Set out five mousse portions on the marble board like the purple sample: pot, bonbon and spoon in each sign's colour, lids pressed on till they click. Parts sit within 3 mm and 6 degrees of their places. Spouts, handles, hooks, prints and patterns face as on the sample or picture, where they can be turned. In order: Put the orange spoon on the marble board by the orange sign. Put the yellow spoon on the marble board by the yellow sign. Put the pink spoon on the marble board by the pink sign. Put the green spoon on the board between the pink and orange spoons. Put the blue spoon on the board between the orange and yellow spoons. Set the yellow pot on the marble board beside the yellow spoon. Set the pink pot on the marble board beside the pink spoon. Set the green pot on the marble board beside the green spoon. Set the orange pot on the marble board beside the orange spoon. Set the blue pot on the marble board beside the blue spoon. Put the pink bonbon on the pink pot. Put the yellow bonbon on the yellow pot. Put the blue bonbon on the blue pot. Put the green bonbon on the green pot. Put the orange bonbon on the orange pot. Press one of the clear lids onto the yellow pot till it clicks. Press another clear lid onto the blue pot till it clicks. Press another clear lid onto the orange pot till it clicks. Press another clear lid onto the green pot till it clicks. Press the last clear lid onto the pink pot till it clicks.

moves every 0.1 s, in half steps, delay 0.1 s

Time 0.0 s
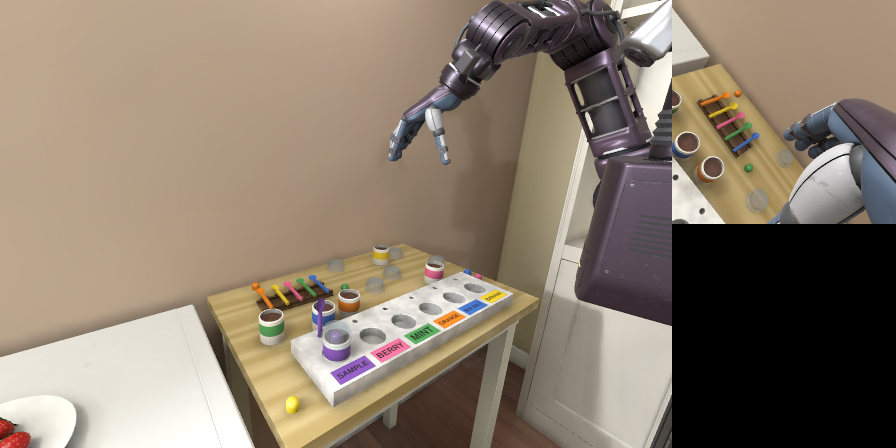C517 R536511386500600500424500565081t513490603i518589604m503590605r489590602l476588586e611458407

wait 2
Ri501500500r500491501l500498501
Rm501500500r500464495l502480506
Ri502500500m502500500r502447472l505455497
Rr502458456l506449473
Rr502482464l503470461
Rl502491469
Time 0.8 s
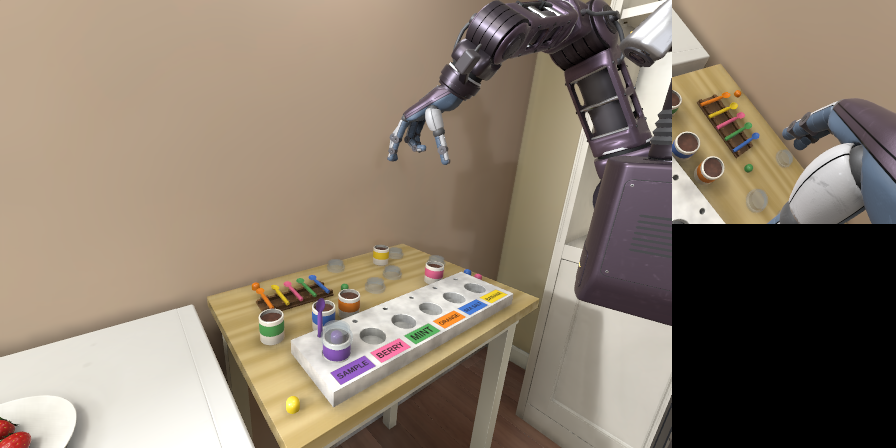C517 R536511386500600500424500565081t513490603i520589604m505590605r491536576l481541582e611458407

Rl500500489
Rr500500496l500500496
Rr500500498l500500498 B502503502
Rr500500498 B508511508
B516521517
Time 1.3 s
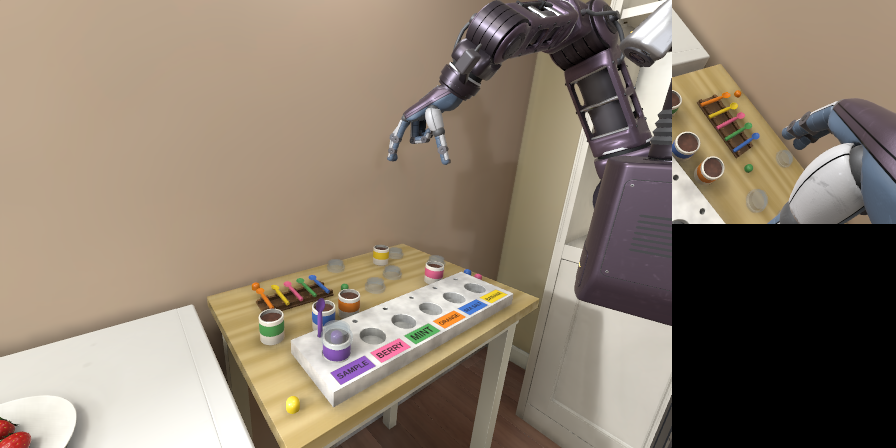C517 R536511385500600500424500565081t513489603i520589604m505590605r492533557l482532551e611458407

R488504496 B523531525
B528540530
B533546535
B535549537
B535550538
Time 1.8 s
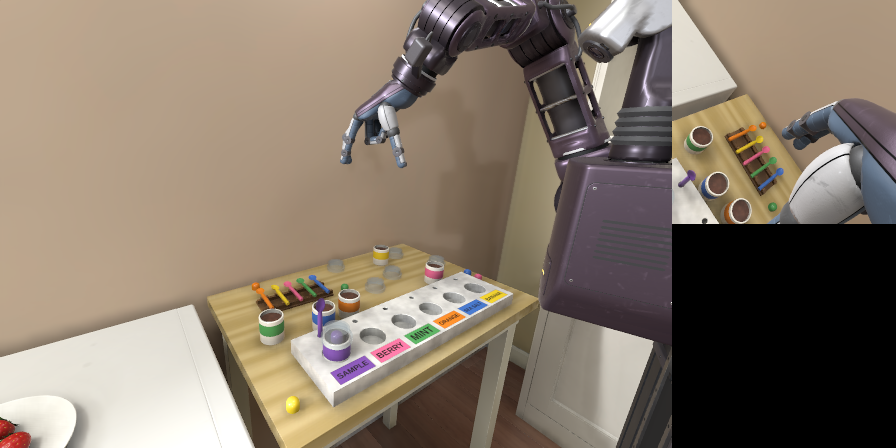C517 R511511370500600500418500557081t513489603i520589604m505590605r492533556l482532550e583458399

B533548537
B531544534
B527538530
B520529523
B514519515
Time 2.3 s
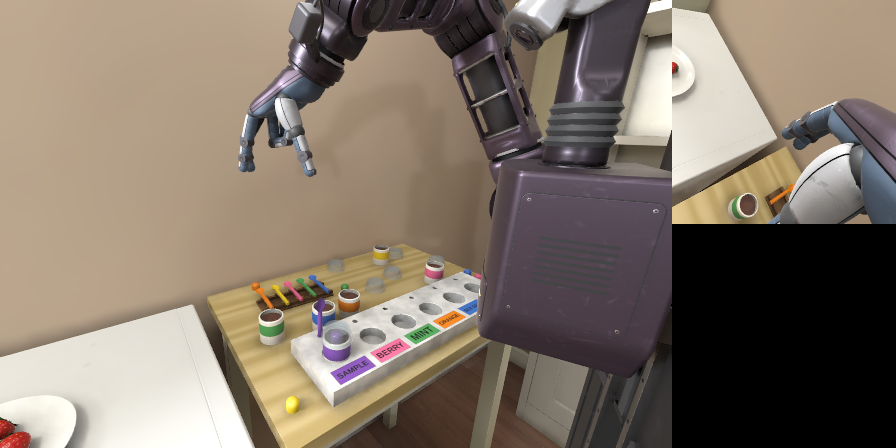C517 R479511345500600500411500546081t513489603i520589604m505590605r492533556l482532550e548458384

R510496503 B507509507
hold
hold
hold
hold
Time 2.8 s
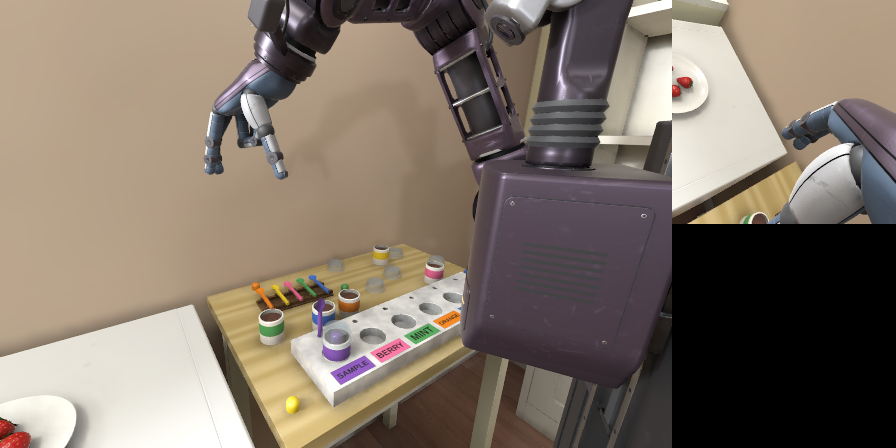C517 R474511340500600500410500543081t513489603i520589604m505590605r492533556l482532550e541458380

hold
hold
hold
R483528525497490498500t500503501i500496501m500496500
R463556550493480492500t500512501i500485501m500488500
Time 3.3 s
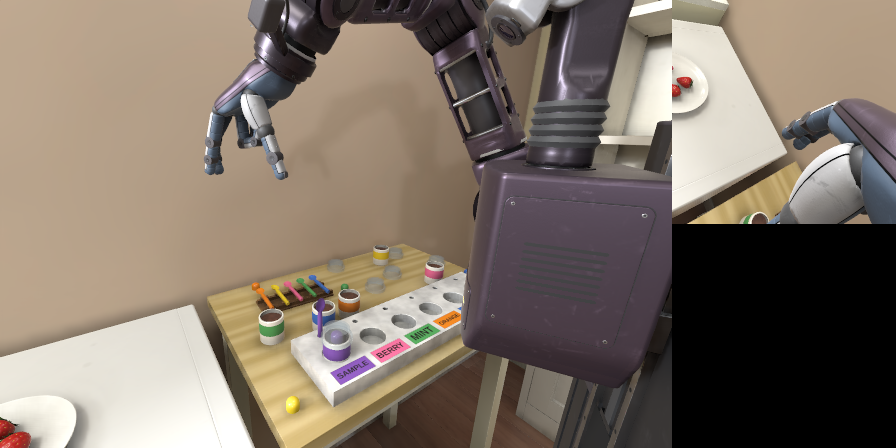C517 R474511340500600500410500543081t513489603i520589604m505590605r492533556l482532550e541458380

R454576568492476491500m500488500
R454580571492474491500t500512500i500489500m500488500
R458582569492474491500t500511500i500489500m500488500e464554578
R461584569490474490500t500513500i500490500m500488500e466560575
R467584571490474490500t500506500i500498500m500498500r500501499
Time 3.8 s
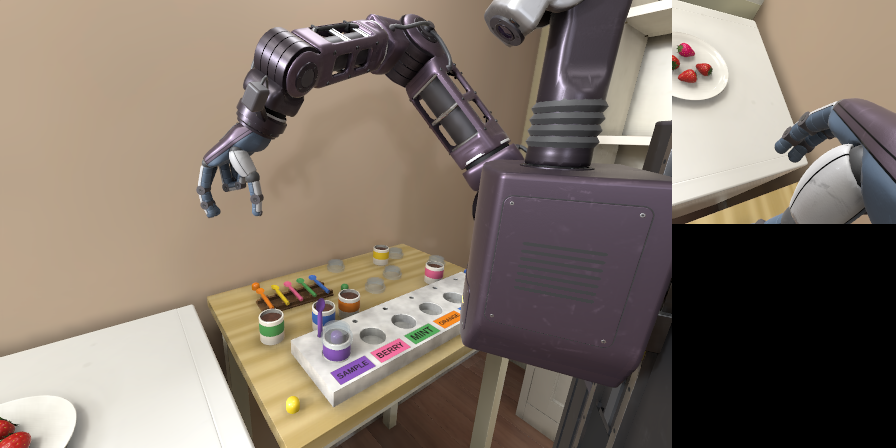C517 R463529355508599494403509524054t513505605i520570606m505572605r492533556l482532550e531468399

R470584573492472491500t501519497i499493499m500492498r500500498l500501498
R476582575492472491500t500503500i500497500m500497500r500500499l500501500
R482580578492474491500t501516497i499489498m500489498r500500499l501500499
R491578579492474491500t499494501i501501500m500500501r500500501l501500501e497578564
R495578580491474493500e501580560
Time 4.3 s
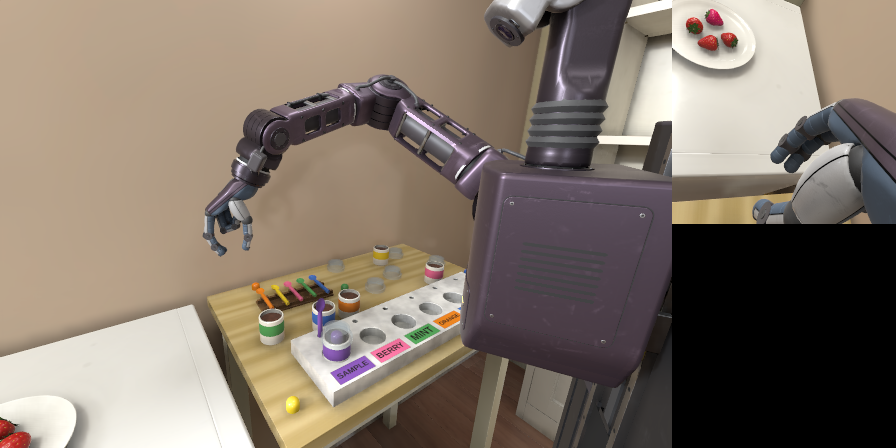C517 R456550375520597489402520499027t513521604i519560605m505562605r492533555l482533549e525488418

R497578582491474493500l500500501e503584554
R498580583492472491500e504586544
R502578581492472491500i500501500
R503580579492472491500
R505580578492472491500
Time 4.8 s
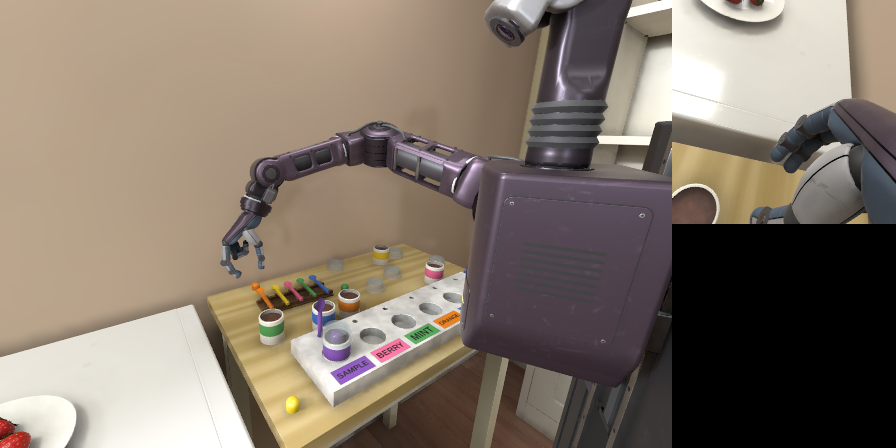C517 R455571396530594487407526474036t512515605i520563605m505563605r492533556l482533550e525510431

R507582575492474491500
R509580563493476492500
R509572550495480493500
R504542527498488496500
R502516507
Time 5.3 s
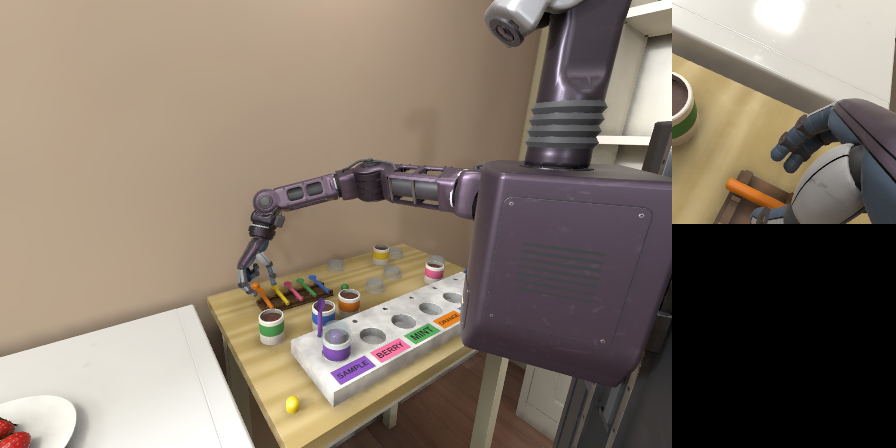C517 R457591414540591487417530453036t512515605i520564605m505563605r492533556l482533550e522530431

hold
hold
hold
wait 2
R501496496
hold
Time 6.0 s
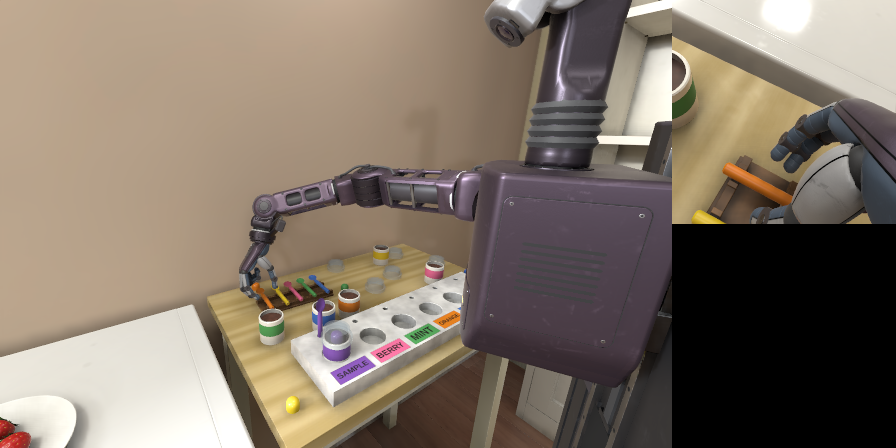C517 R457593416541590488418531451036t512515605i520564605m505563605r492533556l482533550e522532430

hold
hold
R502514497t501506500i500495500m500495500e497502498
R504530495502498501500
R504532495t500506500i500495500m500495500
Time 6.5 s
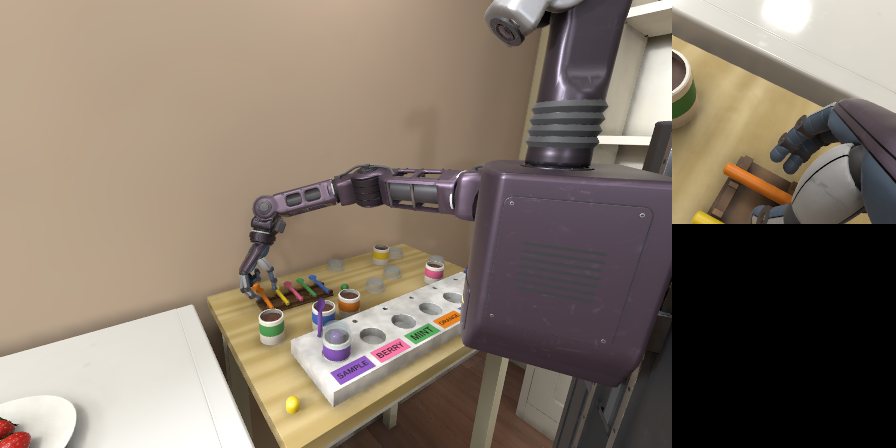C517 R458595415541590488418531451031t512518605i520561605m505561605r492533556l482533550e522531430

R502522497t500505500i500495500m500495500
R501510498t500505500i500495500m500495500
R501504498t500504500i500495500m500494500
Rt500504500i500495500m500494500
Rt500505500i500495500m500494500
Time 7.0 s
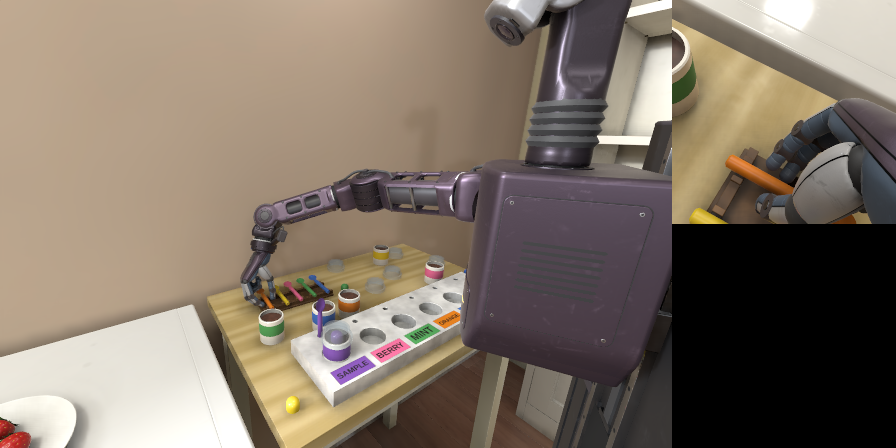C517 R458599415541591489419531451015t513525605i520553605m505552606r492533556l482533550e521534430

Rt500505500i500495500
Rt500502500i500499500
Rt500506498i499498499m500497498r500500499l500500499
Rt500508497i499497499m500496498r500500497l500500498
Ri499496499m500495498l501500498
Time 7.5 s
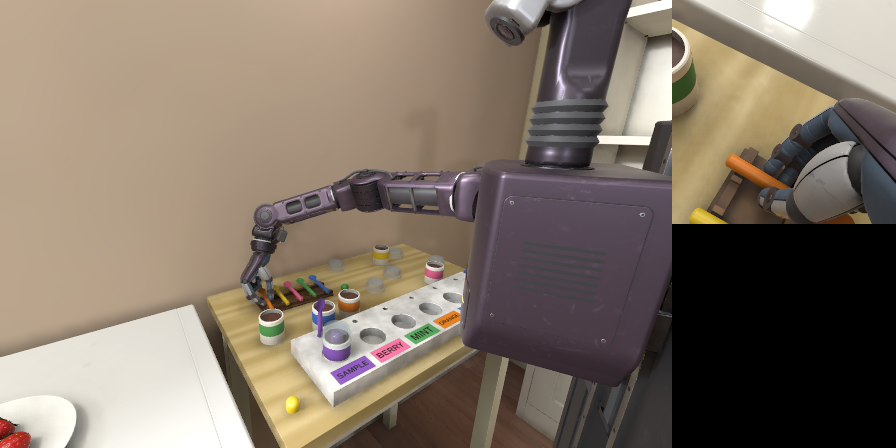C517 R458599415541591489419531451007t513529604i520549605m505548605r492533555l482533550e521534430

Rr500500497l501500498
Rl501500498
Rr500500498l500500498
hold
Rr500500498l500500498
hold
R500494497
R500486497
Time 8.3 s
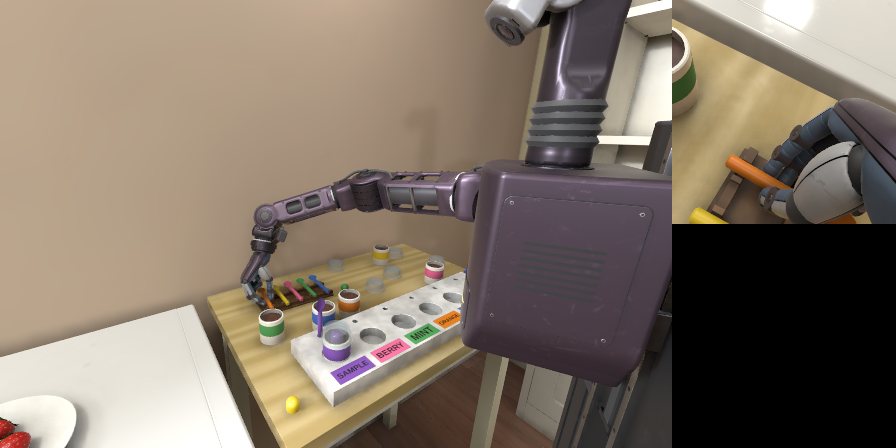C517 R458599415541591489419531451006t513529604i520548605m506548605r492533550l482533545e521534430

R504476498503500502500
R510468503507498508500
R518464509515492517500
R524466511526486528500
R528470512537482537500e565442544
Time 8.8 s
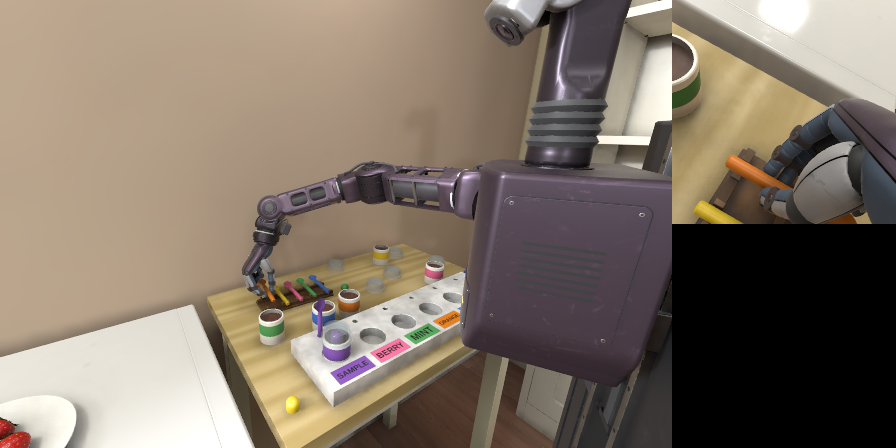C517 R459593417536593495418529450006t513529604i520548605m506548605r492533550l482533545e526529434

R530470514542480544500e569436539
R533470513541480545500e568446533
R534470512541480545500e570462530
R536474513541478545500e573484530
R534476515544478545500e573512530
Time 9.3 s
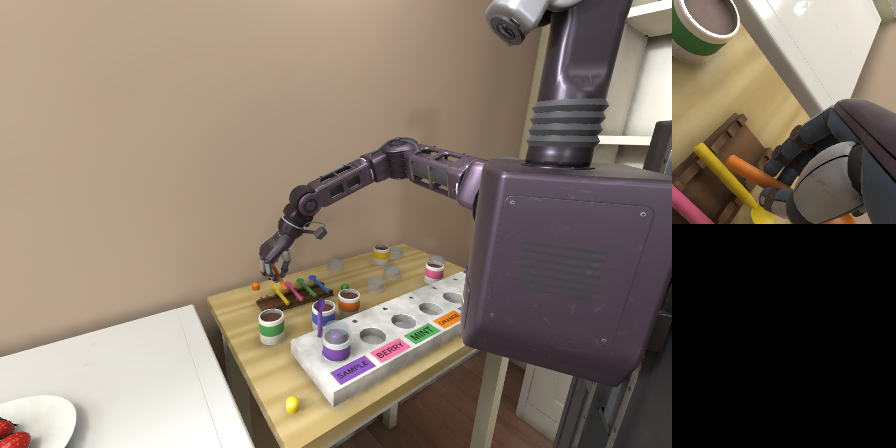C517 R466586422497595532418516445006t513529604i520548605m506548605r492533550l482533545e543515444

R533476516544478545500e579530529
R532478518542480546500e580548525
R529478518541480545500e575548518
R525480517537484540500
R517486511527488527500
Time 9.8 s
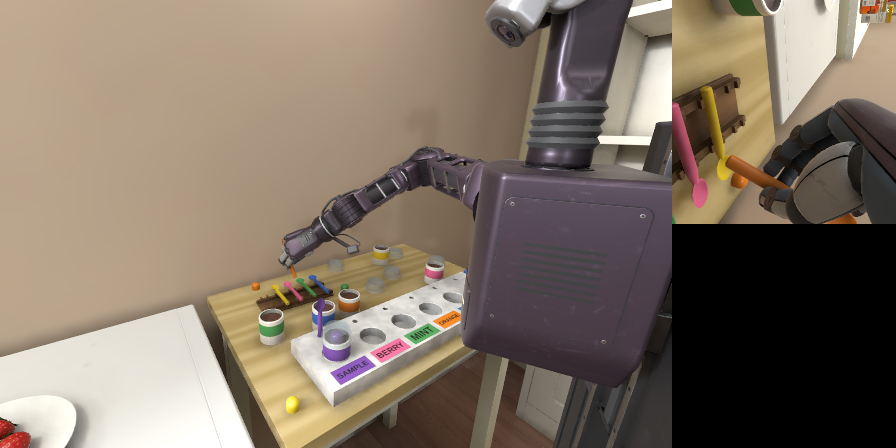C517 R473579428455568557425506434006t513529604i520548605m506548605r492533550l482533545e562523451

R509492505514494514500
hold
hold
hold
hold
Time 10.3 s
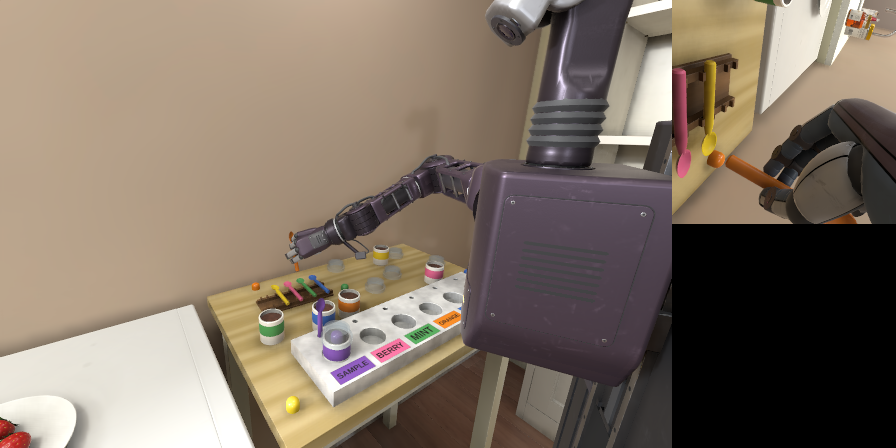C517 R475577430444554562428505431006t513529604i520548605m506548605r492533550l482533545e569527452

R498500499
hold
R498500499
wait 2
B499500499
B496504493
B491511480
R502498494 B485518466
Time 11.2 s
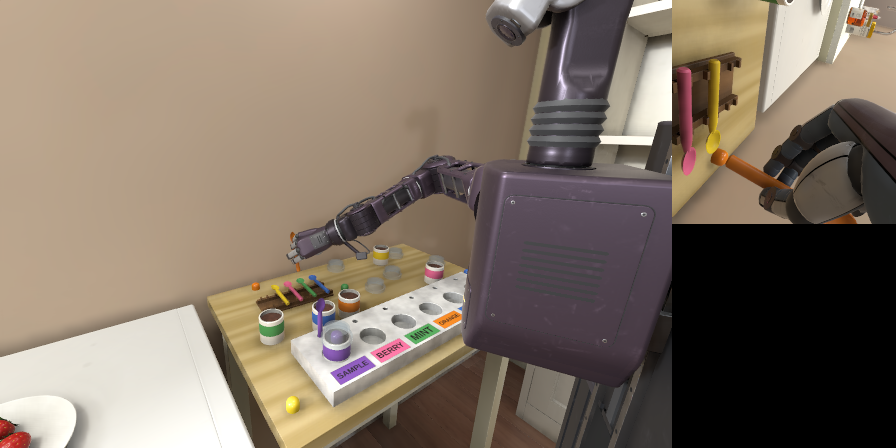C517 R476578431445555563427505432006t513529604i520548605m506548605r492533550l482533545e570527451

B479525453
B475531443
B472536435
B470539429
B469539428
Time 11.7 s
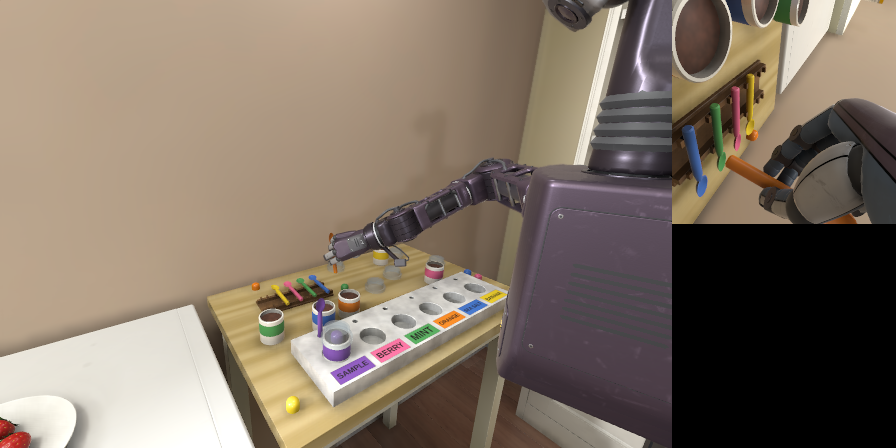C517 R503578428459554573414505448006t513529604i520548605m506548605r492533550l482533545e596527431

B470538430
B472536434
B474533440
B477527449
B483520461
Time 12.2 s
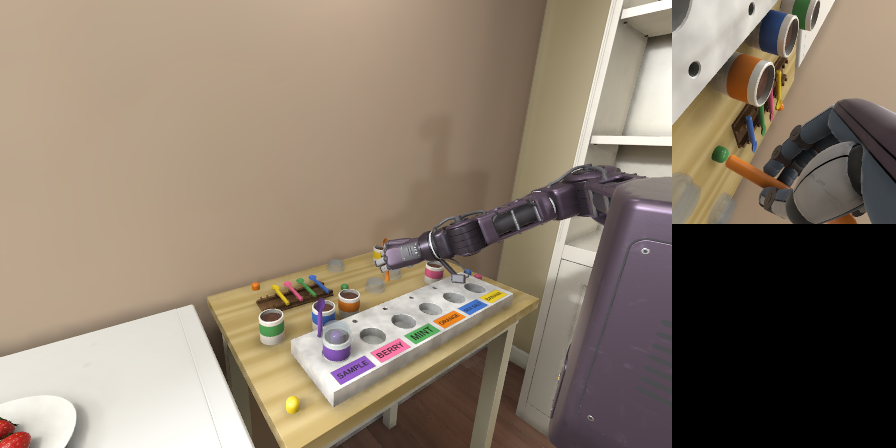C517 R534577417479554581404505471006t513529604i520548605m506548605r492533550l482533545e625527396

B489514474
B495506489
hold
hold
hold
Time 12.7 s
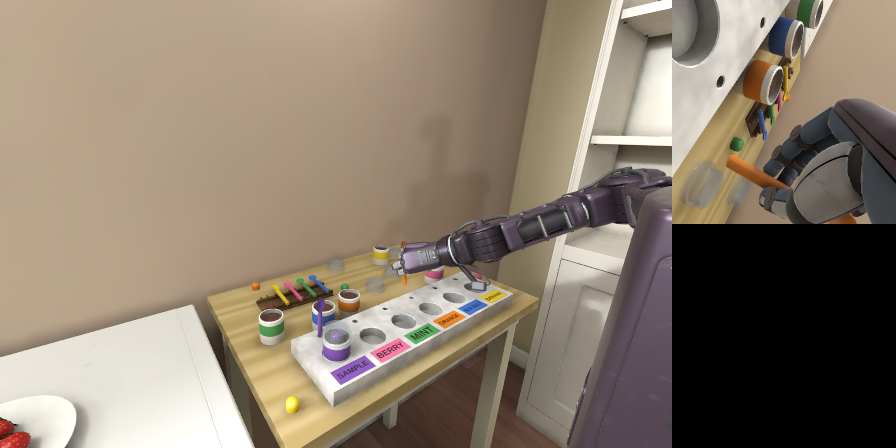C517 R541577413484554582403505478006t513529604i520548605m506548605r492533550l482533545e633527383

hold
hold
hold
hold
R513514500512494504500
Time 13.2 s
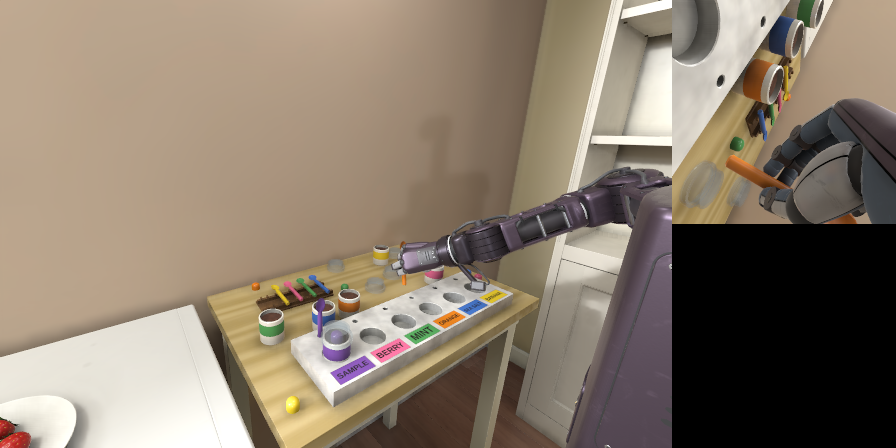C517 R541577413484554582403505478006t513529604i520548605m506548605r492533550l482533545e632527383

R527530501525490507500
R536540503529488508500
R532536505525488507500
R519522502515492504500
R507508501
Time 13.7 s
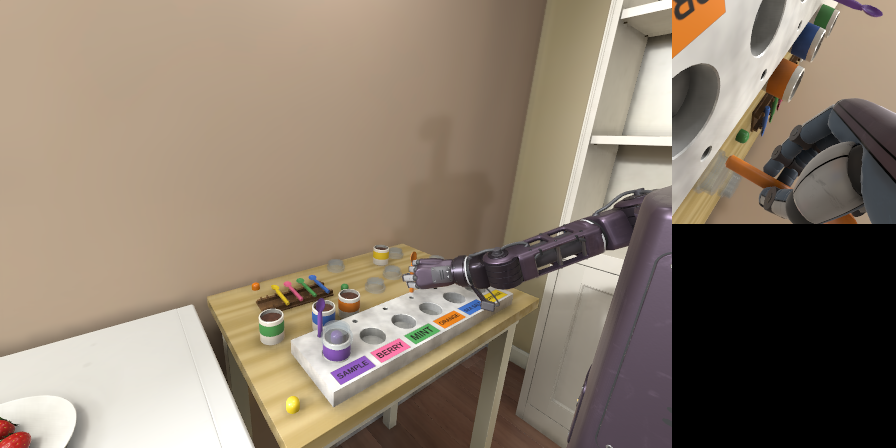C517 R548585415474537589405504470006t513529604i520548605m506548605r492533550l482533545e639535379

hold
hold
hold
R498506496504506501500
R497514495508508503500
R497514495508506503500
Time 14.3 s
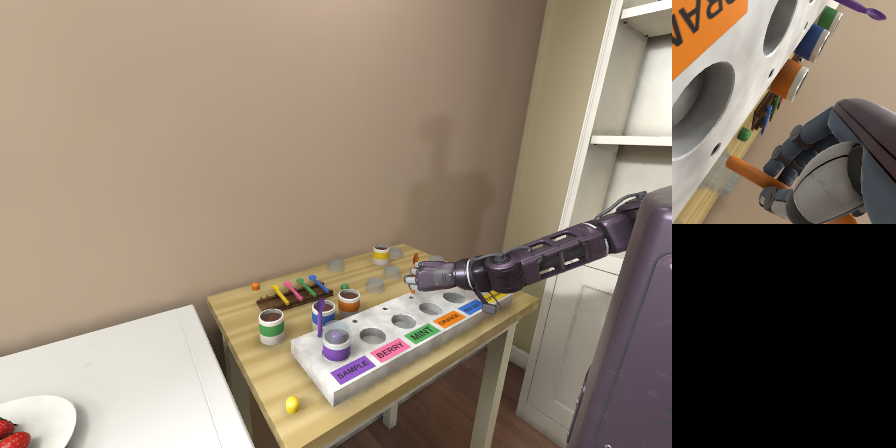C517 R548585415475535590404504471006t513529604i520548605m506548605r492533550l482533545e640537378

R497512498
R498510499
R498510499
R500514497
R500516497
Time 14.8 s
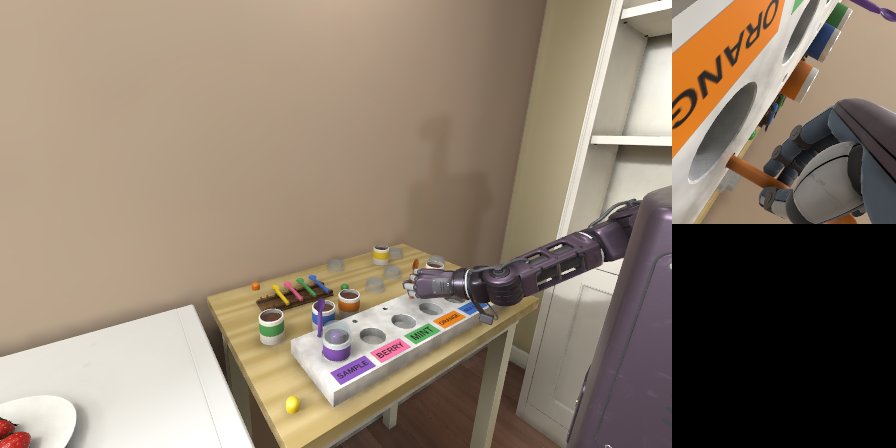C517 R548589415476532592404504474006t513529604i520548605m506548605r492533550l482533545e639540379

R498518499
R498516499
R498510499
hold
R500500497
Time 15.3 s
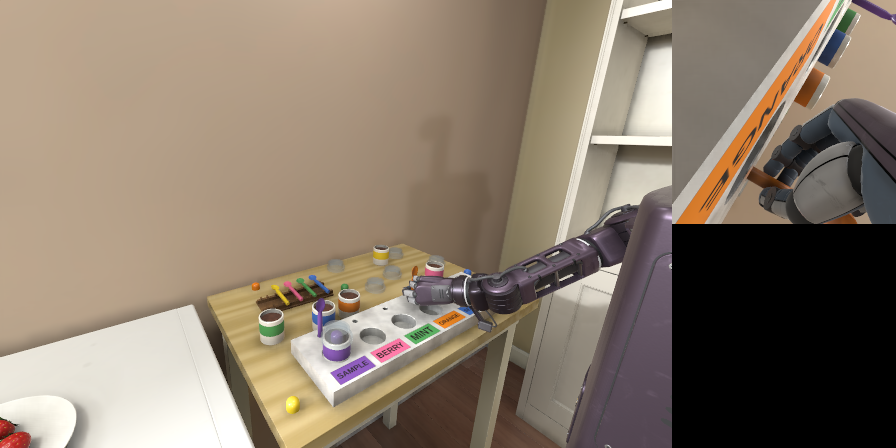C517 R548593414476532592404504474006t513529604i520548605m506548605r492533550l482533545e638542379

hold
hold
R498498499t500503499i500499499m500498499
R498496499t501500500i500499500m500499500
Rt500498500i500502500m500502500
R498496499t500496500i500504500m500505500
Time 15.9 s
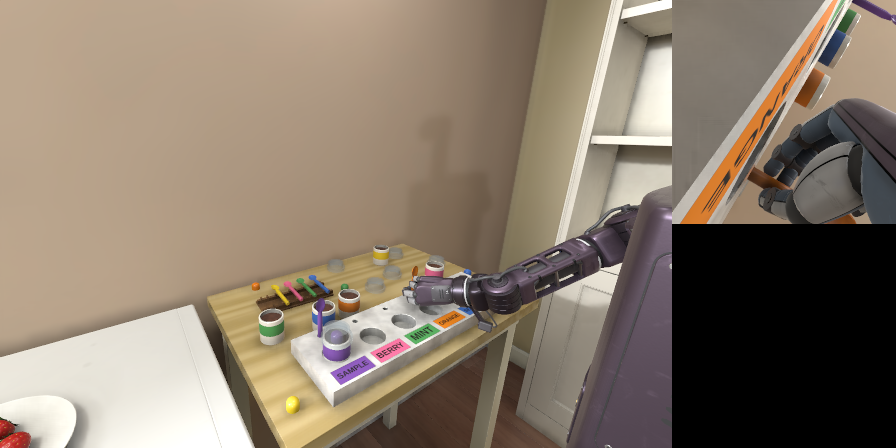C517 R548593414476532592404504474007t513528604i520548605m506548605r492533550l482533545e638542379

R498496499t499490500i500511500m500513500r500500501l500500501
R500494497t500488500i500513500m500514500r500500503l500500503
R504490482t500491500i500510500
R506480469l500500503
R506456464496502499500r500500502
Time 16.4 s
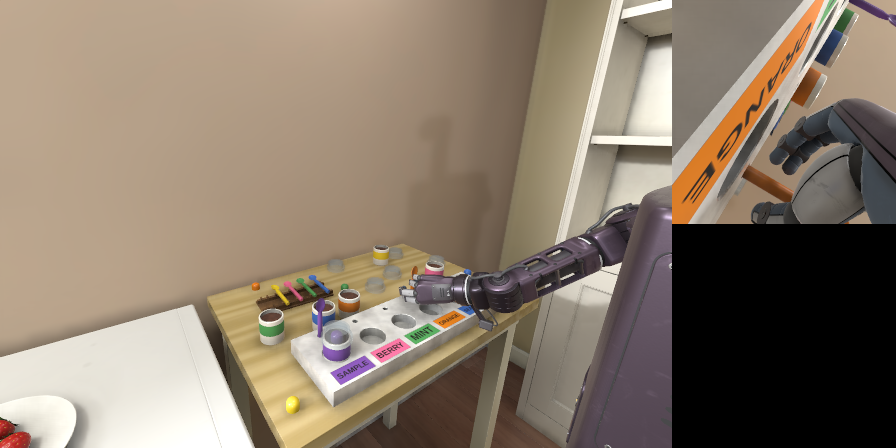C517 R548591413476532592404504474033t513517604i520562605m506562605r492533552l482533547e638541378

R501432470491502498500
R490422484490500497500l500500501e510454500
R478426498491500498500r500500501
R482454504
R492482501r500501501
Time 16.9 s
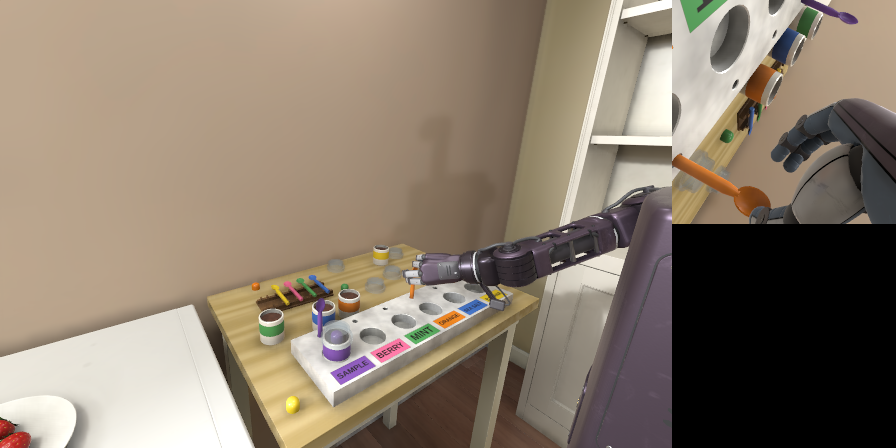C517 R547576408478538590403503474036t513515604i520563605m506564605r492533554l482533549e641533378

hold
hold
hold
hold
hold
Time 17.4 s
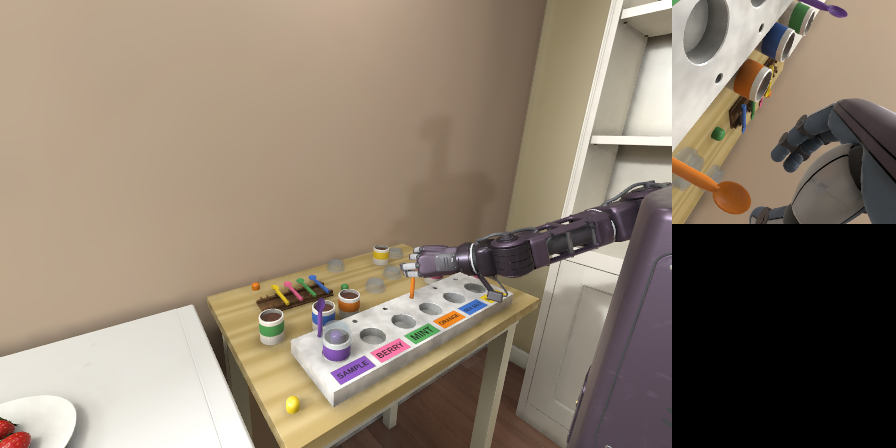C517 R546574408478539590403503475036t513515604i520563605m506564605r492534555l482533550e641532378

B505497507
B515492521
B528485538
B538480551
B545477561
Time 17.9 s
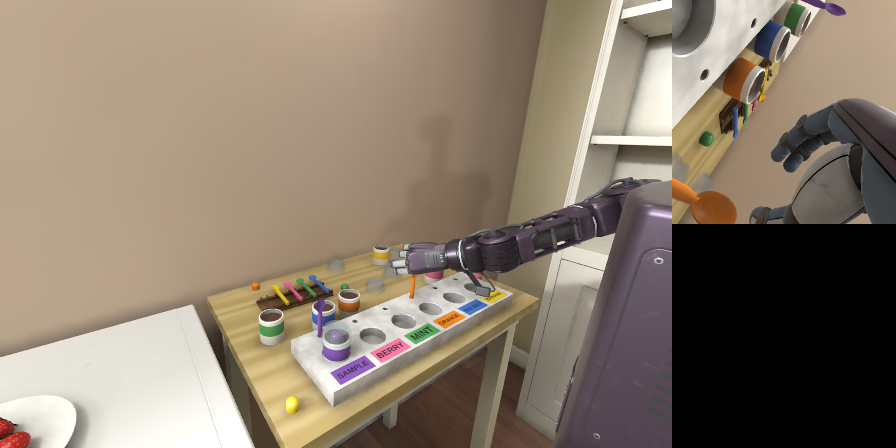C517 R538573412472538588405503469036t513515604i520563605m506564605r492534555l482533550e634532389

B549476566
B549476566
B544479559
B536482550
B526486536
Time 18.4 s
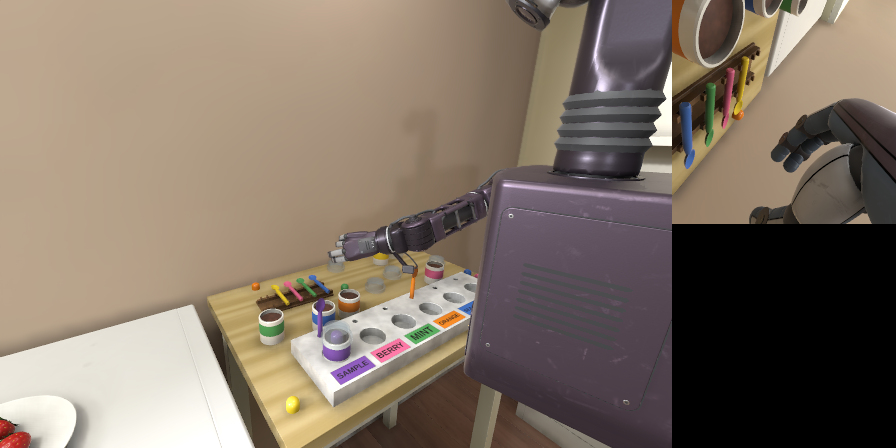C517 R501574430452539579415503447036t513515604i520563605m506564605r492534555l482533550e600532428

B513493519
hold
hold
hold
hold
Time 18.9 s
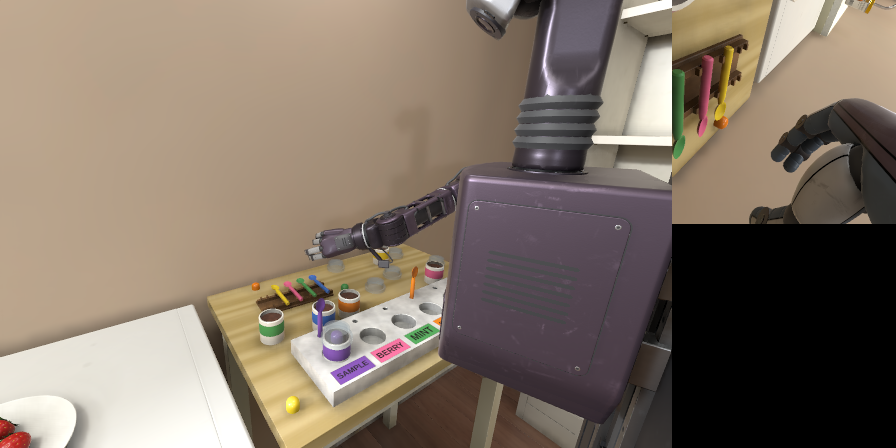C517 R490574431447538575419503441036t513515604i520563605m506564605r492534555l482533550e589532438

hold
hold
hold
hold
R485500496486502489500
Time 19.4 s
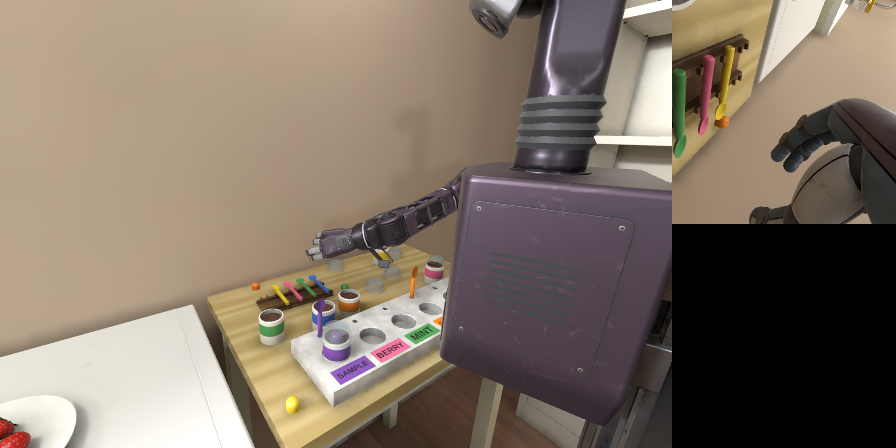C517 R490574431447539575419503441036t513515604i520563605m506564605r492534555l482533550e589532438

R469502494469504478500
R459508491456506468500
R459516488450508463500
R459520488445508459500
R459522488445508459500
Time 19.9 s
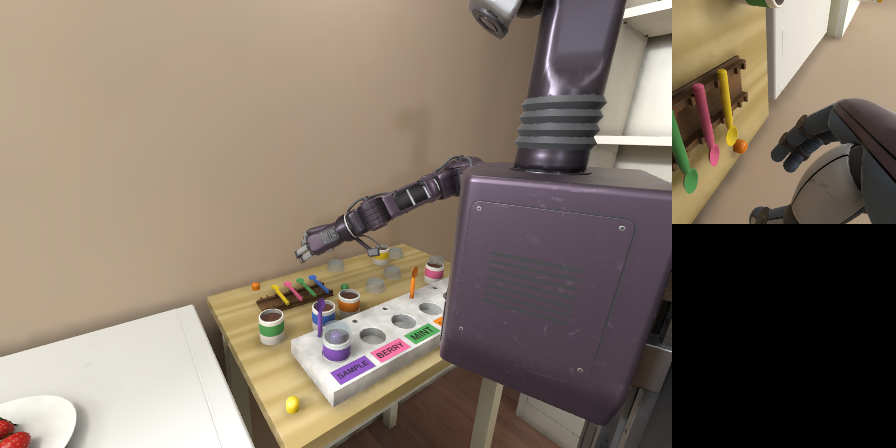C517 R484577430460567563418504444036t513515604i520563605m506564605r492534555l482533550e578525439

R459524488447510461500
R462524487446510462500e419480489
R461526485444510461500e422512489
R461528482444510461500
R462528480444508461500
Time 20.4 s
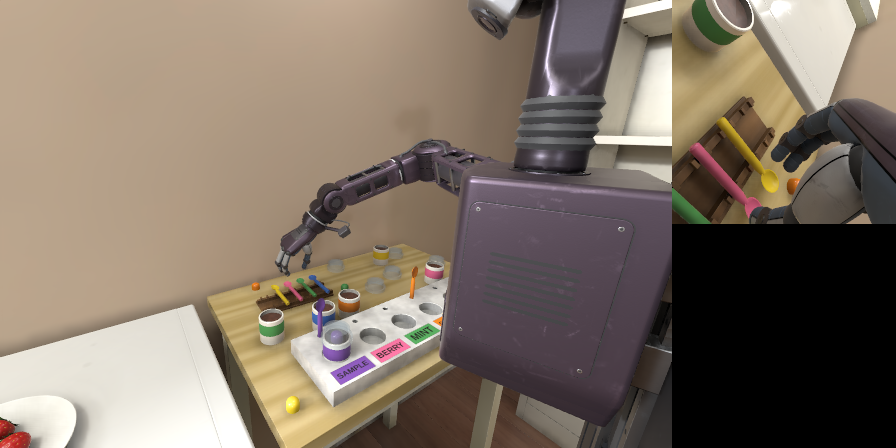C517 R474584426494597525415508447036t513515604i520563605m506564605r492534555l482533550e557518437

R466528481447508463500
R472530483455508470500
R480528487466506475500
R491518493480504487500
hold
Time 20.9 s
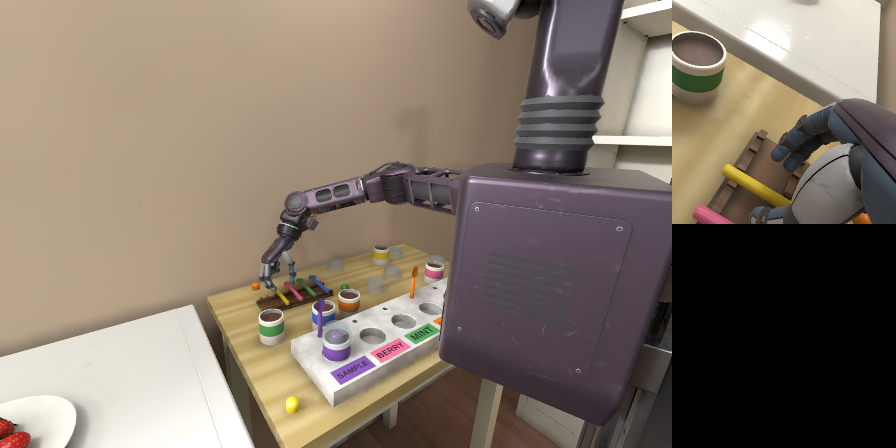C517 R467592421525595483415512448036t513515604i520563605m506564605r492534555l482533550e538531431

hold
hold
hold
R498516499t500505500i500495500m500495500
R498530499503500500500
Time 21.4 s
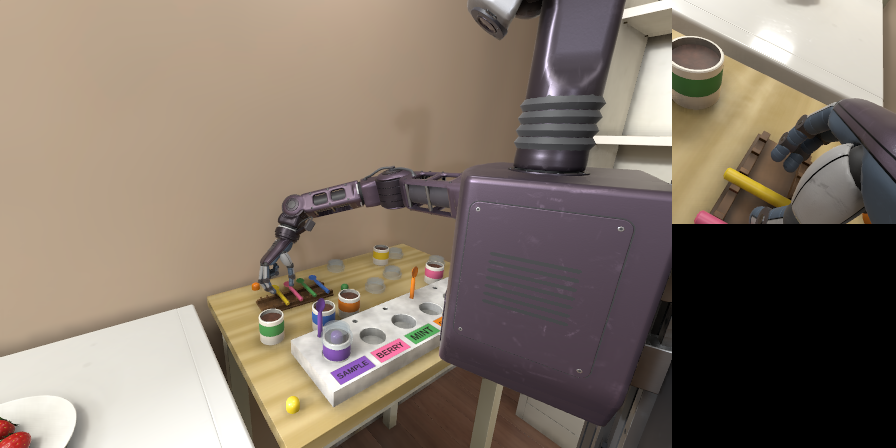C517 R467593421526594479415512449036t513515604i520563605m506564605r492534555l482533550e536533430

R498532499t500505500m500495500
R500520497502500501500t500504500i500496500m500494500
R500512497t500504500i500496500m500494500
Rt500504500i500496500m500494500
Rt500504500i500496500m500494500
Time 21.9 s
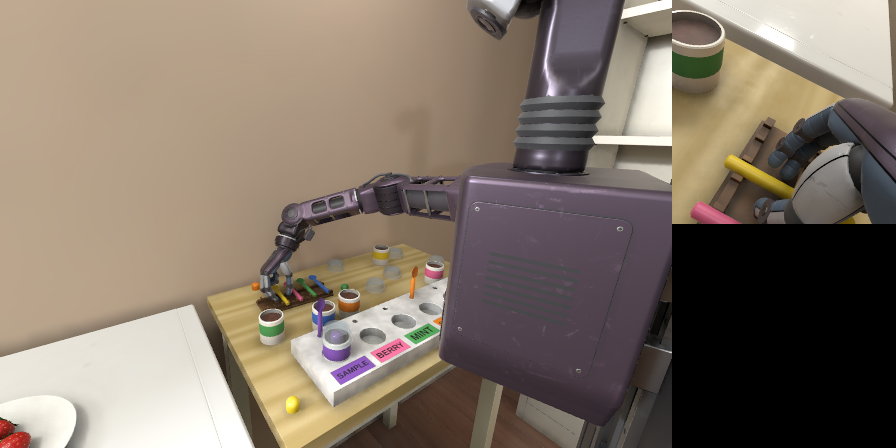C517 R466599421526595480415512449021t513522604i520556605m506555606r492534555l482533550e535536429

Rt500504500i500496500m500494500
Rt500504500i500495500
Rt500504500i500495500
Rt500505500i500496500
Rt500502499i500500499m499497499
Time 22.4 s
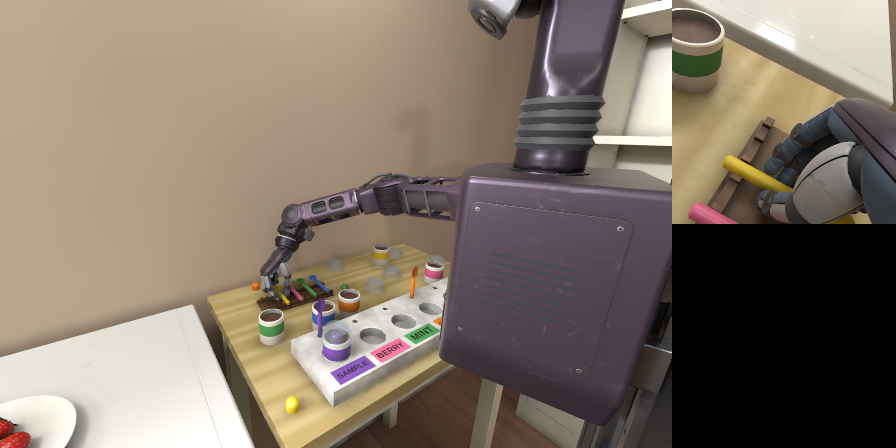C517 R466599421526595480415512449009t513527605i520549605m506548606r492534555l482533550e535536429

Rt500506498i499498499m499495498r500500499l501500499
Rr500500497l501500498
Rt500507498i499497499m500495498
Ri500497499r500500498l500500498
Rr500500498l500500498
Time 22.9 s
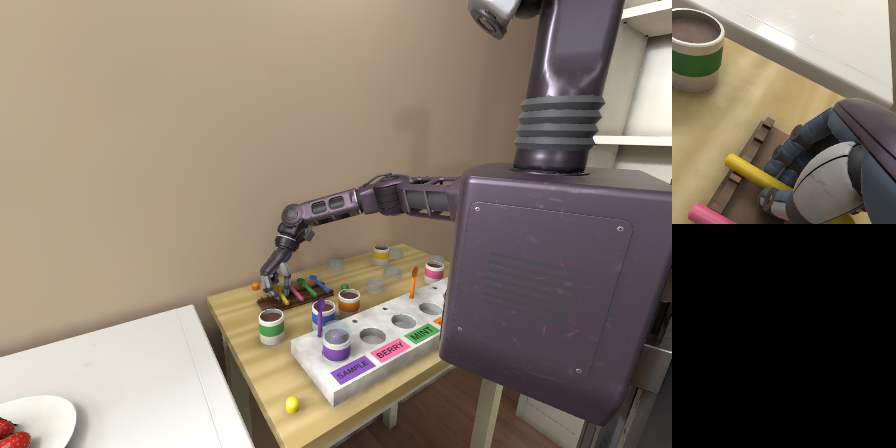C517 R466599421526595480415512449006t513529604i519548605m505547606r492534553l482533548e535536429

Rr500500498
Rr500500498l500500498
hold
hold
R502498497r500501499l500501499
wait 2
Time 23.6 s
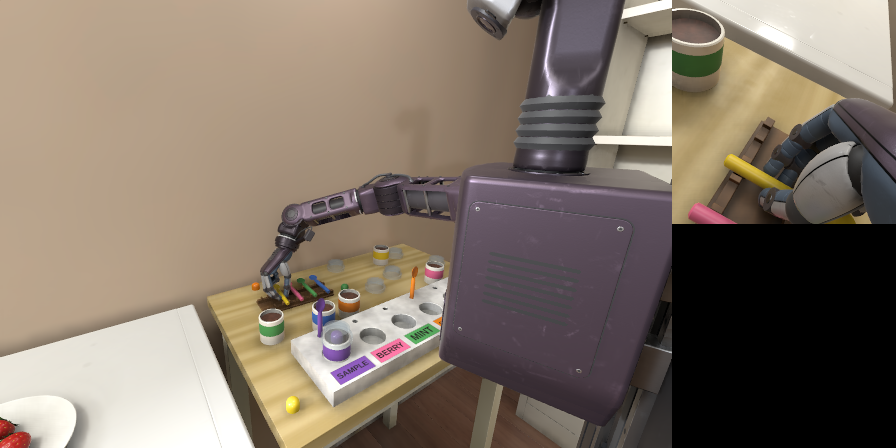C517 R466599421526595480415512449006t513529604i520548605m505547606r492534550l482533545e535536429

Rr499501499
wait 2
R501490496
R501480496
R506470499505498504500e515476510
R513466503511496509500e528466517
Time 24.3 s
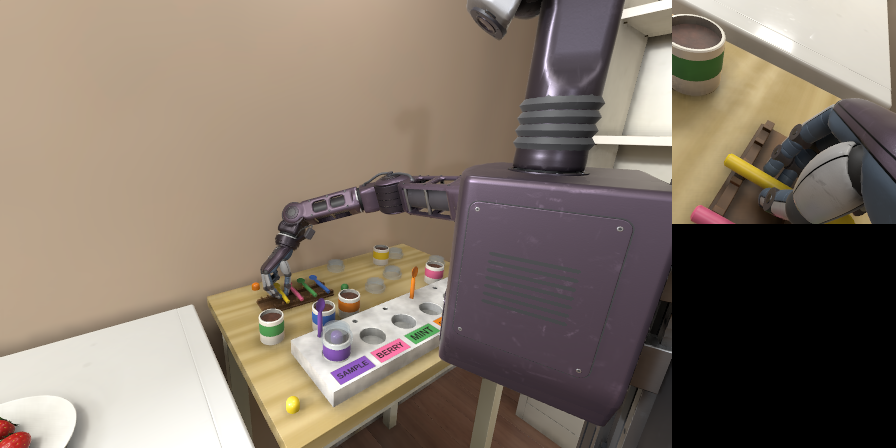C517 R467598421526595480415512449006t513529604i520548605m505547606r491535549l482534544e536535430

R520466503522494520500e553460527
R526468503532490530500e569458532
R530470504539486538500e580456528
R532470502543484542500e579456522
R533472503546484542500e579464517
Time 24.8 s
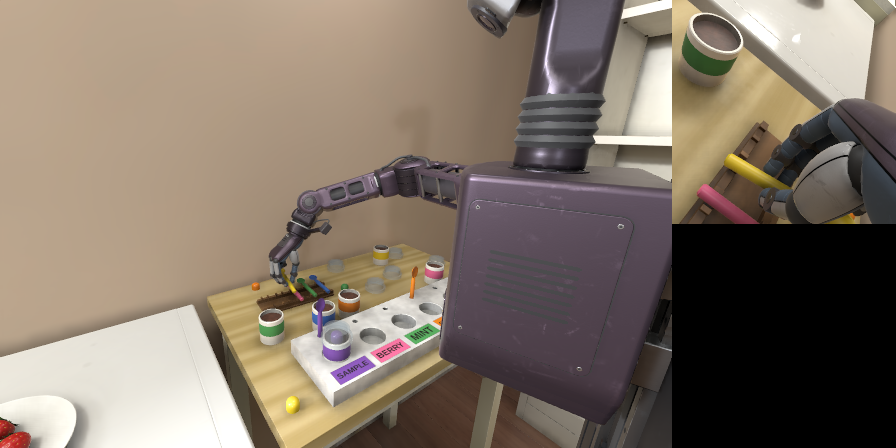C517 R471590423506600503417507445006t513529604i520548605m505547606r491535549l482534544e550525436

R533470503546484542500
R533472503545484543500
R534476502543484542500
R533478503545484543500
R531476506545484543500
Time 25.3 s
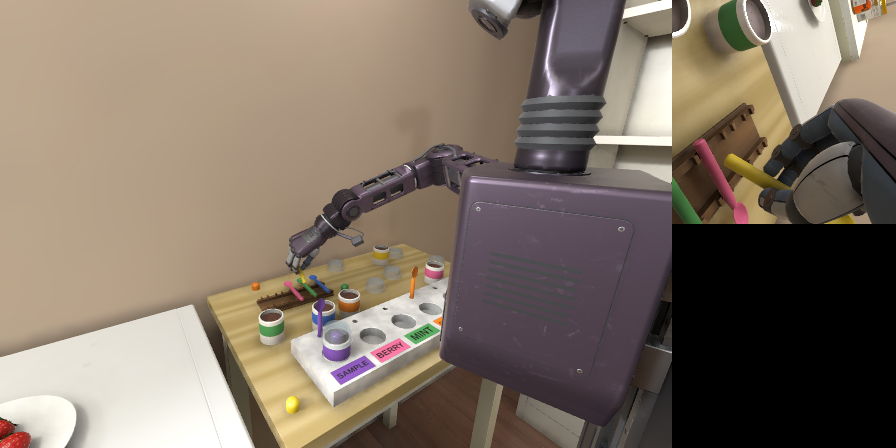C517 R478582426467586539424500435006t513529604i520548605m505547606r491535549l482534544e570520439

R531476509548484543500
R531478509546486542500
R528482510541486538500
R522484507535488530500
R512490504522494517500
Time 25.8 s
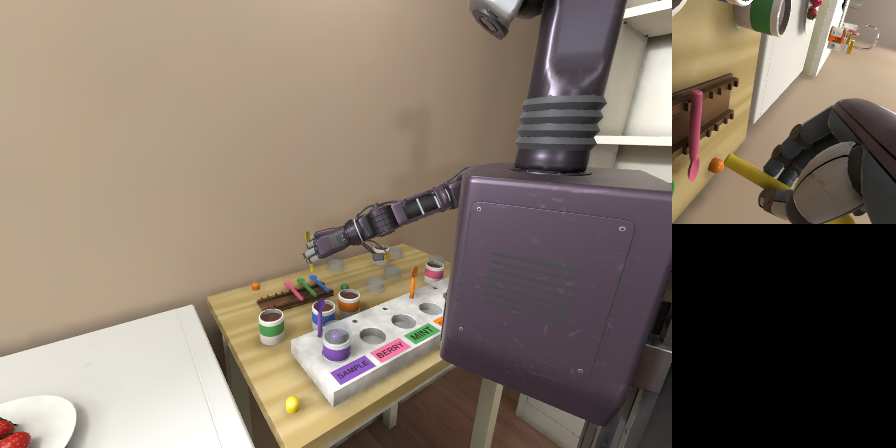C517 R485576429435548558433500425006t513529604i520548605m505547606r491535549l482534544e590534437

R504496501509498507500
hold
hold
hold
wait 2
R496500499
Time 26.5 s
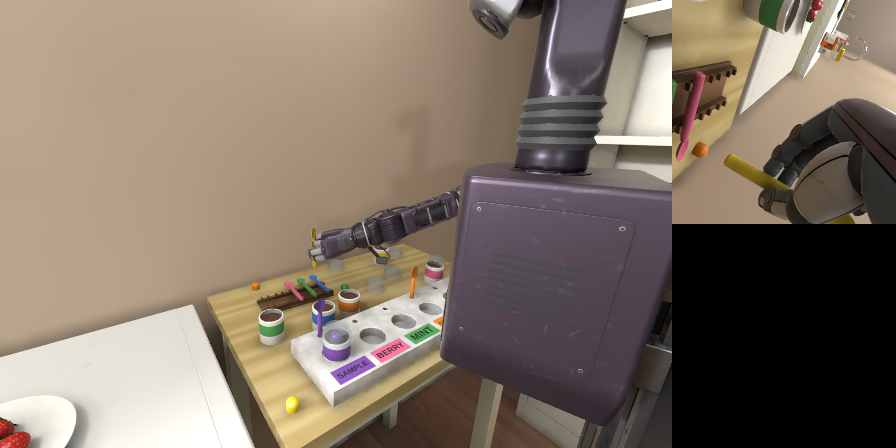C517 R487574429429537560435502424006t513529604i520548605m505547606r491535549l482534544e594536436

hold
hold
R498498499
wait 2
B499500497
B495499487
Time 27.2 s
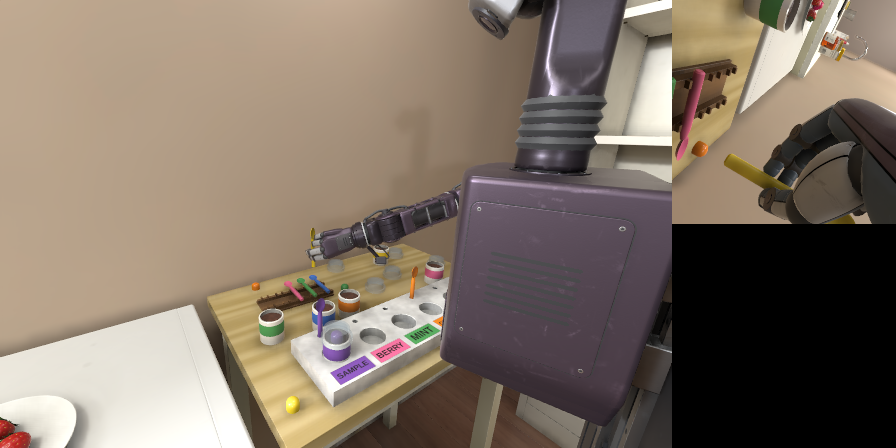C517 R487574430429537560435502424006t513529604i520548605m505547606r491535549l482534544e594536436

B490498472
B485498458
B482497447
R501498496502500501500 B479496439
B476496431
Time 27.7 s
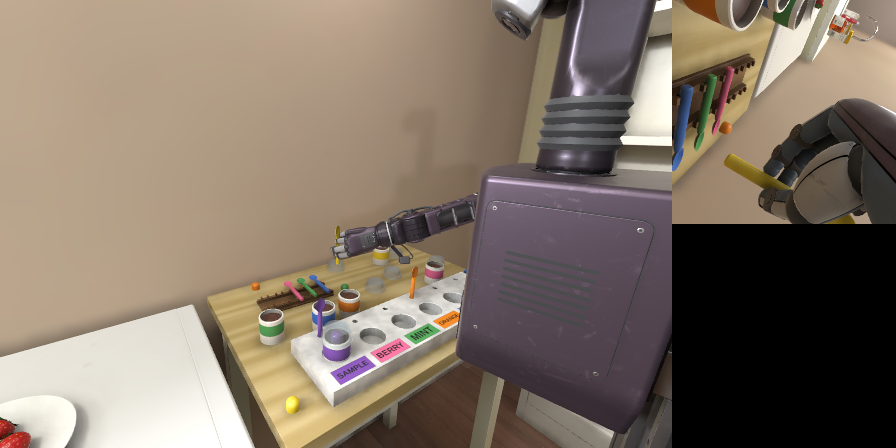C517 R506574435437537568427502432006t513529604i520548605m505547606r491535549l482534544e613536429

B475497428
B475497429
B476497432
B479497439
B482497448
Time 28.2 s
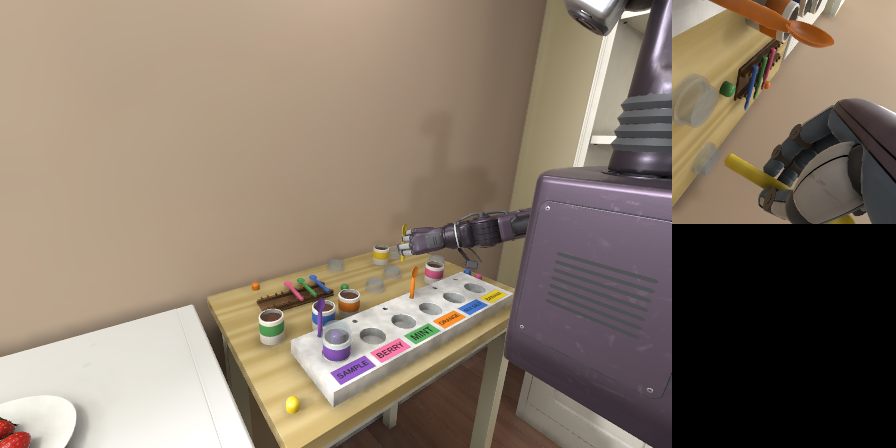C517 R550574439457537583411502454006t513529604i520548605m505547606r491535549l482534544e652537405

R497500500 B486497460
B491498474
B496500488
hold
hold
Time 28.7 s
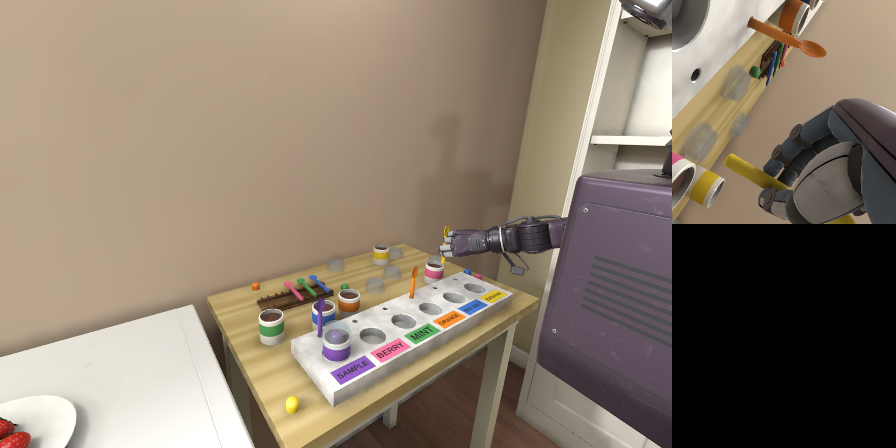C517 R573574437469536588406502466006t513529604i520548605m505547606r491535549l482534544e668537389

hold
hold
hold
hold
hold
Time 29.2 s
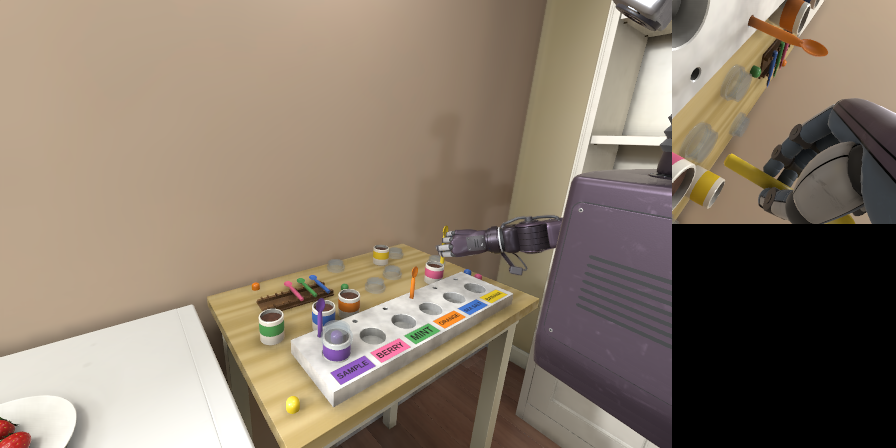C517 R572574437469537588406502466006t513529604i520548605m505547606r491535549l482534544e668537389

R523518500
R546538503500502500500
R557548509
R552548515
R530532511
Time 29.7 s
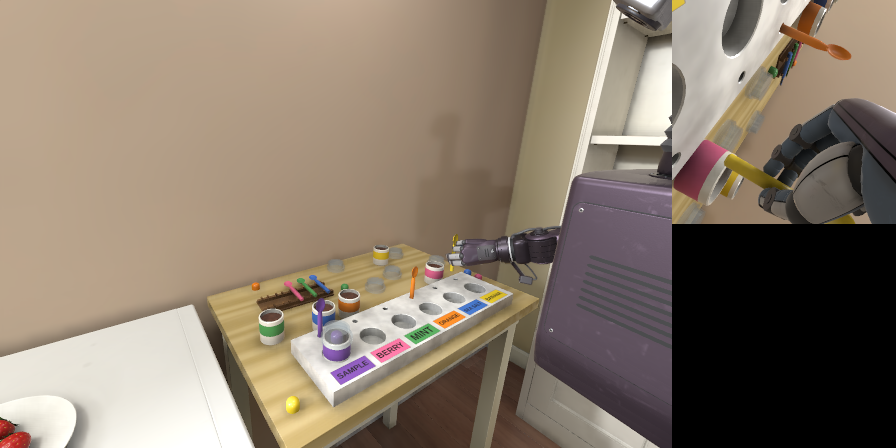C517 R581582439469537588406501467006t513529604i520548605m505547606r491535549l482534544e672539385

hold
hold
hold
R498498499
hold
R498502499503502500500
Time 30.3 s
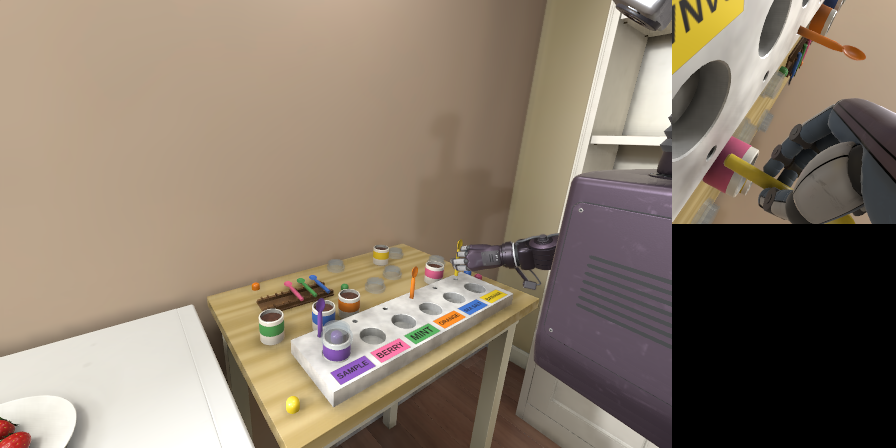C517 R584585440469537588406502467006t513529604i520548605m505547606r491535549l482534544e673541382

R498506499510506500500
R498506496510506500500
R498506496507502501500
R497506498503500500500
R498508499
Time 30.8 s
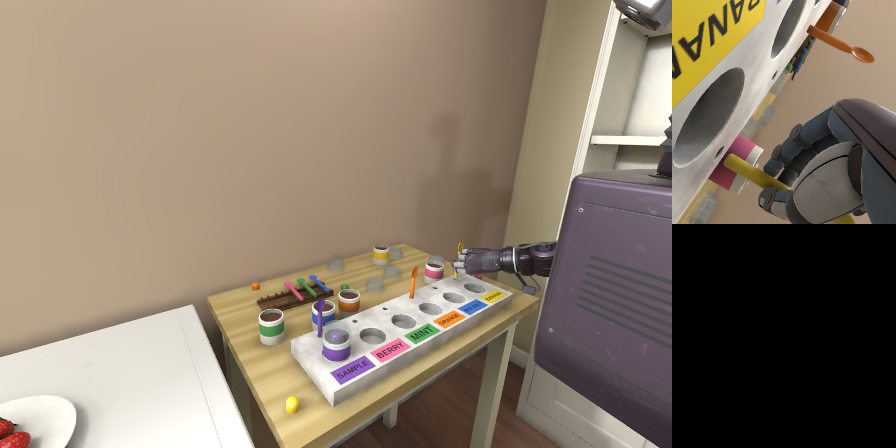C517 R584586439472531591405503469006t513529604i520548605m505547606r491535549l482534544e673543382

R498510499
R498510499
R497512500
R497516500
R498518499
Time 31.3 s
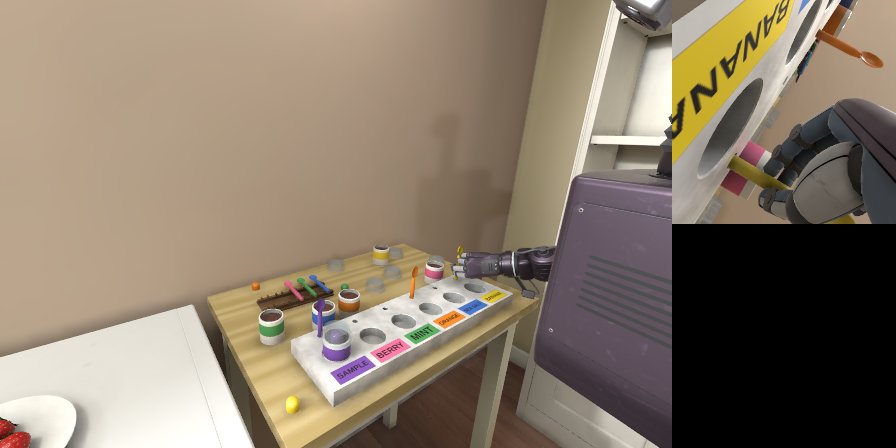C517 R584589440472531591405503469006t513529604i520548605m505547606r491535549l482534544e673545382

R497518498
R497512498
R498506499
hold
R498500499
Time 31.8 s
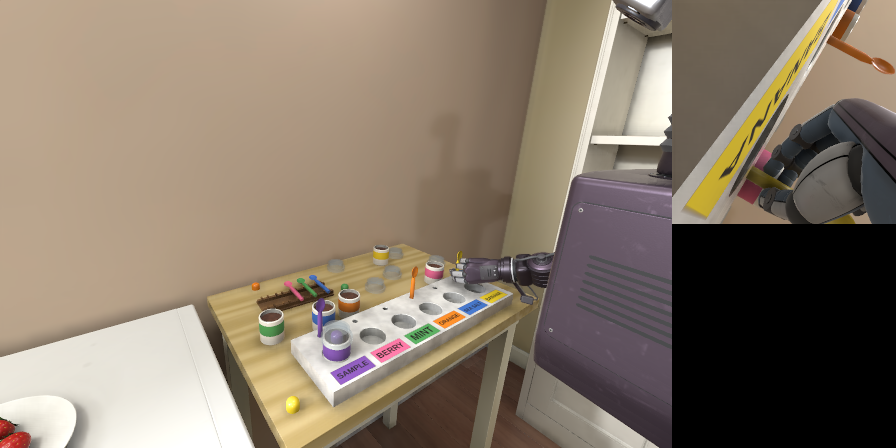C517 R584592440472531591405503469006t513529604i520548605m505547606r491535549l482534544e672547381

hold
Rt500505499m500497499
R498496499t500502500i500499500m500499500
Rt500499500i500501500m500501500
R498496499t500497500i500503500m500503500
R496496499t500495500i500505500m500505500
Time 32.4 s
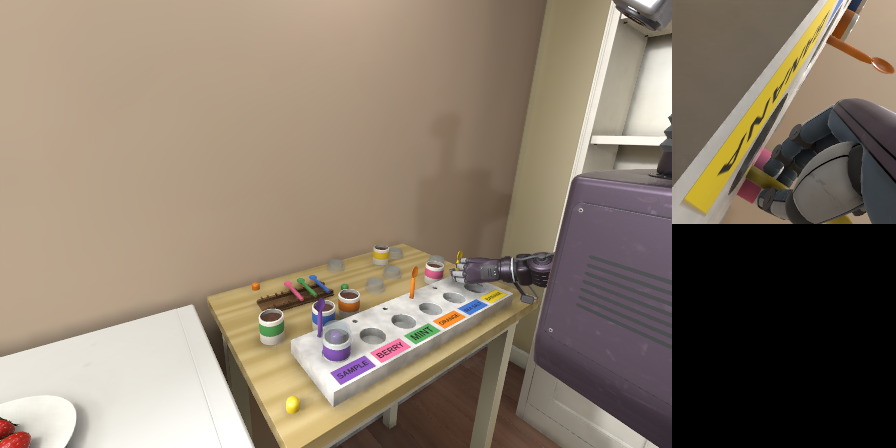C517 R584592440472531591405503469008t513528605i520548605m506547606r491535549l482534544e672547381

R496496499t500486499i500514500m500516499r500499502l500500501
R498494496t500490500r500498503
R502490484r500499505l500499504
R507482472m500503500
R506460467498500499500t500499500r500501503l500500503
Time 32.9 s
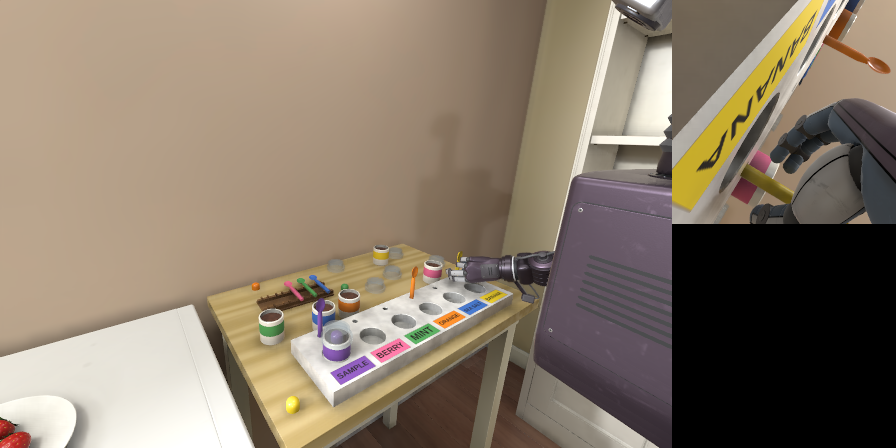C517 R584591438472532591405503469035t513516604i520562605m506563605r491534552l482534546e673546381

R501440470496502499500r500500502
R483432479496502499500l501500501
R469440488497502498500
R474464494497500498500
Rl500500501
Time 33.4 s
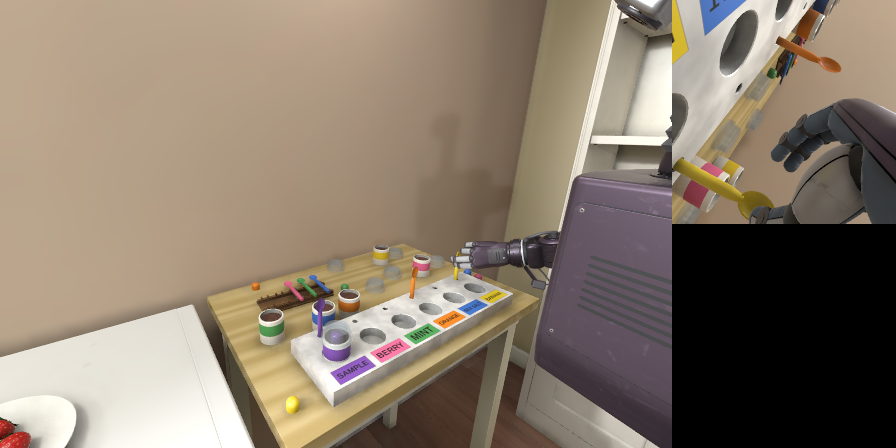C517 R583578432474534590404504471036t513515604i520563605m506564605r491534555l482533549e675538380

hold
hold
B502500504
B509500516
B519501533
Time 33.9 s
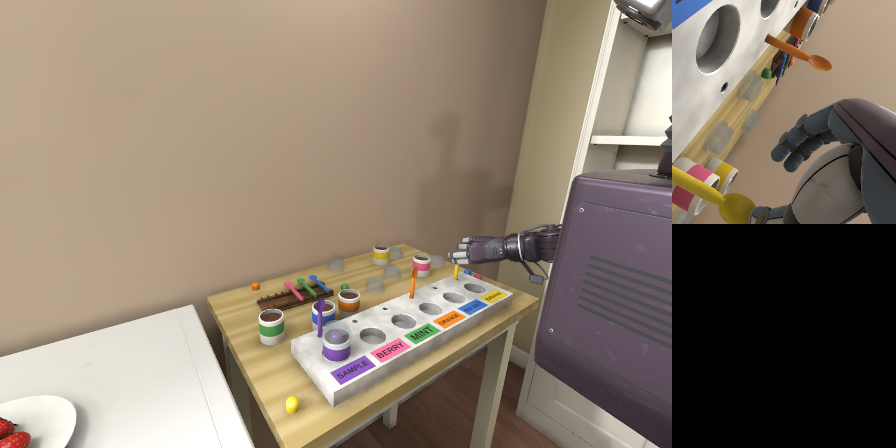C517 R581576432473535590405504470036t513515604i520563605m506564605r491534555l482533550e675538382

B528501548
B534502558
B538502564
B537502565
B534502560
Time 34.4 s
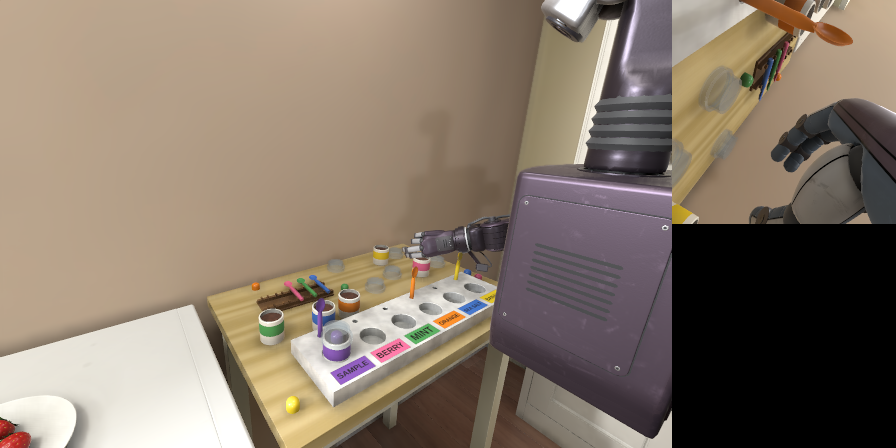C517 R549576443457535583412504453036t513515604i520563605m506564605r491534555l482533550e651538411

B529502551
B522501537
B512500521
hold
hold
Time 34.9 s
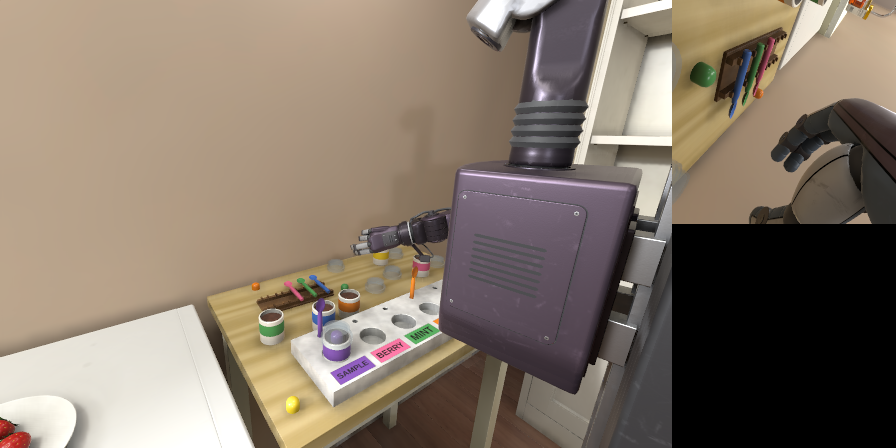C517 R518577448444535575421504439036t513515604i520563605m506564605r491534555l482533550e624538433

hold
hold
hold
hold
hold
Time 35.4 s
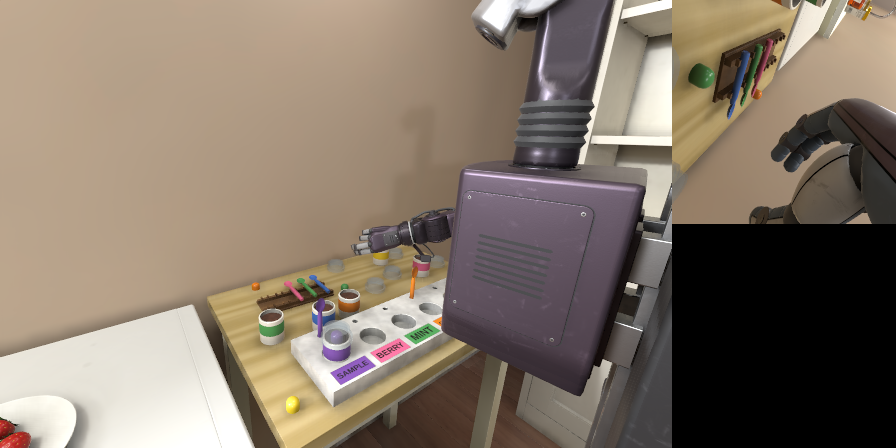C517 R519576447443535575421504439036t513515604i520563605m506564605r491534555l482533550e625538432

hold
hold
hold
hold
hold
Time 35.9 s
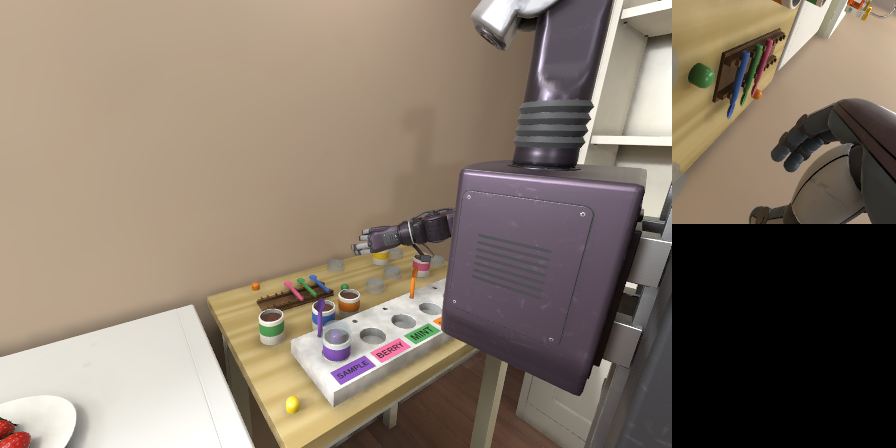C517 R519576447443535575421504439036t513515604i520563605m506564605r491534555l482533550e625538432

hold
R480508499486504489500
R463516499473510476500
R445526495463512466500
R440532488455512460500
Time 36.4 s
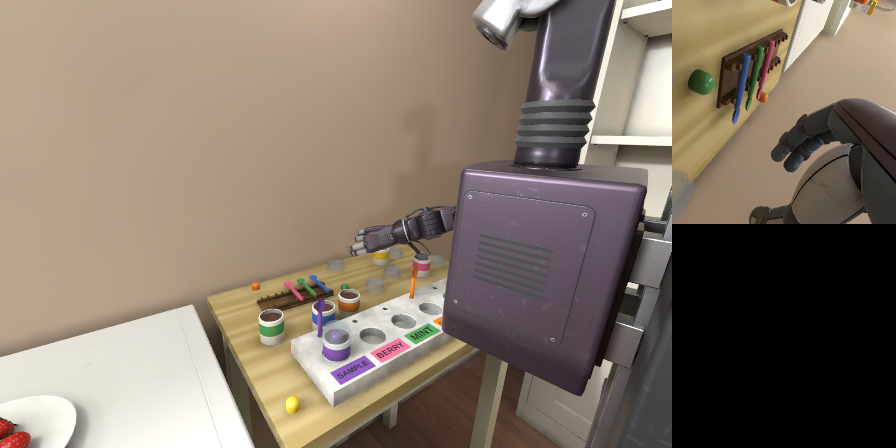C517 R516578447449546573419504441036t513515604i520563605m506564605r491534555l482533550e620538435

R438532482452514457500
R438528479452514457500
R436522475452514457500
R436518472452516457500
R436512467452516457500
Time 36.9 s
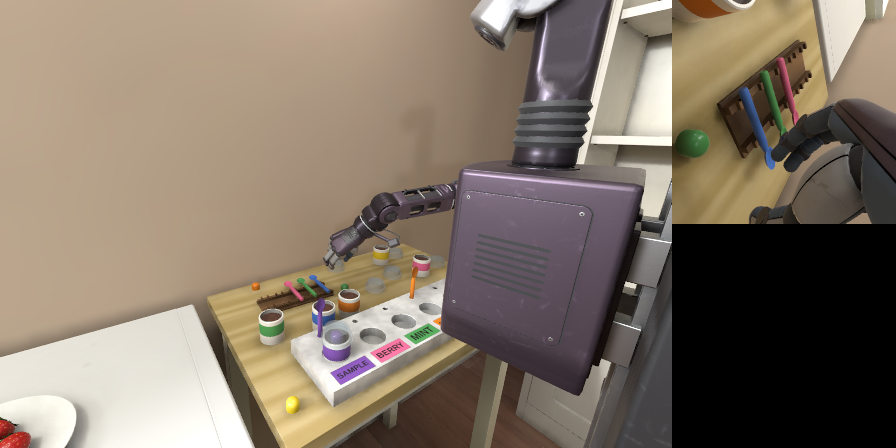C517 R501587443481584550416513447036t513515604i520563605m506564605r491534555l482533550e592536444

R436508465454514458500
R436506462454514458500
R437504463454516458500
R440506463455516460500e379502463
R445508464459514465500e390496456
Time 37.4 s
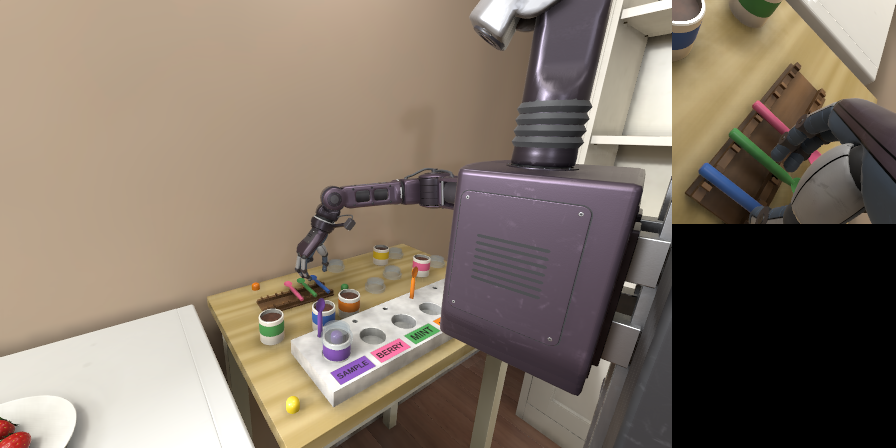C517 R486590433522597512416525451036t513515604i520563605m506564605r491534555l482533550e561536442

R450510466471510475500e408494455
R455514470484506488500e427500460
R472510480
R489504491498502499500
hold
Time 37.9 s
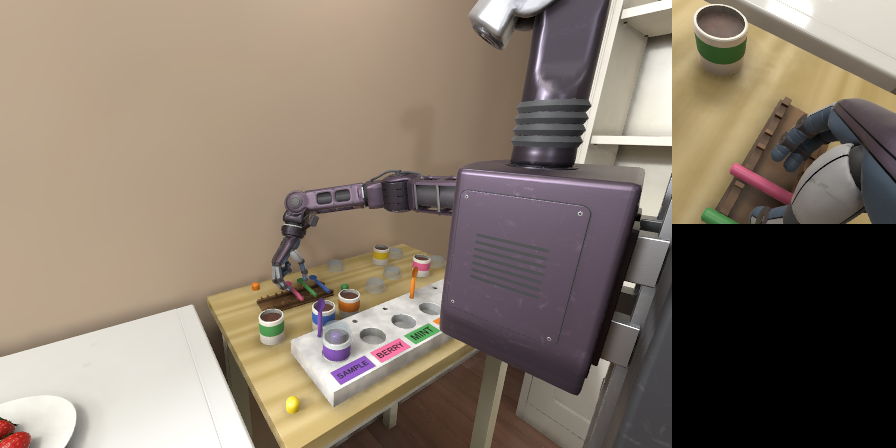C517 R475593425540591488418530451036t513515604i520563605m506564605r491534555l482533550e539536432

hold
hold
hold
hold
R502498497
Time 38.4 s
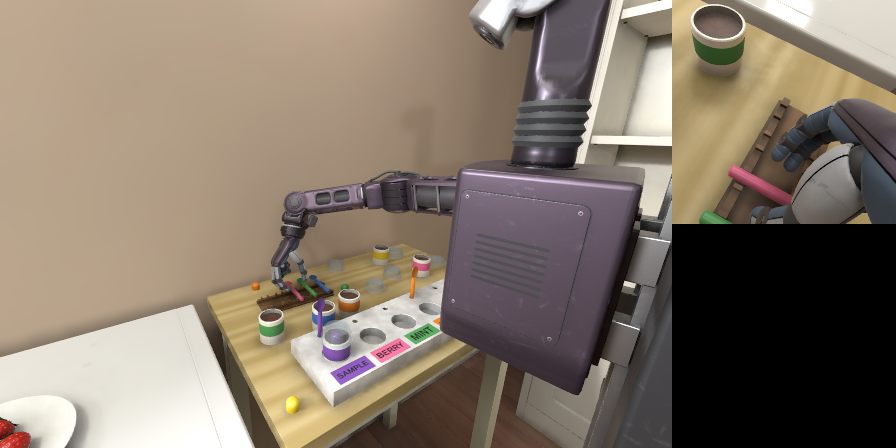C517 R475593425540591488418530451036t513515604i520563605m506564605r491534555l482533550e539536431

hold
hold
R501500498
hold
hold
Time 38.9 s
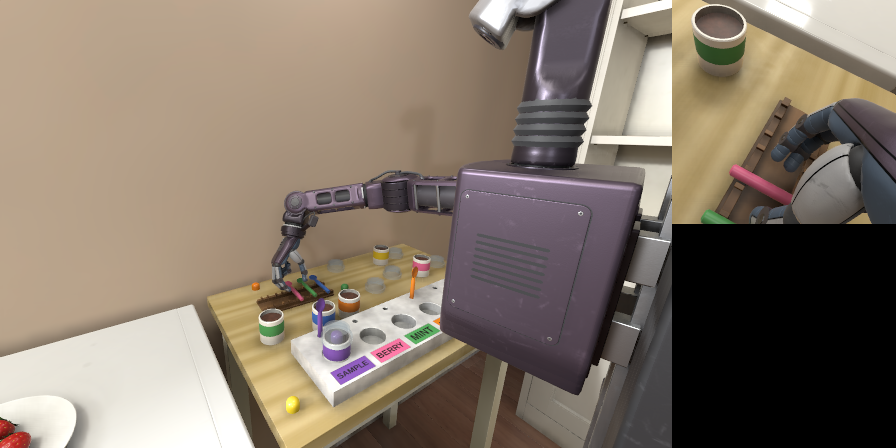C517 R475593425540591488418530451036t513515604i520563605m506564605r491534555l482533550e540536432

R500514497t500505500i500496500m500495500
R498530496503498500500
R498532496t500505500i500496500m500495500
R500524497t500504500i500496500m500495500
R500512497t500504500m500495500
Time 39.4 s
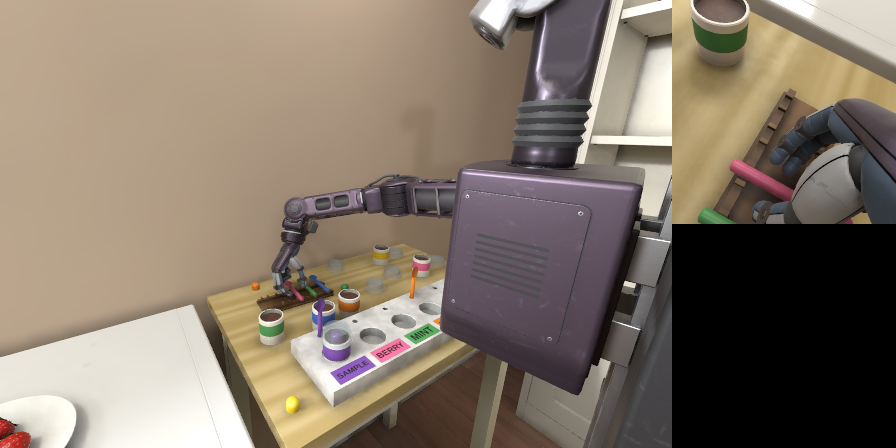C517 R475598425541591489419531451027t513520604i520559605m506559605r491534555l482533550e539538431

Rt500504500i500496500m500495500
Rt500504500i500496500m500495500
Rt500504500m500495500
Rt500504500i500496500m500495500
Rt500505500i500496500m500496500
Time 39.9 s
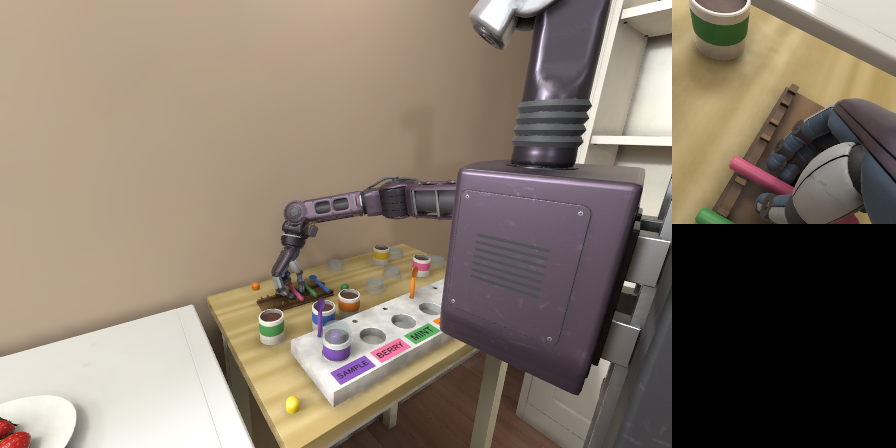C517 R475599425541591489419530451015t513525605i520554605m506551605r491534555l482533550e538539430

Rt500505500i500496500
Rt499500500i500496501m500499500
Rt500504499i499500500m500497499
Rt500508497i499499499m499495498r500500498l500500498
hold
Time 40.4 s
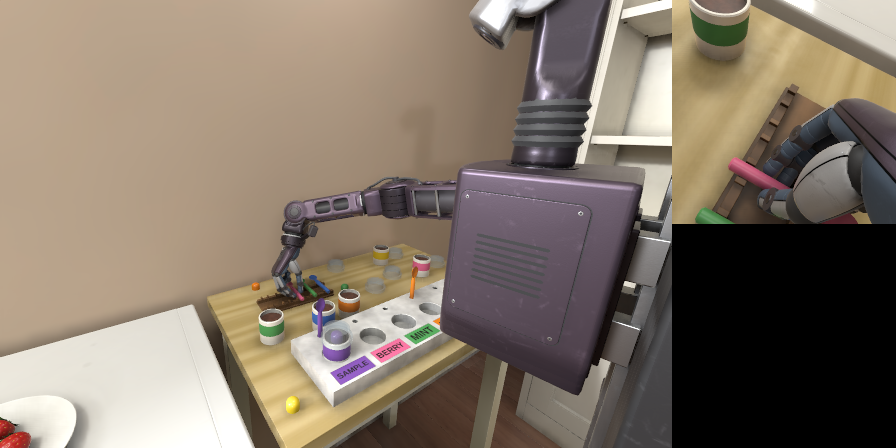C517 R475599425541591489419530451008t513528605i520549606m506548606r491534555l482533550e538539430

Rt500508498i500497499m499494498r500500497l501500498
Rl501501498
Rr500500498
Rm500494497r500500498l500500498
hold
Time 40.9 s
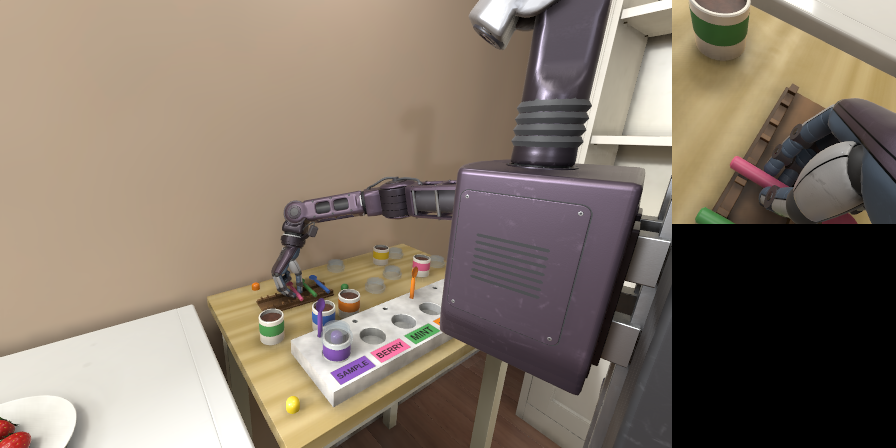C517 R475599425541591489419530451006t513530605i520549605m505548606r491534552l482534547e538539430

Rr500500498l500500498
hold
R501492498
R501484498
R500466497503500502500r500501499l500501499
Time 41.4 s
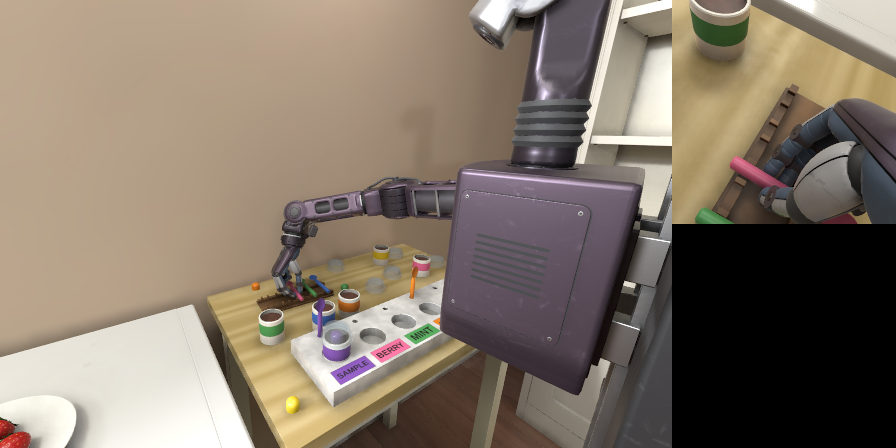C517 R475599425541591489419531451006t513530605i520549605m505547606r492534549l482534545e539539431

R501450496508498506500
R501434496514494514500e530448524
R502428494521492519500
R502446494516494515500
R501476496508498506500
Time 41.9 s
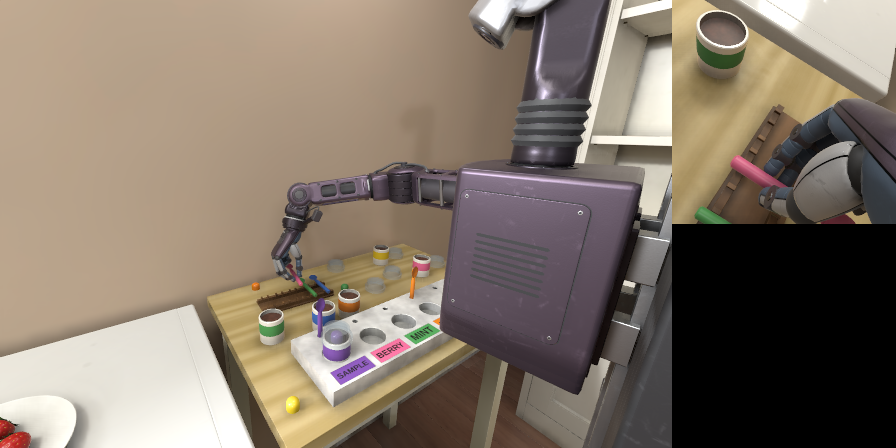C517 R475586425533595499418528451006t513530605i520549605m505547606r492534549l482535544e544529435

R500496497502500501500
hold
hold
B498500497
B489502487
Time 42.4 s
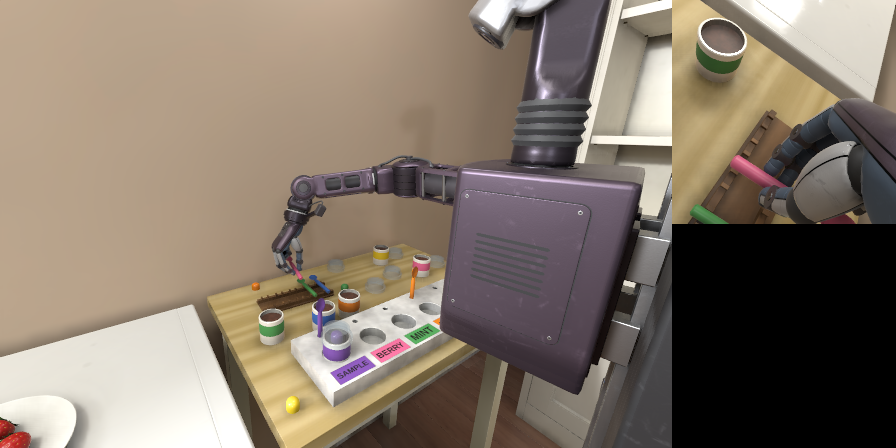C517 R475583425530595503417527451006t513530605i520549605m505547606r492534549l482535544e546527436

B475505472
B462507456
B452510443
B446512437
B443512433
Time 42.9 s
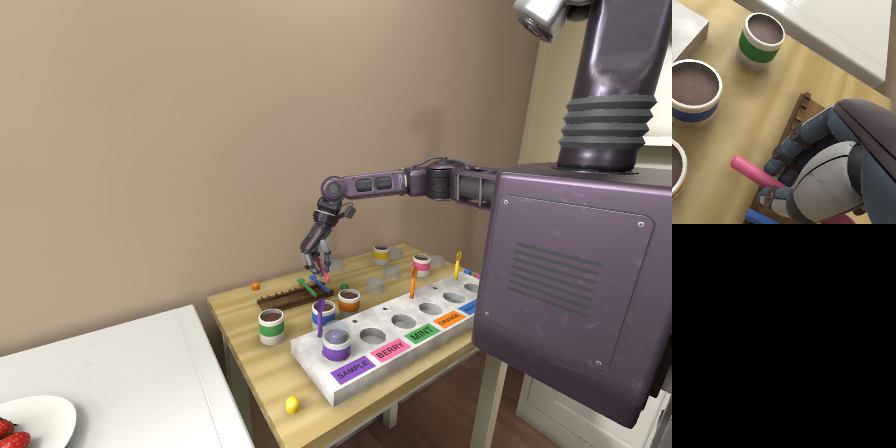C517 R497583422530595499412527462006t513530605i520549605m505547606r492534549l482535544e569527425

B447511437
B453510444
B462508455
B475505470
B488503485
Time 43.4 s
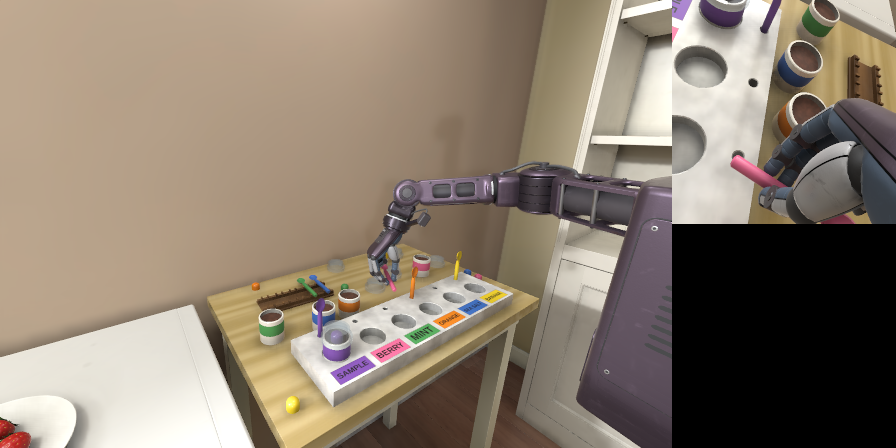C517 R534583410528596492405527483006t513530605i520549605m505547606r492534549l482535544e604527398

hold
hold
hold
hold
hold
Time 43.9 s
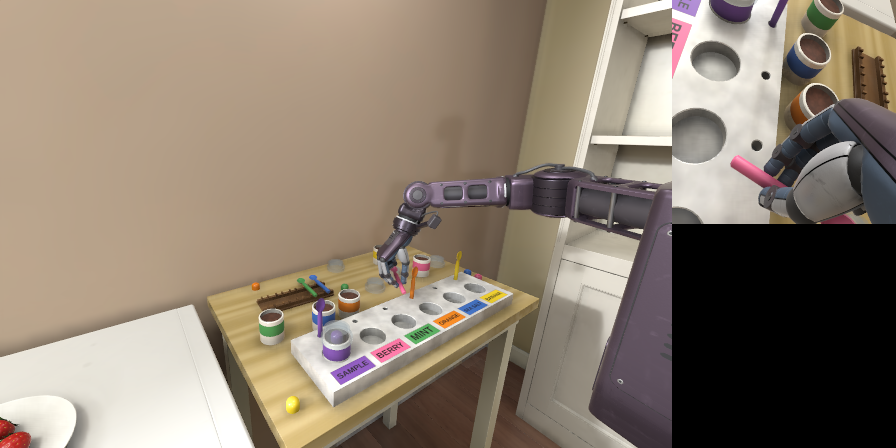C517 R537584410529595491405527485006t513530605i520549605m505547606r492534549l482535544e608527394

hold
hold
R486498489516496505500
R474498482534492512500
R464496474548488517500
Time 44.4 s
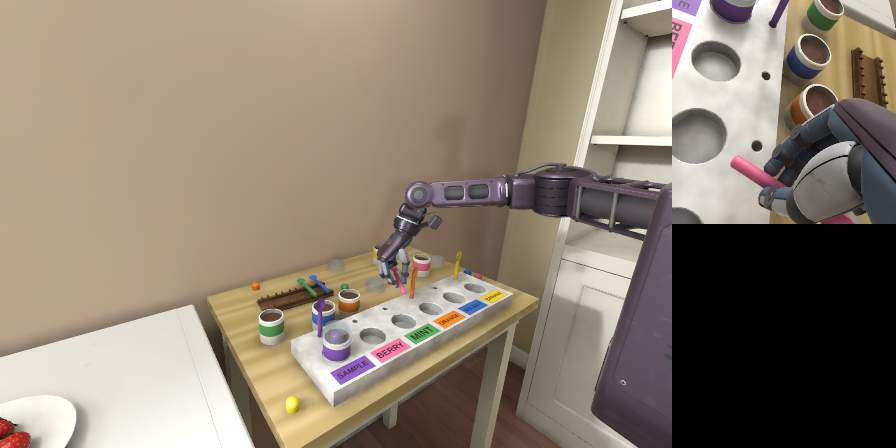C517 R537583409527596495405526485006t513530605i520549605m505547606r492534549l482535544e608527394

R460496471554486519500
R456496465555484521500
R457498461557484522500
R460500458557484522500
R463500460557484522500
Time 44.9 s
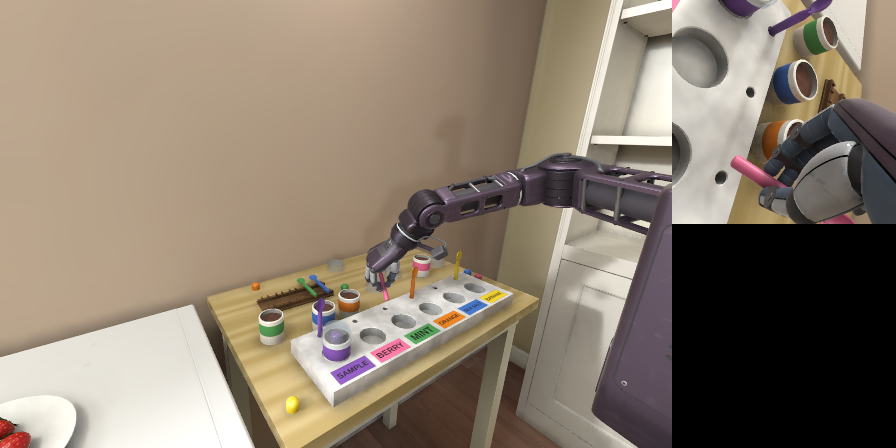C517 R526583403509590542403517483006t513530605i520549605m505547606r492534549l482535544e609522394

R463500460559484522500
R463500460559486522500
R463502460558486523500
R464506461555486521500e463556489
R469512468548488517500e464548487
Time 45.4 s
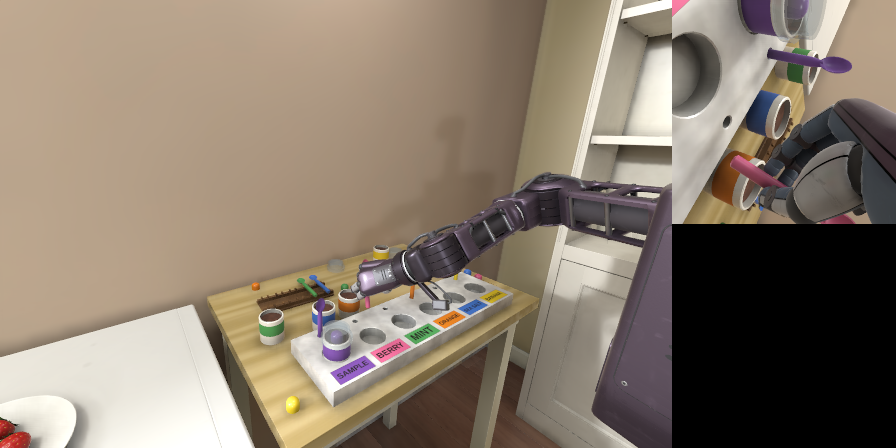C517 R517582395486558580403508477006t513530605i520549605m505547605r492534549l482535544e602533393

R476516476537490514500
R487512484521494509500
hold
hold
hold
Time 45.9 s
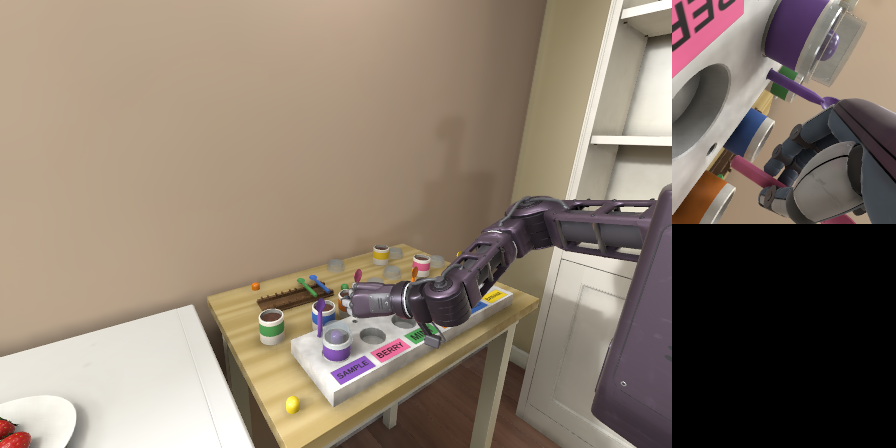C517 R511584390475534591404505472006t513530605i520549605m505547605r492534549l482535544e597542390

R500502500504494495500
R501506498509488492500
R501508498
R501508498
R498508499
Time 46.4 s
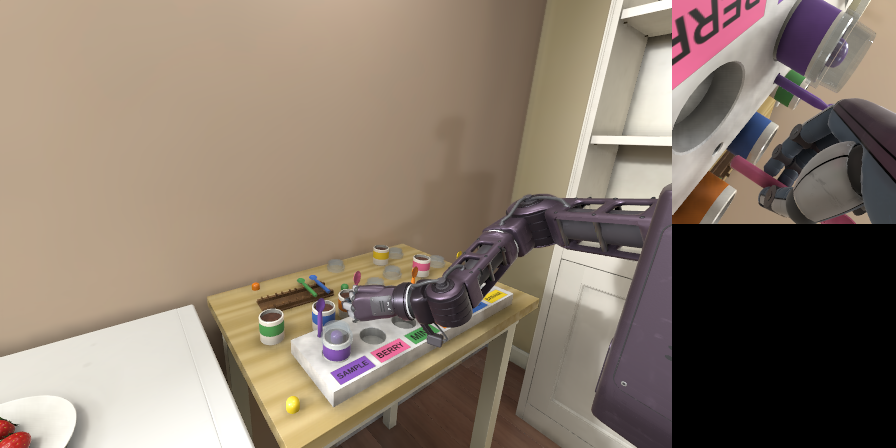C517 R512585390471531590406509467006t513530605i520549605m505547605r492534549l482535544e597541391

R498510499
R498510499
R500512497
R500514497
R500516497
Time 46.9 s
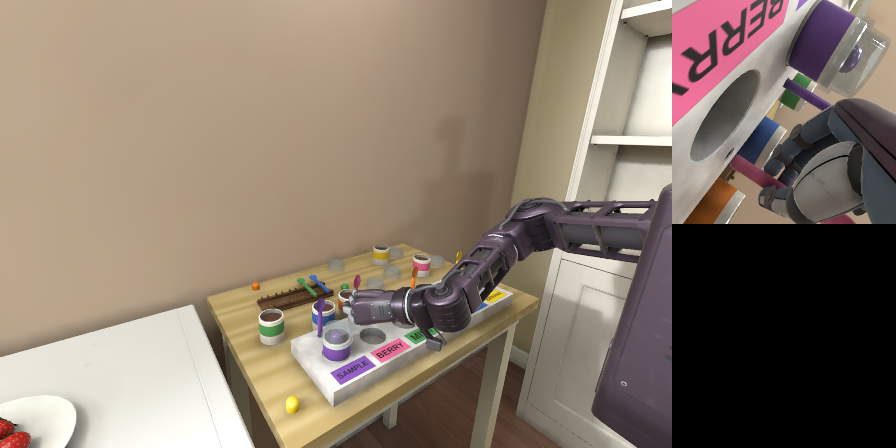C517 R511588390471531591406509467006t513530605i520549605m505547605r492534549l482535544e597543390

R500518497
R500518497
R498510499
hold
hold
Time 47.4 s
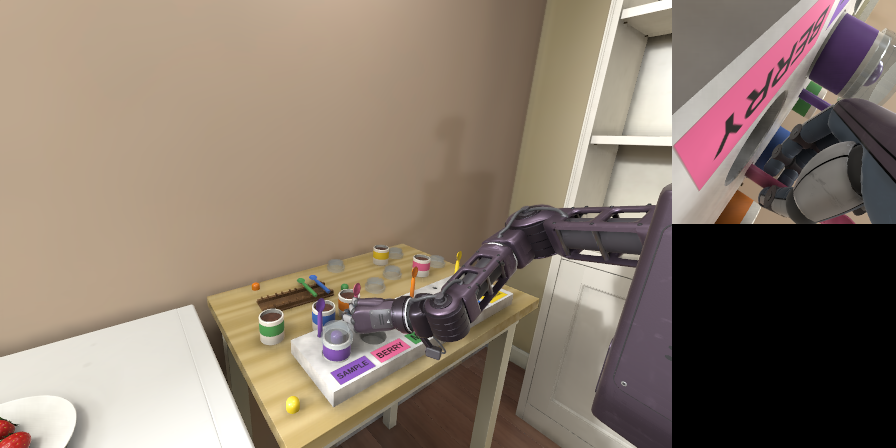C517 R512592390471531590406509467006t513530605i520549605m505547605r492534549l482535544e597546390

hold
R500476497e496476505
R500458497
R500464497
hold
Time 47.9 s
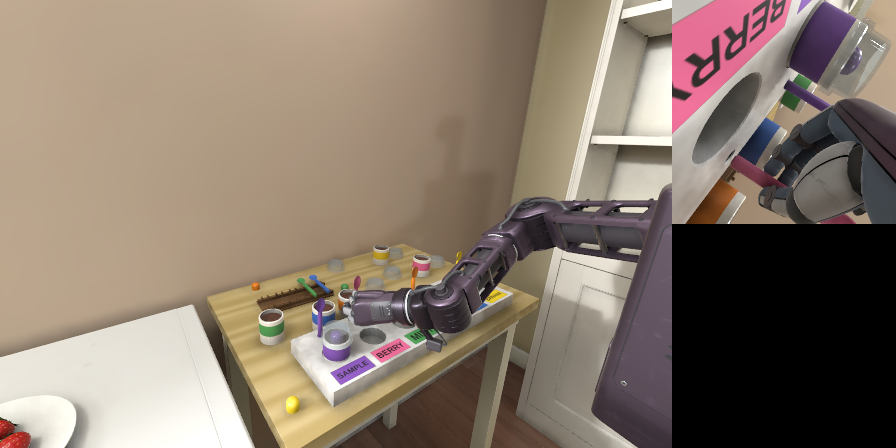C517 R511587390471531590406509467006t513530605i520549605m505547605r492534549l482535544e597542390

hold
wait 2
R498498499
R498498499498500499500
R498502499
R500508497
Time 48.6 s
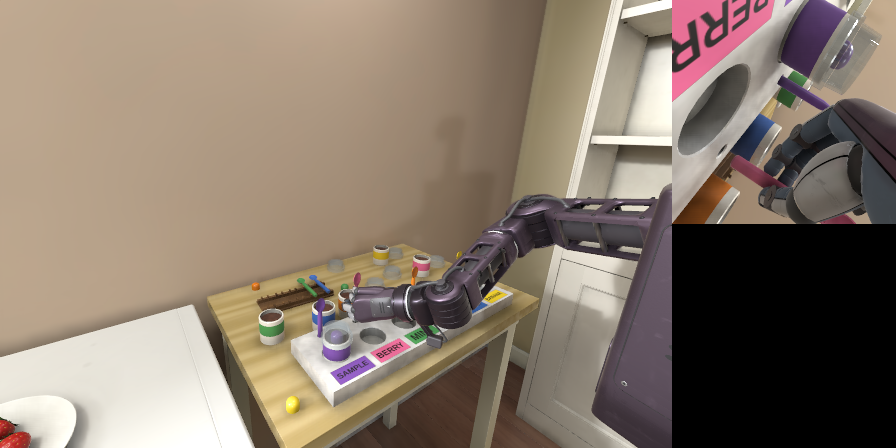C517 R511586390471532590406509467006t513530605i520549605m505547605r492534549l482535544e597541391

R500510497
R500510497
R500514497
R500518497
R498518499
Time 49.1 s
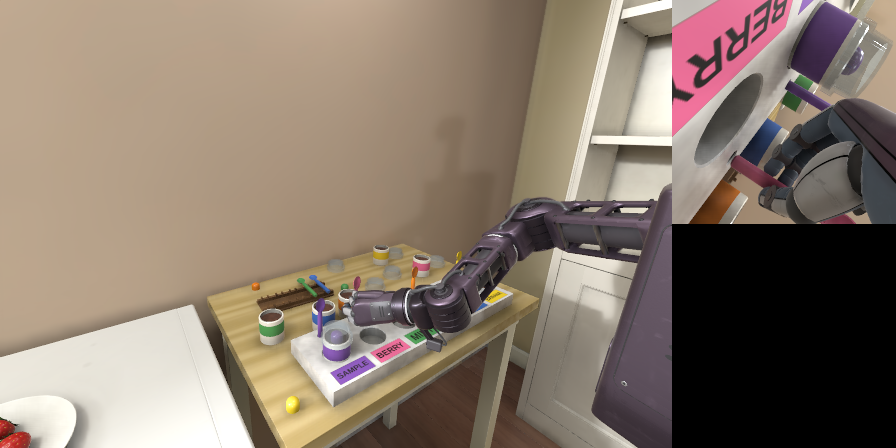C517 R512589390471532590406509467006t513530605i520549605m505547605r492534549l482535544e597543390

R498516499
R500510497
R500504497
hold
hold
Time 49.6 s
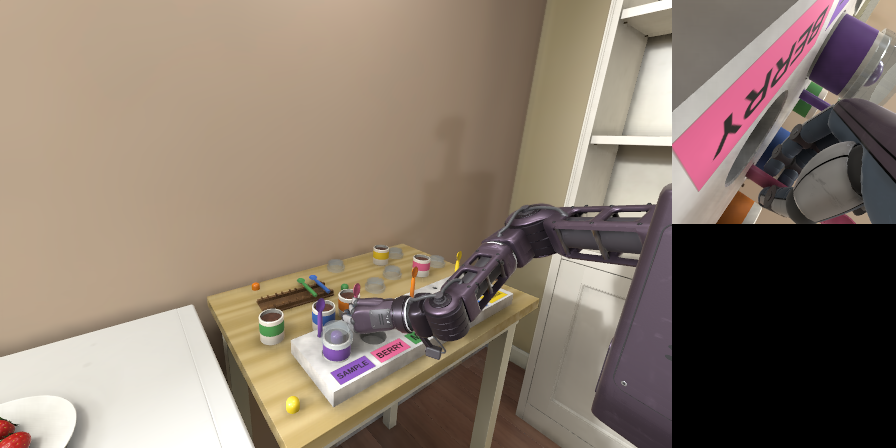C517 R512592390471532590406510467006t513530605i520549605m505547605r492534549l482535544e597546390

R498474499
R500454497
R500464497
R500486497e498482503
Re499492502
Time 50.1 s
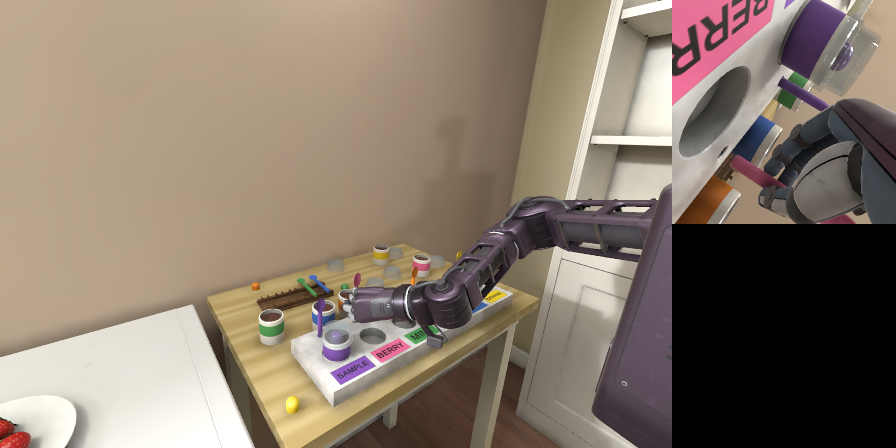C517 R512586390471532590406509467006t513530605i520549605m505547605r492534549l482535544e598542391

hold
hold
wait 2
R498504499
R498508499502500501500
R500510497
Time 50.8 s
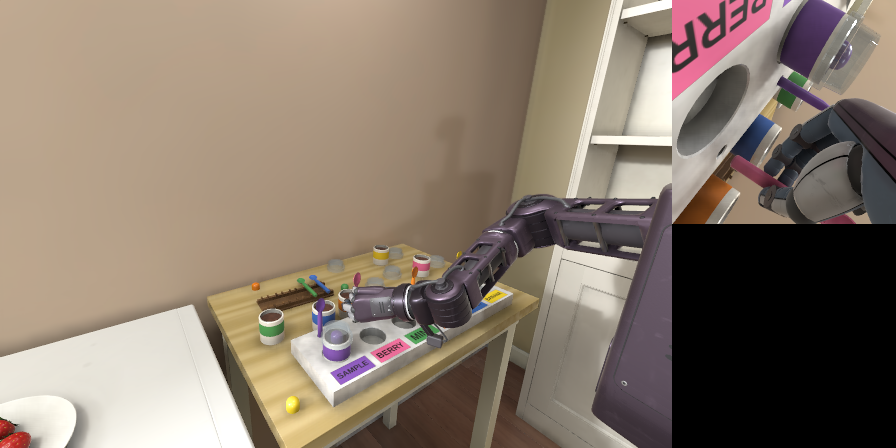C517 R511586390471532590406510467006t513530605i520549605m505547605r492534549l482535544e597541391

R500512497t499509497r500501499
R500514497
R500516497
R500518497
R498518499
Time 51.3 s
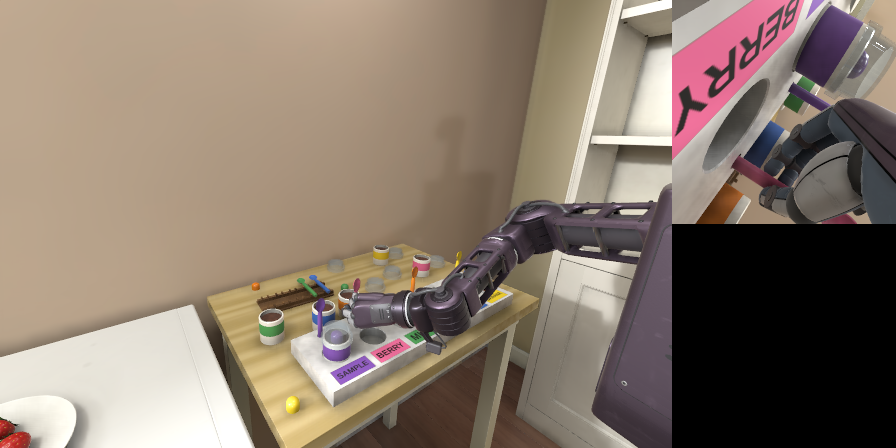C517 R511590390471532590406509467006t513530605i520549605m505547605r492535548l482535544e597544390

R498510499
hold
R500500497
hold
hold
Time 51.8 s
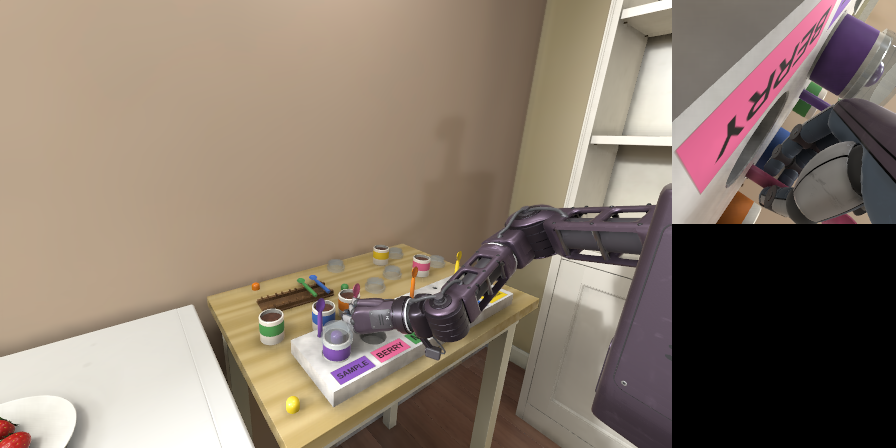C517 R511592390471532590406509467006t513530605i520549605m505547605r492535548l482535544e597546390

R498476499
R500456497e497464508
R500462497e499468507
hold
hold
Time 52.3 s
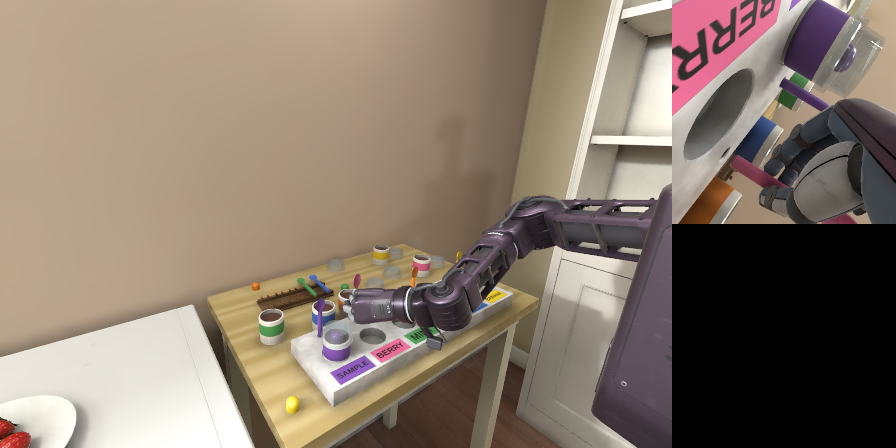C517 R511586390471532590406509467006t513530605i520549605m505547605r492535548l482535544e597541391

hold
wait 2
R498502499500506500500
R498504499497512500500e493526492
R497506498497512500500
R500506497500508500500e498526493
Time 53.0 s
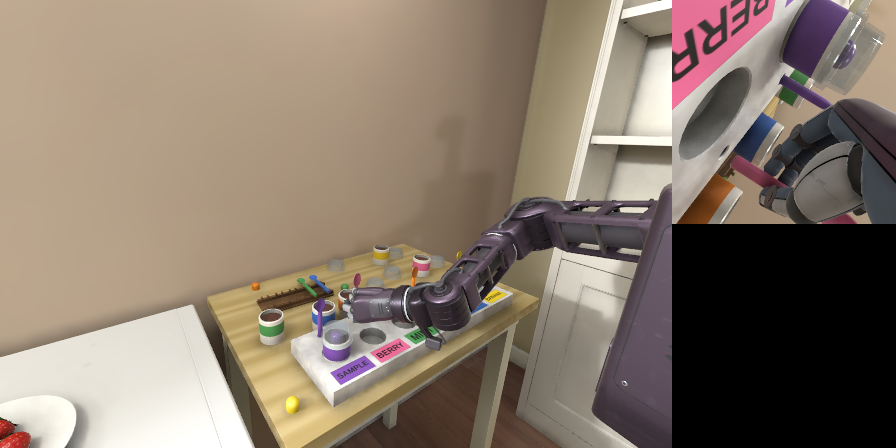C517 R511587390475532591405509471006t513530605i520549605m505547605r492535548l482535544e597543390

R500506497502504501500
R500508497
R498510499
R498510499
R498514499
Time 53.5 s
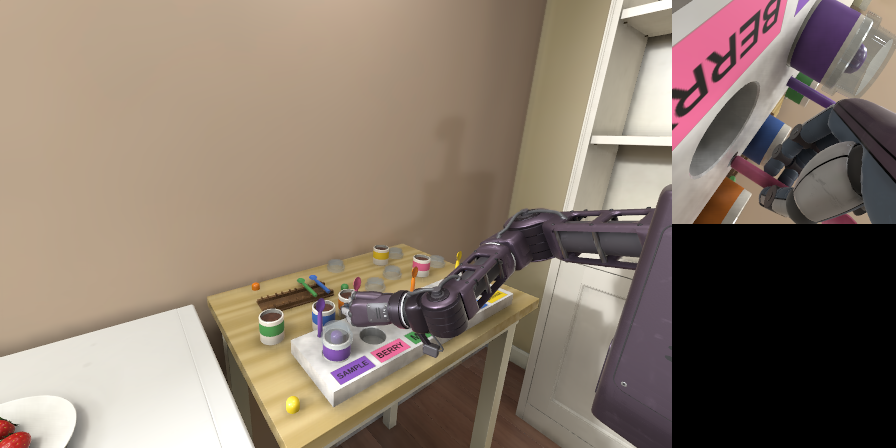C517 R511589390478532592404508474006t513530605i520549605m505547605r492535548l482535544e596548389

R500516497499500502500
R501516498
R501514498499500502500
R500510497
R498504499
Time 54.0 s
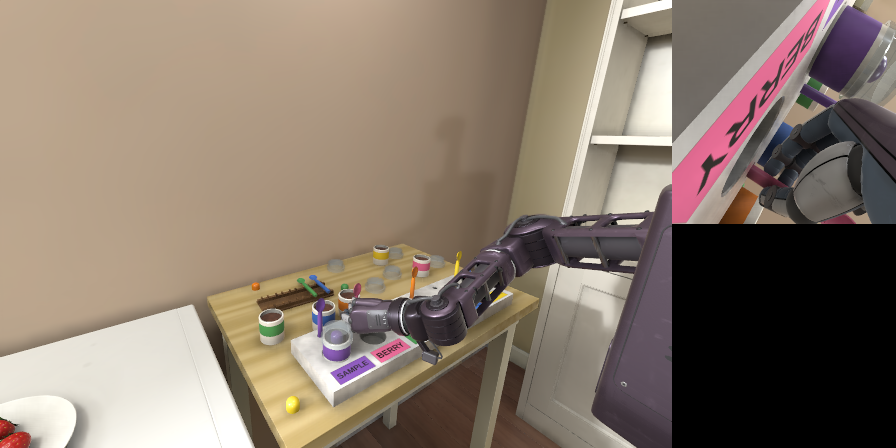C517 R512593390478533592404507474006t513530605i520549605m505547605r492535548l482535544e597551388

R498500499
hold
hold
R500496497t500504499i500499500m500497499
Rt499500500i500499500m500499500
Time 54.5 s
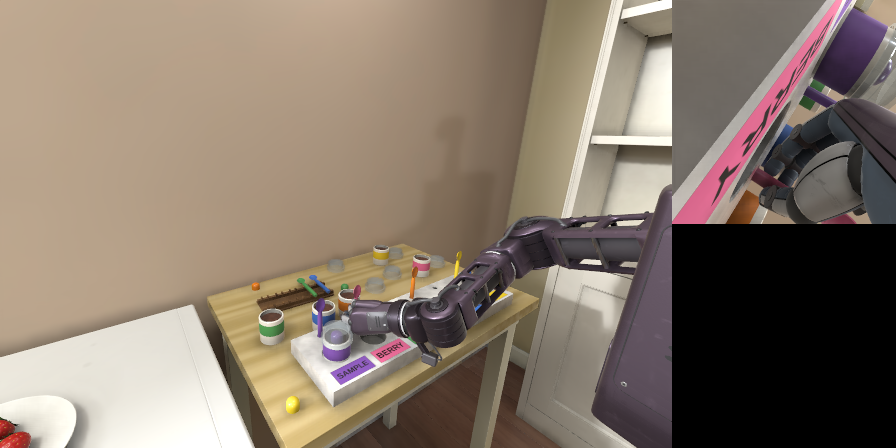C517 R511593390478533592404507474006t513530605i520549605m505547606r492535548l482535544e597551388

R498496499t500498500i500502500m500502500
Rt500496500i500504500m500504500
R501496498500494500500t500490499i500511500m500512499r500500501l500500501
R502496497500488500500t500487499i500513500m500515499r500500503l500499503
R503494500500480500500t500490500m500511500r500499503
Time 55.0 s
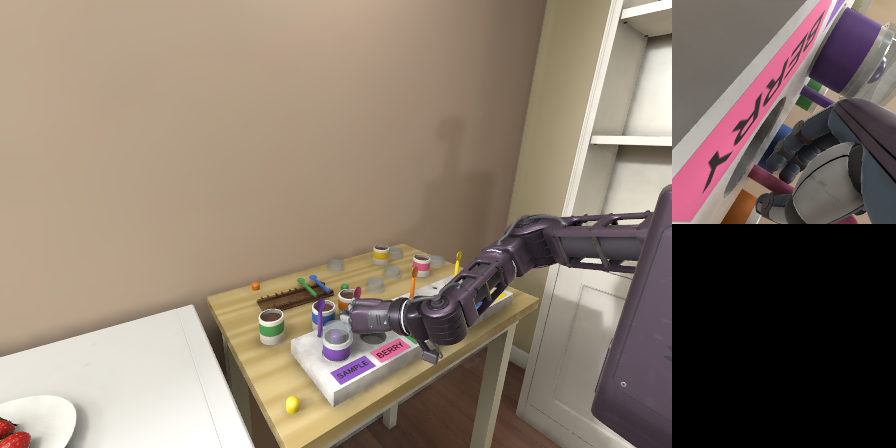C517 R512592390475533591404507472021t513522604i520556605m505556605r492535548l482535544e597550388

R504490498500474500500m500505500r500497503l501498504
R513480480497482500500r500498503e526472513
R523466465493494499500l501499502
R527440473482506494500r500500502l500500502
R529418492473512489500
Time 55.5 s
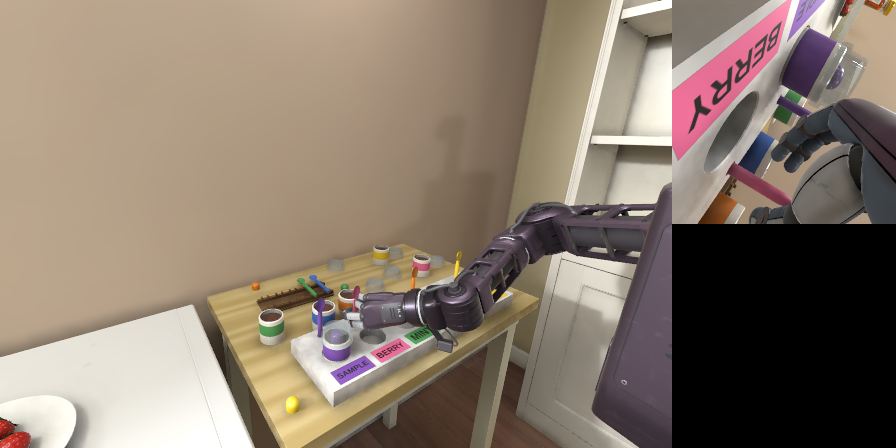C517 R515587386464537586409506459037t513515605i520564605m505564605r492533553l482533549e603545391

R539416515469514488500
R548432530470512489500r500501501e551414513
R534458525482508494500
R514484508492504497500r500501501
R498498499498502499500
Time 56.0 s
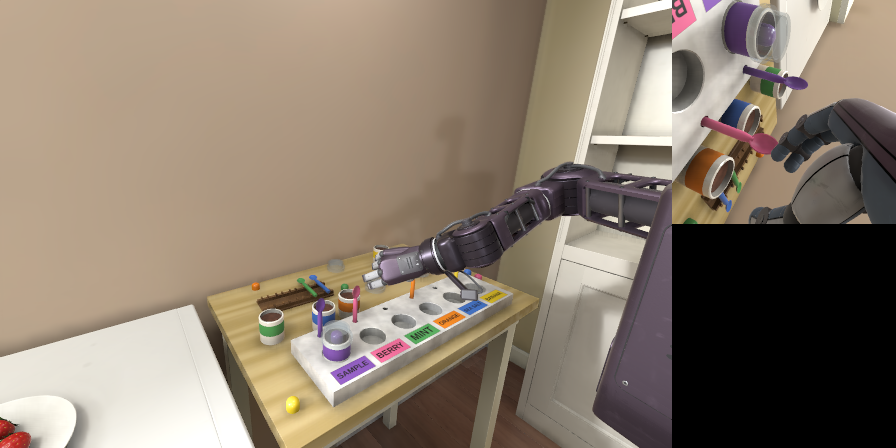C517 R524572390475557579406505467037t513515605i520564605m505564605r492534555l482533550e613526394

hold
hold
hold
hold
R498502499
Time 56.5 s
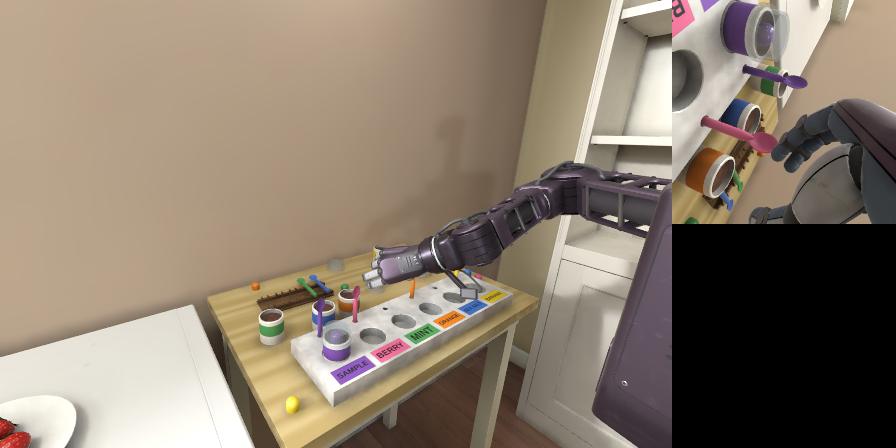C517 R524572390476557578406506467037t513515605i520564605m505564605r492534555l482533550e613526394

hold
hold
hold
B502500503
B507498513
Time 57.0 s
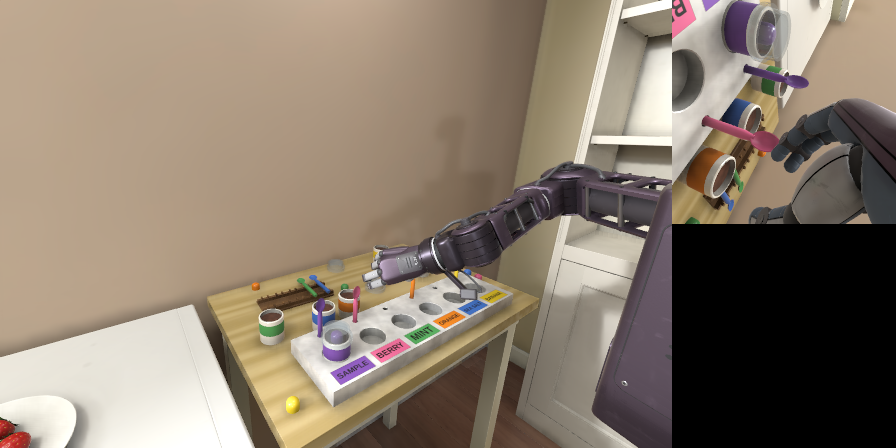C517 R524572390476557579406506467037t513515605i520564605m505564605r492534555l482533550e613526394

B514496527
R498502503 B521495541
B527494552
B532493562
B535493568
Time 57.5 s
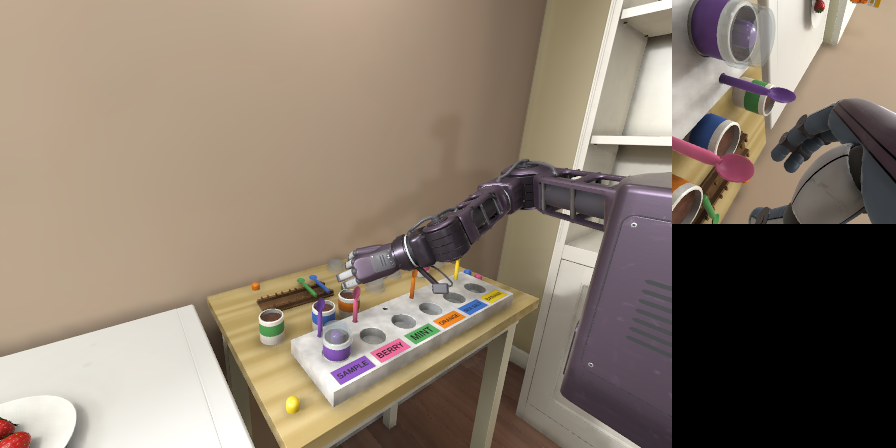C517 R508572390465557574411506454037t513515605i520564605m505564605r492534555l482533550e598526406

B537493571
B537492572
B536492570
B533493565
B529494556
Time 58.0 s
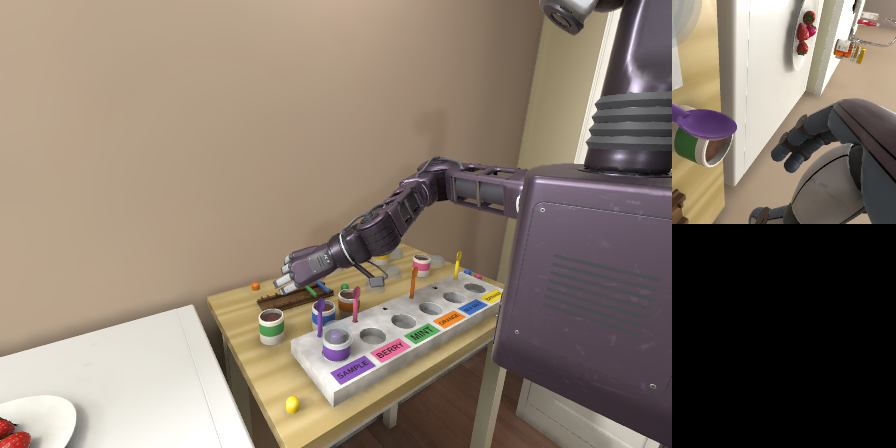C517 R476572385446557562427506432037t513515605i520564605m505564605r492534555l482533550e559526424

B524495547
B518496535
B511497522
hold
hold
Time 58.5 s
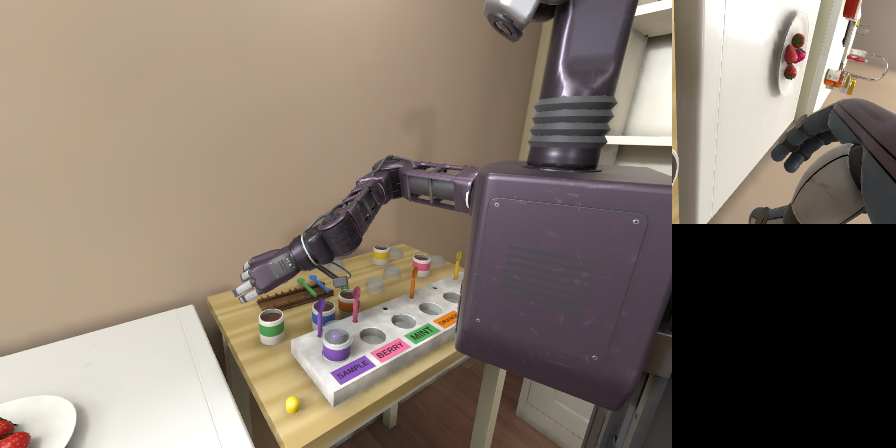C517 R461572379438557554437506423037t513515605i520564605m505564605r492534555l482533550e535526429

hold
hold
hold
hold
hold
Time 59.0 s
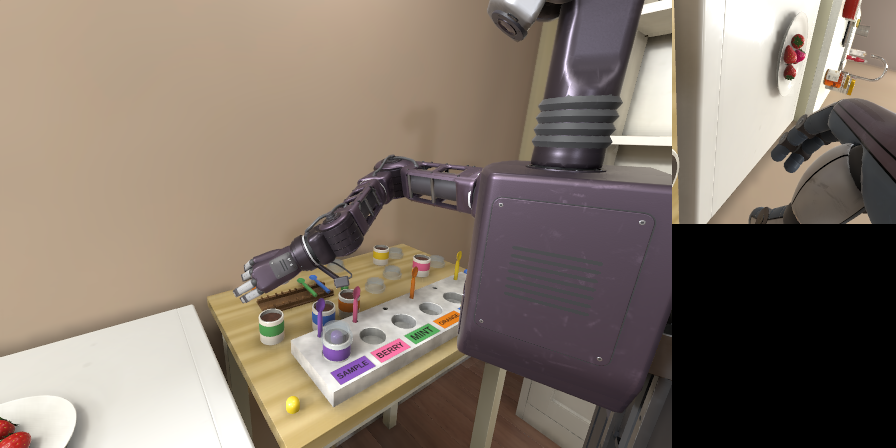C517 R462572379439557554437506423037t513515605i520564605m505564605r492534555l482533550e535526429

R502500501498502499500
R504504521490506487500
R507510546481512475500
R509514569472518465500
R512518581467522458500
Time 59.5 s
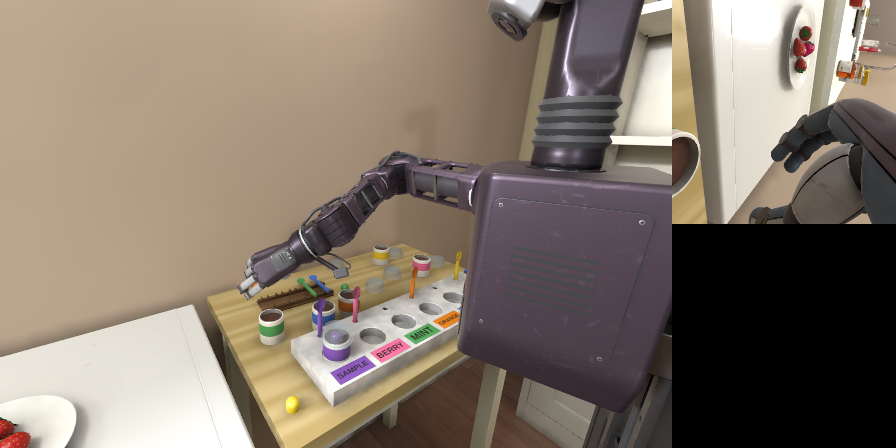C517 R463574386449569552433507426037t513515605i520564605m505564605r492534555l482533550e538524431

R514520585464524456500
R515522584464524456500
R522528581462526455500
R528532578462526455500
R536532574462524455500
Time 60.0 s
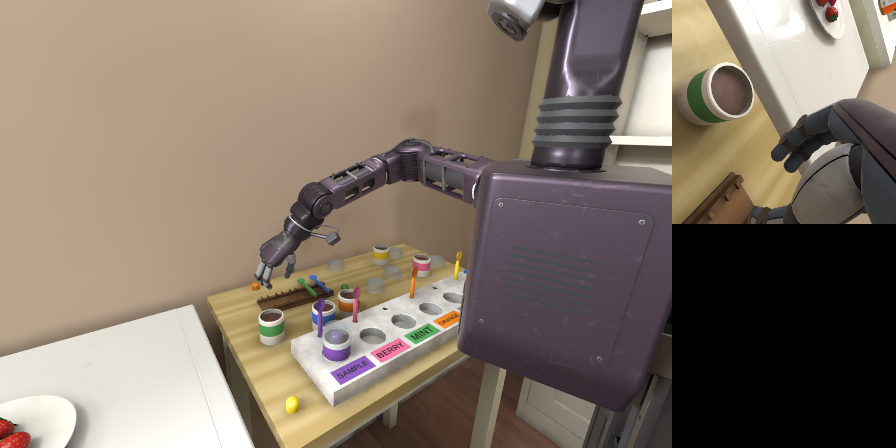C517 R469581408491594532422513439037t513515605i520564605m505564605r492534555l482533550e546517435

R541532574462524455500
R544530570464524456500
R542530566465522457500
R535530556470518464500
R528528542478514473500
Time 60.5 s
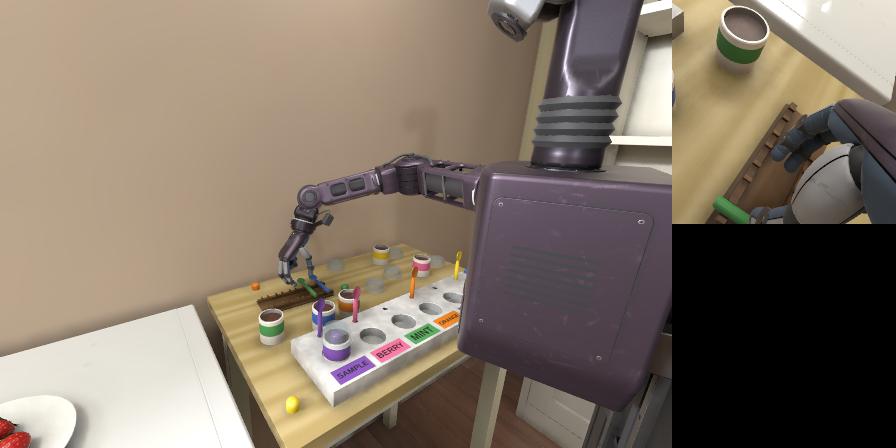C517 R480590426532595498418527449037t513515605i520564605m505564605r492534555l482533550e548525437

R515518522490508484500
R505506507497504495500
R501500498
hold
hold
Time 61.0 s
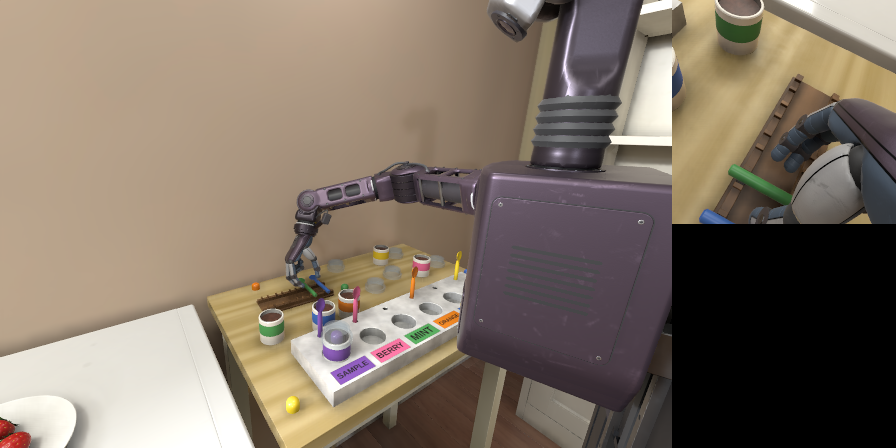C517 R483593430541590488418531451037t513515605i520564605m505564605r492534555l482533550e546530436

hold
hold
R501496496
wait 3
R500516497t500506500i500496500m500495500e494504498
R500532497e488510496
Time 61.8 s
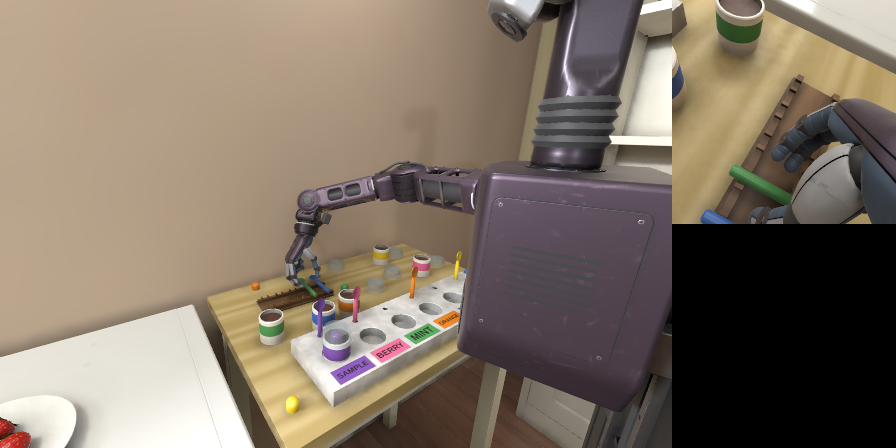C517 R483593430541591488418531451037t513515605i520564605m505564605r492534555l482533550e546530436

R500532497t500505500i500496500m500495500e492518497
R500522497t500505500i500496500m500495500e497514498
R500512497t500505500i500496500m500495500
R500504497t500505500i500496500m500495500
Rt500504500i500496500m500495500
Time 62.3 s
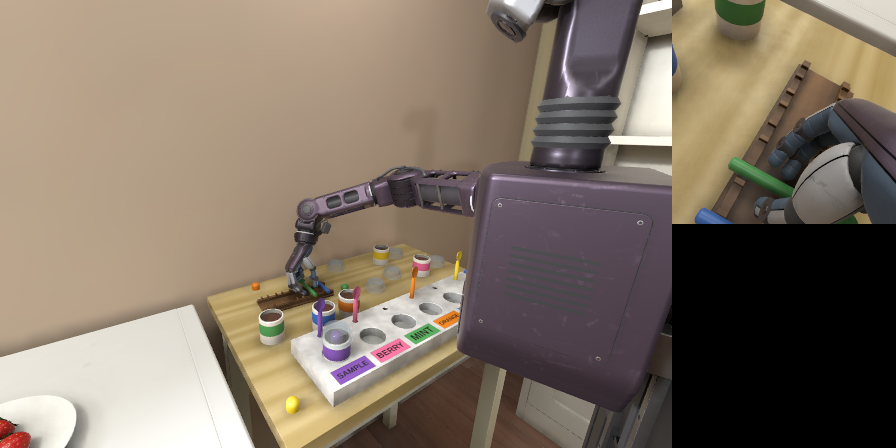C517 R483599430541591488418531451021t513523605i520557605m505556605r492534555l482533550e544533435

Rt500505500i500496500m500495500
Rt500505500i500496500m500495500
Rt500505500i500495500m500496500
Ri500495500
Rt500503499i500500499
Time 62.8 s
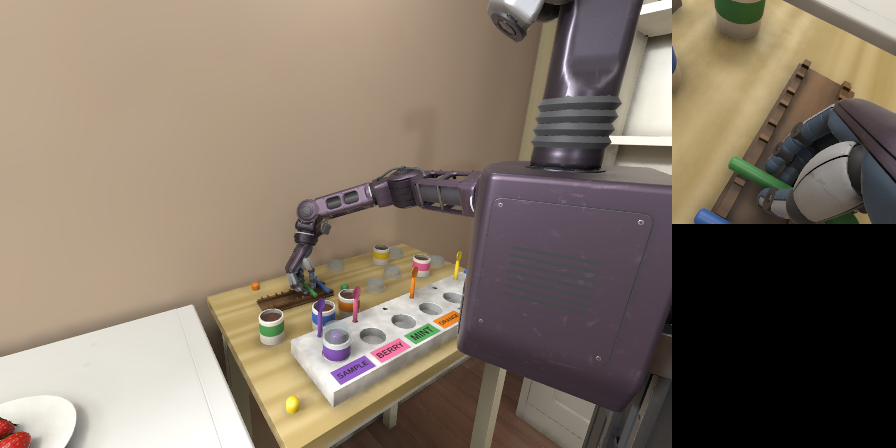C517 R483599430541591489418531451009t513529605i520551605m505549606r492534555l482533550e544533435

Rt500507497i499499499m500496498r500500499l500500499
Rt500509497r500500497l501500498
Ri500498500m500495498
Rr500500498l501500498
Ri500497499r500500498l500500498
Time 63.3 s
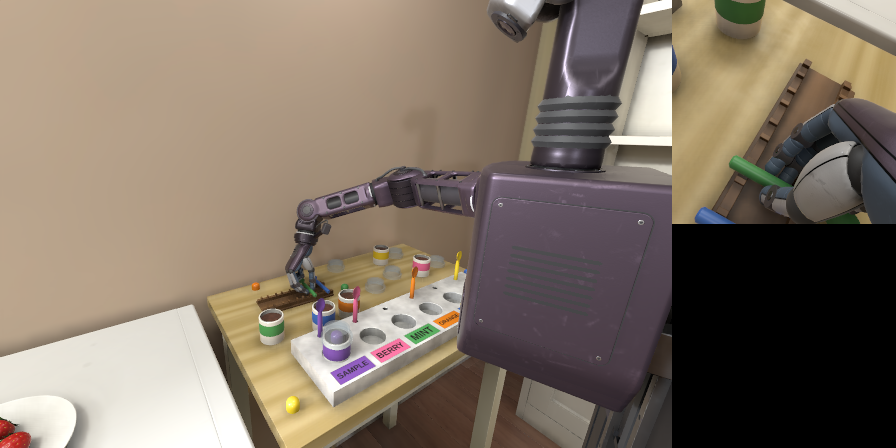C517 R483599430541591488418531451006t513531604i520550605m506549606r492534553l483533548e544533435

Rr500500498l500500498
hold
R501494498m499495497r500500498l500500498
R501486498
R504472498502500501500
R511456499505498504500
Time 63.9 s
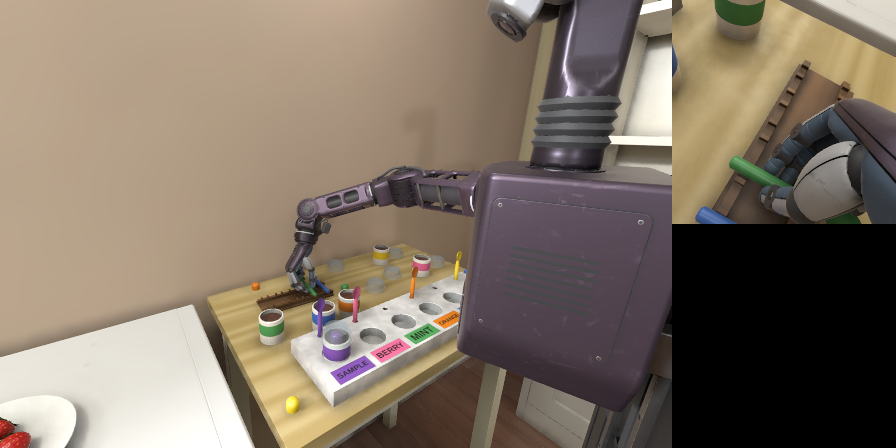C517 R483598430541591488418531451006t513530604i520549605m505548605r492534550l482533545e545532435

R523444503511498509500t501507498r500501499l500501499
R536440506522496515500
R533452503520496516500
R518474499511498509500
hold
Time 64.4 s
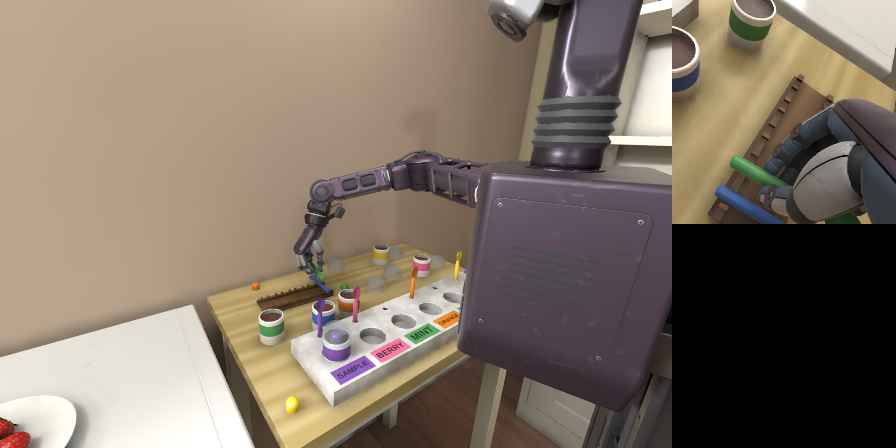C517 R489586431532595500417529453006t513530604i520549605m505548605r492535549l482534544e557523440

hold
hold
hold
R502496497e500494500
R501488496e503484500
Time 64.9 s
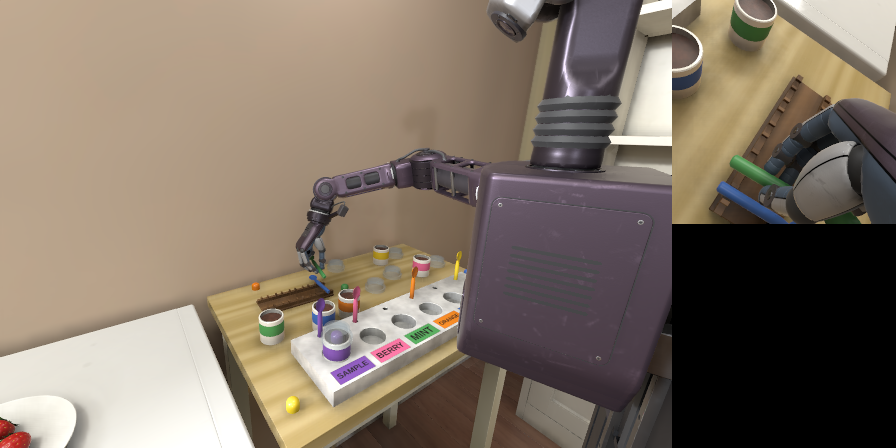C517 R489585432532595501417529453006t513530604i520549605m505548605r492535549l482534544e558523440

R500476497e500474500
R500464497e500462500
R500454497t499507498m500496499r499501499l500501500e500452500
R500444497e503448500
R500442497e503450500
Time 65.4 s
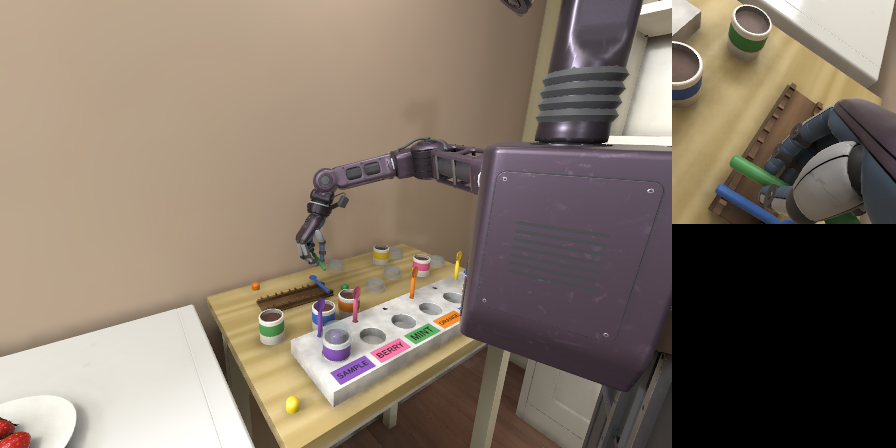C517 R489578431532595501417529453006t513530604i520549605m505548605r492535548l482534544e558515440

R501450498e504458501
R501454498e504456501
R501454498e502454501
R501450496e502452501
R501452496e502452501
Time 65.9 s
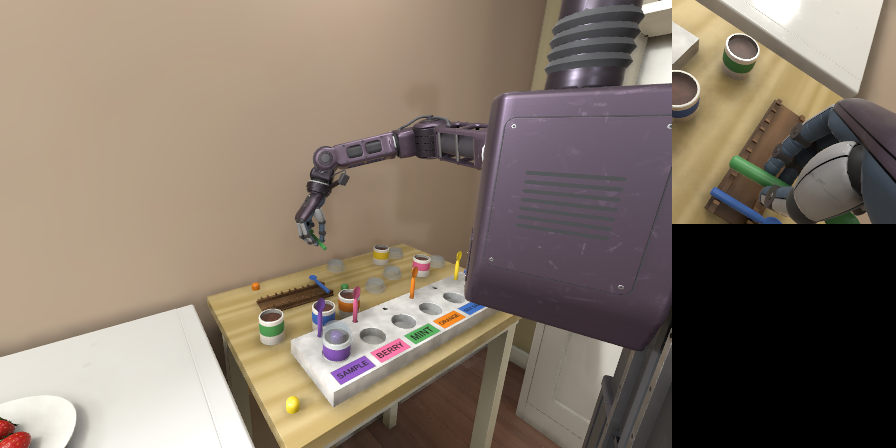C517 R489565432532595501417529453006t513530605i520549605m505548606r491535548l482535544e558503440

R500450497e502452501
R500450497e502452501
R500450497e502452501
R501454496e502454501
R501454496e502454501
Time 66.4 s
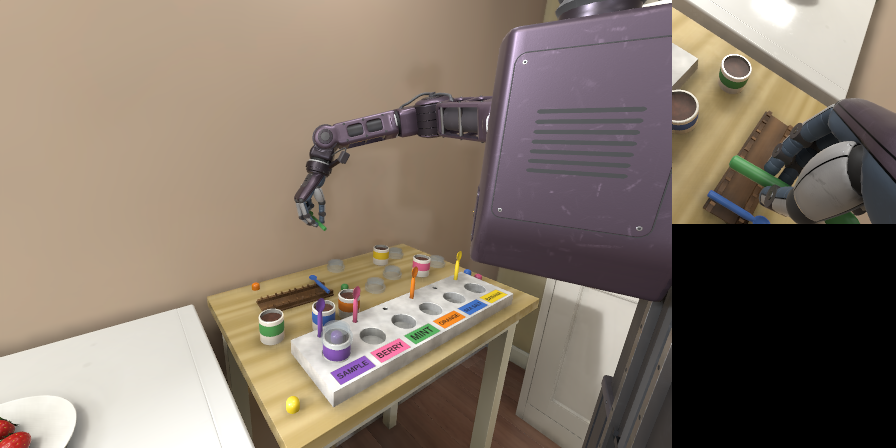C517 R489553432532595501417529453006t513530605i520549605m505548606r491535548l482535544e558490440

R500452497e502452501
R501458498e500454500
R500468497e500462500
R500480497e500478500
Re500492500
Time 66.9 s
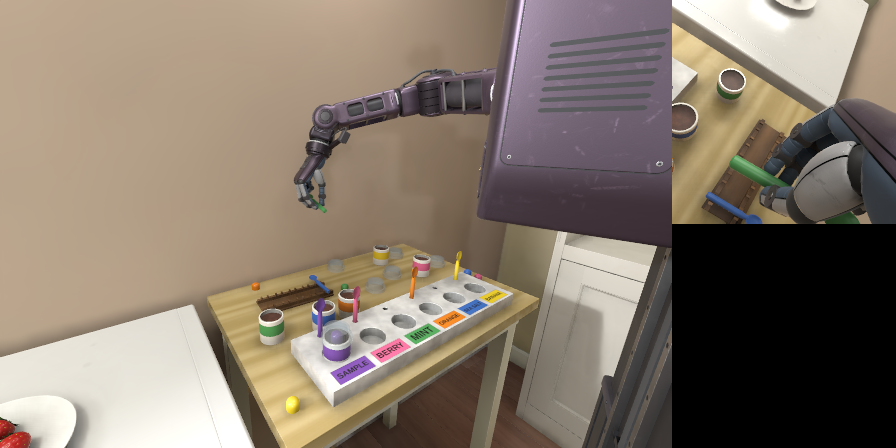C517 R489542432532595501417529453006t513530605i520549605m505548606r491535548l482535544e558479440

hold
hold
hold
R520520516516498512500
R541546535530496524500
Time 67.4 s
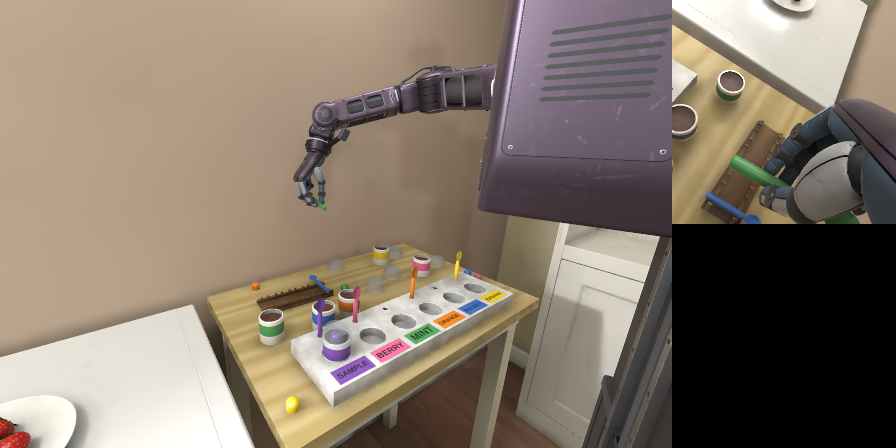C517 R489542432531595503416528453006t513530605i520549605m505548606r491535548l482535544e558478440

R556570539539494531500
R558584530542492534500
R550592514542492534500
R542592502541492532500
R541588487539492531500e566584491
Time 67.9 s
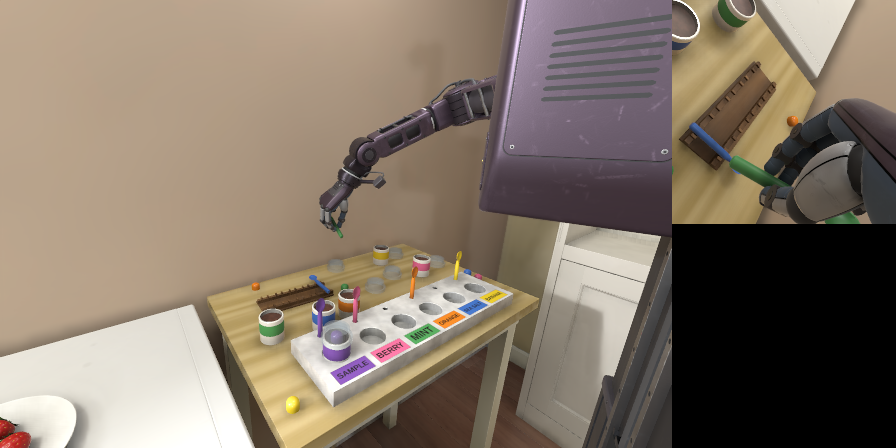C517 R501562441504593536412520457006t513530605i520549605m505548606r491535548l482535544e576484443

R543580475539492528500e572602480
R547572466540494529500
R552560447542494531500
R552544429541492532500
R554530413544492535500
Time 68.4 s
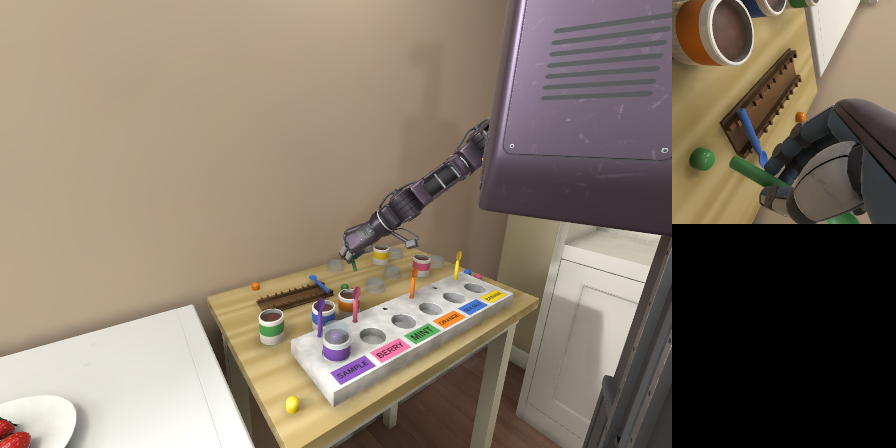C517 R513580433478573564411512457006t513530605i520549605m505548606r491535548l482535544e592506438

R555518401545492536500
R553510401544492535500
R549508409539492531500
R543512417525496520500
R537516427511498509500e518546458
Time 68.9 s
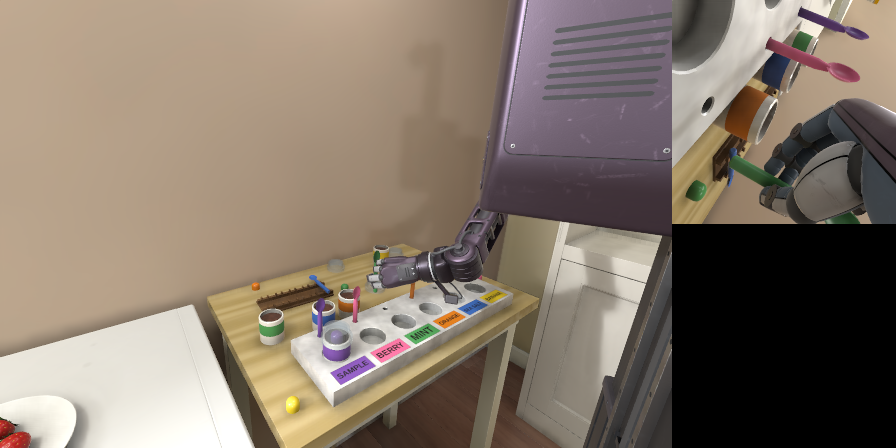C517 R526583410457538582412501453006t513530605i520549605m505548606r491535548l482535544e602524427

R523512452e516528470
R509506479
hold
R497502500501500498500
hold
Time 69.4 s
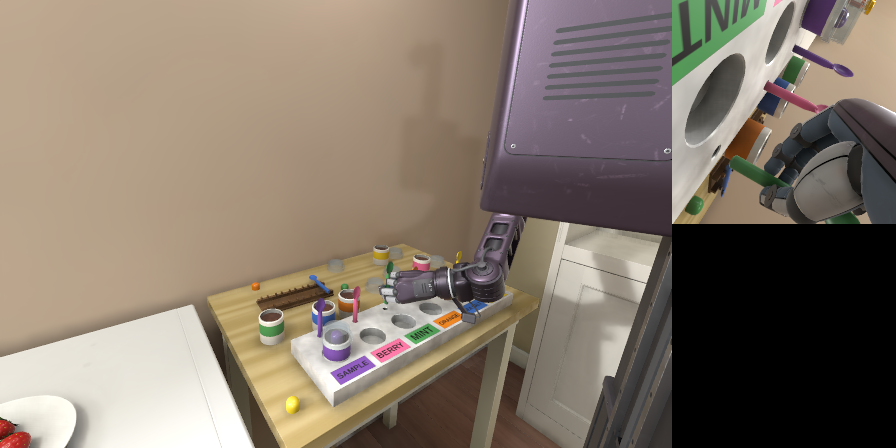C517 R530585403456535583412500453006t513530605i520549605m505548606r491535548l482535544e605530421

hold
R497506498504500498500
R495514496507500495500t501507498i499497499m500495498e500512490
R497516498e506512487
R498512499e507508491
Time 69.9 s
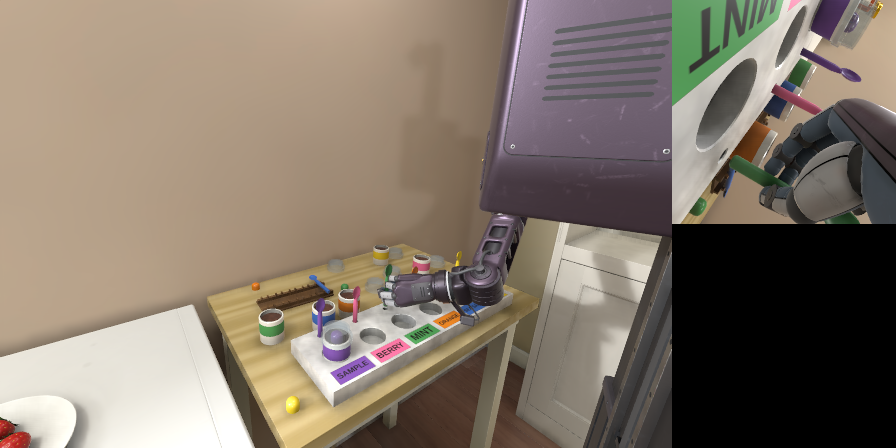C517 R530587402457534584412504453006t513530605i519549605m505548606r491535548l482535544e604532420

R498510499e503504492
R498512499
R498514499
R498518499
R498518499
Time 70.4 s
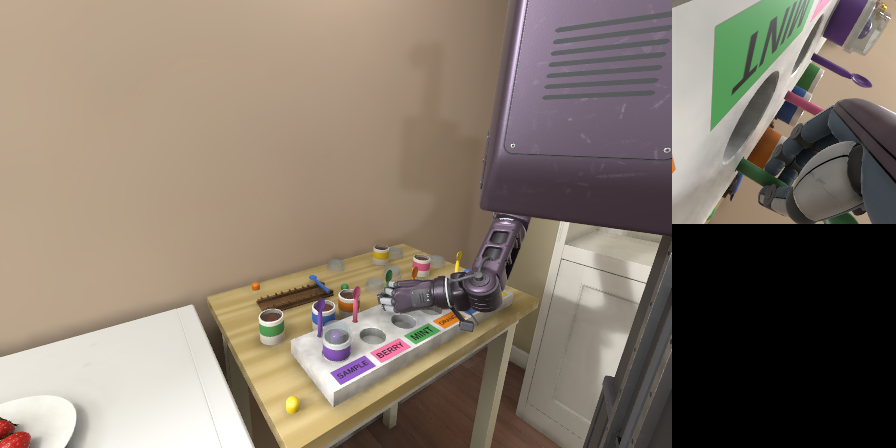C517 R530591402457533584412504453006t513530605i519549605m505548605r491535548l482535544e605534418

R498518499
hold
R498504499
hold
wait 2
Rt499507498
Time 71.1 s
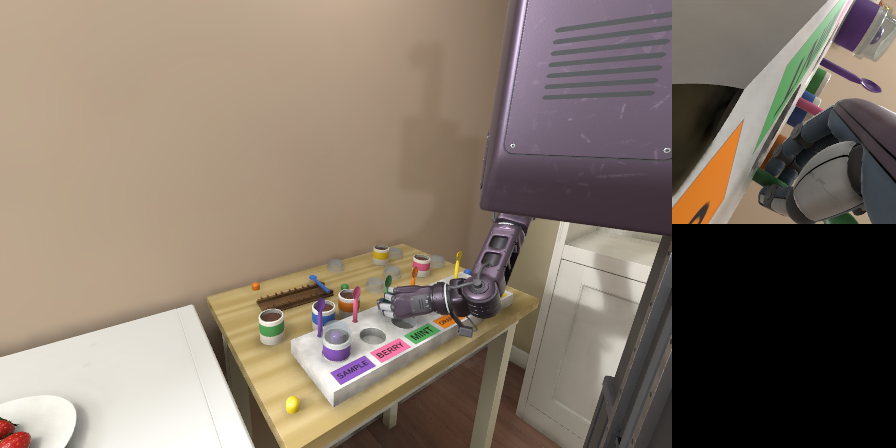C517 R530593402457533584412504453006t513530605i519549605m505548605r491535548l482535544e604535416

R497500500
hold
hold
hold
Rt500503499i500499500m500498499
R498498499t501500500i500500501m500499500
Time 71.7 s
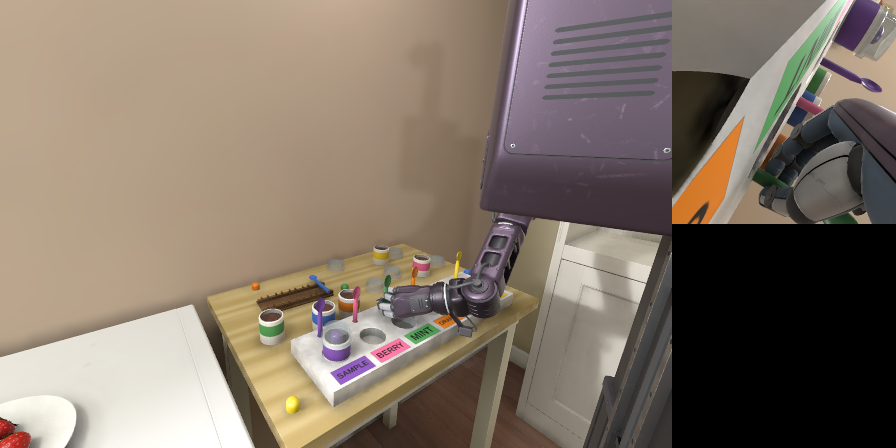C517 R530593403457533584412504453006t513530605i519549605m505548605r491535548l482535544e604535417

R498496499t500498500i500502500m500502500
Rt500496500i500504500m500504500
R497498500t499489500i500511500m500512500r500500501l500500501
R498494496t499487499i500513500m500514499l500499503
R507484478i500509500r500499505
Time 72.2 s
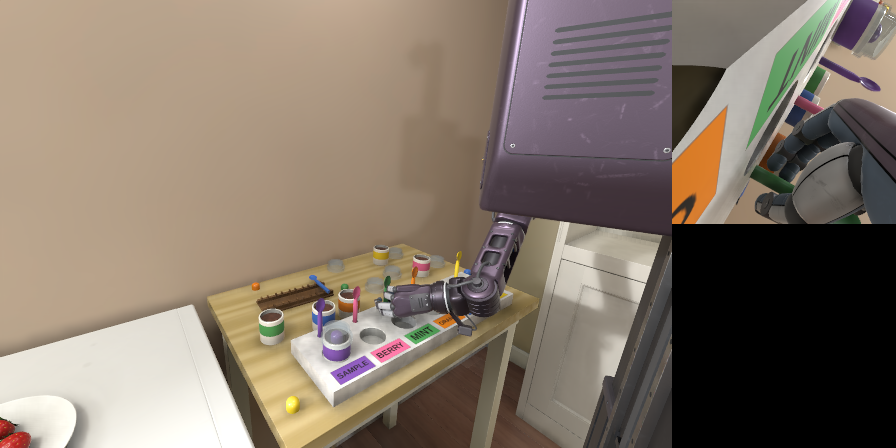C517 R530593403457533584412504453022t513522605i519557605m506556606r491535548l482535544e604535417

R515472466t500495500m500505500r500500504l501499504e526500487
R508450481495500496500r500500503l501499503
R495432506489502491500r500500502
R480436538481504485500l500500501
R468452556473506479500r500500501l500500501
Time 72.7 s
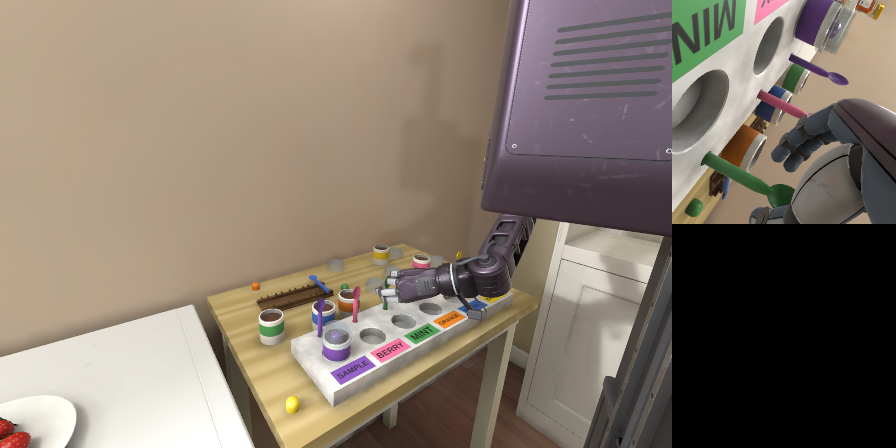C517 R531582400460540582411506454037t512515605i519563605m506564605r491535553l482533549e609531418

R462460564469506475500r500500501
R462464564467506477500
R465468564467506477500r500499501
R462468567469506475500
R462470567469506475500
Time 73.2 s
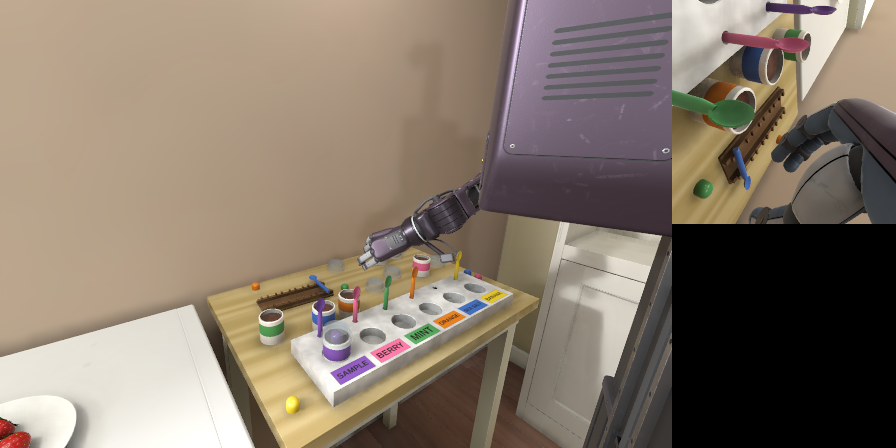C517 R522573417475568569411512456036t513515605i519563605m506564605r491534555l482533550e606516430

R464472568466506475500
R465472567466508475500
R464472568466508475500
R462474567466508475500
R464474561469506478500
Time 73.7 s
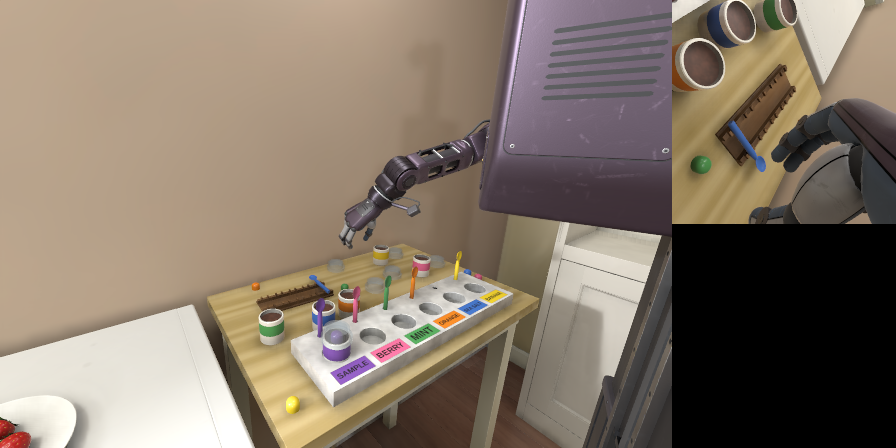C517 R513566434496588548412519457036t513515605i519563605m506564605r491534555l482533550e598504438

R477482535480502487500
hold
R501500496
hold
hold
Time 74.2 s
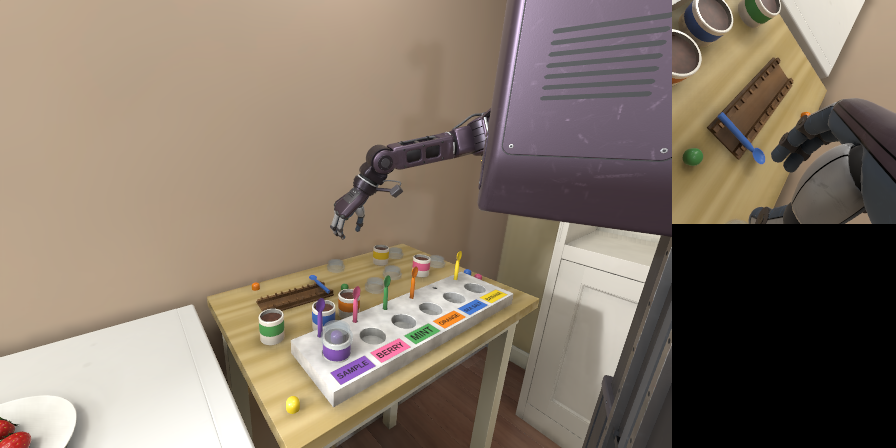C517 R510563441503593537413521456036t513515605i519563605m506564605r491534555l482533550e591502440

hold
hold
R501500496
hold
hold
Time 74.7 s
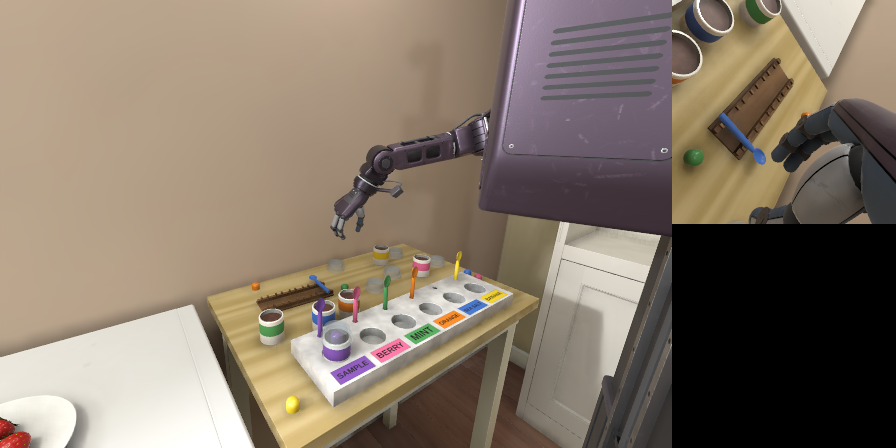C517 R510564440504593537413521456036t513515605i519563605m506564605r491534555l482533550e591502440

hold
R500500497
R500508497e499504502
R500524497e499520502
R498540499e499536502
R500552497e500548500
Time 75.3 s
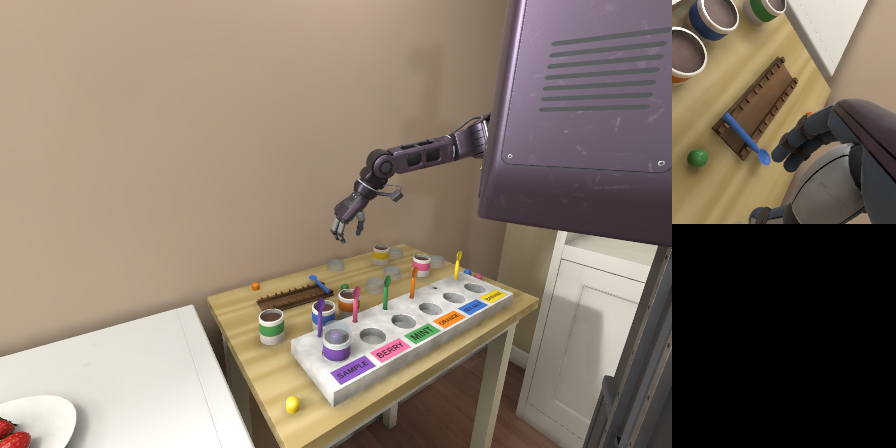C517 R510567440504593537413521456036t513515605i519563605m506564605r491534555l482533550e591503440

R500556497e500552500
R500550497e500550500
R500550497e500550500
R498542499e500546500
R500530500e503540500
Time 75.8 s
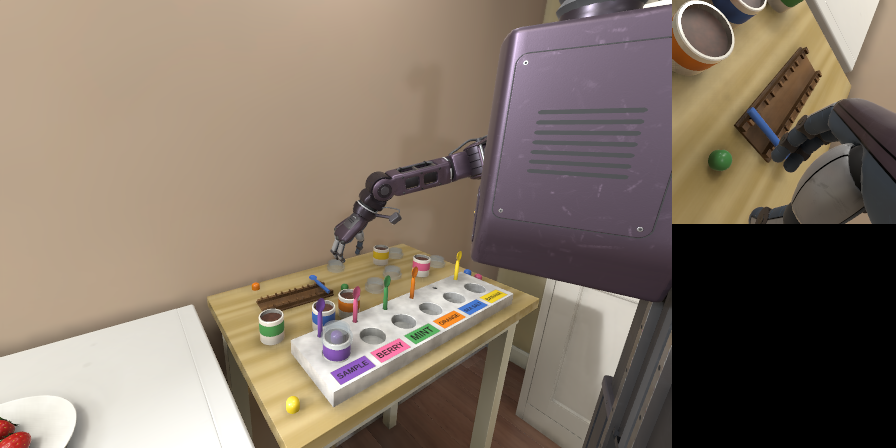C517 R510581440504593537413521456036t513515605i519563605m506564605r491534555l482533550e591516440

R501512498
hold
hold
hold
hold
R482506501487504490500
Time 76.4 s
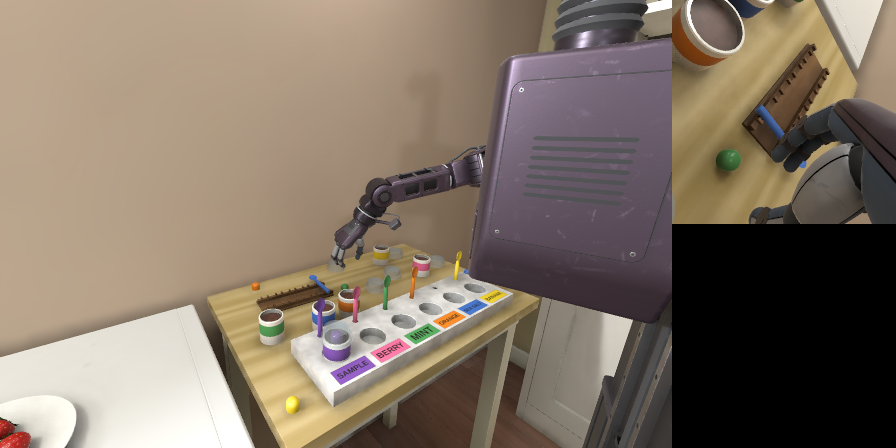C517 R510584440504593537413521456036t513515605i519563605m506564605r491534555l482533550e592521440

R466510504475506480500
R456512504469506475500
R456512501469506475500
R457512496469506475500
R459512493469508475500
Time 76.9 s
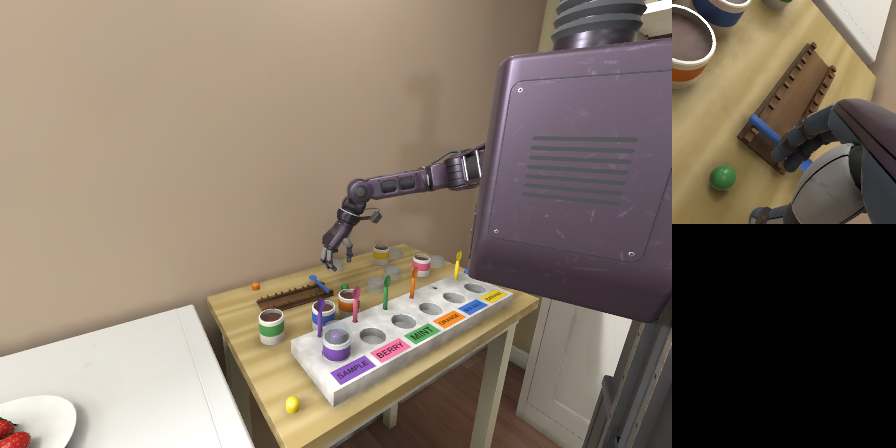C517 R503586441520596518415526455036t513515605i519563605m506564605r491534555l482533550e577524440

R462514487470508476500
R464518484472506478500e417510480
R465524477478504483500e423506478
R466526478486504489500e437510476
R480520484e464510484
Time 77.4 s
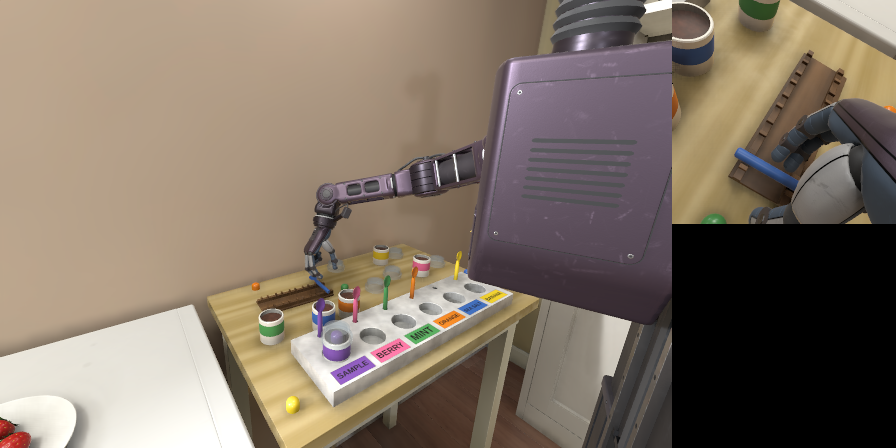C517 R494591437539591491418531452036t513515605i519563605m506564605r491534555l482533550e556528435

R493508492
hold
R501498498
R500498497500500500500
hold
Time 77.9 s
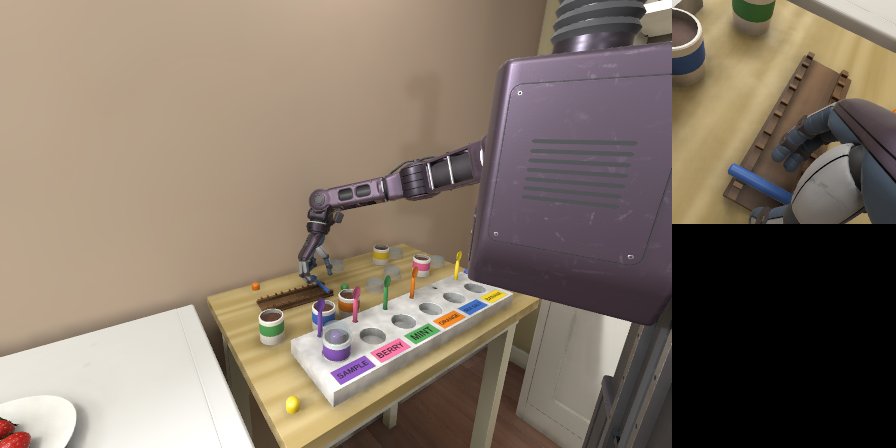C517 R491593435541590488418531452036t513515605i519563605m506564605r491534555l482533550e551529433

hold
hold
hold
R501498498
hold
R501498498
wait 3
R501514496t500506500i501496500m500495500
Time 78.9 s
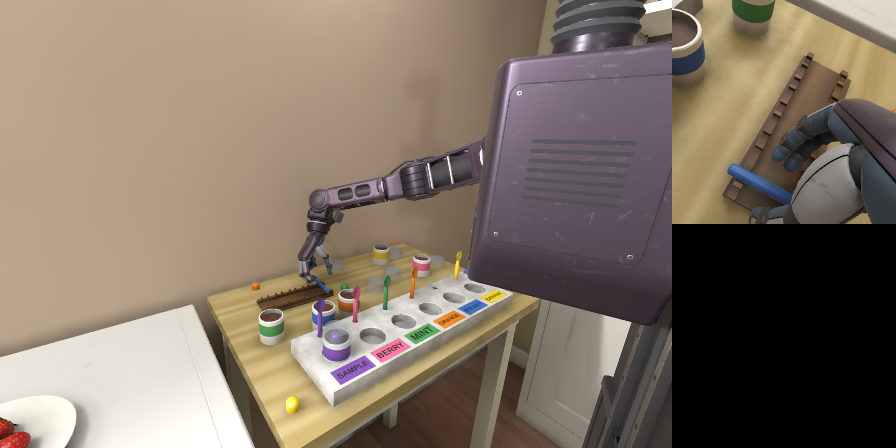C517 R491593435541590488418531452036t513515605i519563605m506564605r491534555l482533550e551529433

R501528496
R501530496502498501500t500506500i500496500m500494500
R501522496t500505500i500496500m500494500
R501512496t500505500i500496500m500494500
R500504497t500505500i500496500m500494500
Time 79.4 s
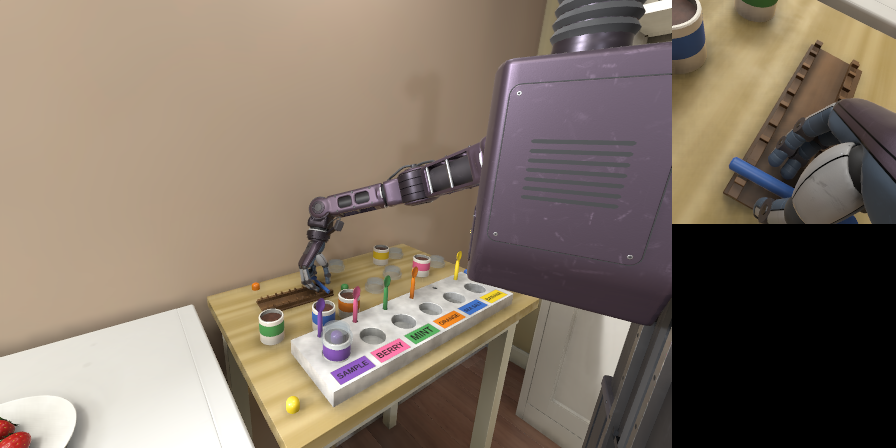C517 R491599434541590489418531451022t513522605i520557605m506556606r491534555l482533550e550532432

Rt500505500i500496500m500494500
Rt500505500i500496500m500494500
Rt500505500i500495500
Ri500495500
Rt500502499i500497500
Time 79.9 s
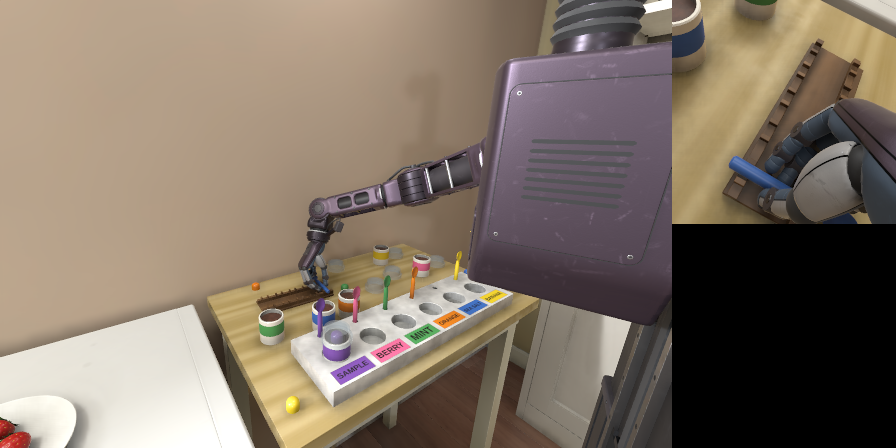C517 R491599434541591489418531451009t513529605i520551605m506548606r491534555l482533550e550532431

Rt500506498i499500499m500496498
Rt500509497i499499499m499494497r500500497l500500498
Rl501500498
Ri500498500
Rr500500498l501500498
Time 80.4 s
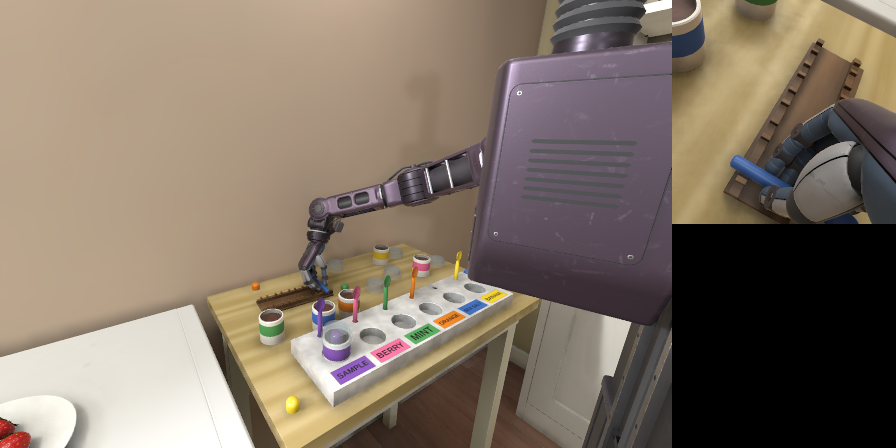C517 R491599434541591489418531451006t513530604i519550605m505548606r491534553l482533548e550532431

Rr500500498
Ri500498499r500500498l500500498
hold
R501494498r500501498l500501498
R501486498
R503474500502500504500
R507462501508496509500
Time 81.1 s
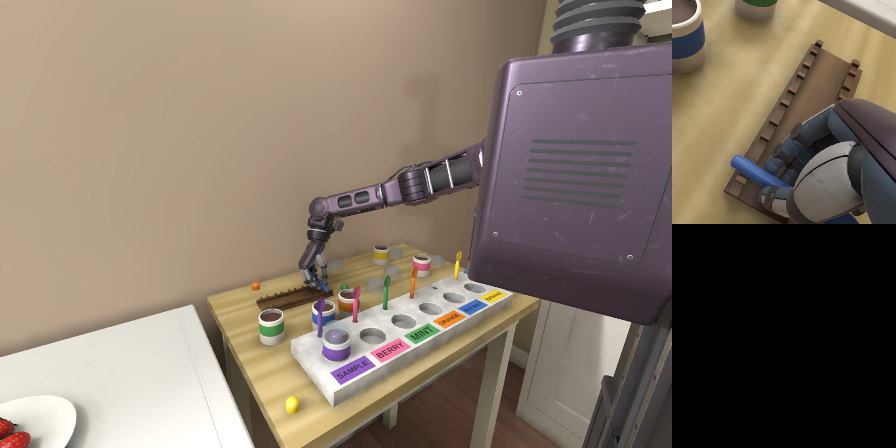C517 R491598435541591489418531451006t513530604i520549605m505548605r492534549l482534545e550531432

R516456505516492515500
R527456508521490522500
R533460510523490526500
R534460512524490527500
R527470508519490521500
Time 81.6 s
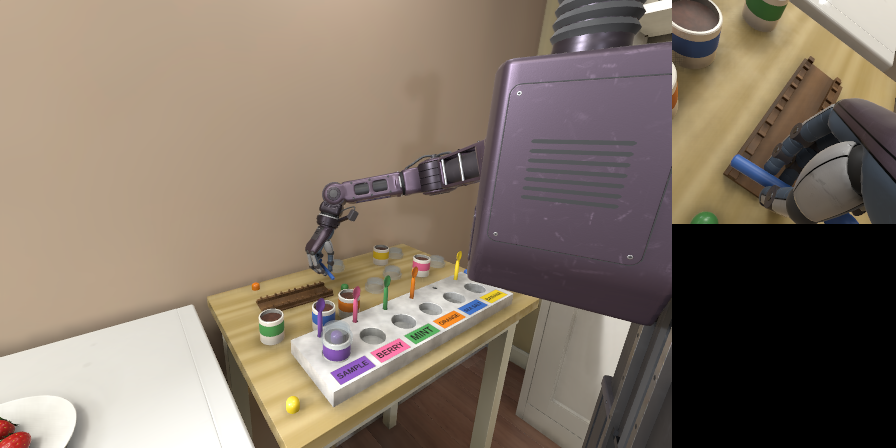C517 R495589437527596504417525450006t513530604i520550605m505548605r492535549l482534544e565526438

R513484503
hold
hold
hold
hold
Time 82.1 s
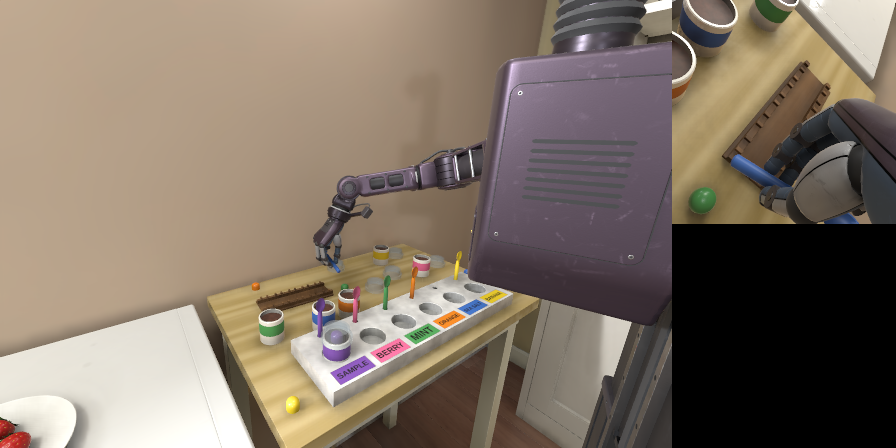C517 R498585439518597514417522448006t513530604i520550605m505548605r492535549l482534544e573523440

B499501496
B496503484
B492506468
B488509453
B485512442
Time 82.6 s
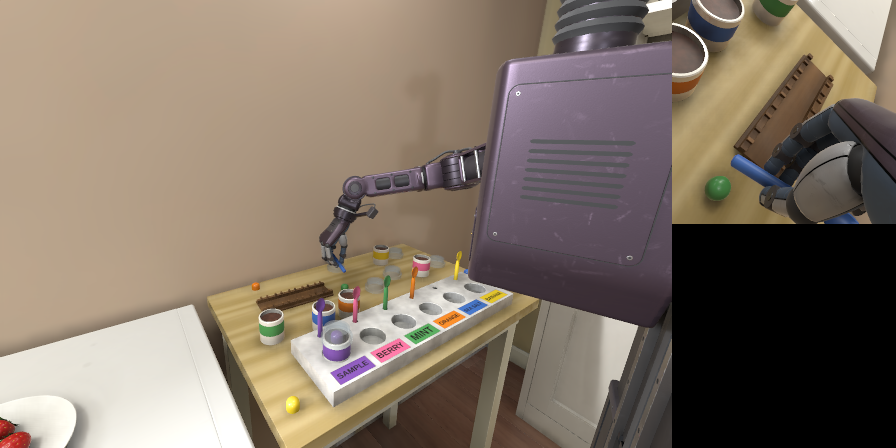C517 R504585441519597512415522452006t513530604i520550605m505548605r492535549l482534544e579523438

B484513435
B485513435
B485512438
B487510448
B490508460
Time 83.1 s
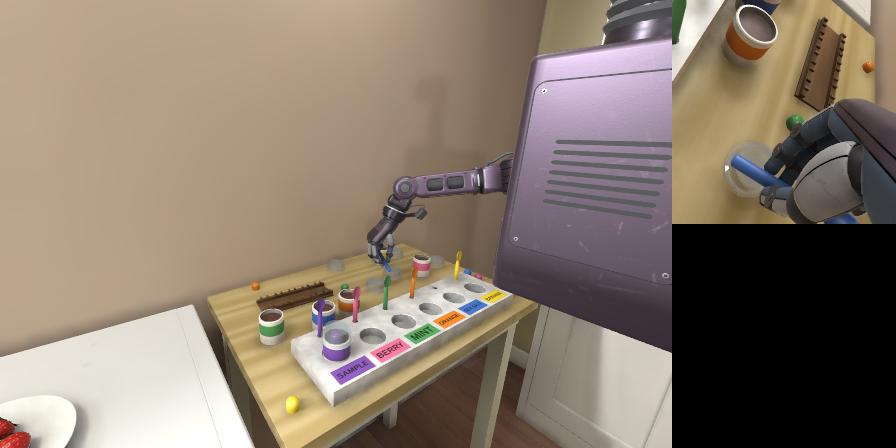C517 R537585442521598508406522474006t513530604i520550605m505548605r492535549l482534544e608523422

B494505475
hold
hold
hold
hold
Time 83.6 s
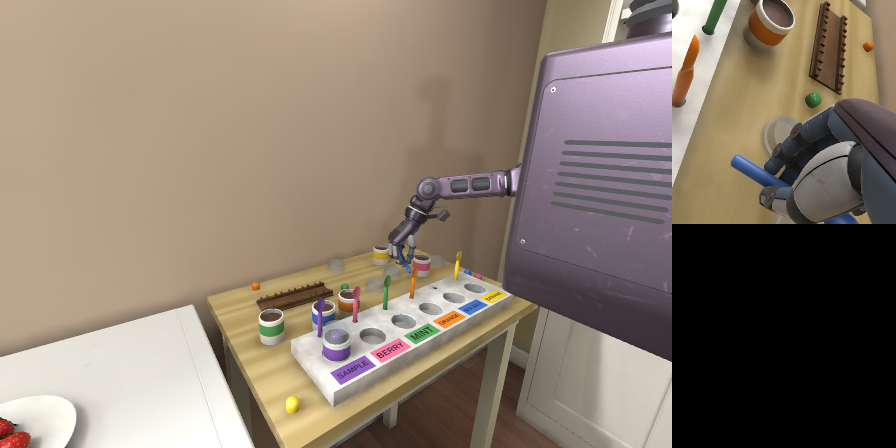C517 R548585441521598506404522481006t513530604i520550605m505548605r492535549l482534544e617523415

hold
R512494484513496506500
R524492473528490512500
R533490465533488516500
R534490463533488516500t499507498r500501499
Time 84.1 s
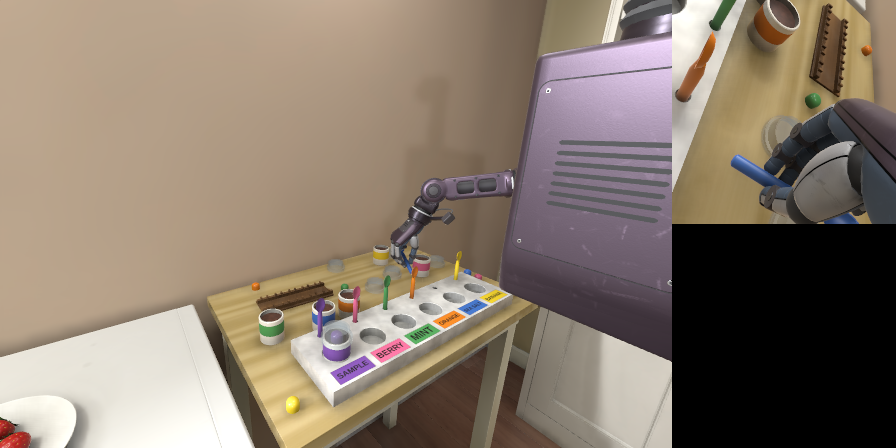C517 R550584439517597516404520480006t513530604i520550605m505548605r492535549l482534544e623523413

R533490465533488516500
R530490465533486516500
R530490468535486517500
R530490468535488517500
R530488468534488515500
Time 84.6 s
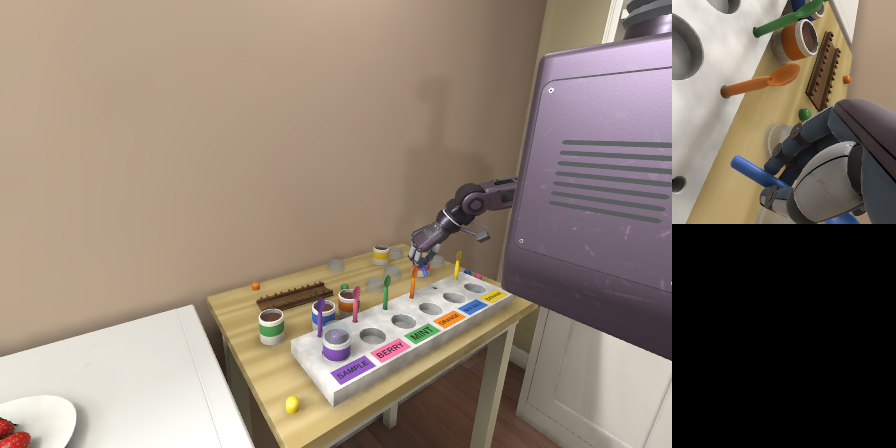C517 R558581432499589546404512474006t512530604i520549605m505548605r492535548l482534544e641519405

R529486470534488515500
R527482473533488516500
R526482477533488516500
R521490486536488516500
R514502496536488516500
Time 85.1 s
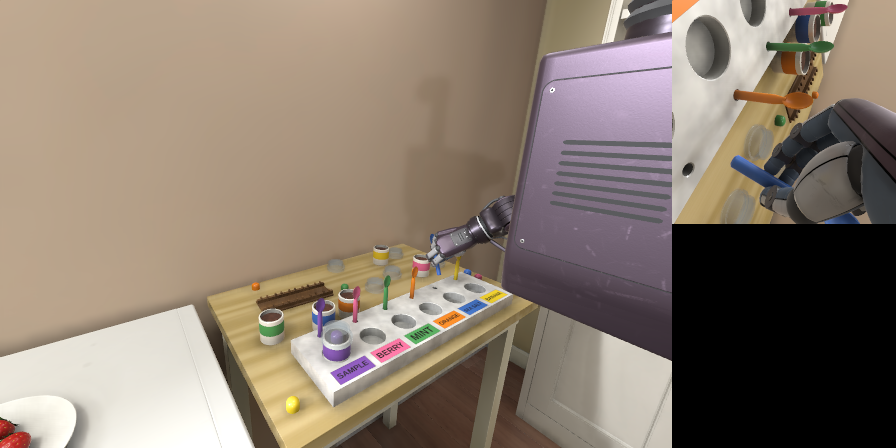C517 R565577425482570569406507468006t512530604i520549605m505548605r492535548l482534544e653514395

R505518504536486516500
R498532509534488515500
R495542509532488515500
R496542505528490512500
R497530500519492508500
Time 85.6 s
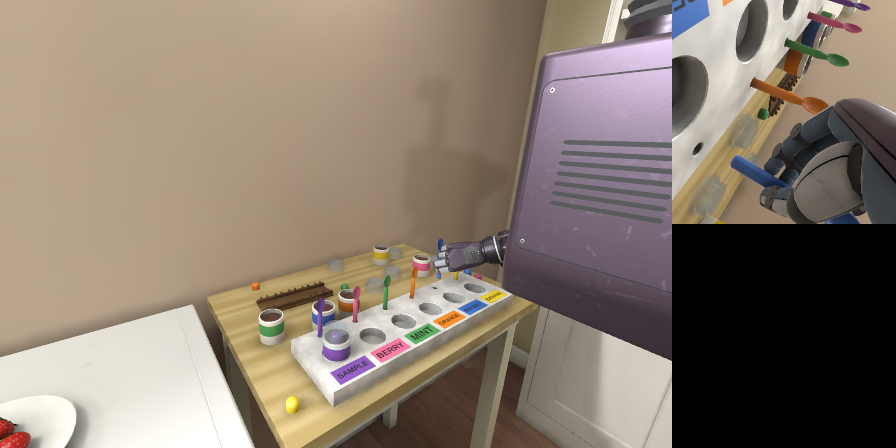C517 R567582427466544583409505460006t512530604i520549605m505548605r492535548l482534544e654519392

hold
hold
hold
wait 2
R496498502
hold
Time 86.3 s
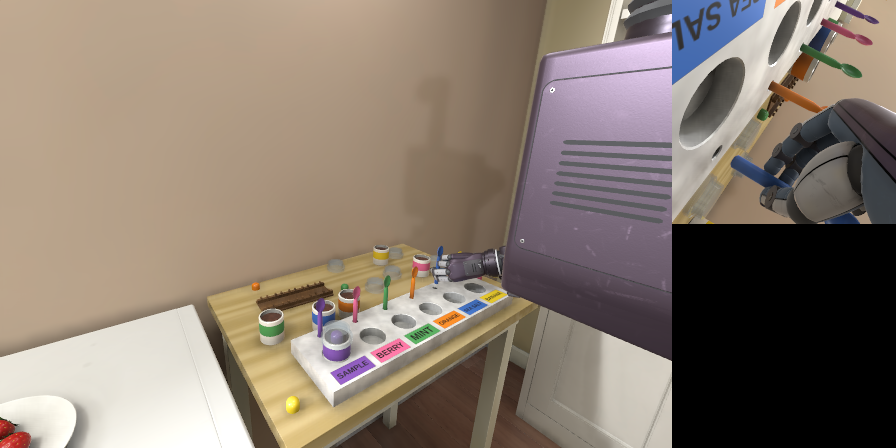C517 R566585427461536585410505457006t512530604i520549605m505548605r492535548l482534544e654523391

hold
hold
R497506498503500500500
R497514498504500501500
R497516498
R498514499
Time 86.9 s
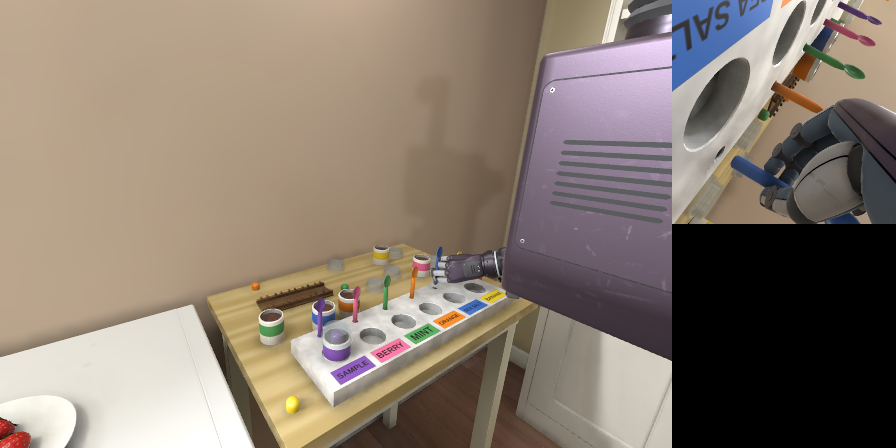C517 R566586427461534586410506457006t512530604i520549605m505548605r492535548l482534544e653525391

R498512499501500498500
R498512499
R498514499
R498516499
R497518498
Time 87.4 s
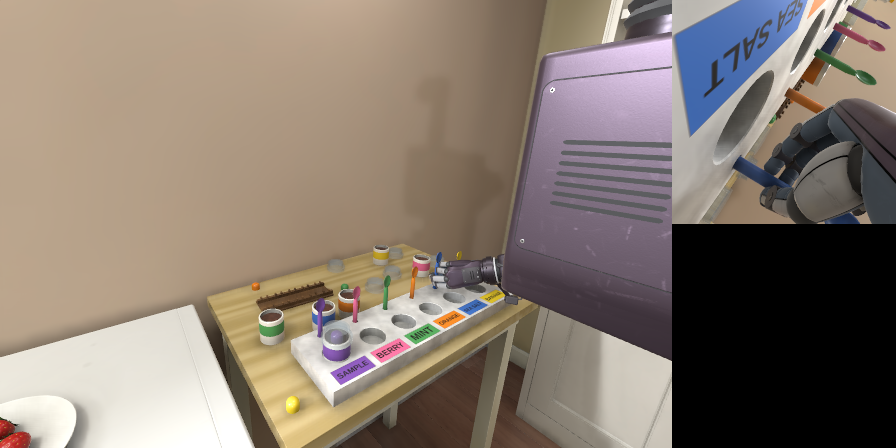C517 R566590427461533586410507457006t512530604i520549605m505548605r492535548l482534544e652527391

R498518499
hold
hold
hold
Rt500505498m500496498
R497496500t500502500i500499500m500499500
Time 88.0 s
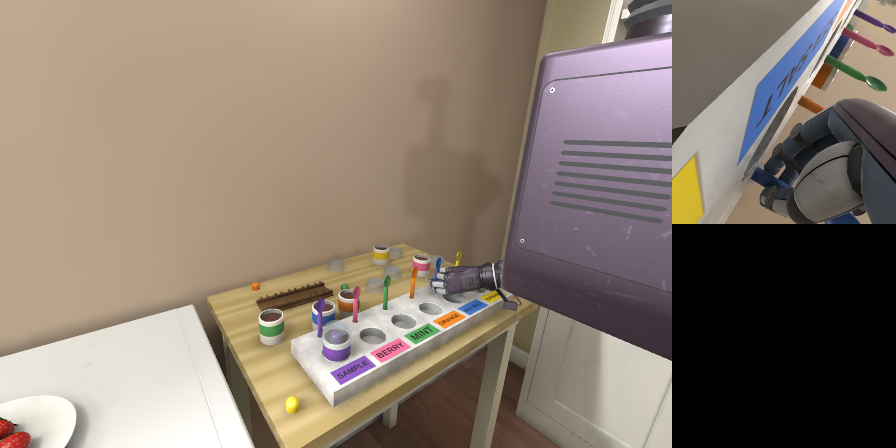C517 R566593427461533586410507457006t512530604i520549605m505548605r492535548l482534544e651530391

Rt500499500i500501500m500501500
R498496499t500497500i500504500m500503500
R498496499t500495500i500506500m500505500
R499494494t500484500i500516501m500518500r500499503l500500501
R506484479t500474500i500527501m500527500r500499504
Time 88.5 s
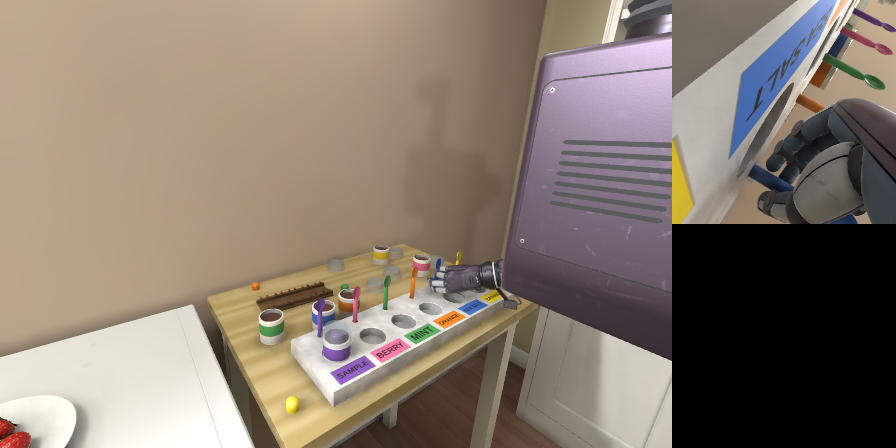C517 R566592427461533586410506457016t512525605i520555605m505553606r492535548l482534544e652529391

R514472463499500502500t500475499i500523500m500524499r500499502l500499504
R513450467497506510500t500484499m500514499r500500502
R502434484495514522500l500499503
R486426517488522534500m500502500r500500502
R472426544481528544500r500500502l500500501
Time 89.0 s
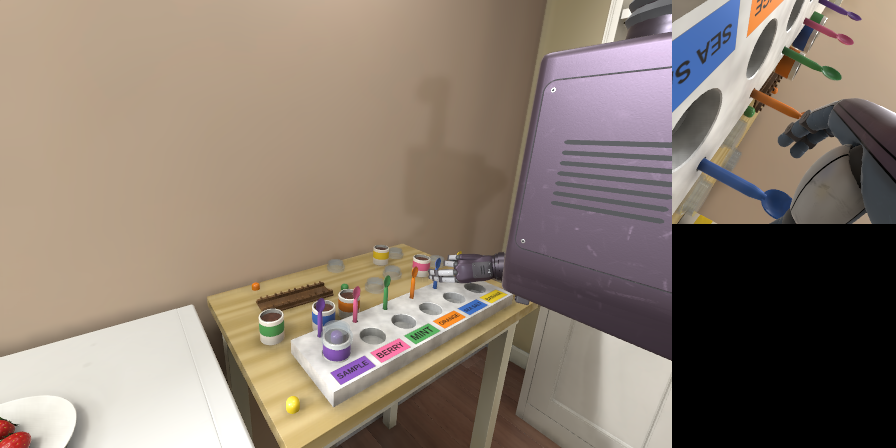C517 R568581422464532587407496463069t512498604i520580605m505580605r492534553l482533549e655522390

R462434567473530547500l501500501
R458450579465530544500r500500502
R453464588459530539500
R454476591454530535500
R454488591451530530500
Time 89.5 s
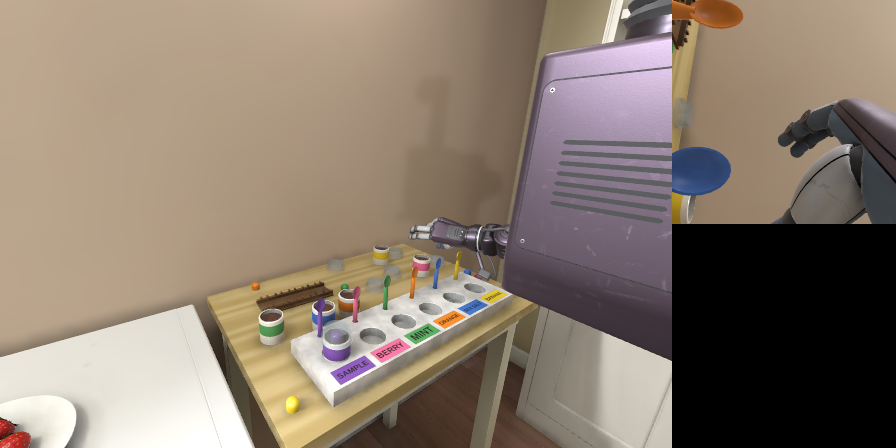C517 R559568441473547584411455496070t512498604i520580605m505580605r492534555l483533550e651526393

R455498589447530525500
R456508585445530518500
R458516582443530514500
R462522577444532509500
R464526571444534507500
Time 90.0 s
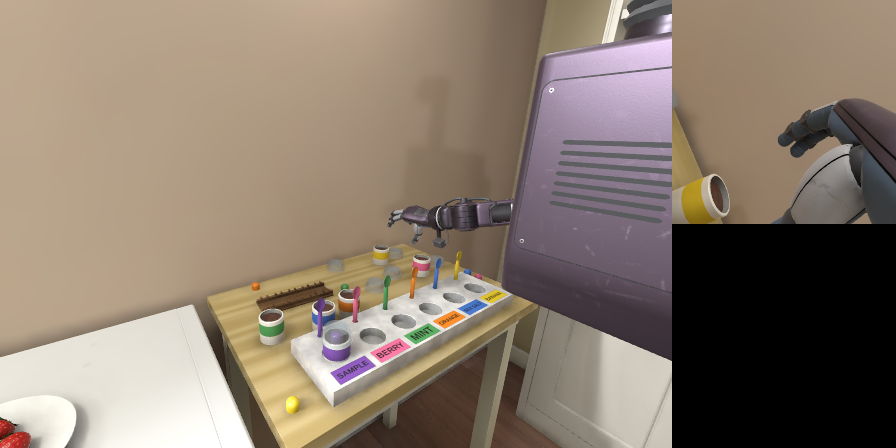C517 R548571463482578560426449544070t512498604i520580605m505580605r492534555l483533550e637533402

R467532568445534502500
R469534565444534499500
R471534559447536496500
R473532553449536493500
R478532544458532492500
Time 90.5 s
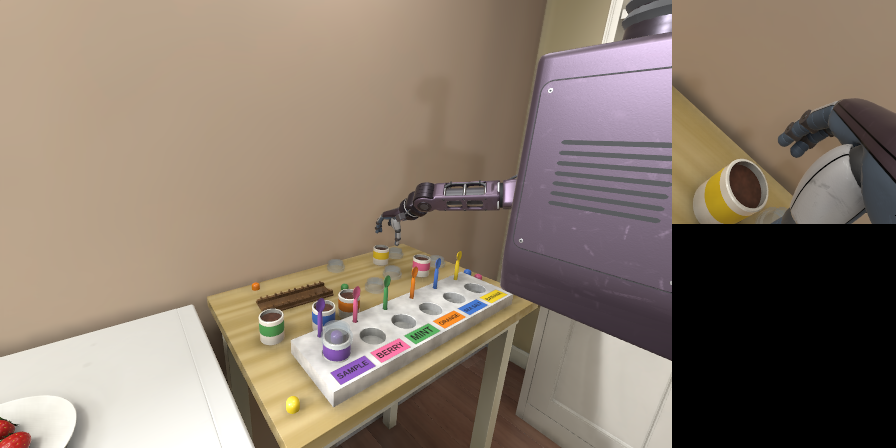C517 R541580479494598520446481582070t512498604i520580605m505580605r492534555l483533550e614531413

R482528532468524492500
R490518515482514496500
R498506503494506498500
hold
hold
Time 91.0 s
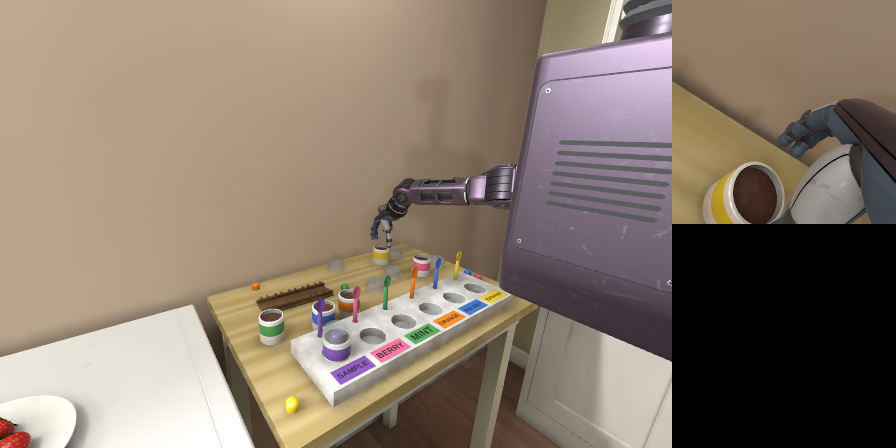C517 R538585484500600500459500591070t512498604i520580605m505580605r492534555l483533550e595529416

R500498497
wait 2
R501498496
hold
R501498496
hold
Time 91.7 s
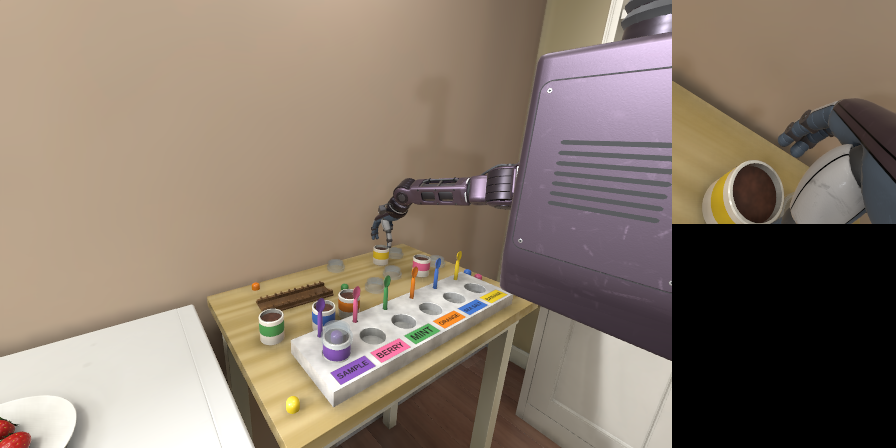C517 R538585484500600500459500591070t512498604i520580605m505580605r492534555l483533550e596529416

hold
R500520497t500507500i500494500m500494500
R500540497t500513500i500488500m500488500
R497542498t500513500i500488500m500488500
R498530499t500503500i500497500m500496500
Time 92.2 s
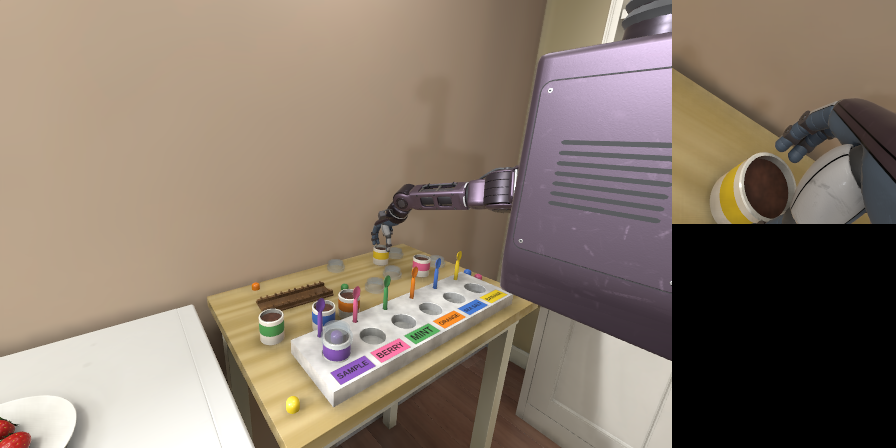C517 R538591484500600500459500591053t512507604i520572605m505572605r492534555l483533550e594531415

R500514497t501505500i500498500m500498499r500500499
R501506496t501514499i499495500m500496499r500500498l500500498
Rt501521497i499490499m500491498
R500500497r500500498l500500498
Rt501521496i499488499m500488498r500500498l501500498
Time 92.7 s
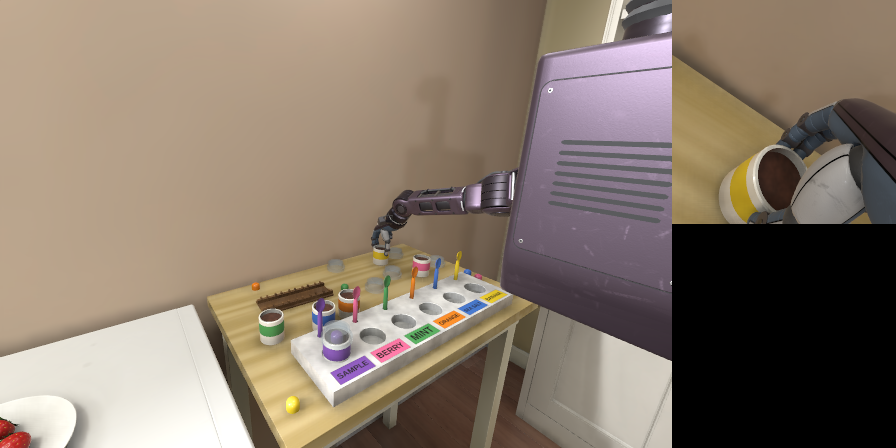C517 R538594484500600500459500591045t513512604i520569605m505569605r492534553l482533548e593533415

Rr500500498
Rr500500498l500500498
Rt502521496r500500498l500500498
hold
Rr500500498l500501498
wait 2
R504478485500490500500r499501499l500501499e531486506
R508456471500478500500e559476509
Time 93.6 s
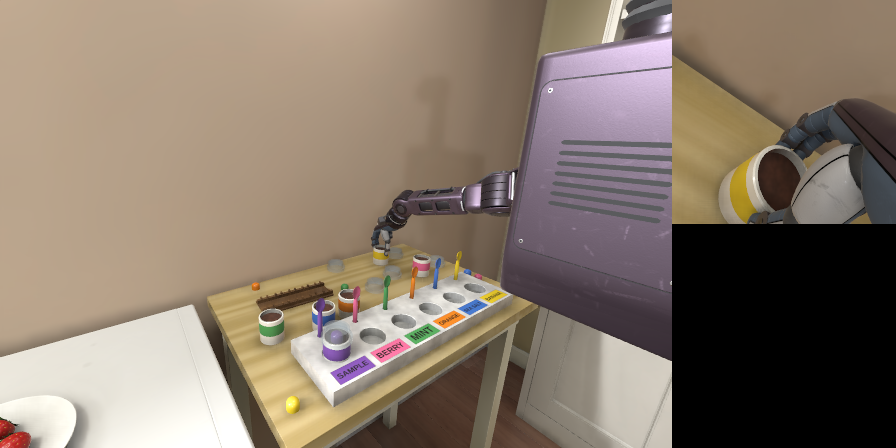C517 R538593484500600500459500591044t512512604i520568605m505568605r492534549l482534544e592533415

R515432448499460502500
R520420429499448502500
R523414419502438501500r500501499
R526414416500436500500
R531418412500434500500
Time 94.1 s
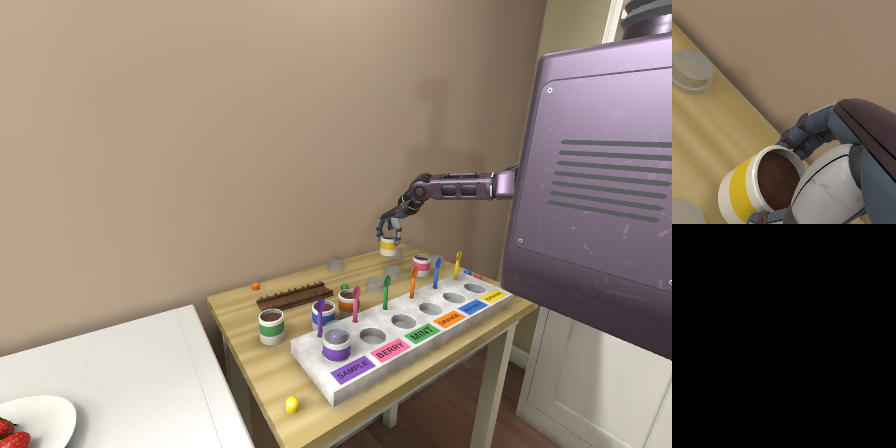C517 R543578471500600500430500571044t513511605i520568606m505568605r491535548l482535543e613526415

R535424411499434502500
R546432409499434502500
R556444409497434500500
R568460411498434499500
R578476414500434500500
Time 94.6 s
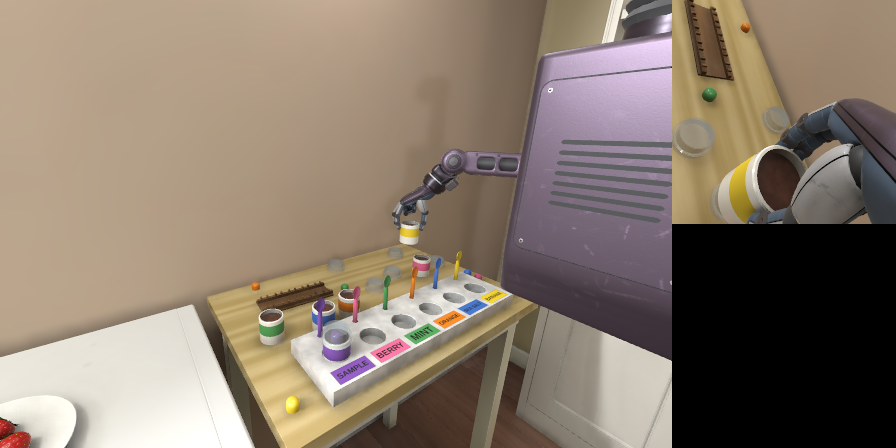C517 R554561449500600501402500522044t513511605i520568606m505568605r491536547l482535543e633517410

R587494419499434502500
R590510428497434500500
R589530443498436499500
R585546457498440499500
R571562477498454499500
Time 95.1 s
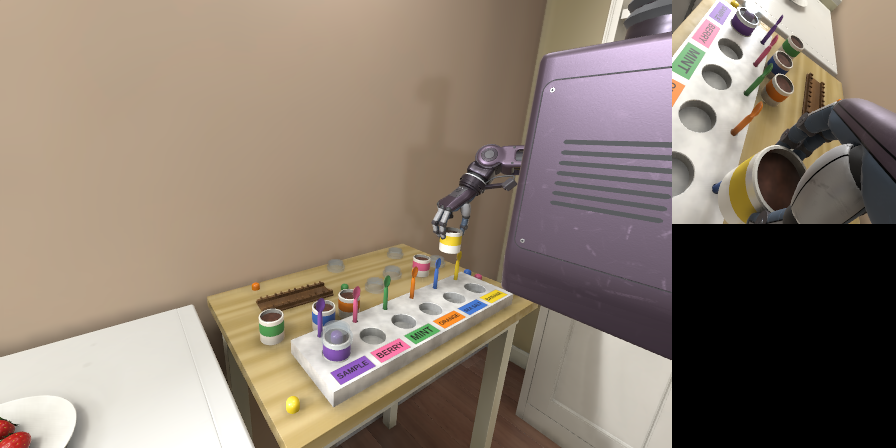C517 R576562431500600501406500465044t513511605i520568606m505568605r491536547l482535543e648512400

R559574493500470500500
R550582501500484500500
R540576501
R523548500
R508516499
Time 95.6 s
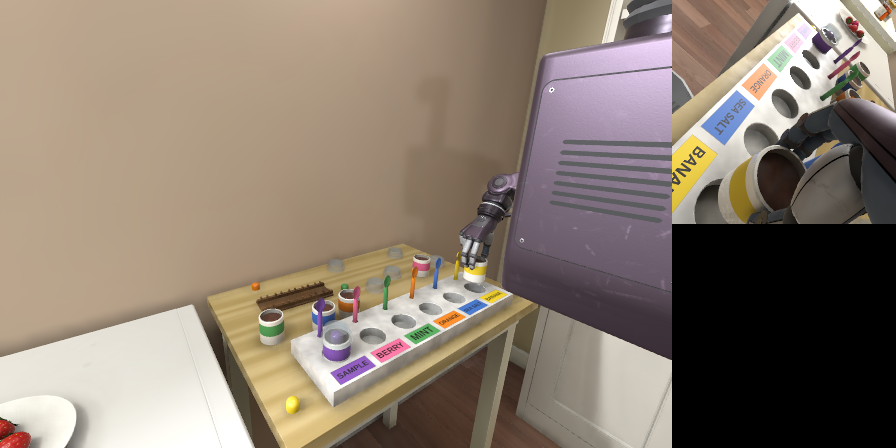C517 R591581428500600500418500443044t513511605i520568606m505568605r491536547l482535543e650514398

hold
hold
hold
Rt500521496
hold
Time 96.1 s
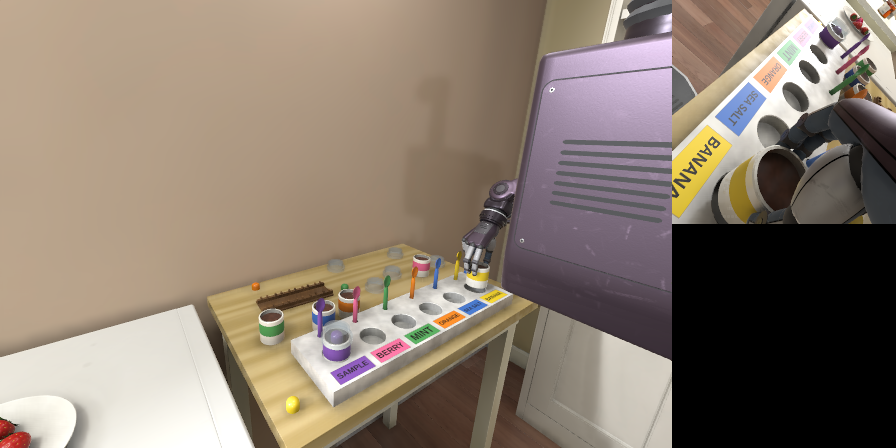C517 R592583429500600500417500444044t513511605i520568606m505568605r491536547l482535543e650515398

R496498499
hold
hold
hold
R501506498
R501514498
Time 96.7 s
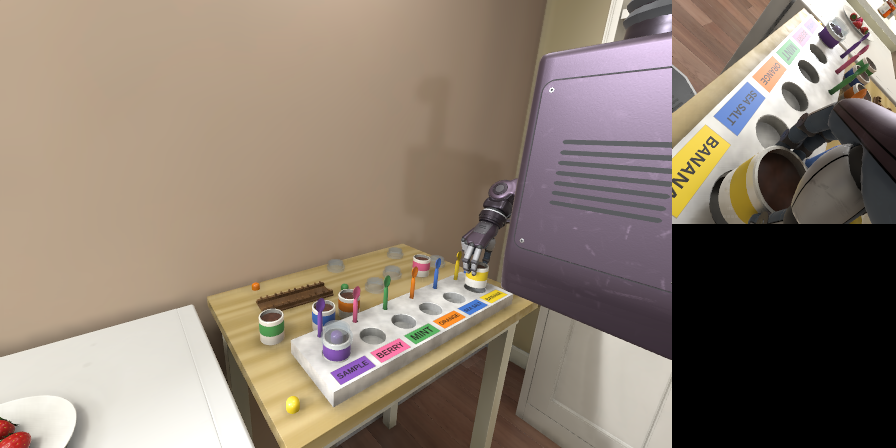C517 R592583429500600500417500444044t512511604i520568606m505568605r491536547l482535543e650515398

R500516497
R498514499e496498505
R498516499e495504503
R498518499500500500500e495508503
R500520497
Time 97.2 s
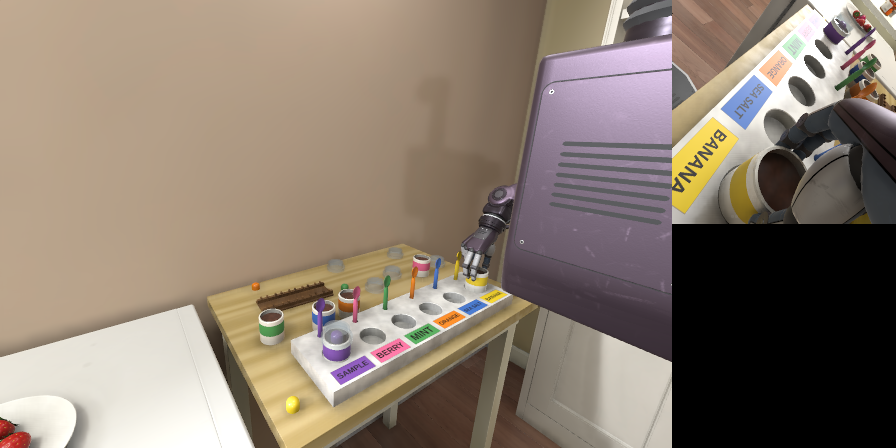C517 R592587429500600500417500444044t512511604i520568606m505568605r491536547l482535543e649516399

R498516499
hold
R498502499
Rt502521496
hold
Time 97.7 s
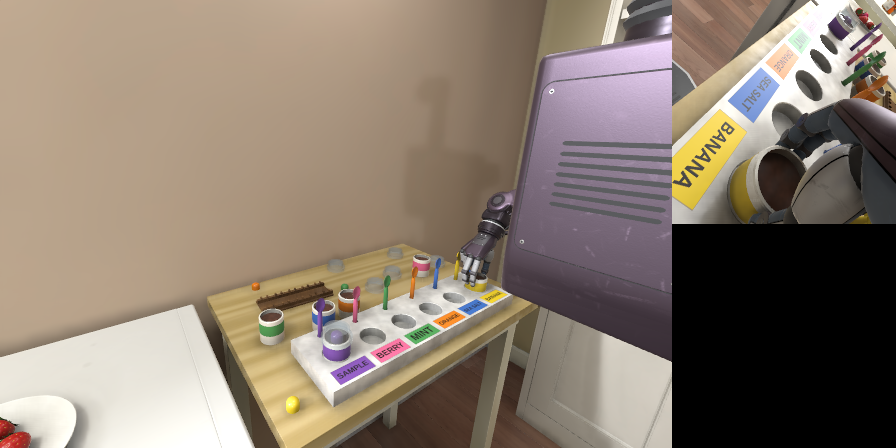C517 R592591429500600500417500444044t512511604i520568606m505568605r491536547l482535543e648517399

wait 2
Rt502516498i499491499m500492499
R500496497t500506500i500497500m500497500
R500494497t500499500i500501500m500501500
R497490500t500497500i500503500m500503500
R491468505500506500500t500496500i500505500m500505500
R481444511500512500500t500486499i500513499m500513499r500500501l500500502
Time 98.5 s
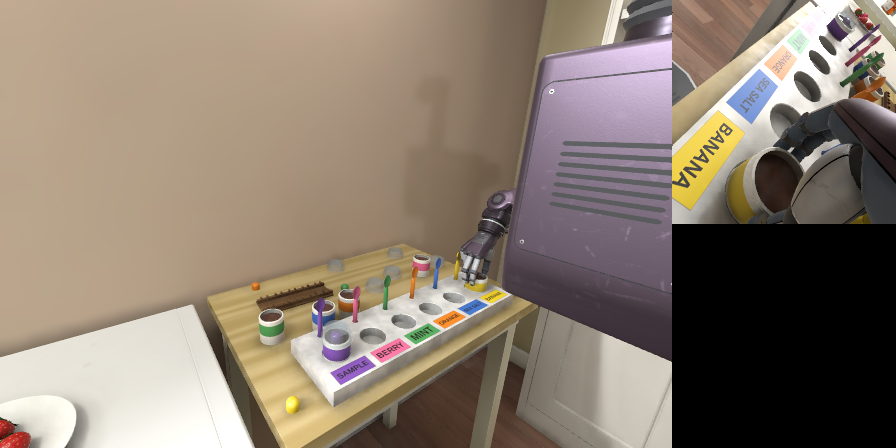C517 R592590429500600500417500444050t512509605i520571606m505571605r491536547l482535543e648517399

R467430522500522500500t500489500i500510500m500509500r500499505l500499503
R453434537500532500500t500493500i499505500r500500504l500498505
R443450552500538500500r500499502l500499503
R439472564500538500500t501501500r500500502l500500502
R441498571500538500500l501500501
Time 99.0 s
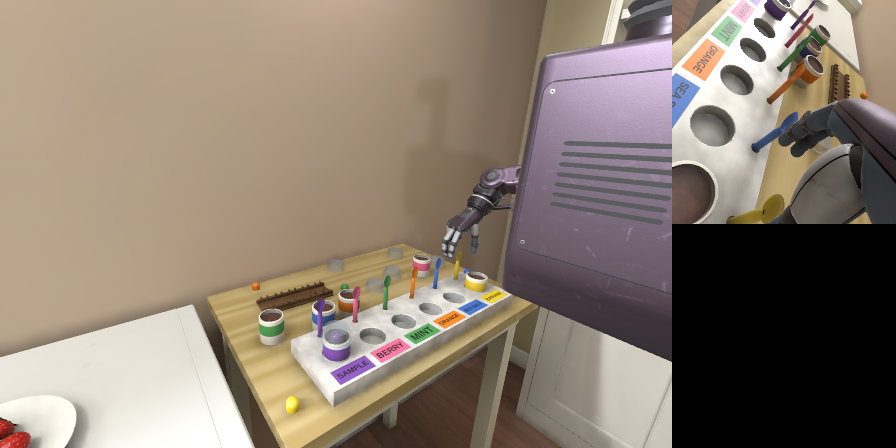C517 R582575438500600500406500466071t512497605i520581606m505581605r492535552l482533547e647515401

R446518575500540500500l501499502
R453532575502540501500r500500502l500500501e445528531
R457538573503538500500l500500501e445524528
R462540567503534500500l500500501e445524525
R468540556503528500500r500499501
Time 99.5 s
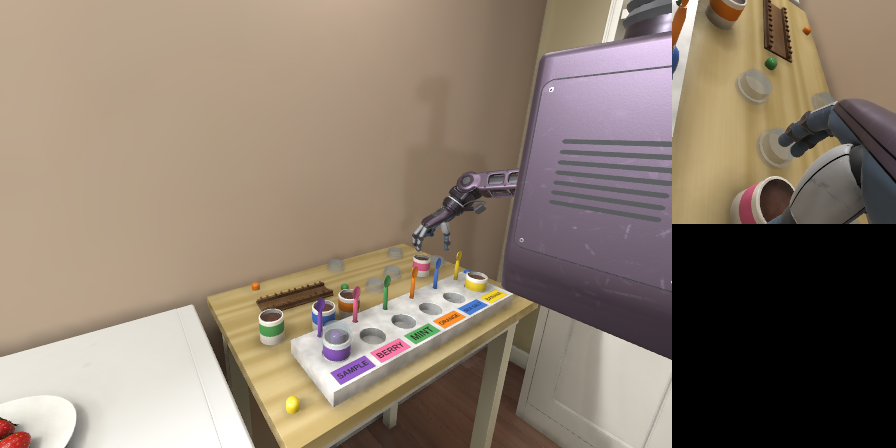C517 R569581457500600499400500499070t513498605i520581606m505581605r492535554l482533549e633521409

R482526532503518500500
R494510511
hold
R500500497
hold
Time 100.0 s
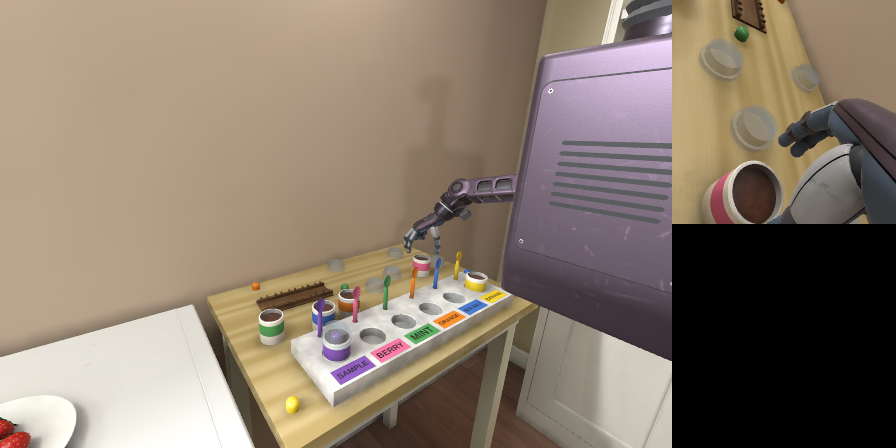C517 R566585464500600500401500510070t513498605i520581606m505581605r492534555l482533550e626525411

R500512497t500511500i500489500m500488500
R500532497498498499500t500512500
R500542497t500511500i500490500m500488500
R500536497t500508500m500495500
R500522497t500498500i500496500m501500500
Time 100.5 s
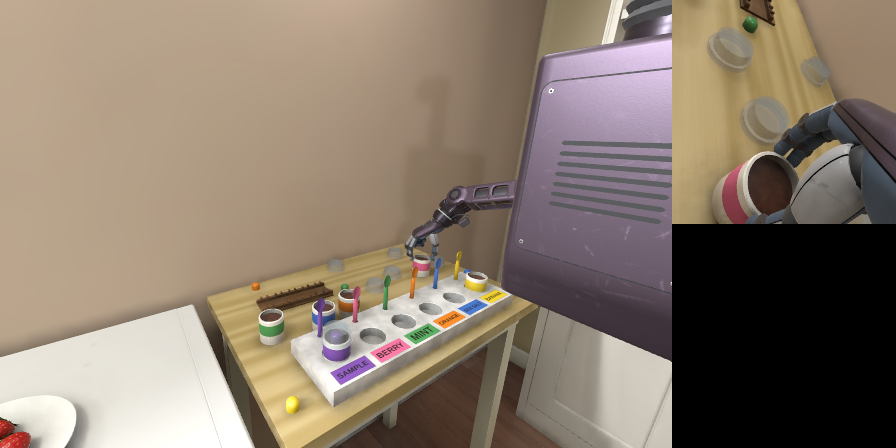C517 R566592464500600499400500509047t513509605i520569606m505569606r492534555l482533550e624528411

R500510497t499500500i500501500m500499500
R500504497t500508499i500497499m500494498r500500499l500500499
Rt501517498i500493499m500490498r500500497l501500498
Rt501521497i499490499m500489498
Rm500489498r500500498l501501498
Rt501522496i499489499m500487497r500500498l501500498
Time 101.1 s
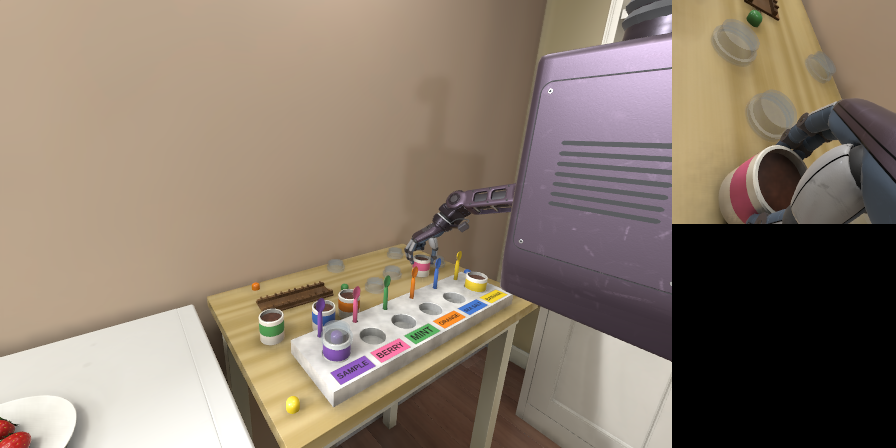C517 R566594464500600500400500509045t513510605i520568605m505568605r492534553l482533548e623529411

Rr500500498
Rr500500498l500500498
hold
Rr500500498l500500498
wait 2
R491478485500496500500r500501499l500501499
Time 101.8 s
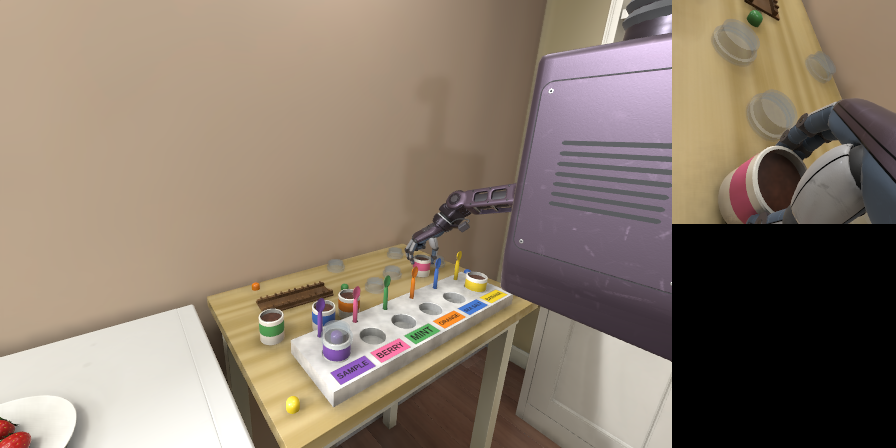C517 R566594463500600500400500509044t513510605i520567605m505567605r492534549l482533544e623529411

R481458472500492500500
R469438452500486500500
R457428435500480500500
R452426426500476500500r500501499l500501499
R448428423500476500500e510470503
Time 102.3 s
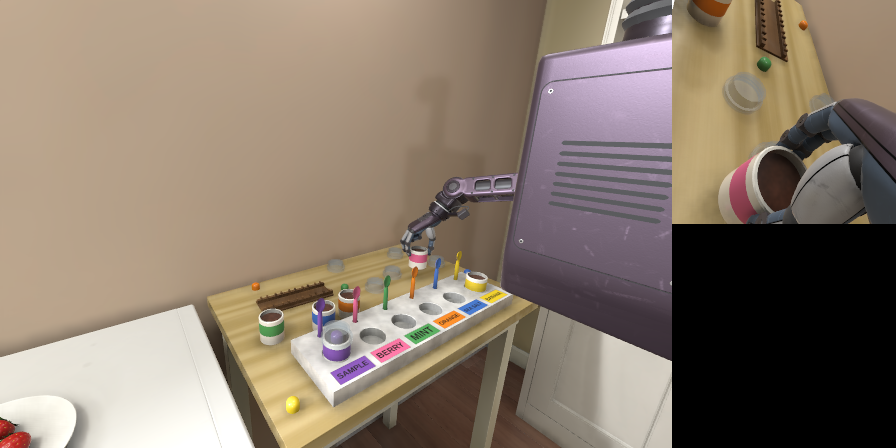C517 R559581453500600500400500498044t513510605i520567605m505567605r492534548l482534544e628524411

R447432419500476500500e503474505
R449438416499476502500e497478508
R449446413499476502500
R447452409499476502500
R446458407500476500500
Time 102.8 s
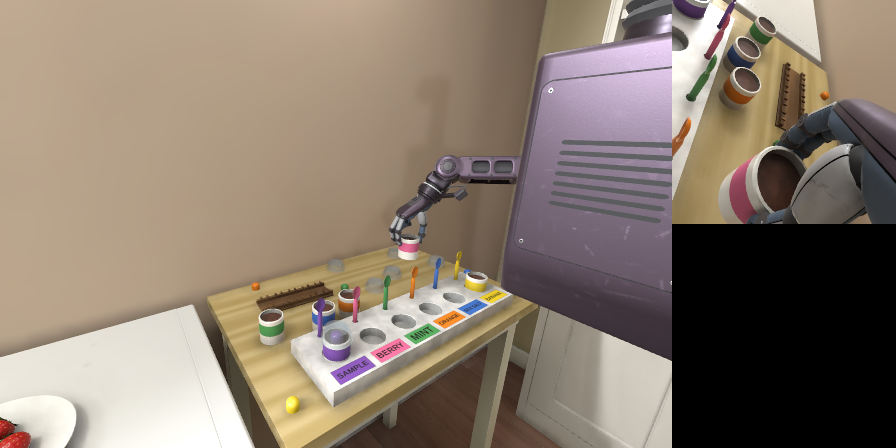C517 R546566432500600500403500477044t513510605i520567605m505567605r492535547l482535543e628518412

R446462407500478500500
R446472401499478502500
R447480399499482502500
R449494401500488500500
R450510402e450512511
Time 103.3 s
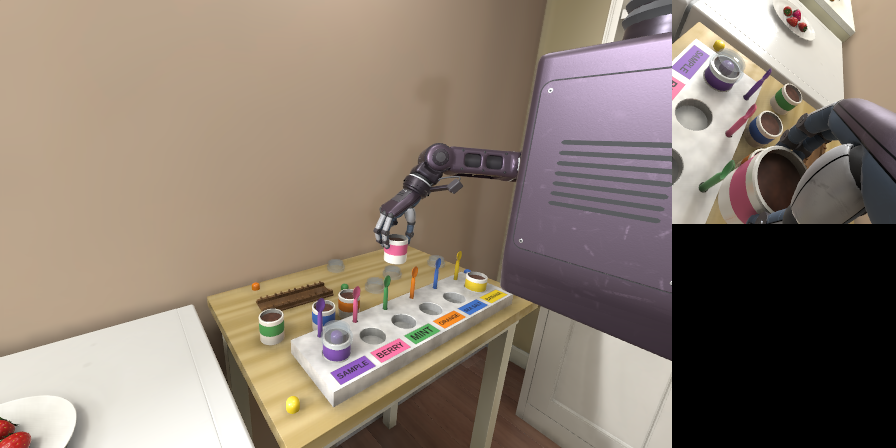C517 R533559408500600501408500460044t513510605i520567605m505567605r492535547l482535543e620519415

R452534406e453522508
R457554412
R464570423
R469578432
R475582445
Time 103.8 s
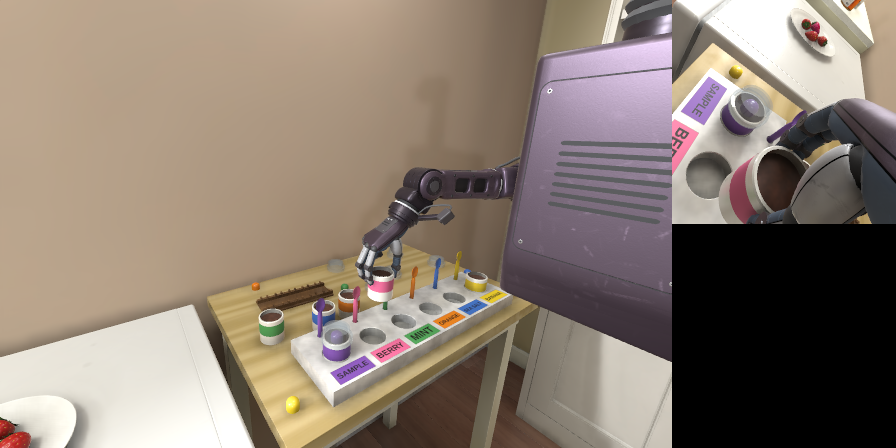C517 R523571386500600501409500459044t513510605i520567605m505567605r492535547l482535543e607526416

R481572457
R489544476
R496516489
hold
hold
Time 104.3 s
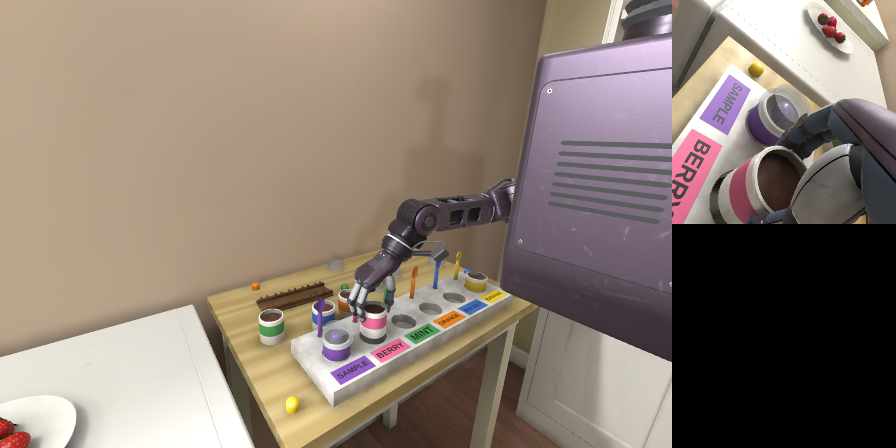C517 R519584379500600500409500459044t513510605i520567605m505567605r492535547l482535543e602536413

hold
R498506499498500499500
R498514499
R500516497498500499500
R500514497
R498516499
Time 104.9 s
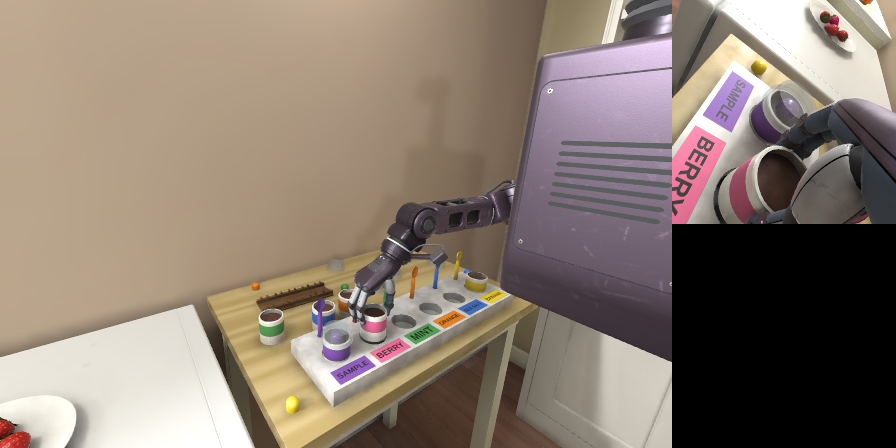C517 R519586379501600499409500459044t513510605i520567605m505567605r492535547l482535543e602537413

R498520499
R500520497
R500518497t503522496r499501499
hold
R500502497
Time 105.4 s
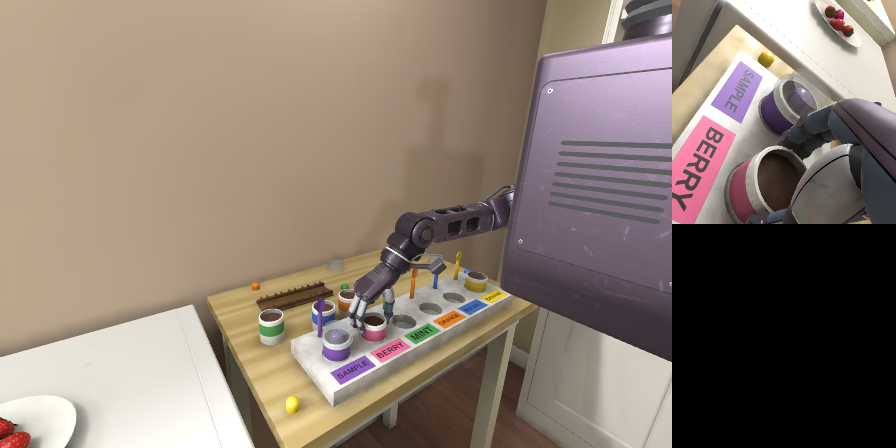C517 R519591379501600499409500459044t513510605i520567605m505567605r492536547l482535543e602540411

hold
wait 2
Rt500522496m500488498
hold
R500502497
hold
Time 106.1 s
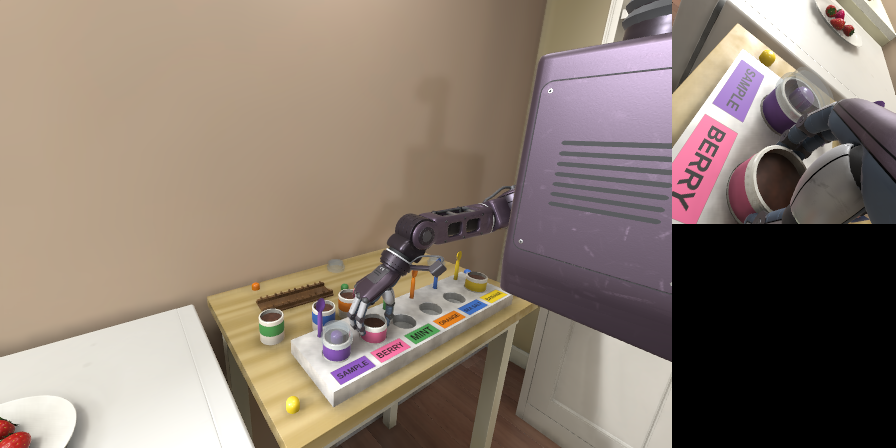C517 R519591379501600499409500459044t514510605i520567605m505567606r491536547l482535543e602540411

hold
R498500499t500517497i499492499m500491498
R498498499t500506500i500497500m500497500
R498496499t500499500i500501500m500501500
R498490499t500497500i500503500m500503500
R493468502t500496500i500505500m500505500
R482444506t500488500i500513500m500513500r500499503l500500502
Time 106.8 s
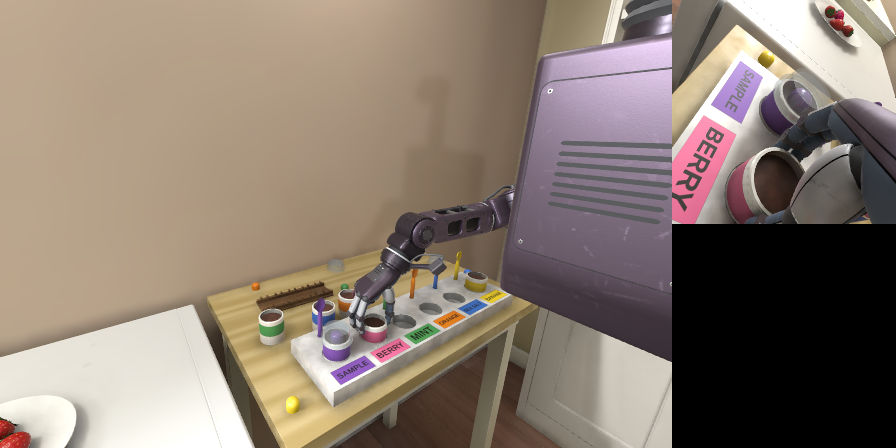C517 R519590379501600499409500459050t513507605i520569606m505570606r491536547l482535543e602540411

R464430517500500500500t500490500i500511500m500511500l500499502
R445422525t499495499r500498506l501498505
R431430529m500501499r500499503l500499502
R419440528l500500501
R409462522r500500502l500500501
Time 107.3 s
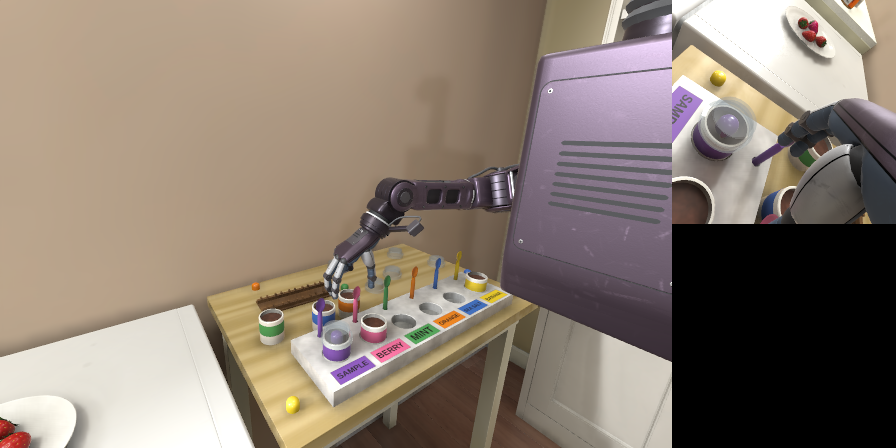C517 R507572385501600499409500459070t513498604i520581606m505581605r491534552l482533547e592532415

R402488514502500501500
R399514505e408496478
R402532499r500500502l501500501
R407548495503500502500l501500501
R412558492l500500501
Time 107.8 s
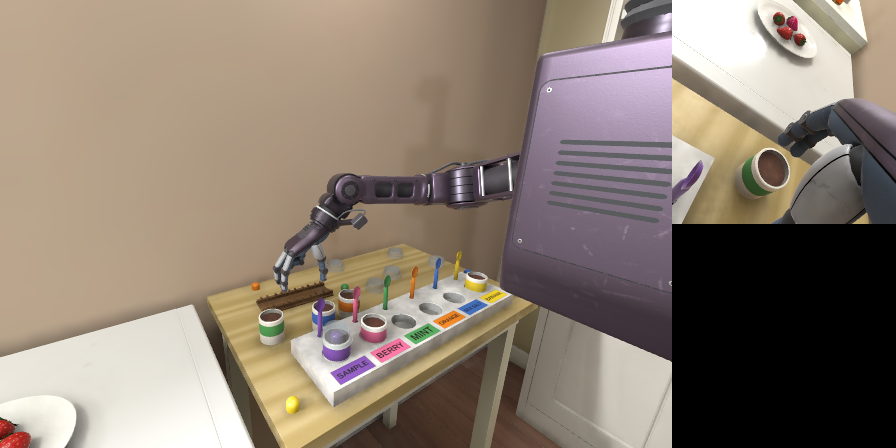C517 R482573388501600499409500459070t512498604i520581606m505580605r491534554l482533548e570529411

R425562492l500500502
R442556492
R469538494
R490516497
hold
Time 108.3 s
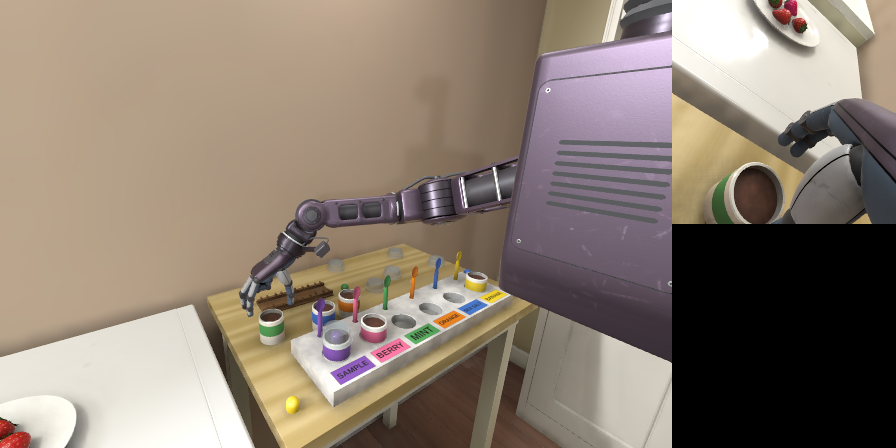C517 R467585386500600500409500459070t512498604i520581606m505580605r491534555l482533550e553534400

hold
hold
R501520498t500514500i500489499m500488500
R501538498
R501540498500502500500t500513500i500489500m500488500
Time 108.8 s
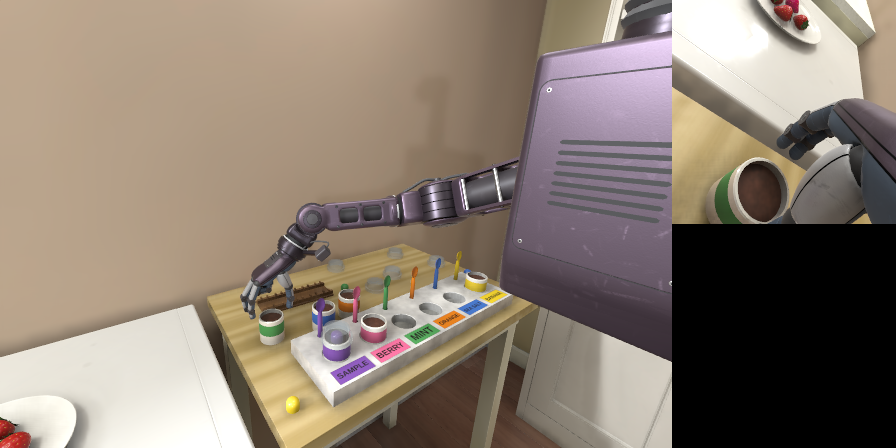C517 R468588386500600500409500459057t512505604i520574605m505574605r491534555l482533550e554535399

R501530498t500503500i500498500m500498500
R500518497t501509499i499496500m500496499r500500499l501500499
Rt502517498i499493500m500492499r500500497l501500498
Rt502521497i499490500m500490498
Ri499491499l501500498
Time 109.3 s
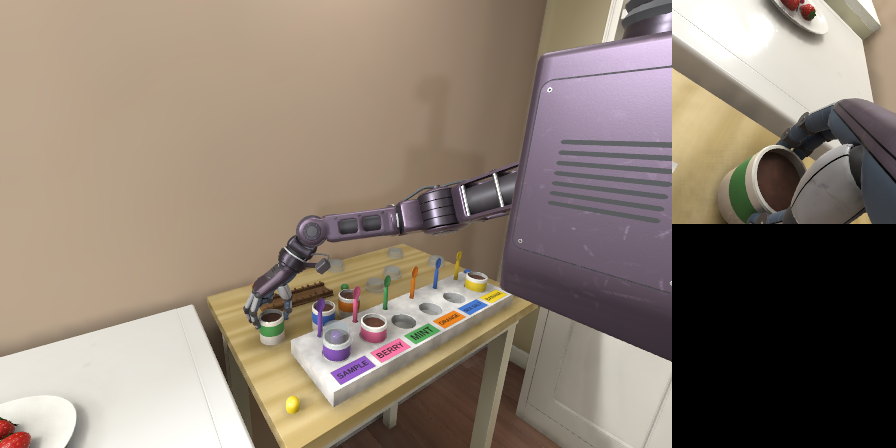C517 R467593386500600500409500459045t513511604i520569605m505569605r491534553l482533549e553538397

R501502498t501522496i499489499m500488498r500500498l500500498
Rr500500498l500500498
Rr500500498l500500498
hold
Rr500500498l500501498
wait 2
R512480502t502522496r500501498l500501499
R528458504
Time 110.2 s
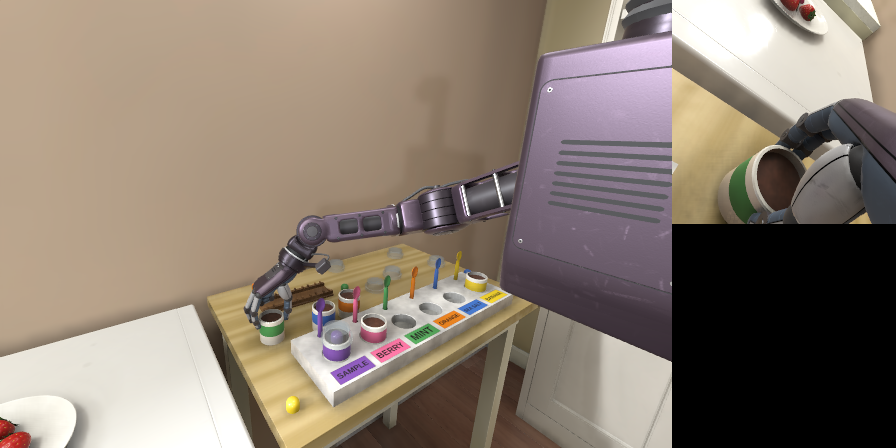C517 R468593386500600500409500459044t512512604i520568606m505568605r492534549l482534544e553538397

R548434510
R567422512e566464558
R577416512e572458557
R580418512r500501499l500500499
R583424512
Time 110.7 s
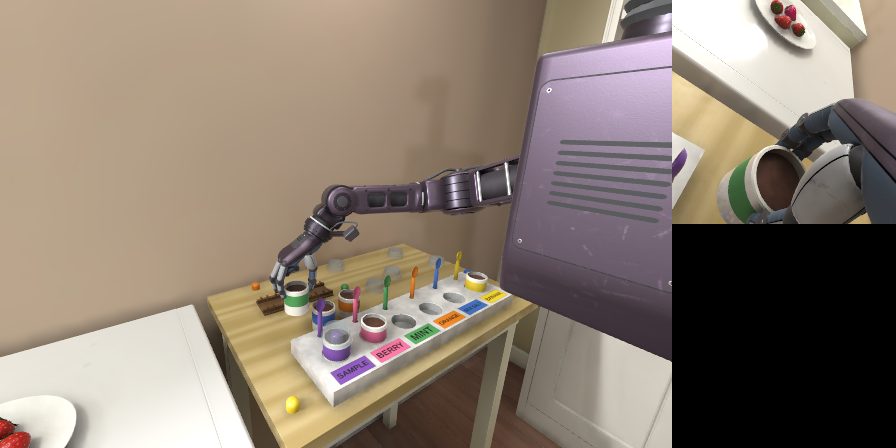C517 R483576390499600501409500460044t513511604i520568606m505568605r492535547l482535543e567532409

R587426513
R591432511
R596440507
R602468504
R604496501
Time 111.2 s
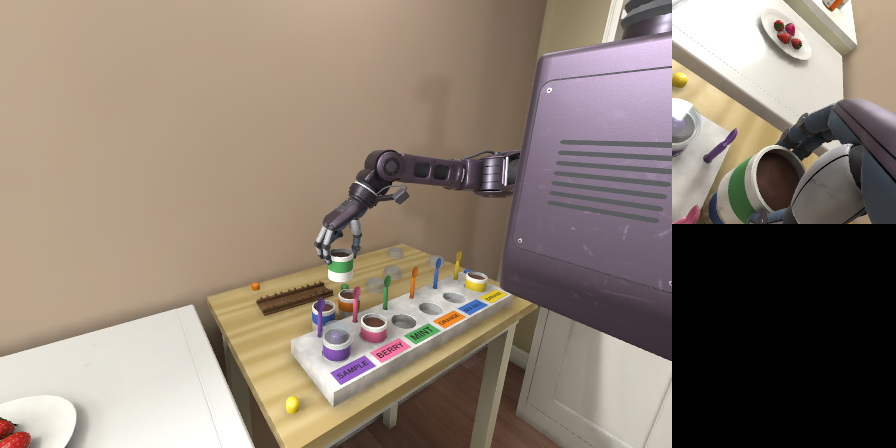C517 R506560393499600500409499460044t513511604i520568606m505568605r492535547l481535543e588524418

R601530495
R591556491
R580574489
R573580489e575518476
R560578492e559512478
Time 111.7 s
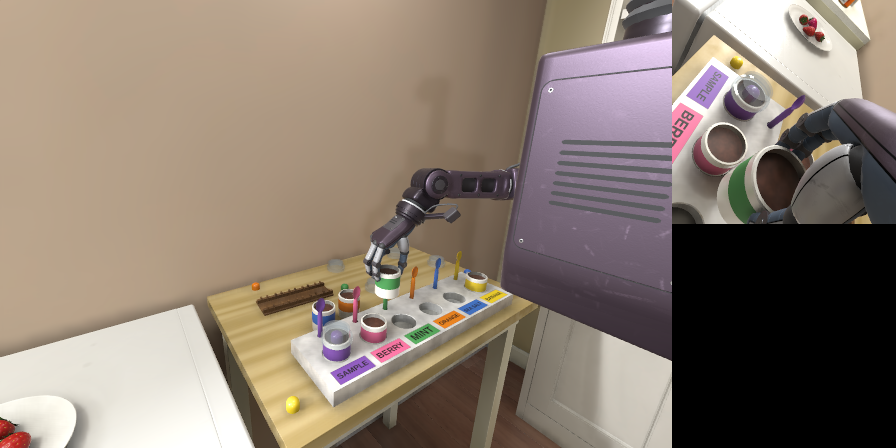C517 R529572392499600500409499459044t513511604i520568606m505568605r492535547l481535543e613527415

R549572493e545514479
R528544494e524512486
hold
R498500499501498498500
hold
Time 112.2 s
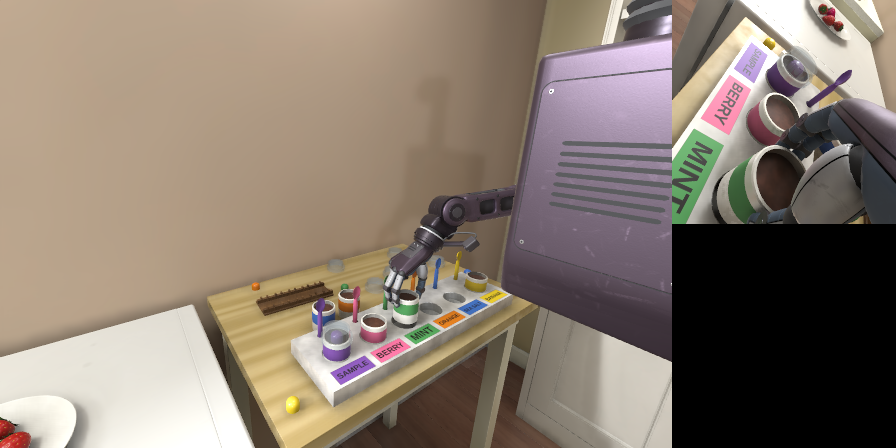C517 R538584391500600500409500459044t513511604i520568606m505568605r492535547l481535543e623529411

hold
R498504499
R496510499499500502500
R497512498
R498512499
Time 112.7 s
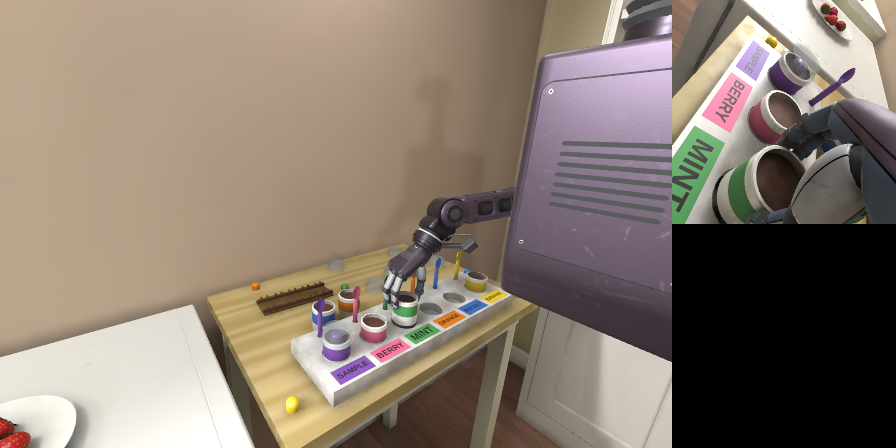C517 R538585392500600500409500459044t513511604i520568606m505568605r492535547l481535543e622530411

R498516499
R498520499
R500520497
R500518497
hold
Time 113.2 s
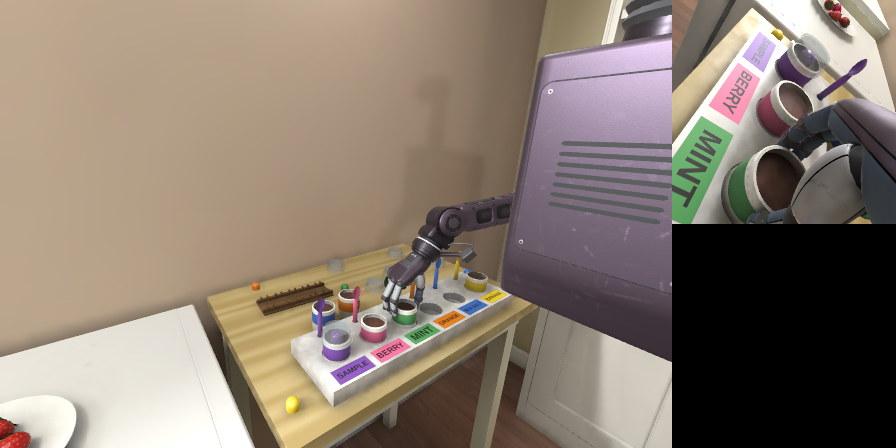C517 R538590392500600500409499459044t513511604i520568606m505568605r492535547l481535543e622532410

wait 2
Rt500511499i499495500m500494499
R498496499t500501500i500499500m500499500
Rt500498500i500502500m500502500
R498490499t500496500i500504500m500504500
R493466505500502500500t500490500i500511500m500510500r500500501l500500501
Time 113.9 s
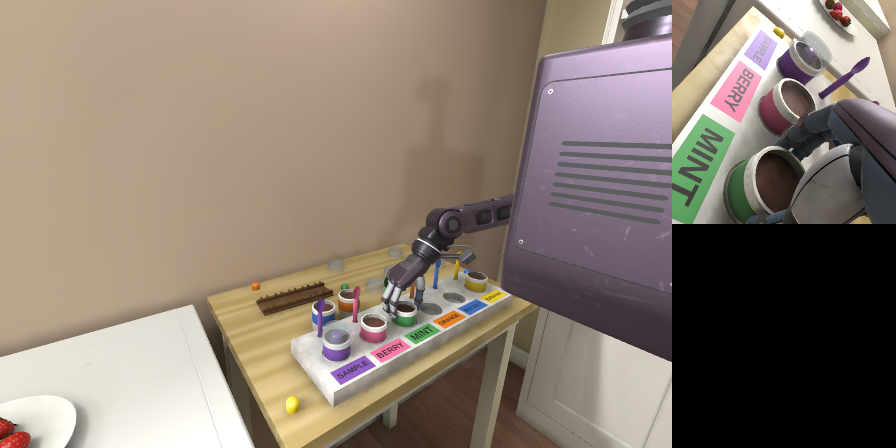C517 R537590392500600500409499459048t512509605i520570606m505570606r492535547l481535543e622533410

R486438514500506500500t500487500i500510500m500511500r500499503l501498504
R471422530500508500500t500492500r500498506l500499503
R456422546501510498500m500503499r500499505l501498503
R437440554501512498500l500499504
R422470553500512500500r500500502
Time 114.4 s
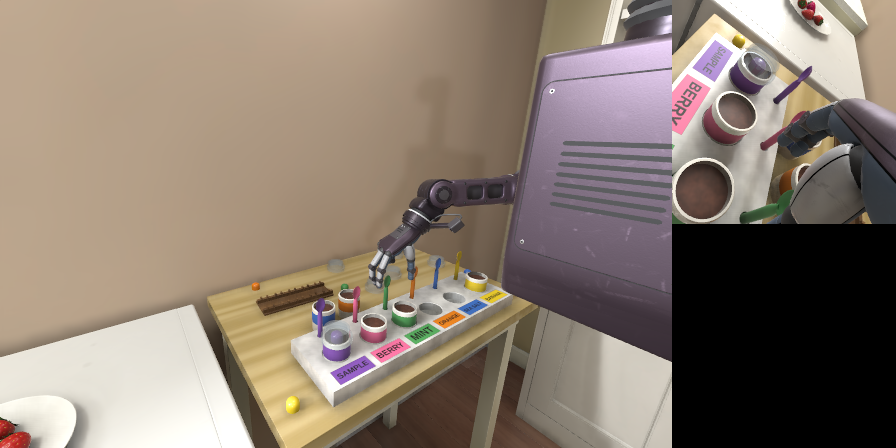C517 R531574399500600500407500464071t512498605i520580606m505581605r492534552l482533547e619527414

R415512543500512500500r500500502
R416546528500512500500
R431566517502510501500r500500502
R448568507502508501500l501500501e451528491
R473546502e472518493
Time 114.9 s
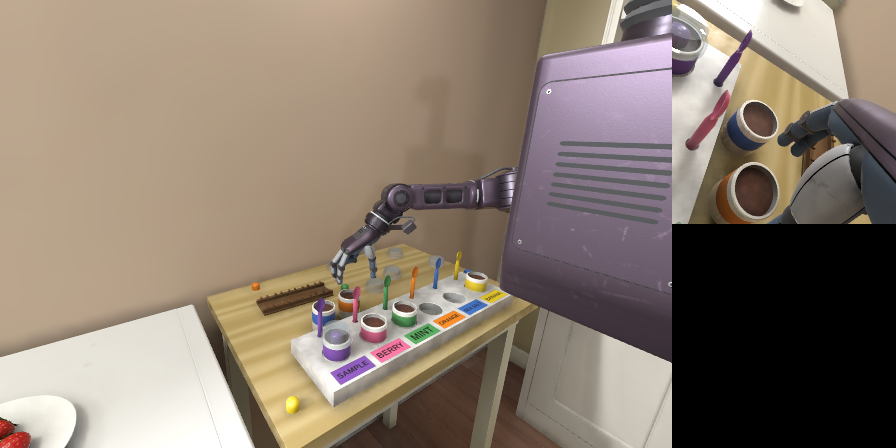C517 R511582408500600499404500474071t512498605i520580606m505581605r492534555l482532549e600531415

R490518500
hold
hold
R501520496501502498500t500505500i500496500m500493501
R499538494t500511500i500490500m500487501
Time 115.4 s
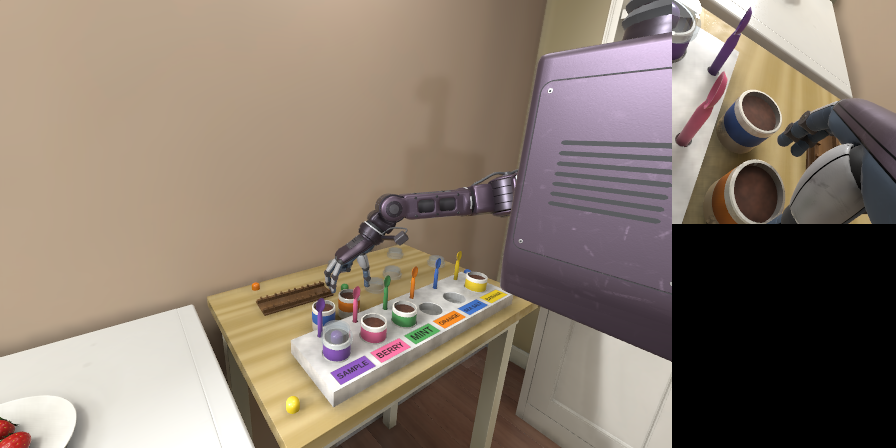C517 R509586409500600500403500475070t512498605i520580606m505581605r492534556l482532550e596534415

R498540496t500510500i500490500m500488500
R500530497t500510500i500490500m500490500
R501516498t500508500i500496500
R501506498t500498500i500496500m500500499
Rt500503500i499498500m500497499r500500499
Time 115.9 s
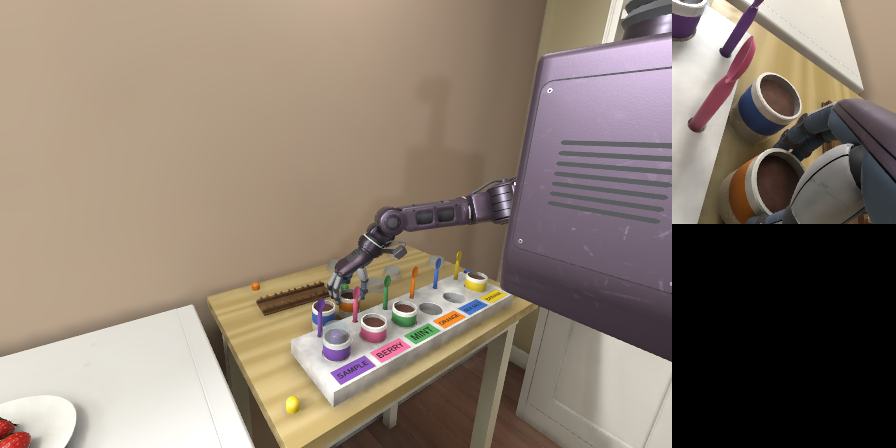C517 R509593408500600500403500476047t512509605i520568606m505568606r492534556l482532550e596537413

Rt501512499i499495499m500493498r500500498l500500498
Rt501521497i499492499m500489498r500500497
Rt501522497i499491499l501500498
Rt501523496i499489499m500488498r500500498l501500498
Ri499489498r500500498
Rr500500498l500500498
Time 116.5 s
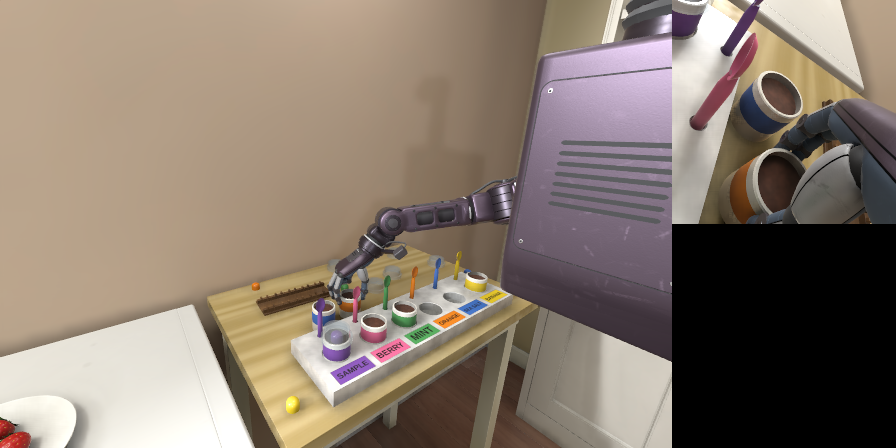C517 R509594408500600500403500476044t513509605i520566606m505567605r492534552l483532547e596537413

Ri499490498r500500498l500500498
hold
Rt501522496r500500498l500501498
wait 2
R501476498t501523496r499501499l500501499
R505448497
R512418497
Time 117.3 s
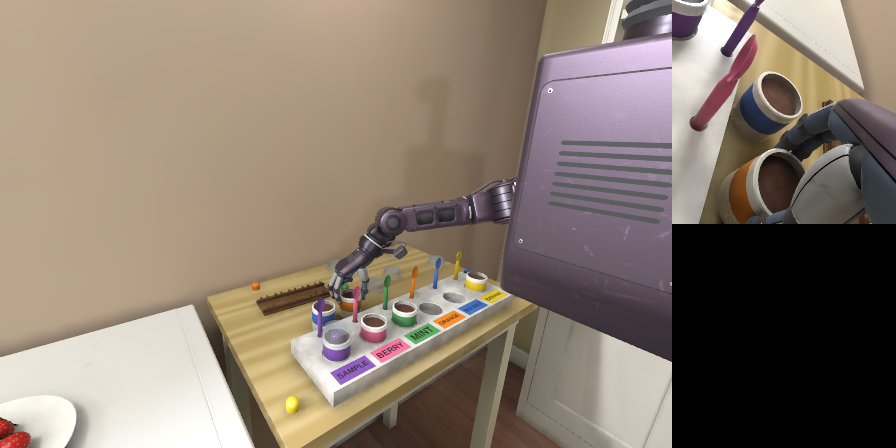C517 R509592408501600500403501476044t512509605i520566605m506566605r492534549l482534544e596537413

R521402493500498500500r500501499l500501499
R529392492500496500500
R537396491500492500500
R555408492500492500500e554448509
R574426490500490500500e570452502
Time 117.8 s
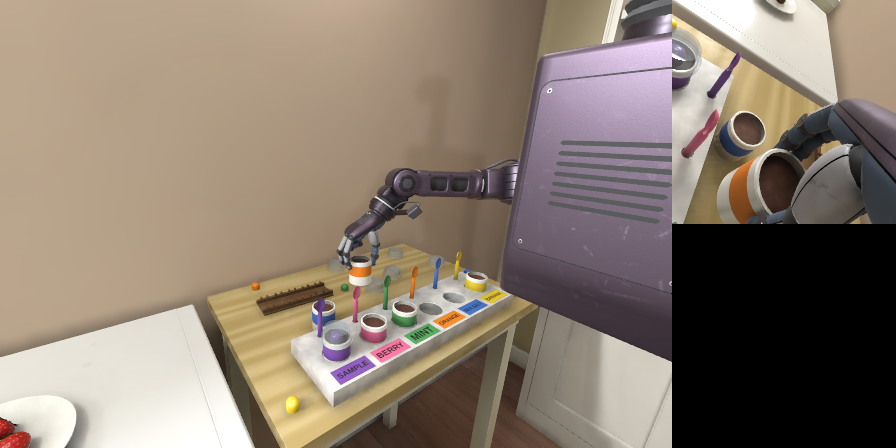C517 R515569408500600501404500473044t512509605i520566605m506567605r492535547l482535543e603526417

R590460487500490500500
R598494486498490499500
R595534486498492499500
R587560487498492499500
R576576488498492499500
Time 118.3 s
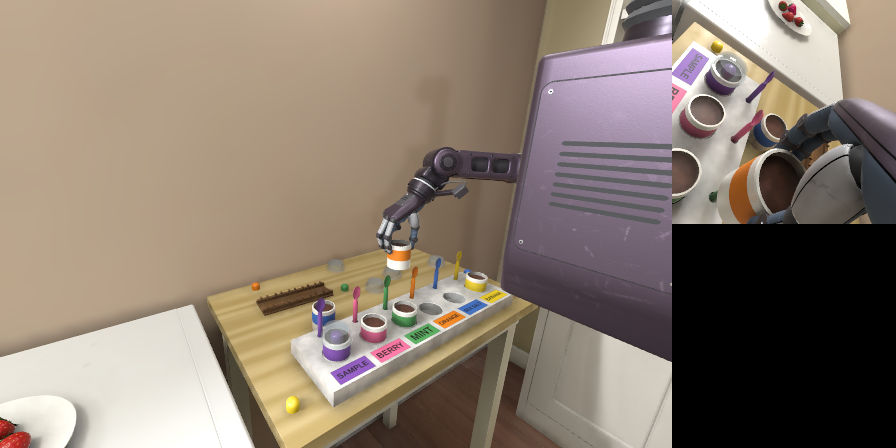C517 R538562405500600501406500466044t512509605i520566605m506567605r492535547l482535543e625519414

R569580491500492500500
R560580492500492500500
R546570493500494500500
R525542494
R508514496501498498500
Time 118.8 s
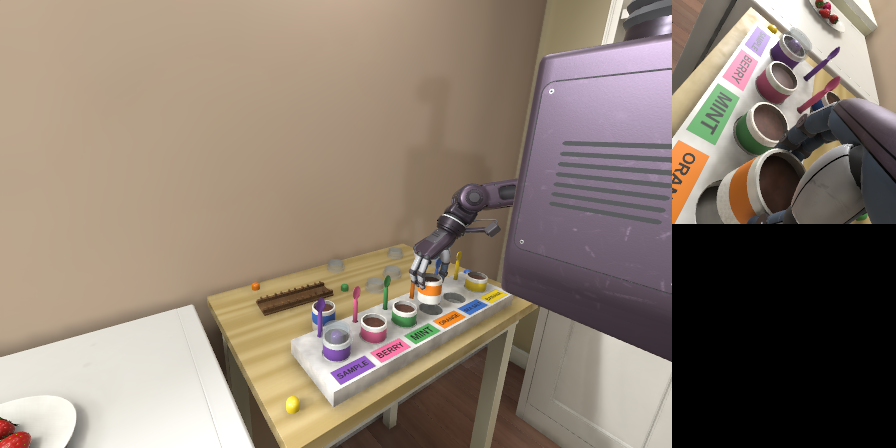C517 R555582403499600500409499460044t512509605i520566605m506567605r492535547l482535543e638522406

hold
hold
R498498499
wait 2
R497498500
hold
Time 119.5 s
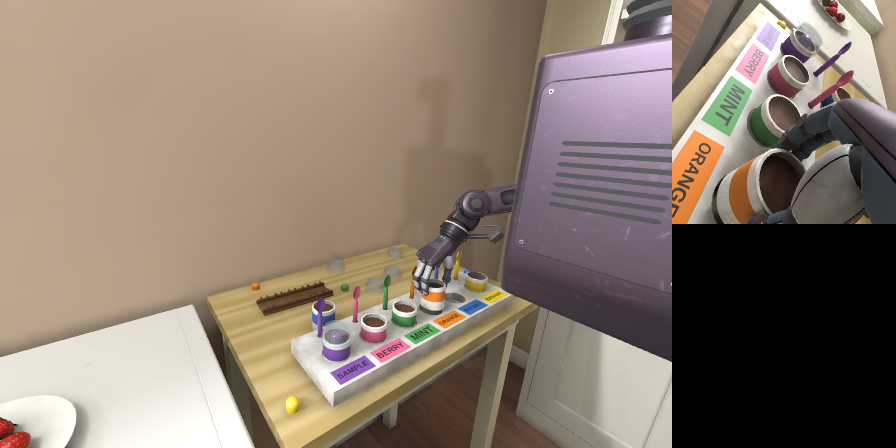C517 R556584403500600500409500459044t512509605i520566605m506567605r492535547l482535543e639522405

hold
hold
R498504496503500502500
R499510494506500505500
R499514494
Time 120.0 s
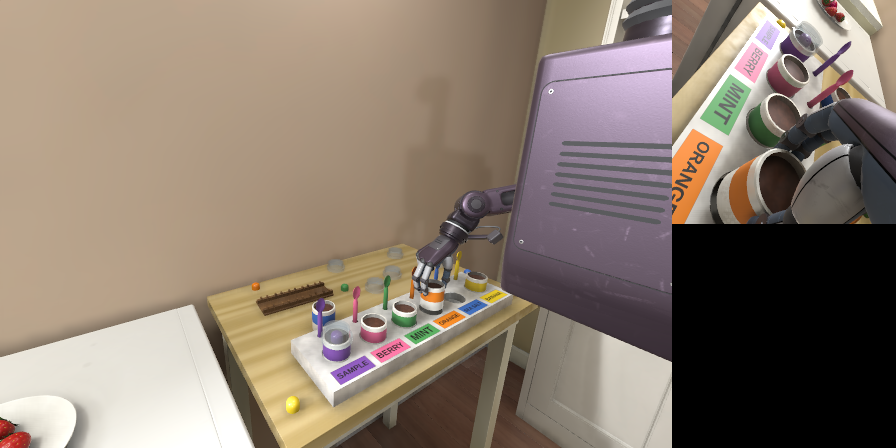C517 R555584403499600502409500459044t512509605i520566605m506567605r492535547l482535543e639523405

R498514496
R497516498
R498520499
R498520499
R498516499
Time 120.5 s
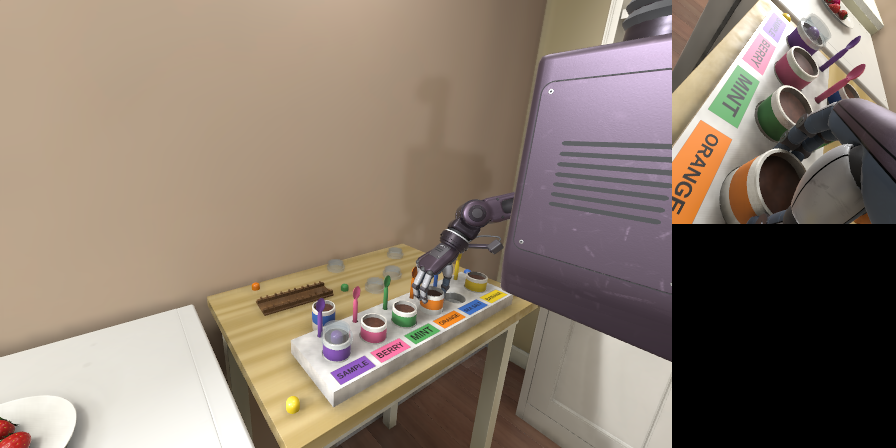C517 R556589403498600503409499459044t512509605i520566605m506567605r492535547l482535543e639524405

R498510499
hold
hold
R500498497t502523496i500491499m499488497r500501499
hold
hold
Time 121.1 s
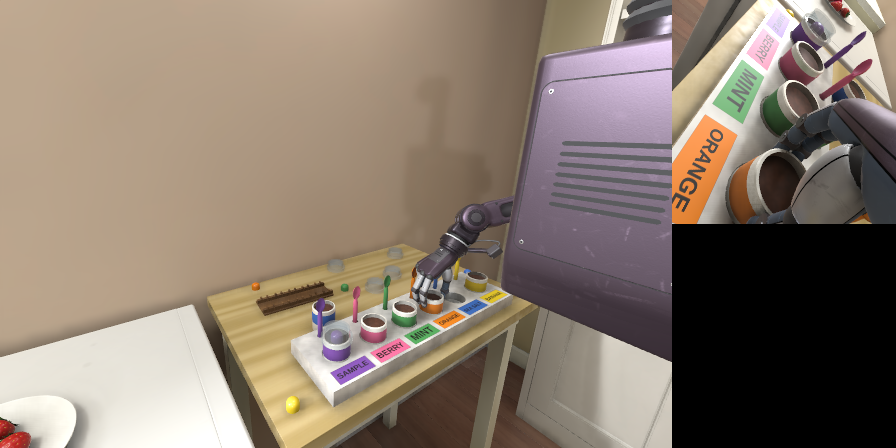C517 R556591403498600503409499459044t512509605i521566605m505567605r492536547l482535543e638525405

R498498499t501511499i499495500m500494499
R498496499t499500500i499500500m501500500
R498494499t499498500i500502500m500502500r500499500
R497488498t500496500i500504500m500504500
R485466496501498498500t500491500i500511500m500511500r500499502l500500501
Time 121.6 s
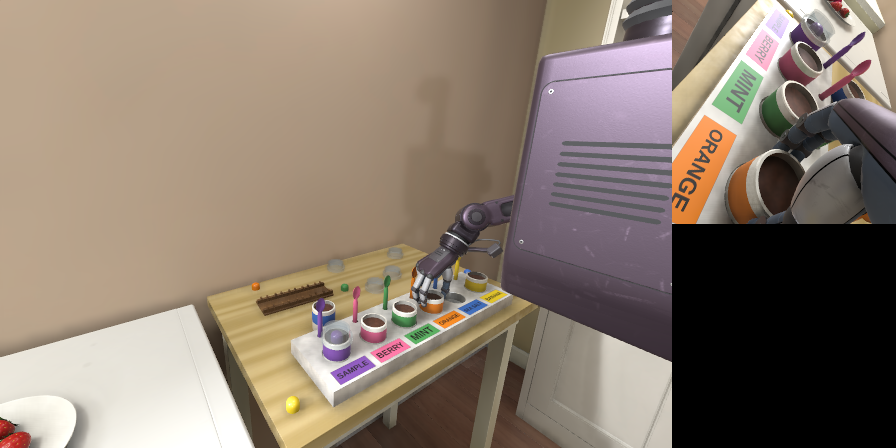C517 R556590403498600503409499459049t512507605i520568606m505569606r492535547l482535543e638525405

R468444495500496500500t500488500i500513500m500512500r500499503l500499503e482484516
R441438494498492499500t500494500i500509500r500499506l501497504
R416442490498490499500l500499504
R400448487498488499500
R395452488498488499500r500500502l500500502
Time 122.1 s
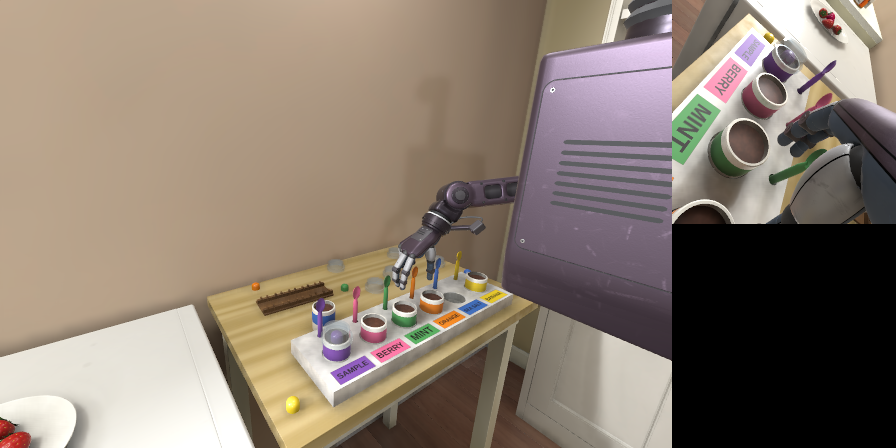C517 R542577402498600502412500453071t512498605i521581606m505581606r492534553l482533547e630524410

R393458487497488498500r500500502
R392468486498490499500l500500501
R392492486498490499500r500500501l500500501
R393516487500492500500e391514503
R399540486500494500500l501500501e397520492
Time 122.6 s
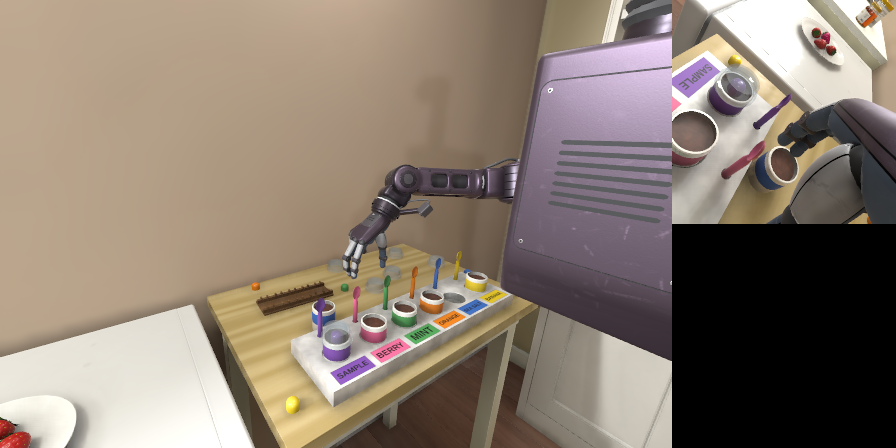C517 R515571398500600500417500445071t512498605i520581606m505581606r492534555l482533549e602527417

R407556485
R422568486
R439564490
R467542494
hold
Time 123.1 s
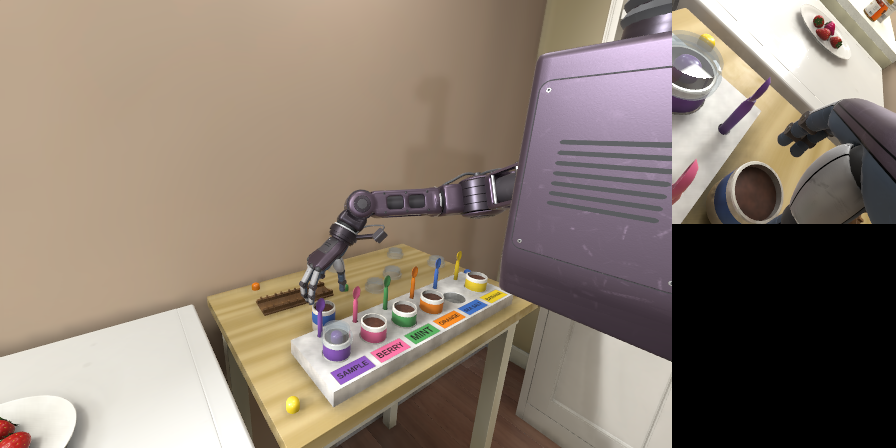C517 R495585396501600500418500443071t512498605i520581606m505581606r492534555l482533550e579534412

hold
hold
hold
R498520499t500505500i499496500m500495500
R500540497500502500500t500511500i499490500m500489500
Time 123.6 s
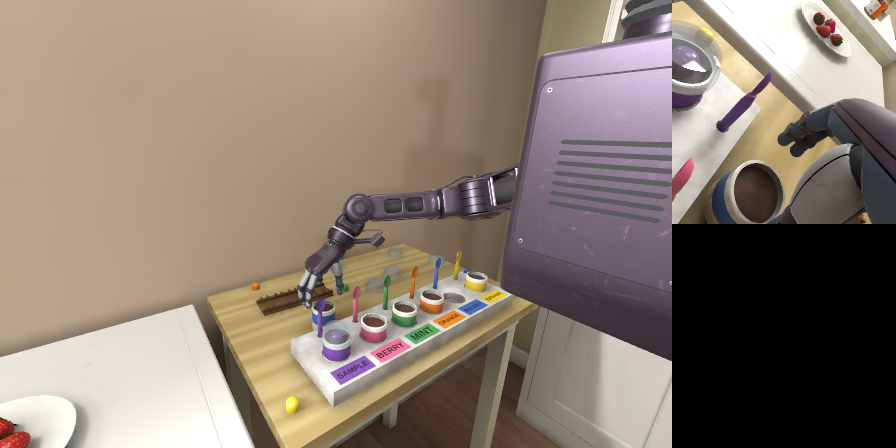C517 R494586396500600500418500443070t512498605i520581606m505581606r492534555l482533550e578535411

R500540497t500510500i500490500m500489500
R500528497t500510500i500491500m500488500
R500516497t500508500i500492500m500495500
R500508497t500497499i500496499m500500499
Rt500502499i500500499m500497499
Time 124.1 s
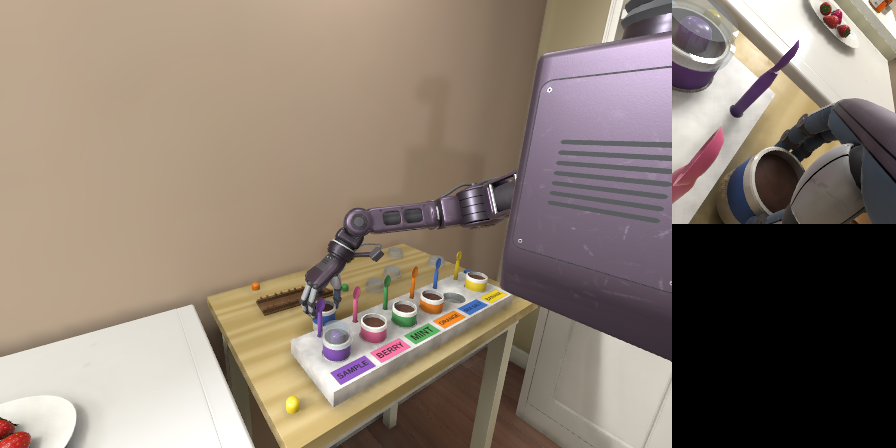C517 R494593396500600500417500444047t512509605i520568606m505568606r492534555l482533550e577539409

Rt501511499i499497499m500493498r500500499l500500499
Rt502520498i499493500m500490498r500500497l500500498
Rt501522497i499492499m500489498
Rt501522496i499489499m500487497l501500498
Rr500500498l501500498
Rt501522496r500500498
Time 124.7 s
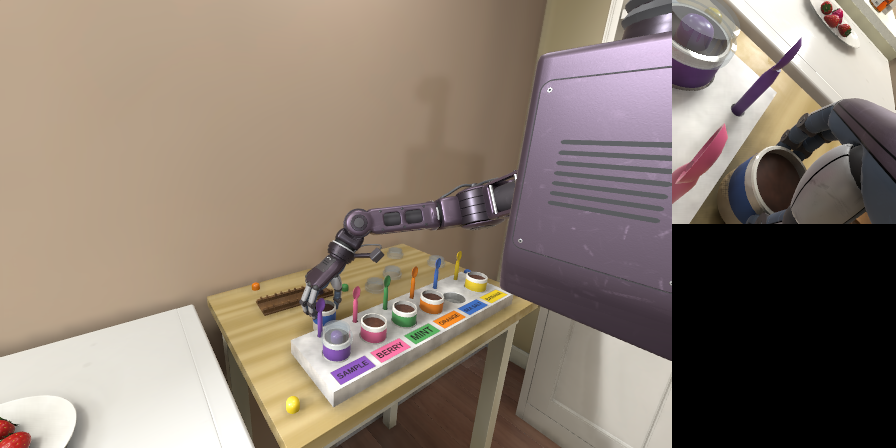C517 R494594396500600500417500444044t513510604i520567605m505567605r492534552l483533547e577539409

Rr500500498l500500498
hold
Rr500500498l500500498
hold
hold
Ri499491499r499501499l500501499
hold
hold
R498500496
Rr500501499l500501499
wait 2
R502476497
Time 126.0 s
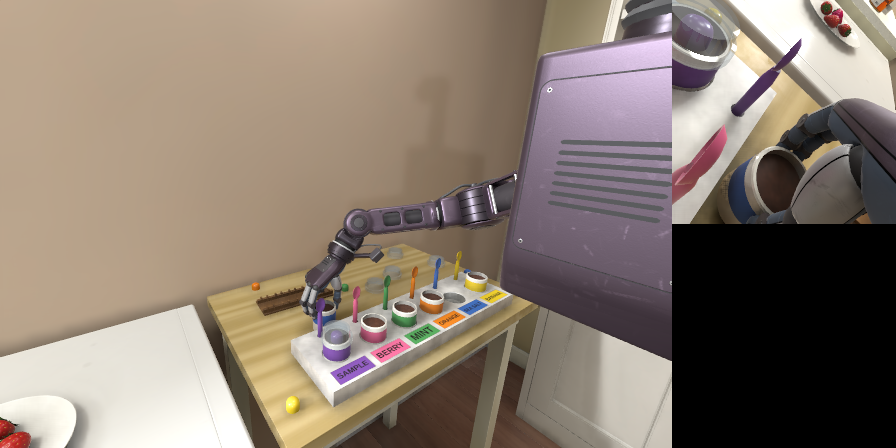C517 R494594396500600500417500444044t513510604i520567605m505566605r491535547l482535543e577539409

R506448499
R510418500
R514400501e519448528
R526394506e528442530
R539400508e540446527
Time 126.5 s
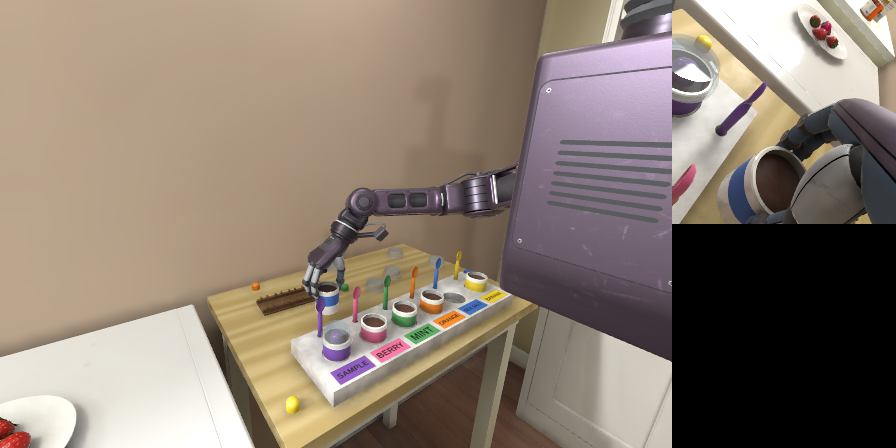C517 R496579396500600500417500444044t513510604i520567605m505566605r491535547l482535543e580532413

R561414513
R579434517
R593450520
R599466523
R603478525
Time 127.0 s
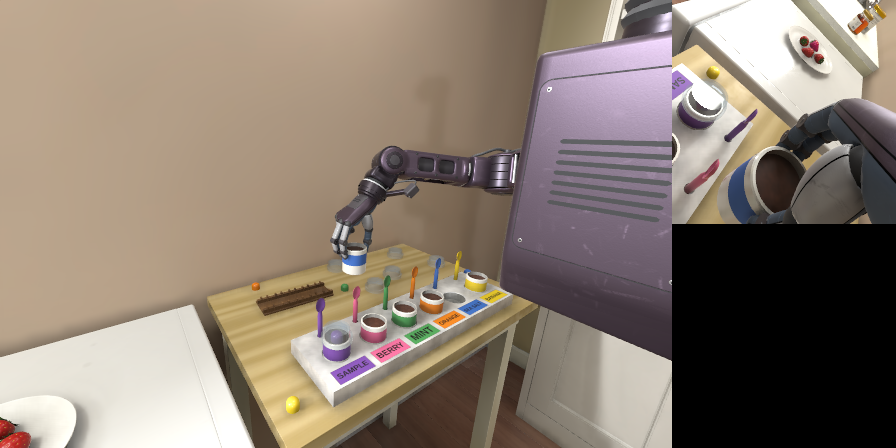C517 R513559400500600500417500444044t513510604i520567605m505566605r491535547l482535543e596522418

R604488524
R604498524
R605508525
R604522524
R599534523e589486461
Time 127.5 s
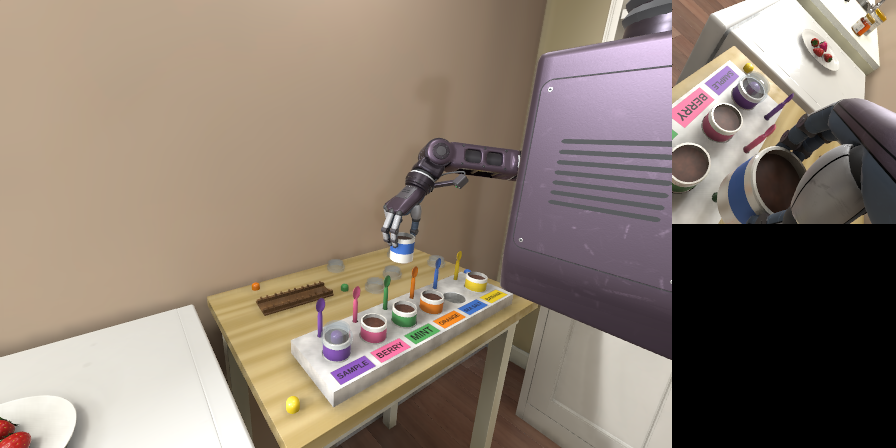C517 R540557408500600500417500444044t513510604i520567605m505566605r491535547l482535543e623519414

R589548520e573486463
R585560519
R578570518
R573576517
R561574513
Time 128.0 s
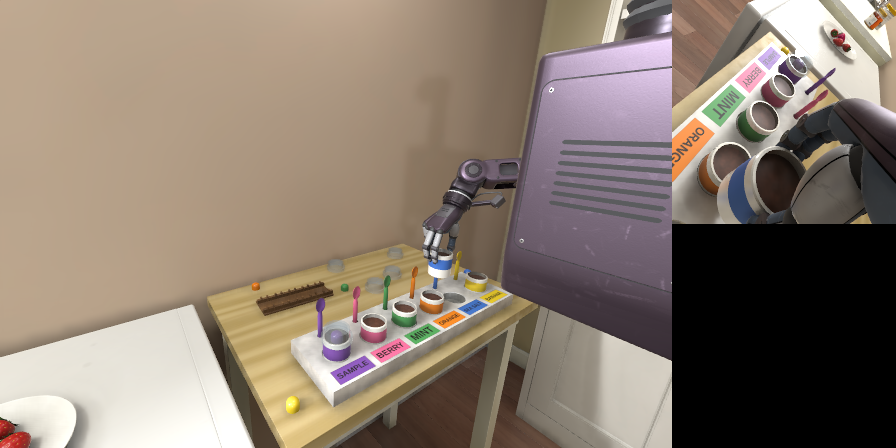C517 R563571413500600500417500444044t513510604i520567605m505566605r491535547l482535543e641516405

R549566509
R528538504
R509514502
hold
hold
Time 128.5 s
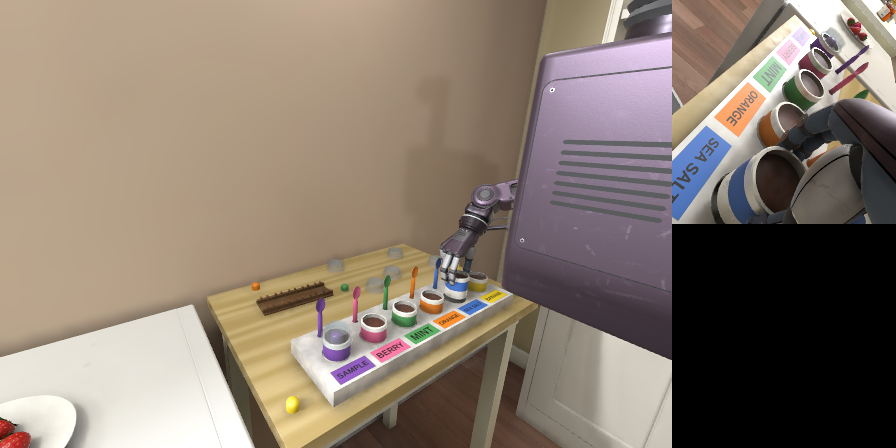C517 R574584416500600500417500444044t513510604i520567605m505566605r491535547l482535543e646517401

hold
hold
hold
R496496499
hold
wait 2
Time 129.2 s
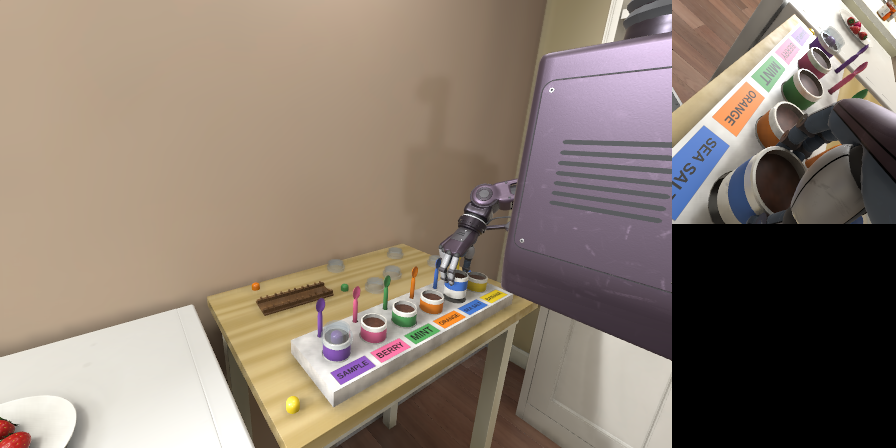C517 R573584416500600500417500444044t513510604i520567605m505566605r491535547l482535543e645518402

R501504498498498499500
R501512498t500522496i500490499m500487497r500501499
R500516500498500499500
R498514499
R500516497
R500520497
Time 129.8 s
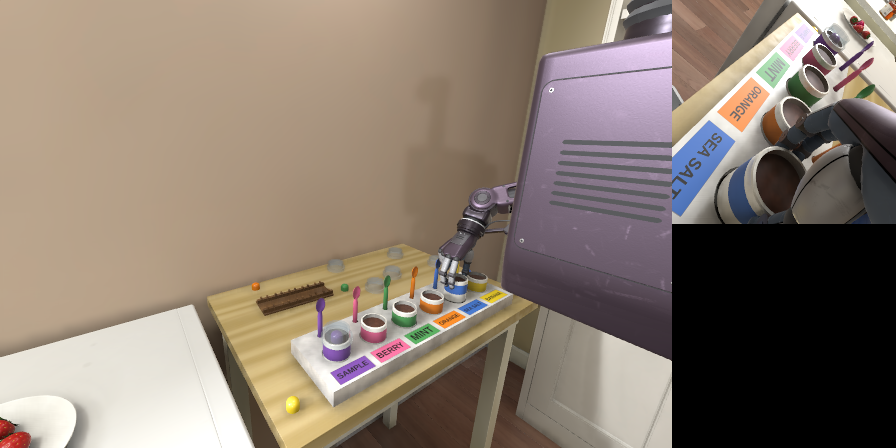C517 R574586416501600499417500444044t512510604i521566606m505567605r492536547l482535542e644519402

R498520499
R498516499
R498510499
hold
Rt502522496
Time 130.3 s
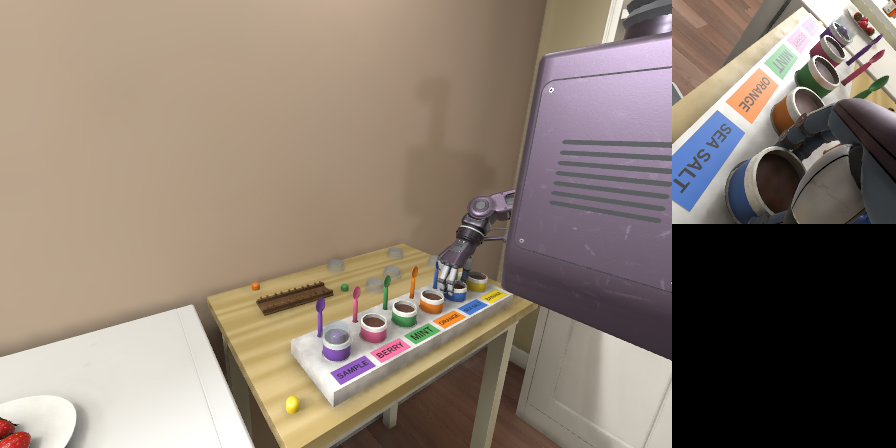C517 R574591416501600499417500444044t512510604i521566606m505566605r492536547l482535542e643521402

hold
hold
R500498497t501511499i499495499m500493498
R500496497t499500500i500499500m500500501
R498494499t500498500i500502500m500502500
R498490499t500496500i500504500m500504500
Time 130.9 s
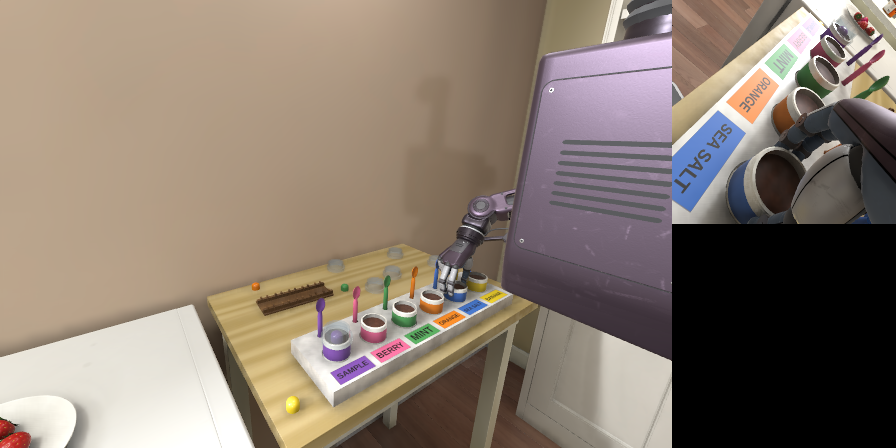C517 R574591416501600499417500444046t512509604i521567605m505567606r492536547l482535542e644521402

R498470499t500491500i500511500m500510500r500500501l500500501
R498454499t501492500m500509500r500498505l500498504
R497462498t501497500i499505500r500499504l500499503
Rr500498504l501499505
Rm500500499r500499504
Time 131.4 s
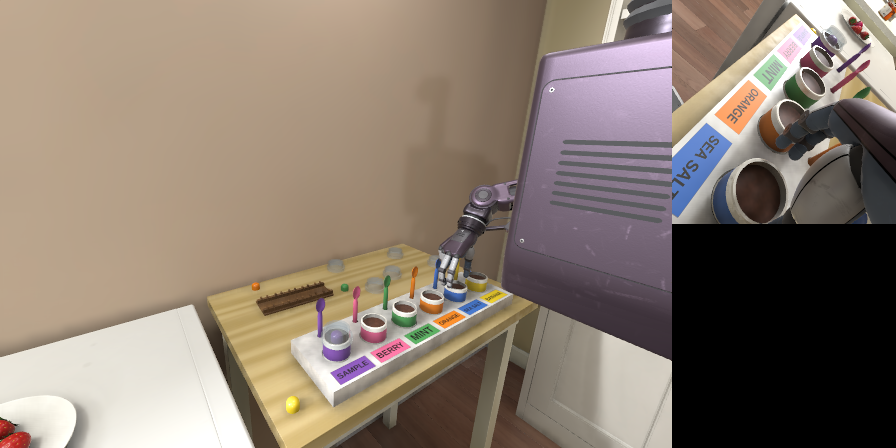C517 R574584416501600499417500444065t512500604i521577606m505577606r492534550l482534545e645518402

Rr500500504l500499503
hold
Rl500500501
R504498501t500506500i500495500m500494501r500500501
R533492513t500512500i500489500m500488501
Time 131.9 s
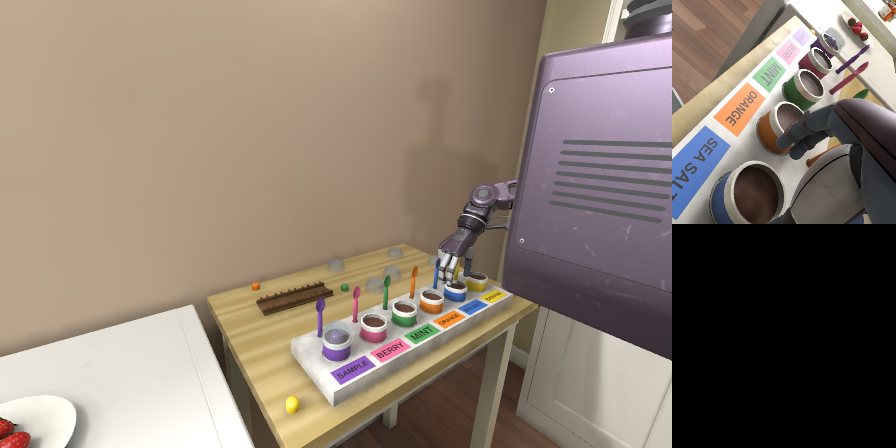C517 R574584416501600499417500444064t512501604i520577606m505577605r492534555l482533549e645518402

R564484528i500490500m500490500
R587486541t500504500i500499500m500498500
R591494549500504500500t500502500i500498500m500498500
R581500559500516500500t500505499i500496499m500496499r500500499
R565504567500528500500t500501500i500497500m500498500r499500500
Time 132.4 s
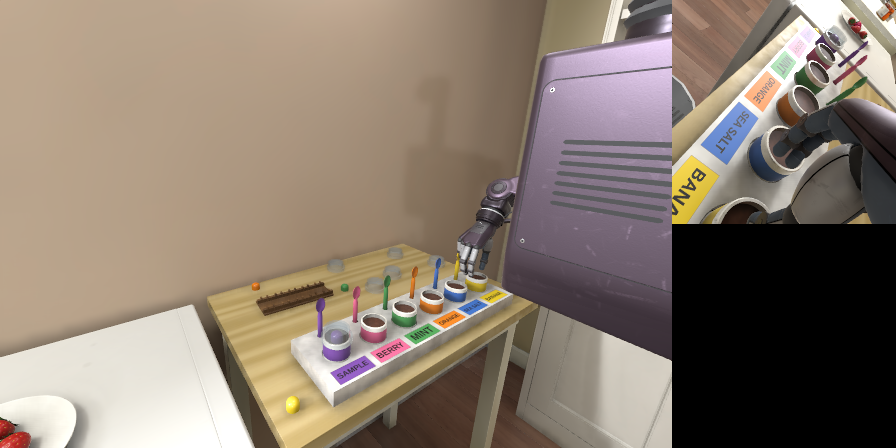C517 R590581424500600499417500445044t513511605i520569606m505568606r492534556l482533550e651513398

R552508577501536498500t500507499i500497499m500496499r500500499
R543512580501538498500t500499500i500501500m500501500r500500501
R533522580503538500500i500501500
R528536578503538500500e472524519
R519552563501536498500
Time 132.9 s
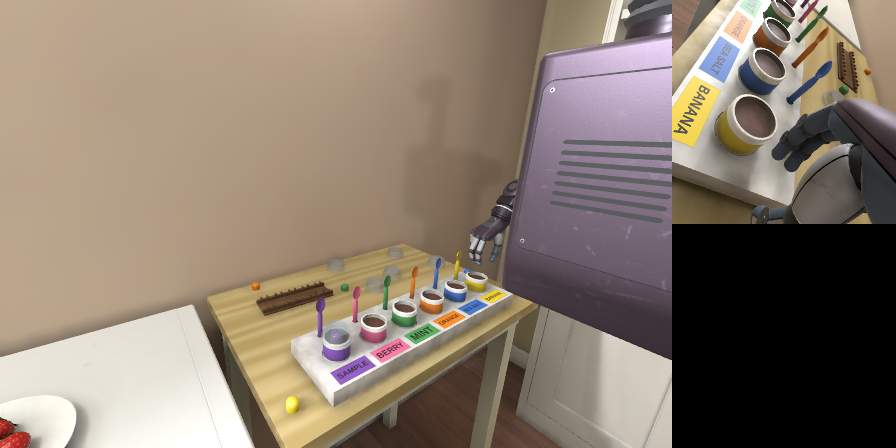C517 R604584444499600499404499471038t512515604i520565605m505565605r492534556l482533550e649515398

R511558547501530498500
R504542524501518498500
hold
R496500499503502500500
R497498498
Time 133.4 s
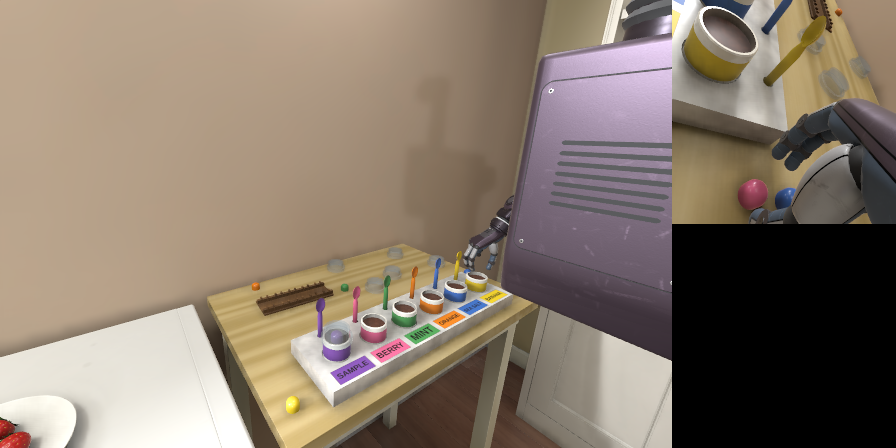C517 R607595455500600499400500492039t512514604i520566605m505565605r492534556l482533550e643521402

hold
hold
R498516499498500499500t500512500i500488500m500489500
R497532498
R497532498t500508500i500491500
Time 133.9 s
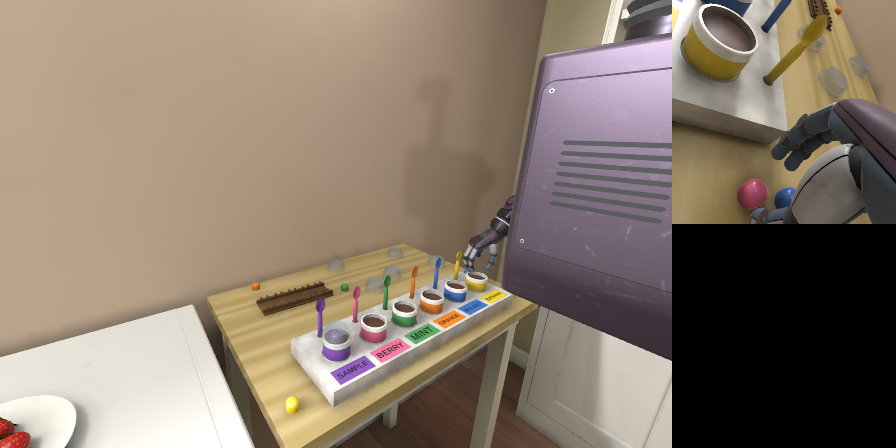C517 R607596455500600500400500493034t512516604i520563605m505563605r492534556l482533550e643522402

R498524499t501504499i500498499m500498499r500500499
R498512499t500502500i500498500m500497500
Ri500498500
Rt500499500i499500500m500501500
Rt501504499i499499499m500500499r500500499l500500499
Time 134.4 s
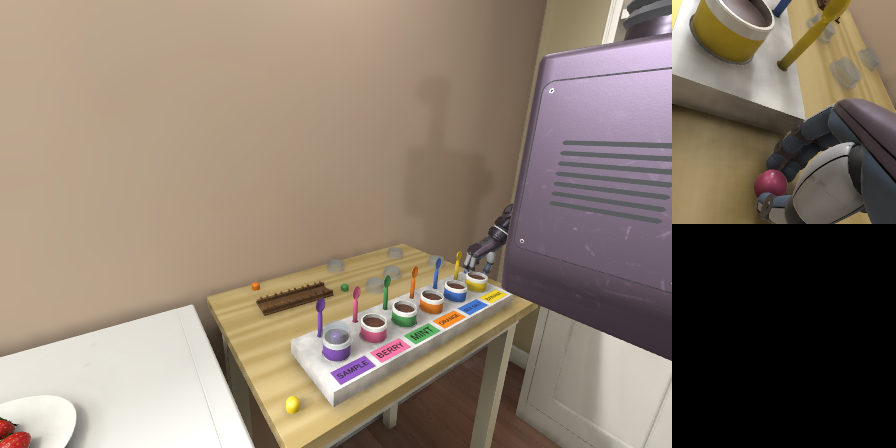C517 R606601455500600499400500493016t513525604i520553605m505554605r492534555l482533550e640525403

Rt501509498i499497499m500497499r500500497l500500498
Rt501509498i500496499m500496499l501500498
Rt500509498i500494499m500495499l501501498
Ri500493498m499494498r500500498l501501498
Rt500509497r500500498
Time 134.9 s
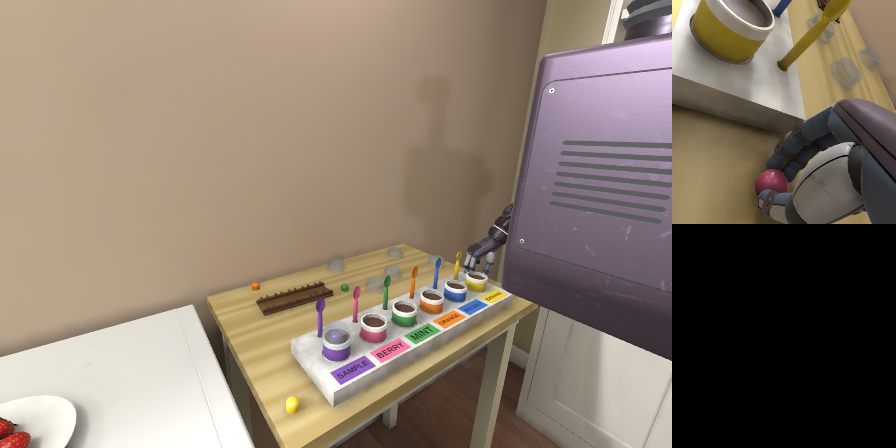C517 R606601455500600500400500493014t513527604i520553605m506553605r492534553l482533547e640525403

Rt501510497r500500498l500500498
Ri499495499r500500498l500500498
hold
Rm500494498r500501498l500500498
hold
hold
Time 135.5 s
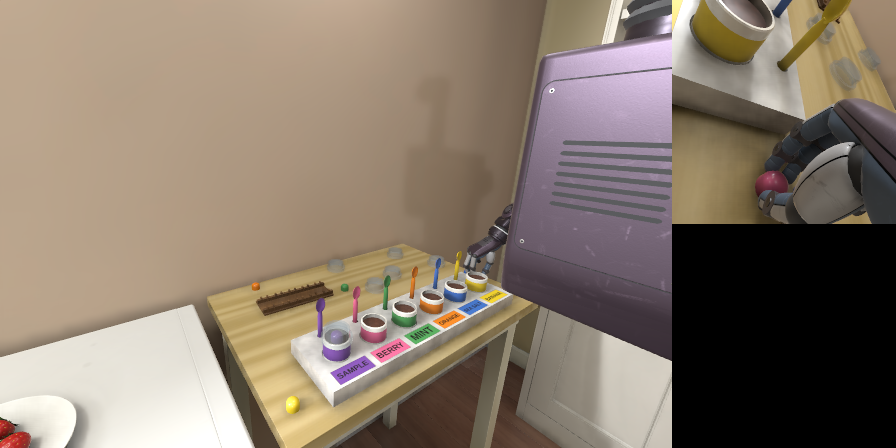C517 R606601455500600500400500493012t513527604i520551605m505552605r492534549l482534544e640525403

R497486495501498498500
R492460491501494498500r500501499l500501499
R484430485500488500500
R475406477499480502500
R464398469500476500500
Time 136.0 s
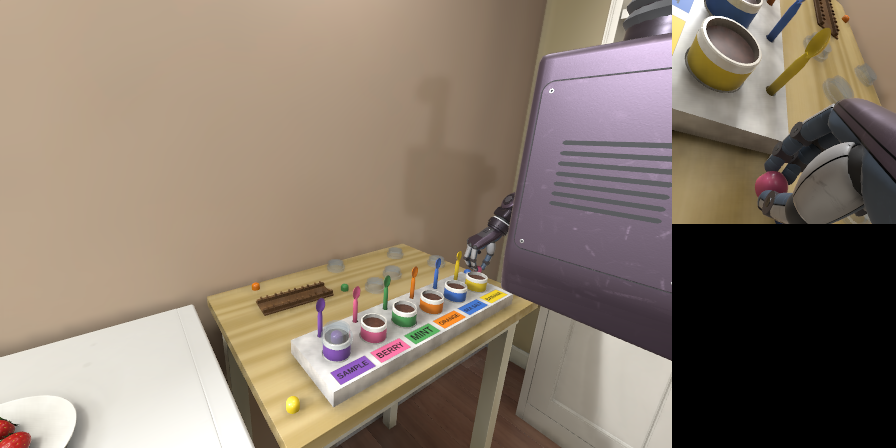C517 R604591453500600500401500487012t513527604i520551605m505552605r492535547l482535542e644521402

R457402461500476500500
R444416451500478500500
R430438440499478502500
R418460430499476502500
R413480426499476502500
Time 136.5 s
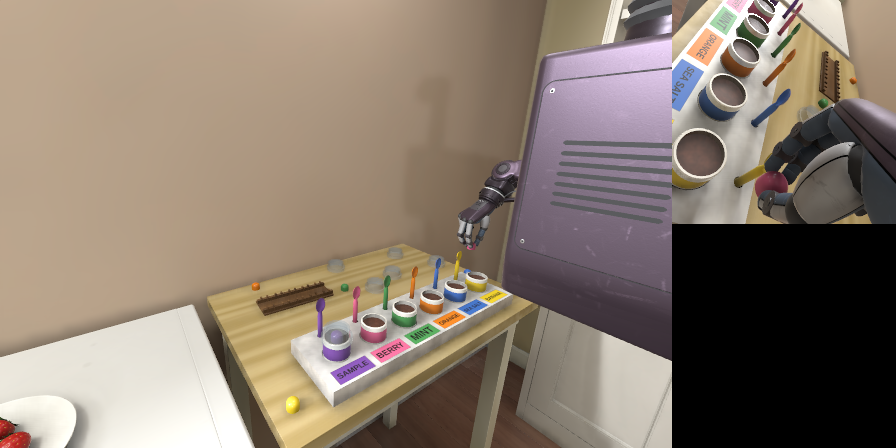C517 R591571441500600501406501466012t513527604i520551605m505552605r492536547l482535542e649512399

R412494425499476502500e483504515
R408504422499476502500
R408510422500478500500
R411516422500480500500
R414518424499486502500
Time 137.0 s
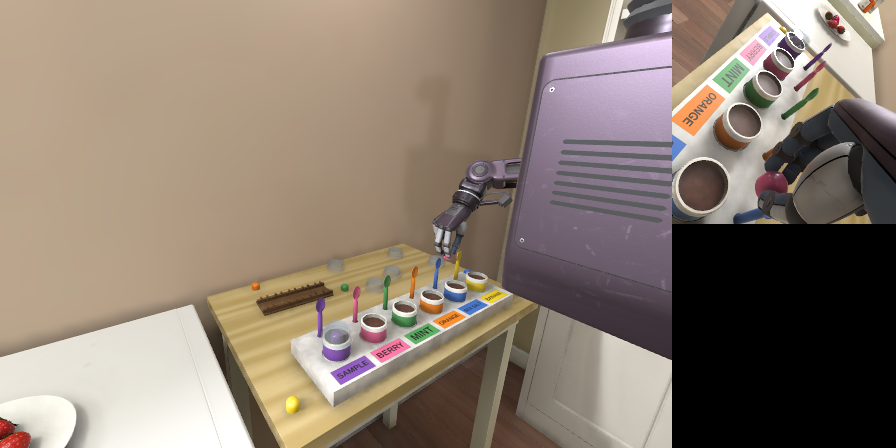C517 R568571421500600501415501447012t513527604i520551605m505552605r492536547l482535542e644514404

R413520426
R412522425
R413522423e439532526
R414522424e433532523
R413520423e424536522
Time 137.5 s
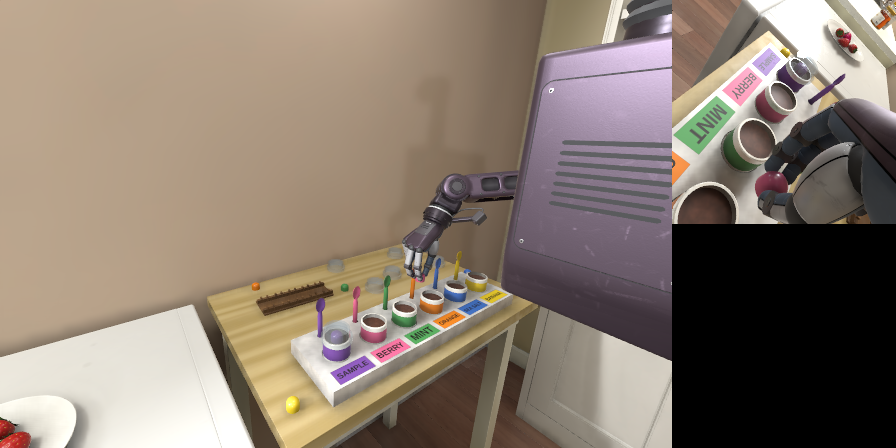C517 R546576402500600500417500444012t513527604i520551605m505552605r492536547l482535542e630523410

R411520422
R413516423
R418516427
R429518438
R449516455
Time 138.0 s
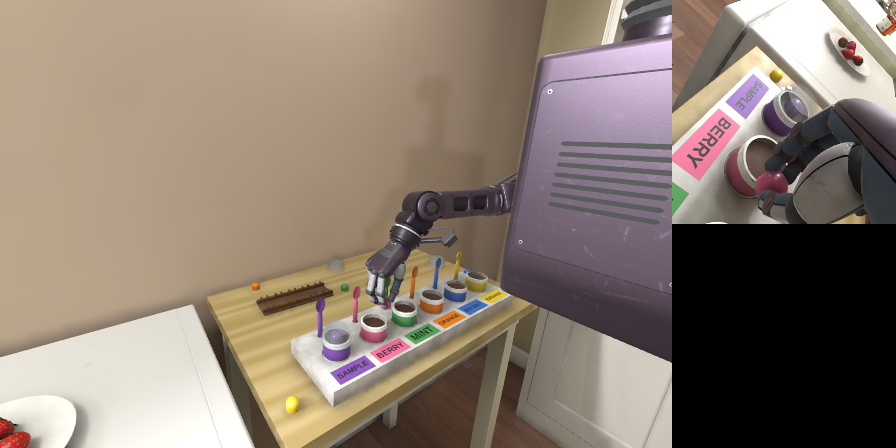C517 R524581383500600500417500444012t513527604i520551605m505552605r492536547l482535542e608533414

R477508477
hold
hold
hold
hold
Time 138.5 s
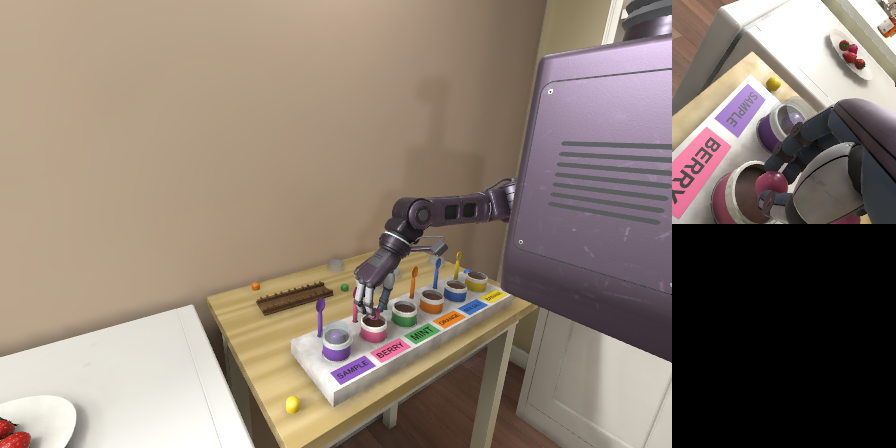C517 R520583379500600500417500444012t513527604i520551605m505552605r492536547l482535542e601537413

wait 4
R498510499t501505499i499497499m500497499
R500518497t500501500i500499500m500499500
R500518497t500499500i500501500m500501500
R500514500
R498508499
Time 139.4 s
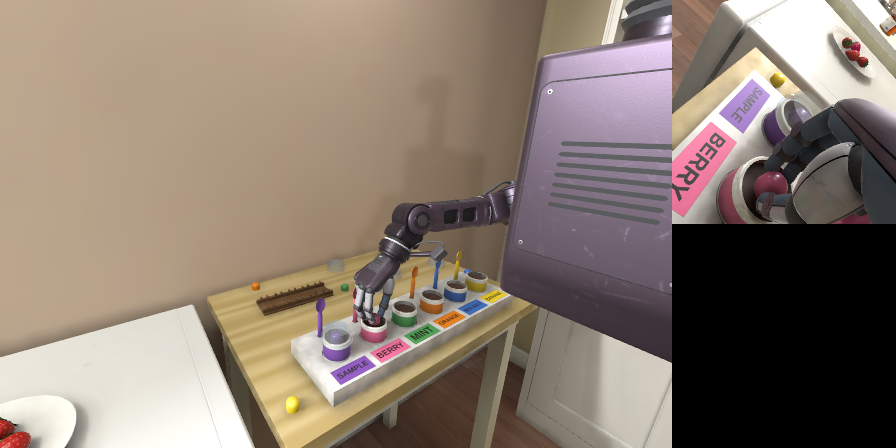C517 R520586379500600500417500444015t513525604i520552605m505553605r492536547l482535542e601538412

hold
R500500497
hold
Rt500501500
hold
R500496497t500489500i500514500m500512500r500500501l500499502
R500490497t500486500i500516500m500515500r500497503l500498504
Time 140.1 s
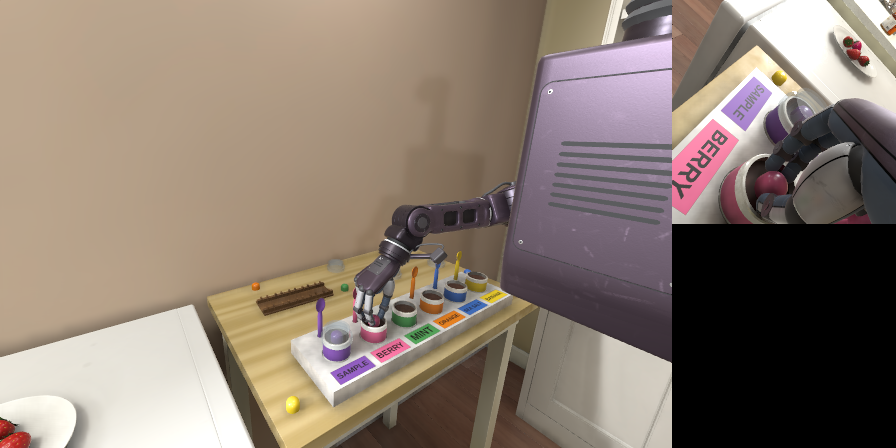C517 R520587379500600500417500444016t512525604i520552605m505554605r492536547l482535542e601538412

R498482499i500512500m500511500r500499505l500499503
R498476499t500494500i500504500m501503500l501499505
R495476481t500499500i500499500r500500502
R490484451t500501500m500499500r500500502
R481494424500498500500m500499500
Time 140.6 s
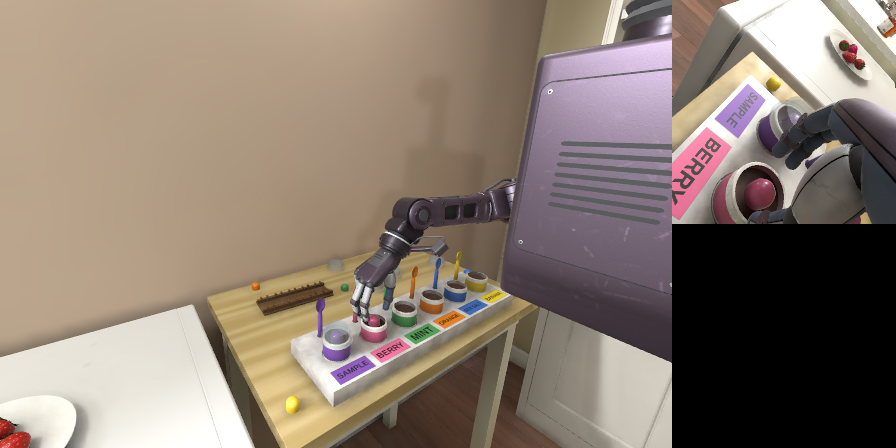C517 R520582378500600500417500444042t512512604i520567605m505567605r492534552l482533548e601537413

R471504408500494500500r500500502l500500501
R461510411500486500500
R458512421500474500500r500500502
R454514433500464500500
R447516445500462500500
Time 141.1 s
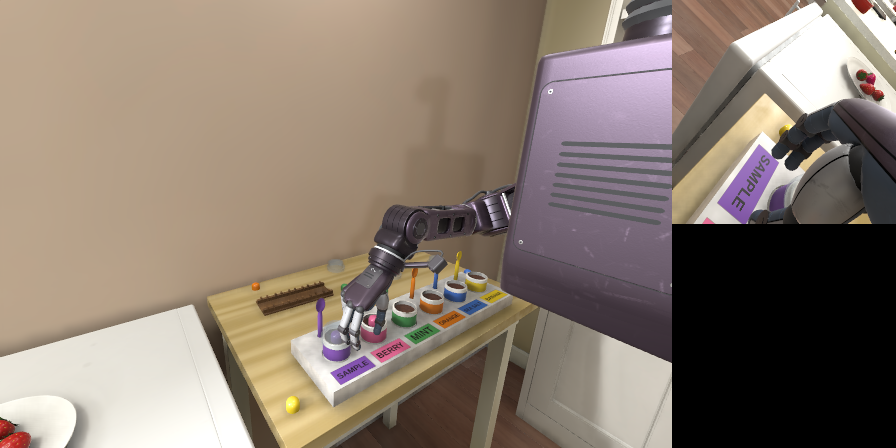C517 R512583358500600500423500436040t512513604i520566605m505566605r492534555l482533550e585543409

R439520454500460500500
R435522463500460500500
R430522473500462500500
R429524480500464500500
R432528482500464500500
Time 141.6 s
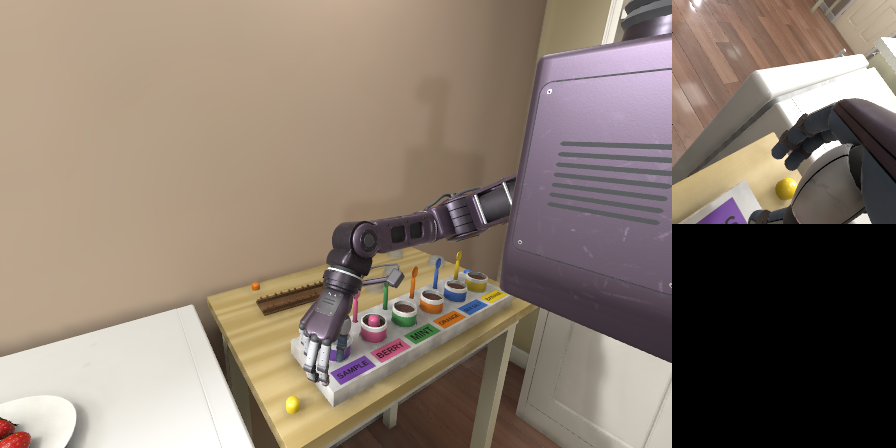C517 R497588347500600500450500413040t512513604i520566605m505566605r492534556l482533550e563543401

R437532483502466501500
R453528488502474501500
R477514494
hold
hold
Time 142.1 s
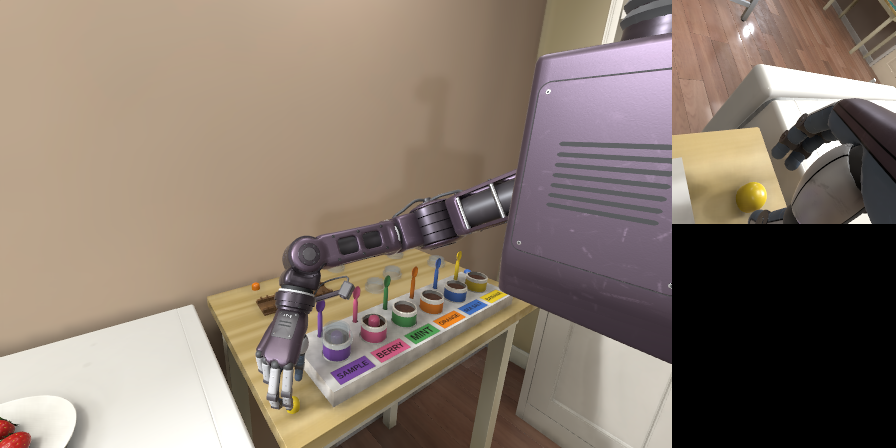C517 R484595343501600500473500404040t512513604i520566605m505566605r492534556l482533550e548543389

hold
hold
hold
R503500500
hold
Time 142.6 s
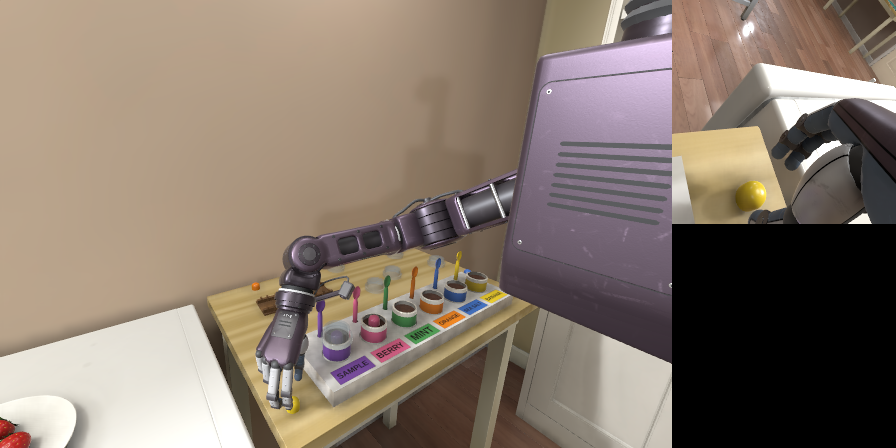C517 R484595344500600500473501404040t512513604i520566605m505566605r492534556l482533550e548543390

hold
hold
R500516500499498502500t500506500i500494500m500494500
R500530500t500512500i500488500m500488500
R501532498t500512500i500488500m500488500
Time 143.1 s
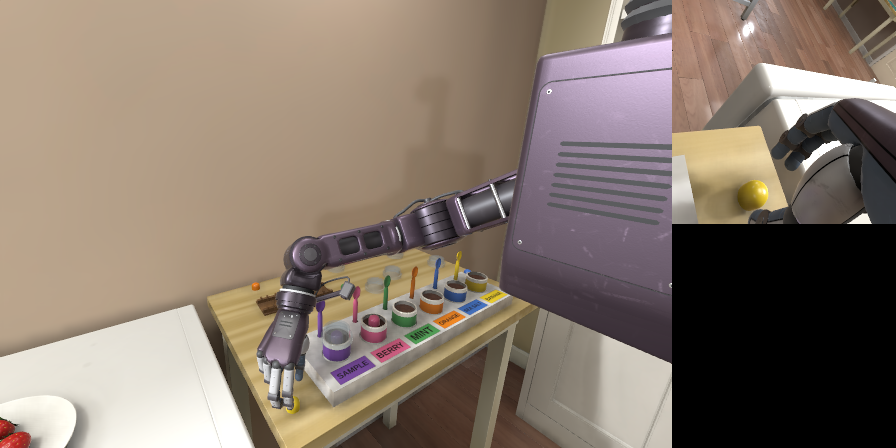C517 R484596344500600500473500404038t512514604i520564605m505564605r492534556l482533550e549544389

R501524498t500502500i499499500m500499500
R500514500t501507498i499497499m500497499r500500498l500500499
Rt500499500i500499500m500499500r499500500l501500500
R500500497t500504499i500495499m500496499r500500499l500500499
Rt501507498i499495499m500495499r500500498l500500498
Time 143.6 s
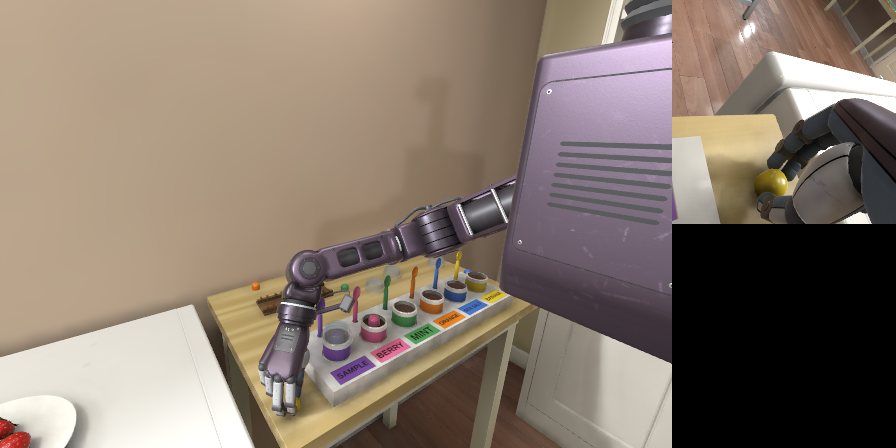C517 R484601344500600500473500404017t513525604i520554605m505554605r492534555l482533549e549546388

Rt501510497i499494498m500495498
Rr500500498l501500498
Rm499495498r500500498l501501498
Rr500500498
Rr500500498l500500498
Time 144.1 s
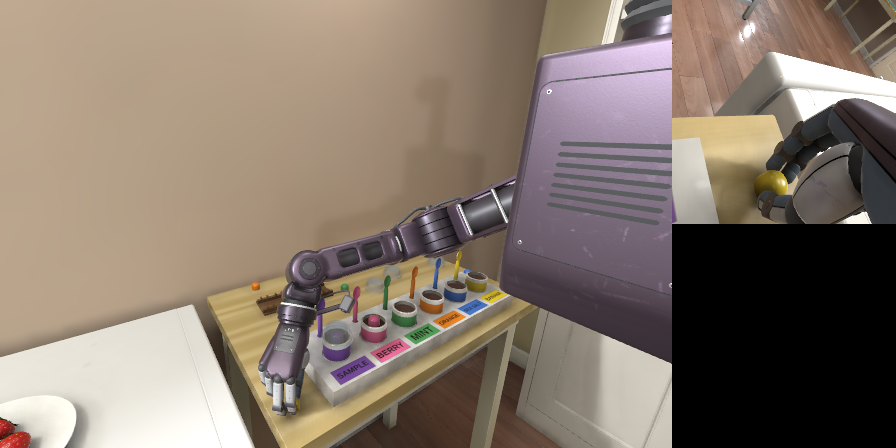C517 R484601344500600500473500404013t513526603i520552604m505552604r492534552l483533547e549546387

Rm500496499r500500498l500500498
hold
Rr500500498l500501498
hold
hold
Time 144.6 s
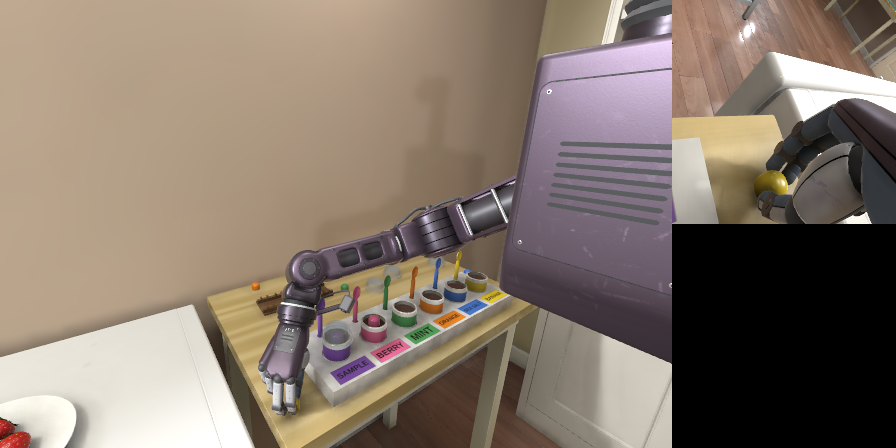C517 R484601344500600500473500404013t513526603i520552604m505552605r492534549l482534544e549546387

Rt500509498r500501499l500501499
hold
hold
hold
Ri499495499m500495498r499501499
R502496501
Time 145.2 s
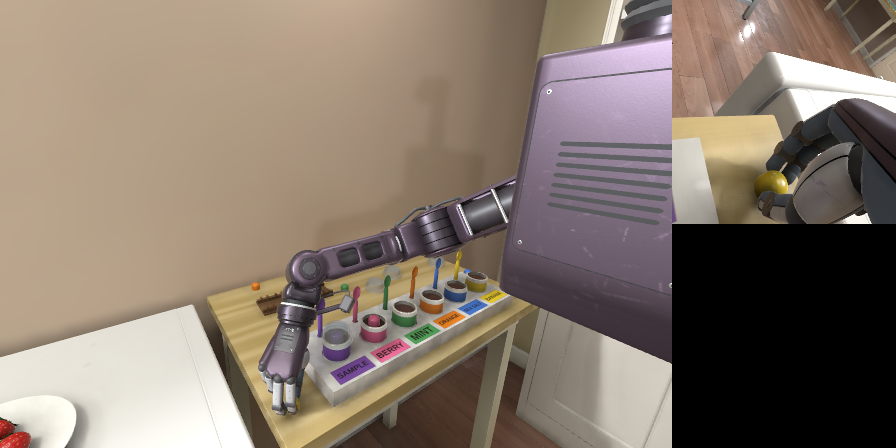C517 R484601344500600500473500404013t512526604i520552604m505552605r492535548l482535543e549546387

R507476508500504500500e507484521
R514452518500508500500
R525428535500512500500
R536414549500516500500
R543410555500518500500
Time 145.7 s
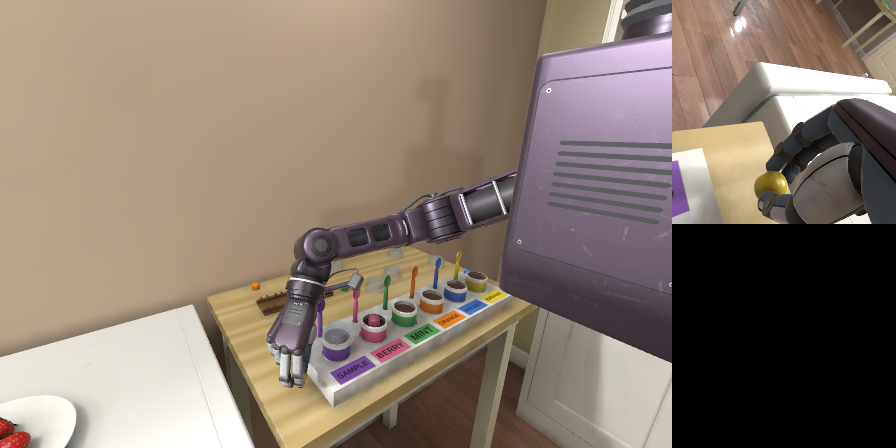C517 R488590349499600500467500406013t512526604i519552605m505552605r491535547l482535542e553542394

R544414558498518499500
R550424563498518499500
R557434570500518497500e575458554
R566452575501518498500
R570468579500518500500
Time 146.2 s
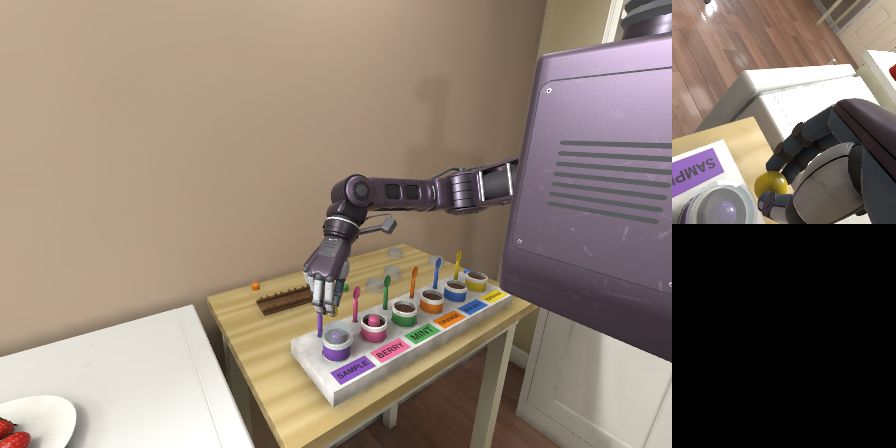C517 R501570366499600500452500412013t512526604i519552605m505552605r491535547l482535542e569532410

R575486580500518500500
R576500581500518497500
R576512578500518497500
R577518576501518498500
R581520572500518500500e602488497
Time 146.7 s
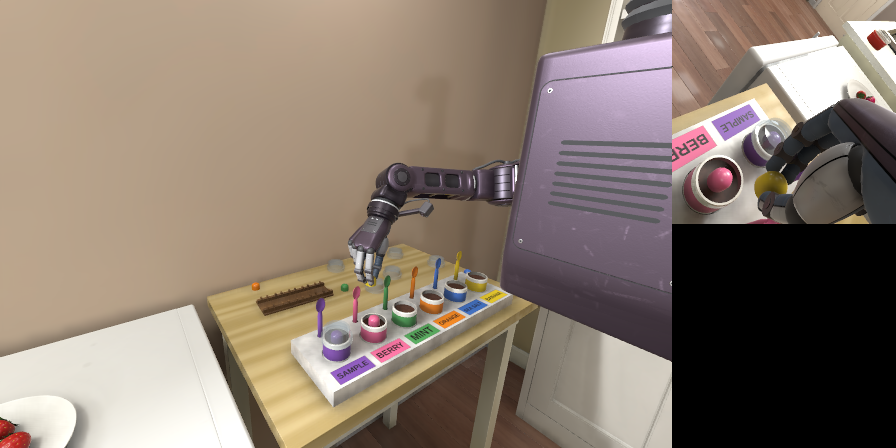C517 R520569387500600500438499421013t512526604i519552605m505552605r491535547l482535542e595528417

R585520570500518500500
R589520565501518498500
R590520564501520498500
R592520558501518498500
R596520553500518500500
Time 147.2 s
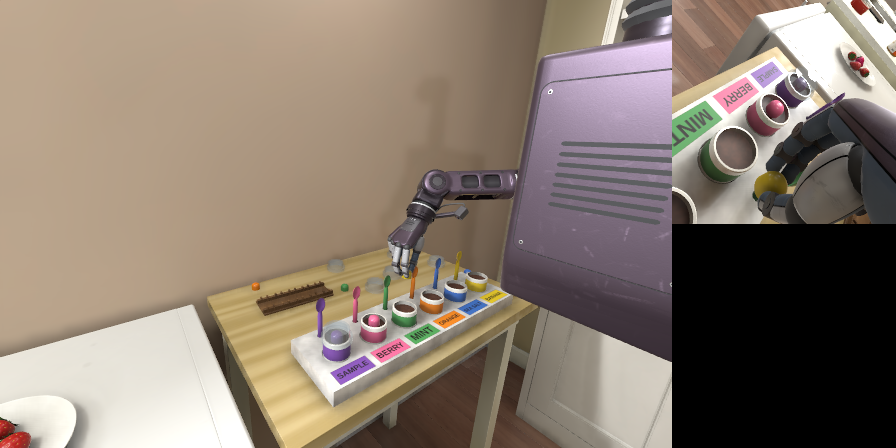C517 R543574406499600500426499433013t512526604i519552605m505552605r491535547l482535542e621525414

R598520550500518500500
R598518547501518498500
R600518544501518498500
R600516544501520498500
R603514544500520500500
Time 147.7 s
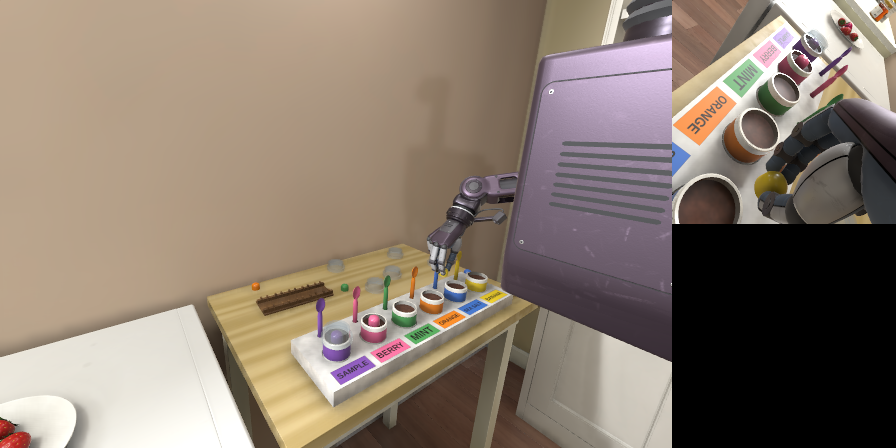C517 R569579419499600500416500446013t512526604i519552605m505552605r491535547l482535542e641519404

R602512542500518500500
R591512536501516498500
R573512527500512497500
R543508516500508497500
hold
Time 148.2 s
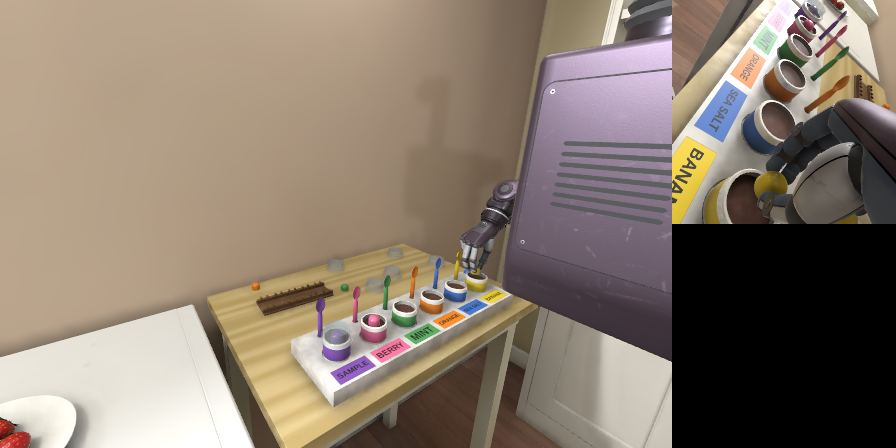C517 R592583428500600500409500458013t512526604i519552605m505552605r491535547l482535542e652512397

R500500500500500500500
hold
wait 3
R497498498
hold
R496498499
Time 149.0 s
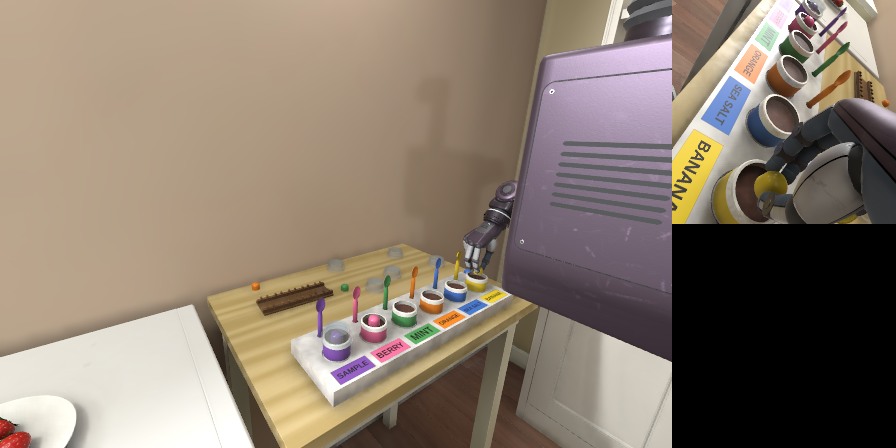C517 R593583429500600500409500459013t512526604i519552605m505552605r491535547l482535542e652512396

hold
hold
hold
R500508497t500505499i500497500m500497499
R500516497t500501500i500499500m500499500
R500518497t500499500i500501500m500501500
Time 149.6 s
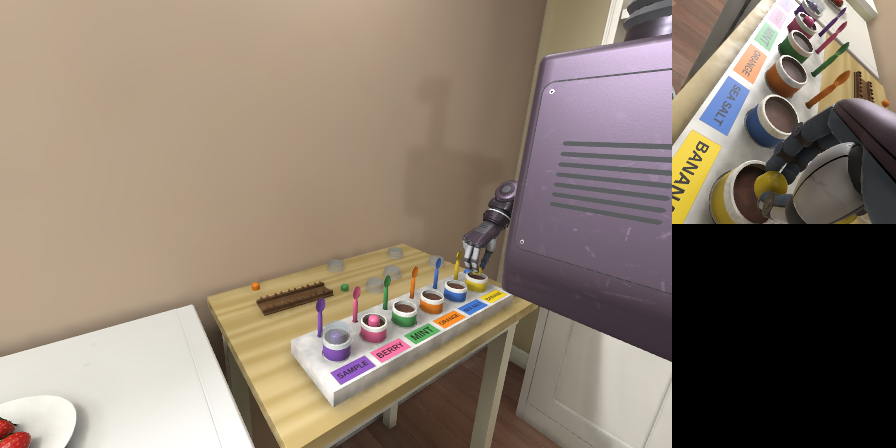C517 R592583429500600500409500459013t512526604i519552605m505552605r491535547l482535542e652512396

R498514499
R498508499
Rt500501500
Rm500499500
Rt500502500
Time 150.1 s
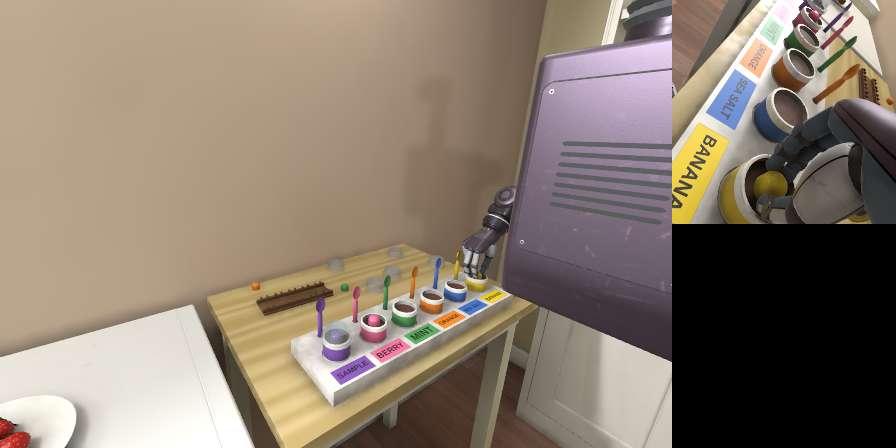C517 R592587429500600500409500459016t512524604i519553605m505553605r491535547l482535542e652514397

hold
Rt500502499
Rm500499499
R498496499t500489500i500512500m500512500r500500501l500499502
R498488499t501486499i500515499m500515499r500499503
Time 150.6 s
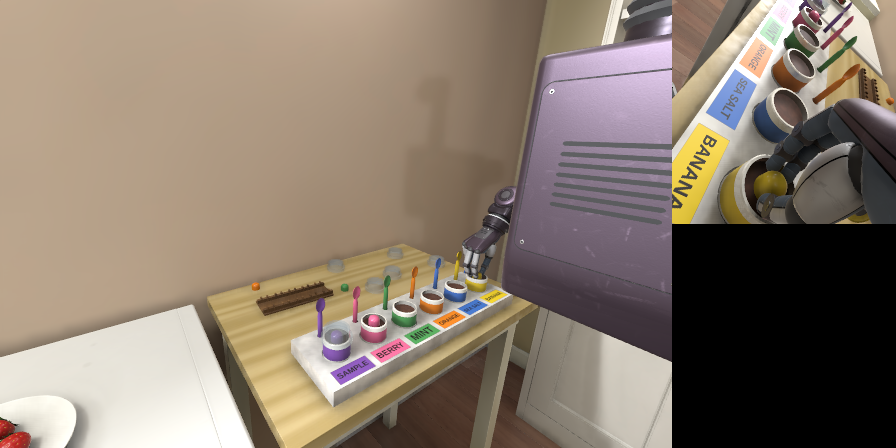C517 R592587429500600500409500459016t512525604i520553605m505553605r491535547l482535542e652514397

R498482499t501489500i500511500m500512500r500499506l500498505
R498476499m500504500l500500503
R507476511500506500500t500499501i500500501m500499501l500500502
R521478532500514500500i500499500r500500502l501500501
R532486553500522500500m500499500l500500501
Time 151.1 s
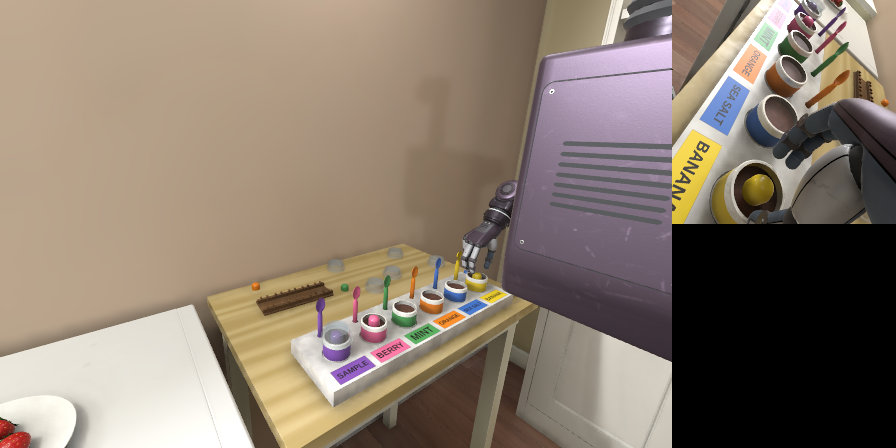C517 R593582429500600500408500460042t513512604i520567605m505567605r491534553l481534547e653512396

R536498567500528500500t500501500r500500502l500500501
R536512574500532500500l500500501
R529522576501534498500e478518518
R517532575501534498500l501500501e469524524
R506540573501534498500
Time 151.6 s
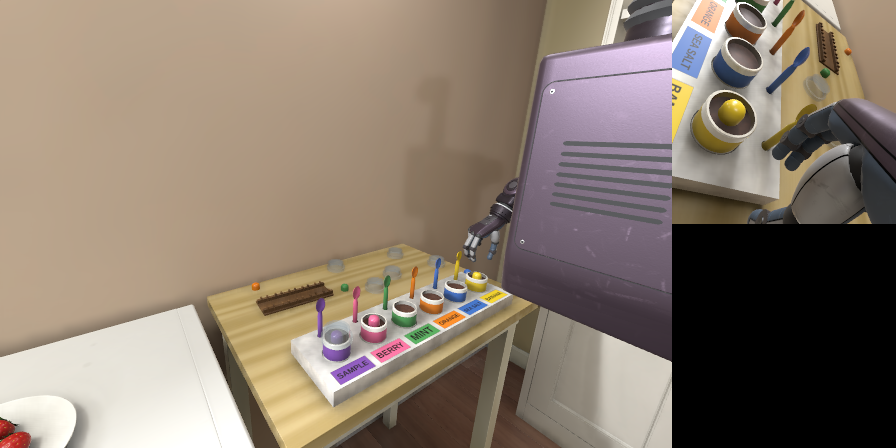C517 R602583446500600499401500484040t513513605i520566605m505566605r491534555l481534549e650514398

R499546566501530498500
R495550557503528500500l500499501
R496540538503520500500
R496520515
hold
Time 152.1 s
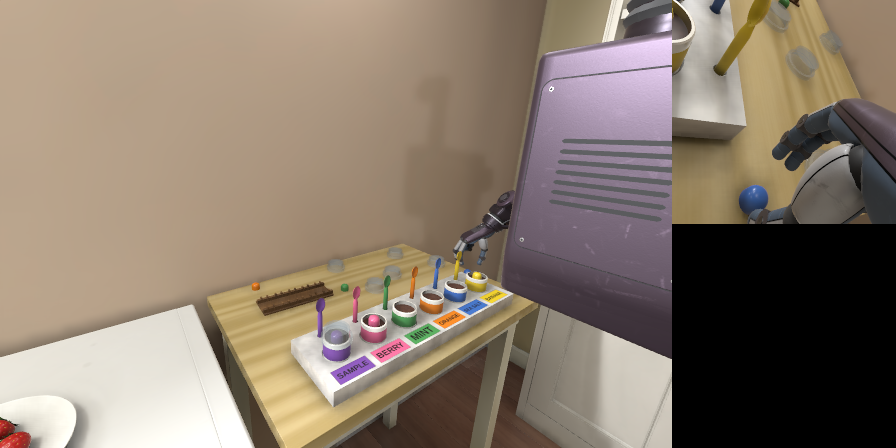C517 R602594462500600500400500509040t513513604i520566605m505566605r491534555l482533550e640523404

R498498499
hold
hold
R498516499498500499500t500506500i500494500m500494500
R500530497t500512500i500488500m500488500
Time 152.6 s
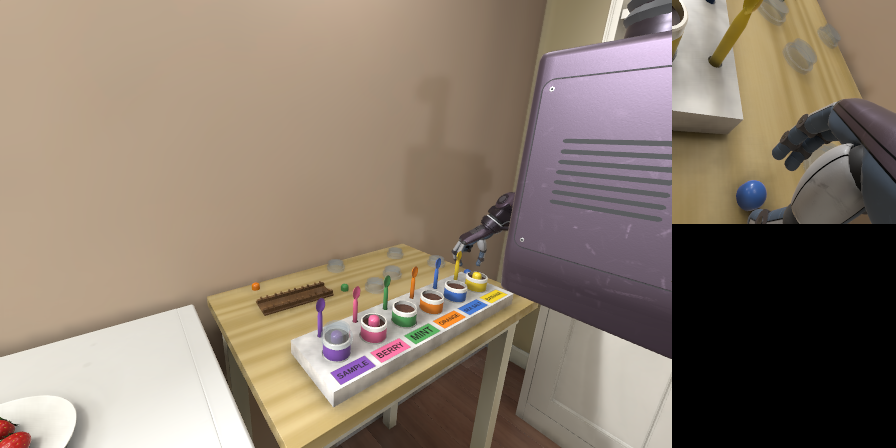C517 R602595463500600500400500510040t513513604i520565605m505565605r491534555l482533550e639524405

R498532496t500512500i500488500m500488500
R500524497t500503499i500499499m500498499
R498512499t500507498i500497499m500497499r500500499l501500499
R498504499t500499500i500499500m500499500r500499500l501500500
Rt500503500i500496500m500496500
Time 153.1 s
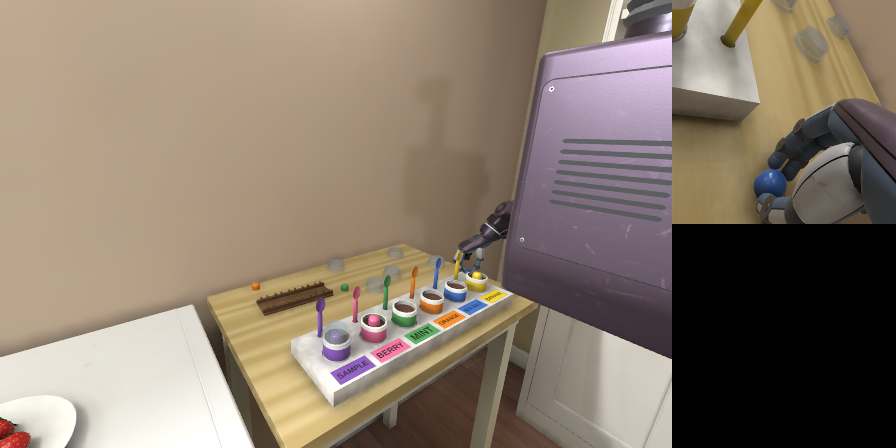C517 R602601463500600500400500510017t513526603i520555605m505555605r491534555l482533550e635528405

Rt501507498i500495499m500495498r500500498l500500498
Rt501510497i499495499m500495498
Rr500500497l501500498
Ri499495499m500495499r500500498l501501498
Rr500500498
Rr500500498l500500498
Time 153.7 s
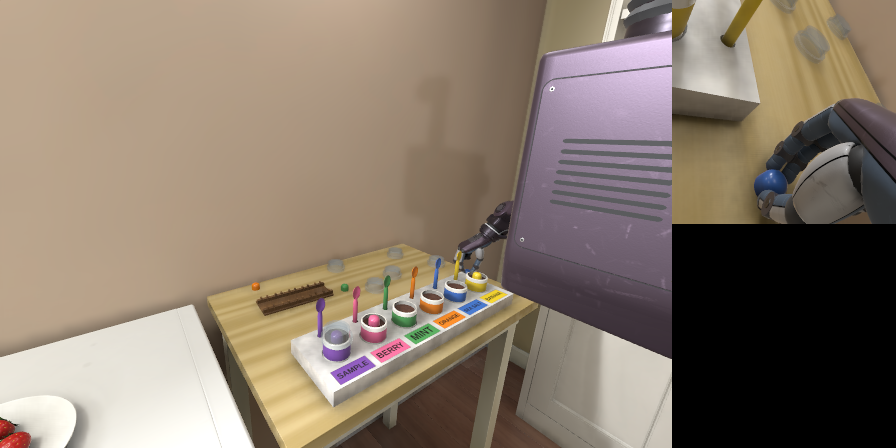C517 R602601463500600500400500510013t513527603i519552605m505552605r492534552l483533547e635528405

Rt500509498r500500498l500500498
hold
Rr500501498l500501498
hold
R499486492
R498464483500498500500r500501499l500501499
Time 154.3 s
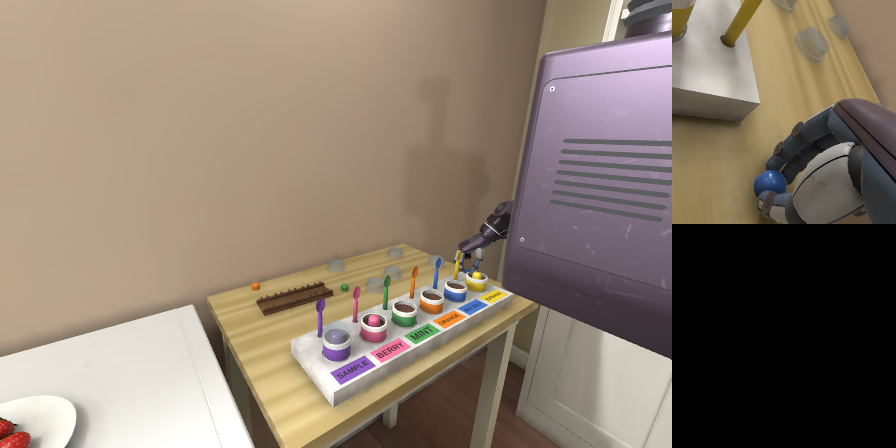C517 R602601463500600500400500510013t513526604i520552605m505552605r492534549l482534544e635528405

R496438469500496500500
R494416452500494500500
R492408440500492500500
R488406432499492502500r500501499
R474420426499492502500
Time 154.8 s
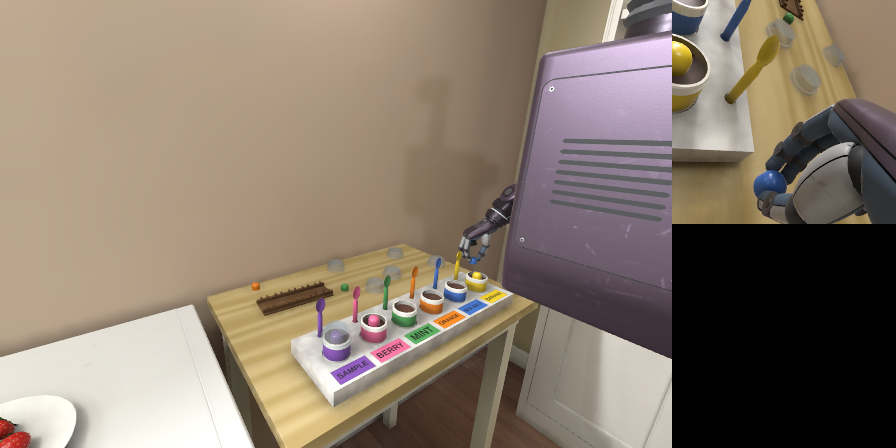C517 R601586454501600500400501506013t513526604i520552605m505552605r492535548l482535543e648516400

R461438418499492502500
R444466412499492502500
R432492413500492500500
R425514418500492500500
R424530422499492502500
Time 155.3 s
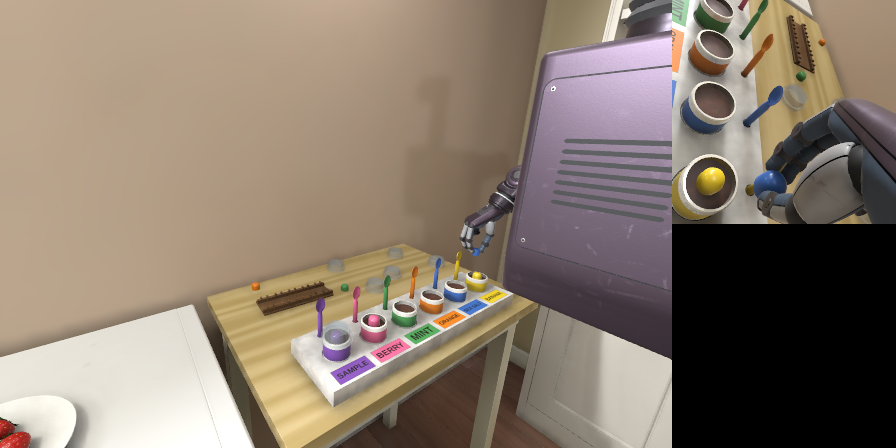C517 R591573434501600501400501499013t513526604i520552605m505552605r492536547l482535543e656505392

R428540427499492502500
R437542438499492502500
R455534457
R477518477
hold
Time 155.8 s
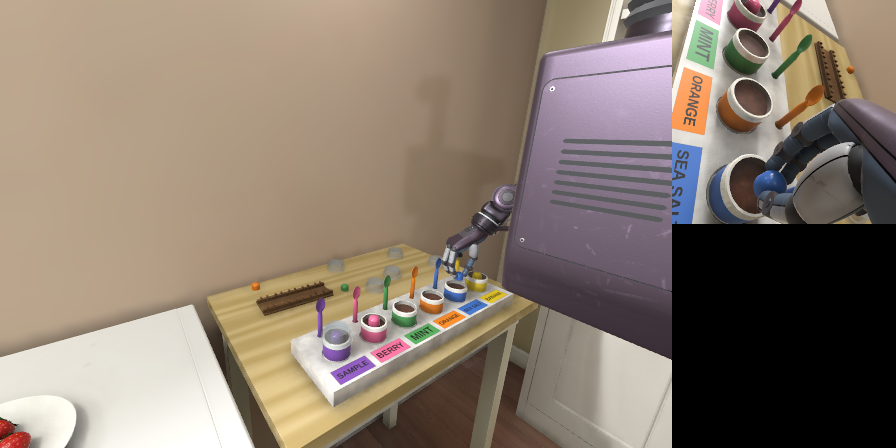C517 R575582417500600500400500493013t513526604i520552605m505552605r492536547l482535543e653512396

hold
hold
hold
hold
R499508502t500505499i500498499m500498499
R499516502t500499500i500499500m500499500
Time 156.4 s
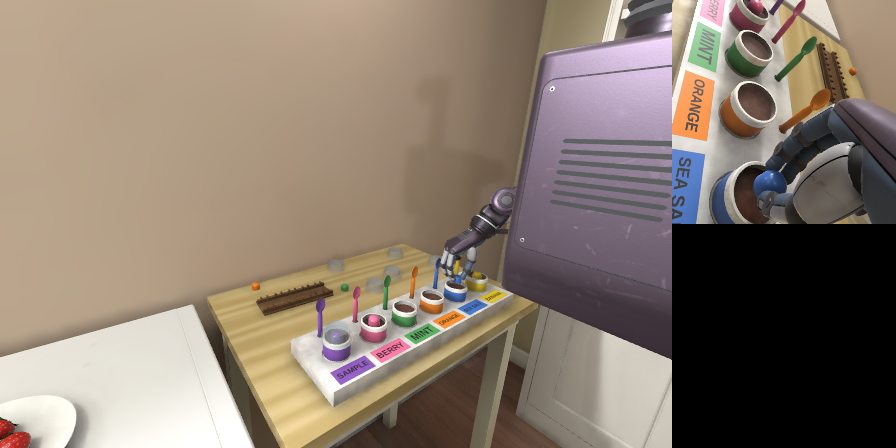C517 R574583416500600500400500493013t513526604i520552605m505552605r492536547l482535543e652513396

R500518500i500501500m500501500
R498514499
R497508498
hold
R498500499
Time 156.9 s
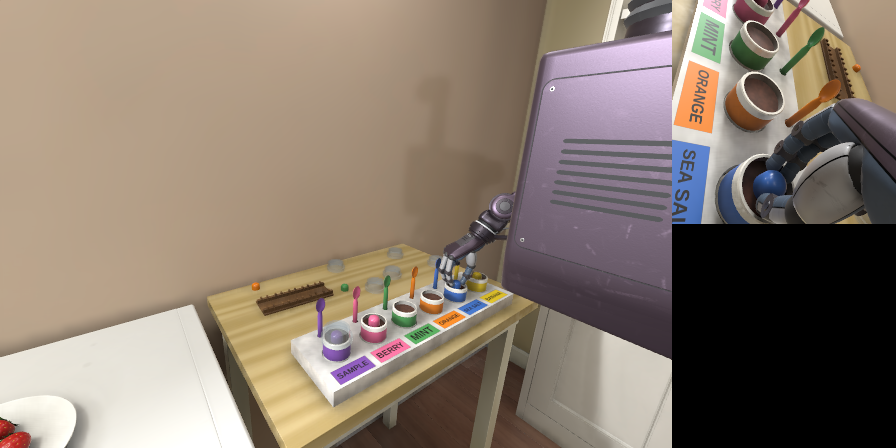C517 R574587417500600500400500493016t513525604i520553605m505553605r492536547l482535543e652514396

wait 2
Rt500501500
R498496499t500488500i500513500m500513500r500499502l500499502
R498490499t500486500i500515500m500516499r500497503l500499503
R498482499t500489500i500510500m500511500r500498505l501498503
R498476499t500496500m500503500l501499504
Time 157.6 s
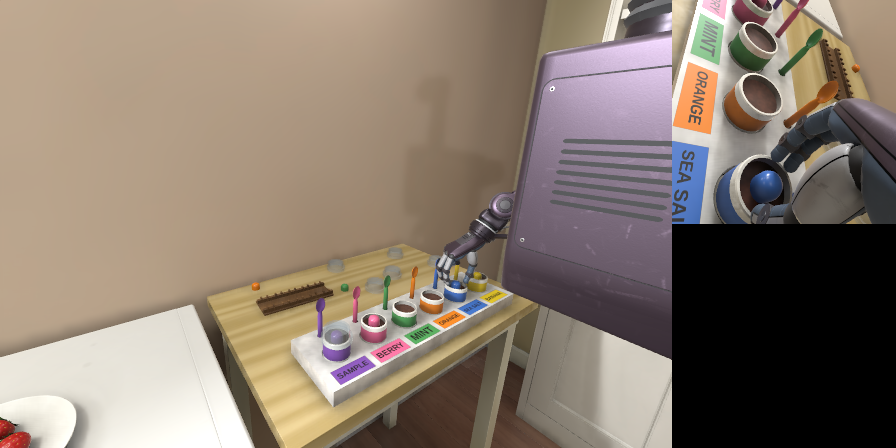C517 R574585417500600500400500493039t513514604i520565605m506566605r492534550l482534545e652514396

R482472504500502500500m500499500l500500503
R456470514500506500500i500499500r500500502l500500503e478506521
R426472523500510500500m500499500
R406478532501514498500r500500502
R396488535501516498500l500500501
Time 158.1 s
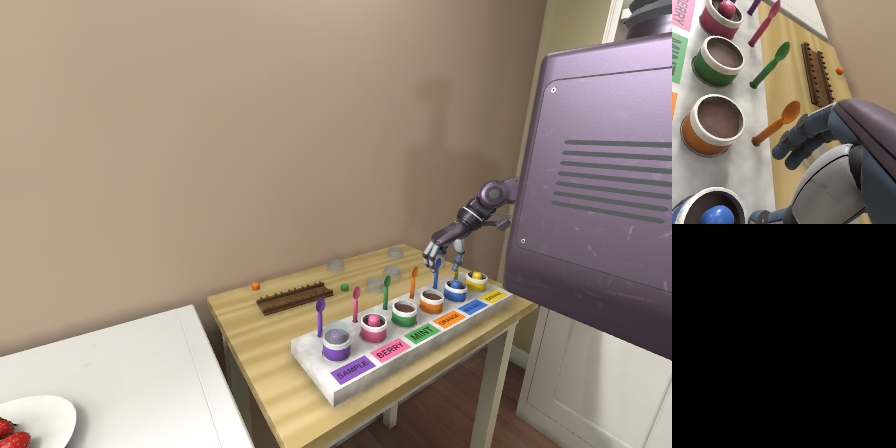C517 R564578420500600500400500498041t513513604i520566605m505566605r492534554l482533549e648515400

R392492537500516500500r500500502
R390500535502514501500
R393512532502514501500
R394524531502516501500
R397534530502516501500
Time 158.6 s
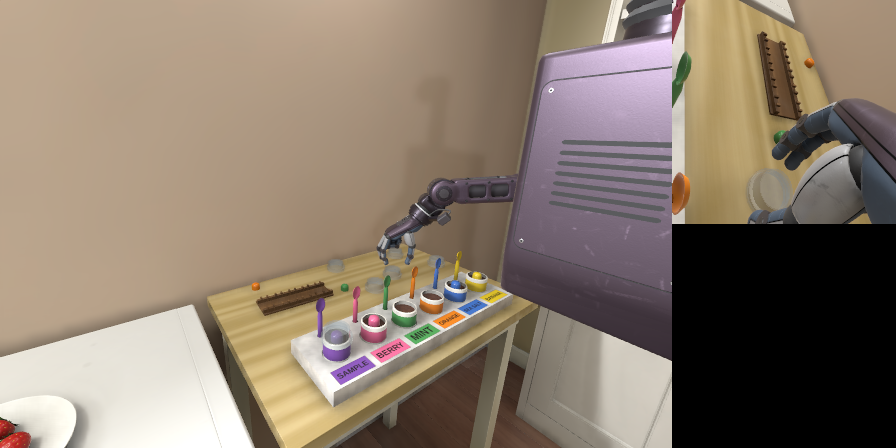C517 R536579429500600500401500511041t513513604i520566605m505566605r492534556l482533550e626526411

R401542529502514501500
R405550527502514501500e400530507
R410554523501514498500
R423552520503514500500
R446540513502510501500
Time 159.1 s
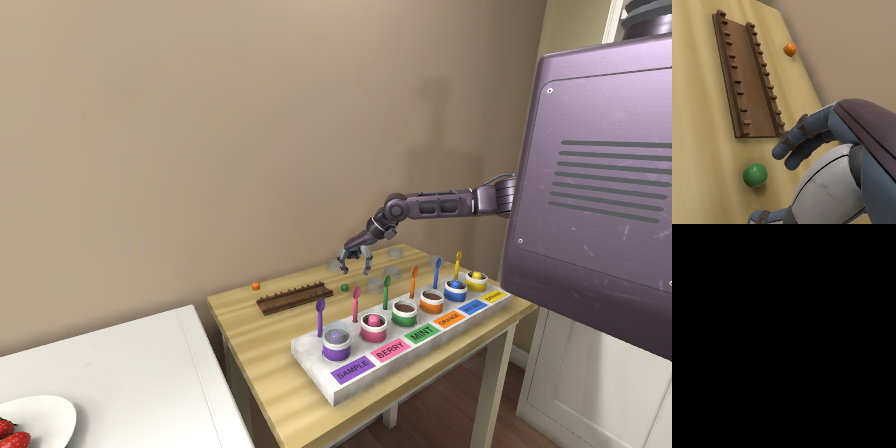C517 R512591437501600499403501524041t513513604i520565605m505566605r492534556l482533550e600534414

R475522506
hold
hold
hold
hold
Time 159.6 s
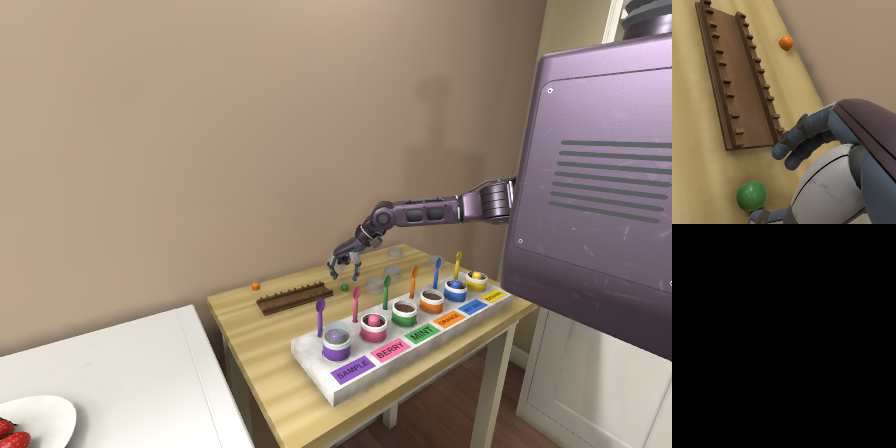C517 R507595438500600500404500527041t513513604i520565605m505566605r492534556l482533550e591537413

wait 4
R501516496t500512500i500488500m500488500
R502532497501500498500
R501534498t500511500i500492500m500489500
R500524497t500504500i500495500
R498512496t500503500
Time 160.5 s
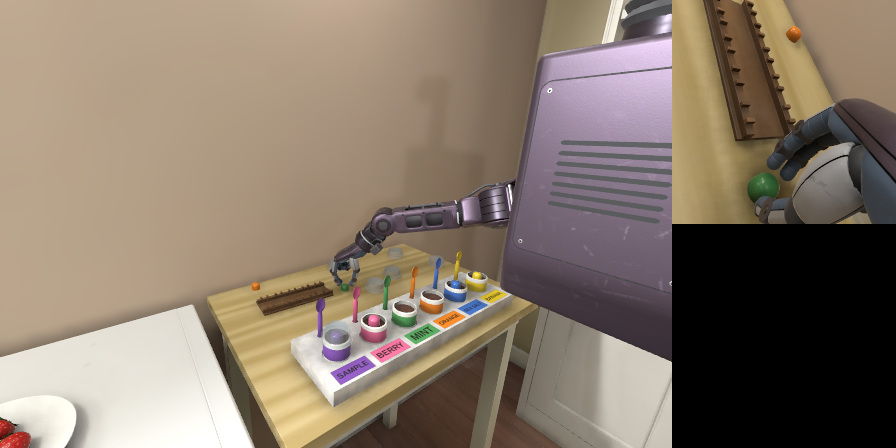C517 R507600438501600500404500527018t513524604i520555605m506554605r492534556l482533550e591540411

Rt500502499i500498499m500498499r500500499
R500502497t501507498i499497499m500497499r500500498l500500499
Rt501511497i499495498m499495498r500500497l501500498
Rt501510497
Rt501510497i499494498m500495498r500500498l501500498
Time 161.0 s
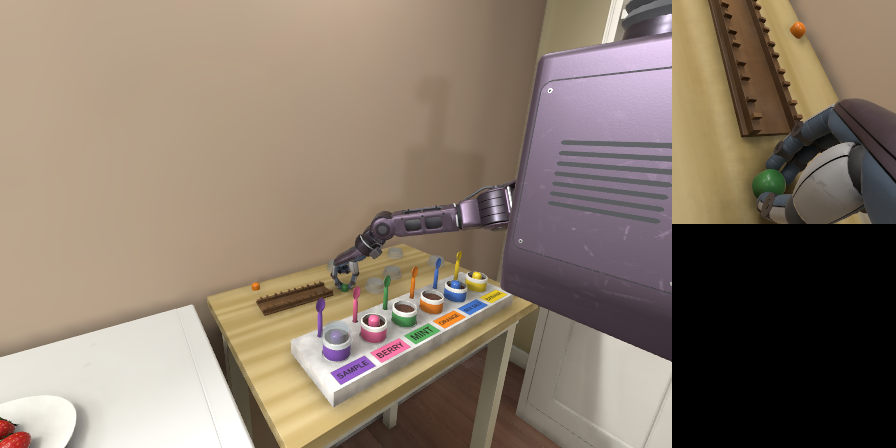C517 R507601438500600500404500527014t513526604i520553605m505551605r492534554l482533549e590540411

Rr500500498l500500498
Rm500495498r500500498l500500498
Rr500500498l500500498
hold
Rr500500498l500501498
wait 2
R502478491500496500500r499501499l500501499
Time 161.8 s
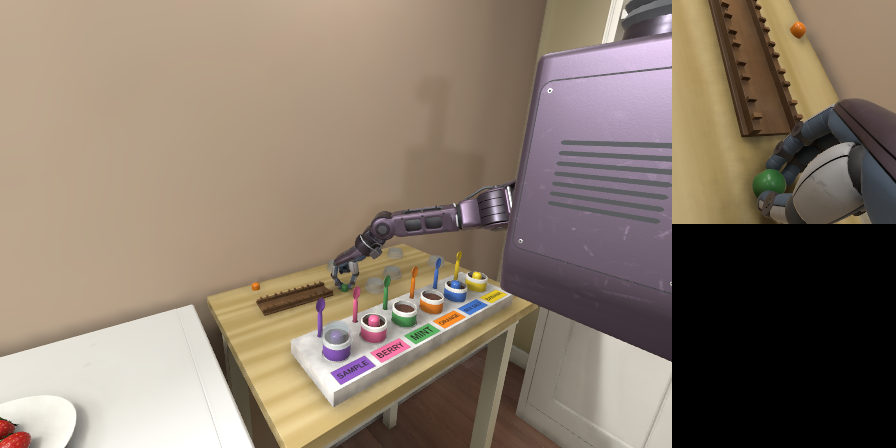C517 R507601438500600500404500527013t513527604i520552605m505551605r492533549l482534544e590540411

R504452482500490500500
R507428465500482500500
R511416450500476500500r500501499l500500499
R517414437500474500500
R521418432500472500500
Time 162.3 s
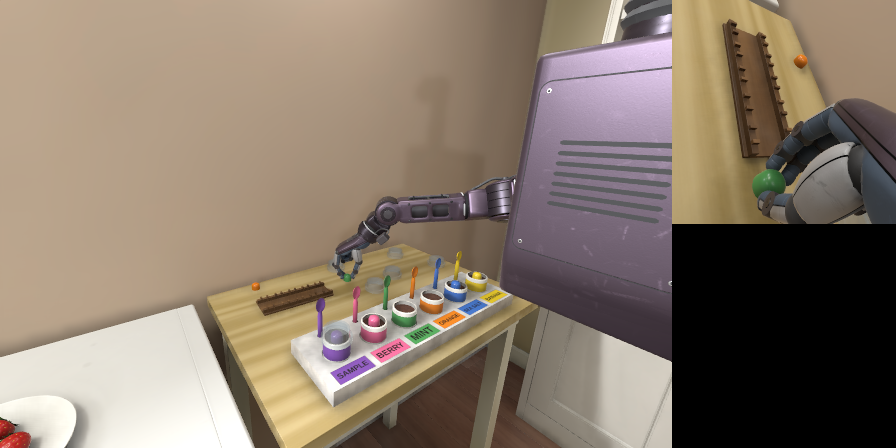C517 R509589432500600500401500516013t513527604i520552605m505551605r491534548l482535543e596535414

R524424427500472500500
R527426424498472499500e535464510
R536434419498472499500e537464509
R544448415498472499500
R554480415497472500500
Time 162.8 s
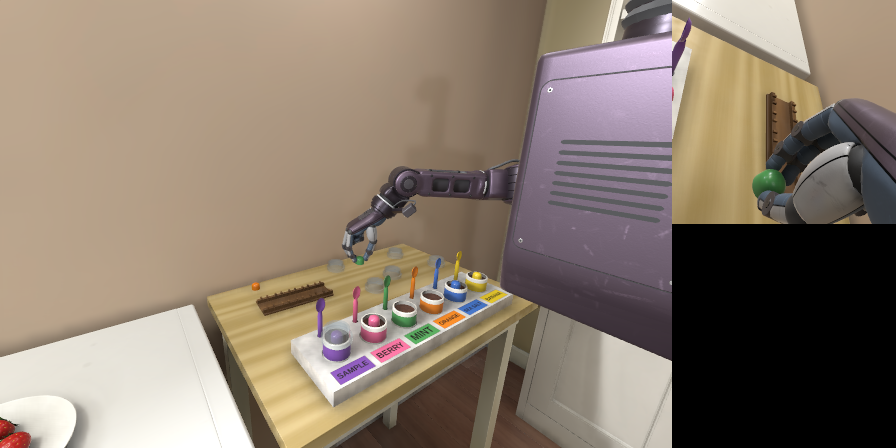C517 R516570414500600501400500492013t513527604i520552605m505551605r492535547l482535543e605527416

R562512422497472500500
R567542431498472499500
R565560444498472499500
R553566455498474499500
R543562465500480500500
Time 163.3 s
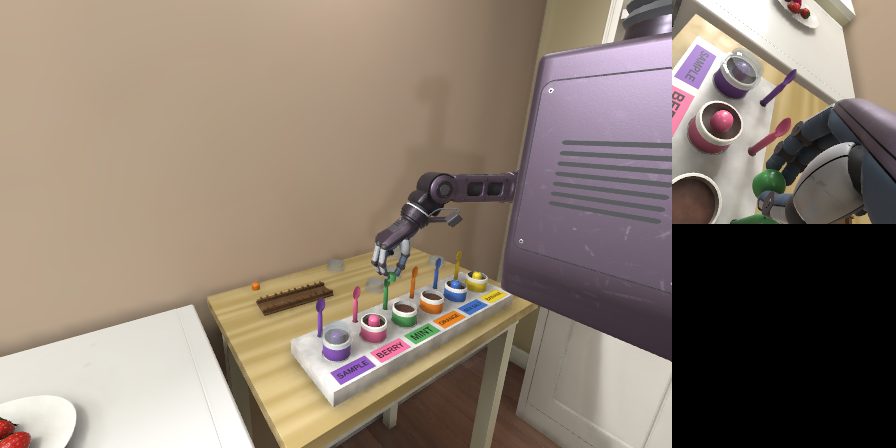C517 R532574396500600501405500468013t513527604i520552605m505551605r492535547l482535543e619528413

R523538480500488500500
R507516491
hold
Rt500510497r500501499
hold
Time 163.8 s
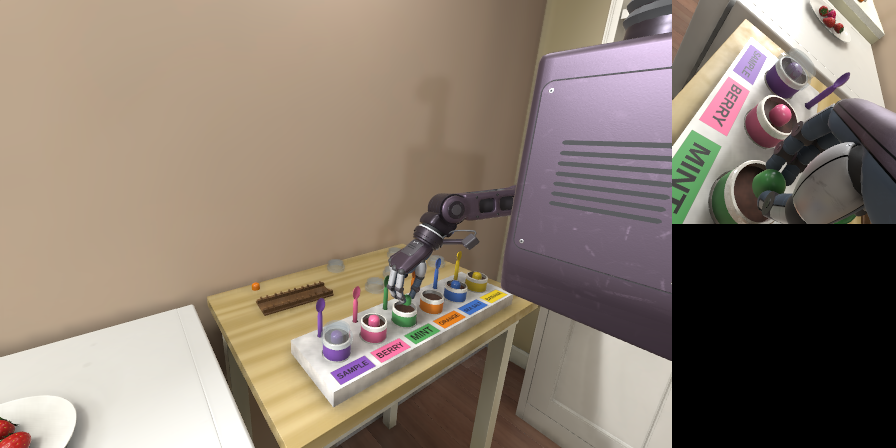C517 R538583392500600500409500459013t513527604i520552605m505551605r492535547l482535543e623530411

R498504499t500505498i500497499m500497499
R496514499t501500500i500501500m500499500r500499501
R496518499t501499500m500501500
R497518500
R498512499t500501500
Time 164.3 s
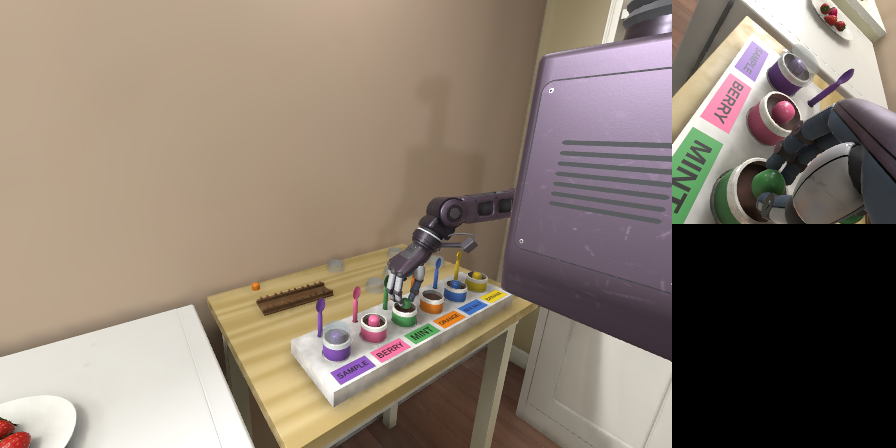C517 R537585392500600500409500459015t513525604i520553605m505552605r492535547l482535543e622532410

hold
Ri500499500
Rm500499500
hold
hold
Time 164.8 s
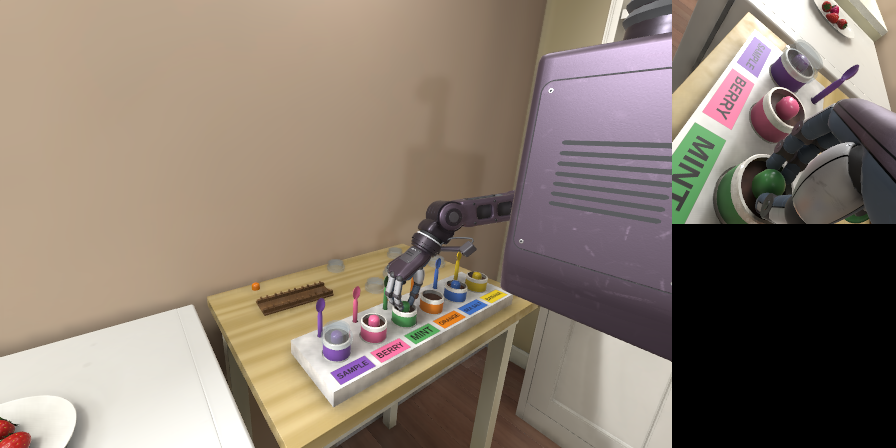C517 R537586392500600500409500459016t513525604i520554605m505552605r492535548l482535543e622532410

Rt500502499
R498498499t499493500i500508500m500509500r500500501l500500501
R498492499t499487500i500514500m500516500r500500503l501498502
R498484499i500512500r500499503l500499504
R500478497t500494500i500505500m500506500r500499505l500499503
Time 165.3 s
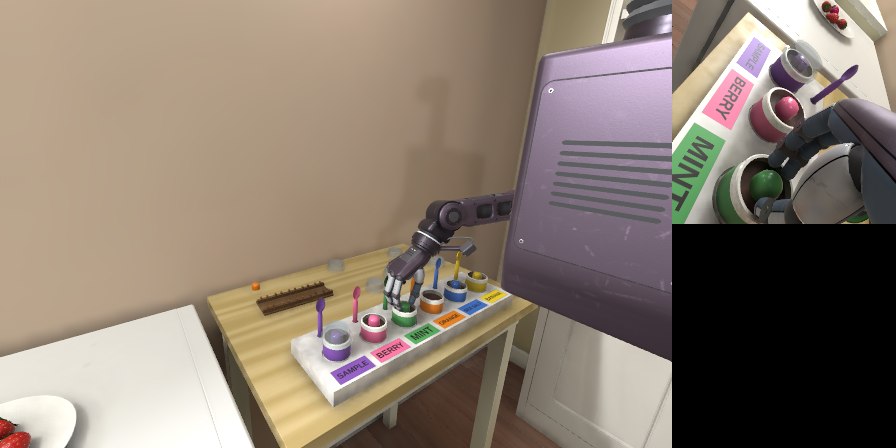C517 R537586392500600500409500459029t512519604i520561605m505560605r492535549l482534544e622532410

R503472505498502499500
R516464531496506499500t501500500m500499500r500500503l500500502
R534460557488512498500l500500502
R545460579481518498500r500500502l500500502
R550464588477522497500l501500502
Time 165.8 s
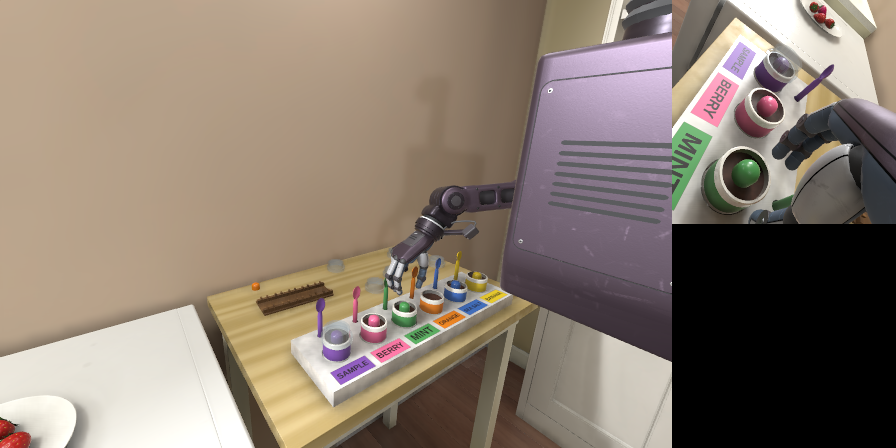C517 R541578398501600496407499463040t513513604i520566605m505566605r492534554l482533548e627527411

R550468588477524497500
R543474575480522497500
R523484541
hold
hold
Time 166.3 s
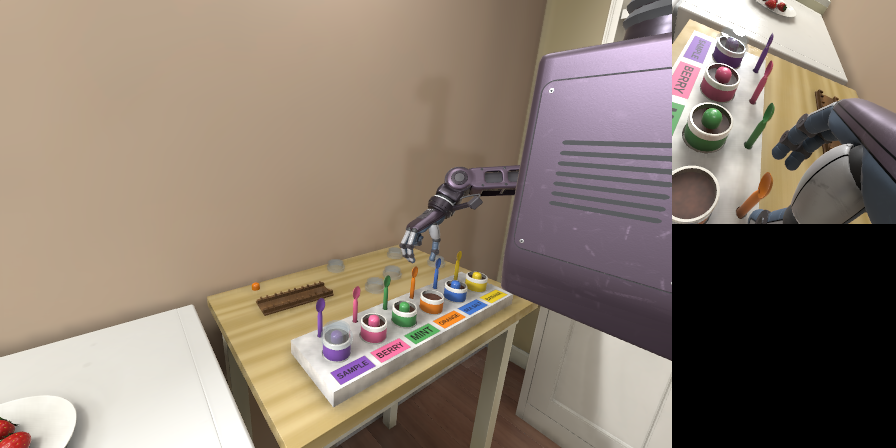C517 R552571417500598479402496480040t513513604i520566605m505566605r492534556l482533550e634521409

hold
R500500497500500500500
hold
R498500499 B500500502
B501500508
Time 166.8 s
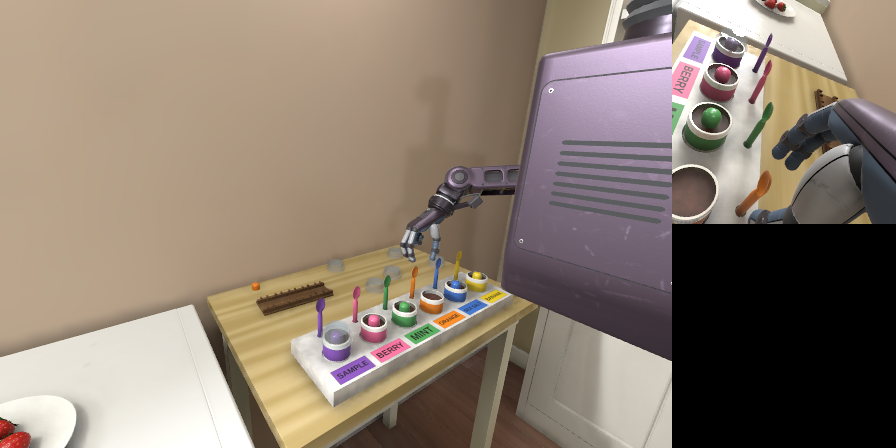C517 R552571417501598479402496480040t513513604i520566605m505566605r492534556l482533550e634521408

B503499519
B505498532
B507498544
B509498554
B510497562
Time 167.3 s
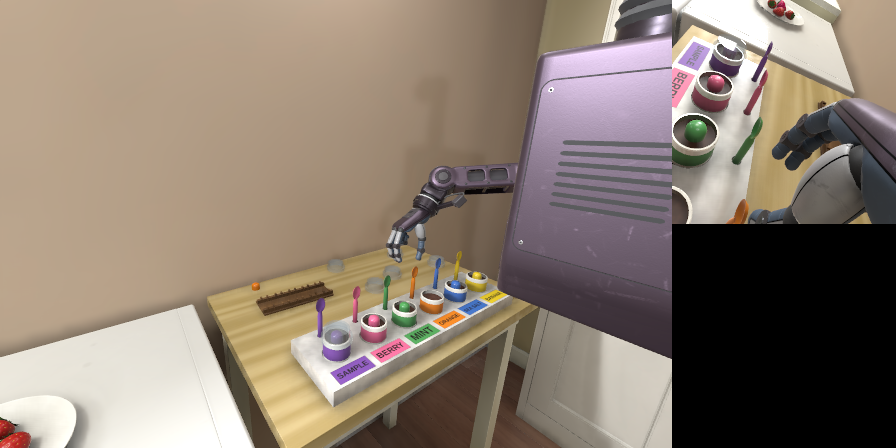C517 R541571416502598479404496471040t513513604i520566605m505566605r492534556l482533550e624521416

B510497567
B511497572
B512497576
B512497576
B511498573
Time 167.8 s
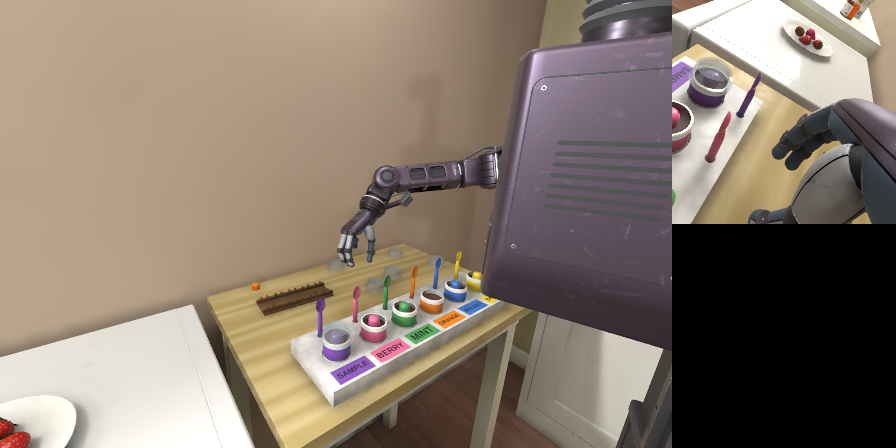C517 R511571410508598480415496447040t513513604i520566605m505566605r492534556l482533550e591521431

B510498569
B510497564
B508497555
B507498546
B505499536
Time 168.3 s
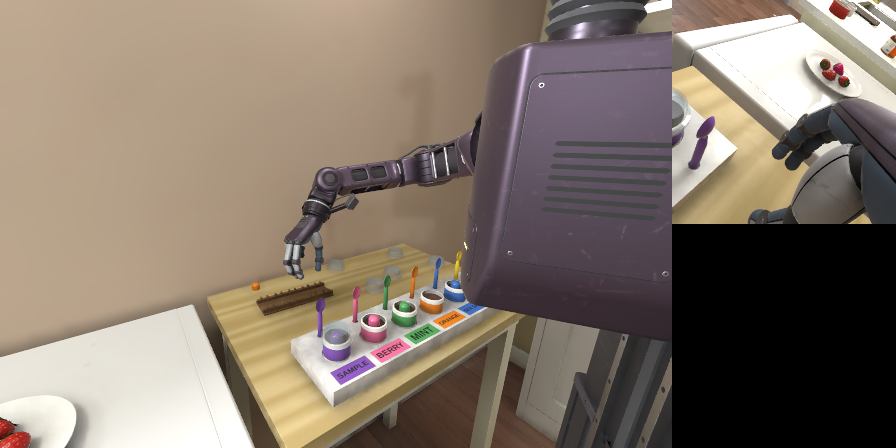C517 R484571396513598483432496427040t513513604i520566605m505566605r492534556l482533550e557521437

B504499523
B502500511
hold
hold
hold
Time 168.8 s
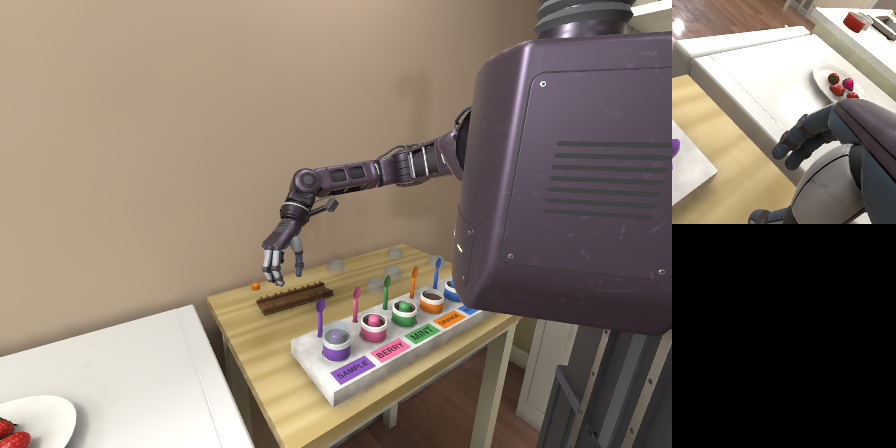C517 R477571390514598484438496422040t513513604i520566605m505566605r492534556l482533550e546521437

hold
hold
R493504509497514488500
R484508520494530475500
R476512530495542465500
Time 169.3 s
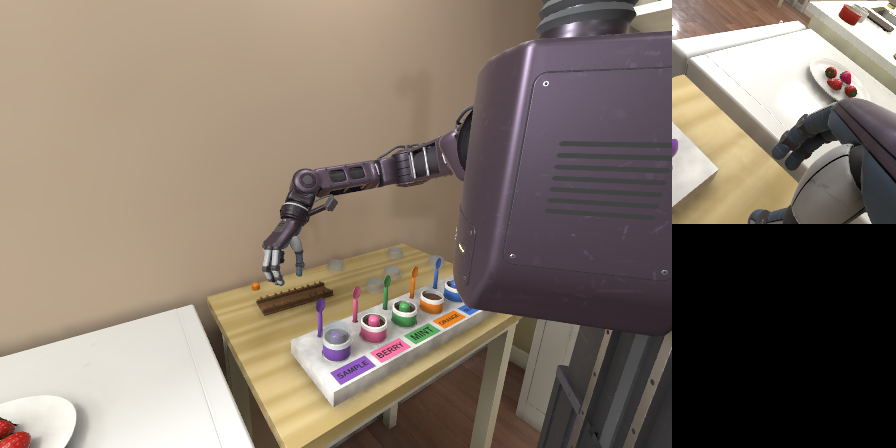C517 R476571392518597482433499426040t513513604i520566605m505566605r492534556l482533550e545521437

R473516534497548462500
R472516539501550460500
R472516542507552459500
R472518542511552460500
R471518540516552464500
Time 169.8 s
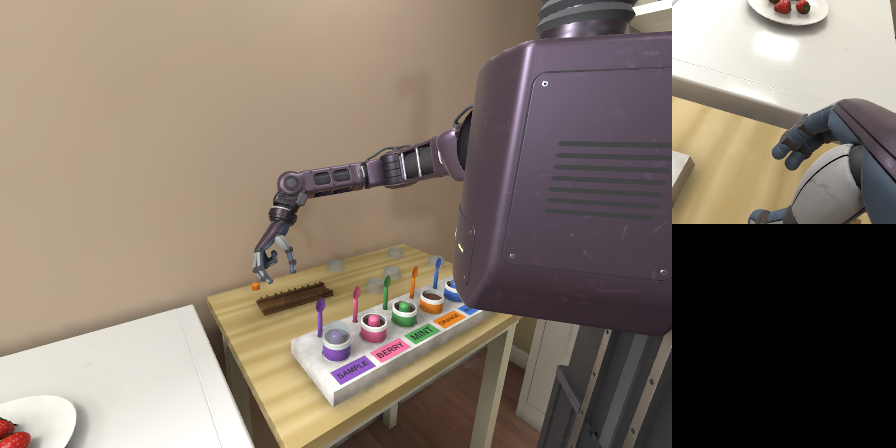C517 R470575402540586469412527461040t513513604i520566605m505566605r492534556l482533550e538522435

R469518542522552466500
R470518545525552469500
R470520545530554472500
R471520543533554478500e459476488
R471520543538554481500e460472486
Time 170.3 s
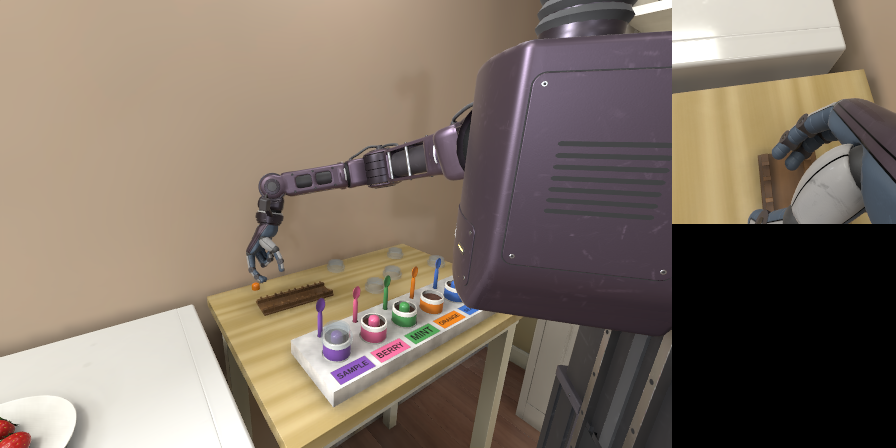C517 R462580413548581465417554511040t513513604i520566605m505566605r492534556l482533550e528521431

R471518543540552488500e458474485
R474518543541552494500e464482484
R475518541541554499500e470490484
R476520540542554505500e471502482
R476520537541554509500e472508480
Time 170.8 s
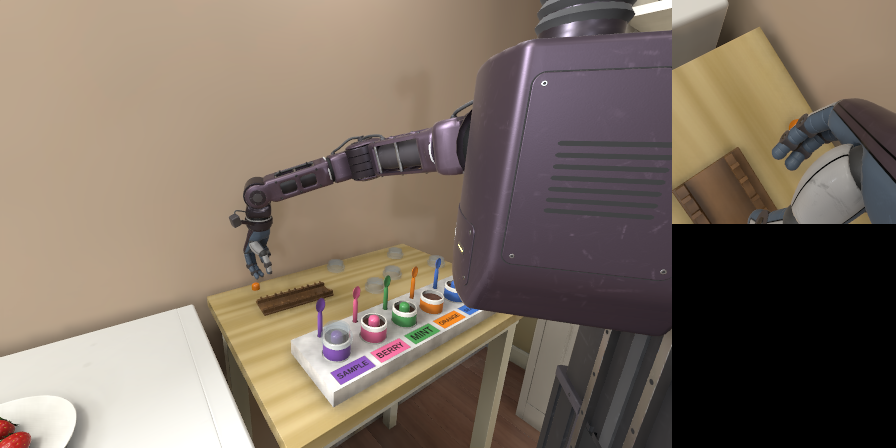C517 R454586425538588473440546565040t513513604i520566605m505566605r492534556l482533550e518516427

R479520537537552514500e478510483
R480520535536552519500e476506481
R482518532534552525500e474504482
R482516529532550528500e479508481
R486518524526542528500
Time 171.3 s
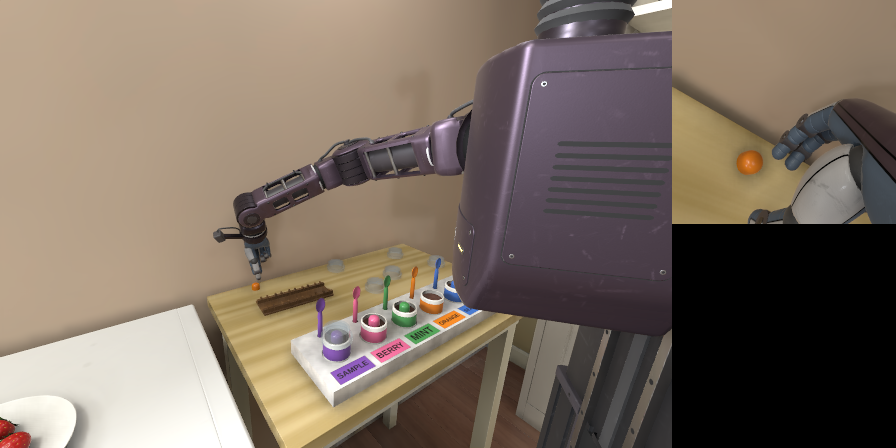C517 R448591435515598490474513596040t513513604i520566605m505566605r492534556l482533550e511517422

R490520515520532523500
R497514508509520515500
R500504500503508505500
hold
hold
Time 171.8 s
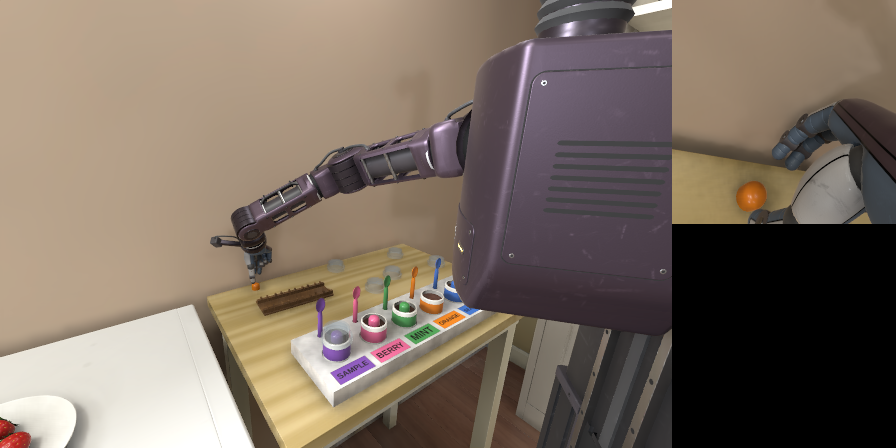C517 R445595439500600500493500600040t513513604i520566605m505566605r492534556l482533550e509521419

hold
R501498498
R501500498t500506500i500494500m500494500
R501514498t500512500i500488500m500488500
R500528497t500511500i500488500m500488500
R500530497t500501500i500499500m500499500
R501522496t500506499i500497499m500497499r500500499l500500499
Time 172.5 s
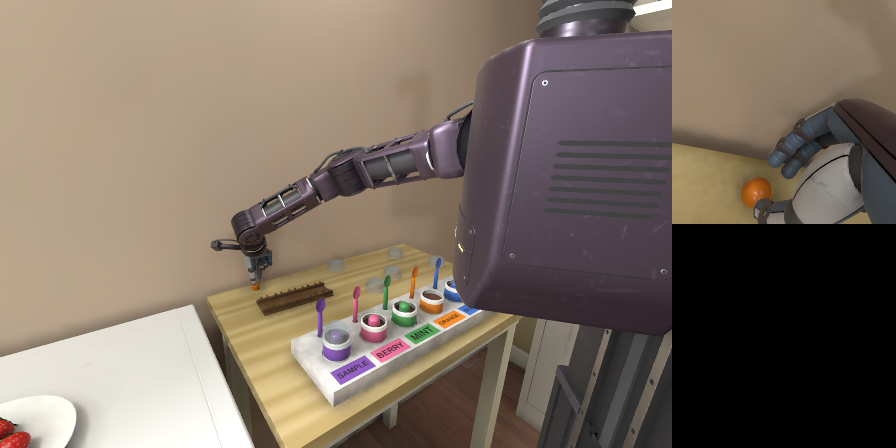C517 R445598439500600500493500600021t513522604i520555605m505556605r492534556l482533550e508523418

R502512497t500503500i500497500m500497500r500501500l500499500
R501504498r500501500
Rt500499500i499500500m500500499l500500501
Rt500505499i499499499m500499499r500500499l500501499
Rt501510497i499497498m500497498r500500497l501500498
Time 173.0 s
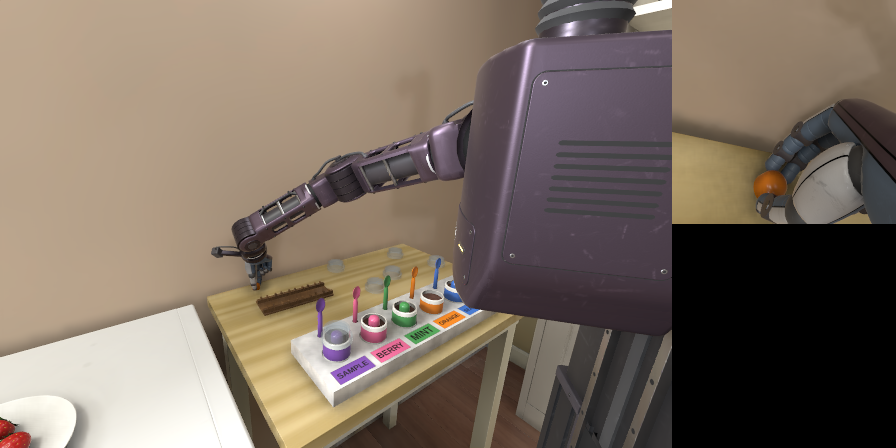C517 R445601439500600500493500600016t513525604i520553605m505553605r492534556l482532550e507525417

Rt501510497l501500498
Rt501509497i500495499m500495499r500500498l501500498
Rr500500498l500500498
Rr500500498l500500498
Rt500509498i499495499m500495498r500500498l500500498
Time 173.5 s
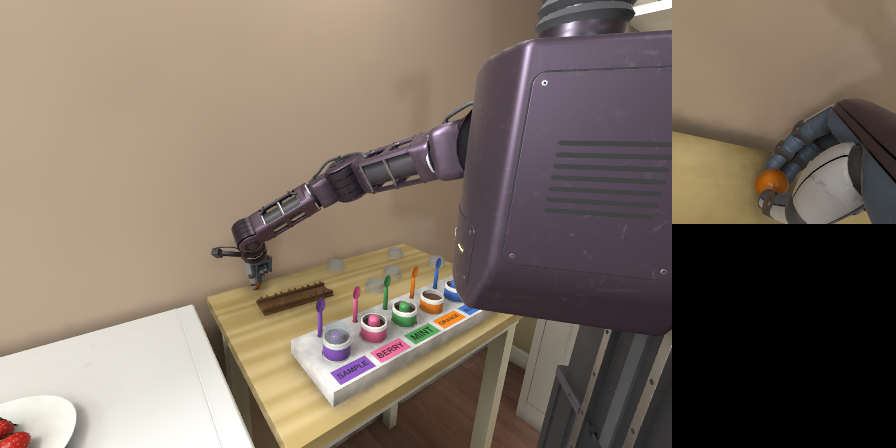C517 R445601439500600500492500600013t513527604i520553605m505553605r492534552l483533547e507525417

Rr500500498l500500498
hold
Rr500500498l500501498
R503490492497496500500
R508478486496492499500
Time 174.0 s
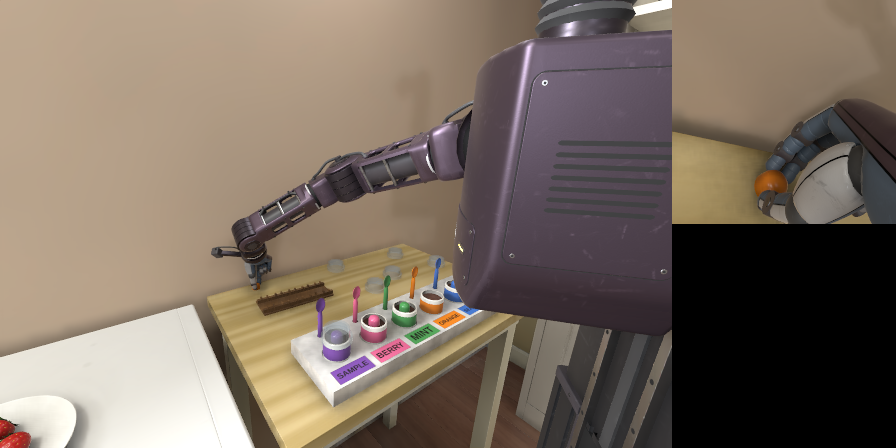C517 R445601439500600500492500600013t513527604i520552605m505553605r492534549l482533544e507525417

R511468480493482499500t501510497r499501499l500501499
R513466477486466499500
R514466473477452500500e546464544
R516466470474444500500
R519466466474440500500r500501499
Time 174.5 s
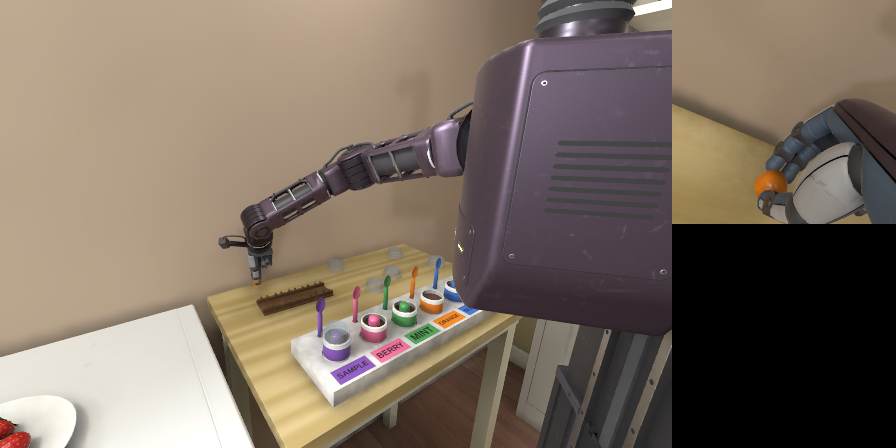C517 R448595434502599490470510595013t513527604i520552605m505553605r491535548l482535543e515519425

R519466464476438501500
R517466462476438504500
R517466462478436505500
R519466464479438507500
R517466462482438506500
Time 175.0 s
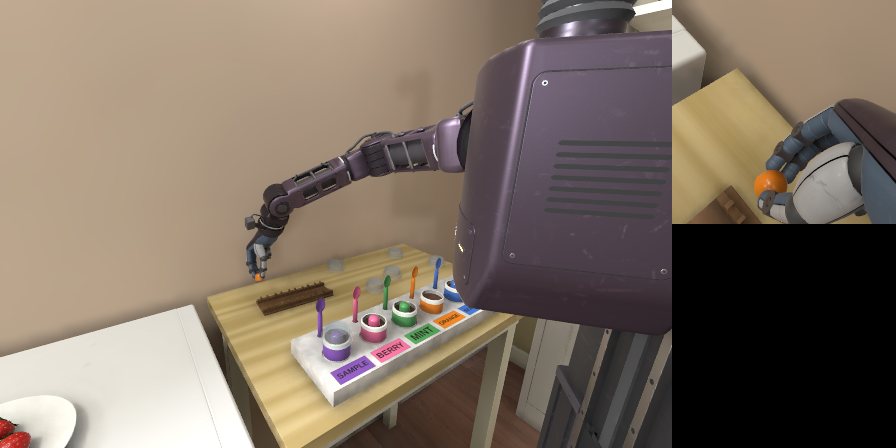C517 R453586425511596473425526561013t513527604i520552605m505553605r491536547l482535543e528513433

R517470462485440506500
R515472466488446506500
R511480476492462504500e508494503
R506490487496480502500e502494501
hold
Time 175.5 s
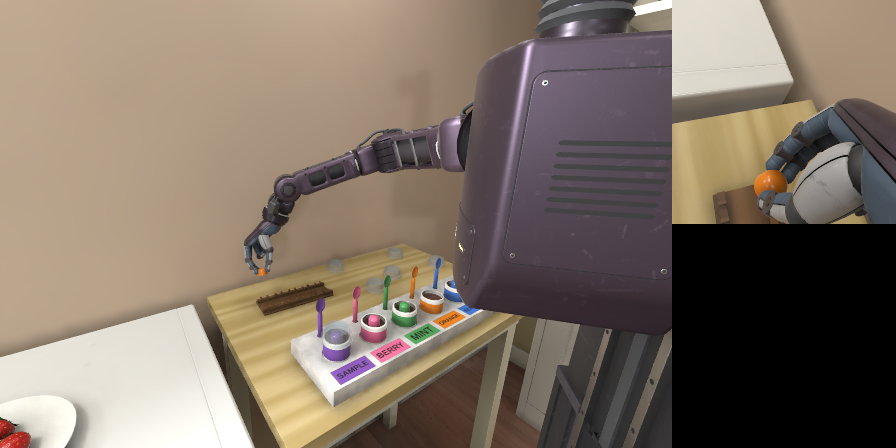C517 R457579416520593469405526517013t513527604i520552605m505553605r491536547l482535543e533511435

R501500498
hold
hold
hold
B499498497
B496493487
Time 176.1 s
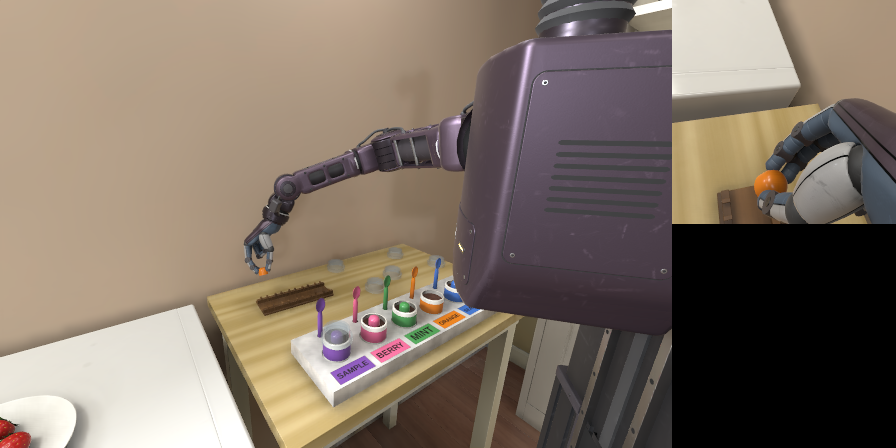C517 R457579416521593469405527514013t513527604i520552605m505553605r491536547l482535543e533511435

B492485472
B488477458
B485471447
B482466438
B480463431
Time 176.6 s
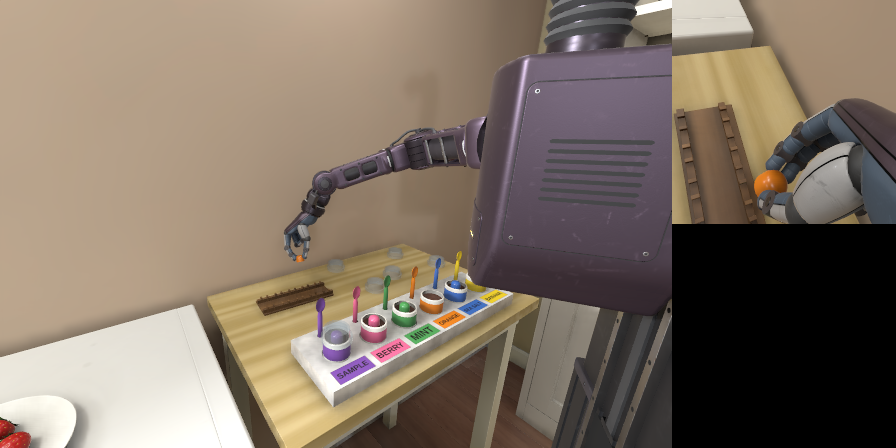C517 R481579440516593466408527528013t513527604i520552605m505553605r491536547l482535543e555511446

B479462429
B479463430
B480464432
B482468440
B485472449
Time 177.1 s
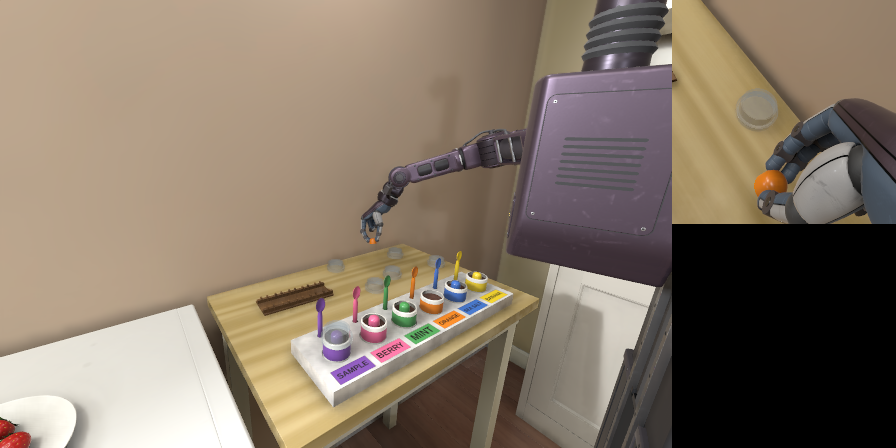C517 R534579472507593463418526551013t513527604i520552605m505553605r491536547l482535543e607511459

B489478460
B493486473
B497494488
hold
hold
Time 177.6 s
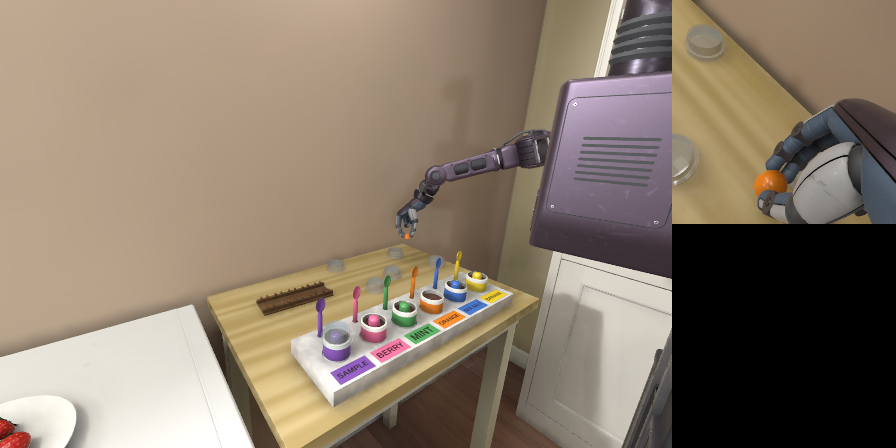C517 R558579481502593462424526560013t513527604i520552605m505553605r491536547l482535543e633511460

hold
hold
hold
hold
hold
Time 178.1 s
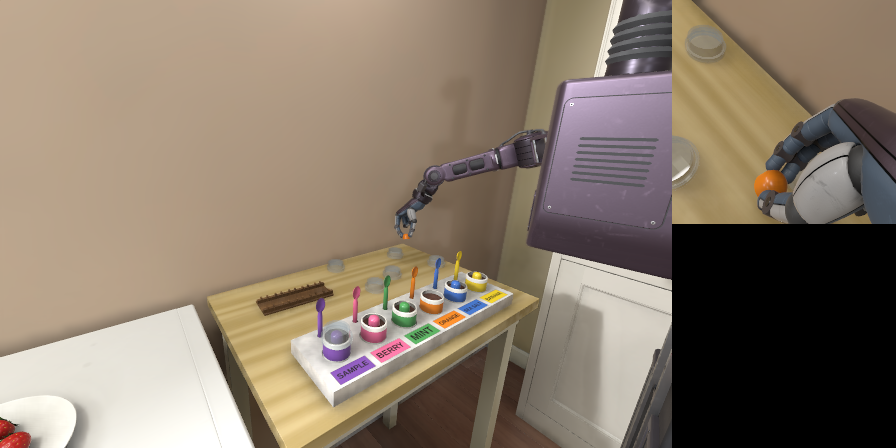C517 R557579481503593462424526560013t513527604i520552605m505553605r491536547l482535543e633511460

R498488468503482502500
R497474436507464508500
R498466412508450512500
R497462398510442513500
R496464392510436513500
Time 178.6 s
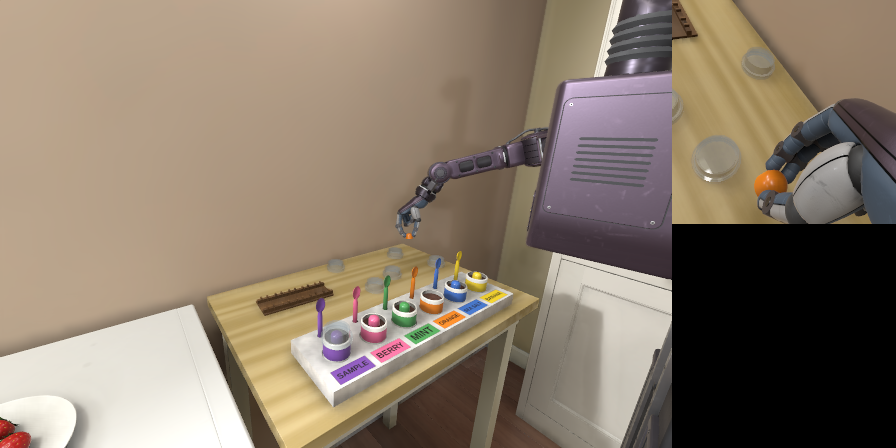C517 R557574469507595468410519539013t513527604i520552605m505553605r491536547l482535543e637510459

R496466389510436513500
R495472387508436512500
R497480385508436512500e493494502
R497492385510436513500
R497504385510436513500
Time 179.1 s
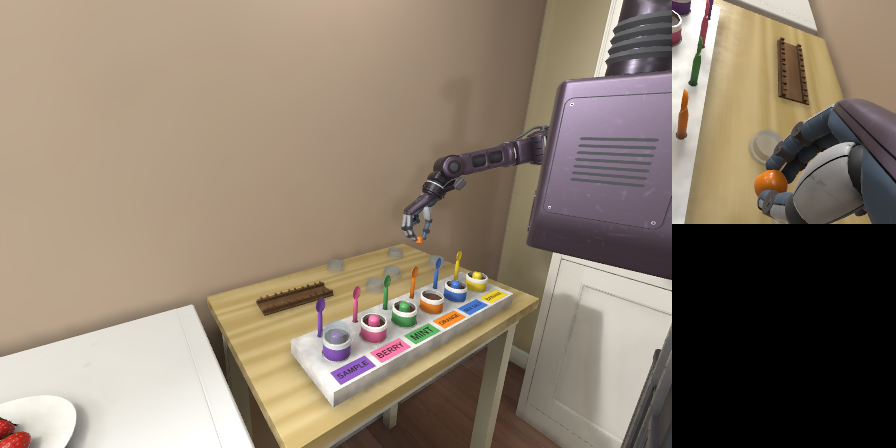C517 R557567441510598483401507485013t513527604i520552605m505553605r491536547l482535543e640509458

R495520387508436512500
R497530391508438512500
R498542396510438513500
R497548403510440513500
R498552422507450511500
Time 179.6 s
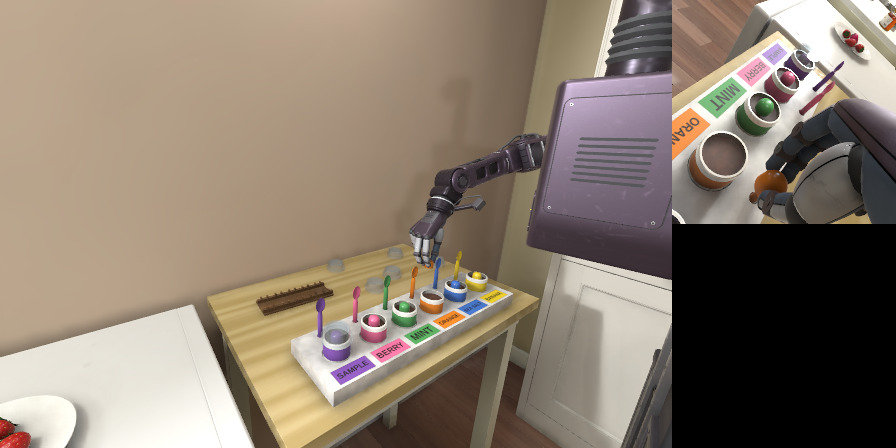C517 R556575414504600496424501435013t513527604i520552605m505553605r491536547l482535543e630514460

R500548442505462507500
R500530467502478504500e471514498
hold
hold
hold
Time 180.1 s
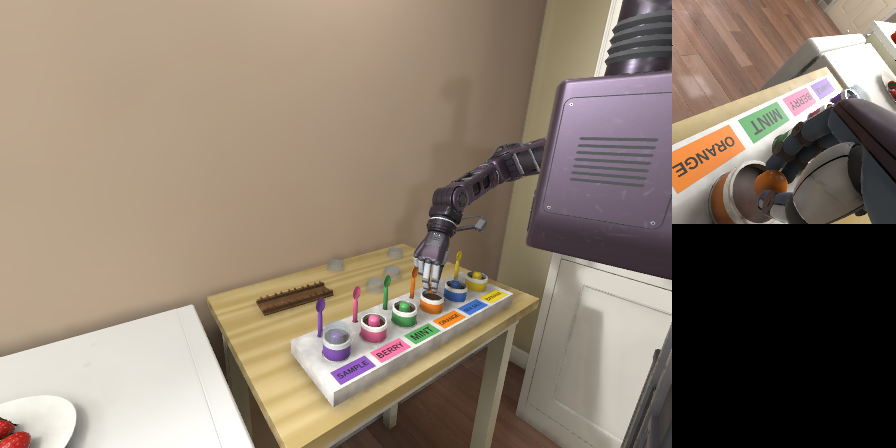C517 R556582404500600500442500419013t513527604i520552605m505553605r491536547l482535543e620520460

R498510499t500505498i500498499m500498499
R498520499t499500500i500499500m500499500
R498520499t500499500i500501500m500501500
R498514499
R500508497
hold
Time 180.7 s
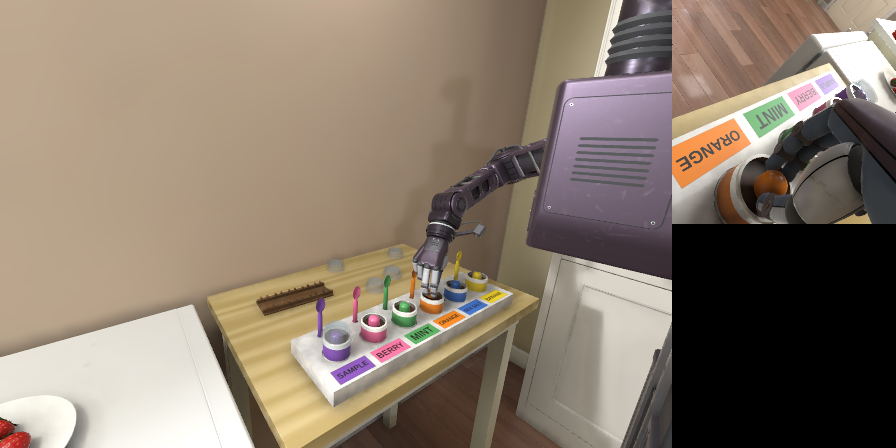C517 R556586404500600499441499419016t512525604i520553605m506554605r491536547l482535543e620522459

hold
Rt500501500m500499500
hold
R498496499t500488500i500512500m500512500r500500501l500500501
R500490497t500485500m500515500r500499503l500499503
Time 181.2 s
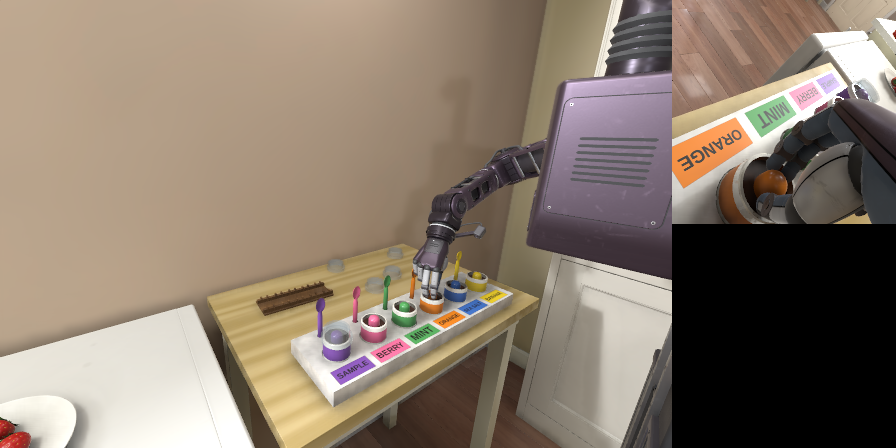C517 R556586404500600499441499419017t512525604i520554605m506554605r491536547l482535543e620522459

R500482497t500489500m500511500r500497504l501498506
R500476497m500503500r500499505l500499504
R498474499t501500500m500499500l500500503
R498472499t500501500r500501503
R500478497r500500502l500500501
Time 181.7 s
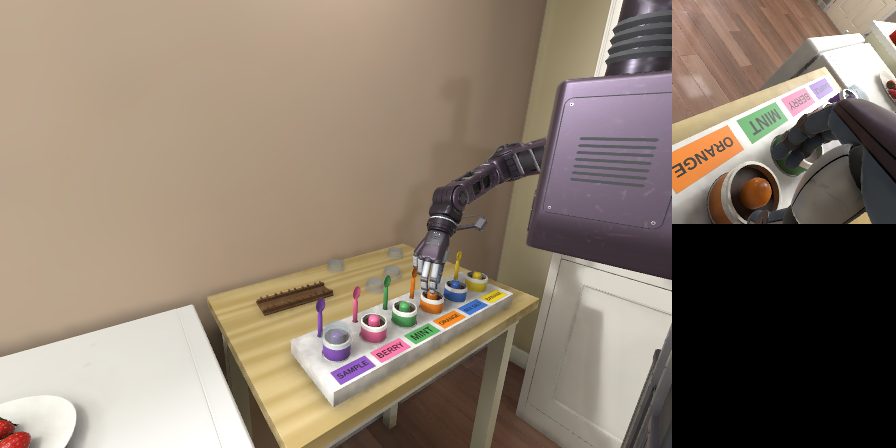C517 R556581404500600500441499419041t513512604i520566605m506566605r492534553l482533548e620520460

R500488497l500500501
Rr500500501
Rr500500501l501500501
hold
R502496504t500494500i500506500m500506500
R511478531502506501500t500486500i500514500m500514500
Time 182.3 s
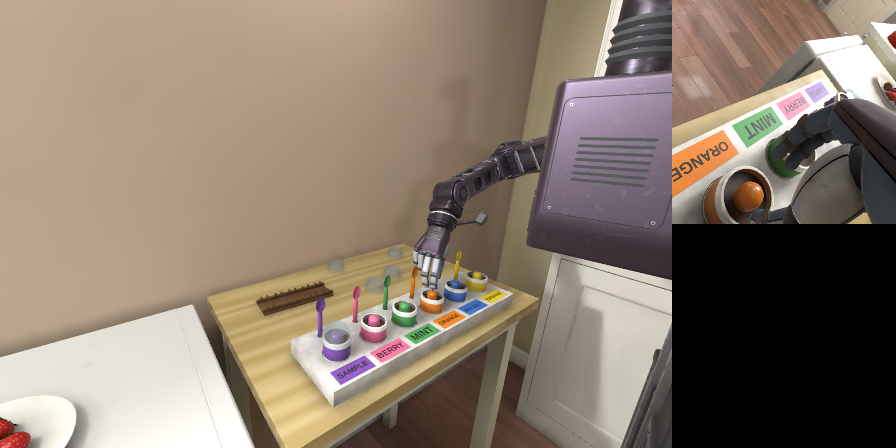C517 R556579404500600499441499419041t513513604i520566605m506566605r492534555l482533550e620518460

R523460564502510501500m500512500
R533454584501512498500
R537460595501512498500
R535472601500514500500
R536484603500514500500
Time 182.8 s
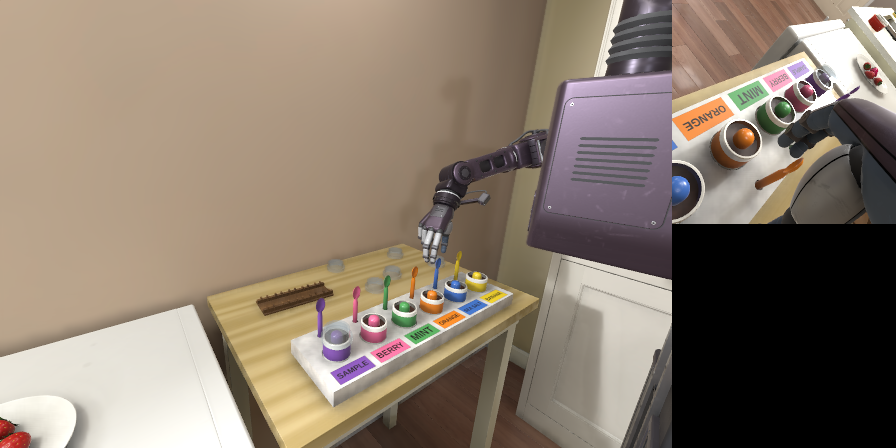C517 R563570424500600500434500425067t512499604i520579605m506579605r492534555l482533550e636511459

R538502604500514500500
R538516604501514498500
R536528603501512498500
R537536601501512498500e515498494
R535544597501514498500
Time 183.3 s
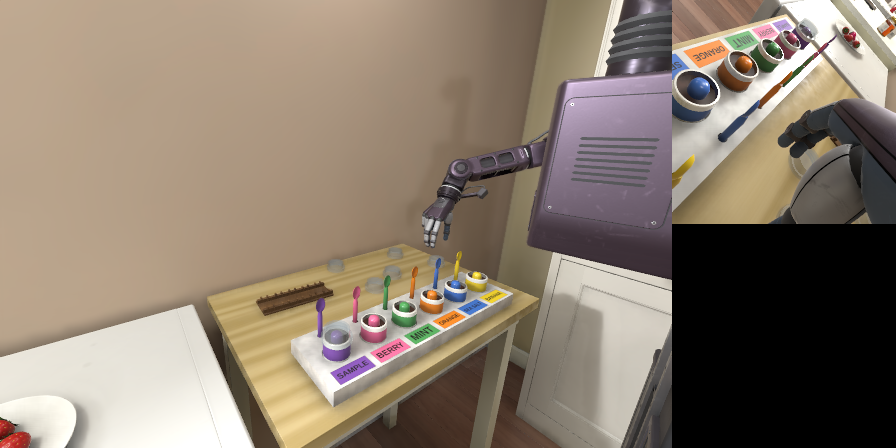C517 R572573451500600500426499433068t512499604i520579605m506579605r492534555l482533550e649510455

R535548594501514498500
R535556591500514500500
R533560587502512501500
R528562574503510500500
R522558559
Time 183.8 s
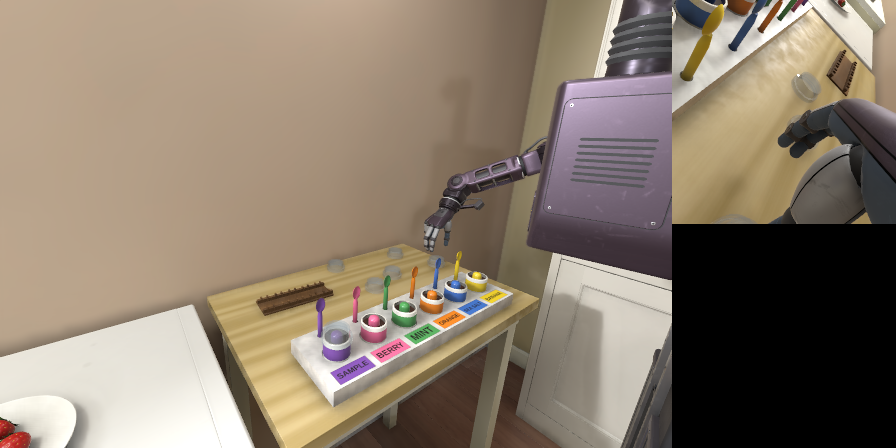C517 R581587475499600499418499443068t512499604i520579605m506579605r492534555l482533550e647514455

R514536534
hold
hold
hold
hold
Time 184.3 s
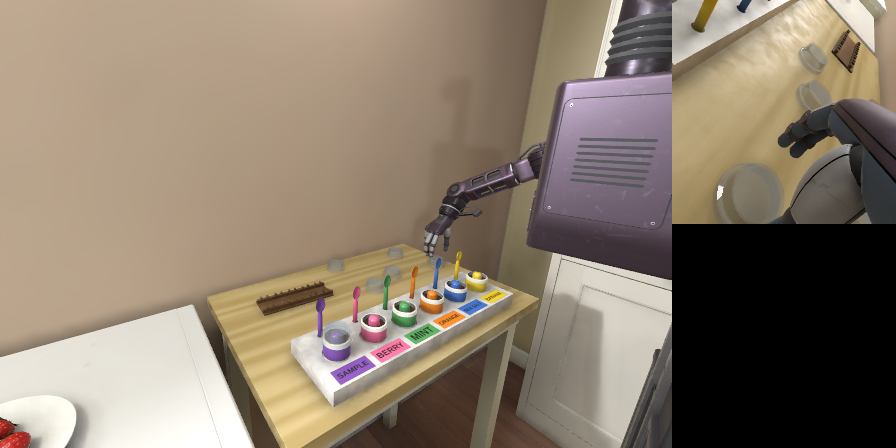C517 R584593481500600500417500444068t512499604i520579605m506579605r492534555l482533550e643518456

R498518499t500506500i500494500m500494500
R497536500t500512500i500488500m500488500
R498536499t500512500i500488500m500488500
R498526499501502498500t500511500i500489500m500489500
R500514497t500504500i500498500m500498500
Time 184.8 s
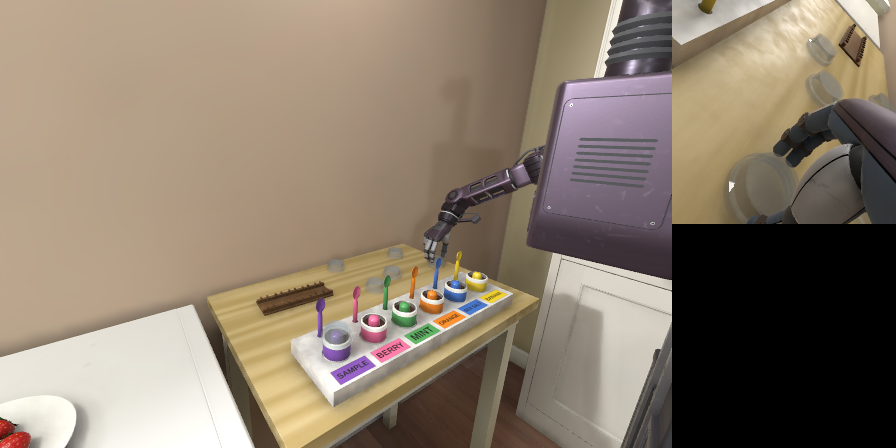C517 R584599482500600500417500444046t513510605i520568605m506568605r492534555l482533550e641521456

Rt501510499i499497500m500497499r500500498l500500498
Rt502518497i499494499m500495498
Ri499493499m500494498r500500497
Rt501519497i499489498m499491498l501500498
Rt501518497r500500498
Rr500500498l500500498
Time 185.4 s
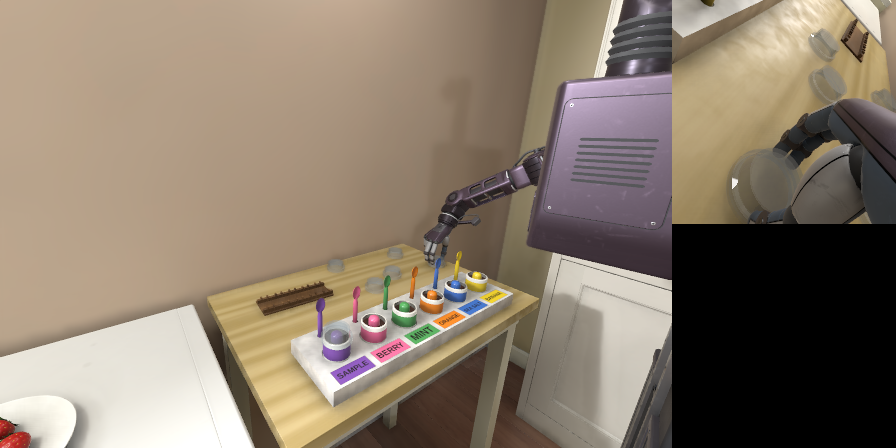C517 R584600482500600500417501444041t512513604i520566605m505566605r492534552l482533547e640522456

Rr500500498l500500498
hold
Rr500500498l500501498
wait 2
R508480486500492500500r500501499l500501499
R518460471501484498500
R529444457505474497500e543456494
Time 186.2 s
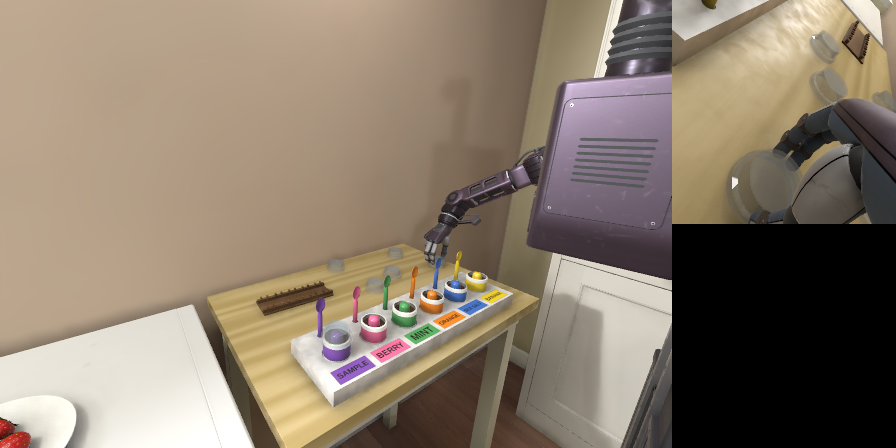C517 R584599481501600500418501443041t512512604i520566605m505565605r492534549l482535544e641521456

R538440443507466495500r500501499
R542438437507462495500
R542442434505460494500
R536448429506460492500
R528454420506462492500
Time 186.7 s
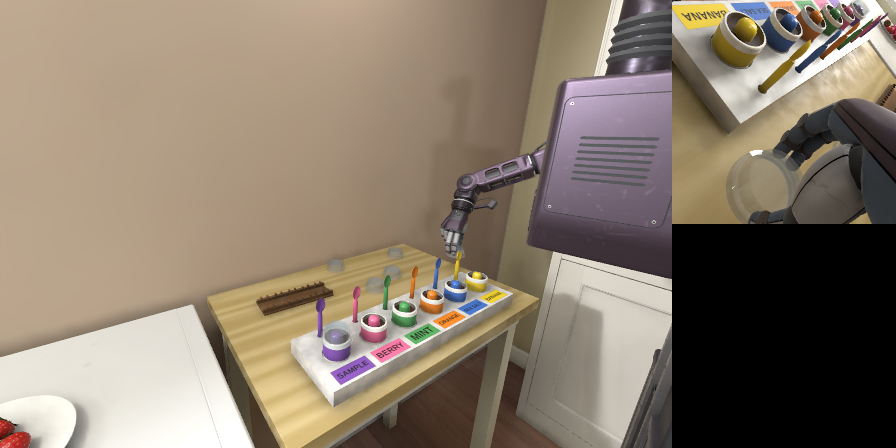C517 R594585467503600507438507422041t512512604i520566605m505565605r492535547l482535543e654511452

R515462410504472495500
R502472397501482498500
R483488390
R470502390
R464516400498500499500
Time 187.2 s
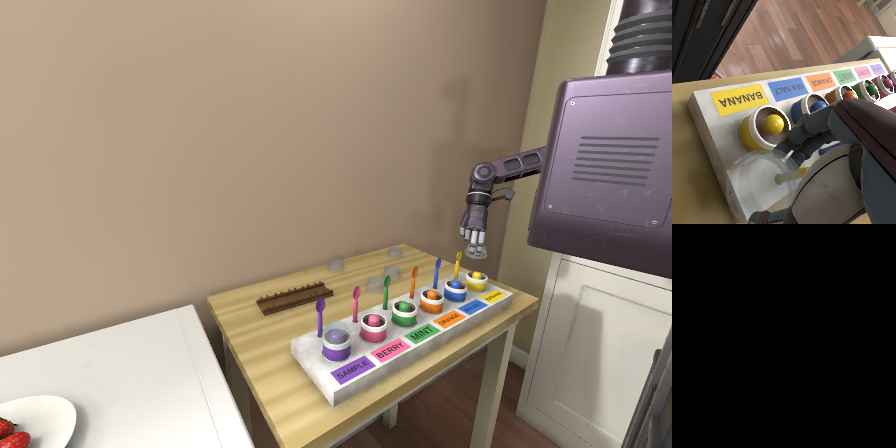C517 R597576444505599512456513411041t512512604i520566605m505565605r492535547l482535543e662508448

R468522418
R480516451
R492506481
hold
hold
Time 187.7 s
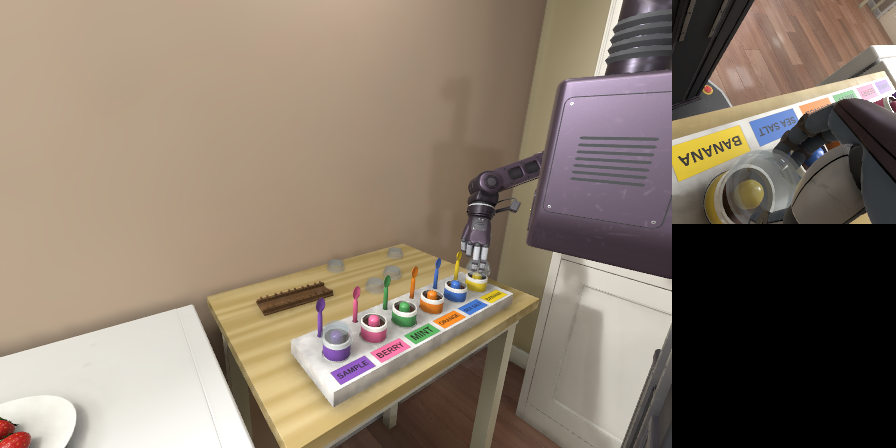C517 R591580427505599511456512411041t512512604i520566605m505565605r492535547l482535543e658511450

R498500499
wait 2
R497502500
hold
R497500498
hold
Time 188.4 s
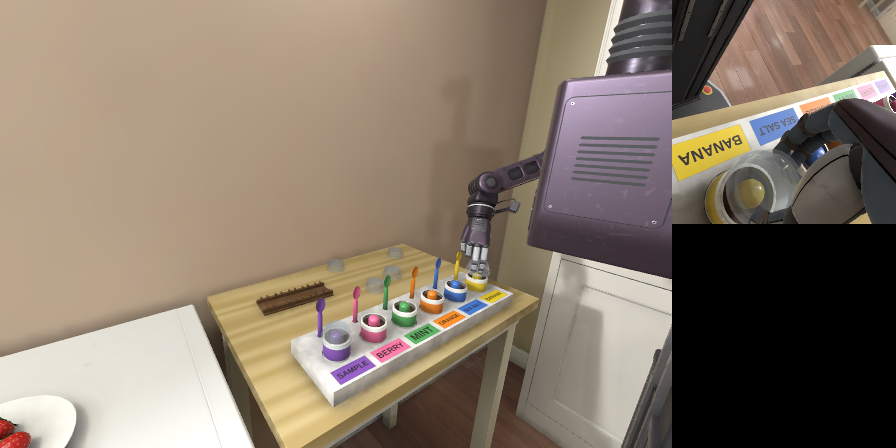C517 R591580428505599511456512411041t512512604i520566605m505565605r492535547l482535543e658511450

Rt500518497m501492499r499501499
hold
R500506500
R500518500
R500522500
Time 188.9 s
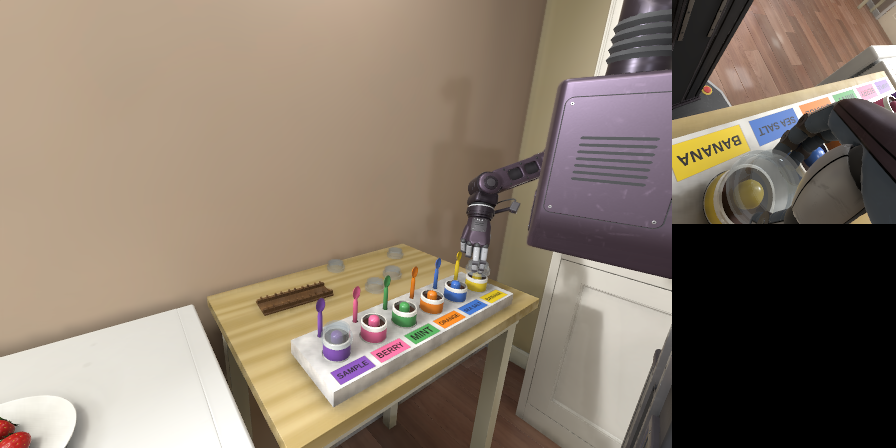C517 R591581428505599511456512411041t511512604i520566605m506566605r491536547l482535543e657511450

R502514501
R502506504
R502502504
R503502505493500502500t503518497i499491499
R504504508481500508500
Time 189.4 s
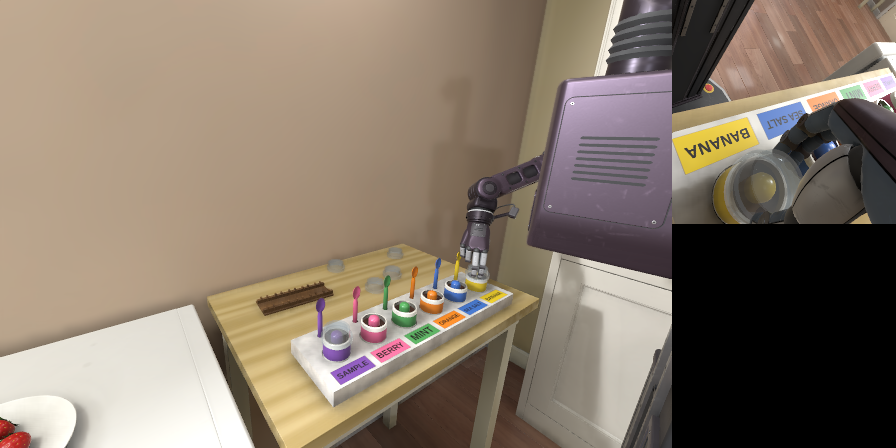C517 R592584428505599511456512411041t511512604i520566605m506566605r491536547l482535543e657512451

R502506507480500509500
R500506503
R498504499
R498502496500500500500
hold
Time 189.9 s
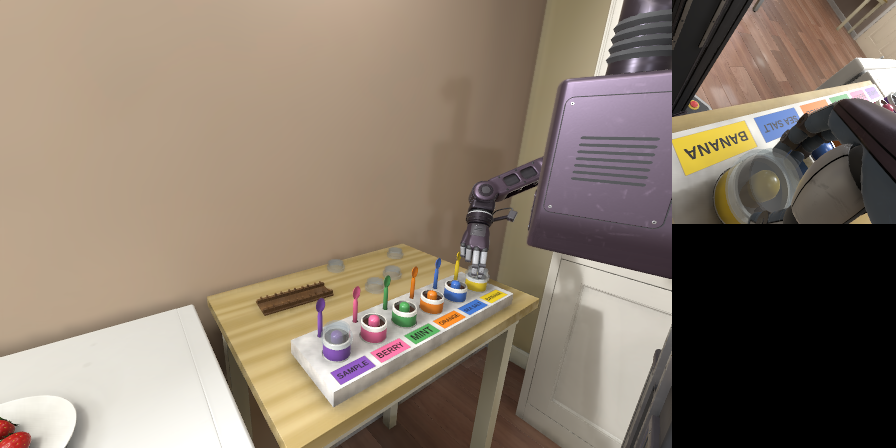C517 R592585429500600500456500410042t512512604i520567605m506566605r491536547l482535543e658512450

hold
R498502499
hold
R498508499
R498516499
R498522499e489500507
R500526500e493502505
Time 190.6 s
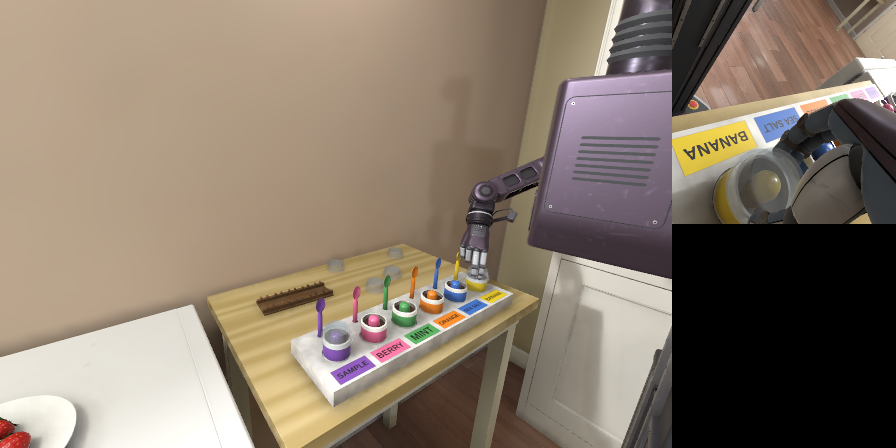C517 R592586429500600500456500410042t512511604i520567605m506566605r491536547l482535543e658513450

hold
hold
R502508501
R500496500
R500490500
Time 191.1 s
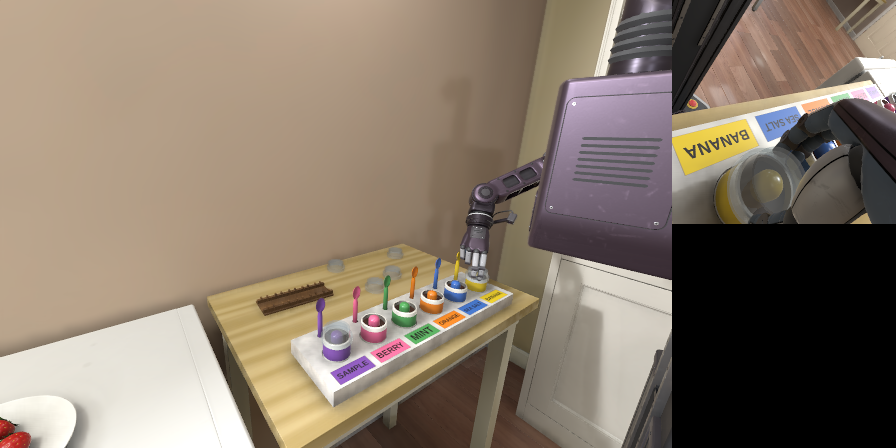C517 R592586429499600500456500410042t512511604i520566605m506566604r491536547l482535543e658512450

R498488499
hold
hold
hold
R500502497t501514498i499492499m499493498
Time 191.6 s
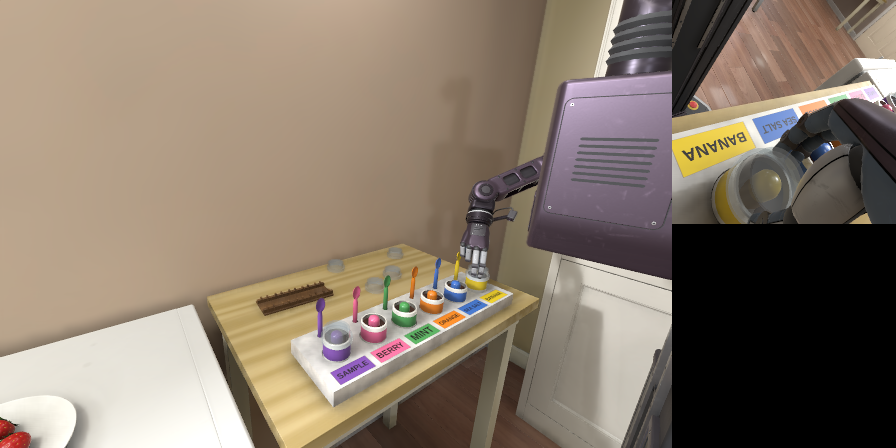C517 R592585429500600500456500410042t512512604i520567605m506566605r491536547l482535543e658512450

R500506497t500505500i500497500m500497500
Rt500499500i500501500m500501500
R497498500t500497500i500503500m501504500
R493480509t500496500i500505500m500505500
R486464524500506500500t500488500i500513500m500513500r500499504l501498502
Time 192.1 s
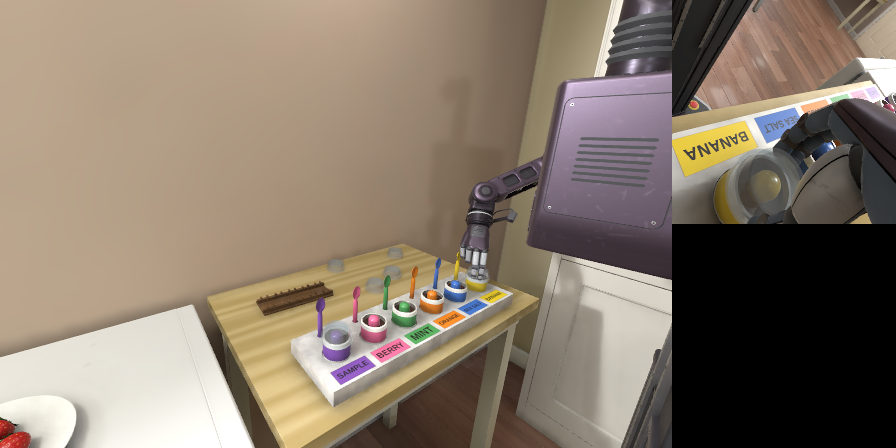C517 R592585429500600500456500410047t512509605i520569605m506568605r491536547l482535543e658512450

R471462549500522500500t500490500m500510500r500499503l500499502
R458472572500540500500i500506500r500498505l500499505
R448480589500552500500t501499500r500500503l500499504
R443488601500558500500i500499500r500501503l500500503
R442496602500560500500r500500502
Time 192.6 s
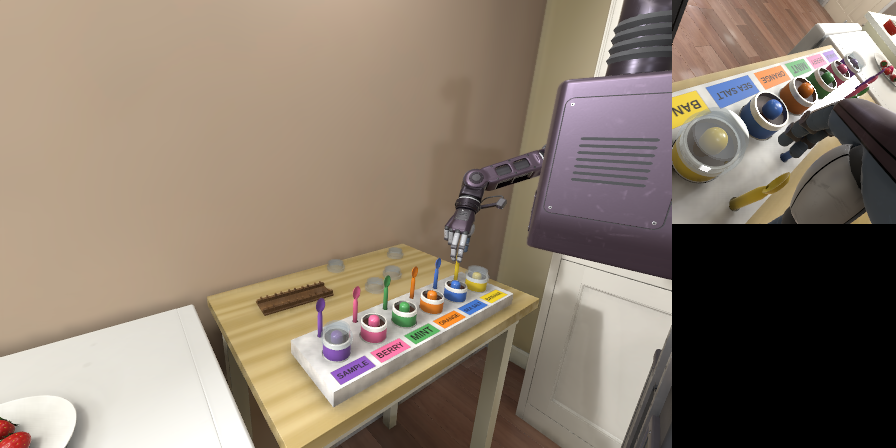C517 R584578443500600499436500423069t512499605i520581606m506579605r491534552l482533548e657510451

R442502602503560500500l501500501e461498520
R440512601503560500500e455502521
R442520599503560500500r500500501
R446534597502560501500l500500501
R447540596502558501500
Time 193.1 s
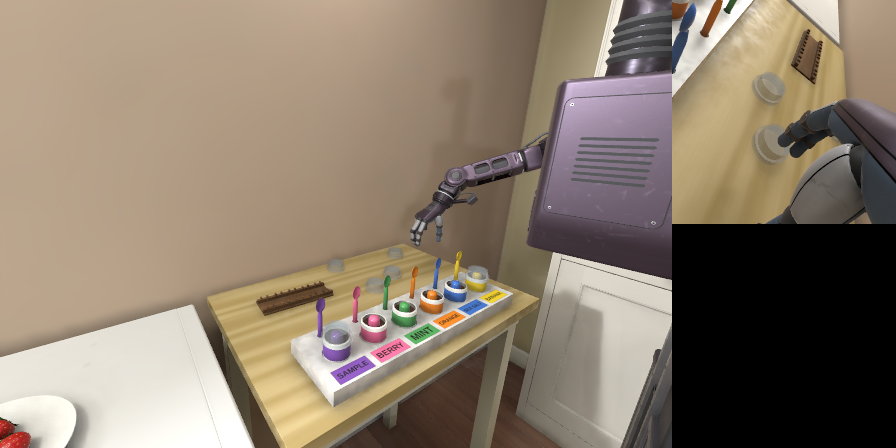C517 R569579470500600499406500467068t513499605i520580606m506580605r491534554l482533549e646512456

R447546596503560500500r500499501
R447546593503560500500
R452542580503552500500e424518512
R463536563503540500500
R479520537503524500500
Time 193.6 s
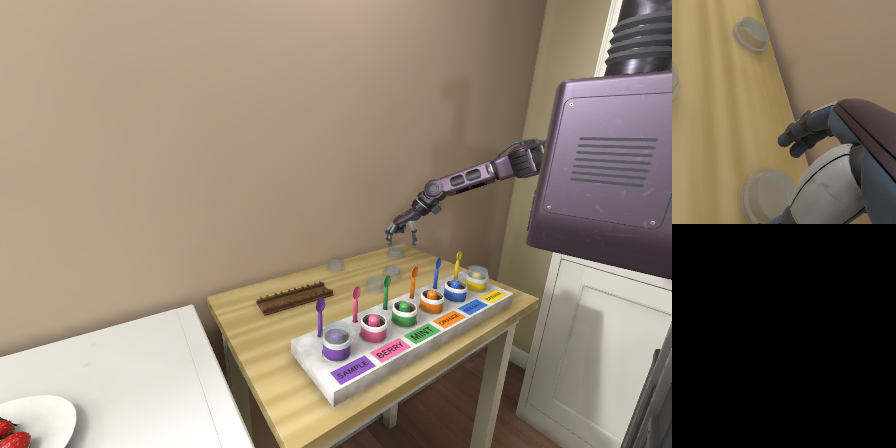C517 R556590494500600499401500517068t513499605i520580606m506580605r491534556l482533550e629518460

hold
hold
hold
hold
R500500497
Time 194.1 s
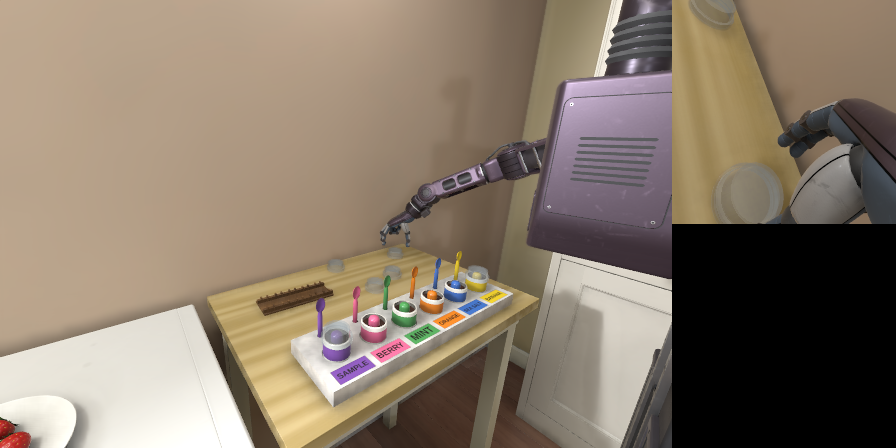C517 R553593499500600500404500527068t513499605i520580606m506580605r491534556l482533550e624519460

R500502497t500505500i500495500m500494500
R501518496t500511500i500489500m500488500
R501534496t500511500i500489500m500488500
R500536497t500510500i500489500m500489500
R500526497t500508500i500495500m500495500
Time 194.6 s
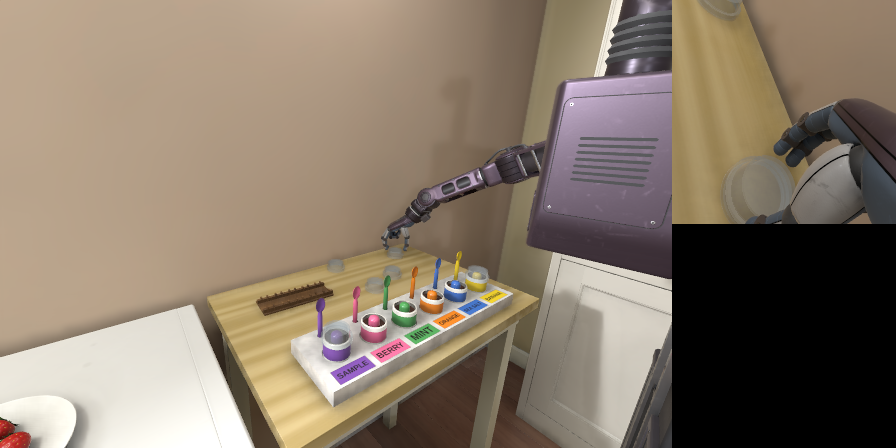C517 R553598499500600500404500527047t513509605i520569606m506568605r491534556l482533550e623521459

R500516497t499498500i500495500m499500500
Rt500505499i500498499m500496499r500500499
Rt501513498i499495499m500493498r500500498l500500498
Rt502520497i499494499m500491498r500500497l501500498
Ri499493499
Rt501519497i499491499m500489498r500500498l501500498
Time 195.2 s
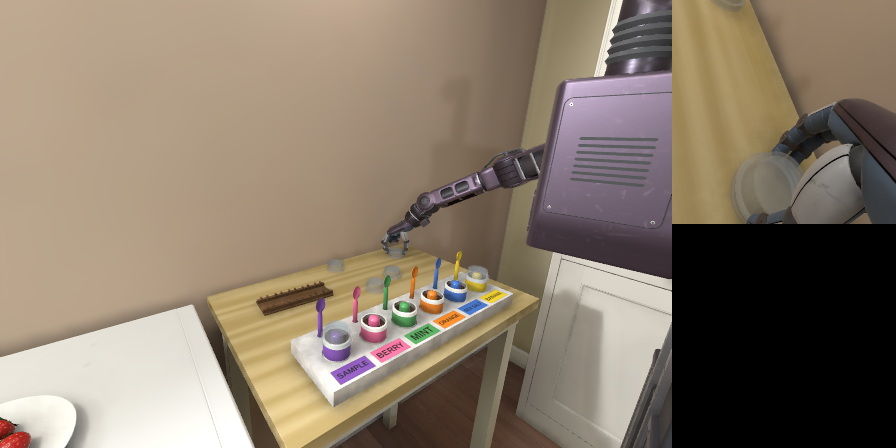C517 R553601499500600500404500527042t513511604i520565605m505566605r491534553l482533548e621524459

Rr500500498
Rr500500498l500500498
hold
Rr500500498l500500498
Rt500513498i500495499m500493498r500500498
Rr500501498l500501498
hold
R503488490503496500500t501516498i499493499m499491498r500501499
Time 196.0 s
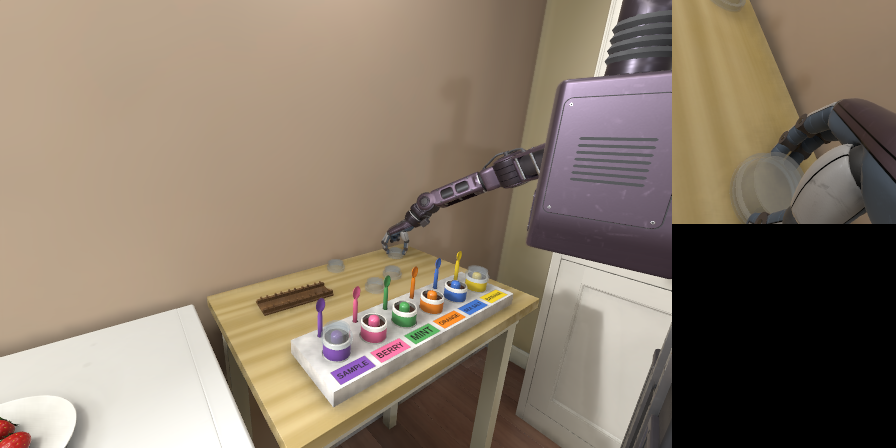C517 R553601499500600500404500527041t513511604i520564605m506565605r492534549l482534544e621524459

R507470478503488500500t501518497r500501499l500501499
R515448461501474498500t501519497i499492499m500490498
R523432442500460497500r500501499
R529424428502450497500
R531422420502446497500r500501499e561458494
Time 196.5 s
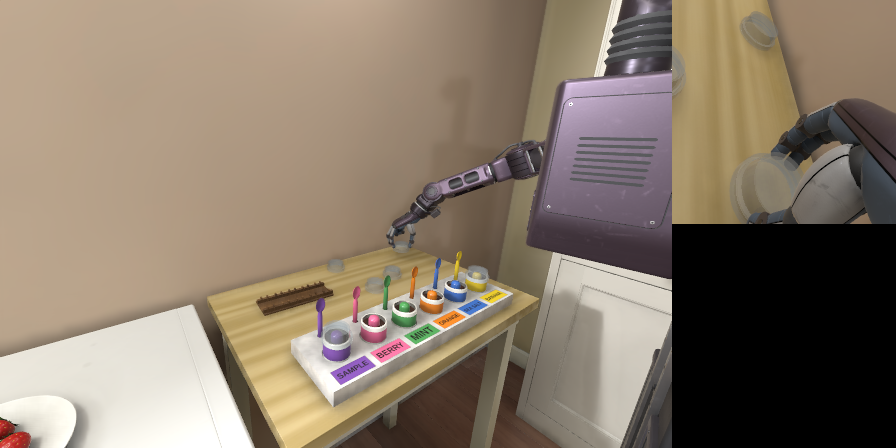C517 R557590490501600501400501506041t513511604i520564605m506565605r492535547l482535543e629518459

R533426416501444496500e551460494
R531430415501444496500
R532434411501444496500
R533440406501446496500
R534450402501446496500
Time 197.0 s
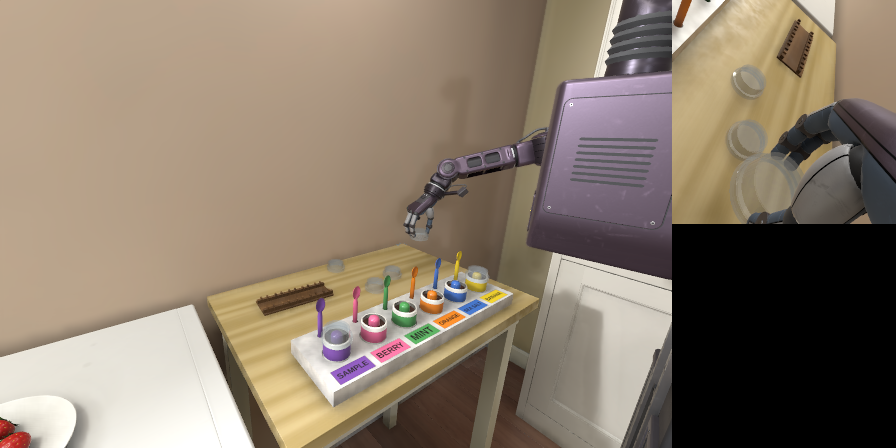C517 R565572469503600505409505459041t513511604i520564605m506565605r492536547l482535543e643509457

R535458398501444496500
R534472396501444496500
R530484391501444496500
R523500391501444496500e498494503
R516516390501444496500
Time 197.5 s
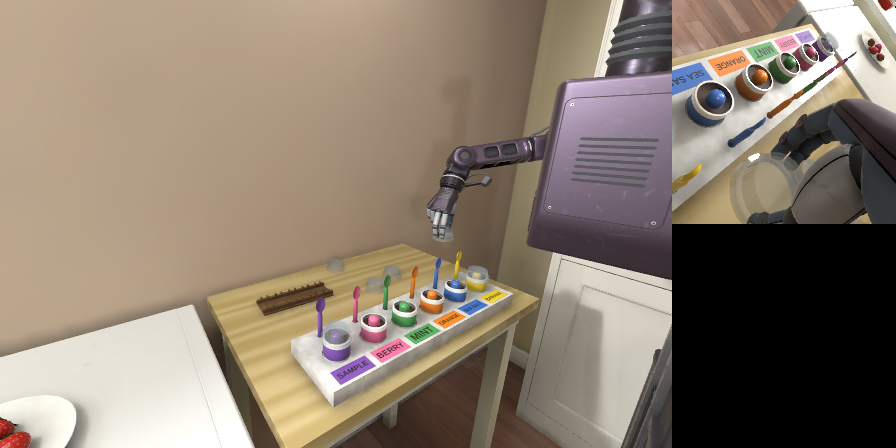C517 R574565443503600509439509422041t513511604i520564605m506565605r492536547l482535543e650507455

R505534394501446496500
R495550399501446496500
R489560414501450496500t502519497m499490497
R488562432500458497500
R492548453501470498500
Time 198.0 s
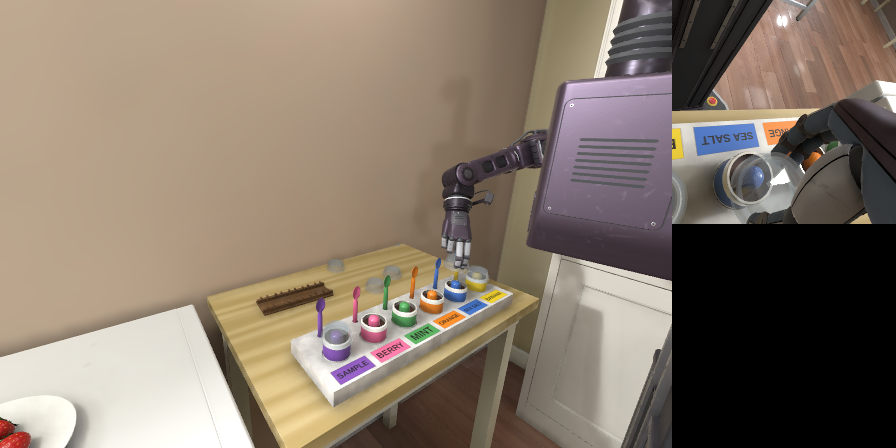C517 R575576419502599512481512403041t513511604i520564605m505565605r492536547l482535543e637511459

R496522476
Rt501516498i499494499m500492498
Rt501513498i499495499m500493498
hold
hold
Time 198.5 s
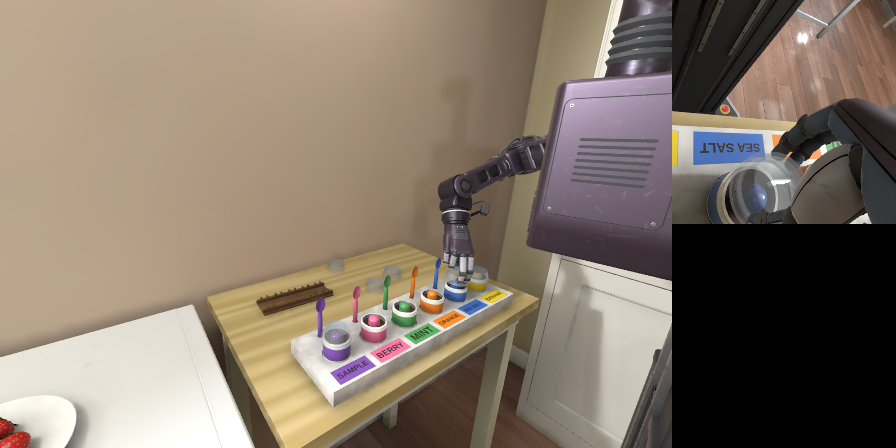C517 R574581415501599513490513401041t514511604i520564605m505565605r492536547l482535543e630515460

Rt500515498
R500506500498500499500t501518498i499493500m500491498
R500518500t501519497i499492499m500490497
R500522500500500497500
R500516500t500516498i499493499m500491498
R500506503t500513498i500495499m500493498
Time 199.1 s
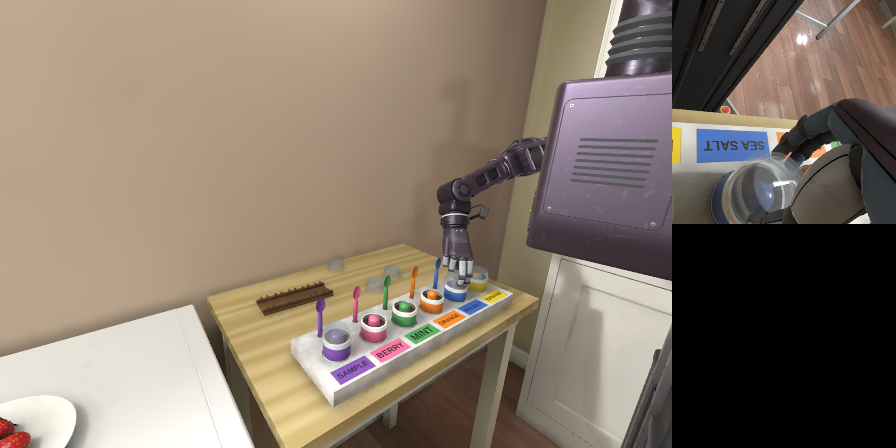C517 R574583415502599512490512401041t514511604i520564605m505565605r492536547l482535543e629516460

R501502506
R501502508494500501500
R501506508480500502500t500514498i499494499m500492498
R499506507478500503500t500516498i499492499m500490498
R499506502486500502500t500518497i499491499m500489497
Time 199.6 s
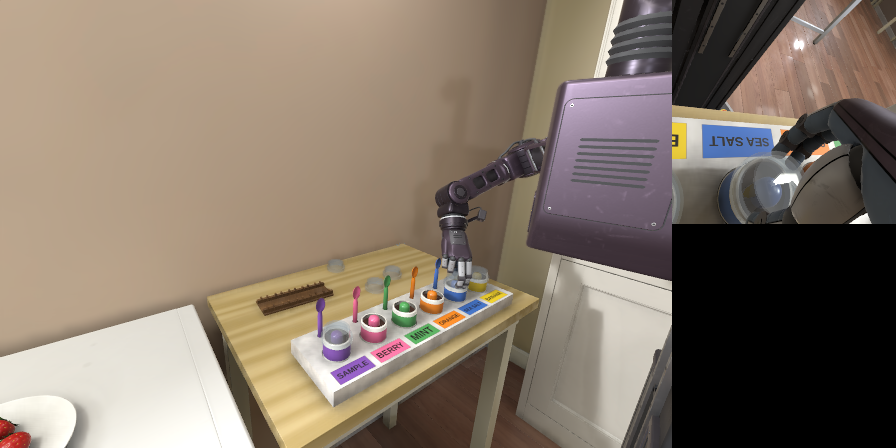C517 R574585416502600506490506401042t513511604i520565605m505566605r492536547l482535543e631517459

Ri499490499m500488497
hold
R498502499t500519497
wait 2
R498508499
R498516499
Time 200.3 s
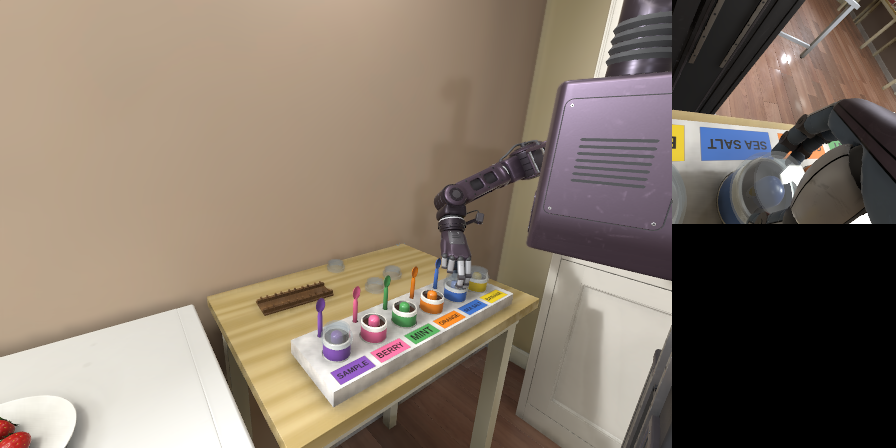C517 R575586416501600500490500400042t513511604i520565605m505566605r492536547l482535543e632518459

R498522499
R498526499
R499526502t501519497m500490498
R499522502
R498512503
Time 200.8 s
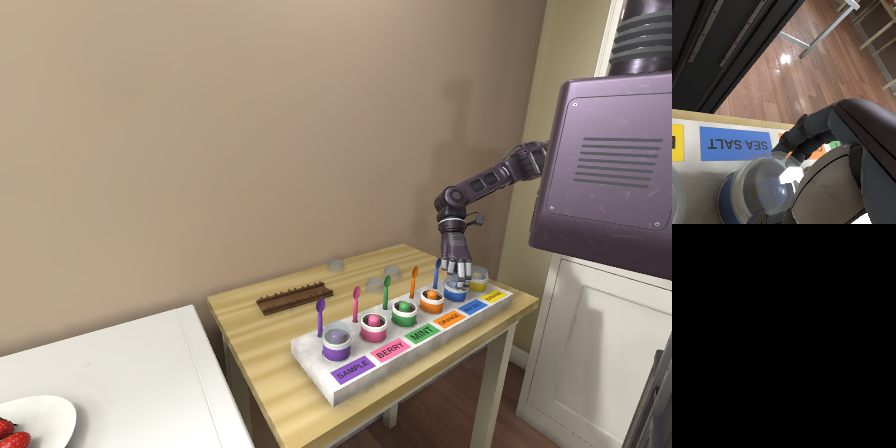C517 R574586416500600499490499400042t513509604i520564605m505565604r492536547l482535543e631519459

R498500503e499492502
R499494502
R498492499
R498492499
hold
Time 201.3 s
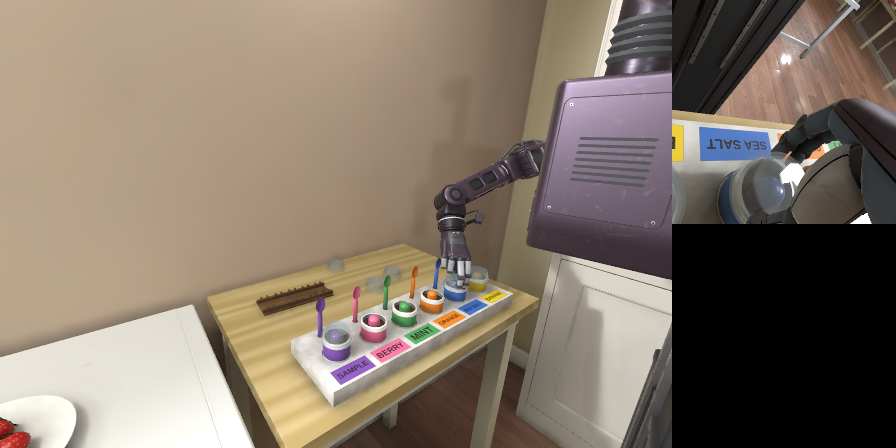C517 R574585416501600499490500400042t513510604i520564605m505566605r492536547l482535543e631518459

hold
hold
R498502499t500514499i499493499m500492499
R498506499t500505500i500498500m500497500
Rt500499500i500501500m500501500
R500498500t500497500i500503500m500503500
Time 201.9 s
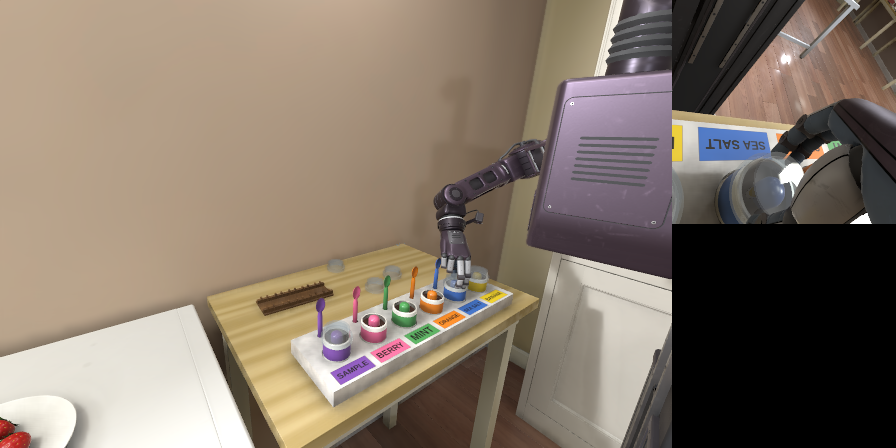C517 R574585416501600499490500400043t513510605i520565606m505566605r492536547l482535543e631518459

R494480508500504500500t500495500i500505500m500505500
R482464519500510500500t500488500i500515500m500513500r500499503l501498502
R462462544500522500500t500491500i499515499l500499502
R444472568500532500500t500495500m500507500r500498505l500499505
R433488582502538501500i500501500m500501500r500499503l500499504
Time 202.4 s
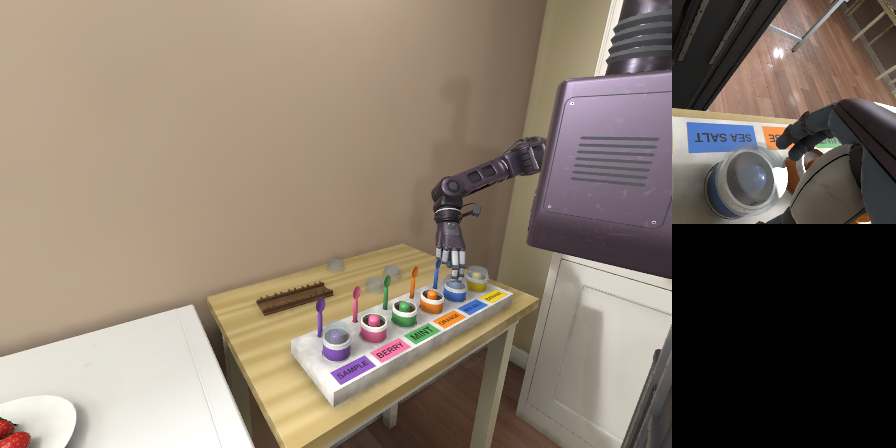C517 R571580421501600499483500402068t513499605i520580606m505578606r492535549l482534544e632515459

R430502588502540501500t500501500l500500502e471498505
R436518584502540501500i500497501r500500502l500500501e466504504
R439532584502540501500i500498500l500500501
R444544583502540501500r500500502
R450550583502538501500r500500502l501500502
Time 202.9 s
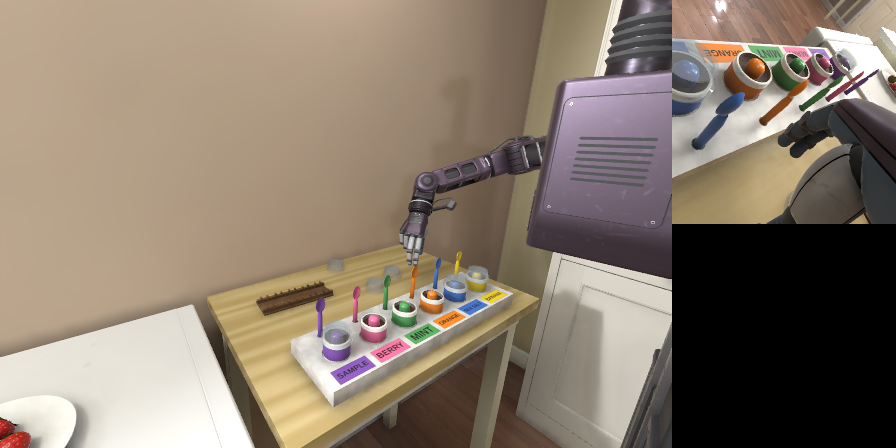C517 R554582443500600499450499413068t513499605i520580606m505580606r492534553l482533548e625516460

R456550575502534501500
R464546561503530500500
R480530535503518500500
hold
hold
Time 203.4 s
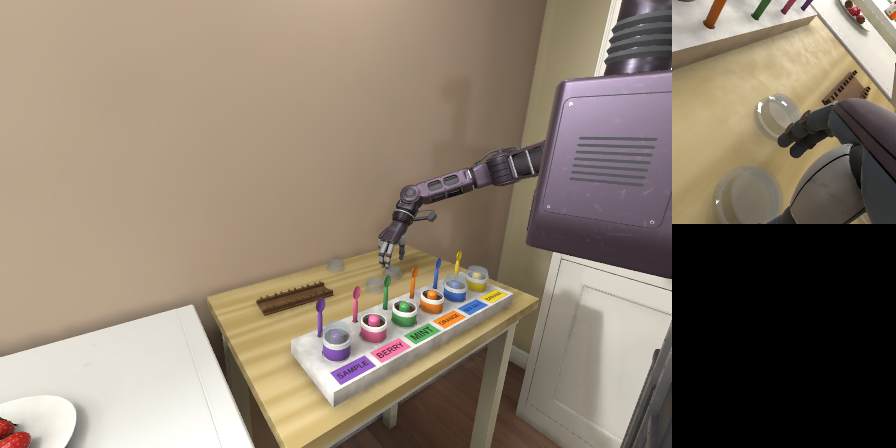C517 R544593460500600499428500430068t513499605i520579605m505580606r492534555l482533550e616524459

hold
R500500497
R500502497t500505500i500494500m500495500
R500518497t500511500i500488500m500489500
R501532496t500511500i500488500m500488500e490512497
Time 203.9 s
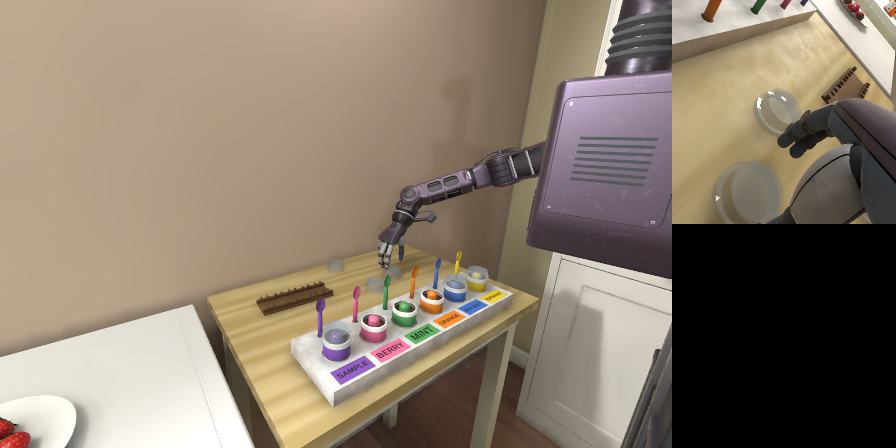C517 R544593461500600500428500430065t513500605i520578605m505578606r492534555l482533550e616524459

R501534496t500511500i500489500m500488500
R500526497t500504500i500495500m500494500
R501516498t500501500i500499500m500499500
R500510497t501510499i499496499m500497498r500500499l500500499
Rt501517498i499493499m500494498r500500497l500500498
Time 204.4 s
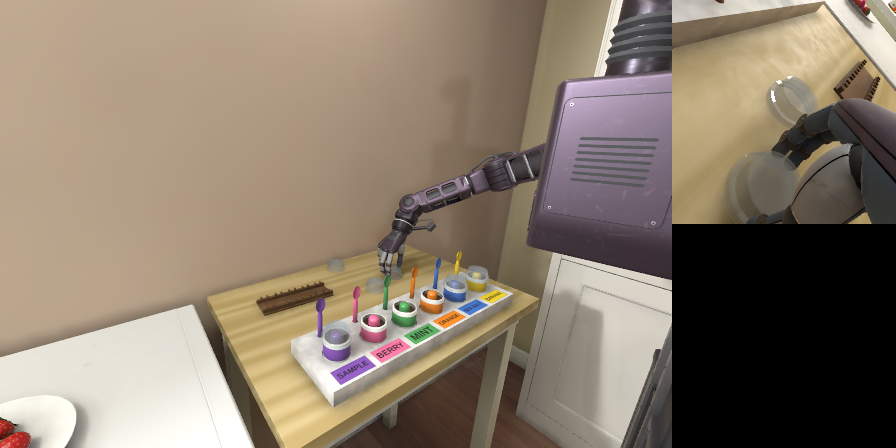C517 R544600460500600500428500430045t513509605i520566606m505566606r492534555l482533550e614527458

R500502497t501519497i499491499m500493498
Rt501520497i499490499m500492499l501500498
Ri499490499r500500498l501500498
Rt502519497r500500498
Rm500492498r500500498l500500498
hold
Rr500500498l500500498
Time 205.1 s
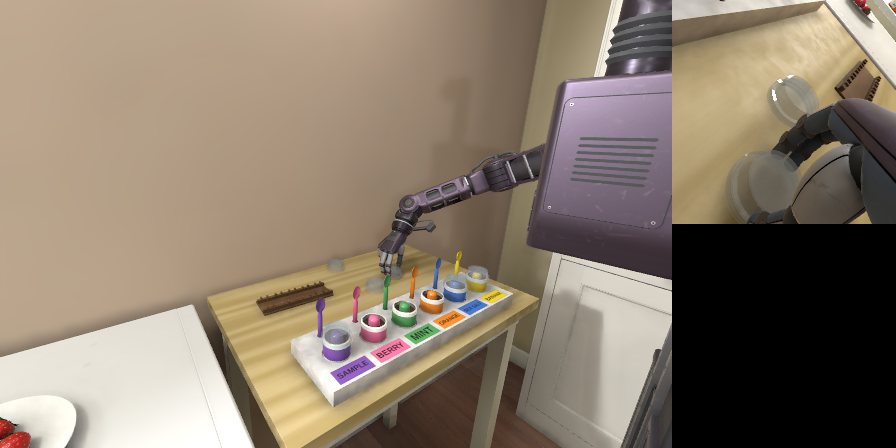C517 R544600460500600500428500430041t513511605i520565605m505564605r492534550l483533546e614527458

hold
hold
R503480487501496498500r499501499l500501499
R506458474503492500500
R509434456503488500500t502516498i499492499m500494499l500501499
R516424441504484498500t501513498i499493499m500495499r500501499l500501499
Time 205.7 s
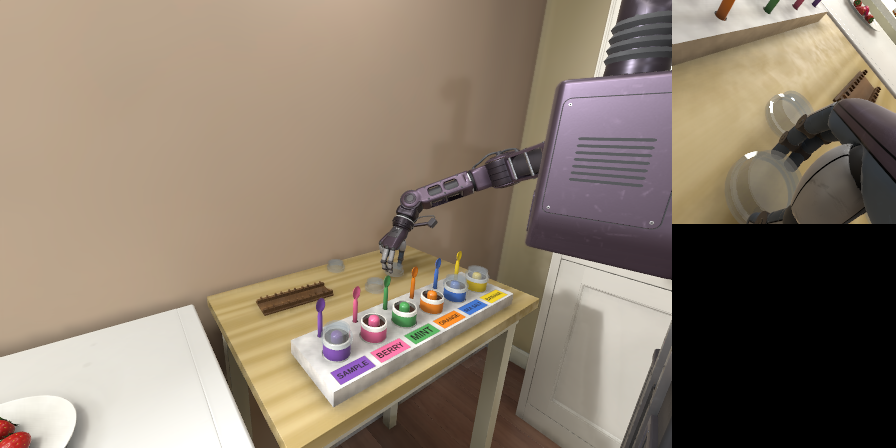C517 R544595457500600501431501428041t513511605i520565605m505564605r492534548l482534544e615524459

R519418431504480495500t501514498e527446511
R518420425504478495500t501516498i499491499m500494499r500501499e521448509
R518424420502478497500t501518497m500493498r500501499e515454507
R517432414502480497500t501519497i499490498m500492498
R518442407502480497500
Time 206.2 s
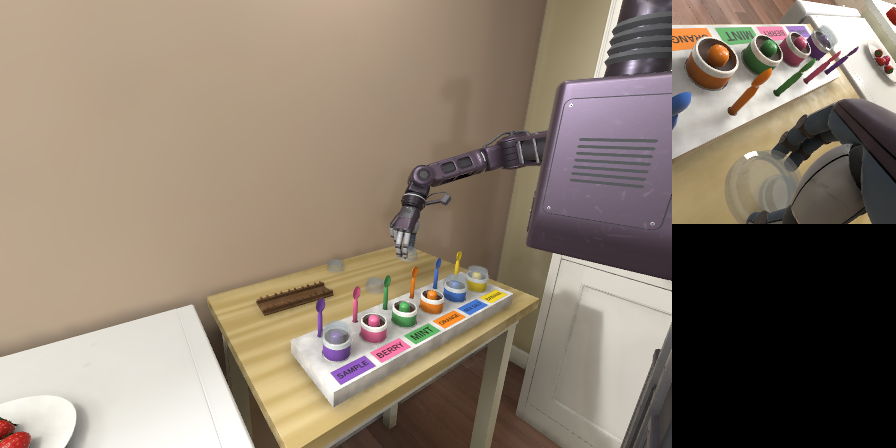C517 R549575439502600505445505417041t513511605i520565606m505565605r492536547l482535543e622512461

R517452401502478497500
R515470397502478497500
R512486395502480497500
R510516401502480497500t501516498i499492499m500494499
R508542412502480497500t501514498i499493499m500495499e444518497
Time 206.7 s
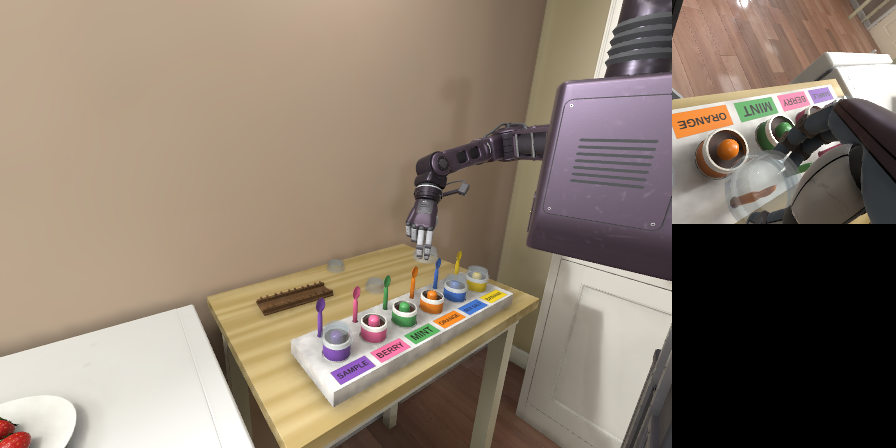C517 R553567414503600509461510408041t513511605i520565605m505564605r492536547l482535543e617507462

R506564438502482497500t501513498e448532492
R503568461503486500500t501514498e462538490
R501548480503492500500t501516498i499491499m500493499
Rt501518497m500493498
Rt501516497
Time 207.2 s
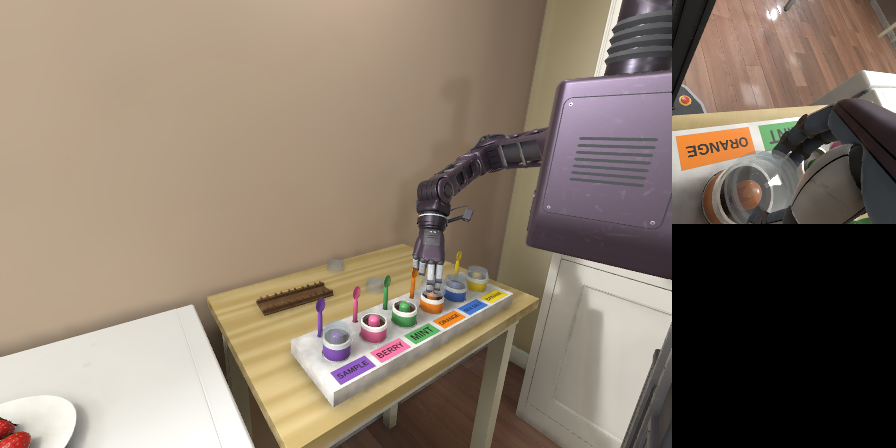C517 R554580403503599512473513405042t513511605i520565605m505565606r492536547l482535543e606514460

Rt501513499i499492499m500494499
hold
Rt501515498
Rt501518497i499491498m500493498
Rt501519497i499490499m499492498
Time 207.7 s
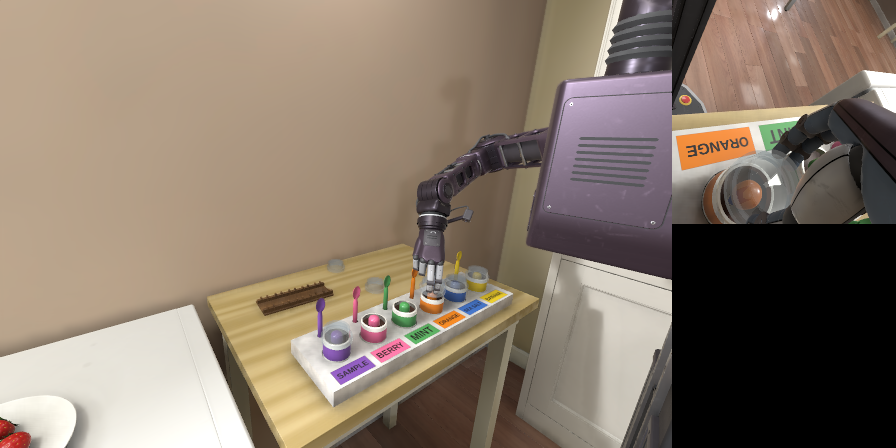C517 R555580403503599512473512405043t513510605i520566606m505565606r492536547l482535543e606514460

Rt501520496i499489498
hold
hold
R502512497498500499500
R504522495t501516498i499490499m501493498
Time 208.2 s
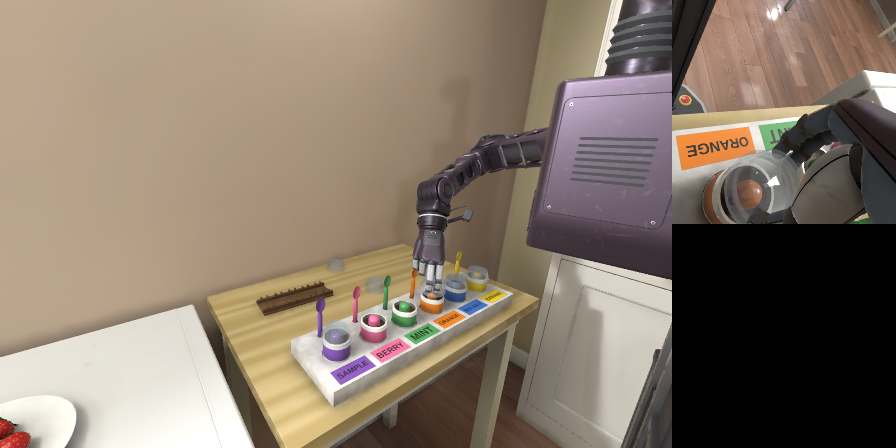C517 R555580403503599512473512405042t513511604i520566605m504565606r492536547l482535543e606514460

R502520497t501513499i499492499m501494499
R500510500
R500504503t501515498
R502502507499500502500t501517498i499491499m500494498
R502504507486500504500t501519497i499490499m500493498
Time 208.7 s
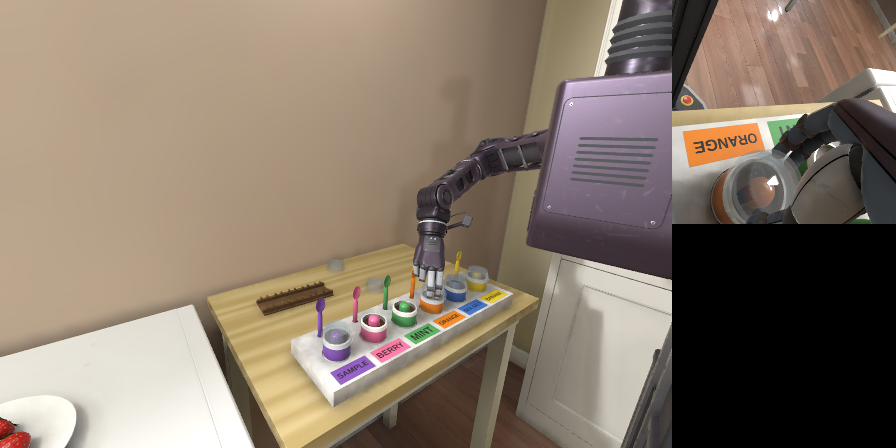C517 R555584403503599511473512405043t513510605i520566605m505565606r492536547l482535543e606516460

R502506507477500507500t501520497m500492498
R502506504483500505500i499489498
R501504498493500502500
R498502496m500491498
hold
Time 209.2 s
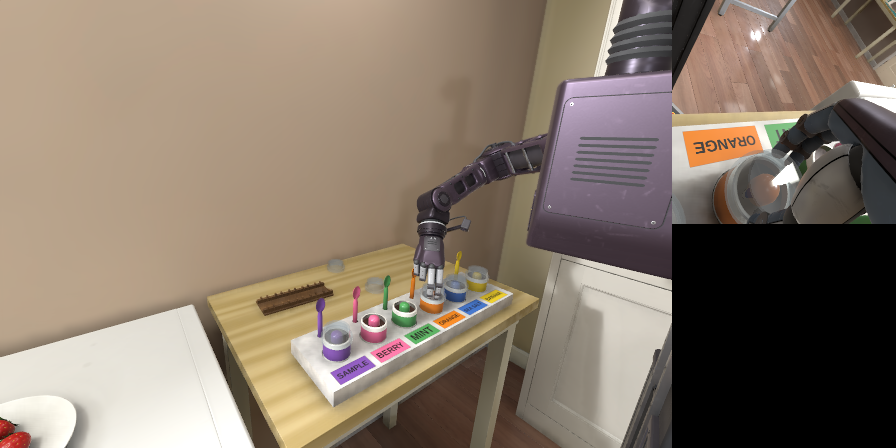C517 R556585404500600500473500404042t512511605i520566605m505565606r492536547l482535543e612519460

hold
R500508497
R500516497
R500522497
R500526497
R500524500
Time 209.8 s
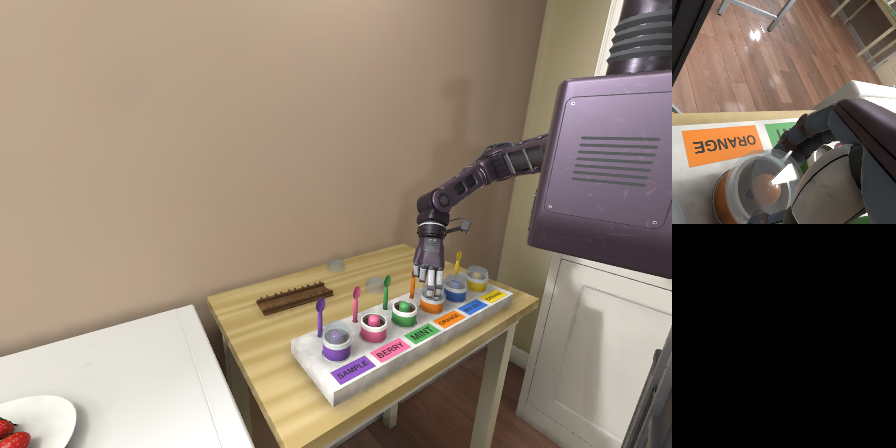C517 R555586404500600500472500404042t512510604i520565605m505564605r492536547l482535543e612520459

R500518500
R500508500
R500496500
R500490500
R500488497t502520497m500491498
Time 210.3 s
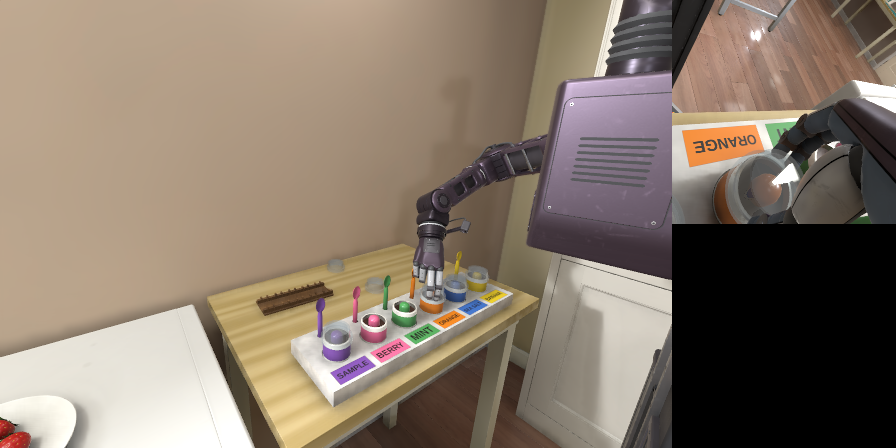C517 R555586404500600500473500404042t512510604i520565605m505565605r492536547l482535543e612520459

hold
hold
hold
R498504499t501515498i499492499m500493498
R500508497t500505500i500497500m500498500
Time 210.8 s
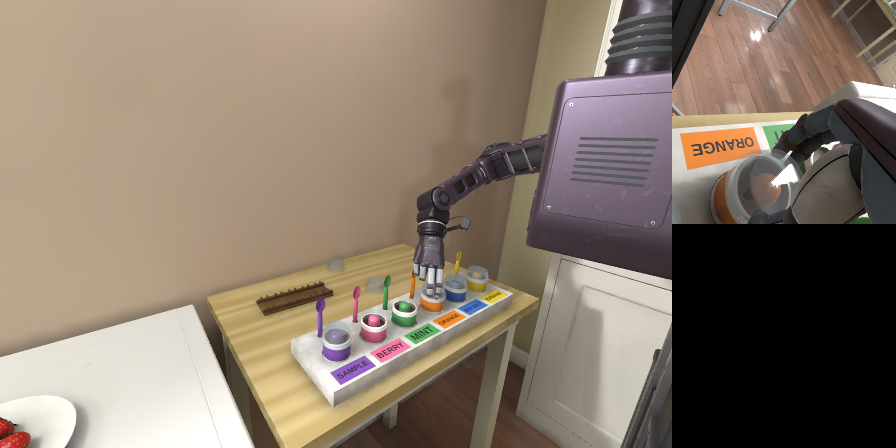C517 R555585404500600500473500404042t512510605i520565605m505565605r492536547l482535543e612519460

Rt500499500i500501500m500501500
R498498499t500497500i500503500m500503500
R492480507t500496500i500505500m500505500e498484503
R481464521t500488500i500513500m500514500r500500503l500498502e496476505
R460472547t500491500r500499503l500499502e488480503
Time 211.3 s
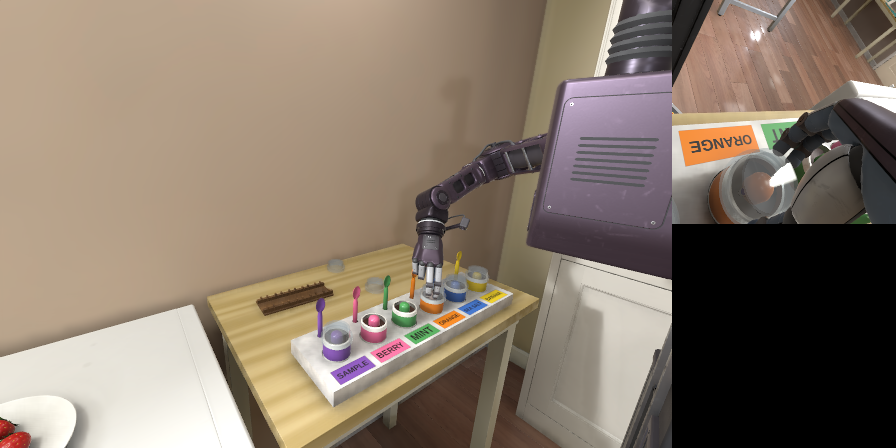C517 R554583405500600500473500404052t512505605i521570605m505569605r492536547l482535543e612519460

R440490572500502500500t501496500i499508500r500498505l500499505e480494499
R429508587500512500500i499502500m500502500r500499503e475506496
R429524589500522500500l500500502e472516493
R435536589500532500500i500499500r500500502l500500501e473522492
R439542587502538501500l500500501
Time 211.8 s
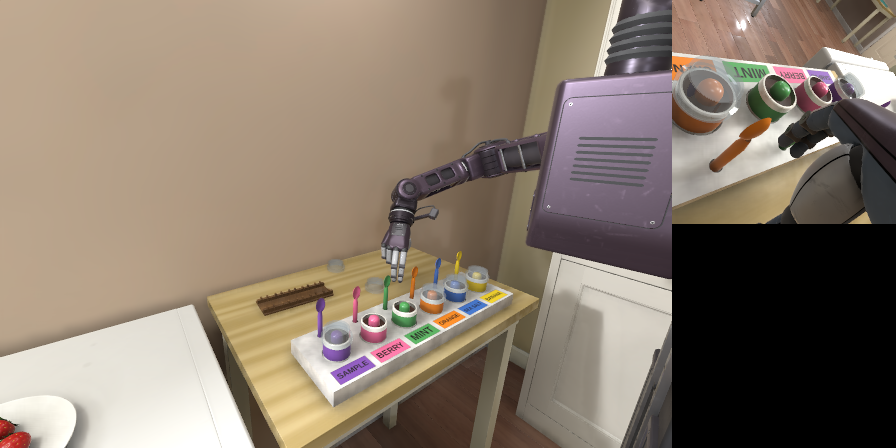C517 R539584424500600499463499407069t513499605i520580606m505580606r492534552l481534548e607518459

R446544577503536500500r500500502
R456544562503530500500r500500502l501500501
R474530536503518500500l501499501
R490512513503508502500
hold
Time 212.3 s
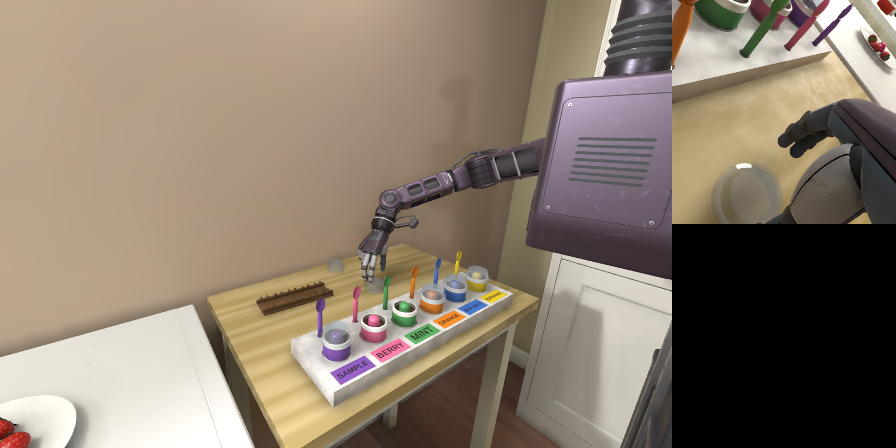C517 R528593440500600499442500419068t513499605i520579606m505580606r492534555l482533550e600525456

hold
hold
hold
R502518497t500504500i500495500m500495500
R502536497500500497500t500510500i500489500m500489500
R502536497t500510500i500489500m500488500
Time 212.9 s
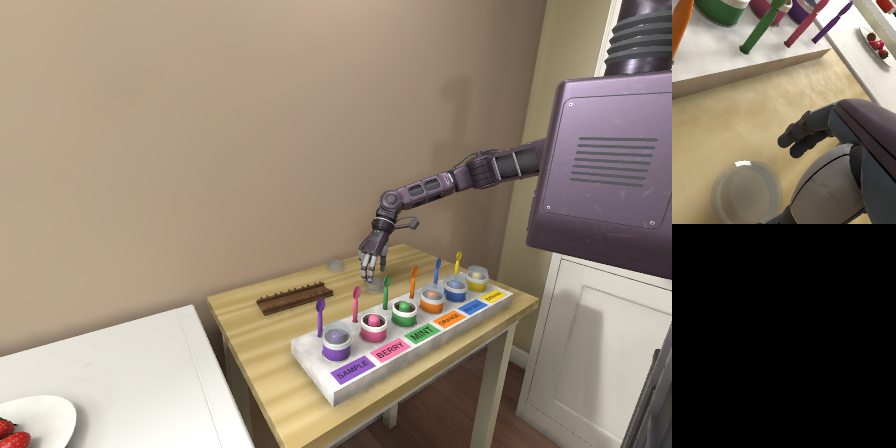C517 R528594440500600500441500419066t513500605i520578606m505578606r492534555l482533550e601526456

R500526497t500510500i500489500m500488500
R500514497t500509500i500496500m500494500
Rt500497500m500500499
Rt500505500i500498500m500497499
R500504497t501512498i500494499m500493498r500500498l500500498
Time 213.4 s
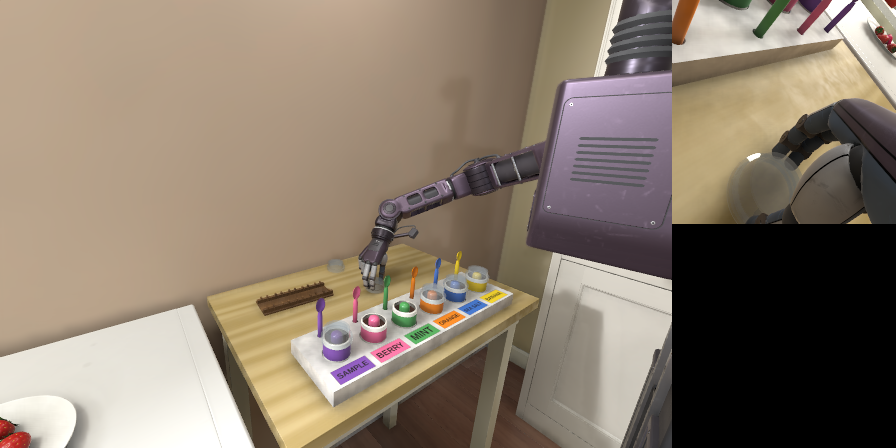C517 R528600440501600500441500419045t513509605i520566606m505566606r492534555l482533550e599529454

Rt501519497i499491498m500491498
Rr500500498l501500498
Rt501519497i499490498m500490498r500500498l501501498
Rr500500498
Rr500500498l500500498
Ri499491499r500500498l500500498
hold
Rr500500498l500500498
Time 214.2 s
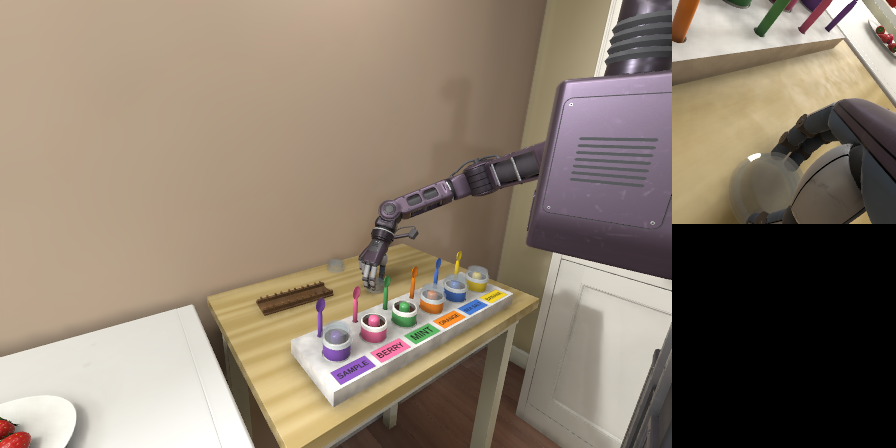C517 R528600440501600500441500419041t513511604i520563605m505564605r492534550l482533545e599529454

hold
R501486493e503484505
R502462484r500501499l500501499
R504434470
R507414452
R510404439r499501499l500501500e518438519
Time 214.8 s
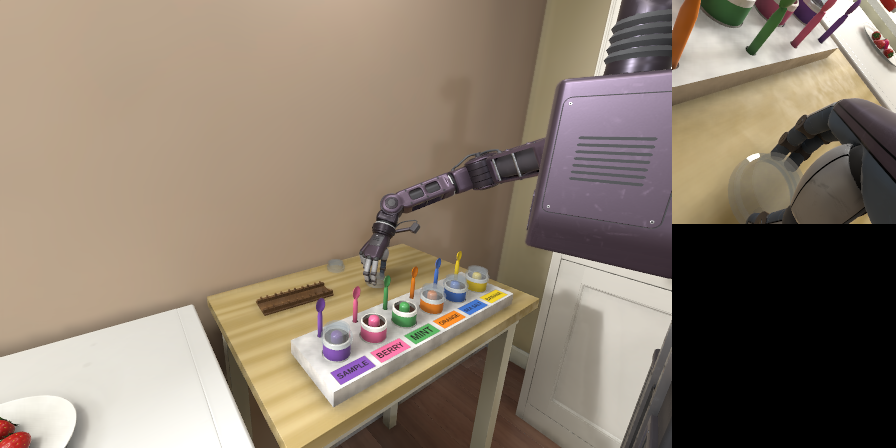C517 R529593437501600500441500419041t513511604i520563605m505564605r492535548l482534543e601524456

R510404429e513438516
R512414420501500498500e503442510
R512428410504500498500e489444504
R514446399505500497500e477450500
R515462387505500494500e459456493
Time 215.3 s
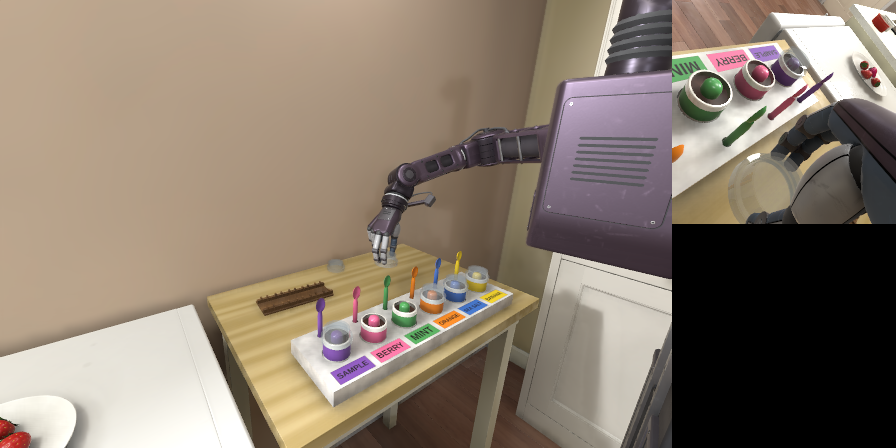C517 R532571419501600502441502419041t513511604i520563605m505564605r491535547l482535543e603509460

R515488387505500494500e440472486
R515520394507500495500
R511550415507500495500
R507574447505500494500
R503566474
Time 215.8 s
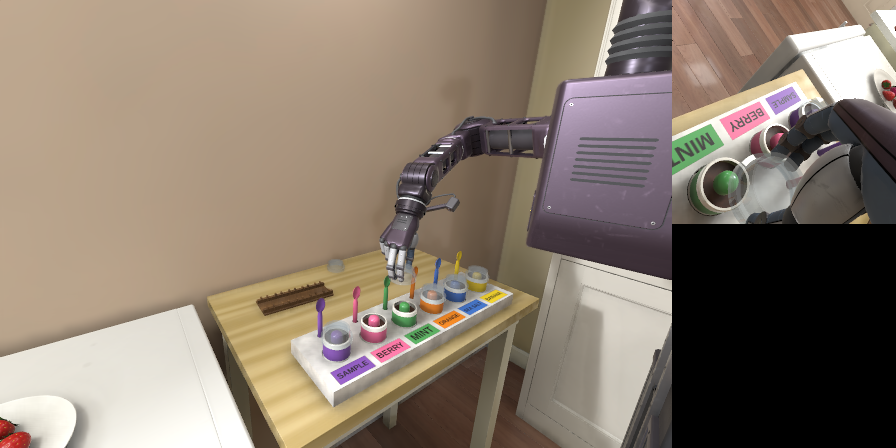C517 R536571393505600508442510419041t513511604i520563605m505564605r491535547l482535543e588505456

R500536490503500500500
hold
R500500497
hold
R500502497
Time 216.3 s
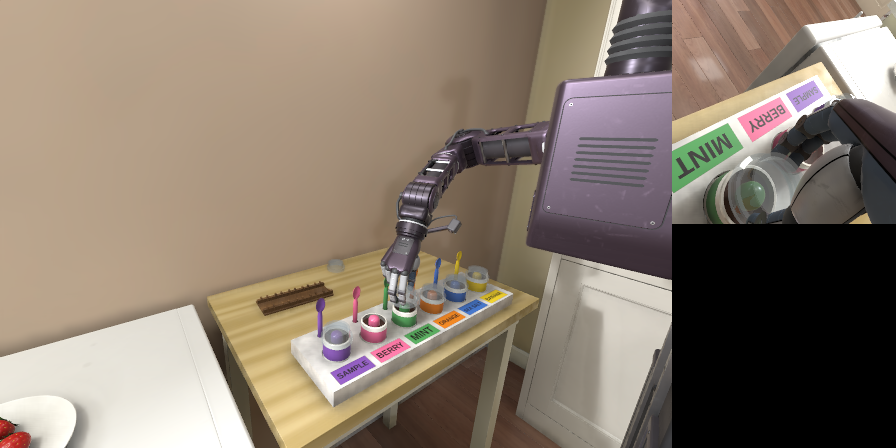C517 R536580390507599510442512419041t513511604i520563605m505564605r491535547l482535543e585511454

R501512498500502497500
R502522497
R502520497500500497500
R503512500
R503504502
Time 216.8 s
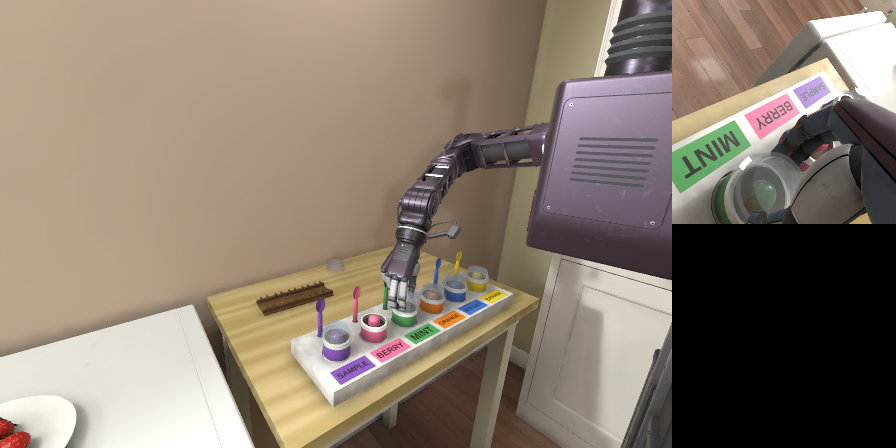C517 R537584390509599510442513420041t513511604i520563605m505564605r491535547l482535543e585513453

R505502504499500502500
R505504507490500510500
R505506507482500514500
R505506504486500512500
R501506498493500505500
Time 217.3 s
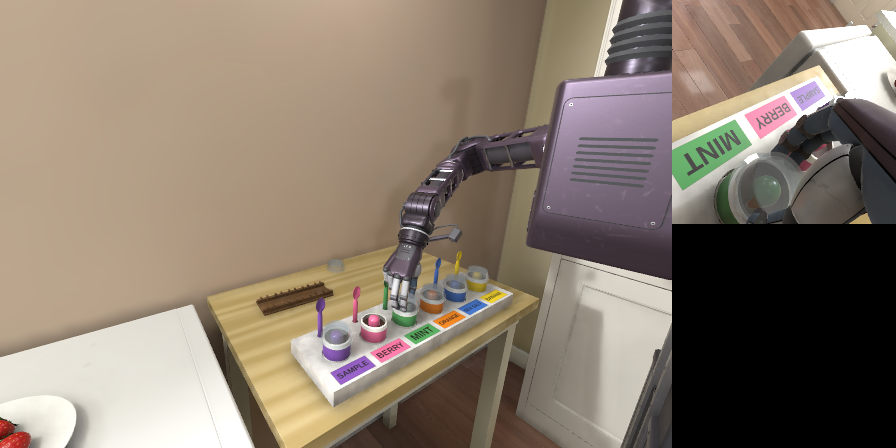C517 R538585391502600501442502419041t513511605i520564605m505565605r491535547l482535543e590515455

hold
hold
hold
R500508497
R500516497
R498522499
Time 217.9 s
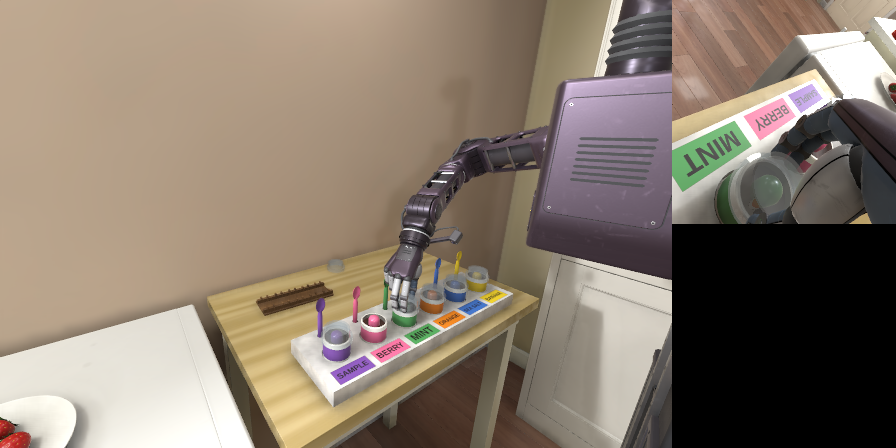C517 R538586391501600500442500419042t513510604i520564605m505565605r491535547l482535543e592517456

R498526499
R500524500
R502520501
R502510501
R500498500
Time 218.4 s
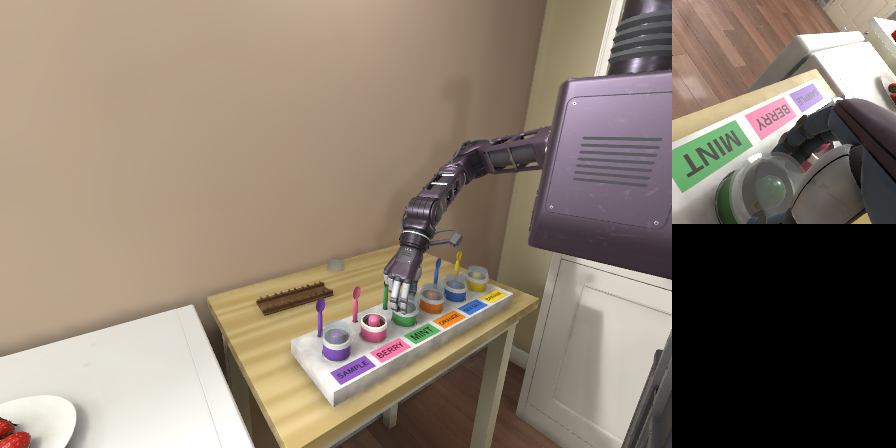C517 R537586391500600500442500419042t513508604i520563605m505563604r491535547l482535543e591518455

R500492500
R500490500
Rm500489497r500501499
R500494497
hold
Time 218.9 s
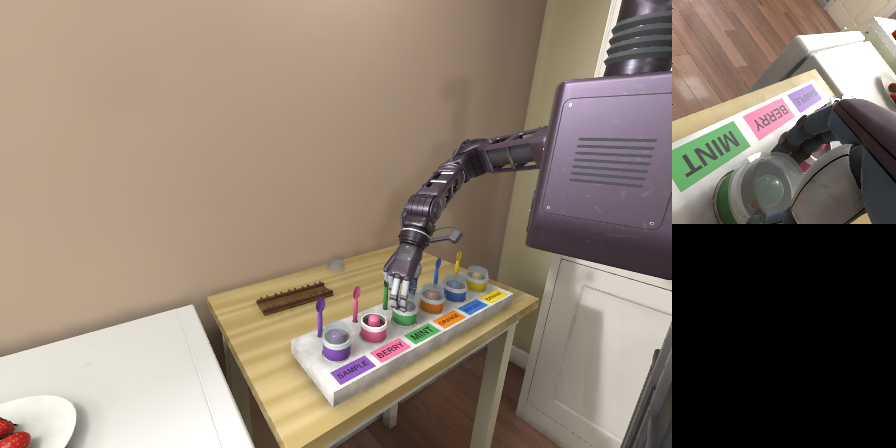C517 R537585391501600500442500419042t513509604i520564605m505565605r491536547l482535543e592517456

hold
hold
R500502497t500510499i499495499m500494499
R500506497t499500500i500499500m500499500
R501506498t500498500i500502500m500502500e494496498
R500500500t500496500i500504500m500504500e497492500
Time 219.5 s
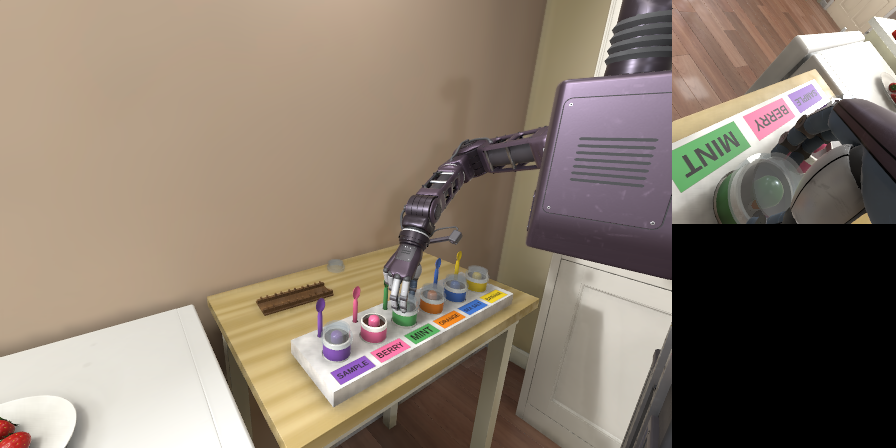C517 R537586391501600500442500419045t513508604i520564605m506565605r491536547l482535543e591517456

R495482506500504500500t500491500i500513500m500511500r500500501l500500501
R488466518500512500500t500490500i500516500m500514500r500497503l500500503
R476462547500528500500t500495500i500510500m500510500r500499504l500499503
R464468571501544498500r500498504l501498505
R455478589502556501500r500500505l501498503
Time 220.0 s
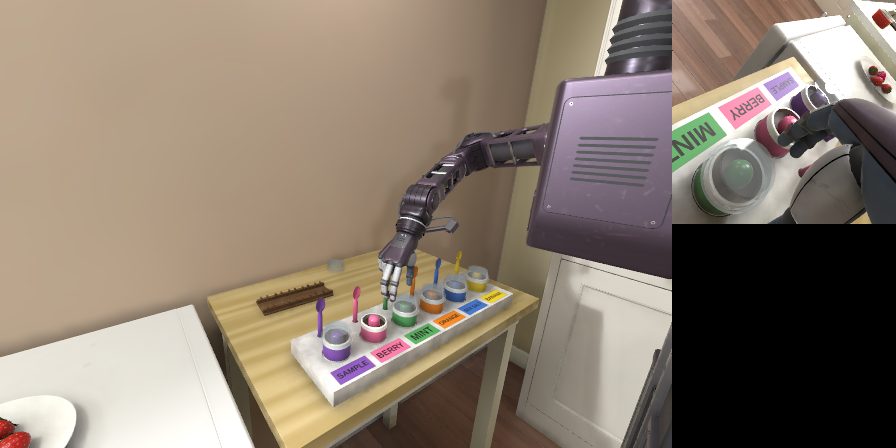C517 R534580398501600500431501428069t513498604i520580606m506580605r491534550l481534546e594513457

R449486597502560501500l501499502
R446494603502562501500r500500502l500500501
R448502601500560500500r500500501l500500501e509504502
R452514600502562501500r500500501l500500501
R453524601502562501500
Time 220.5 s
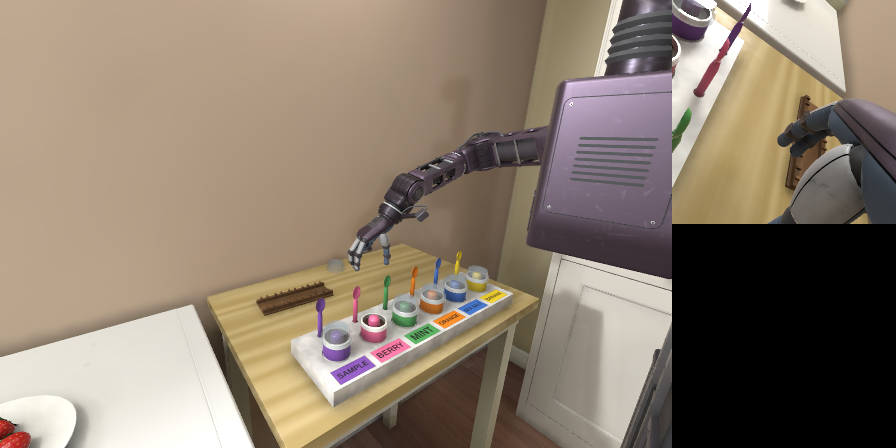C517 R521578424501600499404501473069t513499605i520580606m506580605r492534555l482533549e600513459

R455530602502562501500
R456532600502562501500
R457532599503562500500
R457530599503560500500e461524482
R459528597502558501500e455518480
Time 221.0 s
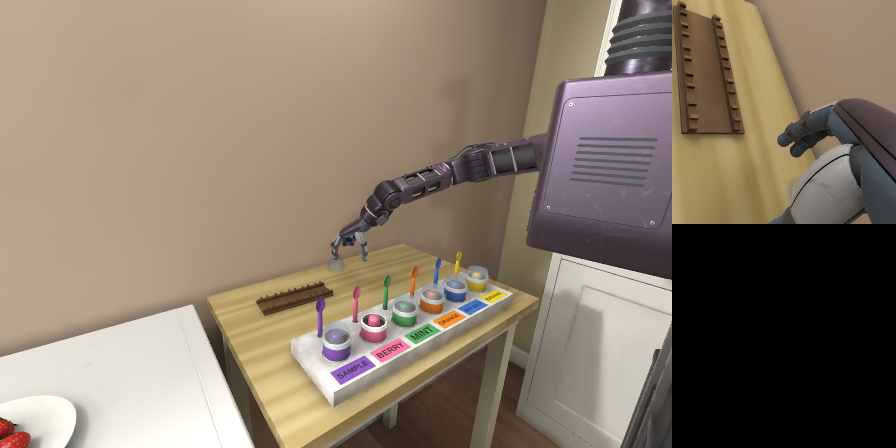C517 R510585451501600499404501527069t513499605i520580606m506580605r492534555l482533550e596520456

R462528590502554501500
R468530576503538500500
R473528560503522500500
R484520533
hold
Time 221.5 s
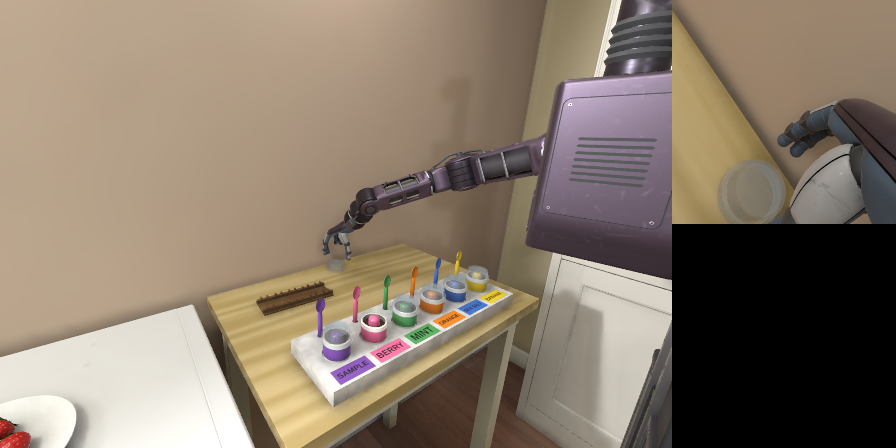C517 R501592471500600499419501558069t513499605i520580606m506580605r492534555l482533550e584525450

R498500499502500501500
hold
hold
R498520496t500512500i500489500m500488500
R498538496
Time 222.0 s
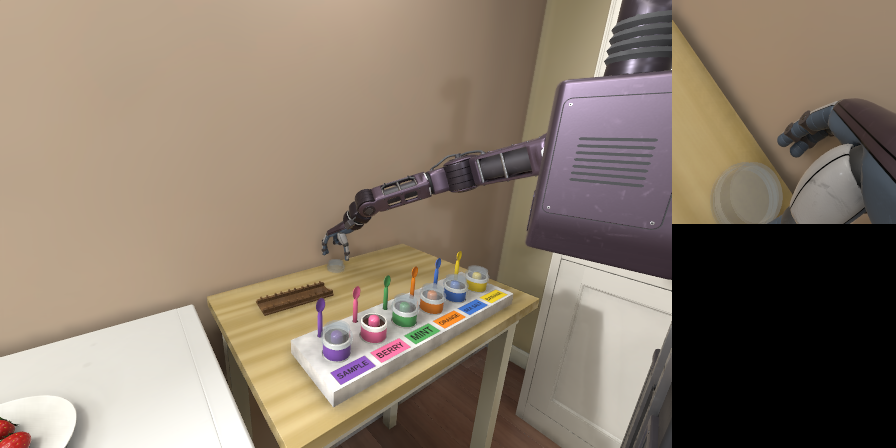C517 R501593472500600500419500559068t513499605i520580606m506580605r492534555l482533550e583526449

R499538494t500511500i500490500m500488500
R500526497503500500500t500509500i500491500m500495500
R500514497t500499500i500496500m499500500
Rt500499500i499499500m500499500
Rt500507499i499497499m500496499r500500499
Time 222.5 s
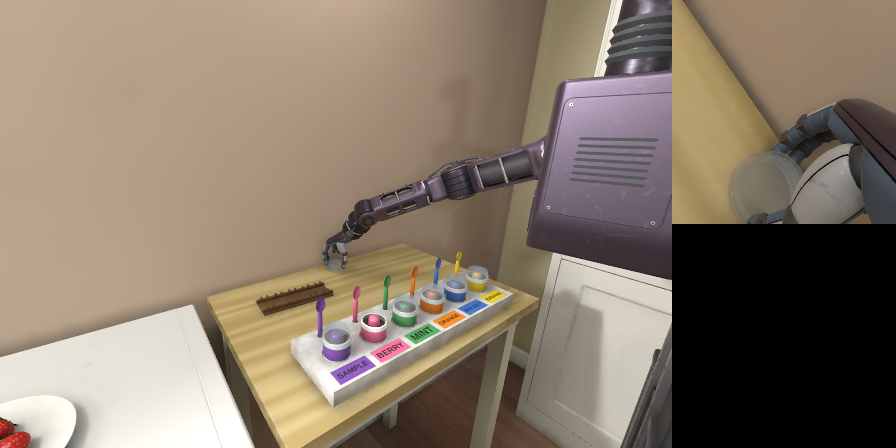C517 R501600472500600501419500559046t513509605i520566606m505568605r492534555l482533550e581531446

R500500497t501516498i499494499m500492499r500500497l501500498
Rt501519497i499492499m500491498
Rl501500498
Rt501519497i499490499m500489498r500500498l501500498
Rr500500498
Rr500500498l500500498
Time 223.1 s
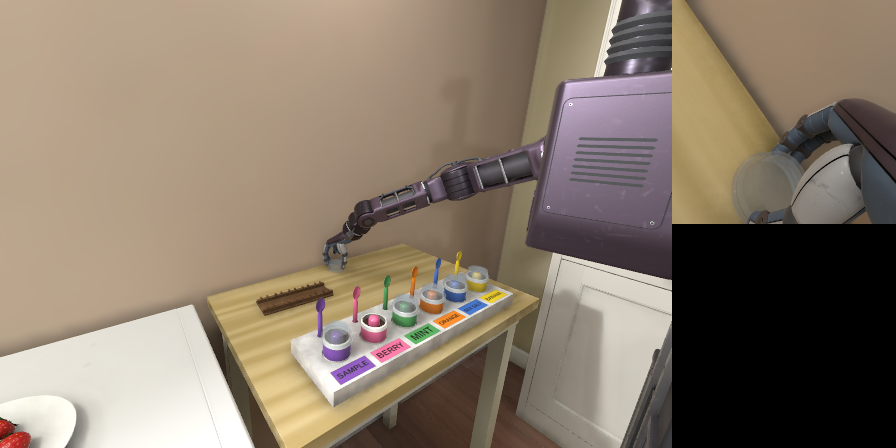C517 R501601472500600501419500559041t513512604i520565606m505566605r492534551l483533547e581531446

hold
Rr500500498l500500498
hold
hold
Rr500501498l500501499
hold
hold
R501498496
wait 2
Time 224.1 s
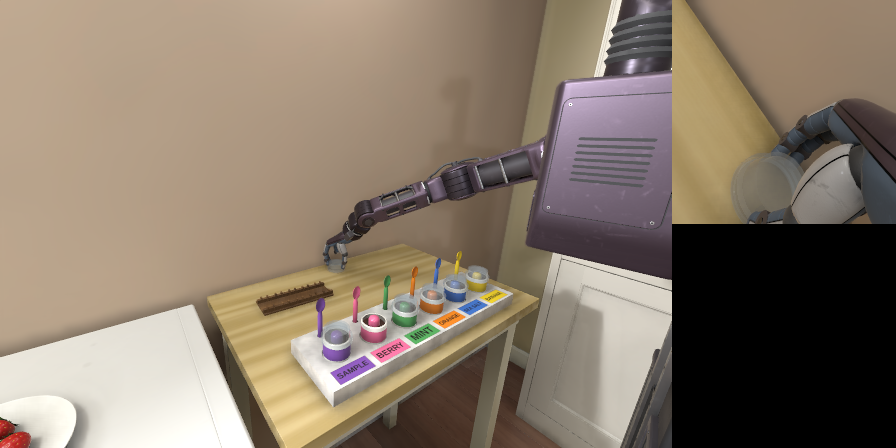C517 R501601471500600501419500559040t513512604i520564606m505565605r492534548l482534544e581531446

hold
R514484486
R528468468500498500500
R539454441498488499500e554470538
R542448418500476497500e551464535
R540446404499468494500
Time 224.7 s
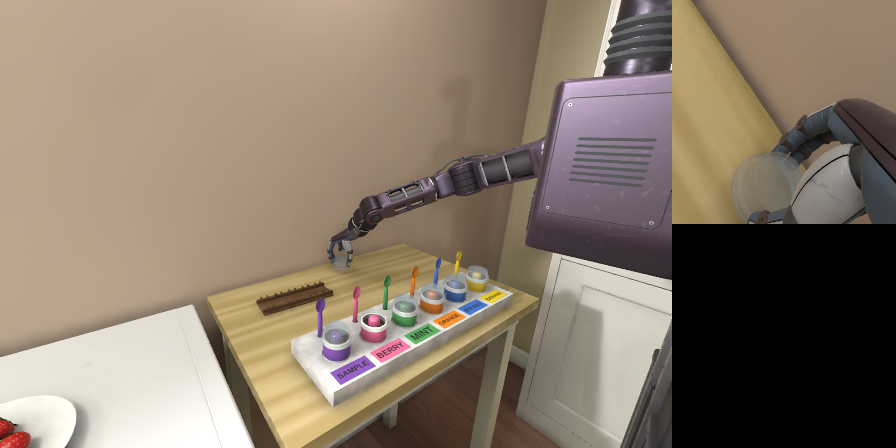C517 R505595466500600501417500556040t513512604i520564606m505565605r492534548l482534543e588528451

R537442399499466494500
R535442401499466494500
R535442401498466496500
R534442399497464495500e511462512
R532444398498464493500e501460508
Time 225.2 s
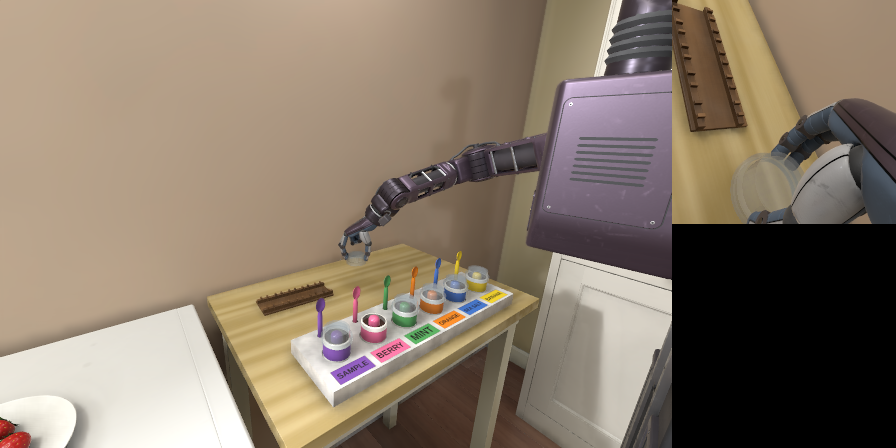C517 R515581442503600501405503531040t513512604i520564606m505565605r492534548l482534543e598520457

R532448395499464494500e492464504
R527452391499466494500
R523460388499466494500
R515472384499464494500
R506490383499464494500
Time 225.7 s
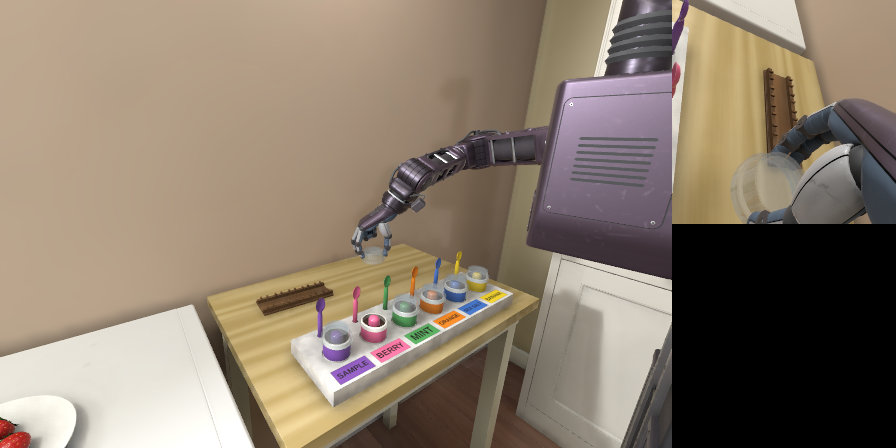C517 R523568415507600502400507501040t513512604i520564606m505565605r492534548l482534543e595512457

R495508384498466496500
R482532391497466495500e423518459
R473550399498466496500
R471558414501470496500
R476554430500476497500i500492498m499490497r500501499l500501499
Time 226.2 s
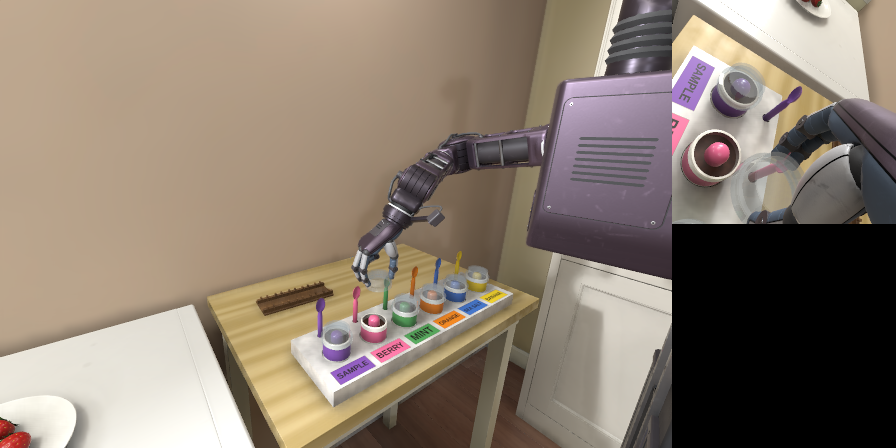C517 R521573387510599504405511470040t513512604i520564606m505565605r492534548l482534543e576515448

R487536459498486499500
hold
hold
hold
hold
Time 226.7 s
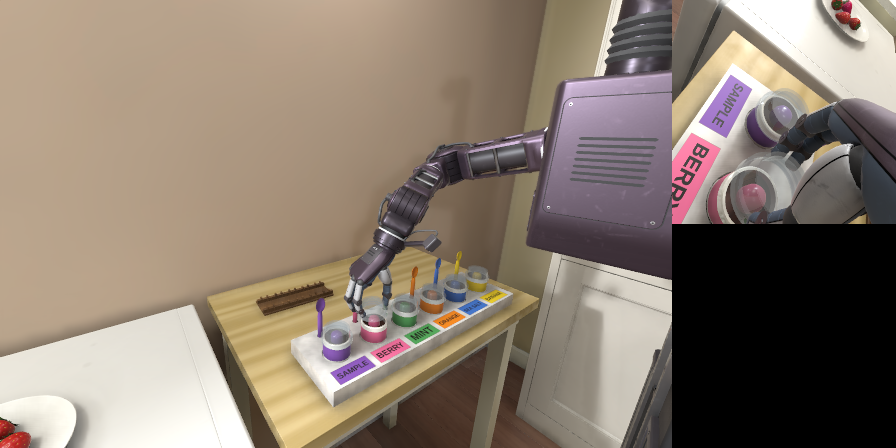C517 R518580378511599505409512460041t513511605i520564605m505565605r492535547l482535543e570520442

R501512496502500501500
R502524494
R502522497
R503512500
R506504502
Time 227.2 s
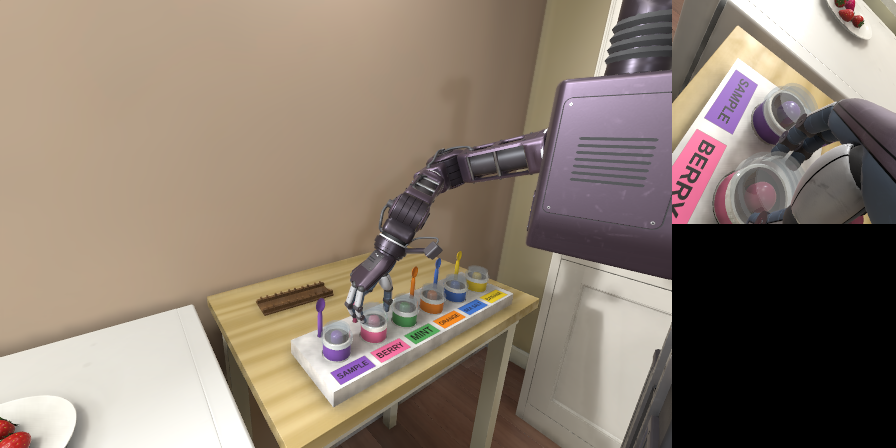C517 R519584378510599505409512460042t513511605i520565605m505566605r492535547l482535543e570523441

R509502502500500503500
R509504502496500512500
R509506502491500521500
R506506499494500518500
R501504498
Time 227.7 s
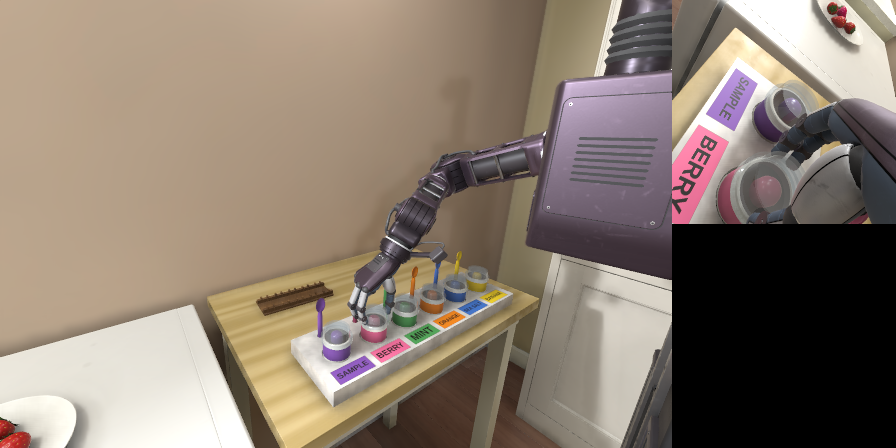C517 R520585379503600502409503459042t513511605i520565605m504566605r492535547l482535543e575527444

hold
R500502497t500520496i499492499r499501500
hold
hold
R500506497
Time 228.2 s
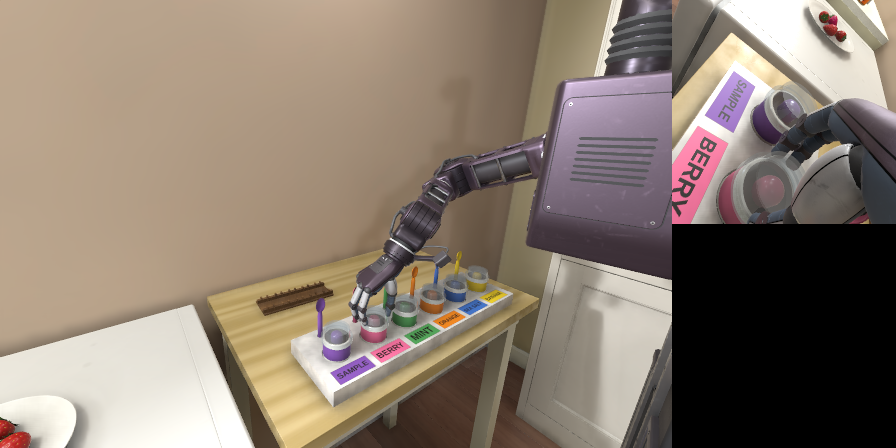C517 R520586378499600501409500459042t512511604i520565605m504566605r491536547l482535543e576529444

R500514497
R501520498
R501524498
R500524500
Rt503519497i499490499m501490499
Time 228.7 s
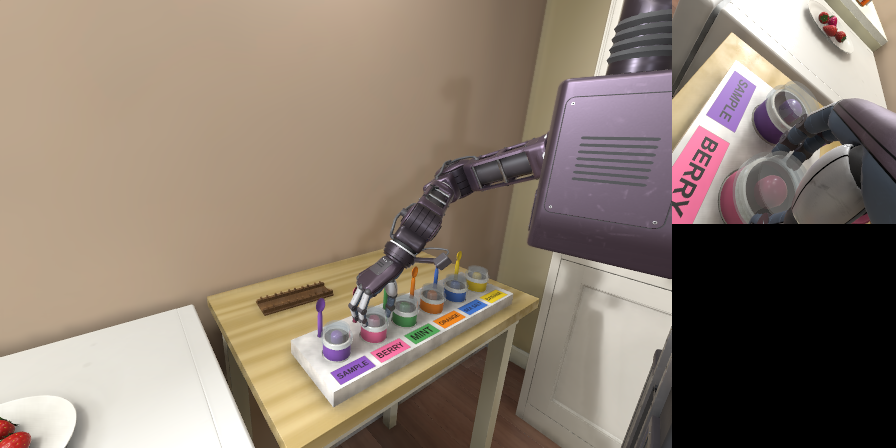C517 R520586378498600501409499459042t511511604i520565605m504566604r491536547l482535543e577530444

R500510500500500497500
R500498500
R500492500e495484503
R501490498e495484503
Re497492500
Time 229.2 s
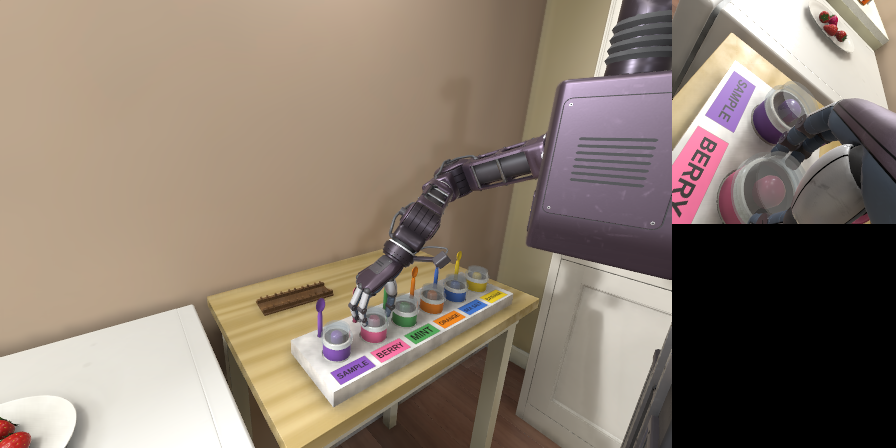C517 R520586379499600501409500459042t512511604i520565605m505566605r491536547l482535543e576529444

R500494497
hold
hold
Rt500520497
R501502498t500510499i499495499m500495499
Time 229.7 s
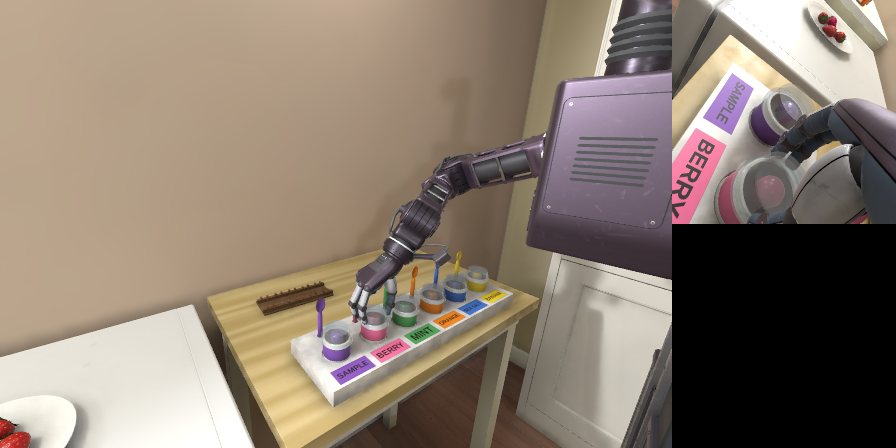C517 R520585378499600501409500459042t513511604i520564606m505566605r491536547l482535543e576527444

R501506498t501500500i500500501m500499500
R501506498t501498500i500502500m500502500
Rt500496500i500504500m500504500
R500490497t500491500i500512499m500510500r500500501l500500501
R500468497t500490500i500514500m500512500r501497503l500498504
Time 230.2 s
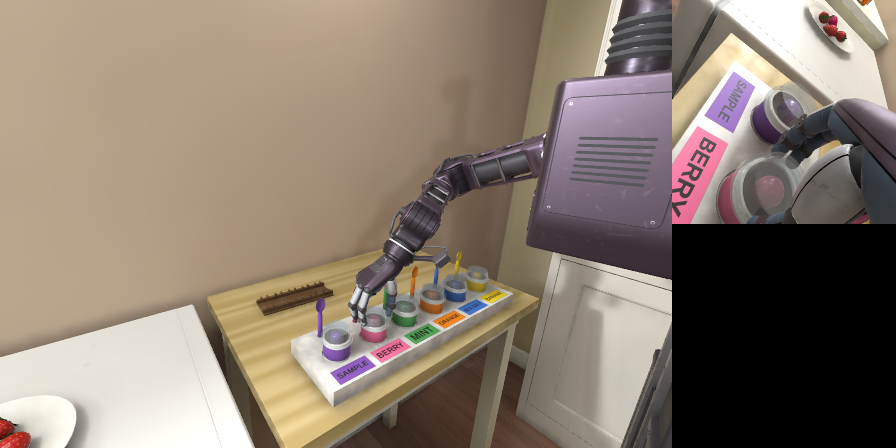C517 R520586378499600501409500459047t513508604i520567606m505569605r491536547l482535543e576528444

R502440497t500493500i500509500r500499504l500499503
R506416499m500504500r500499503l501499505
R521406499r500501504
R546410500l501499503e513436523
R563424501t500501500e524444527
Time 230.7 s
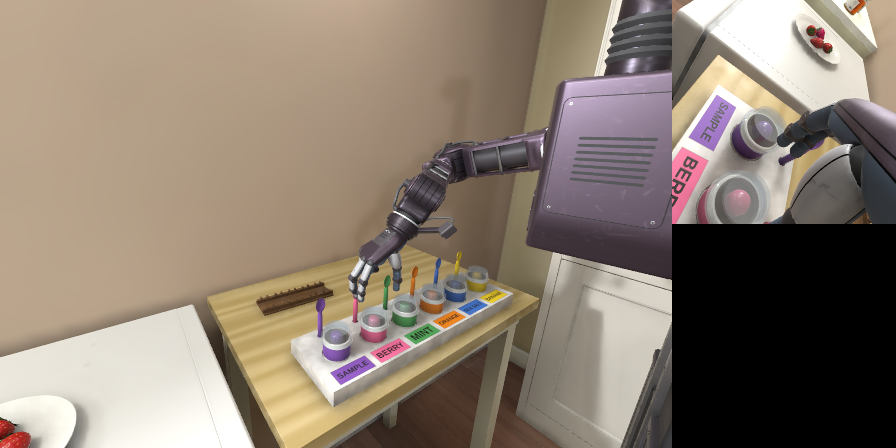C517 R521570379499600501409500459069t512498604i520580606m505580606r492534552l482533548e575518447

R567438502r500500502l500500501e527452521
R553458501e523472516
R527480498e511486506
Rr500499501
hold
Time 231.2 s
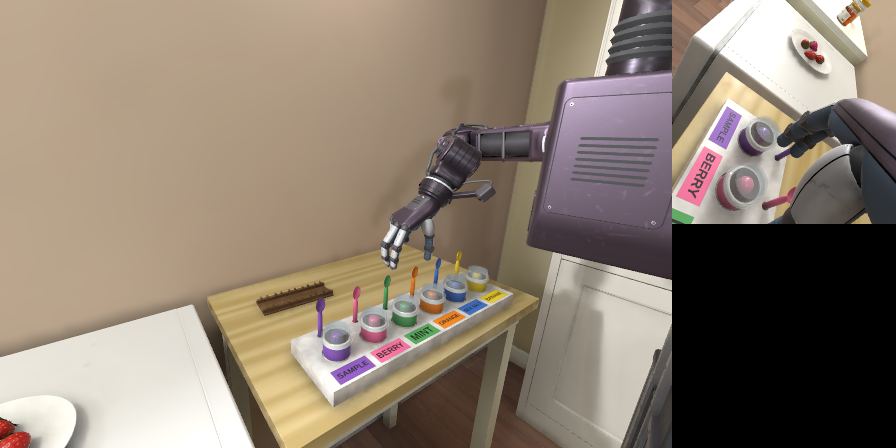C517 R535556379499600501409499459068t513499604i520580606m505580606r492535555l482533550e581508452

hold
hold
hold
hold
hold
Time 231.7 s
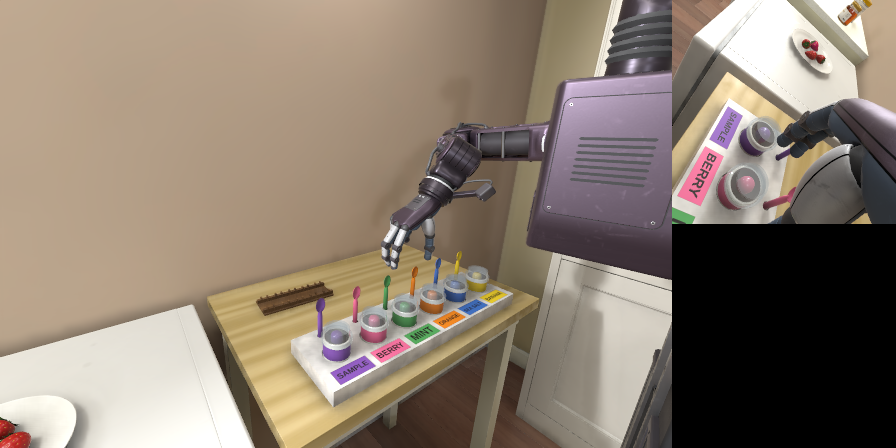C517 R535556379499600501409500459068t513499604i520580606m505580606r492534556l482533550e581508452

hold
hold
hold
hold
hold
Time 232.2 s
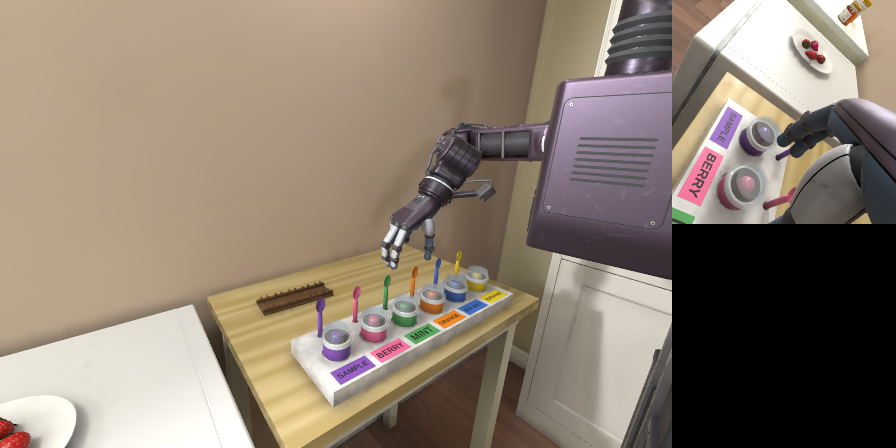C517 R535556379499600501409500459068t513499604i520580606m505580606r492534556l482533550e581508452

done
